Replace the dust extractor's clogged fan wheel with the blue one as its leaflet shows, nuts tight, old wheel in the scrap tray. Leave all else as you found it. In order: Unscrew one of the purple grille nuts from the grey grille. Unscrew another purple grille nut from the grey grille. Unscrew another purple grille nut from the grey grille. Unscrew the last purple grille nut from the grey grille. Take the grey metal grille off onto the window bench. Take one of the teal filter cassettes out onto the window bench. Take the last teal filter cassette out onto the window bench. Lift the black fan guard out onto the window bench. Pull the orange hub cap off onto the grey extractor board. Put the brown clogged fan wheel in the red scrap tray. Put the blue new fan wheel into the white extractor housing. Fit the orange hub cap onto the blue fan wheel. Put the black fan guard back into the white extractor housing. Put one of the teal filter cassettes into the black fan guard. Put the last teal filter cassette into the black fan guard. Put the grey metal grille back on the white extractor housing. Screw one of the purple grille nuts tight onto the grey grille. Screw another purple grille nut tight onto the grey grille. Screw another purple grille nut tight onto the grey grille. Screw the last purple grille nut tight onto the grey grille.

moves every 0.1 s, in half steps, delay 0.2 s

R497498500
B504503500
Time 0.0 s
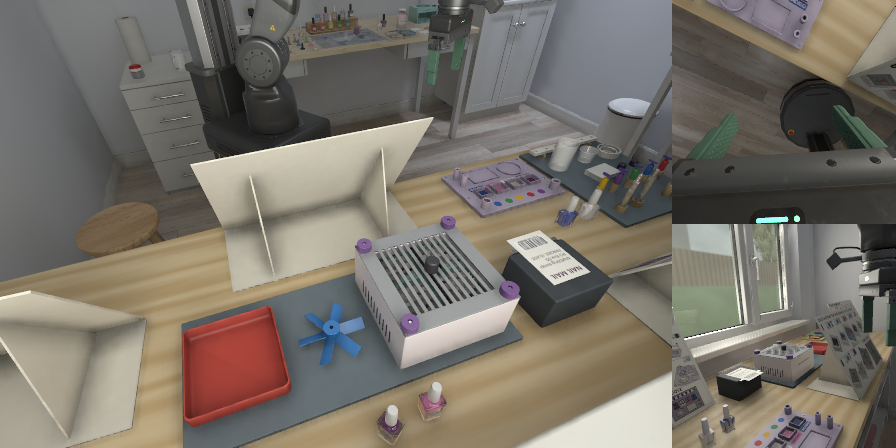C541 R560575466500600500436500424110e486465488

B516509500
R503502500 B529516500
B539521500
B542523500
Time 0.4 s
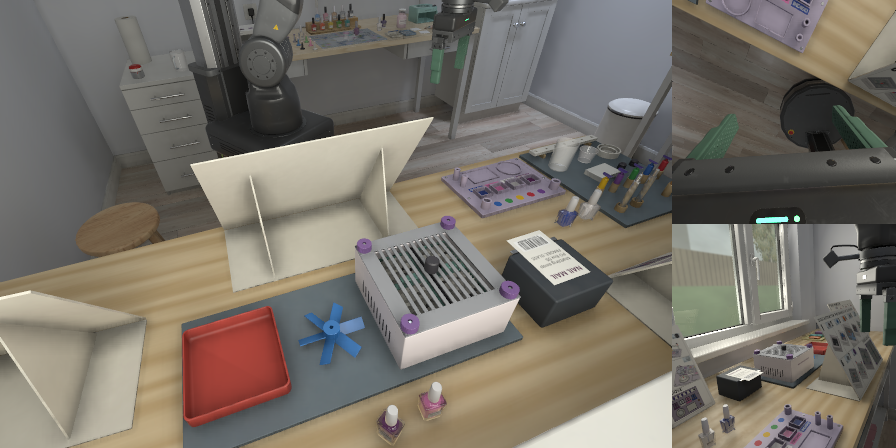C541 R567575465500600500436500424110e494465487

B538522500
B527516500
B513507500
hold
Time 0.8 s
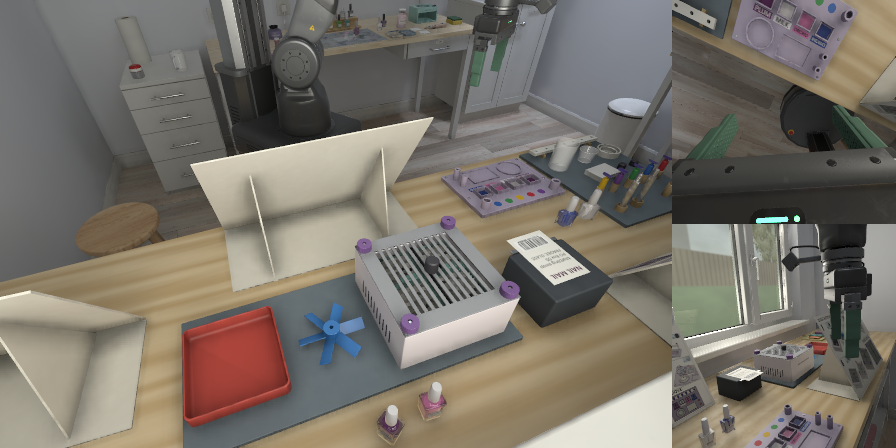C541 R587575461499600500436500424110e512465483

hold
hold
hold
hold
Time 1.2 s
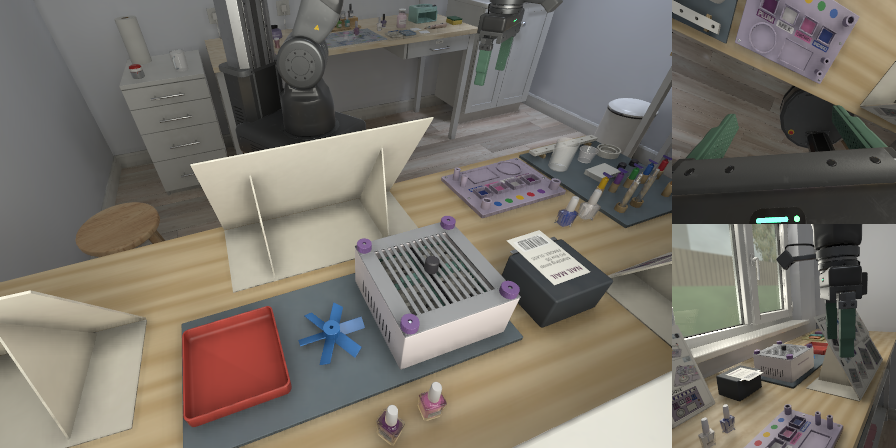C541 R586575461500600500436500424110e512465483

hold
E499500
E485508
E458522
E426539
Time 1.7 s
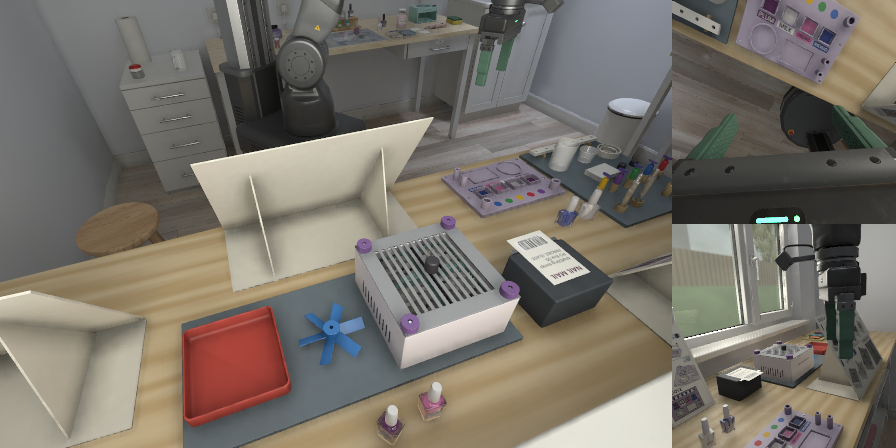C541 R586575461500600500436500424110e513465483

E404550
E400552
E418542
hold
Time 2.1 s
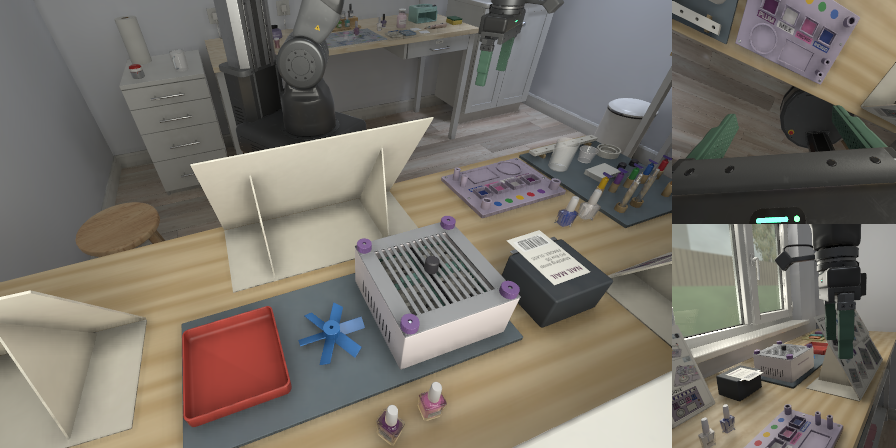C541 R586575461500600500436500424110e513465483

hold
hold
hold
hold
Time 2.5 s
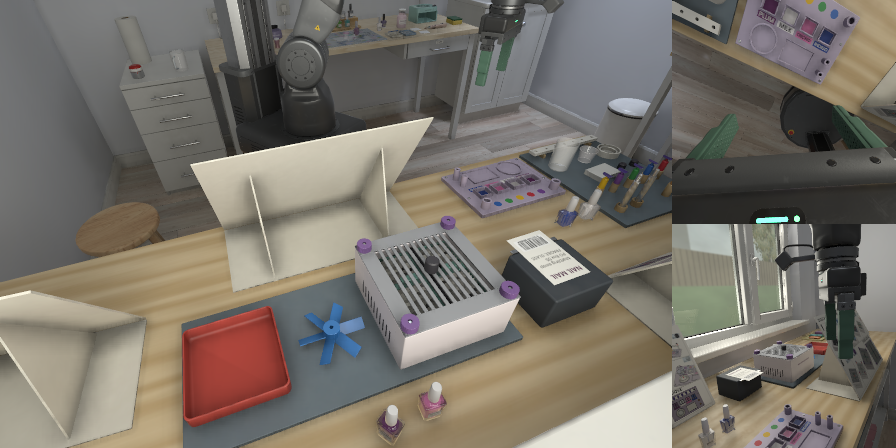C541 R586575461500600500436500424110e513465483

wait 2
R487480475500496500460
R474462446500494500460
R458472414500492500460
R449496390500492500500
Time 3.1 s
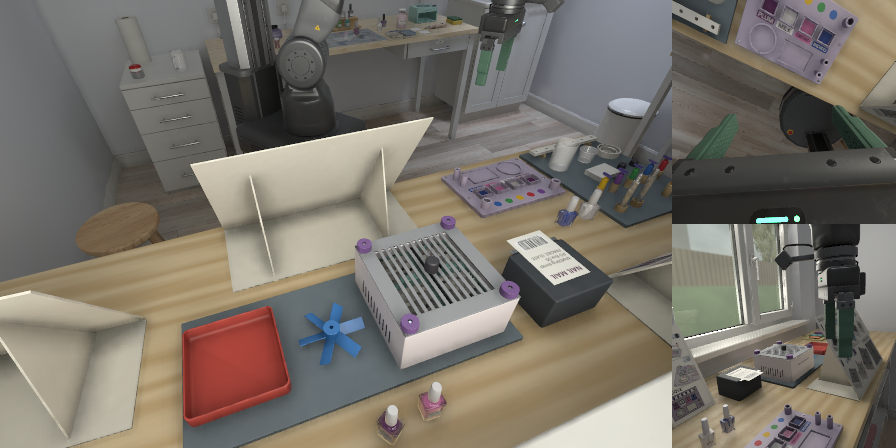C541 R585572458500600500437500422110e509464481

R445514379500492500460
R443520378498492500468
R443524378498492500500
R443524378498492502500
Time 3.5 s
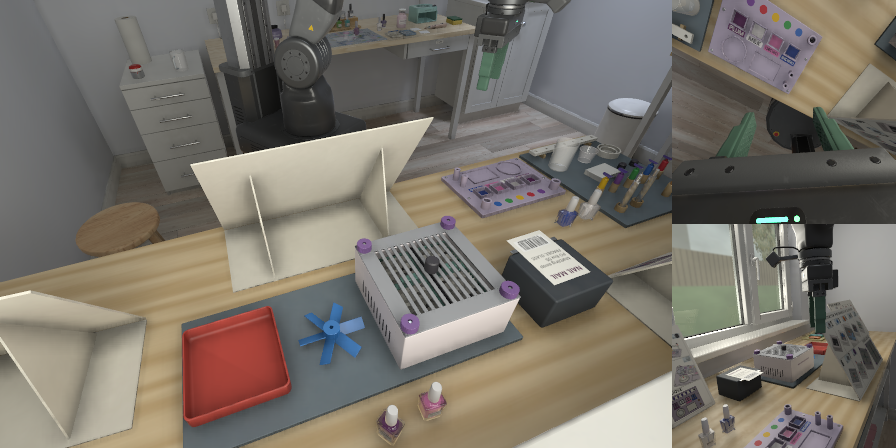C541 R574572434500600501442501419045e507464473

R445524377498492502500
R445526379498492500500
R445528379498492500500
R443530378498492502500
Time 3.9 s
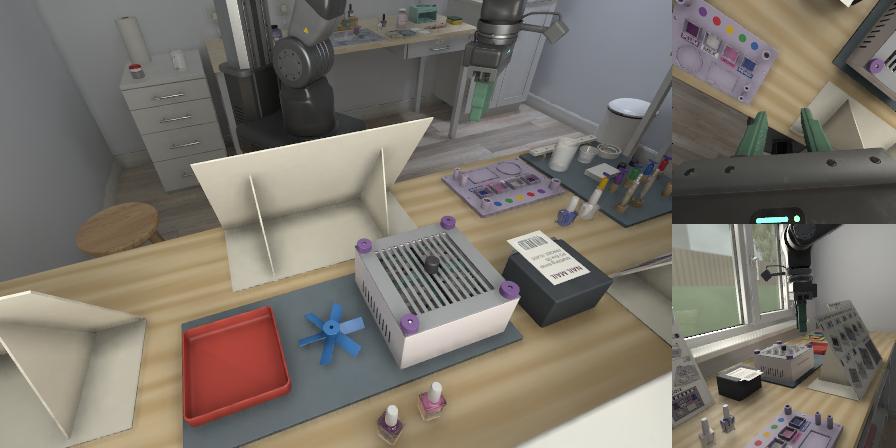C541 R562577407500600501447501415038e510467461

R446536383498492502500
R452544394498492500500
R464552424498492500500
R476552454498494500500
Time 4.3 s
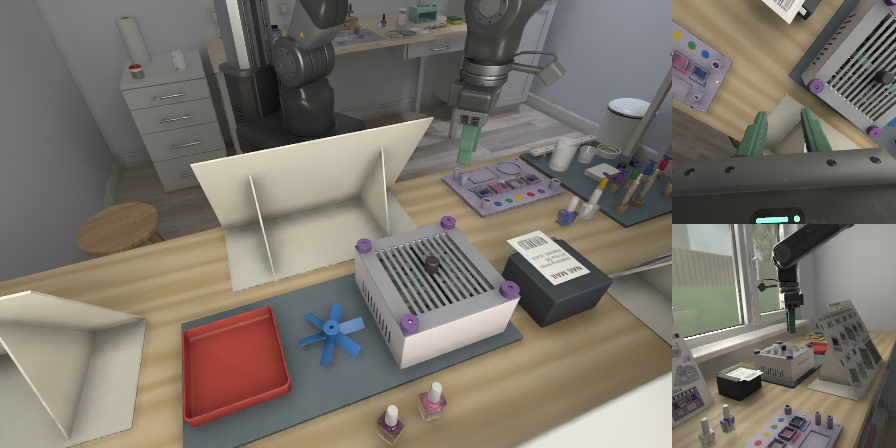C541 R550585381500600500452500412038e513473444

R490530480498496500500
hold
R500500502
hold
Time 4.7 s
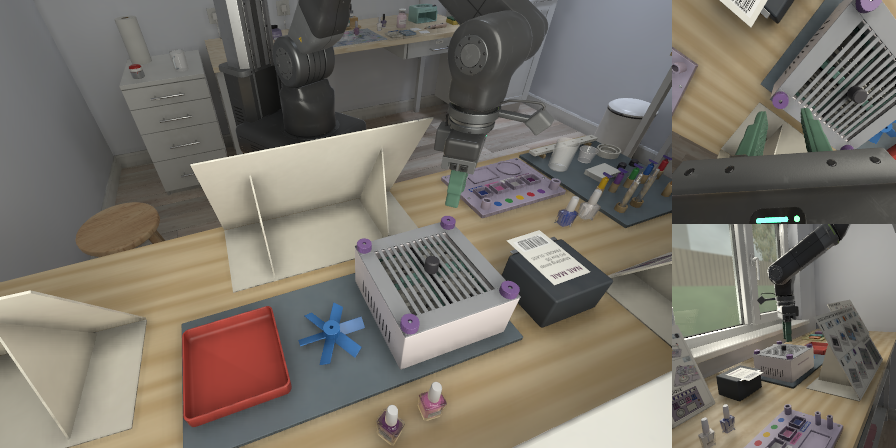C541 R546593372501600500456500410038e515477438

hold
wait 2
R499496504
hold
hold
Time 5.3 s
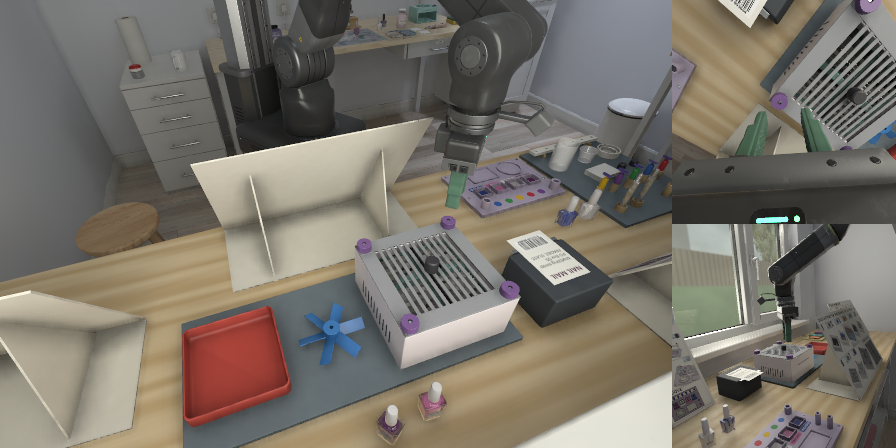C541 R546594372500600500456500410038e515477438

hold
R501528506
R500554510500498500500
R500562510
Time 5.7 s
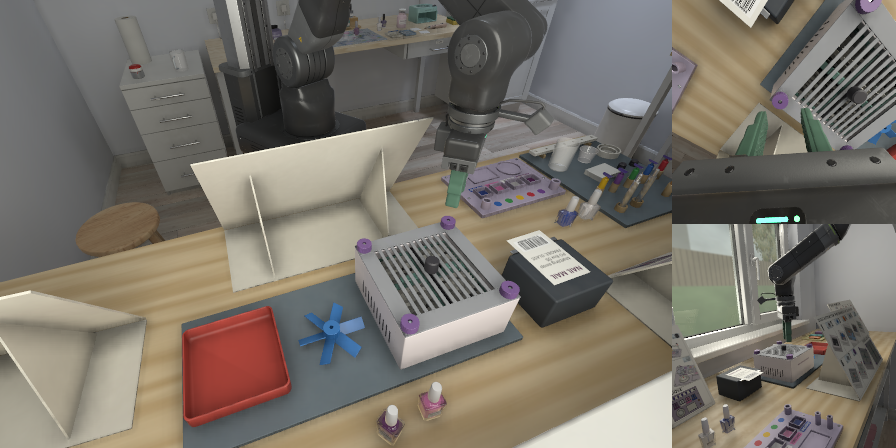C541 R546594372501600500456500410038e515478437

R498556508
R499542506500500500500
R499528504
R500512502
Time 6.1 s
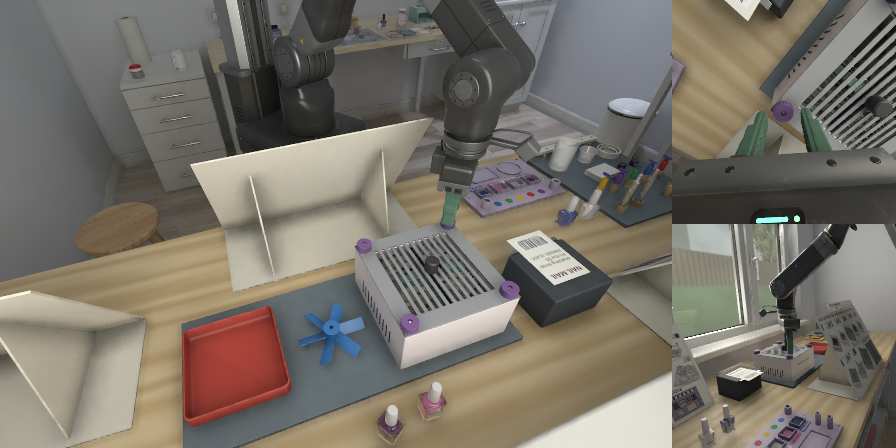C541 R546607374500600500457500410038e520483433

R498504502
hold
R500498502500500500462
hold
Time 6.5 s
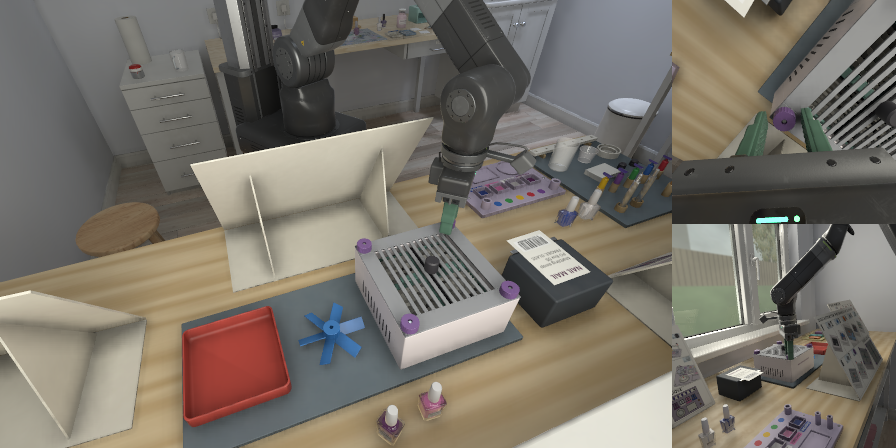C541 R546610374500600500457500410038e520483432

hold
hold
hold
hold
hold
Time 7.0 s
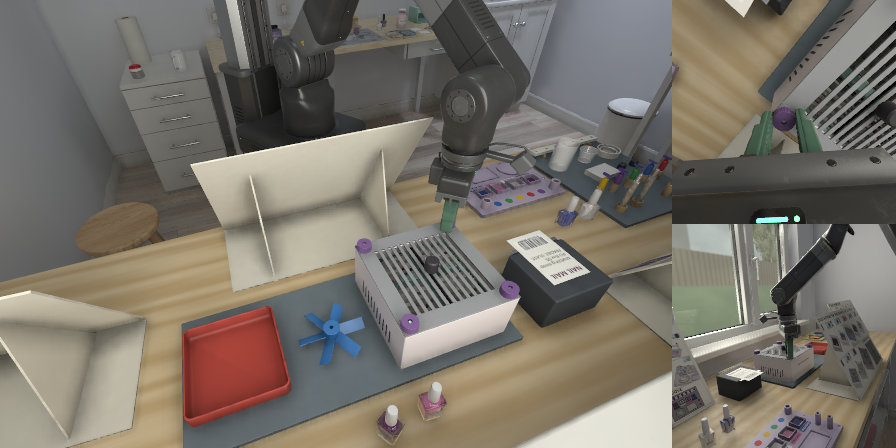C541 R546610374500600500457500410025e520483432

hold
R500498502500454500500
R500498502500410500500
R500498502500394500500
R500498502500392500500
R500498502500392500500
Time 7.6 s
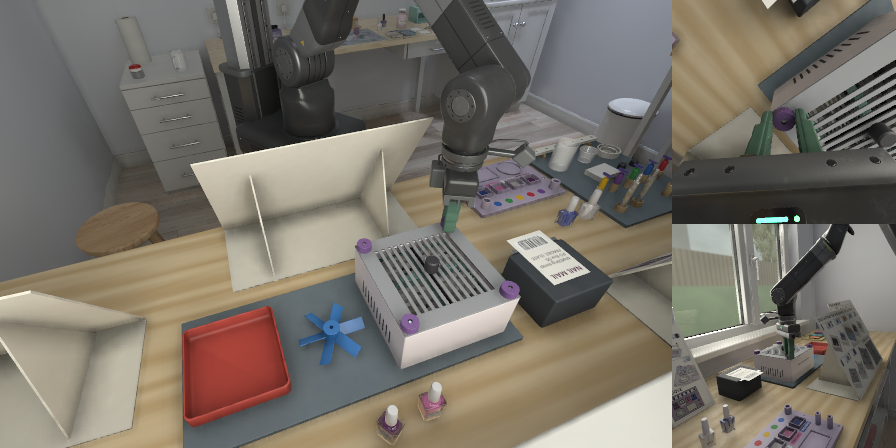C541 R546610374500600500499500400025e520484432

R500498502500394500500
R500498500500394500500
R500498500500394500500
R500498500500392500500
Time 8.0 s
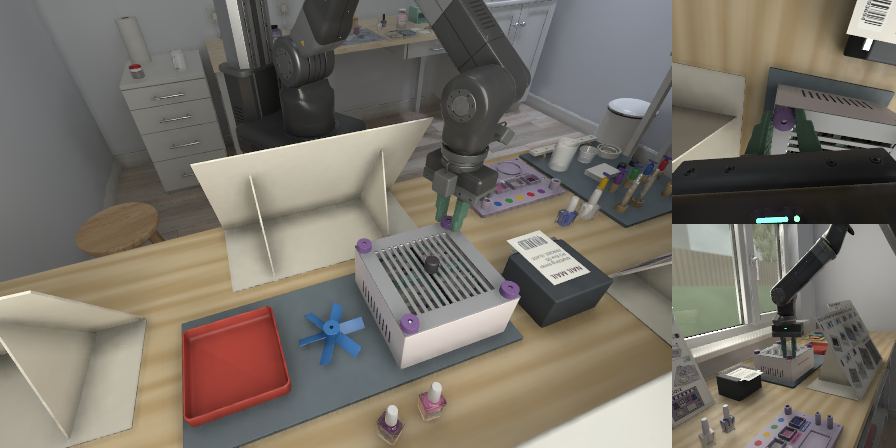C541 R546610374500600500572500431025e520484432

R500498500500392500500
R500498500500394500500
R500498500500400500510
R500498500500438500508
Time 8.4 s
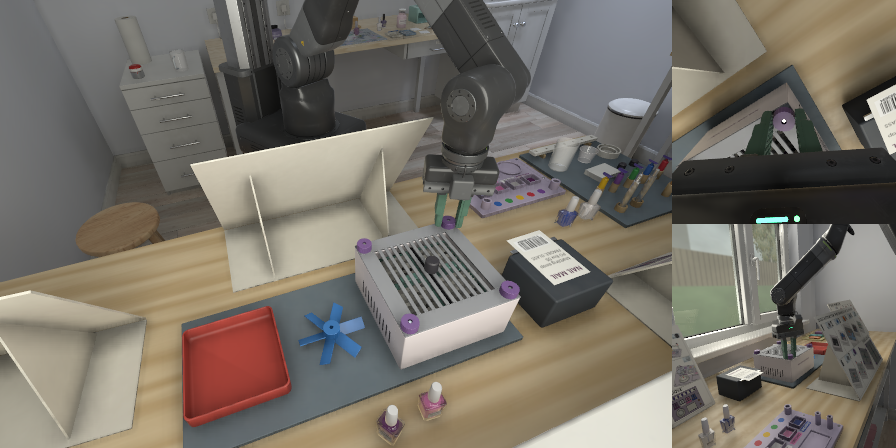C541 R546610374500600500600500506025e520484432

hold
R500498500500498500500
hold
hold
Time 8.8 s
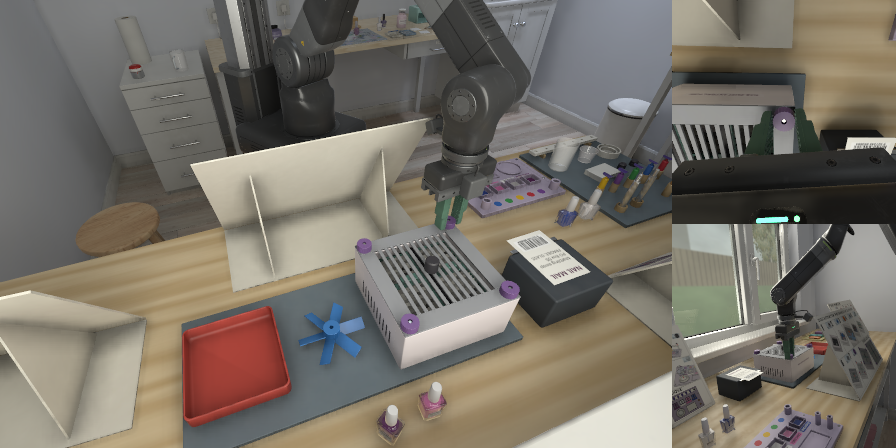C541 R546610374500600500591500542025e520484432

hold
hold
R500498502498508500500
R500498502498544500500
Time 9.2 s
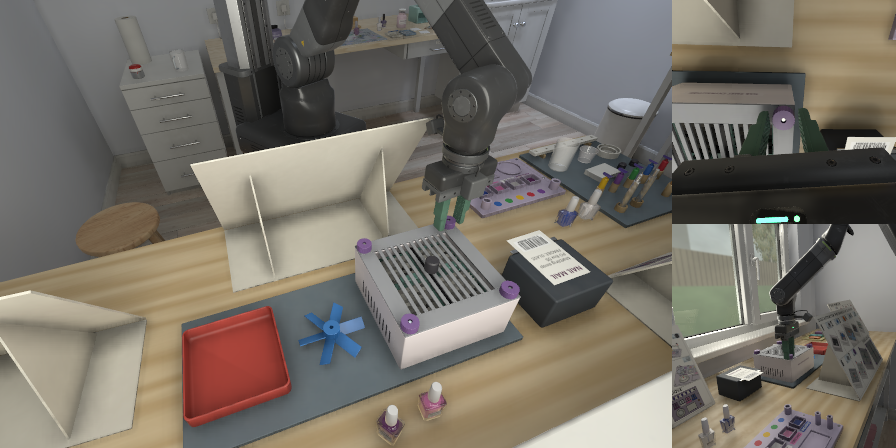C541 R547610374500600500591500542033e521484432

R499498504500586500500
R498498502500604500500
R498498502500606500500
R500500502500606500500
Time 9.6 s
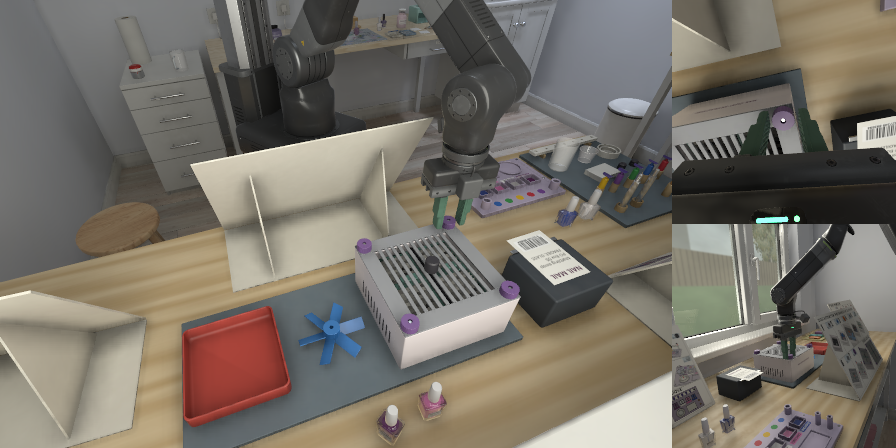C541 R547610374500600500600500499033e520483432

R500500502500608500500
R500498502500608500500
R500498502500606500500
R500498502500606500500
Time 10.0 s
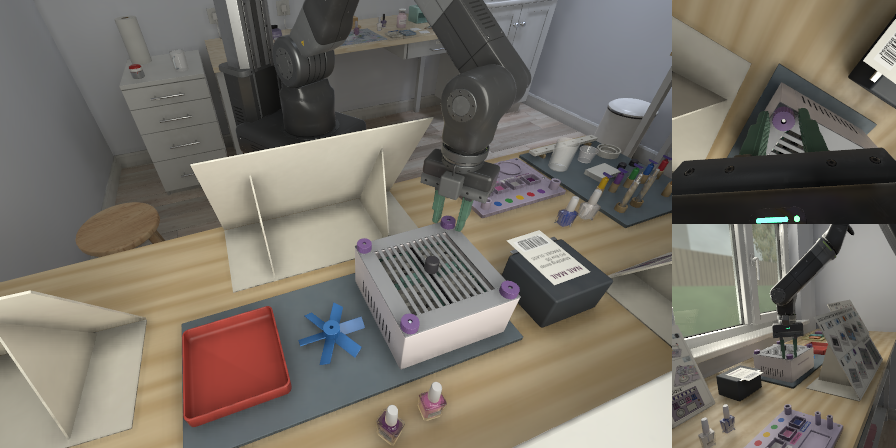C541 R546610374500600500568500427033e520483432

R500498502500606500500
R498498502500608500500
R498500502500600500467
R500500502500562500500
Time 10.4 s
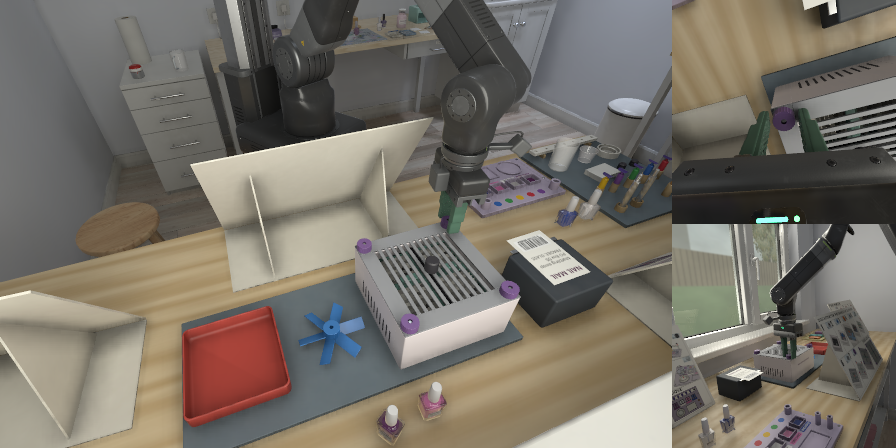C541 R546610374500600500493500400033e520483432

hold
hold
hold
hold
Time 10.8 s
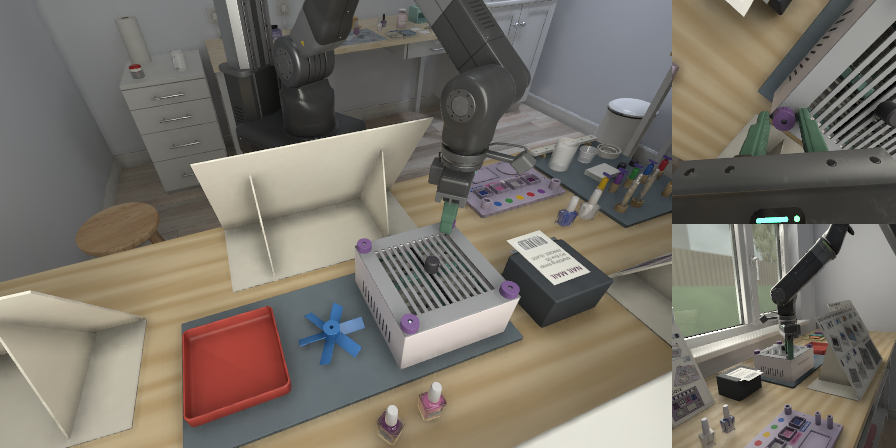C541 R546610374500600500457500410026e520483432

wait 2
R500498502500456500500
R500498502500410500500
R500498502498394500500
R500498502498394500500
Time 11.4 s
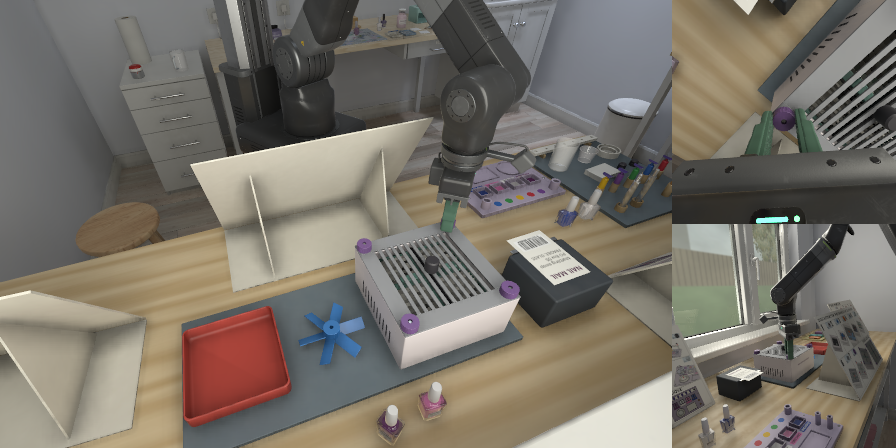C541 R546610374500600500479500402025e520484432

R500498502500394500500
R500498502500392500500
R500498502500392500500
R500498500500394500500
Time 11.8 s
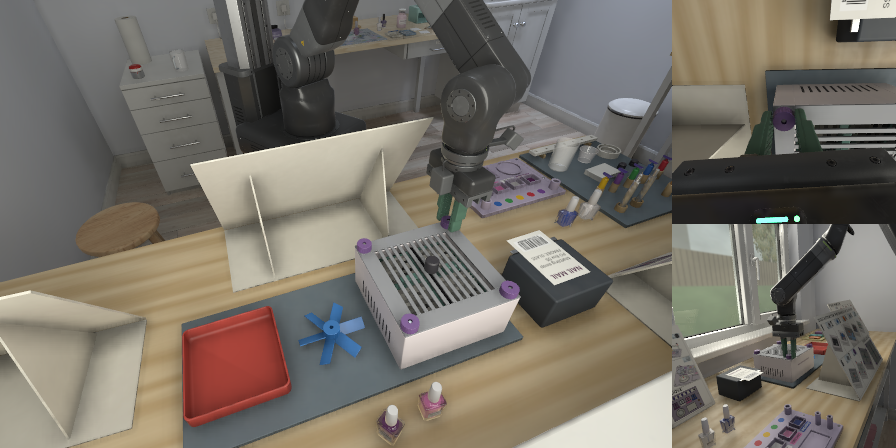C541 R546610374500600500557500418025e520483432

R500498500500394500500
R500498500500392500500
R500498500500392500500
R500498500500400500510
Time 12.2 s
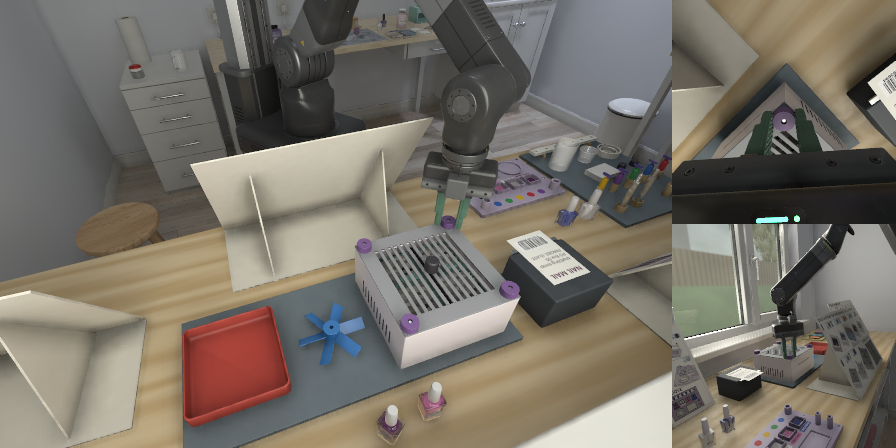C541 R546610374500600500599500485025e520484432

R500498500500438498508
hold
R500498502500498500500
R497498504500508500500
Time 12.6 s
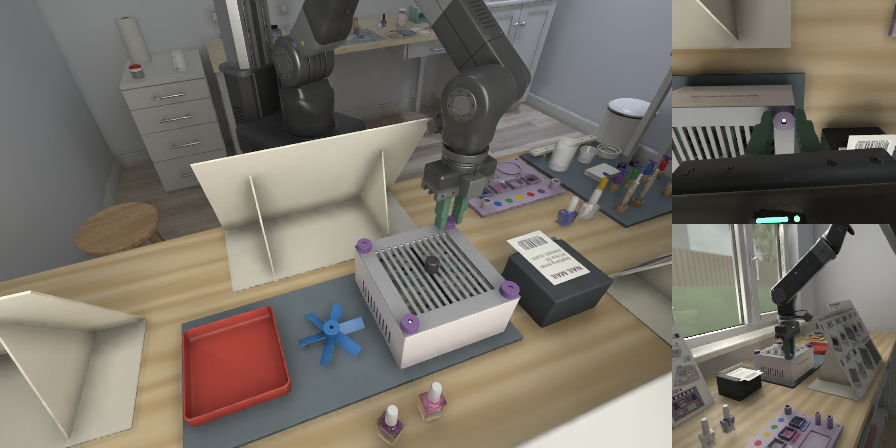C541 R547610374500600500591500542035e520484432

R498498502500546500500
R500498502500586500500
R500498502500604500500
R500498502500606500500
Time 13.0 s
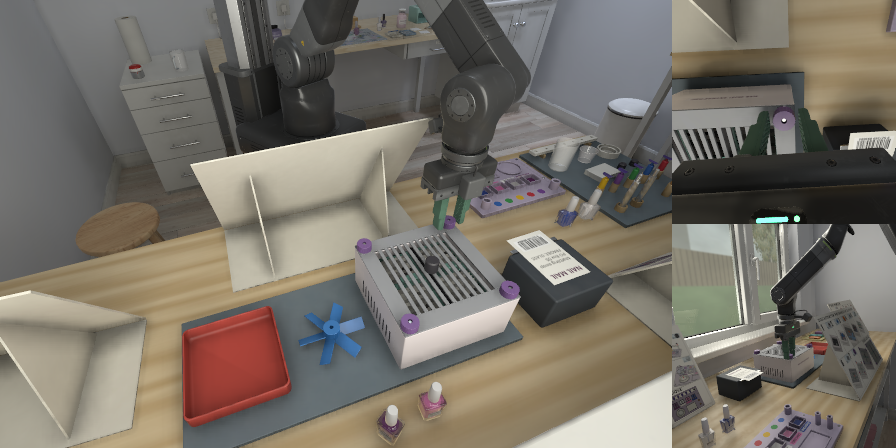C541 R546610374500600500598500519033e520483432

R500498502500606500500
R500498502500608500500
R500500502500608502500
R498500502500606502500
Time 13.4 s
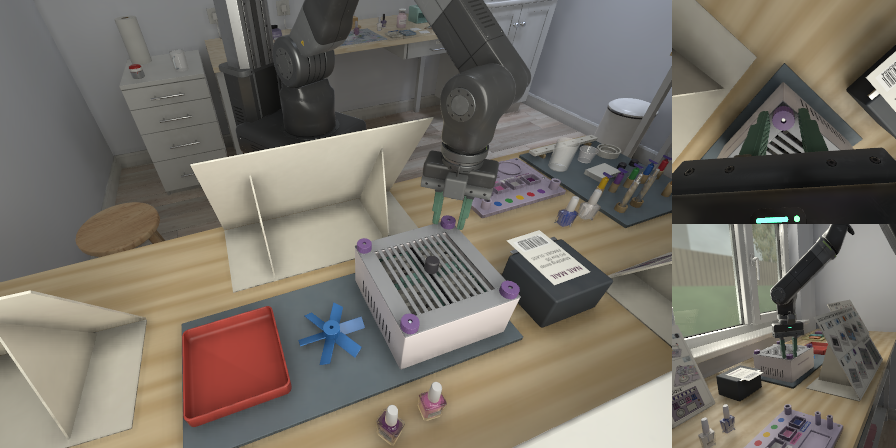C541 R547609374500600500582500442033e520483432

R500498502500606500500
R500498502500608500500
R500498502500608500500
R500498502500598500467
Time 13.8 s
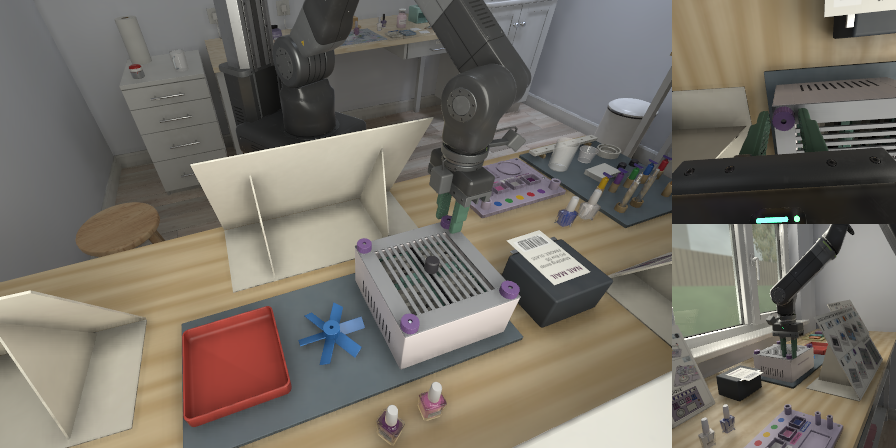C541 R546609374500600500514500401033e520483432

R498498502500560500500
R498500502500522500500
hold
R500498502
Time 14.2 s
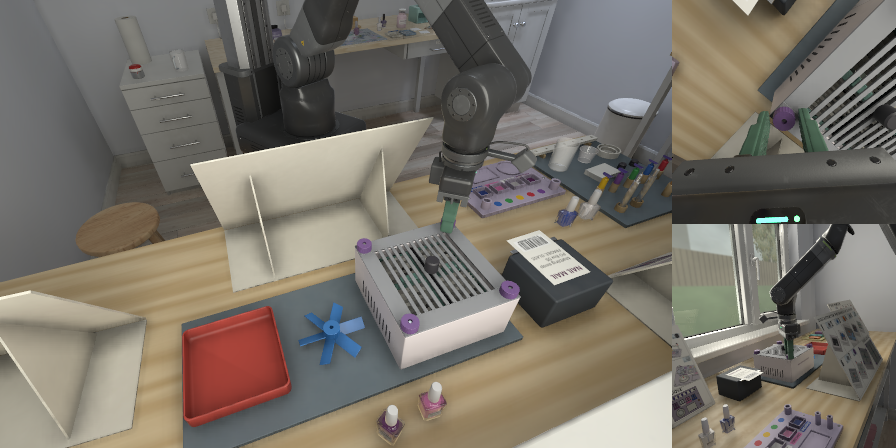C541 R546609374500600500457500410033e520483432

hold
hold
hold
R500498502498454500500
R500498502498408500500
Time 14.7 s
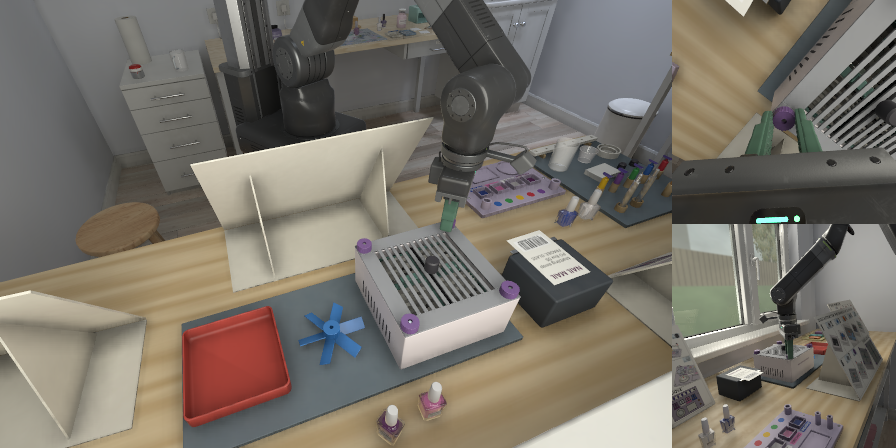C541 R546610374500600500457500410025e520483432

R500498502500394500500
R500498502500394500500
R500498502500394500500
R500498502500394500500
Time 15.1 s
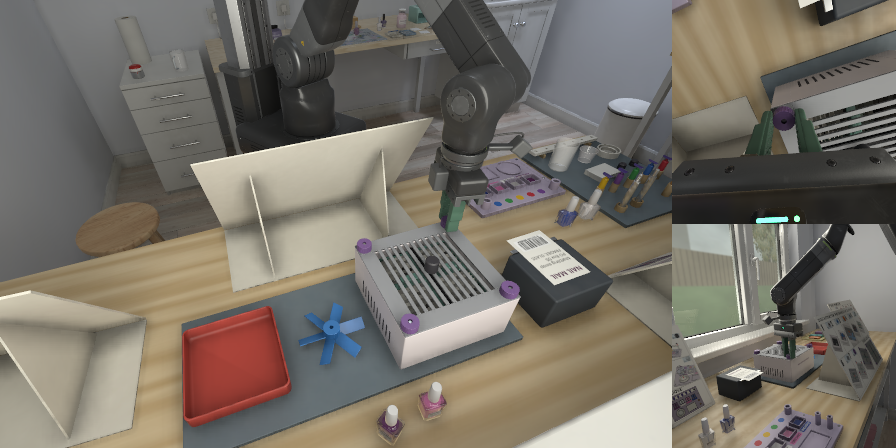C541 R546610374500600500530500404025e520483432

R500498502500392500500
R500498502500392500500
R500498502500394500500
R500498502500394500500
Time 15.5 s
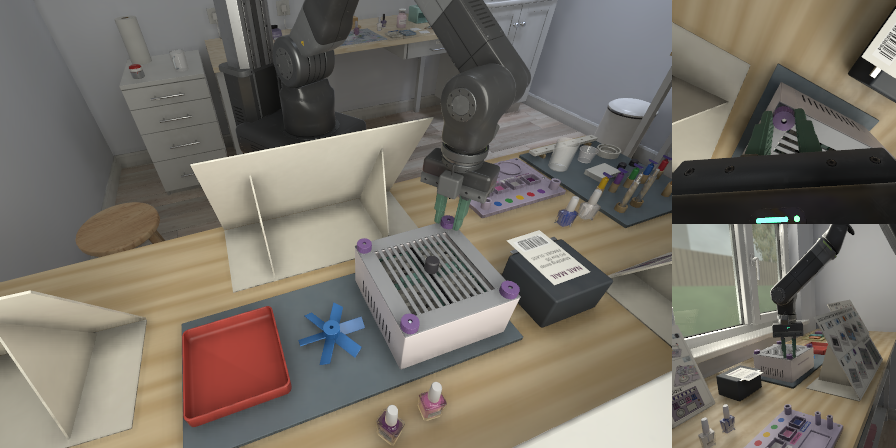C541 R546610374500600500590500456025e520483432

R500498502500392500500
R500498502500400500510
R500498502500438500509
hold
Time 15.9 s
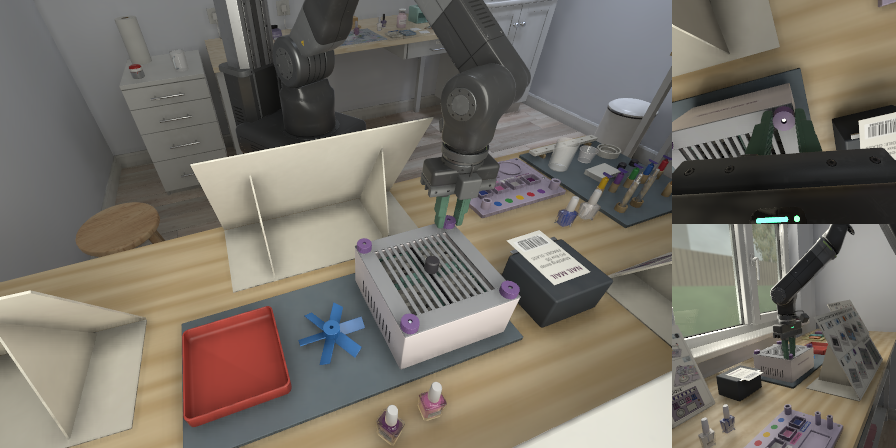C541 R546610374500600500594500533025e520483432

hold
R500498502500508500500
R500498502500544500500
R498498502500586500500
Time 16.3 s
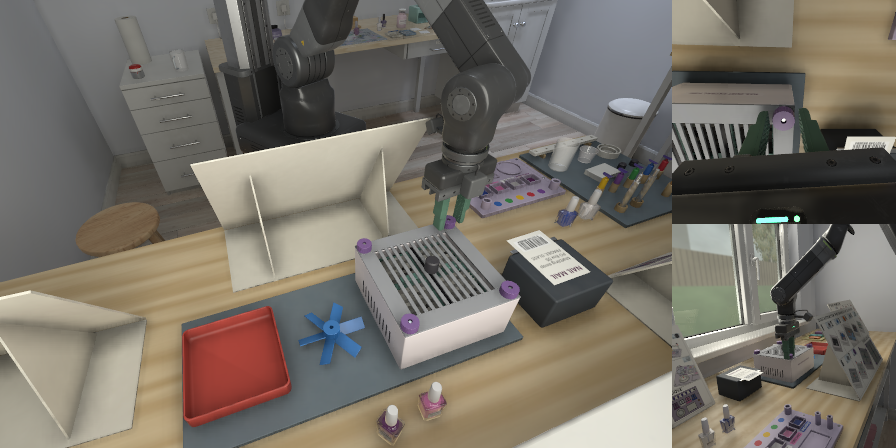C541 R547609374500600500592500540034e520483432

R498498502500604500500
R500498502500606500500
R500498502500608500500
R500500502500608500500
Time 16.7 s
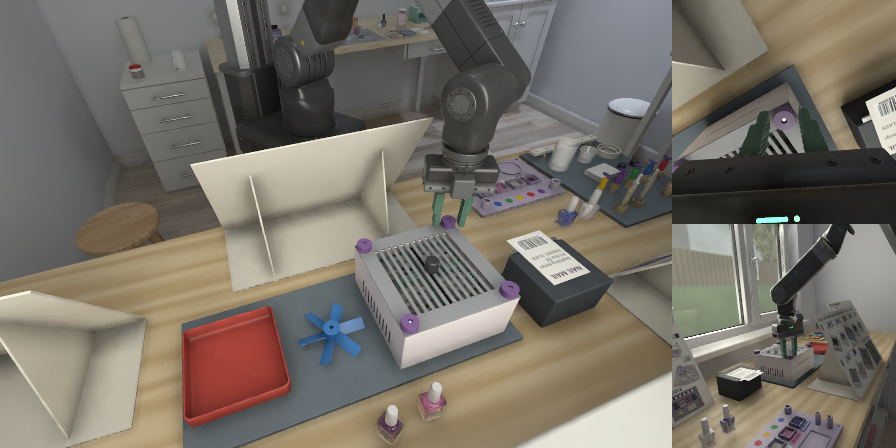C541 R546609374500600500595500470034e520483432

R500500502500606500500
R500498502500606500500
R500498502500606500500
R498498502500608500500
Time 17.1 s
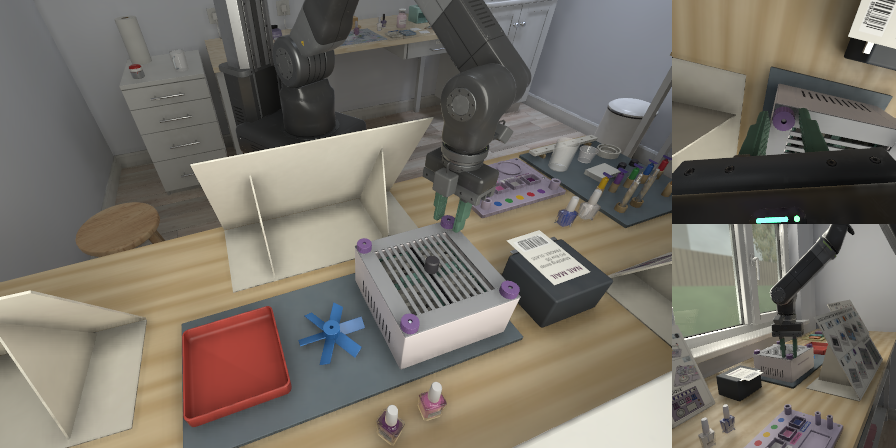C541 R547609374500600500543500410034e520483432

R498498502500608500500
R500498502500598500467
R500500502500560500500
R500500502500522500500
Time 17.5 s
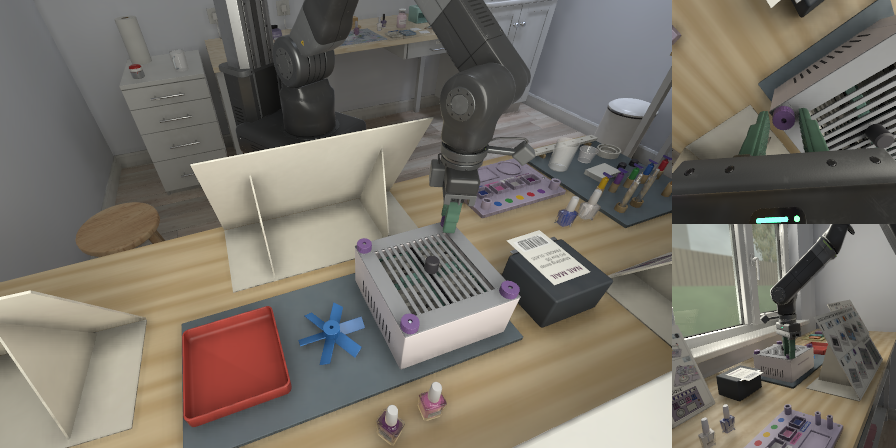C541 R546609374500600500466500406034e520483432

hold
hold
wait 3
R500498502500454500500
R500498502500408500500
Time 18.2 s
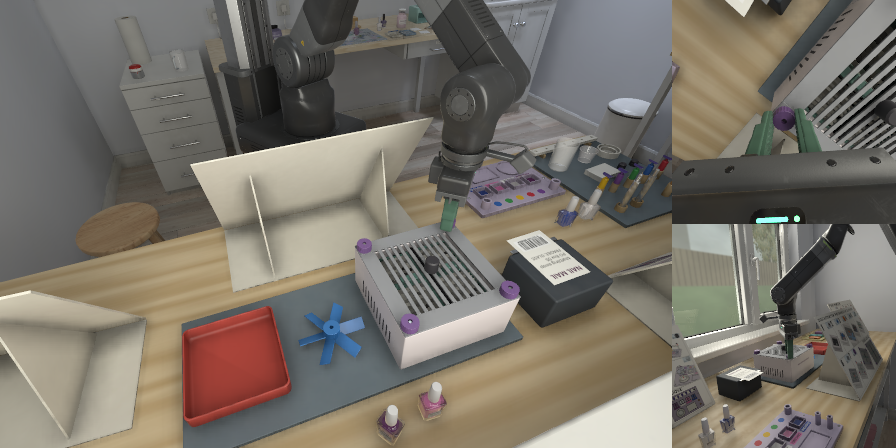C541 R546609374500600500457500410024e520483432

R500498502500394500500
R500498502500394500500
R500498502500394500500
R500498502500394500500
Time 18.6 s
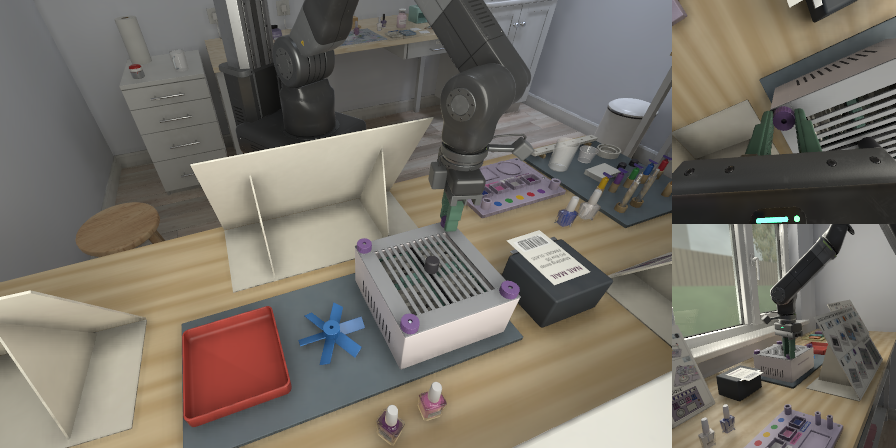C541 R546609374500600500520500402024e520483432

R500498502500392500500
R500498502500392500500
R500498502500394500500
R500498502500394500500
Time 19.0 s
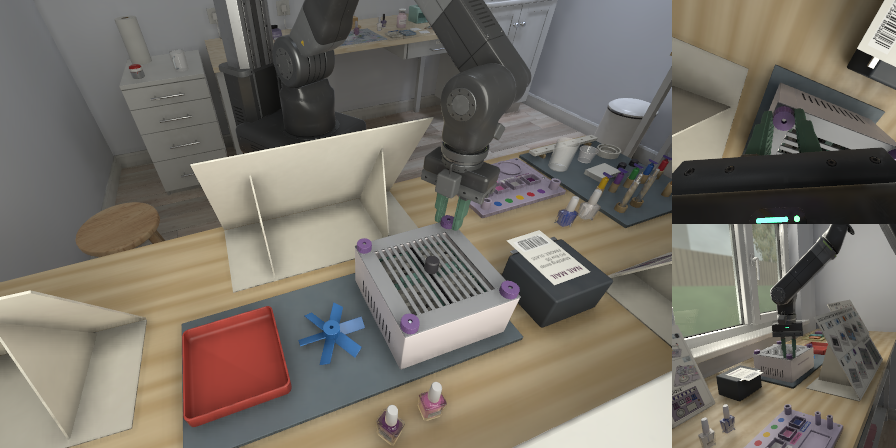C541 R546609374500600500585500447024e520483432

R500498502500392500500
R500498502500400500510
R500498502500438498509
hold
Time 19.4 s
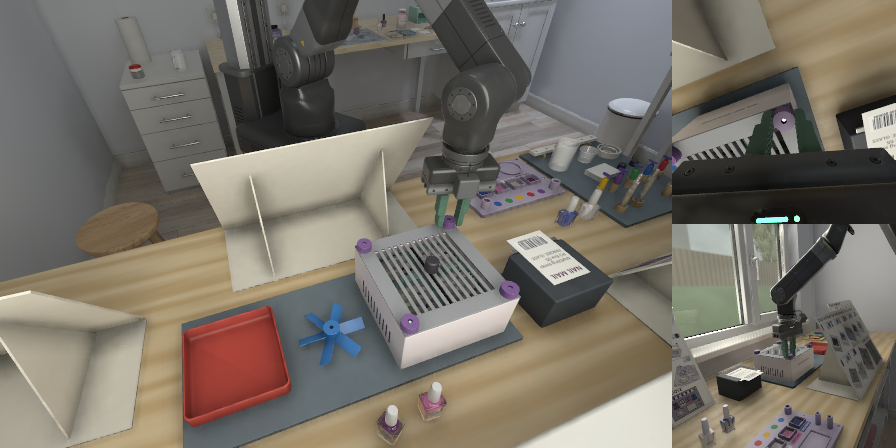C541 R546609374500600500597500525024e520483432

R500498502500498500500
R500498502500508500500
R500498502500546500500
R498498502500586500500
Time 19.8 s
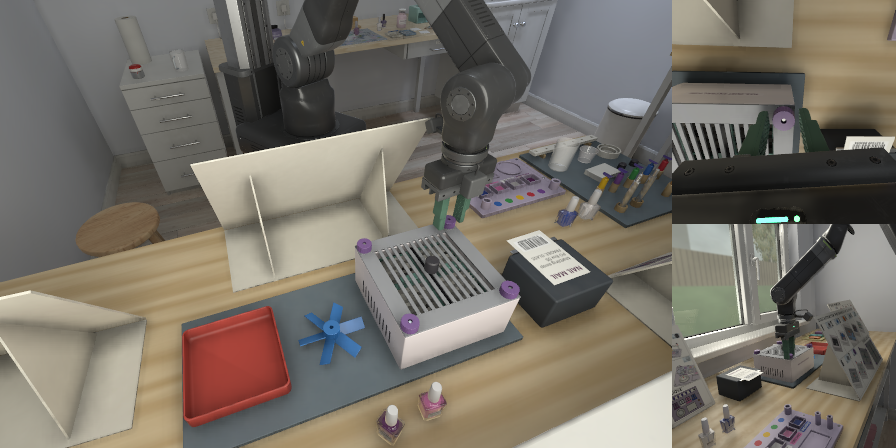C541 R546609374500600500591500541033e520483432

R498498502500604500500
R500498502500606500500
R500500502500606500500
R500500502500606500500
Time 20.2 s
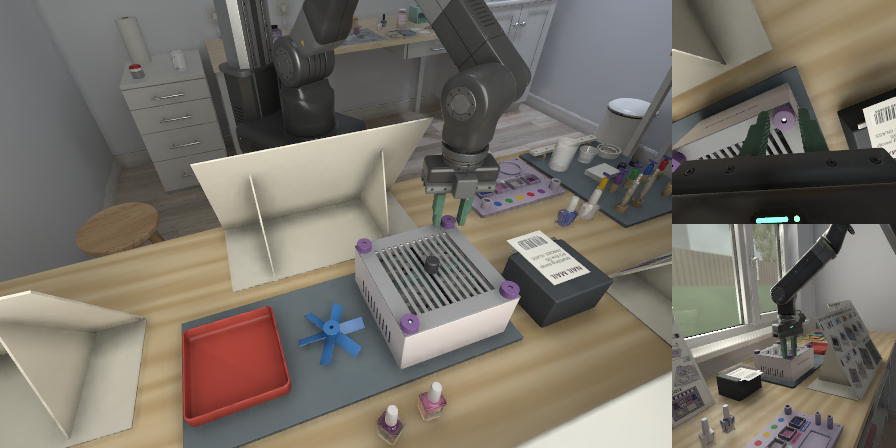C541 R546609374500600500598500479033e520483432

R500498502500608500500
R500498502500608502500
R500498502500606502500
R500500502500606500500
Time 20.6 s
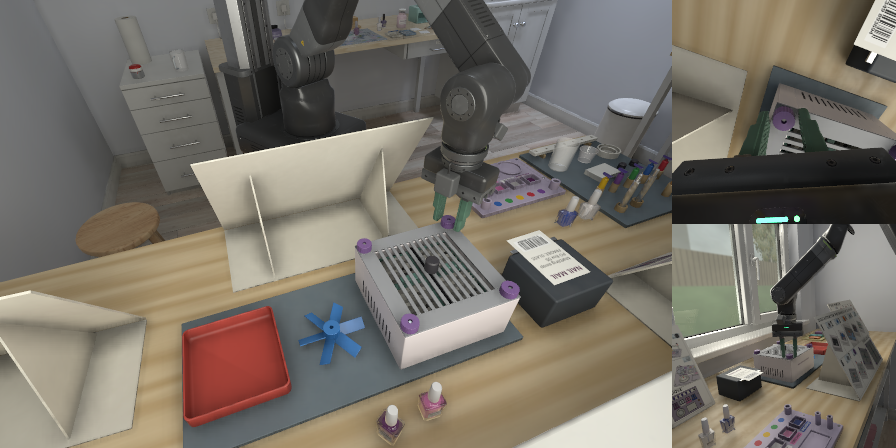C541 R546609374500600500552500414033e520483432

R498498502500608500500
R498498502500600500467
R500498500500562500500
hold
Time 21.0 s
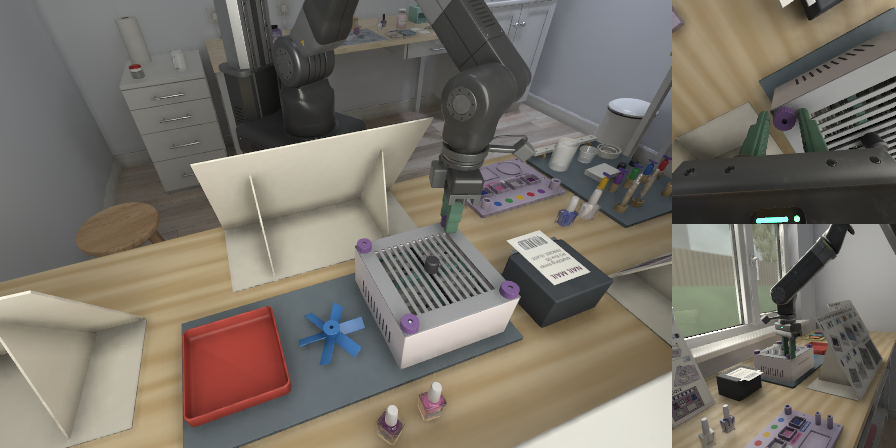C541 R546609374500600500474500404033e520483432

hold
hold
hold
hold
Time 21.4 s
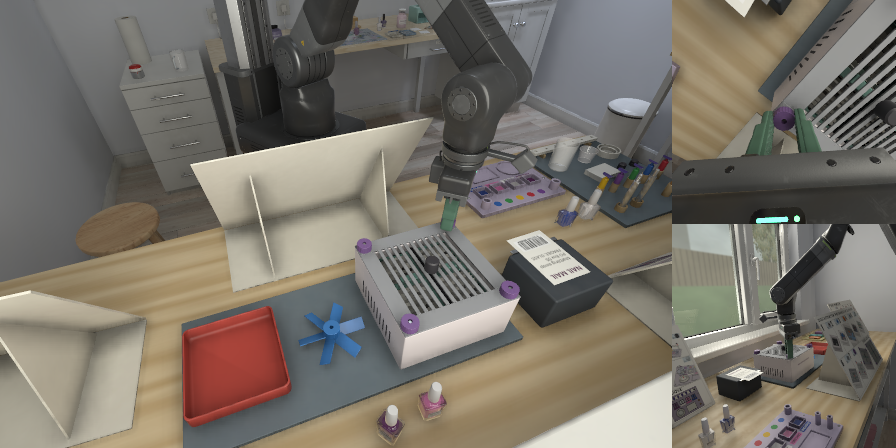C541 R546609374500600501457500410024e520483432

hold
R500498502498456500500
R500498502498410500500
R500498502498394500500
R498498502500392498500
R498498502500392498500
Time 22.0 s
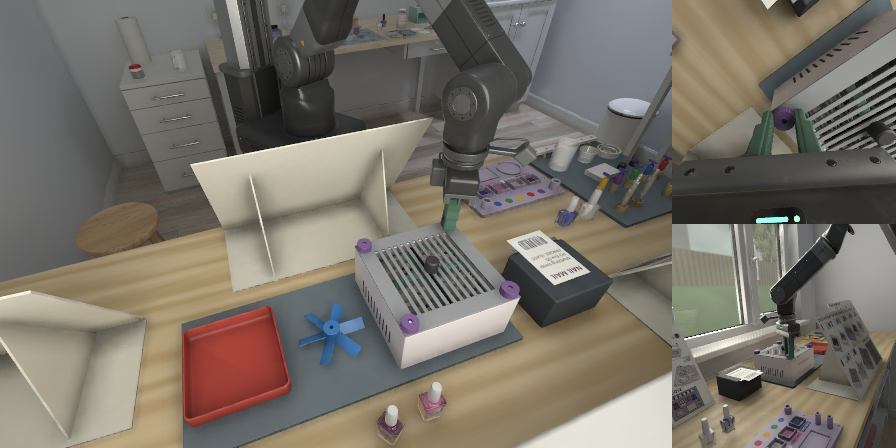C541 R546609374500600500499500400024e520483432

R498498502498394500500
R500498502498394500500
R500498500500394500500
R500498500500392500500
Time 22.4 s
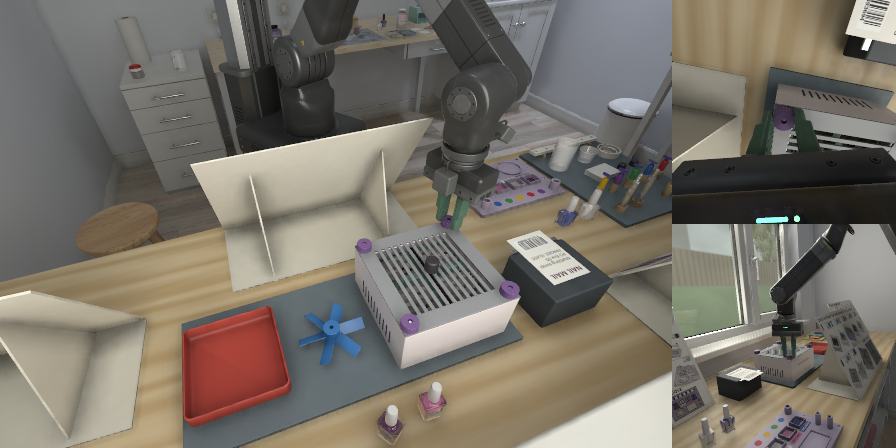C541 R546609374500600500572500431024e520483432

R500498500500392498500
R500498500500394498500
R500498500500402500510
R500498500500438500500
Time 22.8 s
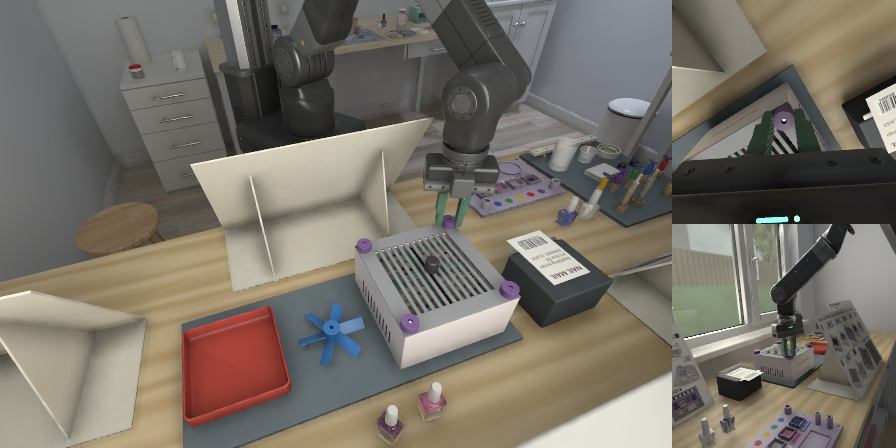C541 R546609374500600500600500506024e520483432

R500498500500478498500
hold
hold
hold
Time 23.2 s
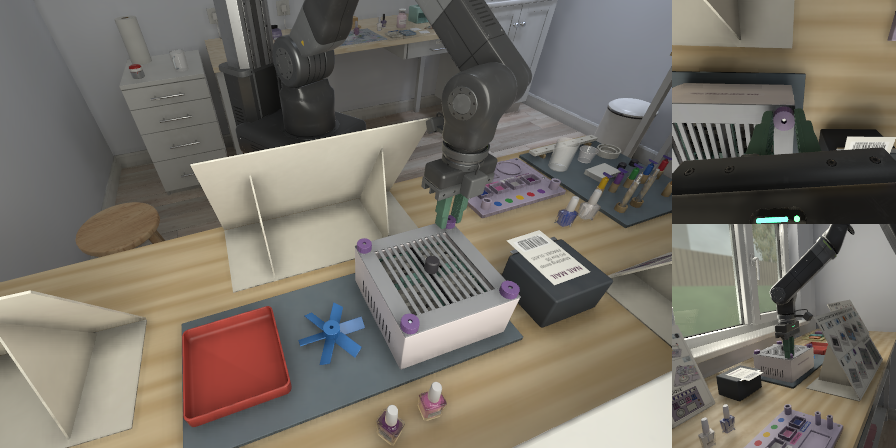C541 R546609374500600500591500542033e520483432

R500498502498508500500
R500498502498546500500
R499500504500586500500
R497500504500604500500
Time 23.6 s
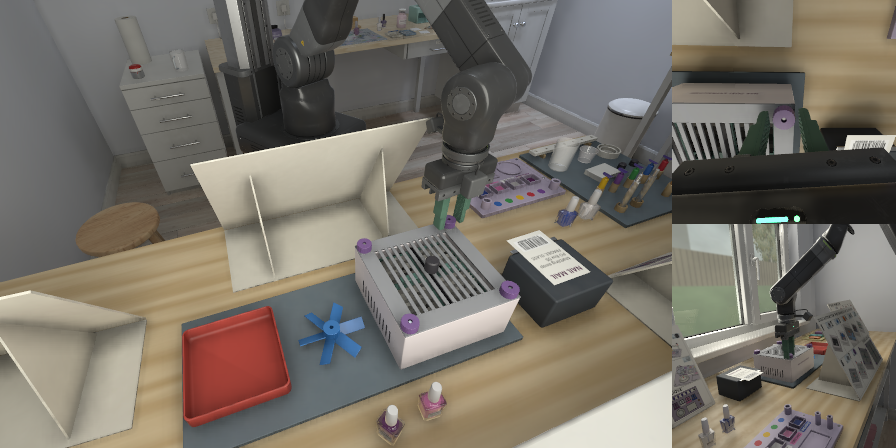C541 R547609374500600500593500536034e520483432

R498498502500606500500
R500498502500606500500
R500498502500606500500
R500498502500608500500
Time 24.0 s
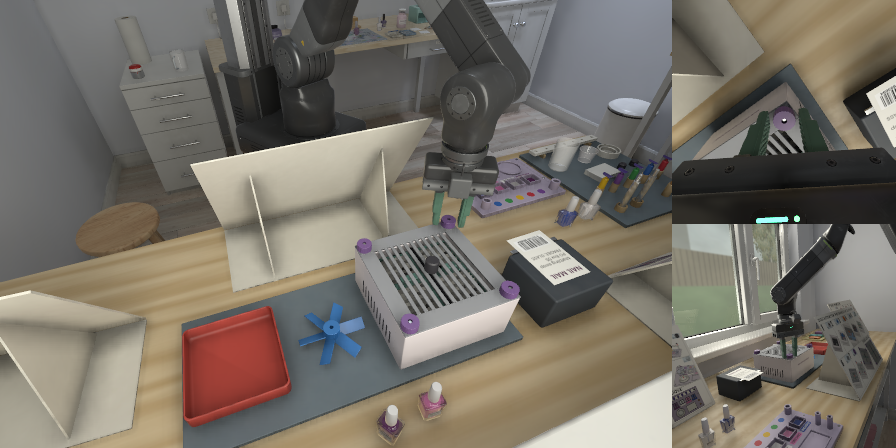C541 R546609374500600500592500460034e520483432

R498498502500608500500
R498500502500606500500
R500500502500606500500
R500498502500606500500
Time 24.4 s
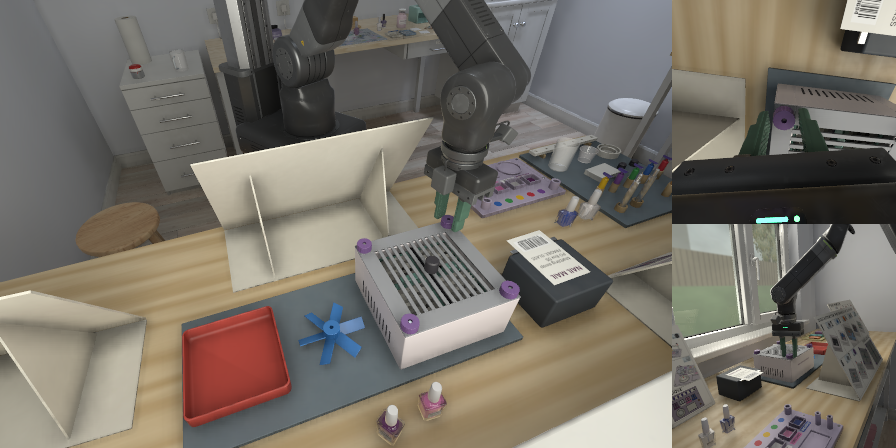C541 R546609374500600500533500406034e520483432

R500498502500600500467
R500498502500562500500
R500498502500522500500
hold
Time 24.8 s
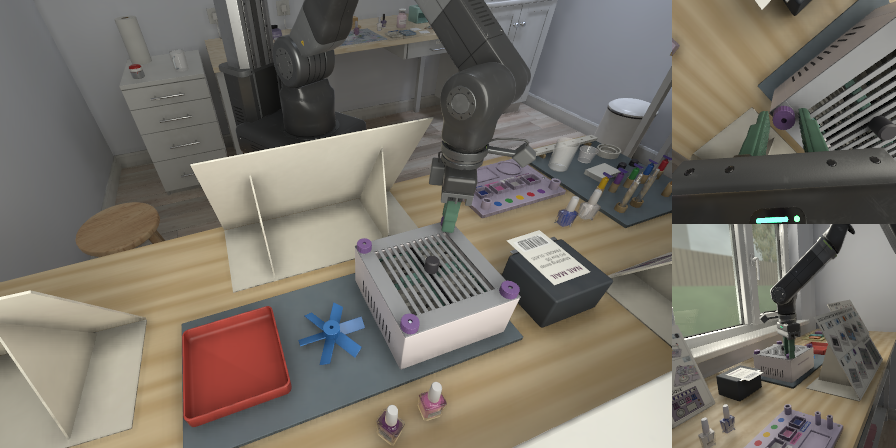C541 R546609374500600500460500408034e520483432

hold
hold
hold
hold
R500498502500454500500
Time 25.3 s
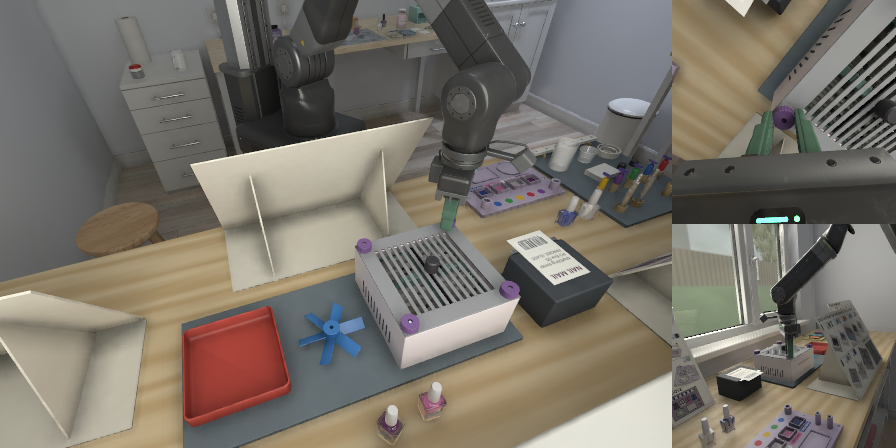C541 R546609374500600500457500410024e520483432

R500498502500408500500
R500498502500394500500
R500498502500394500500
R500498502500394500500
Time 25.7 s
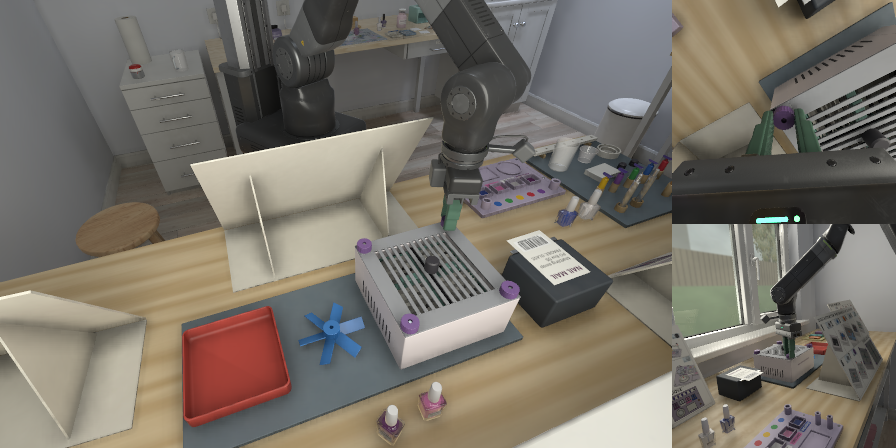C541 R546609374500600500510500400024e520483432

R500498502500394500500
R500498502500392500500
R499498504500392500500
R499498504500394500500
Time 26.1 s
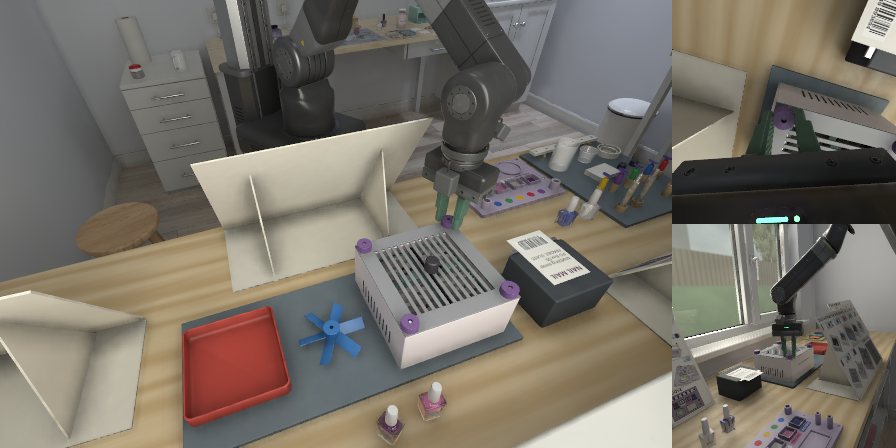C541 R546609374500600500579500439024e520483432

R497498504500394500500
R497498504500392500500
R497498504500400500510
R497498504500438500500
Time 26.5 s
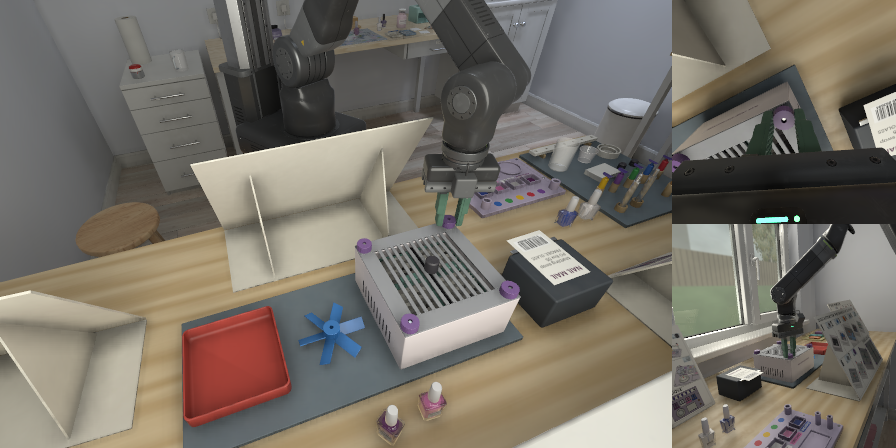C541 R546609374500600500599500516024e520483432

hold
hold
hold
hold
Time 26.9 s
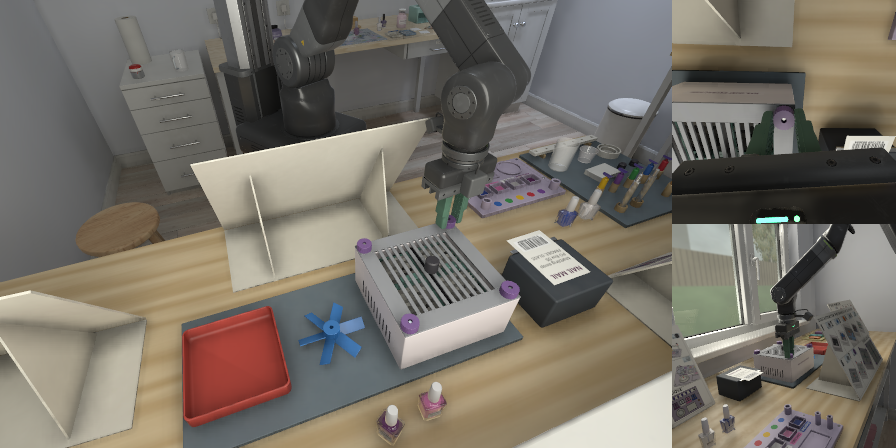C541 R546609374500600500591501542024e520483432

hold
hold
R500498502500508498500
R500500500500546500500
R500500500500586500500
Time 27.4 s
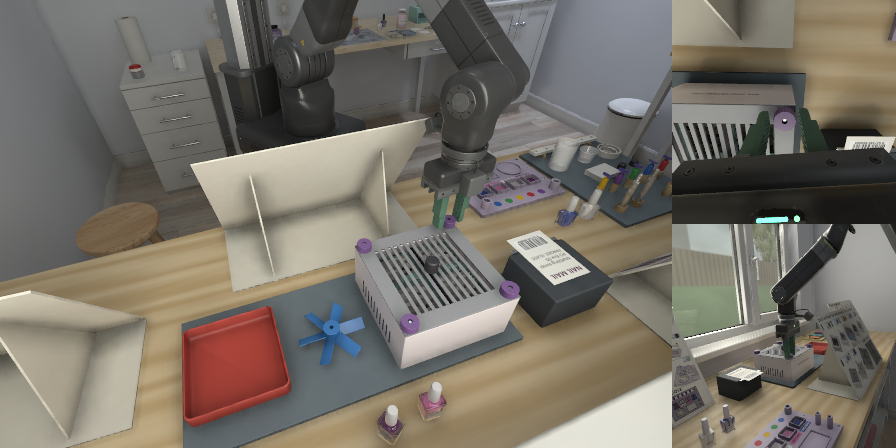C541 R546609374500600500592500540034e520483432

R500498502500602500500
R500498502500606500500
R500498502500608500500
R500498502500608500500
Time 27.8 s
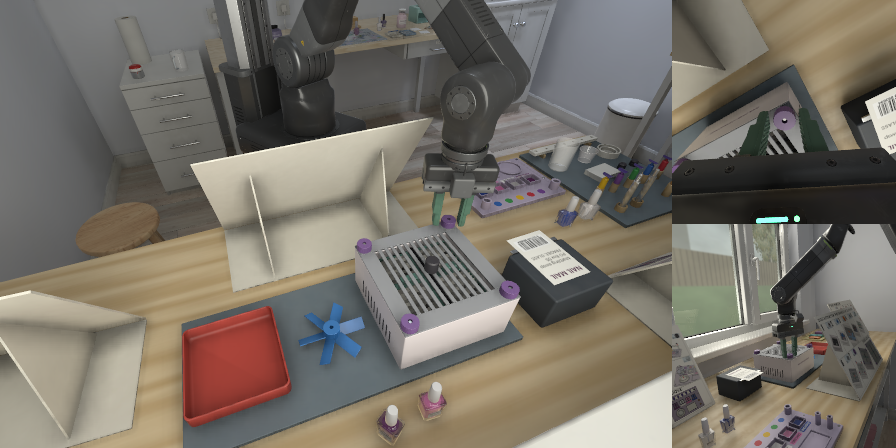C541 R546609374500600500595500470034e520483432

R498498502500606500500
R498498502500606500500
R500500502500608500500
R500500502500608500500
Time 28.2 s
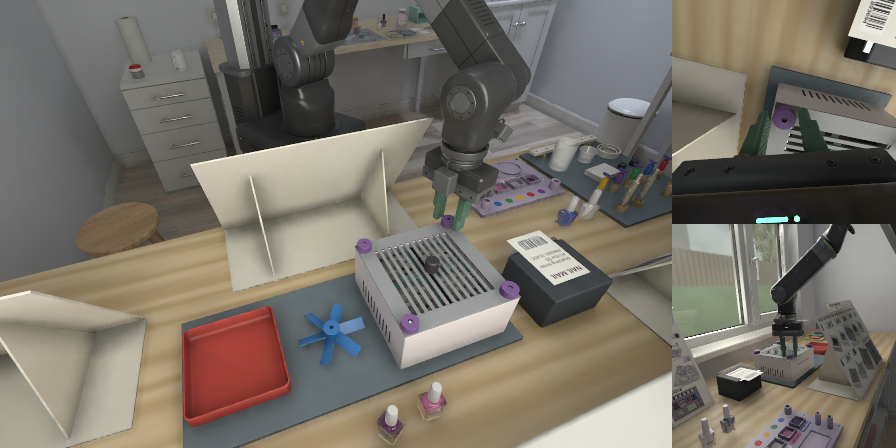C541 R546609374500600500543500410034e520483432

R500498502500606500500
R500498502500598500467
R499498504500562500500
hold
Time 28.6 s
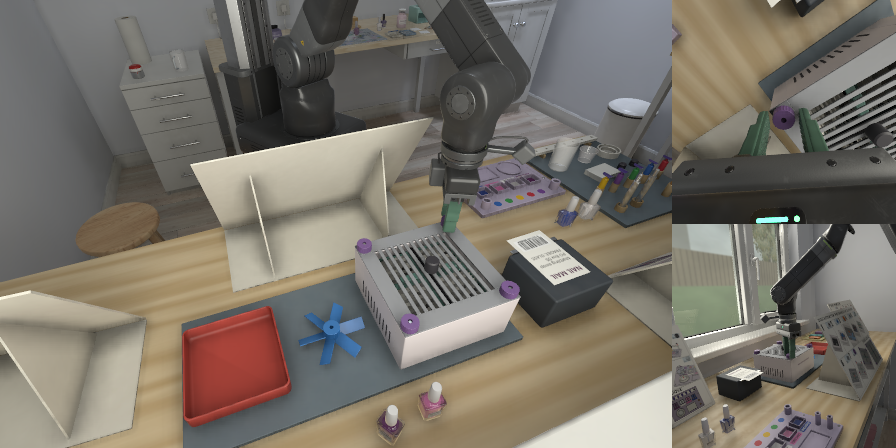C541 R546609374500600500466500406034e520483432

hold
R500498502500500500500
hold
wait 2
R500498502500454500500
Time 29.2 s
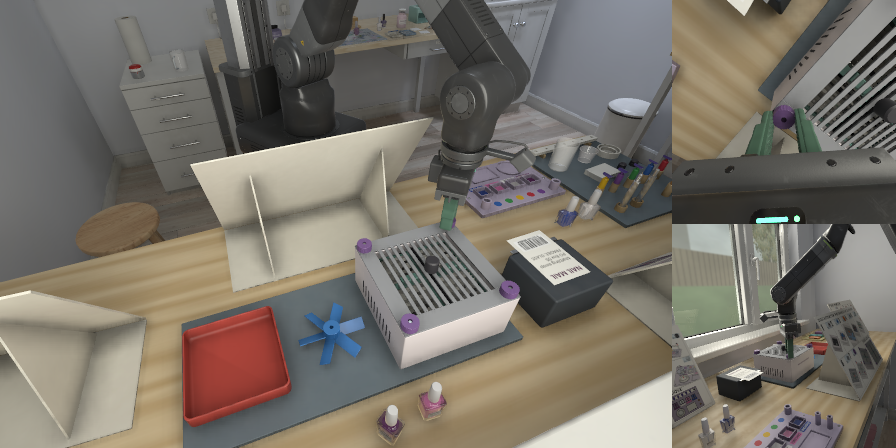C541 R546609374500600500457500410024e520483432

R500498502500408500500
R500498502500394500500
R500498502500394500500
R500498502500394500500
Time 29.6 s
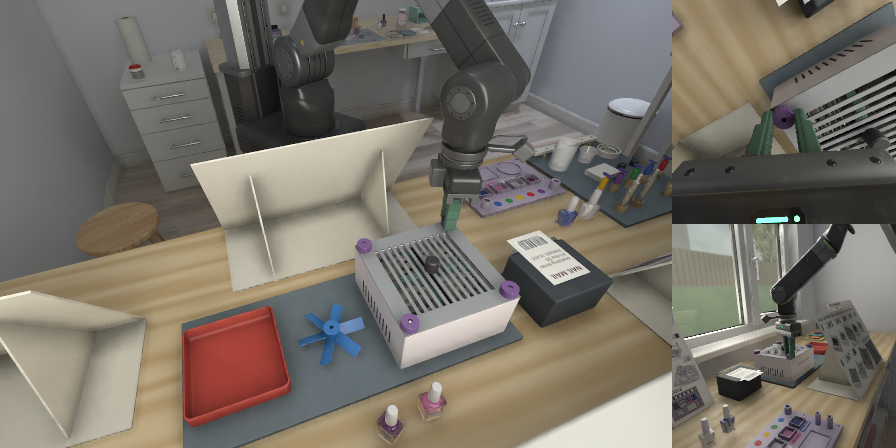C541 R546609374500600500510500400024e520483432

R499498504500394500500
R499498504500392500500
R499498504500392500500
R499498504500394500500
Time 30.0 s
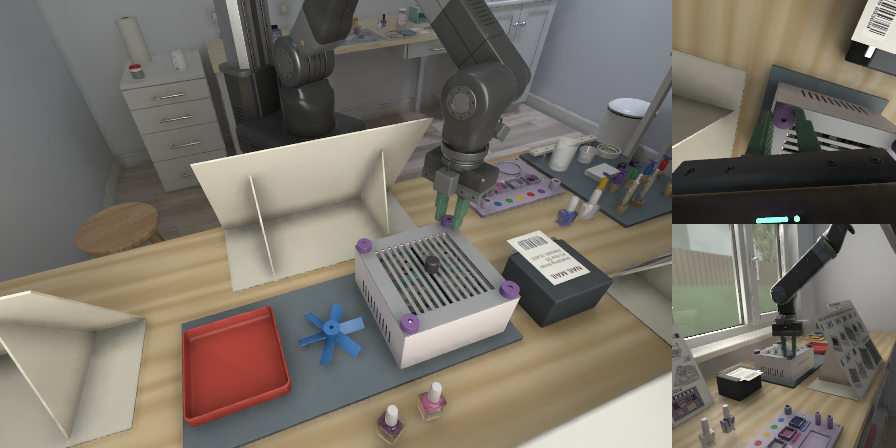C541 R546609374500600500579500439024e520483432

R497498504500394500500
R497498505500392500500
R497498505502400500510
R497498504502438500509
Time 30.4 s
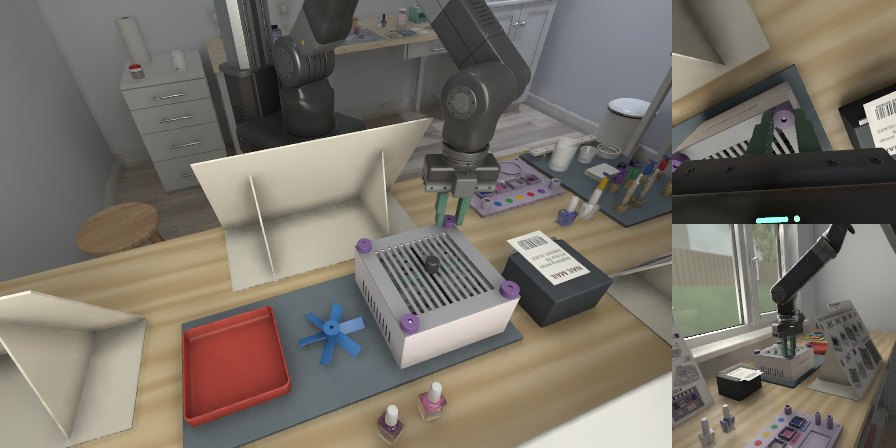C541 R546609374500600499599500516024e520483432

hold
R498498502500498500500
R500498502500508500500
R500500502500546500500
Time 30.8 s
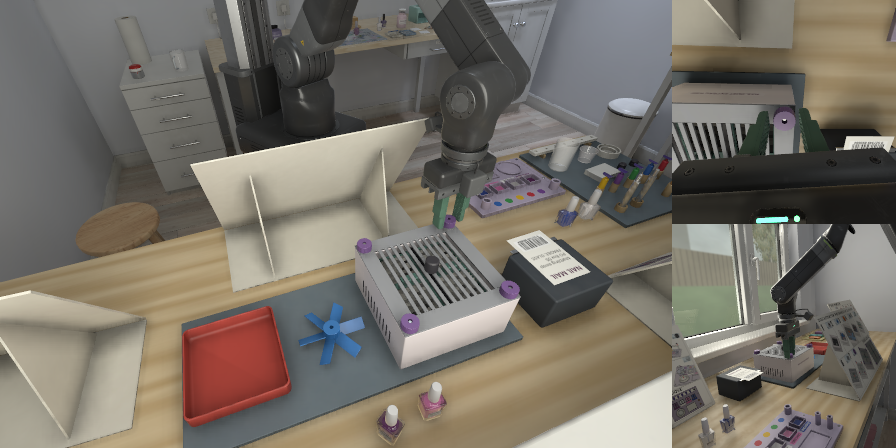C541 R546609374500600500591500542033e520483432

R500500502500586500500
R498498502500604500500
R498498502500606500500
R500498502500606500500
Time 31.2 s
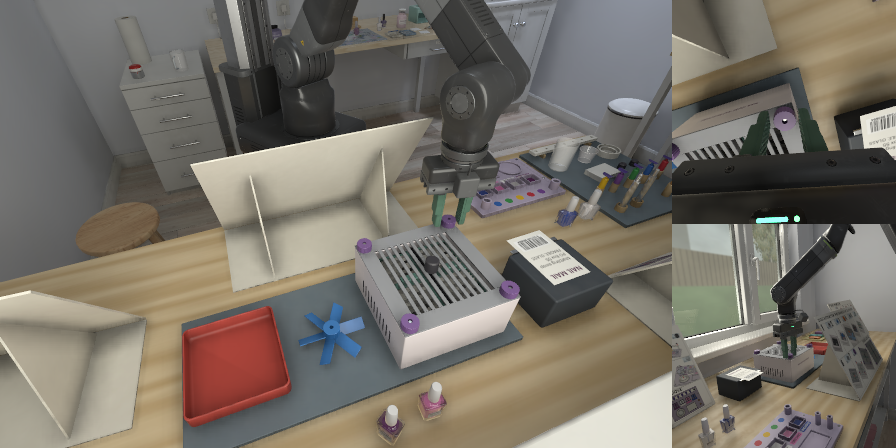C541 R546609374500600500599500489033e520483432

R500498502500608500500
R500498502500608500500
R500498502500606502500
R500500502500606502500
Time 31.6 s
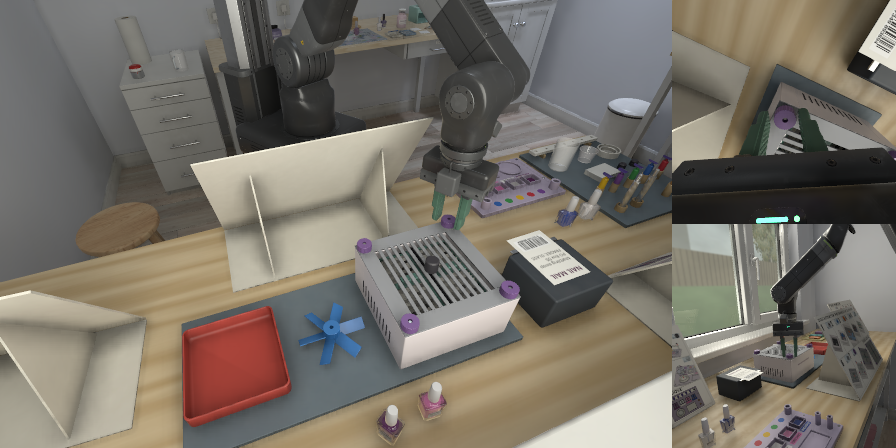C541 R546609374500600500560500420033e520483432

R500500502500606500500
R500498502500608500500
R500498502500600500467
R500498502500562500500
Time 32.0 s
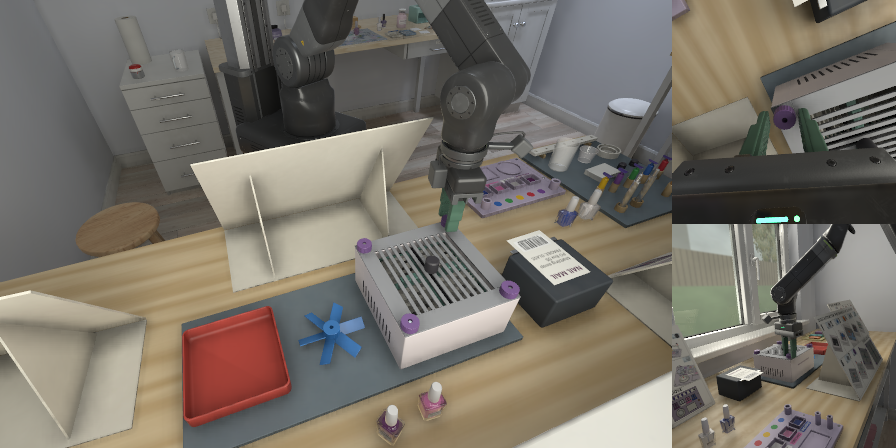C541 R546609374500600500483500401033e520483432

hold
hold
hold
hold
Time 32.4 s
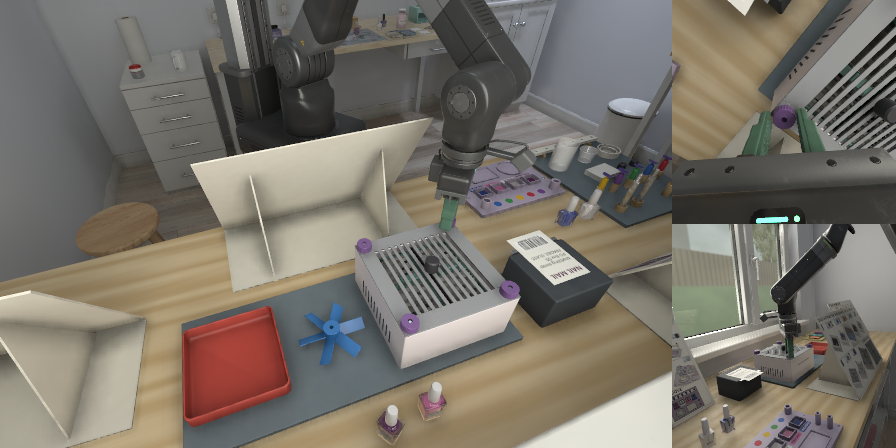C541 R546609374500600500457500410024e520483432

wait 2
R500498502500456500500
R500498502500410500500
R500498502500394500500
R500498502500394498500
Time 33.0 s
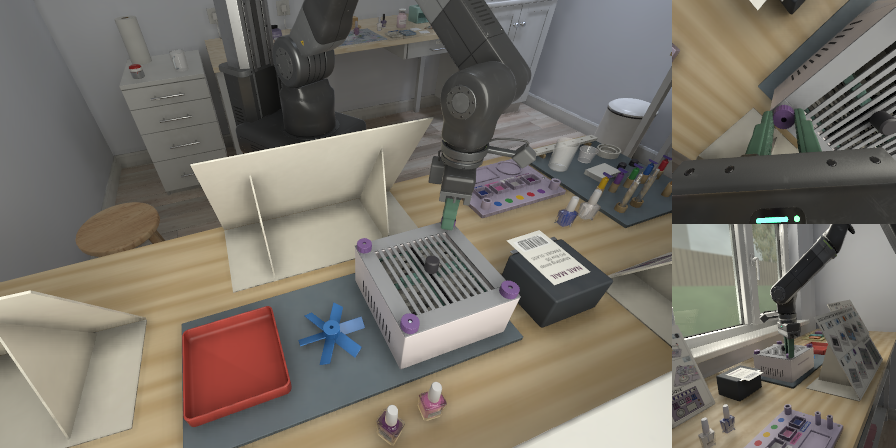C541 R546609374500600500489500401024e520483432

R500498502500392498500
R499498504500392500500
R499498504500394500500
R499498504500394500500
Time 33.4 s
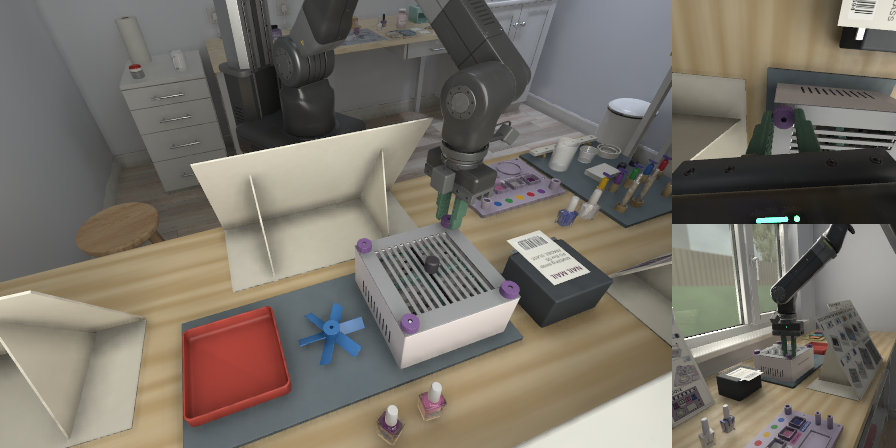C541 R546609374500600500565500424024e520483432

R499498504500392500500
R497498504500392500500
R497498504500394500500
R497498504500402500500
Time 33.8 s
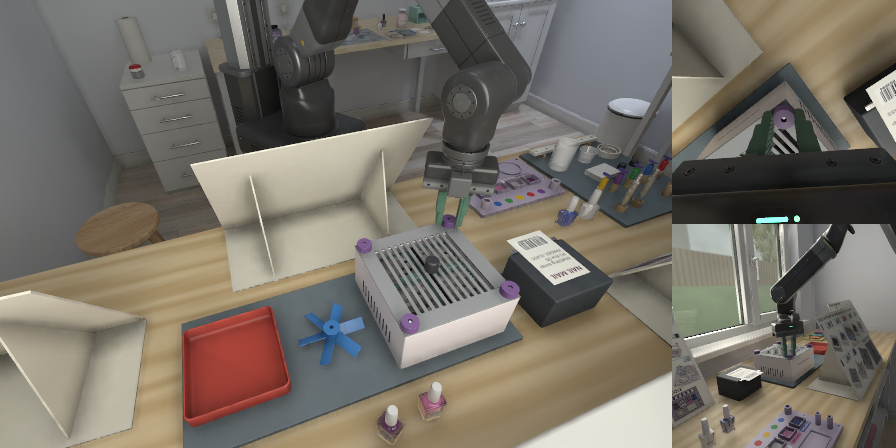C541 R546609374500600500600500496024e520483432

R497494504500438500500
R497490504
hold
R497496504502500500500
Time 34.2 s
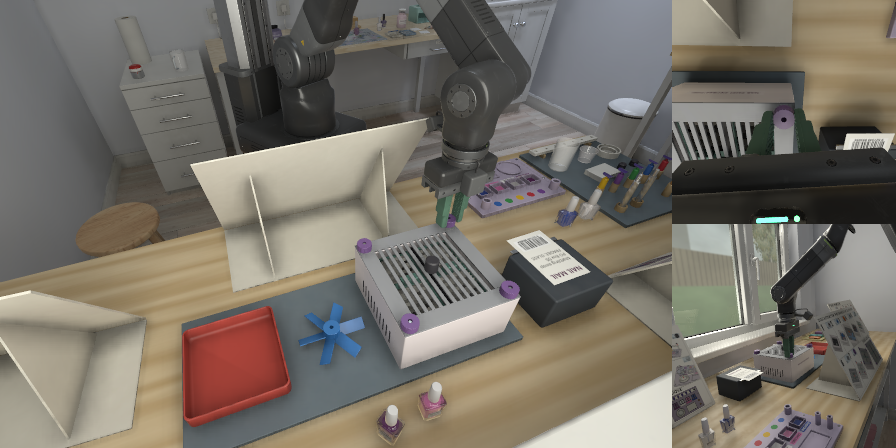C541 R546608374500600499591500542024e519482433

hold
hold
R499480504500524500500
R503464505500550500500
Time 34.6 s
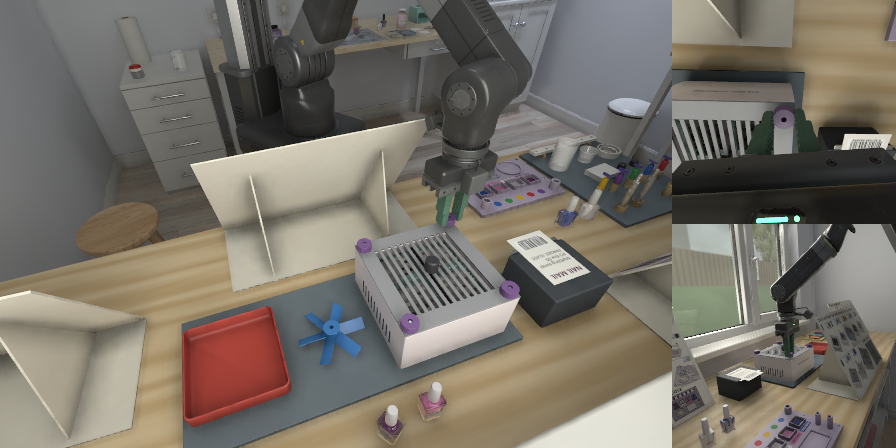C541 R546608374500600500590500543024e519482433

R520470504500574500500
R536490503500592502500
R542510504500600502500
R542522506500600500500
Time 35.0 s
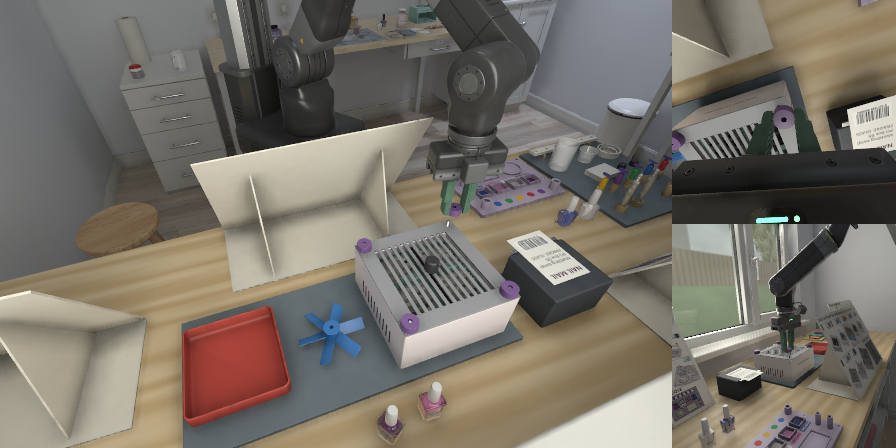C541 R550603374500600500600500491024e520481435

R538528506500600498500
R536530505500600498500
R536532505500600500500
R536534503500600500500
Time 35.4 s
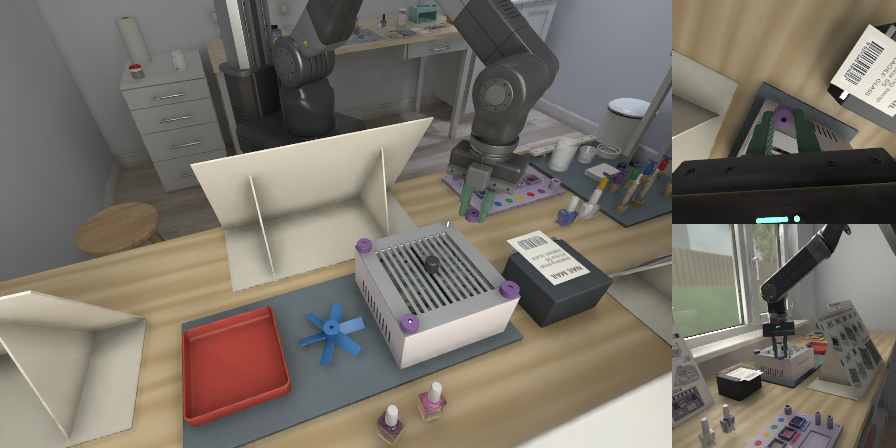C541 R559609375500600501566500425024e526486433

R534536505498600500500
R530536504498602500500
R526538503500602500500
R522542502500600500500
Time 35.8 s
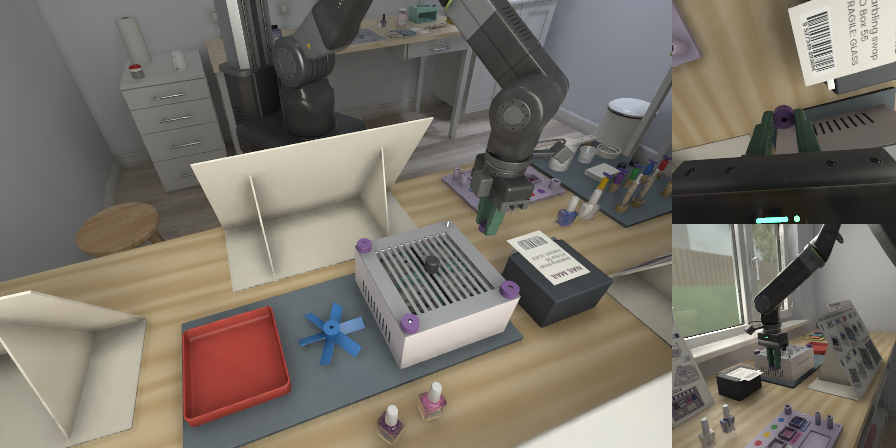C541 R567617376500600500495500400024e533492431

R518544504500600498500
R514544503500600498500
R510544502500598500500
R504544503500588500500
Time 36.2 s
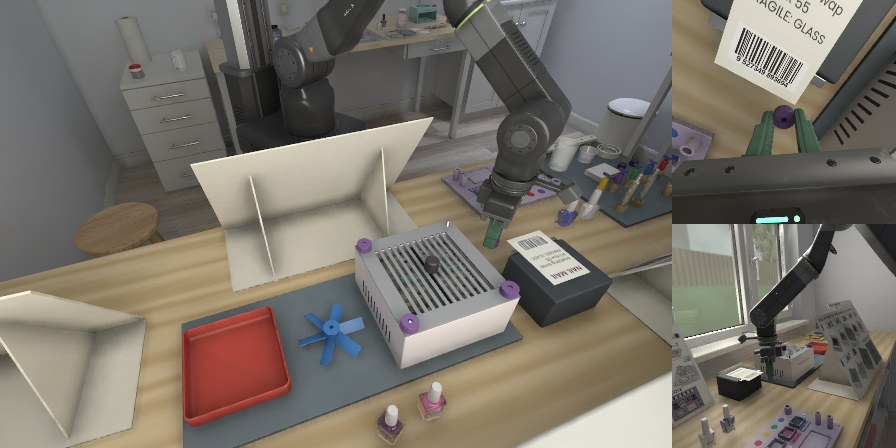C541 R571627376500600500427500432024e539499428

R502536502500552500500
R500524502500518500515
R500512502
hold
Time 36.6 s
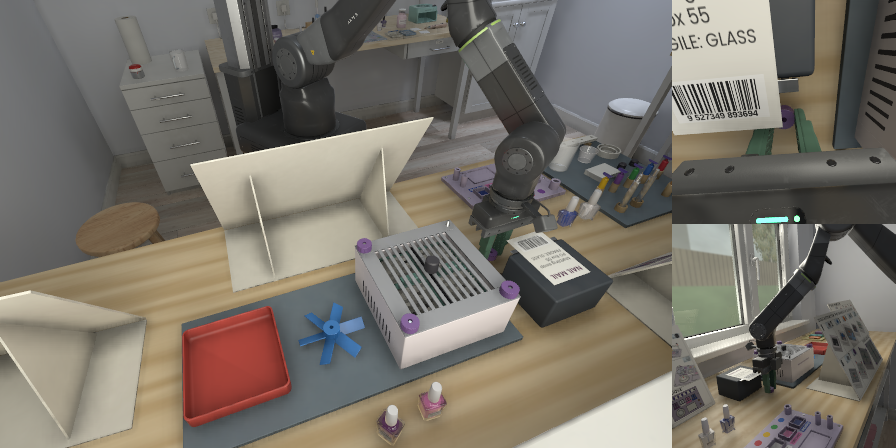C541 R572635376500600501405500468024e542504426

hold
hold
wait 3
R498480500498510500500
R496460497498524500500
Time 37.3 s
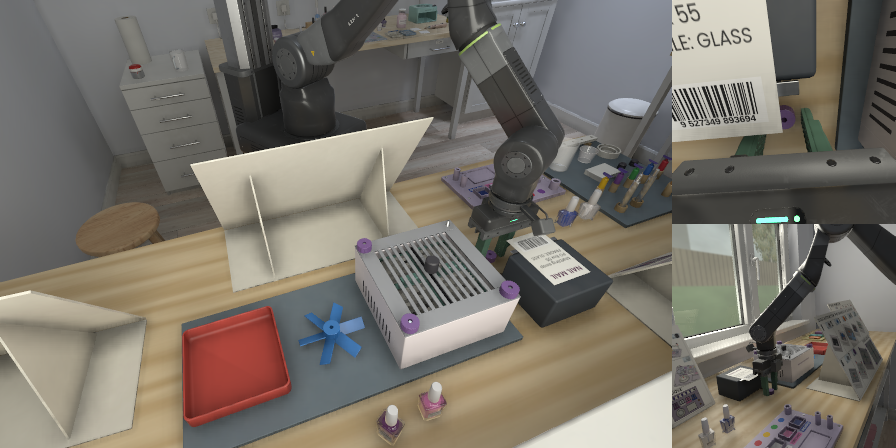C541 R572635376500600500405500468039e542504426

R493440482500550500500
R486428460502574500500
R478422434500586500500
R477422410498590500500
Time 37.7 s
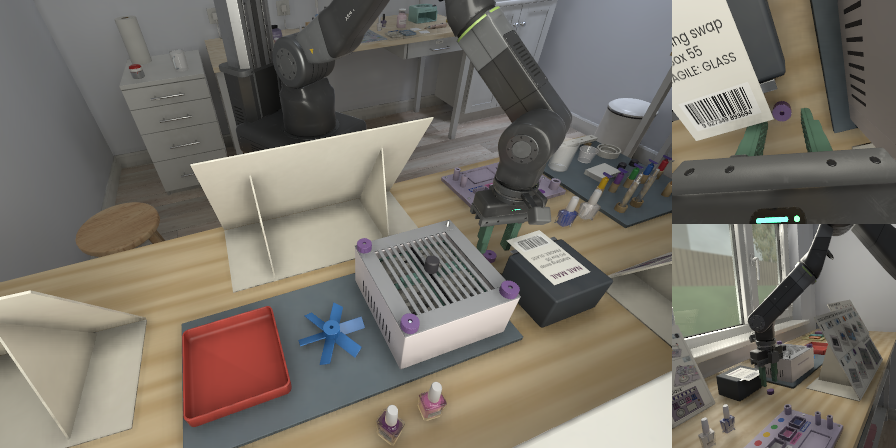C541 R570624373499600501400499503038e537498427

R471434402502590500500
R468436404500590500500
R468442406498590500500
R471450411500588500500
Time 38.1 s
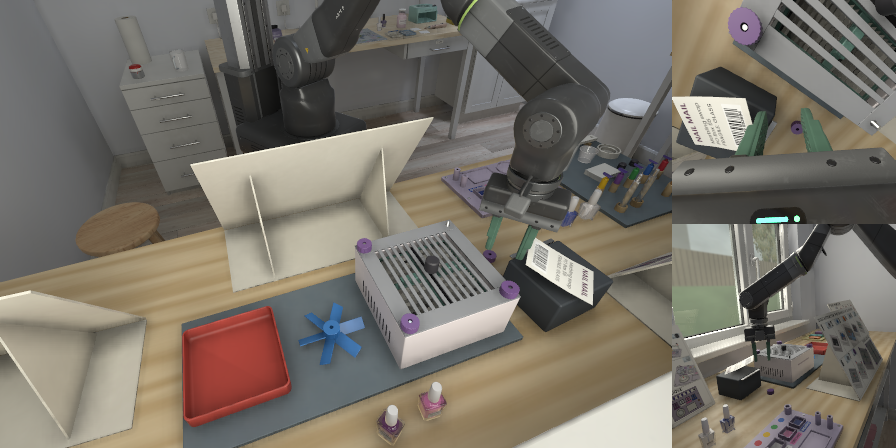C541 R565608352500600500425500566039e530498421

R478472426500588500500
R484496448498582500500
R491504476498550500500
R497500495
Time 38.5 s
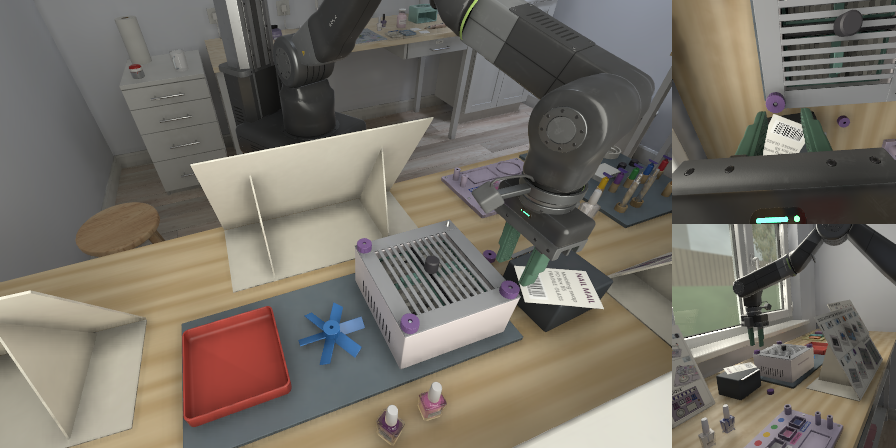C541 R560602335500600500481500598039e527504413

R500498502500502500500
hold
R500498502
hold
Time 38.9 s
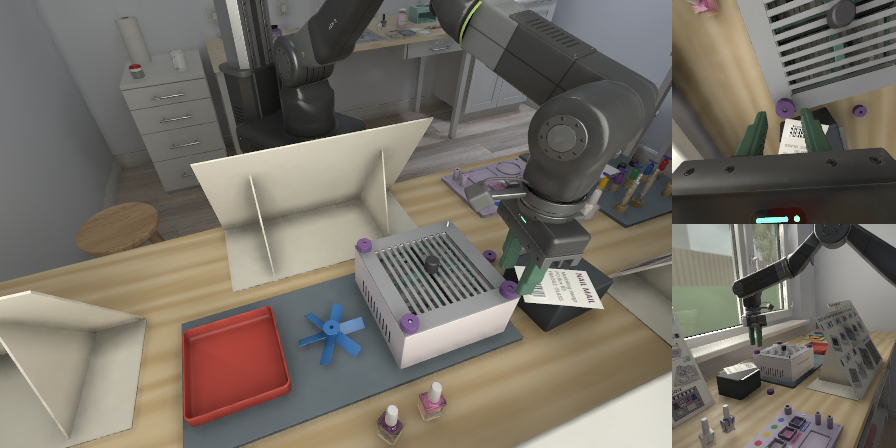C541 R560602334500600500488500599039e526505412

hold
R499498504
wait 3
R501518504
R501536504
R501536504
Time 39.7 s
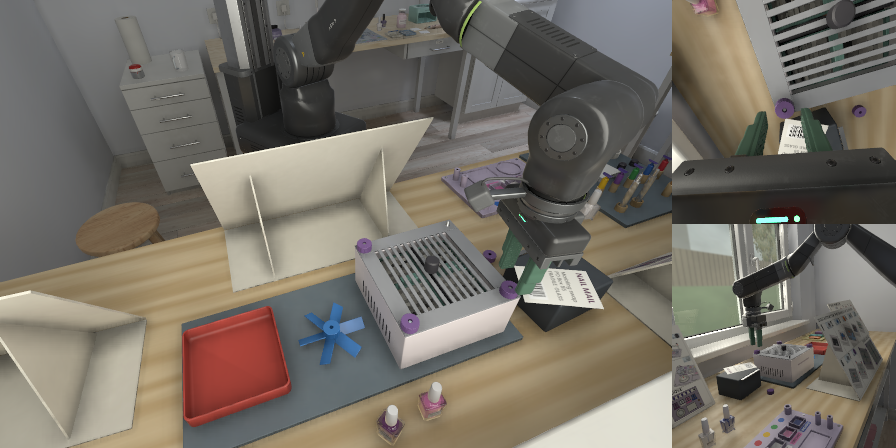C541 R560602334500600500488500599039e527505412

R500522502
R500510502
hold
hold
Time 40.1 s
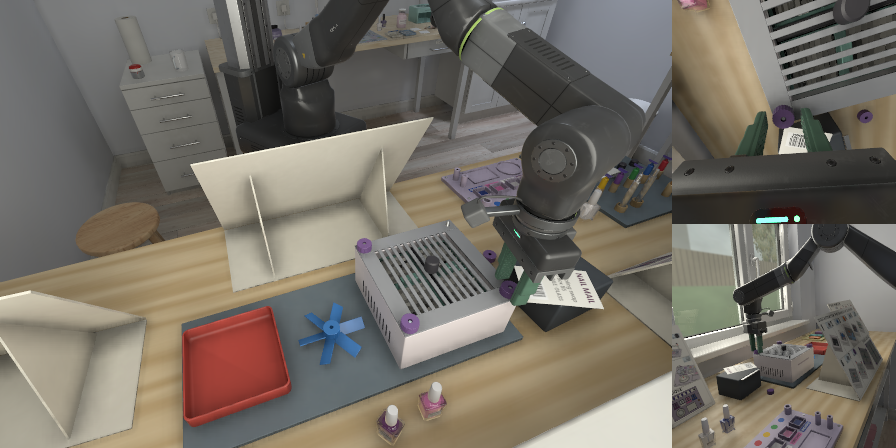C541 R560609335500600500488500599039e528508410

R500498502498500500462
hold
hold
hold
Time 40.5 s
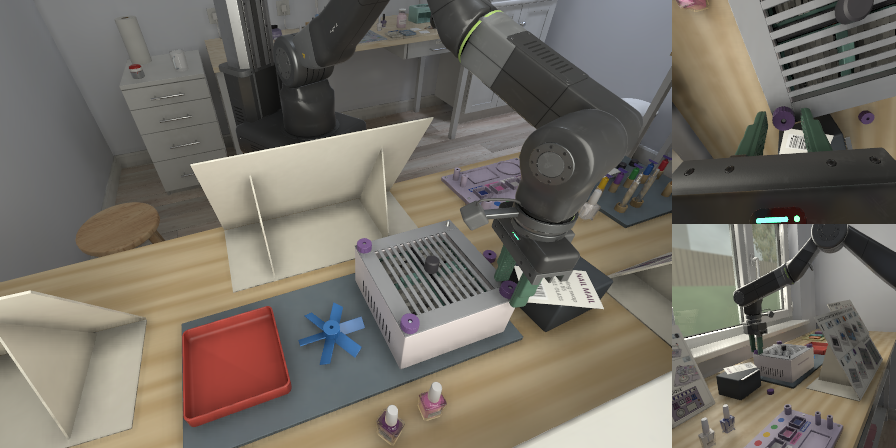C541 R560610335500600500488500599039e528507411

hold
hold
hold
hold
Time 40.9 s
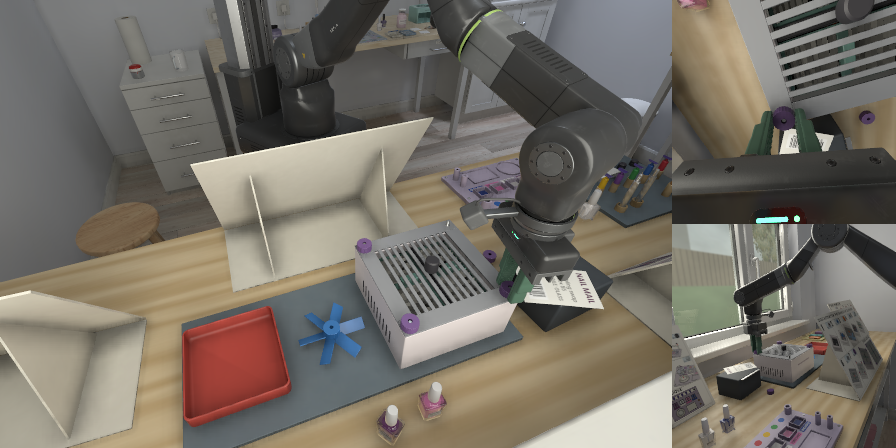C541 R560610335500600500488500599025e528507411

R500498502500450500500
R500498502500402500500
R500498502500386502500
R500498502500384502500
R500498502500382500500
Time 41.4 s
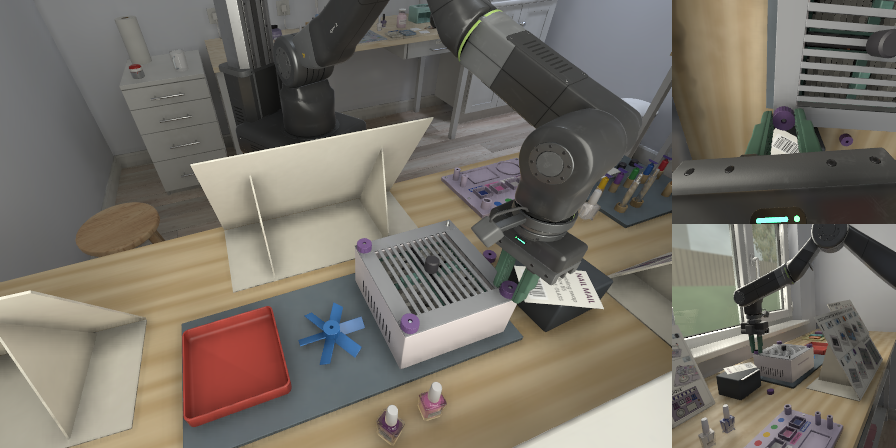C541 R560610335500600500435500576025e528507411

R500496502500382500500
R500496502500384500500
R500496502500384500500
R500496502500382502500
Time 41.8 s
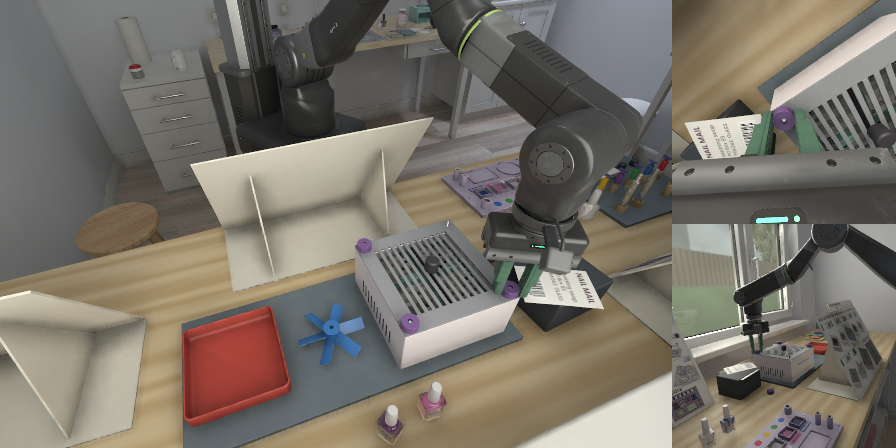C541 R560610335500600500400500497025e528507411

R500496502500382502500
R500496502500384500500
R500496502500384500500
R500496502500384500500
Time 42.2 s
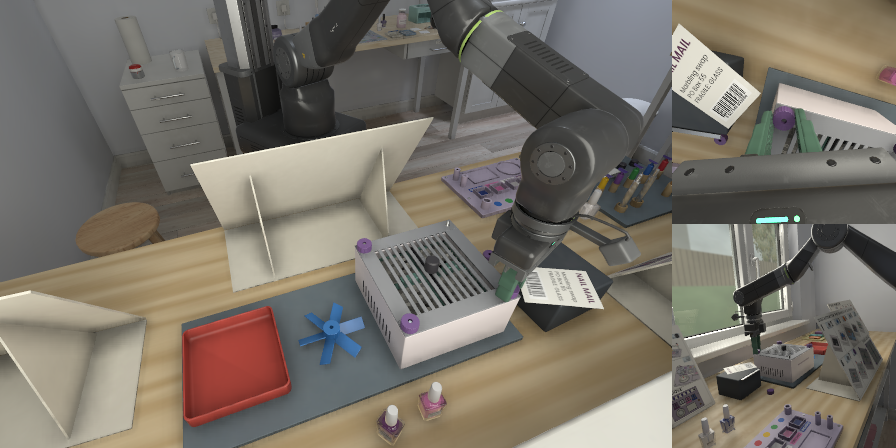C541 R560610335500600500440500420025e528508410

R500496502500384500500
R500496502500382500500
R500496502500382500500
R500496502500384500500
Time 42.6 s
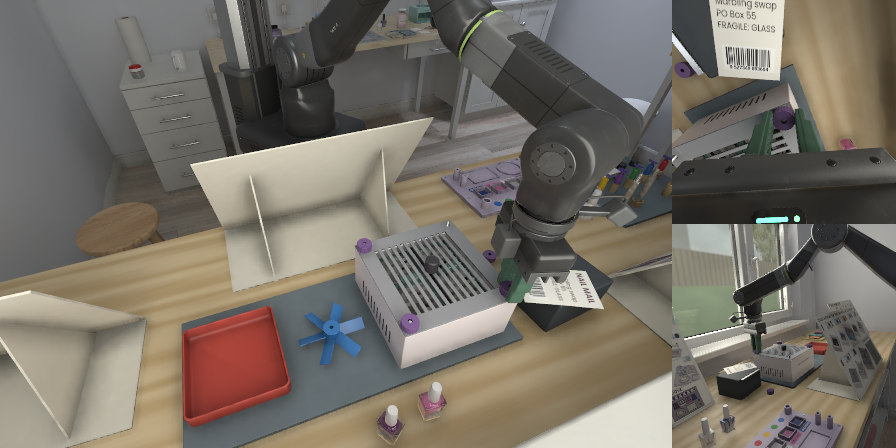C541 R560610335500600500524500403025e528508411

R500496502500384500500
R500496502500384500500
R499496504500384500500
R499496504500382500500
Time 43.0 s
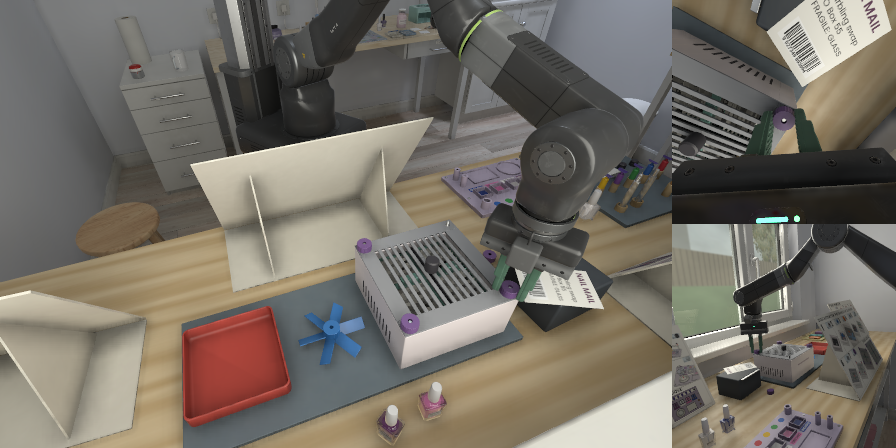C541 R560610335500600500590500457025e528508411

R499496504500390500510
R499496504500432500509
hold
hold
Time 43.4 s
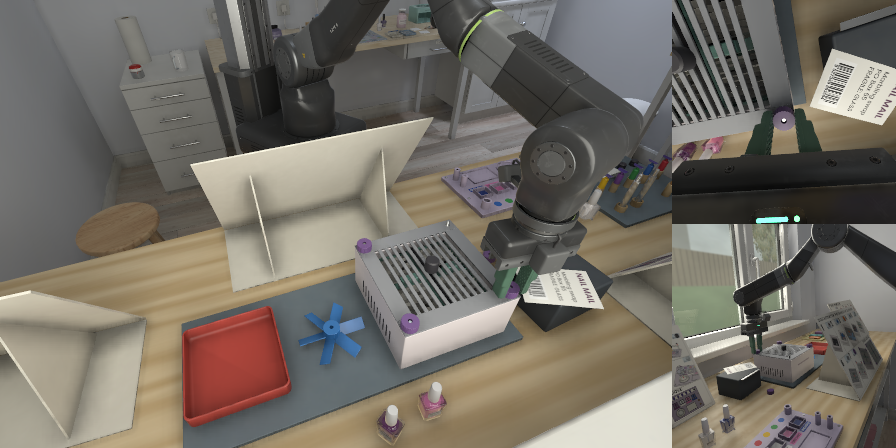C541 R560609335500600500596500529034e528507411

R500500502500508500500
R500500502500550500500
R500498502500594500500
R500498502500612500500
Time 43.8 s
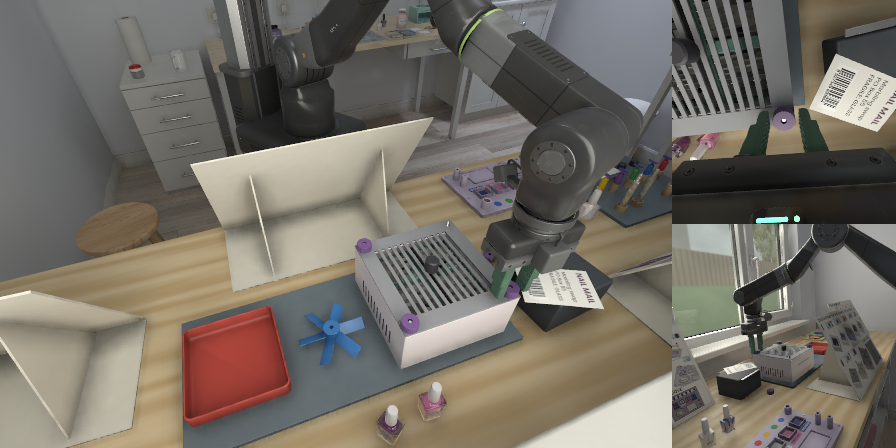C541 R560609335500600500599500515034e528507411

R500498502500616500500
R500498502500618500500
R500498502500616500500
R500498502500616500500
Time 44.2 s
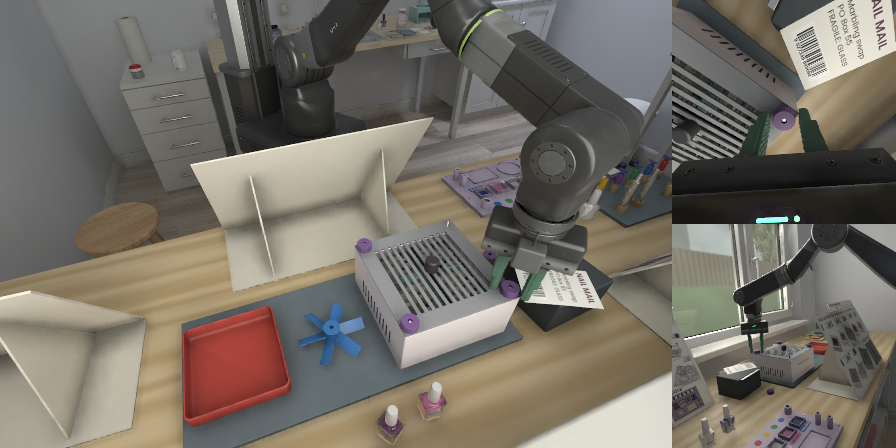C541 R560609335500600500575500433034e528507411

R500498502500618500500
R500498502500618500500
R500498502500616500500
R500498502500616500500
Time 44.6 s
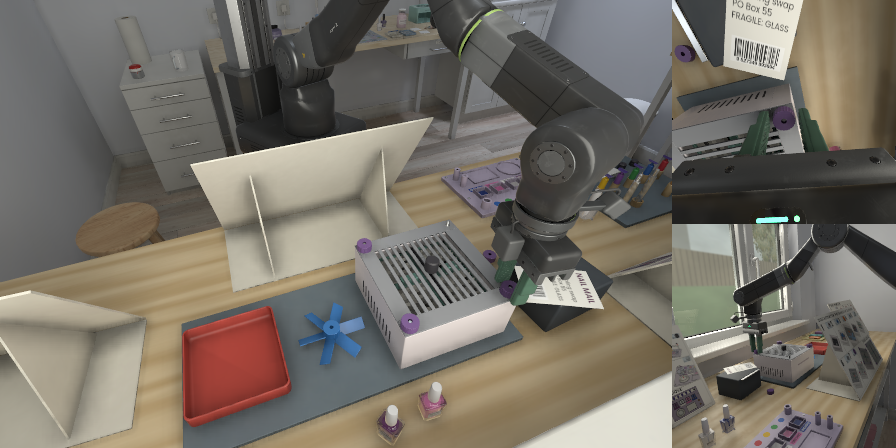C541 R560609335500600500495500400034e528507411

R499498504500616500500
R499498504500616500500
R500498502500616500500
R500498502500616500500
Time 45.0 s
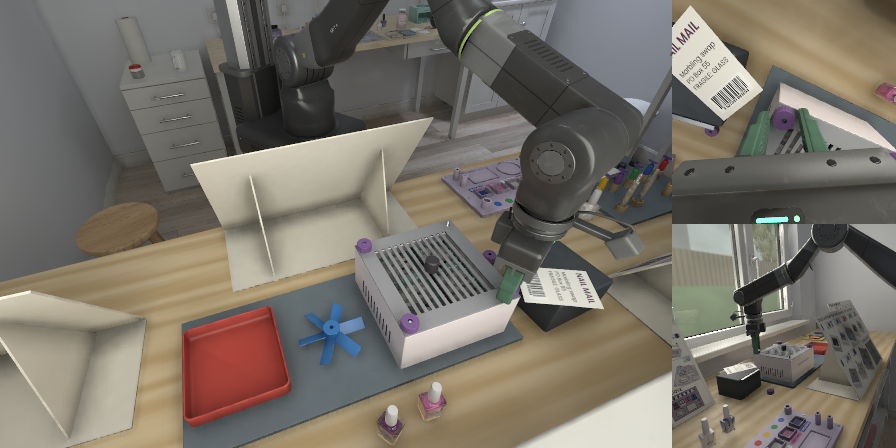C541 R560609335500600500419500441034e528507411

R500498502500618500500
R500498502500618500500
R500498502500616500500
R500498502500616500500
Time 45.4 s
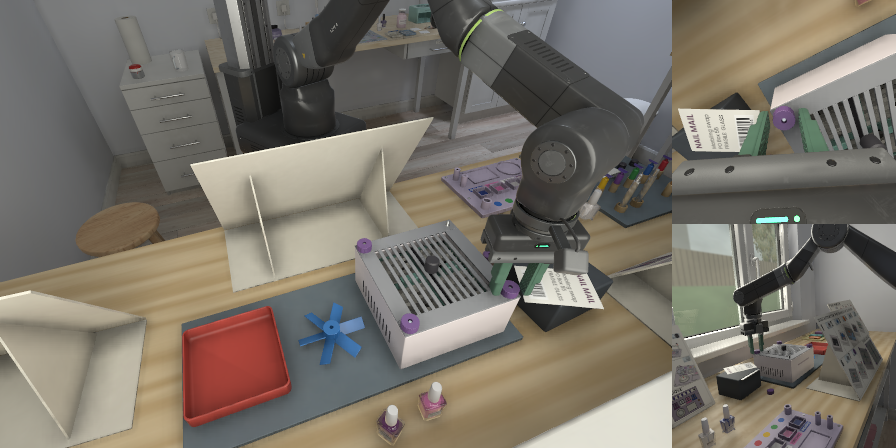C541 R560609335500600500403500526034e528508411

R500498502498616500500
R500498502498616500500
R499498504500608500467
R500498502500568500500
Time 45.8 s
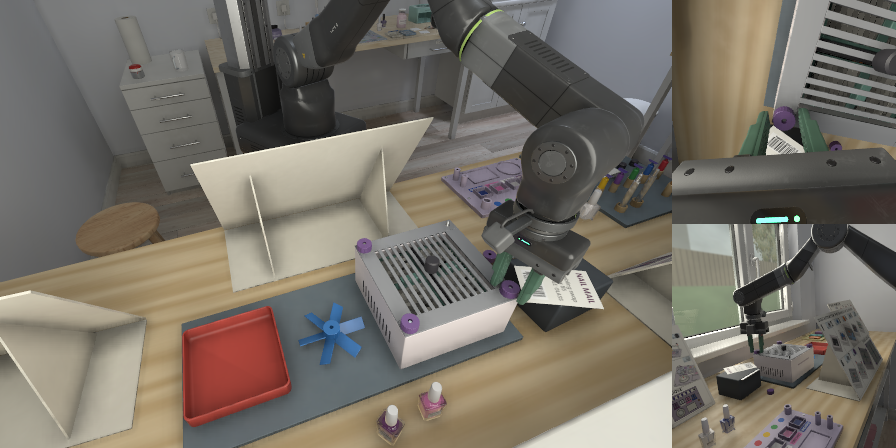C541 R560609335500600500459500591034e528507411

R500498502
hold
R500498502500500498500
hold
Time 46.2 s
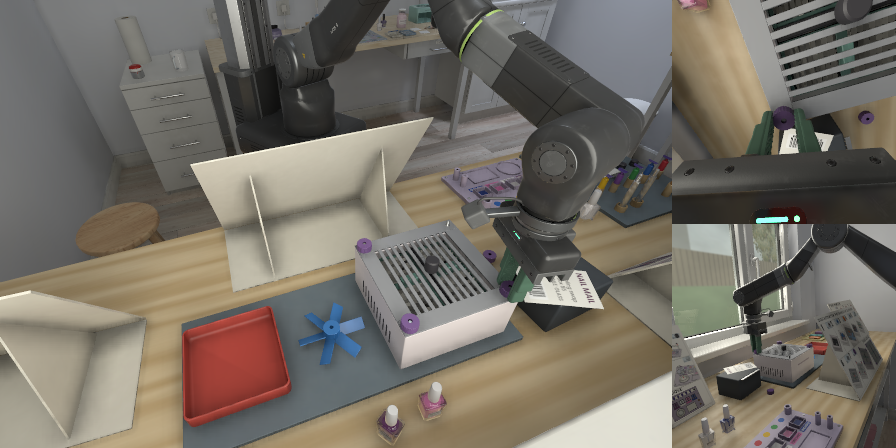C541 R560609335499600500488500599024e528508411

hold
R500498502498450500500
R500498502498400500500
R500498502498386500500
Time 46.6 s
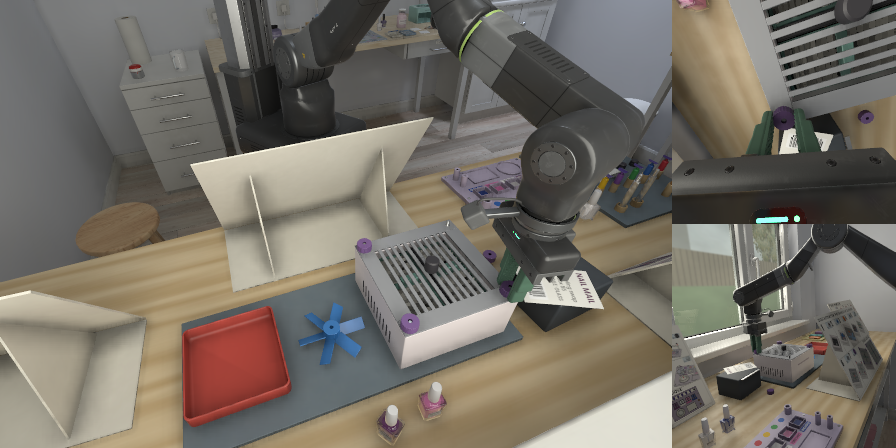C541 R560609335500600500473500596024e528508410

R500498502498384500500
R500498502498382500500
R500498502500384500500
R500498502500384500500
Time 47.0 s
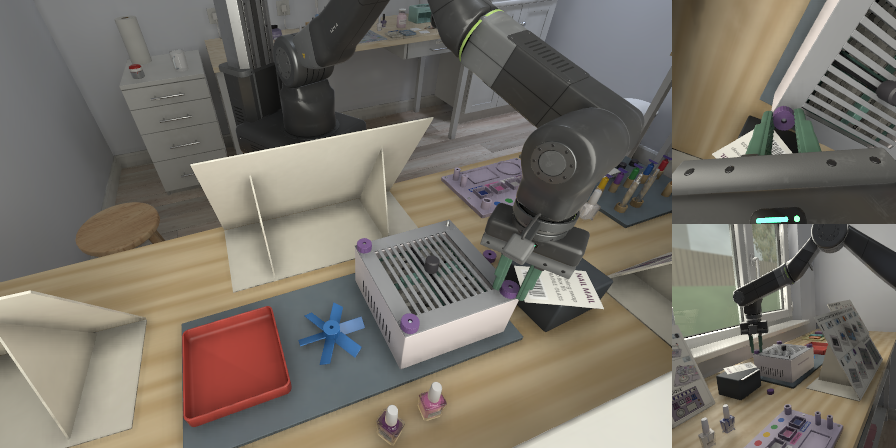C541 R560609335500600500408500540024e528507411

R500498502500384500500
R500498502500384500500
R500498502500382500500
R500498502500382500500
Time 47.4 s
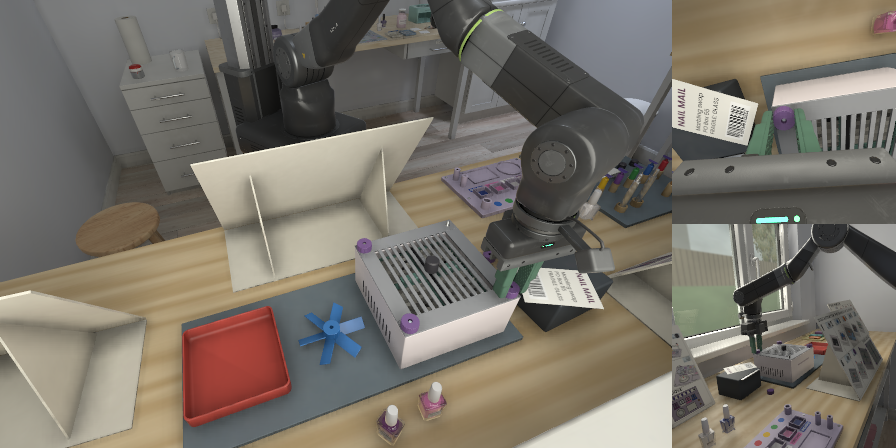C541 R560609335500600500411500455024e528507411

R500498502500384500500
R500498502500384500500
R500498502500384500500
R500498502500382500500
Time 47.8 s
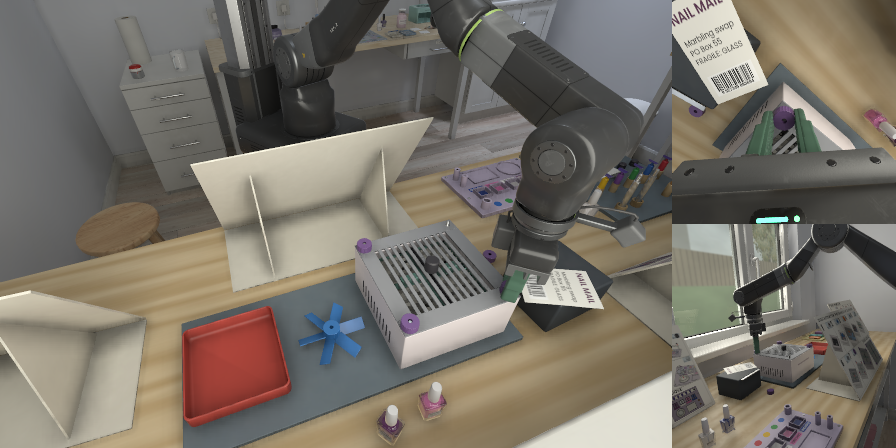C541 R560609335500600500480500402024e528507411

R500498502500382500500
R500498502500384500500
R500498502500384500500
R500498502500384500500
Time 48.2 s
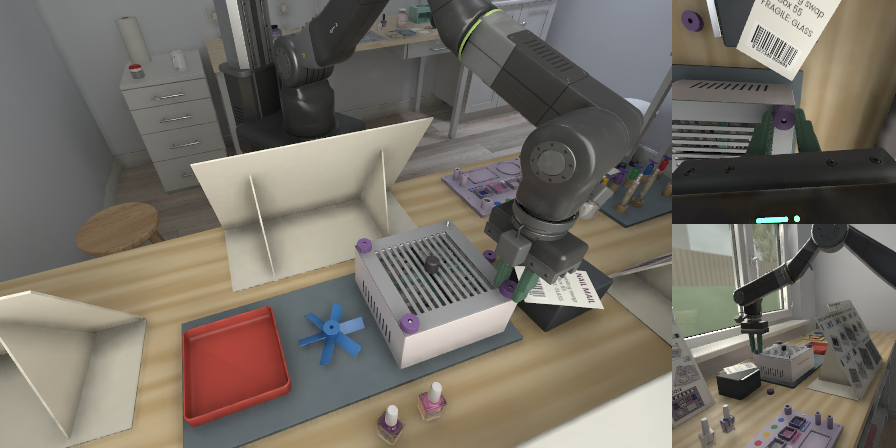C541 R560609335500600500563500423024e528507411

R499498504500382500500
R499496504500382500500
R499496504500392500510
R499498504500434500500
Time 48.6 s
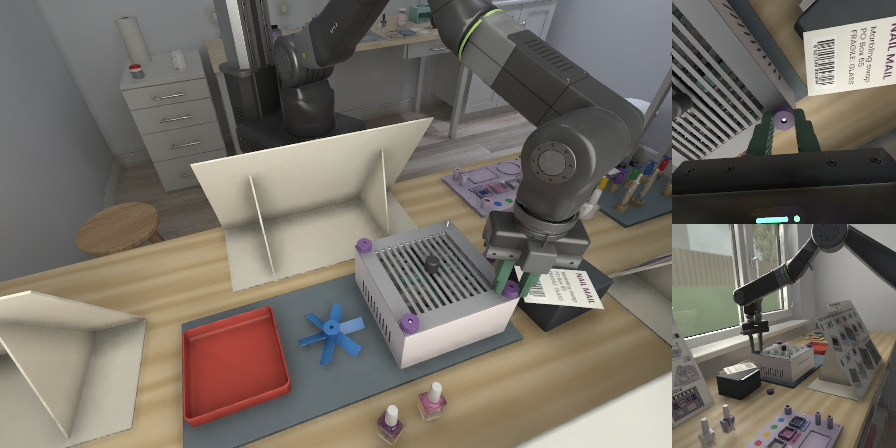C541 R560609335500600500600500501024e528507411

R499498504500476500500
hold
R500496502500508500500
R500498502500550500500
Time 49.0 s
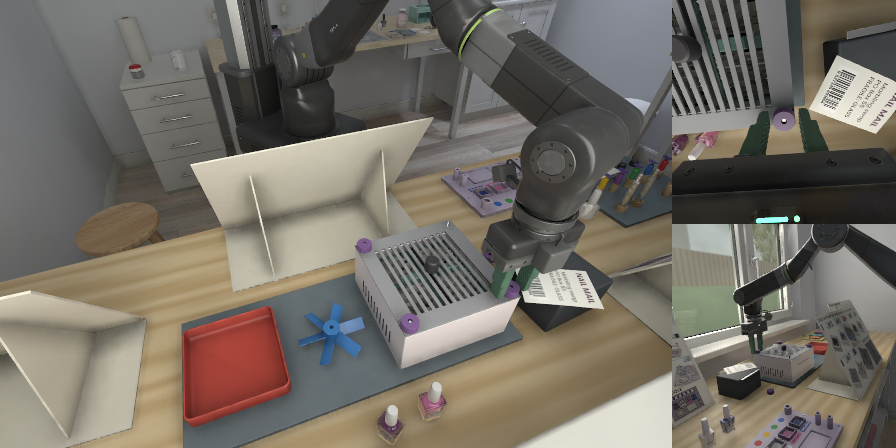C541 R560609335500600500595500531034e528507411

R500498502500594500500
R500498502500614500500
R500498502500618500500
R500498502500616500500
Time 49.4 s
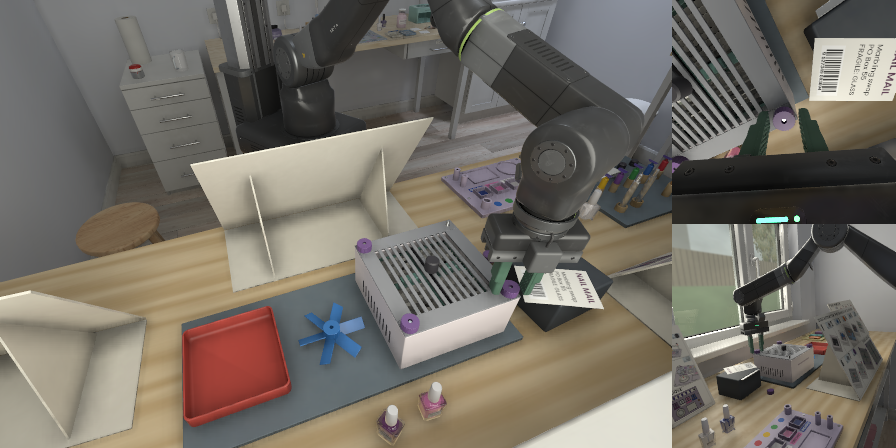C541 R560609335500600500596500472034e528507411

R500498502500616500500
R500498502500618500500
R500498502500618500500
R500498502500616500500
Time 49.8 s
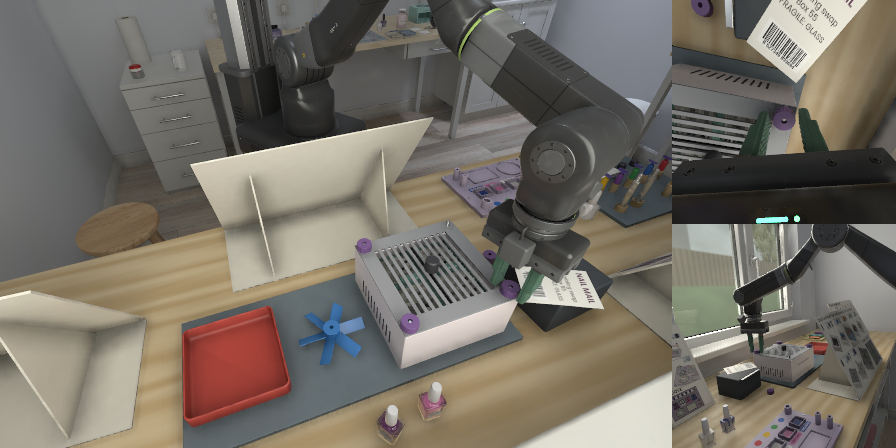C541 R560609335500600500539500408034e528507411

R500498502500616500500
R500498502500616500500
R500498502500616500500
R499498504500616500500
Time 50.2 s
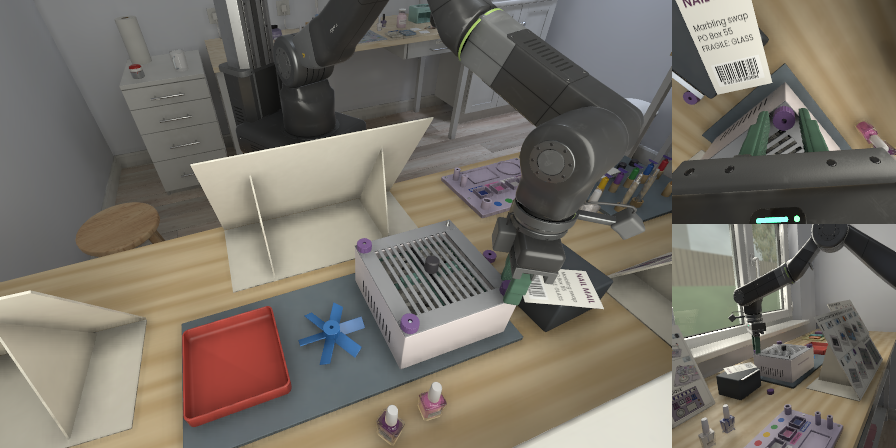C541 R560609335500600500453500412034e528507411

R499498504500616500500
R500498502500618500500
R500498502500618500500
R500498502500616500500
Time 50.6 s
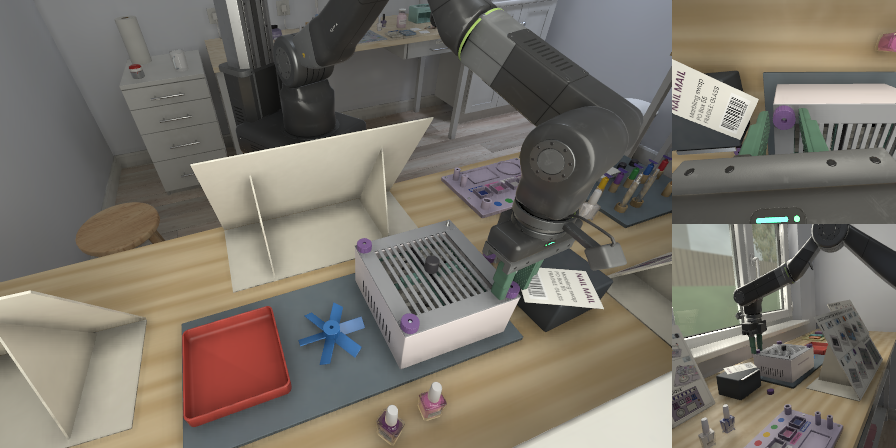C541 R560609335500600500402500482034e528507411

R500498502500616500500
R500498502500616500500
R500498502500616500500
R500498502498616500500
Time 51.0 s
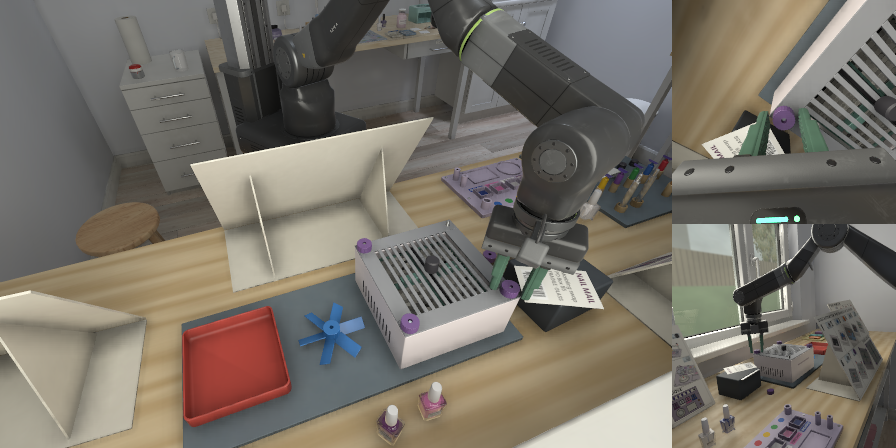C541 R560609335500600500424500565034e528507411

R500498502498610500467
R499498504500568498500
hold
R500498502500504500500
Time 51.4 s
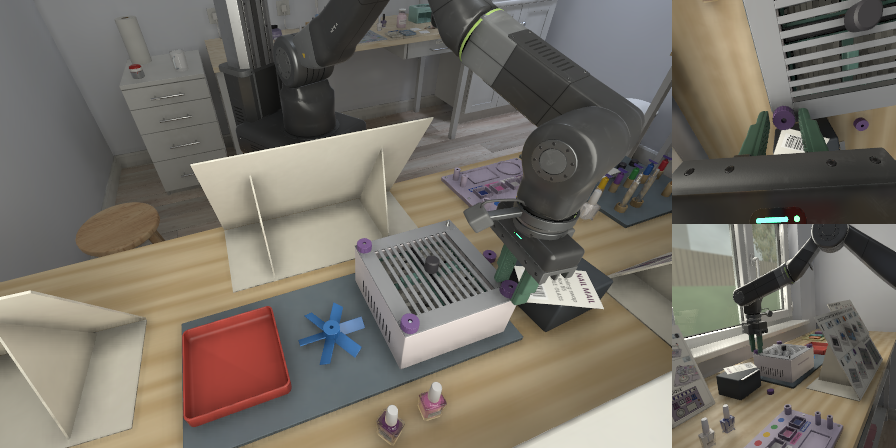C541 R560609335500600500487500599034e528507411

hold
R500498502
hold
hold
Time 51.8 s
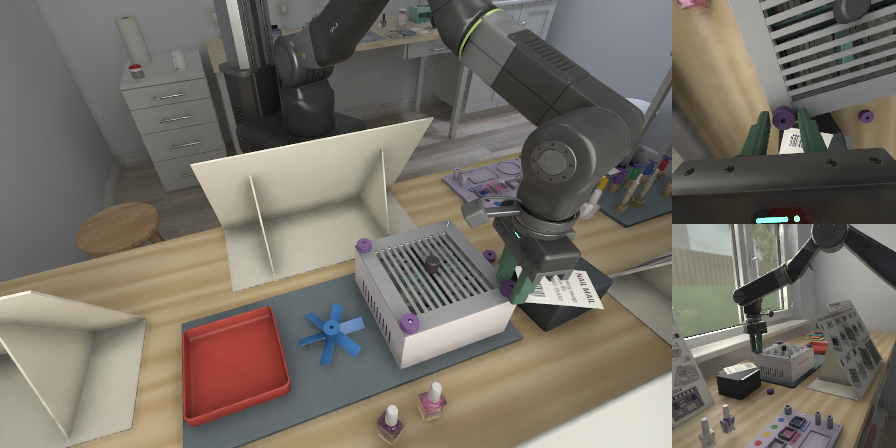C541 R560609335500600500488500599025e528507411

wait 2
R500498502500450500500
R500498502500400500500
R500498502500384500500
R500498502500384500500
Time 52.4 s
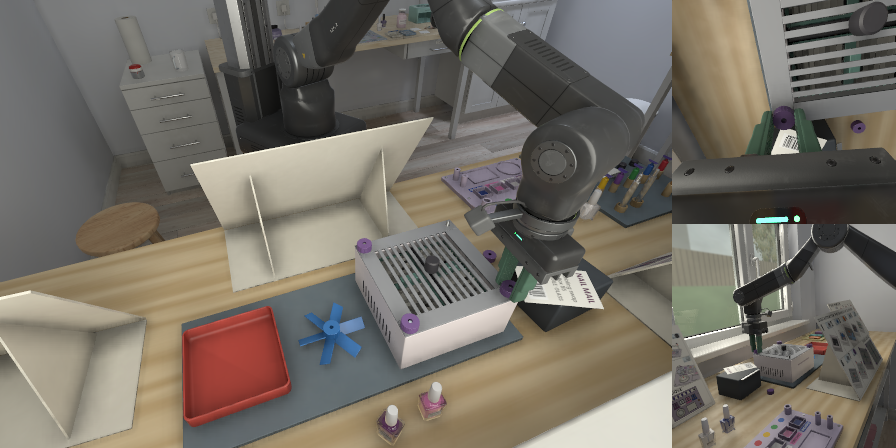C541 R560609335500600500453500588024e528507411

R500498502500384500500
R500498502500384500500
R500498502500382500500
R500498502500382500500
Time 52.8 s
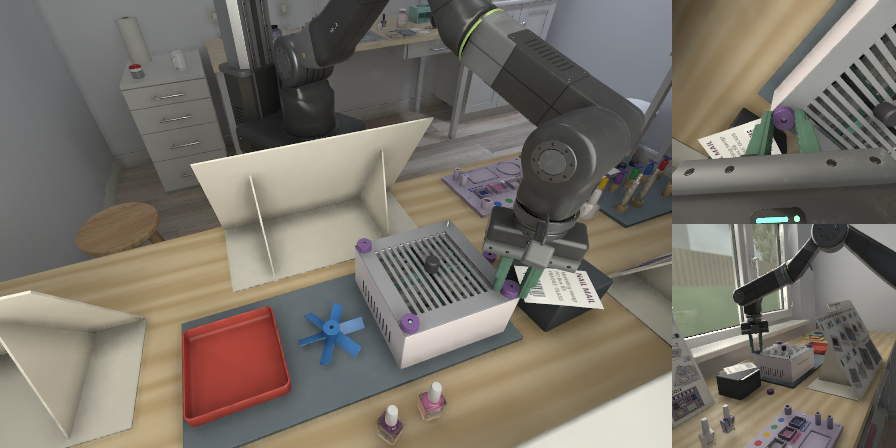C541 R560609335500600500402500519024e528507411

R500498502500384500500
R500498502500384500500
R500498502500384500500
R500498502500384500500
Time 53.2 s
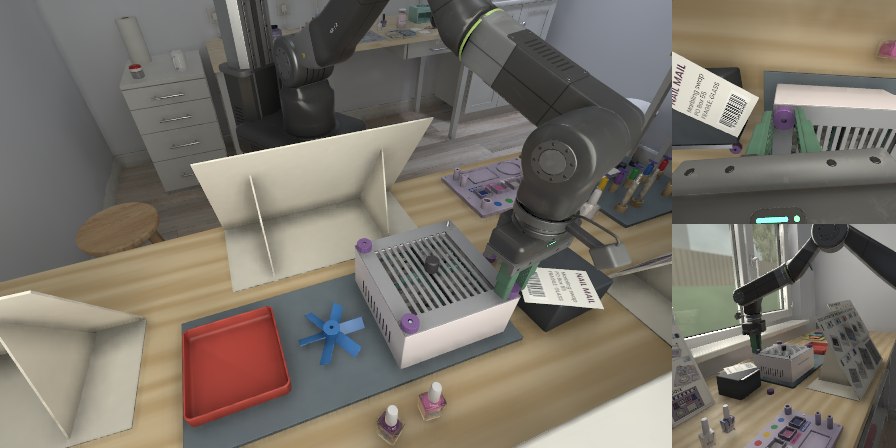C541 R560609335500600500423500436024e528507411

R500498502500382500500
R500498502500382500500
R500498502500384500500
R500498502500384500500
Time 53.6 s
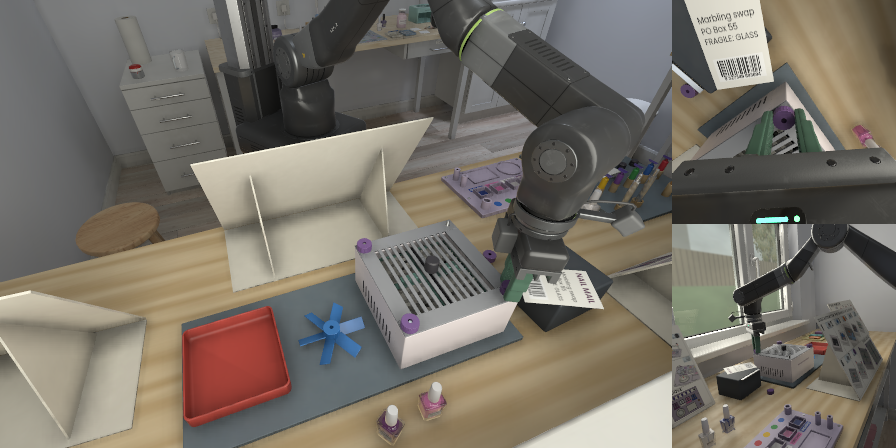C541 R560609335500600500502500400024e528507411

R500498502500382500500
R500498502500382500500
R500498502500384500500
R499498504500384500500
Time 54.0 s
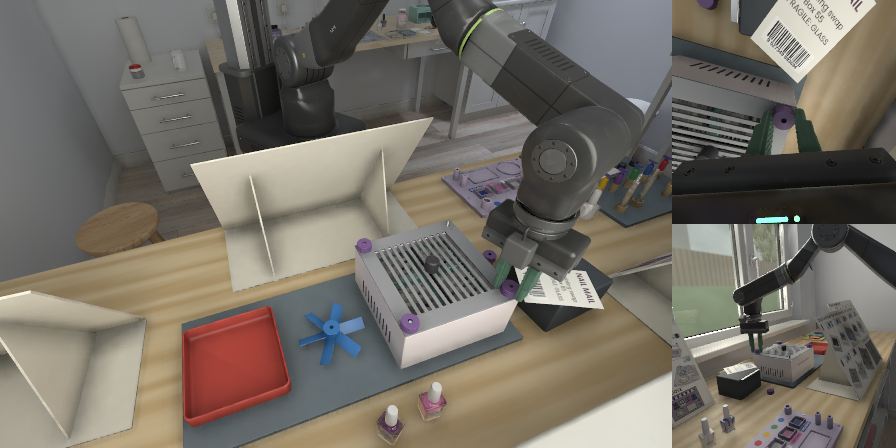C541 R560609335500600500579500439024e528507411

R499496504500384500500
R499496504500392500510
R499498504500432500509
R499498504500476500500
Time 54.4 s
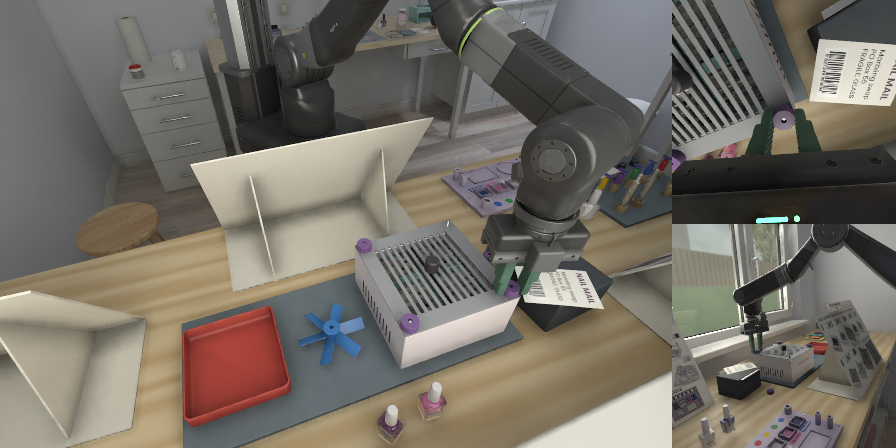C541 R560609335500600499598500520024e528507411

hold
R500498502500508500500
R500498500500550500500
R500498502500594500500
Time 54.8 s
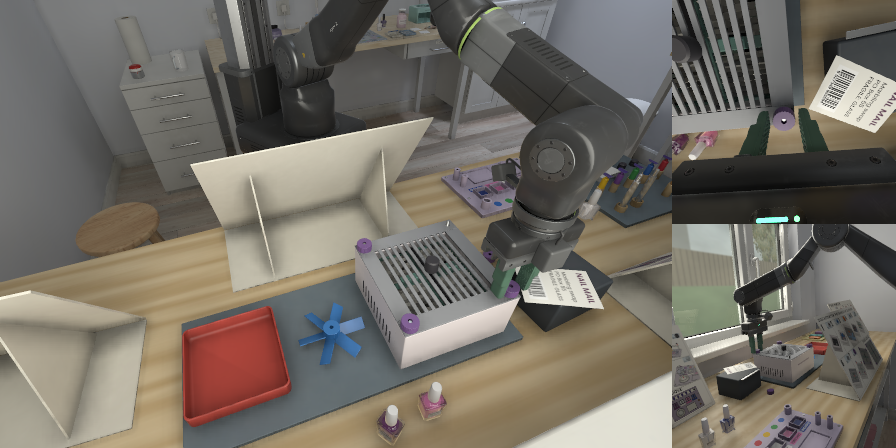C541 R560609335500600500596500528033e528507411

R500498502500614500500
R500498502500616500500
R500498502500616500500
R500498502500616500500
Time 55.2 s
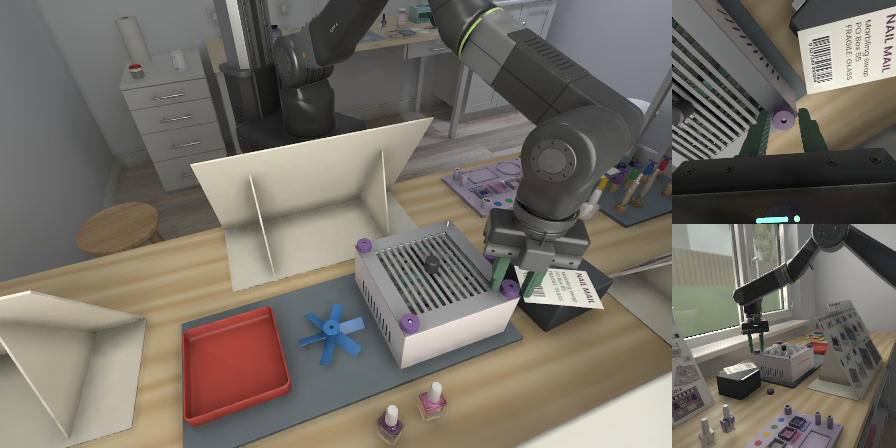C541 R560609335500600500588500452033e528507411

R500498502500618500500
R499498504500618500500
R499498504500616500500
R500498502500616500500
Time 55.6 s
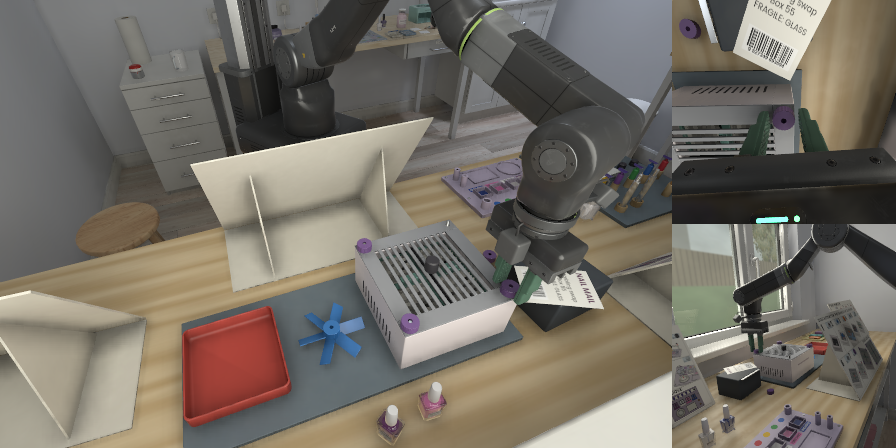C541 R560609335500600500517500401033e528507411

R500498502500616500500
R500498502500616500500
R500498502500616500500
R500498502500618500500
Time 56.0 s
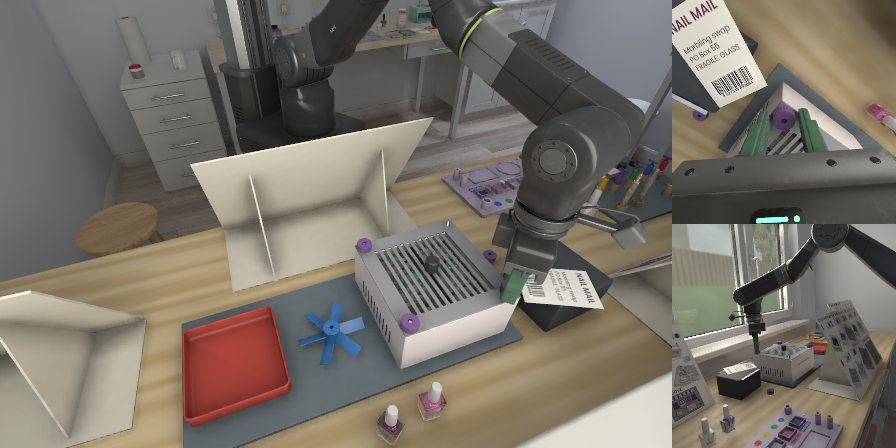C541 R560609335500600500435500424033e528507411

R500498502498618500500
R500498502498616500500
R499498504500616498500
R500498502500616498500
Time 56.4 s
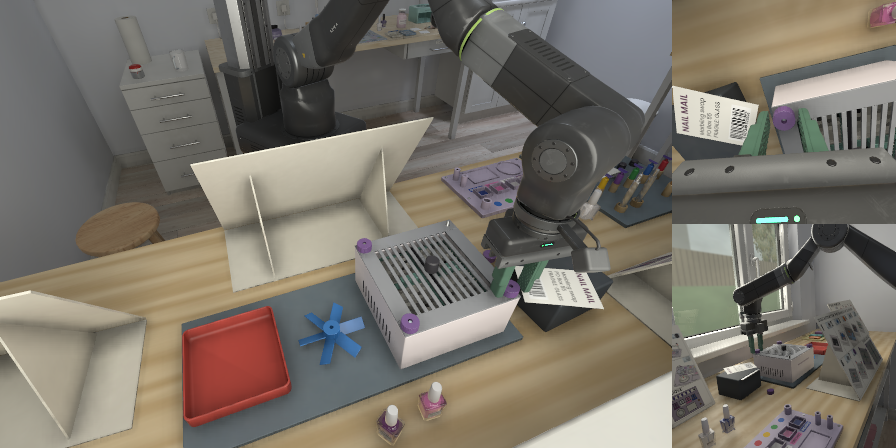C541 R560609335500600500400500503033e528507411

R500498502500616500500
R500498502500618500500
R500498502500618500500
R500498502500608500467
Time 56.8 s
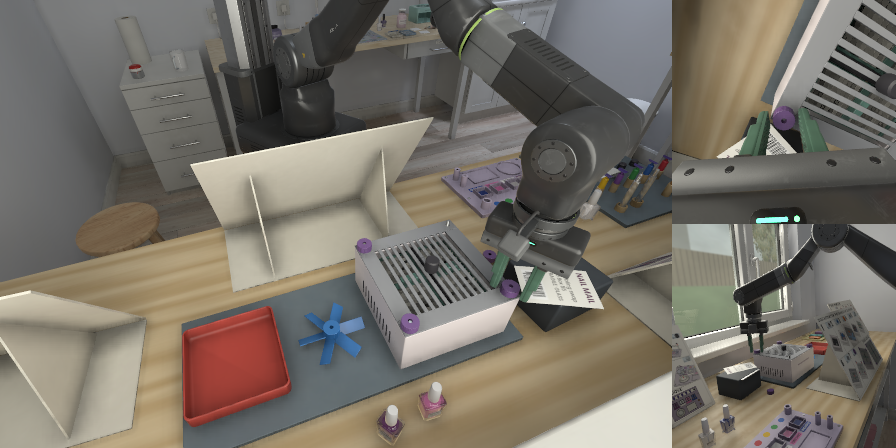C541 R560609335500600500440500580033e528507411

R500498502500566500500
R500498502500524500500
hold
hold
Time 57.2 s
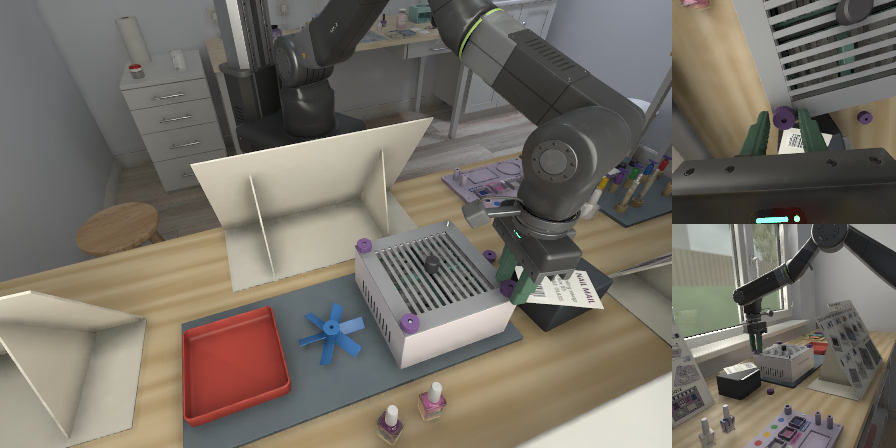C541 R560609335500600500488500599033e528507411

hold
hold
hold
hold
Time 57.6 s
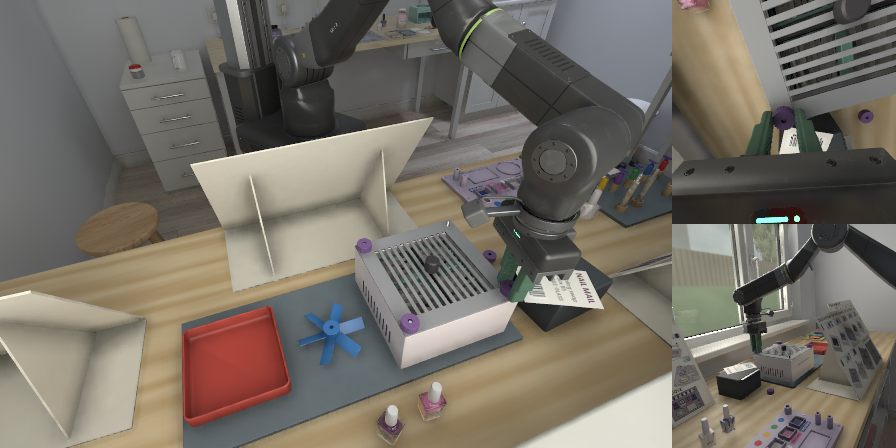C541 R560609335500600500488500599025e528508411

hold
R500498502498450500500
R500496502498400500500
R500496502500384500500
R500496502500384500500
R500496502500384500500
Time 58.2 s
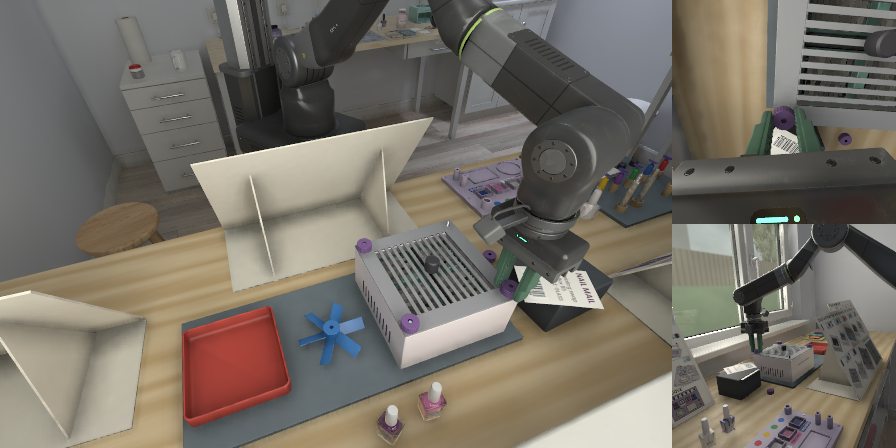C541 R560609335500600500435500576025e528507411

R500496502500384500500
R500496502500382500500
R500496502500382500500
R500496502500384500500
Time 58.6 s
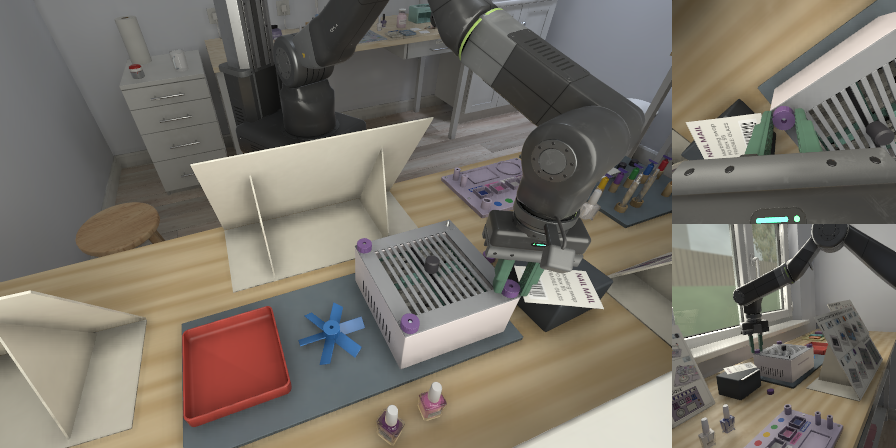C541 R560609335500600500400500497025e528507411

R500496502500384500500
R500496502500384500500
R500496502500384500500
R500496502500382500500
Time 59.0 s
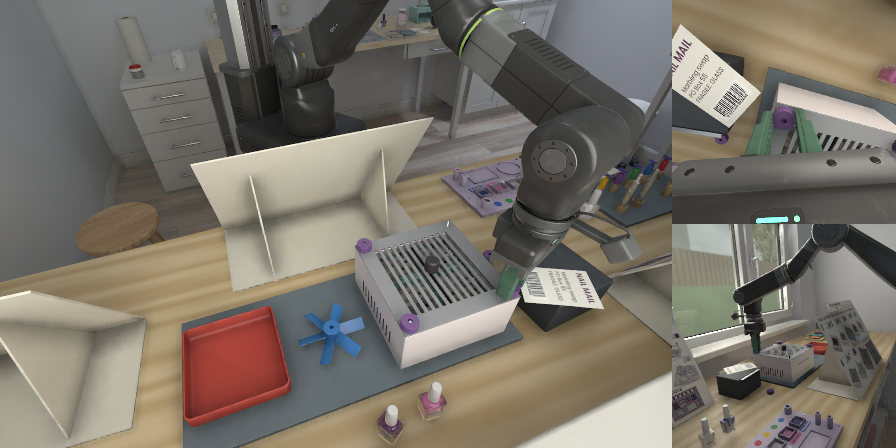C541 R560609335500600500439500421025e528507411

R500496502500382500500
R500496502500384500500
R500496502500384500500
R500496502500382500500
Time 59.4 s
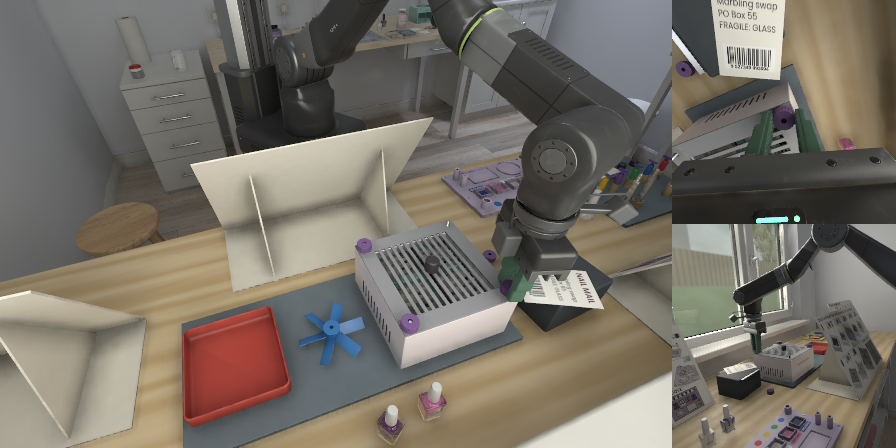C541 R560609335500600500524500403025e528507411

R500496502500382500500
R499496504500384500500
R499496504500384500500
R499496504500384500500
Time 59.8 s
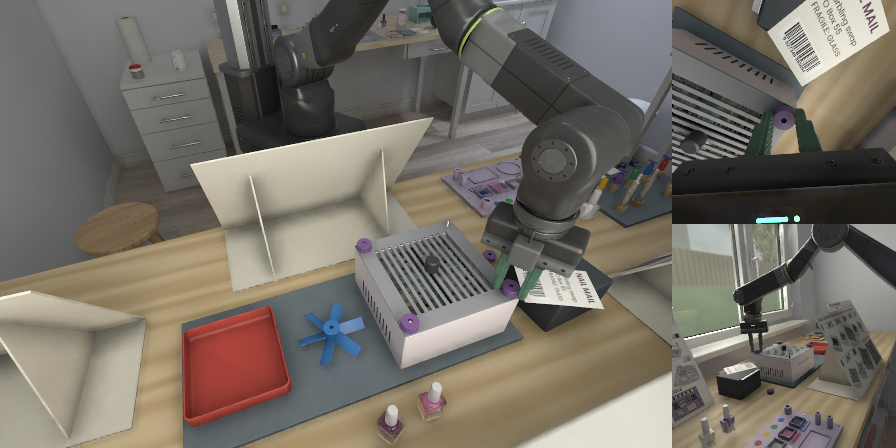C541 R560609335500600500591500458025e528507411

R500496502500392500500
R500494502500432500500
R500492502500476500500
hold
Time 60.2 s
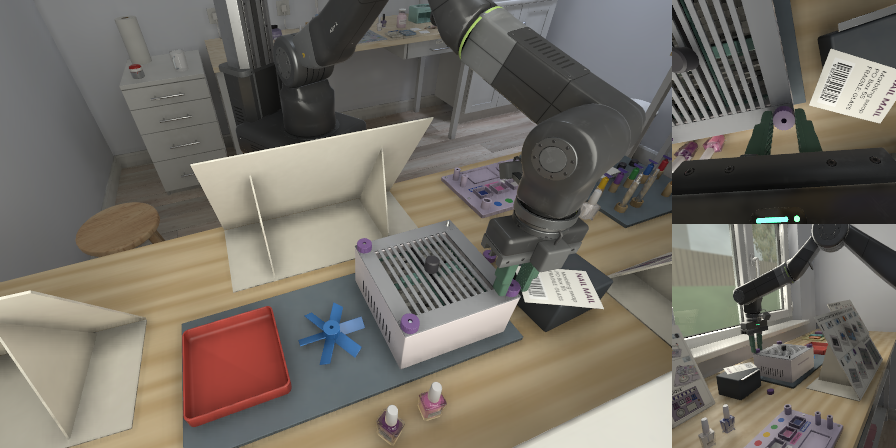C541 R560608335500600500596500529025e528507411

R500496502
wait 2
R501474504500526500500
R504450511500554500500
R513448535500580500500
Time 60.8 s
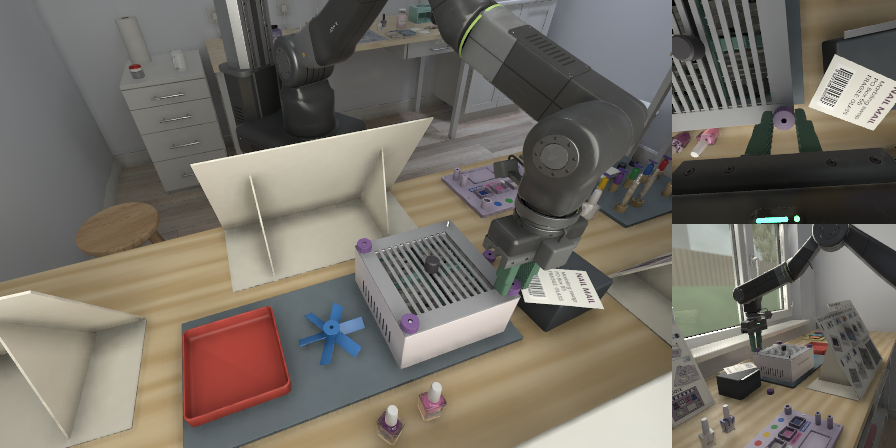C541 R560607335500600500596500528025e527506412

R522462562500598500500
R531480578500606500500
R534494582500608500500
R534502584500610500500
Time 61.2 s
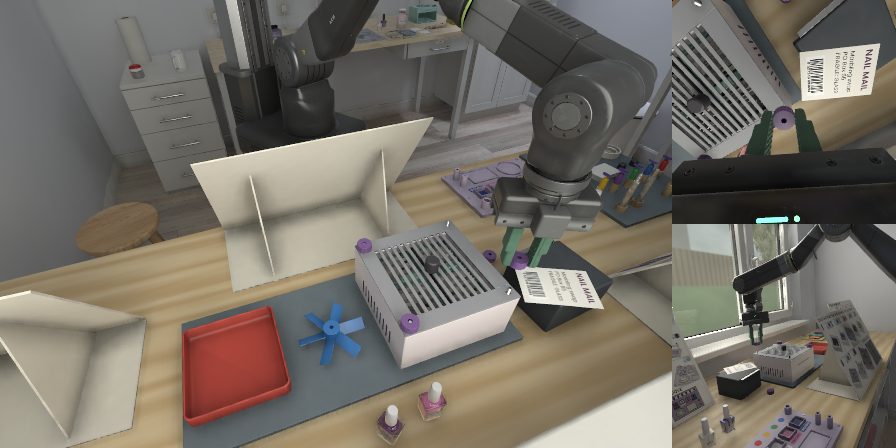C541 R564597344500600500593500464025e527497420

R532506584500610500500
R528526573502608500500
R523550558502608500500
R515570536500608500500
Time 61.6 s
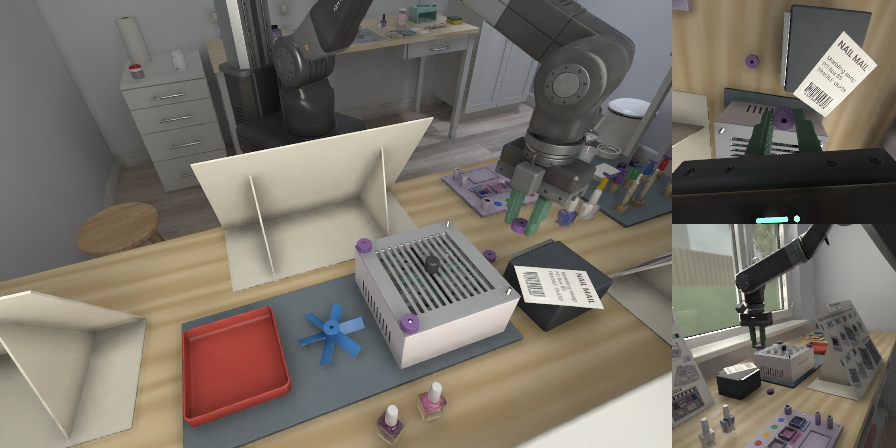C541 R571599362500600499537499407025e531491430

R508582522500608498500
R502588513500610498500
R500586508500610500500
R501580504500606500500
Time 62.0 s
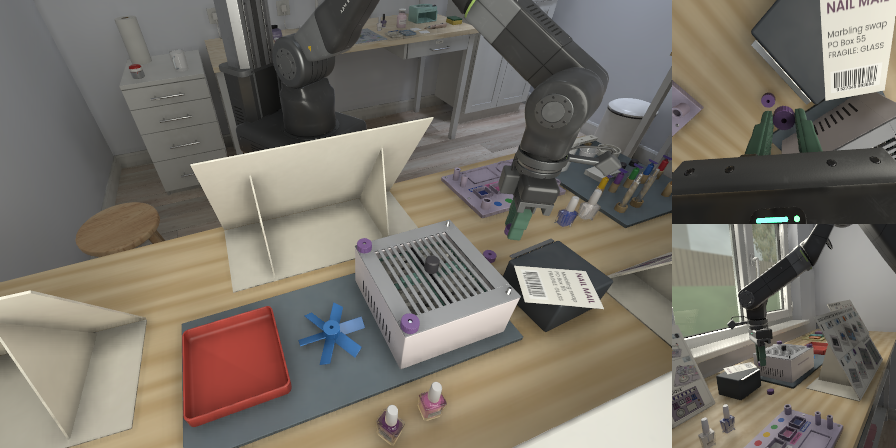C541 R574615369500600500456500410025e537498427

R500570502498598500500
R500550502498562500500
R500530502498522498513
R498512502
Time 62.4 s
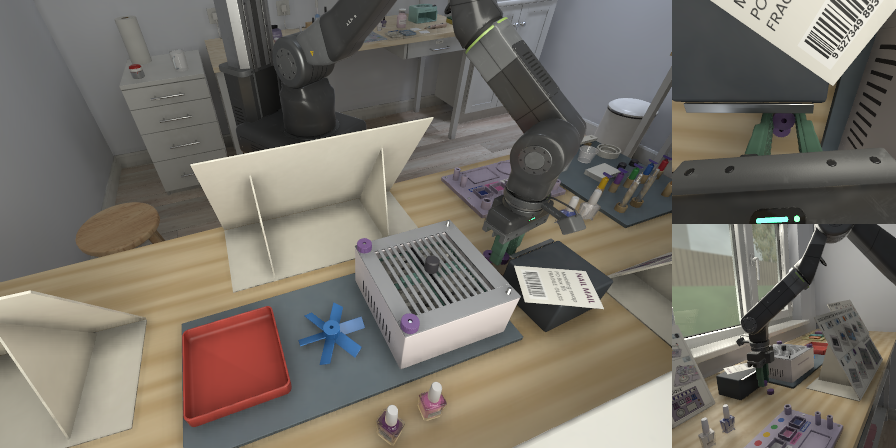C541 R574632369499600500407499464025e542507423

R498502500
hold
R500498502
hold
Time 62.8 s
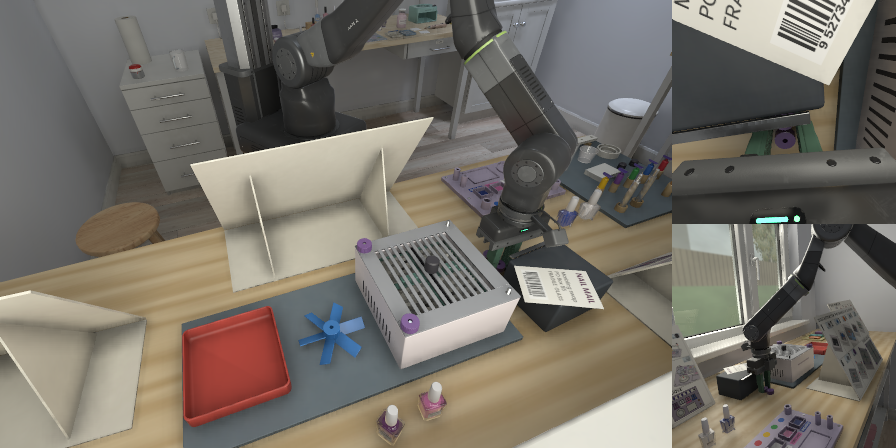C541 R574635369500600500405500468037e542507423

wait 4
R498500500
hold
hold
R500498500
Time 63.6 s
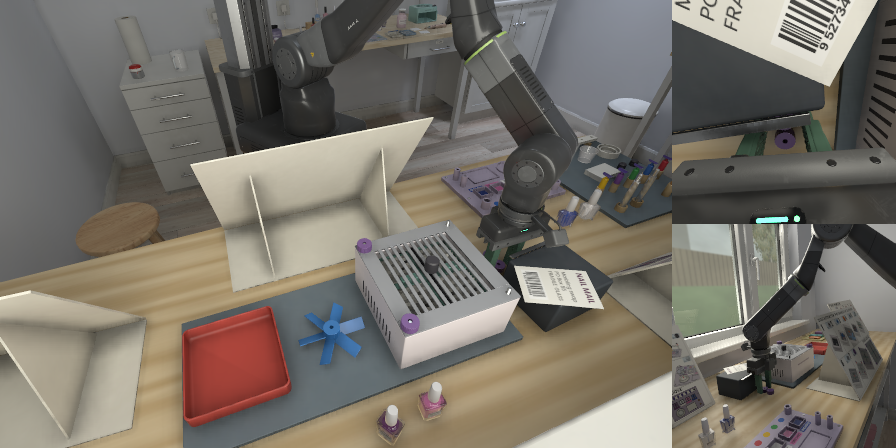C541 R574635369500600500405500468038e542508423

hold
R500496502
R498480502
R498462502
R500444502
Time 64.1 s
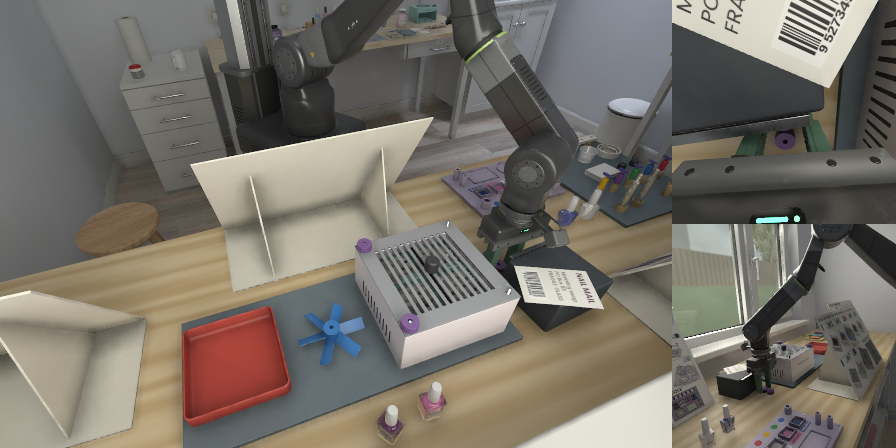C541 R574634369500600500405500468038e542507423

R500430502
R500414500500504500500
R503408495502512500522
R517422467502524500500
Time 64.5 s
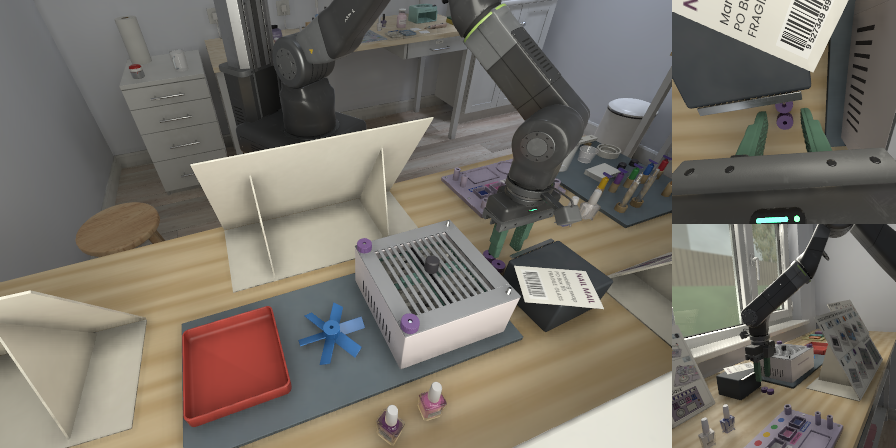C541 R574619369500600499405500469038e537498428

R529448436500534500500
R538478420500538500500
R539496416500538500500
R533502427500538500500
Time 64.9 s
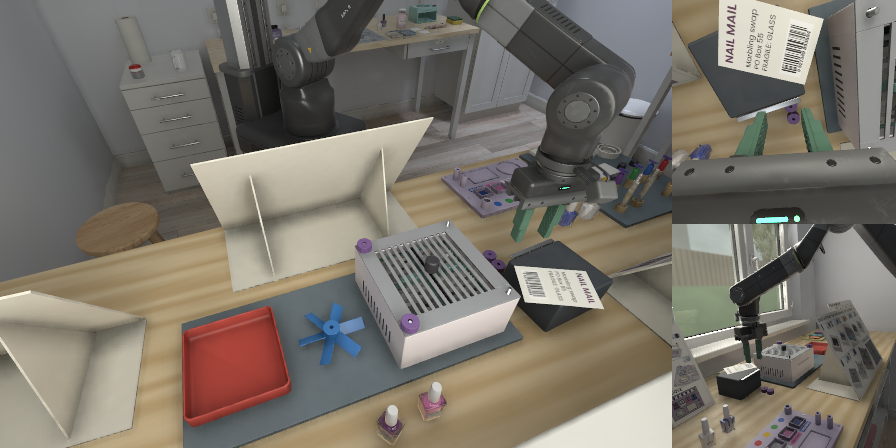C541 R580607357500600500400500492060e537501424

R526502444500536500500
R514500470498522500500
hold
hold
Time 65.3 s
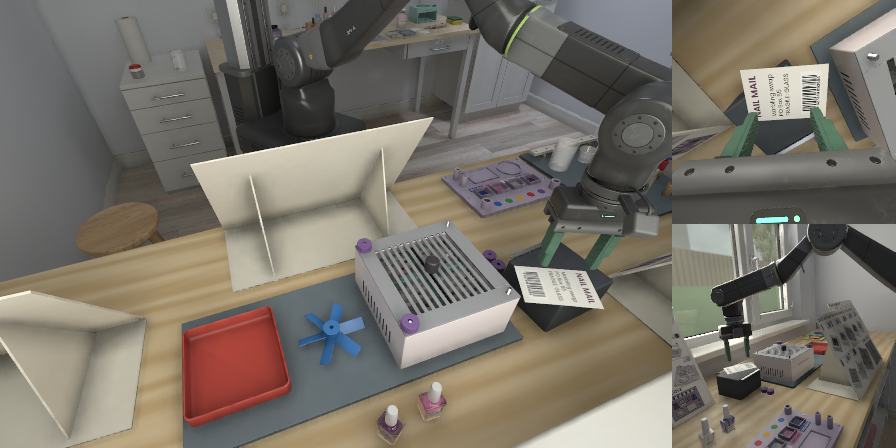C541 R586608344500600500401500516060e541513417

hold
R501516504500498500505
R503534507
R501536506500498500500
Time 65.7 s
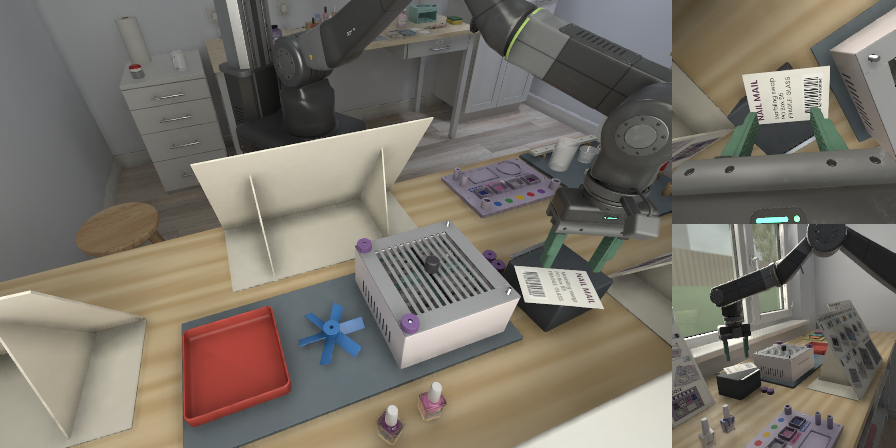C541 R586609345500600500401500516060e541513417

R499526504
R500518502
R500514502
R500508502
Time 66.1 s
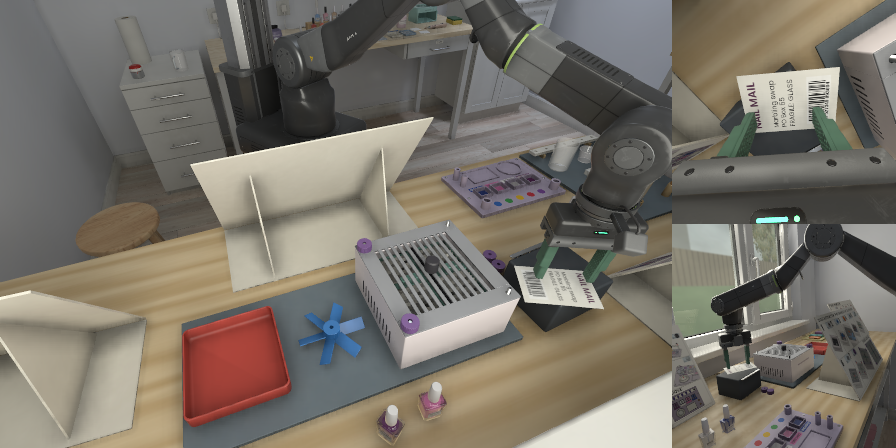C541 R587616345500600500401500515065e542516416

hold
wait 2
R498500502
R498500502500498500500
hold
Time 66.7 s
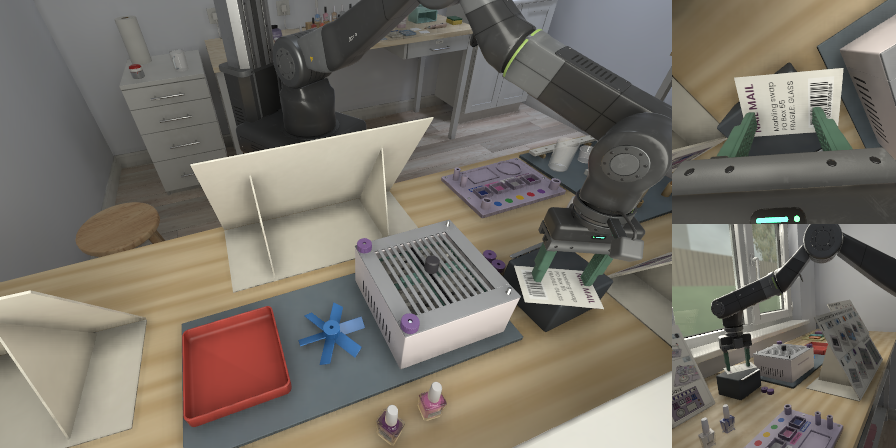C541 R587617345500600500401500515065e543517416

R500500502
hold
R500500502
R501500504500508500500
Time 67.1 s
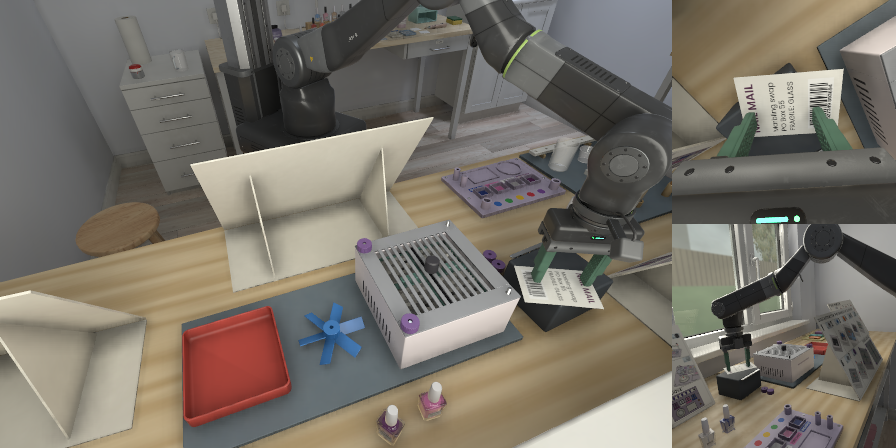C541 R587617345500600500401500514065e543517416

R503500507500520500500
R504500509500528500500
R506500509500532500500
R507502507500532500500
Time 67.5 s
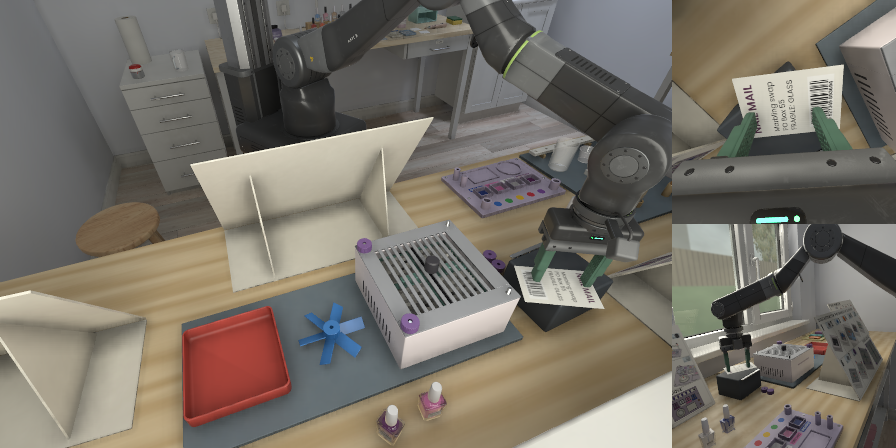C541 R587618346500600500403500524065e543517416

R507502507500530500500
R507502507500530500500
R508502510500532500500
R508502510500532500500
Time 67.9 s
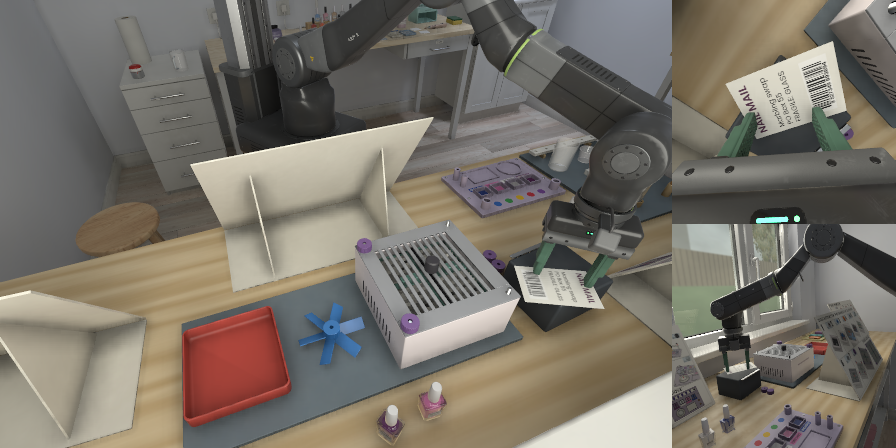C541 R589618348500600500411500546064e544517417

R506502509500532500500
R506502509500532500500
R508500512500532500500
R508500512500530500500
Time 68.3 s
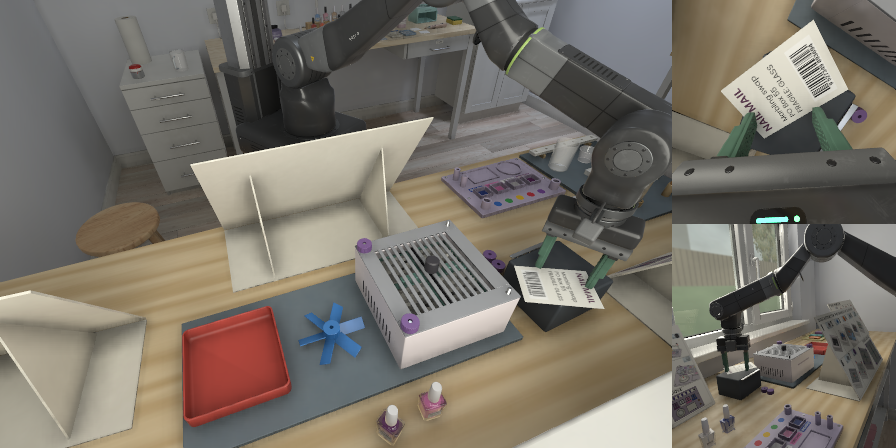C541 R590618349500600500425500566065e545516418

R508500510500530500500
R506500509500530498500
R506500509500530498500
R506500509502530500500
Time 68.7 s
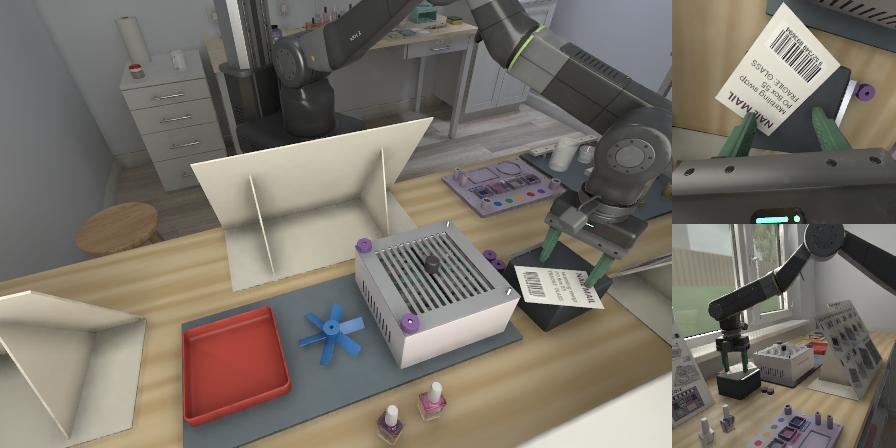C541 R592618351500600499443500582065e545516419

R508500512502532500500
R506500509500524500500
R503500507500510500500
R499500504
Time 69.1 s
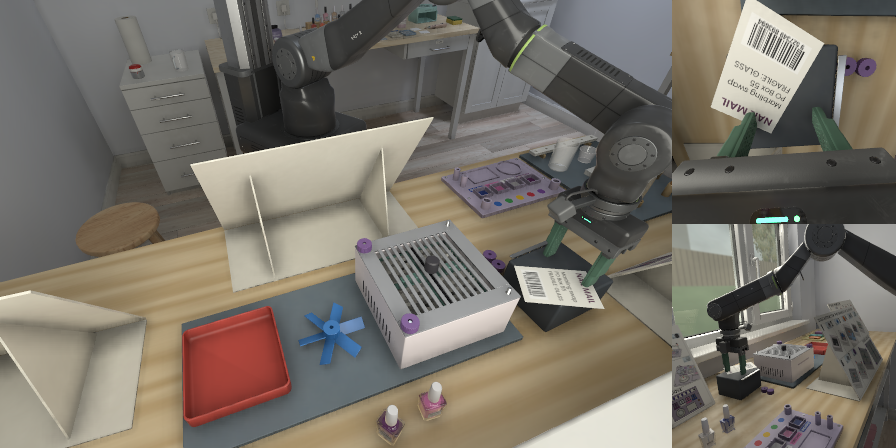C541 R593618352500600500464500593065e546516420

hold
hold
R496484499
R493470493500498500460
R480468469500498500460
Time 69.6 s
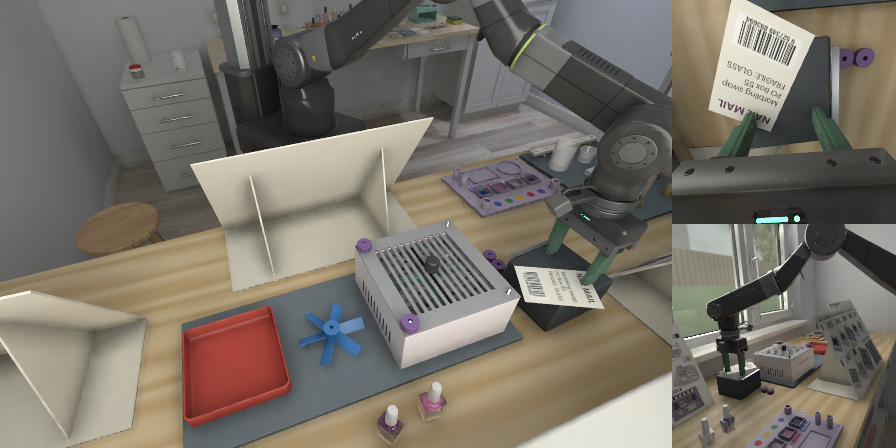C541 R594618353500600500466500594065e546515420

R466480448500498500460
R460492437500496500500
R458496434500496500460
R458498434500498500460
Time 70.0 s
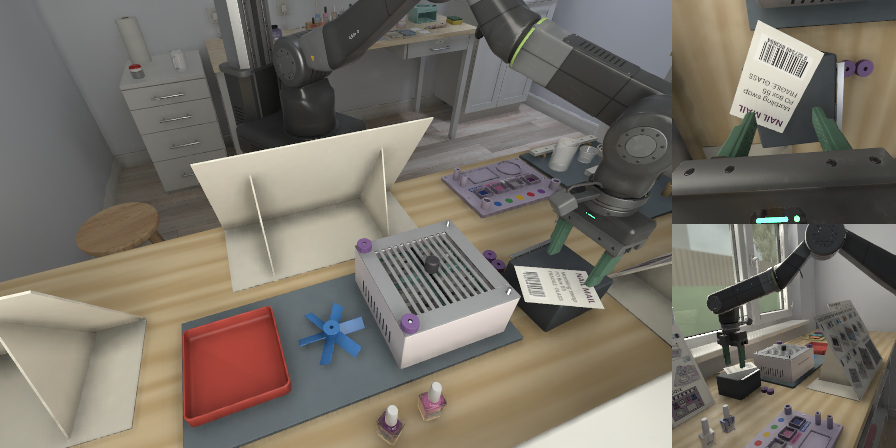C541 R589612344500600500465500594052e542517415

R461502439500498500500
R471518453500496500500
R480534469
R490534488
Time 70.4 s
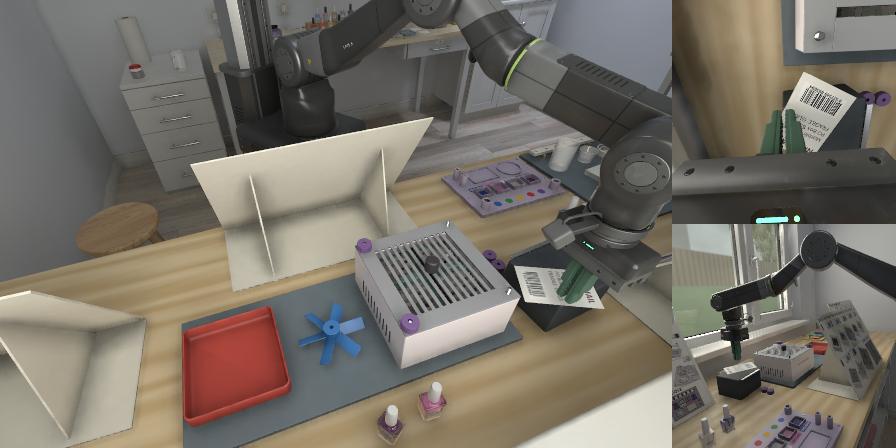C541 R580613330500600500463500593000e539525407

R496524499
R500512502
R500504502
R500498502500498500500
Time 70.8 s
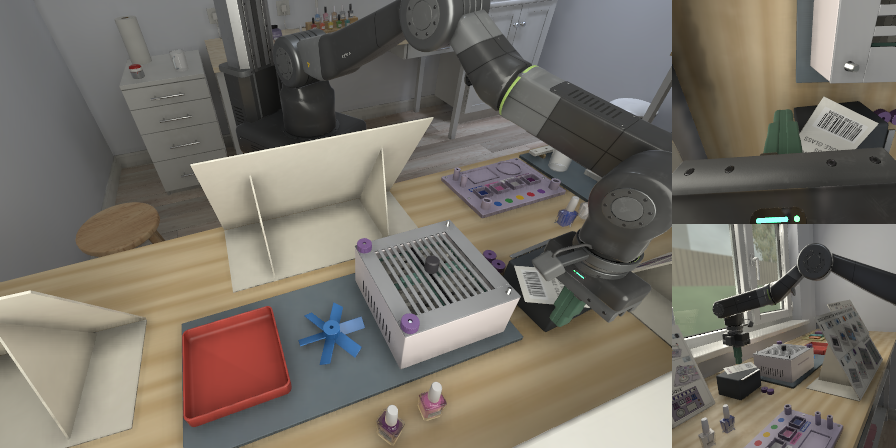C541 R578620328500600501462499592000e539529405

hold
hold
hold
hold
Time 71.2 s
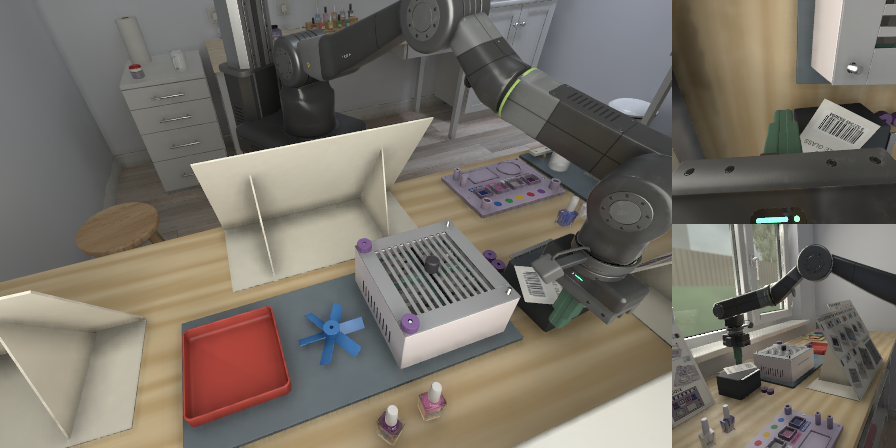C541 R578620327500600501461499592000e539529405

hold
R499498504
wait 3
R495498515
R490498529
R489496536
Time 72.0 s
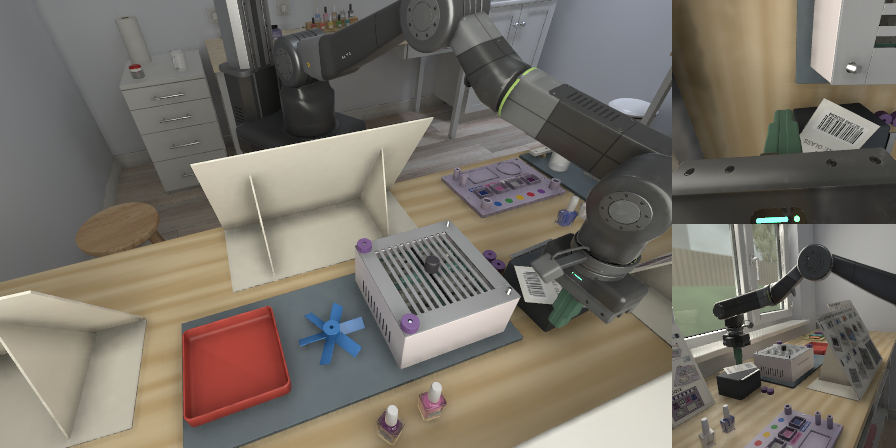C541 R578620328500600501461499592000e539528406

R489496535
R490498541
R490498539
R489498535
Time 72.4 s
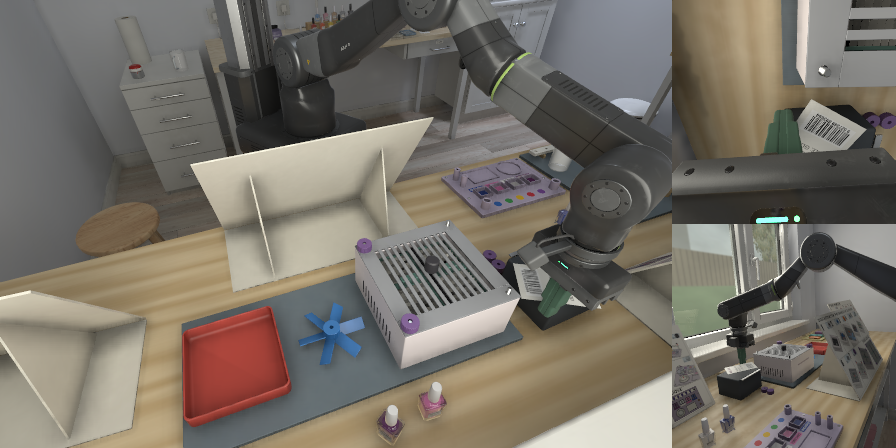C541 R576620335500600500461500592000e537519409

R487498534
R487498534
R487498534
R487498532
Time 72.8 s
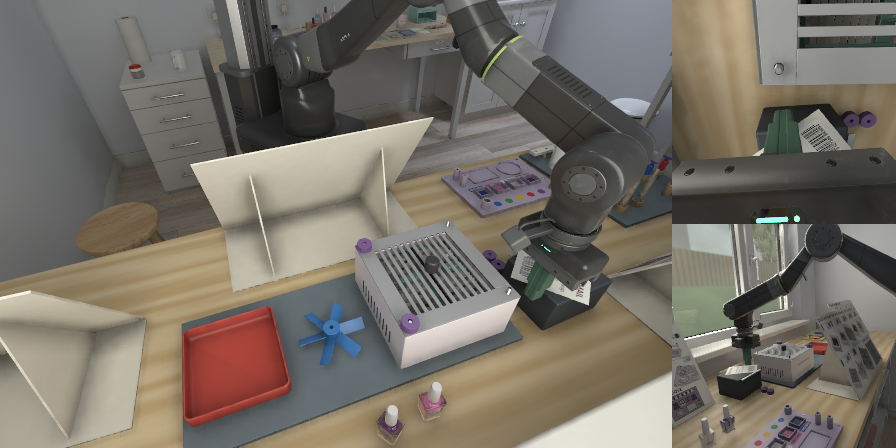C541 R573620342500600500461500592000e536513413

R485498532
R486500538
R488498540
R486500540
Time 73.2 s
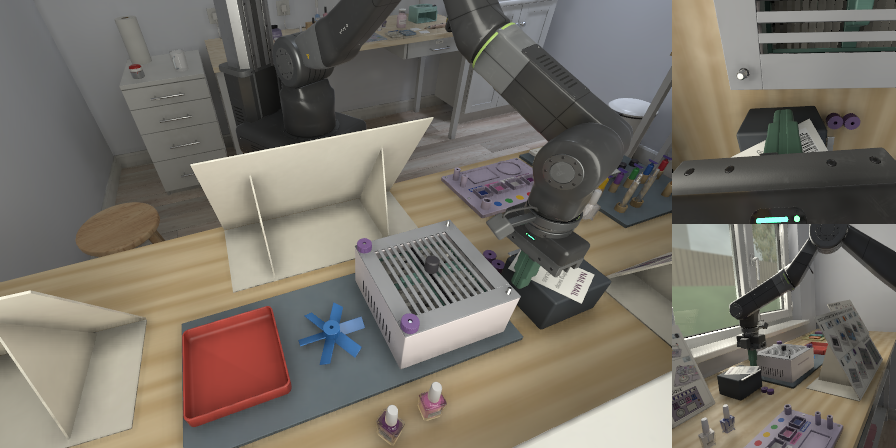C541 R570620348500600500461500592000e535507416

R486496538
R493480527
R500460520
R520450524
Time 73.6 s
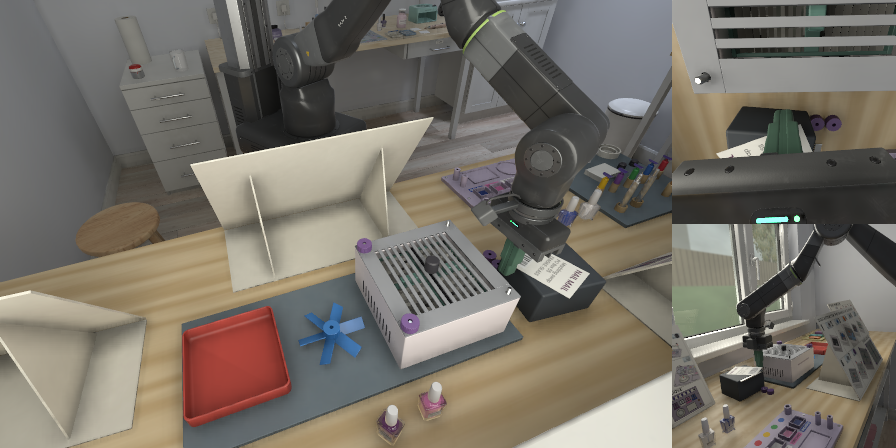C541 R567619354500600500461500592000e533502420

R537450528500500500500
R547460530
R547472530
R529486520
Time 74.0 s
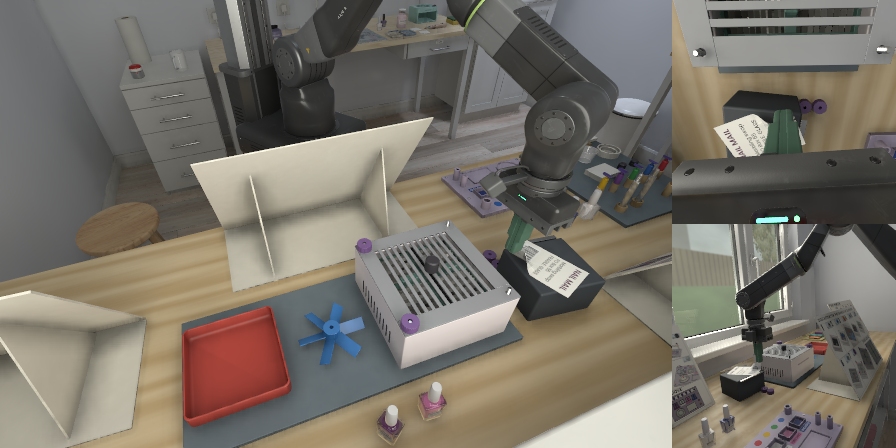C541 R573609360500600500461500592000e534497426

hold
hold
hold
R500498502
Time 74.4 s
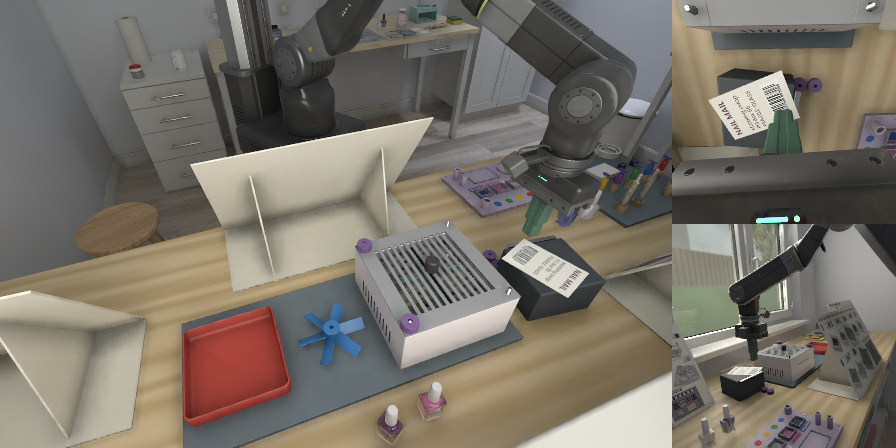C541 R578607363500600500461500592000e536497428

R487500495500502500500
R461506482500506500500
R440514472500506500500
R435520469500506500500
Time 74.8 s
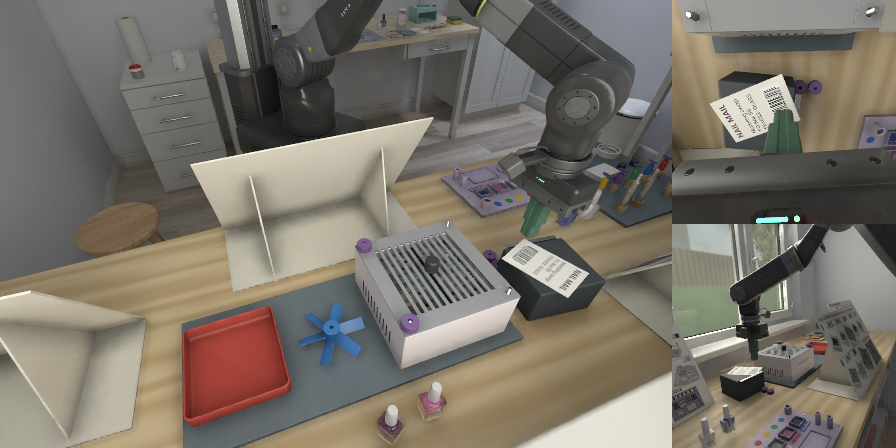C541 R575607361500600500463500593000e534497426

R446530475500508500500
R466542485498508500500
R485544495498506500500
R494534499
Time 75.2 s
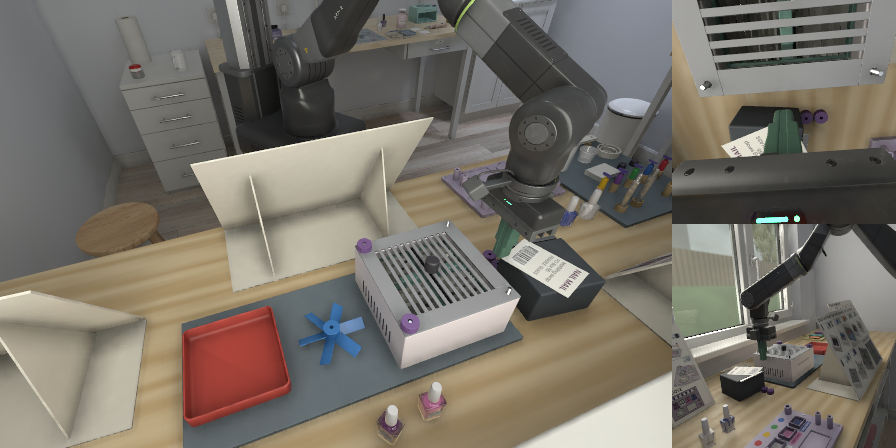C541 R563614355500600500468500595000e530499421

R501520504
R508506512
R511498516500500500500
R511496518
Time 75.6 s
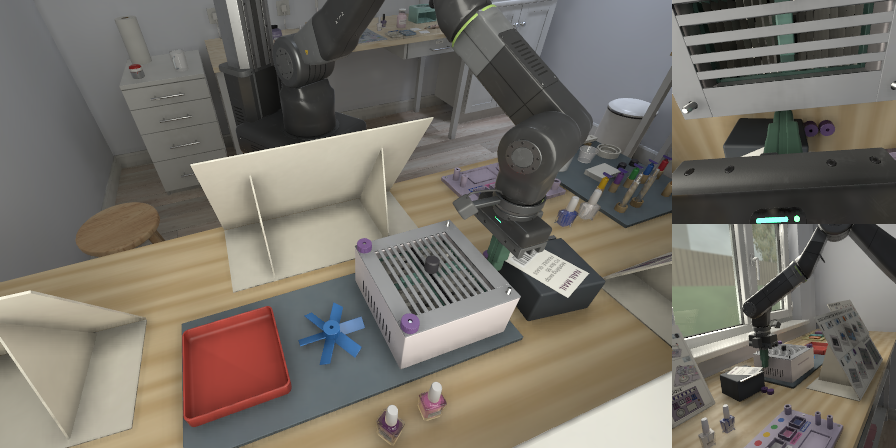C541 R564620356500600500469500595000e532501419

R511498518
R511498516
R513500519
R516500522
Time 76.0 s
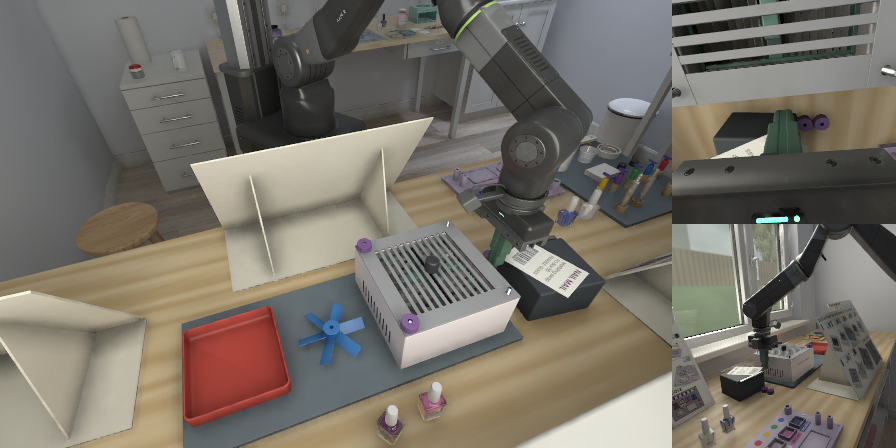C541 R565619359500600500469500595000e533500421

R513498519
R506496509
R503484505500494498500
R503462505500484498500
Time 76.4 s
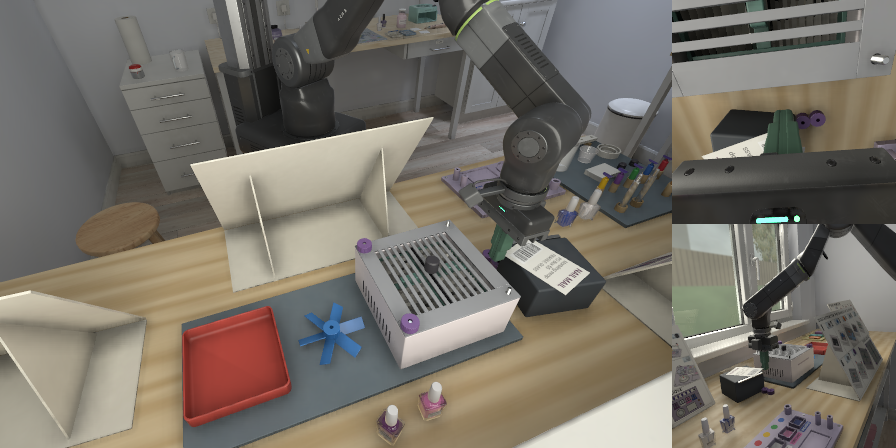C541 R567619361500600500469500595000e534499423

R510452512500462498500
R516458520500432500500
R525472529500412500540
R530486535500406500540
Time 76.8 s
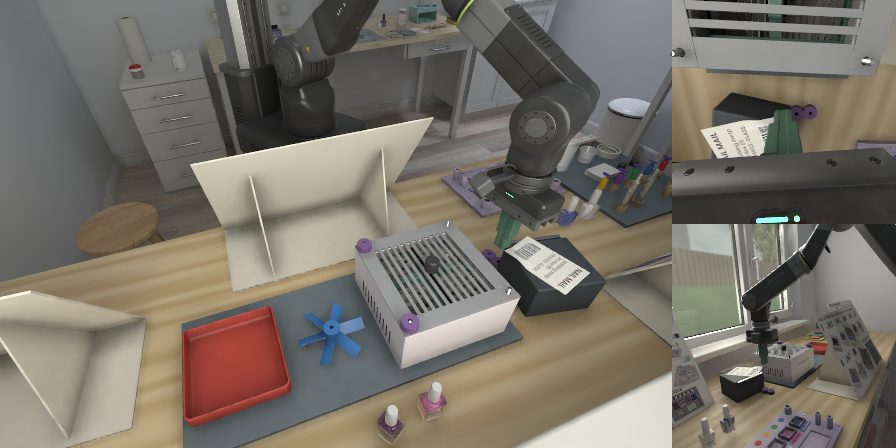C541 R569611364500600500442500582000e532495427

R533498539500406500540
R533502539500406500540
R533500537500406500540
R532500535500406500530
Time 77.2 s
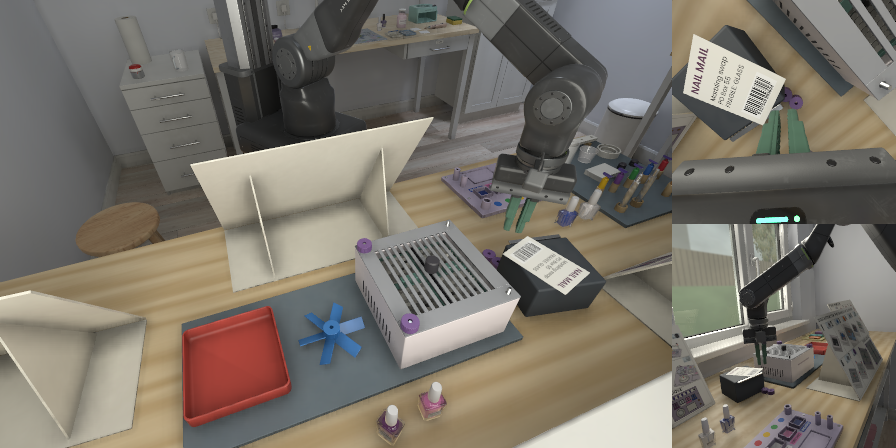C541 R576610371500600500403500523030e535493431

R523500527500428500500
R509500514500466500500
hold
hold
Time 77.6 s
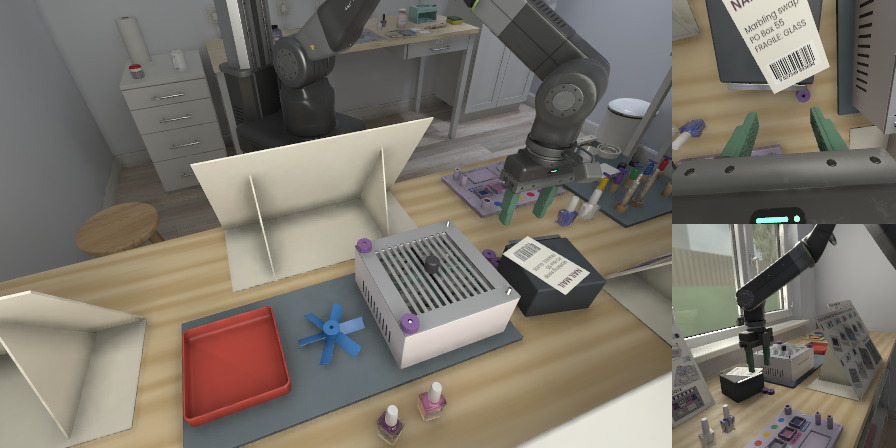C541 R581610377500600500404500473060e538493435

hold
hold
R498498500
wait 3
R513514498500510500500
R523528496500520500500
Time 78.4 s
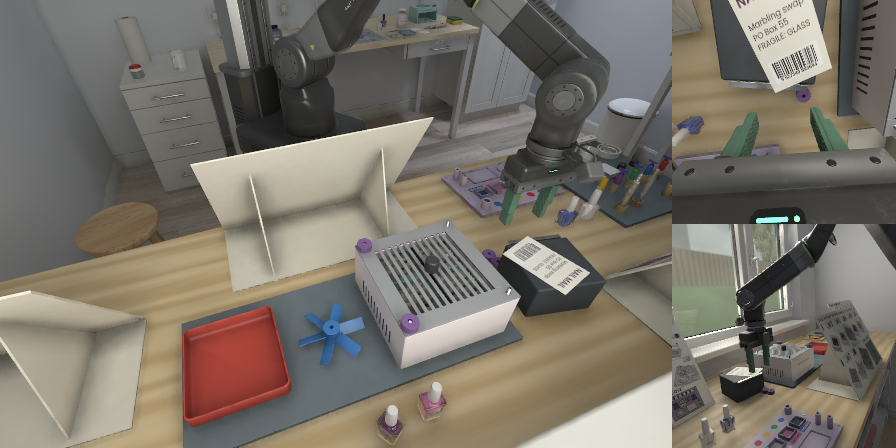C541 R581610377500600500404500473060e538493434

R519534498500520500500
R506530499500514500500
R500526500
R500520500
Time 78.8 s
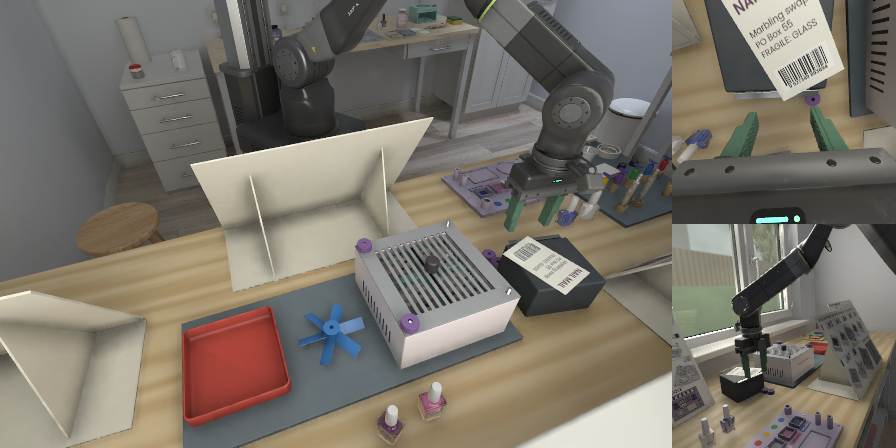C541 R585616376500600500401500485060e542498432

R503510496
R508502491
R511500488
R511498486
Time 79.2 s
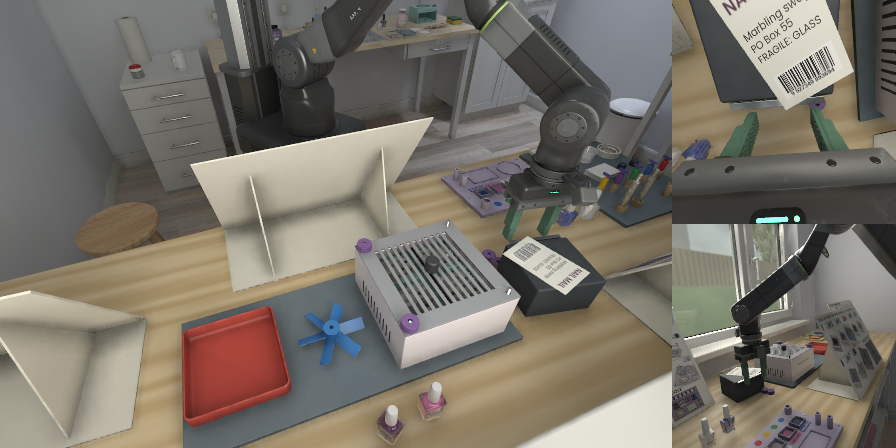C541 R585620375500600500401500486060e543501431

R511498486
R514498480
R515498478
R514498480
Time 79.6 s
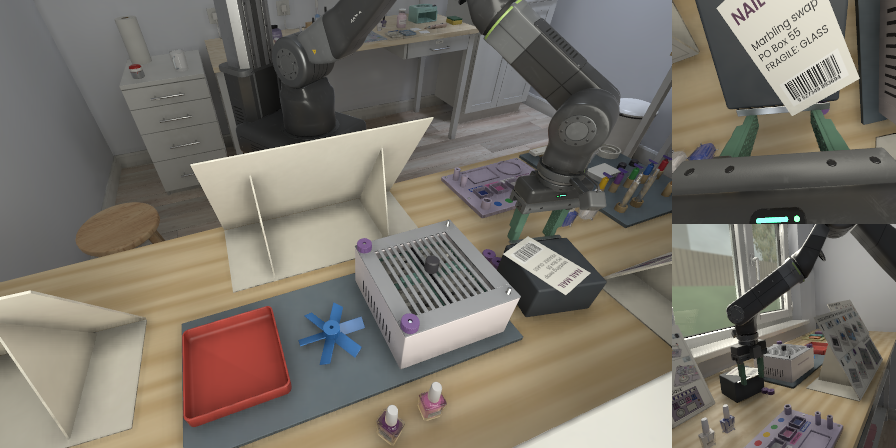C541 R588620373499600501401499487061e544504429

R510494492496498497500
R504492503
hold
R499496504
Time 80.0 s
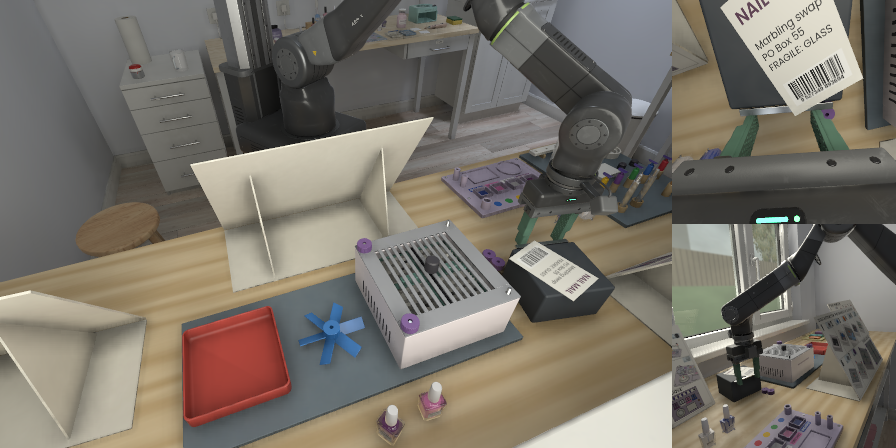C541 R590620371499600501401500487060e545504429

hold
hold
R498498502
hold
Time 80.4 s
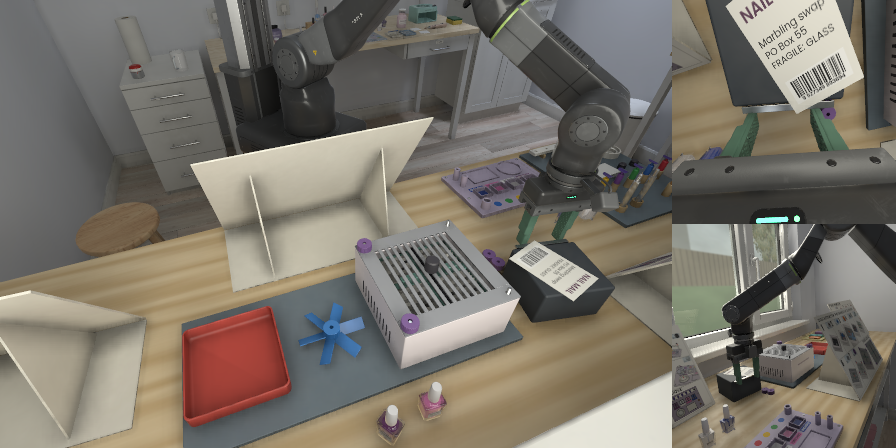C541 R590619371500600500401500486060e545504430

R498486502500504500500
R498468502500508500500
R484450491500522500478
R457442471500546500500
R428442451500562500500
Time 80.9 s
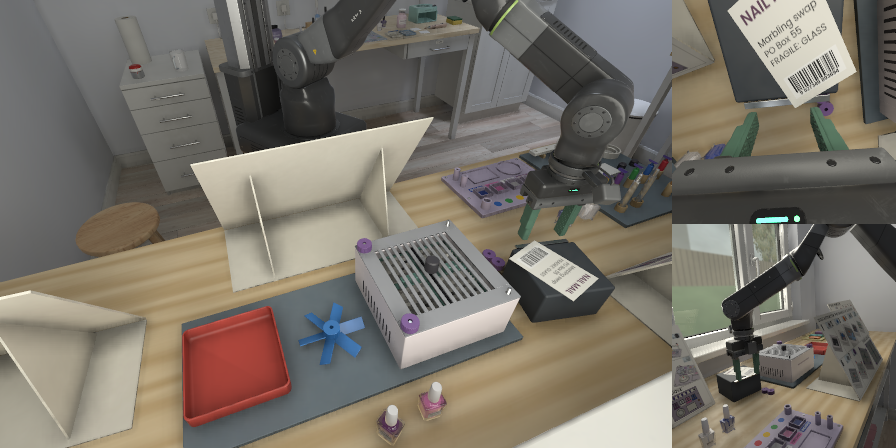C541 R589613371500600500400500495060e542500431

R409454437500566500500
R398466427500566500500
R393474423500566500500
R393478425500566500500
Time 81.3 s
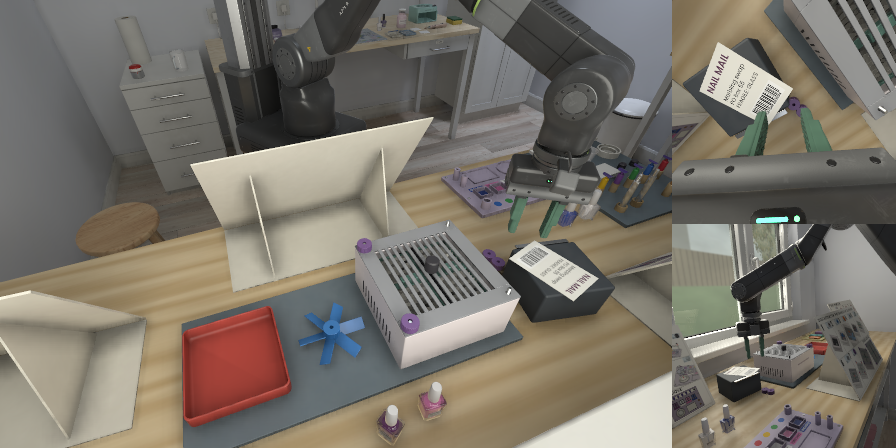C541 R570603357500600500410500543038e531495425

R393478425500566500500
R393478425500566500500
R393482425500566502500
R393488425500566502500
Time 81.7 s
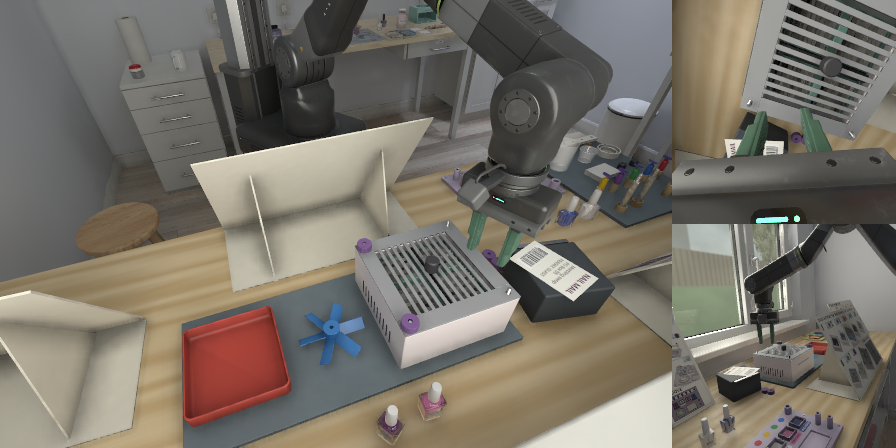C541 R546598340501600500442500582038e519495416

R396496426500564500500
R412510440498564500500
R441530460500566502500
R469530480500550502500
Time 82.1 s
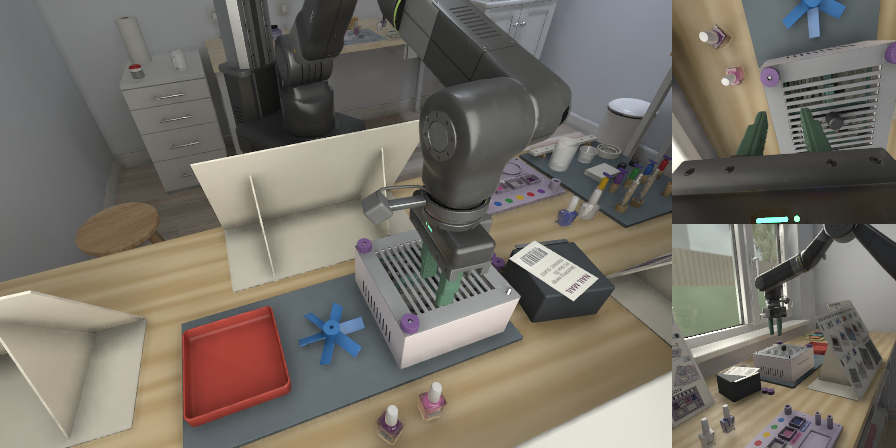C541 R524598324501600501489500599038e508500406

R489514494498524502500
R498500502
hold
hold
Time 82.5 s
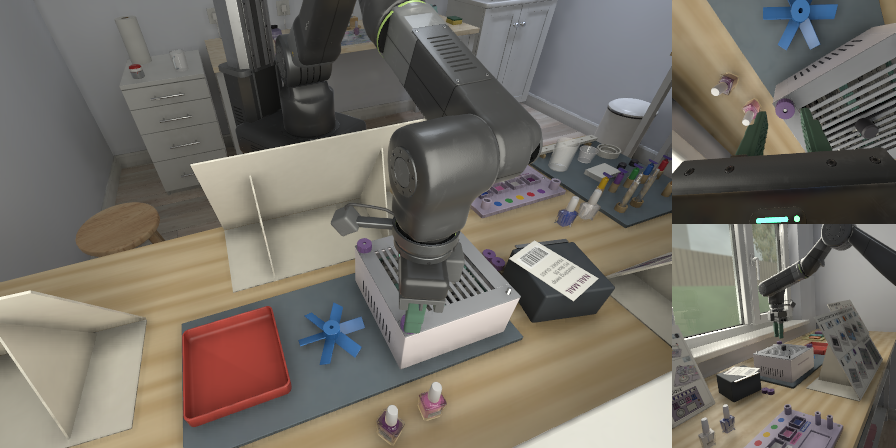C541 R520602321500600500513500599038e507503404

hold
hold
R501498504
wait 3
R502516502
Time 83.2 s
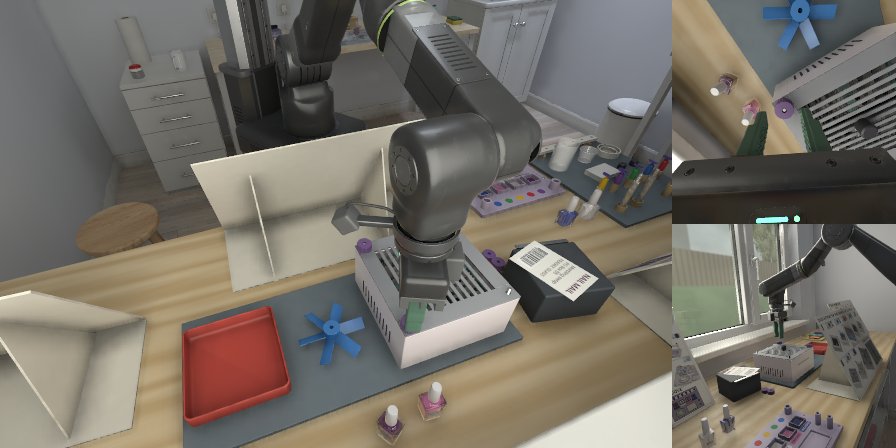C541 R520603321500600500512500599038e507503404

R502532502
R502534502
R499522504
R499510504
hold
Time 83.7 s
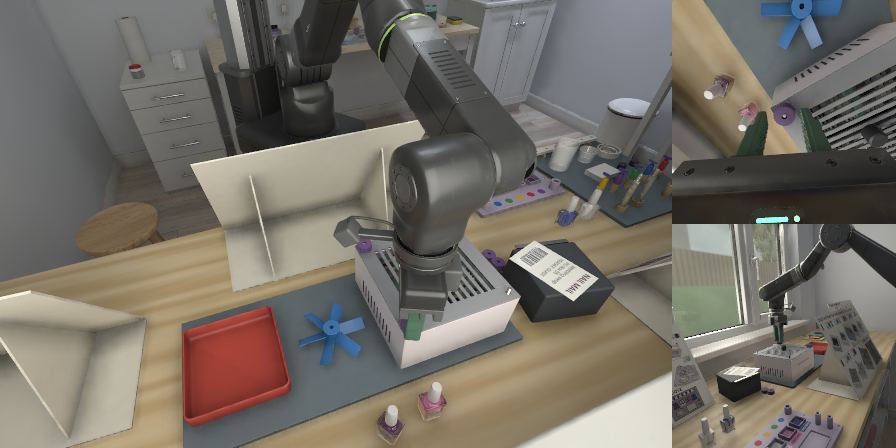C541 R521609321500600500512500599038e508506402

hold
R500498502500498498462
hold
R499498504500500500500
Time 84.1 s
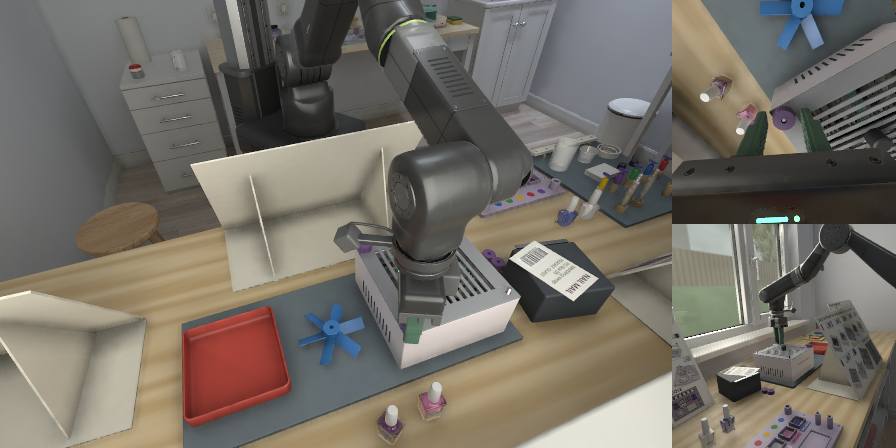C541 R521610321500600500512500599038e508506402

hold
hold
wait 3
R500498502500452500500
R500498502500402500500
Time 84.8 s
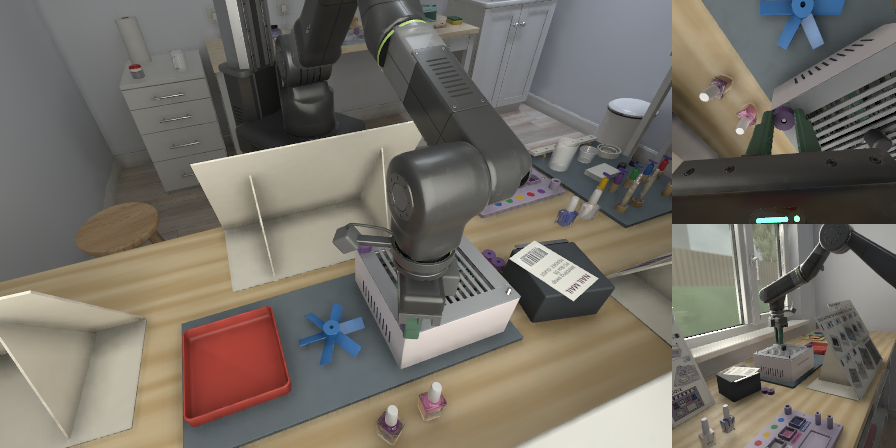C541 R521610321501600500512500599024e508506402

R500498502500384500500
R500498502498384500500
R500498502498384500500
R500498502498382500500
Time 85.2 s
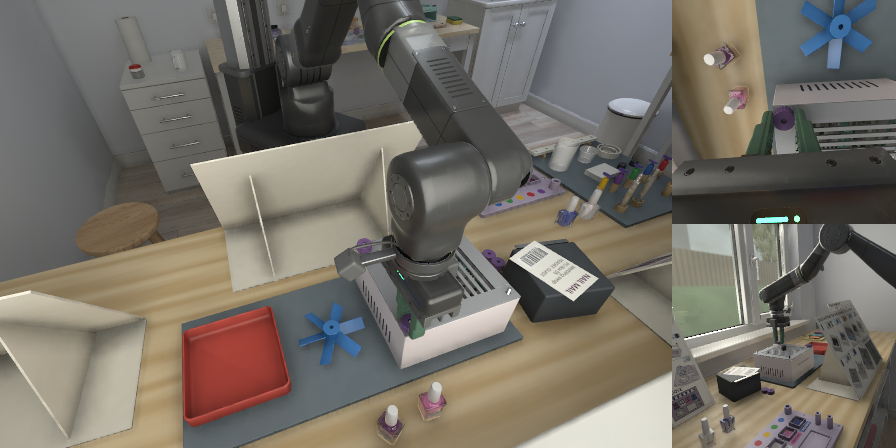C541 R521610321500600500445500584024e508506401

R500498502498382500500
R500498502498384500500
R500498502498384500500
R502498502498384500500
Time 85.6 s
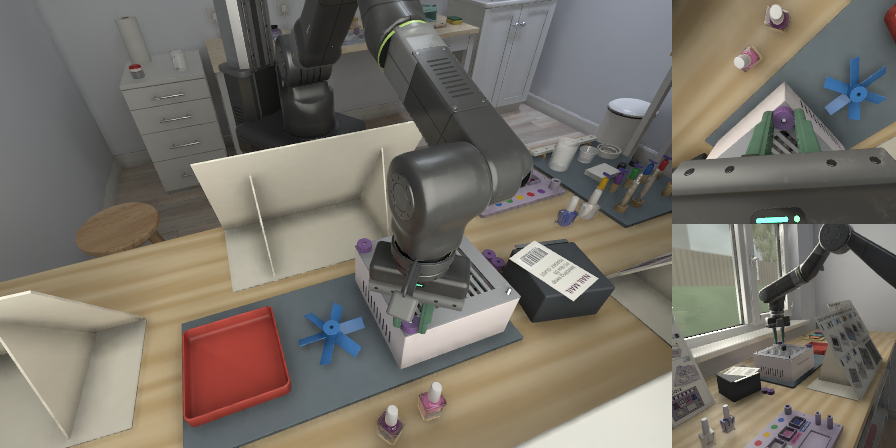C541 R521610321500600501400500510024e508506401

R502498502500384500500
R502498502500382498500
R500496502500382498500
R500496502498384498500
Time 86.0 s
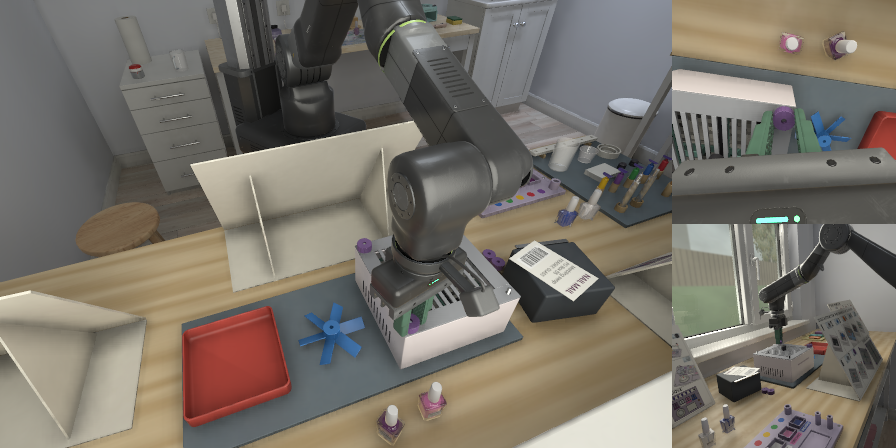C541 R521610321500600500430500429024e508506401

R502496502498384498500
R502496502500382500500
R502496502500382500500
R502496502500384500500
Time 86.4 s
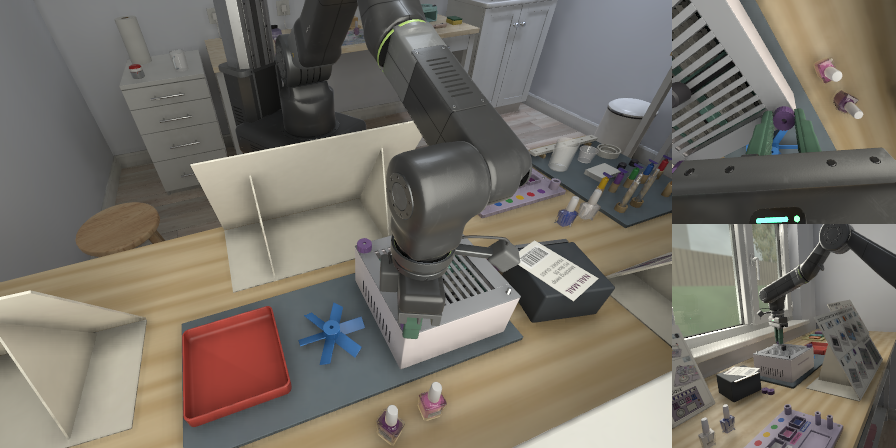C541 R521610321500600500511500401024e508506402

R502496502498384500500
R500496502498384500500
R500496502500384500500
R502496502500390498510
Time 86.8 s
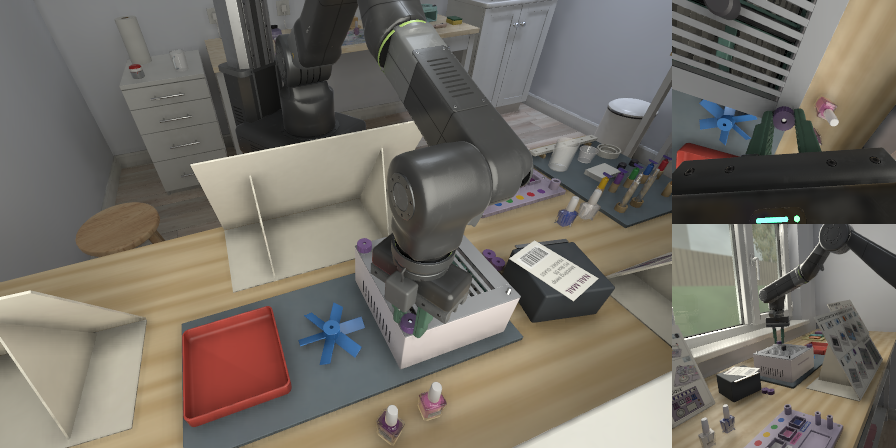C541 R521610321500600500584500446024e508506402

R502496502500432498500
R502496502498476500500
R499498504
R497500504500510500500
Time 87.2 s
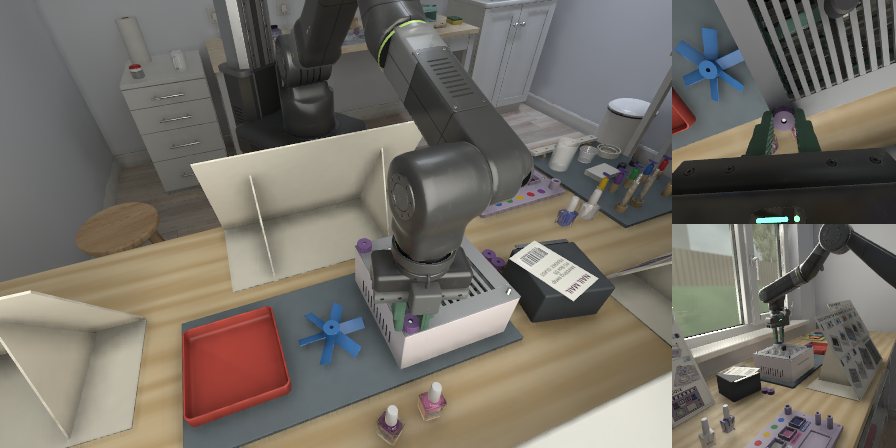C541 R521609321500600500600500507034e508506402

R500498502500550500500
R500498502500594500500
R499498504500614500500
R499498504500616500500
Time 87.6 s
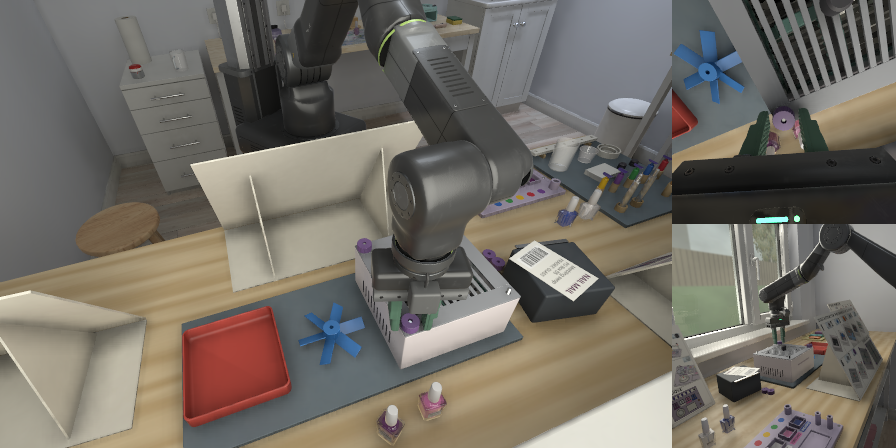C541 R521609321500600500598500481034e508506402

R500498502500616500500
R500498502500616500500
R500498502500618500500
R500498502500618500500
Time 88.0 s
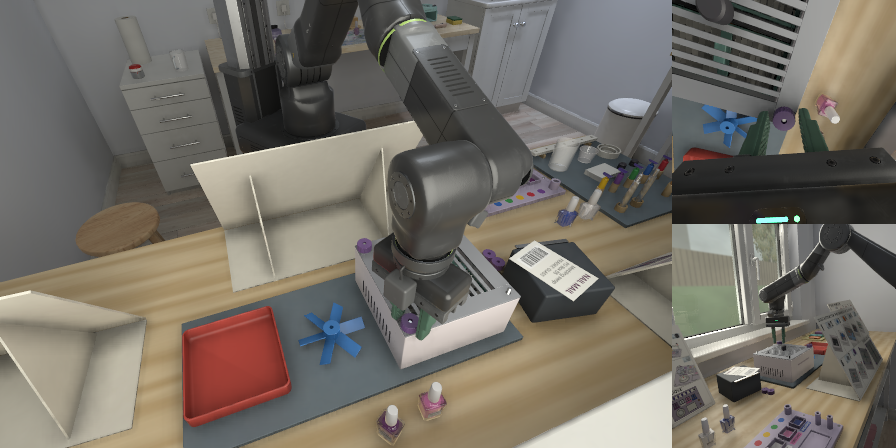C541 R521610321500600500547500412034e508506402

R500498502500616500500
R499498504500616500500
R501498504500616500500
R502498502500616500500
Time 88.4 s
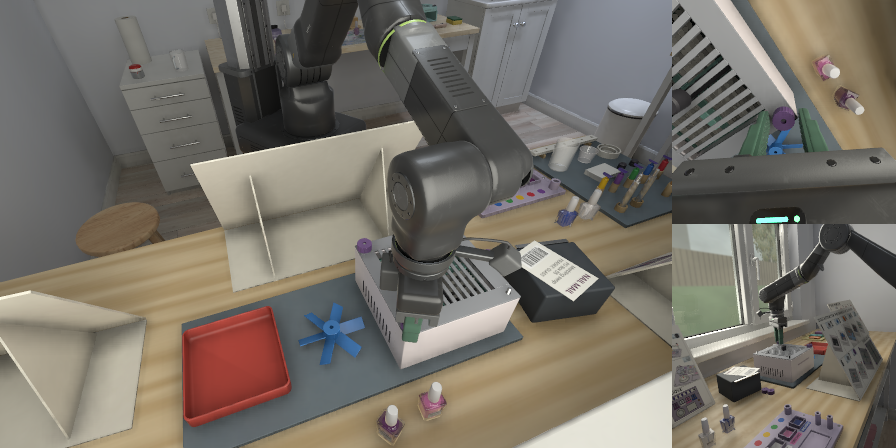C541 R521610321500600500461500408034e508506402

R500498502500616500500
R500498502500618500500
R500496502500618500500
R500498502500616500500
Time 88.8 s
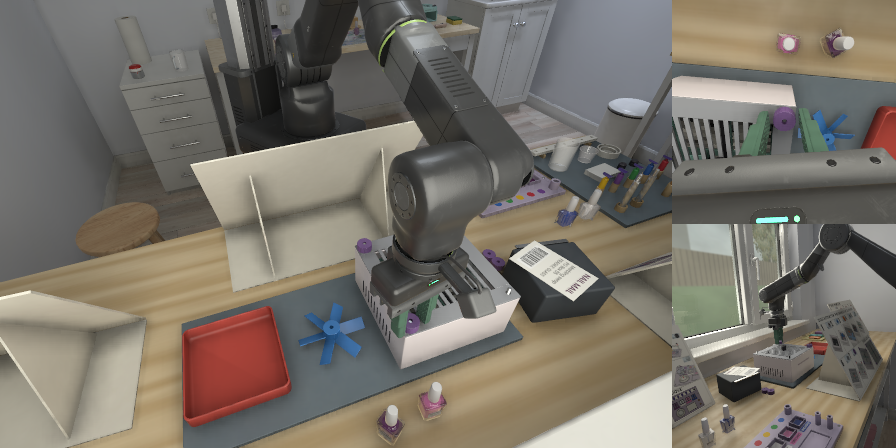C541 R521610321500600500404500472034e508506402

R499498504500616500500
R499498504500616500500
R500496502500616500500
R500498502500618500500
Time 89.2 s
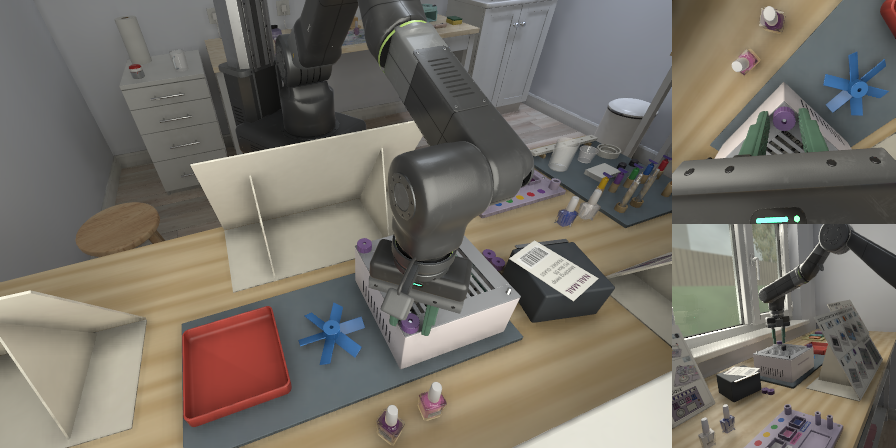C541 R521610321500600500418500557034e508506402

R500498502498618500500
R500498502498608500467
R502498502500566500500
R502498502500522500500
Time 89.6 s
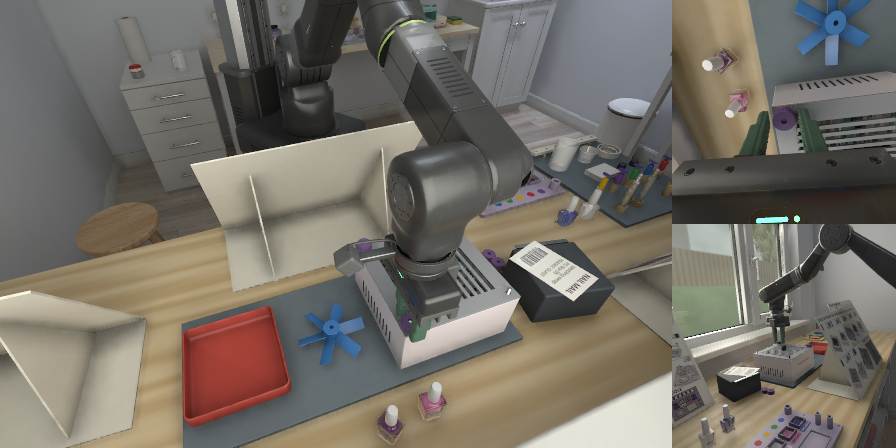C541 R521609321500600500492500600034e508506402

R499498504500504500500
hold
hold
hold
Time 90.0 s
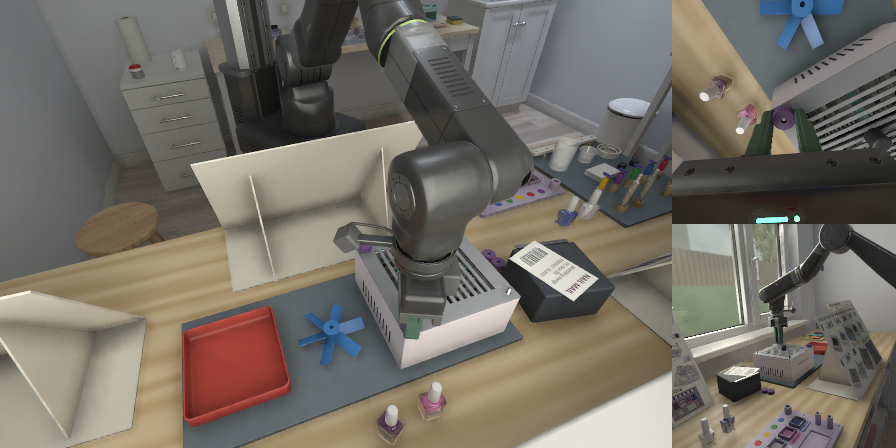C541 R521610321500600500512500599025e508506402

hold
R500496502500450500500
R500496502500400500500
R500496502500384500500
R500496502498384500500
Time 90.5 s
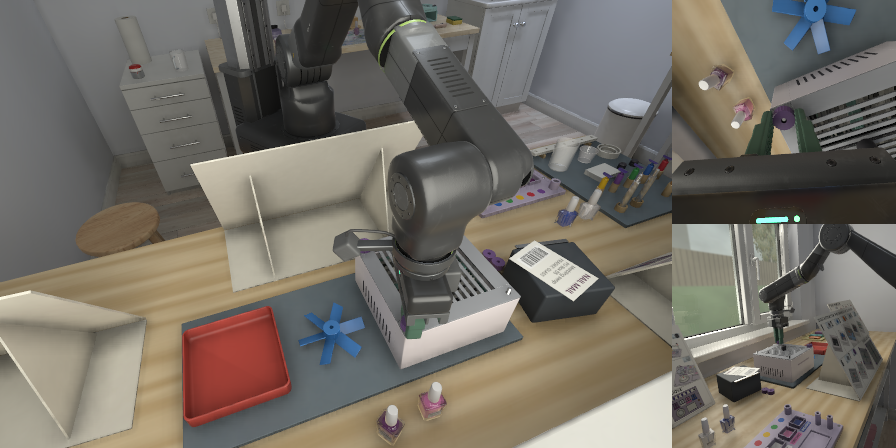C541 R521610321500600500475500597025e508506402

R500496502498384500500
R500496502500384500500
R500496502500382500500
R500496500498382500500
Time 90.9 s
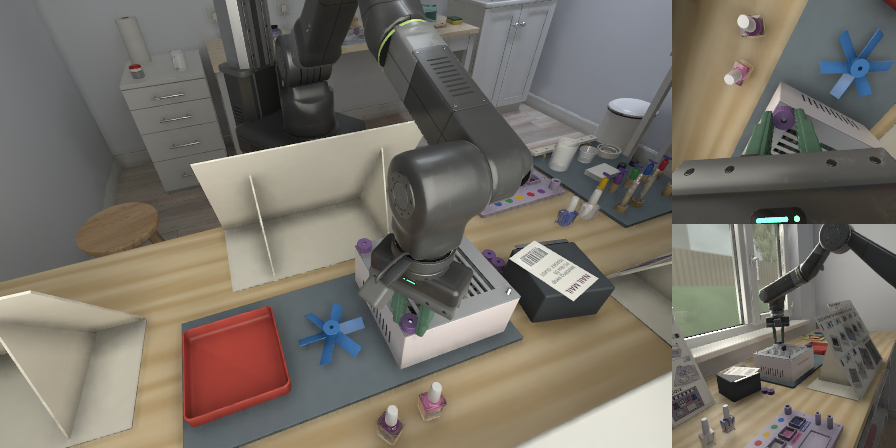C541 R521610321500600500409500542025e508506402

R500496500498384500500
R500496500498384500500
R500496500498382500500
R502496500498382498500
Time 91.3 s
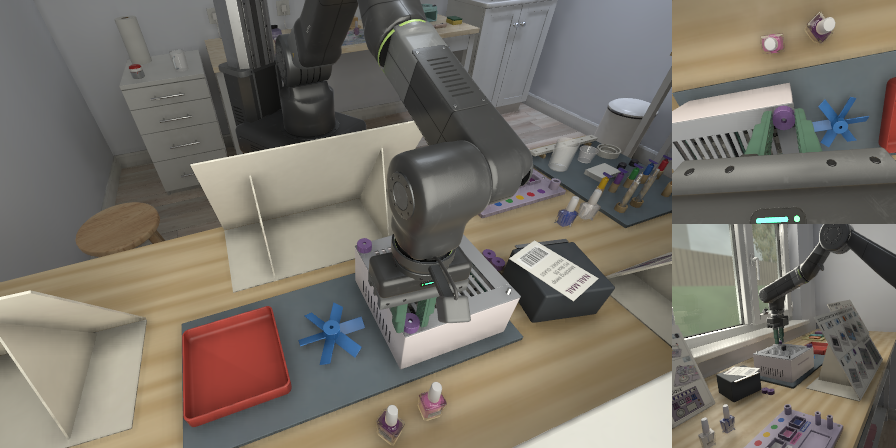C541 R520610321500600500410500456025e508506402

R502496500500384498500
R502496502500384500500
R502496502498384500500
R502496502498384498500
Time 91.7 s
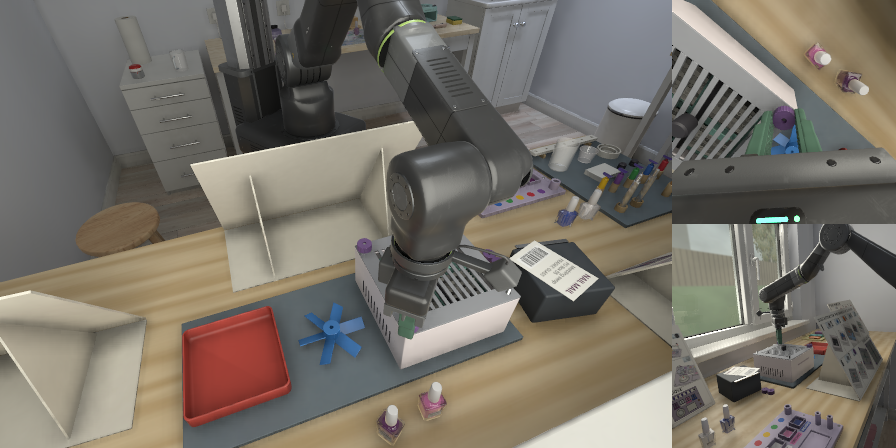C541 R520609321500600501478501402025e508506401

R502496502498382498500
R502496502498382500500
R502496502498384500500
R502496502500384500500
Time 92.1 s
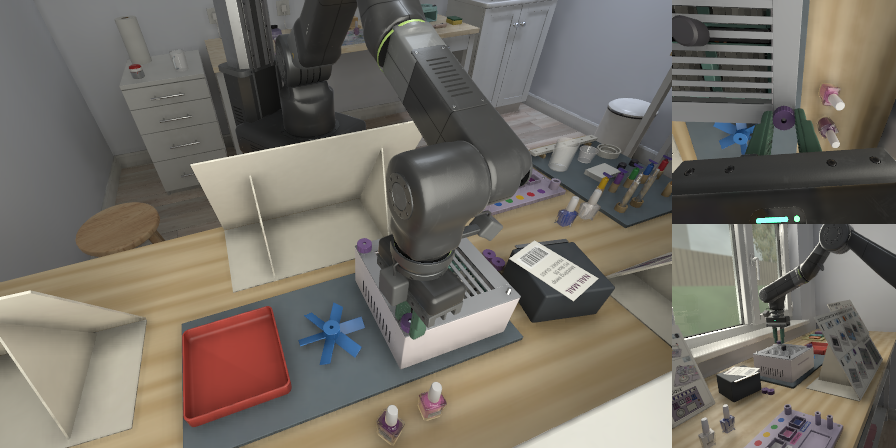C541 R520609321500600500562500422024e508506402

R501496504500384500500
R501496504500390500510
R501496504500432500509
R501496504500476498500
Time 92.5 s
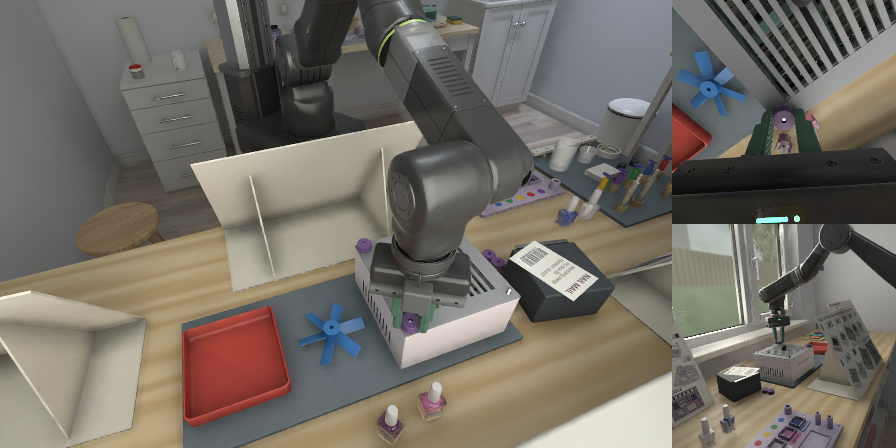C541 R521609321500600500600500497024e508506402

hold
hold
hold
R498500502500510500500
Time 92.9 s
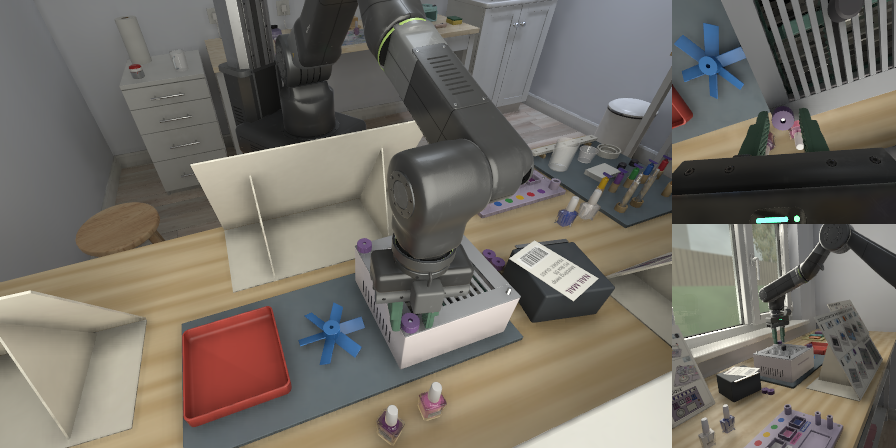C541 R521609321501600500600499507033e508506402

R498498502500550500500
R500498502500594500500
R500498502500614502500
R499498504500616502500
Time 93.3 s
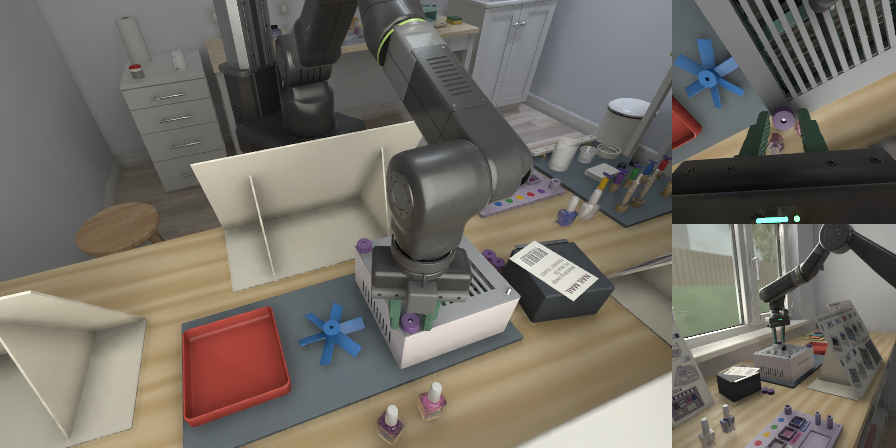C541 R521609321501600500596499470033e508506402

R501498504500616500500
R500498502500616500500
R500498502500616500500
R500498502500618500500
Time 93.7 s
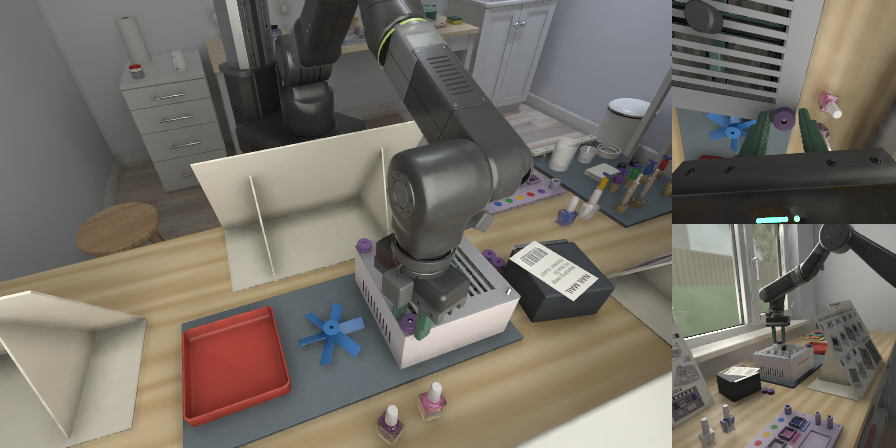C541 R521609321500600500537500407033e508506402

R500496502500618500500
R500498502500616500500
R499498504500616500500
R501498504500616500500
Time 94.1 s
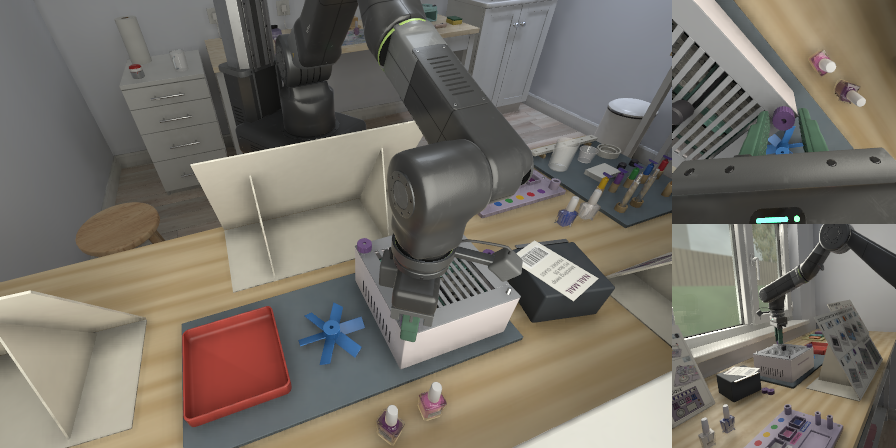C541 R521609321500600500451500413033e508506402

R502498502500616500500
R500498502500616500500
R500498502500618500500
R499498504500618498500
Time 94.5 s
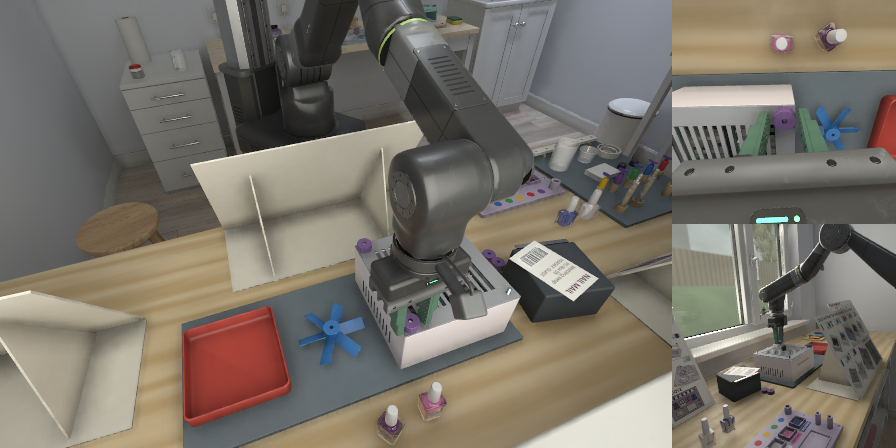C541 R521609321500600500402500483033e508506402

R499498504500616498500
R500496502500616500500
R500498502500616500500
R500498502500616500500
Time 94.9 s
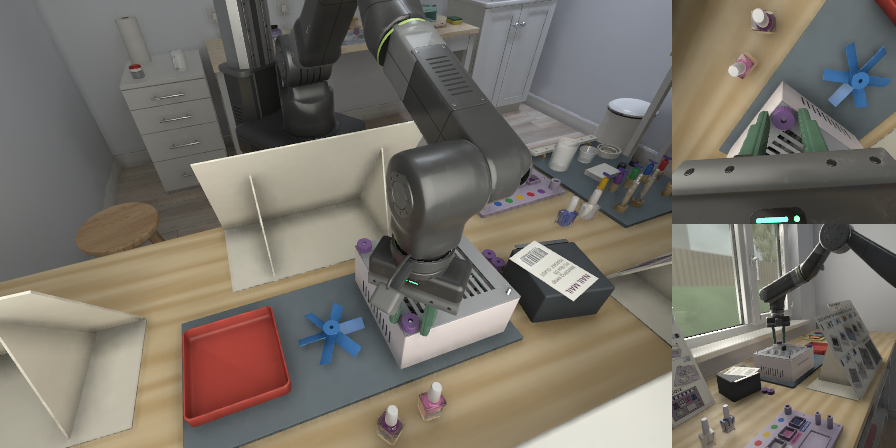C541 R521609321500600500425500566033e508506402

R500498502500618500500
R500498502500610500467
R499498504500566500500
R500498502500522500500
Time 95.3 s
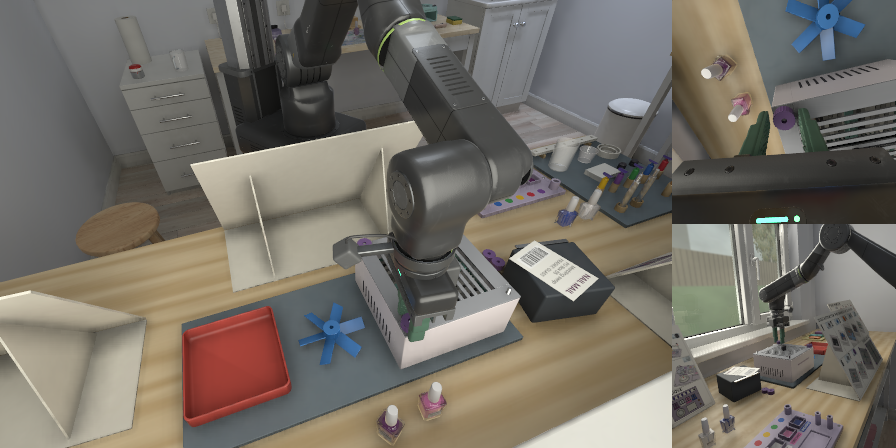C541 R521609321500600500502500600033e508506402

hold
hold
hold
hold
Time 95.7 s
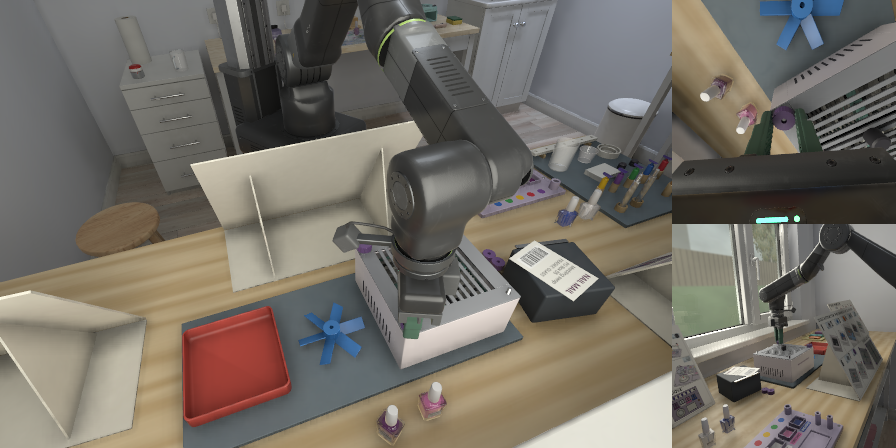C541 R521609321500600500512500599025e508506402

hold
R500498502500450500500
R500498502498402500500
R500498502498386500500
R500498502498384500500
R500498502498382500500
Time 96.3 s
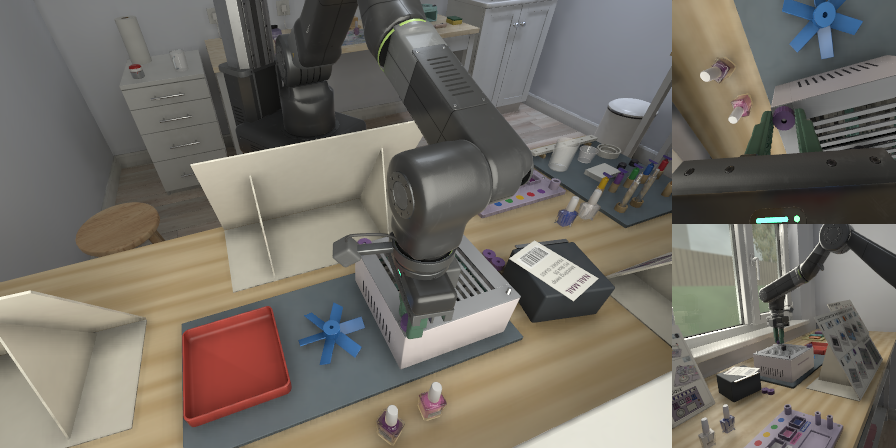C541 R521609321500600500465500594025e508506402

R500498502498382500500
R500496502498384500500
R500496502498384500500
R500496502500384500500
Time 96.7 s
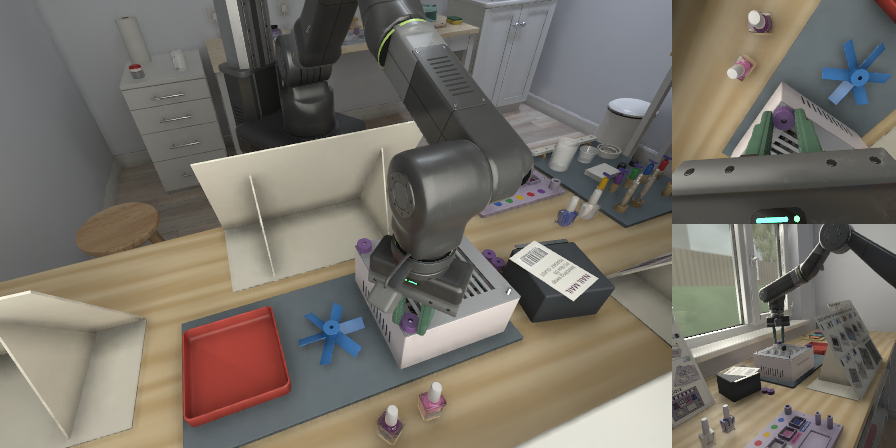C541 R521609321500600500405500531025e508506402

R500496502500384500500
R500496502498382500500
R500496502498382498500
R502496502500384500500
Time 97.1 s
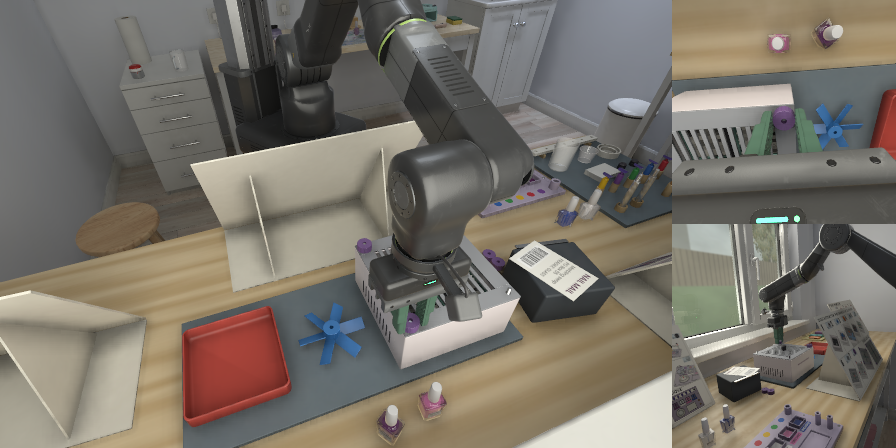C541 R521609321500600500416500446025e508506402

R500496502500384500500
R500496502500384500500
R500496502500384500500
R500496502500382500500
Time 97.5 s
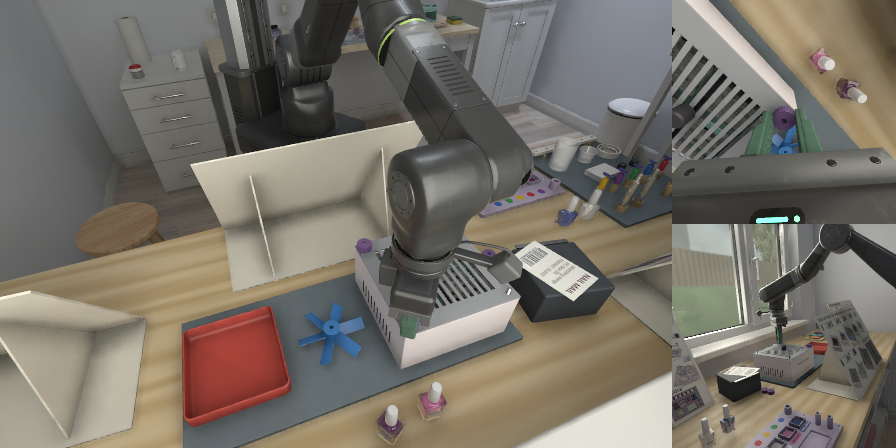C541 R521609321500600500489500401025e508506402

R502496502500382500500
R502496502500384500500
R500496502498384498500
R500496502498382498500
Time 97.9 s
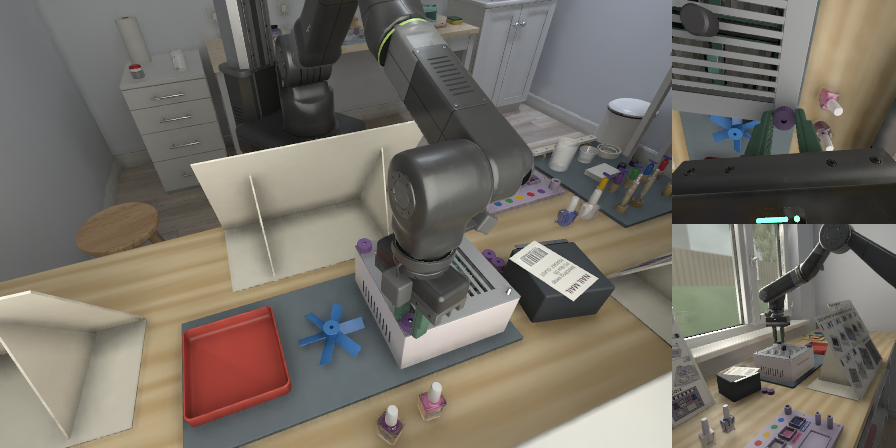C541 R521609321500600500570500429025e508506402

R500496502500392500510
R500496502500434500508
R502496502498476500500
hold
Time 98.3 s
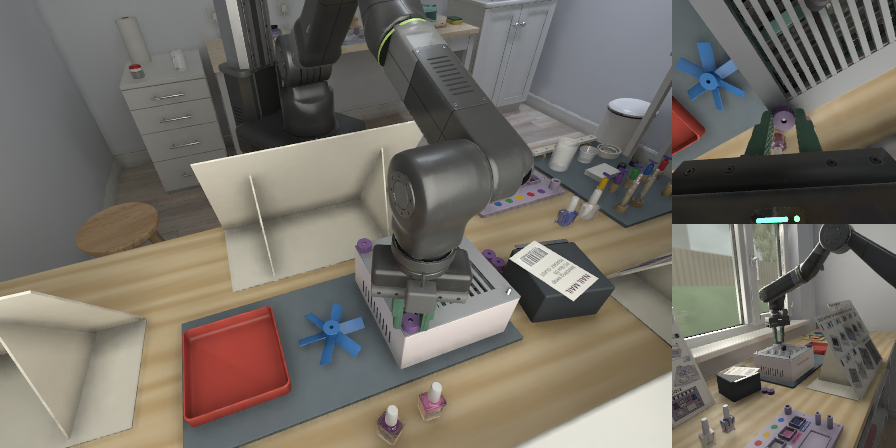C541 R521609321500600501600500502026e508506402

R499500504500508500500
R499500504500550500500
R500498502500594500500
R500498502500614500500
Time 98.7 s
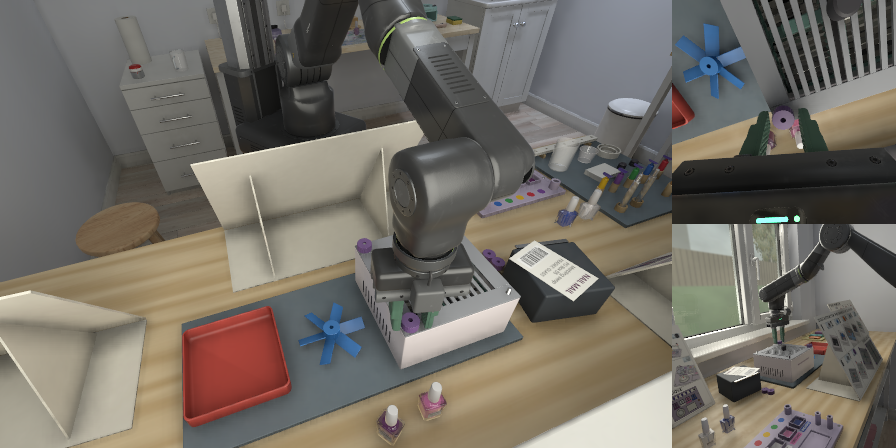C541 R521609321500600500600500500033e508505402

R499498504500616500500
R499498504500616500500
R500498502500618500500
R500498502500618500500
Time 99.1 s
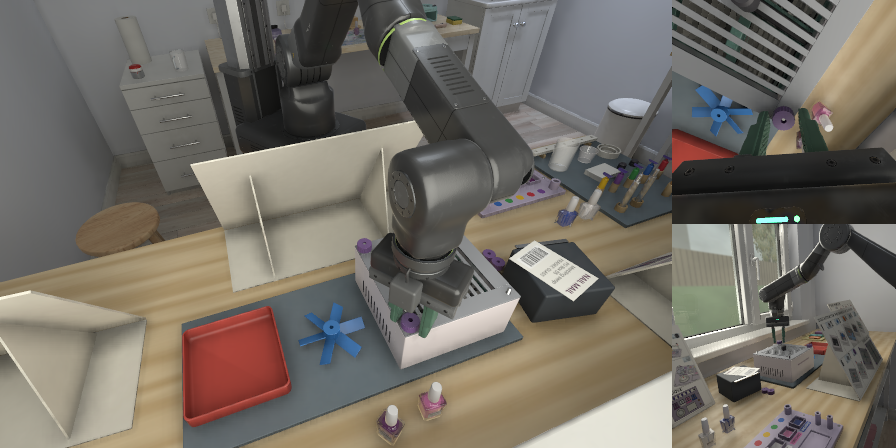C541 R521609321500600500566500425033e508505402

R500498502500616500500
R500498502500616500500
R500498502500616500500
R499498504500616500500
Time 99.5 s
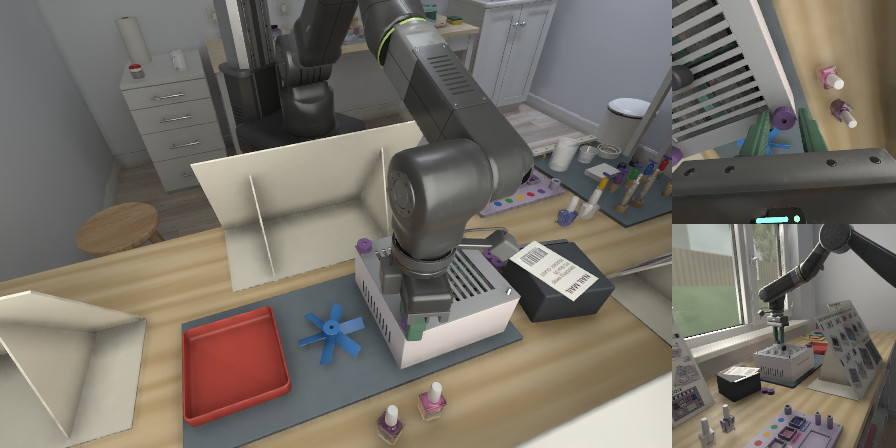C541 R521609321500600500483500402033e508506402

R501498504500616500500
R502496502500618500500
R500498502500618500500
R500498502500616500500
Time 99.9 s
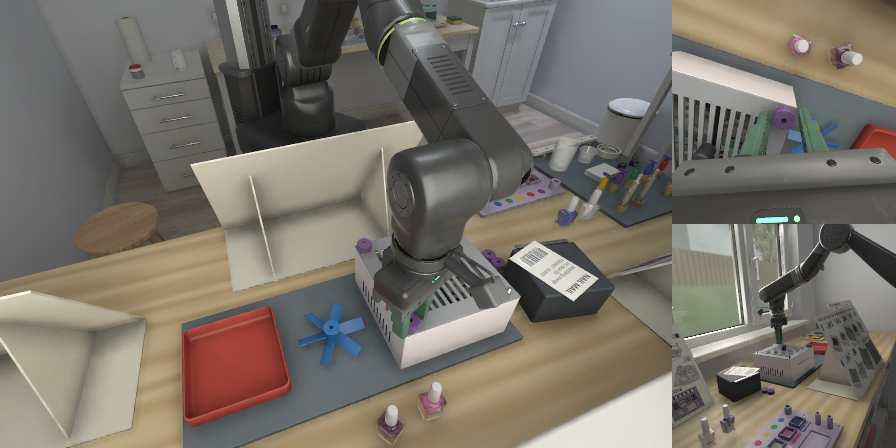C541 R521609321500600500413500452033e508505402

R500498502500616500500
R500498502500616500500
R499498504500616500500
R499498504500616500500
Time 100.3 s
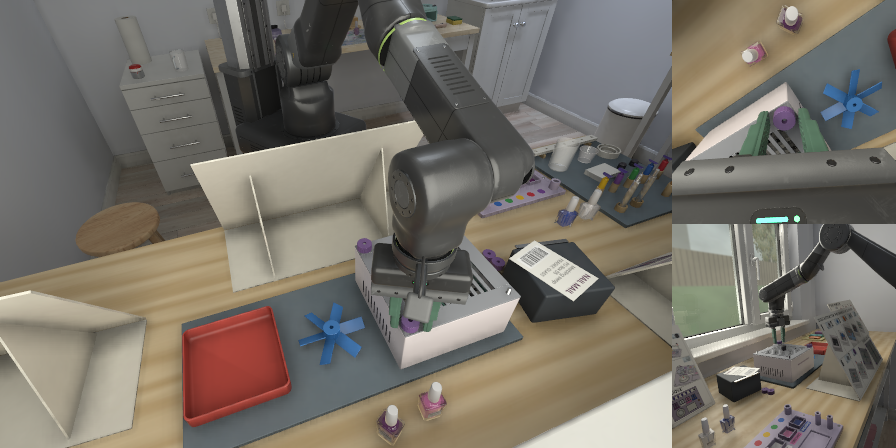C541 R521609321500600500407500538033e508506402

R500496502500618500500
R500498502500618500500
R500498502498608500467
R500498502498566500500
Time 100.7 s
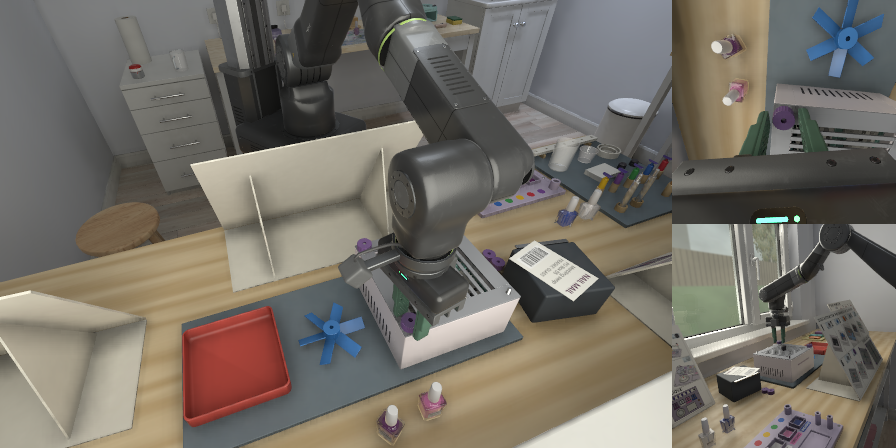C541 R521609321500600501471499596033e508506402

R502496502500524500500
R502498502
hold
hold
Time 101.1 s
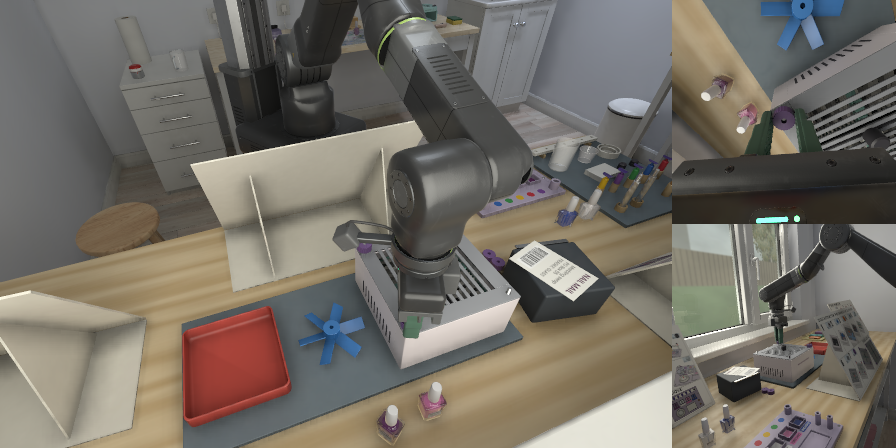C541 R521609321500600500513500599025e508506402

R500498502500450500500
R500498502500400500500
R500498502500384500500
R500498502500384500500
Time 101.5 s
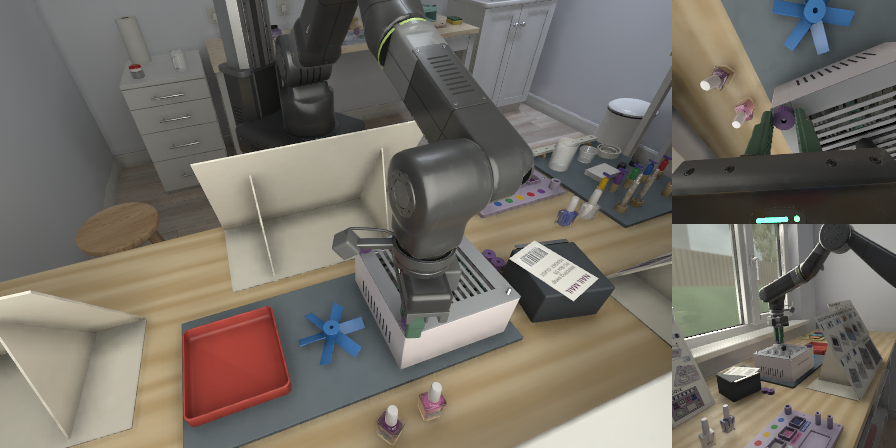C541 R521609321500600500475500597025e508506402

R502498502500382500500
R502498502500382498500
R502498502500384498500
R500498502498384500500
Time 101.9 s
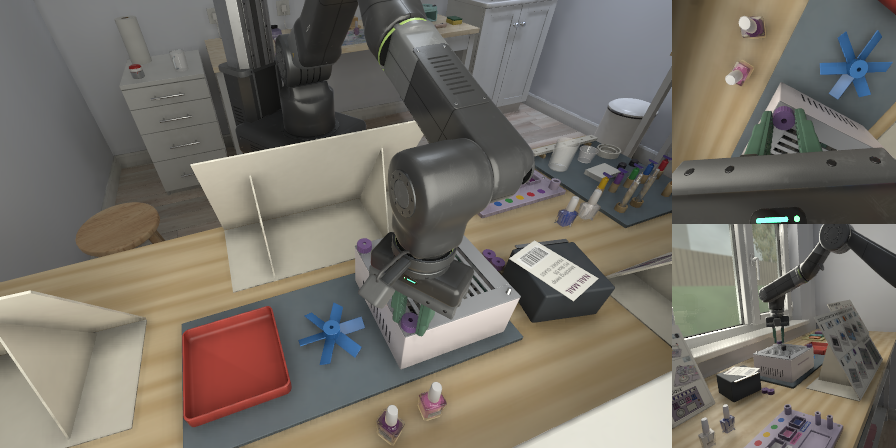C541 R521609321500600500409500542025e508506402

R500498502498384500500
R500498502500384500500
R500498502500382500500
R500498502500382500500
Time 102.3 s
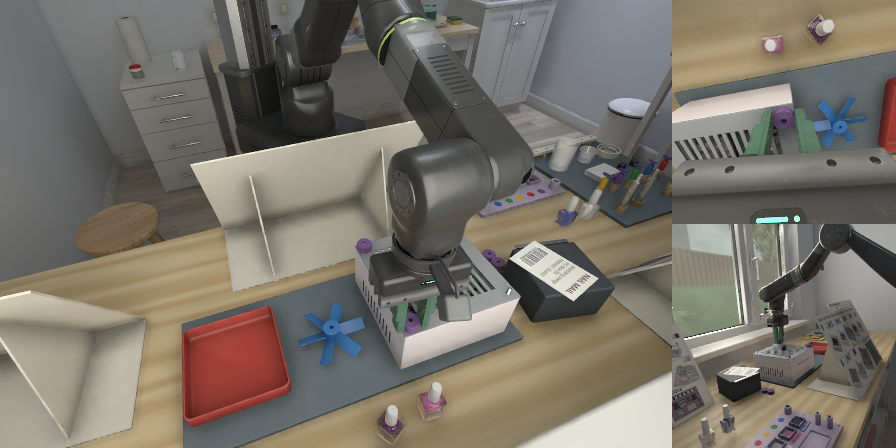C541 R521609321500600500410500456025e508506402

R500498502500384500500
R500498502500384498500
R500498502500384498500
R500498502500382500500
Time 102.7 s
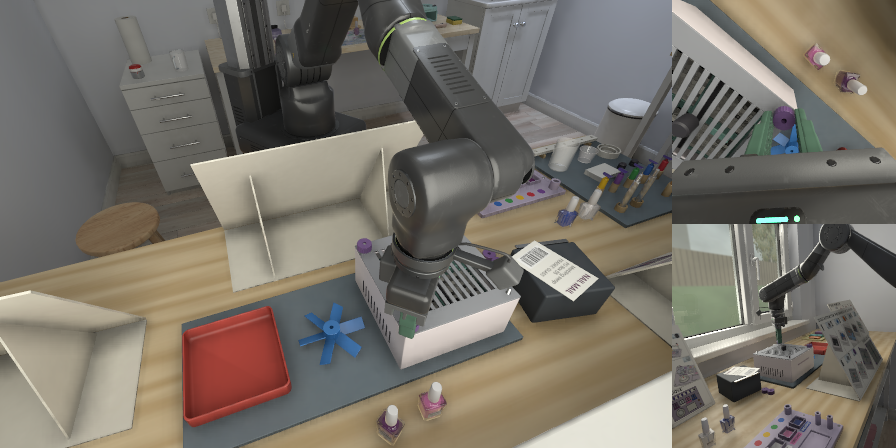C541 R521609321500600500478500402025e508506402

R500498502498382500500
R500498502498384500500
R500498502500384500500
R500498502498384500500
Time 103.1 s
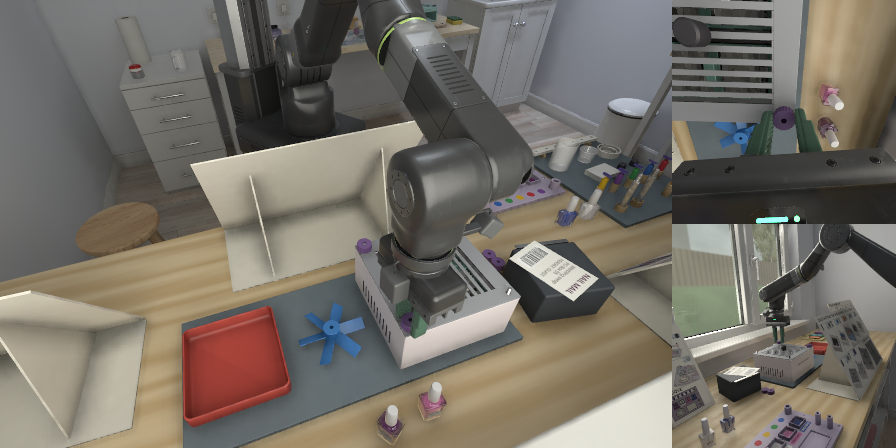C541 R521609321500600500562500422025e508506402

R500498502498384500500
R500496502500390500500
R501492504500432500500
R501490504
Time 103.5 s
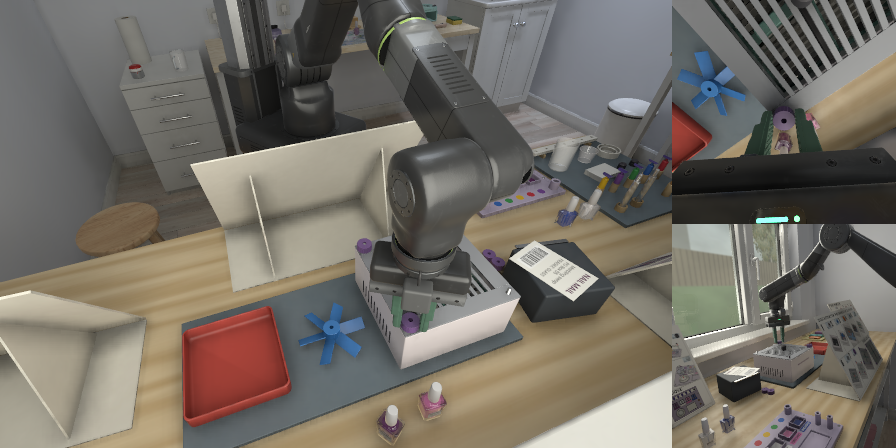C541 R521609321500600500600500497025e508506402

R500492502500496500500
hold
hold
hold
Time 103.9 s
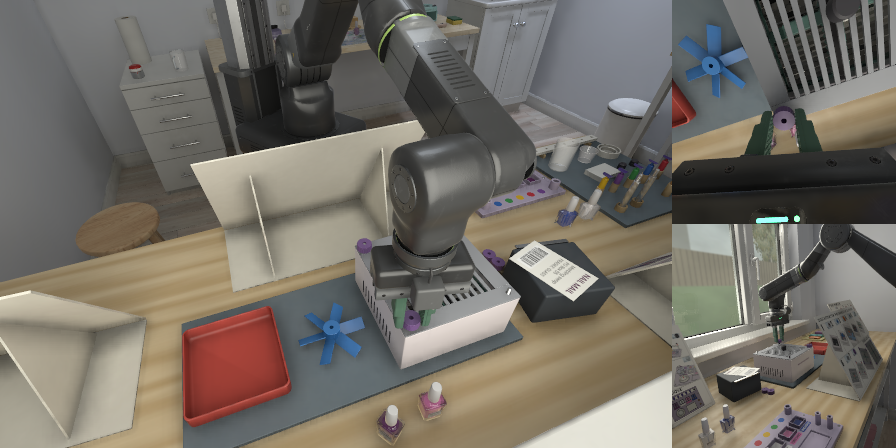C541 R521608321500600501600500507025e508505402

R496478501498524500500
R488462498498550500500
R471472490500572500500
R455496483502590500500
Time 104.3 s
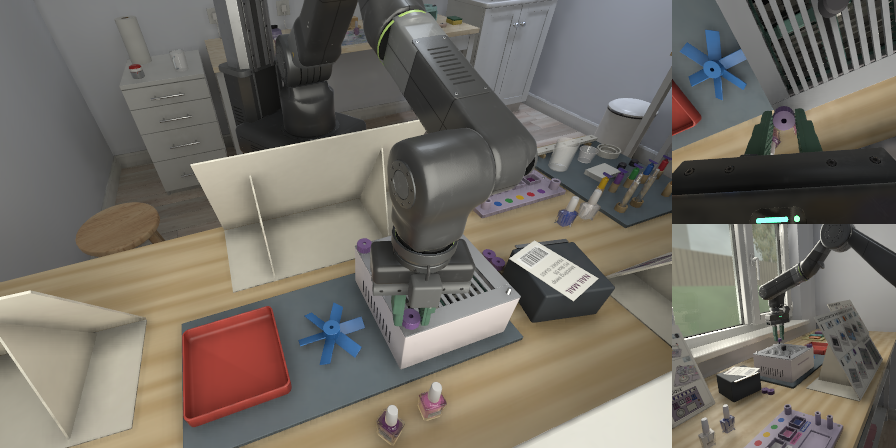C541 R520604321500600500599500489025e507503403

R447514477500600500500
R449524478500602500500
R451530480500602500500
R451532482500600500500
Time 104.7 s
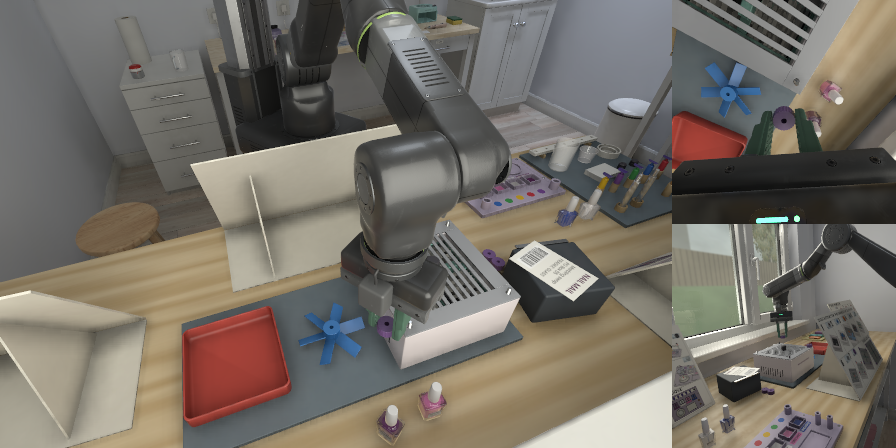C541 R509606316500600500566500425025e502507399

R453532482500600502500
R455534481500602502500
R456540483498602500500
R456540483498600500500
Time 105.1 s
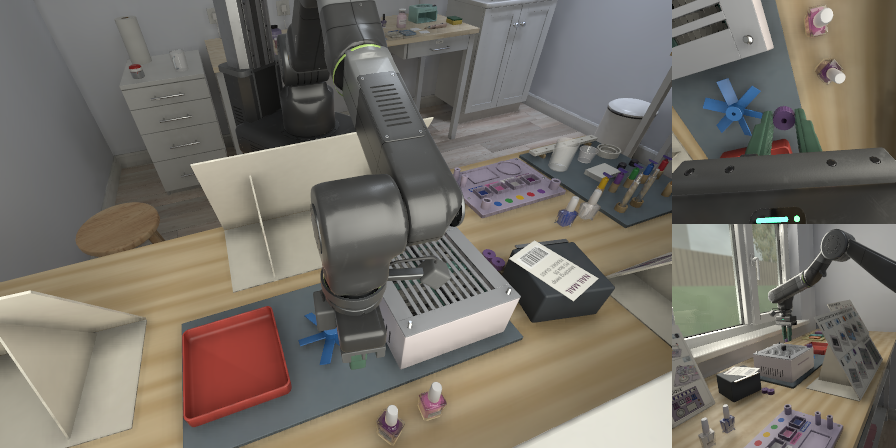C541 R499614311500600501495501400025e497513394

R462544486500600500500
R466546487500600500500
R475548491500598500500
R485548495500588500500
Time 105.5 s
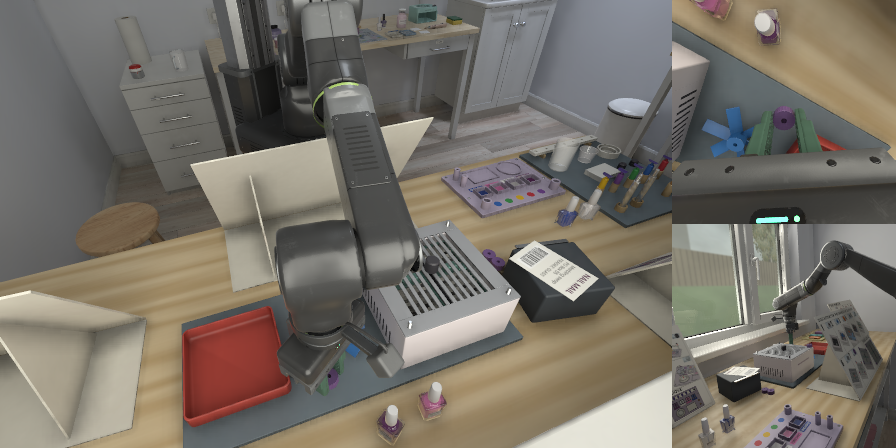C541 R490624307500600500427500432025e493521389

R492538498500552500500
R498524502500518500513
R500510502
hold
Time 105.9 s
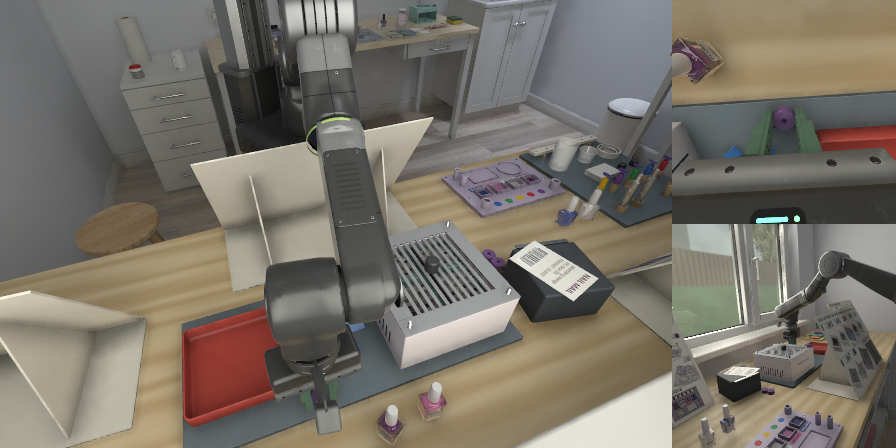C541 R488633306500600500405500468025e492527386

hold
hold
hold
hold
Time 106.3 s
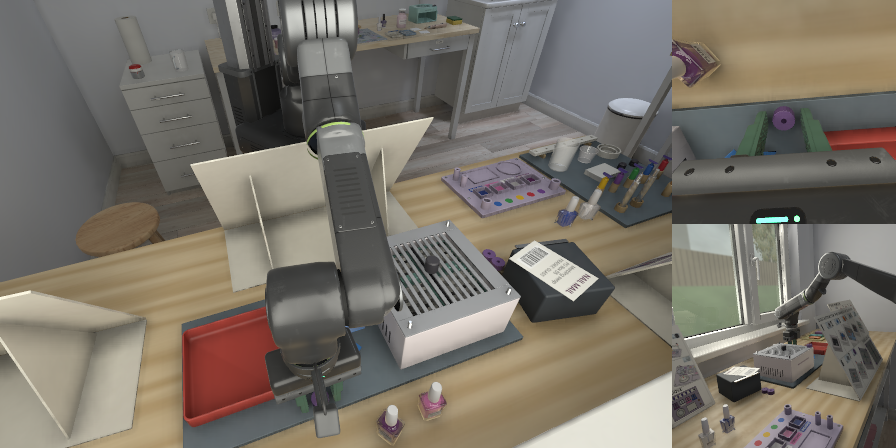C541 R488633306500600500405500468038e492527386

hold
R501480504500496500500
R502460509500492500500
R507444524498482500500
R515434546498474500500
R524432572500470500500
R531436590502468500500
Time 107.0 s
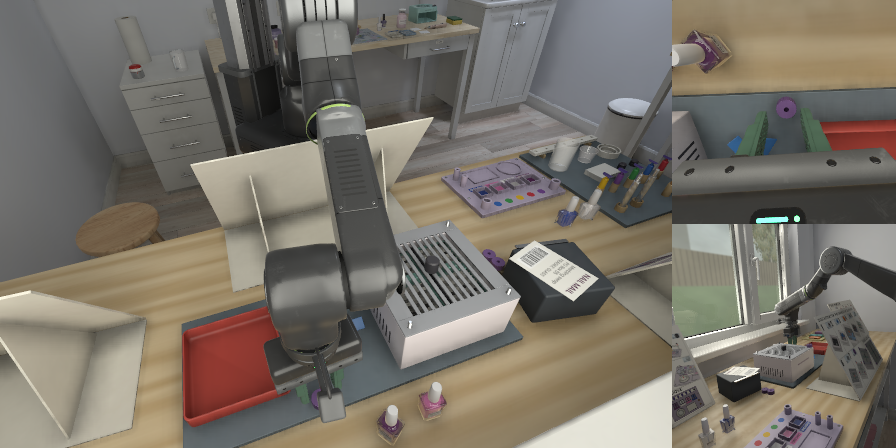C541 R489624309501600500409500458038e493516391

R535442599500468500500
R537446601500468500500
R536450603502470500500
R536456605502470500500
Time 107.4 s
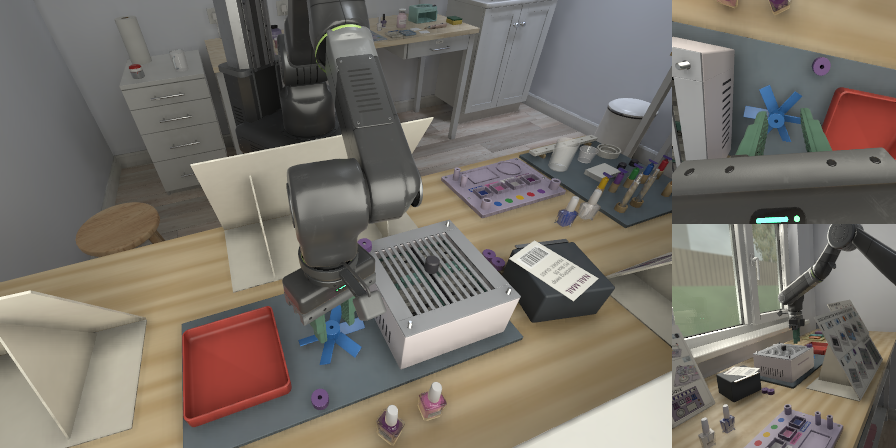C541 R496611329501600499422500438038e496495406

R534462603500468500500
R534468597500468500500
R527486577502470500500
R518502555502472500500
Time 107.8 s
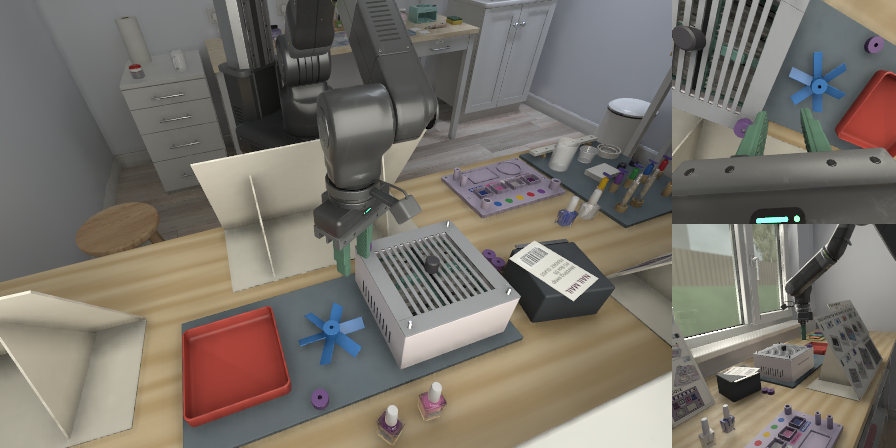C541 R504602351500600499439500421038e498481423

R509506528500482500500
hold
hold
hold
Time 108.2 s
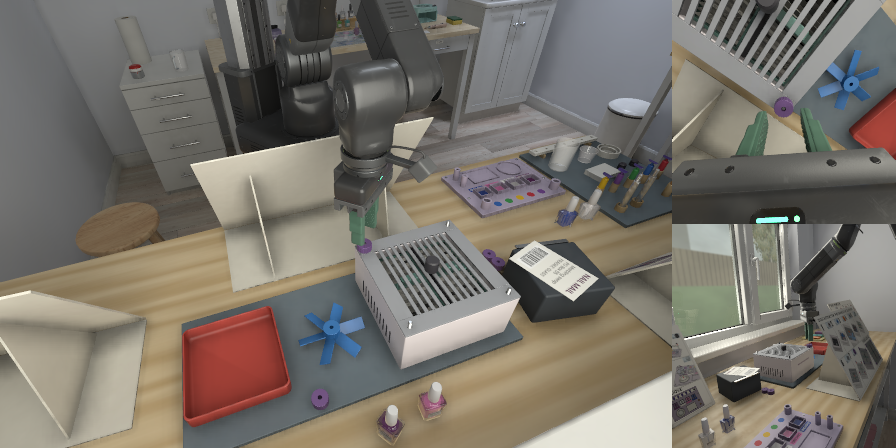C541 R507602361500600499453500412038e499478427

R500518502
R500538502
R500536500
R500524500
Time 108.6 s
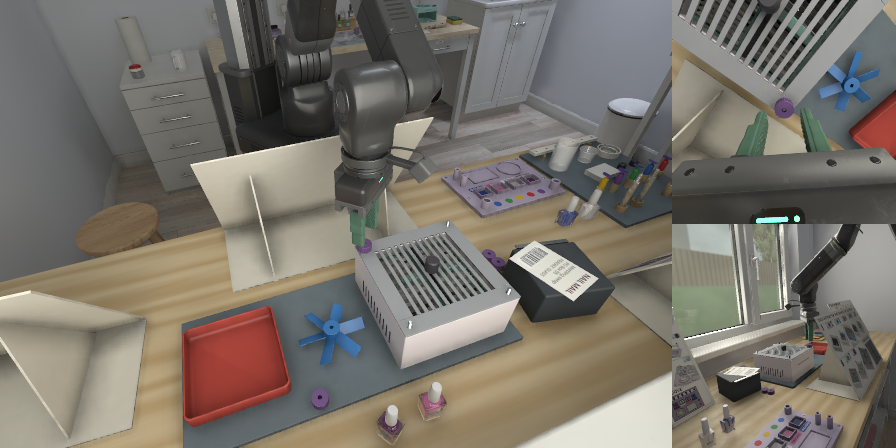C541 R507605361500600500453500412038e500481424

hold
R499502504
hold
R500498502500500500462
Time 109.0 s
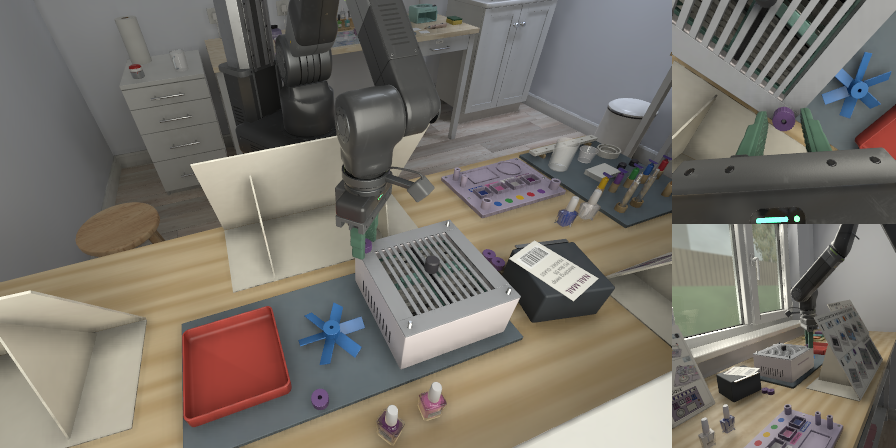C541 R507610360500600500453500412038e501482422

hold
hold
hold
hold
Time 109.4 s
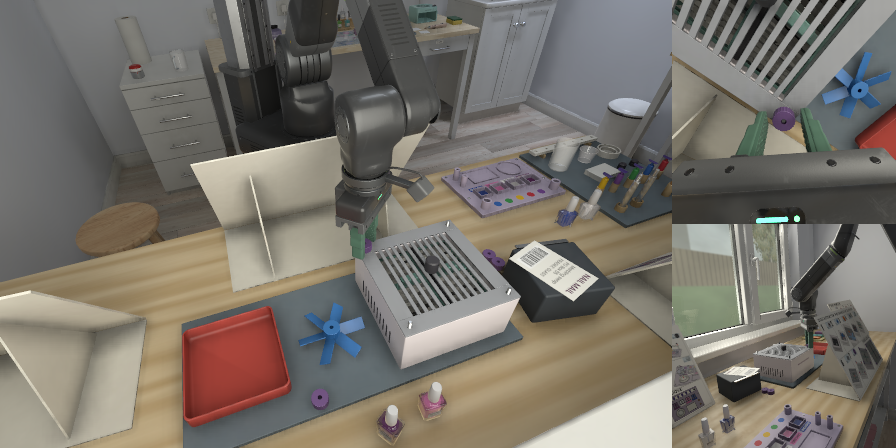C541 R507610360500600500453500412027e501482422

hold
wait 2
R500498502500452500500
R500498502500404500500
R500498502500386500500
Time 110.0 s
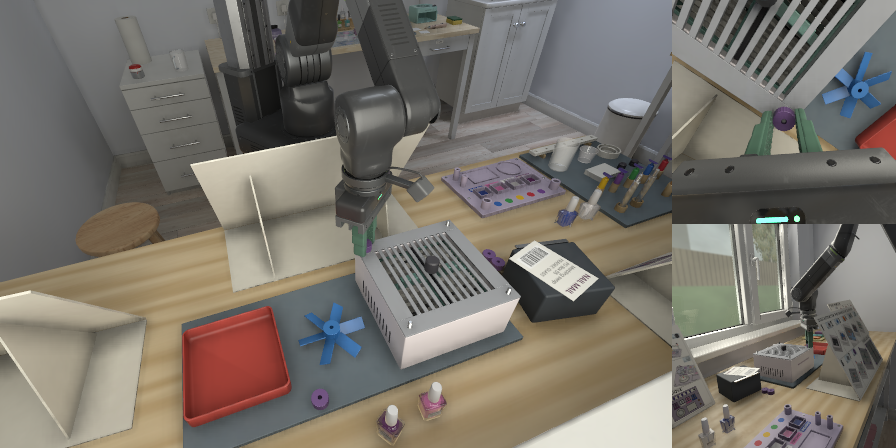C541 R507610360500600500466500406025e501482422

R500498502500386500500
R500498502500386500500
R500498502500386500500
R500498502500386500500
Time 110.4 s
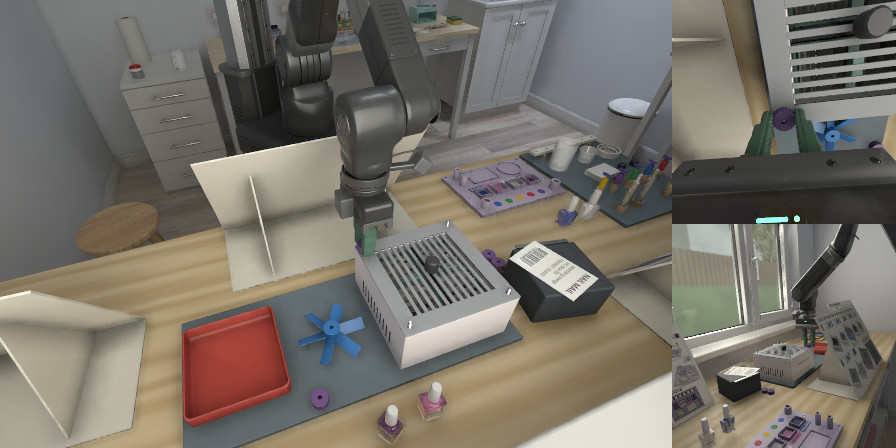C541 R507610360500600500550500413025e501482422

R500498502500386500500
R500498502500386500500
R500498502500394500510
R500498502500434500508
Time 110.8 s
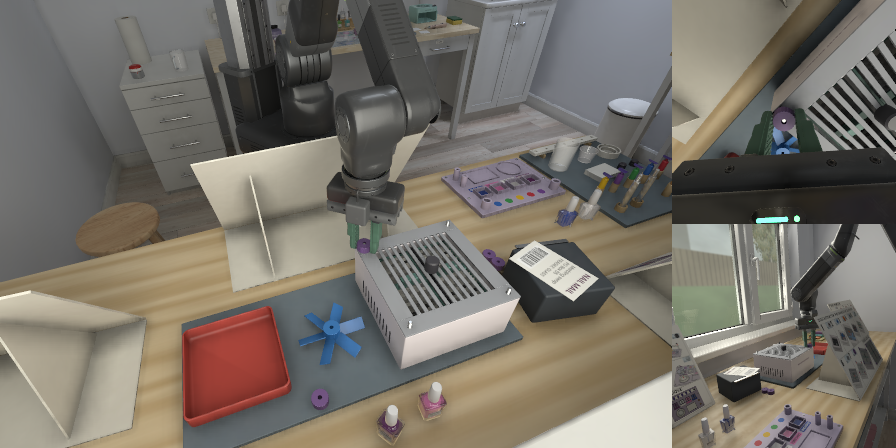C541 R507610360500600500598500482025e501482422

R500498502500476500500
hold
hold
hold
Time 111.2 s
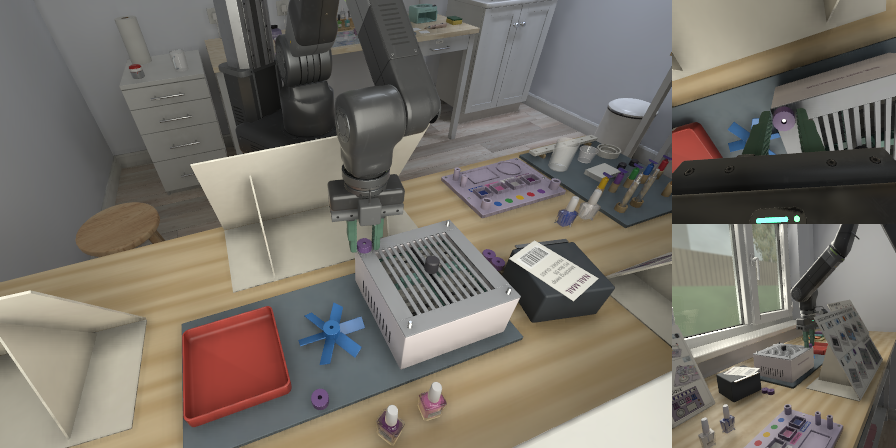C541 R507610360500600500599500512034e501482422

R502498502500508500500
R502498502500548500500
R499498504500592500500
R499498504500612500500
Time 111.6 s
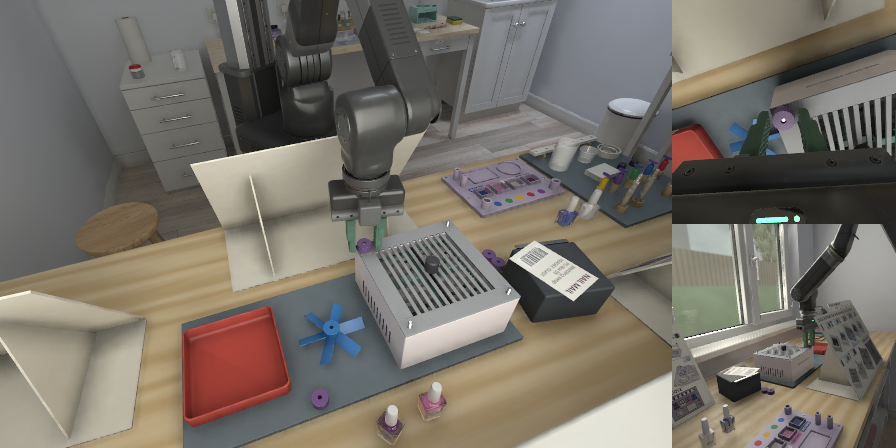C541 R507610360500600500600500496033e501482422

R500498502500614500500
R500498502500614500500
R500498502500614500500
R499498504500614500500
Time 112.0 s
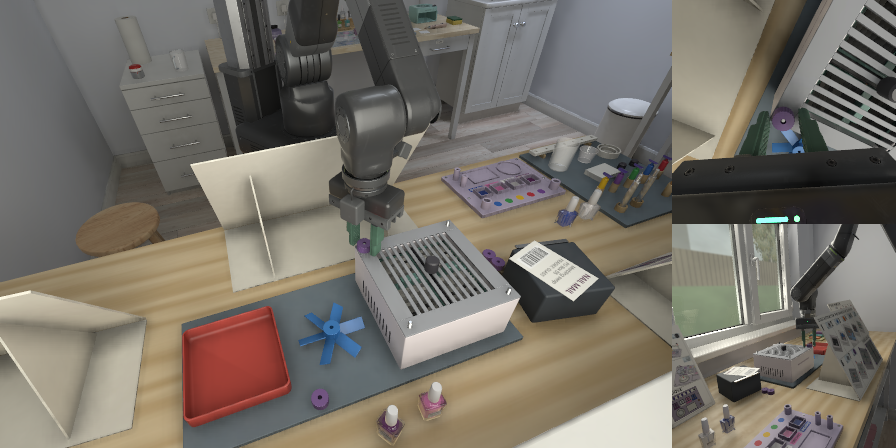C541 R507610360500600501562500422033e501482422

R500498502500614500500
R500498502500614500500
R500498502500606500467
R499498504500566500500
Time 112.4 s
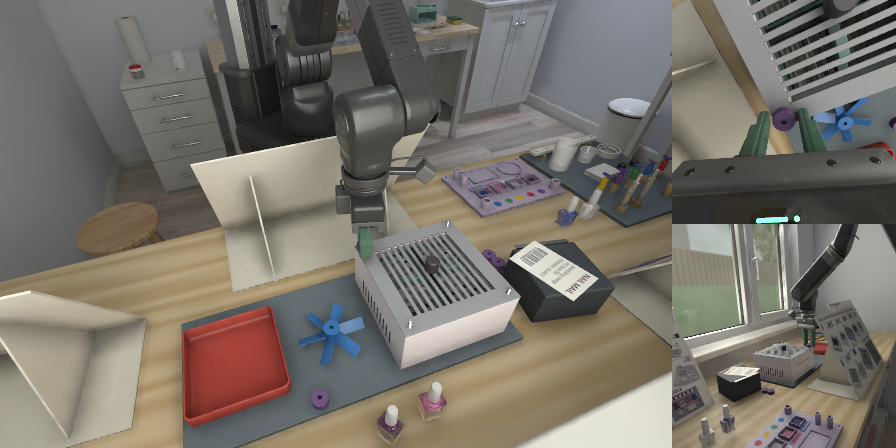C541 R507610360501600500480500402033e501482422

hold
hold
R500498502500500500500
hold
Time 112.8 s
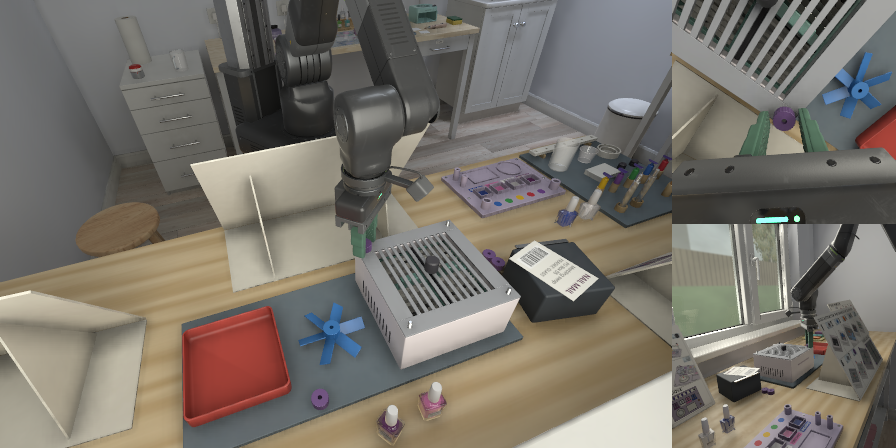C541 R507610360501600500453501412025e501482422

hold
hold
R500498502500452500500
R500498502500404500500
R500498502500388500500
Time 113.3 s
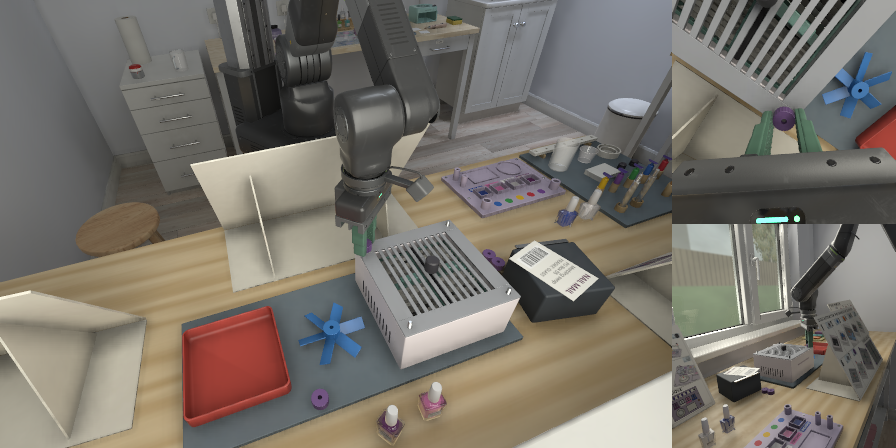C541 R507610360501600500466501406025e501482422

R500498502498386500500
R500498502498386500500
R500498502498386500500
R500498502498386500500
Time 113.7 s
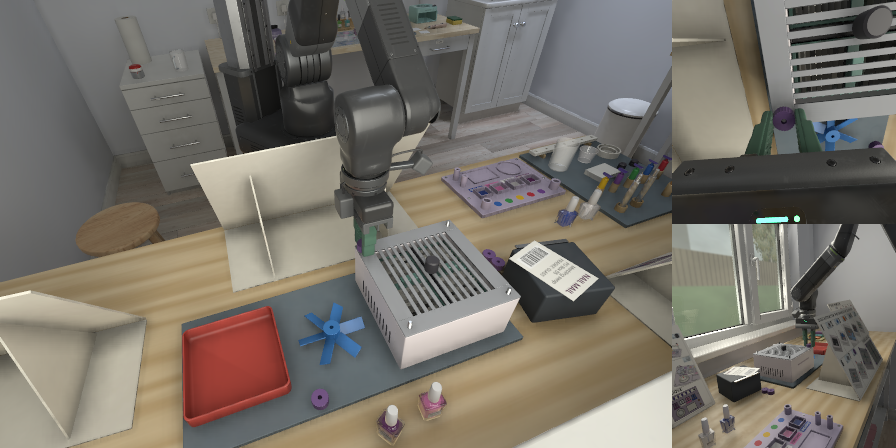C541 R507610361500600501550500413025e501482422

R500498502498386500500
R500498502498384500500
R500498502498392500510
R500498502498434498508
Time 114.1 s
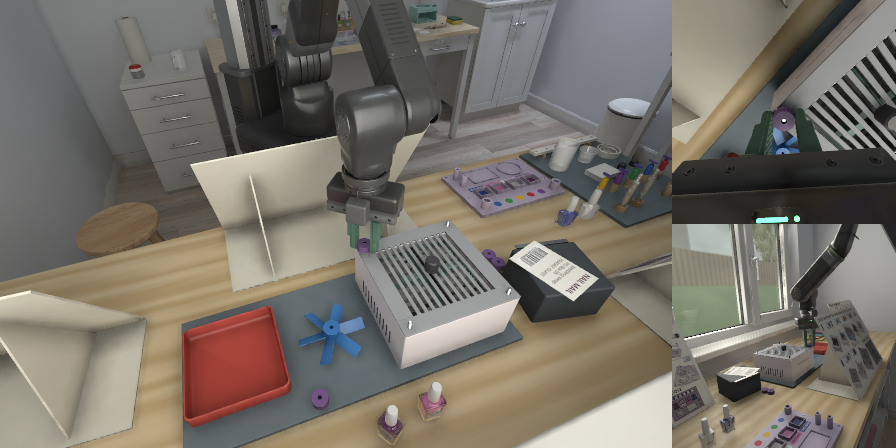C541 R507610361500600500598500483025e501482422

hold
R500498502500498500500
R500498502500500500500
hold
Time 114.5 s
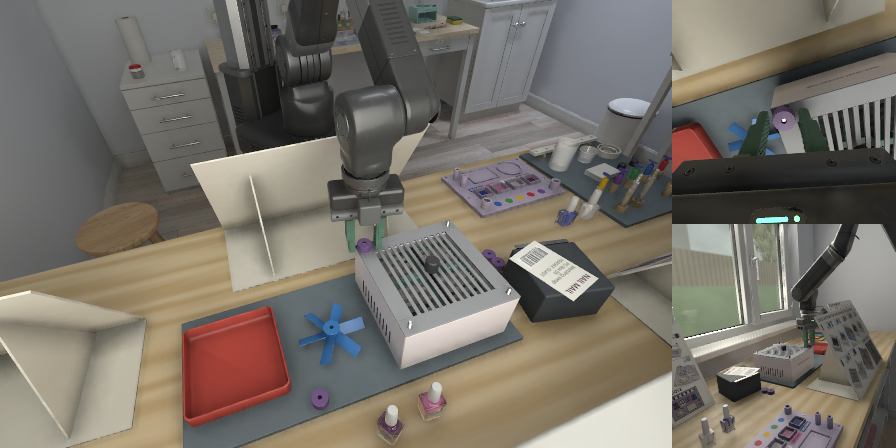C541 R507610360500600500599500512033e501482422

R500498502500508500500
R499498504500548500500
R501498504500592500500
R502498502500612500500
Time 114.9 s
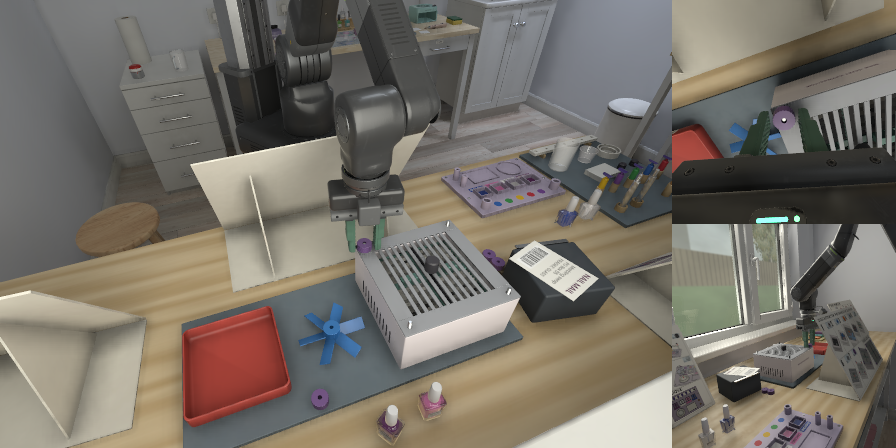C541 R507610360500600501600500496033e501482422

R500498502500614500500
R500498502500614500500
R500498502500614500500
R500498502500614502500
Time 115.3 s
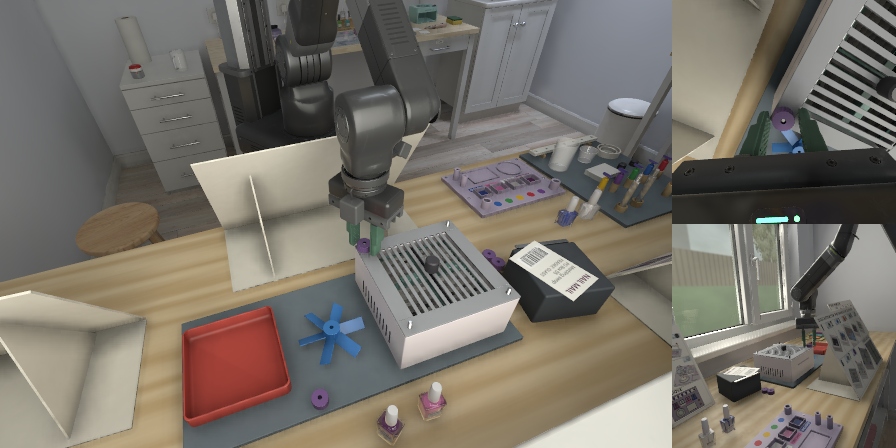C541 R507610360501600500562500422033e501482422

R499498504500614502500
R499498504500614500500
R500498502500606500467
R500498502500566500500
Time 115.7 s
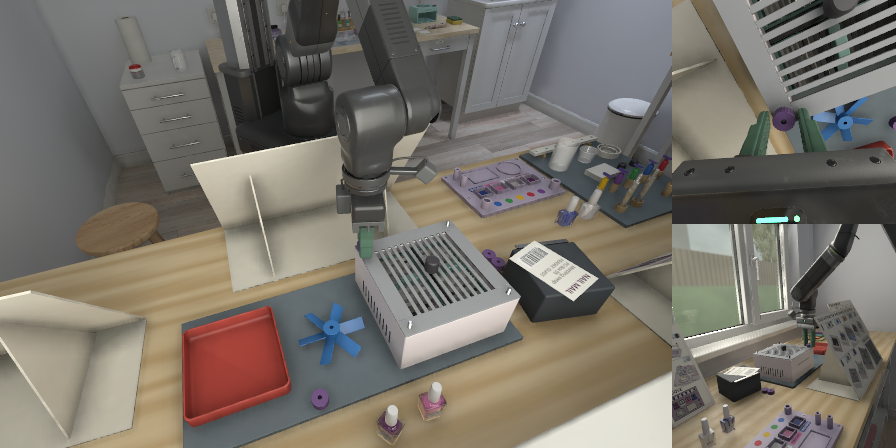C541 R507610360500600500480500402033e501482422

hold
hold
R500498502500500500500
hold
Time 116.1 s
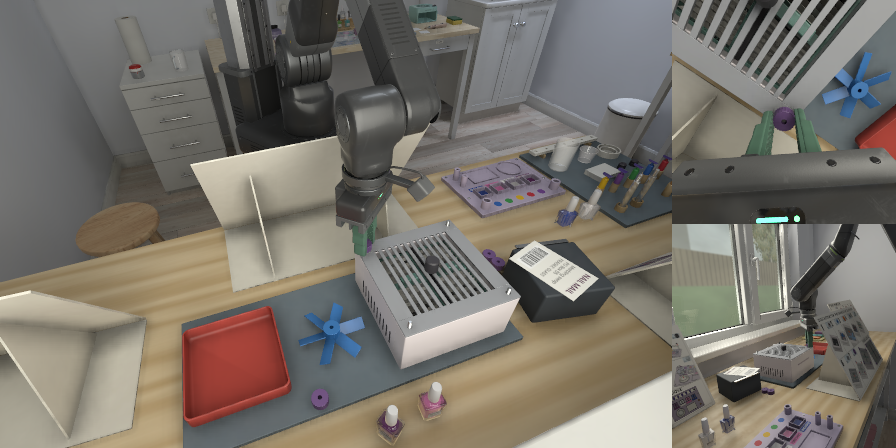C541 R507610360500600500453500412024e501482422

hold
R500498502500452500500
R500498502500404500500
R500498502500386500500
R500498502500386500500
R500498502500386500500
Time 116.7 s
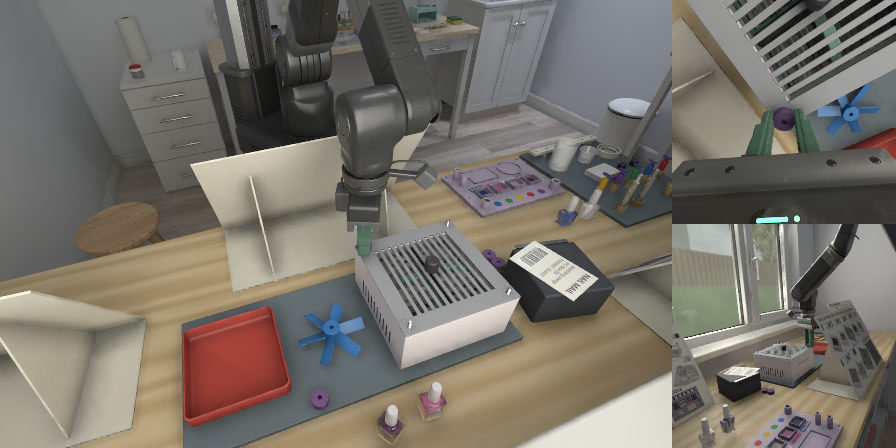C541 R507610360500600500509500400024e501482422

R500498502500386498500
R500498502500386498500
R500498502498386500500
R500498502498386500500
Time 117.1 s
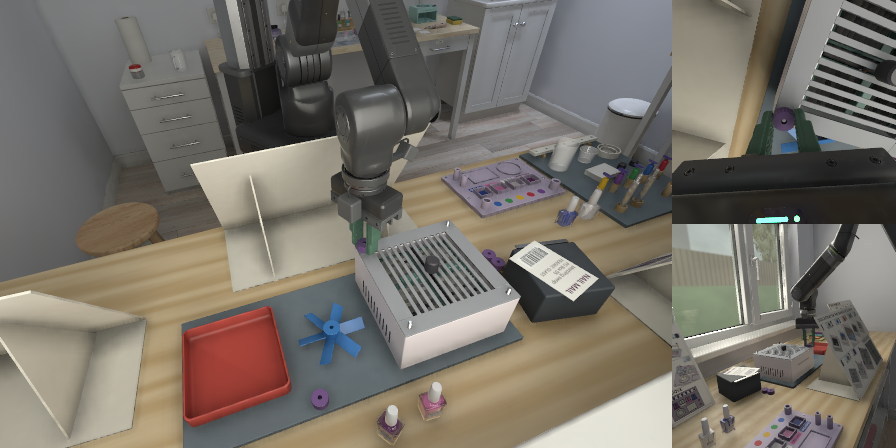C541 R507610361500600501582500442024e501482422

R500498500498394500510
R500498500498434500500
R500498500500476500500
hold
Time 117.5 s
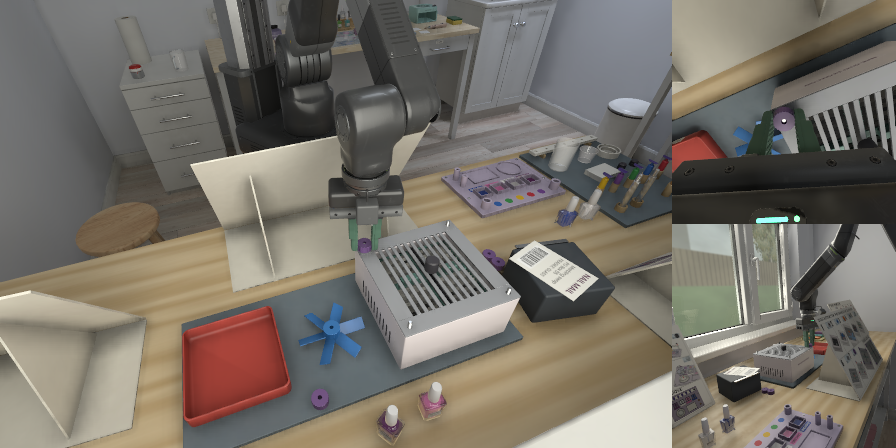C541 R507610361500600500599500510024e501482422

hold
hold
R499498504498510500500
R499498504498550500500
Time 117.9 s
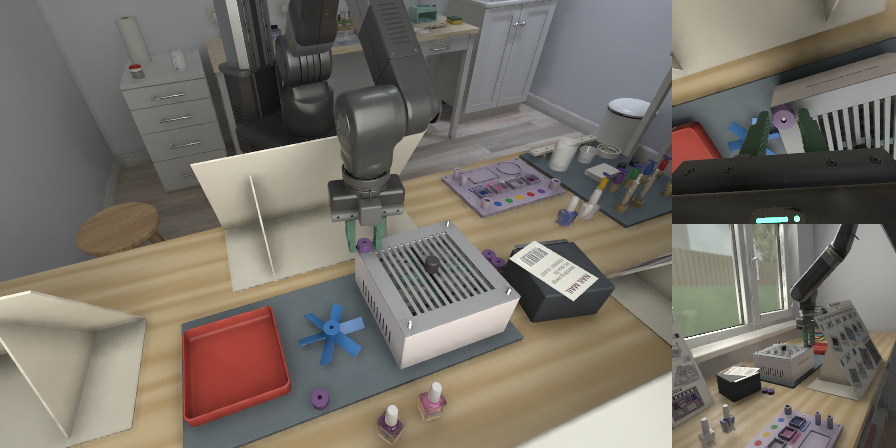C541 R507610360500600501599500512034e501482422

R499498504500592500500
R500498502500610500500
R500498502500612500500
R499498504500614500500
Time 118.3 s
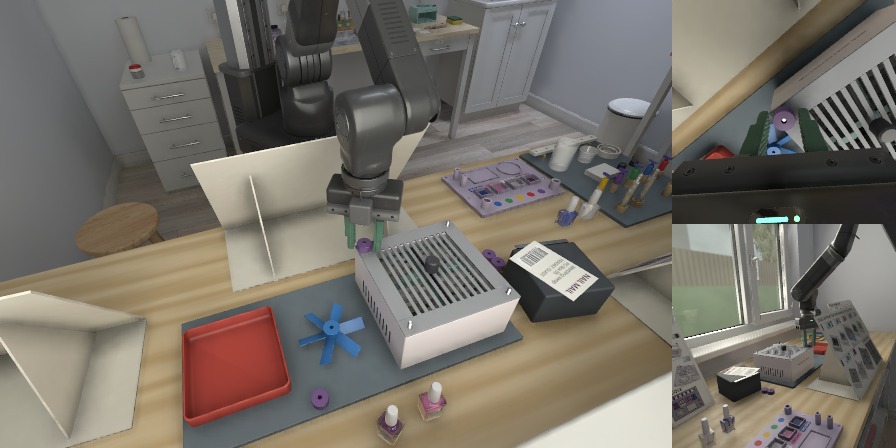C541 R507610360500600500590500455034e501482422

R499498504500614500500
R500498502500614500500
R500498502500614500500
R500498502500614500500
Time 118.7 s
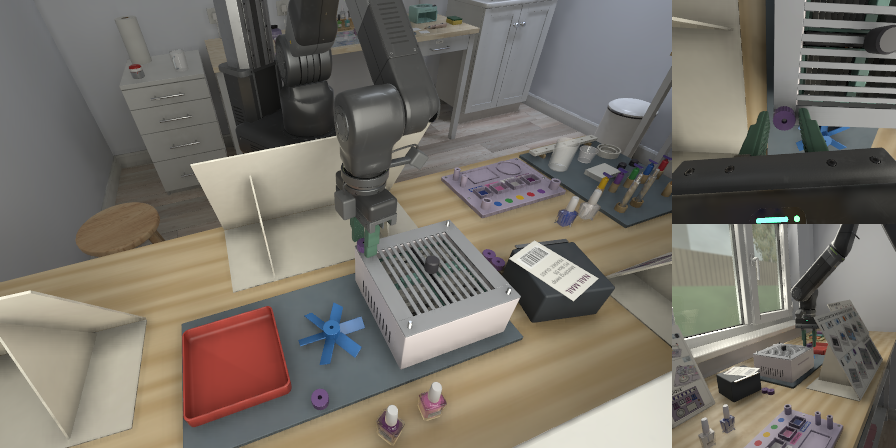C541 R507609360500600500524500403034e501482422

R499498504500606500467
R501498504500566500500
R502498502500524500500
R500498502
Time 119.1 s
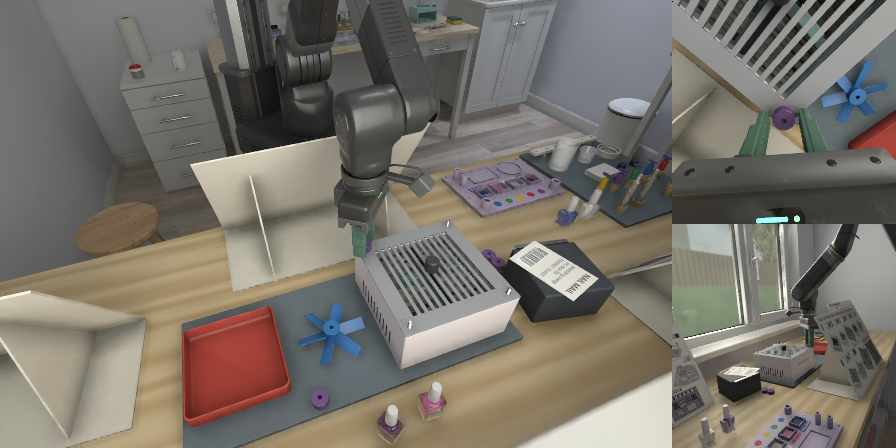C541 R507609361500600500454500411025e501482423

hold
hold
R500498502500450500500
R500498502500402500500
R500498502500388500500
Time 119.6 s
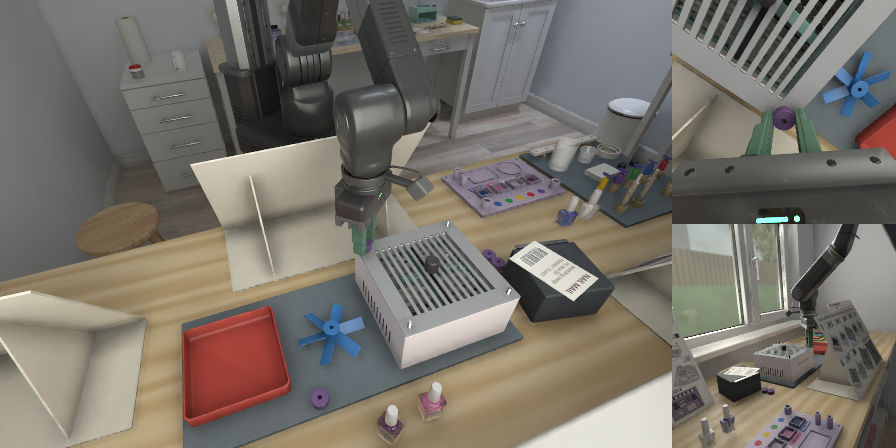C541 R507610361500600500457500410024e501482422

R500498502500386500500
R500498502500386500500
R500498502500386500500
R500498502500386500500
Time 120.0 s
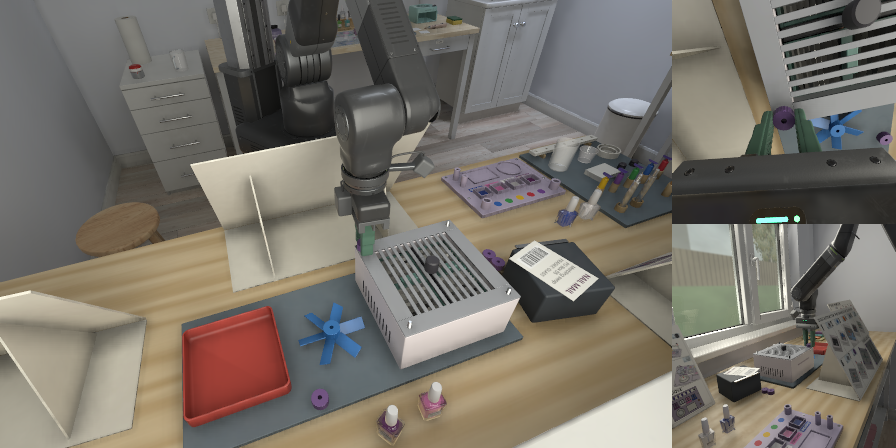C541 R507609360500600500540500408024e501482422

R500498502500386500500
R499498504500386500500
R499498504498394500510
R499498504500434498509
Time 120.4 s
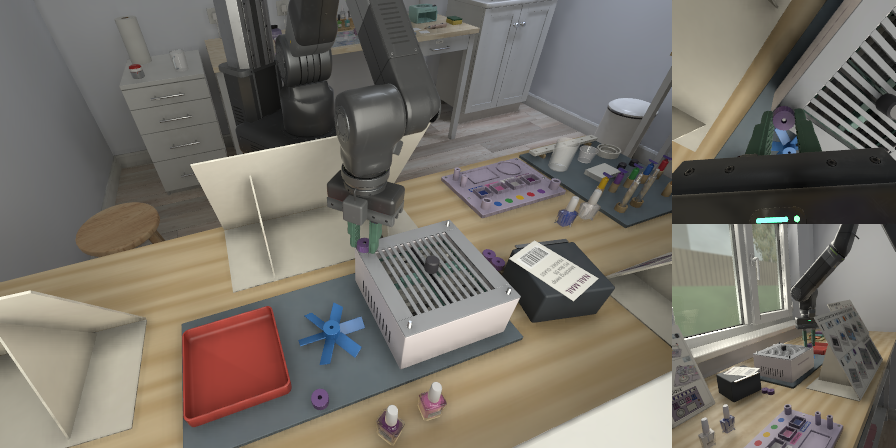C541 R507609360500600500596500472024e501482422

R499498504500476500500
R499498504500496500500
hold
hold
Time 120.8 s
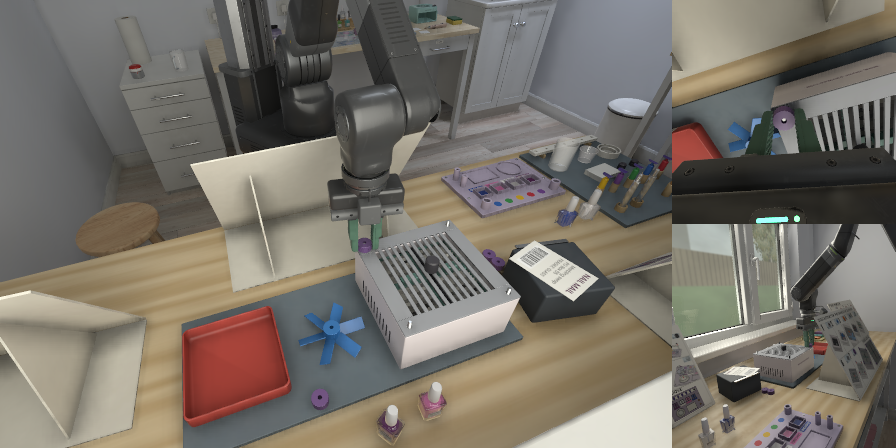C541 R507609360500600500599500512028e501482423

R500498502500510500500
R500498502500550500500
R500498502500592500500
R500498502500610500500
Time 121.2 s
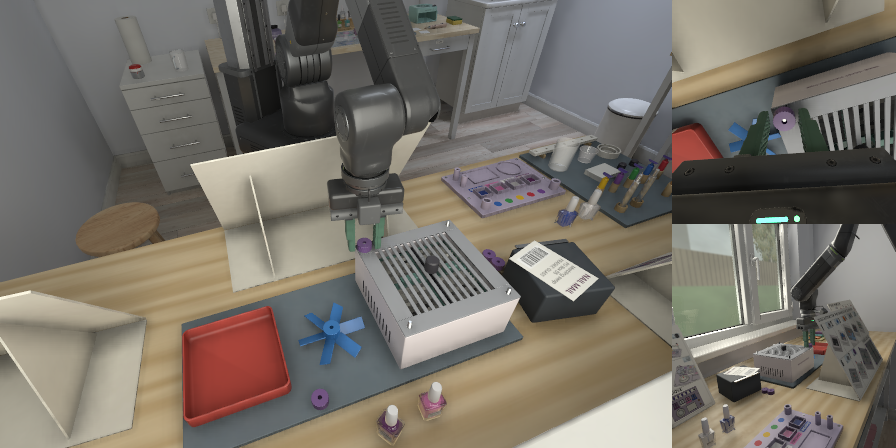C541 R507609361500600500600500504033e501482422

R500498502500612500500
R500498502500614500500
R500498502500614500500
R500498502500614500500
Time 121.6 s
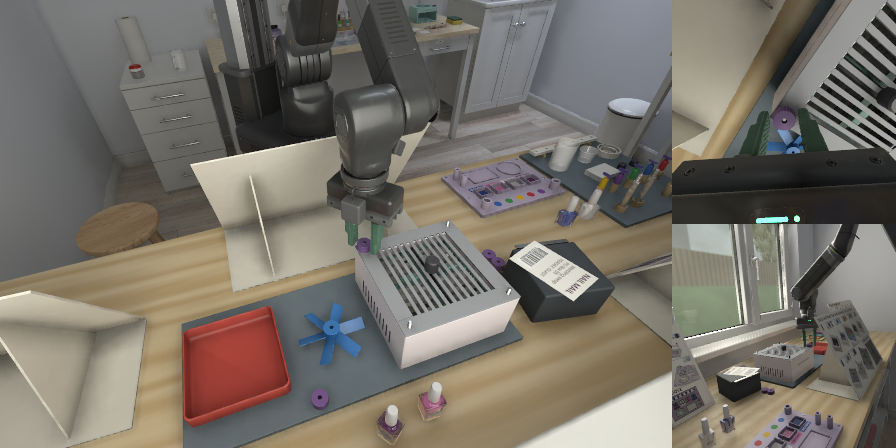C541 R507609360501600500571500429033e501482422

R501498504500614500500
R501498504500614500500
R500498502500606500467
R500498502500566500500
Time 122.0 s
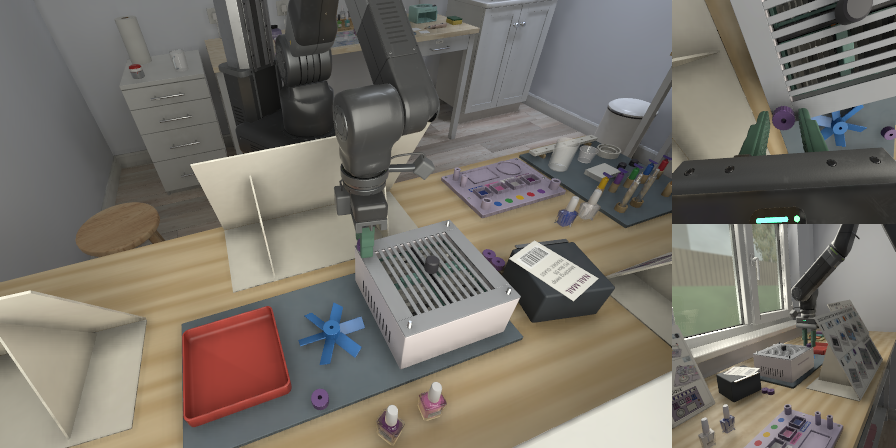C541 R507609361501600500491500400033e501482423

R500498502500524500500
hold
hold
hold
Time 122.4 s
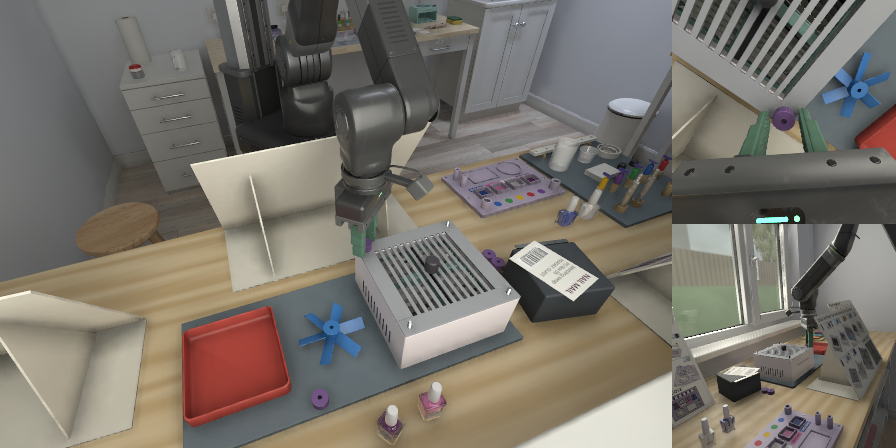C541 R507609360501600500452500412025e501482423

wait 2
R500498502500450500500
R500498502500402500500
R500498502500388500500
R500498502500386500500
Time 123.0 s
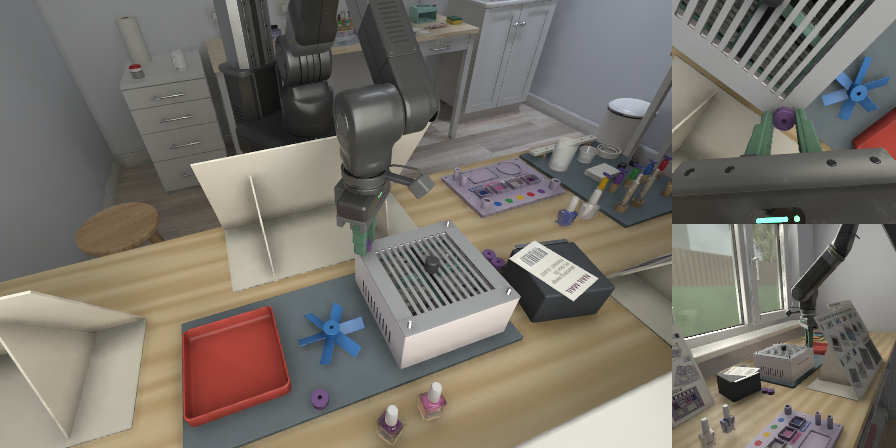C541 R507609360501600500477500403025e501482422

R500498502500386500500
R500498502498386500500
R500498502498386500500
R500498502498386500500
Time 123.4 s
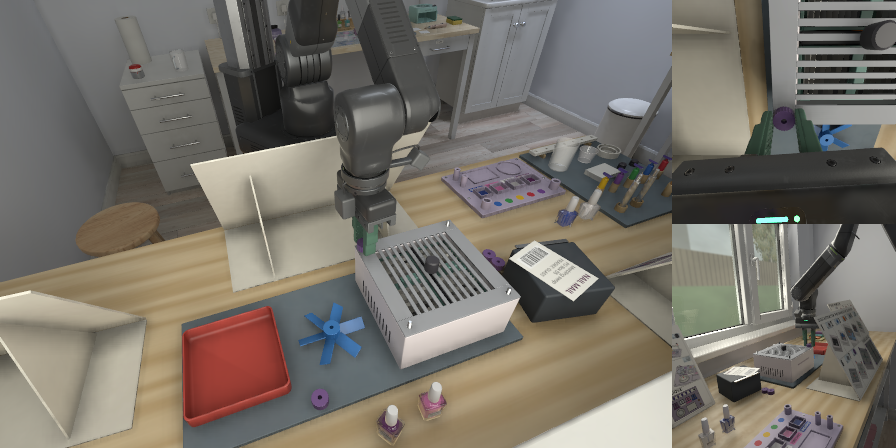C541 R507609361500600500559500419025e501482422

R500498502498386500500
R500498502498394500510
R500498502498434500508
R500498502500476500500
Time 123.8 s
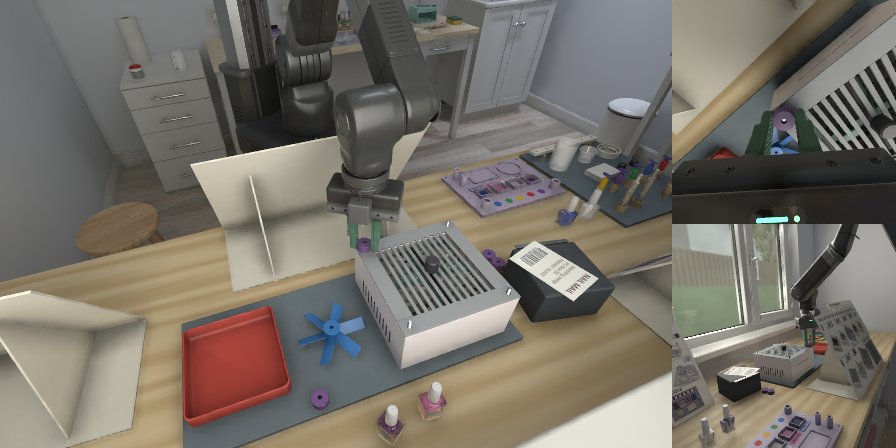C541 R507609361500600500600500492025e501482422

hold
hold
hold
R499498504498508500500
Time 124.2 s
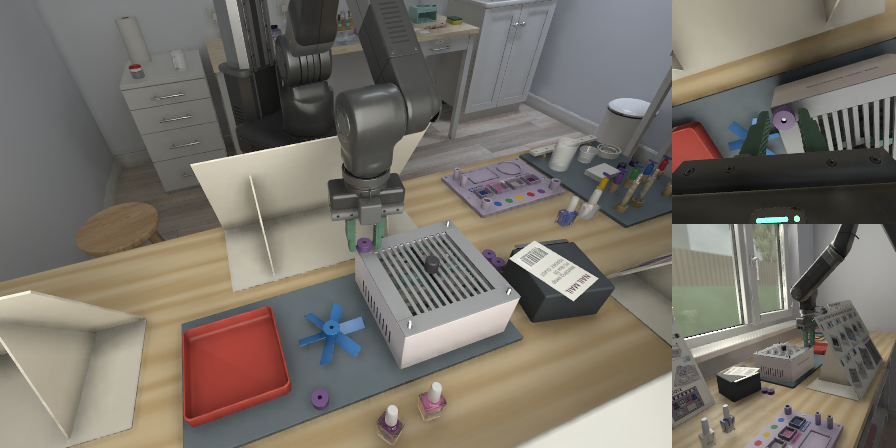C541 R507609360500600501599500512033e501482422

R500498502498550500500
R500498502500592500500
R500498502500610500500
R500498502500614500500
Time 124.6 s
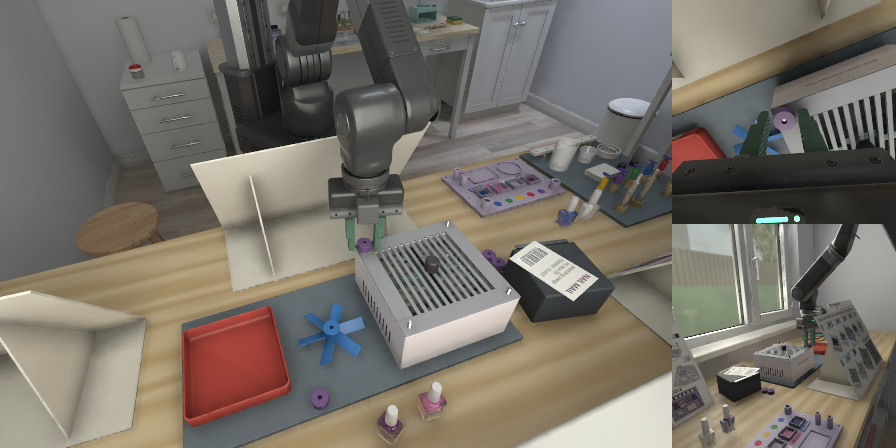C541 R507609360500600500599500486033e501482423

R499498504500614500500
R499498504500614500500
R500498502500614500500
R500498502500614500500
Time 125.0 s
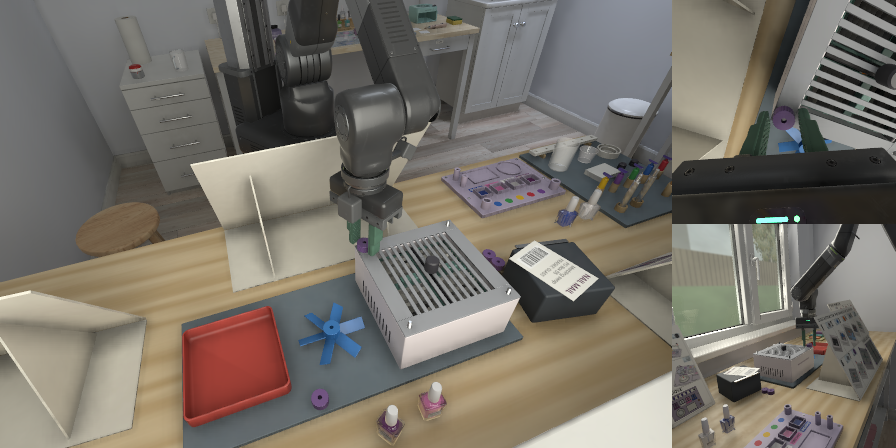C541 R507609361500600500554500416033e501482423

R500498502500614500500
R500498502500606500467
R502498502500566500500
R501498504500524500500
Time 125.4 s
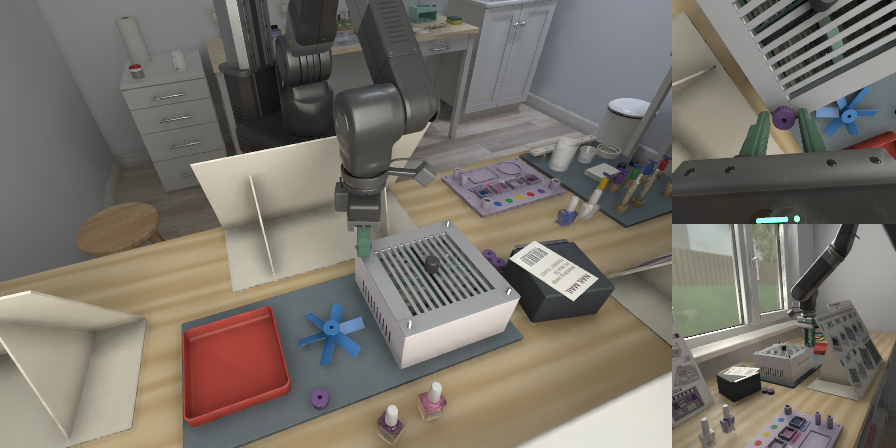C541 R507609360500600500471500404033e501482423

R499498504
hold
hold
hold
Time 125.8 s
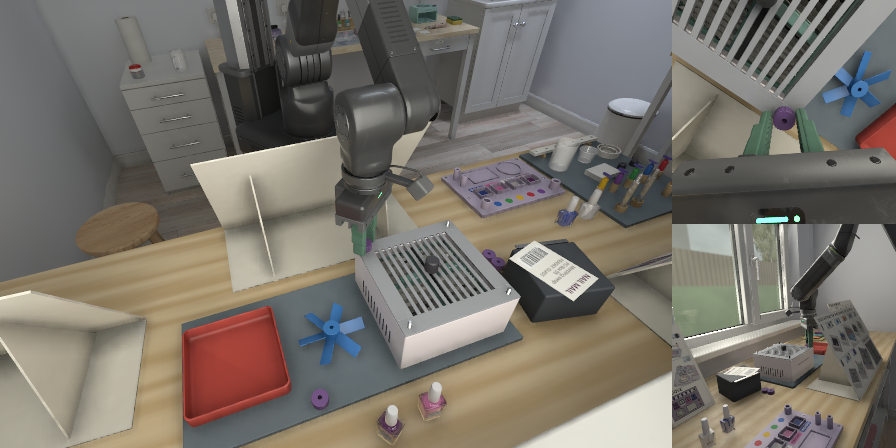C541 R507609361500600500452500412025e501482423

hold
R500498502500450500500
R500498502500402500500
R500498502500388500500
R500498502500386500500
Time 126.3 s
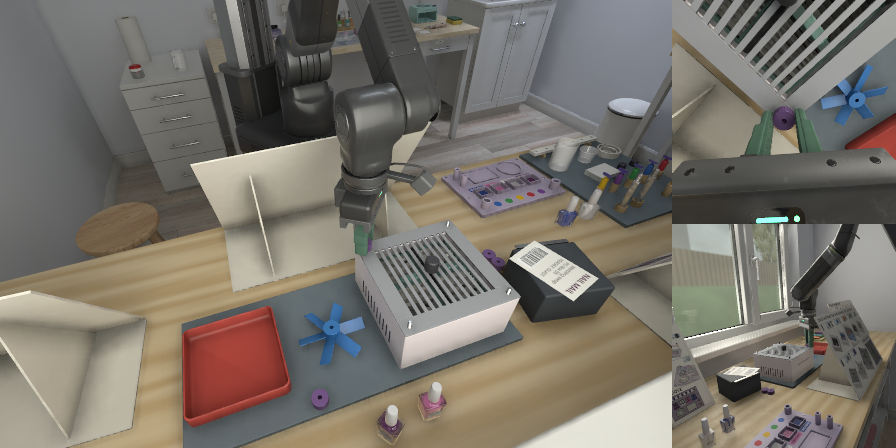C541 R507609361500600500487500401025e501482423

R500498502500386500500
R500498502500386500500
R500498502500386500500
R500498502500386500500
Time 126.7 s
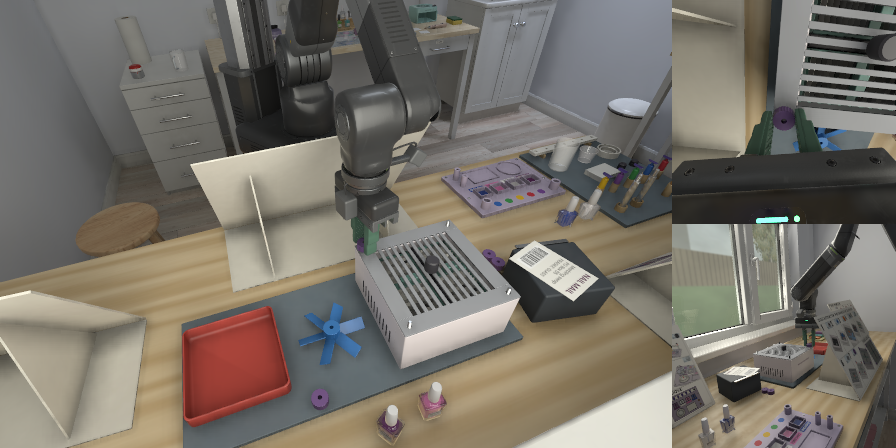C541 R507609361500600500567500426025e501482423

R500498502500386500500
R500498502500394500510
R500498502500434500508
R500498502500476498500
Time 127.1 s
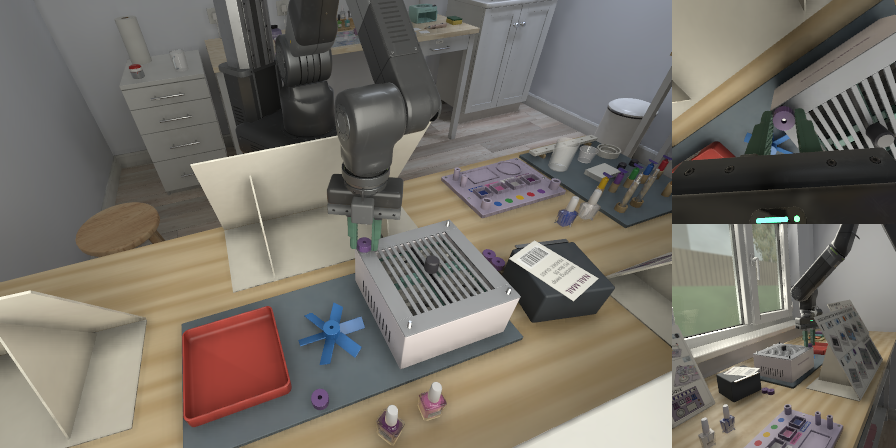C541 R507609361500600500600500501025e501482423

hold
hold
hold
R499498504500508500500
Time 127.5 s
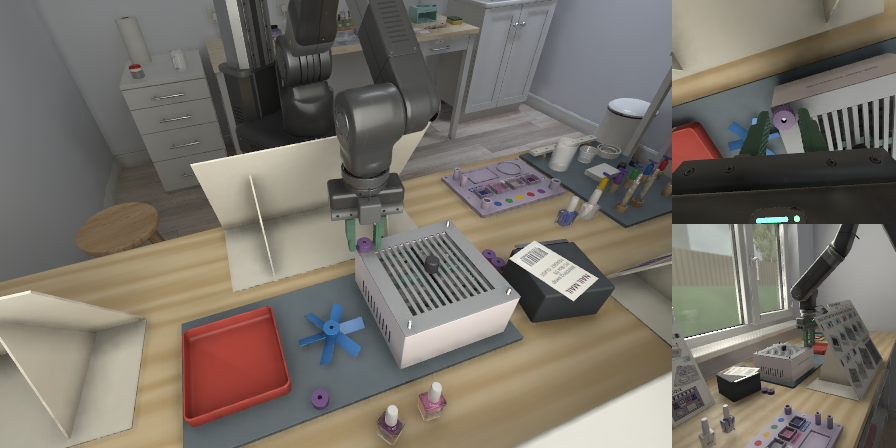C541 R507609360500600501599499512033e501482422

R499498504500550500500
R500498502500592500500
R500498502500610502500
R500498502500614502500
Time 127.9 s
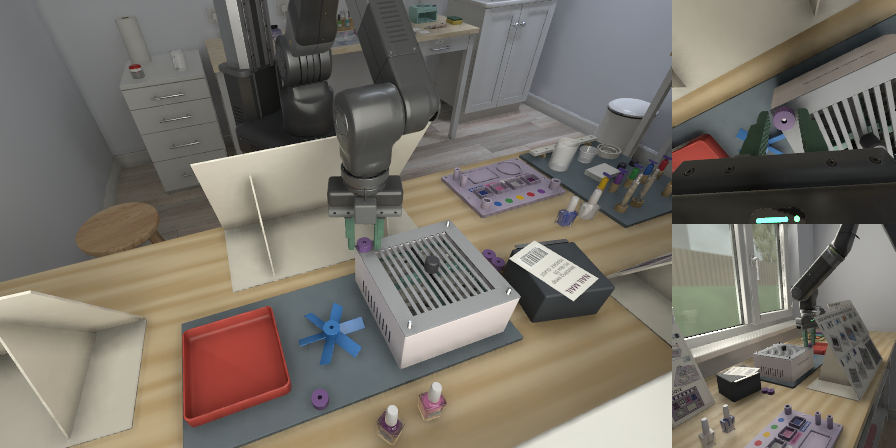C541 R507609361501600501597499476033e501482422

R499498504500614500500
R499498504500614500500
R500498502500614500500
R500498502500614500500
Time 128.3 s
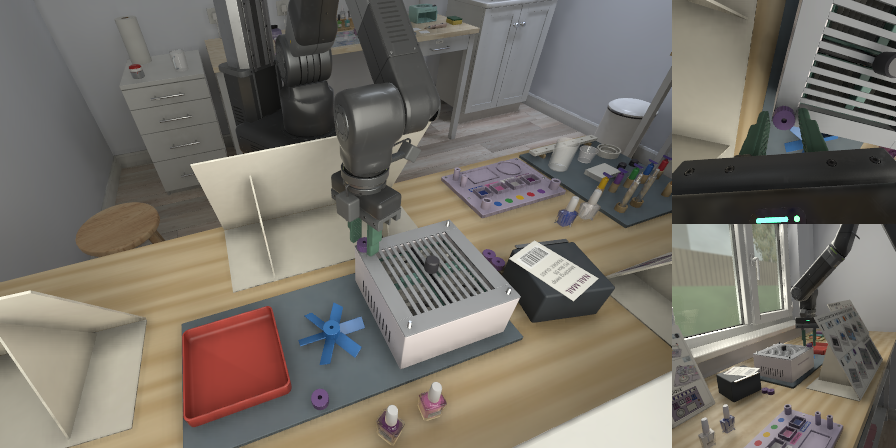C541 R507609361500600500544500410033e501482423

R500498502500614500500
R499498504500606500467
R499498504500566500500
hold
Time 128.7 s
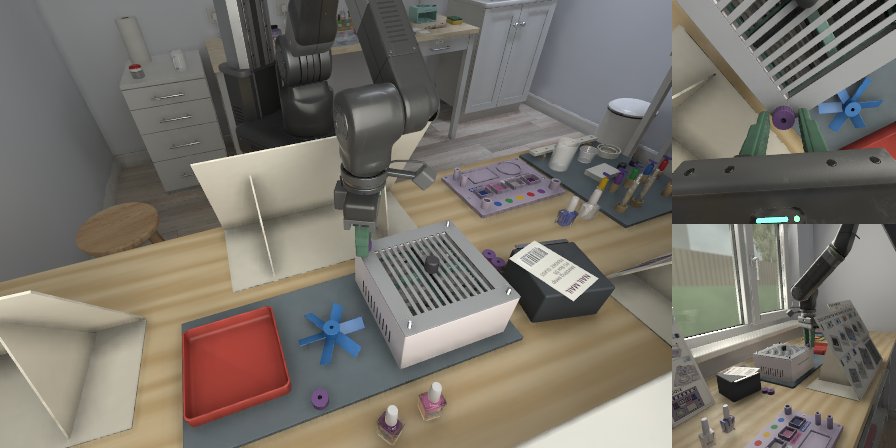C541 R507609361500600500462500408033e501482423

R500498502500504500500
hold
hold
hold
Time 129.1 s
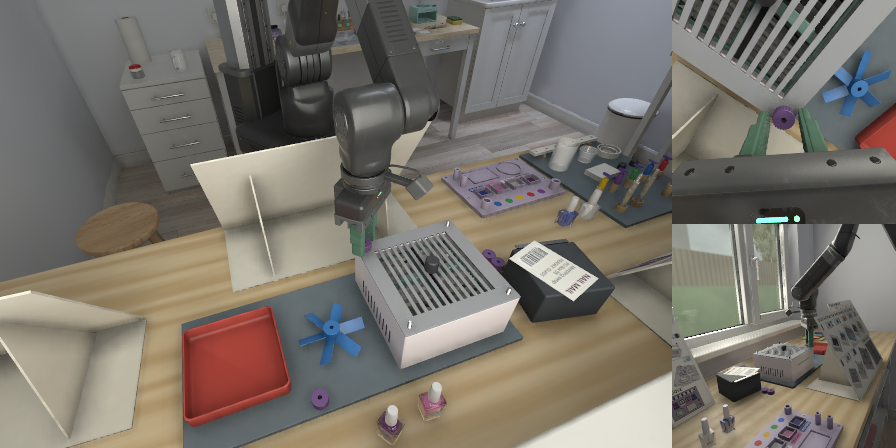C541 R507609361500600500452500412033e501482423

hold
hold
hold
R500498502500450500500
R500498502500402500500
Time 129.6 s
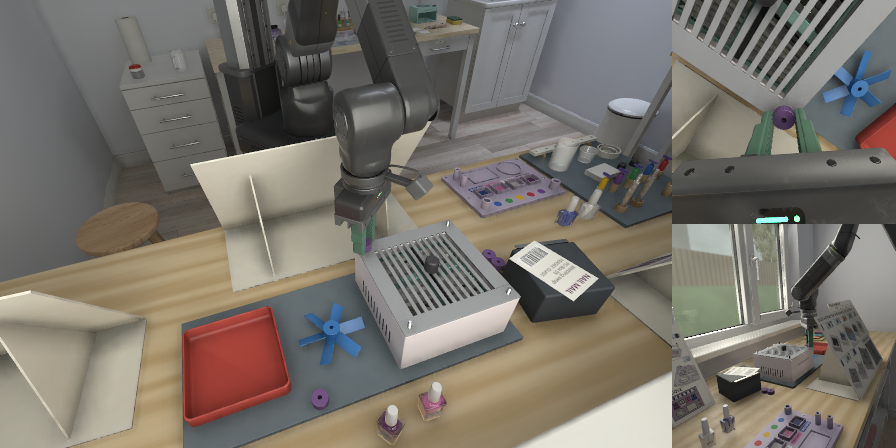C541 R507609361500600500452501412024e501482423

R500498502498388500500
R500498502498386500500
R500498502498386500500
R499498504498386500500
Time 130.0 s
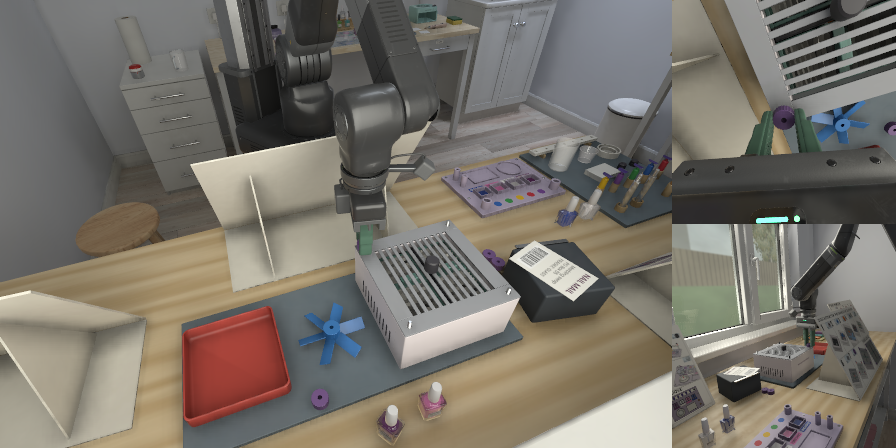C541 R507609360500600500530500405024e501482423

R499498504498386500500
R499498504500386500500
R499498504500386500500
R499498504500394500510
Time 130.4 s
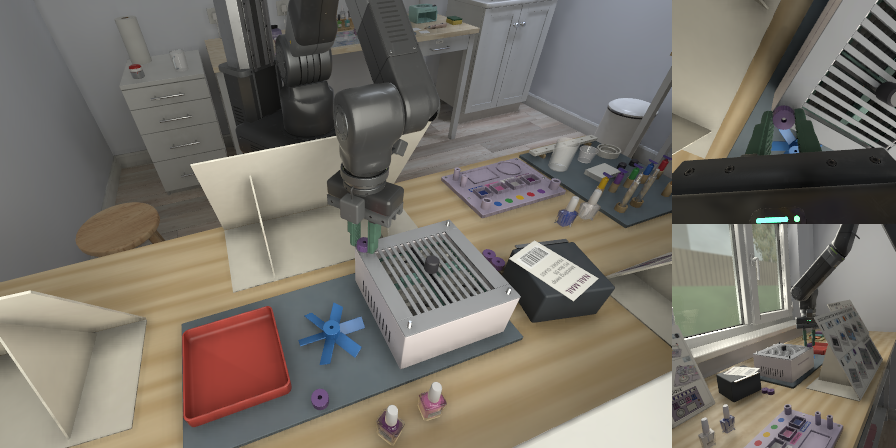C541 R507609360500600500592500461024e501482423

R499498504500434500509
R499498504500476500500
hold
R499498504500508500500
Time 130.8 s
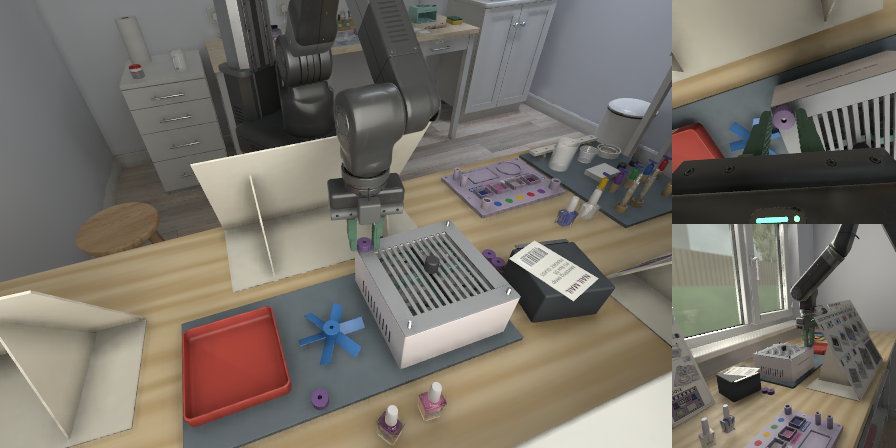C541 R507609361500600500599500512034e501482423

R500498502500550500500
R500498502500592500500
R500498502500610500500
R499498504500614500500
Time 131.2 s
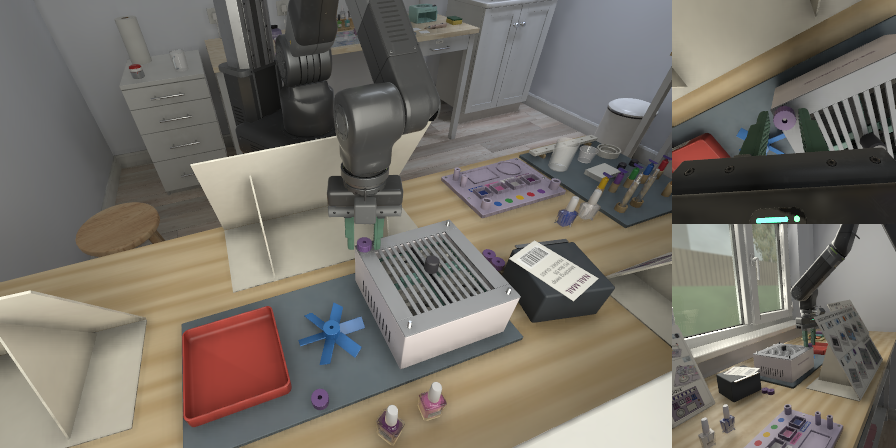C541 R507609360500600501597500476033e501482423

R501498504500614500500
R502498502500614502500
R500498502500614502500
R500498502500614500500
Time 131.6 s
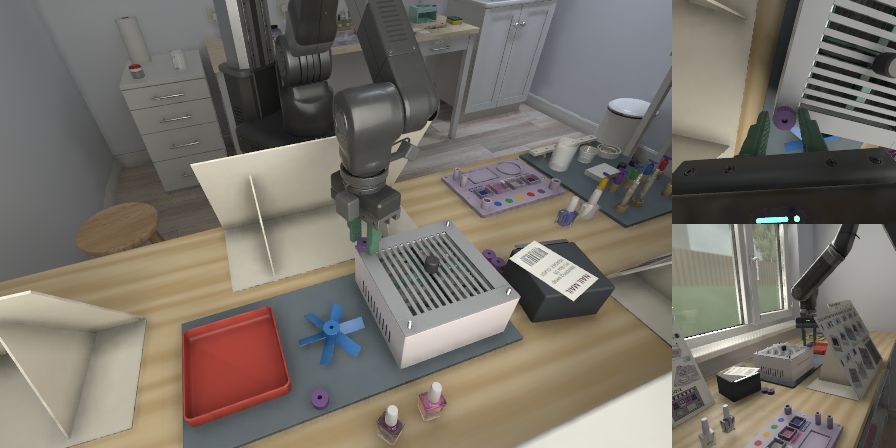C541 R507609361500600500544500410033e501482423

R500498502500614500500
R500498502500608500467
R500498502500566500500
R499498504500522500500
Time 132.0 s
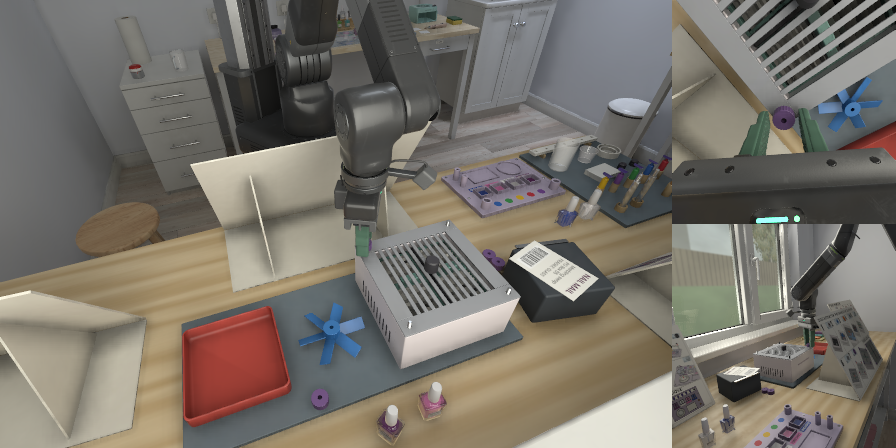C541 R507609361500600500462500408033e501482423

hold
hold
hold
hold
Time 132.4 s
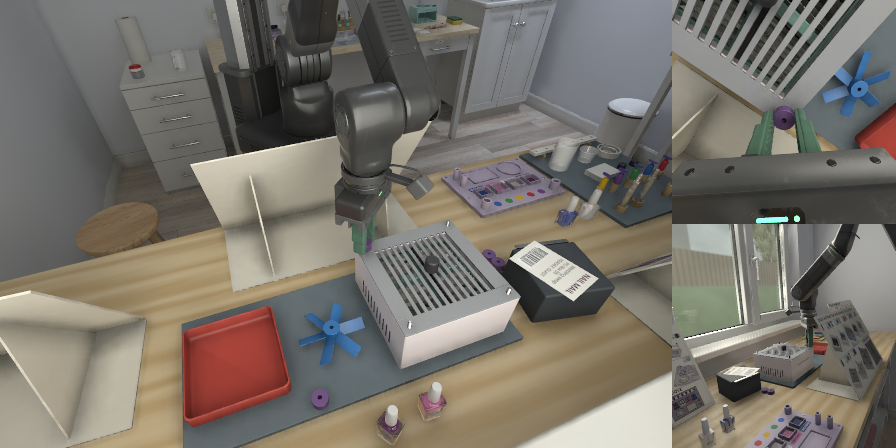C541 R507609361500600500453500412024e501482423

hold
R500498502500452500500
R500498502500404500500
R500498502498388500500
R500498502498386500500
R500498502500386500500
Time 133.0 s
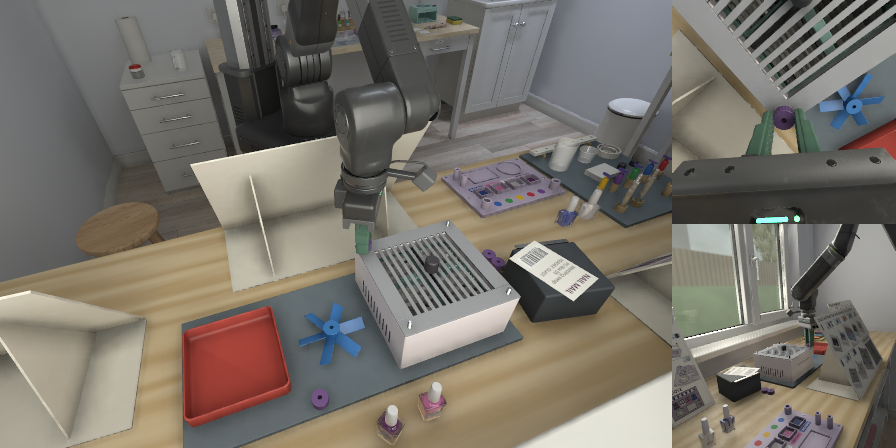C541 R507609361500600500498500400024e501482423

R500498502500386500500
R500498502498386500500
R499498504498386498500
R499498504500386498500
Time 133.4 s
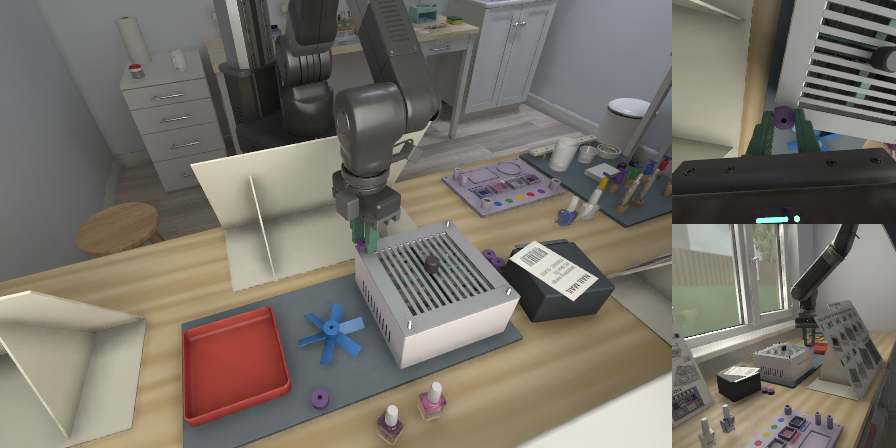C541 R507609360500600500575500434024e501482423

R499498504500394500510
R499498504500434500500
R499498504500476498500
hold
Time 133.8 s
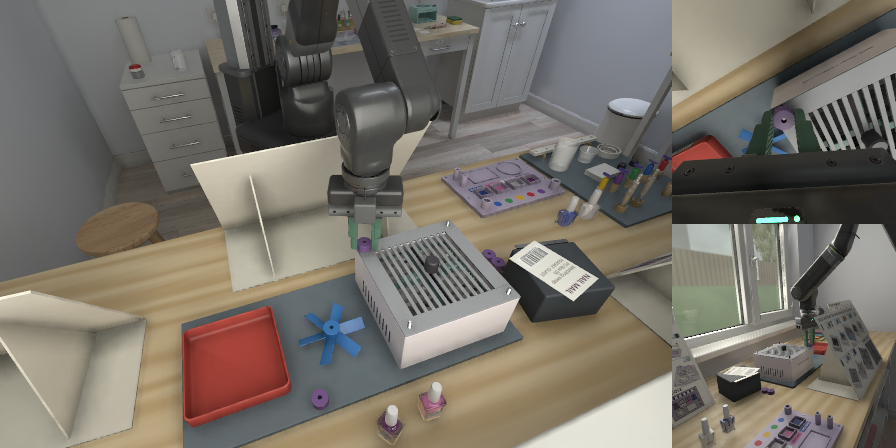C541 R507609360500600500600500507024e501482423

hold
hold
R500498502500510500500
R500498502500550500500
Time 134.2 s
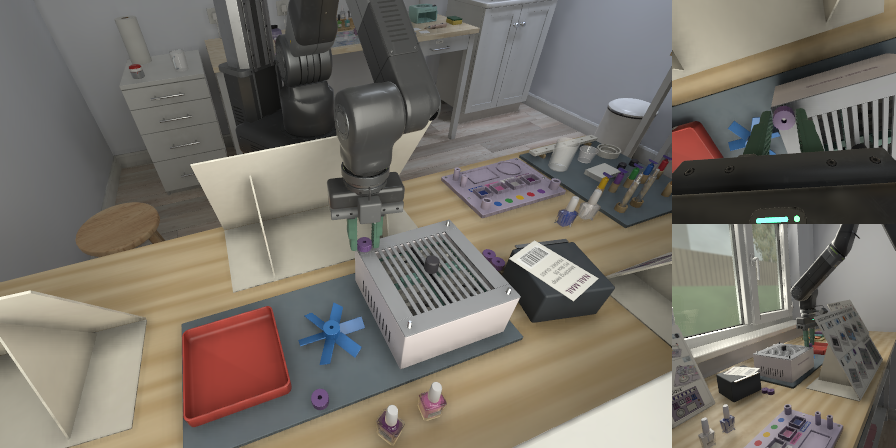C541 R507609361500600500599500512034e501482423

R502498502500592500500
R500498502500610500500
R500498502500614500500
R500498502500614500500
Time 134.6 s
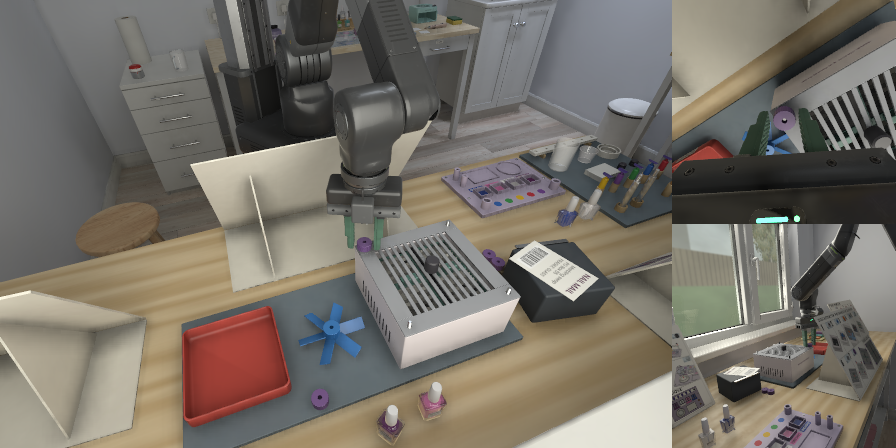C541 R507609361500600500594500465034e501482423

R499498504500614500500
R499498504500614500500
R500498502500614500500
R500498502500614500500
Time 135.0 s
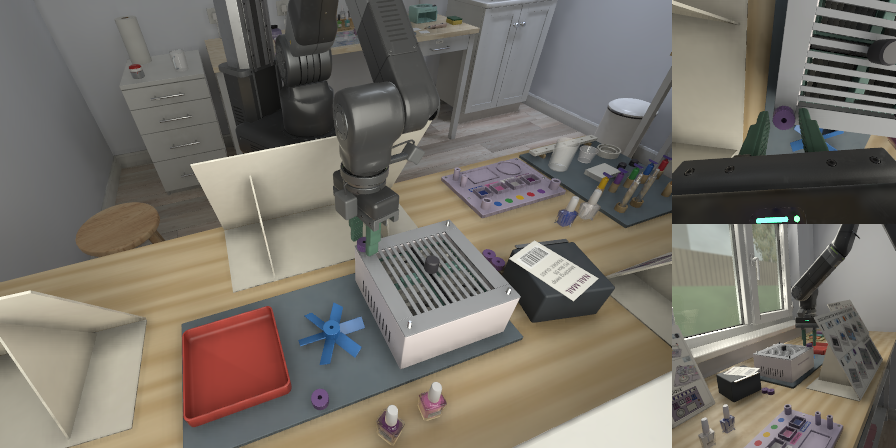C541 R507609361501600500534500406034e500482423

R500498502500606500467
R499498504502566500500
hold
hold
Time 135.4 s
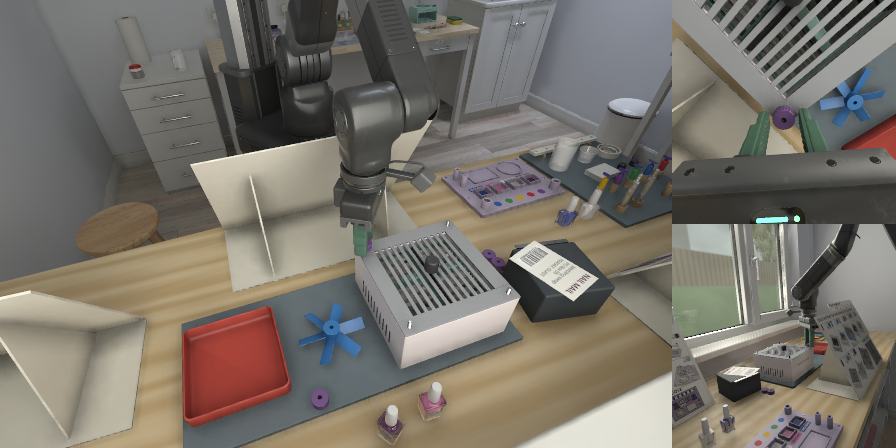C541 R507609361500600500456500410034e500482423

R500500502500500500500
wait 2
R500500502498452500500
R500498502498402500500
R500498502500386500500
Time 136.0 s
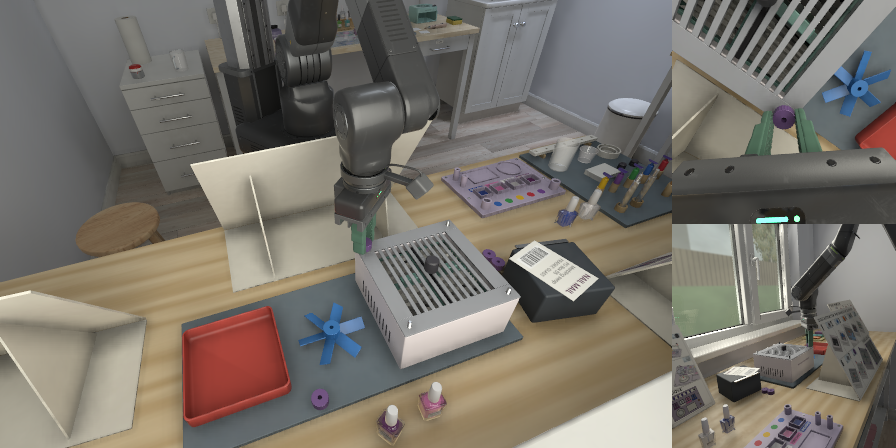C541 R507609361500600500457501410025e500482423

R502498502500386500500
R502498502498386500500
R501498504498386500500
R499498504498386500500
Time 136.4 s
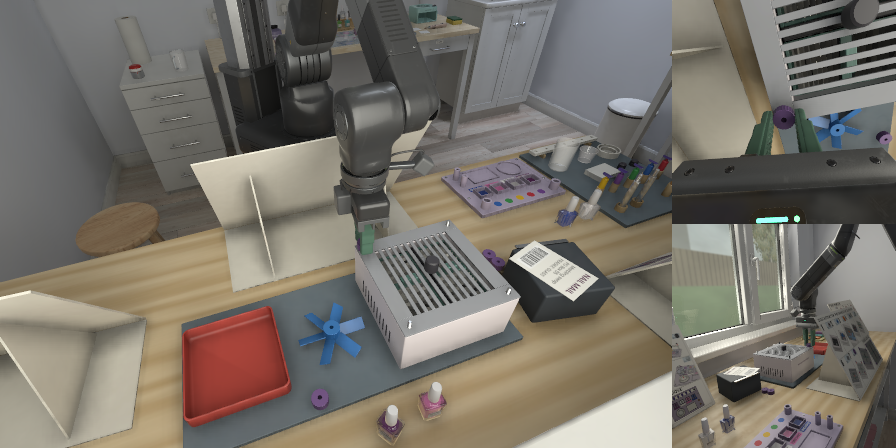C541 R507609360500600501540500408025e501482423

R499498504500386500500
R499498504500386500500
R499498504500394500500
R499494504500434500500
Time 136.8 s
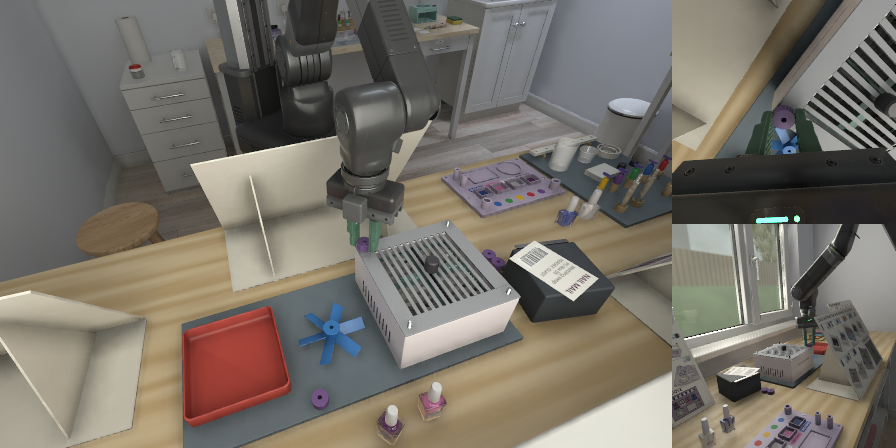C541 R507609360500600500596500472025e501482423

R499490504500476500500
hold
hold
hold
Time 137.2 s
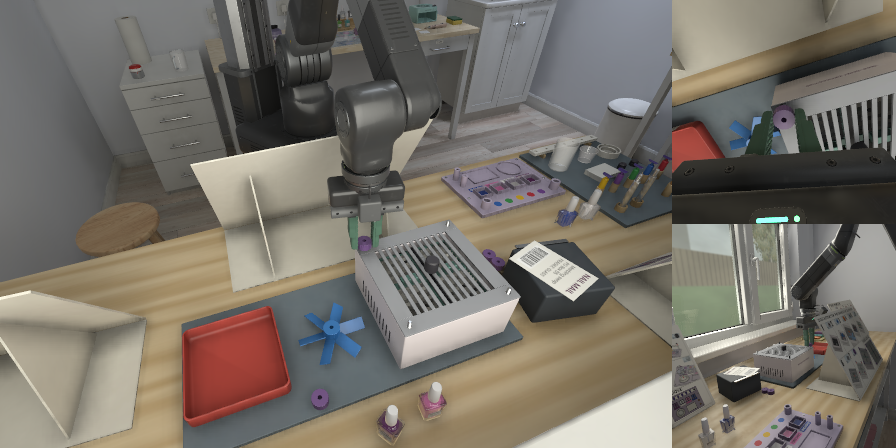C541 R507608361500600500599500512025e500481424

R498476500500524500500
R498456491500552500500
R493460466500576500500
R490480439500592500500
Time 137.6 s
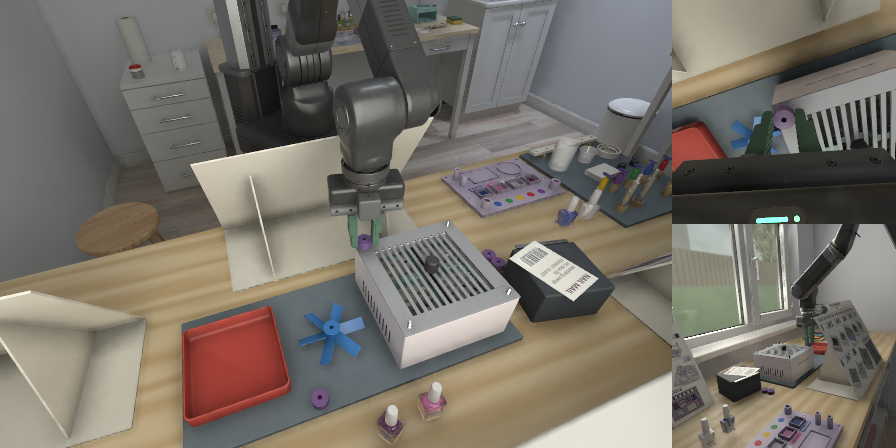C541 R507604360500600500600500499025e499479426

R489504424500600500500
R487522424500602500500
R486532428500602500500
R487534430500602500500
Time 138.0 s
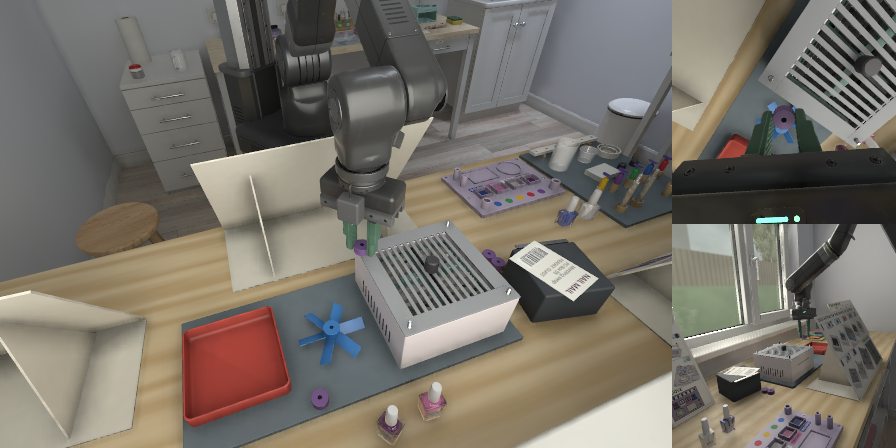C541 R505602346500600501576500435025e499486416

R489538431498602500500
R487540432498604502500
R487542434500602502500
R489544434500602500500
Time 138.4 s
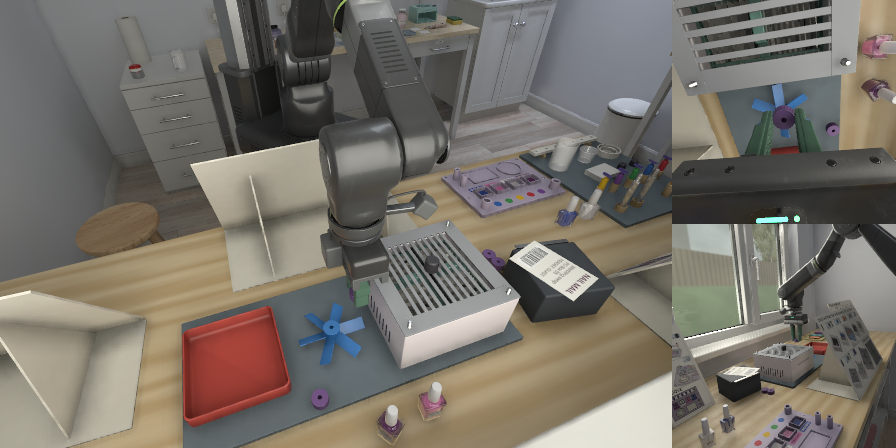C541 R502611330500600501508500400025e498499404

R490550437498602500500
R491554443498602500500
R494556458498600500500
R495554475498590500500
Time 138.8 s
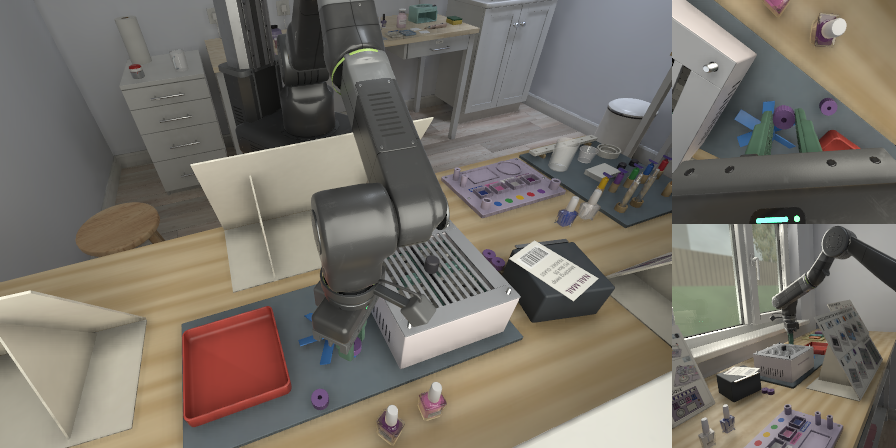C541 R500622315500600501435501424025e498515393

R496542489500556500500
R498526498500520500514
R500512502
hold
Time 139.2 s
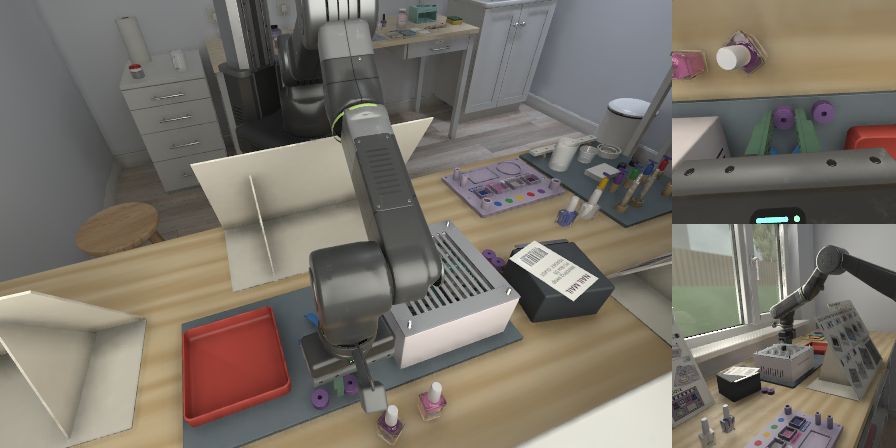C541 R499632310500600501405500468025e498524388

hold
hold
hold
hold
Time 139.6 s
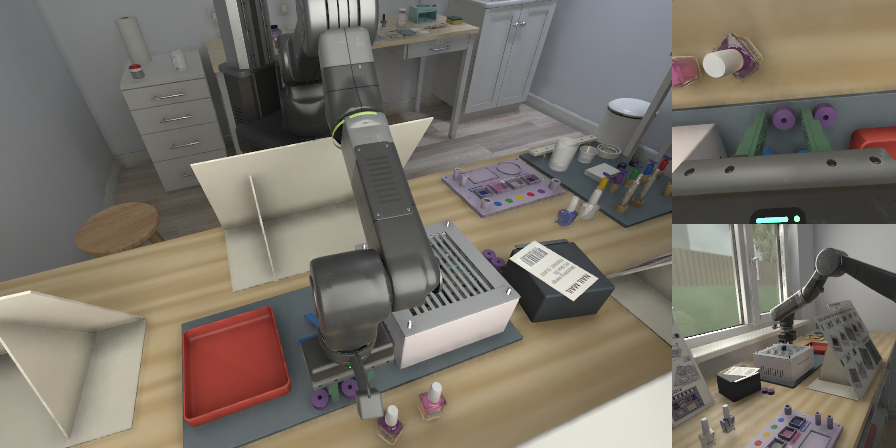C541 R499633310500600500405500468039e498525388

hold
R500480502
R501458504
R508432512
R518416522
R533406537
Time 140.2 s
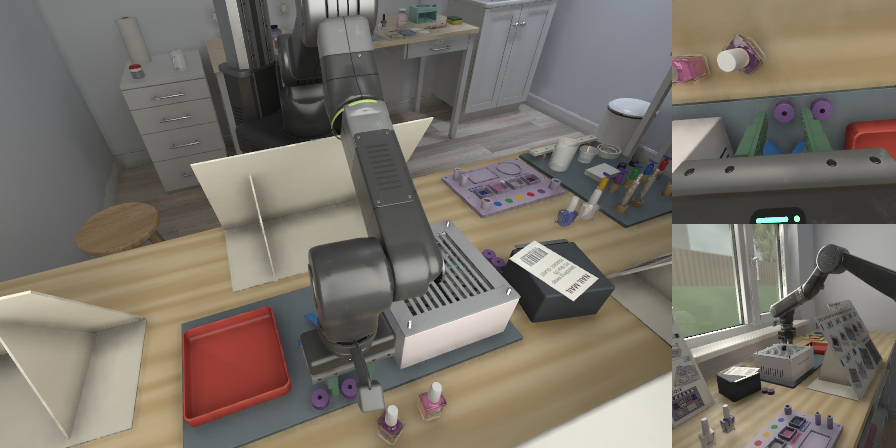C541 R499625311500600500405500468039e498519391

R546408554
R560414567
R565426572
R570436577
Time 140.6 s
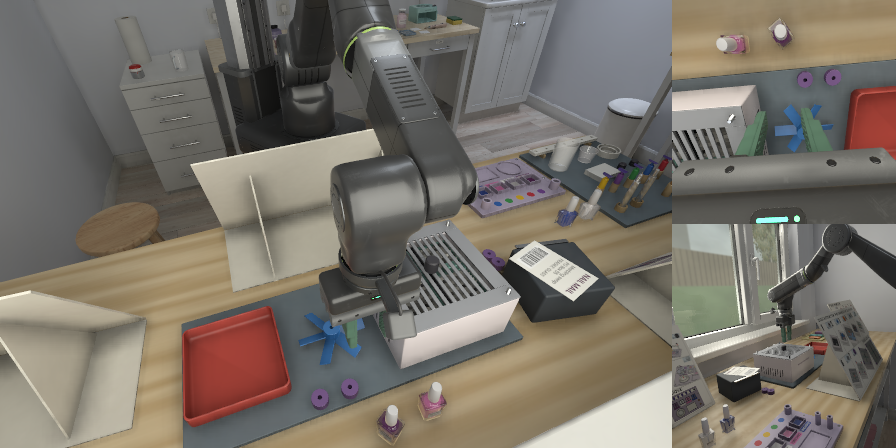C541 R509606321500600500405500468039e502502402

R572442580
R573452582
R570466579
R553494560
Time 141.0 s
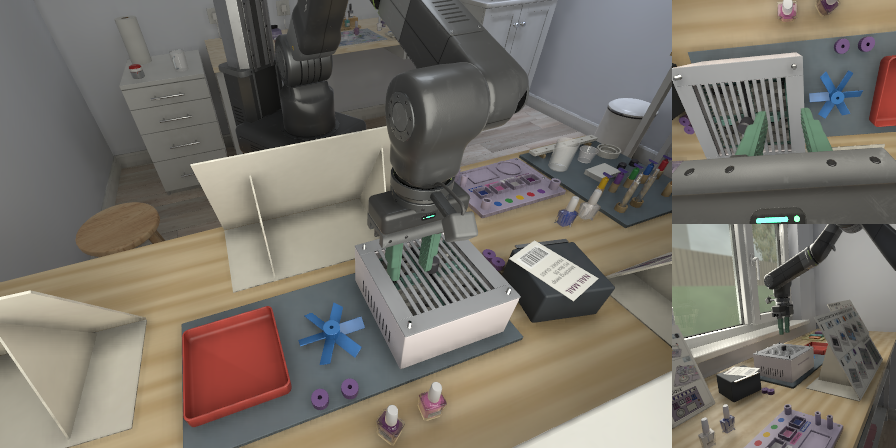C541 R525593338500600500405500468039e507488417

R533516537
R515516519
hold
R499498504
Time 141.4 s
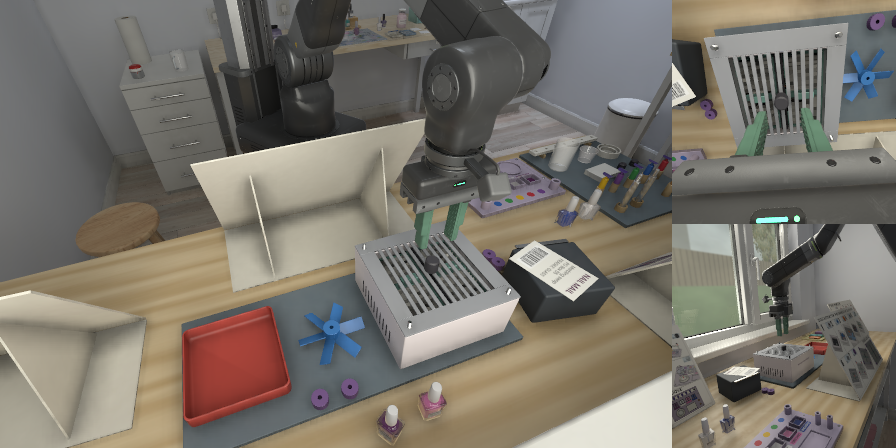C541 R533594347500600500405500468039e511486422

hold
R500502502
R500524502
R500546502
R502556502
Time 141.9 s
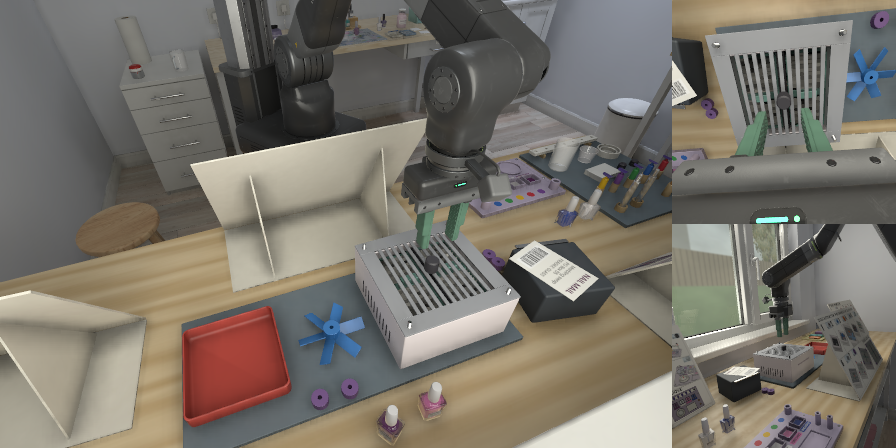C541 R533595347500600500405500468039e511487421

R502552502
R500538502
R498526502
R499512504
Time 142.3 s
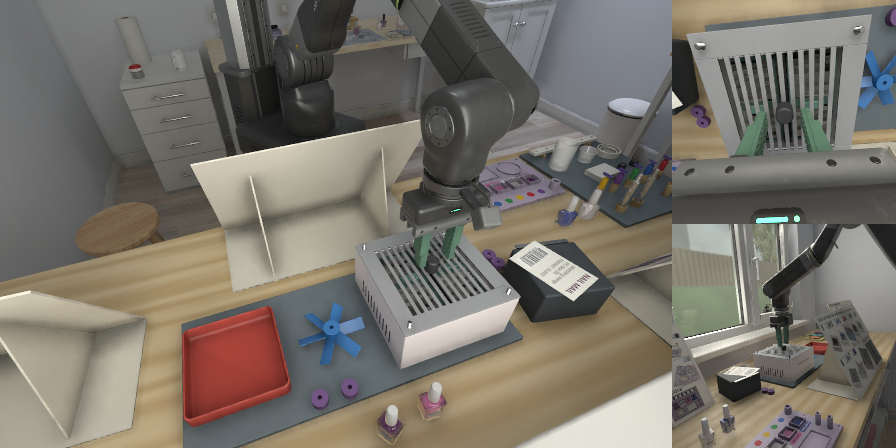C541 R534607347500600501405500468039e514491417

hold
hold
R500498502498500500462
hold
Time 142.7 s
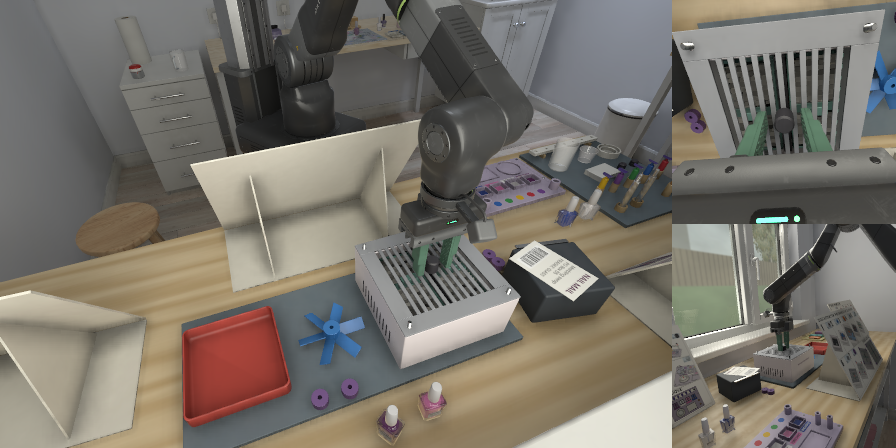C541 R534610348500600500405500468039e514492417

hold
hold
hold
hold
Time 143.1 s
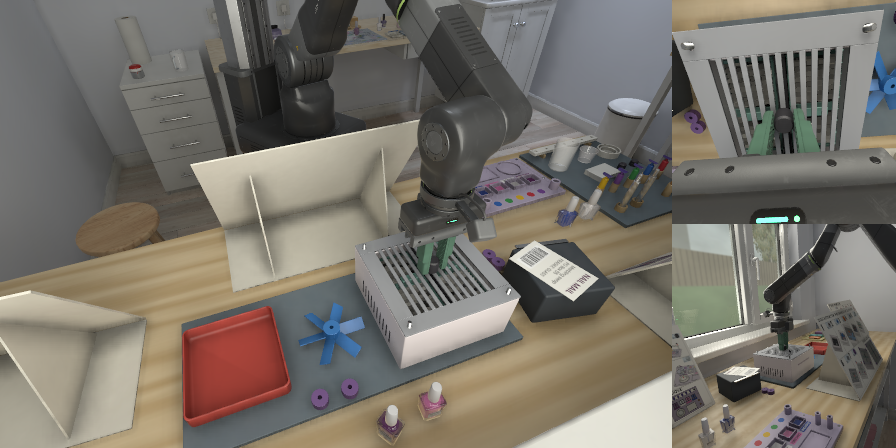C541 R534610348500600500405500468022e514492417

R500480502
R500458502
R500432502
R498410502
R495386503
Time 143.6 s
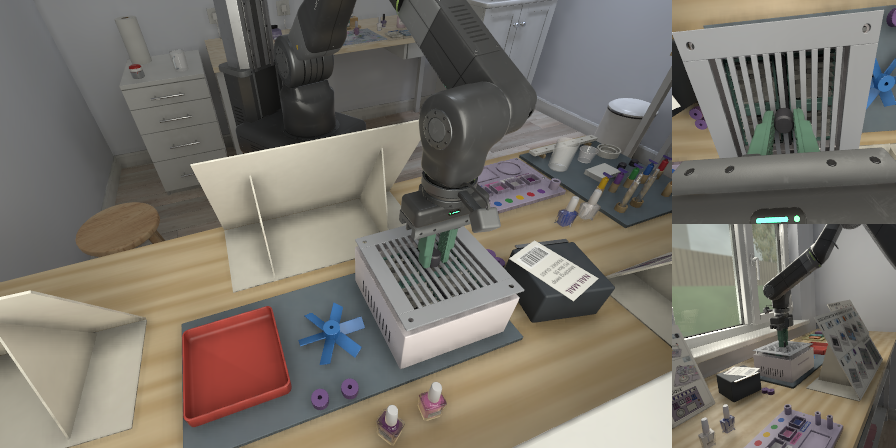C541 R534602348500600500405500468022e512488420

R491370504
R478368508
R461378511
R425416518
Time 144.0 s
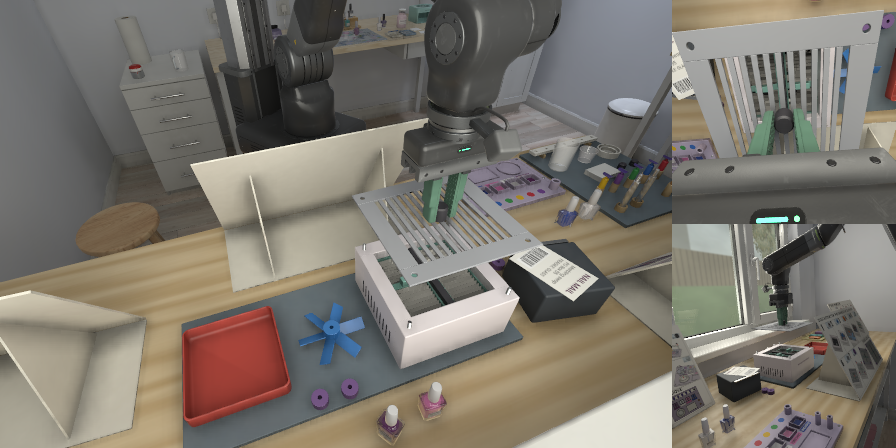C541 R531575348500600500405500468022e506479430

R391456525
R372480527
R368486527
R370488529
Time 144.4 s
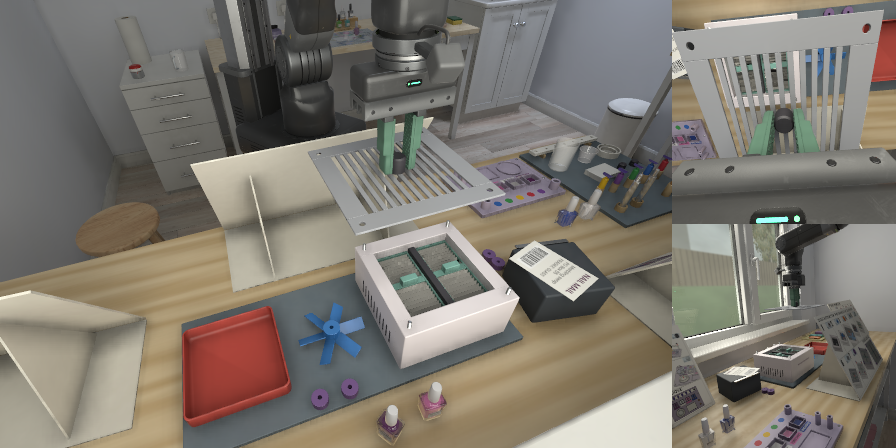C541 R509563352501600500405501468022e494471438

R369488531
R367486531
R368486529
R370488529
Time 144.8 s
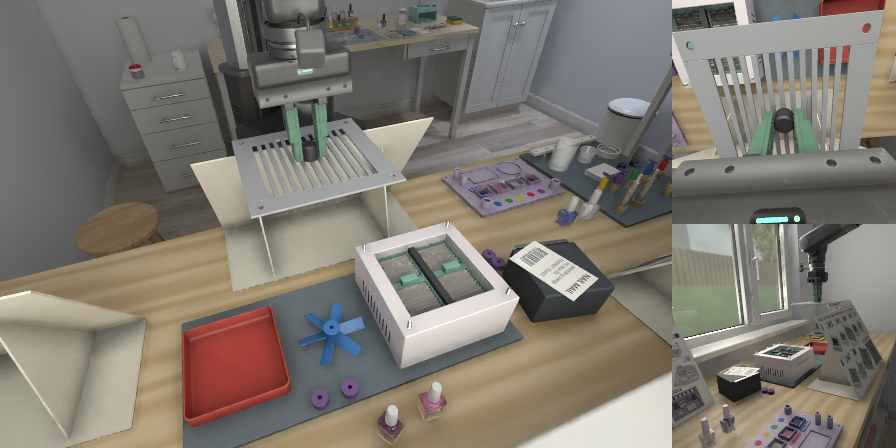C541 R481561358501600500405501468022e483467444

R370488529
R368488529
R368488529
R368488527
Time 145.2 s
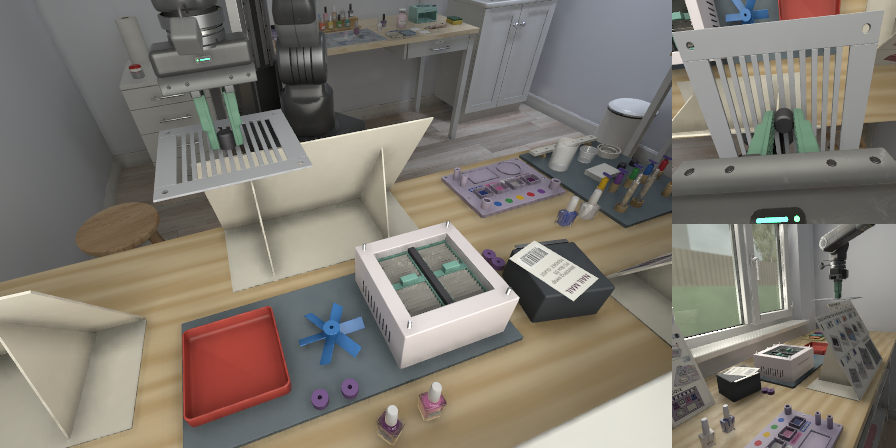C541 R452559364501600500405501468022e474465447

R368488527
R368488527
R374494528
R396530522
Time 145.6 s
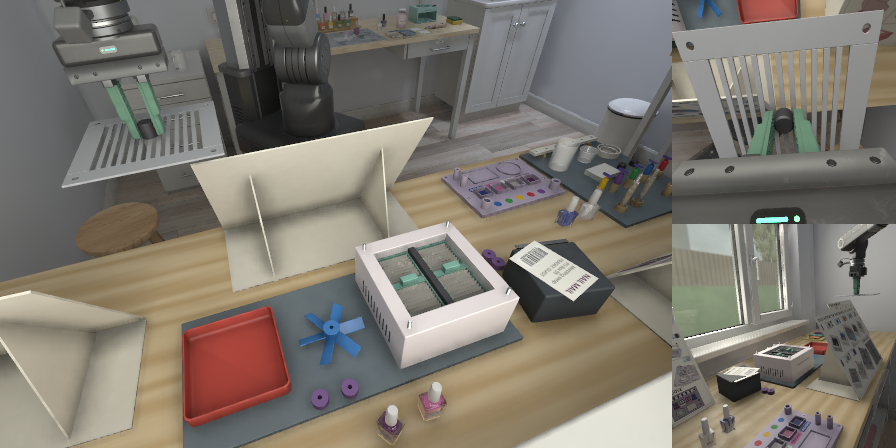C541 R423556370501600500405501468022e464466447

R424574515
R456608507
R478626506
R491632504
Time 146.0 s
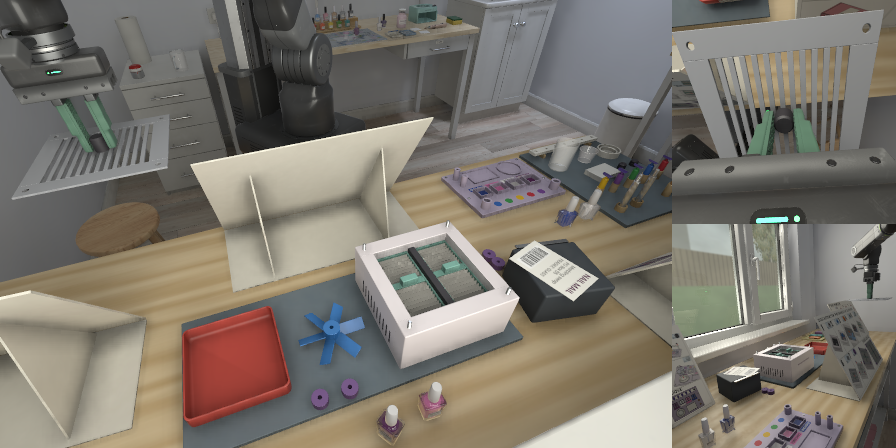C541 R405570373501600500405501468022e455471440

R496634501
R498634500
R498634502
R500632502
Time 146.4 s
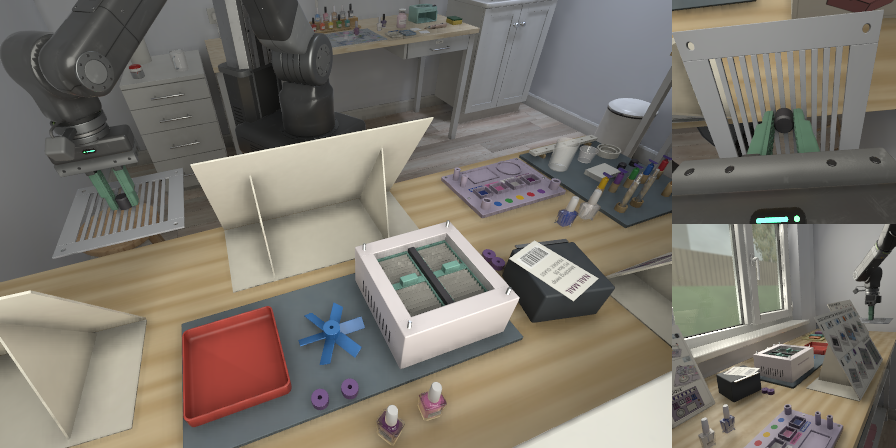C541 R403600374501600500405501468022e448480427

R500628500
R502606500
R502580500
R502552500
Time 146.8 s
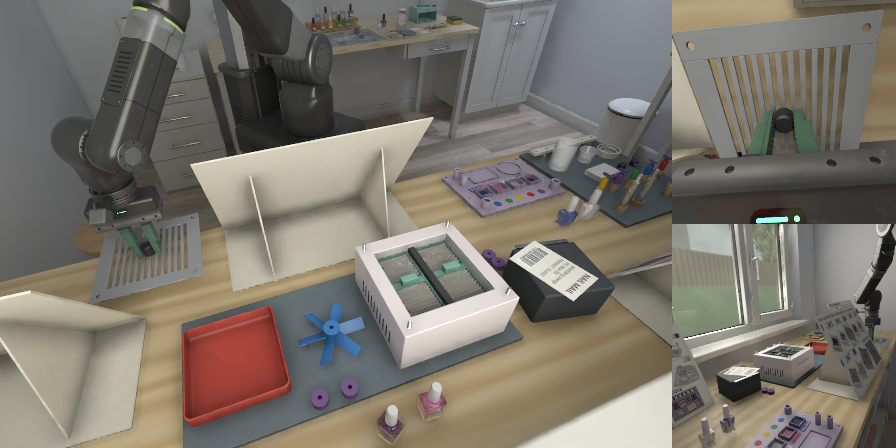C541 R403627374501600500405501468022e441494414

R502534500500500502519
R502514502
R502502502500500500500
hold
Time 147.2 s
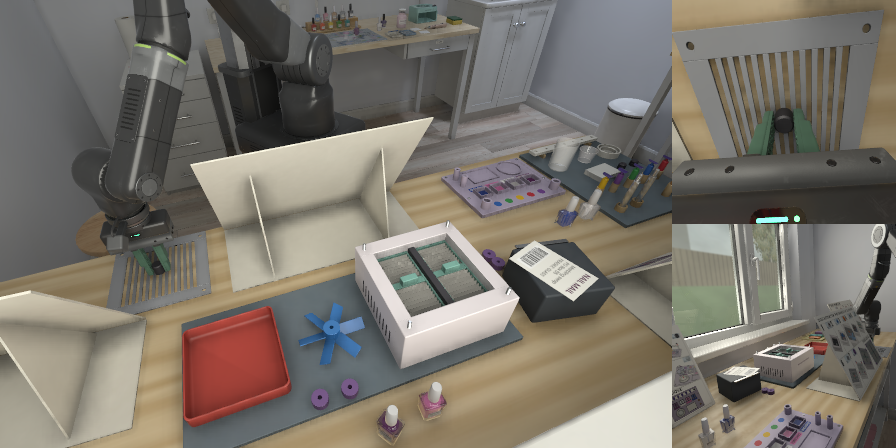C541 R403635374500600500405500468022e439499410

hold
hold
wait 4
R502500498
hold
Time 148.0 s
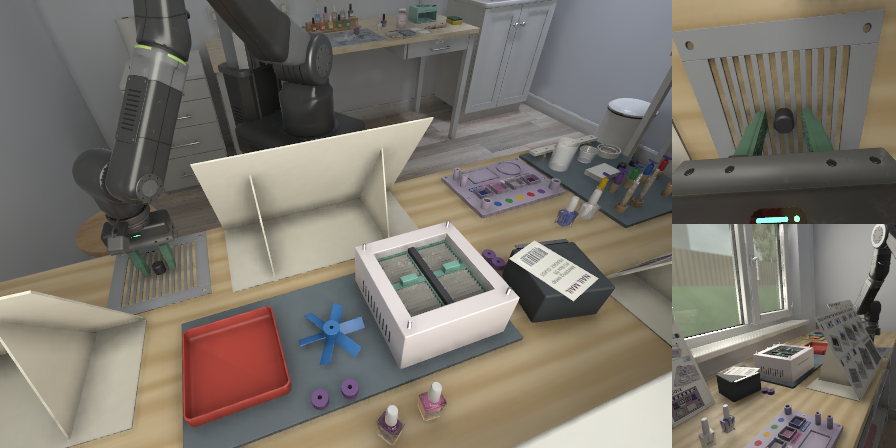C541 R403635374500600500405500468041e439499410

hold
hold
R502478502
R502458502500502500500
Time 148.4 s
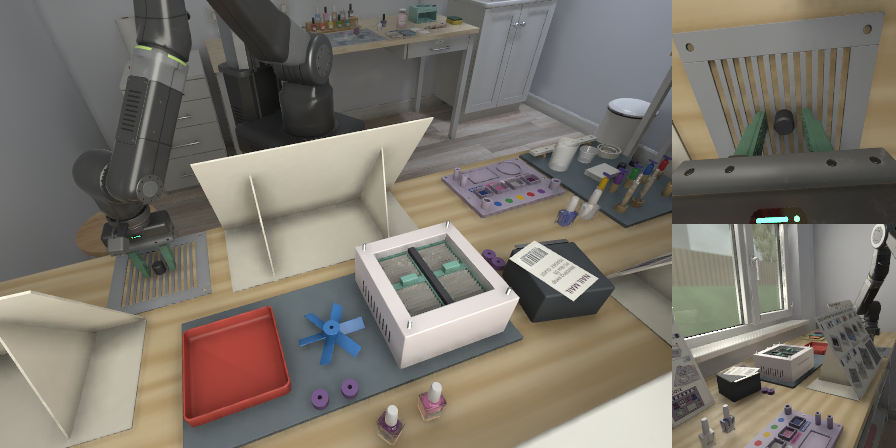C541 R403635373500600500405500468041e439499410

R502436500500510500500
R504420499500522500492
R509396494500528500500
R516378491500528500500
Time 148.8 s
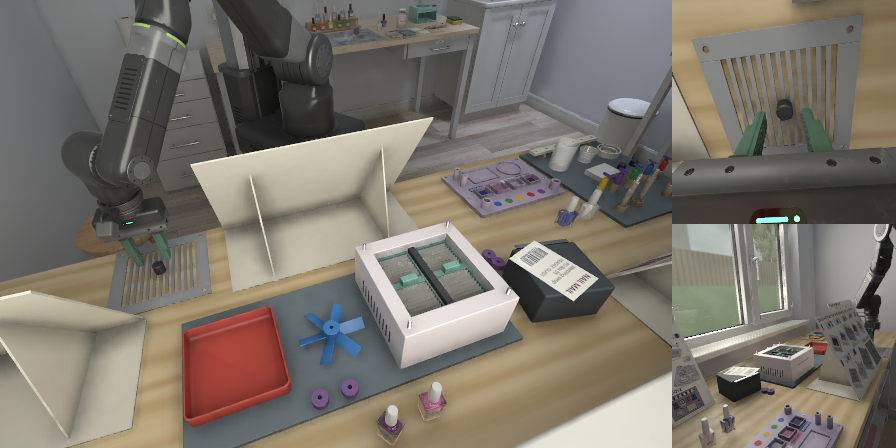C541 R403622373500600500403500476041e442491416

R528372481500528500500
R543380470500530498500
R562400453502530498500
R580422438502528500500
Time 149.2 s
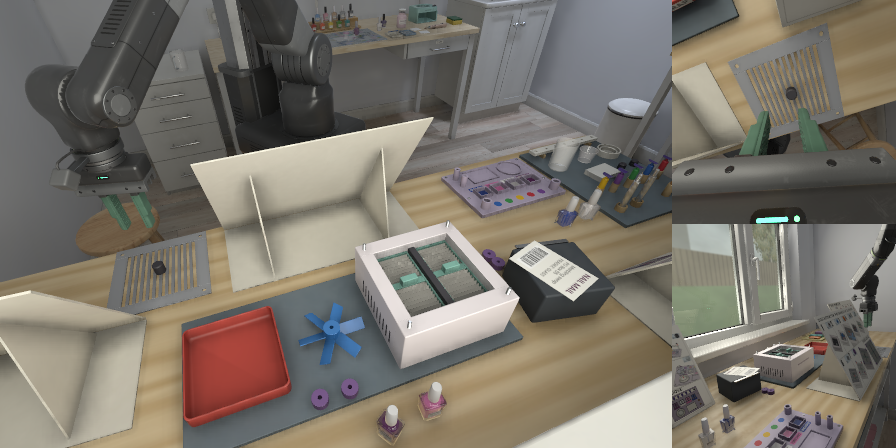C541 R409596369500600499400500498033e452479428

R596456427500528500500
R605484423500530500500
R609502422500530500500
R611506424498528498500
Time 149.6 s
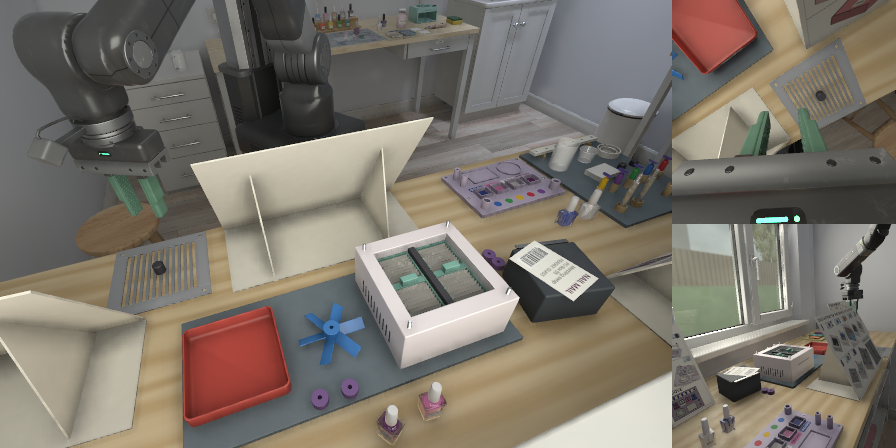C541 R429585354500600500402499521033e463478425

R613508433498528498500
R620508442498530500500
R625510456500530500500
R629508469500530498500
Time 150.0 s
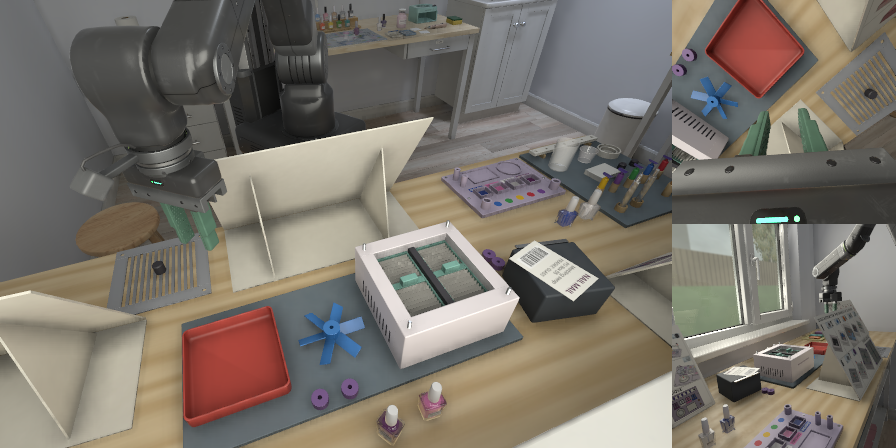C541 R454586338500600500409500542033e474483417

R630508483498530498500
R631508496498528500500
R632508512498528500500
R630508524498530498500
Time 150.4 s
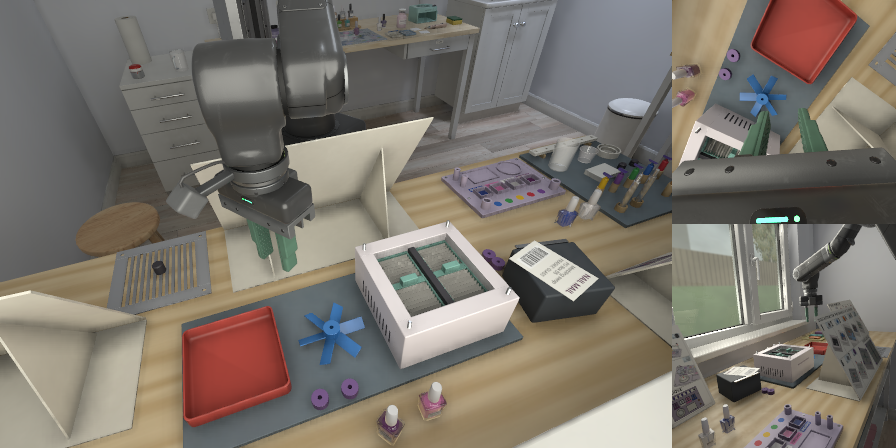C541 R483589334500600500421500561033e488485415

R628506534500530498500
R627508540500528500500
R626510544500528500500
R624516545500530498500
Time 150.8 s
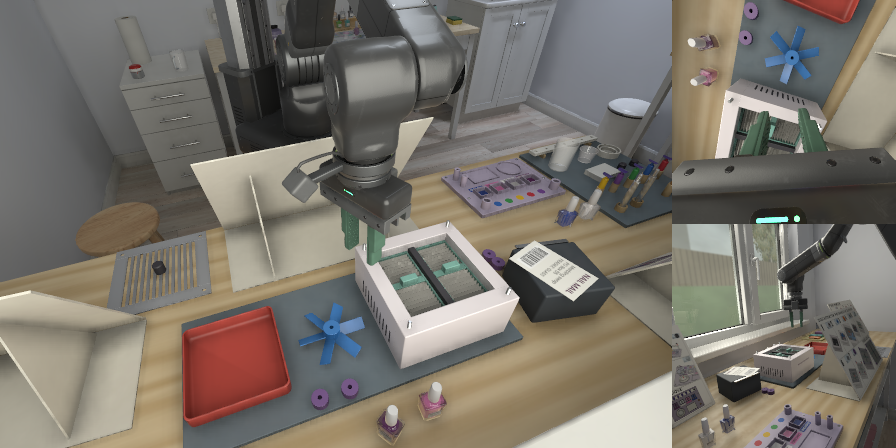C541 R512591340499600500437500577033e501485419

R616530542500530498500
R605544537498530498500
R572554527498530500500
R538554516500526500500
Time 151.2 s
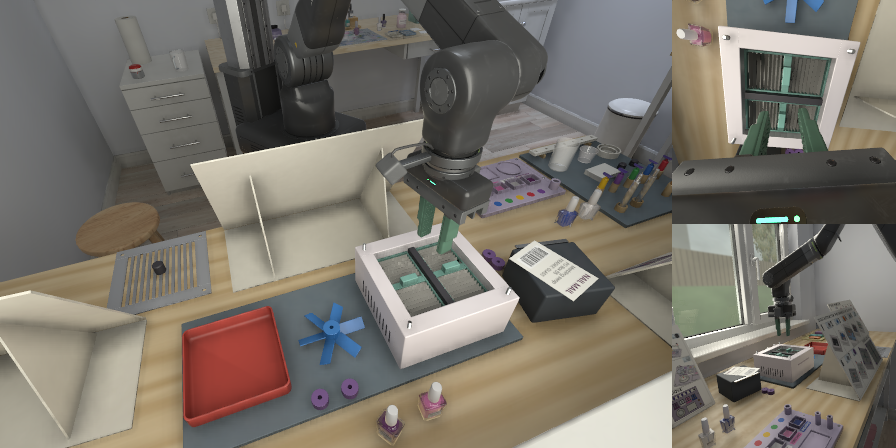C541 R538598349500600500456500590033e514487422

R515534507500516498500
hold
hold
hold
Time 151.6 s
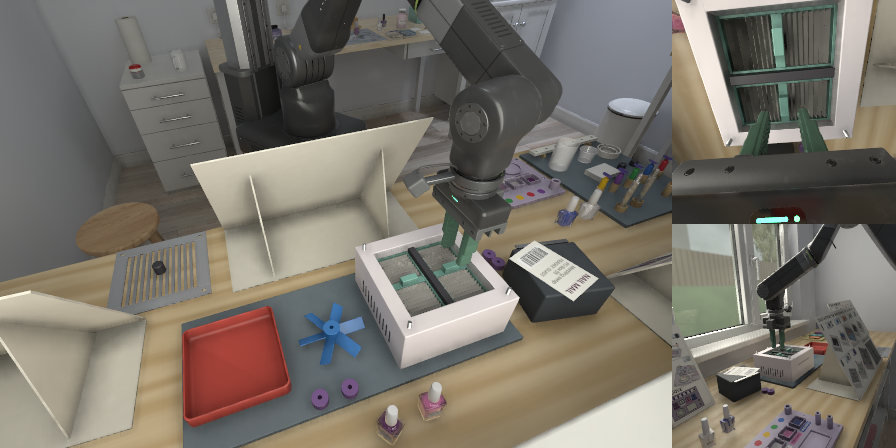C541 R543605351500600500468500595033e518491421

hold
hold
R498498502
hold
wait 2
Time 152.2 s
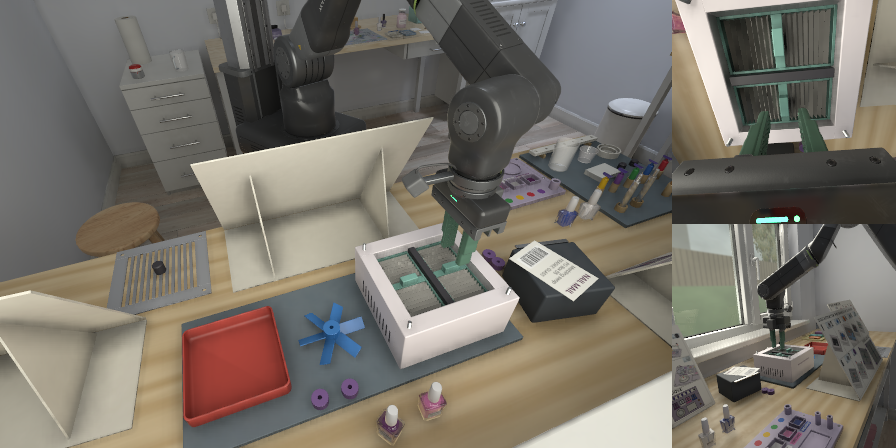C541 R543605351500600500468500595033e518490420

R500522502
R500544502
R499542504
R499528504
R499514504
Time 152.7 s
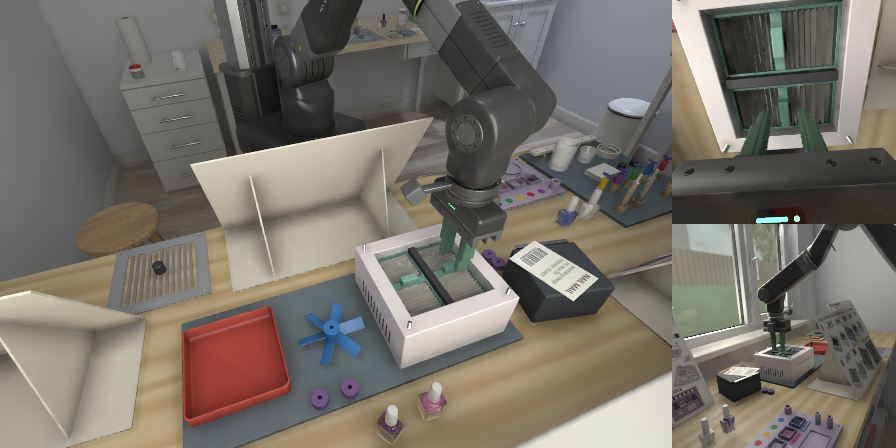C541 R543612351500600500468500595033e519494418

R500504502
hold
R500498502500500500468
hold
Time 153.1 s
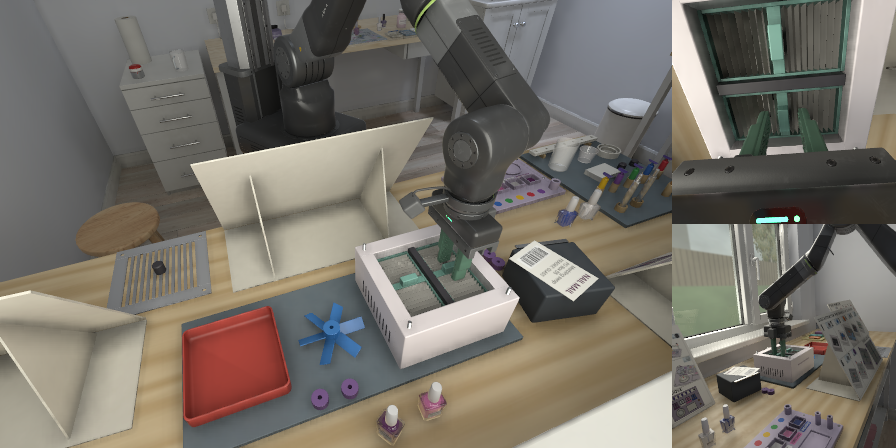C541 R543614351500600500468500595033e520495417

hold
hold
hold
hold
hold
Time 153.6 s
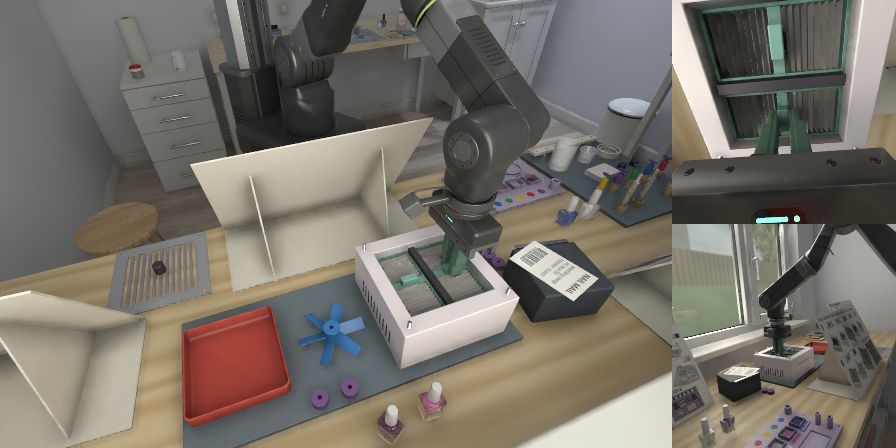C541 R543614351500600500468500595011e520495417

hold
R500480502
R500464502
R500458502
R501456506
R510444520
R522438543
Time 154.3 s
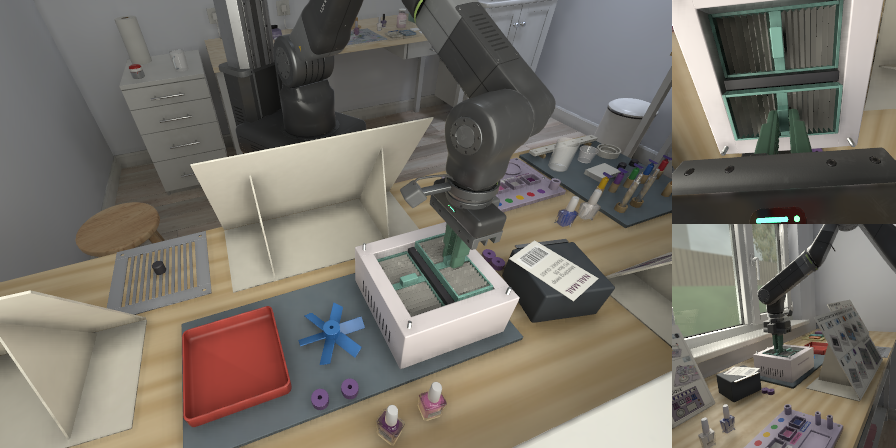C541 R543607351500600500468500595011e518491420

R542458578
R557486603
R558508616
R552520618
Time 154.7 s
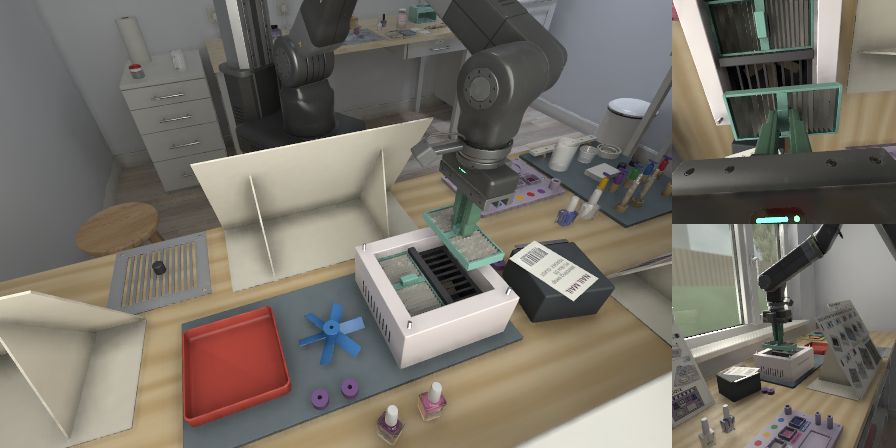C541 R550598363500600500468500595011e519482433

R541524620
R528526624
R511526627
R497526628
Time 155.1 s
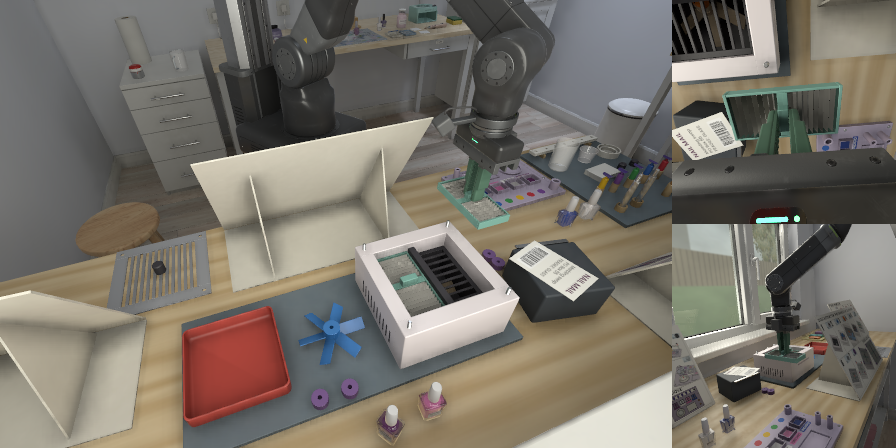C541 R560602389500600499468500595011e524478446

R485532626
R480542620
R479562604
R483580582
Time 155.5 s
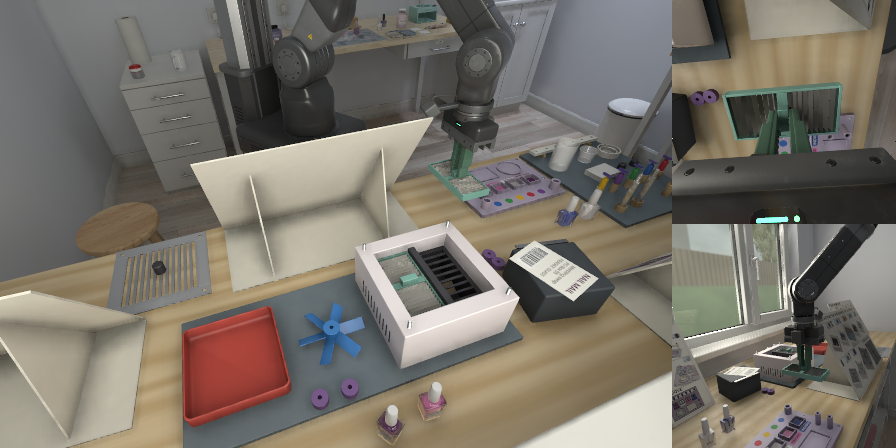C541 R559609417500600499468501595011e526474458

R490582549
R494570521
R496548507
R497528504500500500521
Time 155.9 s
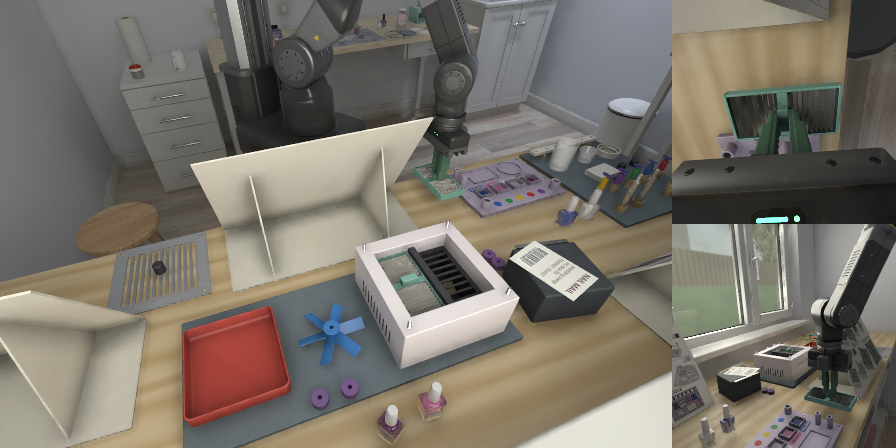C541 R556626432500600500468500595011e538482458

R498512502
hold
hold
hold
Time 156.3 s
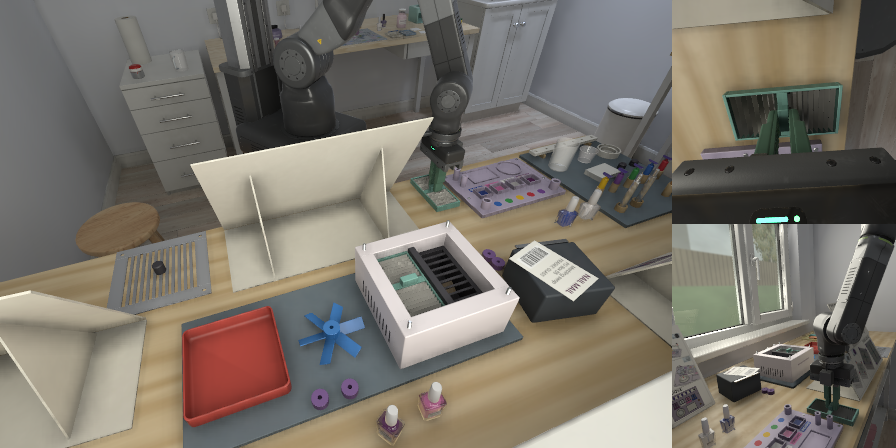C541 R556632433500600500468500595019e542485457

hold
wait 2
R498480500500490500500
R502458492500476500500
R511442465500450500500
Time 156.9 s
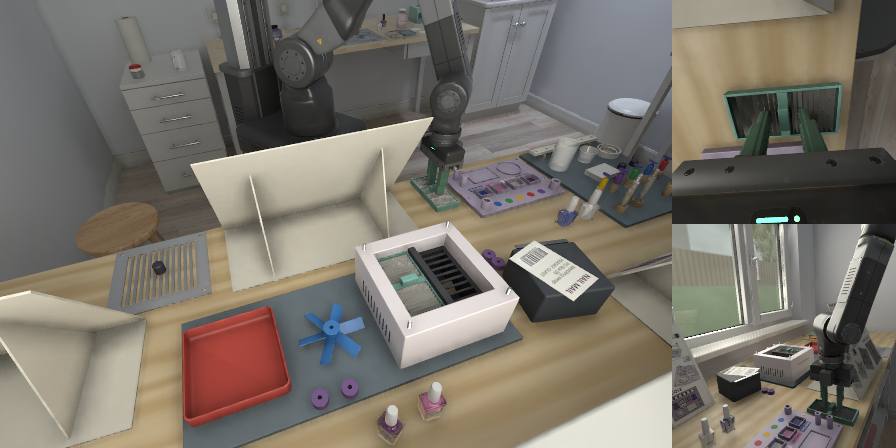C541 R556631432500600500467500594032e540484457

R521440435500424500500
R529446406500414500500
R534456391500412500500
R538466383500410500500
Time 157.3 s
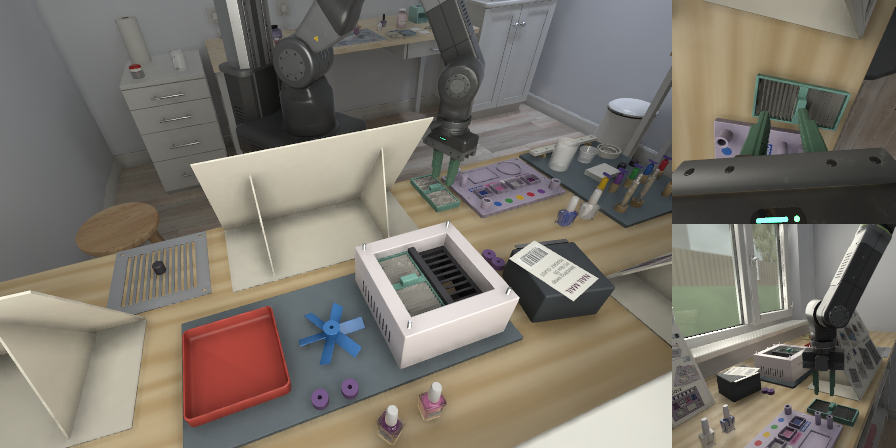C541 R560619422500600500429500571032e532479454

R534472380500410500500
R520472378498412500500
R502470376498412500500
R477470381498410500500
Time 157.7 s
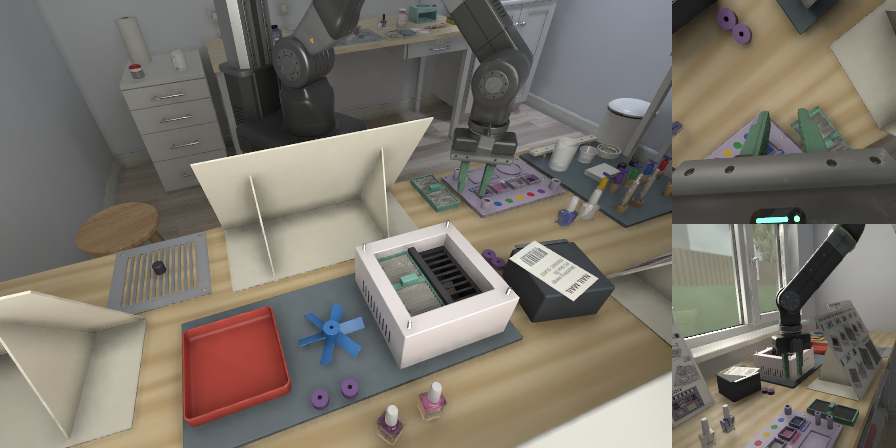C541 R567612396500600501401500511032e531483442

R455470387498410500500
R430470400500412500500
R411470413500412500500
R399474425498410500500
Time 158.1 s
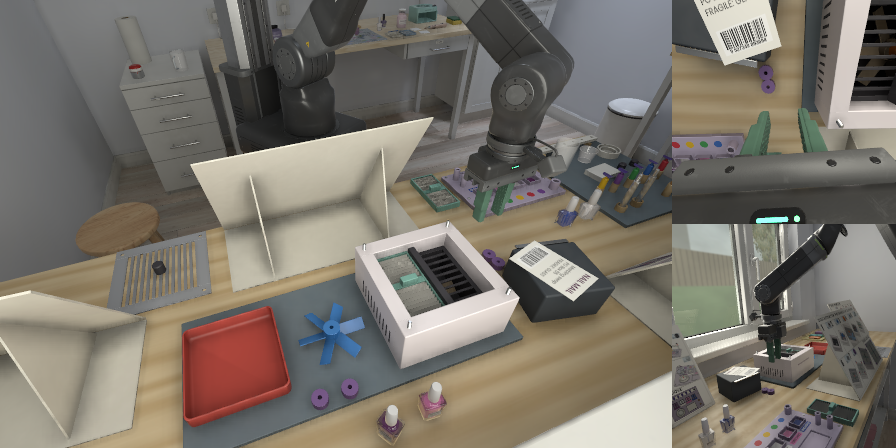C541 R561606370500600500416500446032e525487430

R393478434498410502500
R393486436498410502500
R400498439498410500500
R425518456500412500500
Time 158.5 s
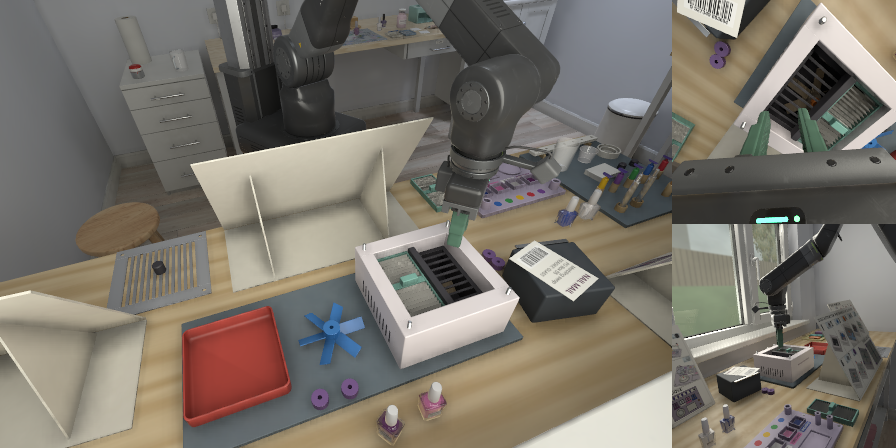C541 R539601353500600500468500405032e513487422

R454532474500418502500
R479524492498448502500
R494506501
hold
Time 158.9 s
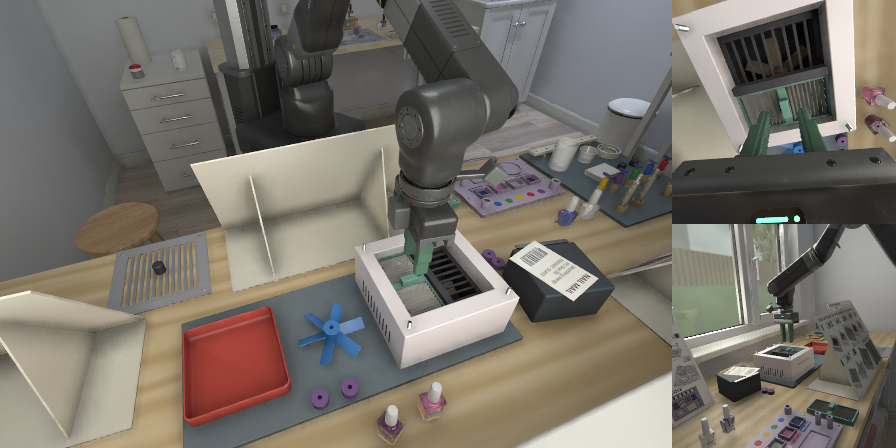C541 R524605344500600501529501404032e509490416

hold
hold
R500498502
R500510502
R499534504
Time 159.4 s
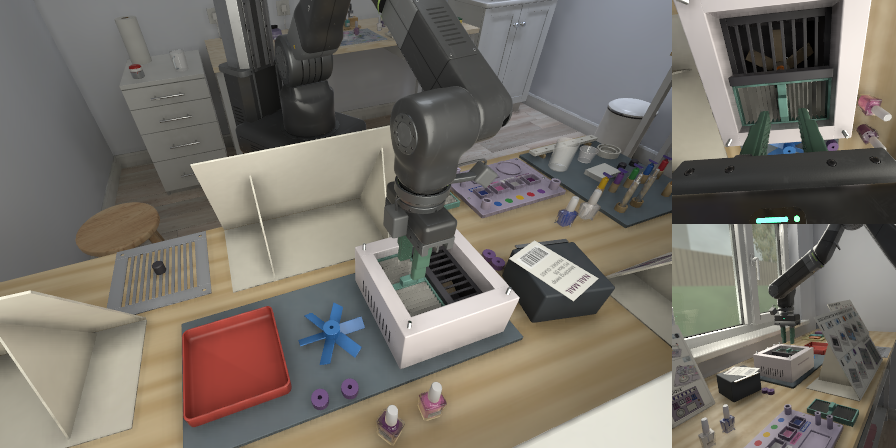C541 R524605344500600500532500405032e509490416

R499544504
R502534502
R502520502
hold
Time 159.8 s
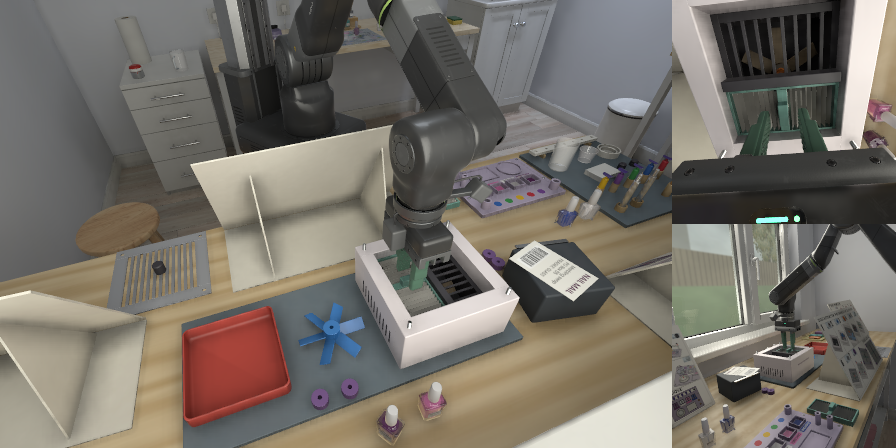C541 R524613344500600500532500405032e510494413

hold
R500498502500500500468
hold
hold
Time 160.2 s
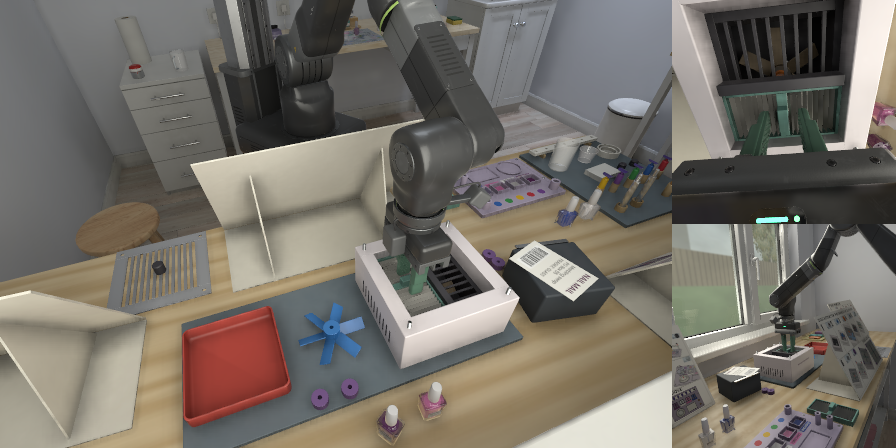C541 R524614344500600500532500405032e511494413

hold
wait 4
R499480504
R499464504
R500456502
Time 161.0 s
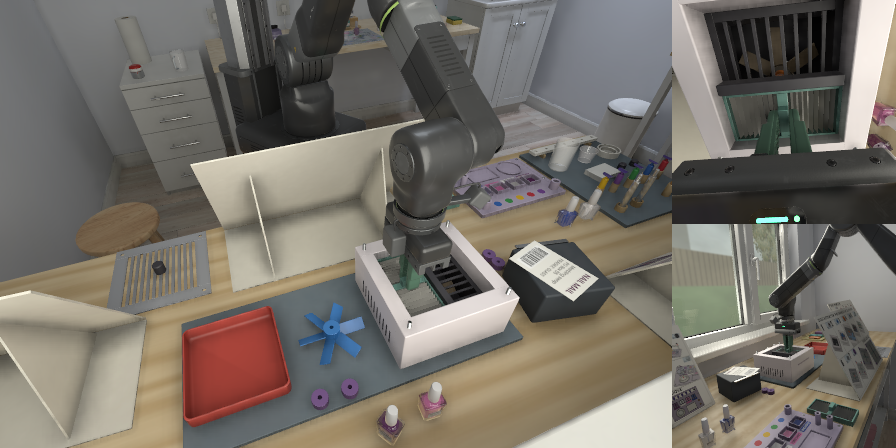C541 R524614344500600500532500405011e510493413

R503456505
R514446521
R532438543
R553452572
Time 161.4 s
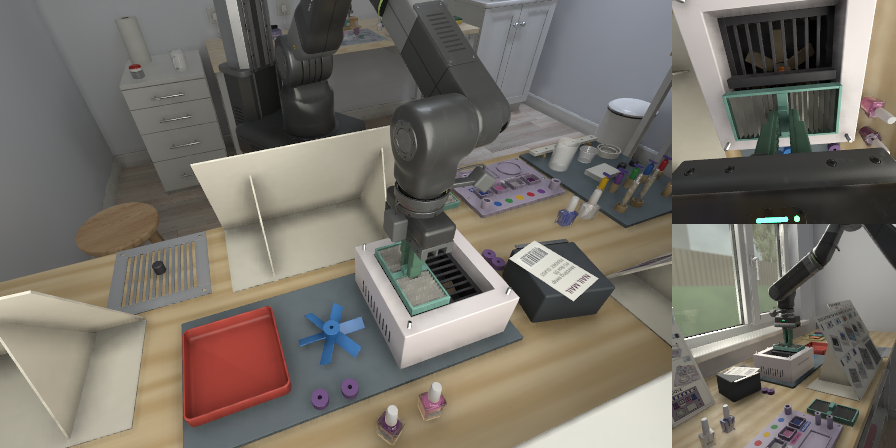C541 R525605345500600500532500405011e509488418

R571476596
R579496606
R581508606
R579518604
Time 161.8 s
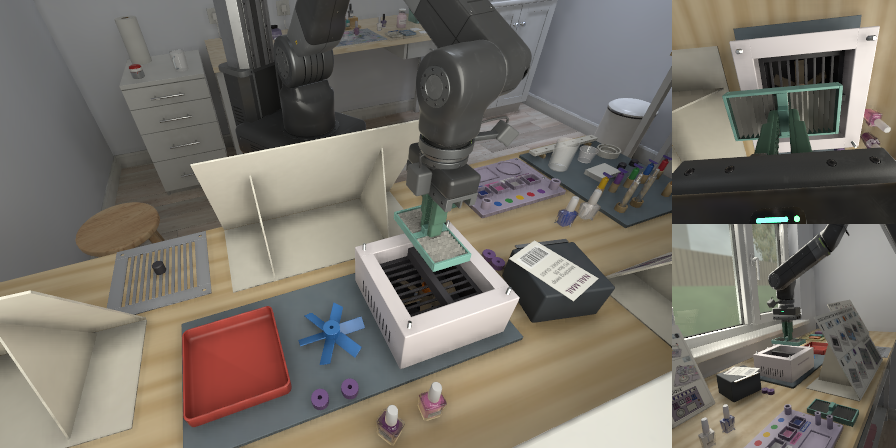C541 R538597362500600499532500405011e513480432

R578526601
R573544596
R564566586
R550590567
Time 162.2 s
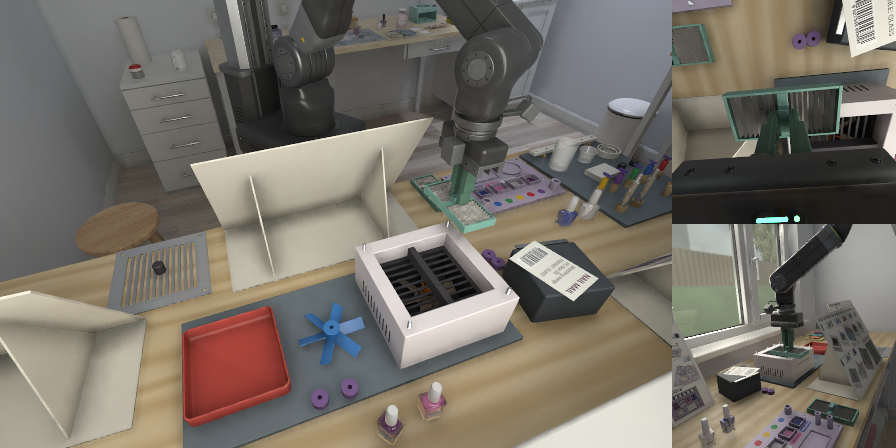C541 R555602384500600500532500405011e523479442

R535602548
R519594526
R506576511
R499550504
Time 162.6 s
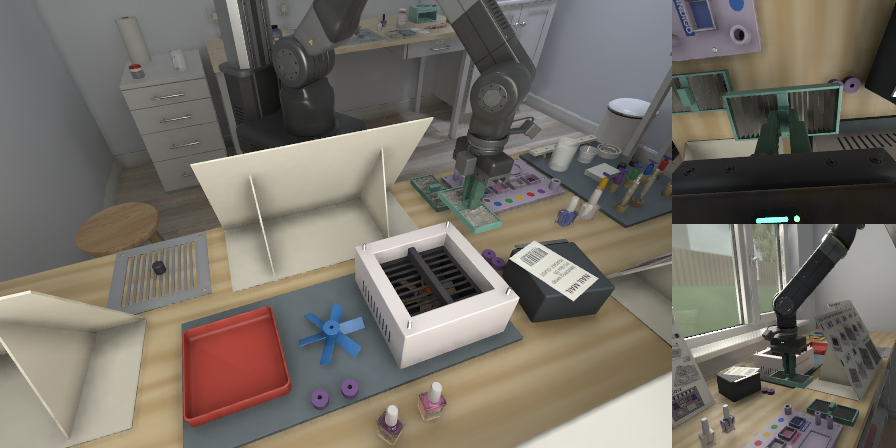C541 R565622398499600500532500405011e536488440

R498530502500500500521
R498512500
R500502500
hold
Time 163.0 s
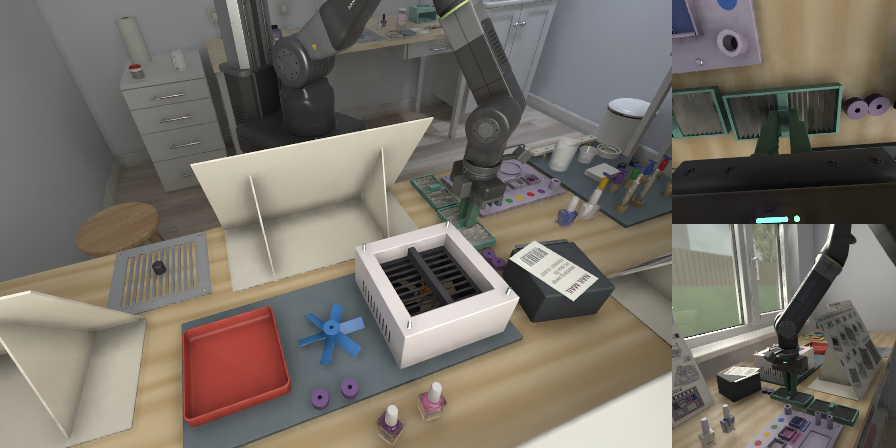C541 R565632398500600500532500405011e540493438

hold
hold
hold
hold
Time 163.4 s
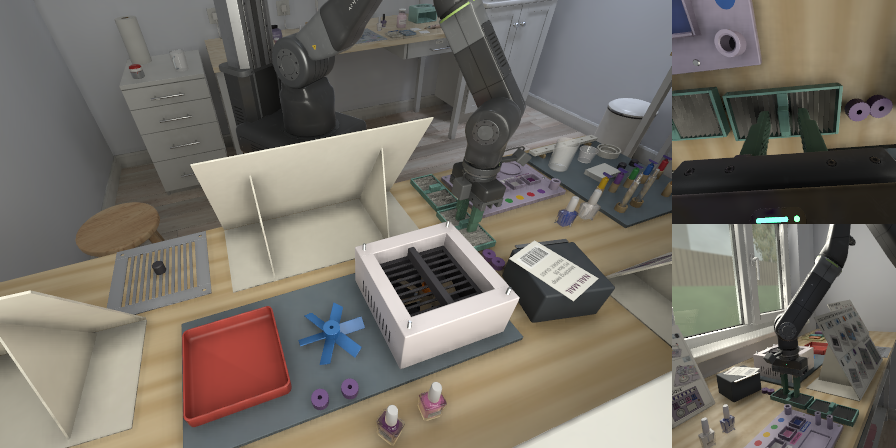C541 R566632398500600500532500405032e540493438

R498478500500506500500
R497454493500518500500
R494434470500538500500
R492426439500556500500
R487432410500564500500
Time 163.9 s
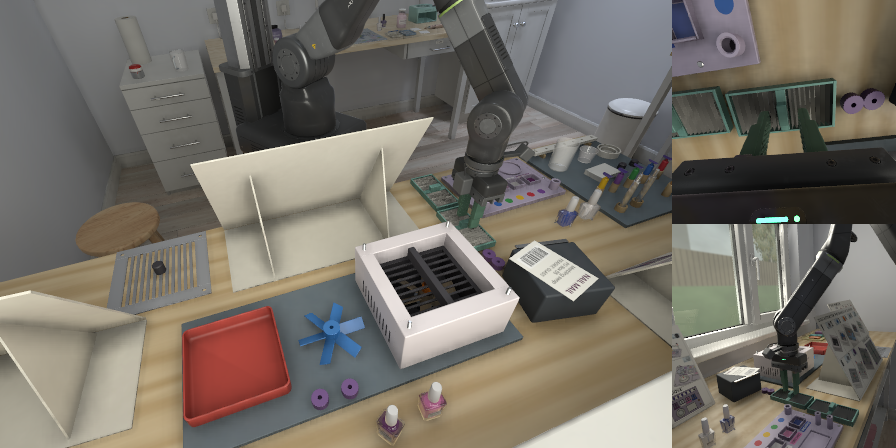C541 R565626397500600500522500403032e536489439

R483442391500566500500
R468448385500566500500
R450448392500564500500
R429448404498564500500
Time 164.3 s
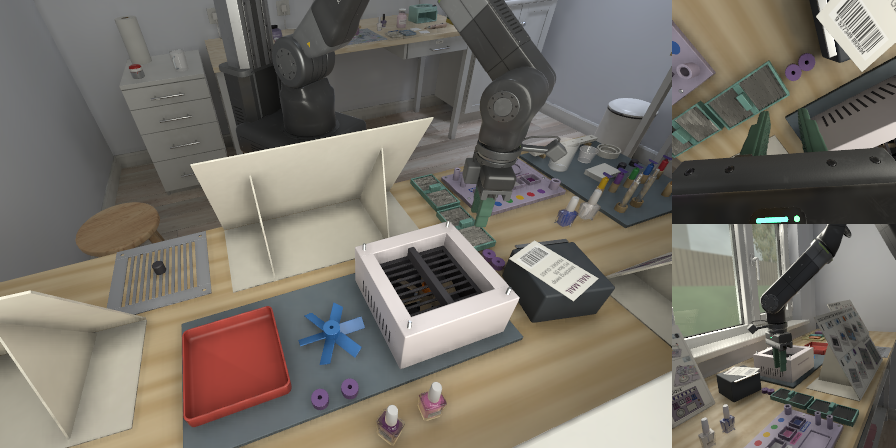C541 R563611376500600500474500403032e528488431

R413454417498564500500
R402470429500564500500
R402492442500564500500
R432524462500564502500
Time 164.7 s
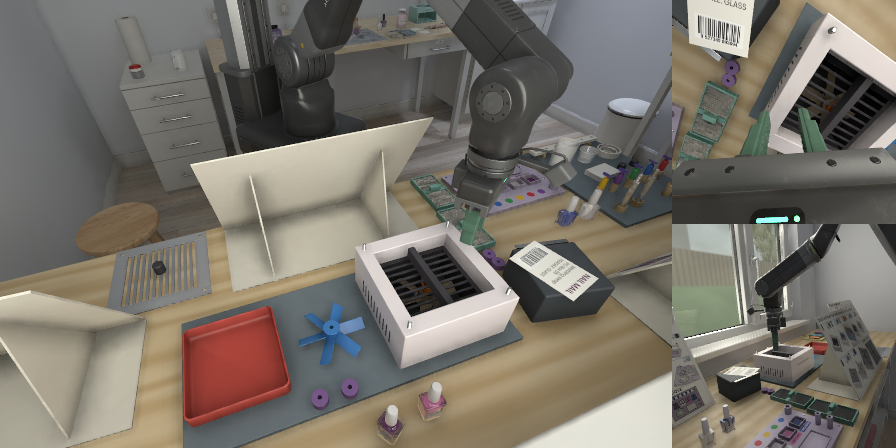C541 R546601355501600500431501428032e517487423

R467546483500560502500
R489534496500538502500
hold
hold
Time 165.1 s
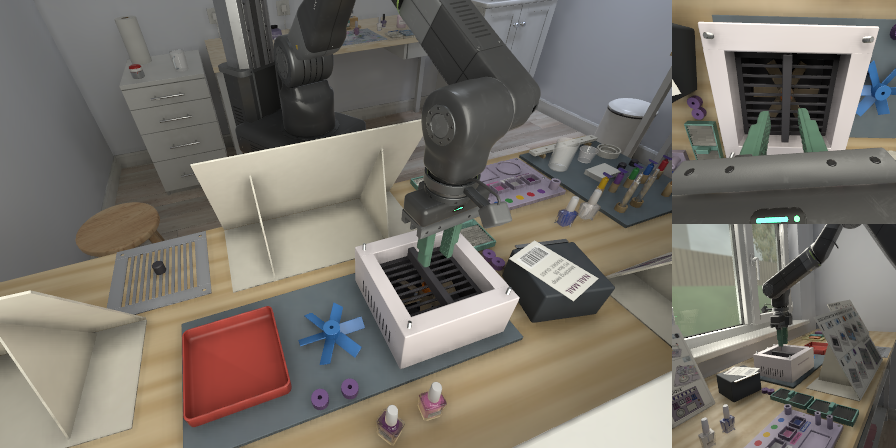C541 R533607347500600501406500466032e514491417

hold
hold
hold
hold
R501500504
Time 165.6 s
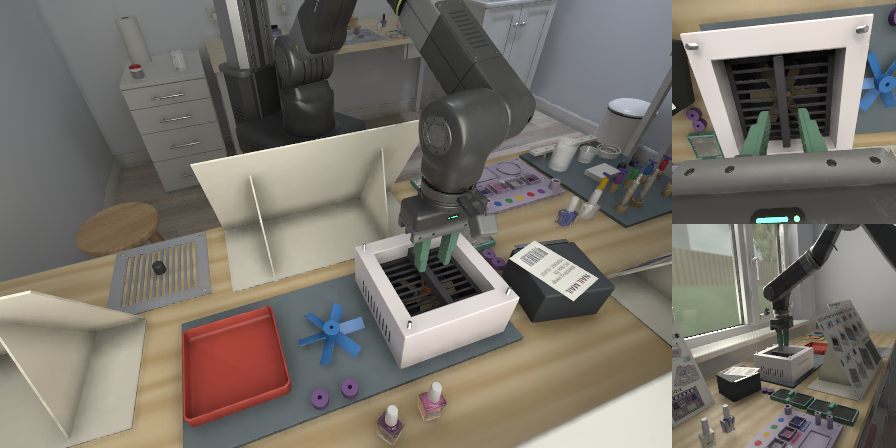C541 R533607347500600500405500468032e514491417

hold
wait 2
R500524502
R500546502498500500500
R500546502
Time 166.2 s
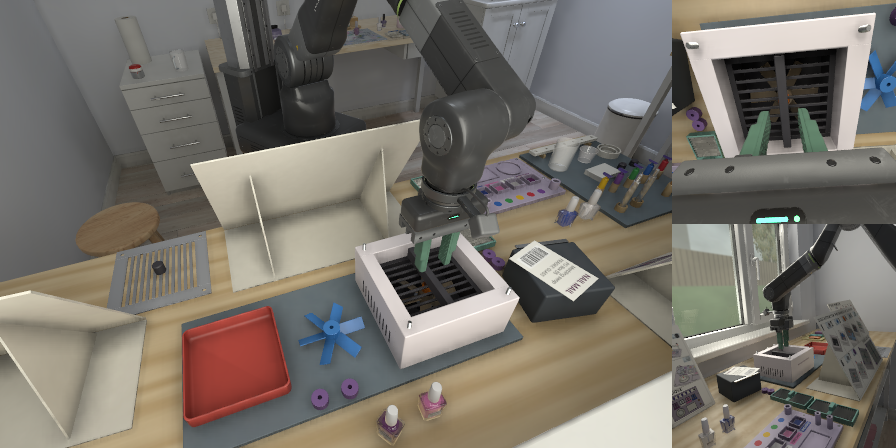C541 R533608348500600500405500468032e514492417

R500530502
R500516502
hold
hold
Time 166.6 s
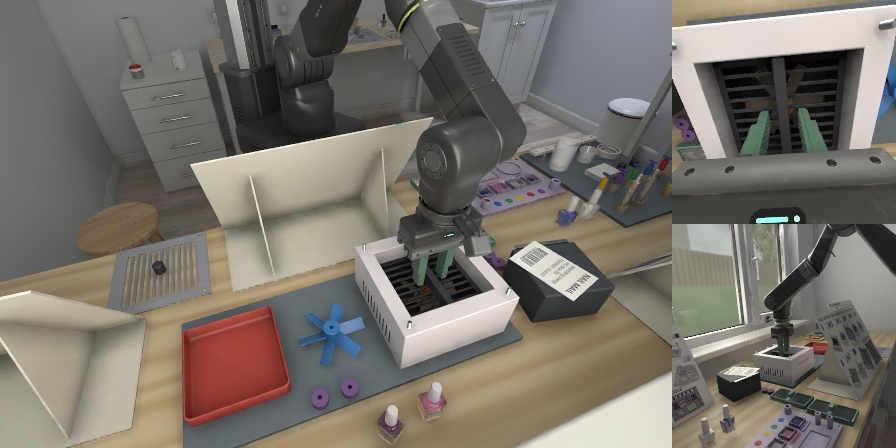C541 R533617348500600500405500467032e516496414

R500496502500500500468
hold
hold
hold
hold
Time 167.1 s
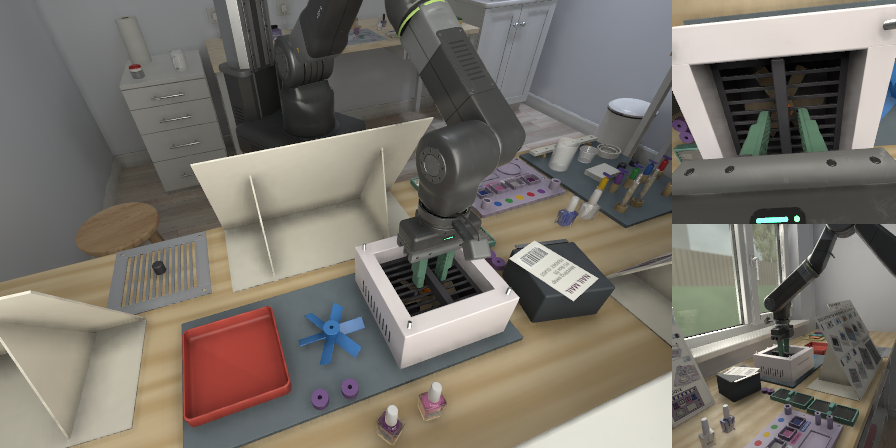C541 R533617348500600500405500468024e516496414

hold
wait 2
R500482502
R500466502
R499458504
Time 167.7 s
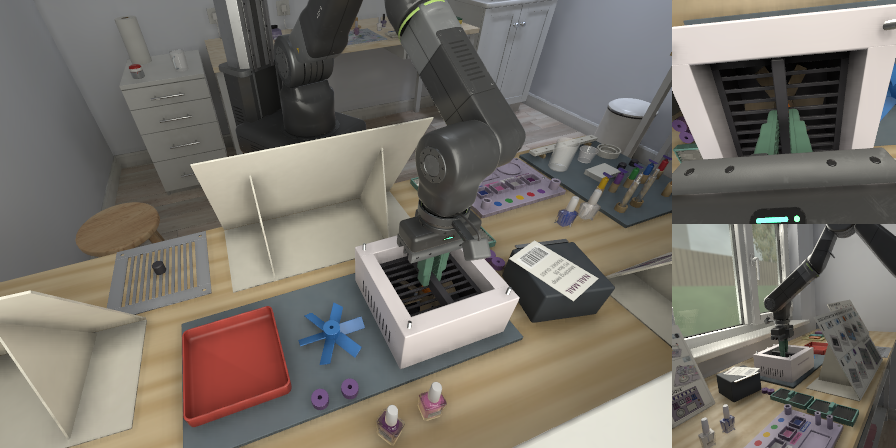C541 R533616347500600500405500467011e516495414

R501458504
R511452508
R524452521
R556462544
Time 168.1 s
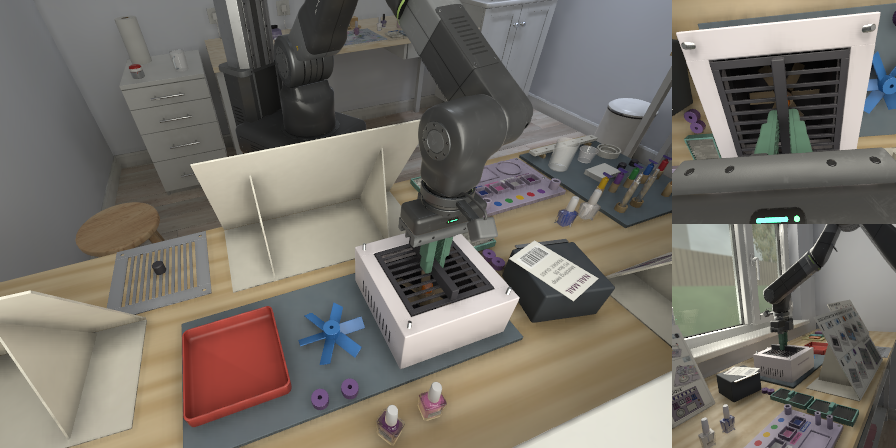C541 R534607348500600500405500467011e514491418

R587476564
R602486573
R601490575
R602490573
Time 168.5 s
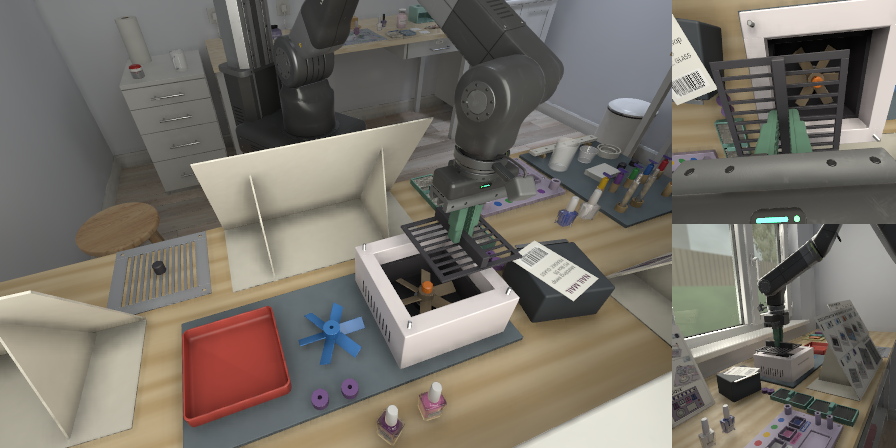C541 R551601360499600500405499468011e521486428

R601488575
R601490575
R602490573
R602492573
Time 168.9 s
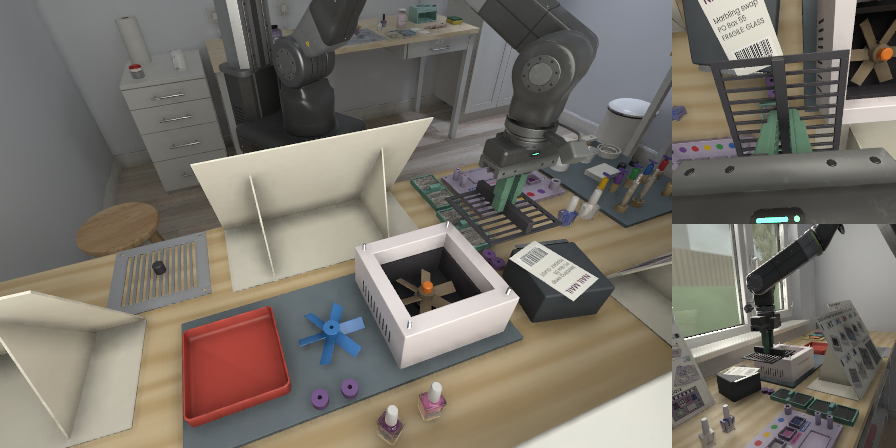C541 R574599376499600499405499468011e530486438

R596502570
R571546553
R544592533
R521616516
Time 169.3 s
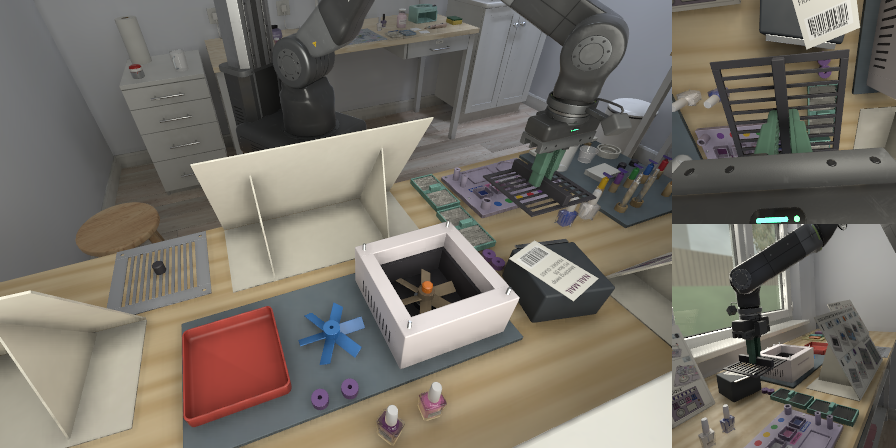C541 R594603391499600499405499468011e541490444

R509614508
R501594504
R498570502
R498546500
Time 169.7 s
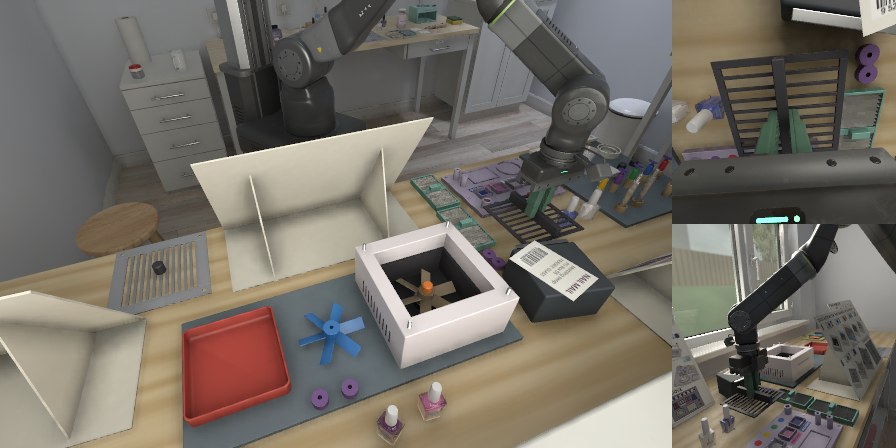C541 R597627393499600500405499468011e551503440

R498528500500500498521
R498512502
hold
hold
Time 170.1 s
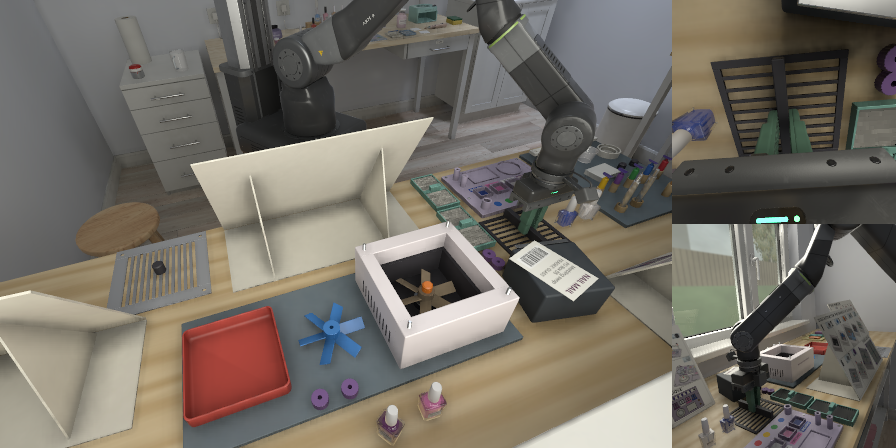C541 R597634393500600500405500468011e554507439

hold
hold
hold
R498498500
hold
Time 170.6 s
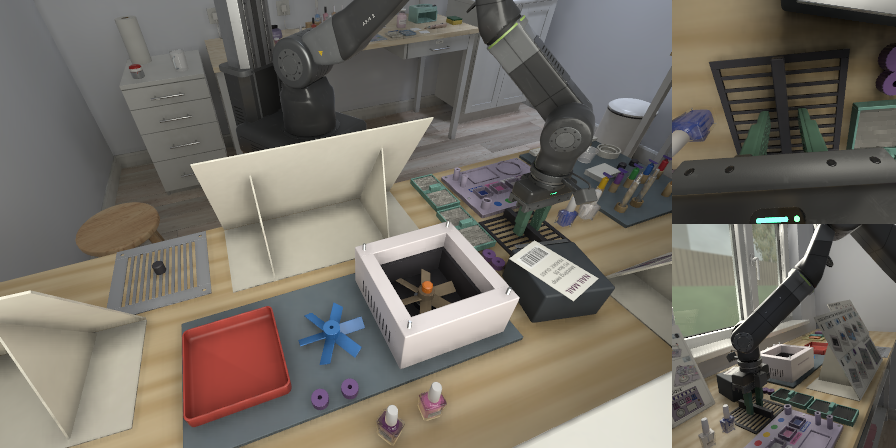C541 R597634393500600500405500468032e554507439

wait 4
R498498500
hold
R498498500
hold
hold
R498482500
R498462500
R494444499
R485434493500500500503
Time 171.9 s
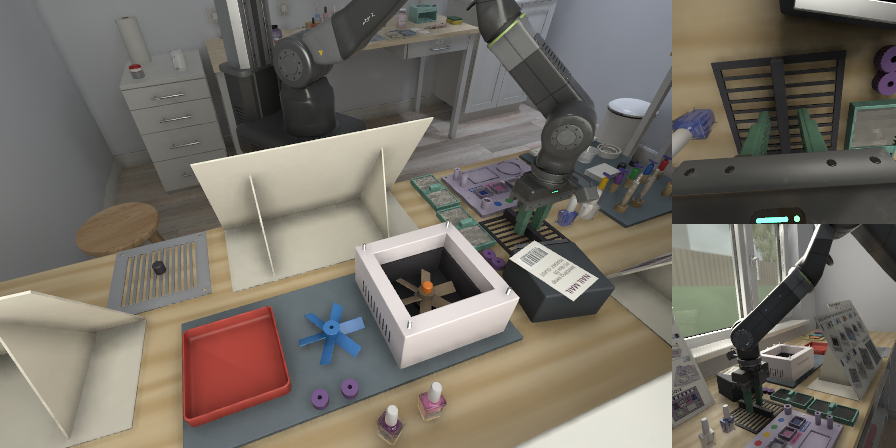C541 R597630393500600500405500468032e552504439

R460424474
R435424456
R418440443
R409458437
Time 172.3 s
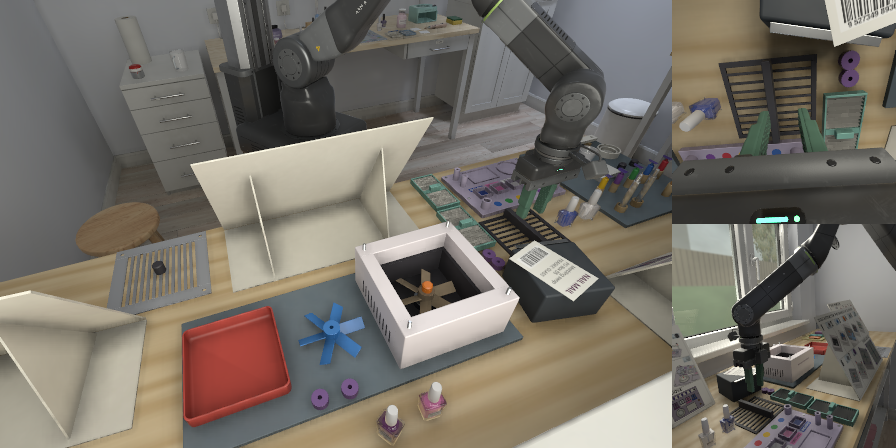C541 R589615387501600500405501468035e543494439

R403474434
R402482431
R400486431
R400488431
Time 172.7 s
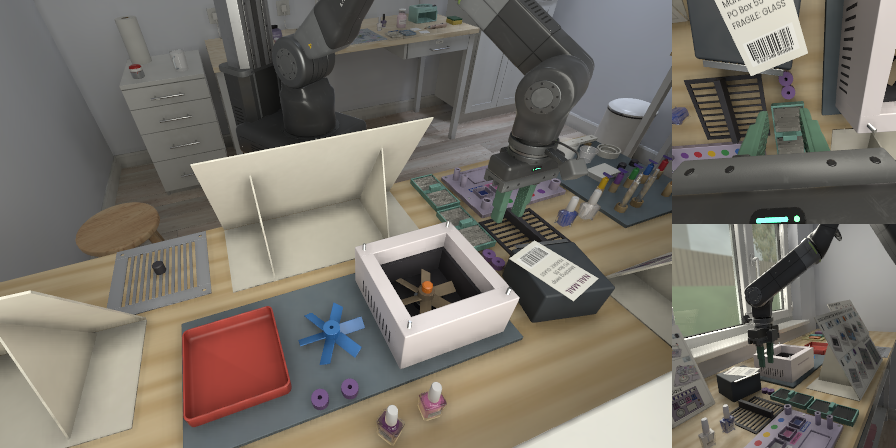C541 R568608372501600500405501467035e530489432

R402492431
R401498433
R407512436
R418528443
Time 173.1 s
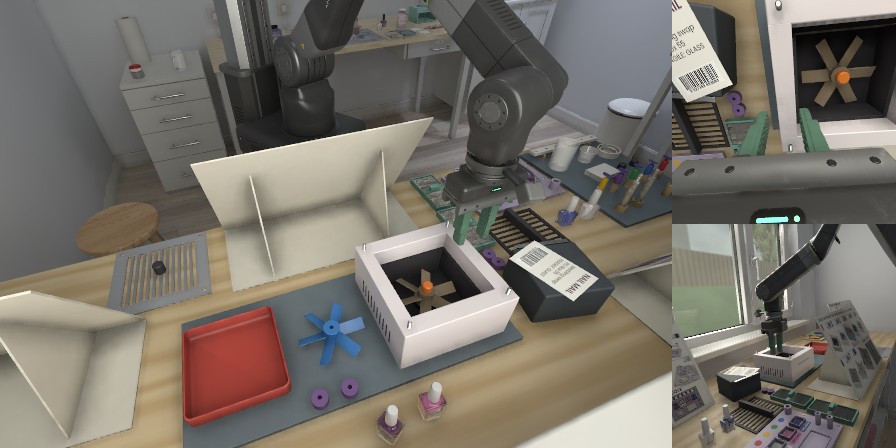C541 R547607357501600500405501467035e520489423

R442542462
R469544482
R491528494
hold
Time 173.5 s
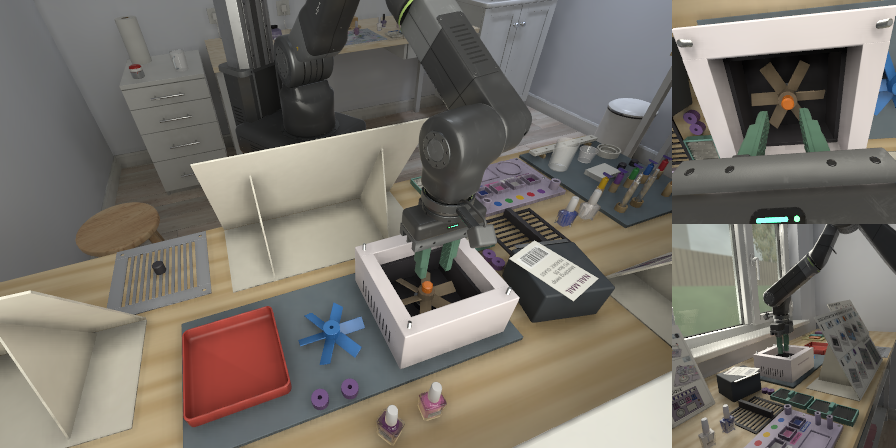C541 R534615348501600501405501467035e515495415

hold
R499498504
R499502504
R500516502
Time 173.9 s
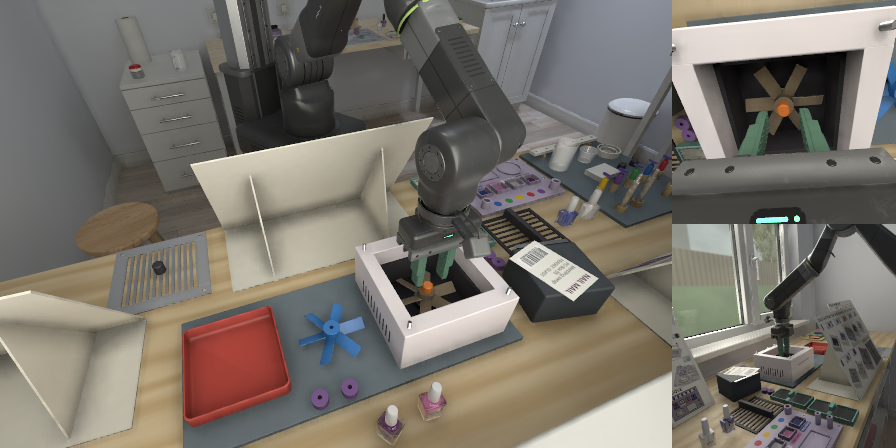C541 R533616347500600500405500467035e515495414

R501530504
R501530504
R499522504
R500512502
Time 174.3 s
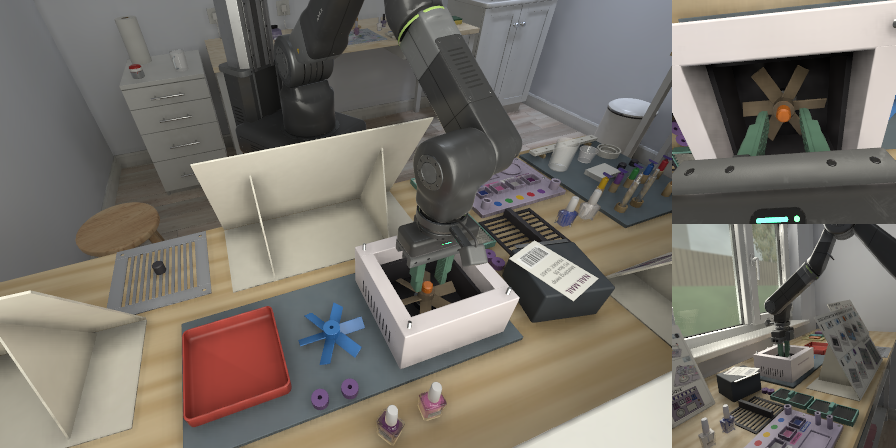C541 R533622348500600500405500467035e517498412

hold
hold
R500496502498500502465
hold
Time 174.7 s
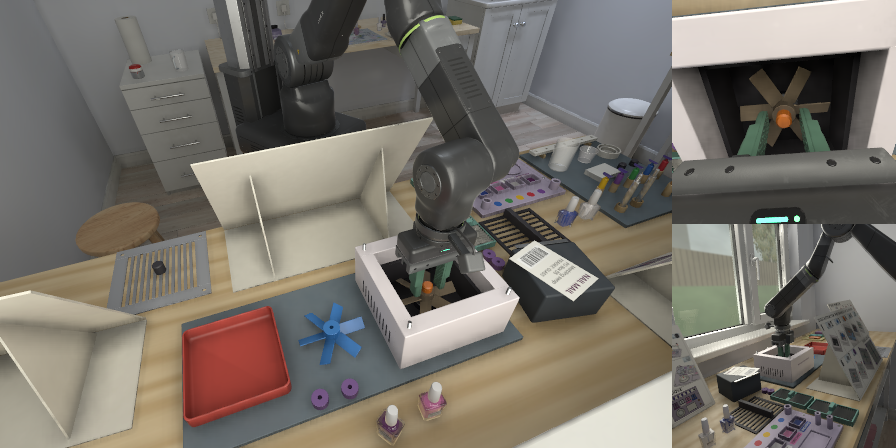C541 R533623348500600500405500468035e517499411

R500498502500500500500
hold
hold
hold
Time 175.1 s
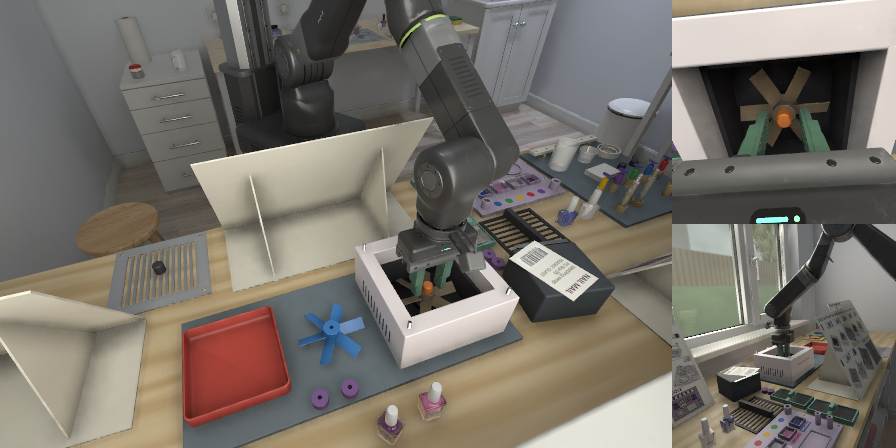C541 R533623348500600500405500467018e517499411

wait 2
R499496504
R499492504
R499488504
R500484502
R500484502
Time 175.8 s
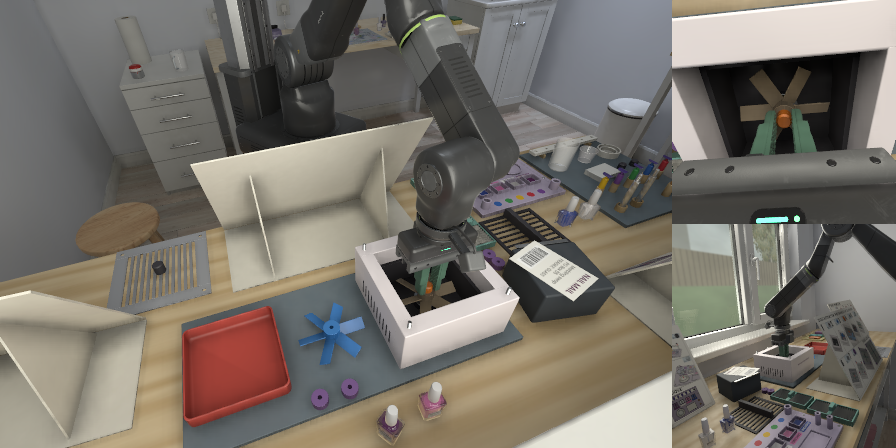C541 R533622348500600500405500467017e517498412

R500482502
R500486502
hold
hold
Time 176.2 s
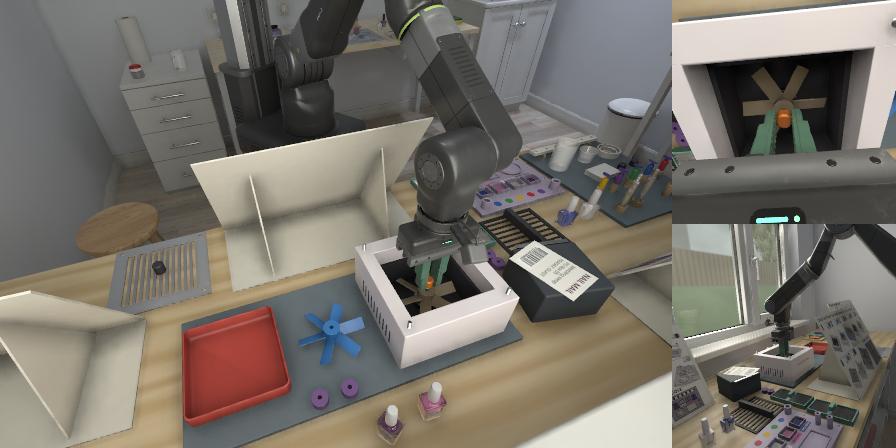C541 R533619348500600500405500467017e516497413

hold
hold
hold
R501498504
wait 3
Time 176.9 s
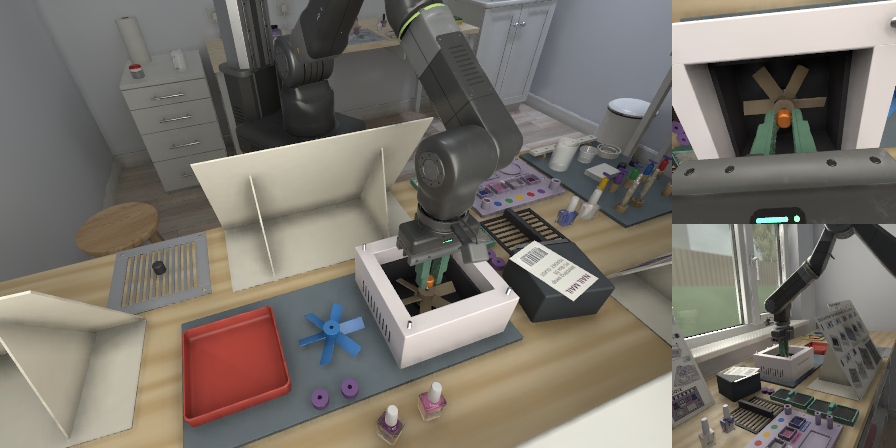C541 R534619348500600500405500467017e516497413

R498476502
R491452496
R470436478
R445438458
R424460440
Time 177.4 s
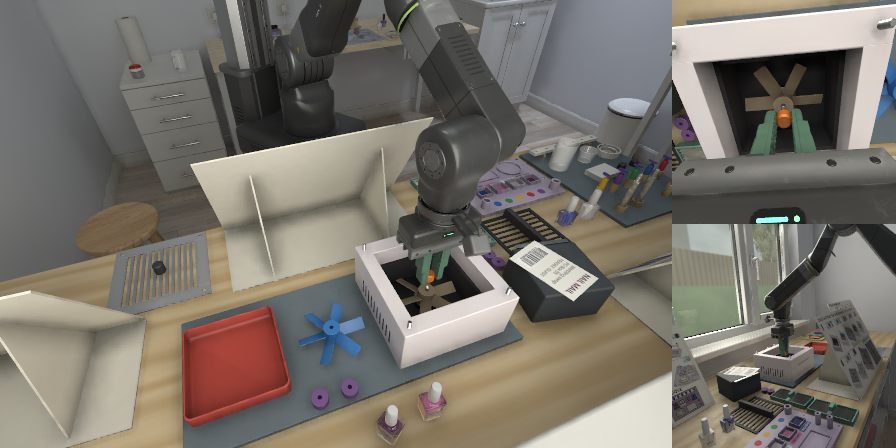C541 R532613347500600500405500467017e513493415

R410490429
R407512426
R406522428
R408526429
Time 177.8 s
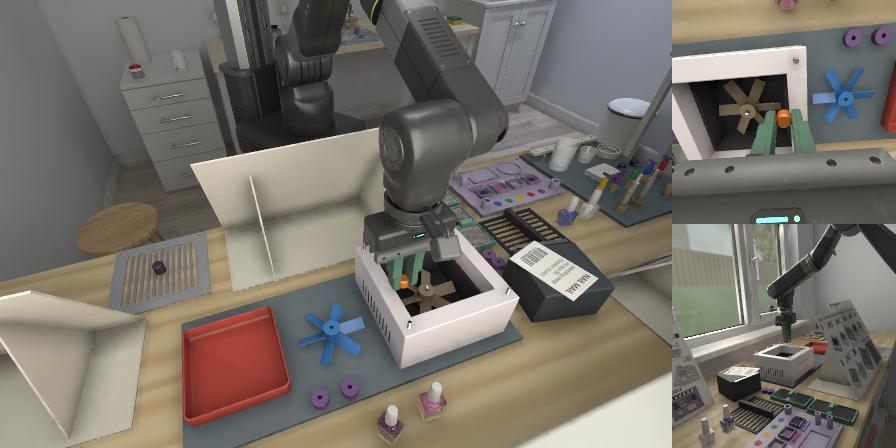C541 R515606332500600500405500467017e503497407

R408528429
R410532431
R411540433
R420552439
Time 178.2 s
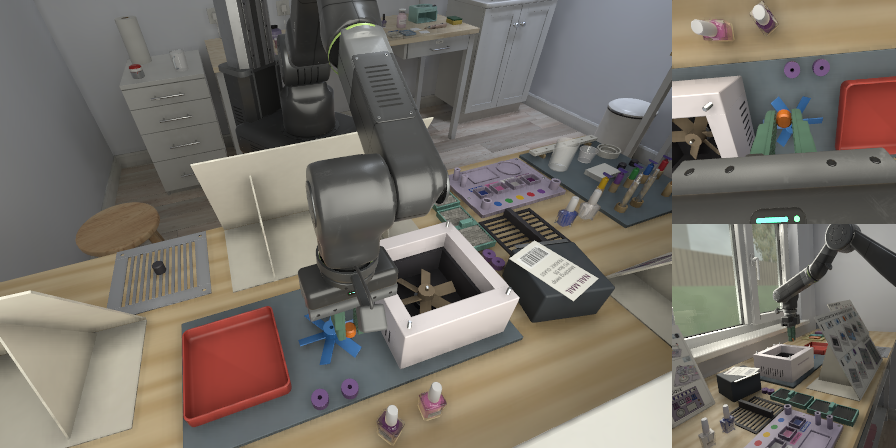C541 R494613316500600500405500467017e493509395

R433562448
R456562467
R479554484
R495538497
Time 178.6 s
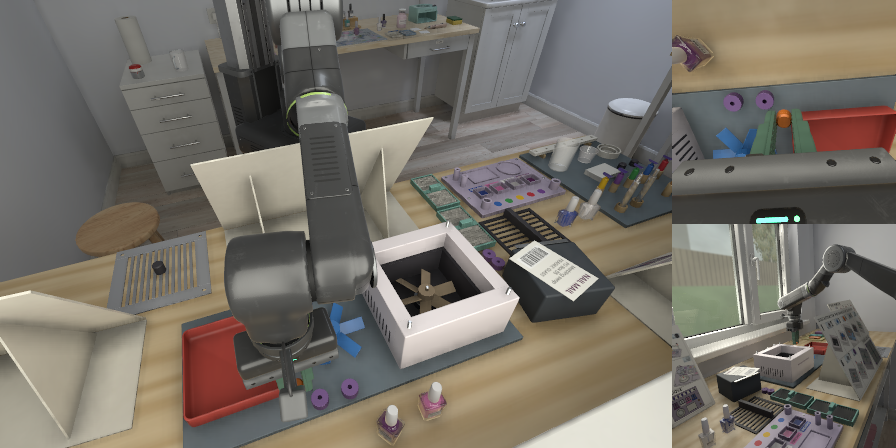C541 R478625303500600500405500467017e486527385

R500524502498500500517
R501512504
R500502502
hold
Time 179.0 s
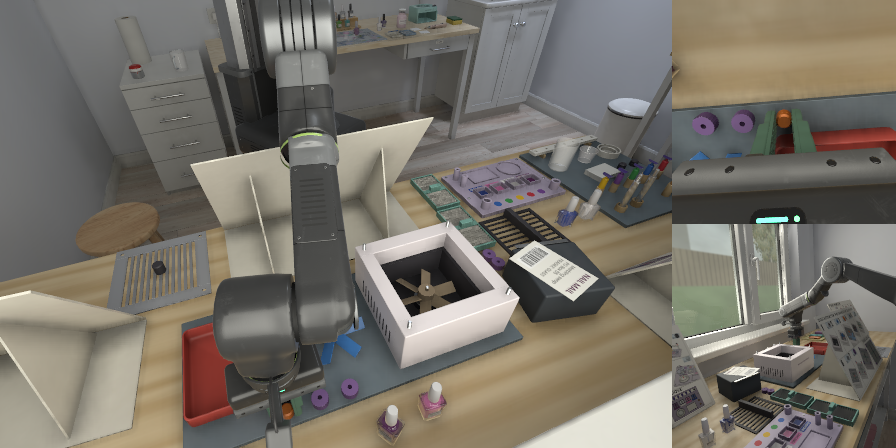C541 R477633302500600500405500467017e486531384

hold
hold
hold
hold
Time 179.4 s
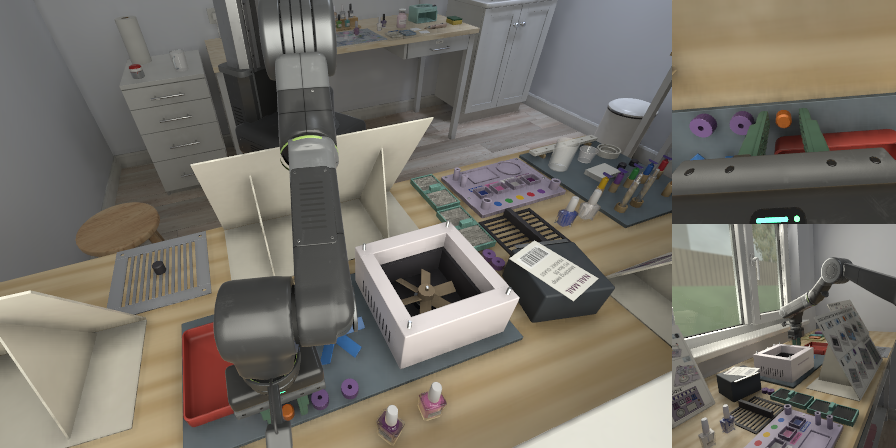C541 R477634302500600500405500467034e486531384

R502478502
R501454504500500500509
R510426510
R522410521
R549410540
R571422561
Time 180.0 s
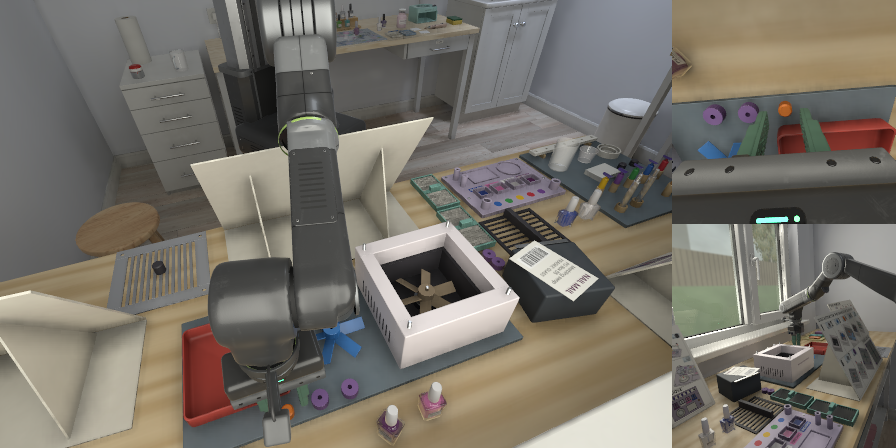C541 R478622303500600499405500467043e487521388

R589446573
R596468578
R600486583
R602492584
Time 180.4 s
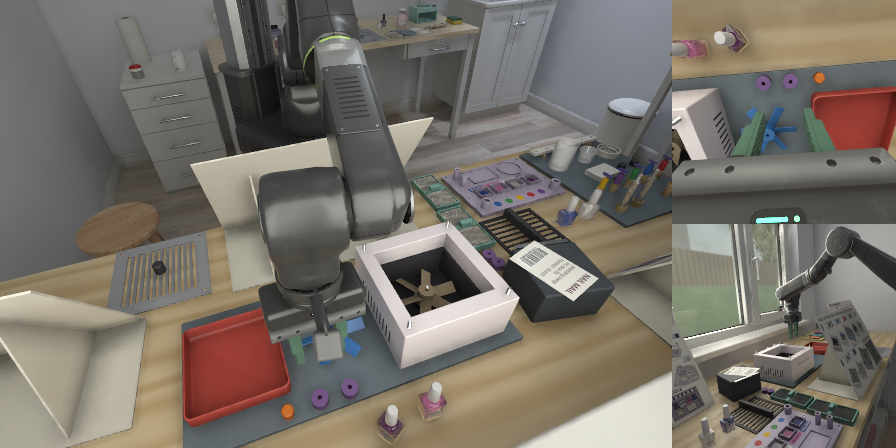C541 R495608316500600499405500467043e496503400

R602500584
R600506583
R595520578
R585534572
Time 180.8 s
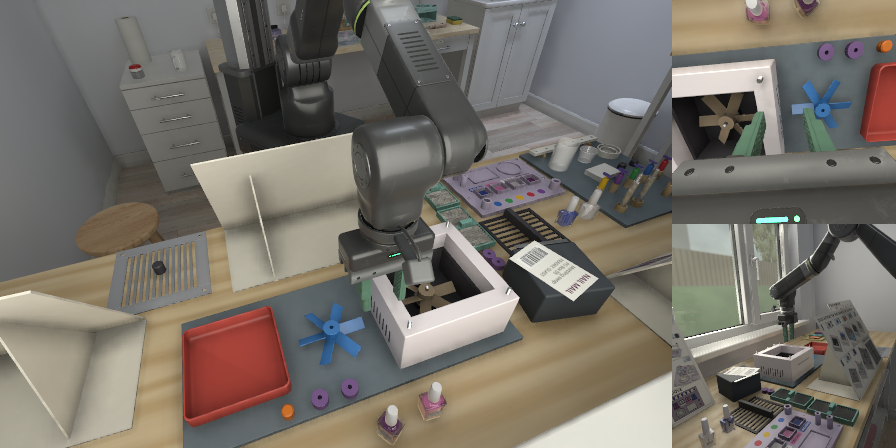C541 R517607334500600499405500468043e507494411

R559548551
R531550527
R512532511
hold
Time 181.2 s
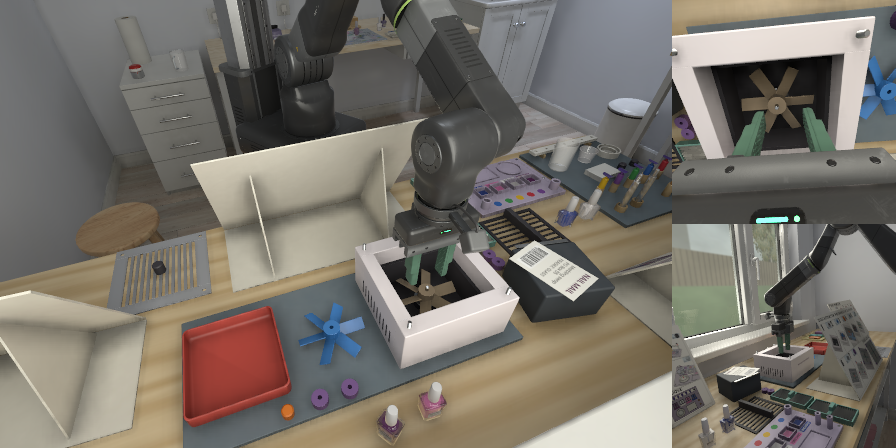C541 R533616347500600499405500468043e516496414

hold
hold
R498518502
R497536504
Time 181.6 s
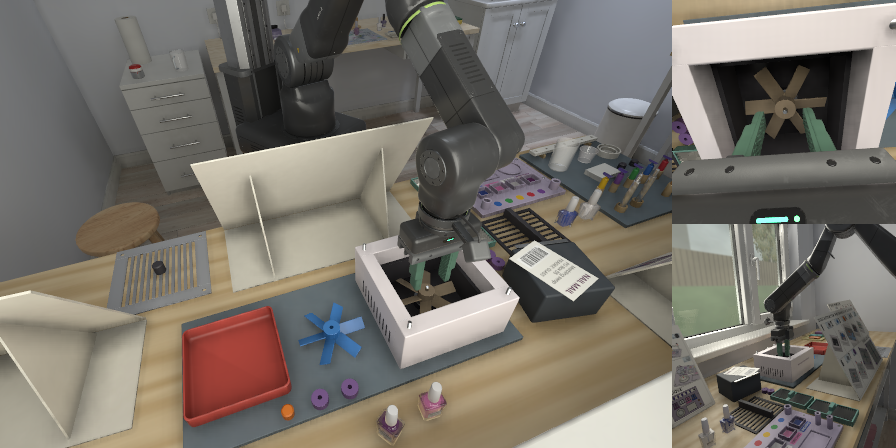C541 R534619348500600500405500467043e516496413

R497536504
R498524502
hold
R500502502
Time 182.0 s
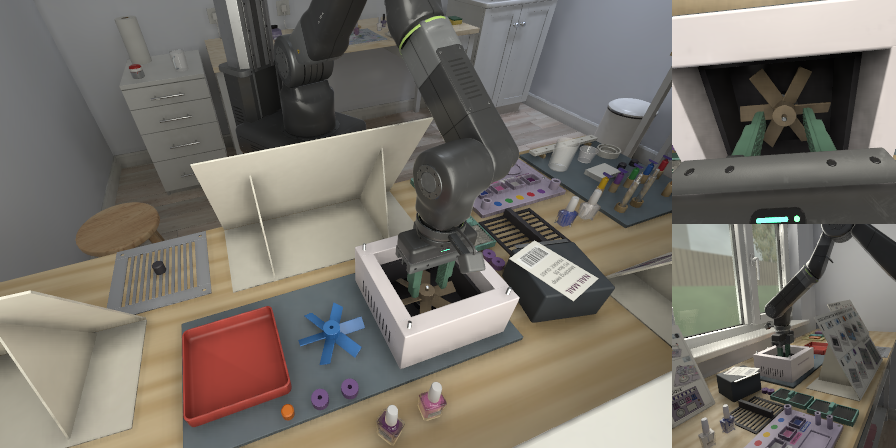C541 R533625348500600500405500467043e518500411

hold
R502498502500500500460
R500498502500502500460
R500498502500502500460
R500498502500500500500
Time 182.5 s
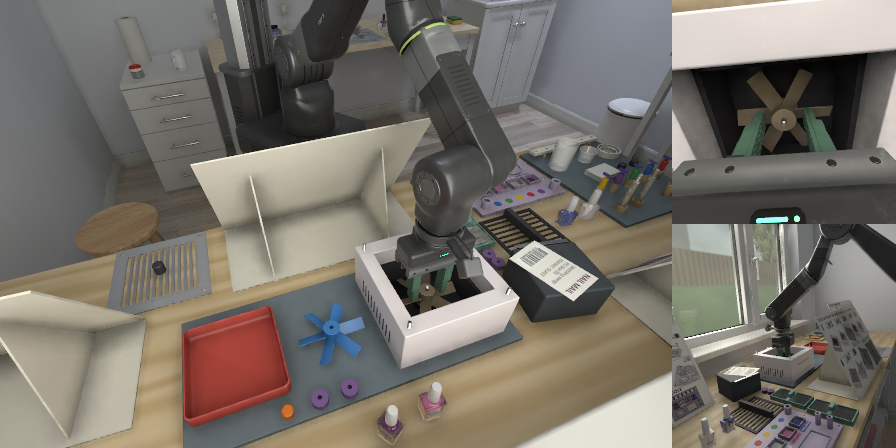C541 R533626348500600500405500468043e518500410

hold
R500498502500500500473
hold
hold
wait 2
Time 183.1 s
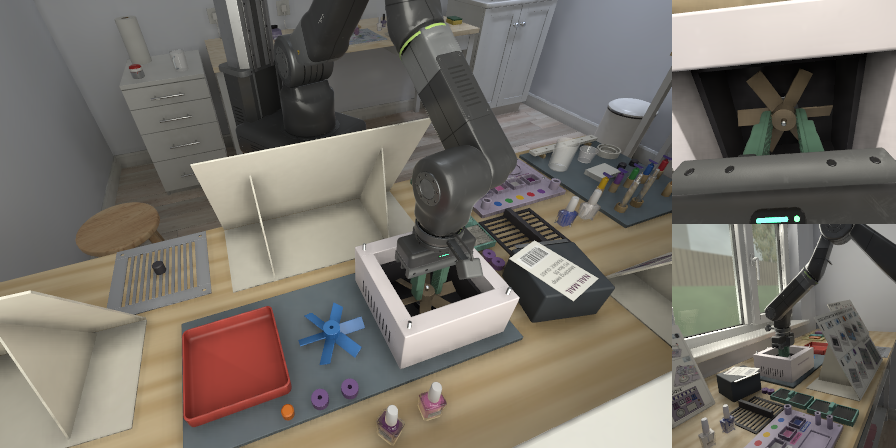C541 R533626348500600500405500468027e518501410

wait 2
R500482502
R500466502
R499458504
R499458504
R500456502
R498448502
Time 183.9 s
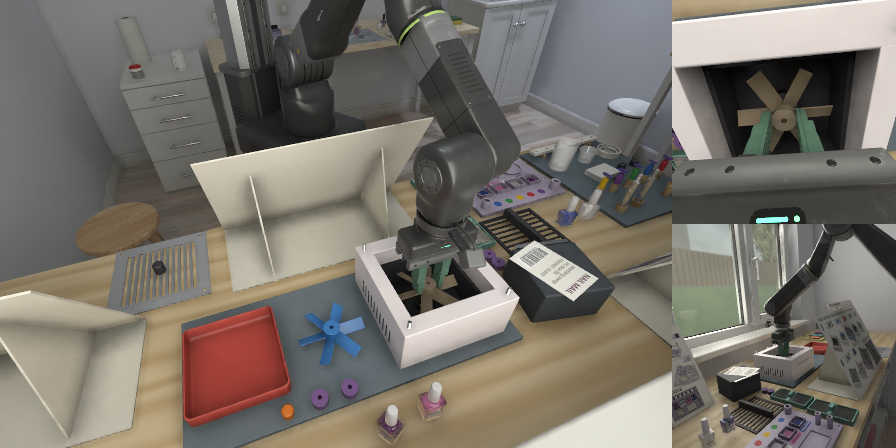C541 R533619348500600500405500468027e516496413

R488426498
R473406493
R442412484
R411432474
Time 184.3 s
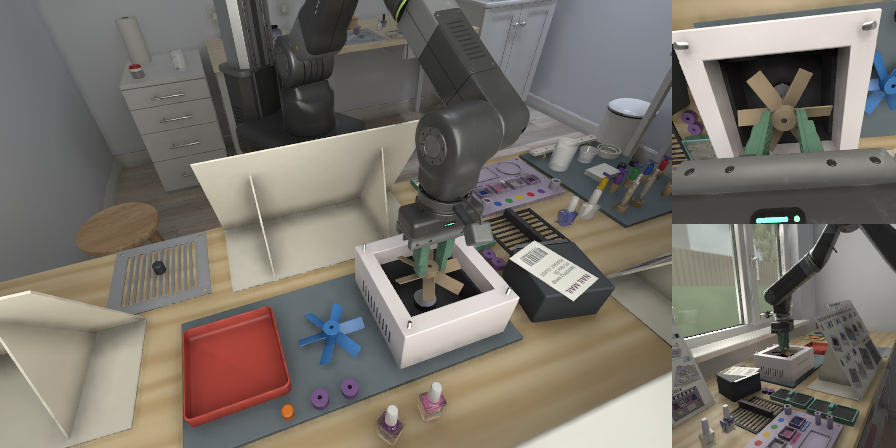C541 R531606347500600500405500468027e511489419

R393468466
R383498462
R381520464
R383528464
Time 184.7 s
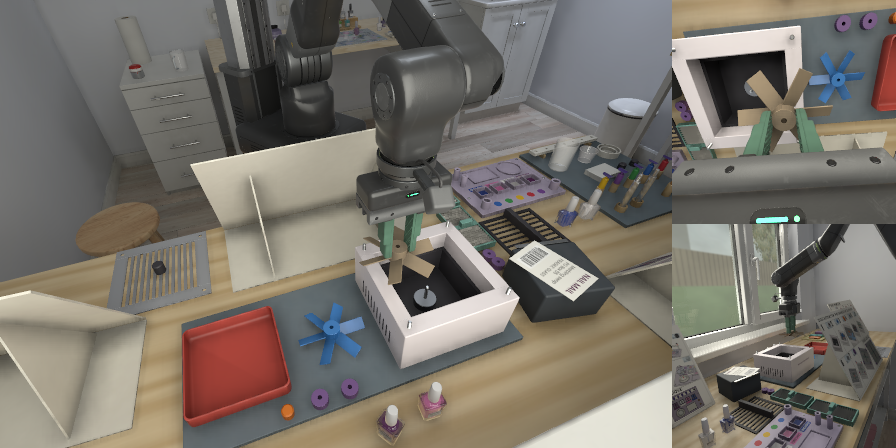C541 R512594340501600500405501468027e499486417

R383530464
R383530464
R383532464
R385536465
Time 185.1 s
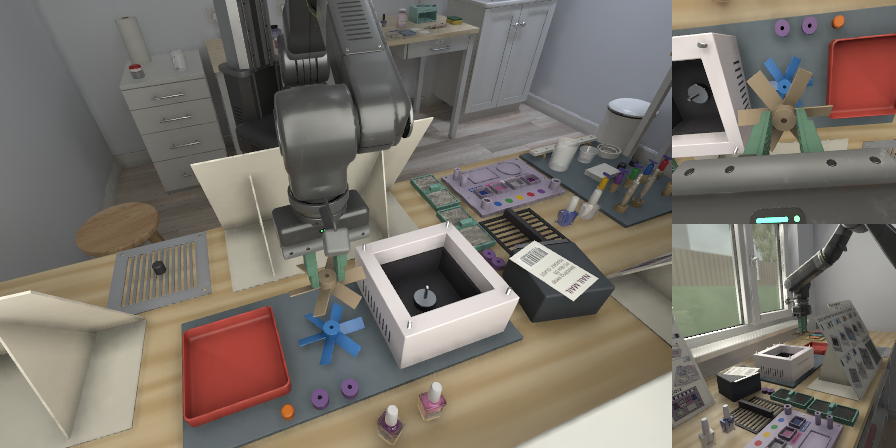C541 R485601332501600500405501468027e488492408

R390544468
R402550472
R429552480
R460548488
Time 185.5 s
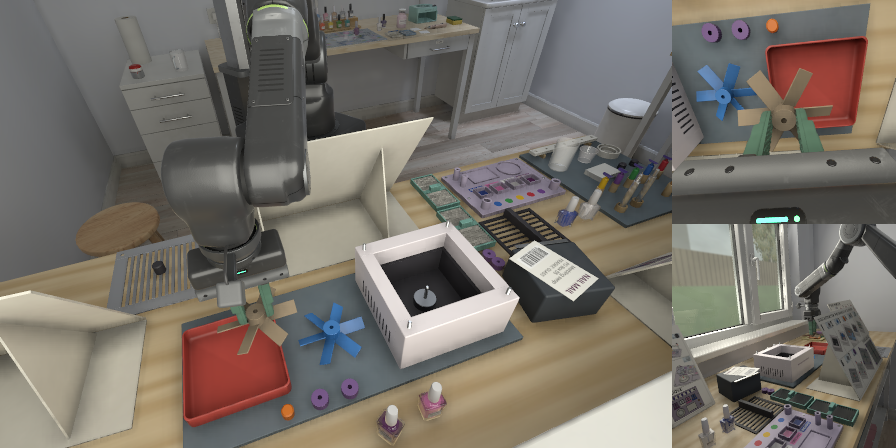C541 R461610324501600501405501468027e475502399

R484528497
hold
hold
hold
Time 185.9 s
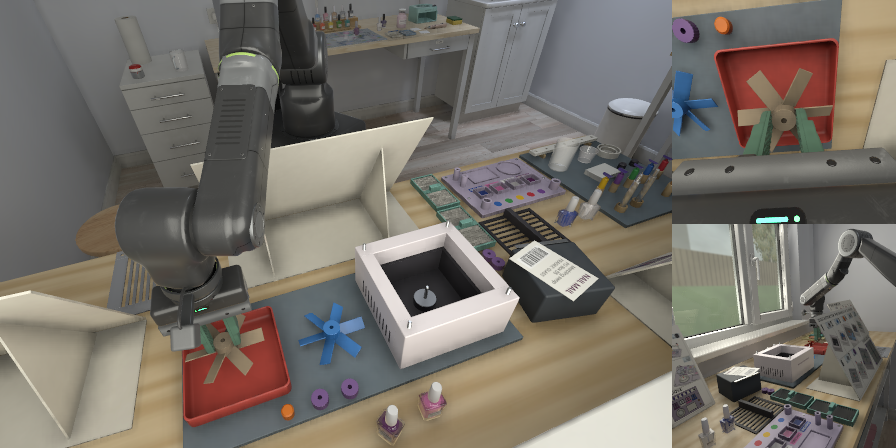C541 R453619321500600500405500468027e472507395

R504520503
R506540501
R504542501
R502532502
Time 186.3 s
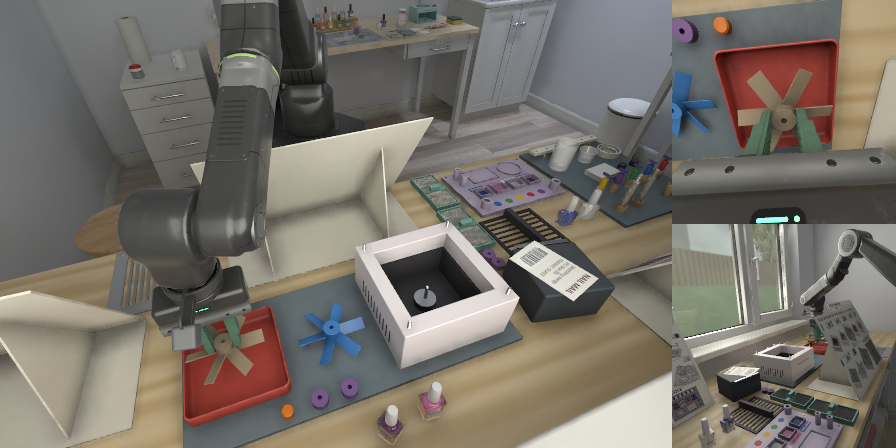C541 R453622321500600500405500468027e473510393

R501524504
R500518502500500500516
R500508502
hold
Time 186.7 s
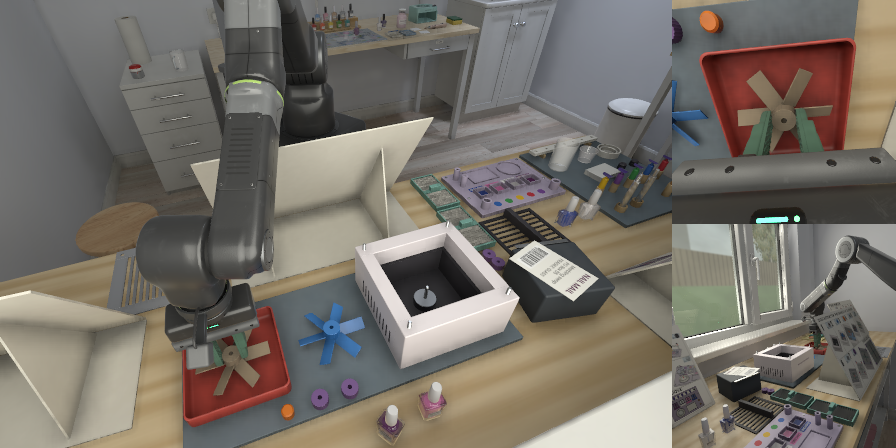C541 R454629321500600500405500468027e473513391

hold
hold
hold
R500482502
R502464502
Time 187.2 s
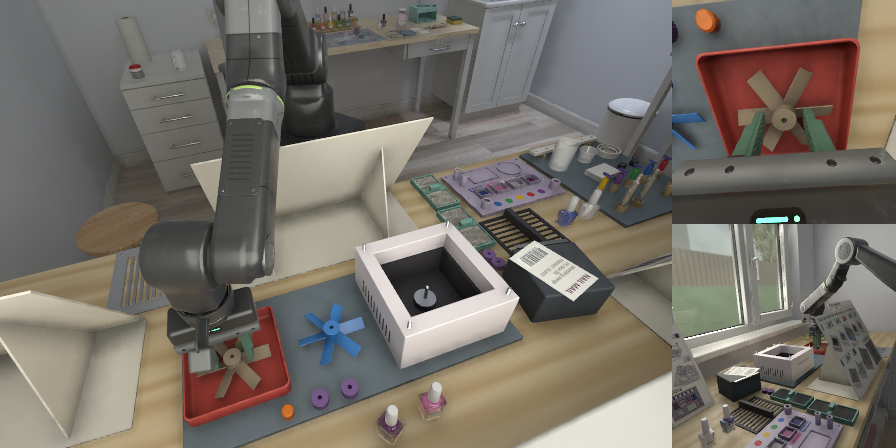C541 R454630321500600500405500468043e473513391

R509452506
R522448511
R555452519
R586460529
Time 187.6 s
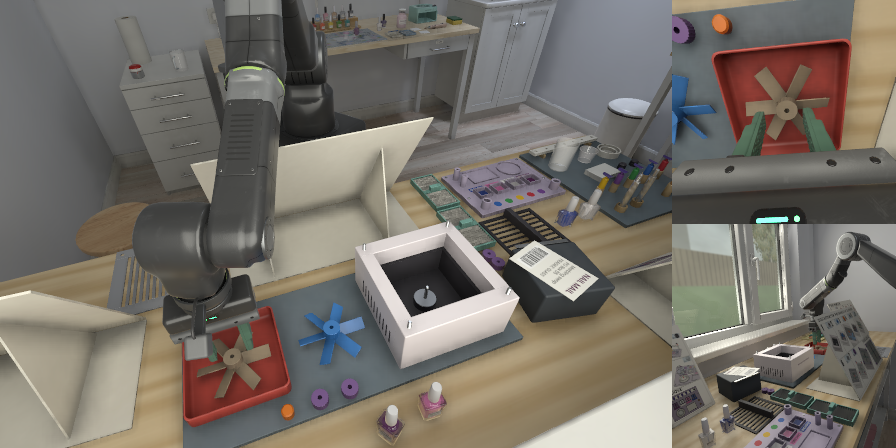C541 R456621322500600500405500468043e474507395

R603474535
R605490535
R602506533
R592520531500500500500
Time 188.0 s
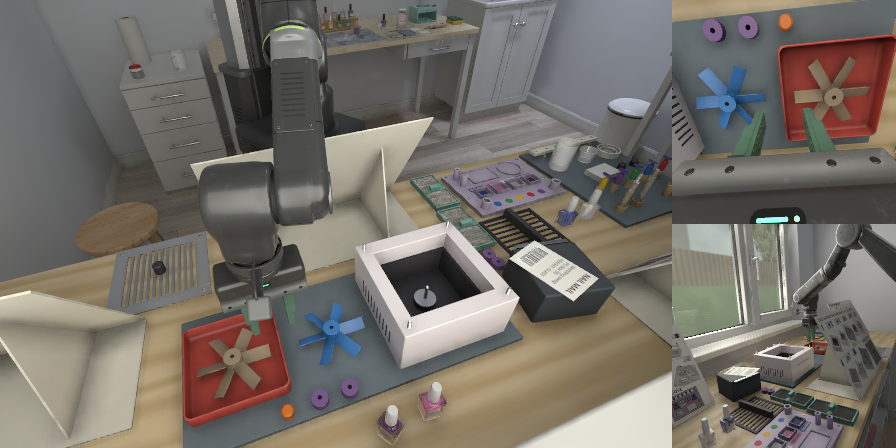C541 R477615328500600500405500468043e486499401

R565532523
R534536515
R511524506
hold
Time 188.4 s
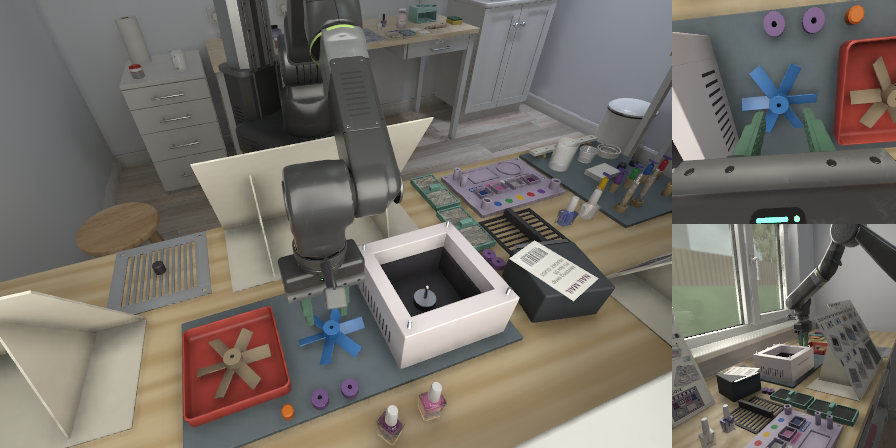C541 R491622333499600500405500468043e494500402

R502498502
hold
R500500502
R500518502
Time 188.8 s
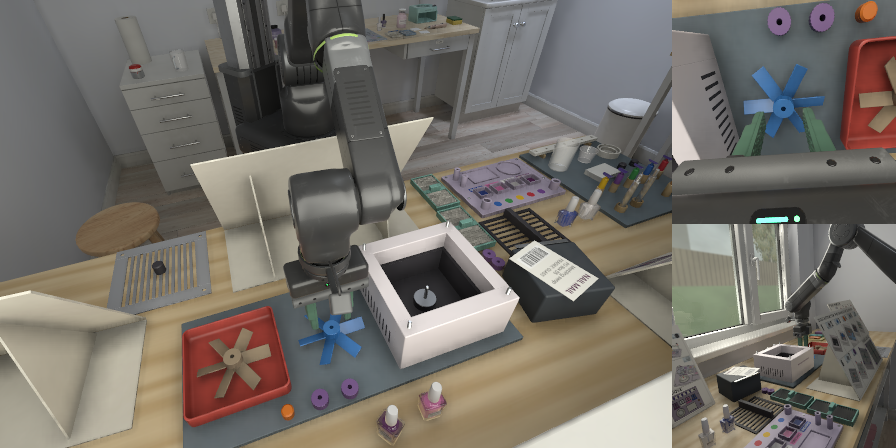C541 R492623333500600500405500468043e494501401

R501536504
R501536504
R500524502
R500510502
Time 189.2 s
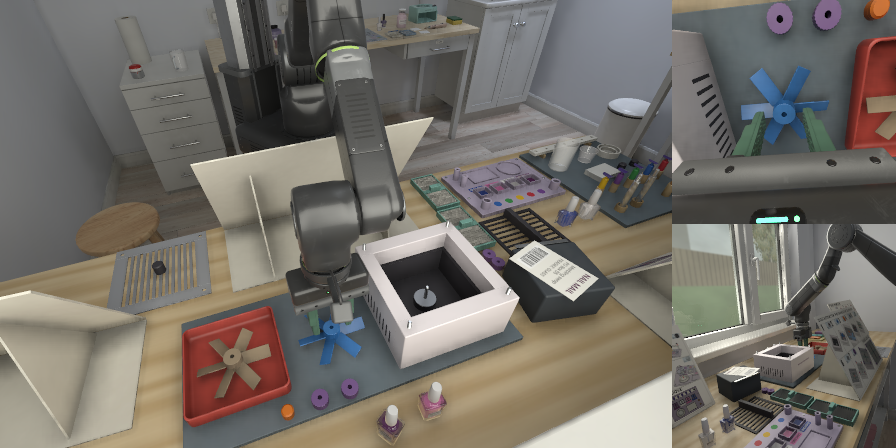C541 R492629333500600500405500468043e495504399

hold
hold
R500498502498500500460
R500498502498500500460
R500498502500500500460
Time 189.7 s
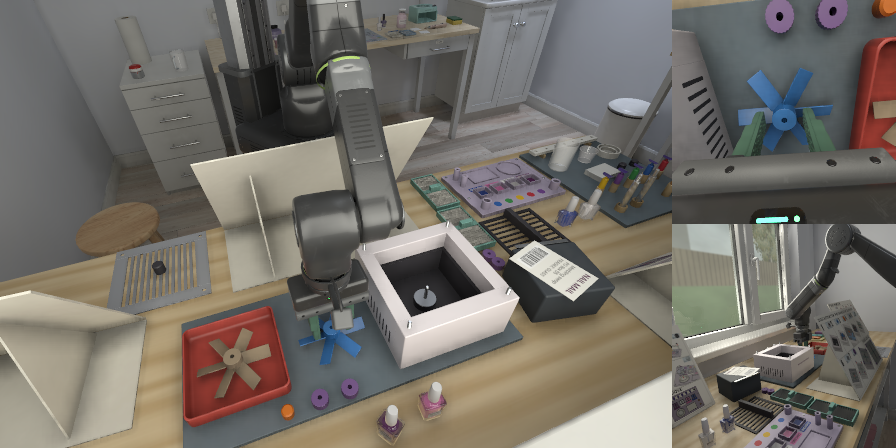C541 R492631333500600500405500468043e495505398

hold
R500498502500500500472
hold
hold
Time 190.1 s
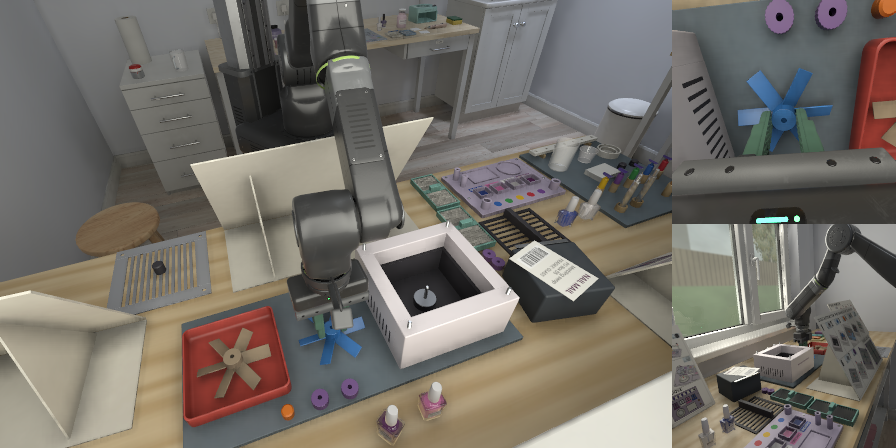C541 R492631333500600500405500468027e495505398

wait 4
R502470502
R503436505
R507402507
R516382509
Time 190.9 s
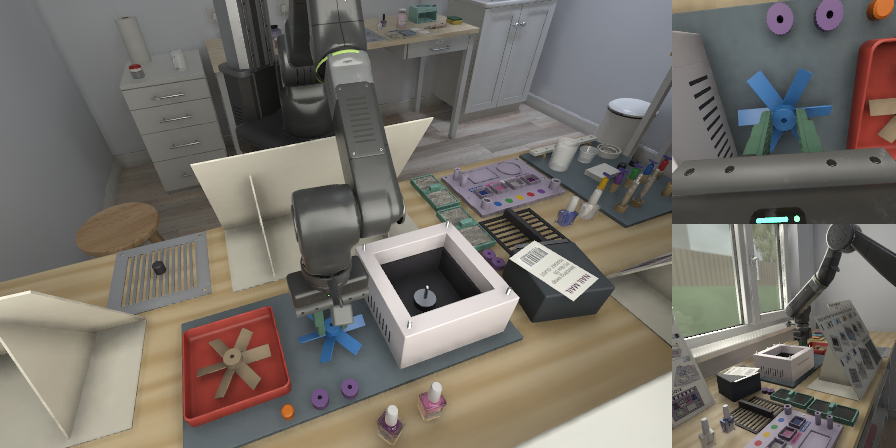C541 R492624333500600500405500468027e495501401

R540378514
R563394523
R591436533
R614478541
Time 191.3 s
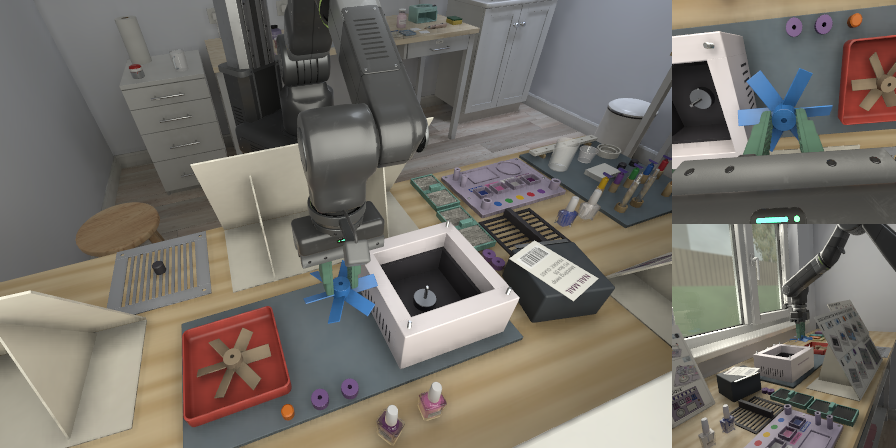C541 R501600336500600499405500468027e497488413

R624504545
R616512542
R585524531
R553534521
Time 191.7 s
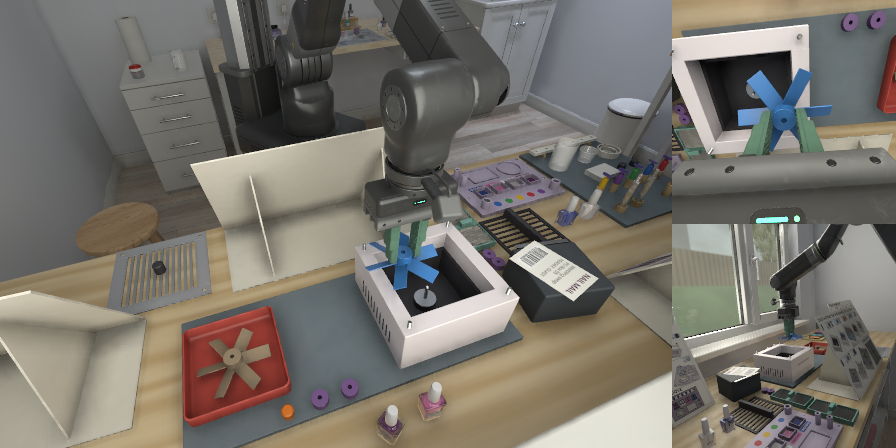C541 R526598345499600500405499468027e509487420

R524524511
R507506505
hold
hold
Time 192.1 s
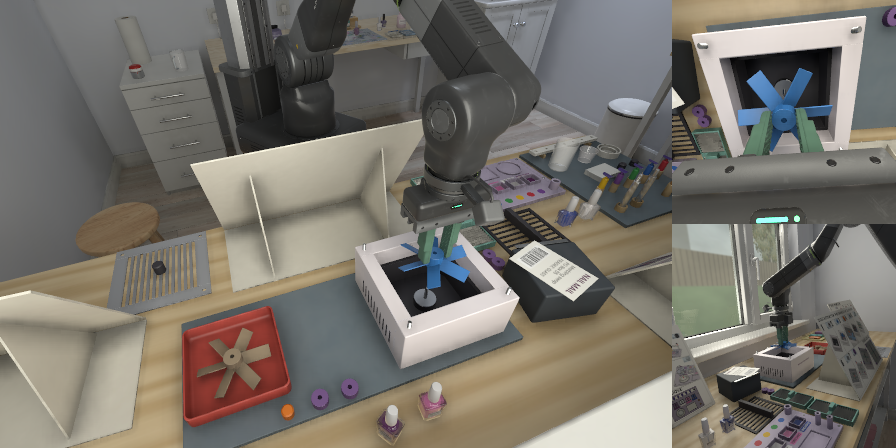C541 R534603348500600500405500468027e513489419

R498528500
R498556500
R498566500
R500554502
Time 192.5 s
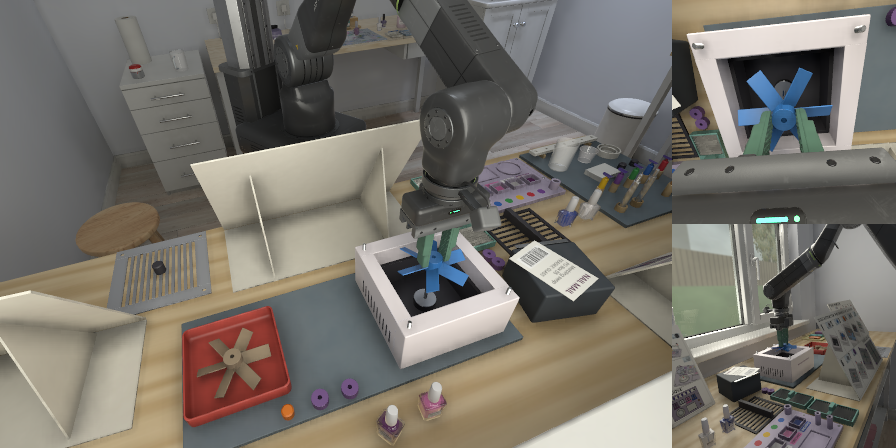C541 R534610348500600500405500468027e514492417

R500530502
hold
hold
hold
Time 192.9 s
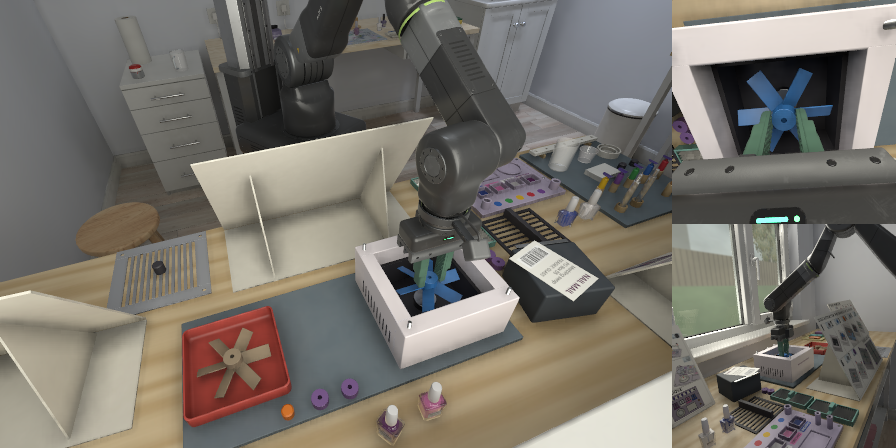C541 R533617347500600500405500468027e516496414

hold
R499498504
R499500504
R499504504
R500508502
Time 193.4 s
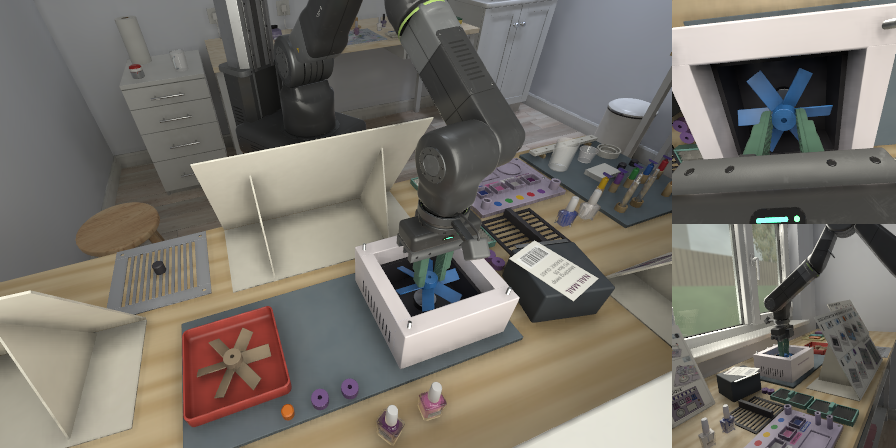C541 R533617348500600500405500468027e516496414

R500508502
R500508502
R500510502
R500510502
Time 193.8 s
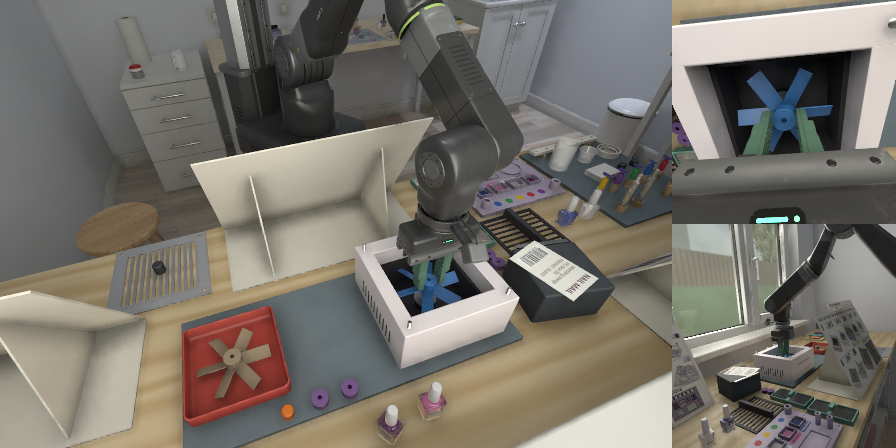C541 R533619348500600500405500468027e516497413

R500510502
R500510502
R500508502
R500508502
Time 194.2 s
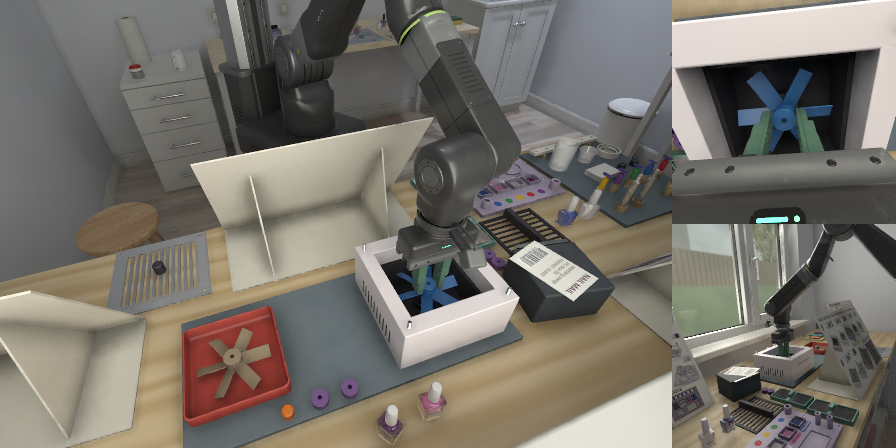C541 R533622348500600500405500468027e517498412

R500510502
R500510502
R500508502
R500508502500498500516
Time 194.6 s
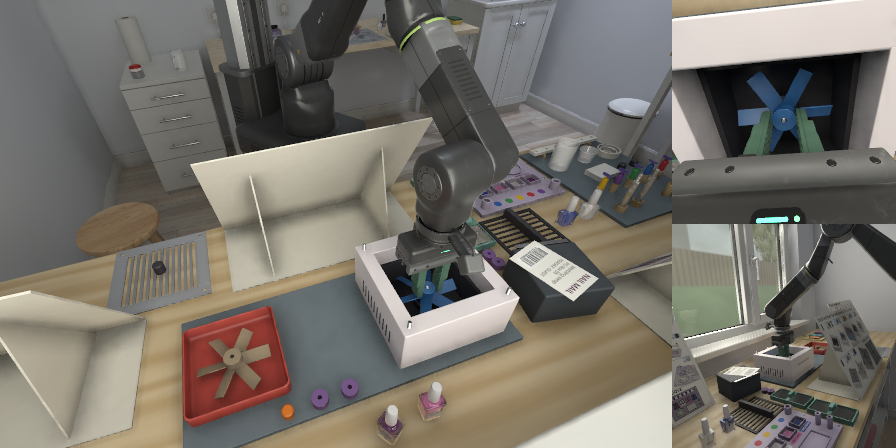C541 R533625348500600500405500468027e518500411

R500506502
hold
hold
hold
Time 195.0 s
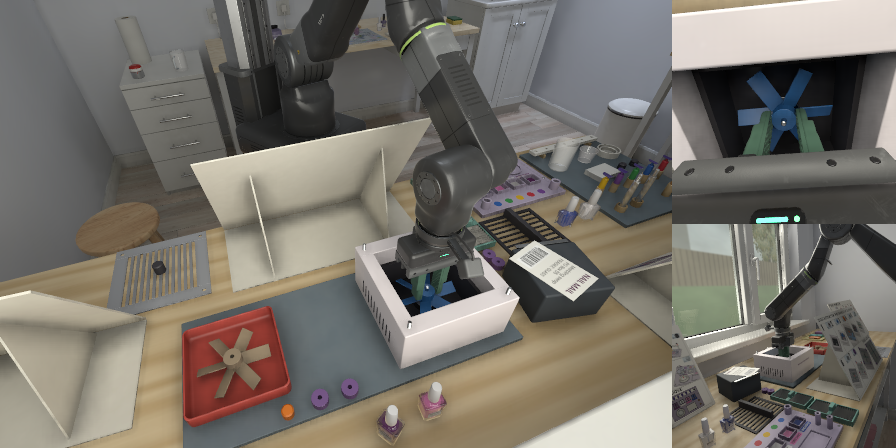C541 R533626348500600500406500467042e518501410

hold
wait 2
R500476502
R498452502500500500491
R485426491
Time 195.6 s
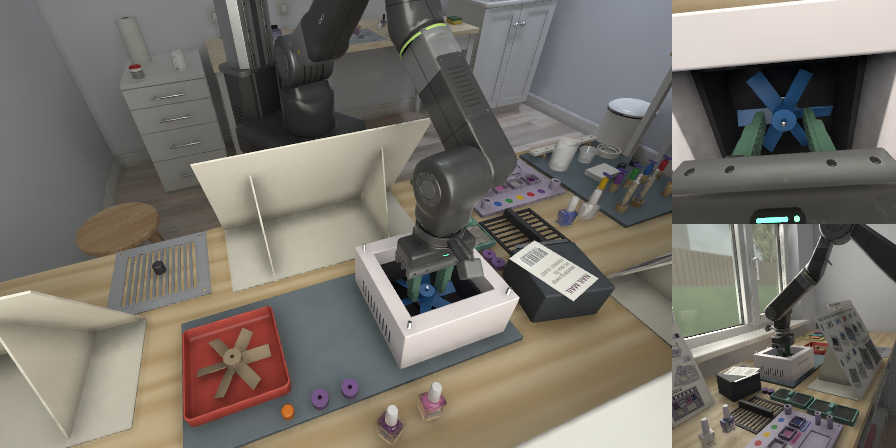C541 R533624347500600500406500467043e517500411

R468412477
R442424456
R419452437
R405482426
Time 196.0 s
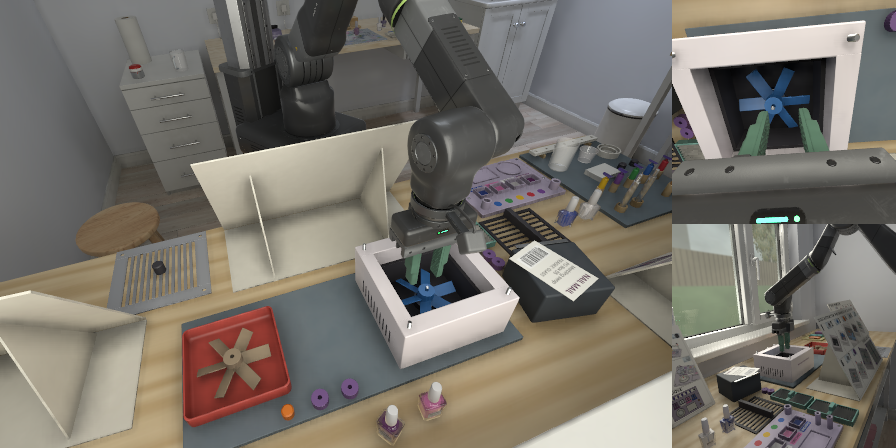C541 R526608342500600500406500467034e510493414

R401504423
R401516423
R401520425
R403526425
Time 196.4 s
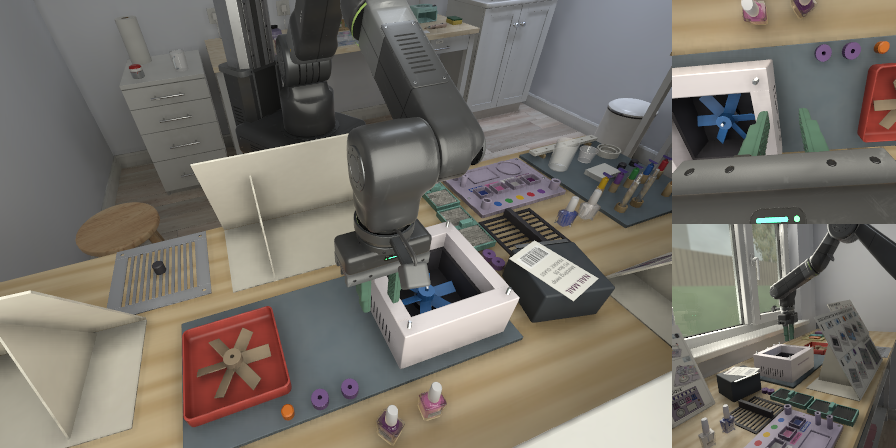C541 R505608324500600501406500467034e500500403

R405532426
R412546431
R422556442
R448560463
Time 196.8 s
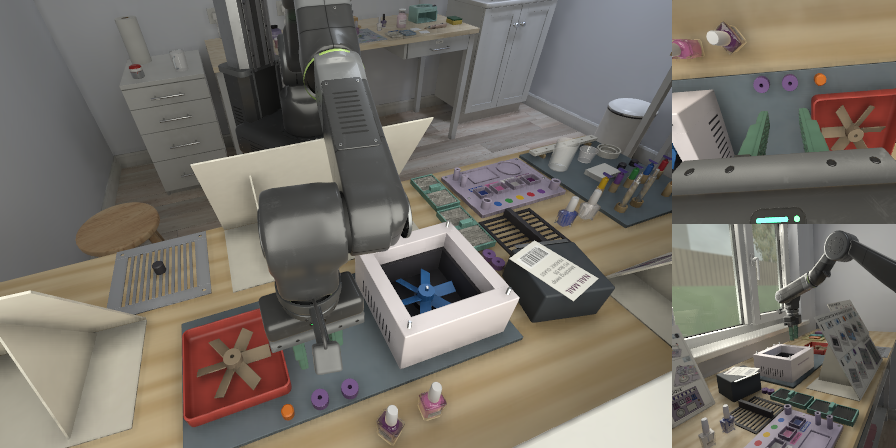C541 R484615308500600501406500467034e489516391

R473554480
R491530494
R498508500
hold
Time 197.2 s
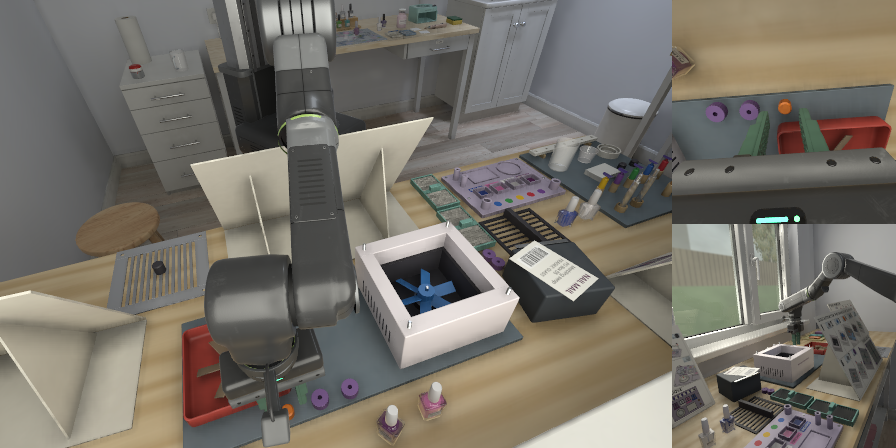C541 R476627302500600501406500467034e486528385

hold
R501516504
R501532504
R499532504
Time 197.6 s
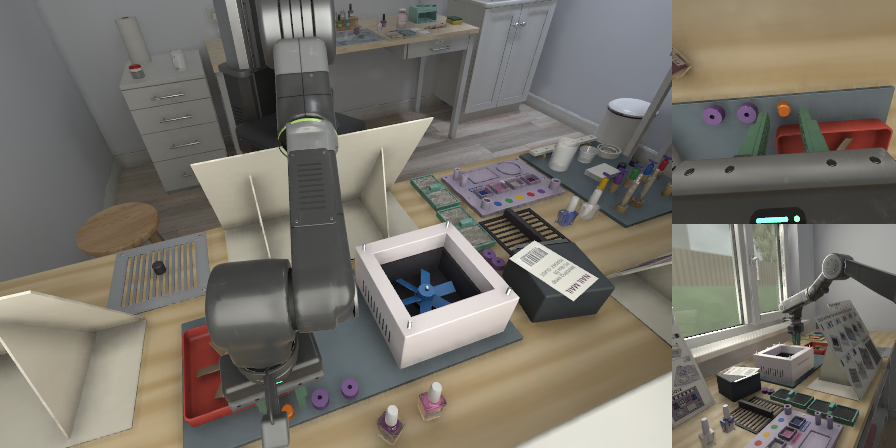C541 R477628302500600500406500467034e486528385

R500522502
hold
hold
R499498504498500500466
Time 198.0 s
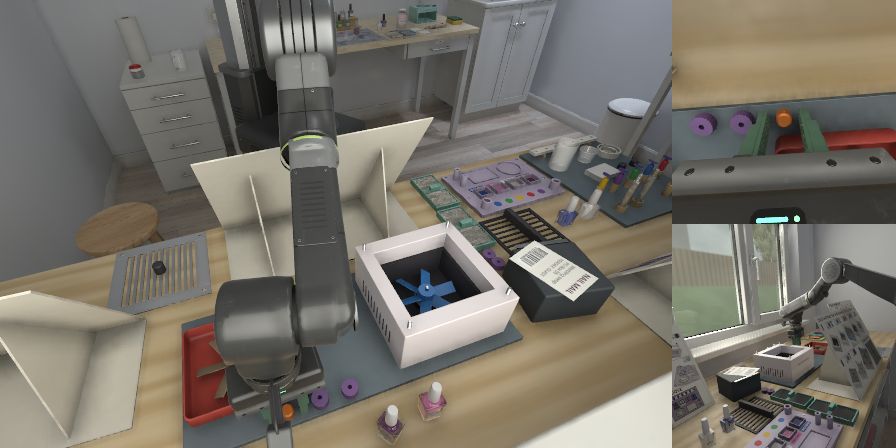C541 R477634302500600500406500467034e486531384

R499498504
hold
hold
hold
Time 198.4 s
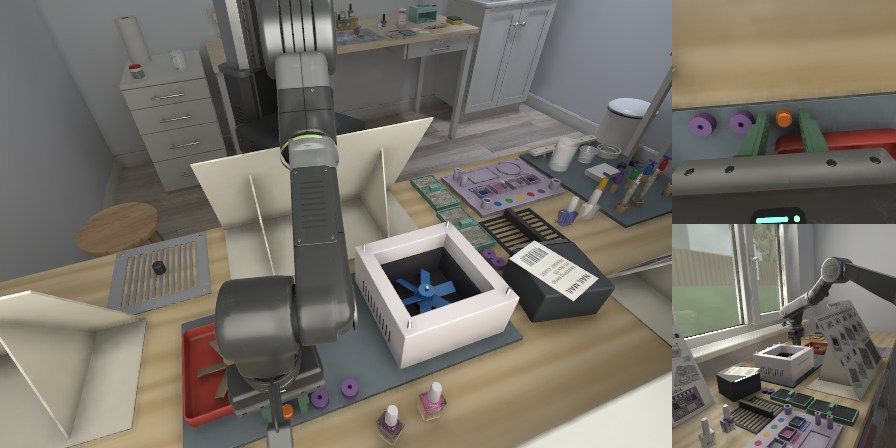C541 R476634302500600500406500467034e486531384

hold
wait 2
R504472503
R509444508
R526422524
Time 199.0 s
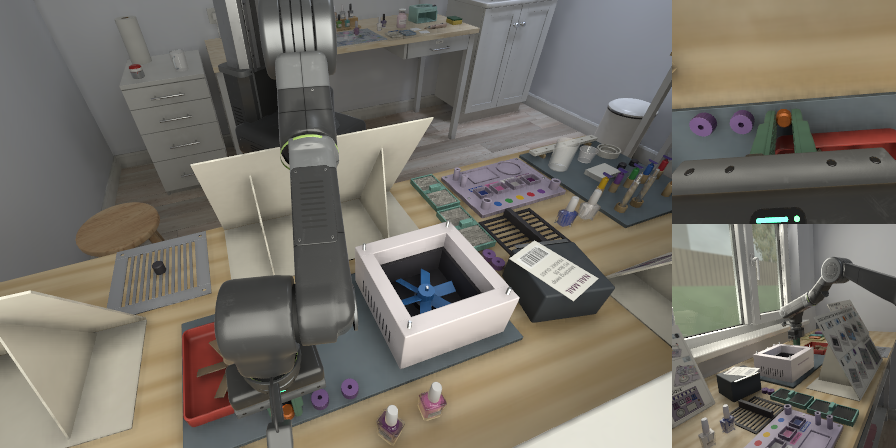C541 R477633302500600500406500467017e486529384

R547416542
R568424558
R584442570
R591458573
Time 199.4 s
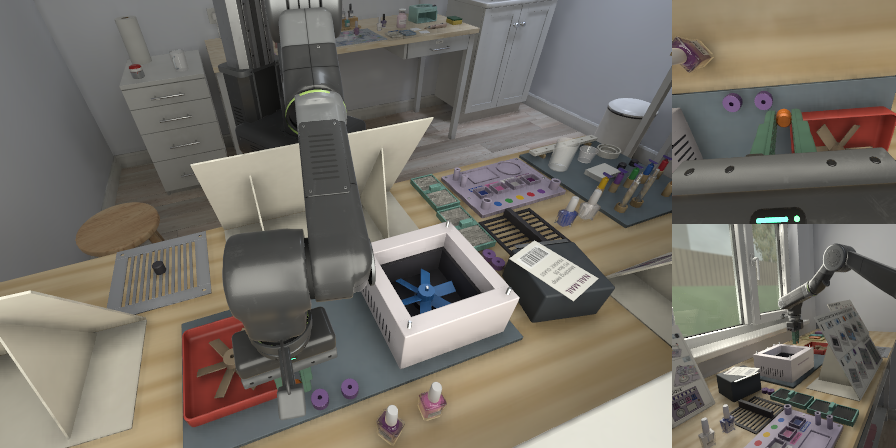C541 R484617308500600499406500467017e491513393

R593468576
R593476578
R595480578
R595486578
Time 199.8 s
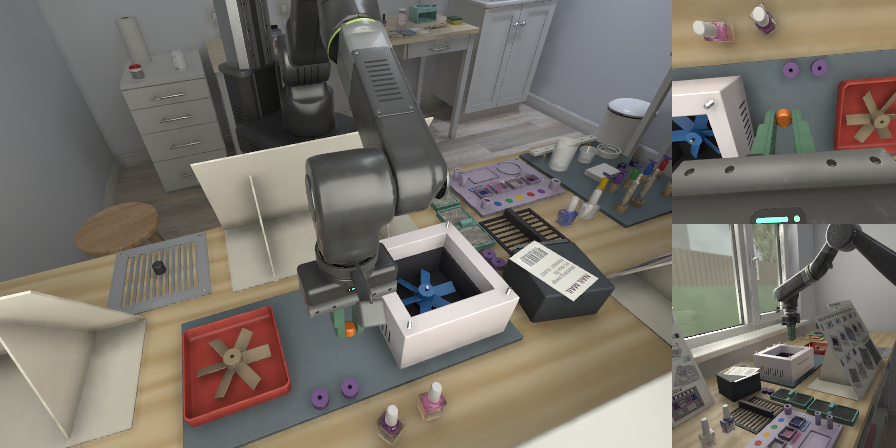C541 R504608324500600499406500467017e501499405

R593498578
R585522572
R573546562
R545558540
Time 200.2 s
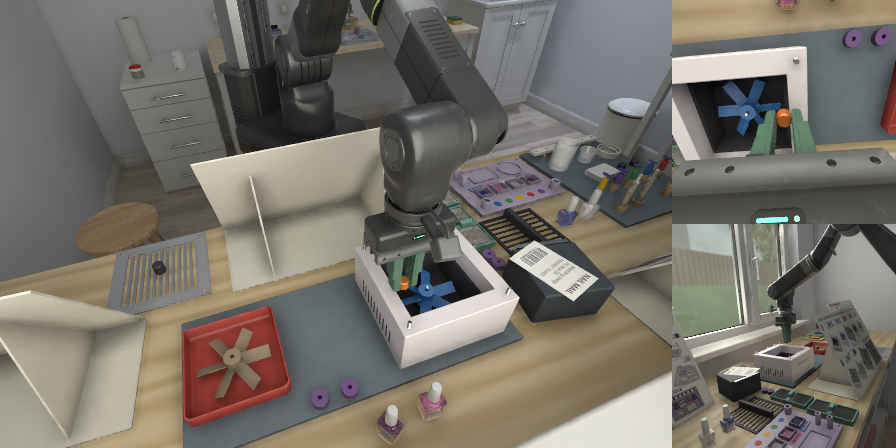C541 R525607341500600499405499467017e511493414

R519554518
R505530507
R502508502
R500498502
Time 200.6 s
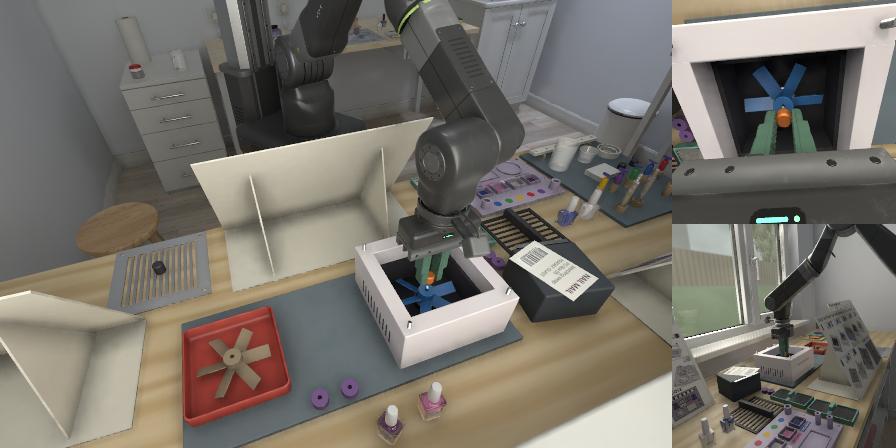C541 R533619348500600500406500467017e516496413

hold
hold
R500502502
R498506502
R498510502
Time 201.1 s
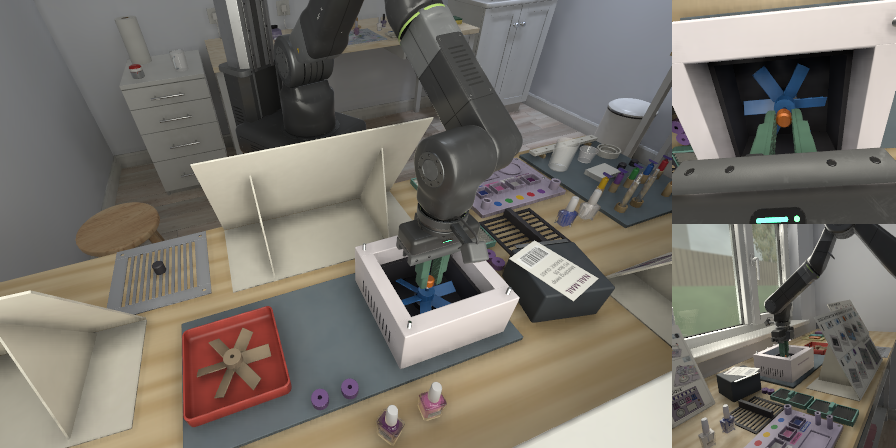C541 R534620348500600500406500467017e516497413

R499510504
R499510504
hold
R500502502
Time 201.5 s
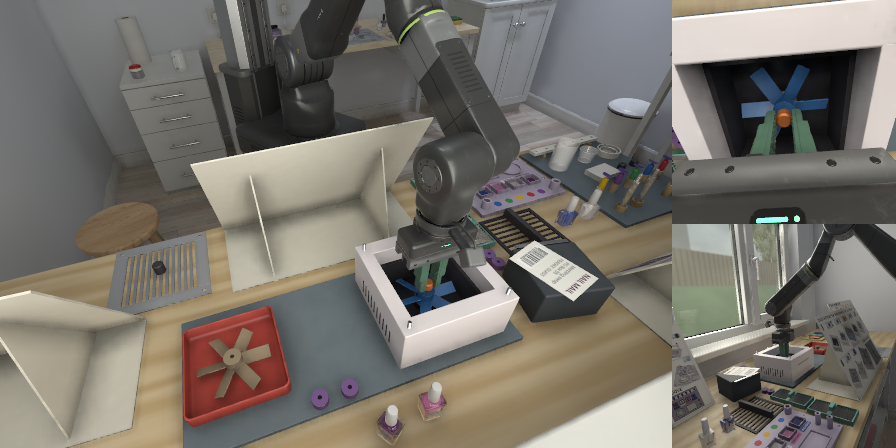C541 R533622348500600499406500467017e517498412

hold
hold
R500502502
R500506502
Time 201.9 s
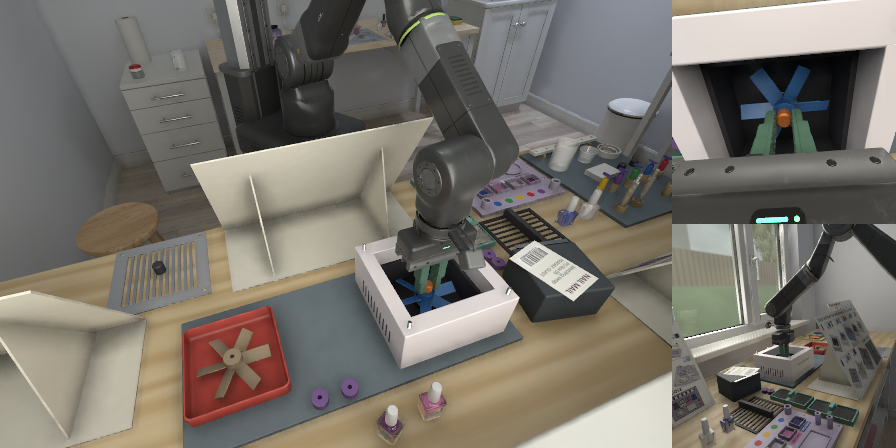C541 R533623348500600500406500467017e517498412

R500508502
R500510502
R500512502
hold
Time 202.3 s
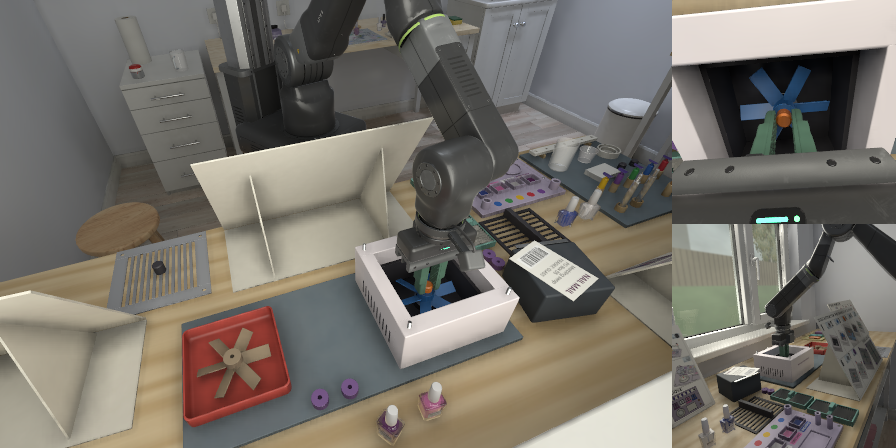C541 R533623348500600499406500467017e517499411

R499504504
R499500504
R499498504
R499496504
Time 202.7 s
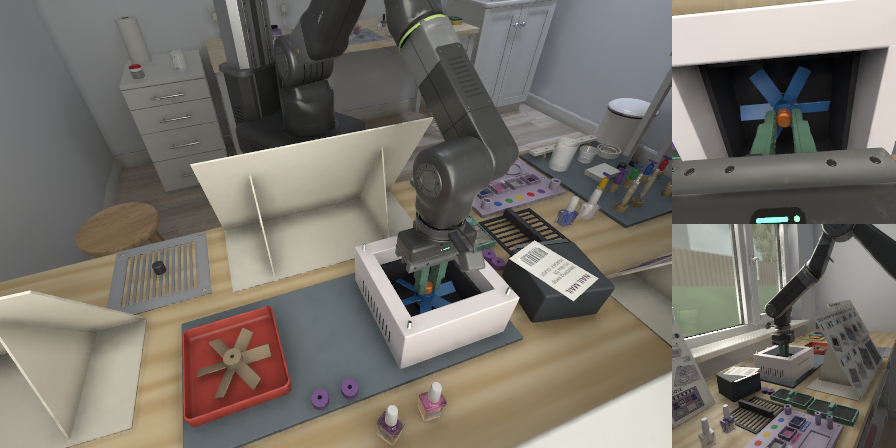C541 R533623348500600499406500467017e517499412

hold
hold
R500496502502500500517
hold
hold
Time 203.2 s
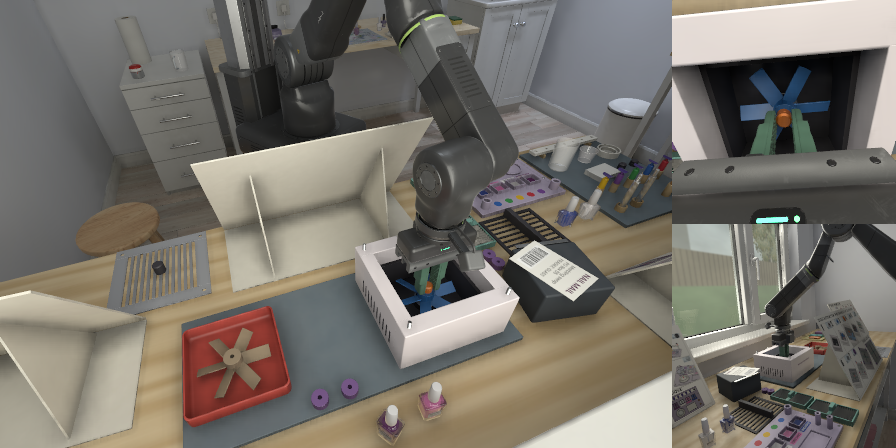C541 R533623348500600500406500467017e517499411

hold
hold
hold
hold
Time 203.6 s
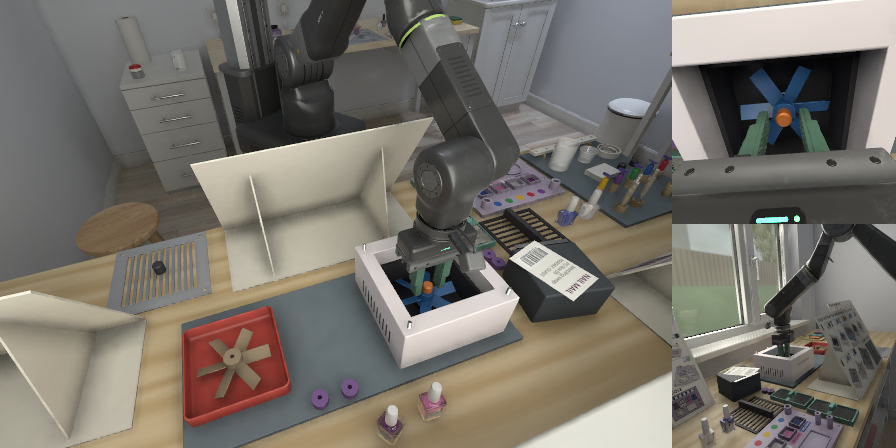C541 R533623348500600500406500467034e517499411

hold
R499478504
R503456505498500500497
R517432516
R537424530
R567440550
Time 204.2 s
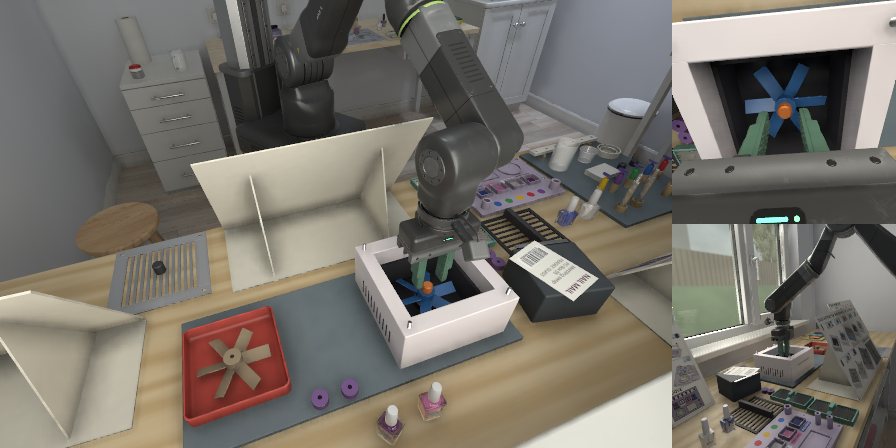C541 R535615349500600500406500467034e516494416

R593468567
R603494576
R605510578
R603518576
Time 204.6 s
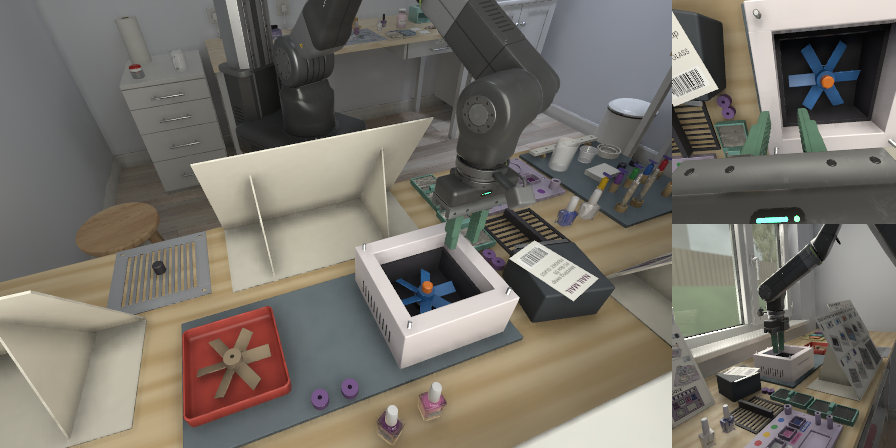C541 R553607362500600499406500467031e523488427

R603520576
R603522576
R602526573
R598534571
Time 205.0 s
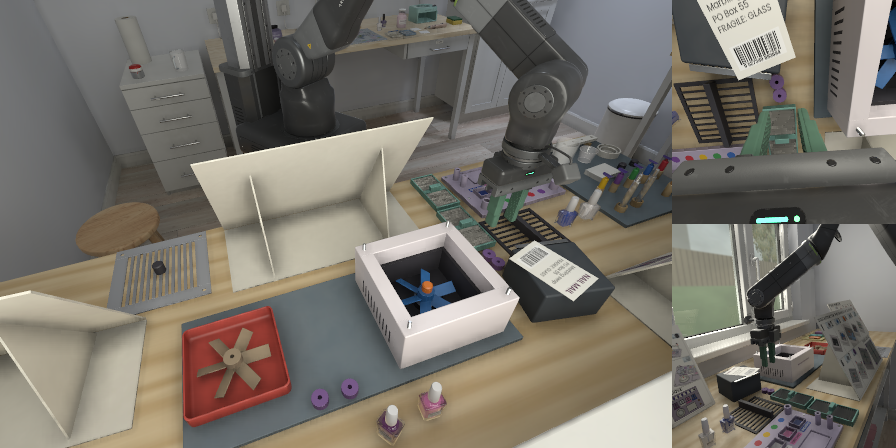C541 R576611379500600499405499467031e536491435

R589542565
R564548547
R537546528
R514528513
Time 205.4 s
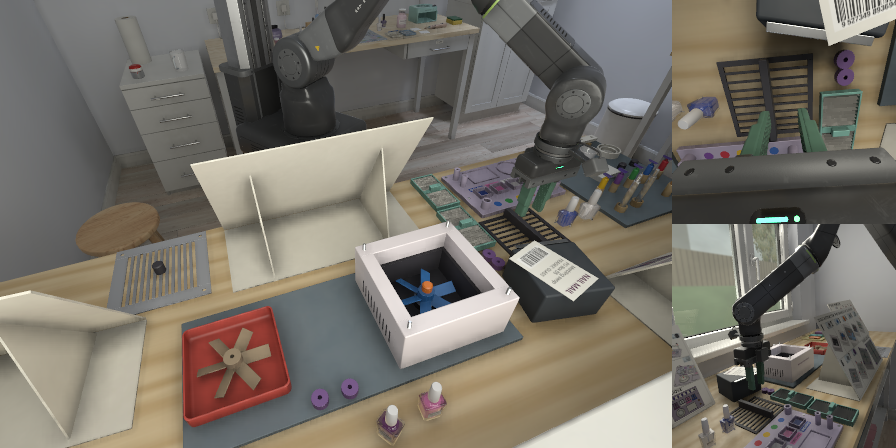C541 R595620392499600499406499467031e548498441

R501508504
hold
hold
hold
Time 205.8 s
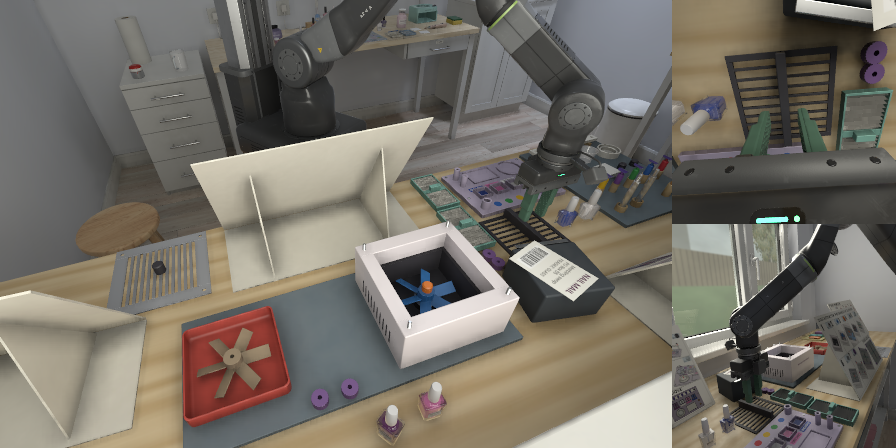C541 R597624394500600500406500467031e550501441

hold
R498498500
R498498498
hold
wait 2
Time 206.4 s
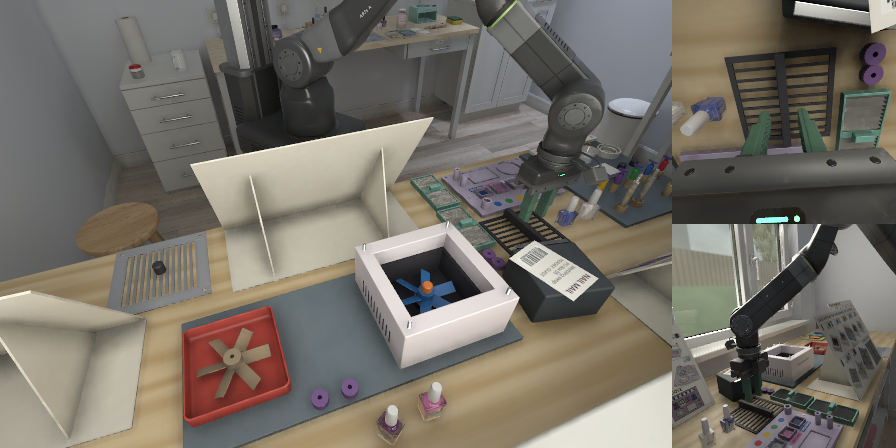C541 R597624394500600500406500467031e550501441

R498526502
R498550500
R498548500
R500530500
R498514502
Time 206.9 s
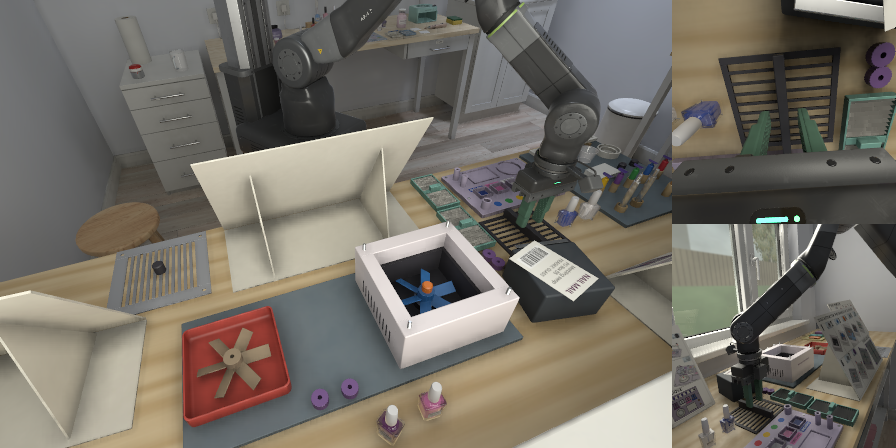C541 R597631393500600500406500467031e553506439

hold
hold
R500498502500500500469
hold
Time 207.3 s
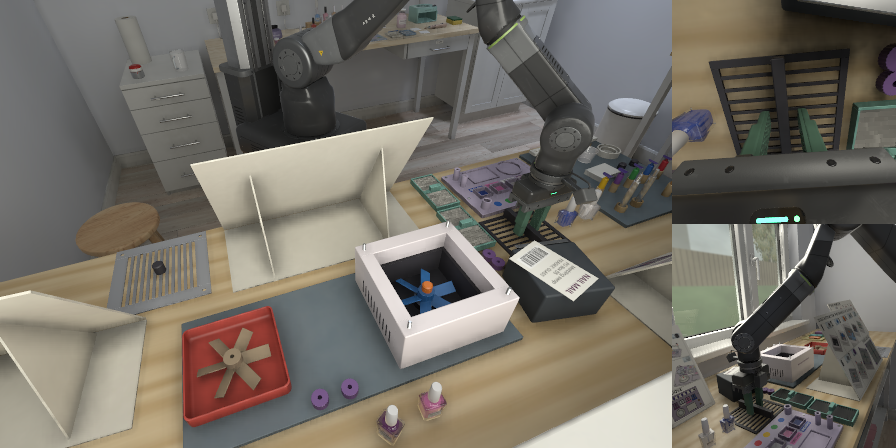C541 R597634393500600500406500467031e554507439

hold
hold
hold
hold
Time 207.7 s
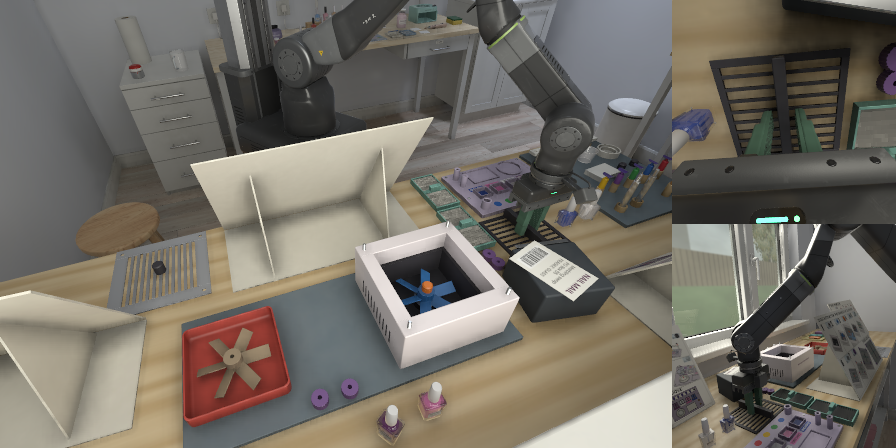C541 R597634394500600500406500467012e554507439

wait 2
R498472500
R498440500
R494406499
R491386496
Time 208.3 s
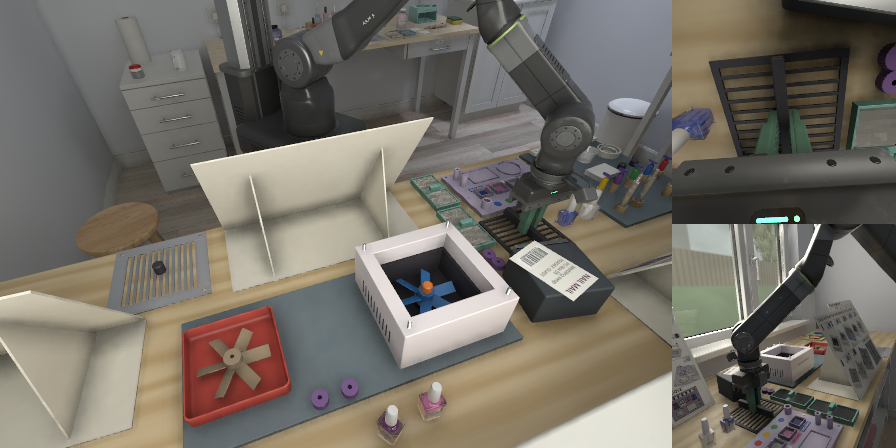C541 R597630393500600500406500467011e552503440

R482376488
R467386479
R439426457
R411468437
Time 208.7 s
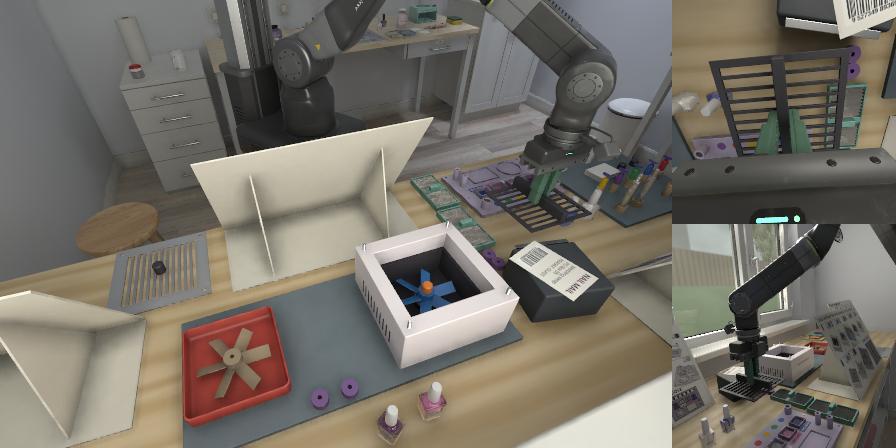C541 R594606392500600499406500467011e540489444

R396492426
R395498426
R394498428
R394498428
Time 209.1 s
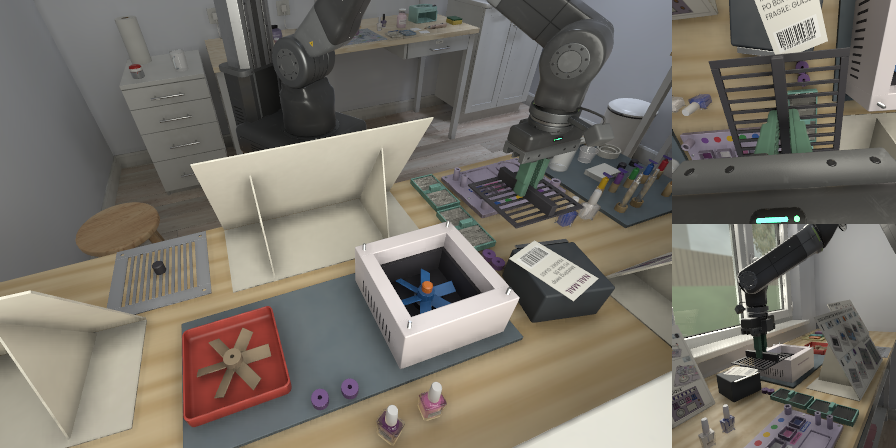C541 R575599377500600500406500467011e529485437

R396498428
R396500428
R398500429
R405504434
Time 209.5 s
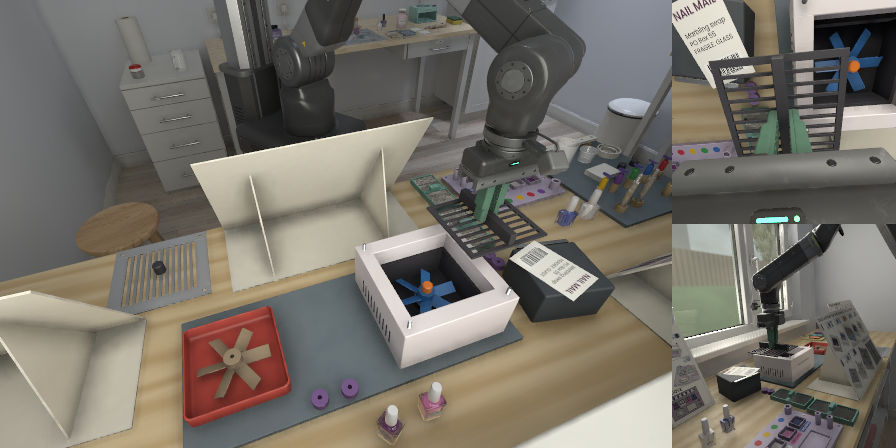C541 R552599361500600500406500467011e519486428

R430520453
R460532474
R484524491
hold
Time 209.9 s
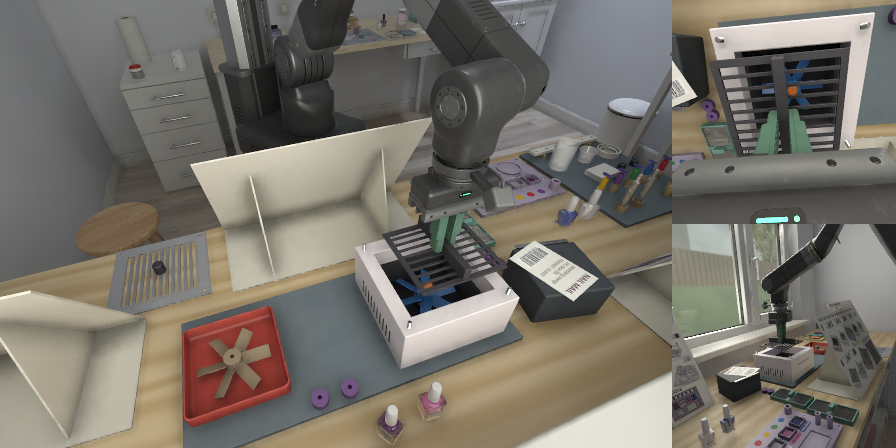C541 R534602348500600500406500467011e513489419

hold
hold
hold
hold
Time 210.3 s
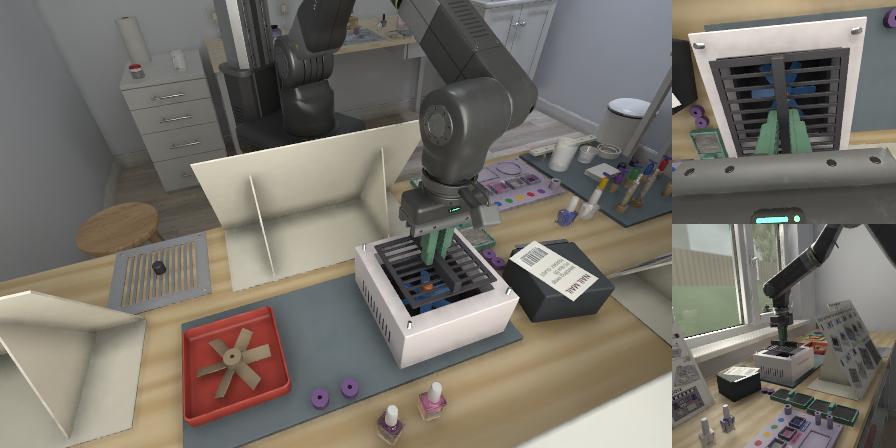C541 R533604347500600500406500467011e513490419

R501498504
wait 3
R500502502500502500500
R499506504
R499508504
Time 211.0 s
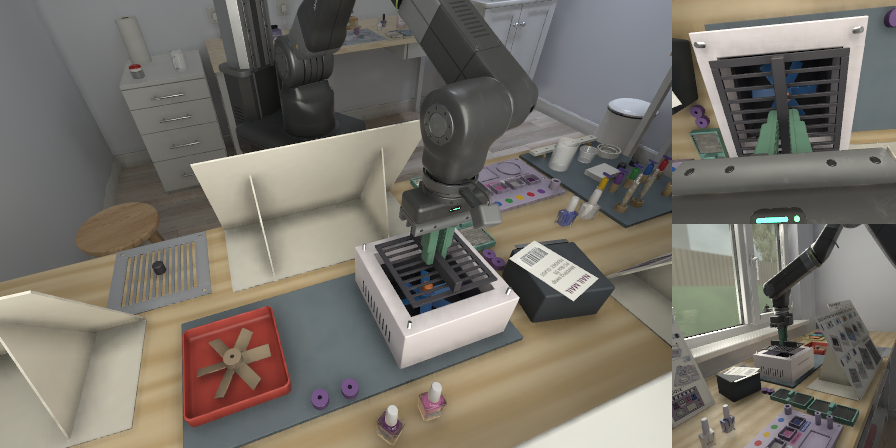C541 R533605348500600500405500467011e513490419

R499508504
R500508502
R500510502
R500510502
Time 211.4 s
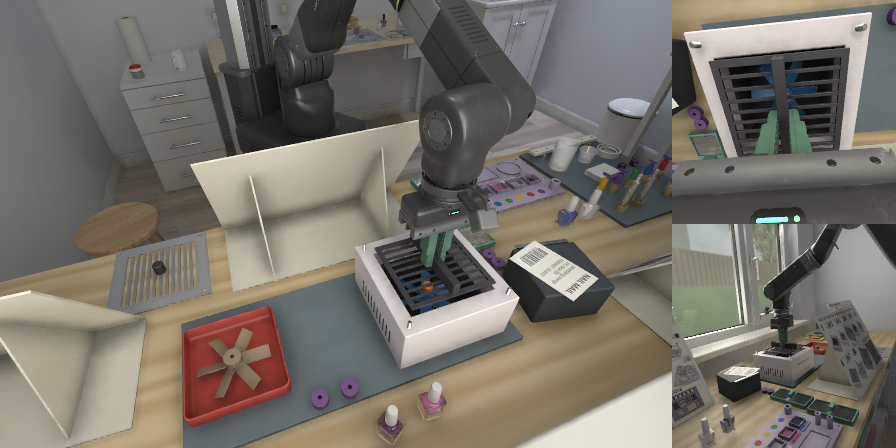C541 R533607348500600500405500468011e514491418

R500508502
R500508502
R500508502
R500508502
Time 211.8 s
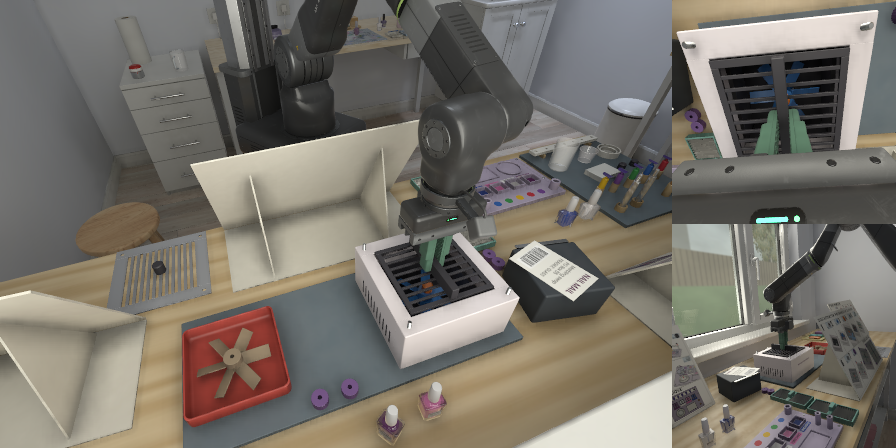C541 R533609348500600500405500468011e514492417

R500510502
R499510504
R500508502
R500508502
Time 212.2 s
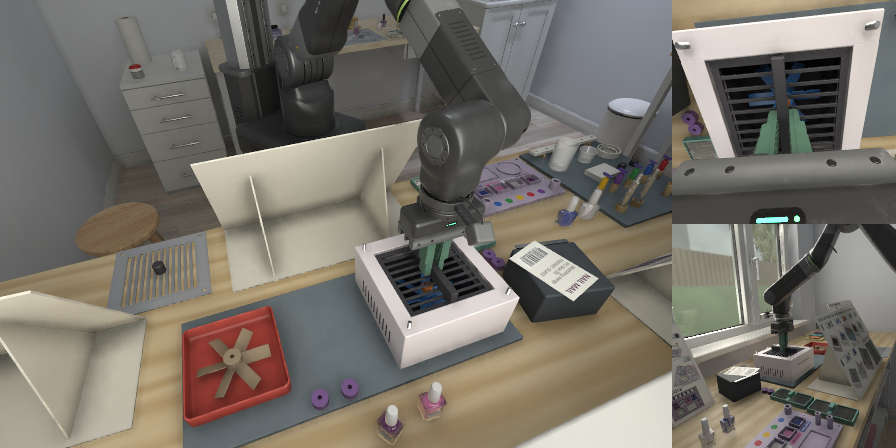C541 R533612348500600500405500468011e515493416

R500508502
R500508502
R500510502
R499510504
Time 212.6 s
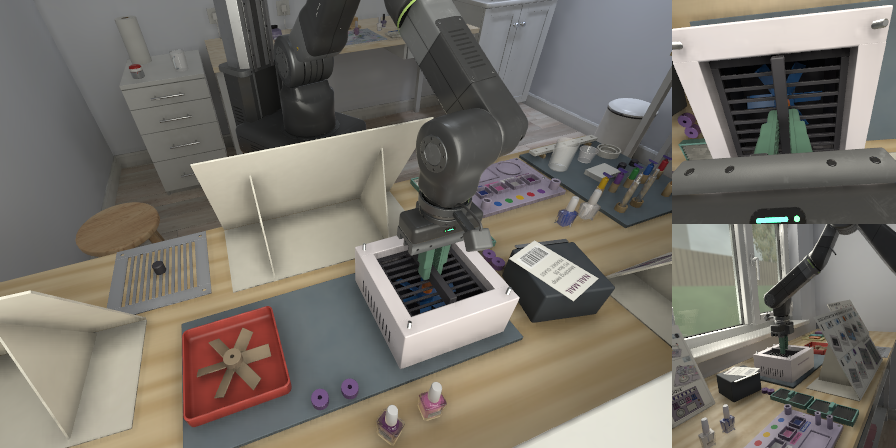C541 R533614348500600500405500468011e515494415

R499510504
R502508502
R502508502500502500521
hold
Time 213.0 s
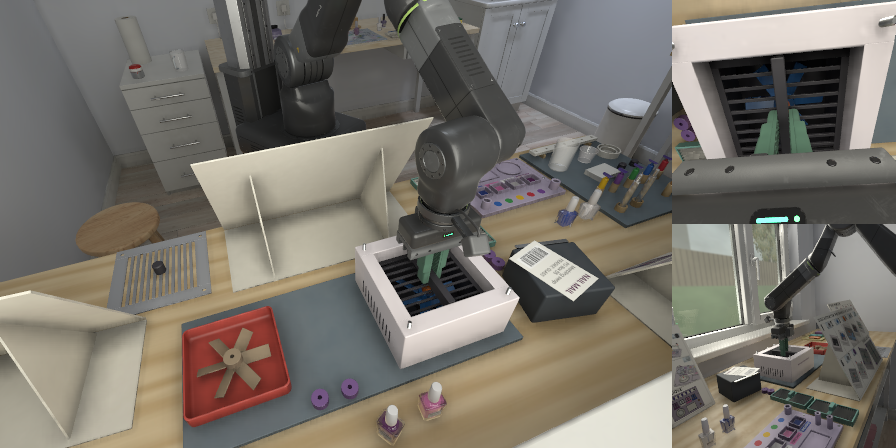C541 R533617348500600500405500468011e516495414

hold
hold
hold
hold
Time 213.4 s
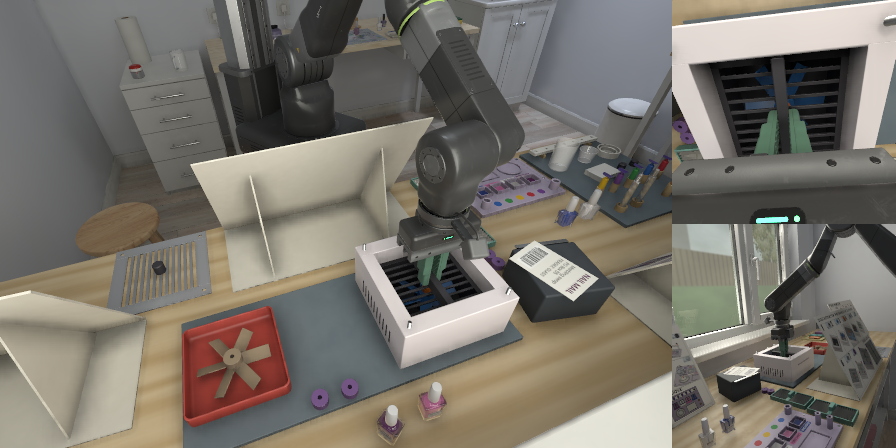C541 R533618348500600500405500469022e516496414

hold
hold
R500480502
R500460502500496500500
R503442505500476500500
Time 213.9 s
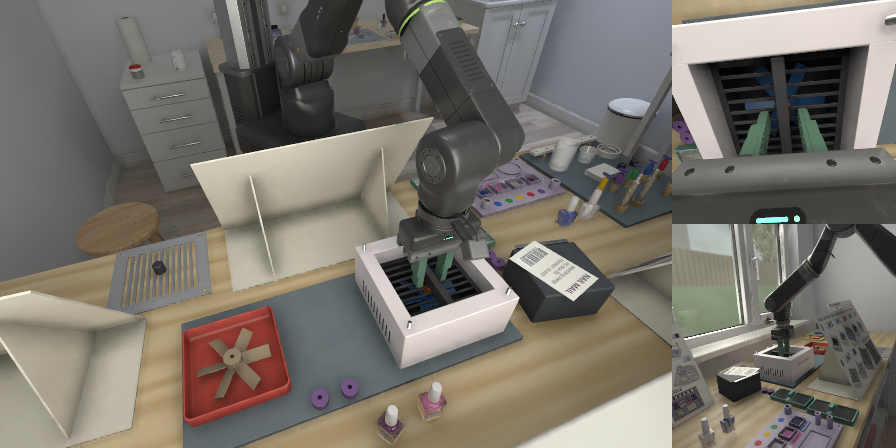C541 R533616348500600500405500469032e516495414

R512434511500456500500
R542434527500446500500
R571446545500442500500
R590480559500440500500
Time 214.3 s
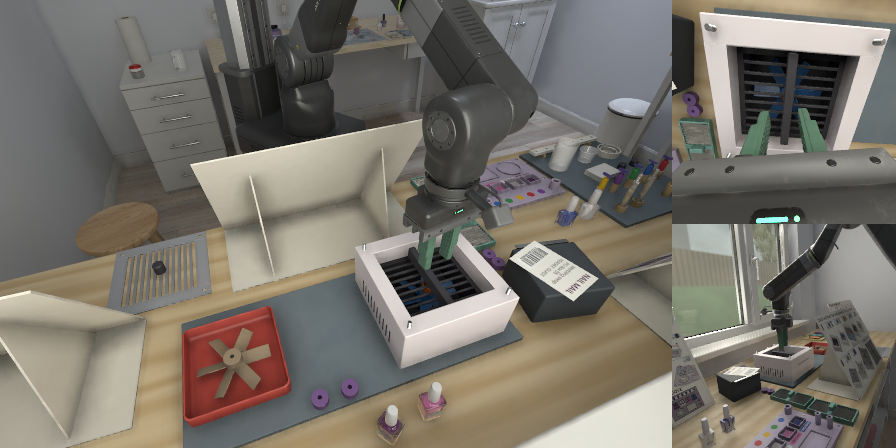C541 R537603350500600500417500444032e515488421

R593514568500440500500
R584532580500440500500
R567536595500440500500
R546534607500442498500
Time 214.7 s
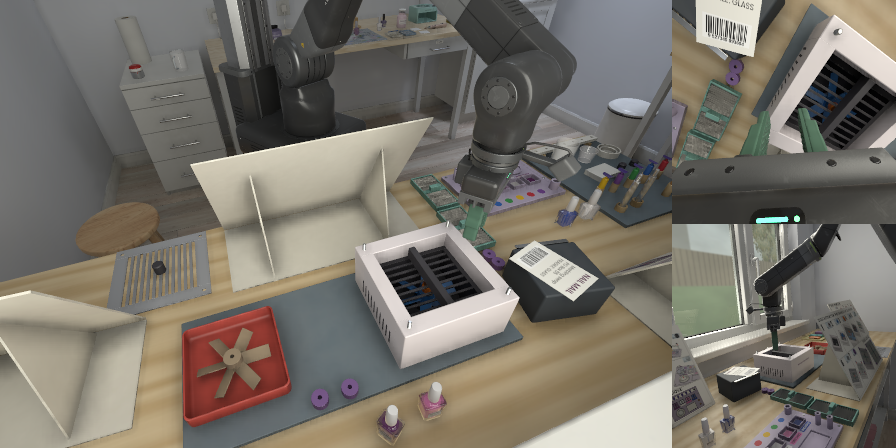C541 R557604365500600500451500413032e524487429

R529536612500442498500
R517542607500442500500
R511552598500440500500
R507556567500440500500
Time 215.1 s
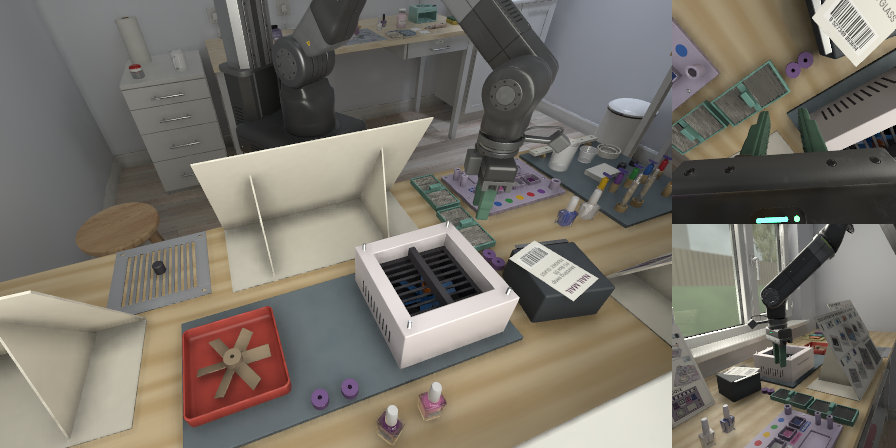C541 R565613389500600500495500400032e530485440

R503550535502446500500
R499530514502468498500
R499508504500488498500
R498498502
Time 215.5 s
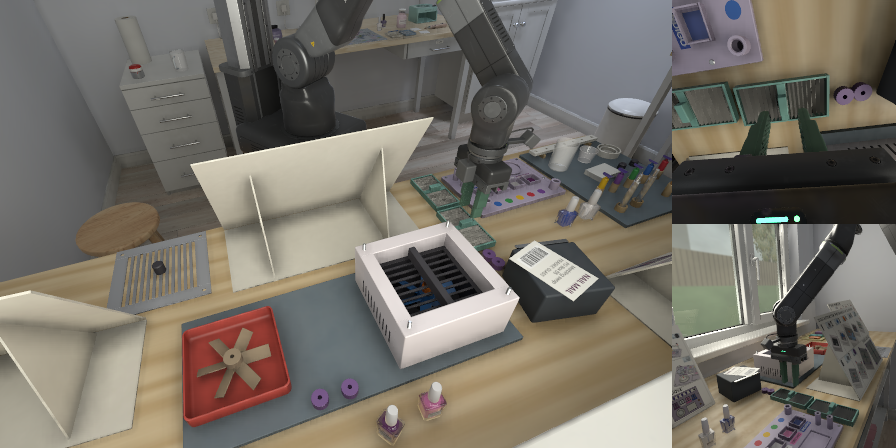C541 R566623398500600500532500405032e536488441

hold
R498498500500502500500
hold
R500512500
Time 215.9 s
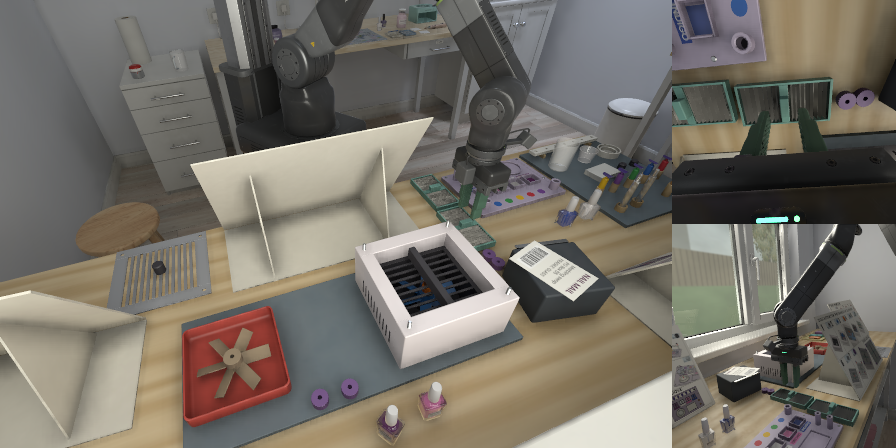C541 R566623398500600500532500405032e536488441

R500534500
R498542500
R498536502
R498522502
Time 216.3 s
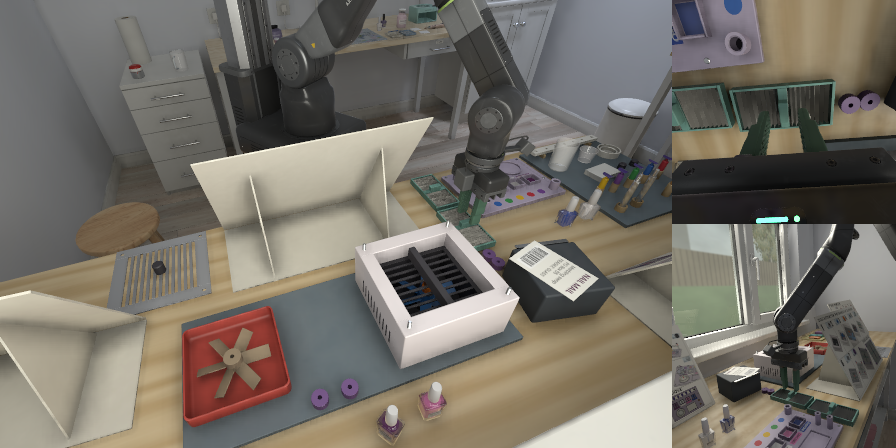C541 R566629398500600500532500405032e539492439

hold
hold
R500498502500500500468
hold
R500498500
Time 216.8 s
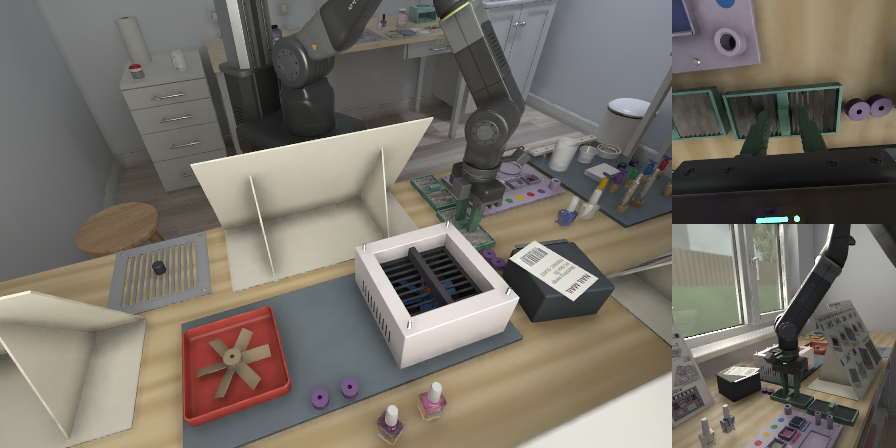C541 R565632398500600500532500405032e540493437

hold
hold
hold
hold
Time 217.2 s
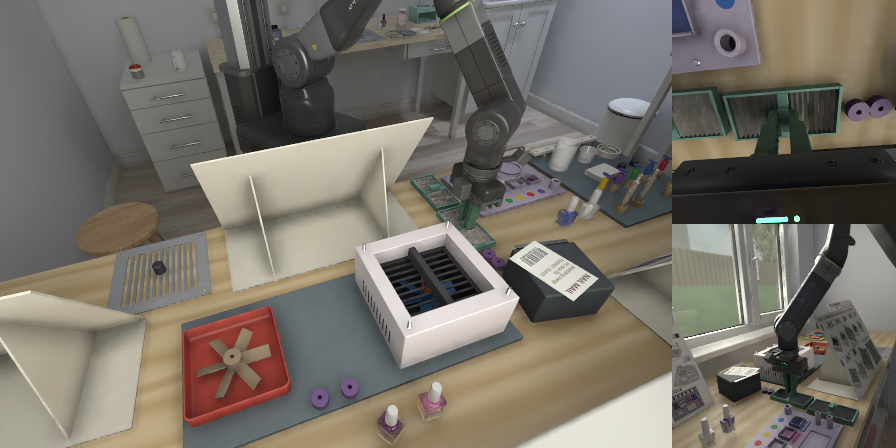C541 R566632398500600500532500405011e540493437

hold
hold
hold
R498498500
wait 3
R498474502
R495444497
R488414487
R478398475
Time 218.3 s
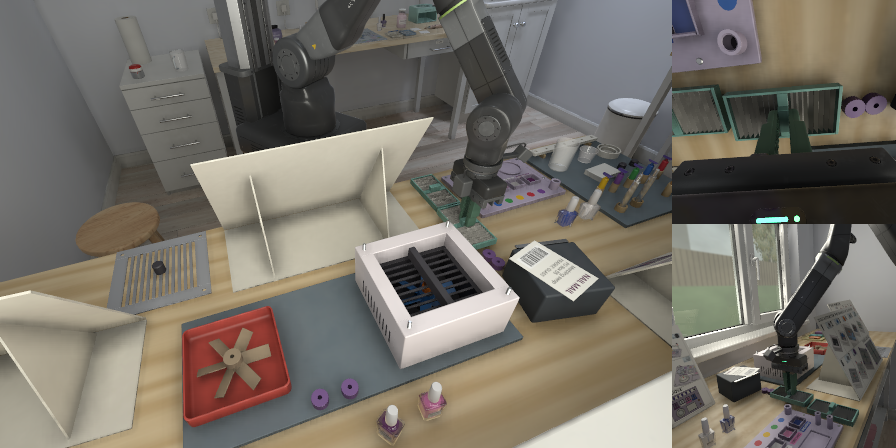C541 R565626398500600500532500405011e537490439

R464398458
R451410441
R440430425
R433446415
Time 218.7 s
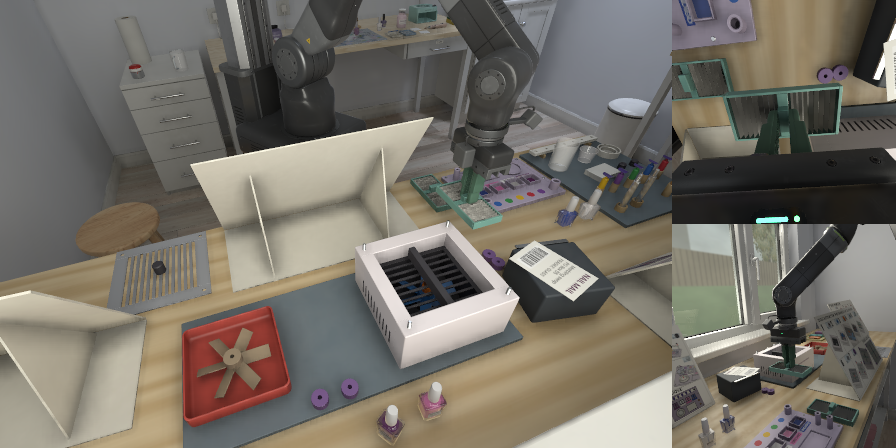C541 R558605388500600500532500405011e523479442

R428462410
R427472408
R425480405
R425486405
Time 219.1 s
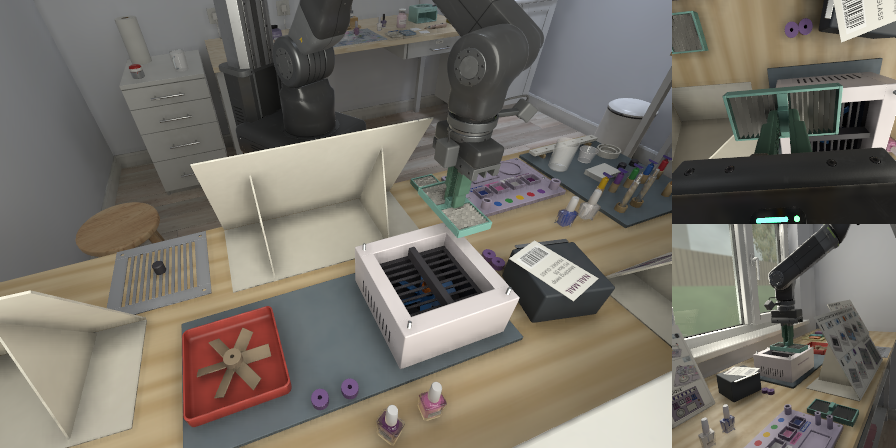C541 R543596369500600501532501405011e514479434

R426500410
R435518418
R454534444
R475542473
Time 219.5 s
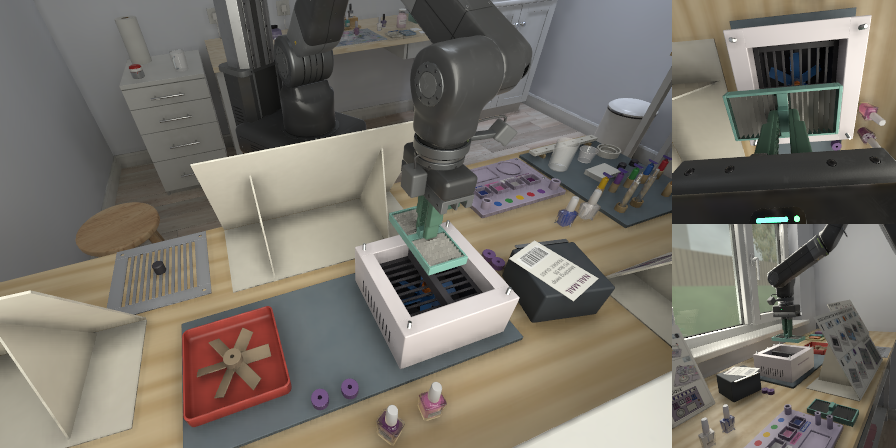C541 R527596348500600501532501405011e508485422

R491528492
hold
hold
hold
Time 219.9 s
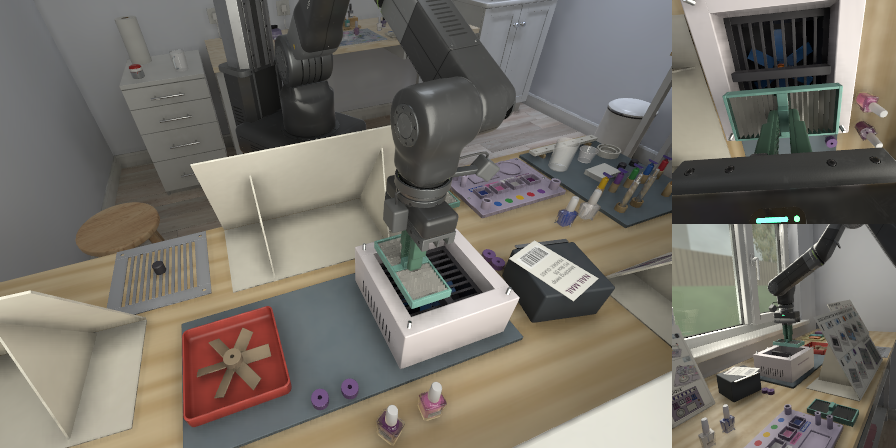C541 R524603344500600500532500405011e508489417

hold
R501498504
hold
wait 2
R502500502
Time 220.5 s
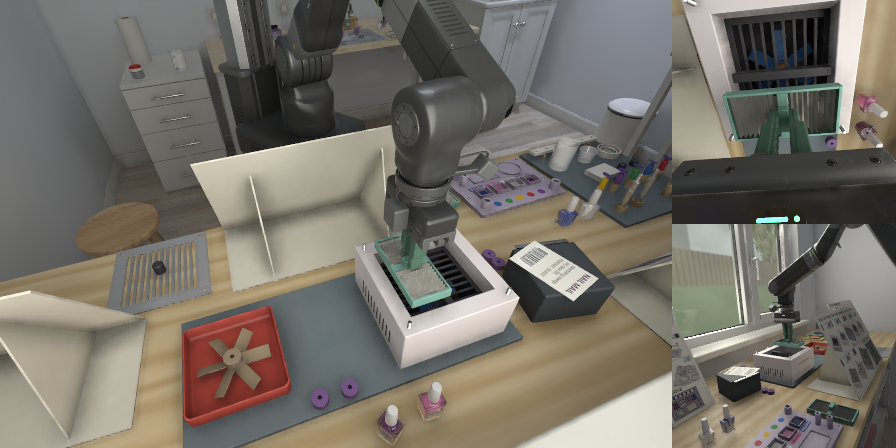C541 R524603344500600500532500405011e508489417

R501504504
R501508504
R501510504
R500510502
R500510502
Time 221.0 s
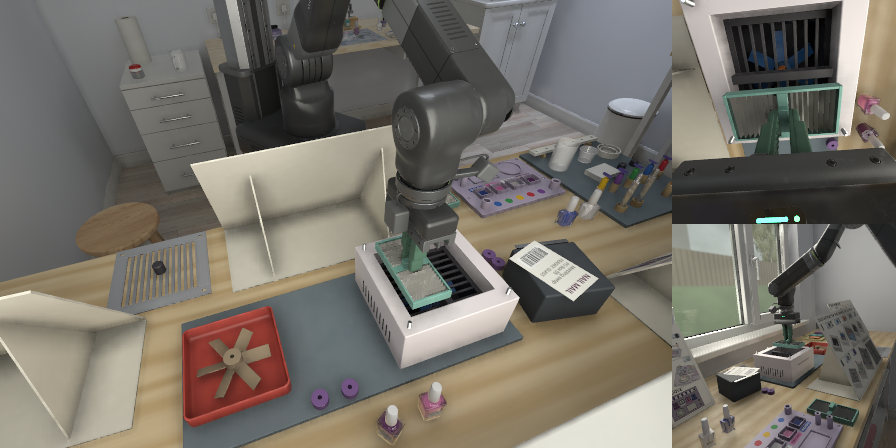C541 R524604345500600500532500405011e509489417

R500510502
R500508502
R500508502
R500508502
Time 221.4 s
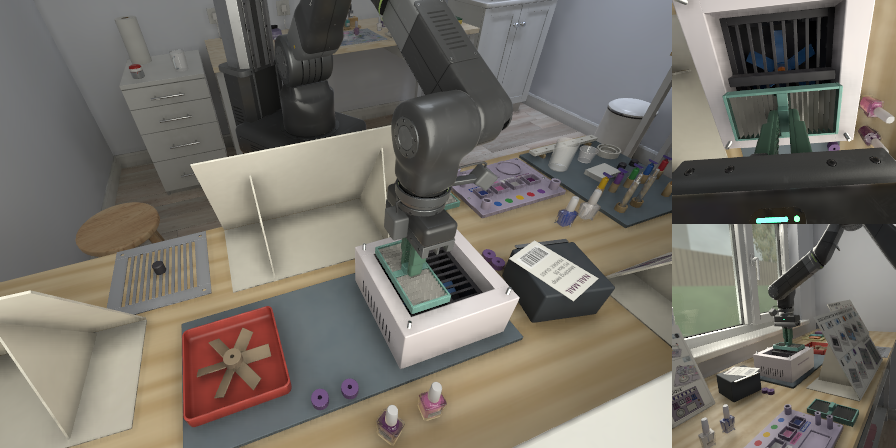C541 R524607344500600500532500405011e509491416

R500508502
R500508502
R499510504
R499510504
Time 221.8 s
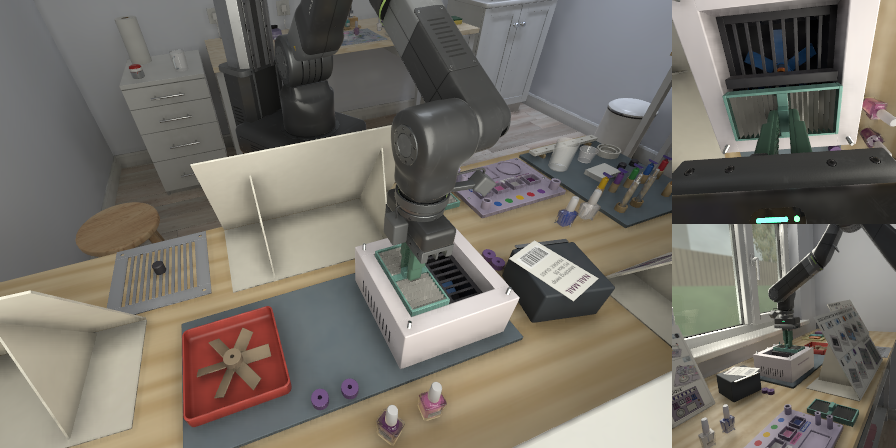C541 R524609344500600500532500405011e510492415

R502510502
R502508502
R500508502
R500508502
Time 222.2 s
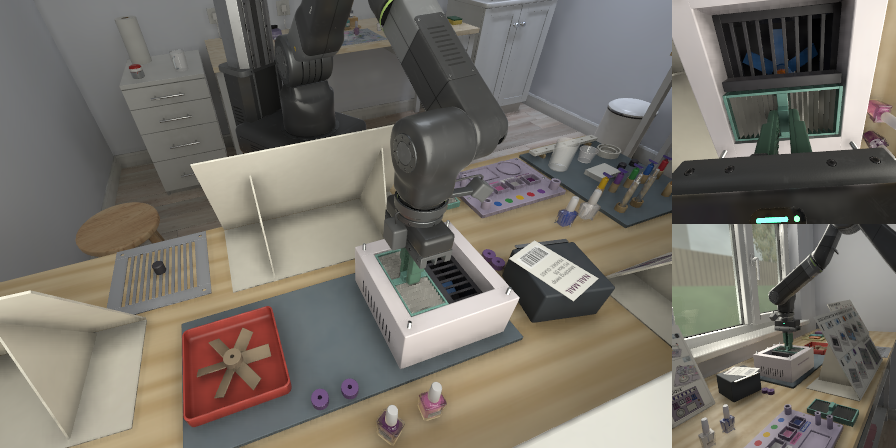C541 R525612345500600500532500405011e510493414

R500510502
R500508502498500500521
hold
R499500504500500500500
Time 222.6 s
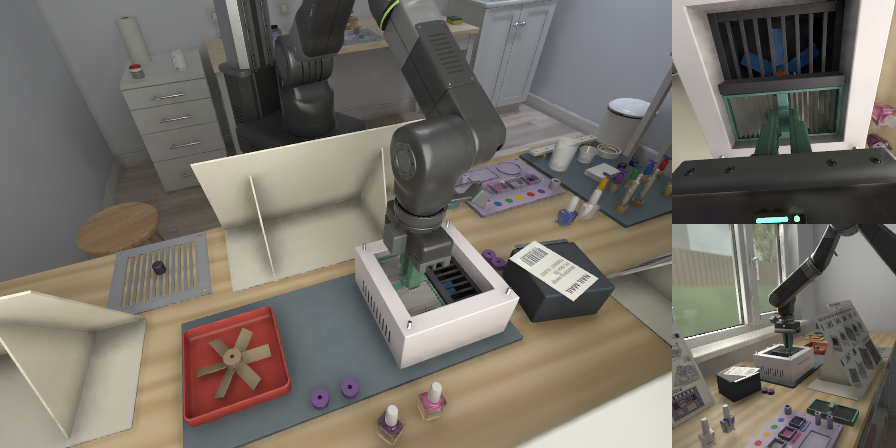C541 R524614344500600500532500405011e511494413

hold
hold
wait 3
R502478502500510500500
R507458505500524500500
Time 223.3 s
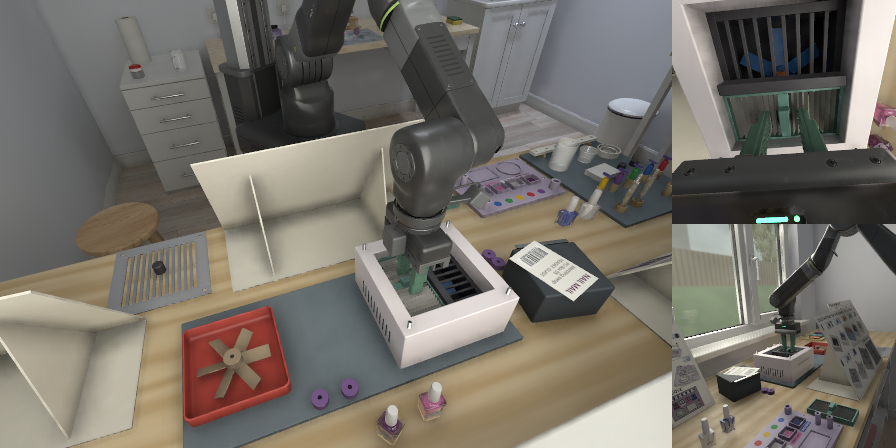C541 R524615345500600500532500405032e511494413

R534452523500550500500
R565458544500576500500
R593474557500586500500
R603492566500588500500
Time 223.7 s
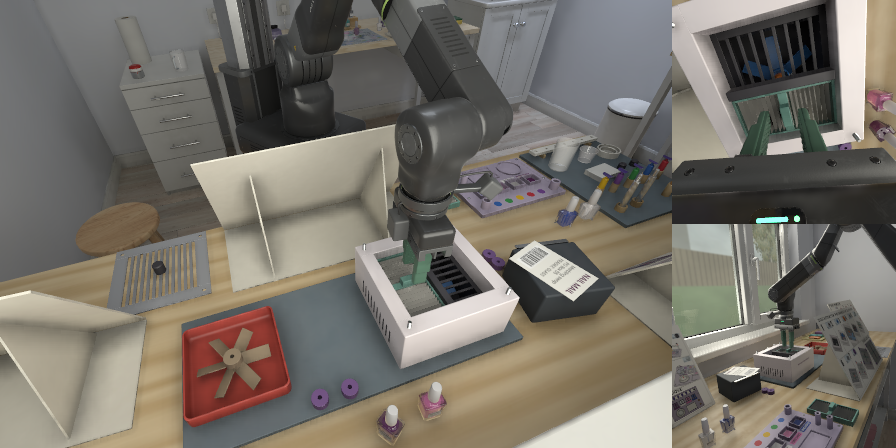C541 R530607348500600500504500400032e513489419

R606504570500590500500
R604508574500590500500
R593512586500588498500
R578514597500588498500
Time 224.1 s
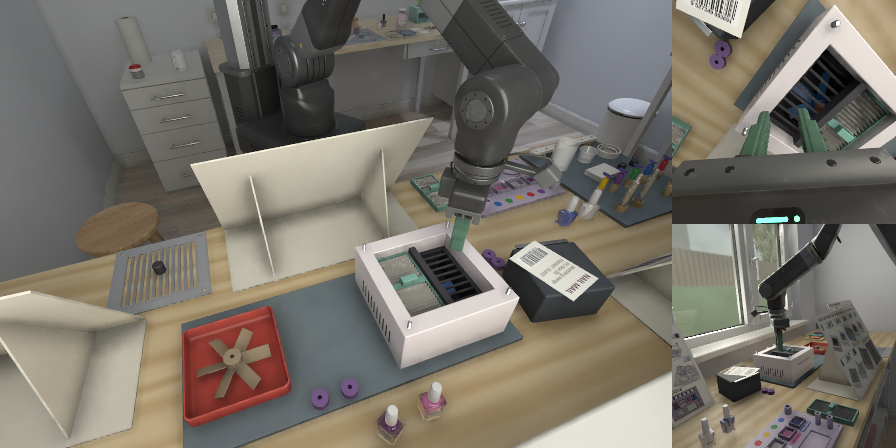C541 R552606362500600500441500420032e524488428

R555514611500590498500
R533514621500590500500
R505512626500590500500
R485514626500588498500
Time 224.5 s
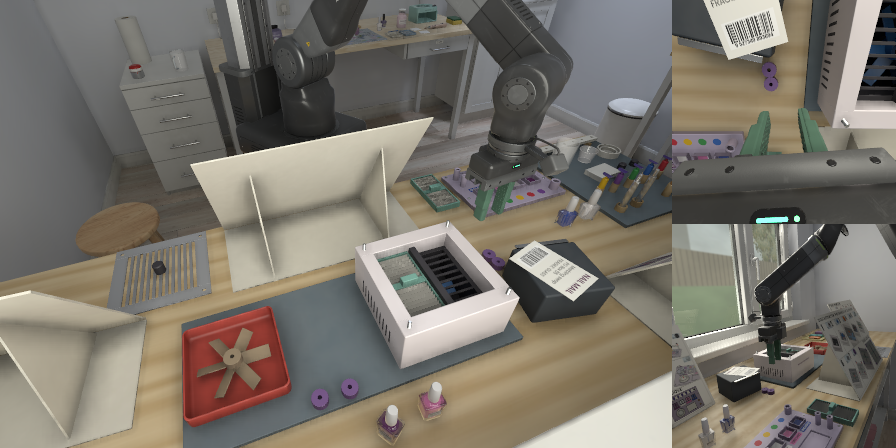C541 R567609384500600500403500475032e530484441

R469516622500588498500
R460518618502590498500
R459524614502590498500
R462534607500588500500
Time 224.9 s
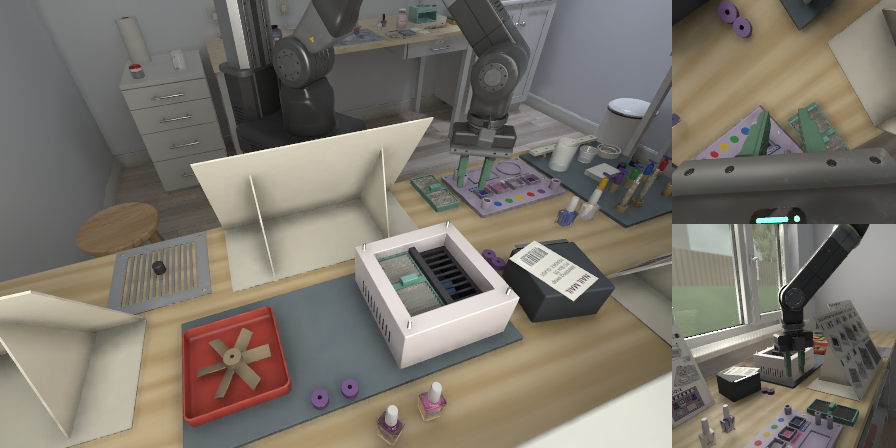C541 R564613412500600499409500541032e529477454

R474542578500588500500
R485544546502584500500
R490528518502552500500
R497508505500518500500
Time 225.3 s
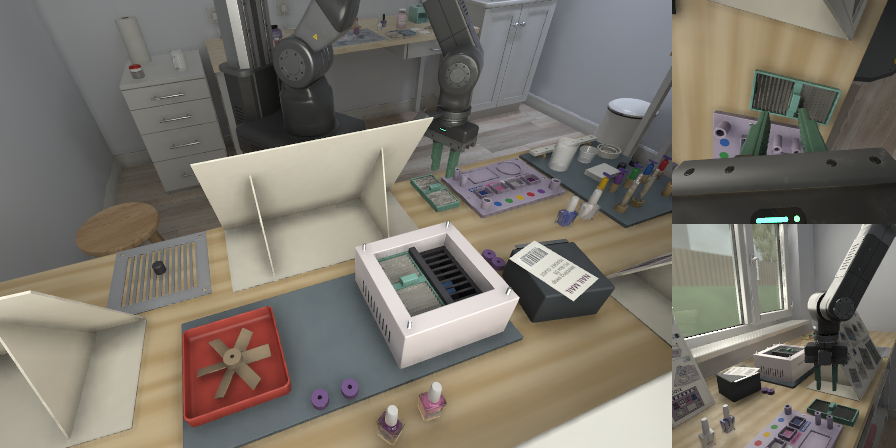C541 R557621431500600499454501589032e534478460

hold
hold
hold
hold
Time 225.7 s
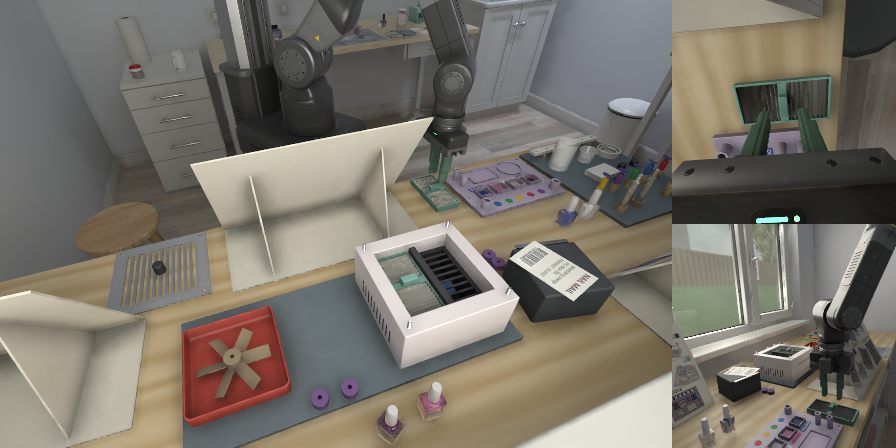C541 R556623433500600500468500595032e535479460

R496500497
hold
hold
hold
R498522502
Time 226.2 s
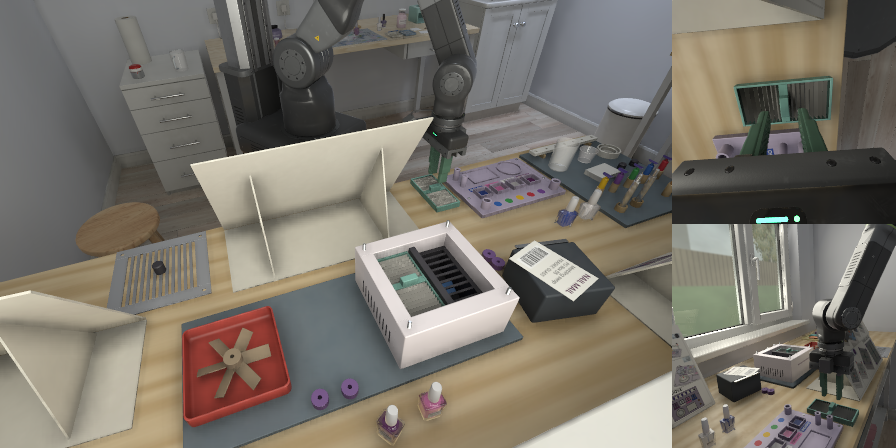C541 R556623432500600500468500595032e535479460

R498542502
R498542500
R498528500500500498500
R498514502
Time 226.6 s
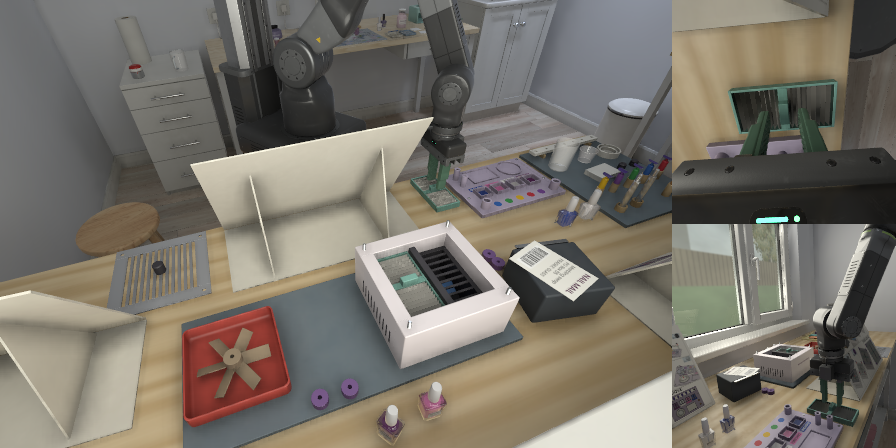C541 R556630432499600500468500595032e540484457

hold
hold
R498498500500500500468
hold
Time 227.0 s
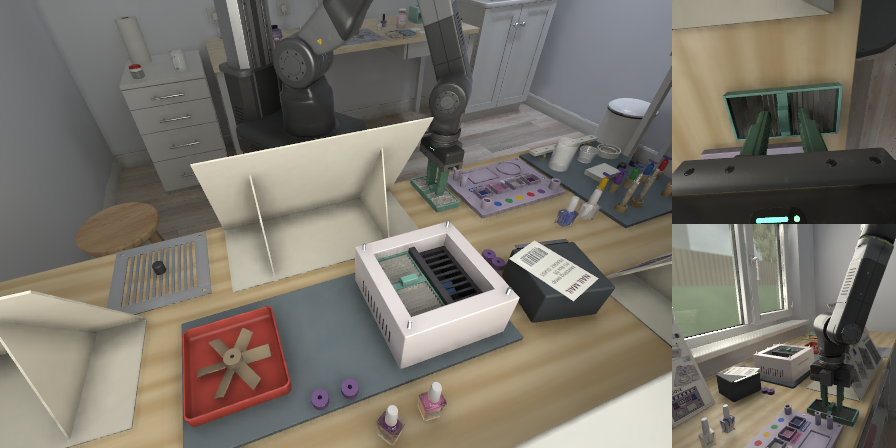C541 R556632432500600500468500595032e542485457

hold
hold
hold
hold
hold
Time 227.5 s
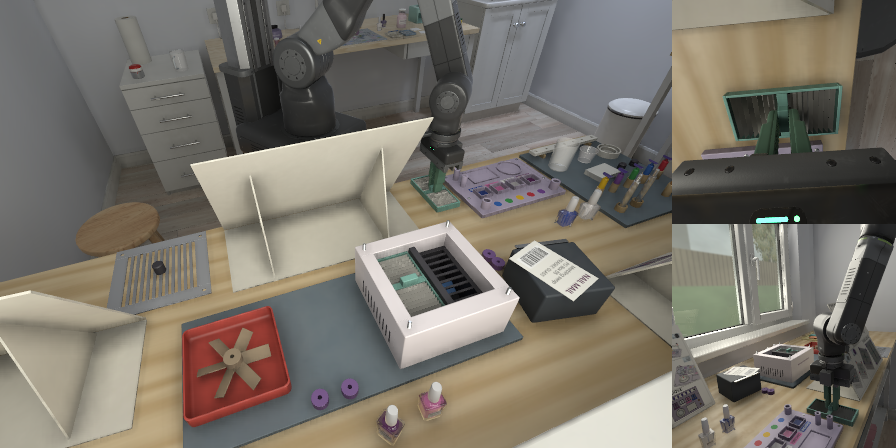C541 R556632432500600500468500595011e542485456

hold
R500472492
R502444478
R509430445
R516430409
R518438387
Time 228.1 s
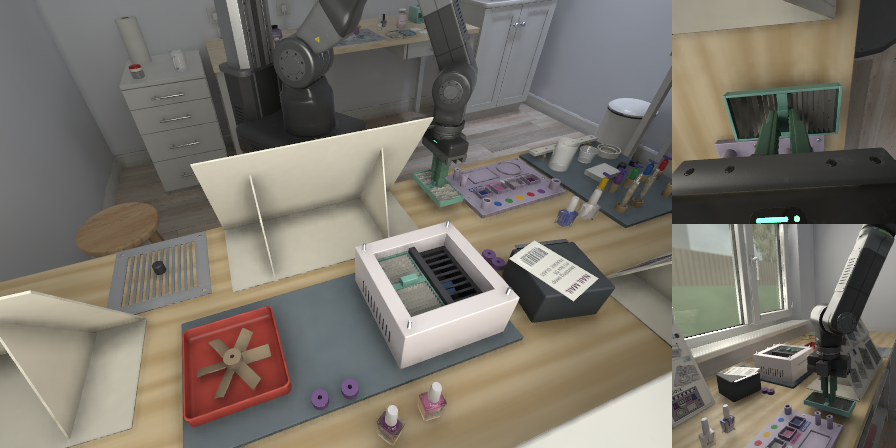C541 R557622426500600500468500595011e534479456

R516446381
R508450377
R498452377
R484452378
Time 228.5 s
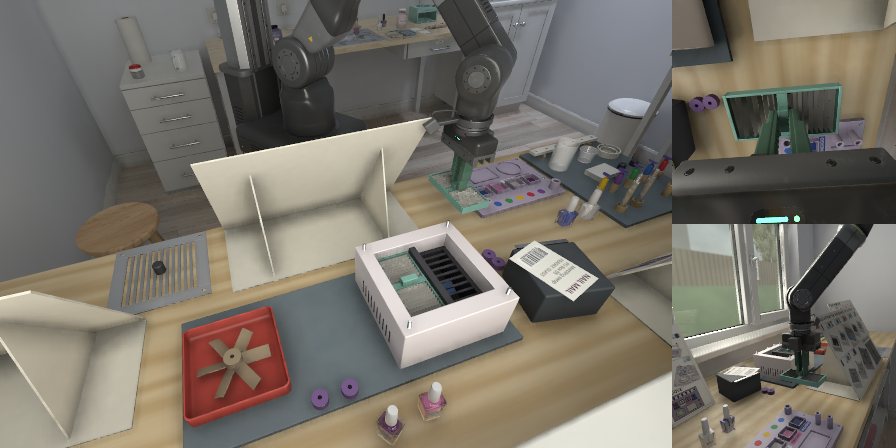C541 R561610400500600501468500595011e526479447

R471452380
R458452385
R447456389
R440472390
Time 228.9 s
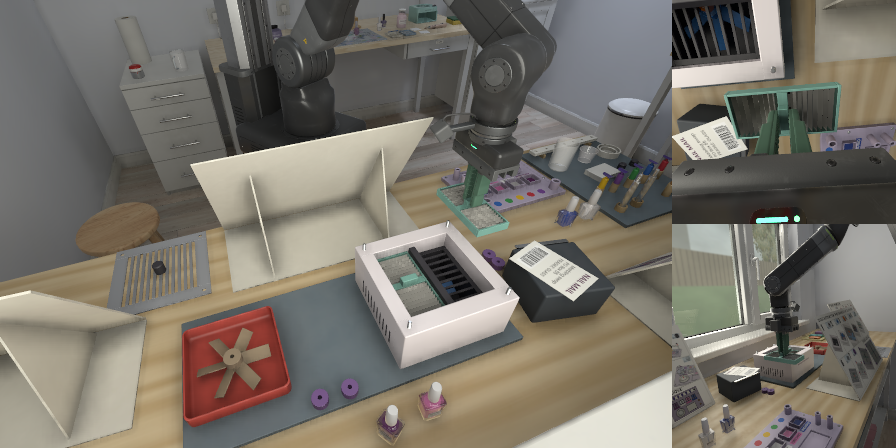C541 R555599374500600501468500595011e521481436

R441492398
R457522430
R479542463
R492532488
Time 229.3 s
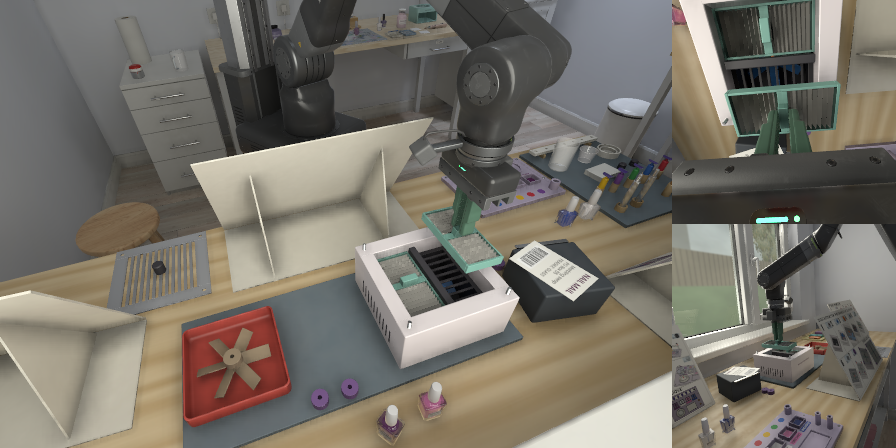C541 R543598352500600501468499595000e516487424

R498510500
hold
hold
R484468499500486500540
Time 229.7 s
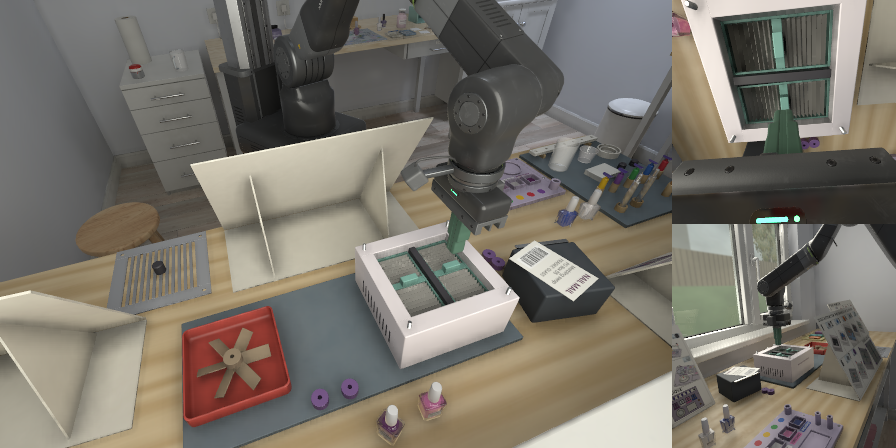C541 R542602350500600500468500595000e517489421

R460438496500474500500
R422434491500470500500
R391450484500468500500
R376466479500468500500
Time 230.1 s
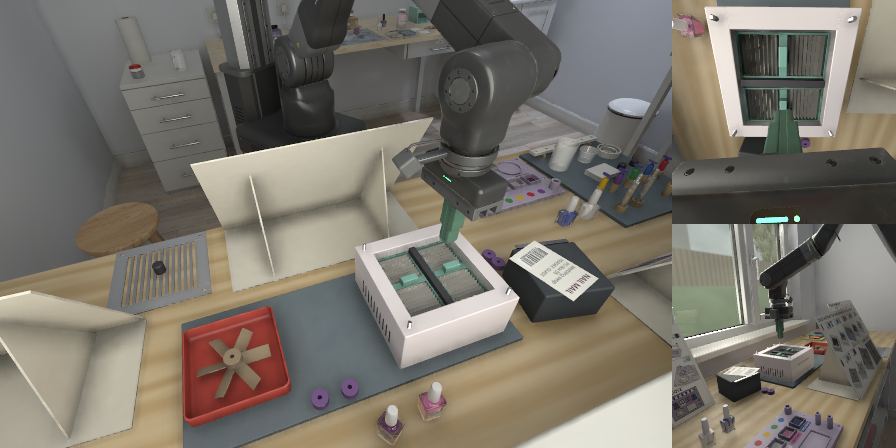C541 R533592349500600500453500589004e510484424

R369480480500468500500
R367486482500468500500
R367488483500468502500
R367490492500470502500
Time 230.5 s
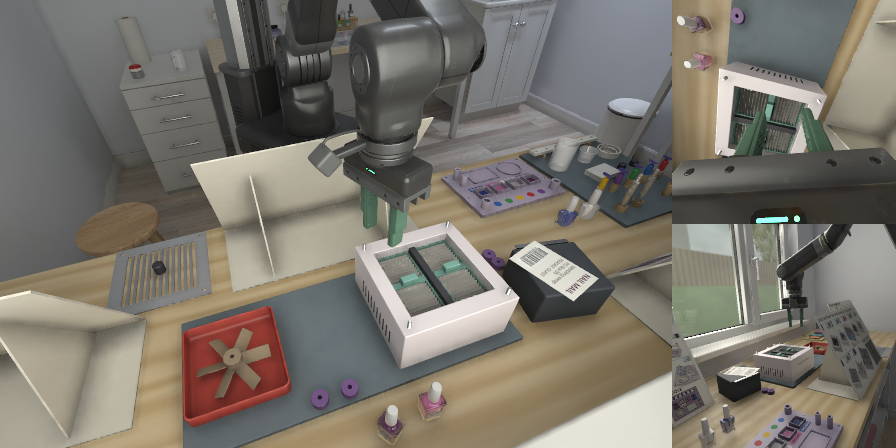C541 R505587344501600500433500574040e496480423

R367490500500470502500
R367488510500468502500
R368488518500468502500
R370488529500468500500
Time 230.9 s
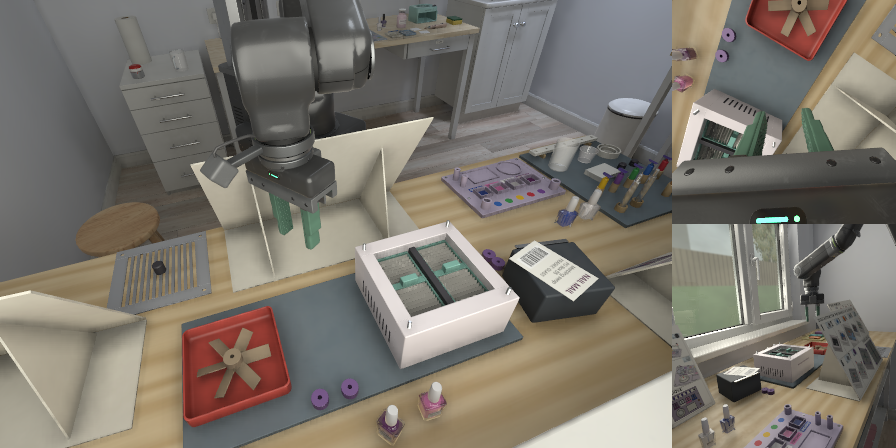C541 R475585343500600500417500556040e483479422

R372488538500468500500
R374488546500470502500
R377490553500470502500
R382492560500468502500
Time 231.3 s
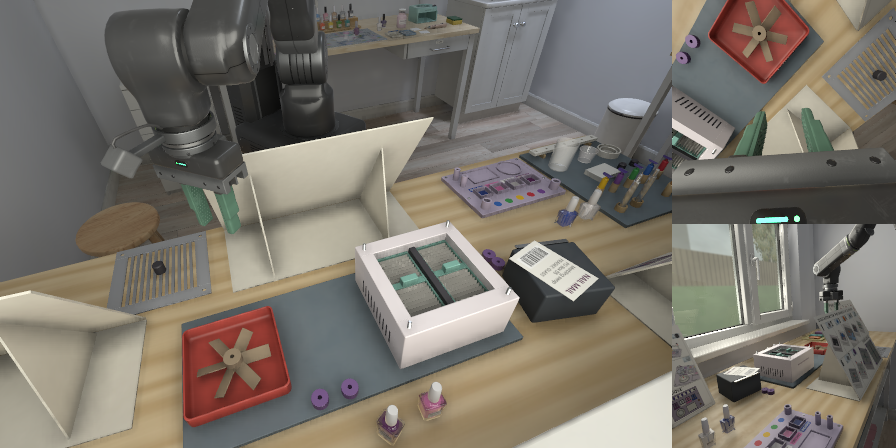C541 R447583350501600500406500535040e471476426

R385494565500468502500
R387512565500468502500
R392536562500468500500
R410568553500468500500
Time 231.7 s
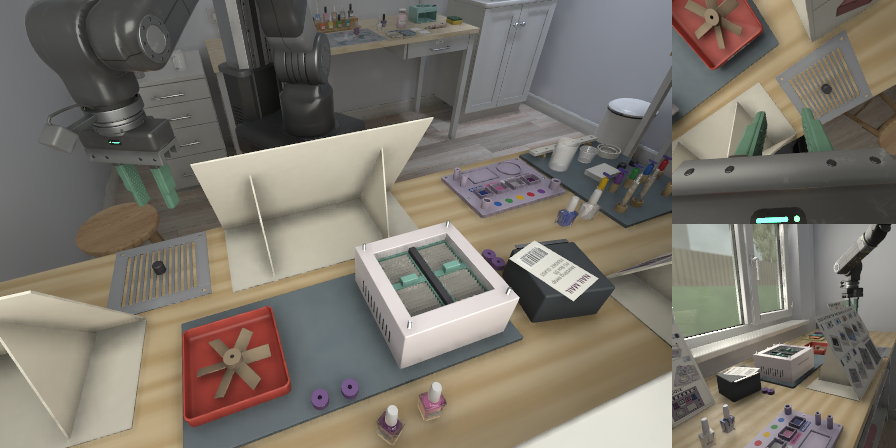C541 R421583364500600500401500511040e459474432

R431596541500470502500
R454614527502470502500
R472618517502468502500
R488602508500468502500
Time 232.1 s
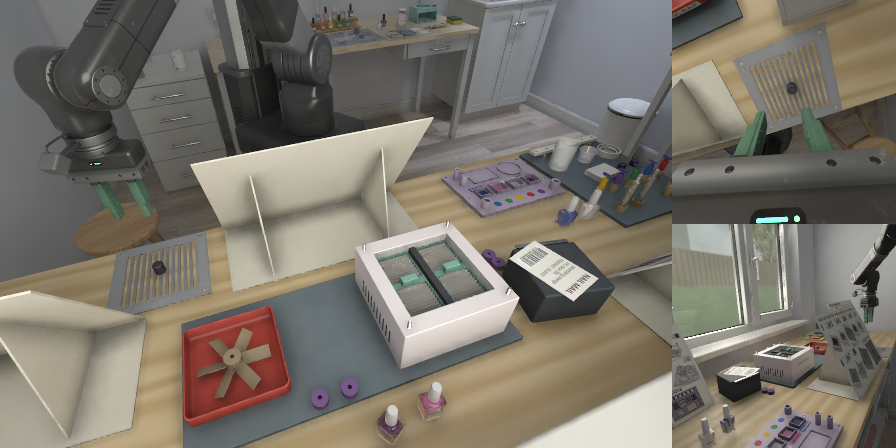C541 R404603373501600500401501488040e448481425

R499574504498470502500
R502538502500482502500
hold
hold
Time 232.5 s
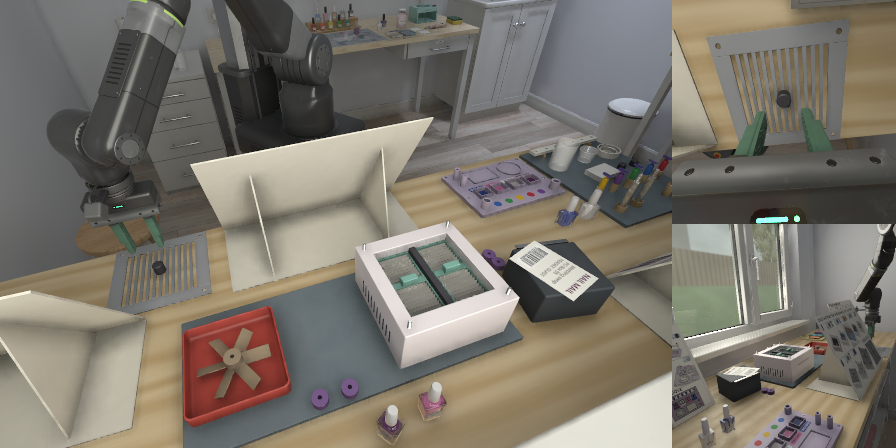C541 R402620374500600500405500468040e443489418

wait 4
R504500501
hold
hold
R502498502
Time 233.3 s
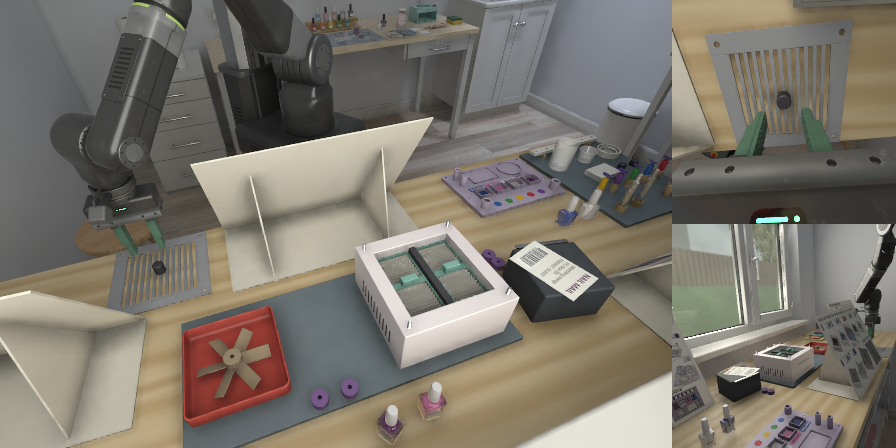C541 R403620374500600500405500468040e443490417

hold
R502512502
R500536500
R500552500
R502556500
R502546500498500500500
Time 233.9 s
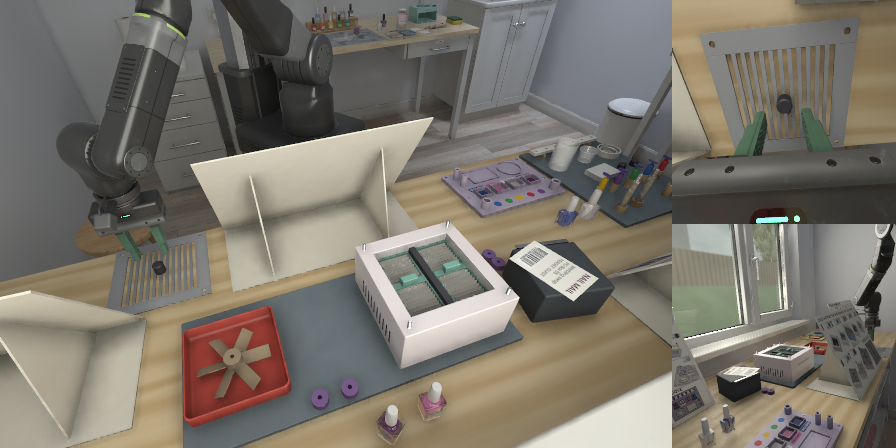C541 R403627374500600501405500468040e441494414

R502532500
R502518502
hold
hold
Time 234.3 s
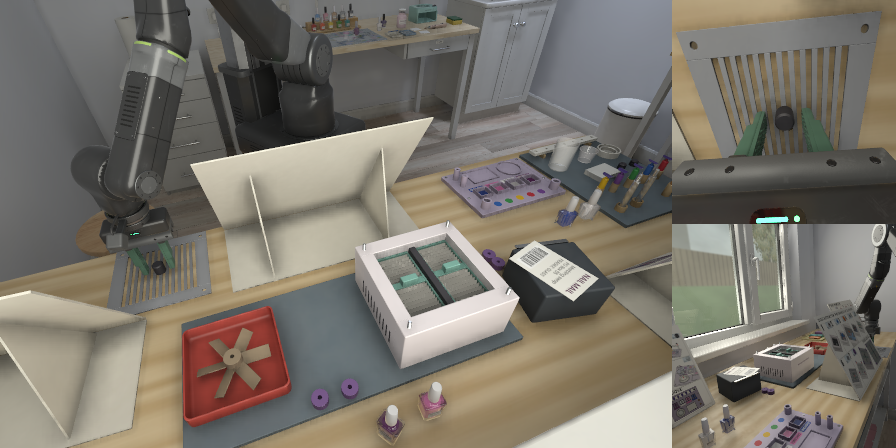C541 R403635374500600500405500468040e439499410

R500498500500500500460
hold
hold
R502498502
hold
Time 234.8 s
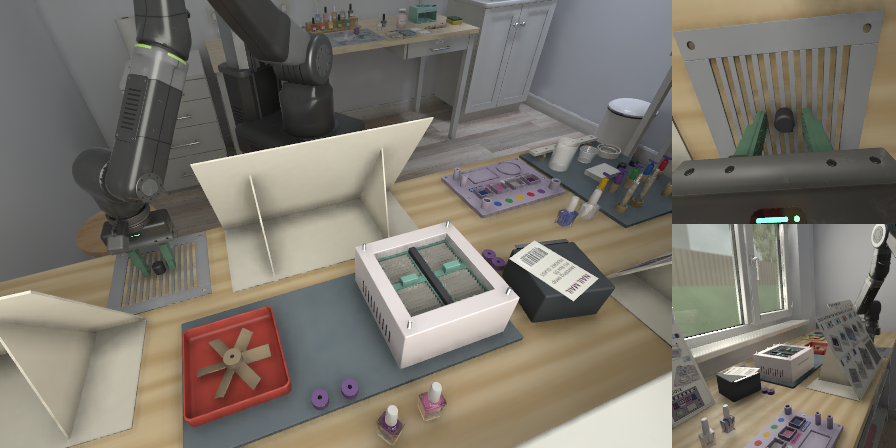C541 R403635374500600500405500468024e439499410

hold
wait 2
R502470500
R502438500
R502406500
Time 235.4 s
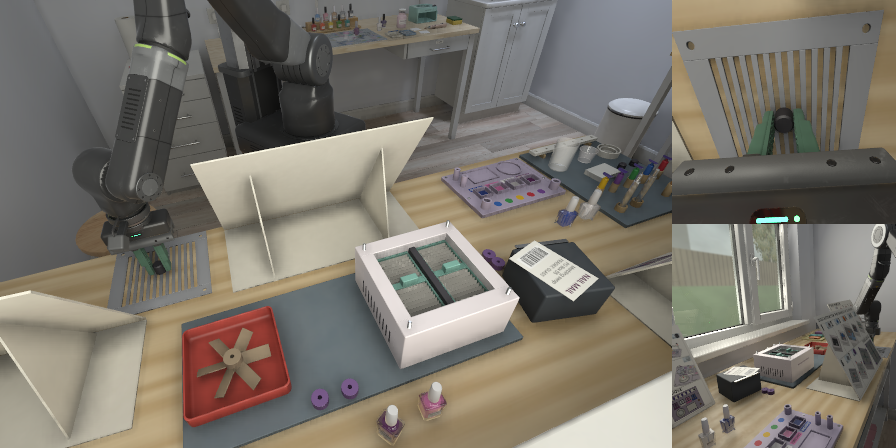C541 R403634374500600500405500468022e440497411

R502384500
R502370498
R504370499
R507370497
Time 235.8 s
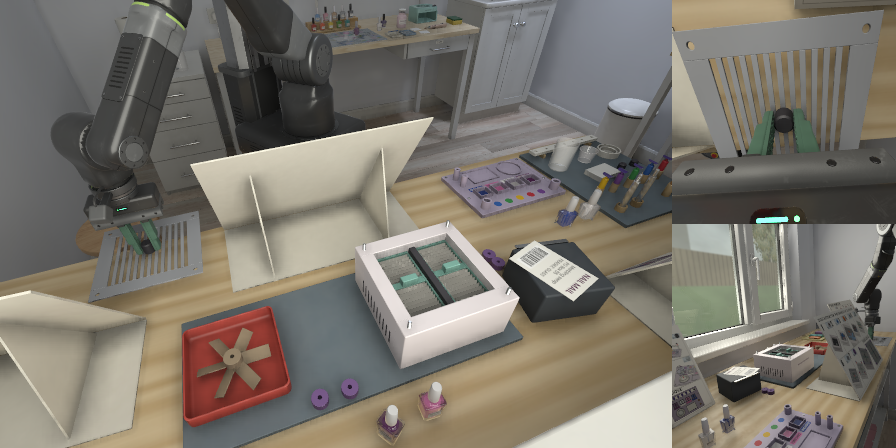C541 R403613374500600500405500468022e446484423

R507370495
R510370492
R514372491
R519372485
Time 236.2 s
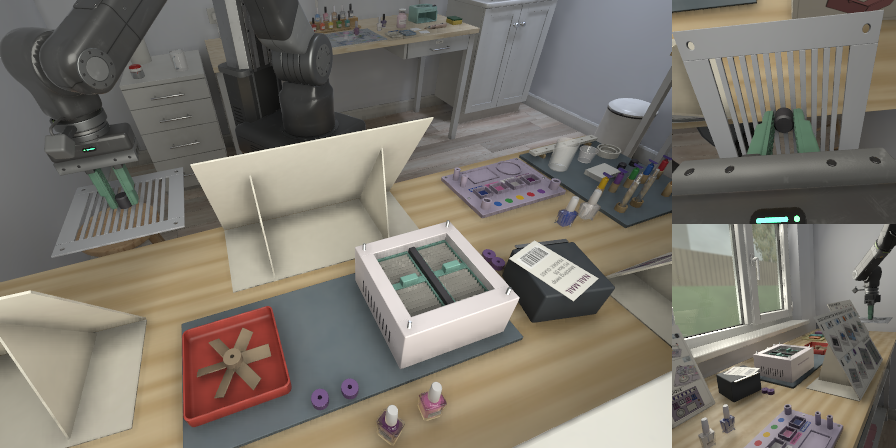C541 R404584373500600500405500468022e453473436

R527380477
R547408458
R569444440
R586484427
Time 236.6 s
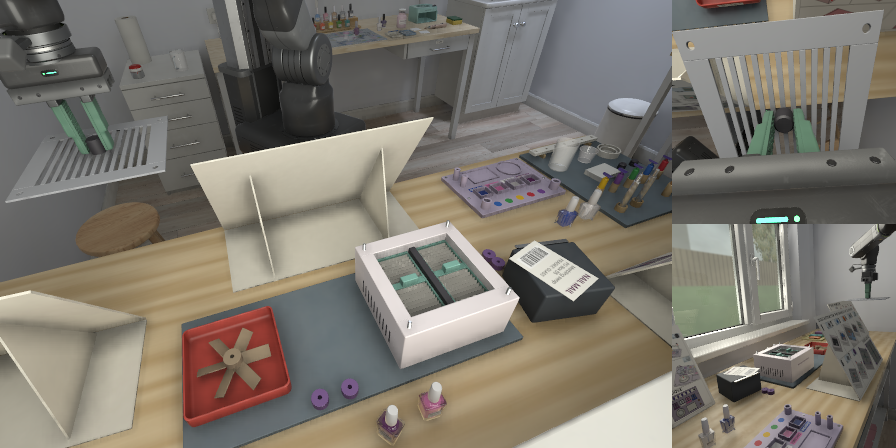C541 R409557368500600500405500468022e459469442

R595514421
R598526420
R599526424
R604528431
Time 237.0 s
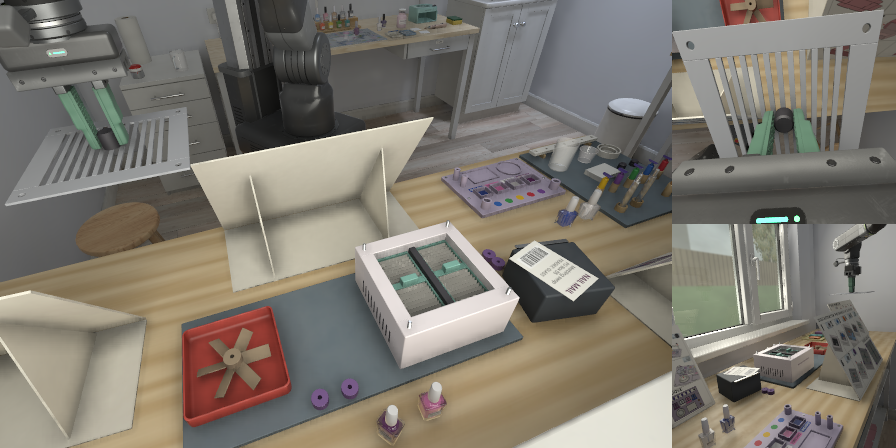C541 R428556352500600500405500468022e465473432

R608528438
R612530449
R618530462
R621528477
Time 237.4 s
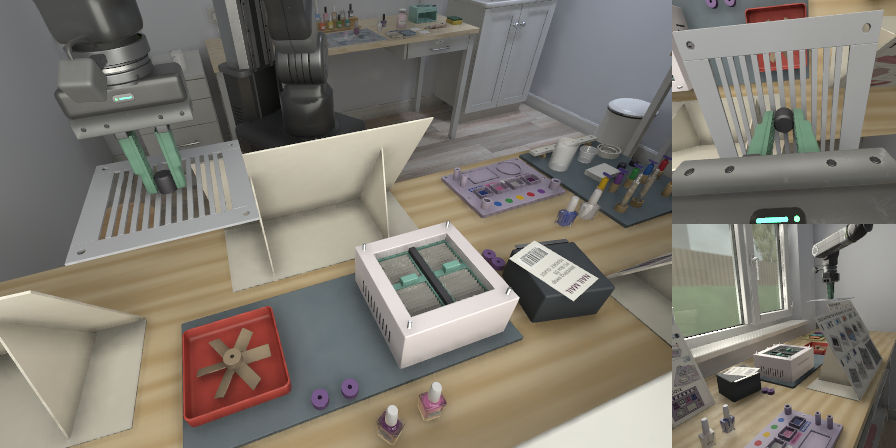C541 R452562337500600500405500468022e474478423

R622528492
R623528506
R623528517
R621526528
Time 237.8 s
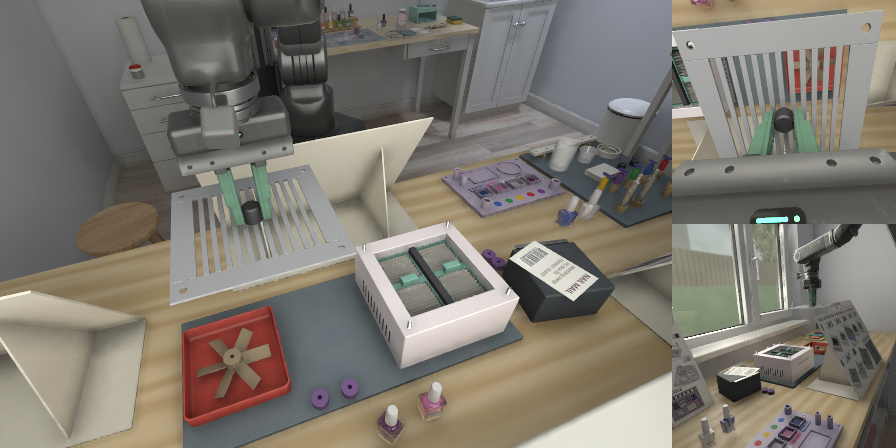C541 R478569333500600500405500468022e486481421

R619526536
R618524540
R618526540
R613538539
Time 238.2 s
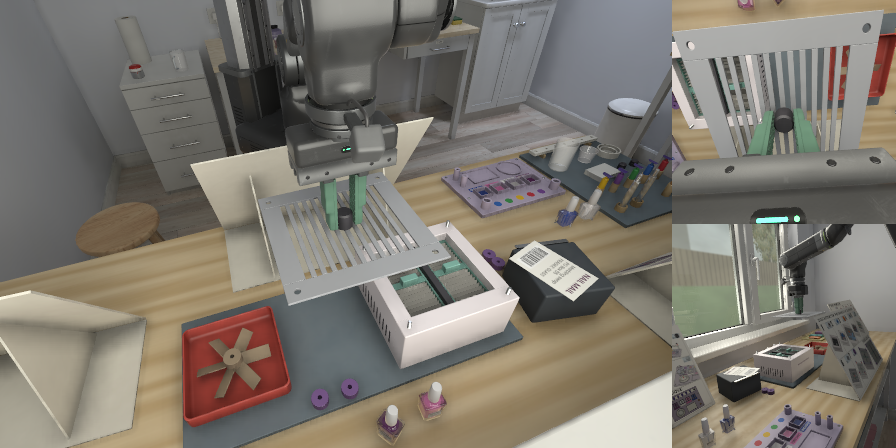C541 R505576339500600500405500468022e498480424

R601556537
R576580527
R547596518
R523590509
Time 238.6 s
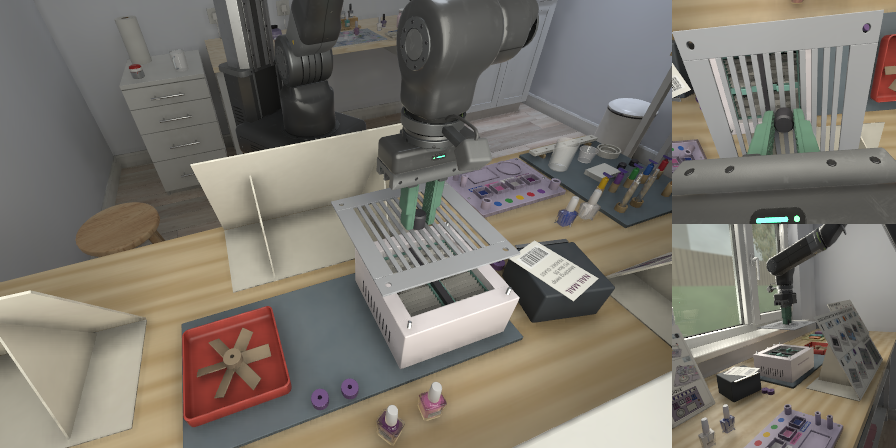C541 R529587346500600500405500468022e509484424

R507566505
R501532504
R499508504
hold
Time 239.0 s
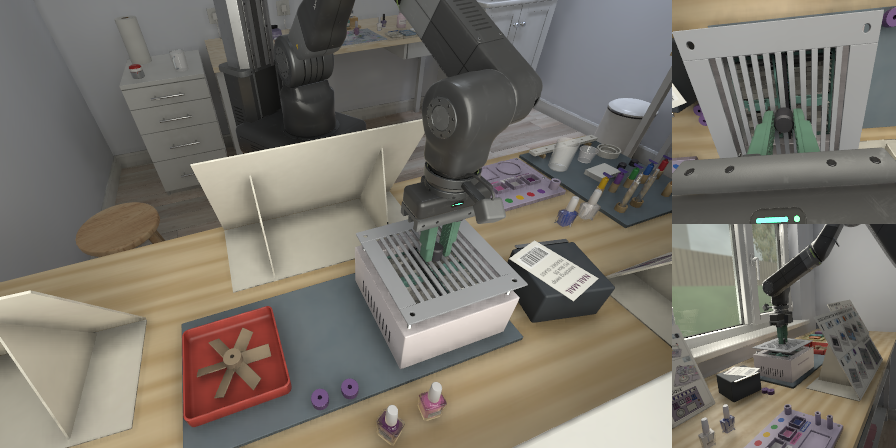C541 R534605348500600500405500468022e513490419

hold
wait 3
R497496504
hold
hold
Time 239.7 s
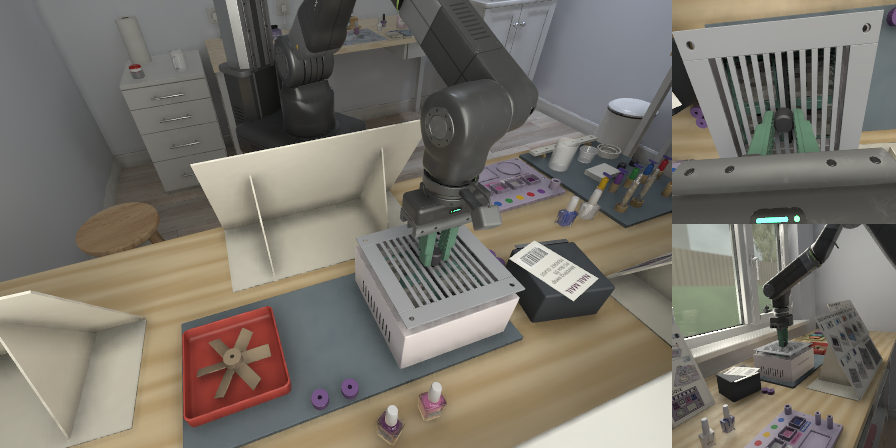C541 R534605348500600500405500468022e513490419

hold
R500498502
R500500500
R500502500
R500506502
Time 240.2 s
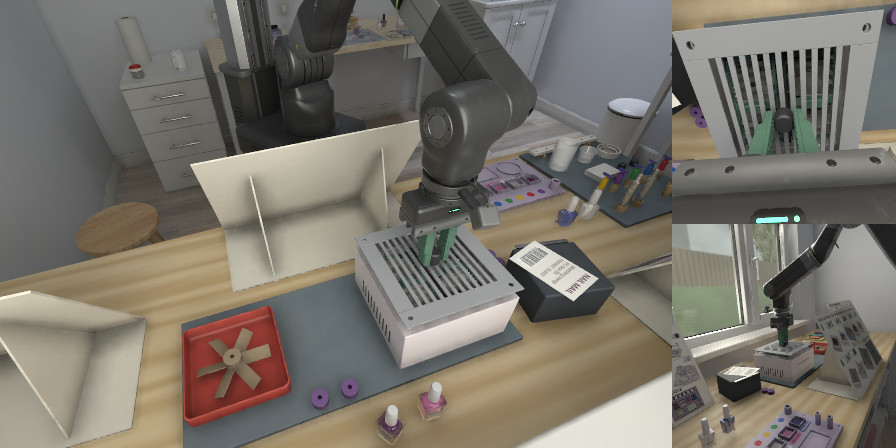C541 R534605348500600500405500468022e513490419

R500508502
R500508502
R500506502
R500506502
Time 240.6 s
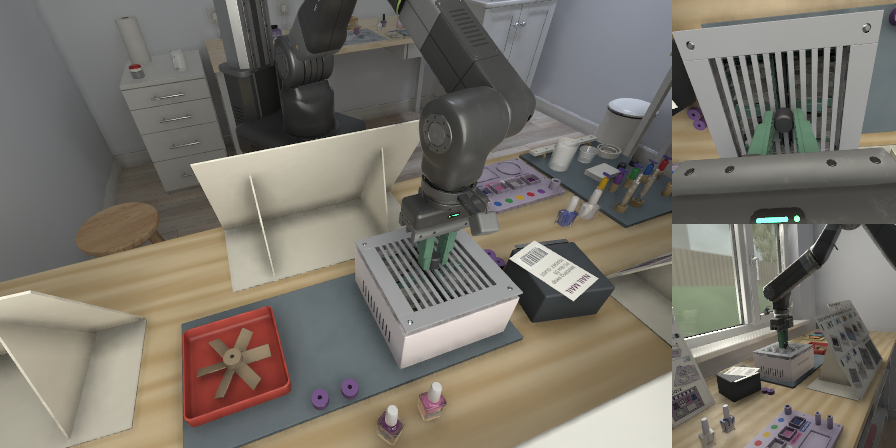C541 R534608348500600500405500468022e514491418

R500508502500500500519
R500506502
hold
hold
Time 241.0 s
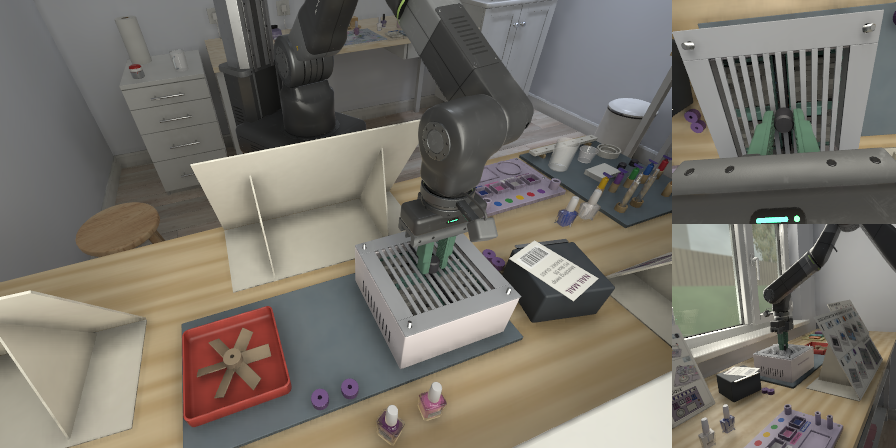C541 R534610348500600500405500468022e514492417

hold
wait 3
R499482504
R501464504
R510454510
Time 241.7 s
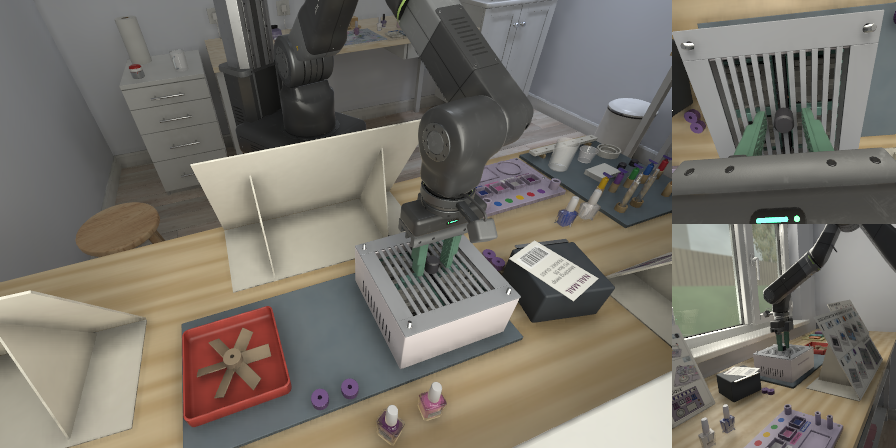C541 R533609348500600500405500468041e514491417

R526456522500500500497
R555474544
R581498563
R592518571
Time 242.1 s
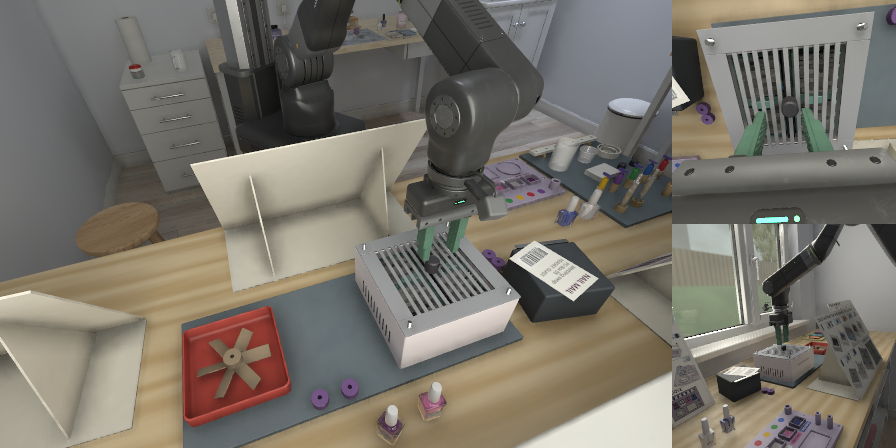C541 R538601351500600500405500468041e515487423

R592530571
R586544568
R581558565
R567572552
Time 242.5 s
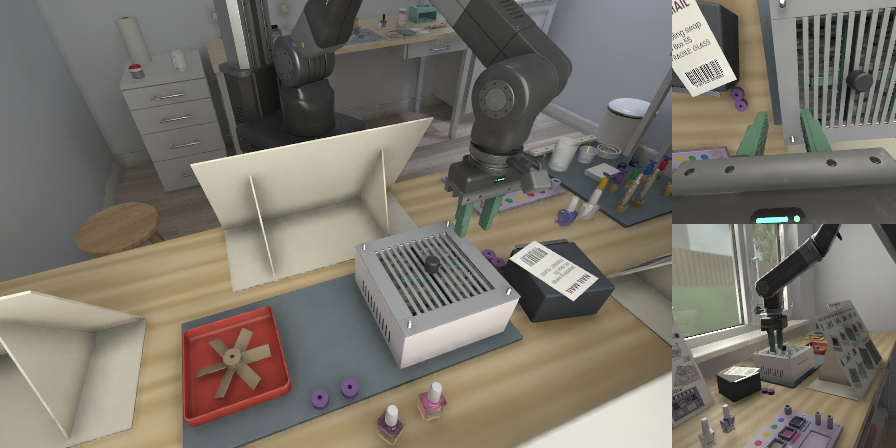C541 R558606366500600500405500468038e526488430

R551582541
R530576524
R512558513
R501530504
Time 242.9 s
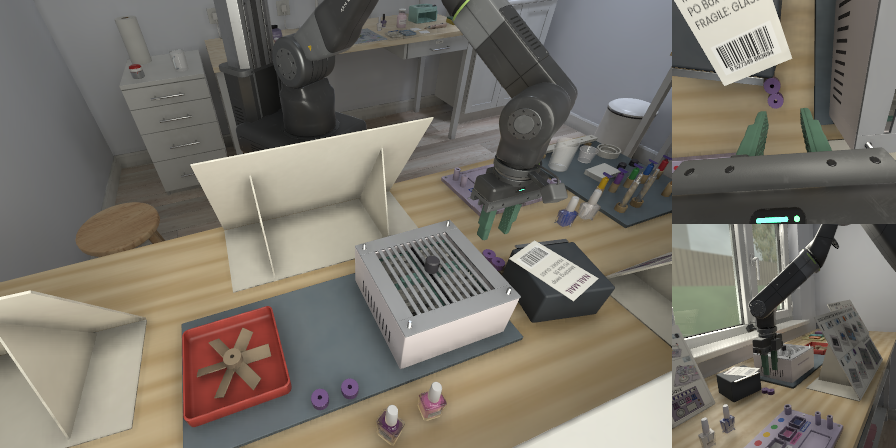C541 R571622376499600500405499468038e538497429

R500508502
hold
hold
R498518500
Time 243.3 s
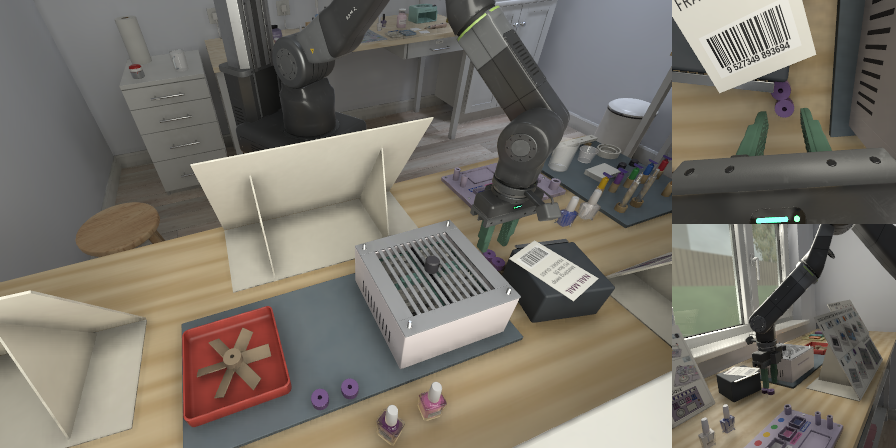C541 R572628377500600500405500468038e540499428

R498536500
R498536500
R500522500
R500510502
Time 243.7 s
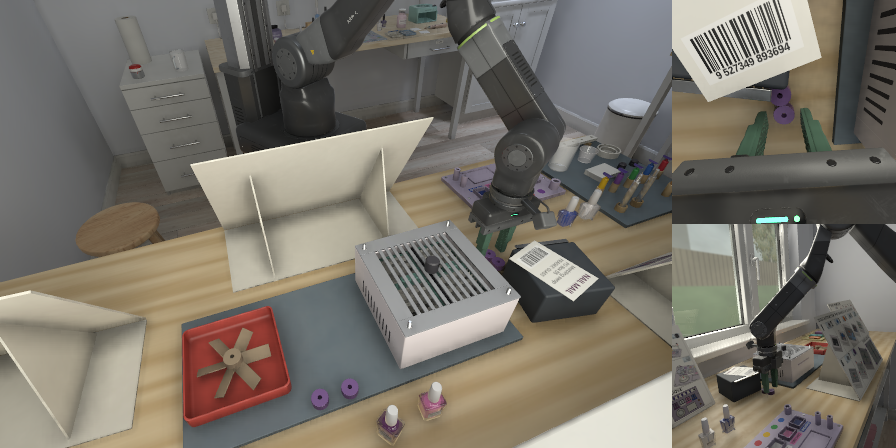C541 R572634377500600500405500468038e541503426

R500502502
hold
R498498502500500500463
hold
hold
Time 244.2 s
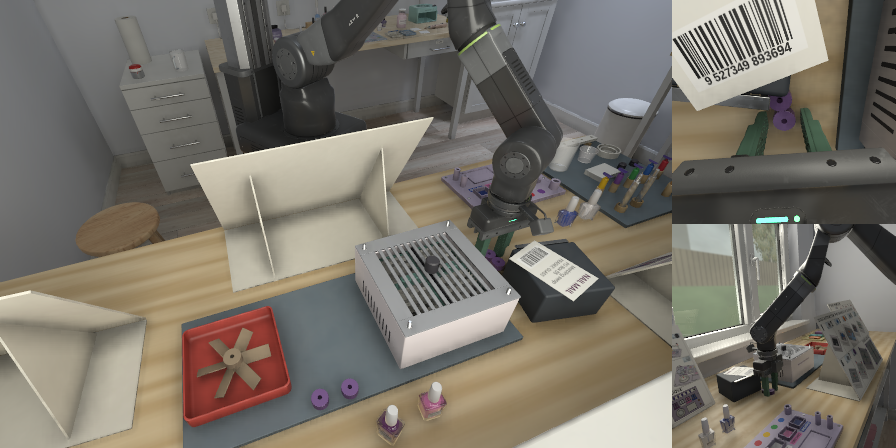C541 R572636377500600500405500468038e542504426

R500498500
hold
hold
hold
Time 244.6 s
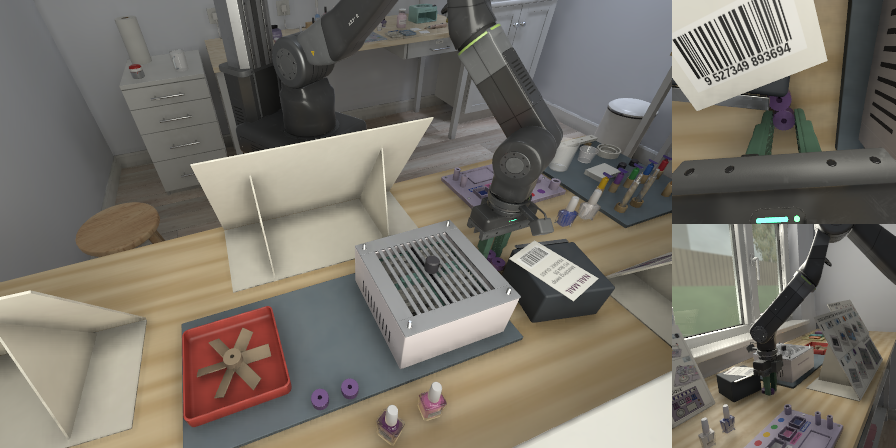C541 R572636377500600500405500468024e542504426

R498478502498472500500
R498458502498442500500
R496446501500422500500
R492446500502410500500
R486446499500404500500
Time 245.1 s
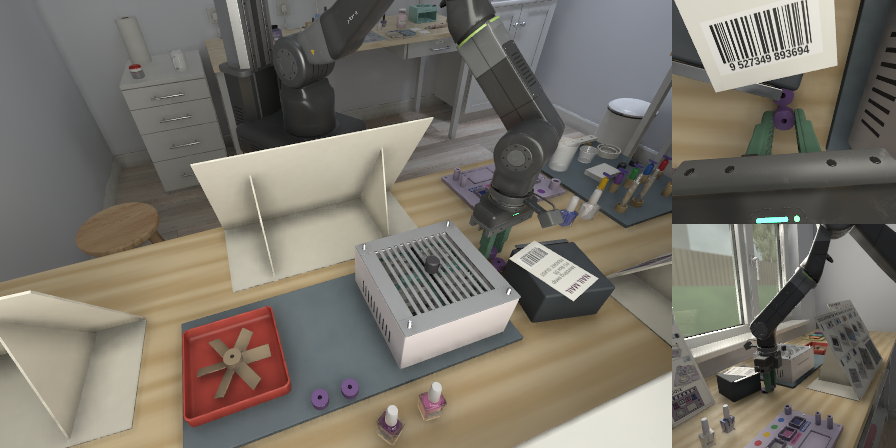C541 R572630377500600499419500442024e539499428

R482448500500402500500
R480450500500402502500
R478452500500402502500
R474452499500402500500
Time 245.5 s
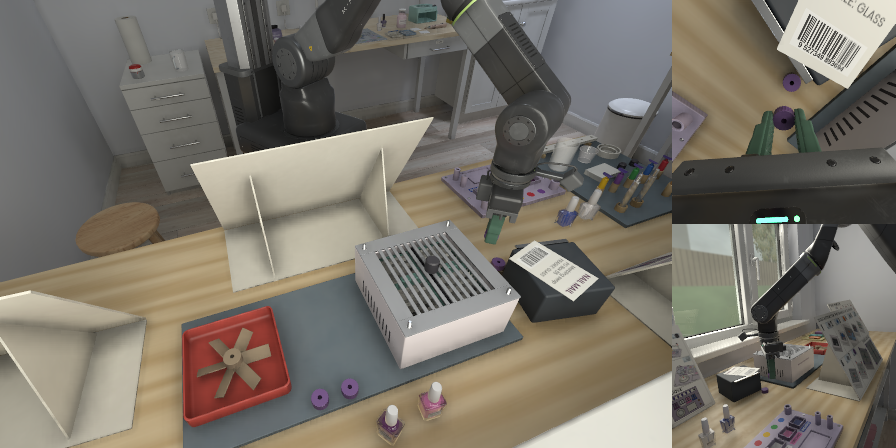C541 R569618376500600500479500402024e534492431

R470454498500402500500
R466456497500402500500
R464458497500402500500
R462460496500402500500
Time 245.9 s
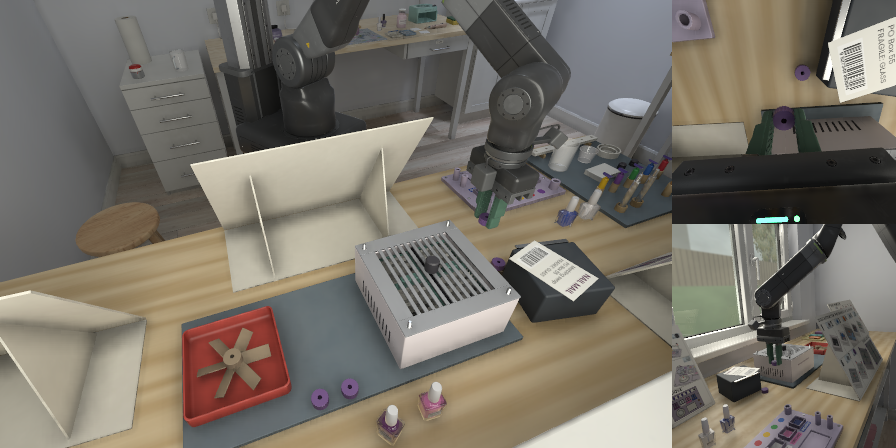C541 R563608376500600500551500414024e527486434

R462462498500402500500
R460464498500402500500
R458468498498402500500
R460482498498402500500
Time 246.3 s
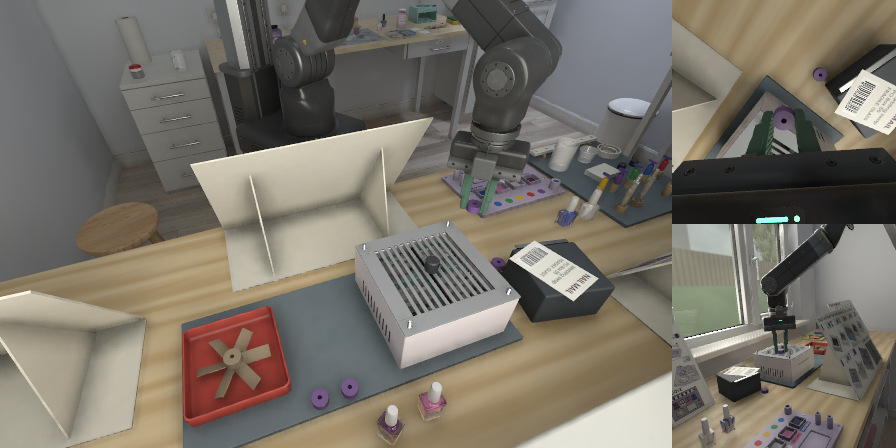C541 R555600375500600500596500472024e520480437

R466496497500408502500
R480502498500444502500
R492500500500482500500
hold
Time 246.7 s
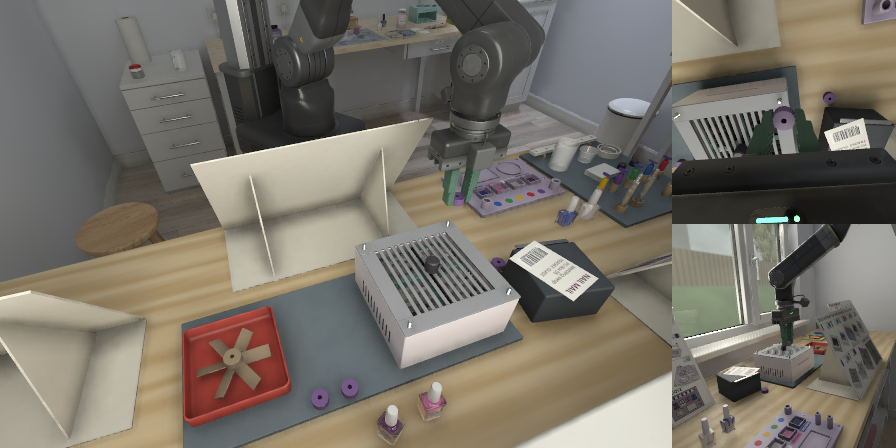C541 R547597374500600500592500539024e516478437

hold
R502518502500500500500
R502536500
R500540500
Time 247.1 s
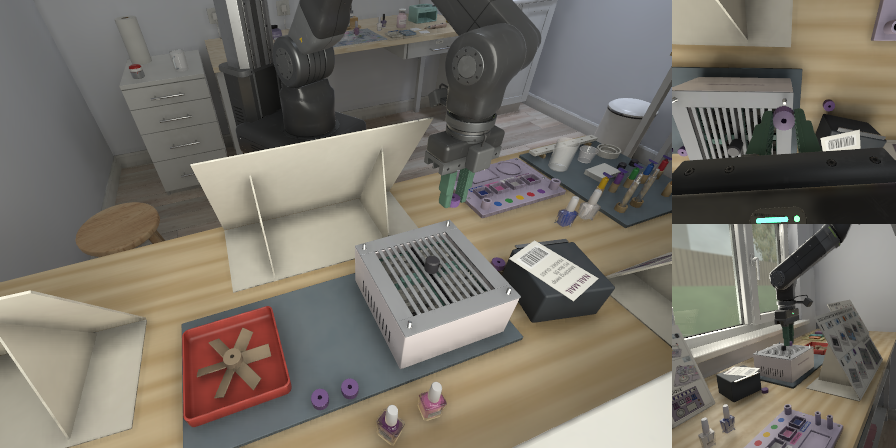C541 R546597374500600500591500542024e516479437

R500532502
R499518504
R500506502
hold
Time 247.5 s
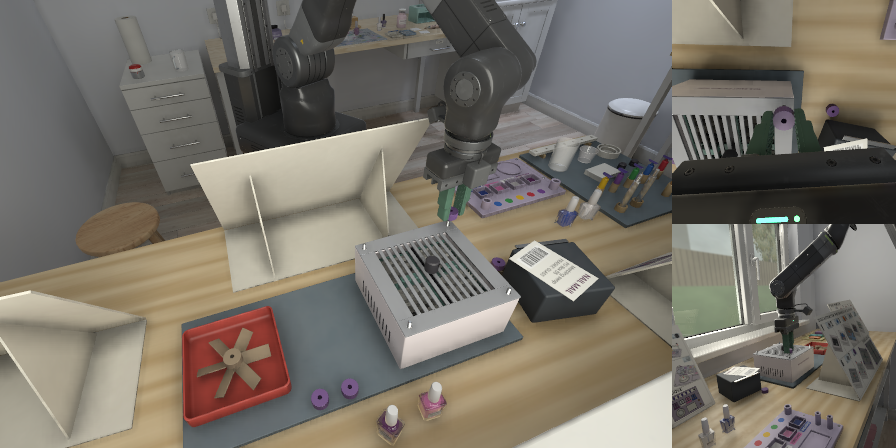C541 R547606374500600500591500542024e519482433

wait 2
R498500502
R498502502
R500506502
R500508502
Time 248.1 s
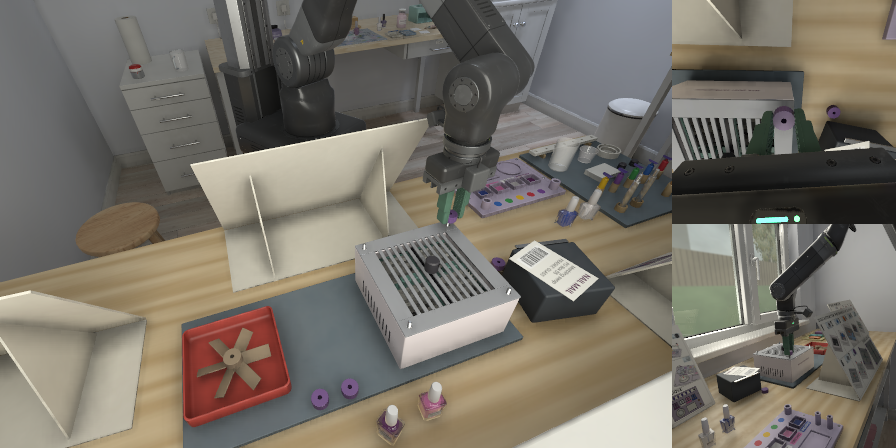C541 R546606374500600500591500542024e519482433

R499510504
R500510502
R500508502
hold
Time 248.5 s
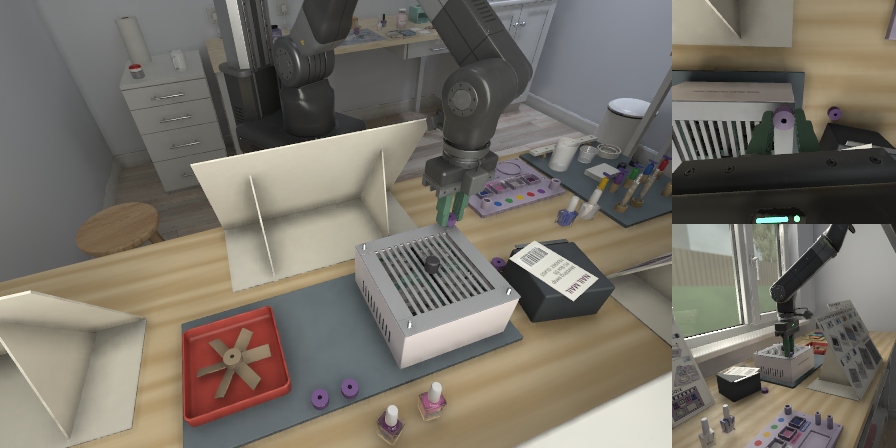C541 R546608374500600500591500542024e520483432

hold
R500500502500548500500
R500500502500598500500
R500500502500614500500
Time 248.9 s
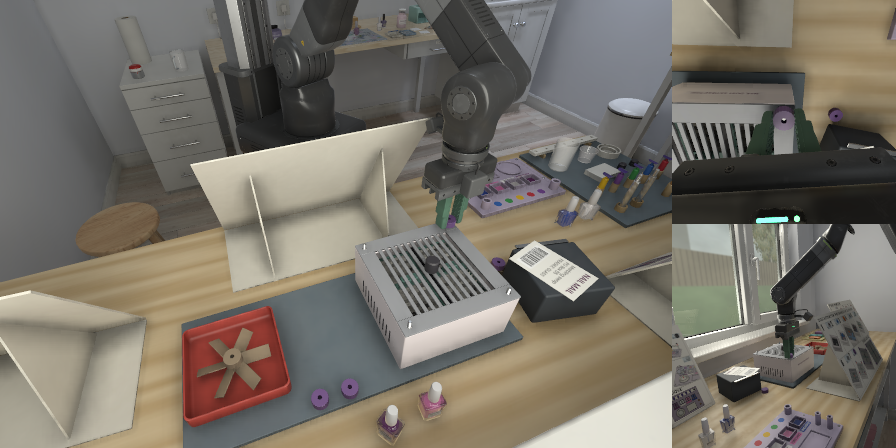C541 R546609374500600500593500537024e520483432

R500498502500614500500
R500498502500616500500
R500498502500616500500
R500498502500616500500
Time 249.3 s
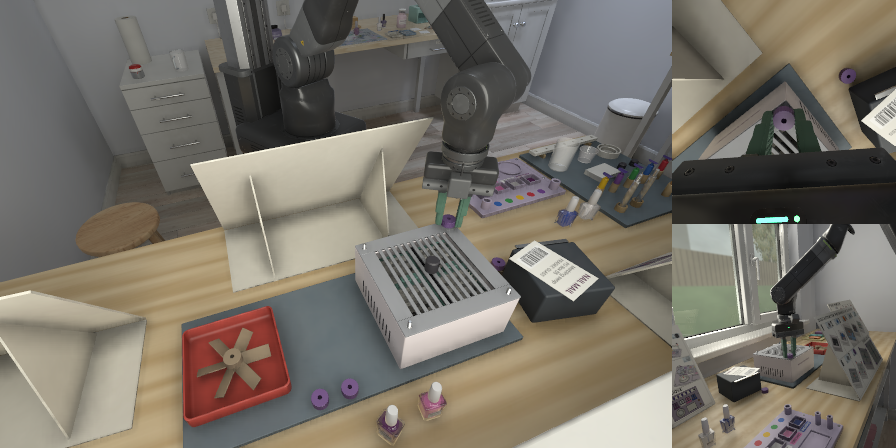C541 R546609374500600500589500454024e520483432

R500498502500616500500
R500498502500616500500
R500498500500608500510
R500498500500566500500
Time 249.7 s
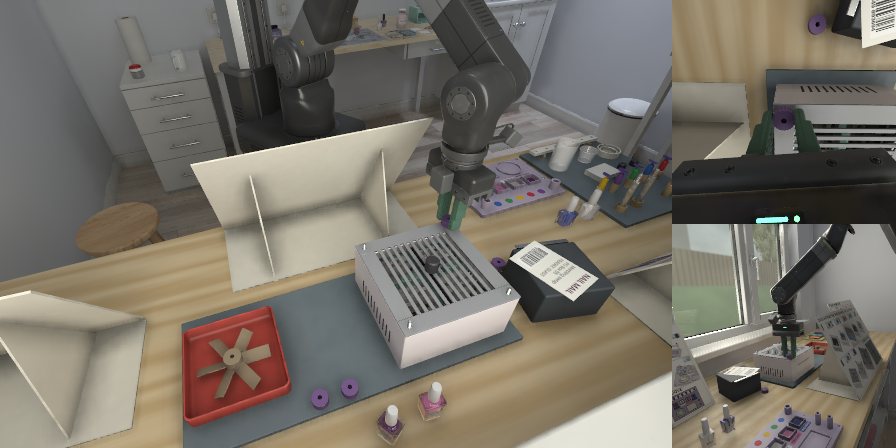C541 R546609374500600500520500402024e520483432

R500498500500522500500
hold
R500498502500492500500
R500498502498452500500
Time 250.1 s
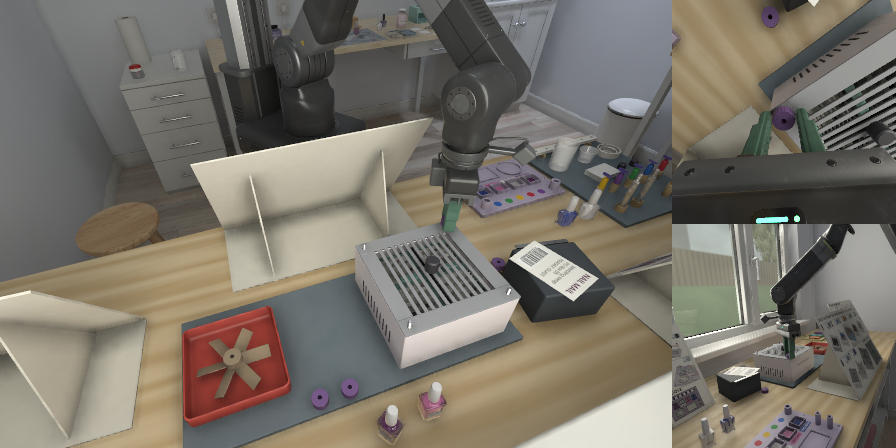C541 R546609374500600500480500402034e520483432

R500498502498408500500
R499500504500388500500
R500500502500384500500
R498498502500384500500
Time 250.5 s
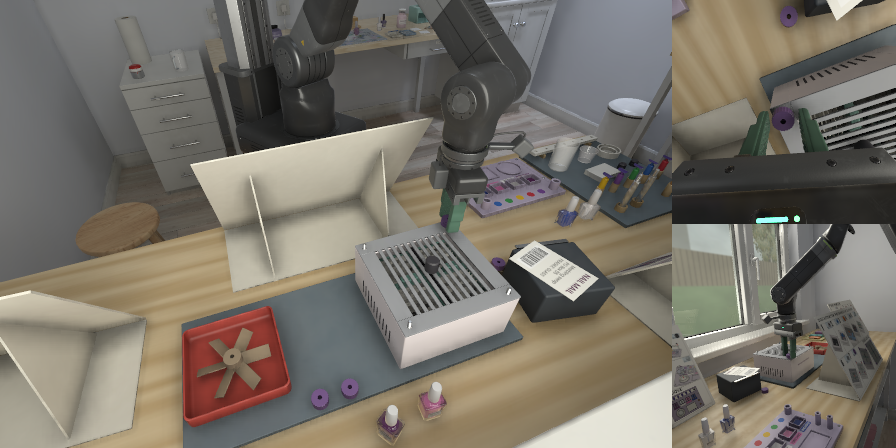C541 R547609374500600500526500404034e520483432

R498498502500384500500
R500498502500384500500
R500498502500384500500
R500498502500384500500
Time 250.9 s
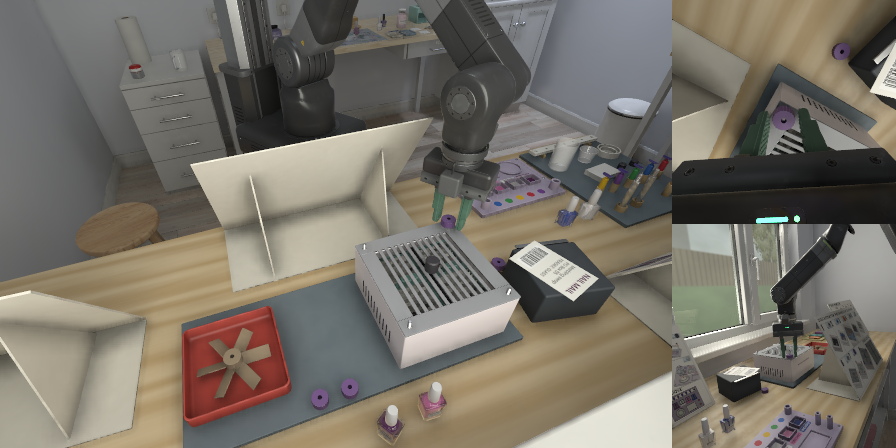C541 R546609374500600500591500459034e520483432

R500498502498392500467
R500500502498434500500
R500500502500476500500
R498498502
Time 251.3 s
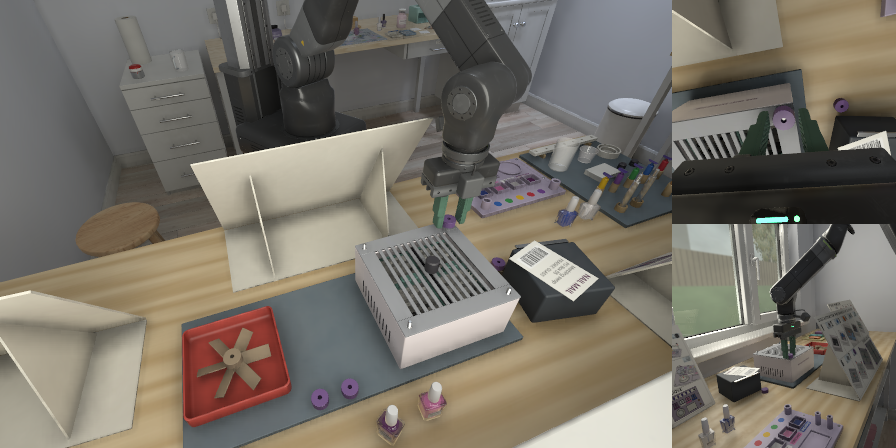C541 R547609374500600500592500538034e520483432

R500498502
hold
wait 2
R500498502500550500500
R500498502500600500500
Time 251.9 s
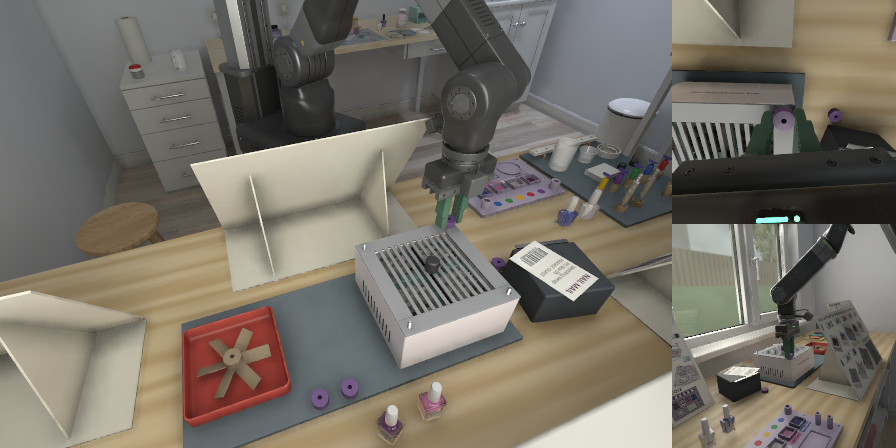C541 R546609374500600500590500543025e520483432

R500498502500614500500
R500498502500614500500
R500498502500616500500
R500498502500616500500
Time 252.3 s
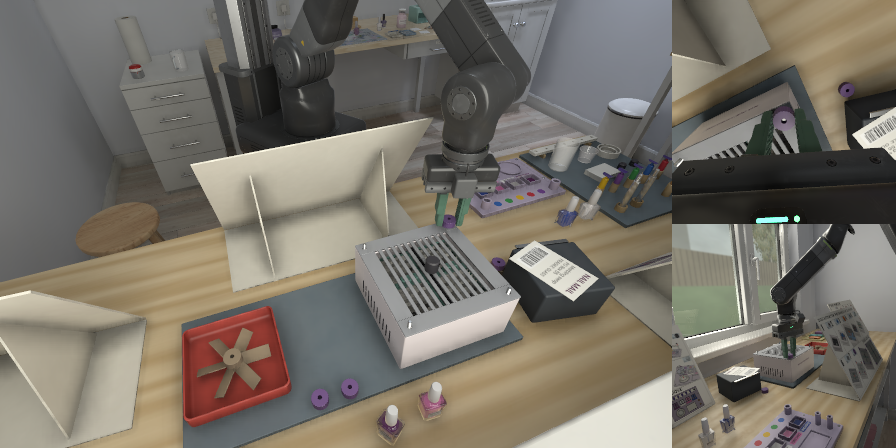C541 R546609374500600500597500475025e520483432

R500498502500616500500
R500498502500616500500
R500498502500616500500
R500498502500608500510
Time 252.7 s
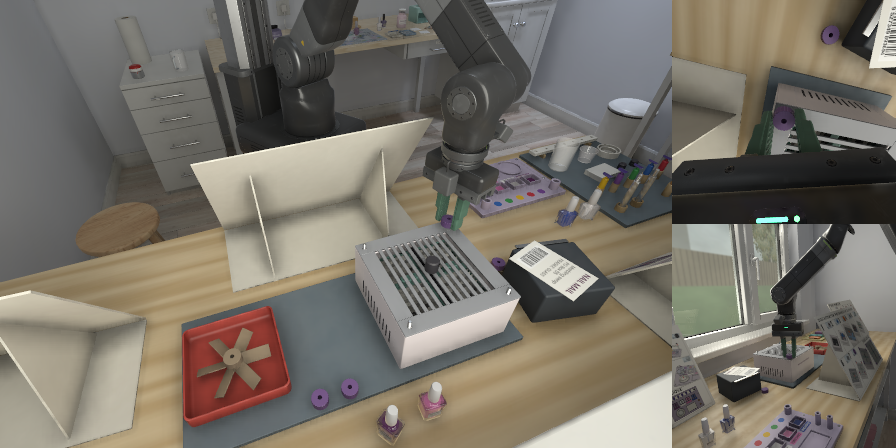C541 R546609374500600500541500409025e520483432

R500498502500566500509
R500498502500524500500
hold
R500498502500492500500
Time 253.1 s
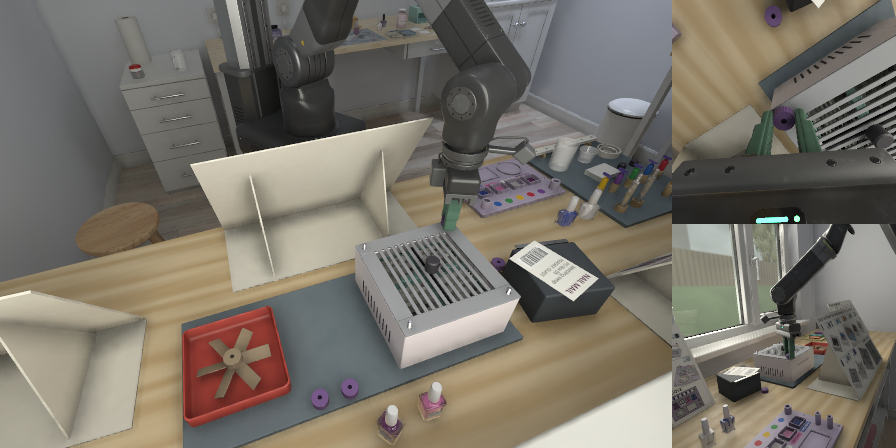C541 R546609374500600500480500402032e520483432

R500498502500450500500
R500500502500406500500
R498500502500388500500
R498498502500384500500
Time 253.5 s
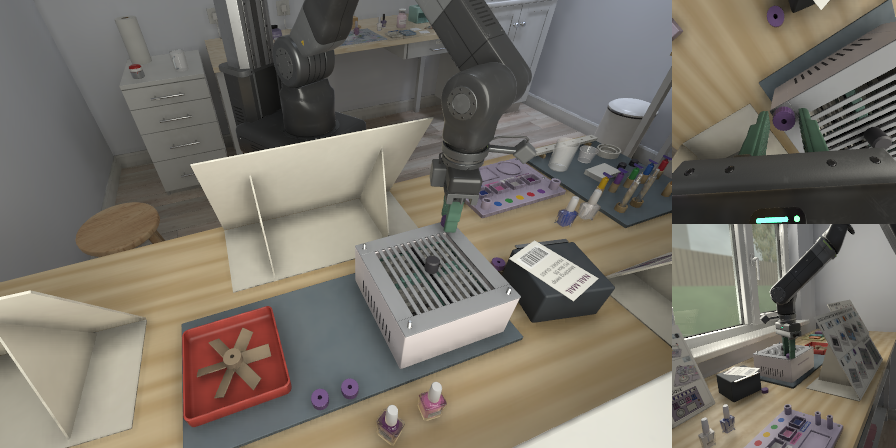C541 R547609374500600500505500400034e520483432

R500498502500384500500
R500498502500384500500
R500498502500384498500
R500498502500384498500
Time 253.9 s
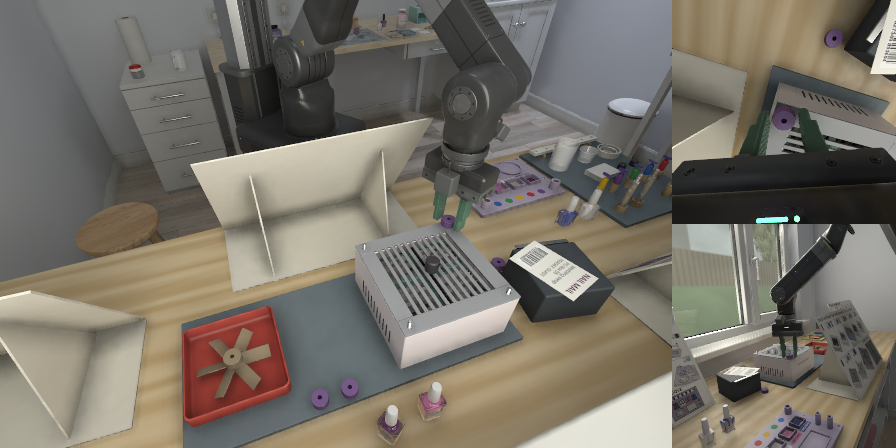C541 R547609374499600500580501440034e520483432

R498500502498384500500
R500500502498392500467
R500498502500434500500
R500498502500478500500
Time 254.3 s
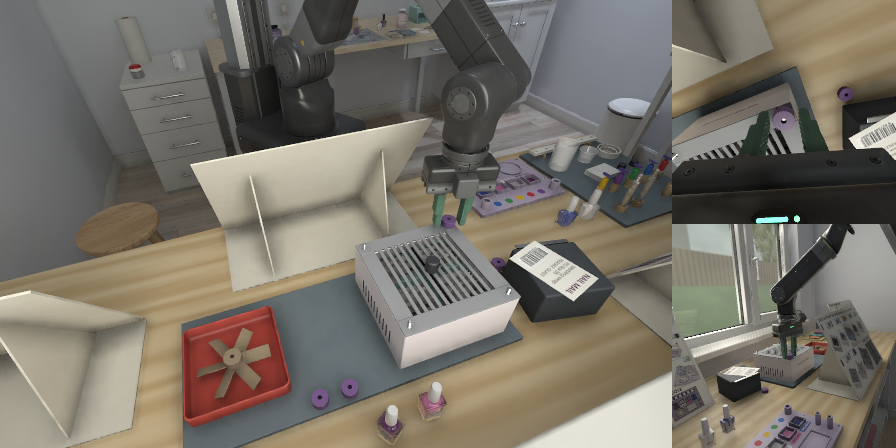C541 R546609374500600500597500524034e520483432

hold
hold
hold
R500498502500548500500
R500498502500598500500
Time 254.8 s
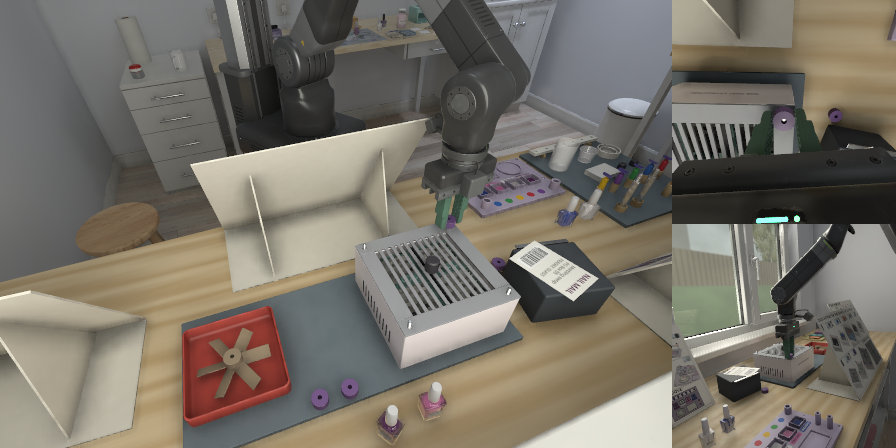C541 R546609374500600500591500542025e520483432

R500498502500614500500
R500498502500616500500
R500498502500616500500
R500498502500616500500
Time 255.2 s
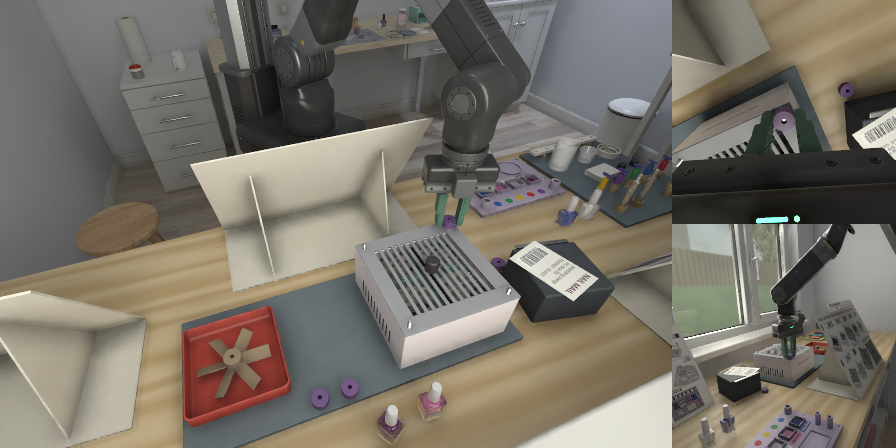C541 R546609374500600500597500474025e520483432

R500498502500616500500
R500498502500616500500
R500498502500616500500
R500498502500608500510
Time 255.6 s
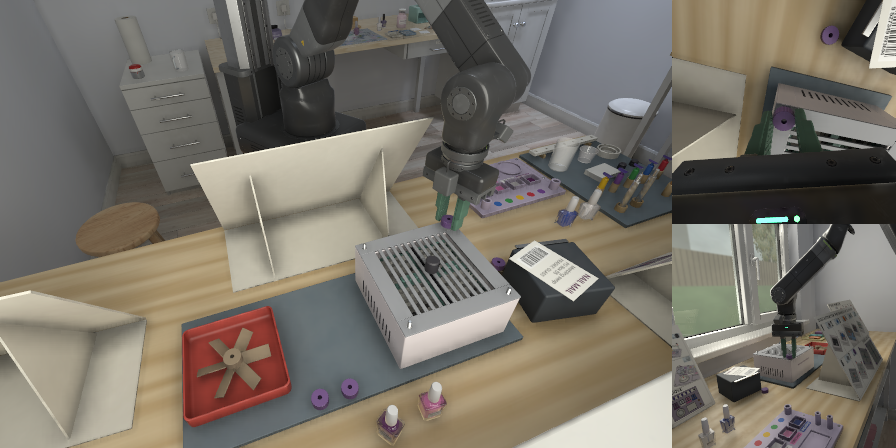C541 R546609374500600500541500409025e520483432

R500498502500566500508
R500498502500522500500
hold
hold
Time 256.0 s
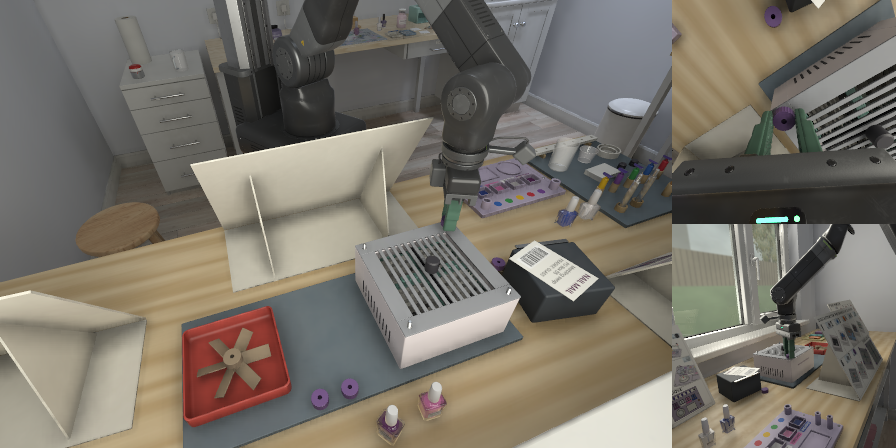C541 R546609374500600500480500402025e520483432

hold
R498500502500492500500
R498500502500452500500
R500498502500408500500
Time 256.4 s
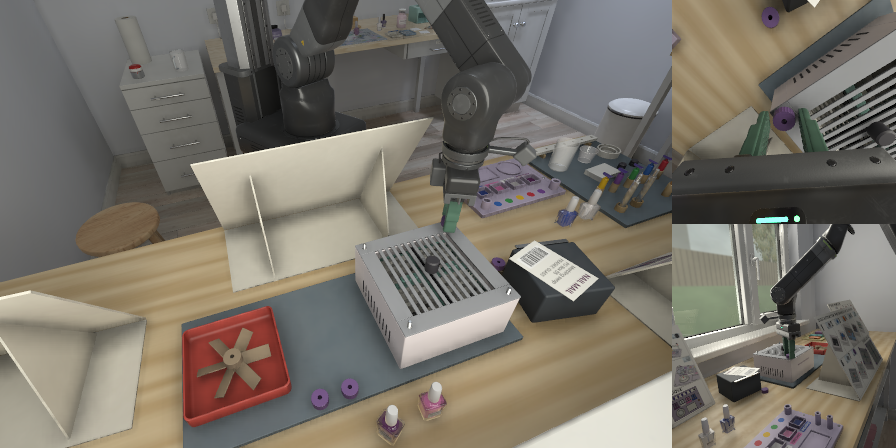C541 R547609374500600500481500402033e520483432

R500498502500388500500
R500498502500384500500
R498498502500384500500
R500498502498384500500
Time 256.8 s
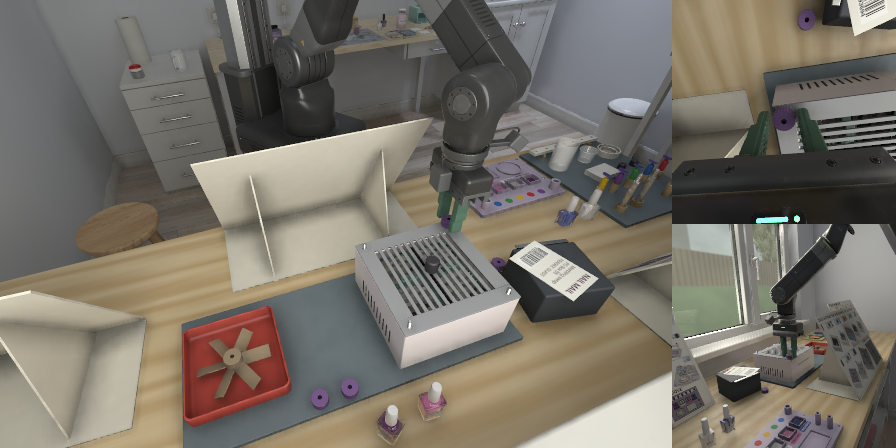C541 R546609374500600500547500412033e520483432

R500500502500384500500
R500500502500384500500
R498498500500384500500
R498498502500392500467
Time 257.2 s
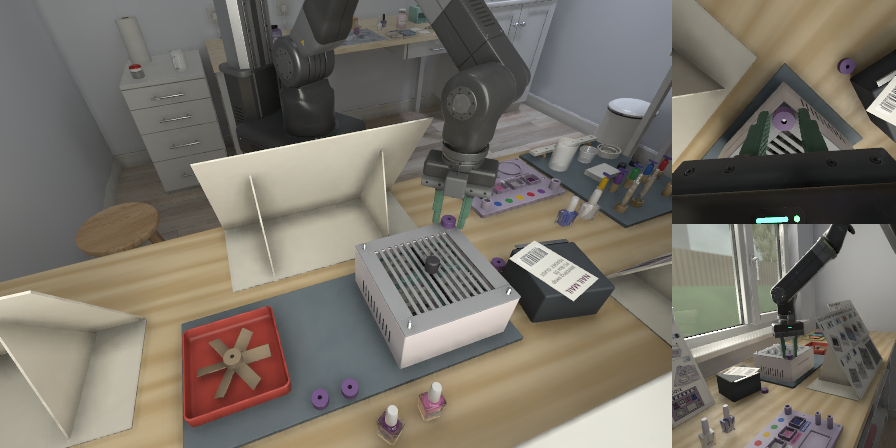C541 R547609374499600500598501481033e520483432

R500498502500434500500
R500498502500478500500
R500498502
hold
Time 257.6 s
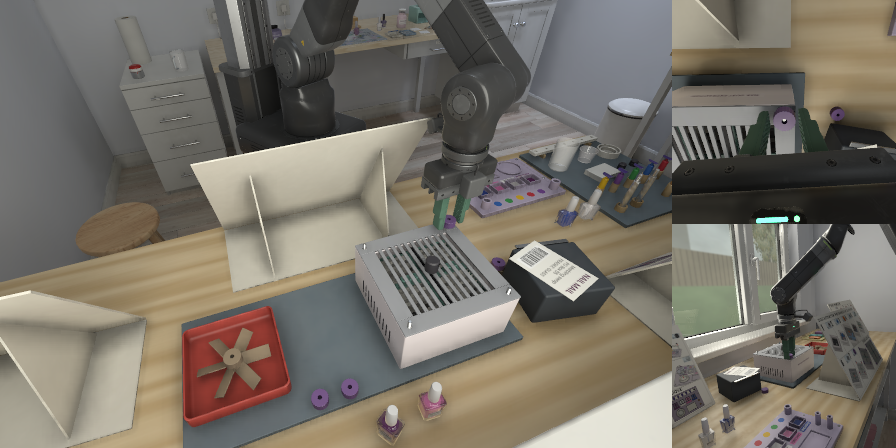C541 R546609374500600500591500542026e520483432

hold
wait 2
R500498502500548498500
R500498502500598498500
R500498502500614500500
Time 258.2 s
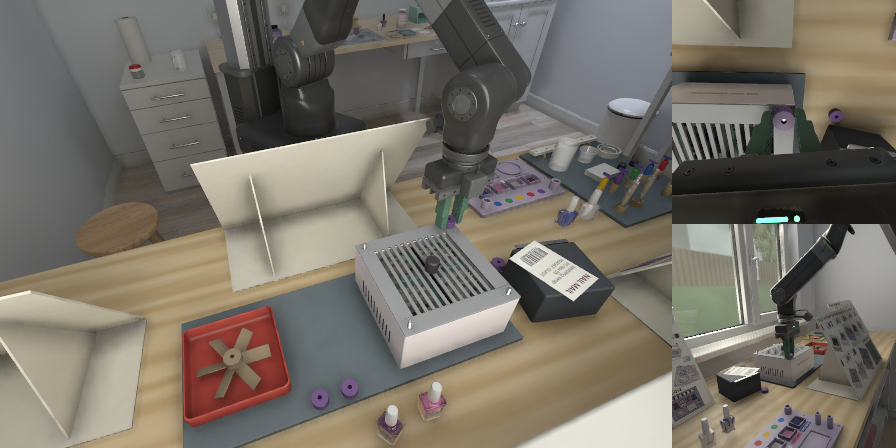C541 R546609374500600500596500528025e520483432

R500498502500616500500
R500498502500616500500
R500498502500616500500
R500498502500616500500
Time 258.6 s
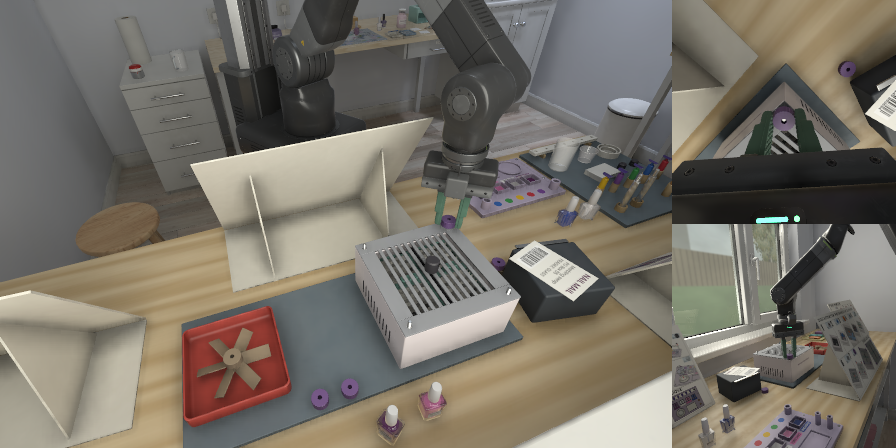C541 R546609374500600500583500444025e520483432

R500498502500616500500
R500498502500616500500
R500498502500608500510
R500498502500566500508
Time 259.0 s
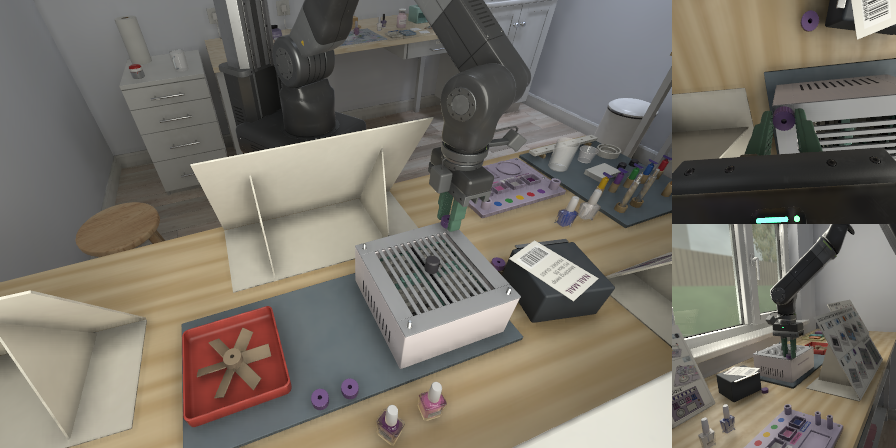C541 R546609374500600500509500400025e520483432

R500498502500522500500
hold
hold
hold
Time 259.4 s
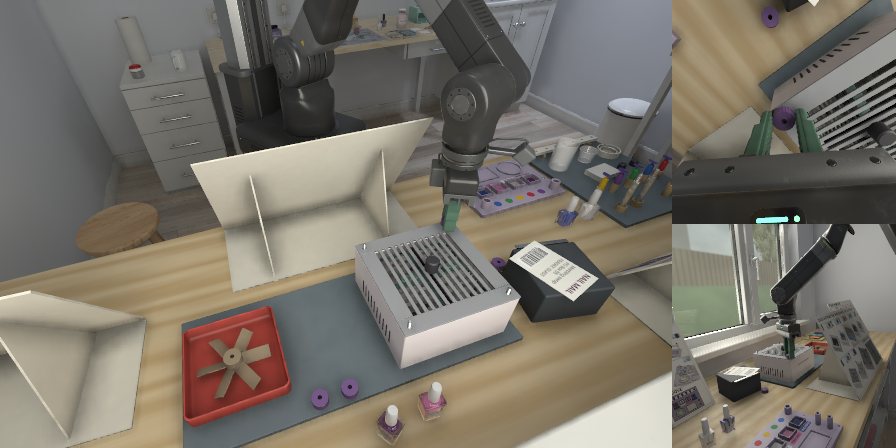C541 R546609374500600500480500402034e520483432

R498500502500492500500
R498500502498452500500
R500498502498408500500
R500498502500388500500
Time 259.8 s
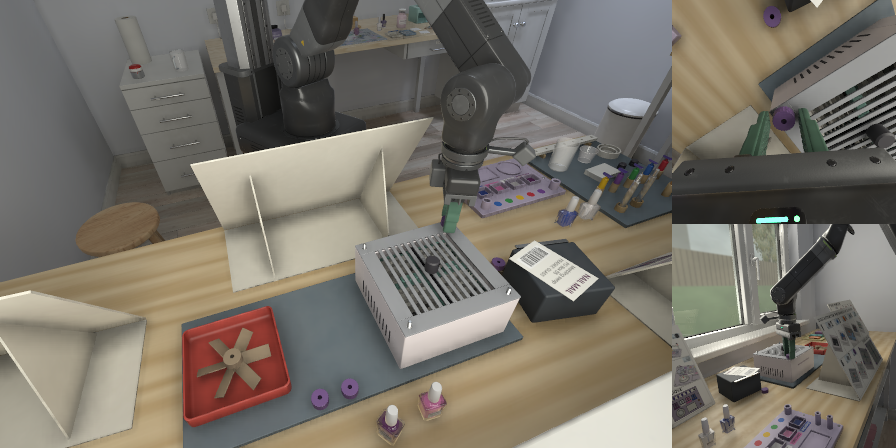C541 R546610374500600500496500400033e520483432

R500498502500384500500
R500498502500384500500
R500498502500384500500
R500500502500384500500
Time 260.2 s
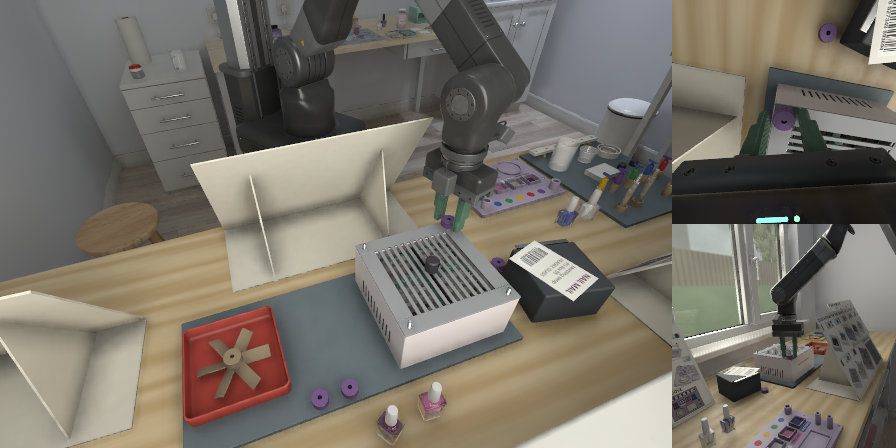C541 R546609374500600500573500432033e520483432

R498500502500384500500
R500498502498384500500
R500498502498392500467
R500498502500434500500
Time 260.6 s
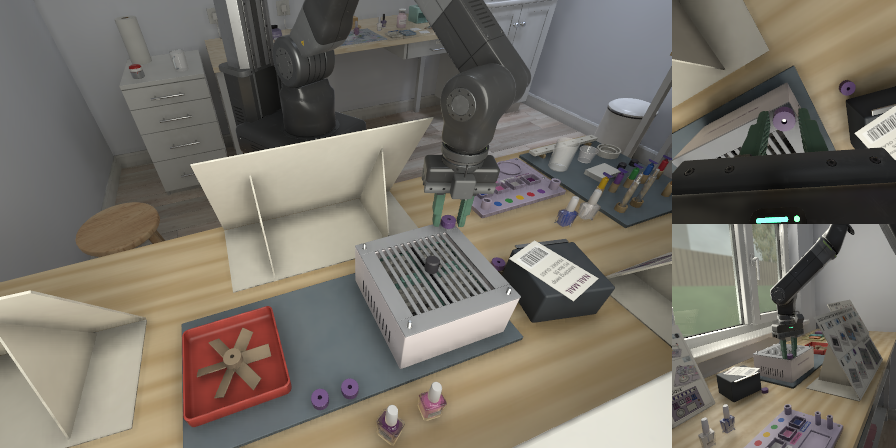C541 R546610374500600500599500514033e520483432

R498498500500478500500
hold
hold
hold
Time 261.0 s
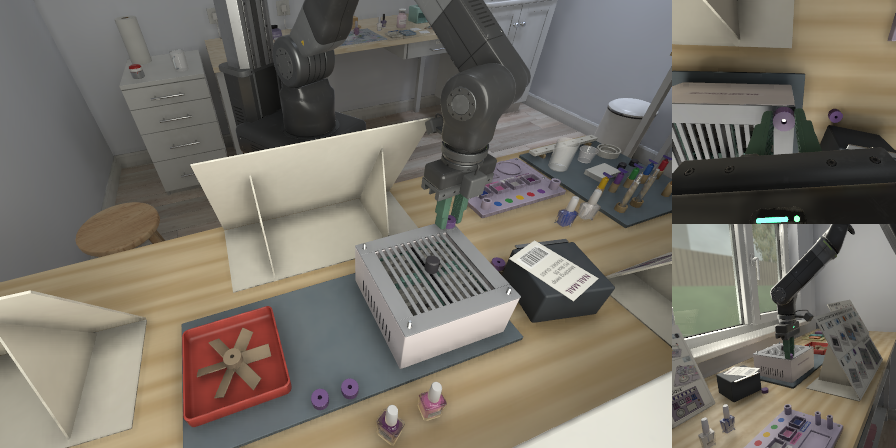C541 R546609374500600500591500543024e520483432

R500498502500550500500
R500498502500598500500
R500498502500614500500
R498498500500616500500
R498498500500616500500
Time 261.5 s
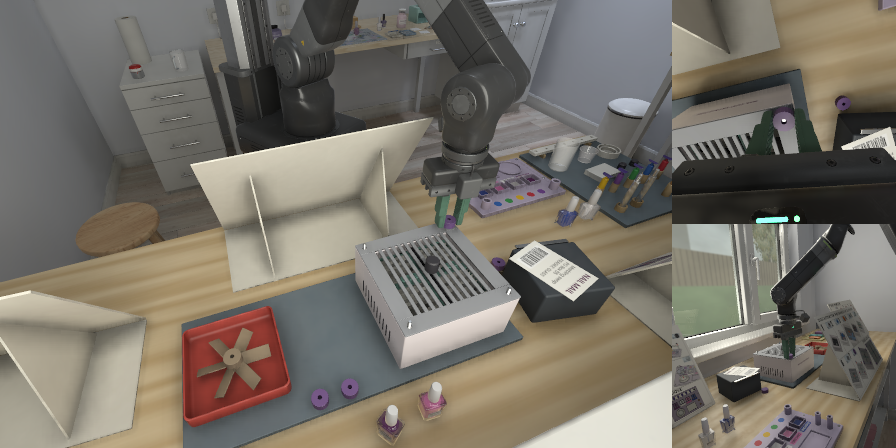C541 R547609374500600500600500496024e520483432

R498498502500616500500
R500498502500616500500
R500498502500616500500
R500498502500616500500
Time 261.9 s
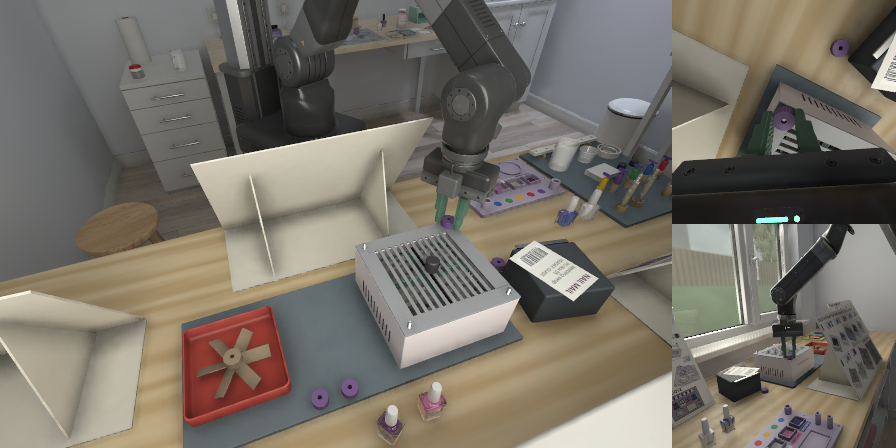C541 R546610374500600500560500420024e520483432

R500498502500608500510
R500498502500566500500
R500498502500522500500
R500498502500504500500
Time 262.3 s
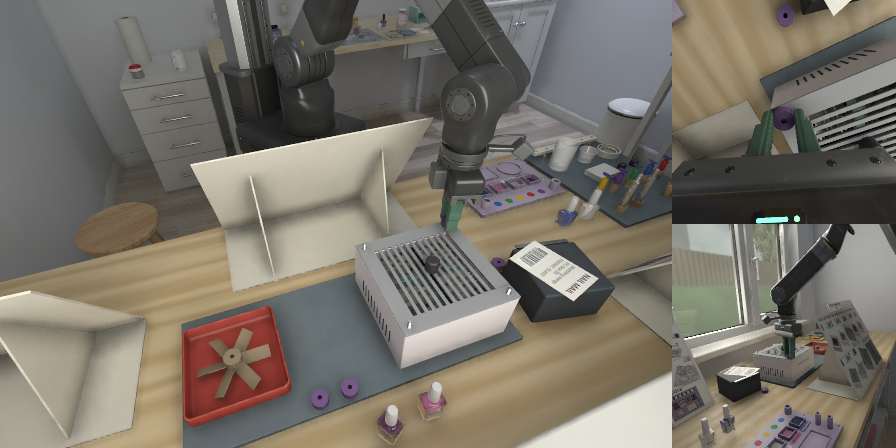C541 R546610374500600500484500401024e520483432

R500500502500492500500
R498500502500450500500
R498498502500408500500
R500498502500388500500
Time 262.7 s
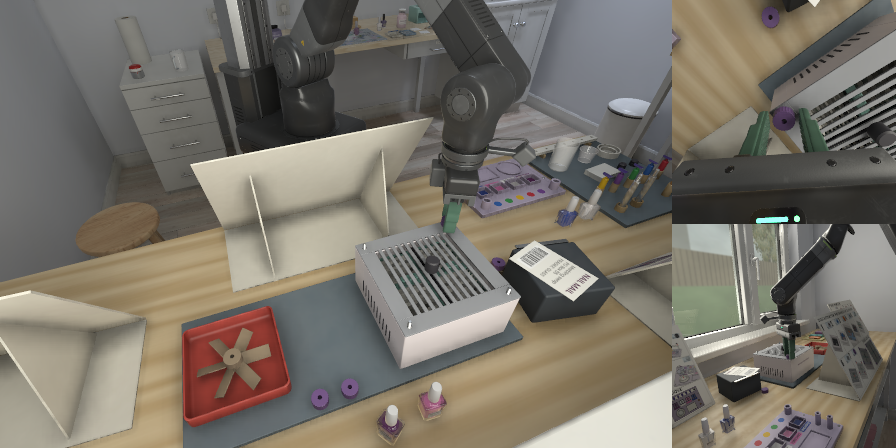C541 R547610374500600500487500401034e520483432

R500498502498384500500
R500500502498384500500
R500498502500384500500
R500498502500384500500
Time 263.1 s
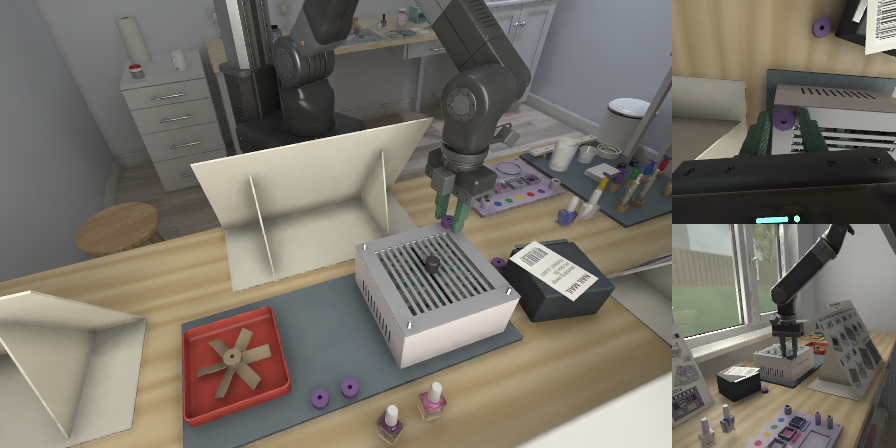C541 R546610374500600500565500424034e520483432

R498498502500384500500
R498498502500384500500
R500498502500392500467
R500500502500434500500
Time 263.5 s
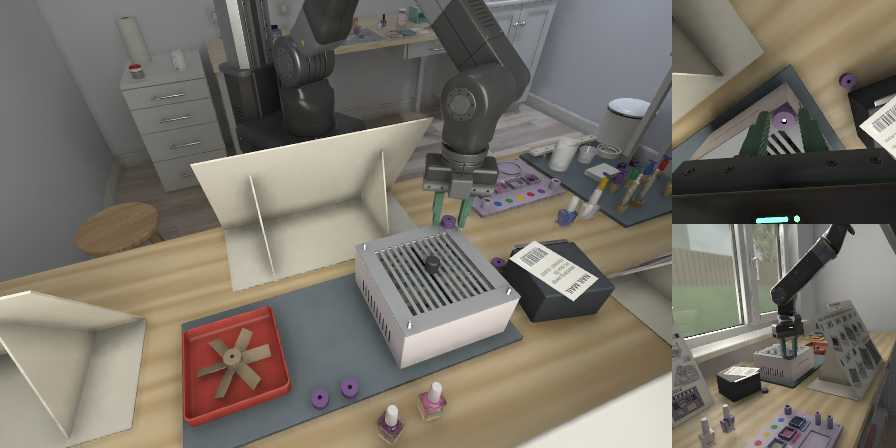C541 R546609374500600500600500503034e520483432

R500500502500478500500
hold
hold
hold
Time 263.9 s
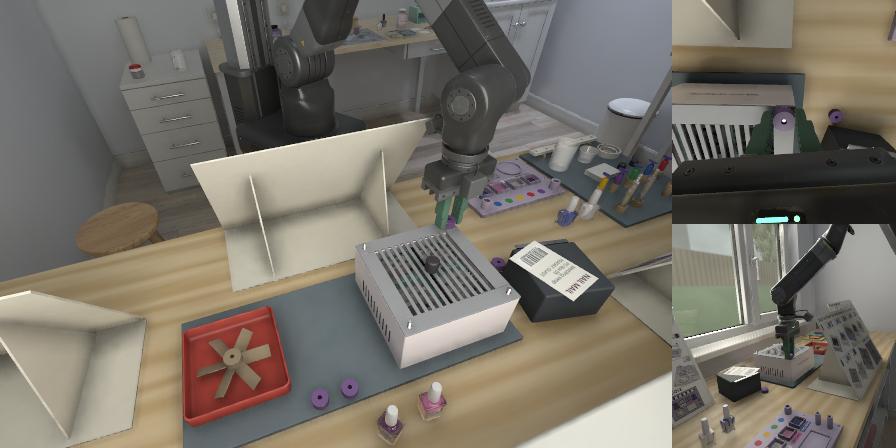C541 R546610374500600500591500542024e520483432

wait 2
R500498502498548500500
R500498502498598500500
R500498502500614500500
R498498502500616500500
R498498502500616500500
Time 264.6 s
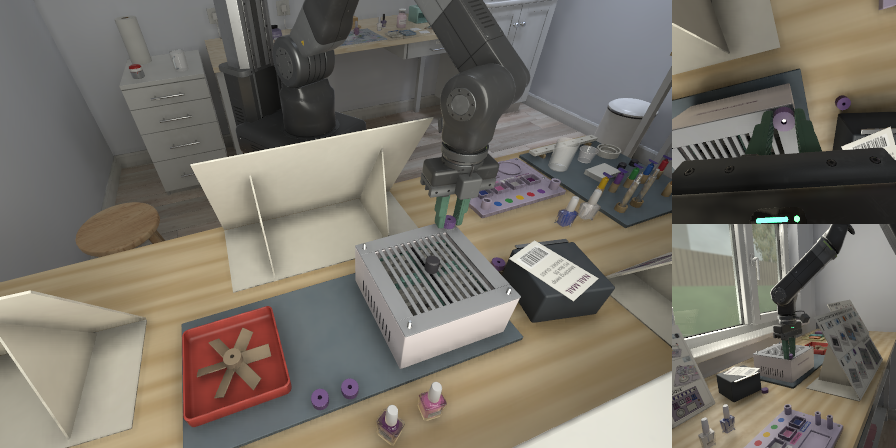C541 R547610374500600500600500496024e520483432

R498498502500616500500
R498498502500616500500
R498498502500616500500
R498498502500616500500
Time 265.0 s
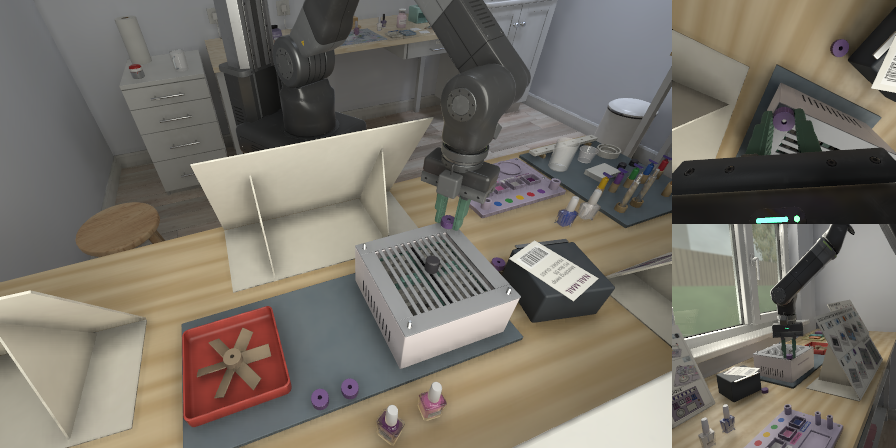C541 R547610374500600500560500420024e520483432

R498498502500608500510
R498498502500566500509
R498498502500522500500
hold
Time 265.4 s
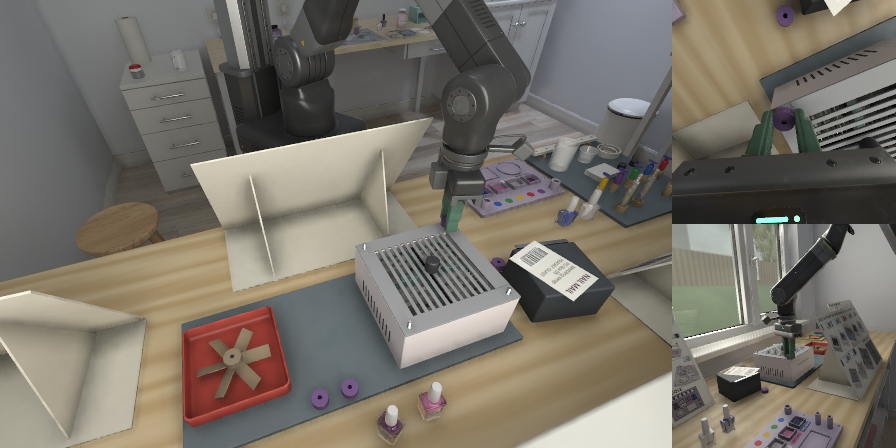C541 R547610374500600500484500401024e520483432

hold
hold
R500498502500492500500
R500498502500452500500
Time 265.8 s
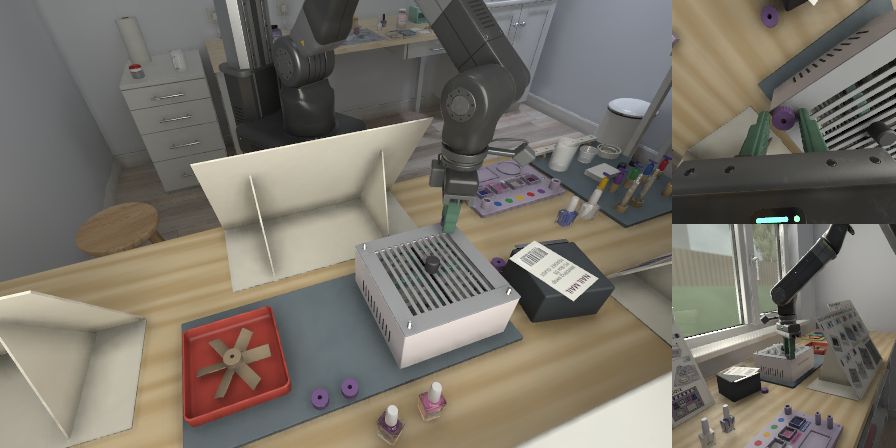C541 R546610374500600500480500402033e520483432

R500500502500408500500
R500500502500388500500
R500498502500384500500
R500498502500384500500
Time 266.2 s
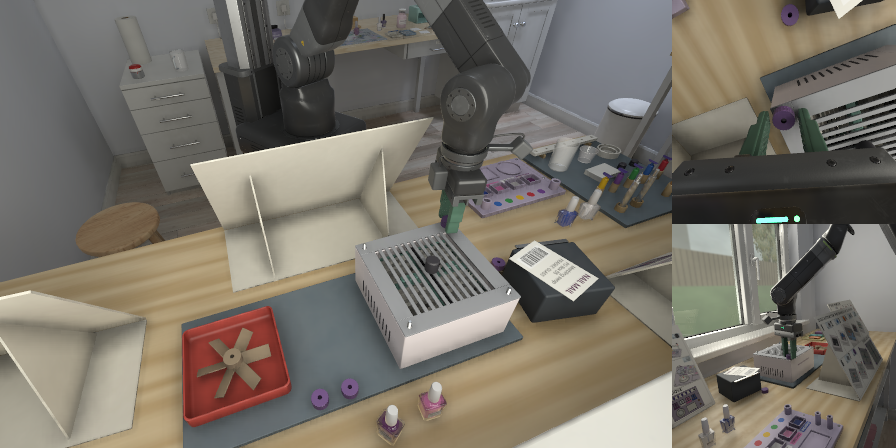C541 R546610374500600500526500404033e520483432

R500498502500384500500
R500498502500384500500
R500498502500384498500
R500498502500384498500
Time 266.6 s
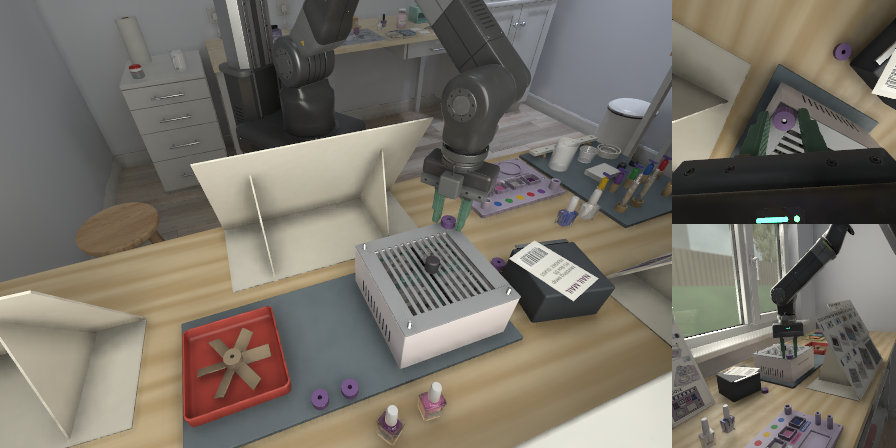C541 R546610374499600500591501460033e520483432

R498498500498392500467
R500498502498434500500
R500500502500478500500
R500500502500496500500
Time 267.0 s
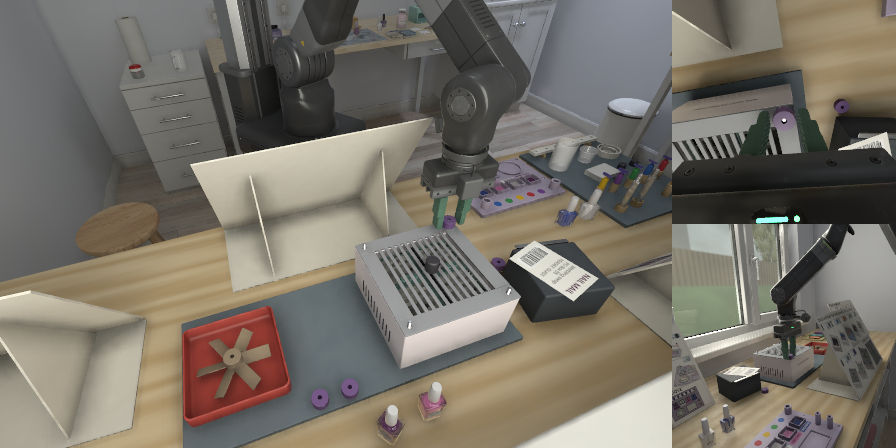C541 R546610374500600500592500538033e520483432

hold
hold
hold
hold
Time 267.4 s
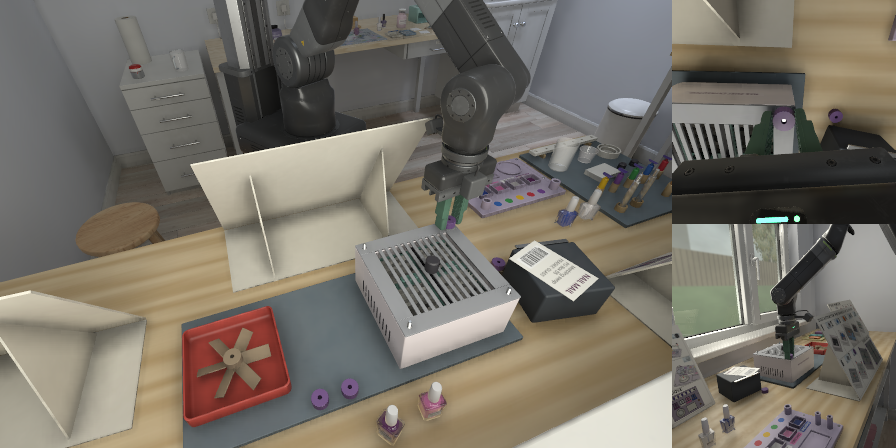C541 R547610374500600500591500542025e520483432

R498498502500550500500
R498498502500598500500
R500498502500614500500
R500498502500616500500
R500498502500616500500
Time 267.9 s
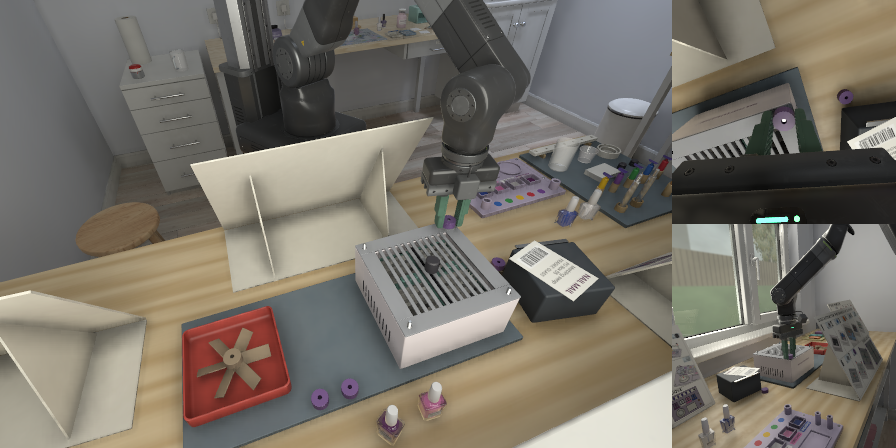C541 R546610374500600500599500485025e520483432

R500498502500616500500
R500498502500616500500
R500498502500616500500
R500498502500616500500
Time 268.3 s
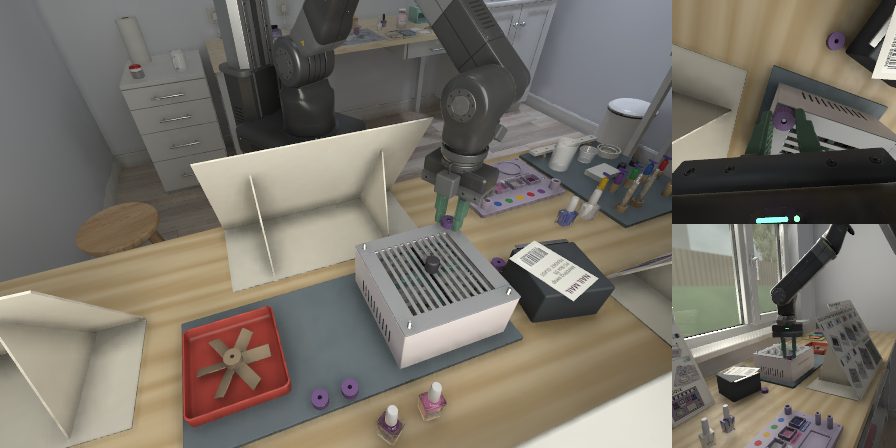C541 R546610374500600500551500414025e520483432

R500498502500608500510
R500498502500566500508
R500498502500522500500
hold
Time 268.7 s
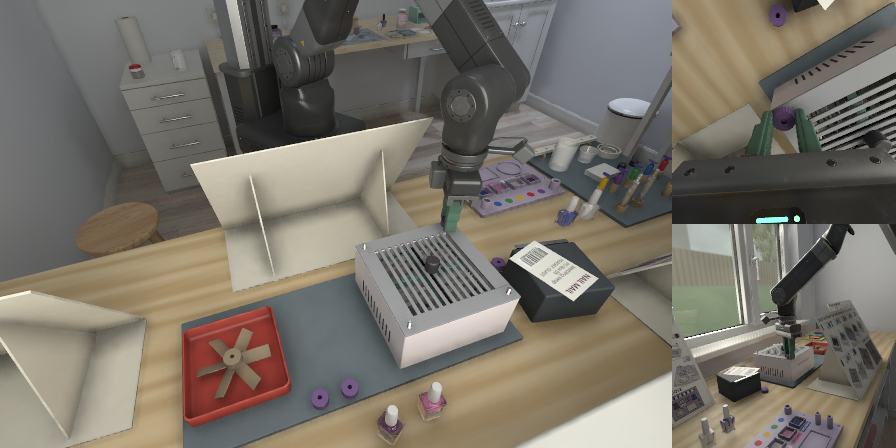C541 R546610374500600500481500402031e520483432

R500498502500492500500
R498498502500452500500
R498498502500408500500
R500500502500388500500
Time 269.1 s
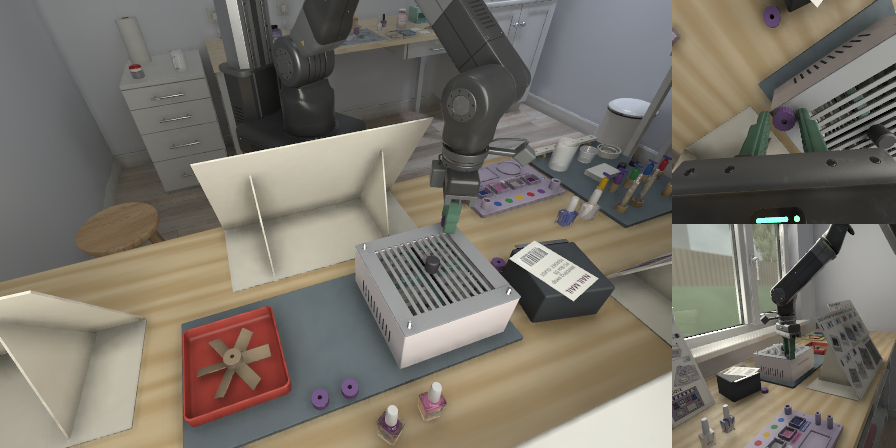C541 R546610374500600500495500400033e520483432

R500500502500384500500
R500498502498384500500
R500498502498384500500
R500498502500384500500
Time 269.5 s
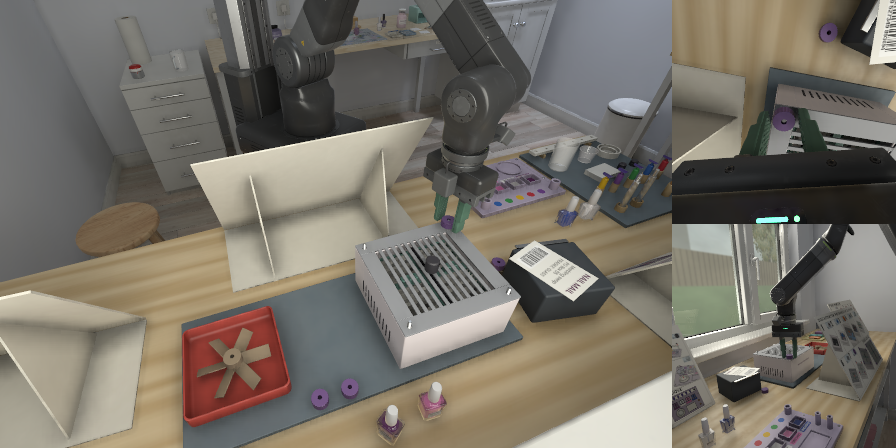C541 R546610374500600500573500432033e520483432

R498498502500384500500
R498498502500384500500
R500498502500392500467
R500500502500434500500
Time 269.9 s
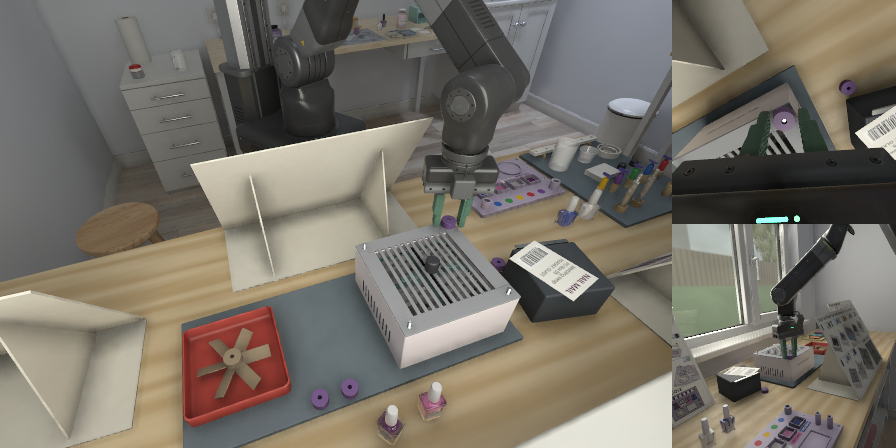C541 R546610374500600500599500514033e520483432

R500500502500478500500
R500498502500496500500
hold
hold
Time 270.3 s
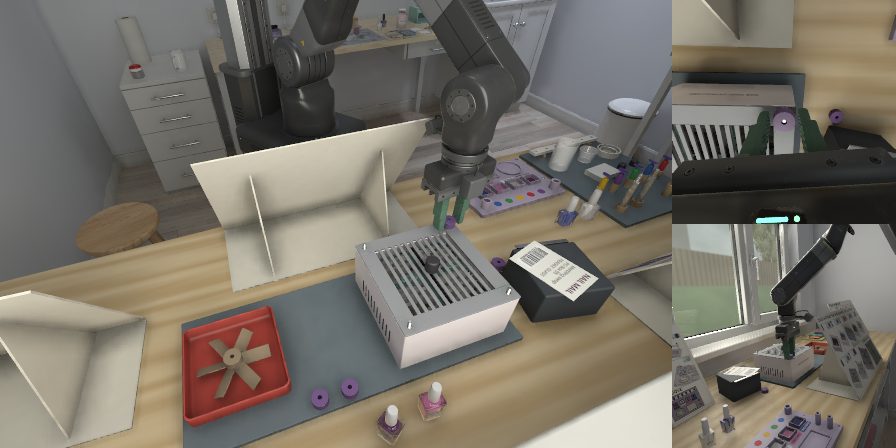C541 R546610374500600500591500542025e520483432

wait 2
R500498502500550500500
R500498502500598500500
R498498502500614500500
R498498502500616500500
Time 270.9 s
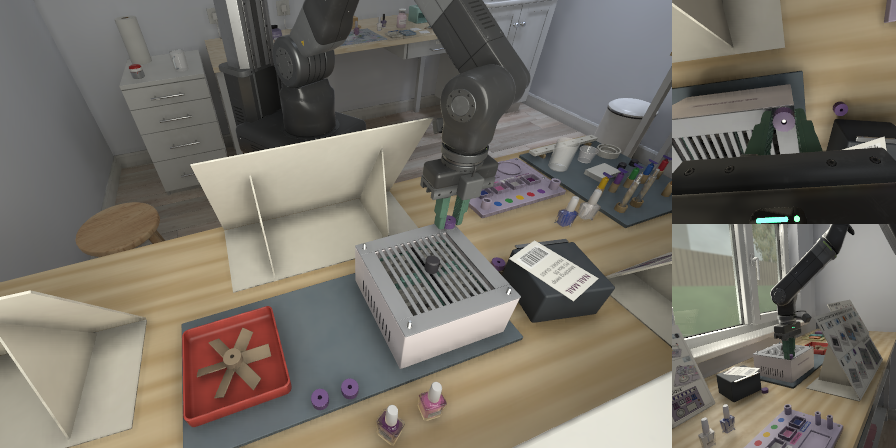C541 R546610374500600500600500507025e520483432

R498498502500616500500
R498498502500616500500
R498498502500616500500
R498498502500616500500
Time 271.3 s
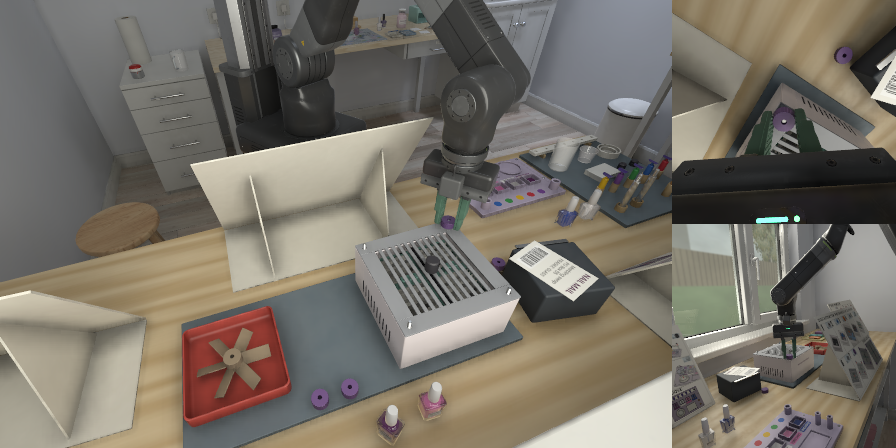C541 R547610374500600500569500427025e520483432

R498498502500616500500
R498498502500608500510
R498498502500566500508
R497498504500522500500
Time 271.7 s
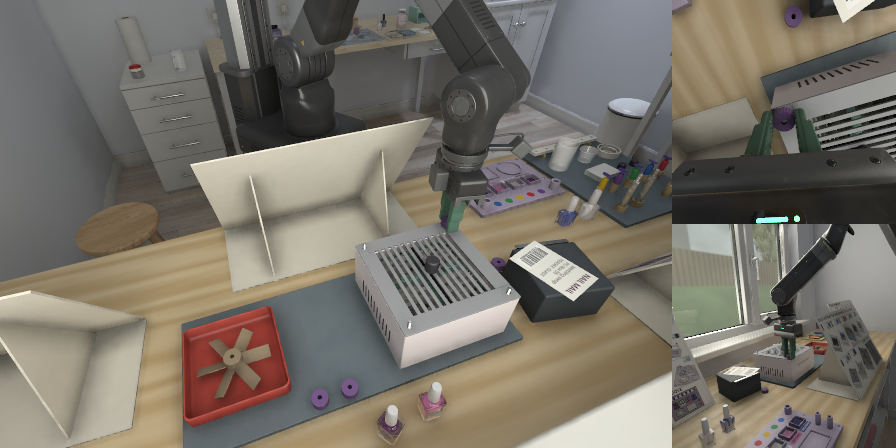C541 R547610374500600500490500401025e520483432

hold
R500498502500492500500
R500500500500450500500
R500500502500408500500
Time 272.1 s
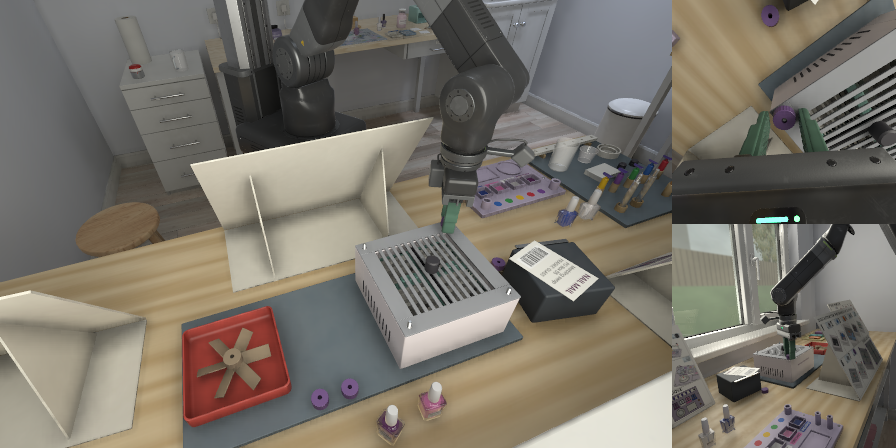C541 R546610374500600500482500402033e520483432

R500498502498388500500
R500498502498384500500
R500498502500384500500
R500498502500384500500
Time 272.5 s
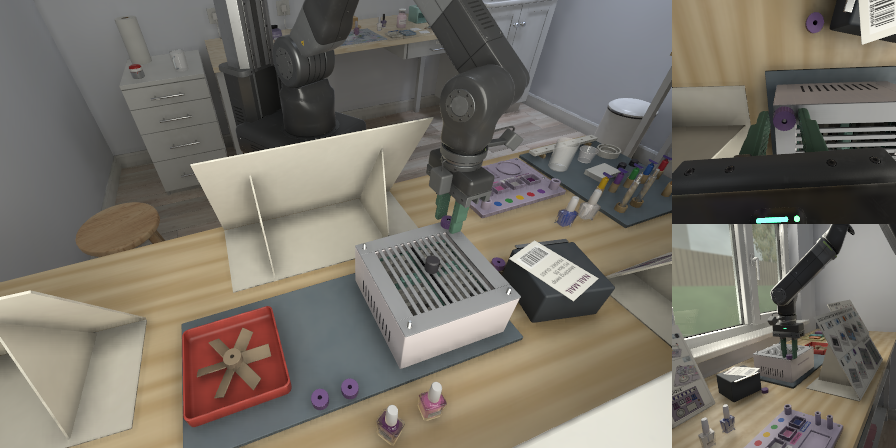C541 R546610374500600500557500418033e520483432

R500498502500384500500
R500498502500384500500
R500500502500384500500
R498500502500392500467
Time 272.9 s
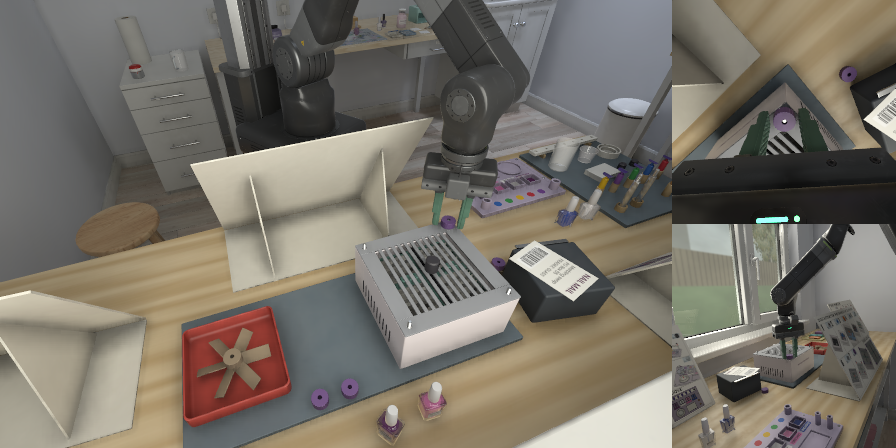C541 R546610374500600500600500492033e520483432

R498498502500434500500
R500498502500478500500
R500498502
hold
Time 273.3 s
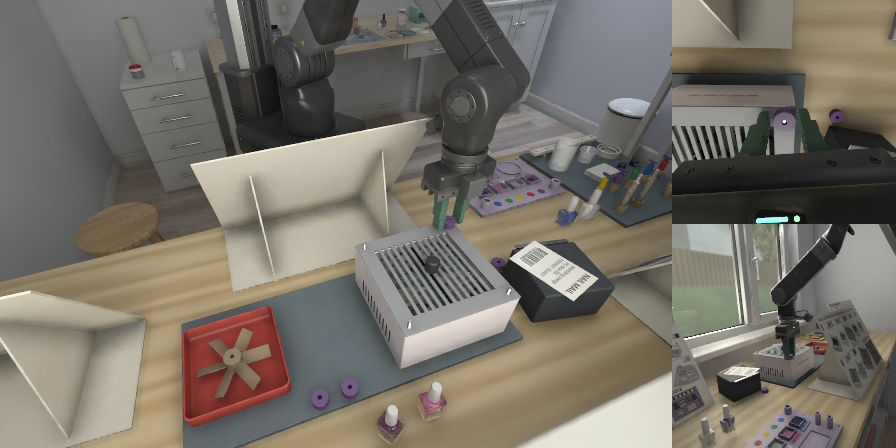C541 R546610374500600500591500542033e520483432

hold
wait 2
R500498502498542500500
R500498502498584500500
R500498502500598500500
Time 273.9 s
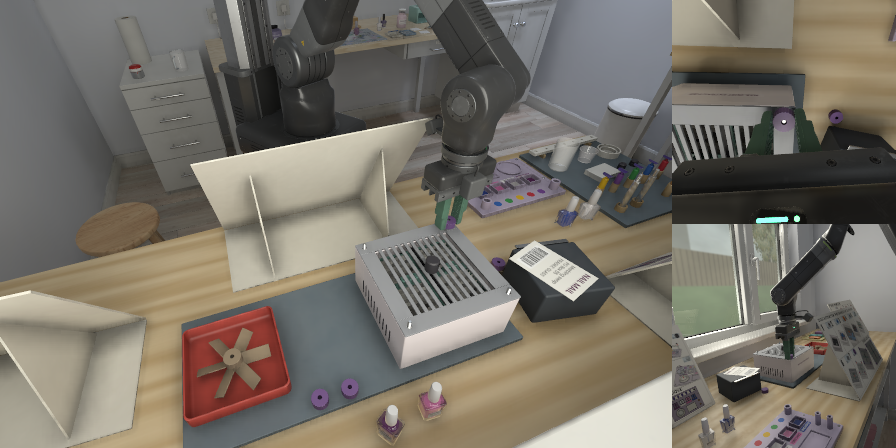C541 R546610374500600500595500530025e520483432

R498498502500600500500
R498498502500600500500
R498498502500600500500
R498498502500600500500
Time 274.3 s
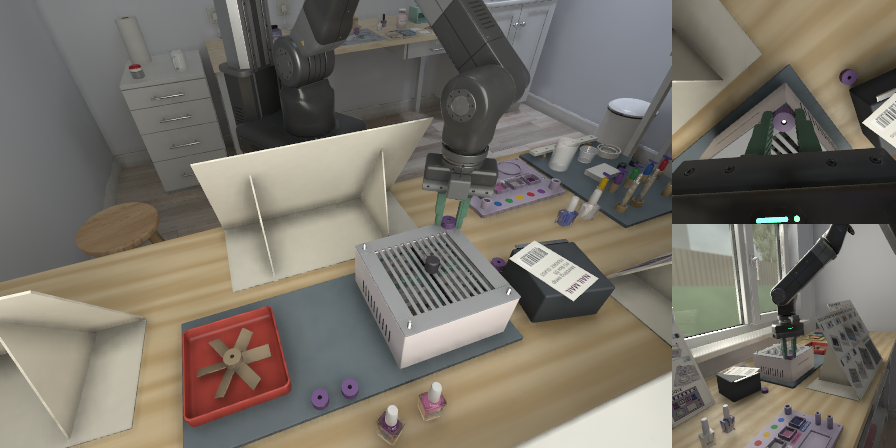C541 R547610374500600500590500457025e520483432

R498498502500600500500
R498498502500600500500
R498498502500598500500
R498498502500582500500
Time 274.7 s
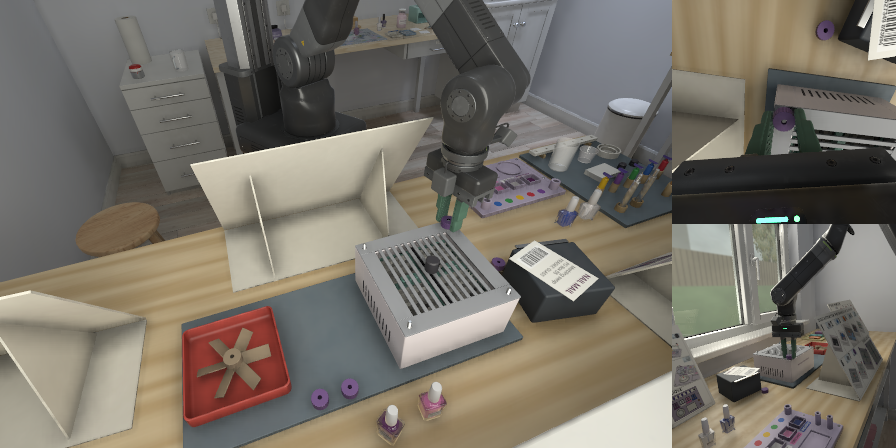C541 R547610374500600500535500406024e520483432

R498498502500568500500
R500498502500562500500
R500498502500556500500
R500498502500536500500
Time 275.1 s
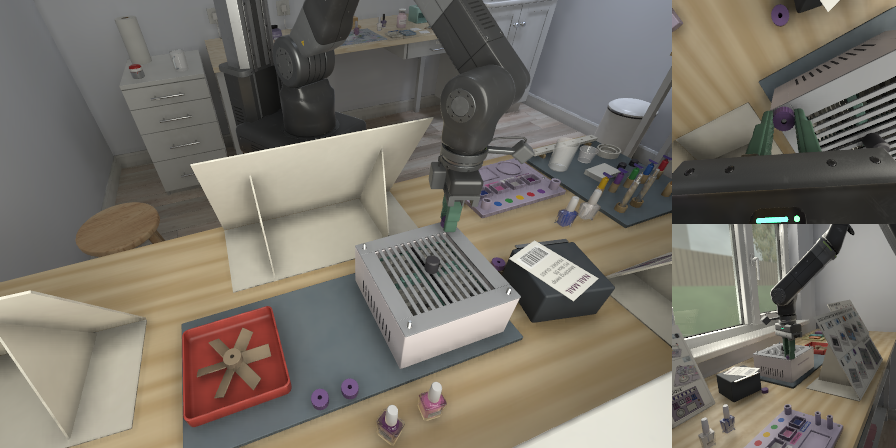C541 R546610374500600500482500402024e520483432

hold
hold
R500498502500502500514
hold
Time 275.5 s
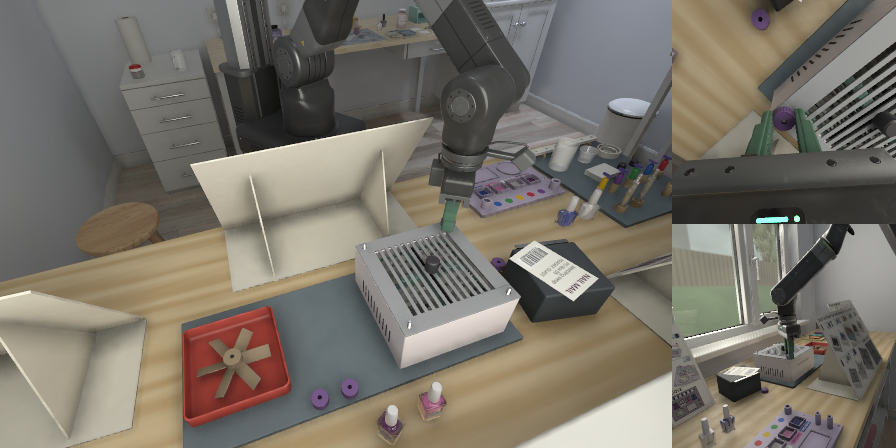C541 R546610374500600500468500405024e520484432

hold
hold
hold
hold
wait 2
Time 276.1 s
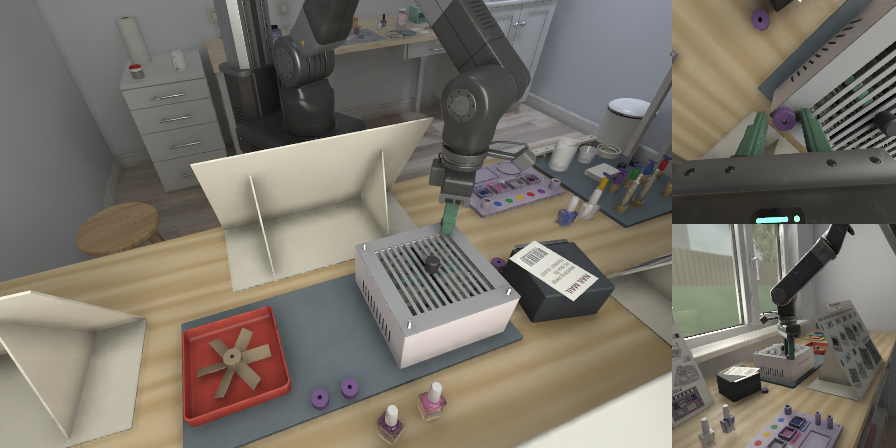C541 R546610374500600500467500406038e520484432

R498480502500504500500
R495460497500510500500
R476448477498518500500
R456448453500524500500
R435468428500528500500
R422494413500528500500
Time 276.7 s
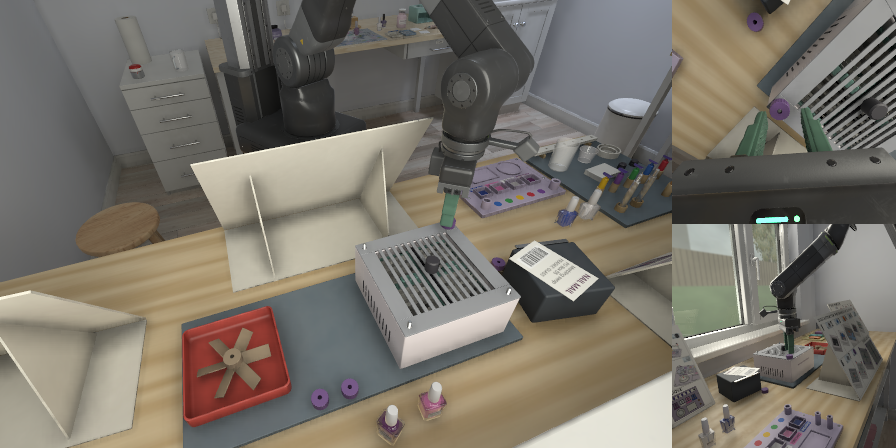C541 R543601370500600500458500409038e515480433

R416514408500528500500
R418520408500528500500
R418524410500528500500
R418524410498528500500
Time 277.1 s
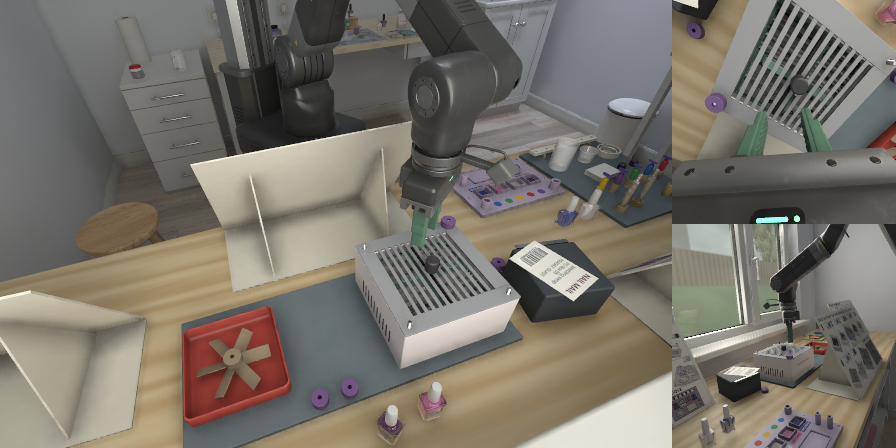C541 R526601351500600500439500421038e508486420

R418526410498528502500
R420526411498528502500
R422530411500528500500
R422536413500528500500
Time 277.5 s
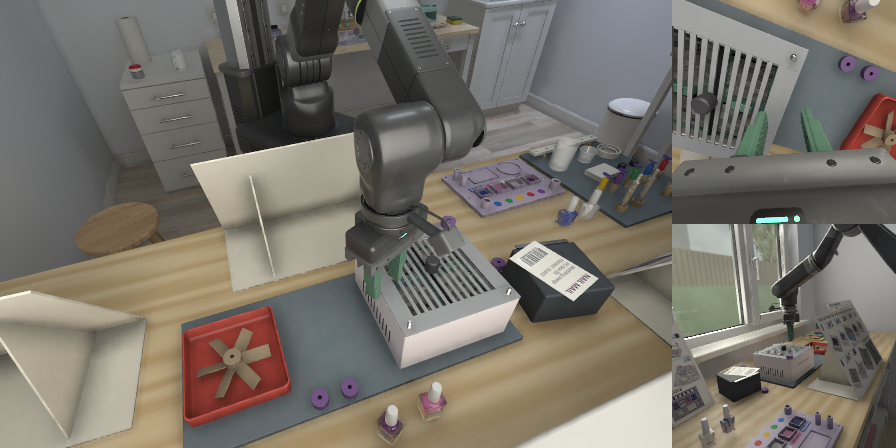C541 R508607330500600500423500436038e500498405

R426550420498528502500
R438558433498528502500
R460560455498528500500
R478554477498526500500
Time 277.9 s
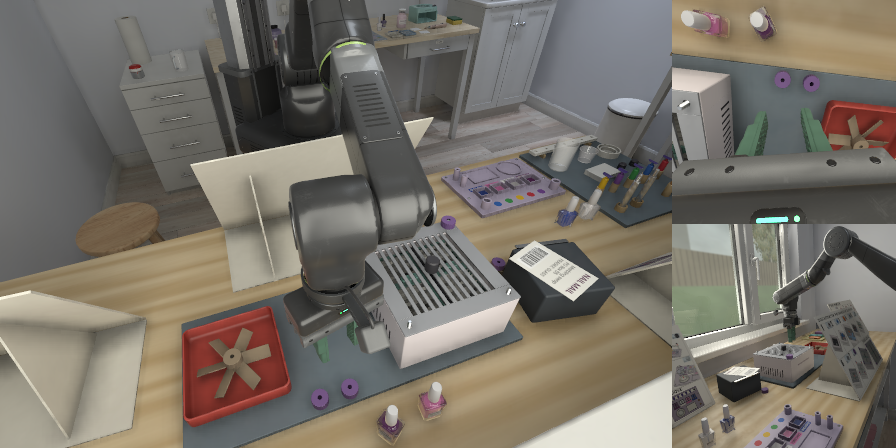C541 R492617311500600501411500454038e493516391

R491530492498516500500
R498508500498506500500
hold
hold
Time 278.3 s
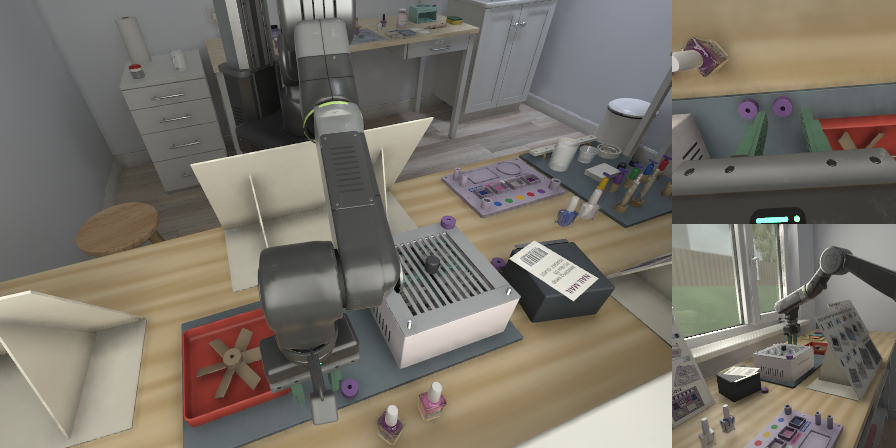C541 R487626306500600500405500468038e491523388

hold
hold
R504516503
R504534501
R502534502
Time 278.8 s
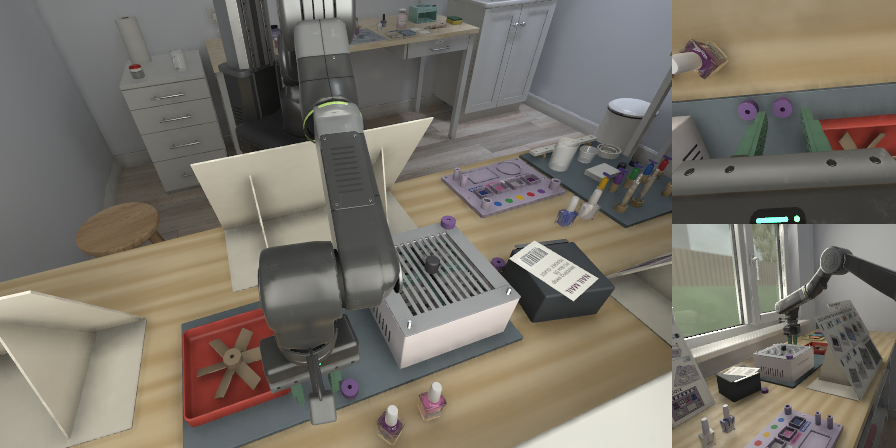C541 R488628306500600500405500468038e492523387

R500522502
hold
R500502502
R500498502500500502462
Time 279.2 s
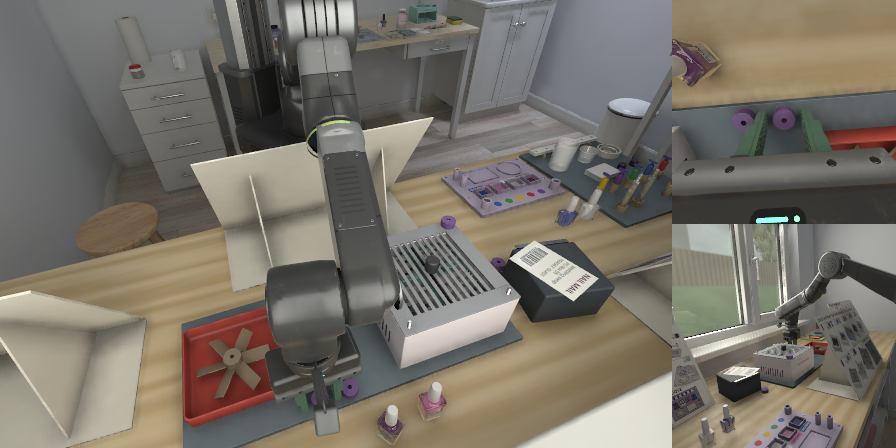C541 R488634306500600500405500468038e492527386

hold
R502498502500500500500
hold
hold
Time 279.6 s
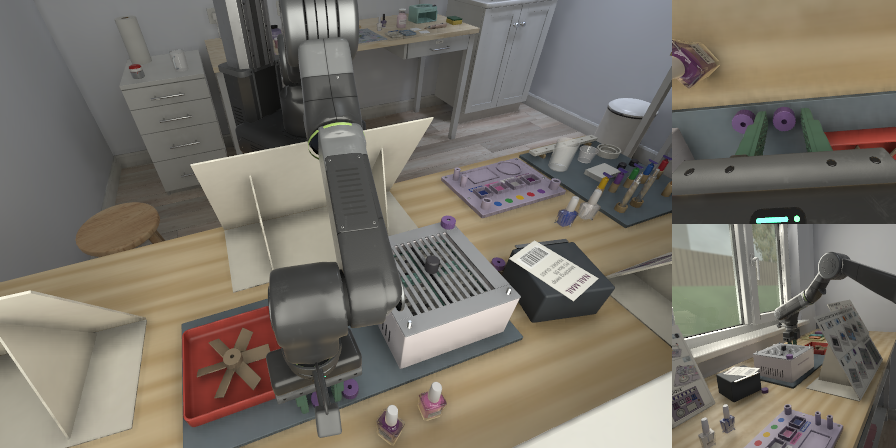C541 R488634306500600500405500468026e492527386

hold
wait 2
R501474504500472500500
R505450505500442500500
R513436509500422500500
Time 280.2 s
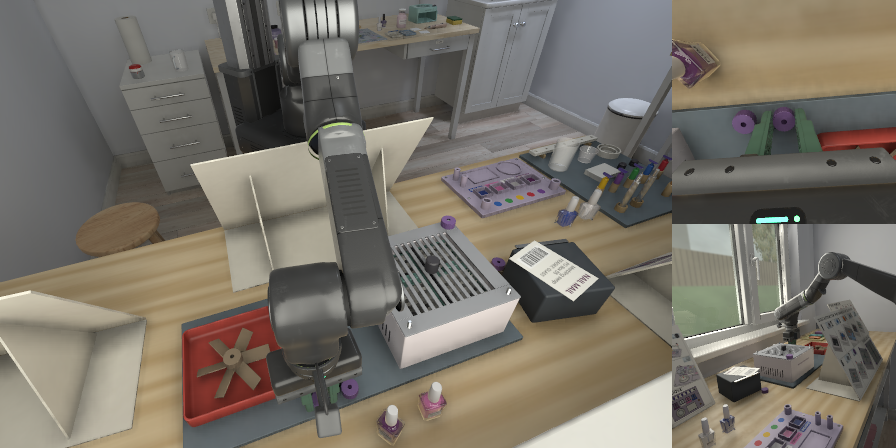C541 R488632306500600500408500460025e492526386

R522438513500408500500
R529440516500402500500
R535444517500402500500
R539446520500402500500
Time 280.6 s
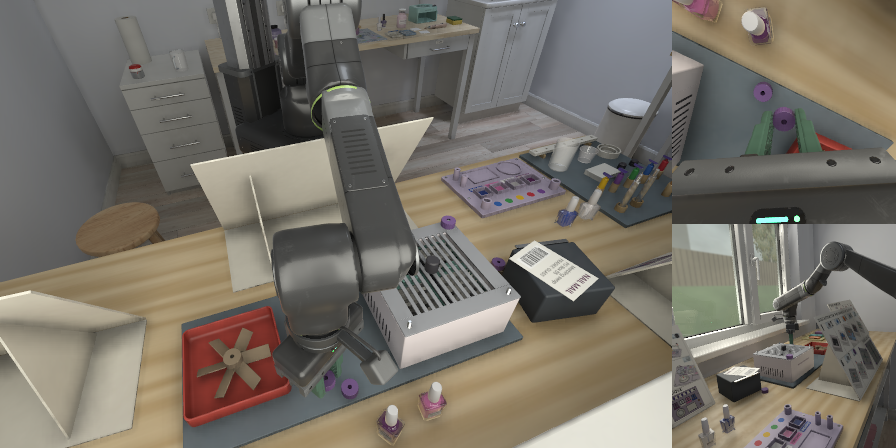C541 R493619308500600500453500412025e494517391

R540450522500402500500
R544454523500402500500
R546456524500402500500
R548456524500402500500
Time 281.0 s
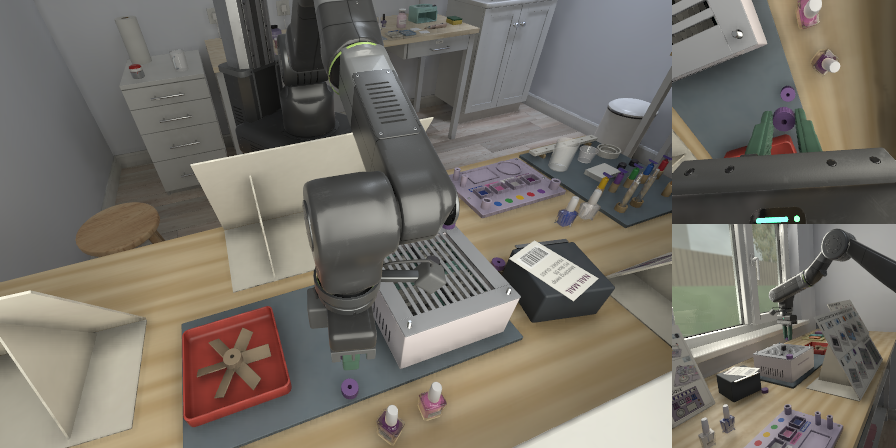C541 R502608312500600500526500403025e498509396

R548458524500404500500
R550460524500404500500
R550466526500402500500
R546478526500402500500
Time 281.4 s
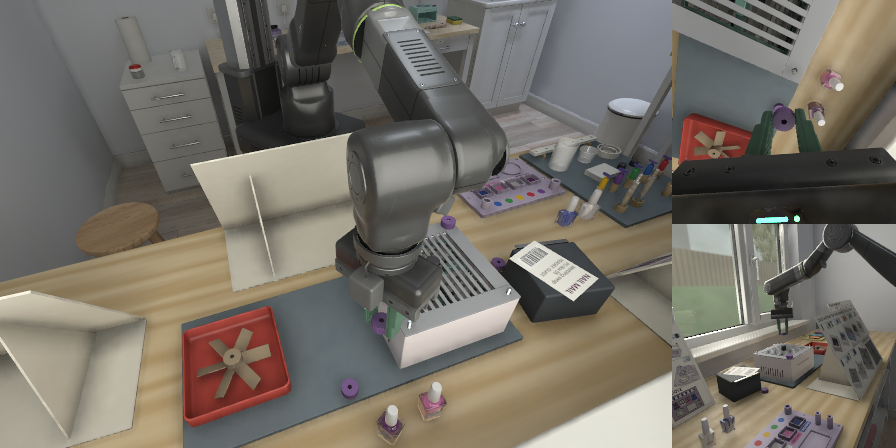C541 R512599317500600500584500446025e503503402

R539494520500408500500
R524500513500444498500
R507500505500482498500
hold
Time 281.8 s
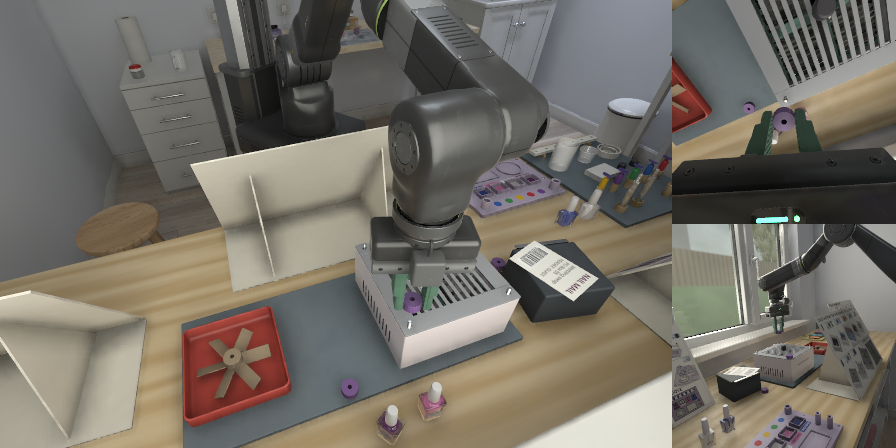C541 R521597321500600500600500505025e507501405

R500498502500500500500
R499500504
R499516504
R497534504
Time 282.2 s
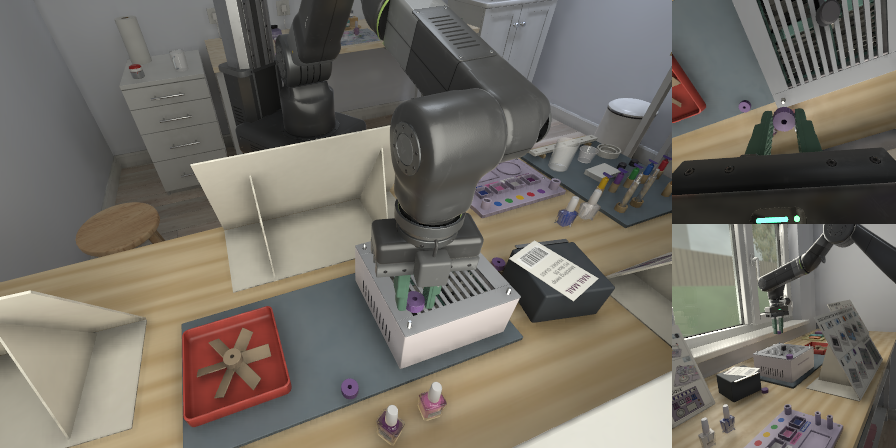C541 R521597321500600500600500506025e507501405

R497540504
R499534504
R500520502
hold
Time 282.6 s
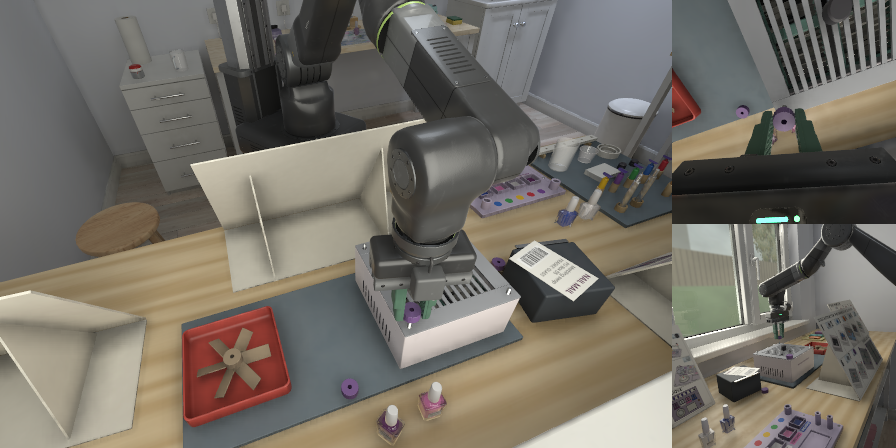C541 R520605321500600500600500506025e507504403

hold
R501496504
hold
R500500502500498502500
R500502502
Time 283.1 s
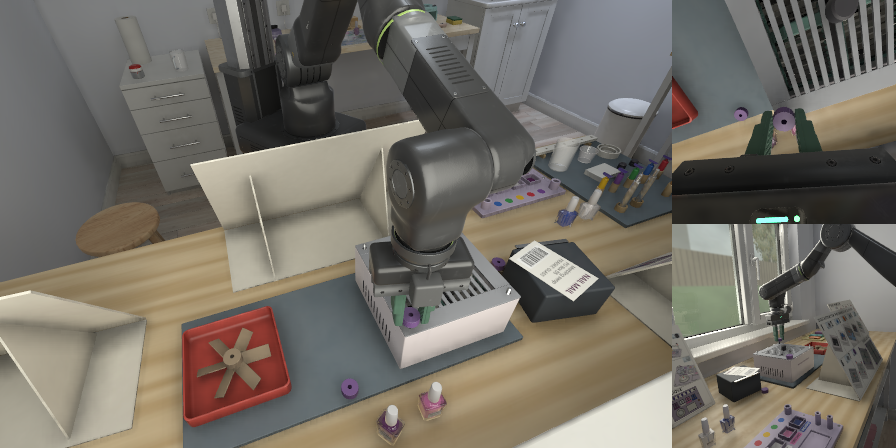C541 R521606322500600500600500506025e507504403

R499504504
R499508504
R500510502
R500510502
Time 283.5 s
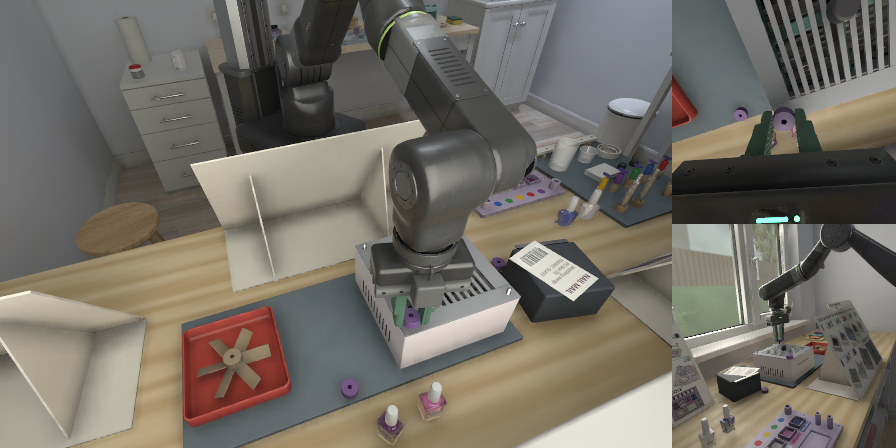C541 R520607322499600500600501507025e508505402

R500506502
hold
hold
R500500502500550500500
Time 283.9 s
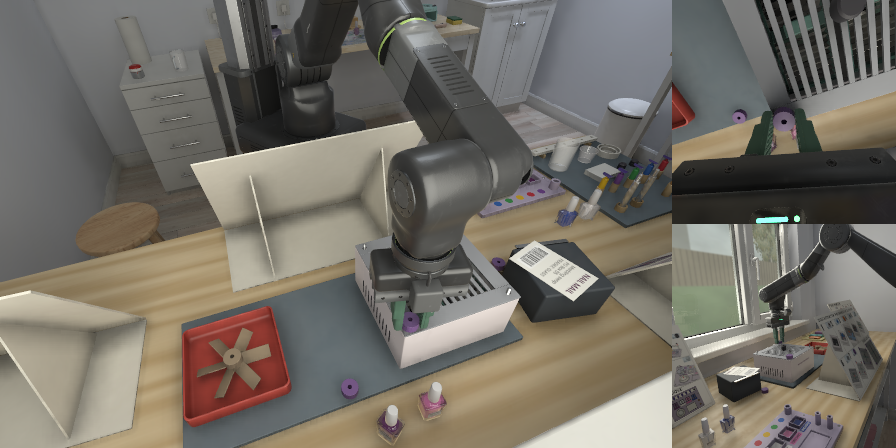C541 R520609321500600500600500507025e508505402

R500500502500600500500
R500500502498616500500
R500500502498616500500
R500500502500616500500
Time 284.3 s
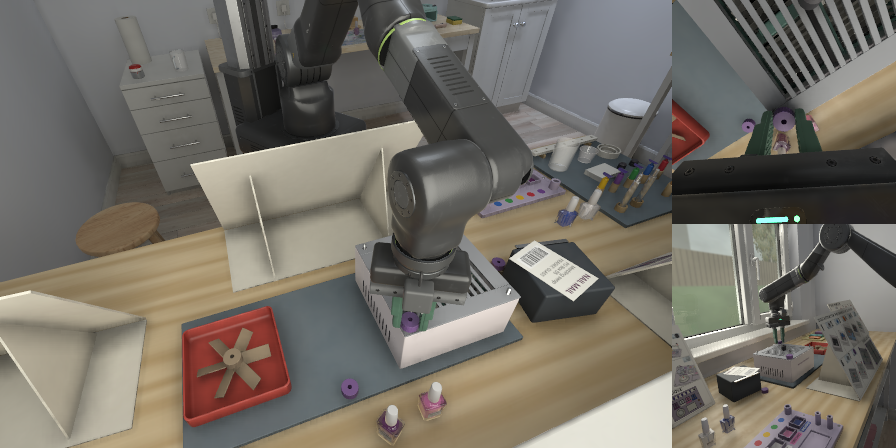C541 R520609321500600500592500460025e508505402

R499500504500618500500
R499500504498618500500
R499498504500616500500
R499498504500616500500
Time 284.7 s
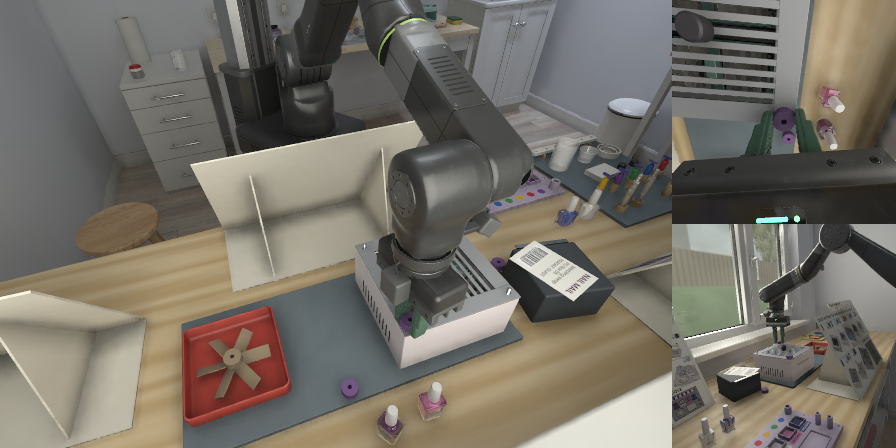C541 R521609321500600500526500404025e508505402

R499498504500616500500
R499498504500618500500
R499498504500618500500
R499498504500616500500
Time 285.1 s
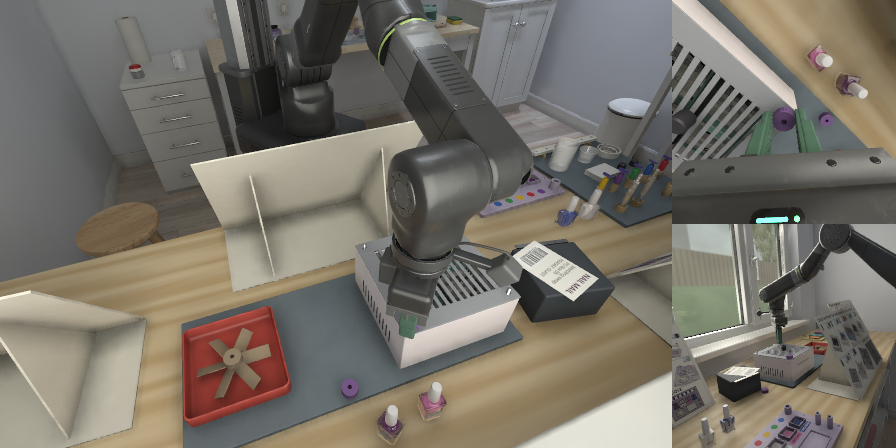C541 R521609321500600500442500419025e508505402

R499498504500616500500
R499498504500616500500
R499498504500618500500
R499498504500618500500
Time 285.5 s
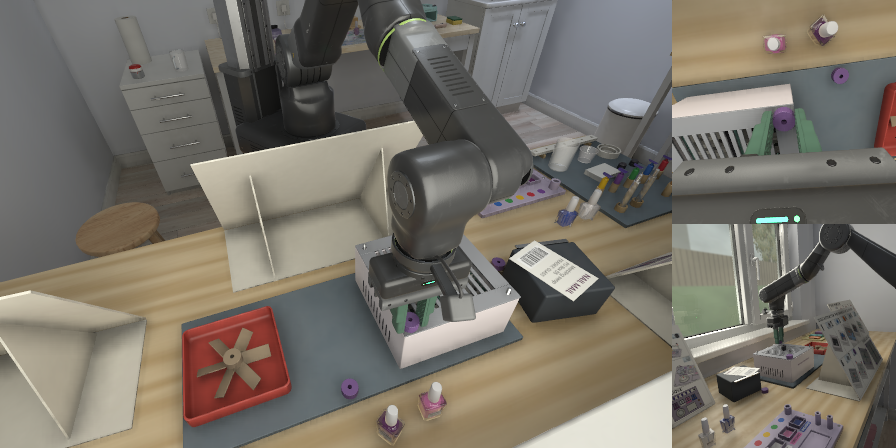C541 R520609321500600500400500494025e508505402

R499498504500616500500
R501498504500616500500
R501498504500616500500
R501498504500616500500
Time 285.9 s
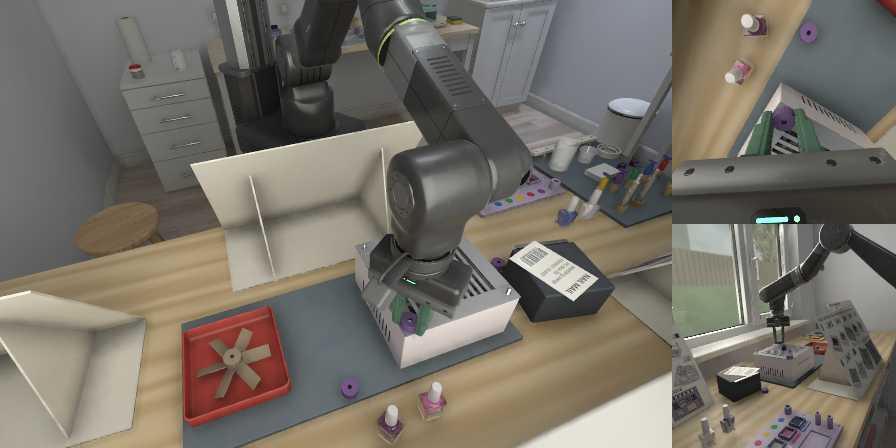C541 R520609321500600500433500574025e508505402

R501498504500610500510
R501498504500568500509
R499498504500524500500
hold
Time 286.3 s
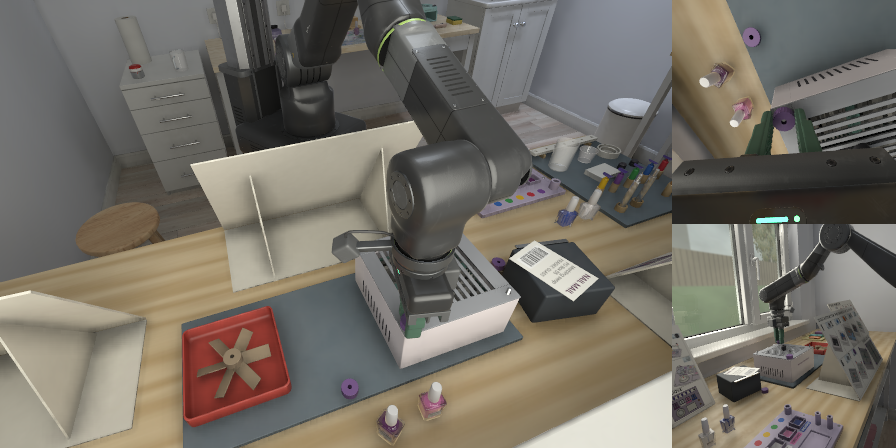C541 R520609321500600500508500600025e508505402

hold
hold
R502498502500490500500
R502498502500450500500
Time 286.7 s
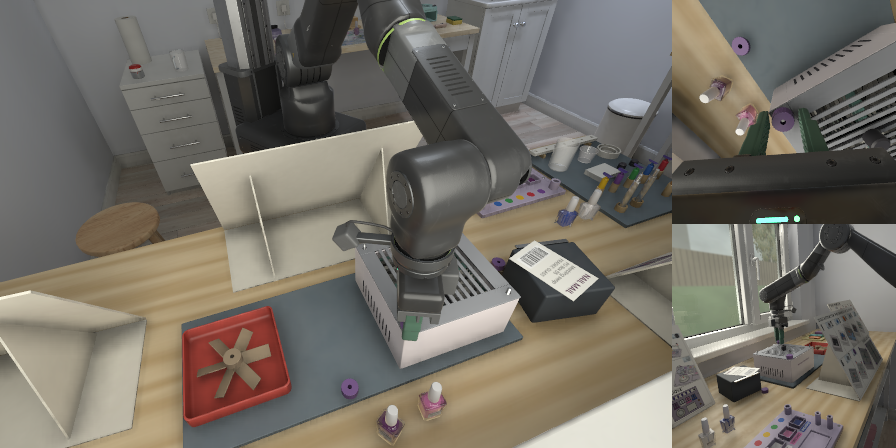C541 R520609322500600500512500599034e508505402

R500498502500406500500
R500498502500386500500
R500498502500384500500
R500498502500384500500
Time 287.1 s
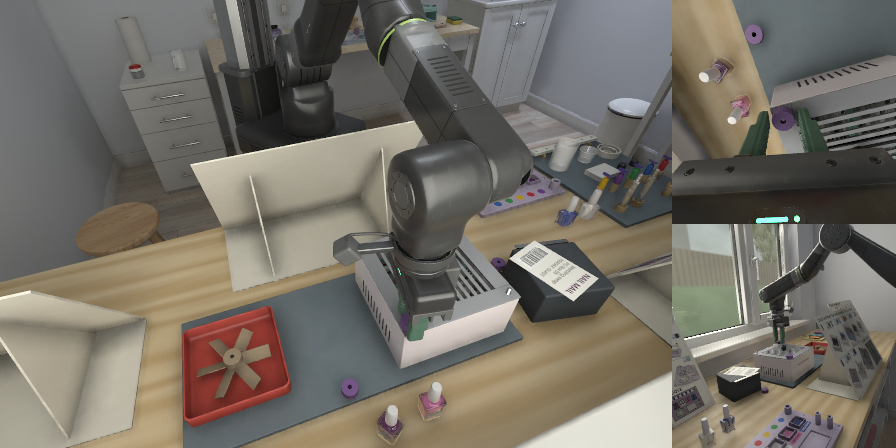C541 R520609322500600500465500594034e508506402

R500498502500384500500
R500496502500384500500
R499496504500384500500
R499498504500382500500
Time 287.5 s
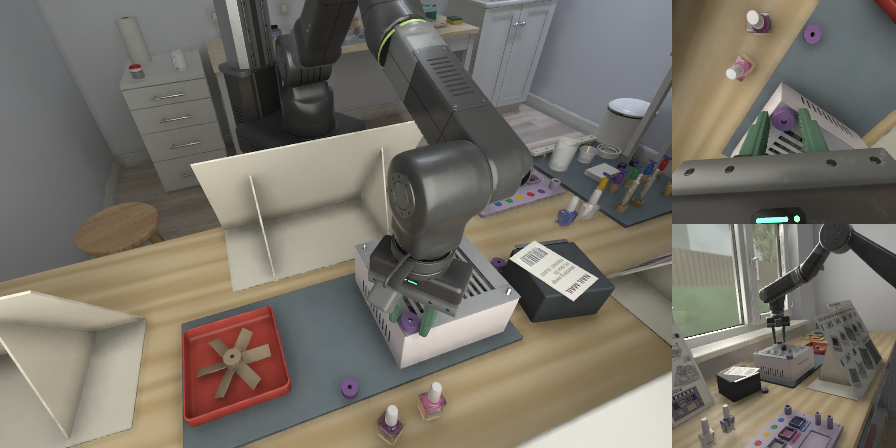C541 R520610321500600500405500532034e508506402

R500498502500382500500
R500498502500384500500
R500498502500384500500
R502498502500384500500
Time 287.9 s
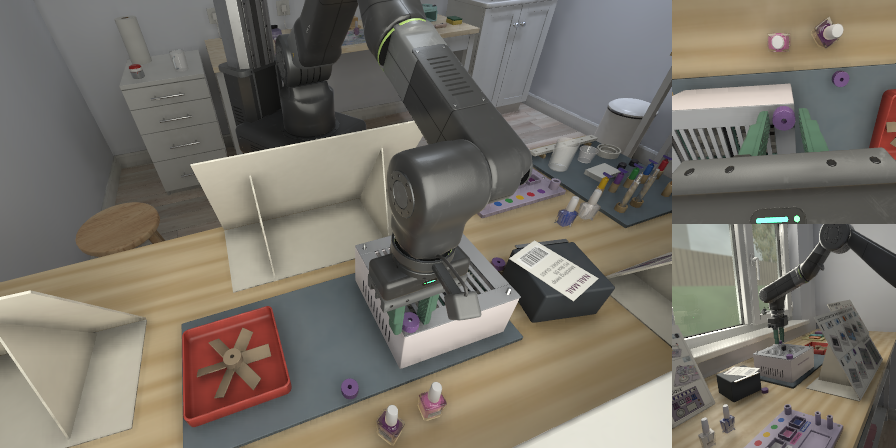C541 R520609321500600500416500446034e508505402

R502498502500384500500
R499498504500384500500
R499498504500382500500
R500498502500382500500
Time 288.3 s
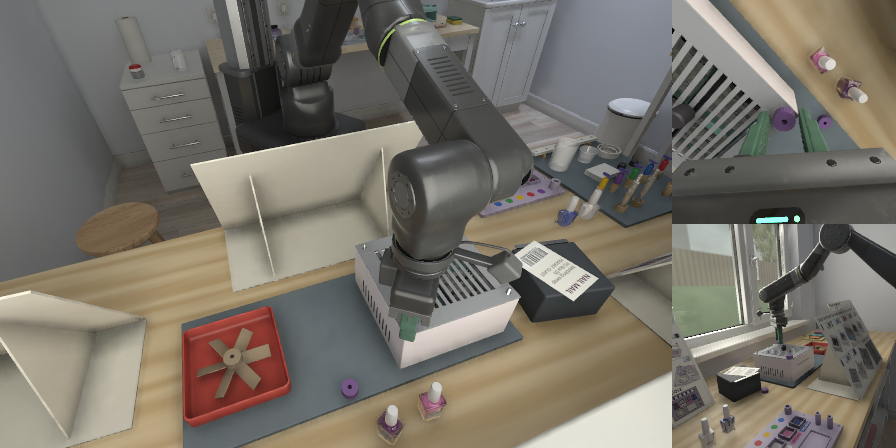C541 R521609321500600500489500401034e508506402

R500498502498384500500
R500498502498384500500
R500496502500384500500
R500498502500384500500
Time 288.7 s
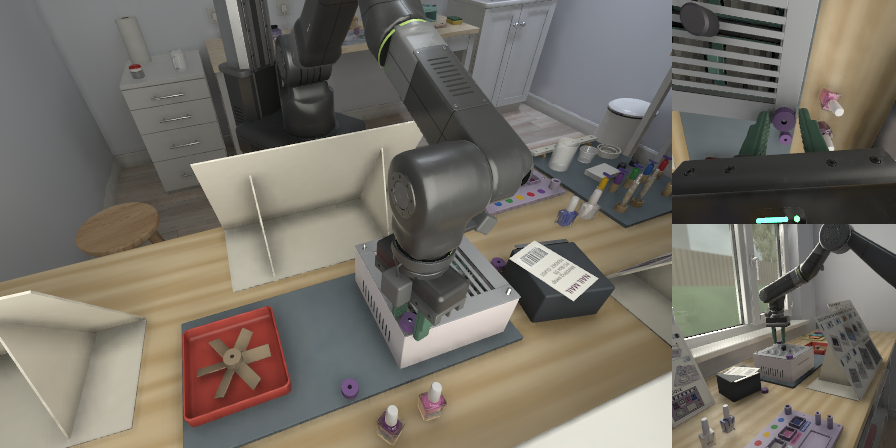C541 R520610322500600500570500429034e508505402

R500498502500392500467
R499498504500432500500
R499498504500476500500
hold
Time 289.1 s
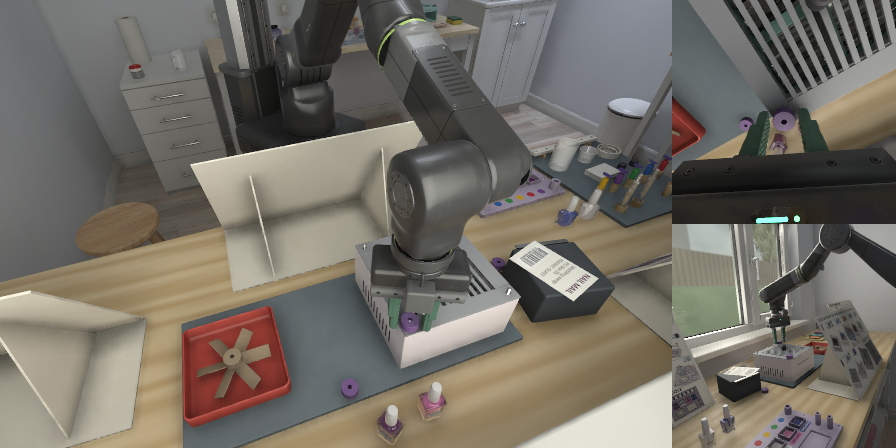C541 R520609321500600500600500502034e508505402

hold
hold
hold
hold
R500498502500550500500
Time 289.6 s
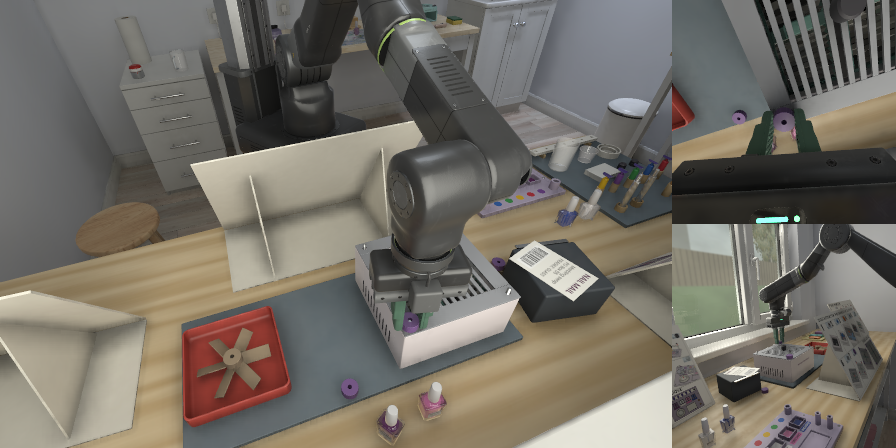C541 R520609322500600500600500507024e508505402

R500498502500600500500
R500498502500614500500
R500498502500616500500
R500498502500616502500
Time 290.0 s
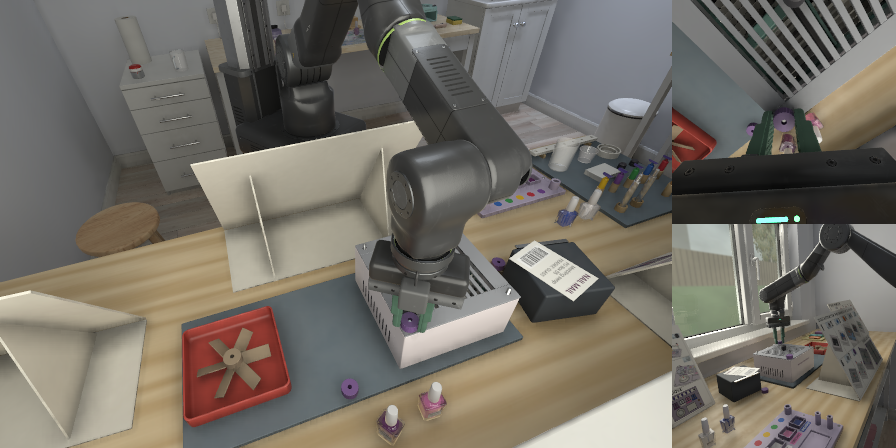C541 R521609322500600500587500450024e508505402

R500498502500616502500
R500498502500618500500
R499498504500618500500
R499498504500616500500
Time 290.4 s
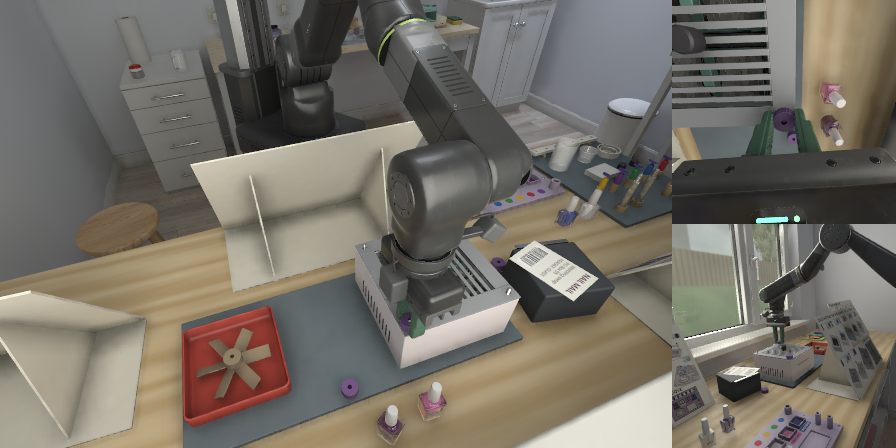C541 R521610321500600500516500401024e508506402

R499498504500616500500
R499498504500616500500
R499498504500618500500
R499498504500618500500
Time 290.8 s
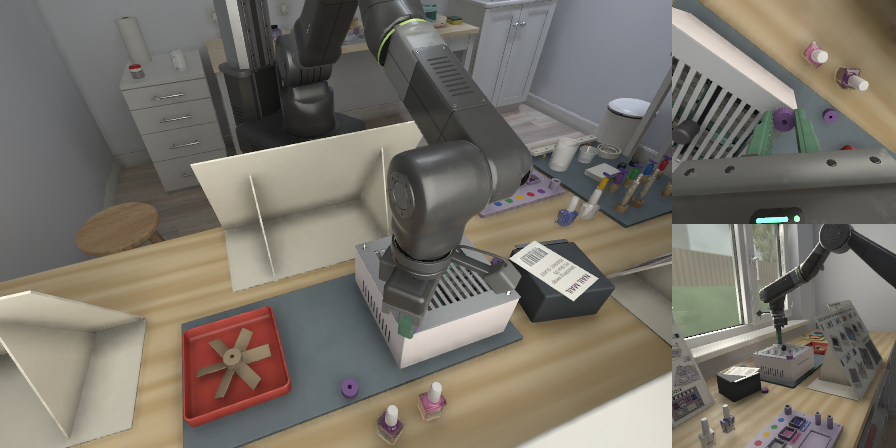C541 R521610321500600500433500426024e508505402

R499498504500616500500
R499498504500616500500
R499498504500616500500
R501498504500616500500
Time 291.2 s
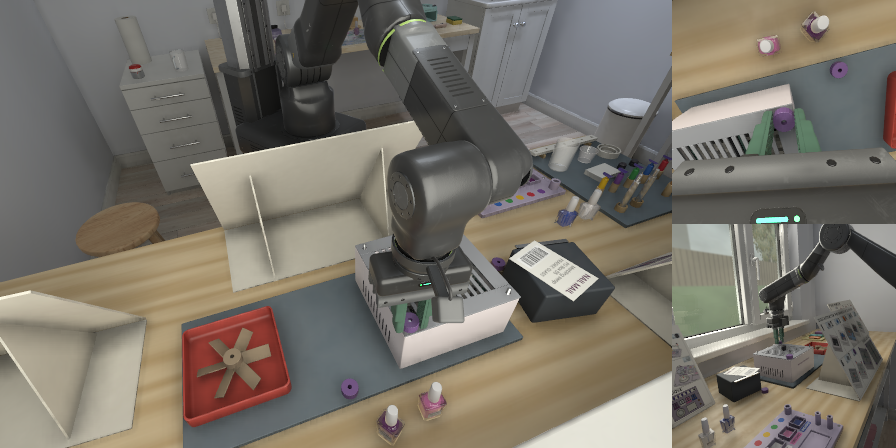C541 R520610321500600500400500505024e508506402

R501498504500618500500
R501498504498618500500
R501498504498616500500
R501498504498616500500
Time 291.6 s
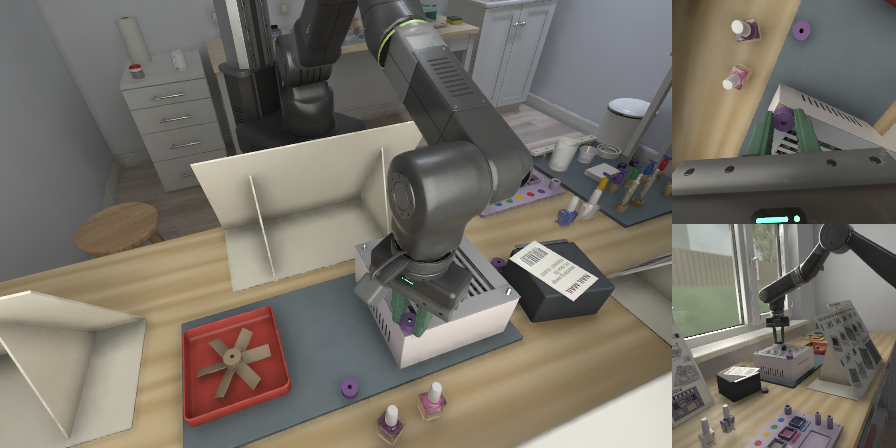C541 R520610321499600500442500581024e508506402

R501498504498608500510
R501498504498568500500
R502498502498524500500
hold
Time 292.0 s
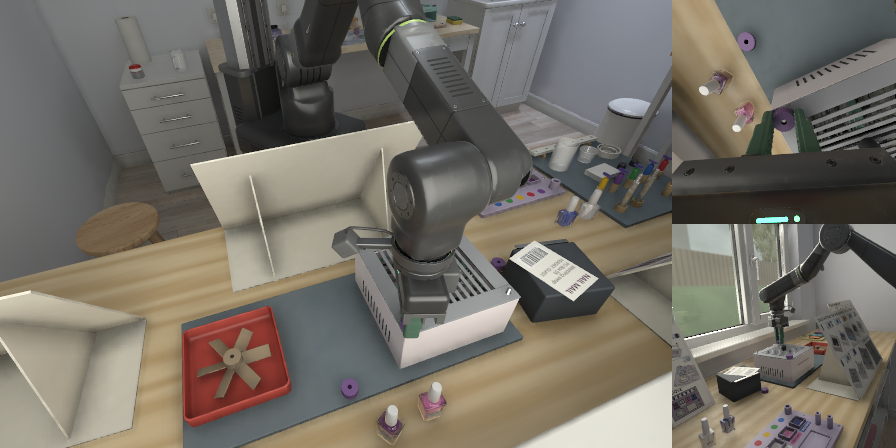C541 R520610322500600500511500599034e508506402

R500498502500492500500
R500498502500450500500
R500498502500406500500
R500498502500386500500
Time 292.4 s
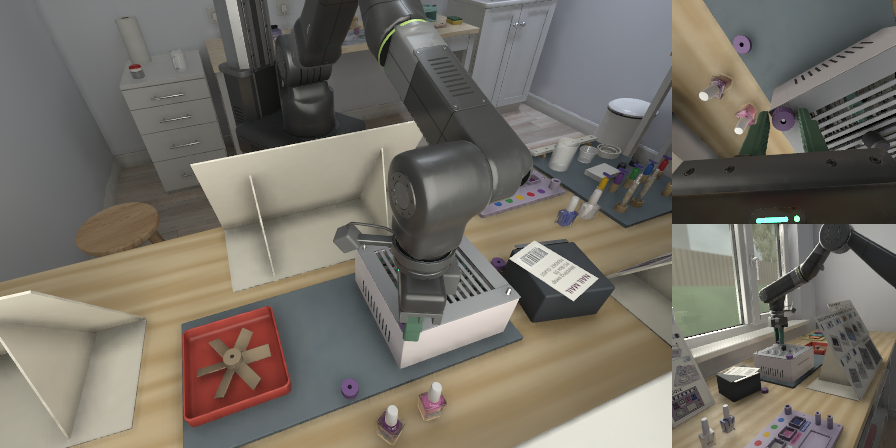C541 R521610321500600500496500600034e508506402

R499498504500384500500
R499498504500384500500
R500496502500384500500
R500498502500382500500
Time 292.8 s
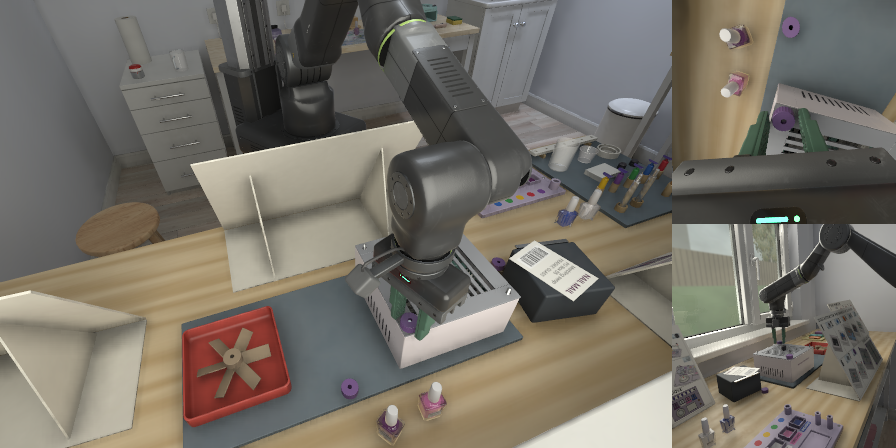C541 R520610322500600500421500561034e508505402

R500498502500382500500
R500498502500384500500
R500498502500384500500
R501498504500384500500
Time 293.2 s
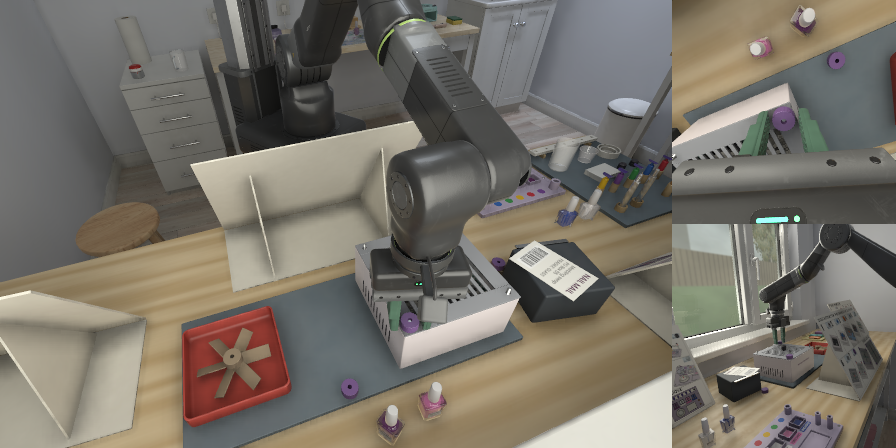C541 R520610321500600500403500477034e508505402

R501498504500384502500
R500498502500384502500
R500498502500382500500
R500498502500382500500
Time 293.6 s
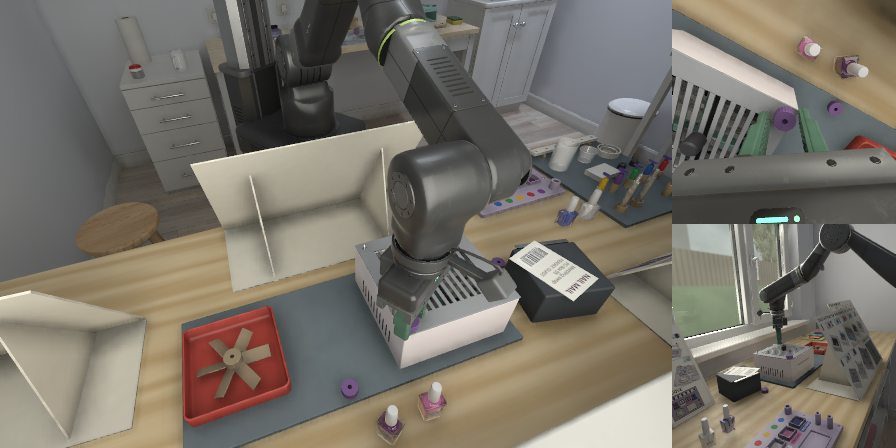C541 R521610322499600500457500410034e508506402

R500496502500384500500
R500498502500384500500
R500498502500384500500
R499498504500384500500
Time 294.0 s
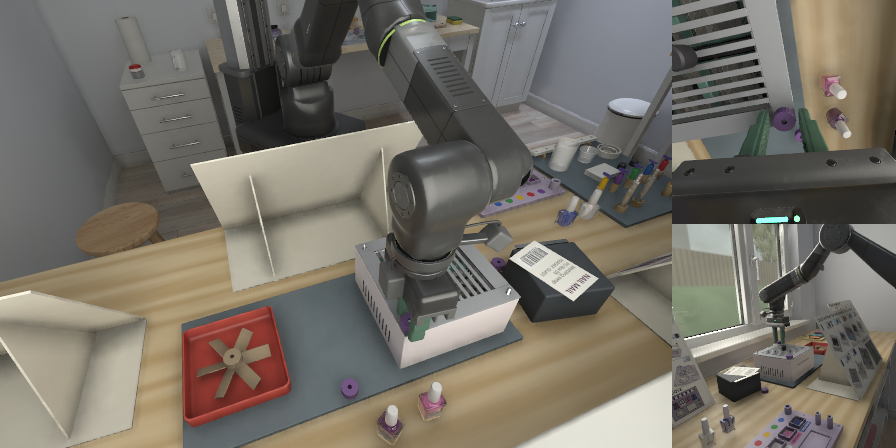C541 R520610321500600500543500410034e508506402

R499498504500384500500
R500498502500382500500
R500498502500390500467
R502498502500434500500
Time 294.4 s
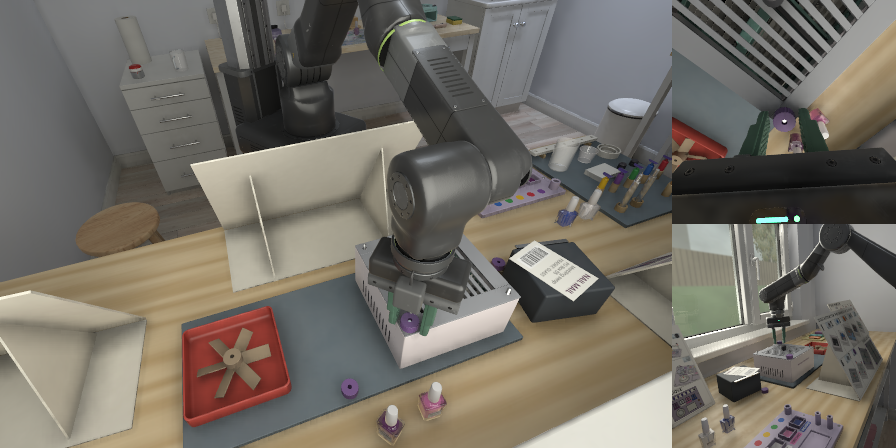C541 R520610321500600500597500477034e508506402

R502498502500478500500
hold
hold
hold
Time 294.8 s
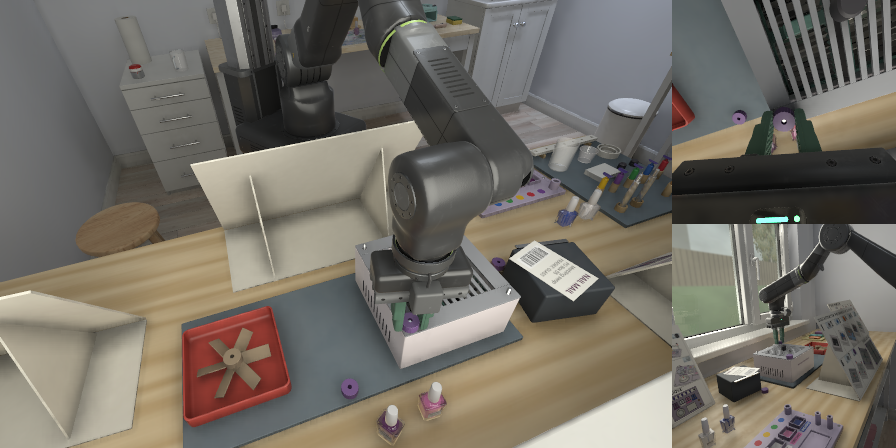C541 R520610321499600500600501507024e508506402

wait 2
R499498504498548500500
R499498504498598500500
R500498502500616500500
R500498502500616500500
R500498502500616500500
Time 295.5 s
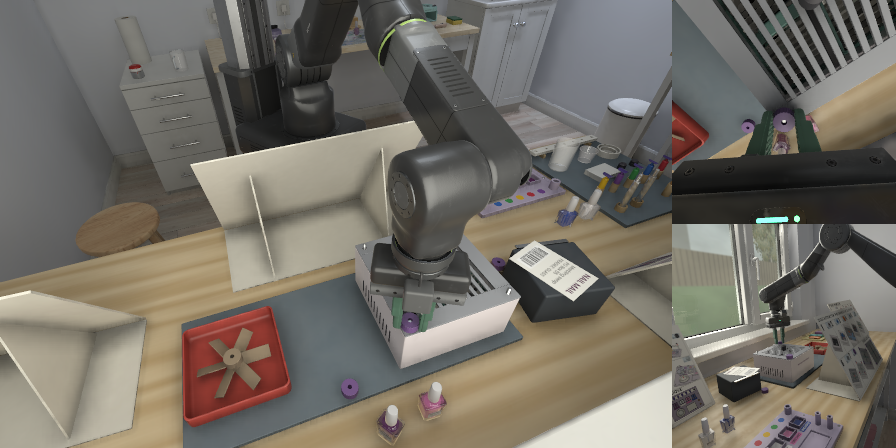C541 R521610322500600500592500460024e508506402

R500498502500618500500
R499498504498618500500
R497498504498616500500
R497498504500616500500
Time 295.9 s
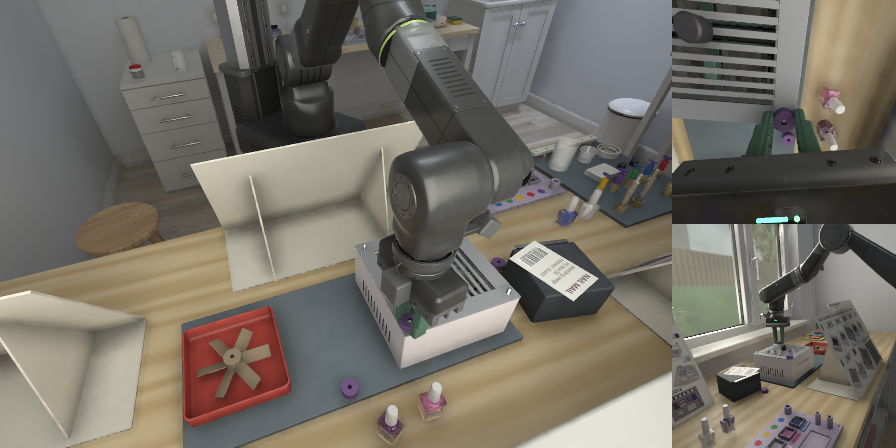C541 R521610321500600500526500404024e508506402

R497498504500618500500
R499498504498618500500
R499498504498616500500
R499498504500616500500
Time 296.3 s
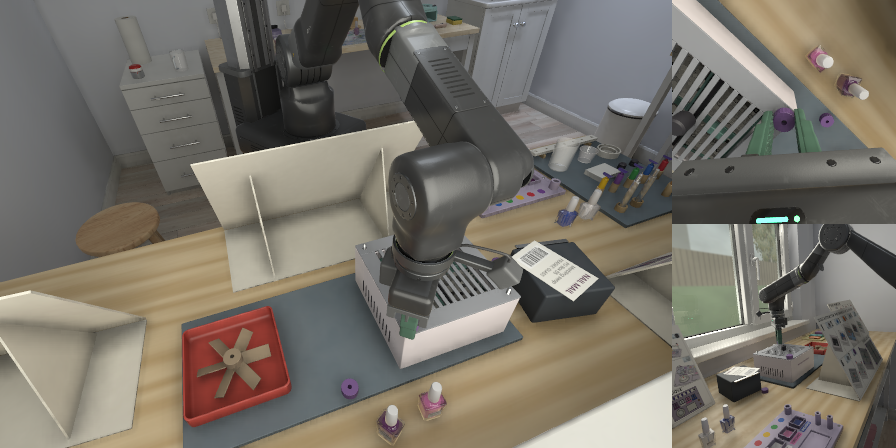C541 R521610321500600500442500419024e508506402

R499498506500616500500
R499498506500616500500
R499498506500618500500
R499498506500618500500
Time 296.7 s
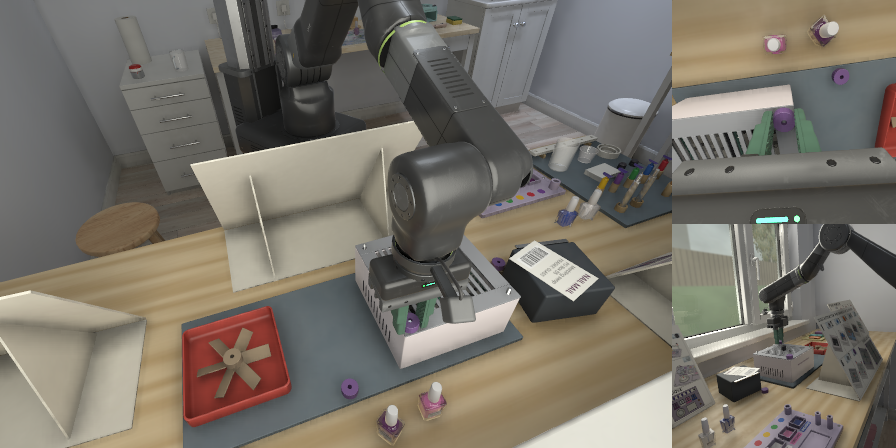C541 R521610321500600500400500494024e508506402

R499498506500616500500
R501498504500616500500
R501498504500618500500
R501498504500618500500
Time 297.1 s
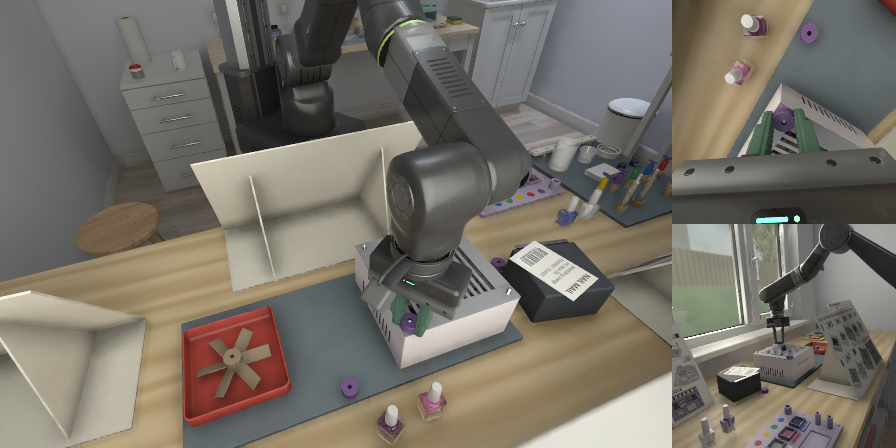C541 R520610321500600500433500574024e508506402

R501498504500608500510
R501498504500566500500
R501498504500524500500
hold
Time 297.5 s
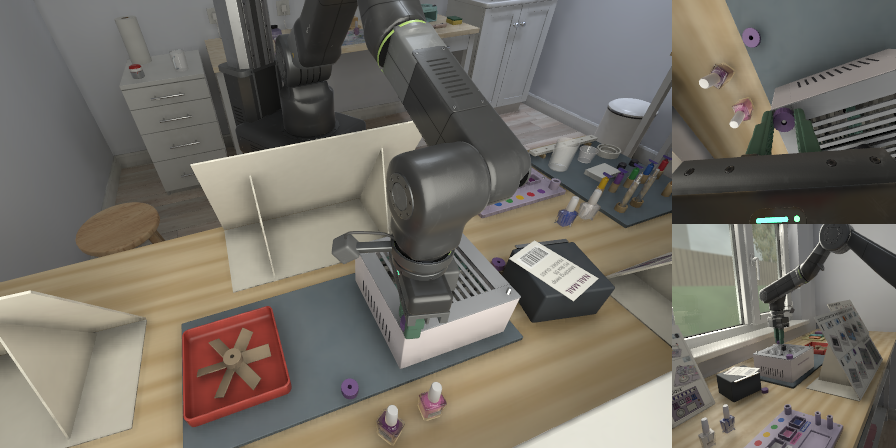C541 R520610321500600500508500600024e508506402

R500498502500490500500
R500498502500450500500
R500498502500406500500
R500498502500386500500
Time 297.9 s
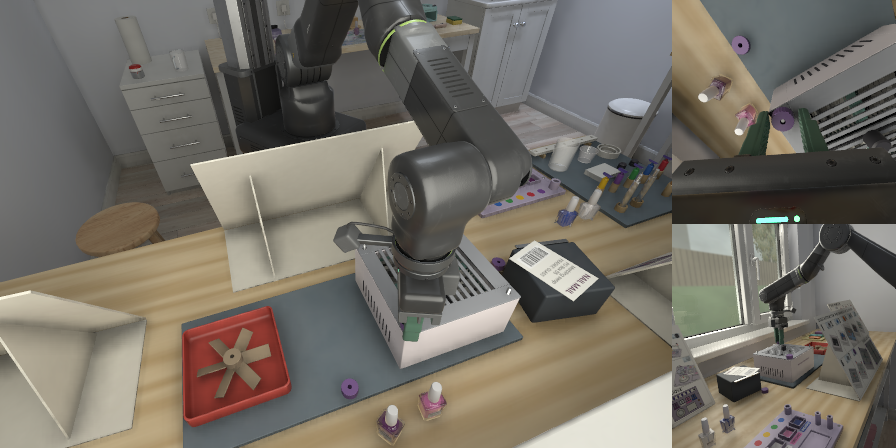C541 R521610322500600500504500600034e508506402

R500498502500384500500
R500498502500384500500
R500496502500384500500
R500496502500384500500
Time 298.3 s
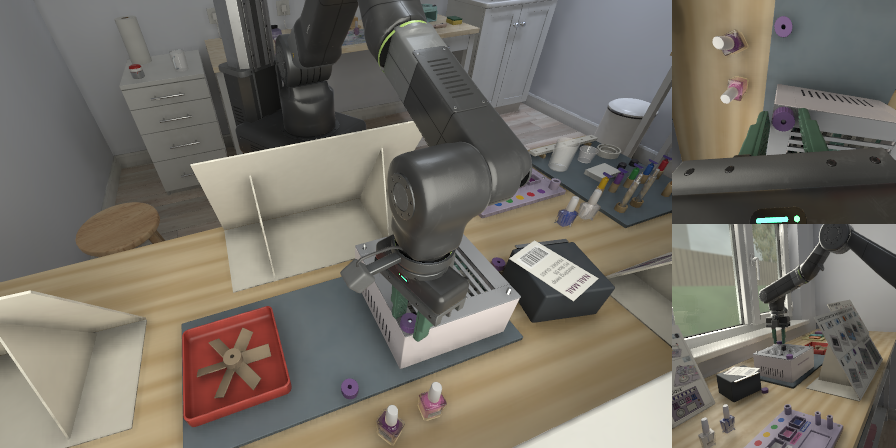C541 R520610321500600500428500570034e508506402

R499498504500382500500
R499498504500382500500
R500498502500384500500
R500498502500384500500
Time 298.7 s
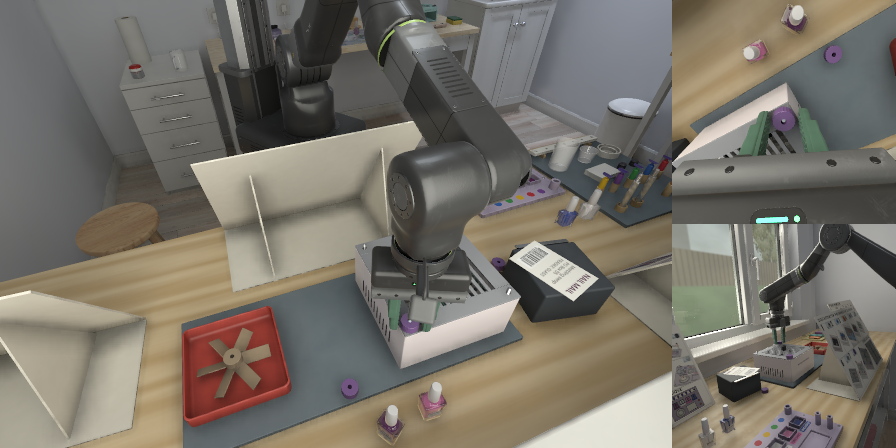C541 R520610322500600500401500487034e508506402

R500498502500384500500
R500498502500384500500
R502498502500382502500
R501498504500382502500
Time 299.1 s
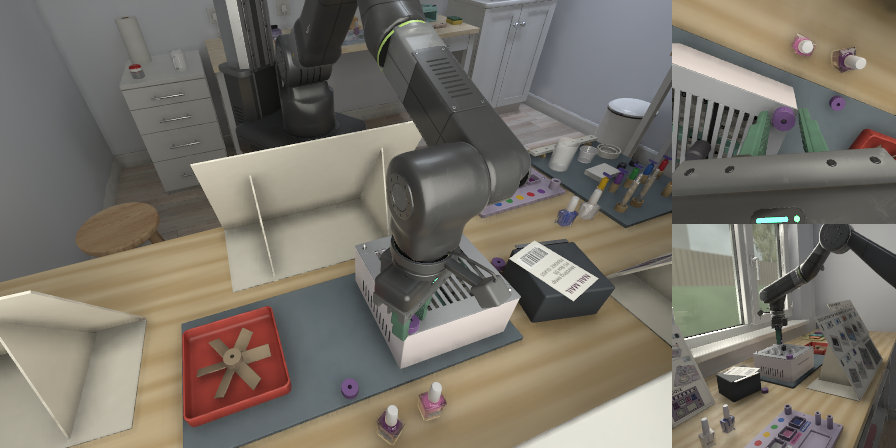C541 R520610321500600500447500415034e508506401

R499498504500384500500
R500498502500384500500
R500498502500384500500
R500498502500384500500
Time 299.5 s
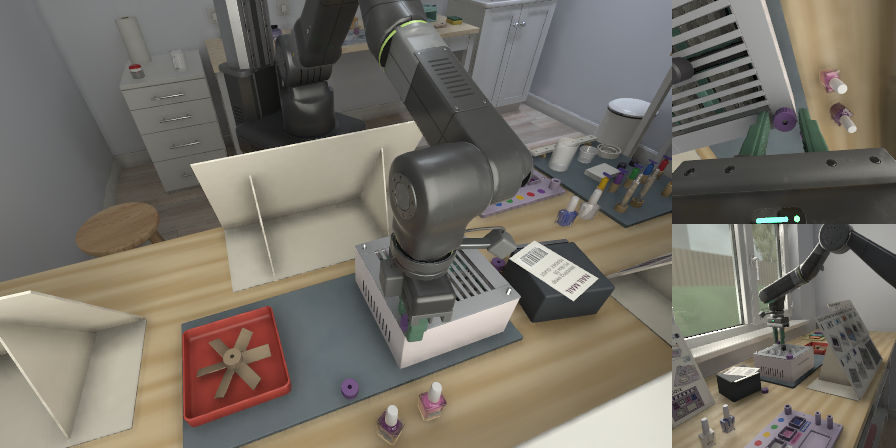C541 R520610322499600500533500406034e508506402

R500498502500384500500
R500498502500382500500
R499498504500390500467
R499496504500434500500
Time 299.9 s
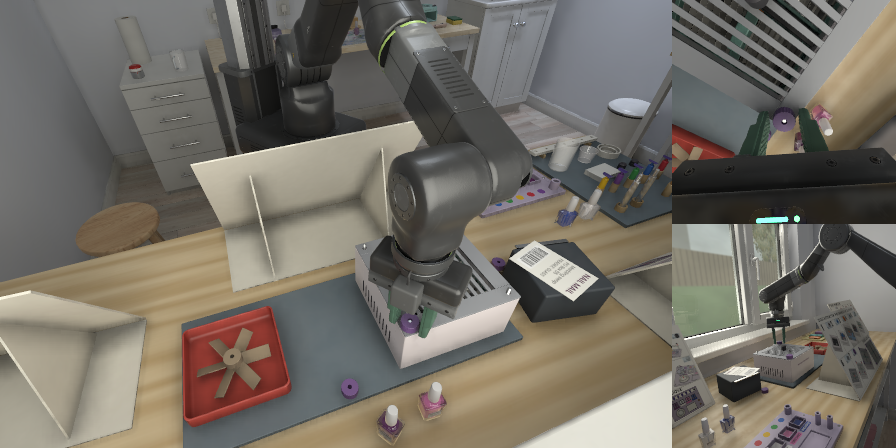C541 R520610321499600500594501466034e508506402

R500496502500478500500
hold
hold
hold
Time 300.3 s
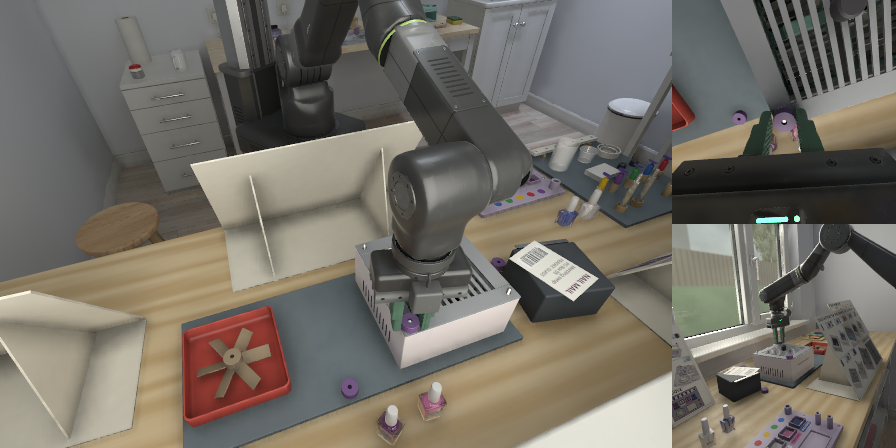C541 R520610322499600500600501507025e508506402

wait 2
R500498502500548500500
R500498502498598500500
R500498502498616500500
R500498502498616500500
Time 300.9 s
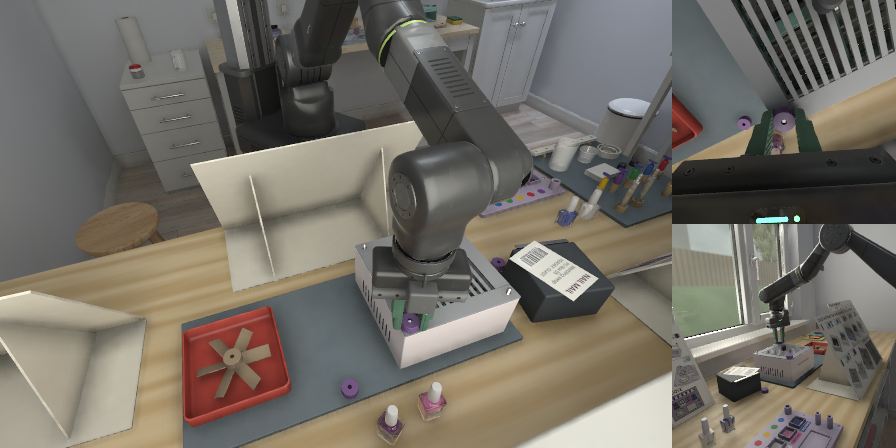C541 R521610322499600500596501471025e508506402

R500500502500616500500
R500500502500616500500
R500500502498618500500
R499500504498618500500
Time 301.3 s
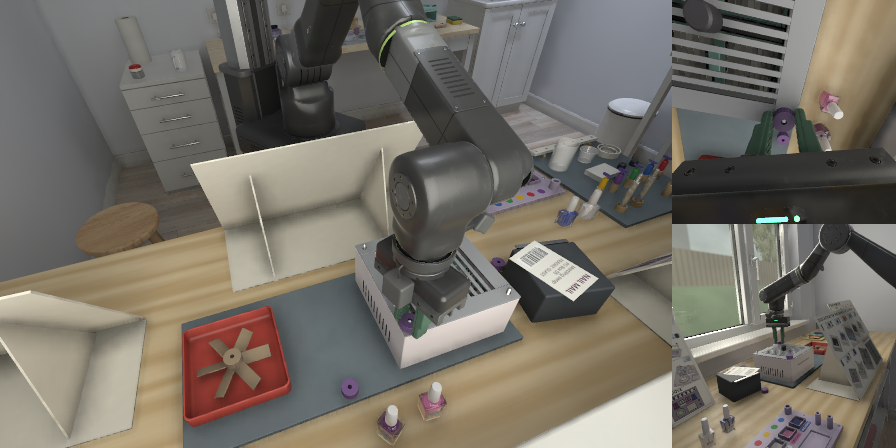C541 R521610321499600500538500407025e508506402

R499500504500616500500
R497500504500616500500
R499500504500616500500
R499500504500616500500
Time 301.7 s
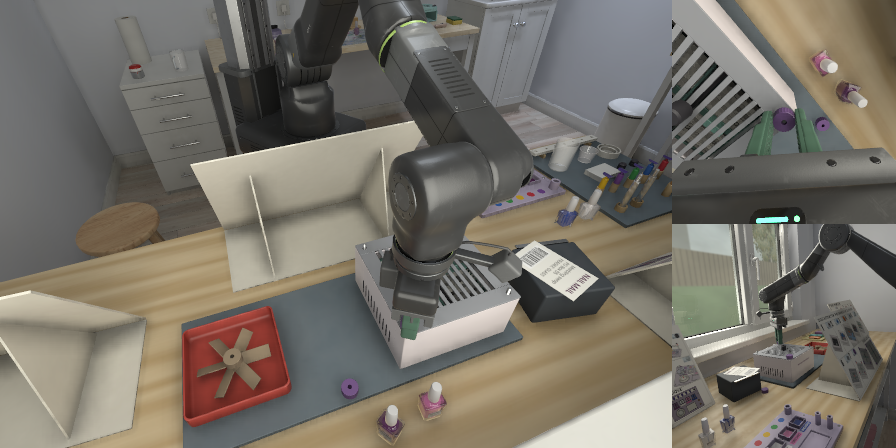C541 R521610321500600500451500413025e508506402

R499500504500618500500
R499500504498618500500
R499500504498616500500
R499500506500616500500
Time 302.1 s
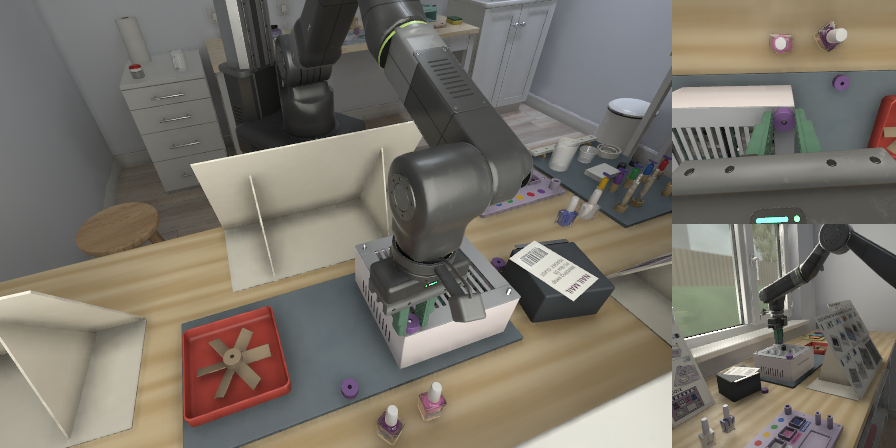C541 R521610321500600500401500483025e508506402

R499500506500616500500
R499500504500616500500
R501500504500616500500
R501500504500618498500
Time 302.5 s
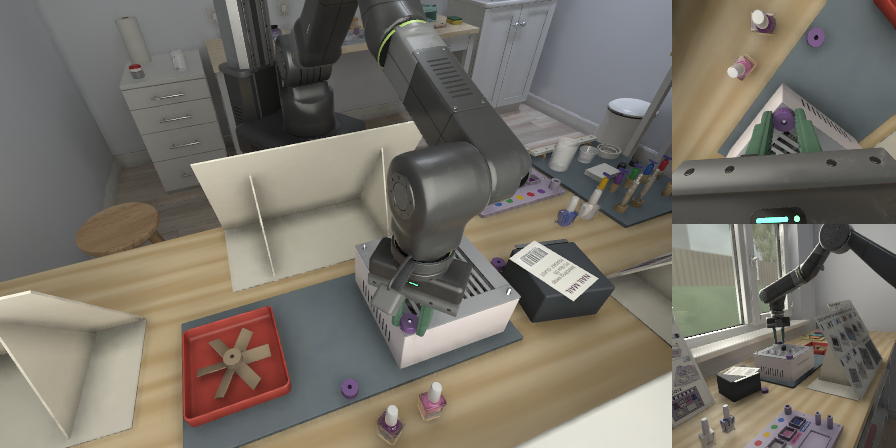C541 R520610321499600500424500566025e508506402

R501500504500618498500
R499500504500612500500
R499500504500584500500
R499500504500556500500
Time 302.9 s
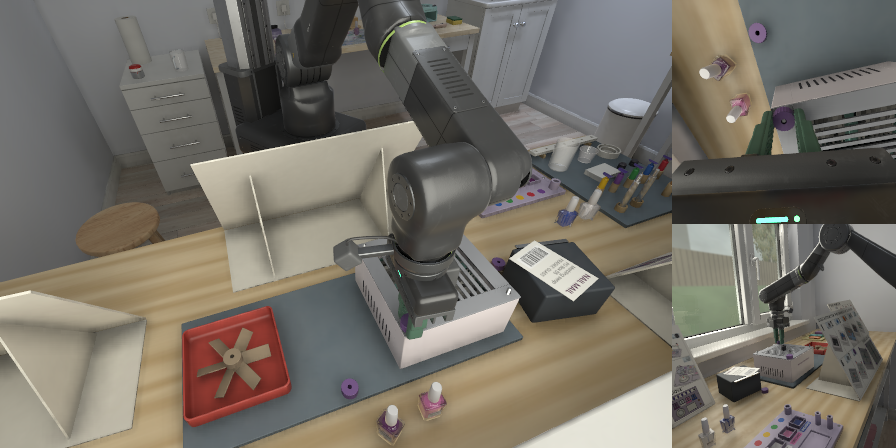C541 R521610321500600500501500600024e508506402

R499500504500544500500
R499498504500542500500
R499498504500542500500
R499498504500540500500
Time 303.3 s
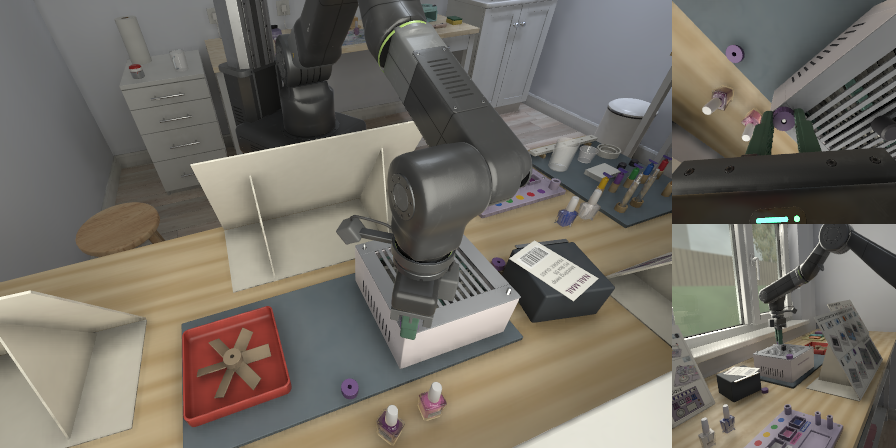C541 R520610321500600500536500593024e508506402

R499498504500524500500
R502498502500510500500
hold
hold
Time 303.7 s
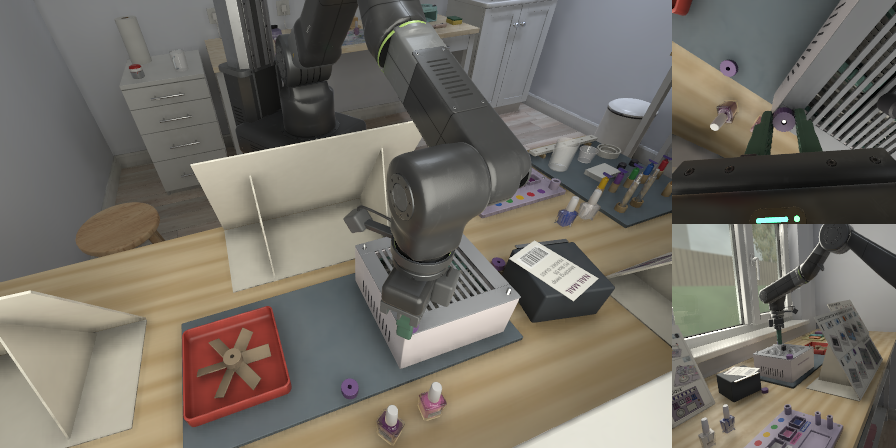C541 R520610321500600500552500585025e508506402

R502498502498524500500
R500498502498548500500
R499498504500556500500
R499498504500552500500
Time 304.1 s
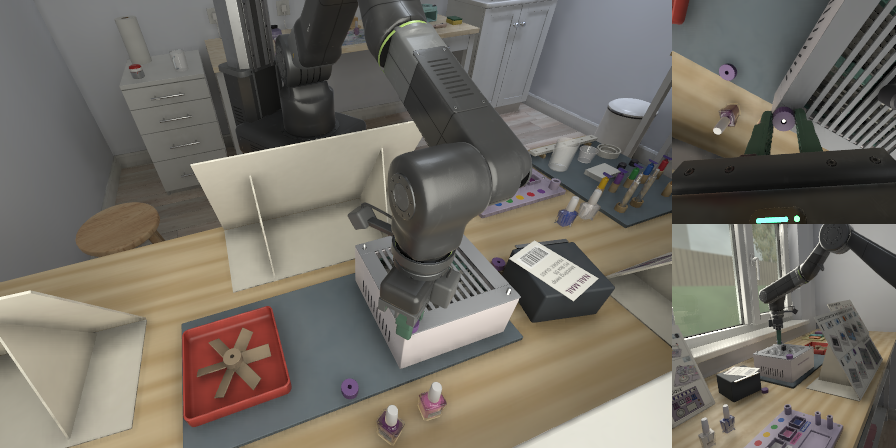C541 R520610321500600500566501575026e508506402

R502498502500532500500
R500498502500512500500
hold
hold
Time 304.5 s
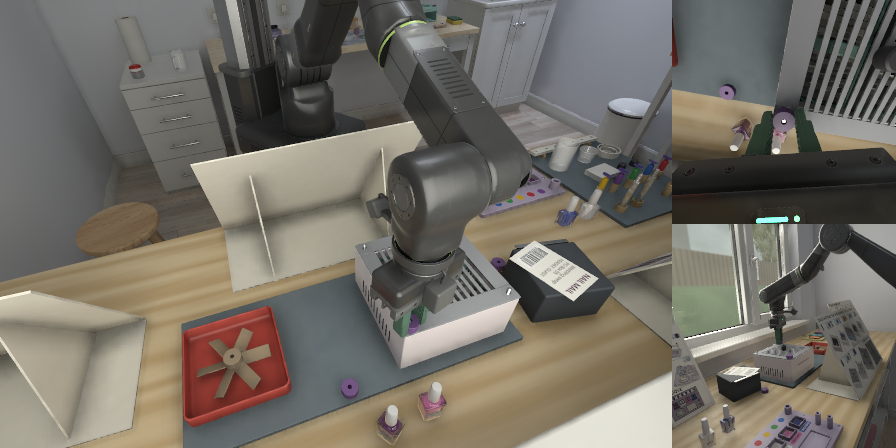C541 R520610321500600500583500556024e508506402

R499498504500500500514
hold
hold
hold
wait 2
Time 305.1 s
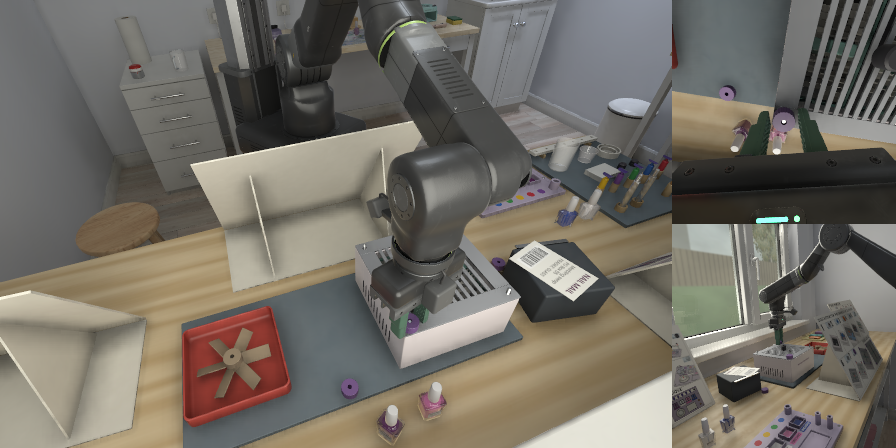C541 R520610322500600500583500556038e508506402

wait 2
R500478502500486500500
R498460500500466500500
R485460495498438500500
R472472488500412500500
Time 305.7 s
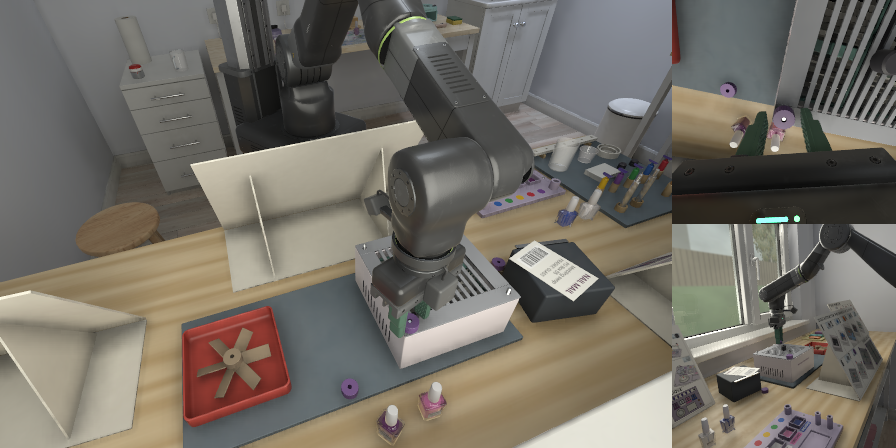C541 R520606321500600500575500566038e508504403

R463490482500400500500
R459510480500396500500
R461520480500396500500
R461524480500398500500
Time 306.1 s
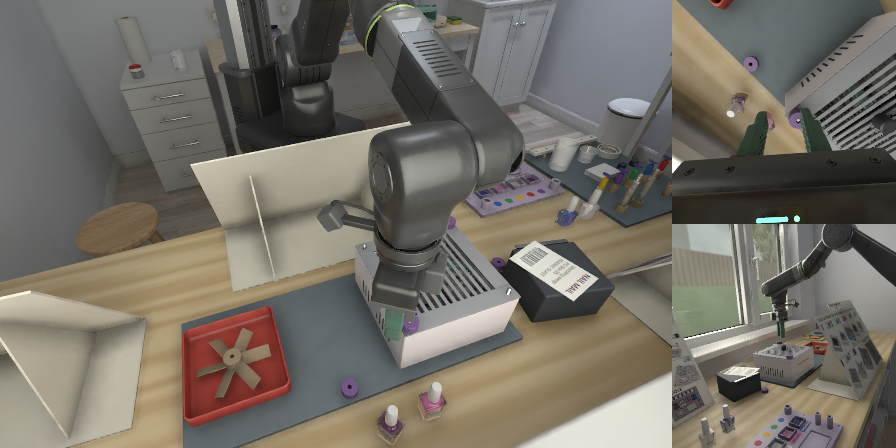C541 R513604317500600500513500599038e504505401

R465528483500398500500
R464530485500396500500
R470534486500396500500
R472538488500398500500
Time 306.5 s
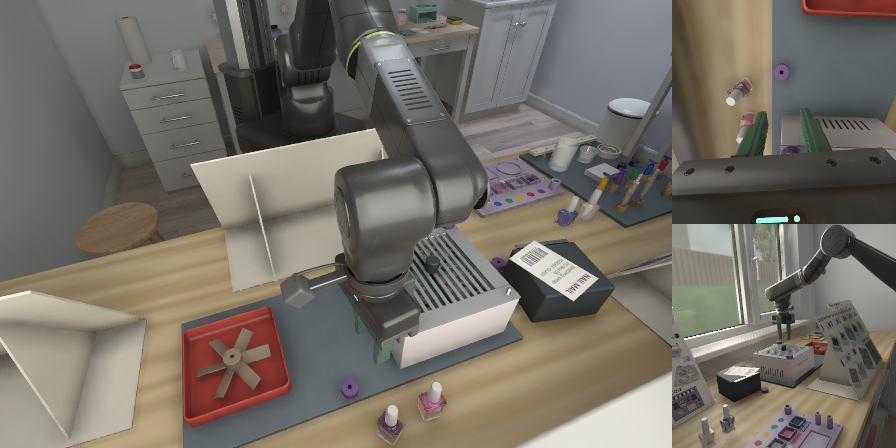C541 R505610313500600500439500579038e500510396

R477542491500398502500
R483544493498396500500
R489546496500396500500
R492542498500404500500
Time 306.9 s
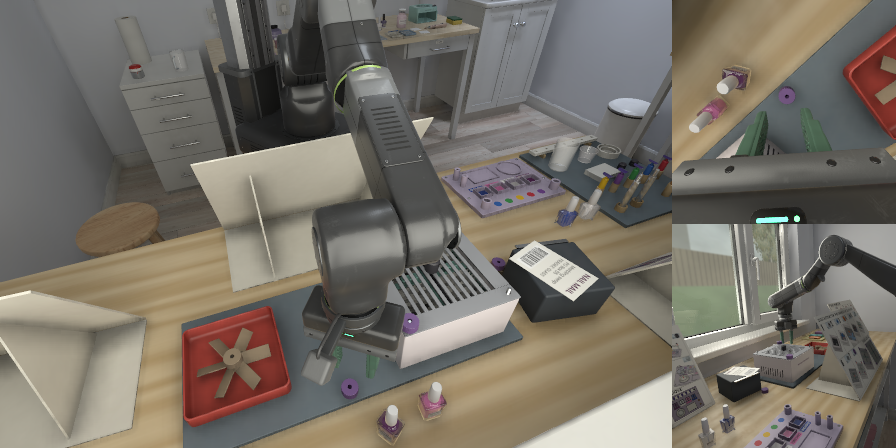C541 R500620310500600500401500513038e498517392

R498524502500442500500
R500506502498480500500
R500498502
hold
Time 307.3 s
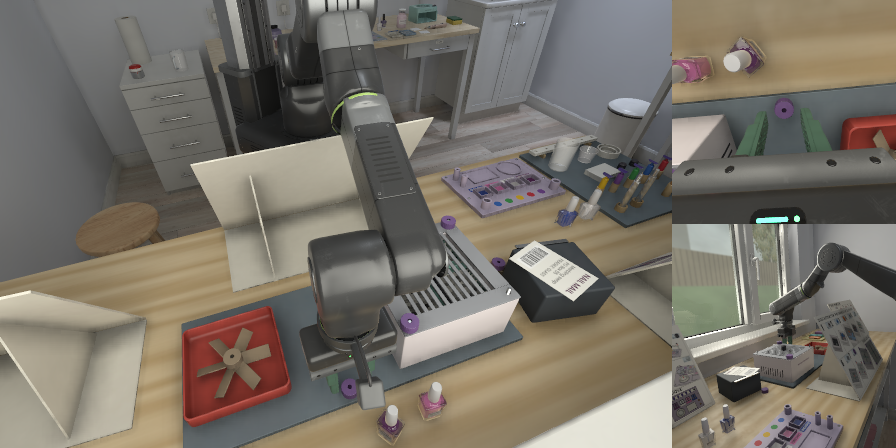C541 R499626309500600500406500467038e498520390

R499500504
R499516504
R499532504
R500534502
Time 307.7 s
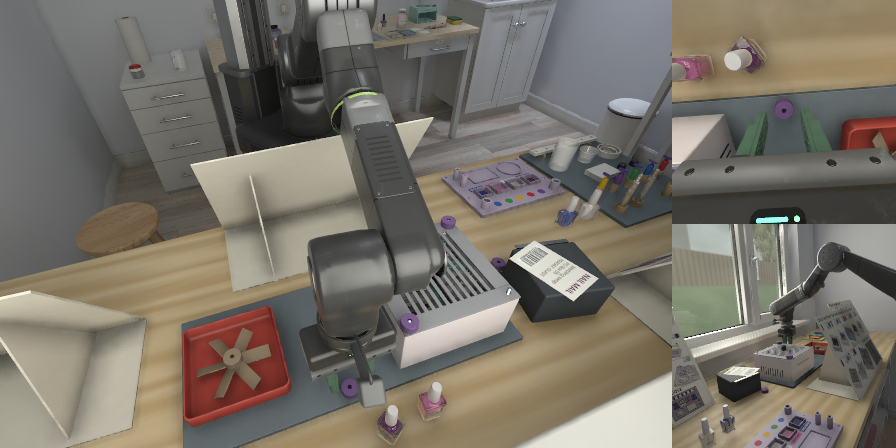C541 R499628310500600500406500467038e498521390

R500522502
R500510502
hold
hold
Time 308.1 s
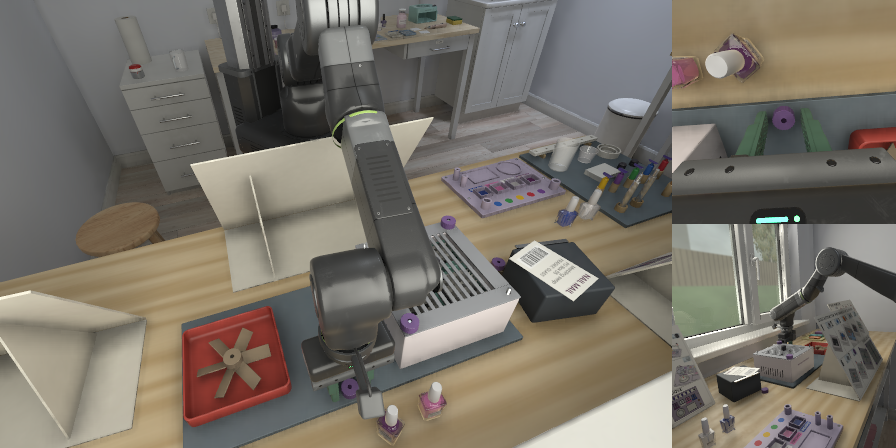C541 R499634310500600500406500467038e498524388

R499498504500500500462
hold
hold
hold
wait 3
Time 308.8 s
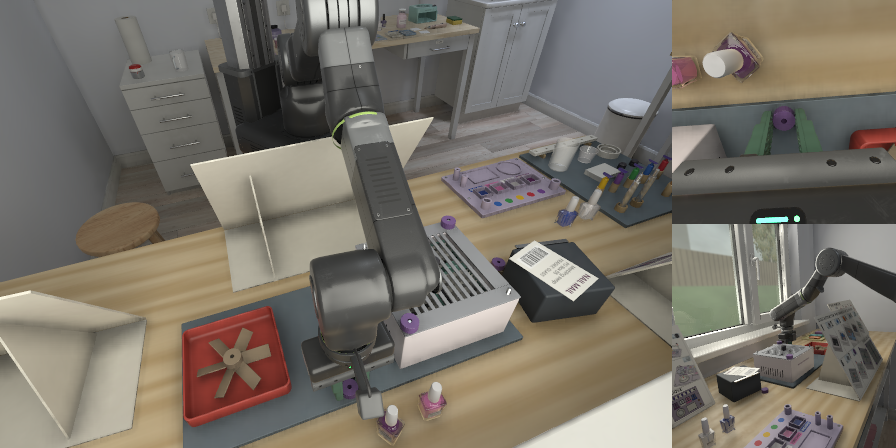C541 R499634310500600500406500467025e498524388

hold
R501472506500472500500
R502446513500442500500
R505432527500420502500
R508432542500406502500
R509434555500402500500
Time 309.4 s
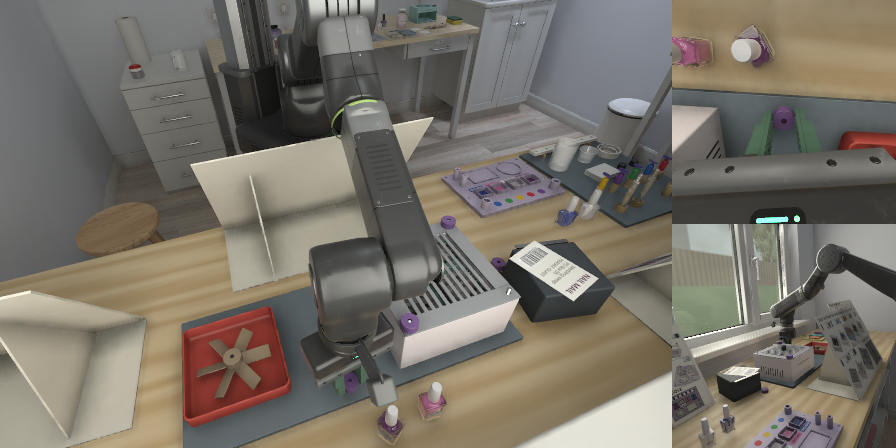C541 R499626311500600500419500441025e498517392

R510440563502400500500
R511448567502400500500
R513452570502400500500
R512454572500400500500
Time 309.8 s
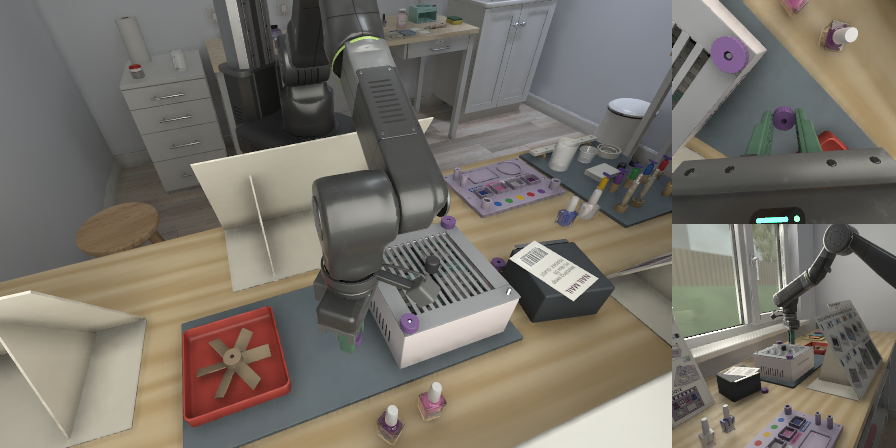C541 R501613324500600500481500402025e498501402

R512456574500400500500
R512460574502400500500
R512462574502400500500
R513464576500400500500
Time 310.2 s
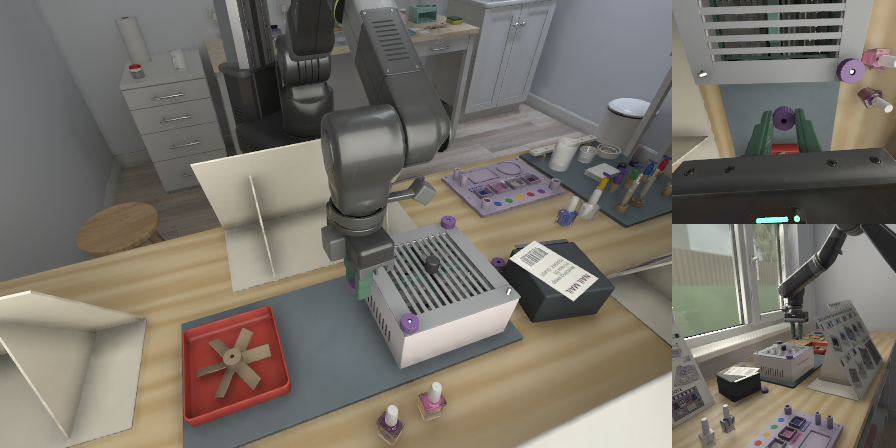C541 R504603339500600500555500416025e498487415

R511468578500402500500
R511482569500402500500
R509498555502408500500
R504504531502442500500
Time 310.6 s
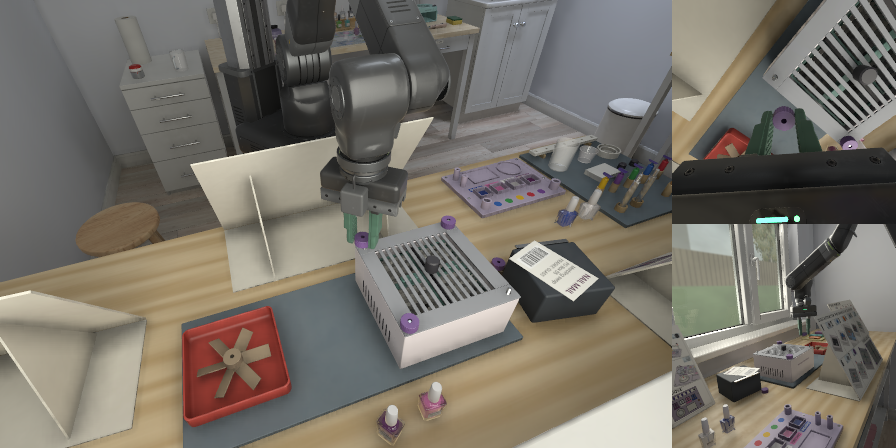C541 R506596355500600499597500477025e498478428

hold
R500498502
R500498502500500500500
R500502502
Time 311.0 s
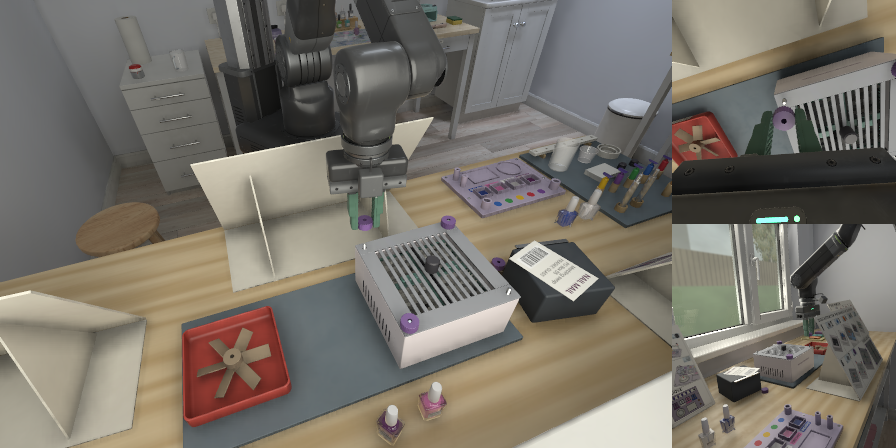C541 R507597361500600500599500512025e498477429

R500518502
R502534502
R502538500
R500534502
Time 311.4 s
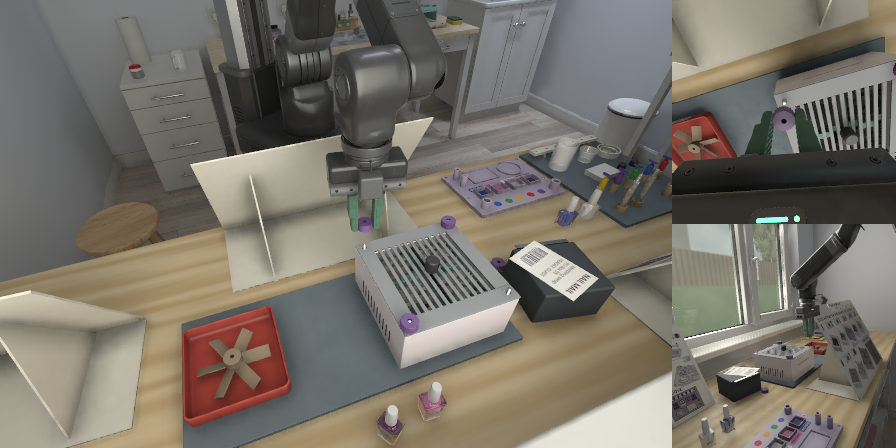C541 R507600361499600500599500512025e499478427

R499520504
R499504504
hold
hold
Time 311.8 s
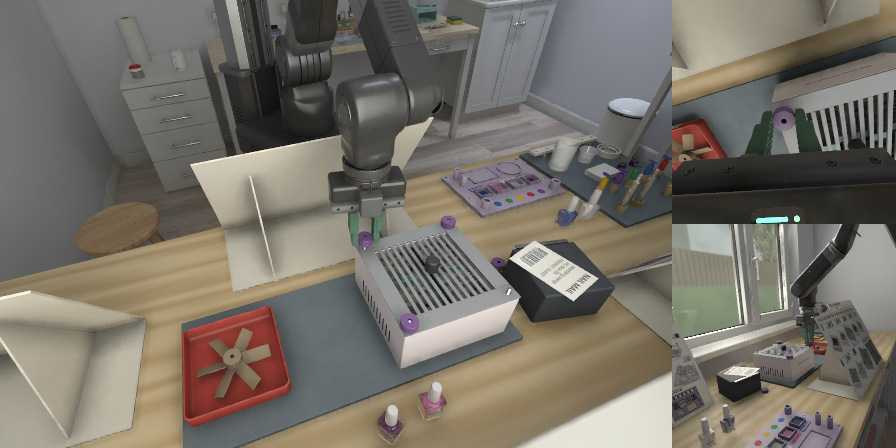C541 R507606361499600500599500512025e500480424

hold
R500500502
R500502502
R500506502
R500510502
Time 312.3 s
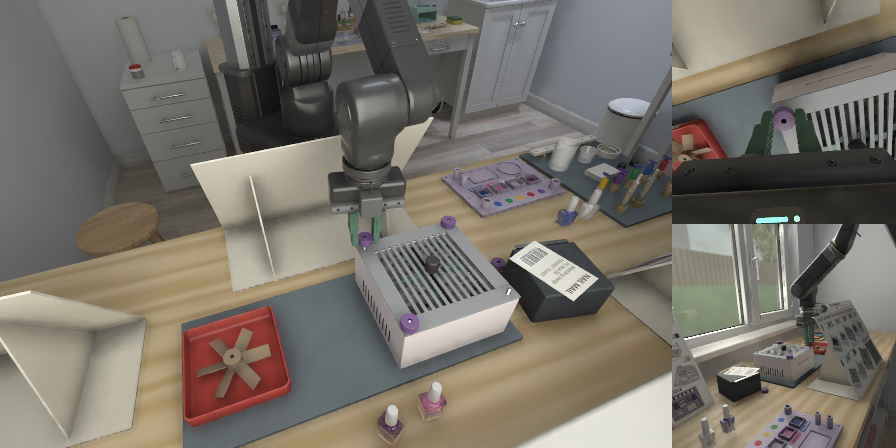C541 R507606360500600500599500512025e500481424

R500510502
R500510502
R500506502
hold
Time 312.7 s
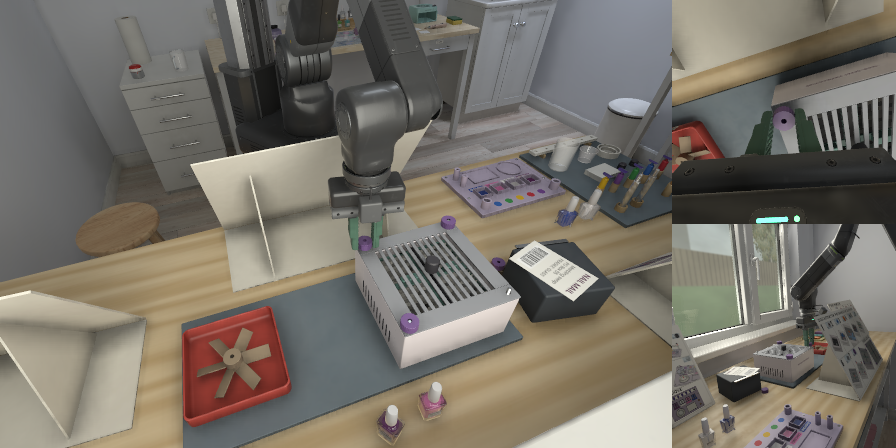C541 R507609360499600500599501512025e501482423

hold
R500500502498544500500
R500500502498588500500
R500500502498604500500
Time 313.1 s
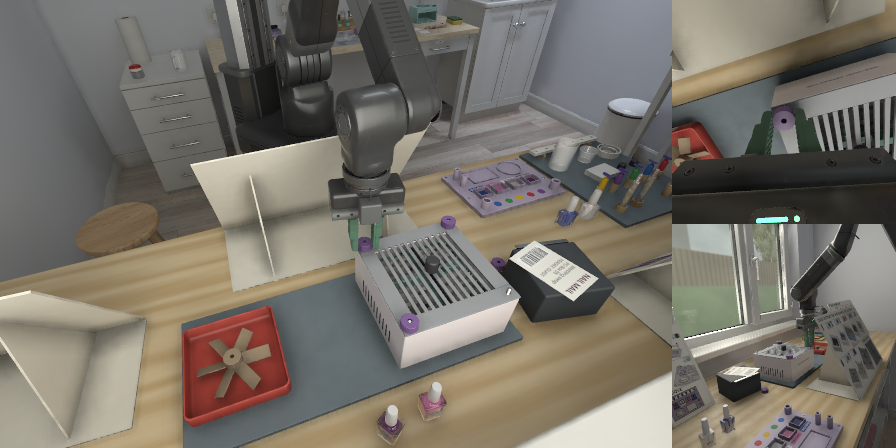C541 R507609361500600500600500499025e501482423

R502500502500606500500
R502500502500606500500
R502500502498606500500
R502498502498606500500
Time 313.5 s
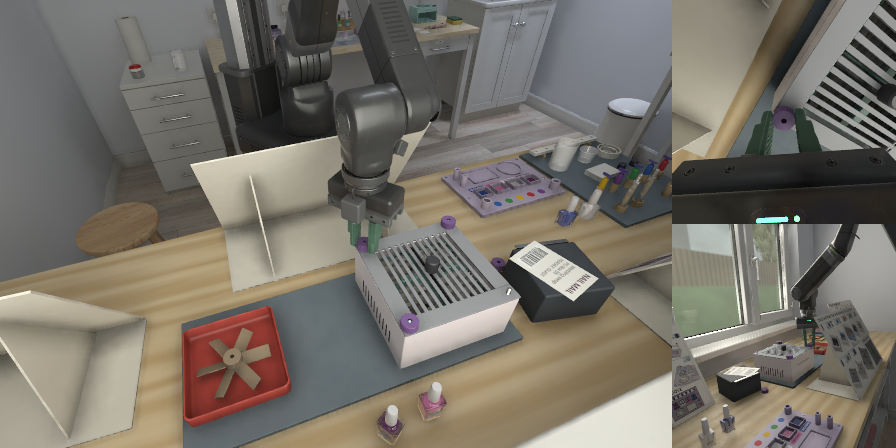C541 R507609361500600500569500428025e501482423

R502498500500606500500
R502498500500606498500
R502498500498598500510
R502498500498562500509
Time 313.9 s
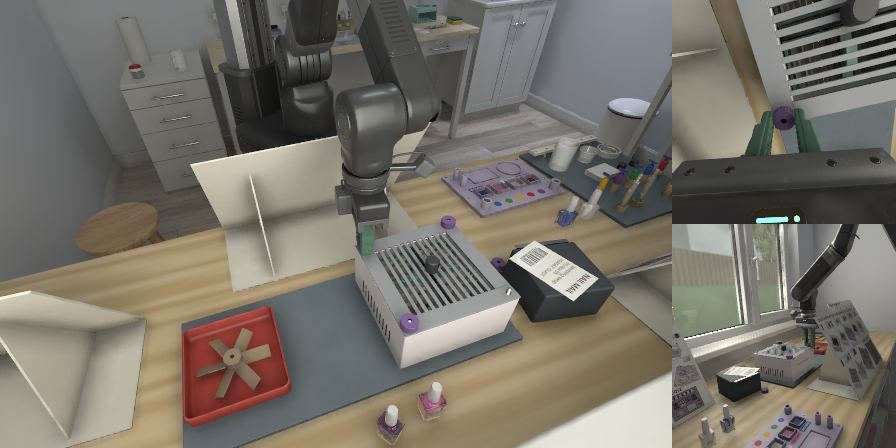C541 R507609361500600500496500400025e501482423

hold
hold
R500498502500494500500
R500498502500456500500
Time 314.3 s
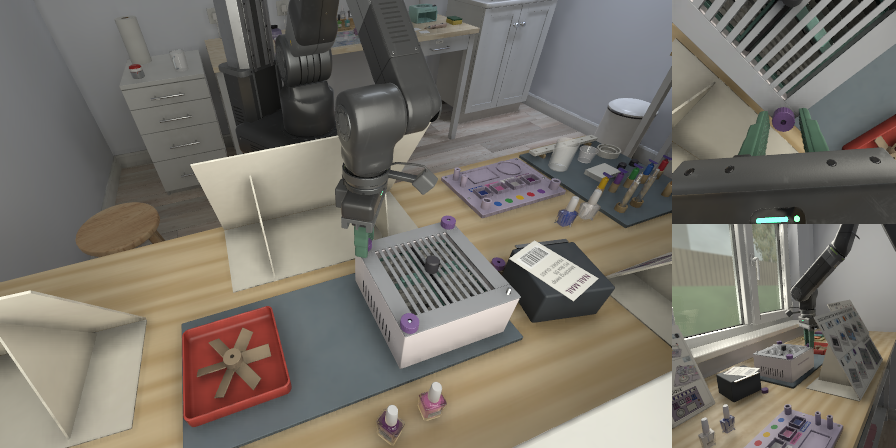C541 R507609360500600500470500405034e501482423

R500498502500416500500
R499498504500398500500
R499498504500396500500
R499498504500396500500
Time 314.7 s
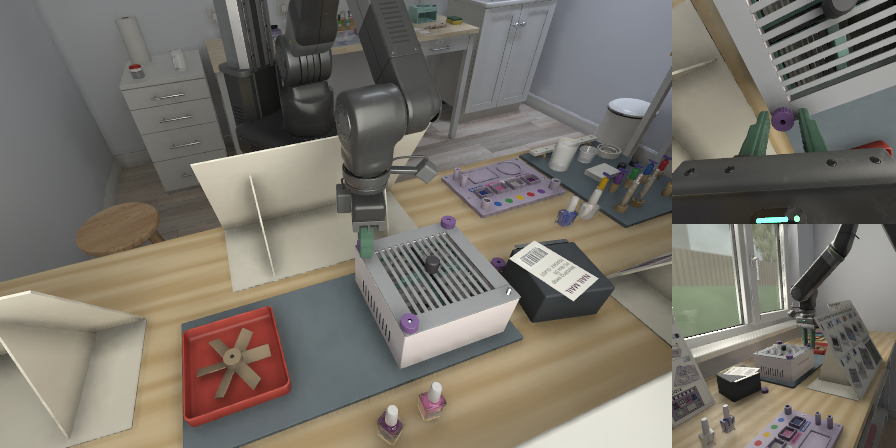C541 R507609360500600500522500402034e501482423

R500498502500394500500
R500498502500394500500
R500498502500396500500
R499498504500396500500
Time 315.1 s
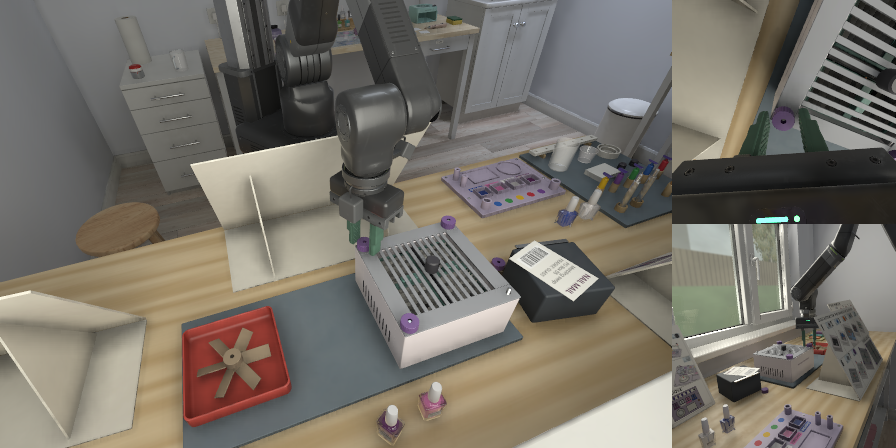C541 R507609360500600500585500448034e501482423

R499498504500402500467
R500498502500440500500
R500498502498480500500
hold
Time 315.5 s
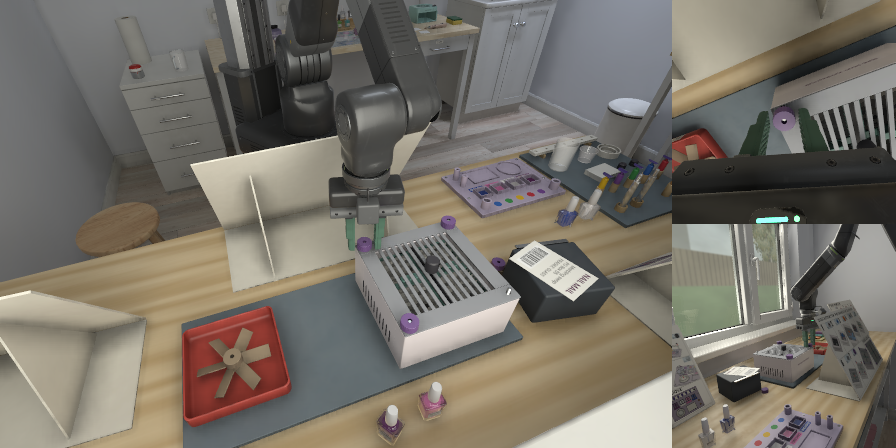C541 R507609361499600500599501511026e501482423

hold
hold
R500498502500544498500
R500498502500588498500
R500498502500604500500
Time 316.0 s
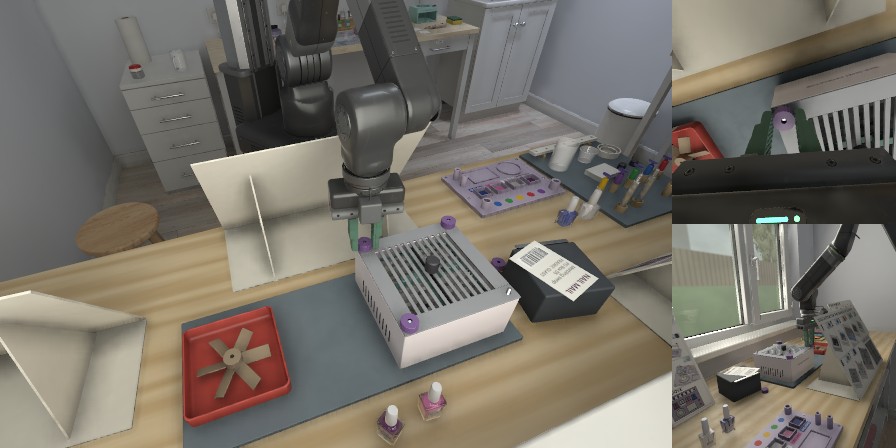C541 R507609361500600500600500508025e501482423

R500498502500606500500
R500498502500604500500
R502498502500604500500
R502498502498604500500
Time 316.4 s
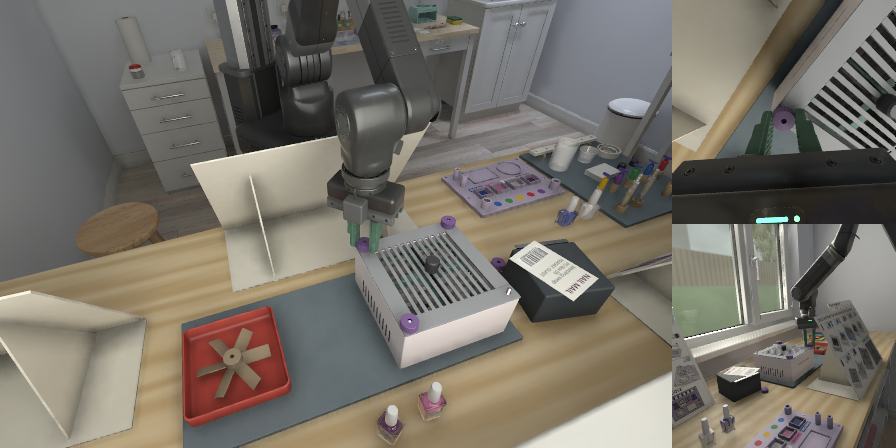C541 R507609361500600500576500435025e501482423

R502498502498604500500
R500498502500606500500
R500498502500598500510
R500498502498560500508
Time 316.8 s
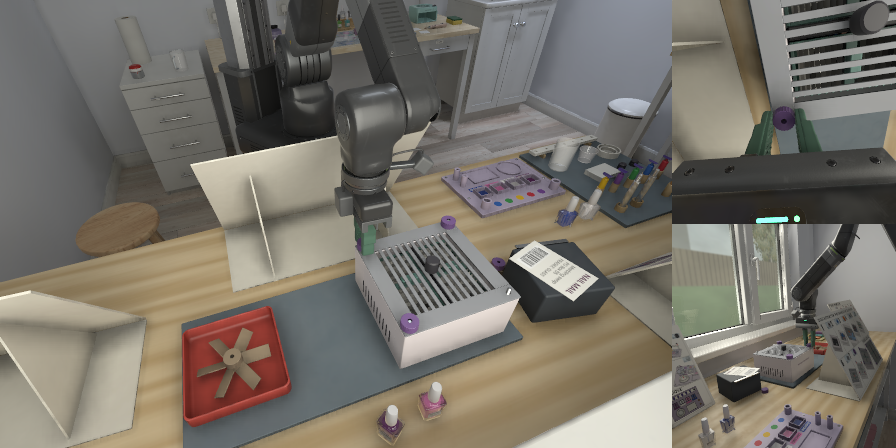C541 R507609361500600500506500400025e501482423

R502498502498520500500
R502500502500504500500
R499500504500492500500
R499498504500454500500
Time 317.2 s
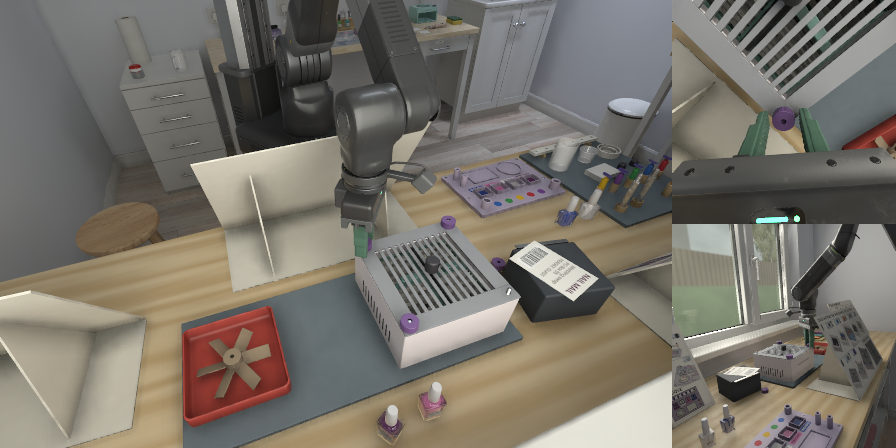C541 R507609361500600500470500405034e501482423

R500496502500416500500
R500498502500400500500
R499500504500396500500
R499498504500394500500
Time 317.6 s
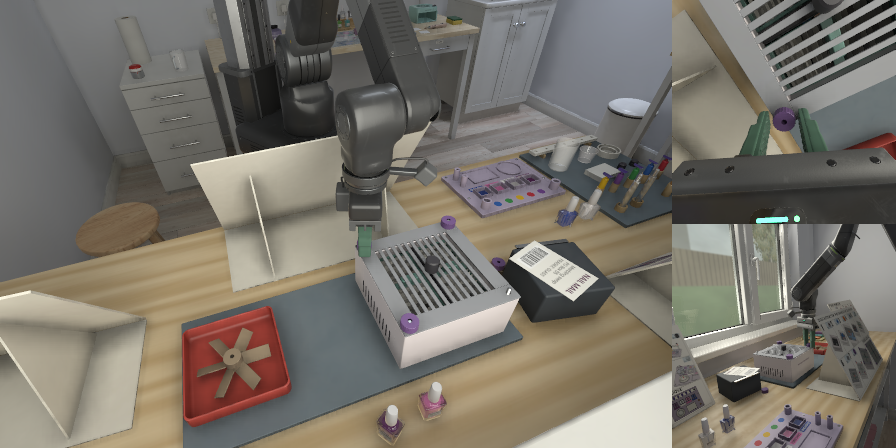C541 R507609361500600500512500401033e501482423

R500498502500394500500
R500498502500396500500
R500498502500396500500
R500498502498396500500
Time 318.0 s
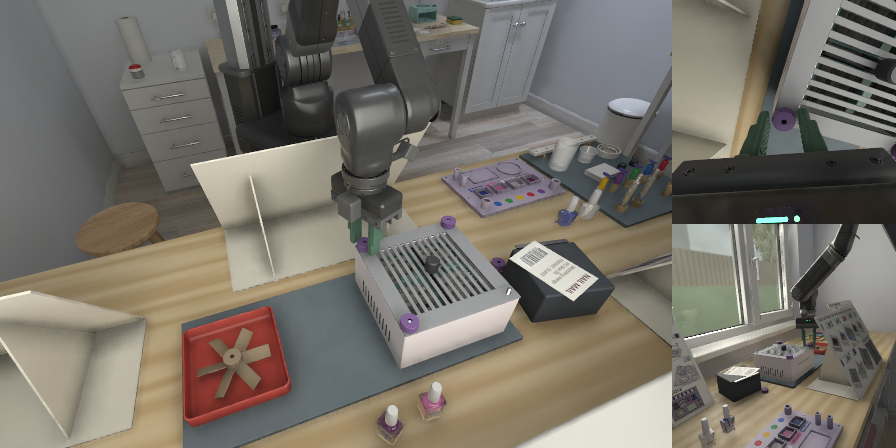C541 R507609361500600500580500440033e501482422

R499498504498402500467
R499498504500440500500
R500498502500480500500
hold
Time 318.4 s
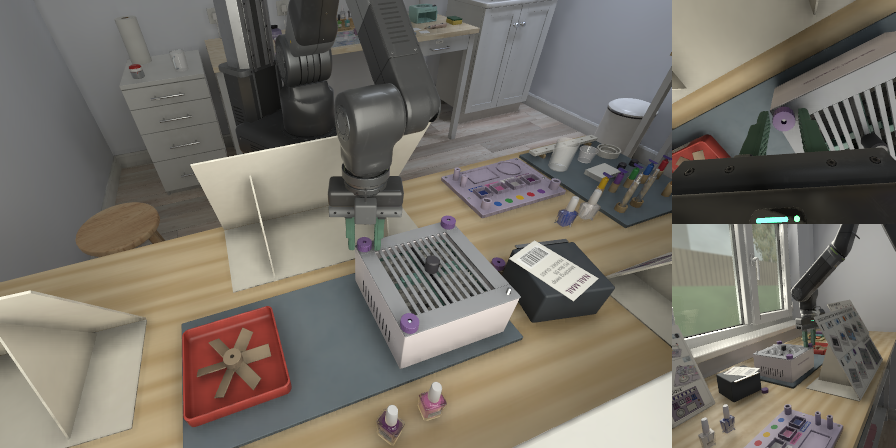C541 R507609361500600500600500509033e501482423

hold
hold
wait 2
R499498504500544500500
R499498504500588500500
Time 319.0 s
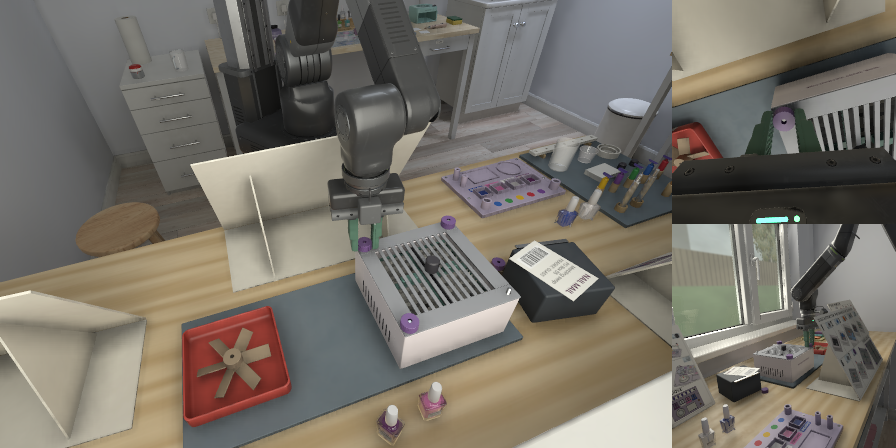C541 R507609361500600500599500512024e501482423

R499498504500604500500
R500498502500604500500
R500498502500604500500
R500498502500606500500
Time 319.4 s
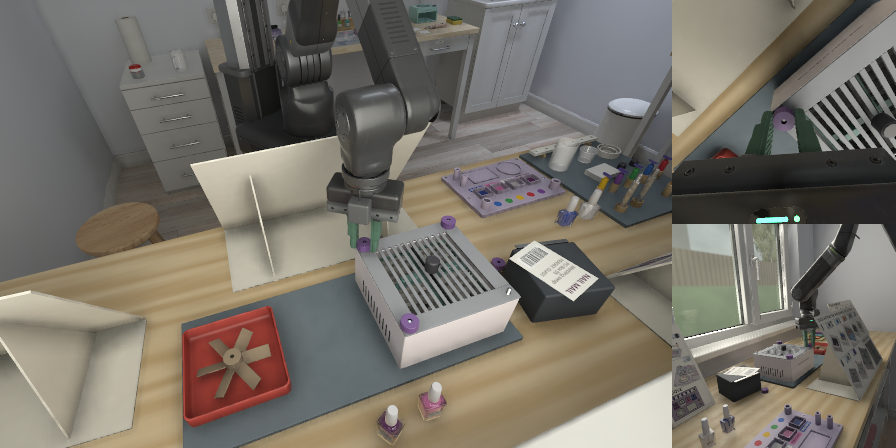C541 R507609361500600500587500451024e501482423

R500498502500606500500
R500498502500604500500
R500498502500604500500
R500498502500598500510
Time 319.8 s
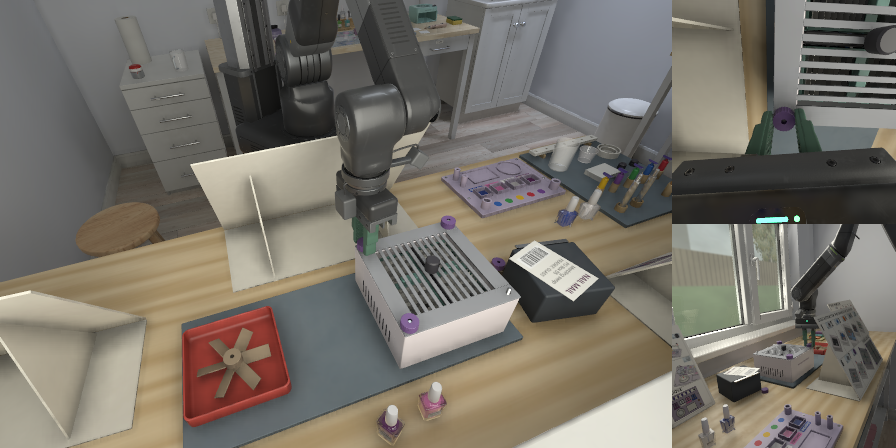C541 R507610361500600500526500403024e501482422

R500498502500560500509
R500498502500520500500
hold
R499498504500492500500
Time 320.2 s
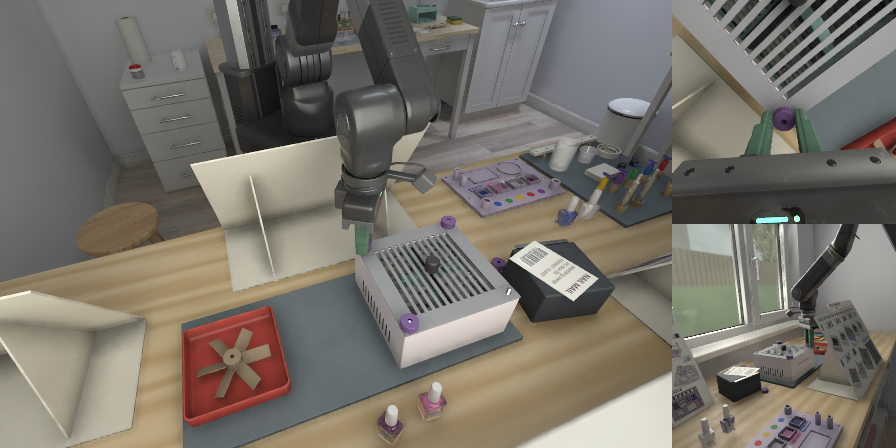C541 R507609361500600500470500405034e501482422

R501498504500456500500
R501498504498416500500
R500498502498398500500
R500498502500396500500
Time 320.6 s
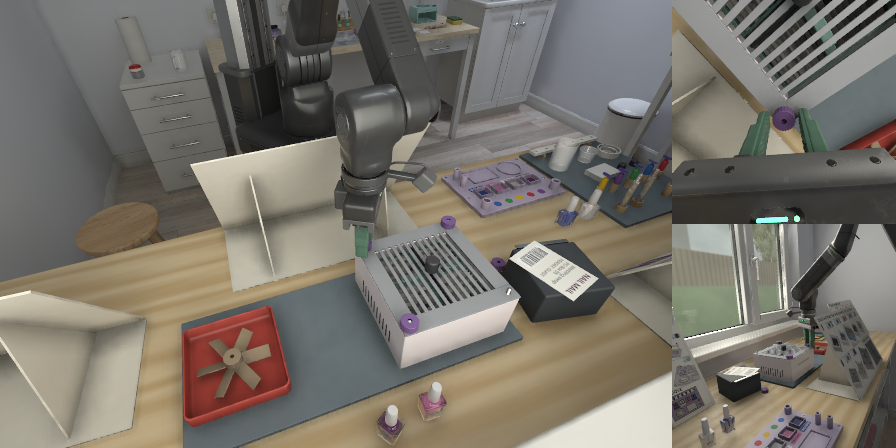C541 R507610361500600500492500400033e501482423

R500498502500396500500
R499498504500396500500
R499498504500394500500
R500498502500394500500
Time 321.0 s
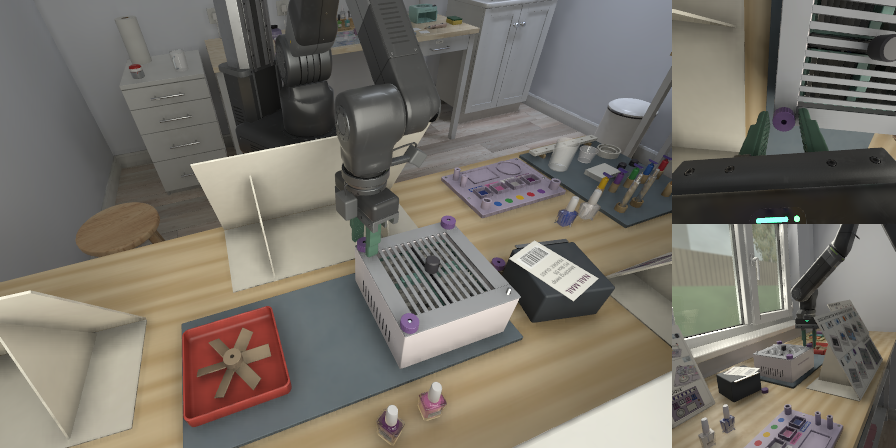C541 R507609361500600500566500425033e501482423

R500498502498396500500
R500498502498404500467
R499498504500440500500
R499498504500478500500
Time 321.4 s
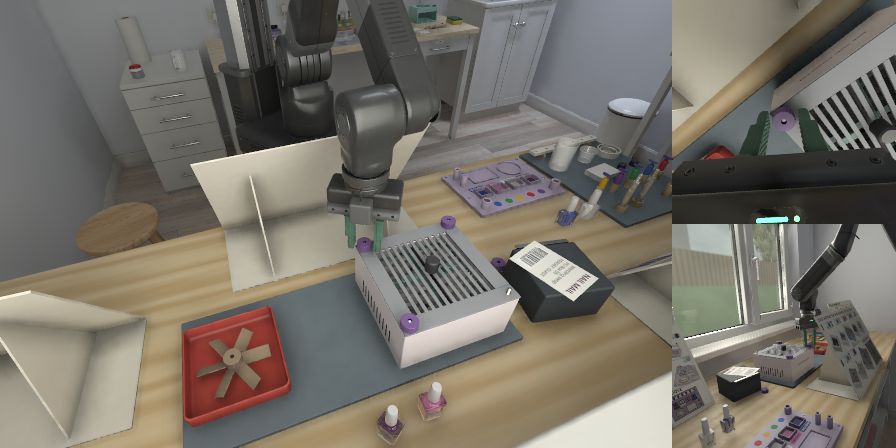C541 R507610361500600500600500494033e501482423

hold
hold
hold
hold
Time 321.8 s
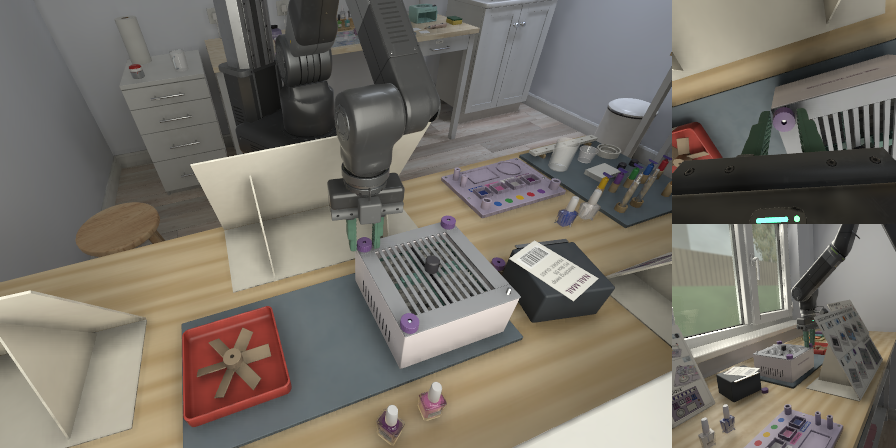C541 R507609361500600500599500513025e501482423

hold
R500498502500546500500
R500498502500590500500
R500498502500604500500
R500498502500604500500
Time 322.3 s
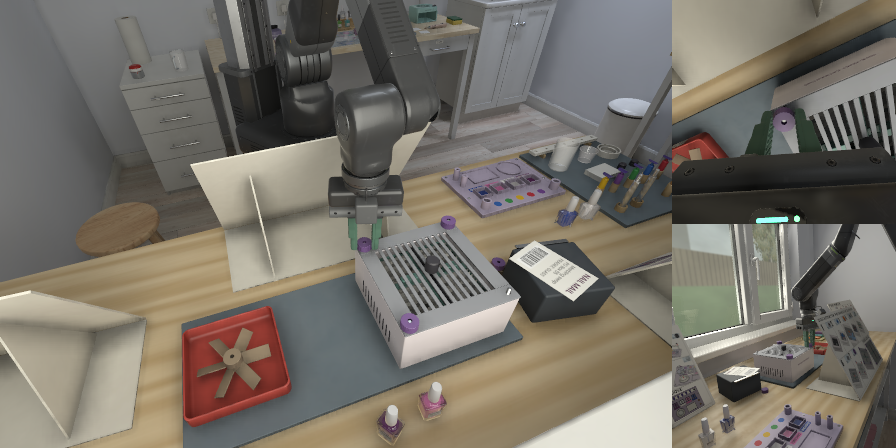C541 R507609361500600500598500479025e501482423

R500498502500604500500
R500500502500604500500
R499500504500604500500
R499500504500606500500
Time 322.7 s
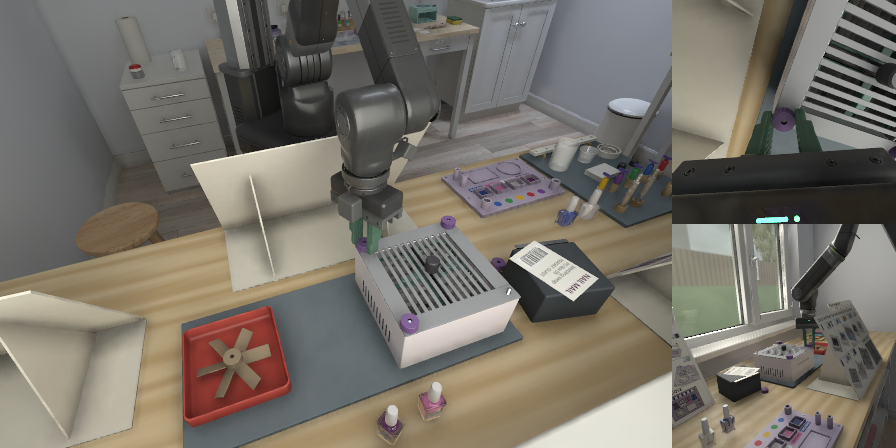C541 R507610361500600500553500415025e501482423

R499500504500606500500
R499500504500598500510
R499500504500560500509
R499500504500520500500
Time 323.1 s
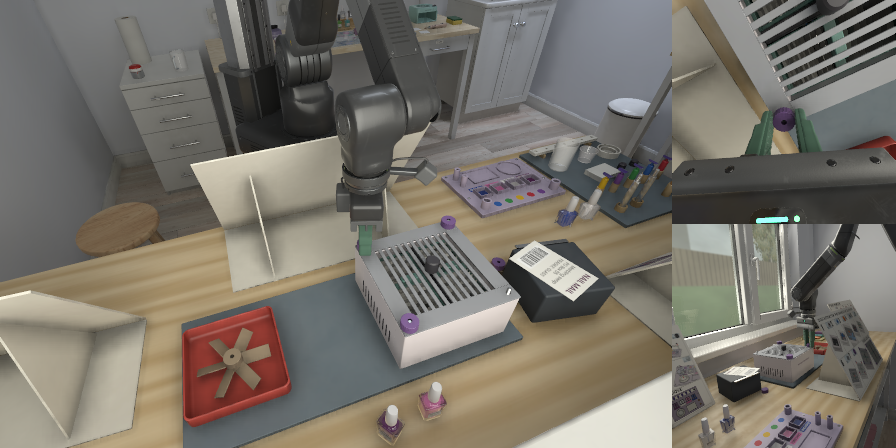C541 R507610361500600500478500402025e501482423

hold
R500498502500492500500
R500498502500456500500
R500498502500416500500
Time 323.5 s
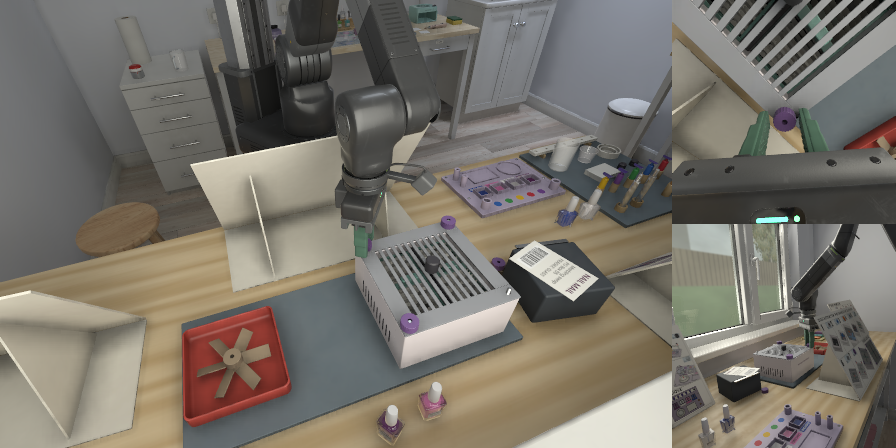C541 R507610361500600500472500404034e501482422

R500498502498398500500
R500498502498394500500
R499498504500394500500
R499498504500396500500
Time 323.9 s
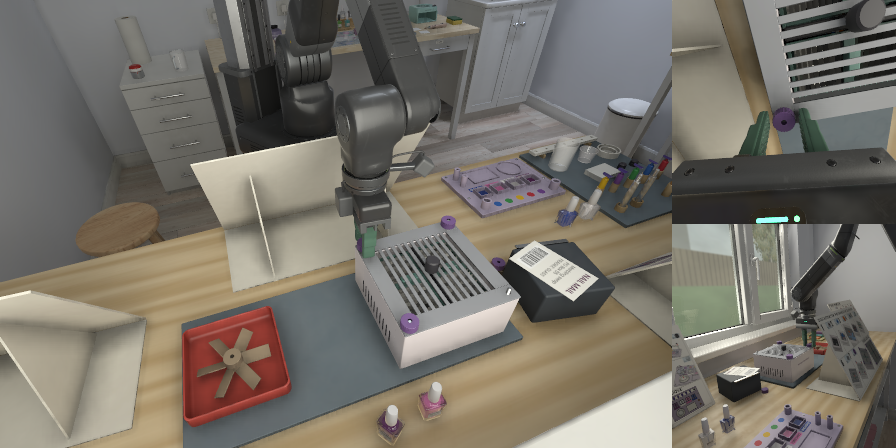C541 R507610361500600500541500409034e501482423

R500498502500396500500
R500498502500396500500
R500498502500396500500
R500498502498402500467
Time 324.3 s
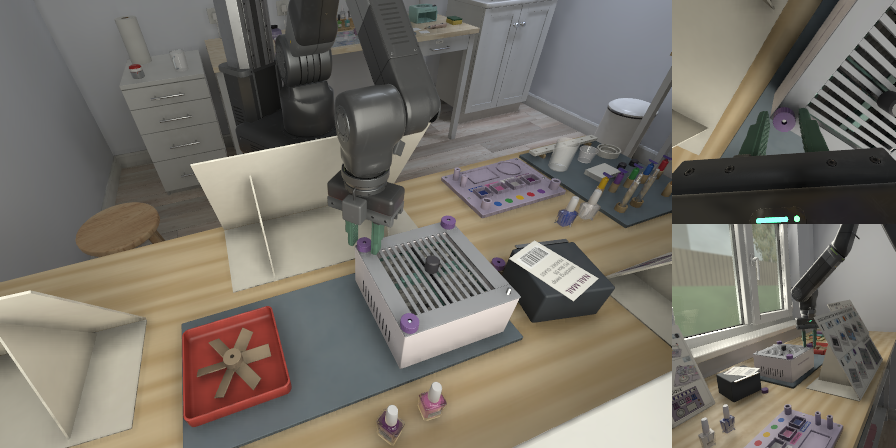C541 R507610361500600500594500466034e501482422

R500498502498440500500
R499498504500480500500
hold
R500498502
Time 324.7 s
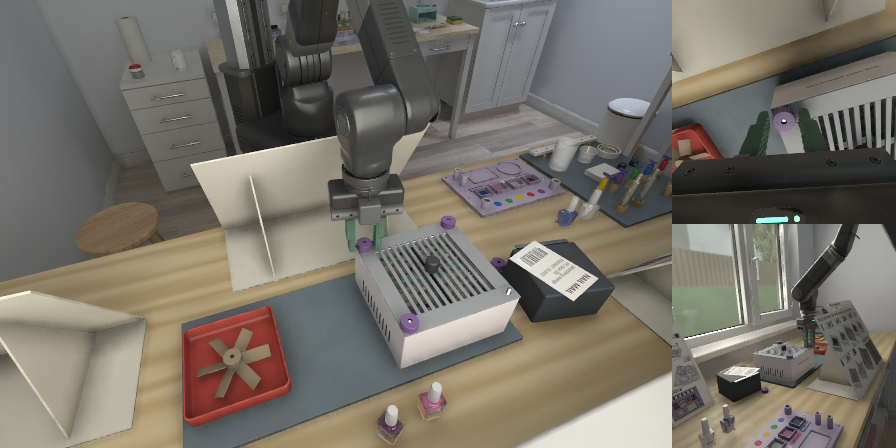C541 R507610361500600500599500512032e501482423

hold
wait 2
R500498502500544500500
R500498502500588500500
R500498502500604500500
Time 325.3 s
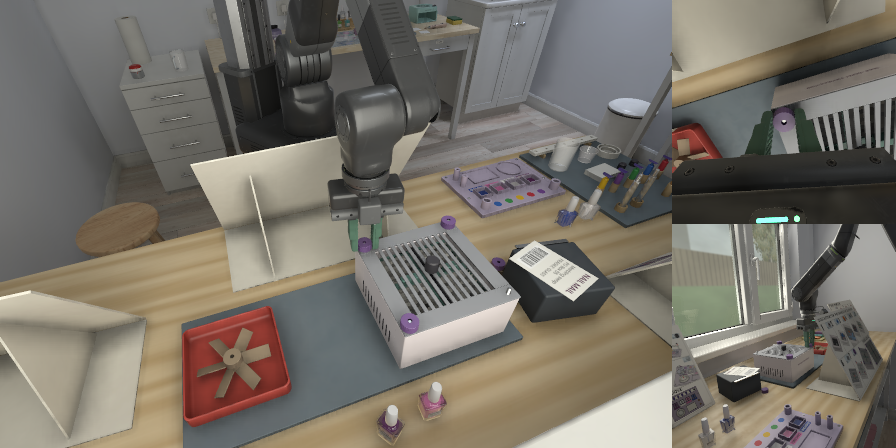C541 R507610361500600500600500498025e501482422

R500498502500604500500
R500498502500604500500
R500498502500604500500
R500498502500604500500
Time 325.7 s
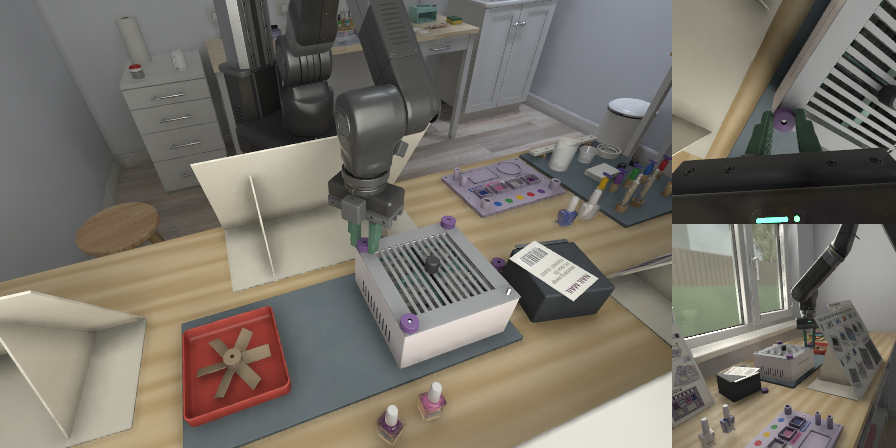C541 R507610361500600500569500428025e501482422

R500498502498606500500
R500498502498606500500
R499498504500598500510
R499498504500560500509
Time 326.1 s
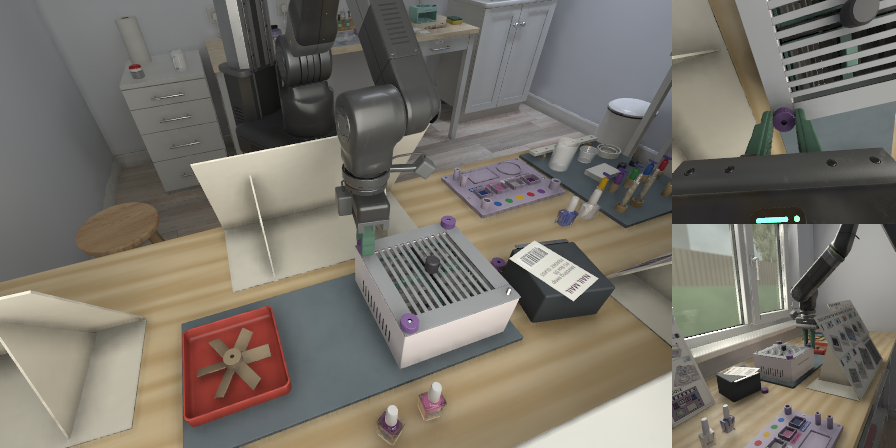C541 R507610361500600500496500400025e501482422

R499498504500520500500
hold
R500498502500492500500
R500498502500456500500
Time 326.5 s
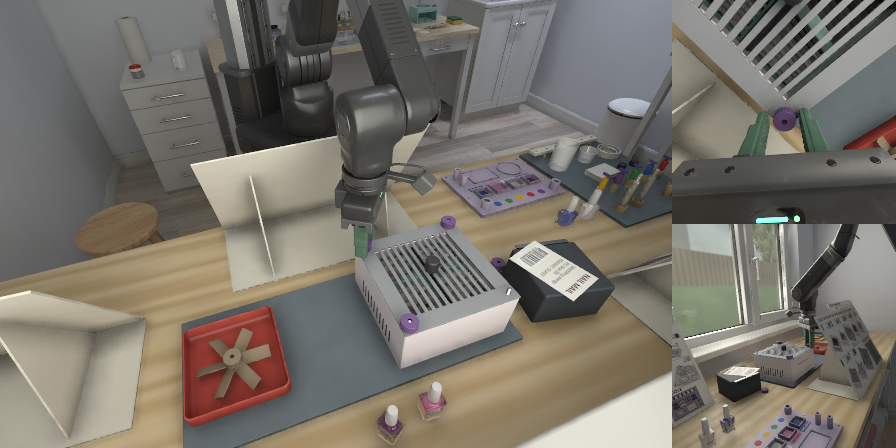C541 R507610361500600500469500405034e501482422

R500498502500416500500
R500498502500398500500
R500498502498396500500
R500498502498396500500
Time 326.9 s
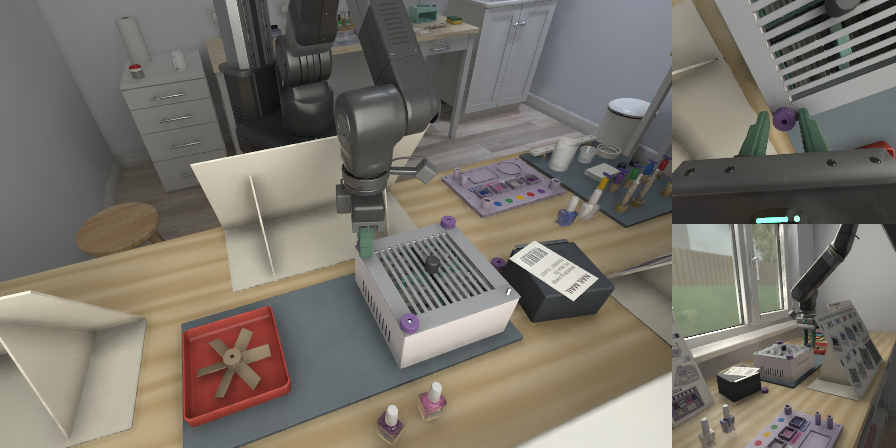C541 R507610361500600500522501402034e501482422

R499498504500394500500
R499498504500394500500
R500498502500396500500
R500498502500396500500
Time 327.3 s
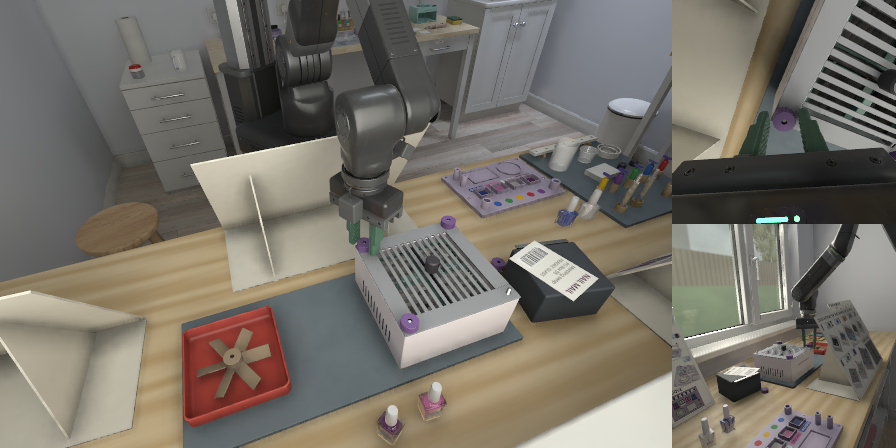C541 R507610361500600500585500448034e501482422

R500498502500402500467
R500498502500440500500
R500498502500480500500
hold
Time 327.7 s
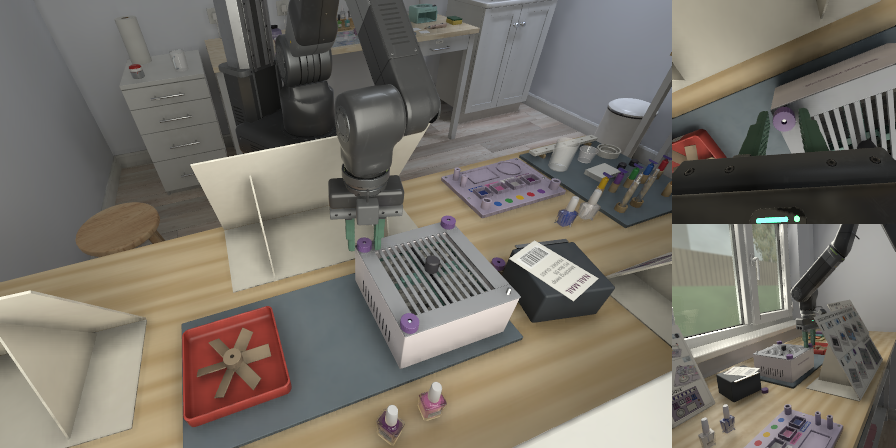C541 R507610361500600500599500511034e501482422

hold
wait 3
R499498504498544500500
R499498504498588500500
R499498504500604500500
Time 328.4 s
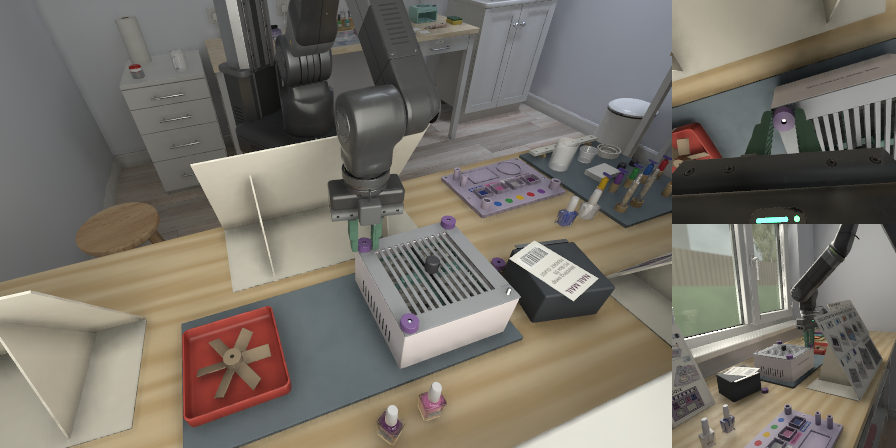C541 R507610361500600500600500508024e501482422

R499498504500604500500
R499498504500604500500
R499498504500606500500
R499498504500606500500
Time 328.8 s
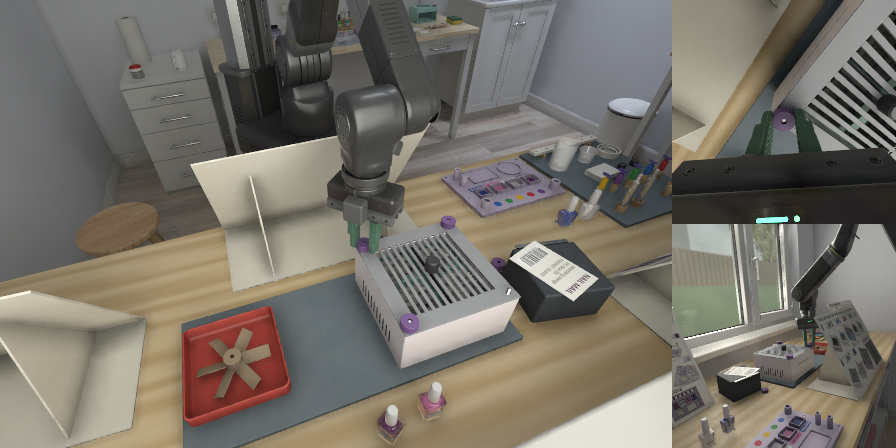C541 R507610361500600500576500435024e501482423

R499498504500604500500
R499498504500604500500
R500500502500598500510
R500498502500560500509
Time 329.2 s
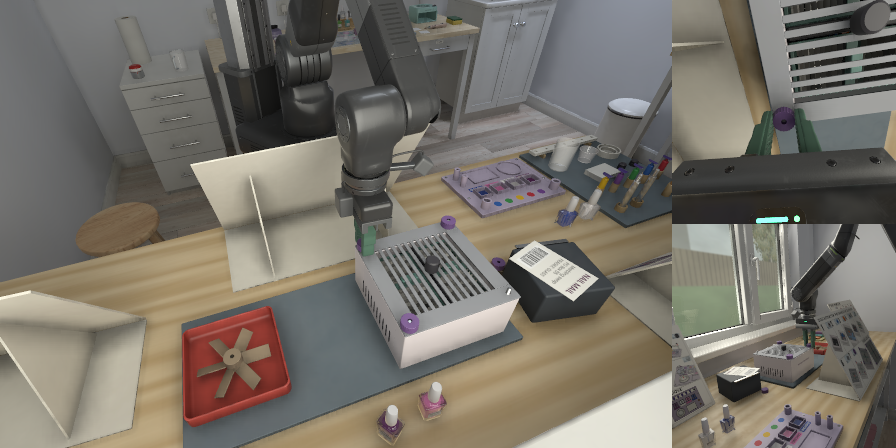C541 R507610361500600500506500400024e501482422

R500498502500520500500
hold
R502500502498492500500
R501498504498456500500
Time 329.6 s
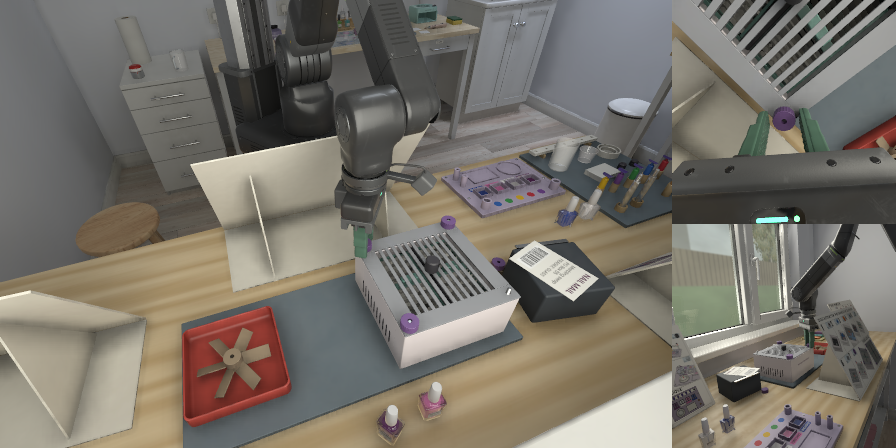C541 R507610361500600500470500405034e501482422

R499498504500416500500
R499498504500398500500
R500498502500396500500
R500498502500396500500
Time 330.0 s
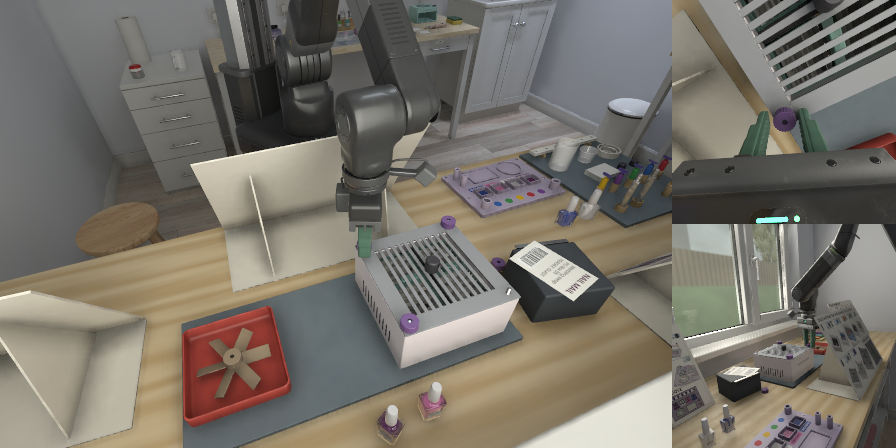C541 R507610361500600500512500401033e501482422

R500498502500396500500
R499498504500396500500
R499498504500394500500
R500498502500394500500
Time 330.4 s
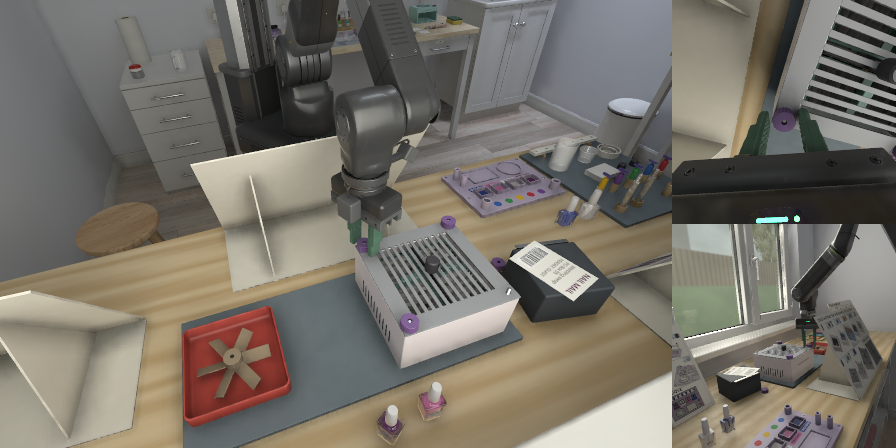C541 R507610361500600500579500439033e501482422

R500498502498402500467
R500498502498440500500
R499498504500480500500
hold
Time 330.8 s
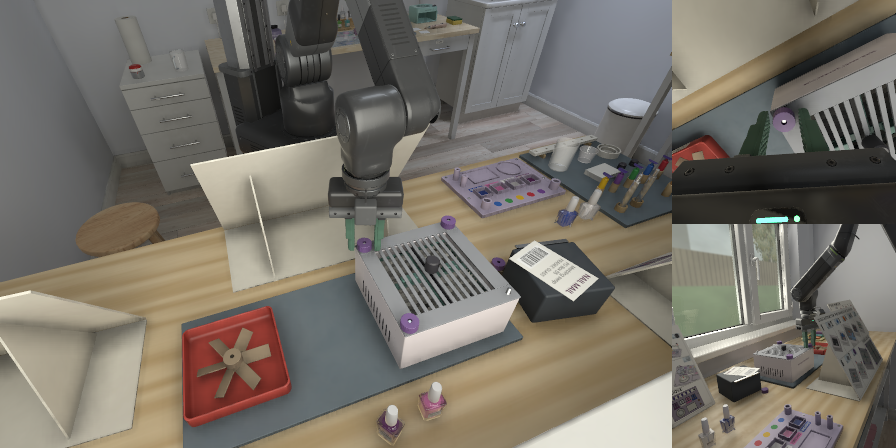C541 R507610361500600500600500509033e501482423

R500498502
hold
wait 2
R500498502500544500500
R500498502500588500500
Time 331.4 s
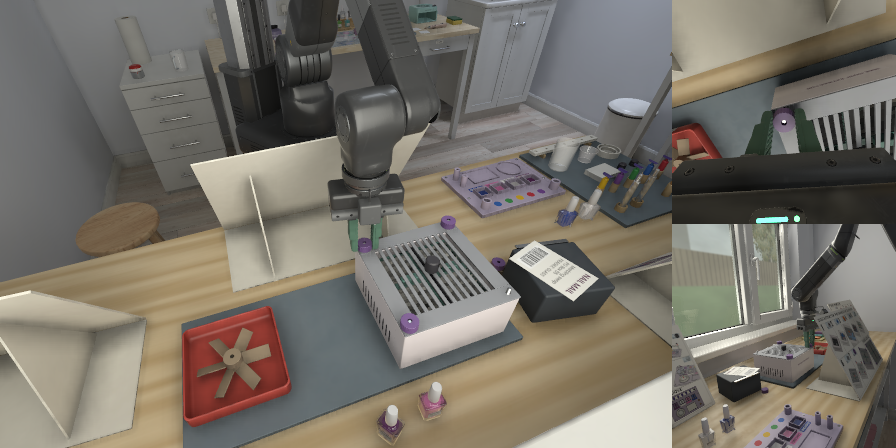C541 R507610361500600500599500512025e501482422

R500498502500604500500
R500498502500606500500
R500498502500606500500
R500498502500604500500
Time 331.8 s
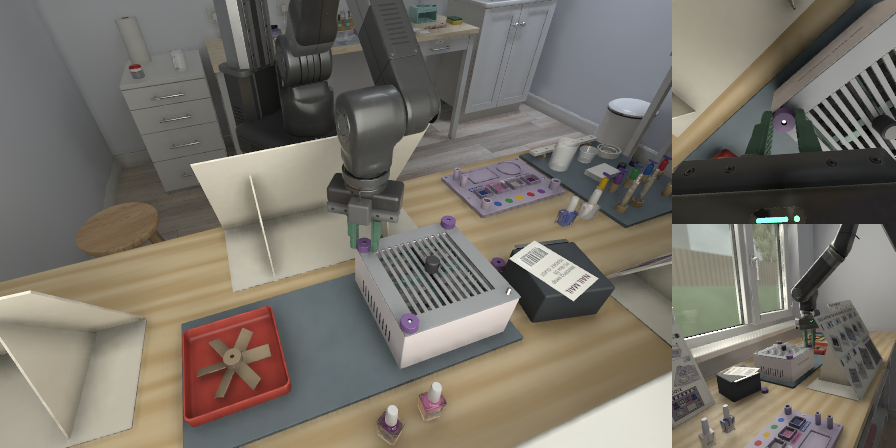C541 R507610361500600500587500451025e501482422

R499498504500604500500
R497498504500604500500
R497498504500604500500
R497498504500598500510
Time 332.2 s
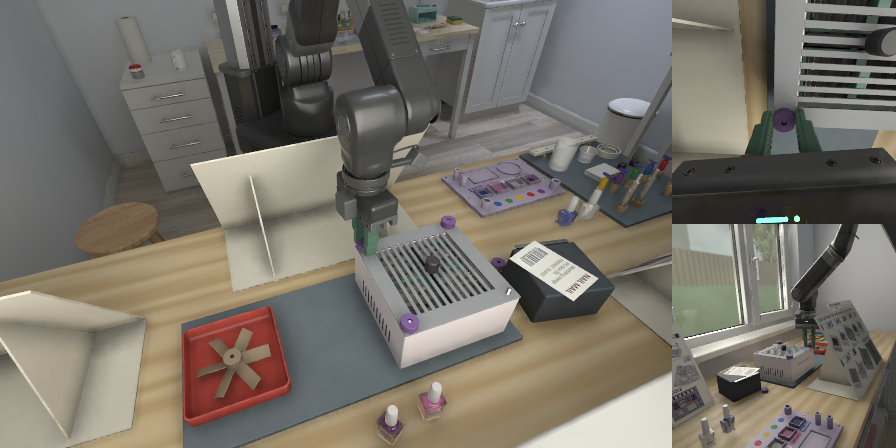C541 R507610361500600500526500403025e501482422

R497498504500562500508
hold
R499498504
R502500502500492502500
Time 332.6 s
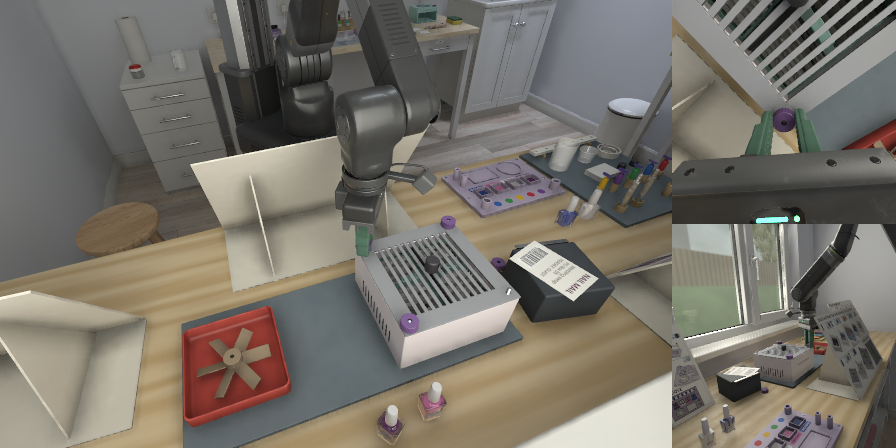C541 R507610361500600500469500405035e501482422

R502500502500456502500
R499498504500416500500
R499498504500398500500
R500498502500396500500
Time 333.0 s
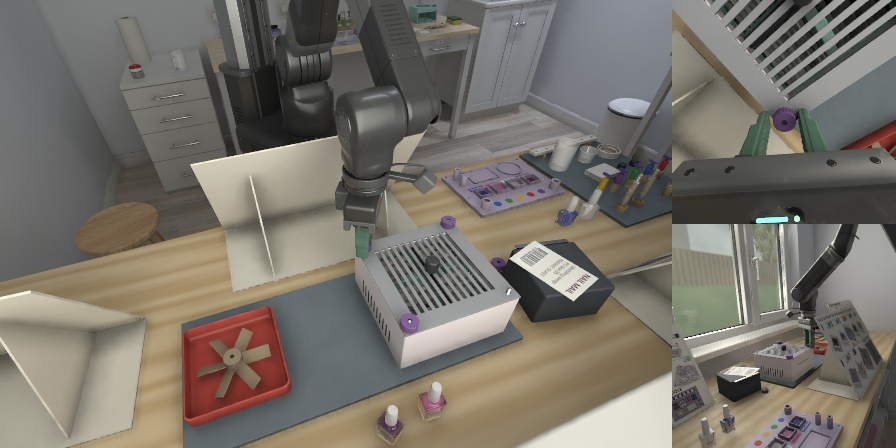C541 R507610361499600500492500400033e501482422

R500498502500396500500
R500498502500394500500
R500498502500394500500
R500498502500396500500
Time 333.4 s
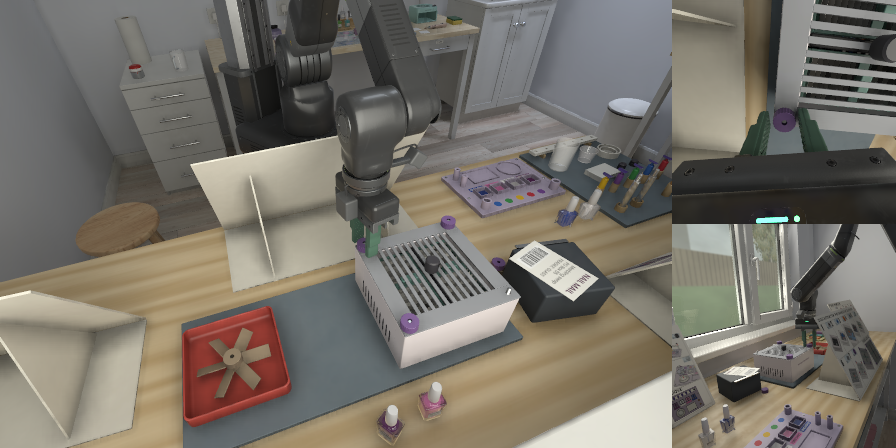C541 R507610361499600500566500425033e501482422

R499498504500396500500
R499498504500402498467
R500498502500440498500
R500498502500480500500
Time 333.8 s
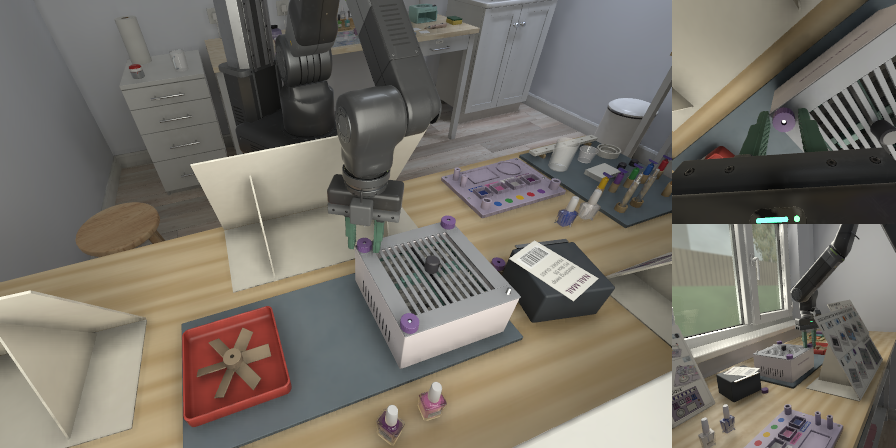C541 R507610361499600500600501495033e501482422

hold
hold
hold
hold
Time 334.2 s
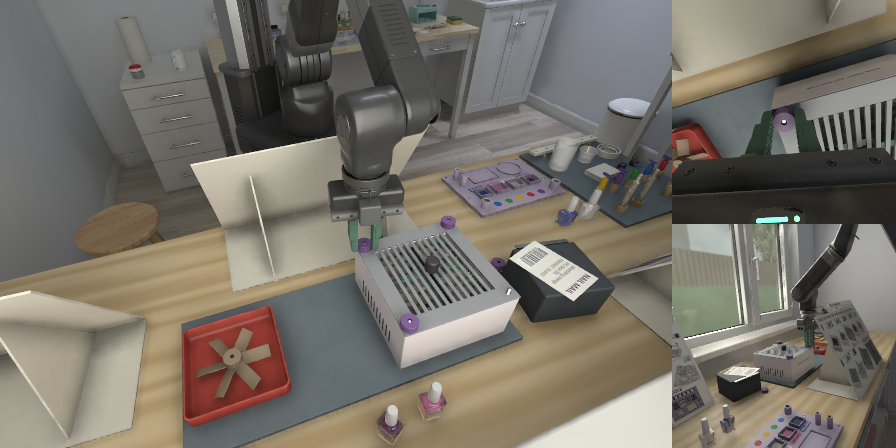C541 R507610361500600500599500512024e501482422

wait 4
R501498504
hold
hold
R501498504498544500500
R501498504498588500500
R501498504500604500500
R499498504500606500500
R499498504500606500500
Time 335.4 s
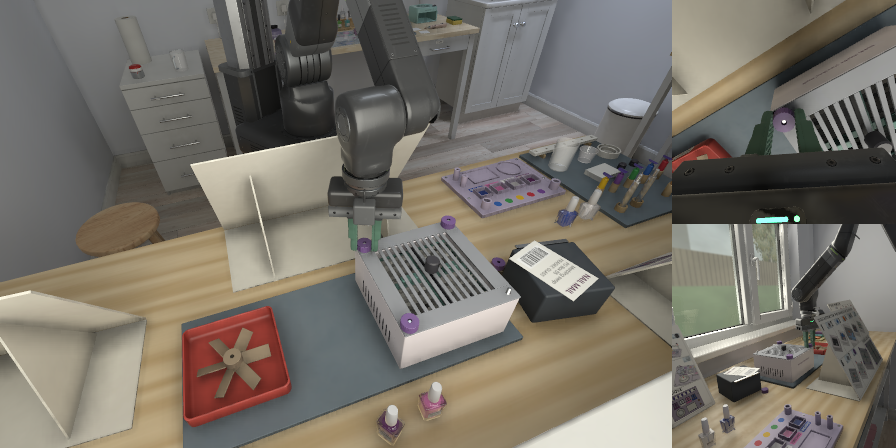C541 R507610361500600500595500470024e501482422

R499498504500606498500
R499498504500606498500
R499498504500606500500
R499498506500606500500
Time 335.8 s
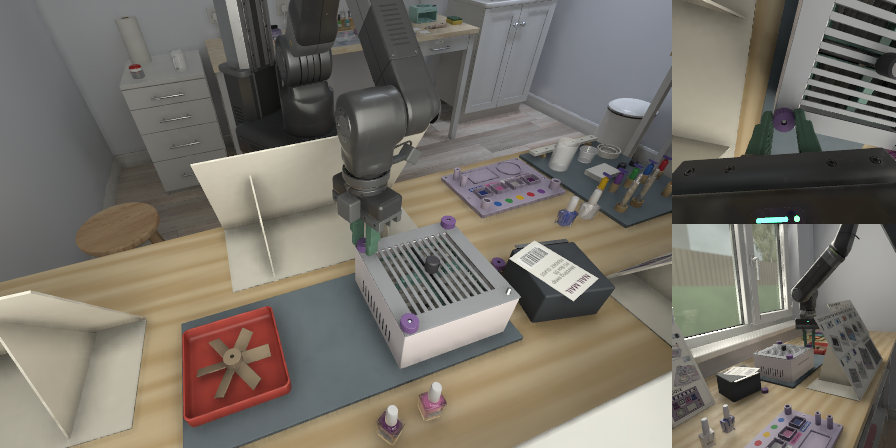C541 R507610361500600500545500411024e501482422

R499498506500598500510
R499498506500562500509
hold
R499498506500504500500
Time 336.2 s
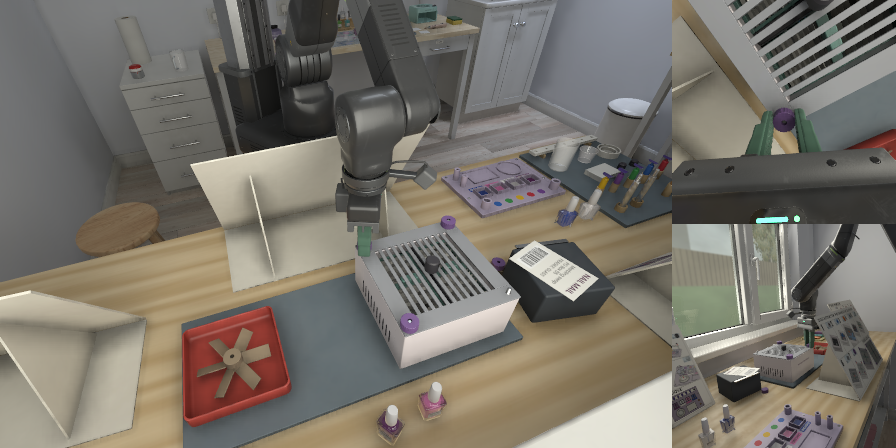C541 R507610361500600500474500403024e501482422

hold
hold
R500498502500492500500
R500498502500456500500
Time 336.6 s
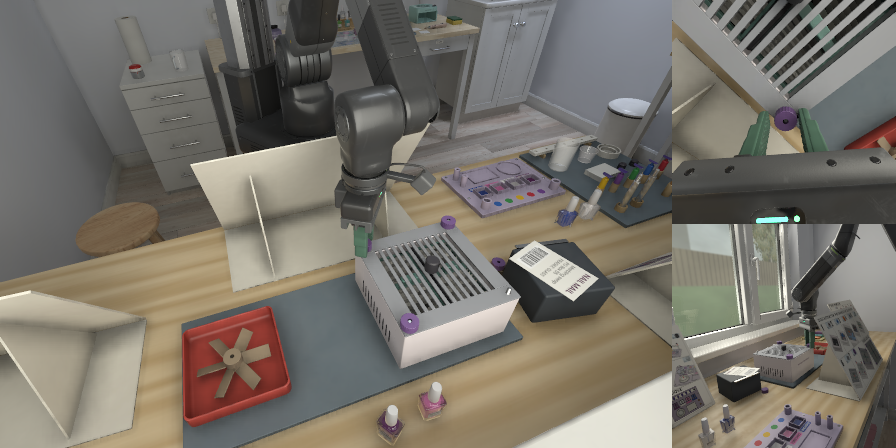C541 R507610361500600500470500405033e501482423

R500498502500416500500
R500498502500398500500
R499498504500396500500
R499498504500396500500
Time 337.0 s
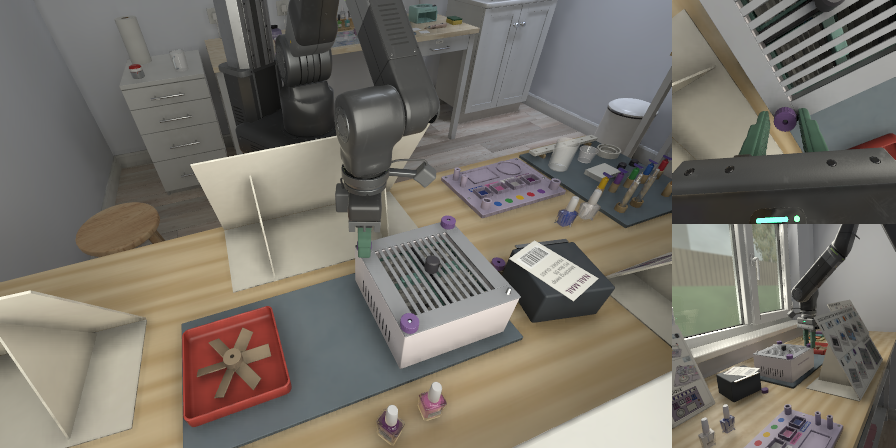C541 R507610361500600500512500401033e501482422

R502498502500396500500
R502498502498396500500
R500498502498394500500
R499498504500394500500
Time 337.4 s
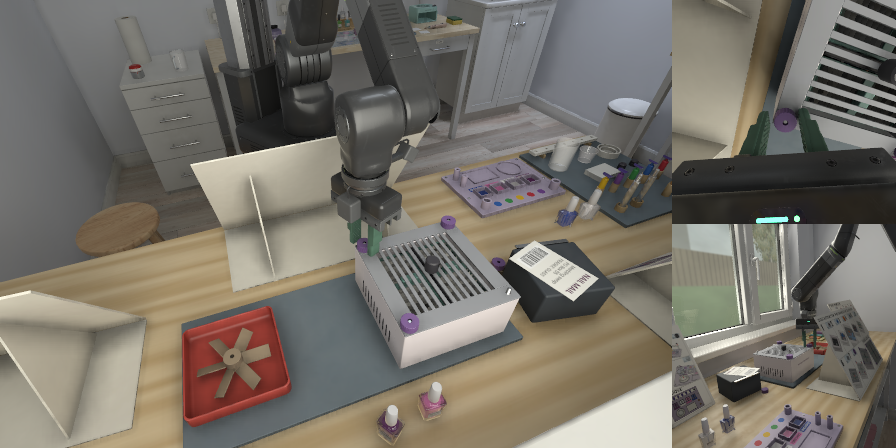C541 R507610361500600500580500439033e501482422

R499498504500404500467
R500498502500440500500
hold
hold
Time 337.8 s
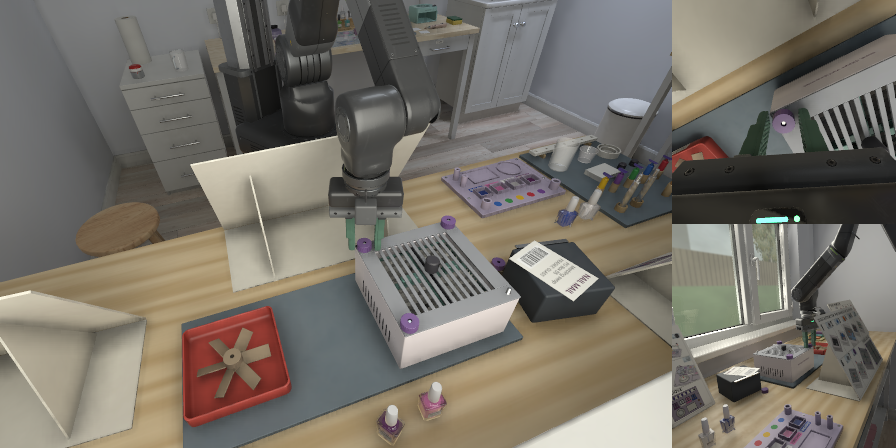C541 R507610361500600500600500508033e501482422

hold
hold
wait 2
R502498502498544500500
R502498502498588500500
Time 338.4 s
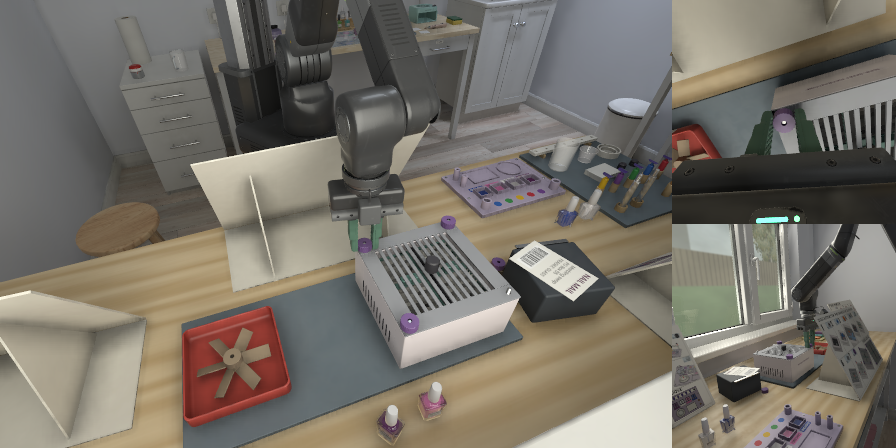C541 R507610361500600500599500512025e501482422

R500500502500604500500
R499500504500604500500
R499500504500604500500
R499500504500604500500
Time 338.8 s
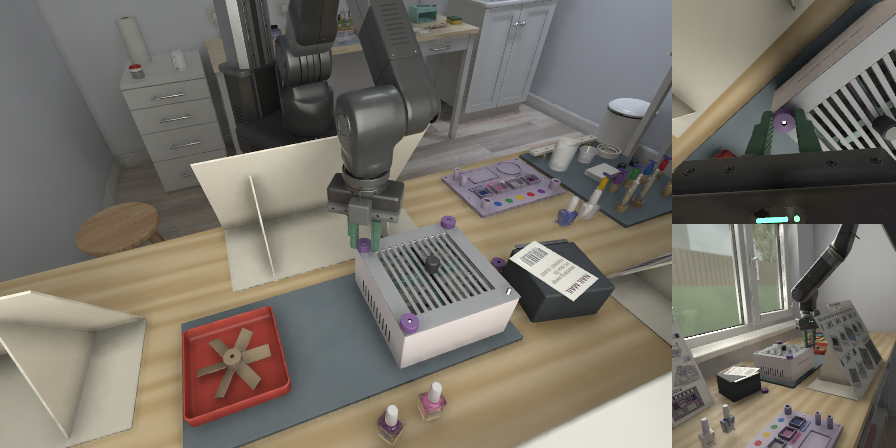C541 R507610361500600500587500451025e501482422

R499500504500604500500
R497500504500606500500
R497500505500606500500
R497500505500598500510
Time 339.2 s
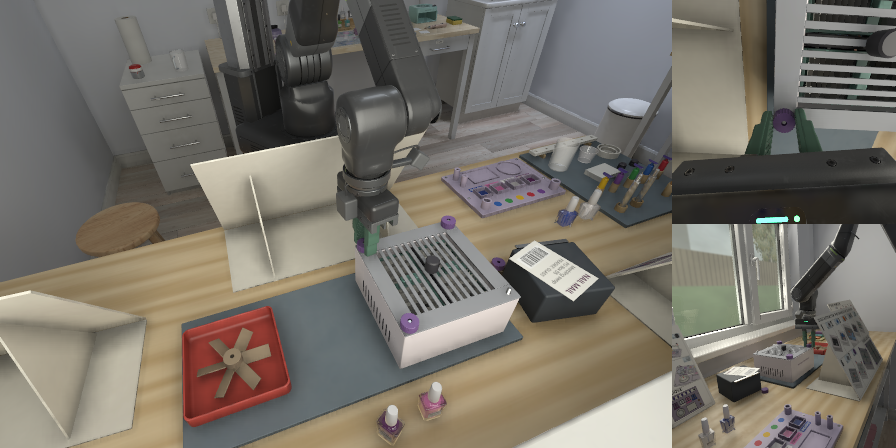C541 R508610361500600500526500404025e501482422

R497500505500560500508
R496500507500520500500
hold
R500498502500492500500
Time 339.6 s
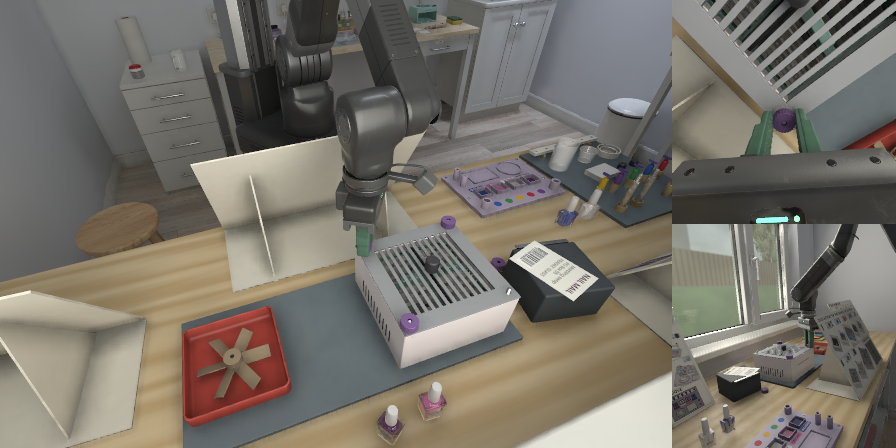C541 R507610361500600500470500405034e501482422

R502498500500456500500
R502498502500416500500
R500498502498398500500
R500498502498396500500
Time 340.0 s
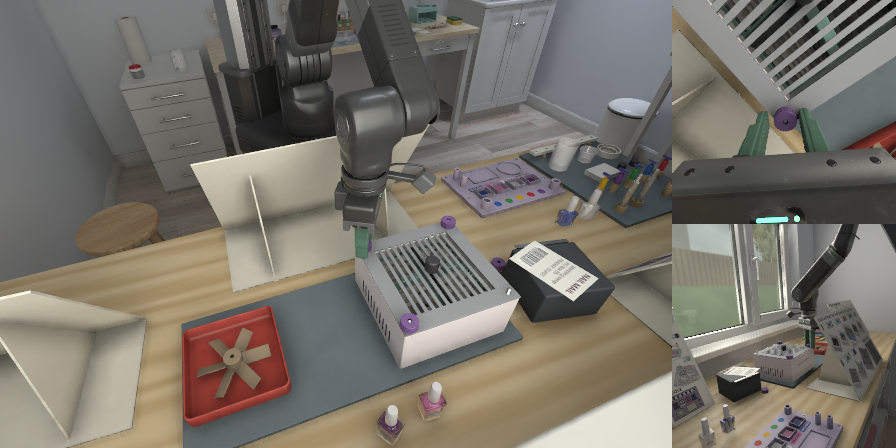C541 R507610361500600500492500400033e501482422

R499498504500396500500
R499498504500396500500
R500498502500396500500
R500498502500394500500
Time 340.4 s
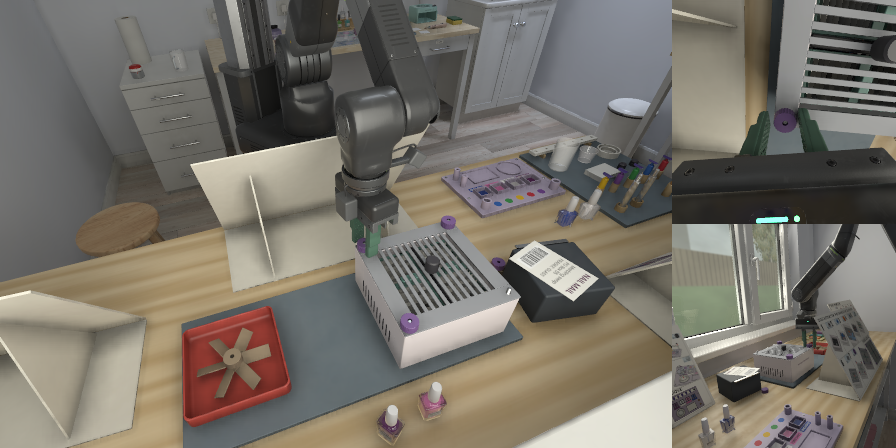C541 R507610361500600500566500425033e501482422

R500498502498394500500
R500498502498402500467
R500498502500440500500
R500498502500480500500
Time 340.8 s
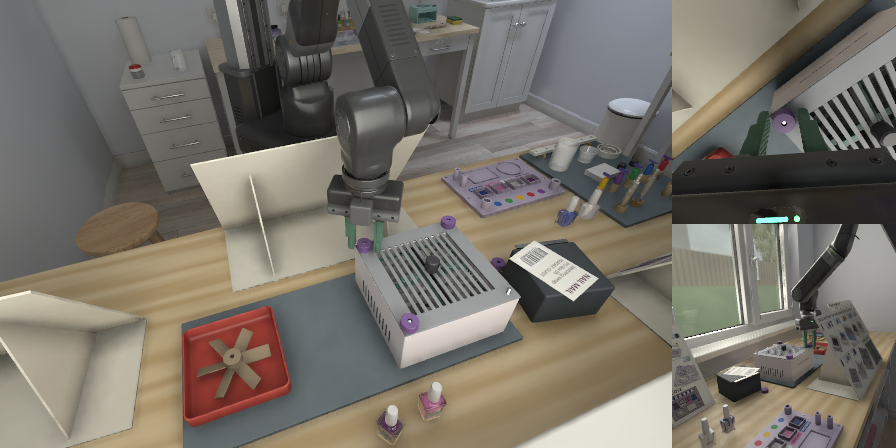C541 R507610361500600500600500495033e501482422

hold
hold
hold
hold
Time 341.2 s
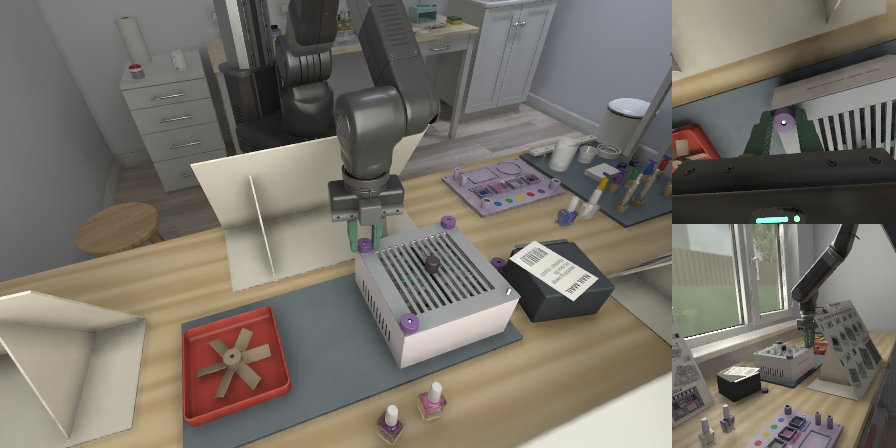C541 R507610361500600500599500512024e501482422

hold
R501498504500544500500
R501498504500588500500
R500498502500604500500
R500498502500606500500
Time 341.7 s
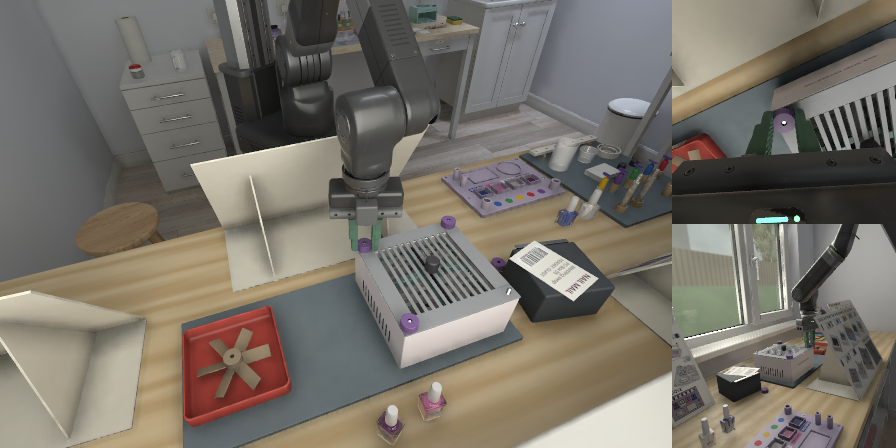C541 R507610361500600500598500479024e501482422

R500498502500604500500
R499498504500604500500
R499498504500604500500
R499498504500602500500
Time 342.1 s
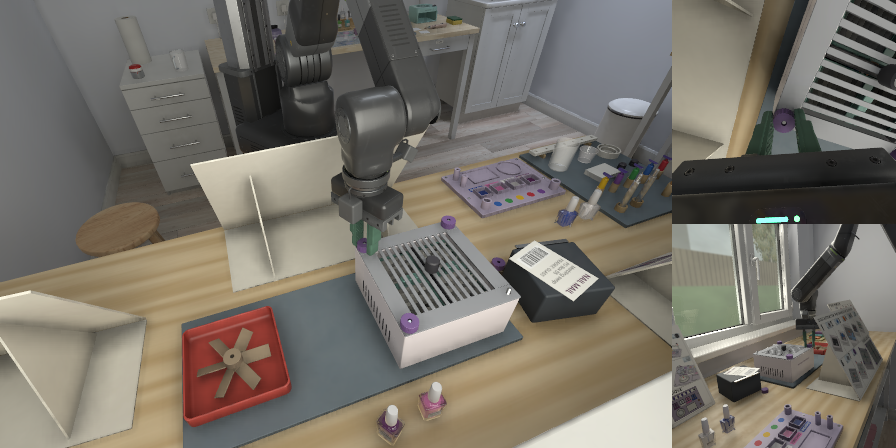C541 R507610361500600500554500416024e501482422

R497498504500588500500
R497498504500570500500
R497498505500562500500
R499498506500558500500
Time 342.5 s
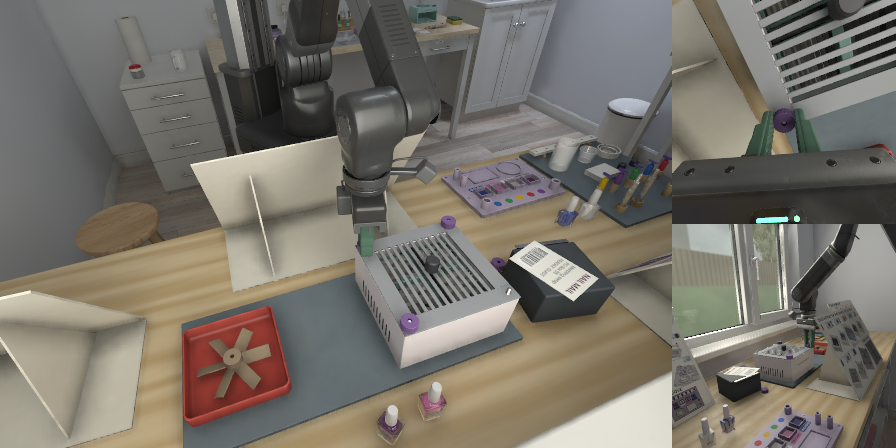C541 R507610361500600500493500400025e501482422

R501498506500536500500
R501498504500514500500
hold
hold
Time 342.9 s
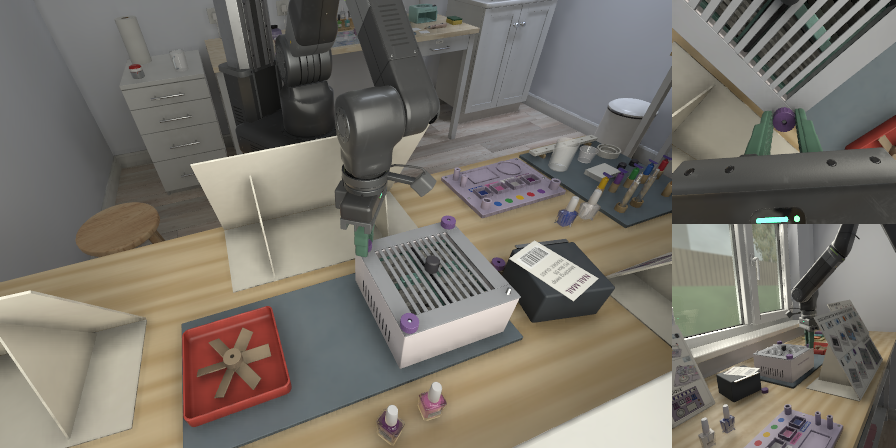C541 R507610361500600499466499406025e501482422

R499498506502500500513
hold
R499498506500500500500
R499498504
hold
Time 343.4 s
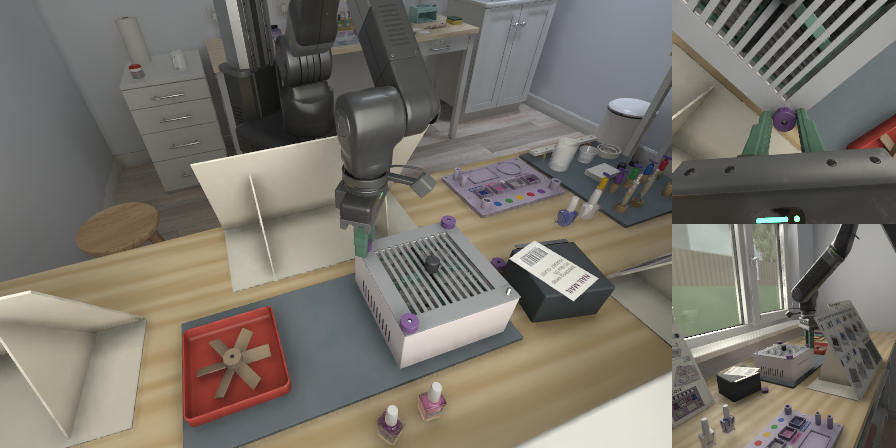C541 R507610361500600500466500406038e501482423

hold
hold
R501480504
R507462504
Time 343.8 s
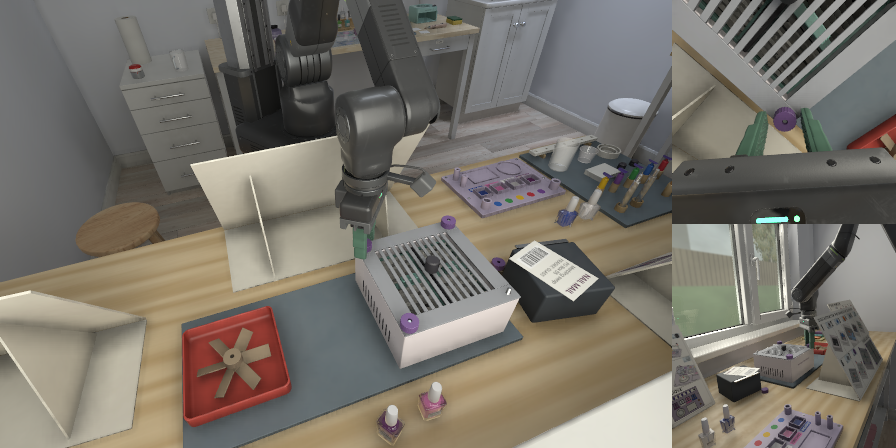C541 R507610361500600500466500406038e501482422

R535452509
R566456515
R596470519
R612488522500504500500
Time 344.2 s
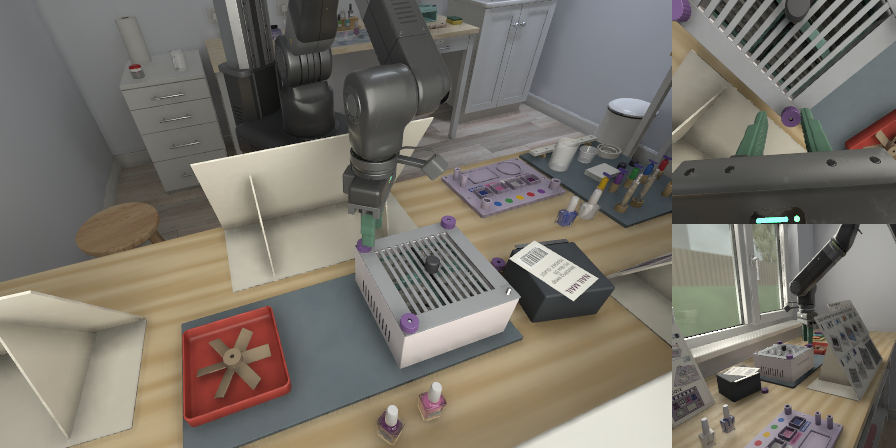C541 R515601363500600500466500406038e503478429

R620498524500526500500
R620498524500548500500
R620496524500560498500
R619498526500564498500
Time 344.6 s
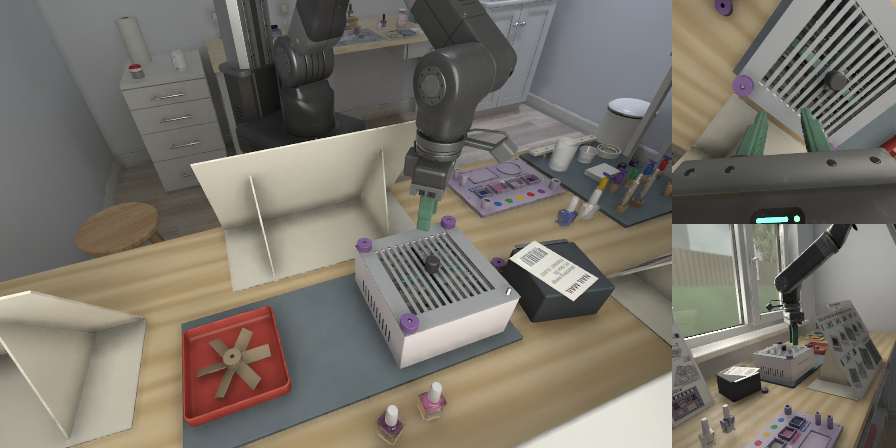C541 R541600367499600500449499414038e515480432

R618508524500564498500
R610524520500564498500
R586558511500556498500
R556590503500544500500
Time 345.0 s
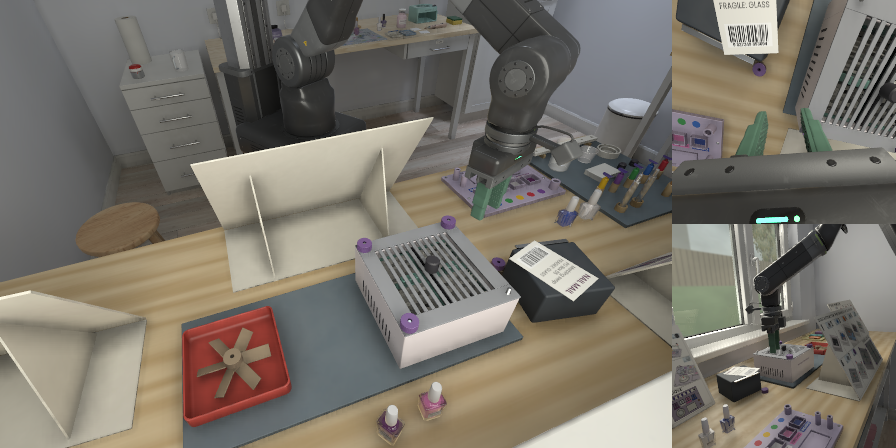C541 R566602372499600500414500448038e528486434

R527596497500526500500
R507584495
R499564496
R499548496498500498500
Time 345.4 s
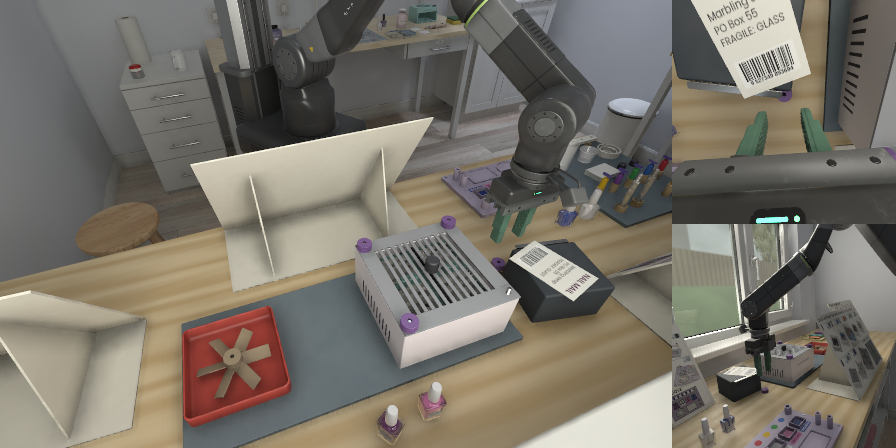C541 R575622372499600500405499468038e539499428

R498526498
hold
hold
hold
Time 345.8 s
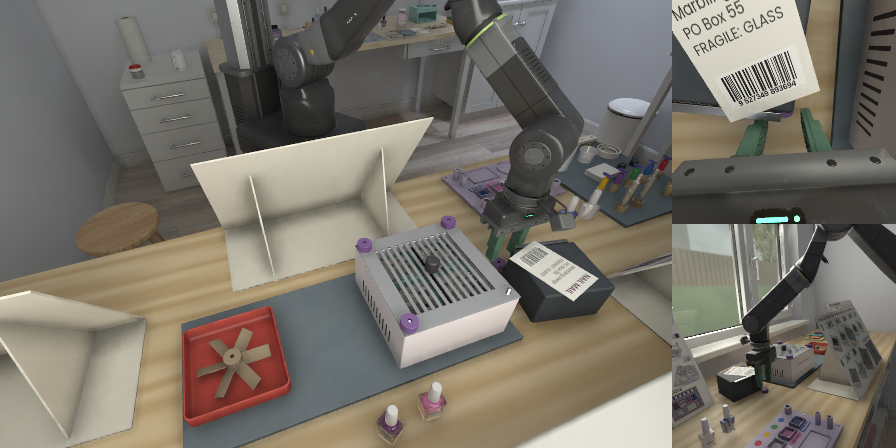C541 R575629371500600500405500468038e541503426

hold
hold
R498498500
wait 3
R500518500
R500536500
R500534500
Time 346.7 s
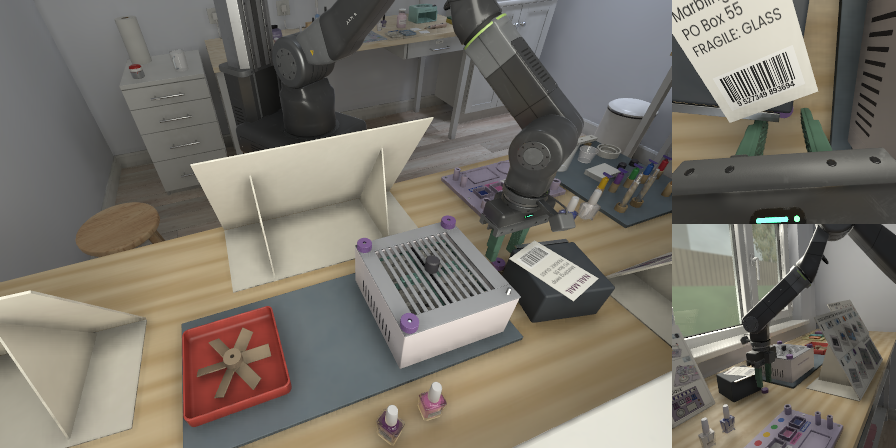C541 R575630371500600500405500468038e541504425

R498522500
R498510502
R500502502
hold
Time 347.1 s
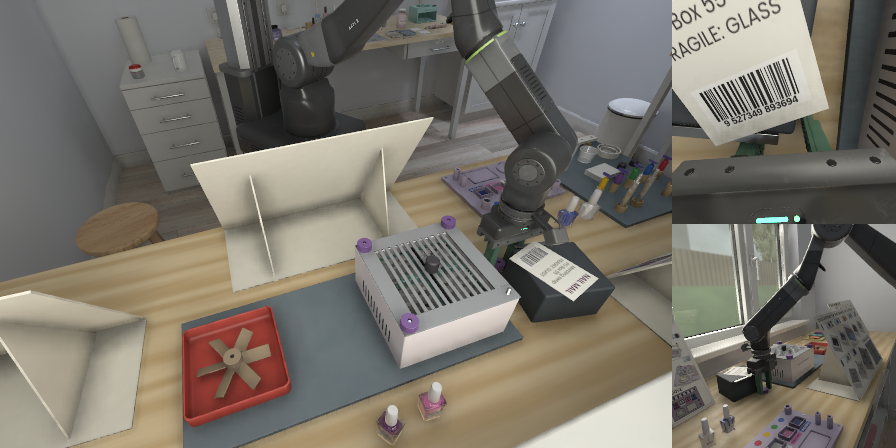C541 R574636371500600500405500468038e543508423

R500498502500500500462
hold
hold
hold
hold
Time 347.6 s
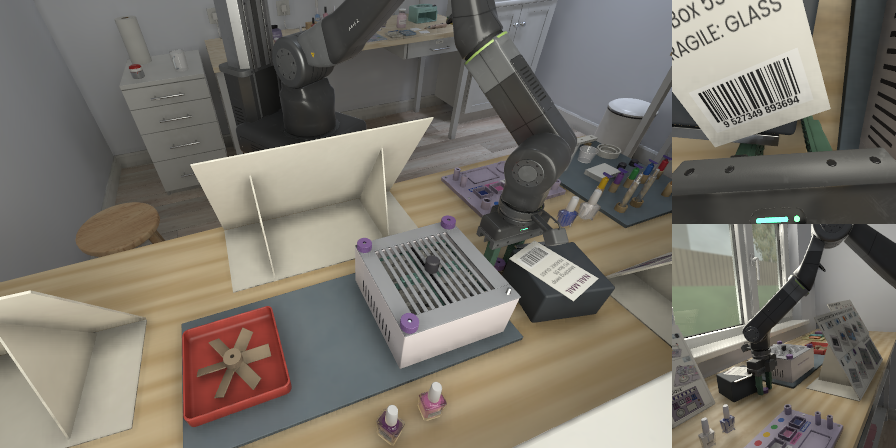C541 R575636371500600500405500468032e543508423

hold
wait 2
R494476509
R491450515
R491418515
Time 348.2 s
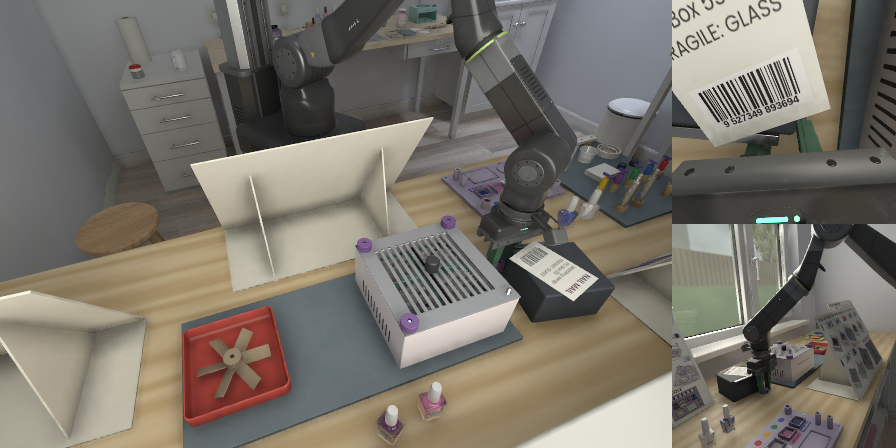C541 R574634371500600500405500468025e542506424

R494400511500496500500
R495406507500474500500
R496422501500446500500
R497432493502420502500
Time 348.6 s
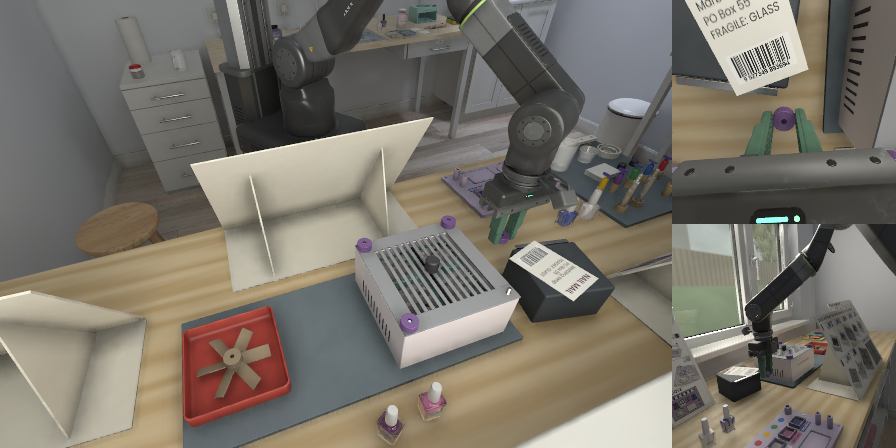C541 R573615374500600499408500460025e535494431

R495438487502402502500
R489446475500394500500
R485454462500392500500
R483468452500392500500
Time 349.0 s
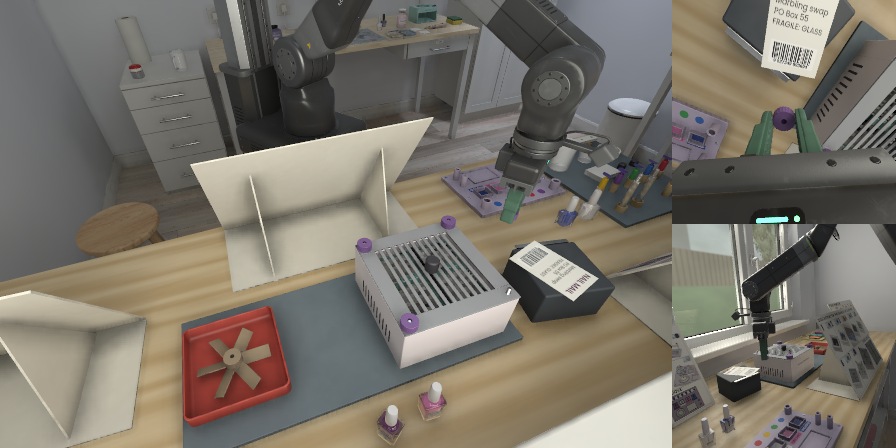C541 R572602370500600500456500410025e530489433

R480482445500392500500
R479492443500392500500
R479496441500392500500
R479498441498392500500
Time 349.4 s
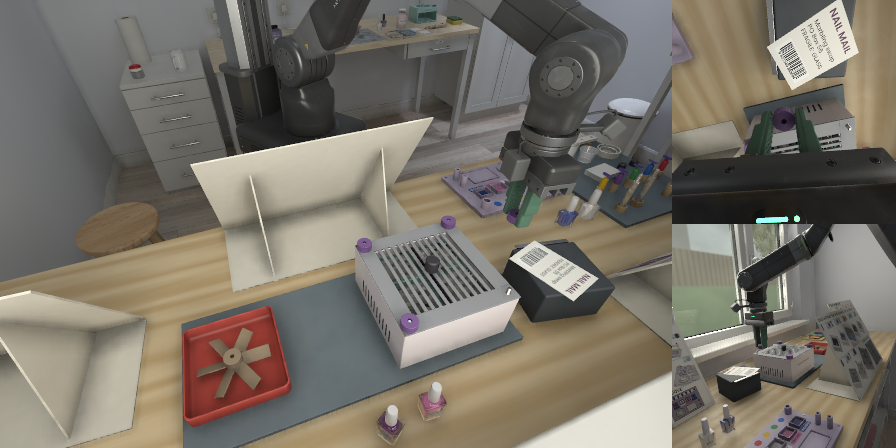C541 R568597358500600501536501407025e528491427

R479500443498392500500
R479500441498392500500
R479500443500392500500
R478498445500392500500
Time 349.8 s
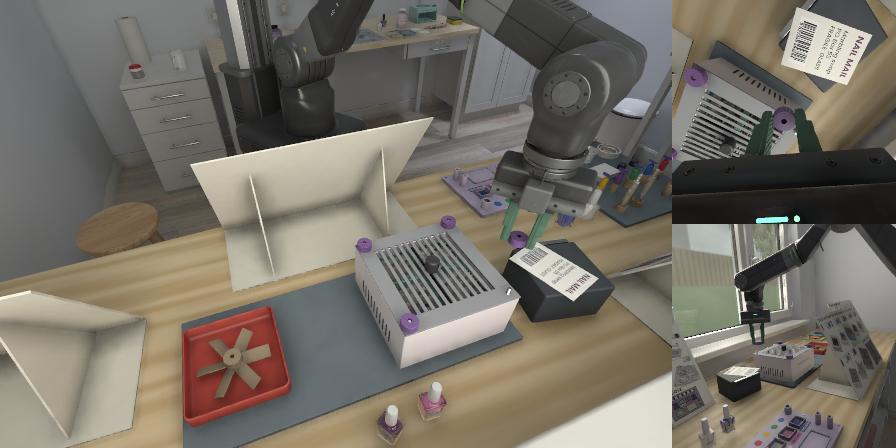C541 R563597345500600500593500463025e527497420

R481498451500400500500
R489500471500438500500
hold
R500498502498498500500
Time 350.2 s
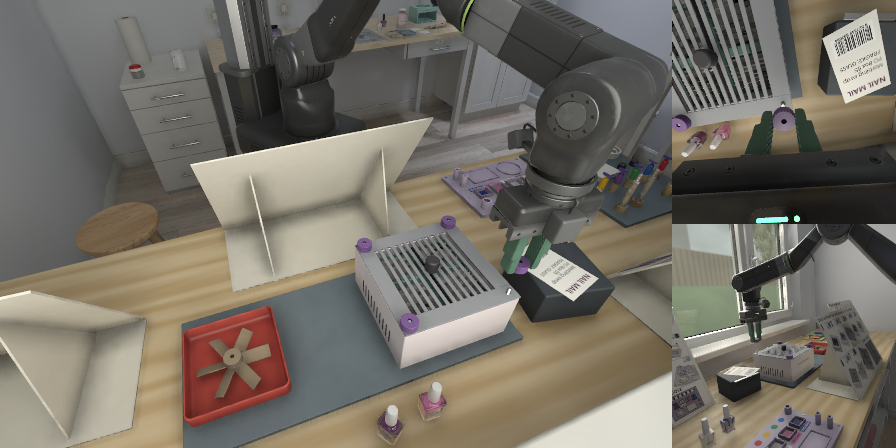C541 R560597334500600501596500529025e526503413

hold
hold
R499516504
R499536504
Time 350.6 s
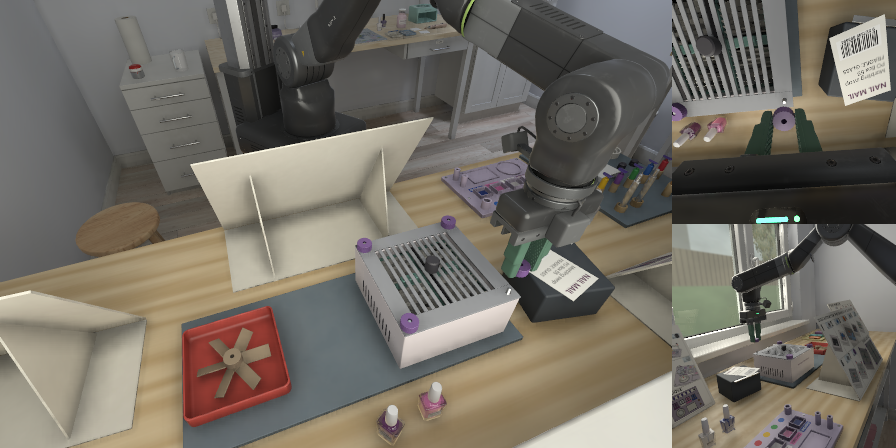C541 R560597334500600500595500530025e526503413

R500542502
R500532502
R499518504
hold
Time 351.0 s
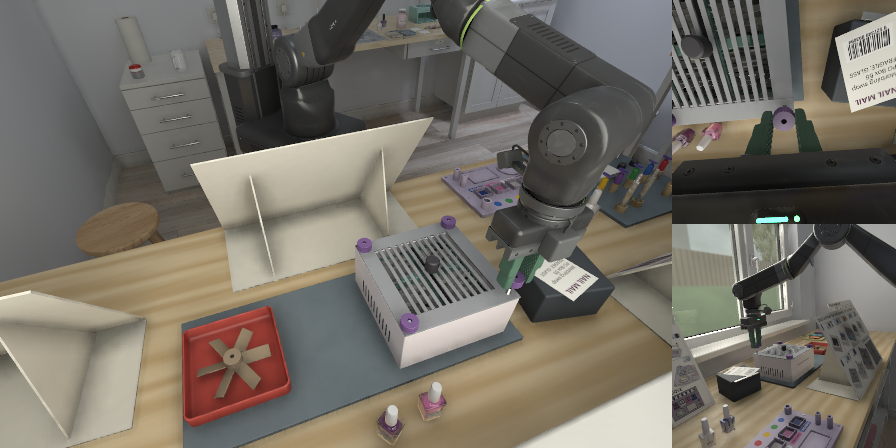C541 R560605334500600500595500530025e527506411

hold
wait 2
R500500502
R500502502
R500506502
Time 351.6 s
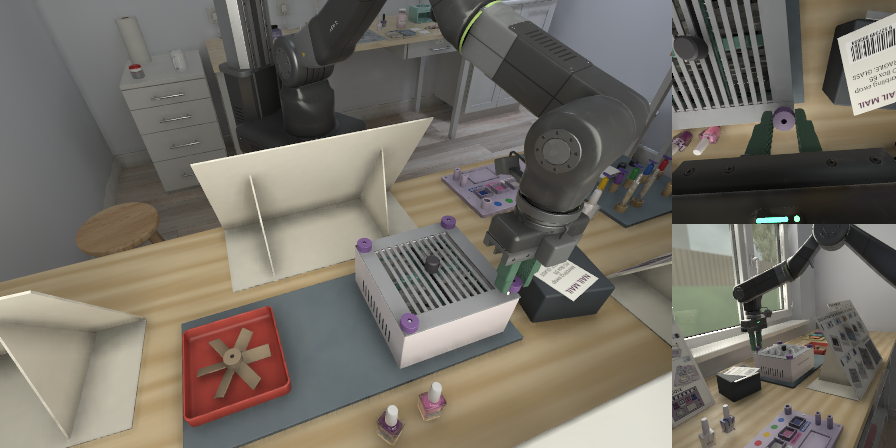C541 R560606335500600500595500530025e527506411

R500508502
R500508502
R500508502
R500506502
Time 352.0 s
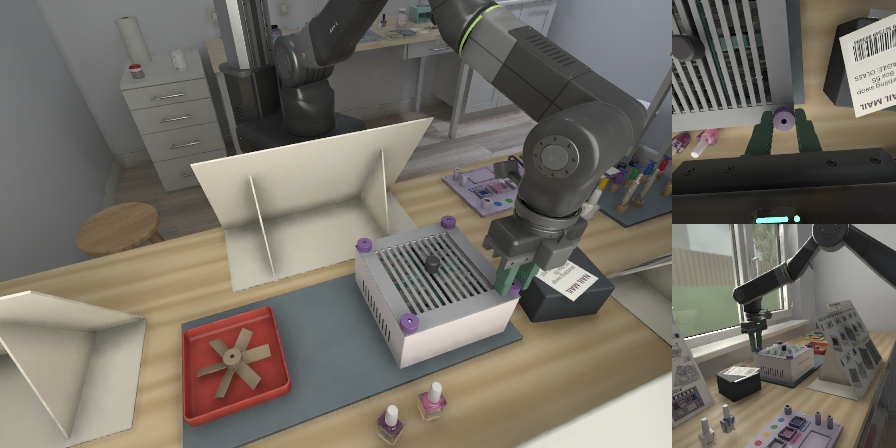C541 R560608335500600500595500530025e528507411

hold
R500500502
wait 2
R500500502500530500500
R500500502500578500500
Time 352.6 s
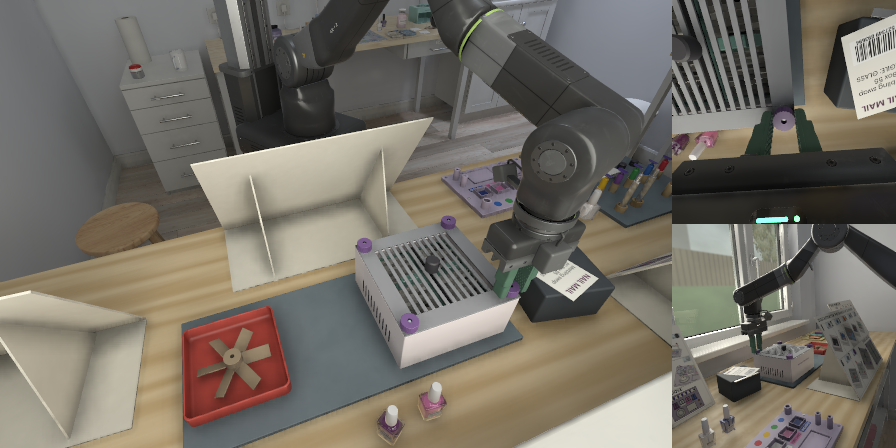C541 R560609335500600500595500530025e528508411

R500500502500608500500
R500500502500616500500
R500500502500616500500
R500500502500616500500
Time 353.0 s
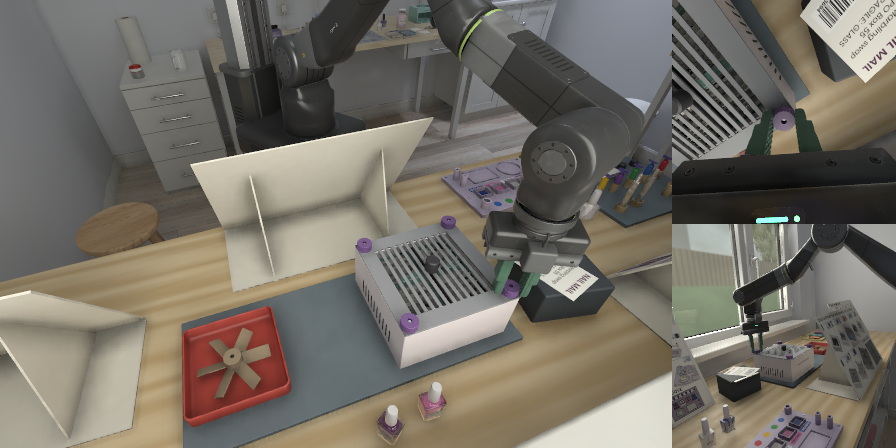C541 R560609335500600500592500460025e528508410

R500500502500618500500
R500500502500618500500
R500500502500616500500
R500500502500616500500
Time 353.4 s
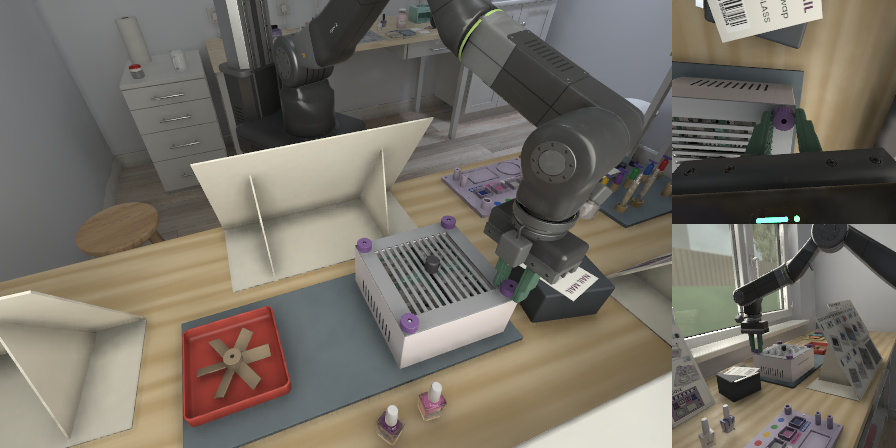C541 R560609335500600500526500403025e528508410

R500500502500616500500
R500500502500616500500
R500500502500618500500
R500500502500618500500
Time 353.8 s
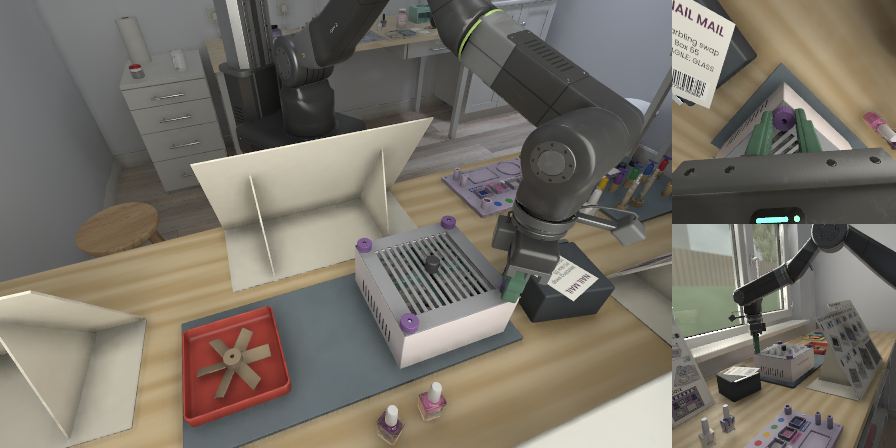C541 R560609335500600500442500419025e528508411

R500500502500616500500
R500498502500616500500
R500498502500618500500
R500498502500618500500
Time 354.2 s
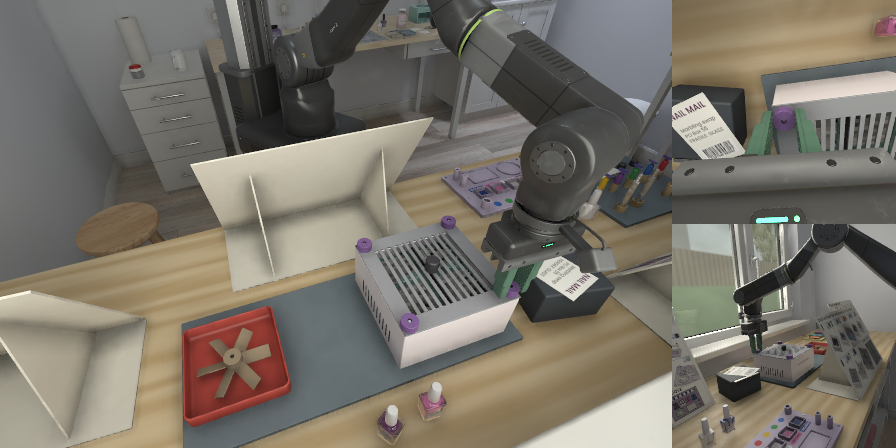C541 R560609335500600500400500494025e528508411

R500498502500616500500
R500498502500616500500
R500498502500616500500
R500498502500616500510
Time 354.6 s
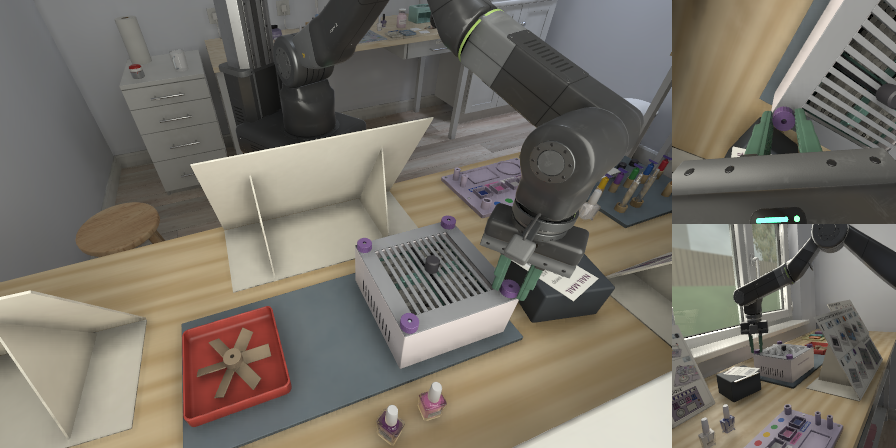C541 R560609335500600500433500574025e528507411

R500498502500586500508
R500498502500538500500
hold
hold
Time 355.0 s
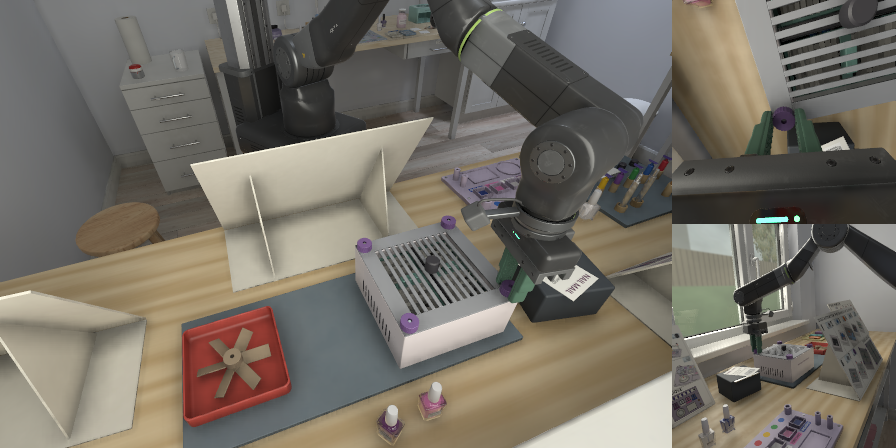C541 R560609335500600500487500599034e528507411

R500498502500470500500
R500498502500422500500
R500498502500392500500
R500498502500384500500
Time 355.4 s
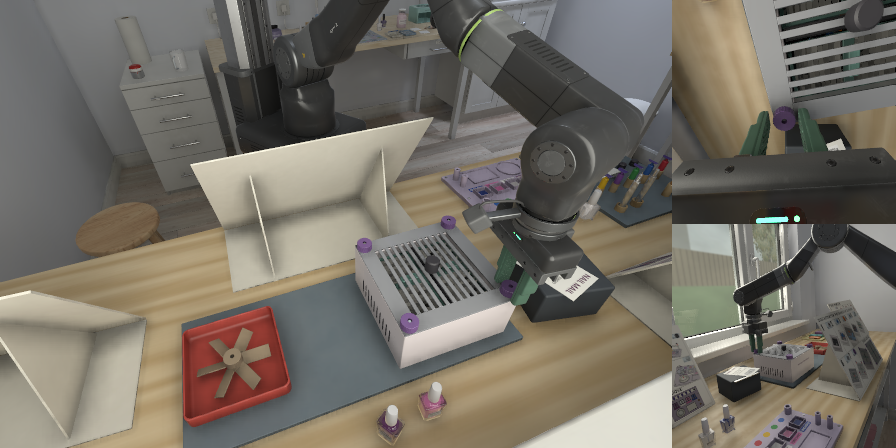C541 R560609335500600500461500592033e528508411

R500498502500382500500
R500498502500382500500
R499498504500384500500
R499498504500384500500
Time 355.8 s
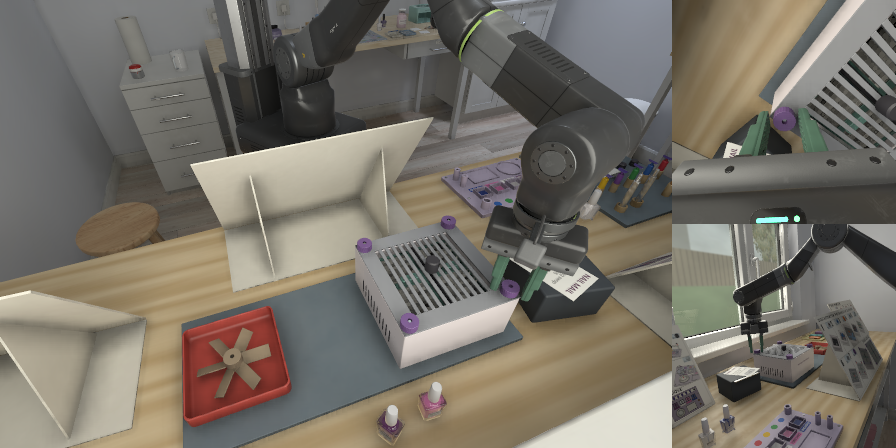C541 R560609334500600500404500527033e528508410

R500498502500384500500
R500498502500384500500
R498498502498384500500
R500498502498382500500
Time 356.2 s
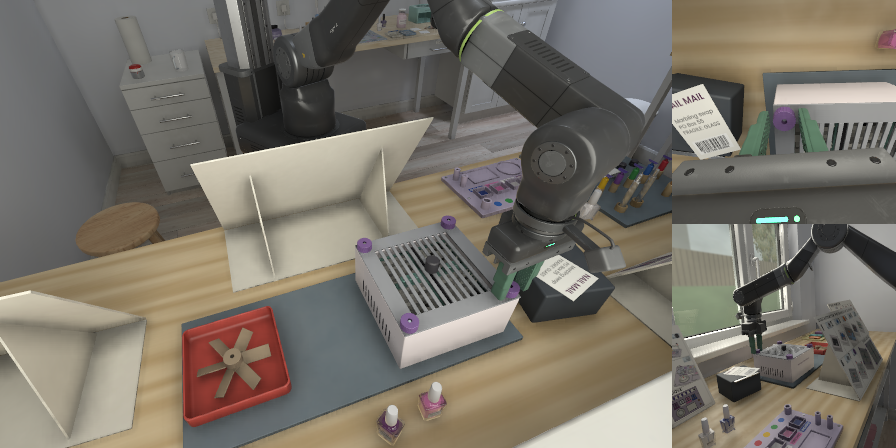C541 R560609335500600500418500443033e528508410

R500498502500382500500
R500500502500384500500
R500498502500384500500
R499498504500384500500
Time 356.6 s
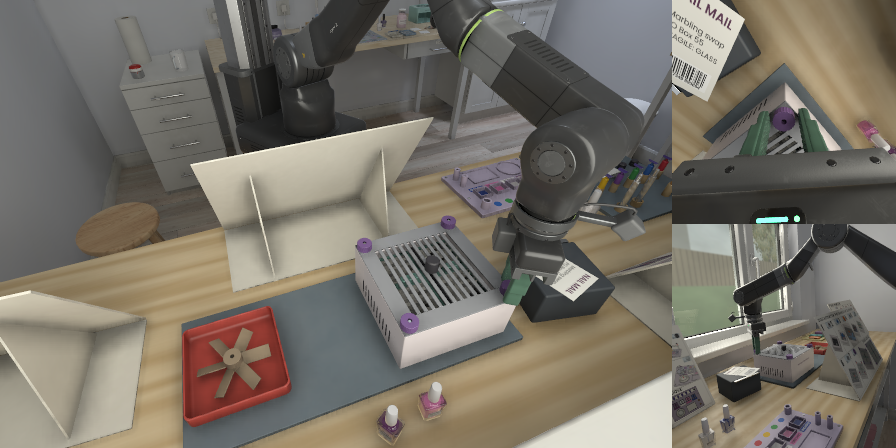C541 R560609334500600500493500400033e528508410

R500498502498384500500
R500498502498384500500
R500498502500382500500
R500498502500382500500
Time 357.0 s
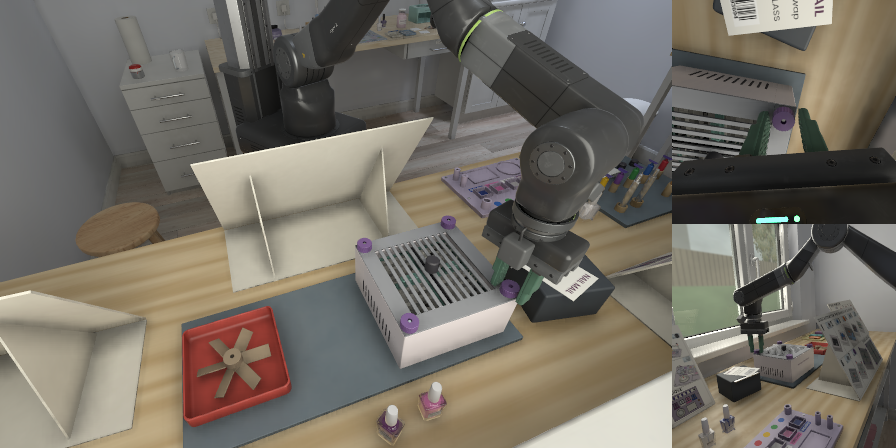C541 R560609335500600500573500432033e528507411

R500498502500384500500
R500498502498384500467
R500498502498414500500
R499498504500462500500
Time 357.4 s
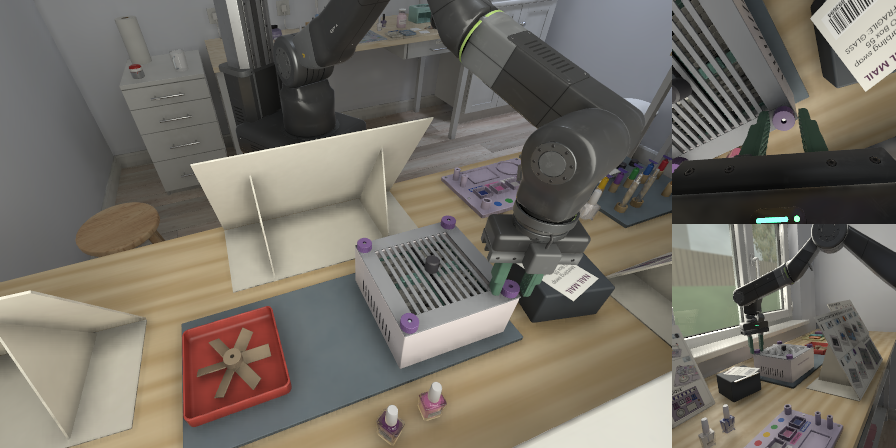C541 R560610334500600500599500514033e528508410

hold
hold
hold
R499498504500550500500
R499498504500600500500
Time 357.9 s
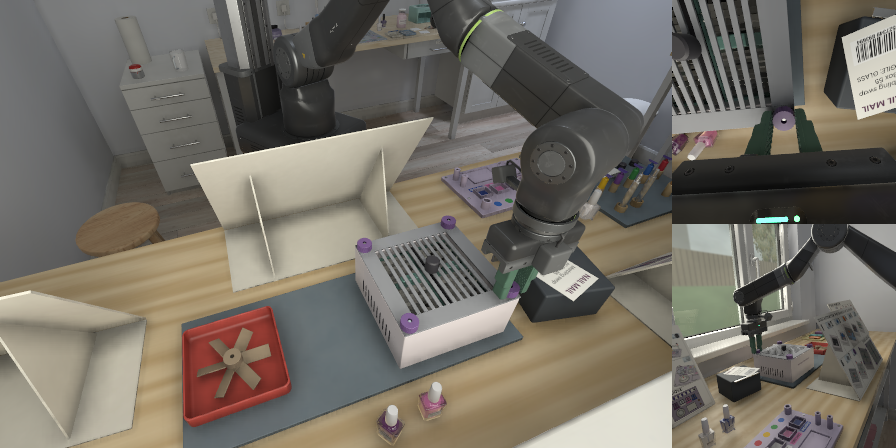C541 R560609334500600500595500531025e528508411

R499498504500616500500
R500498502500616500500
R500498502500616500500
R500498502500618500500
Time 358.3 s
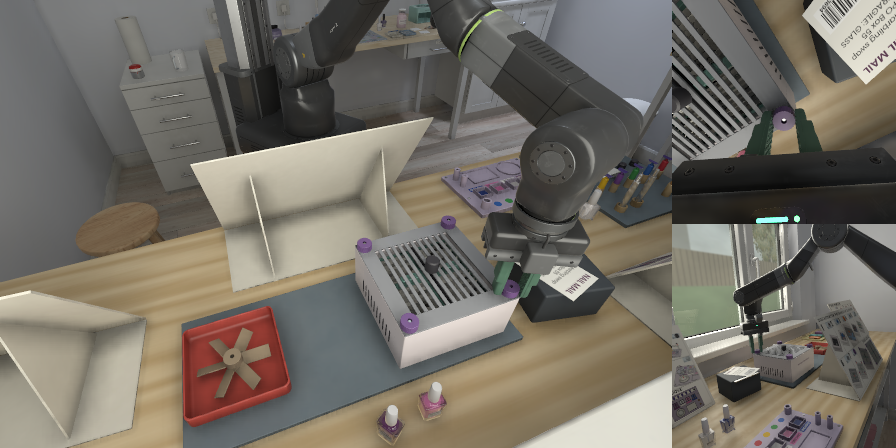C541 R560610334500600500593500462025e528508411

R500498502500618500500
R502498502500616500500
R502498502500616500500
R502498502500616500500
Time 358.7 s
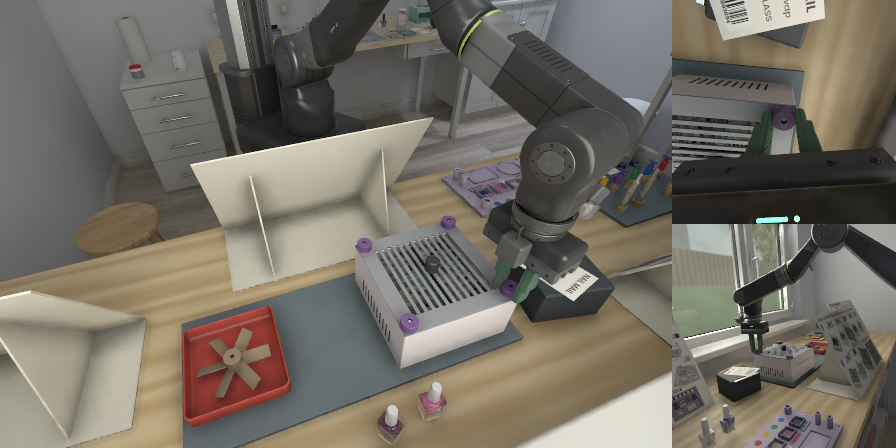C541 R560610335500600500528500404025e528508411

R502498502500618500500
R500498502500618500500
R500498500500616500500
R500498500500616500500
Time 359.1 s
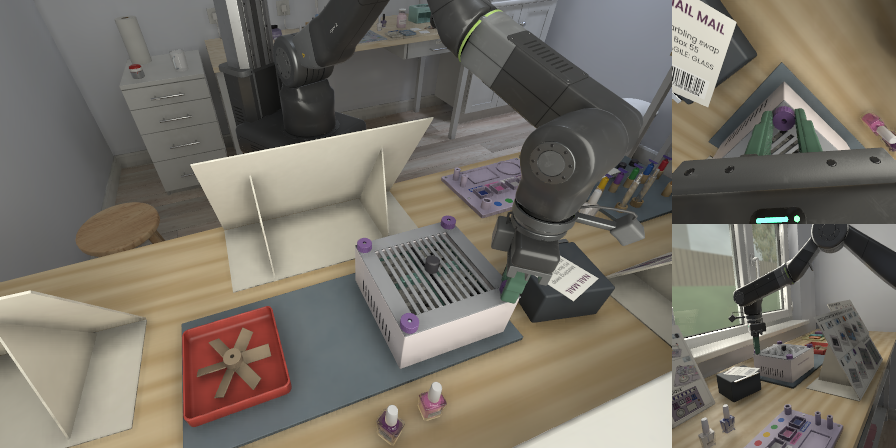C541 R560610335500600500443500418025e528508411

R500498500500616500500
R500498500498616500500
R500498500498618500500
R500498500500618500500
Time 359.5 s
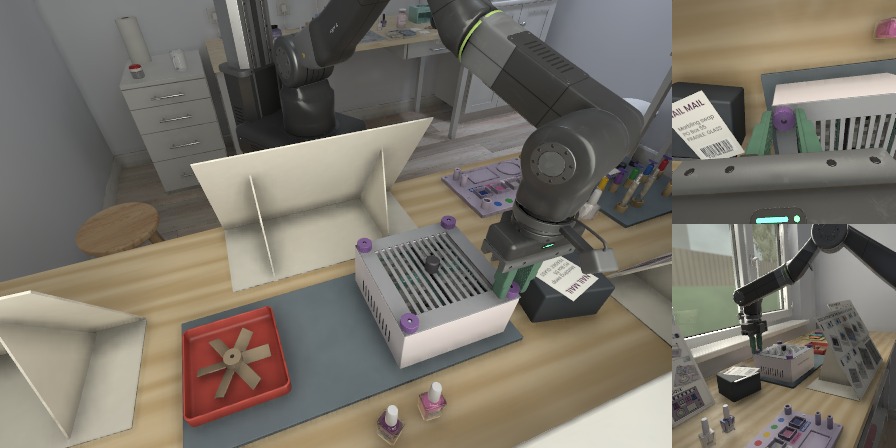C541 R560610335500600500400500492025e528508410

R500498500500616500500
R500498500500616500500
R498498500500618500500
R498498502500610500510
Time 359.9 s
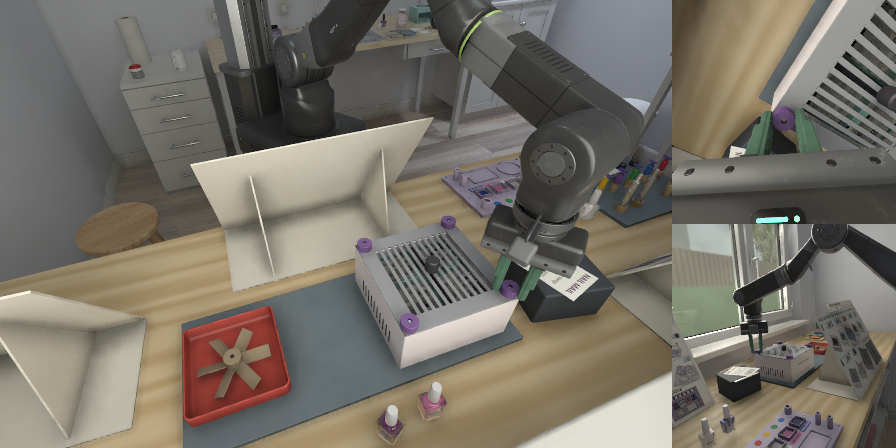C541 R560610335500600500431500572025e528508410

R498498502500568500508
hold
hold
R500498502500492500500
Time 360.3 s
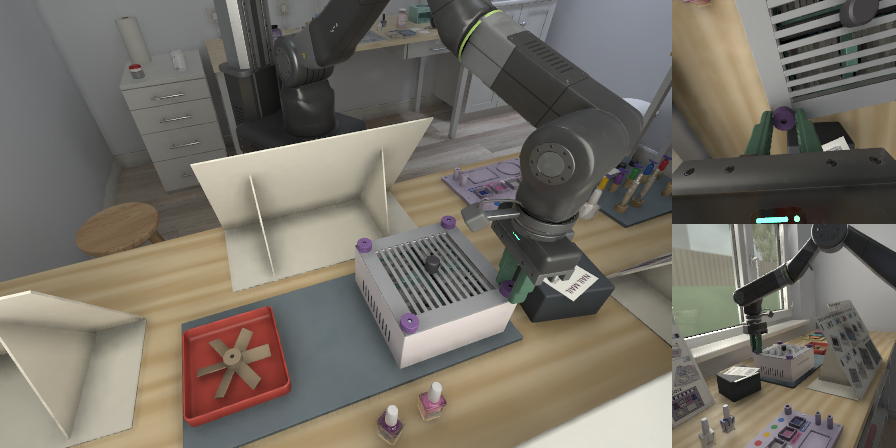C541 R560610335500600500488500599035e528508410

R500498502500450500500
R500498502500406500500
R500498502498388500500
R499498504498384500500
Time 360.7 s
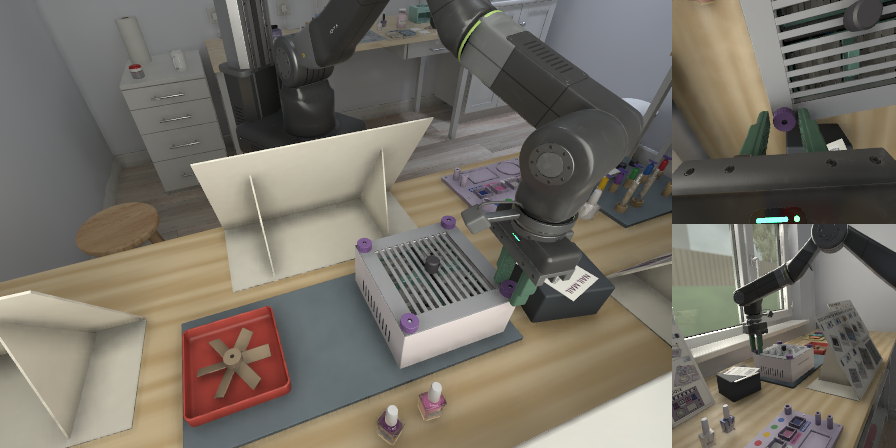C541 R560610334500600501463500593033e528508410

R499498504500382500500
R500498502500382500500
R500498502500384500500
R500498502500384500500
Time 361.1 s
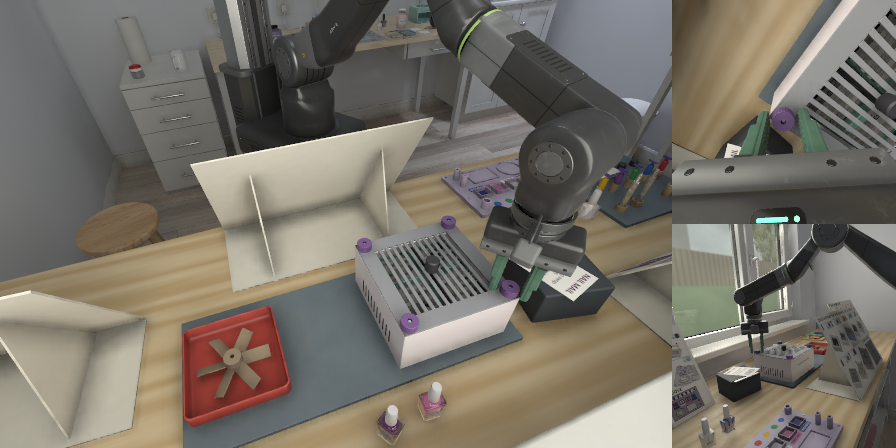C541 R560610335500600500404500529033e528508410

R500498502500384500500
R499498504498384500500
R499498504498384500500
R500498502500382500500
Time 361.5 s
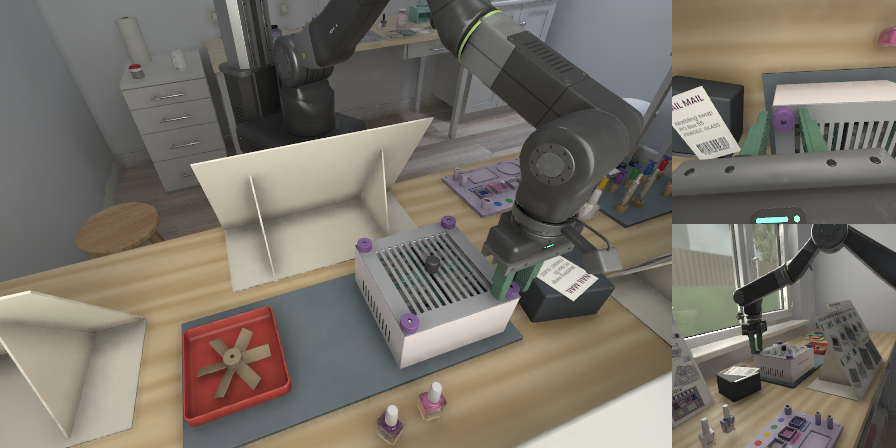C541 R560610335500600500417500445033e528507410

R500498502500382500500
R500498502500384500500
R500498502498384500500
R500498502498384500500
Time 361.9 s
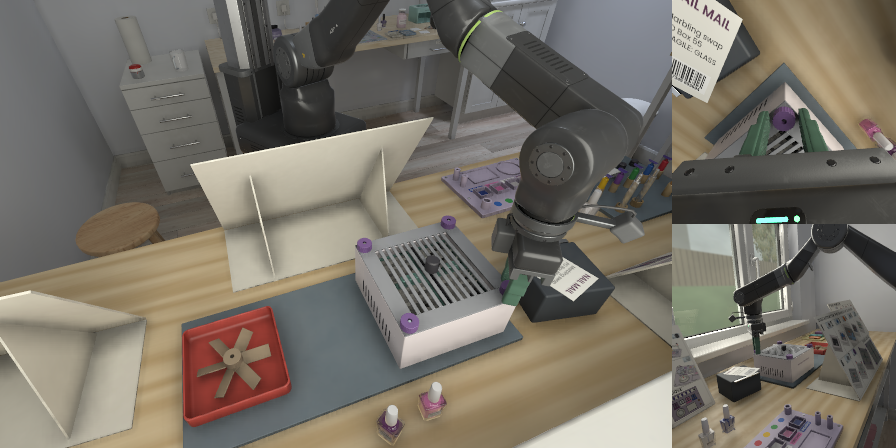C541 R560610335500600501491501400033e528508410

R499498504500384500500
R499498504500384500500
R500498502498382500500
R500498502498382500500
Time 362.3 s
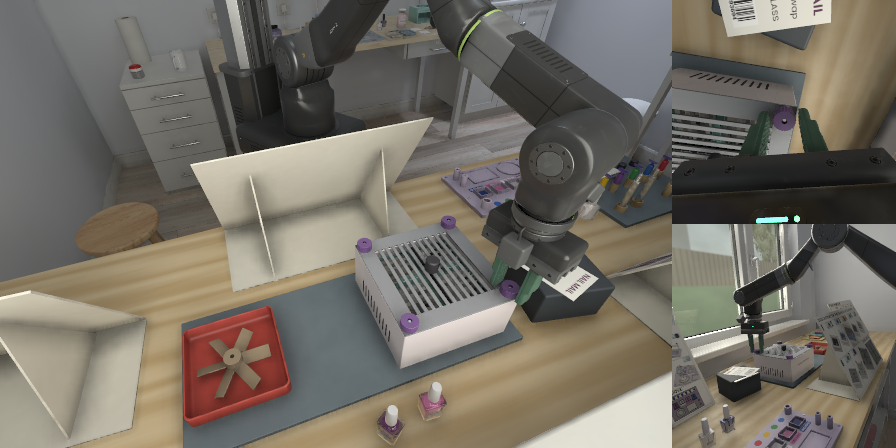C541 R560610335500600501572500430033e528508410

R500498502500384500500
R500498502500392500467
R500498502500432500500
hold
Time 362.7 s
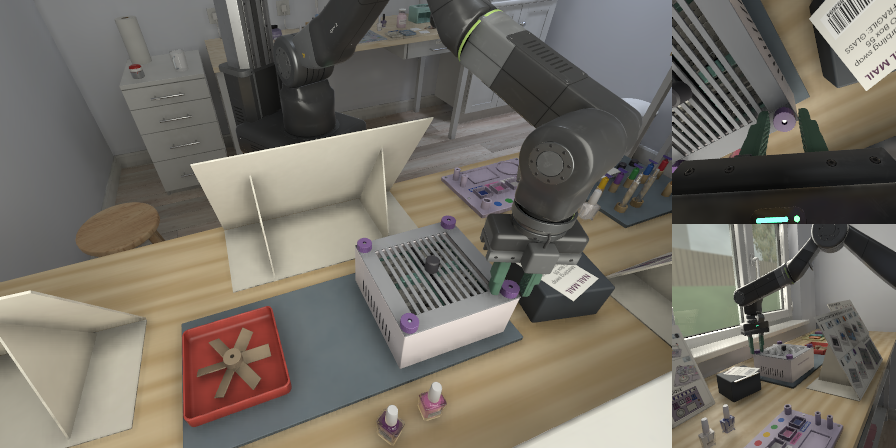C541 R560610335500600500599500511033e528508410

hold
hold
hold
R499498504500550500500
R499498504500598500500
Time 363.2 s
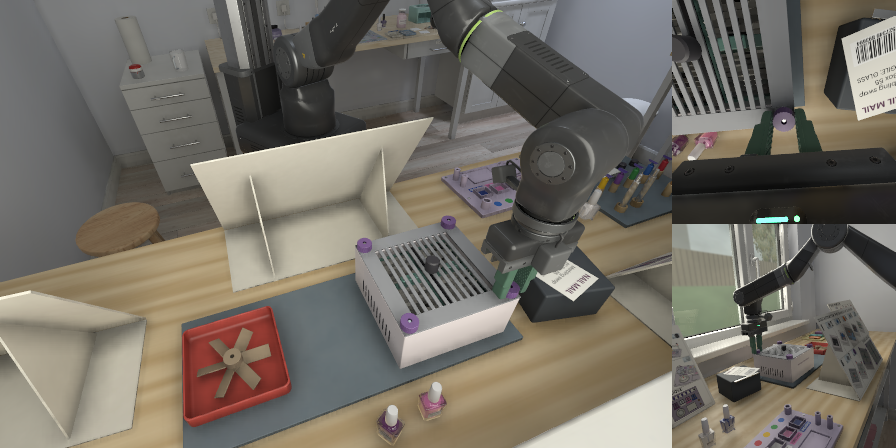C541 R560610335500600500595500530025e528508410

R499498504500614500500
R499498504500616500500
R499498504500618500500
R499498504500618500500
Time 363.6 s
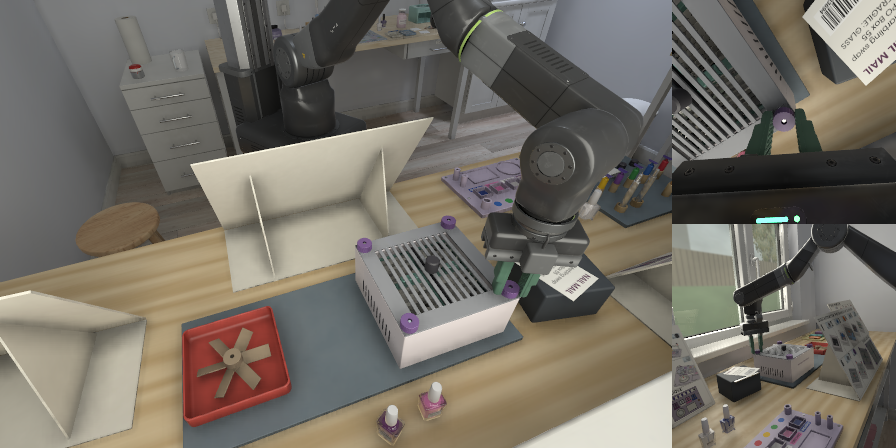C541 R560610335500600500593500462025e528507411

R499498504500616500500
R497498504500616500500
R497498504500616500500
R497498504500618500500
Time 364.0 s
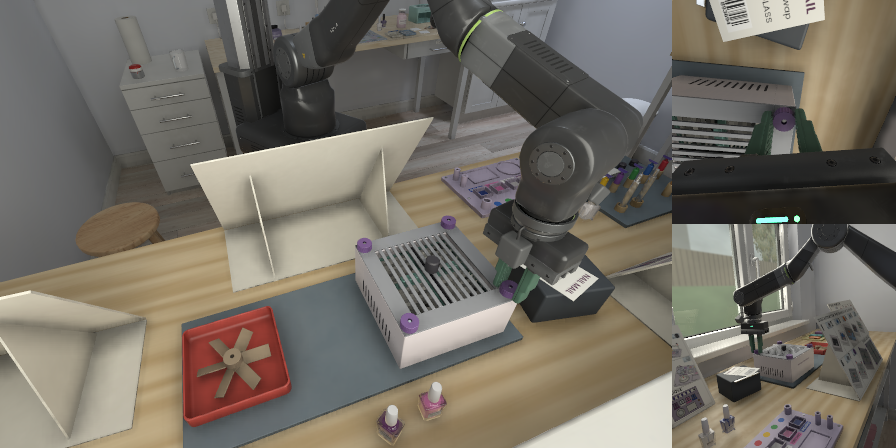C541 R560610335500600500529500404025e528507411

R499498504500618500500
R499498504500616500500
R499498504500616500500
R499498504502616500500
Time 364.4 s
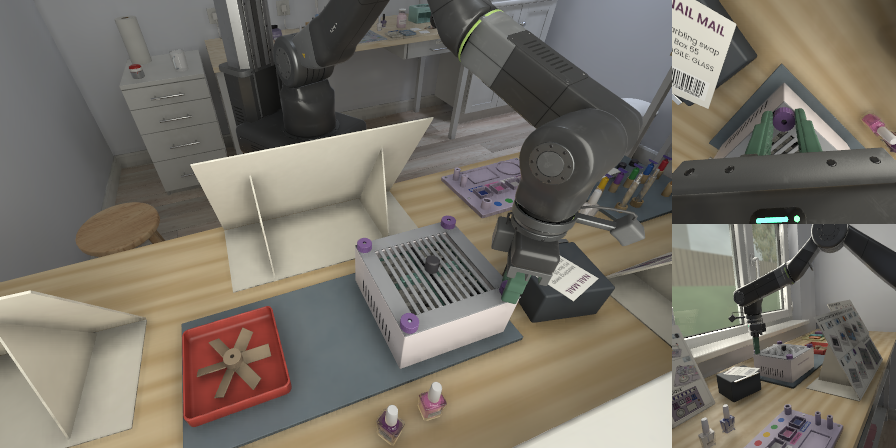C541 R560610335500600500443500418025e528507411

R499500504502616500500
R499500504500618500500
R499500504500618500500
R499500504500616500500
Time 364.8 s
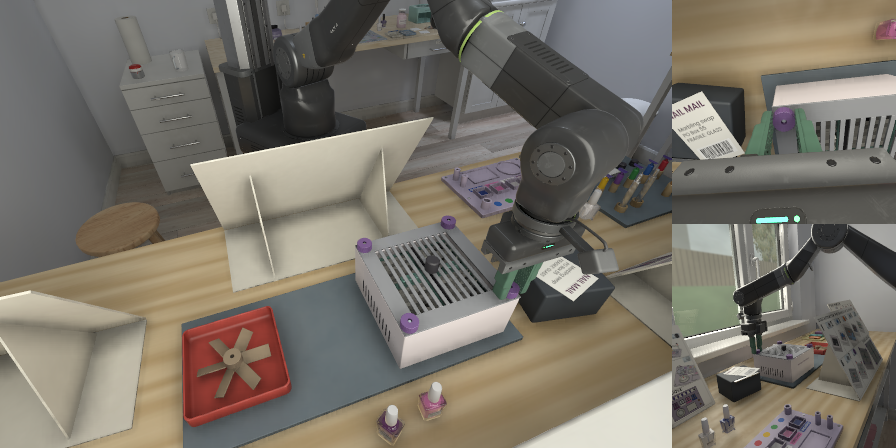C541 R560610335500600500400500492025e528508410

R499500504500616500500
R499500504500618500500
R499500504500618500500
R499500504500608500510
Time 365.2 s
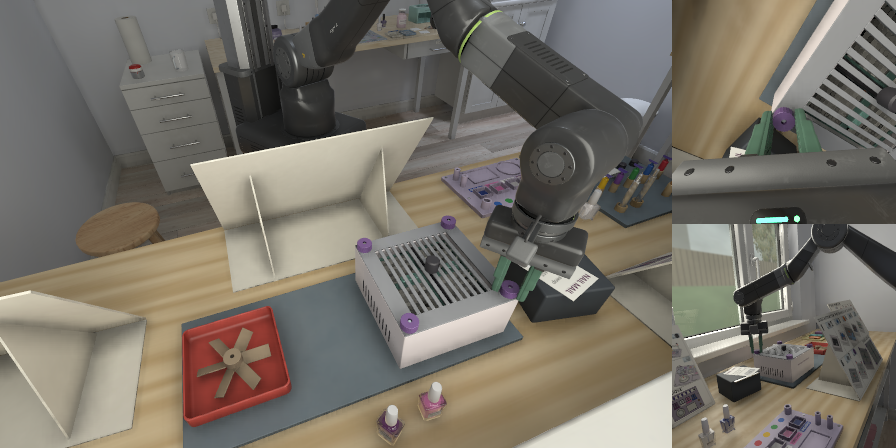C541 R560610335500600500431500573025e528508410

R499500504500566500508
R499500504500524500500
hold
hold
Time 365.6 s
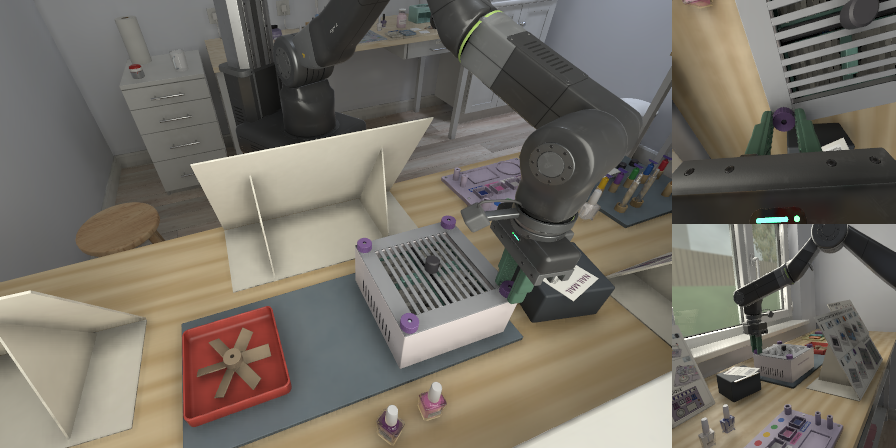C541 R560610335500600500488500599025e528508410

hold
R500496502500490500500
R500496502500450500500
R500498502500406500500
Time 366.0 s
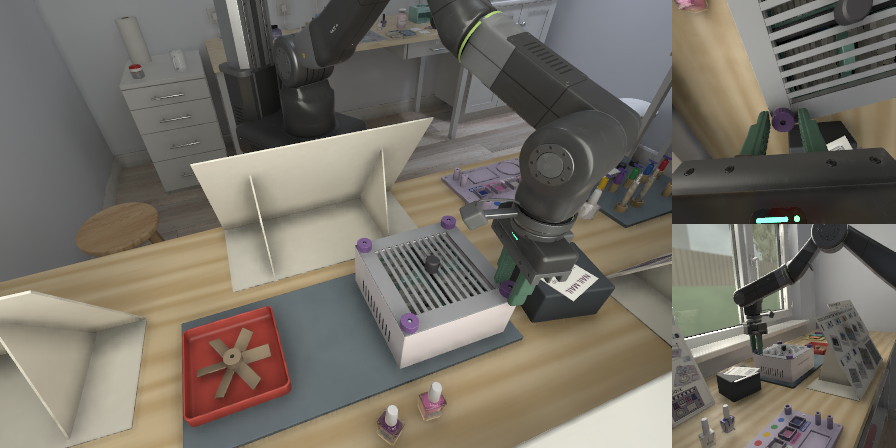C541 R560610335500600500487500599033e528508410

R500498502500386500500
R500498502500384500500
R500498502500384498500
R500498502500384498500
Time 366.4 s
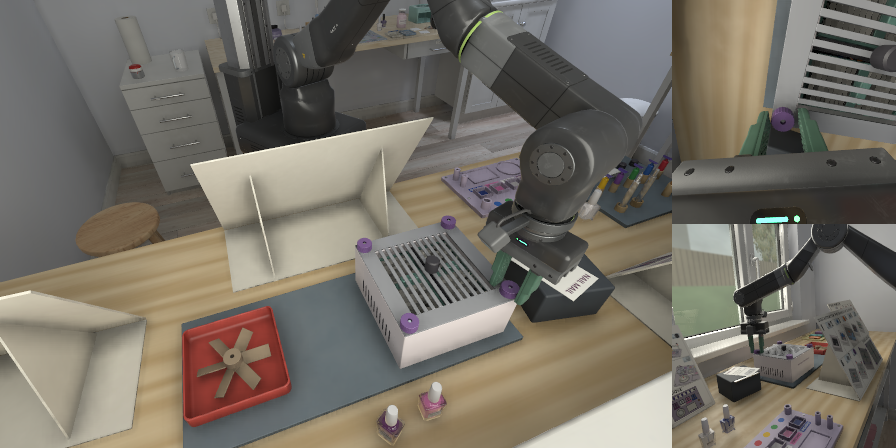C541 R560610335500600500427500568033e528508410

R500498502500384500500
R500498502498382500500
R500498502498382500500
R500498502500384500500
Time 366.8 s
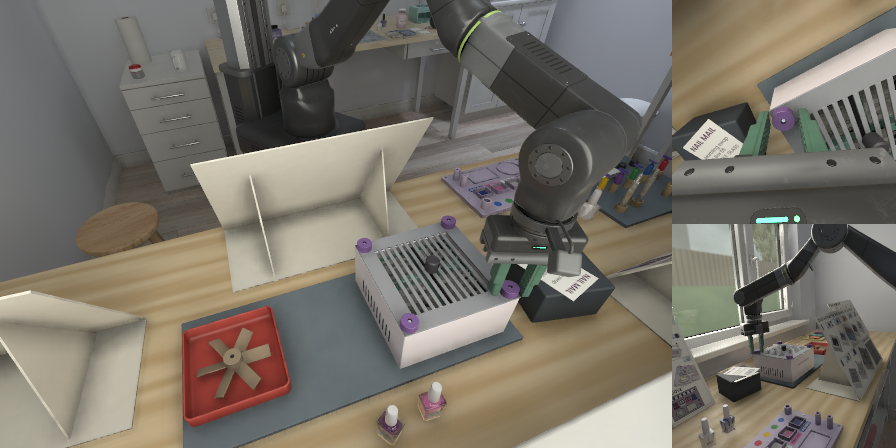C541 R560610335500600500401500486033e528508410

R500498502500384500500
R500498502500384500500
R499498504500384500500
R499498504498384500500
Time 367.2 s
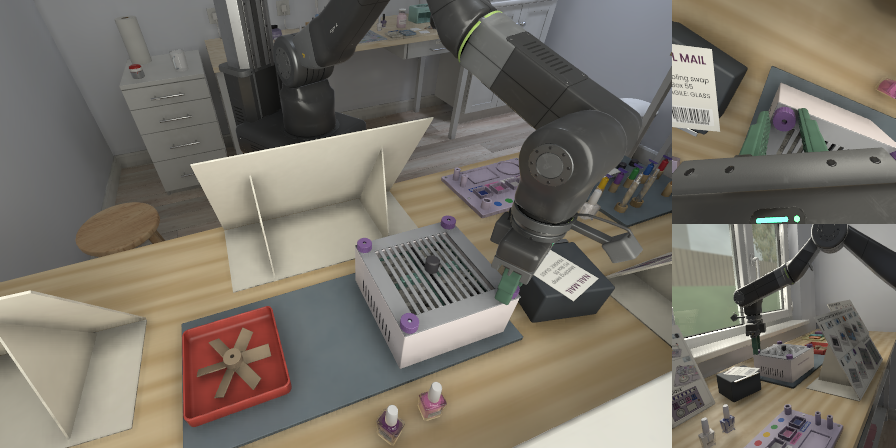C541 R560610335500600500449501414033e528508410

R500498502498382500500
R500498502500382500500
R500498502500384500500
R500498502498384500500
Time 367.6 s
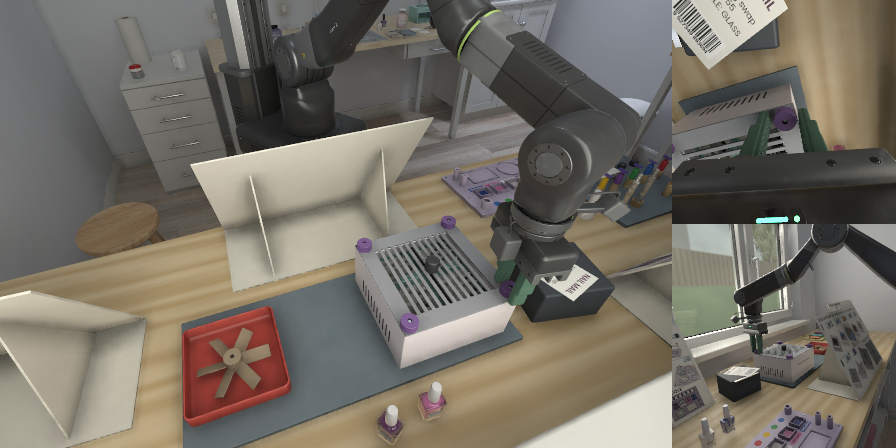C541 R560610335500600500535500406033e528508410

R500498502498384500500
R500498502500384500500
R500498502500384500500
R500498502500392500467
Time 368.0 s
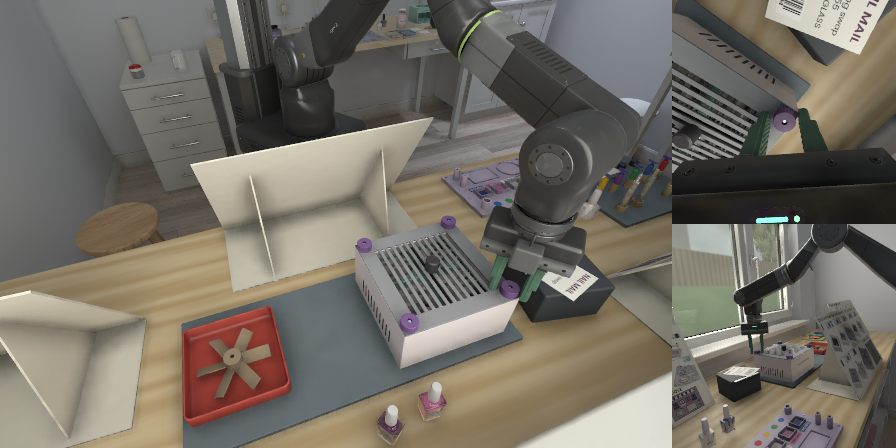C541 R560610335500600500595500468033e528508410

R499498504498432500500
R500498502498476500500
hold
hold
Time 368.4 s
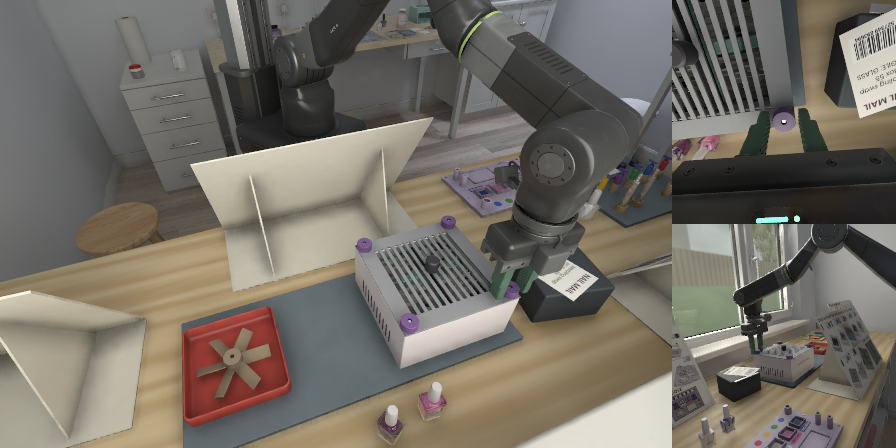C541 R560610335500600500595500530027e528507411

hold
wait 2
R500498502500550500500
R500498502500600500500
R500498502500616500500
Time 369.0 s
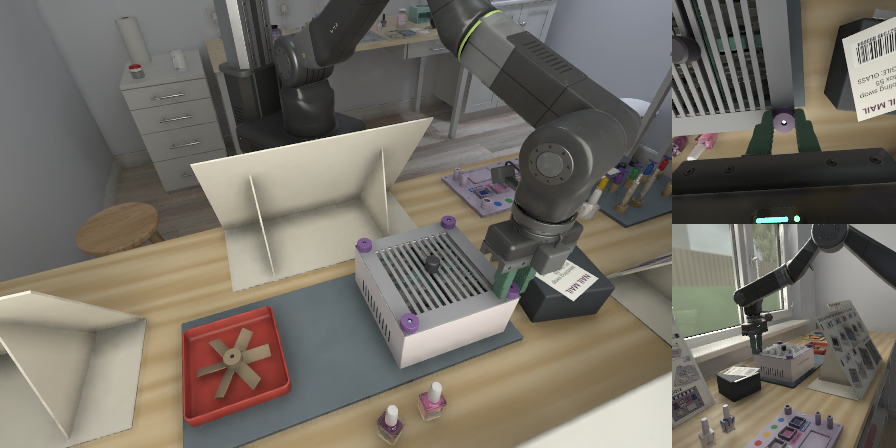C541 R560610335500600500599500516024e528508411

R500498502500616500500
R498498502500616500500
R498498502500616500500
R498498502500616500500
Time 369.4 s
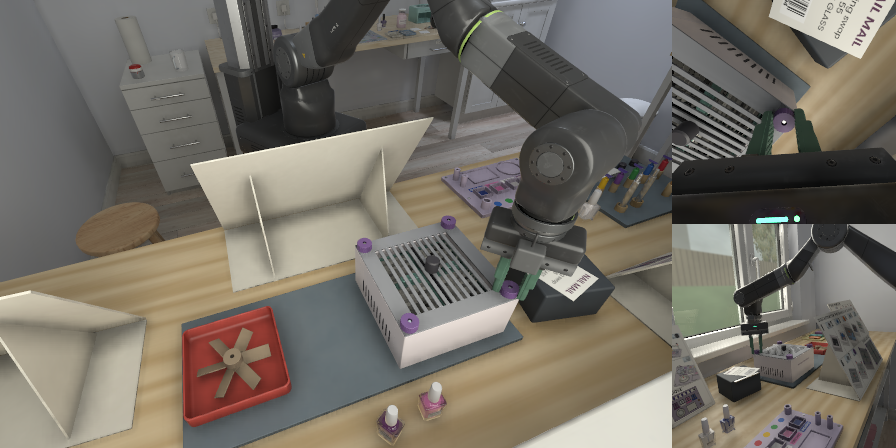C541 R560610335500600500575500434024e528508411

R497498504500618500500
R497498504500618500500
R497498504502616500500
R497498504502616500500
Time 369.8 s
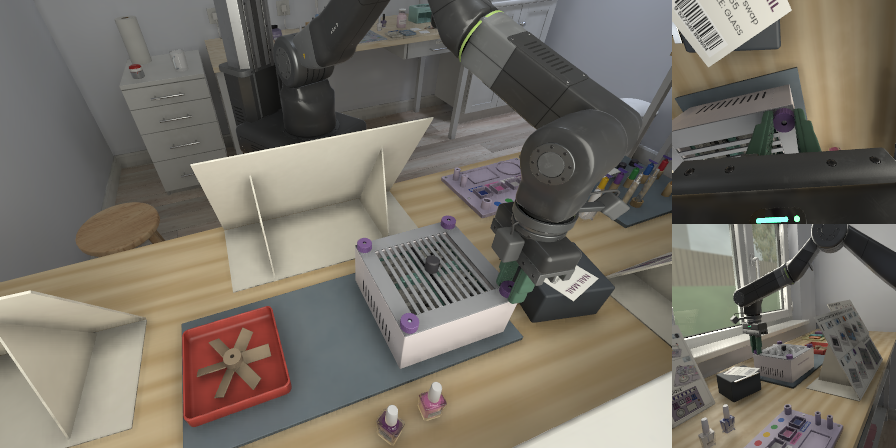C541 R560610335500600499495499400024e528507411

R497498504500618500500
R497498505500618500500
R497498505500616498500
R497498505500616498500
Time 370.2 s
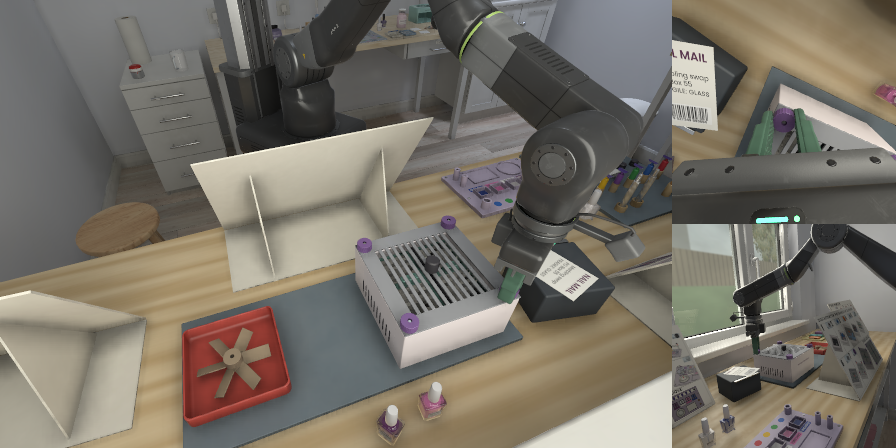C541 R560610334500600500419500441024e528508410

R497498505500616500500
R499498506500616498500
R499498506500618498500
R499498506500618498500
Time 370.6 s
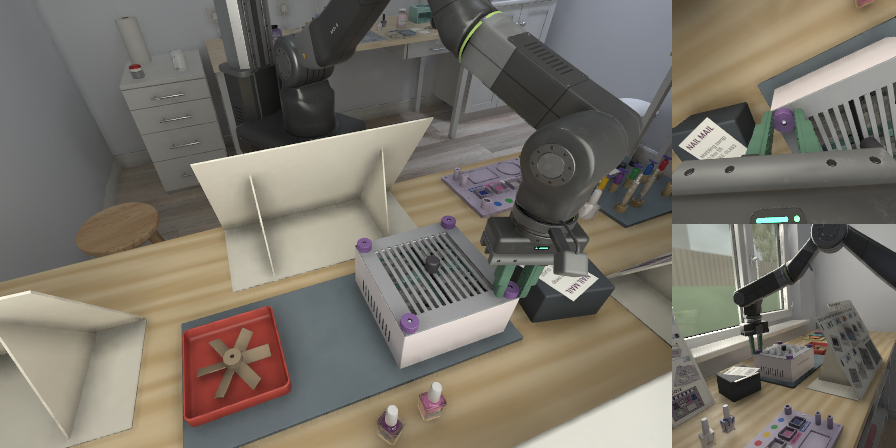C541 R560610334500600500403500525024e528508410

R499498506500616498500
R501498506500616498500
R501498504500612498500
R501498504500586500500
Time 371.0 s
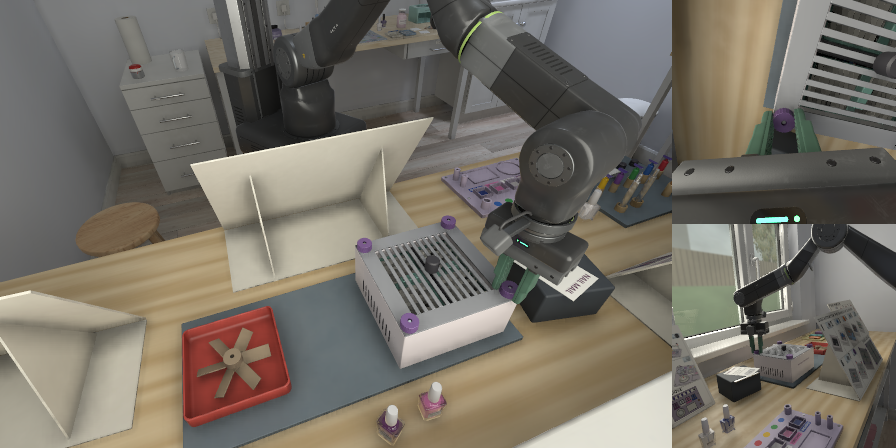C541 R559610335500600500458500591024e528508410

R501498504500558500500
R501498504500544500500
R499498504500542500500
R497498504500542500500
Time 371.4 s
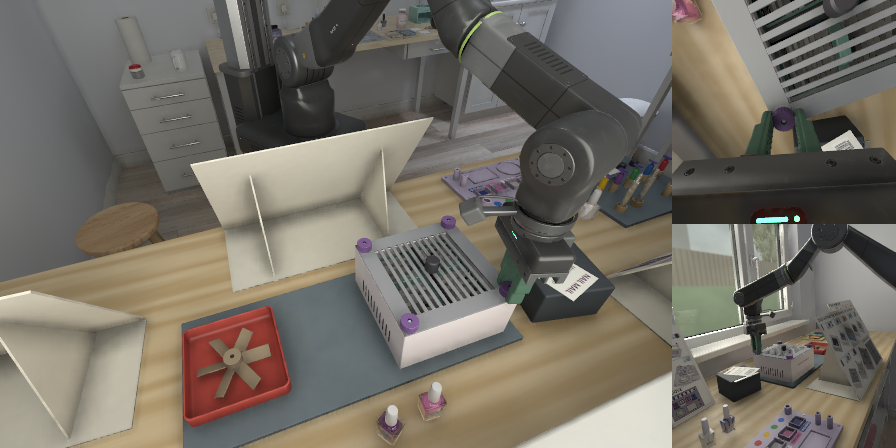C541 R560610335500600500506500600025e528508411

R497498504500538500500
R499498504500522500500
R501498504500508500500
hold
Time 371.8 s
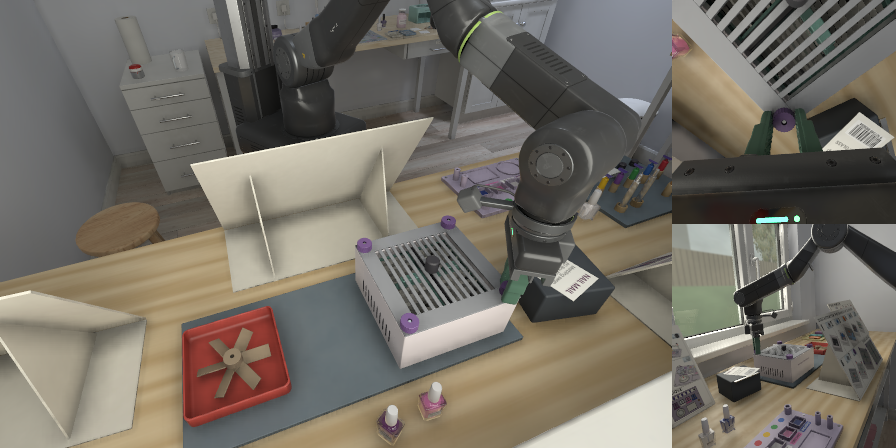C541 R560610335500600500530500595025e528508411

hold
R499498504500524500500
R500498502500546500500
R500498502500554500500
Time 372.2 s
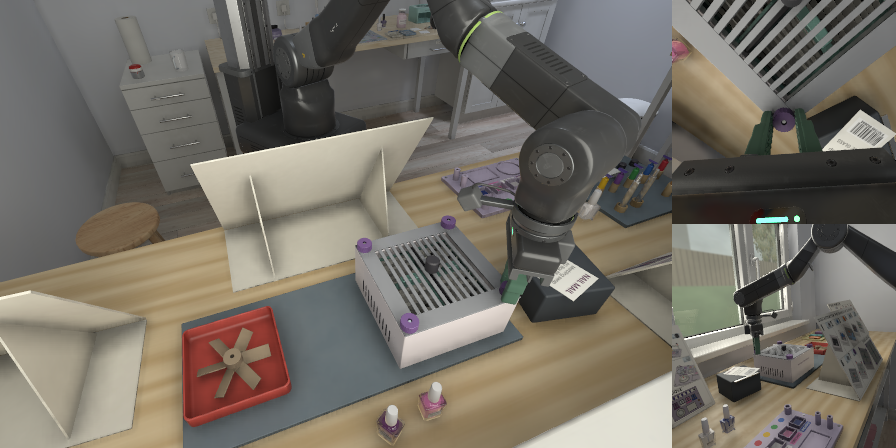C541 R560610335500600500538500593025e528508411

R500498502500552500500
R499498504500532500500
hold
hold
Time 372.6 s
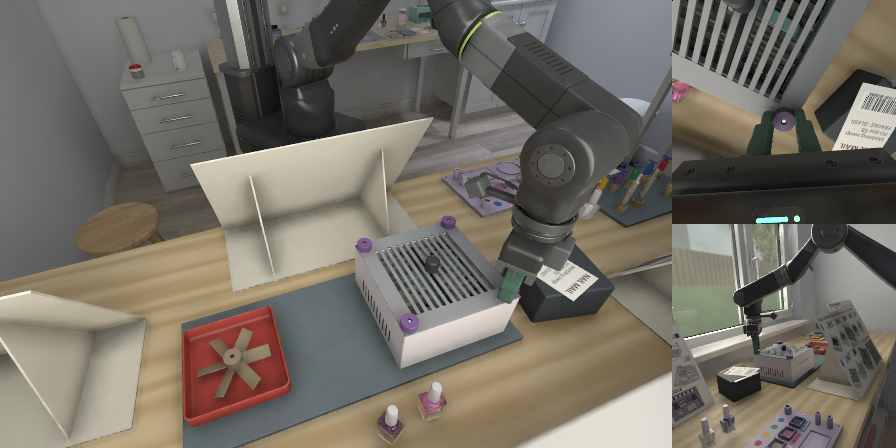C541 R560610335500600500566500576024e528508410

R499498504500504500514
hold
hold
hold
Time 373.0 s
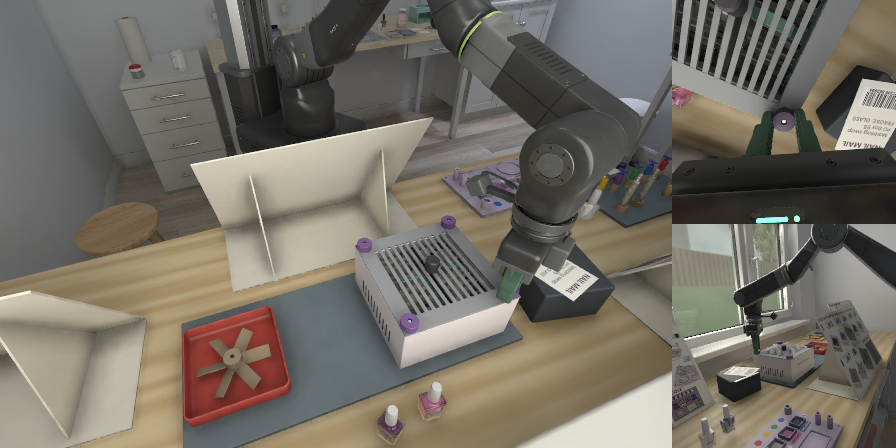C541 R560610335500600500567500575024e528508410

R500498502
hold
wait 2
R500474502500484500500
R497450504500464500540
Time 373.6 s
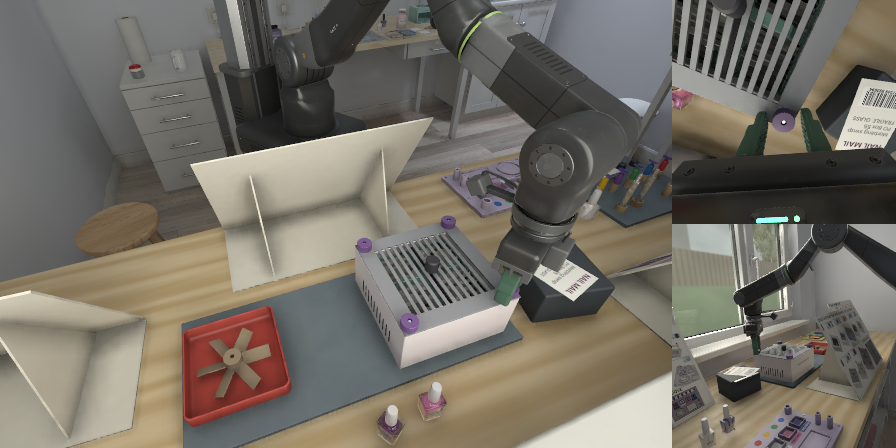C541 R560610335500600500567500574038e528508410

R490440508500440500540
R483442515500418500540
R476448520500410500540
R469452522500408500540
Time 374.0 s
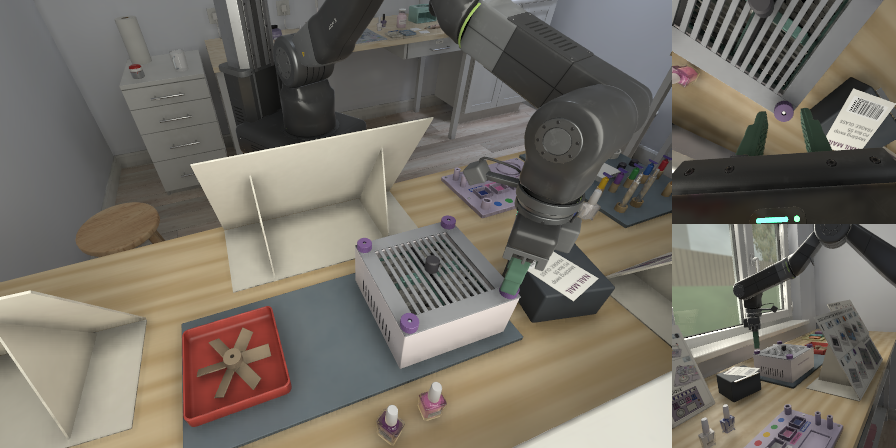C541 R558601336500600500538500592038e525501414

R464458527500406500521
R462460529500406500500
R459464531500408500500
R457468532500408500500
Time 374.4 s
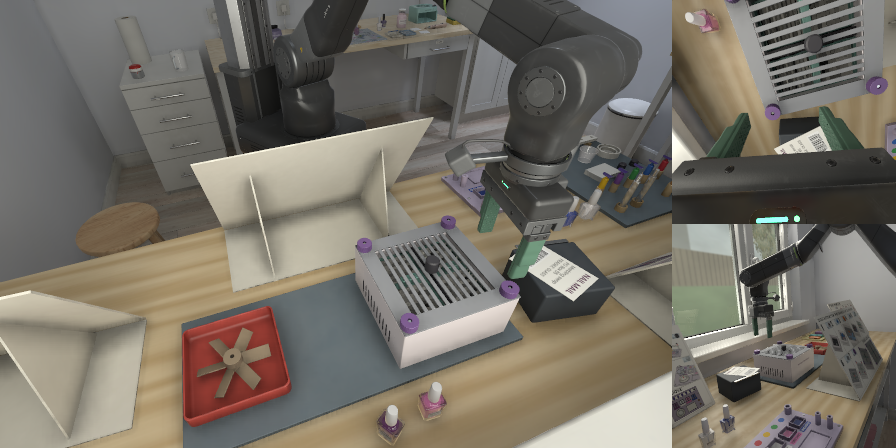C541 R551591341500600500468500595080e519492420

R457470532500406500500
R457470532502406500500
R457470532500408502500
R457470532500408502500
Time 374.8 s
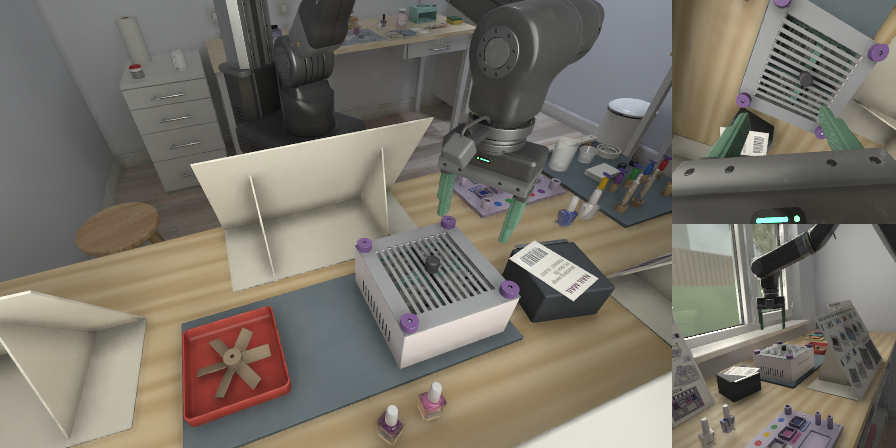C541 R542584347501600500414501551080e512483426

R459472531500406500500
R464476525500412500500
R478486516500446502500
R492494509
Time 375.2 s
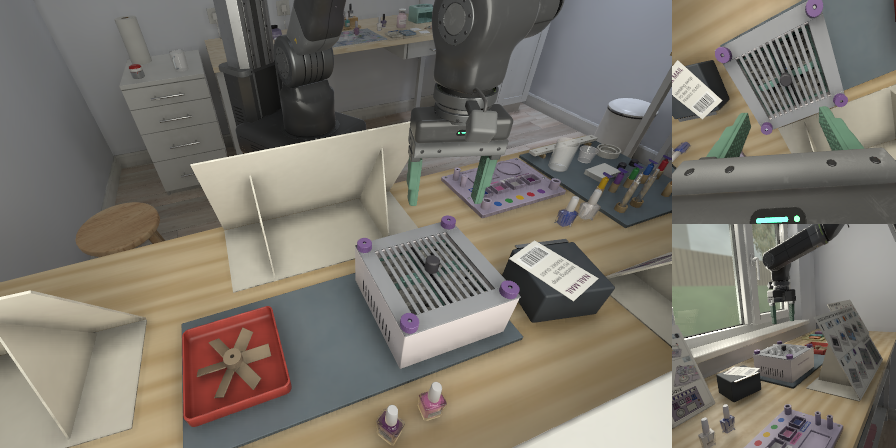C541 R533578353501600500401501483080e506477433

R499498504502498500500
R500498502
hold
hold
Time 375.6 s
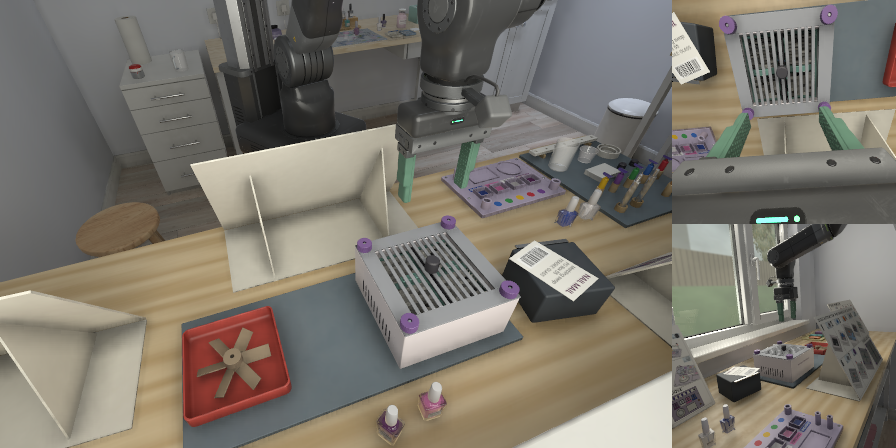C541 R531577355500600500405500468080e506476433

hold
hold
hold
hold
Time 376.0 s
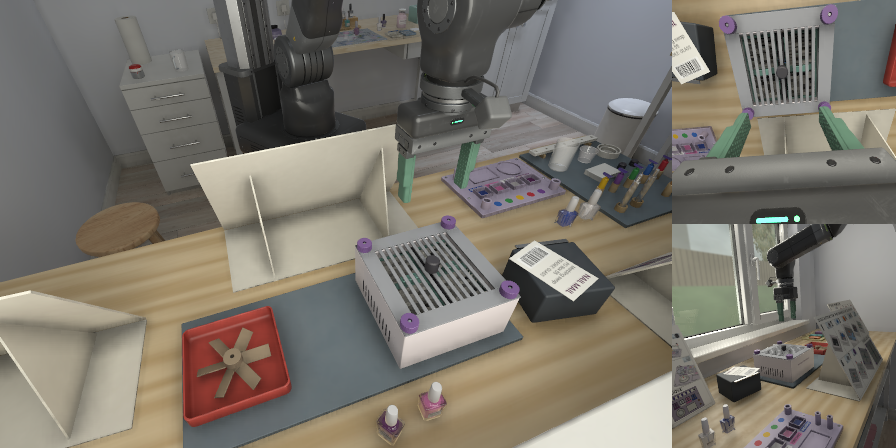C541 R531577355500600500405500468080e506476433

hold
hold
hold
hold
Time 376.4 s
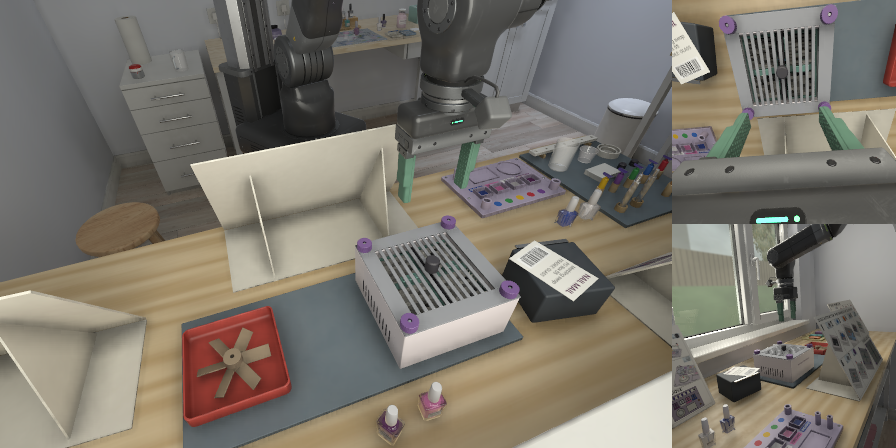C541 R531577355500600500405500468080e506476433

done
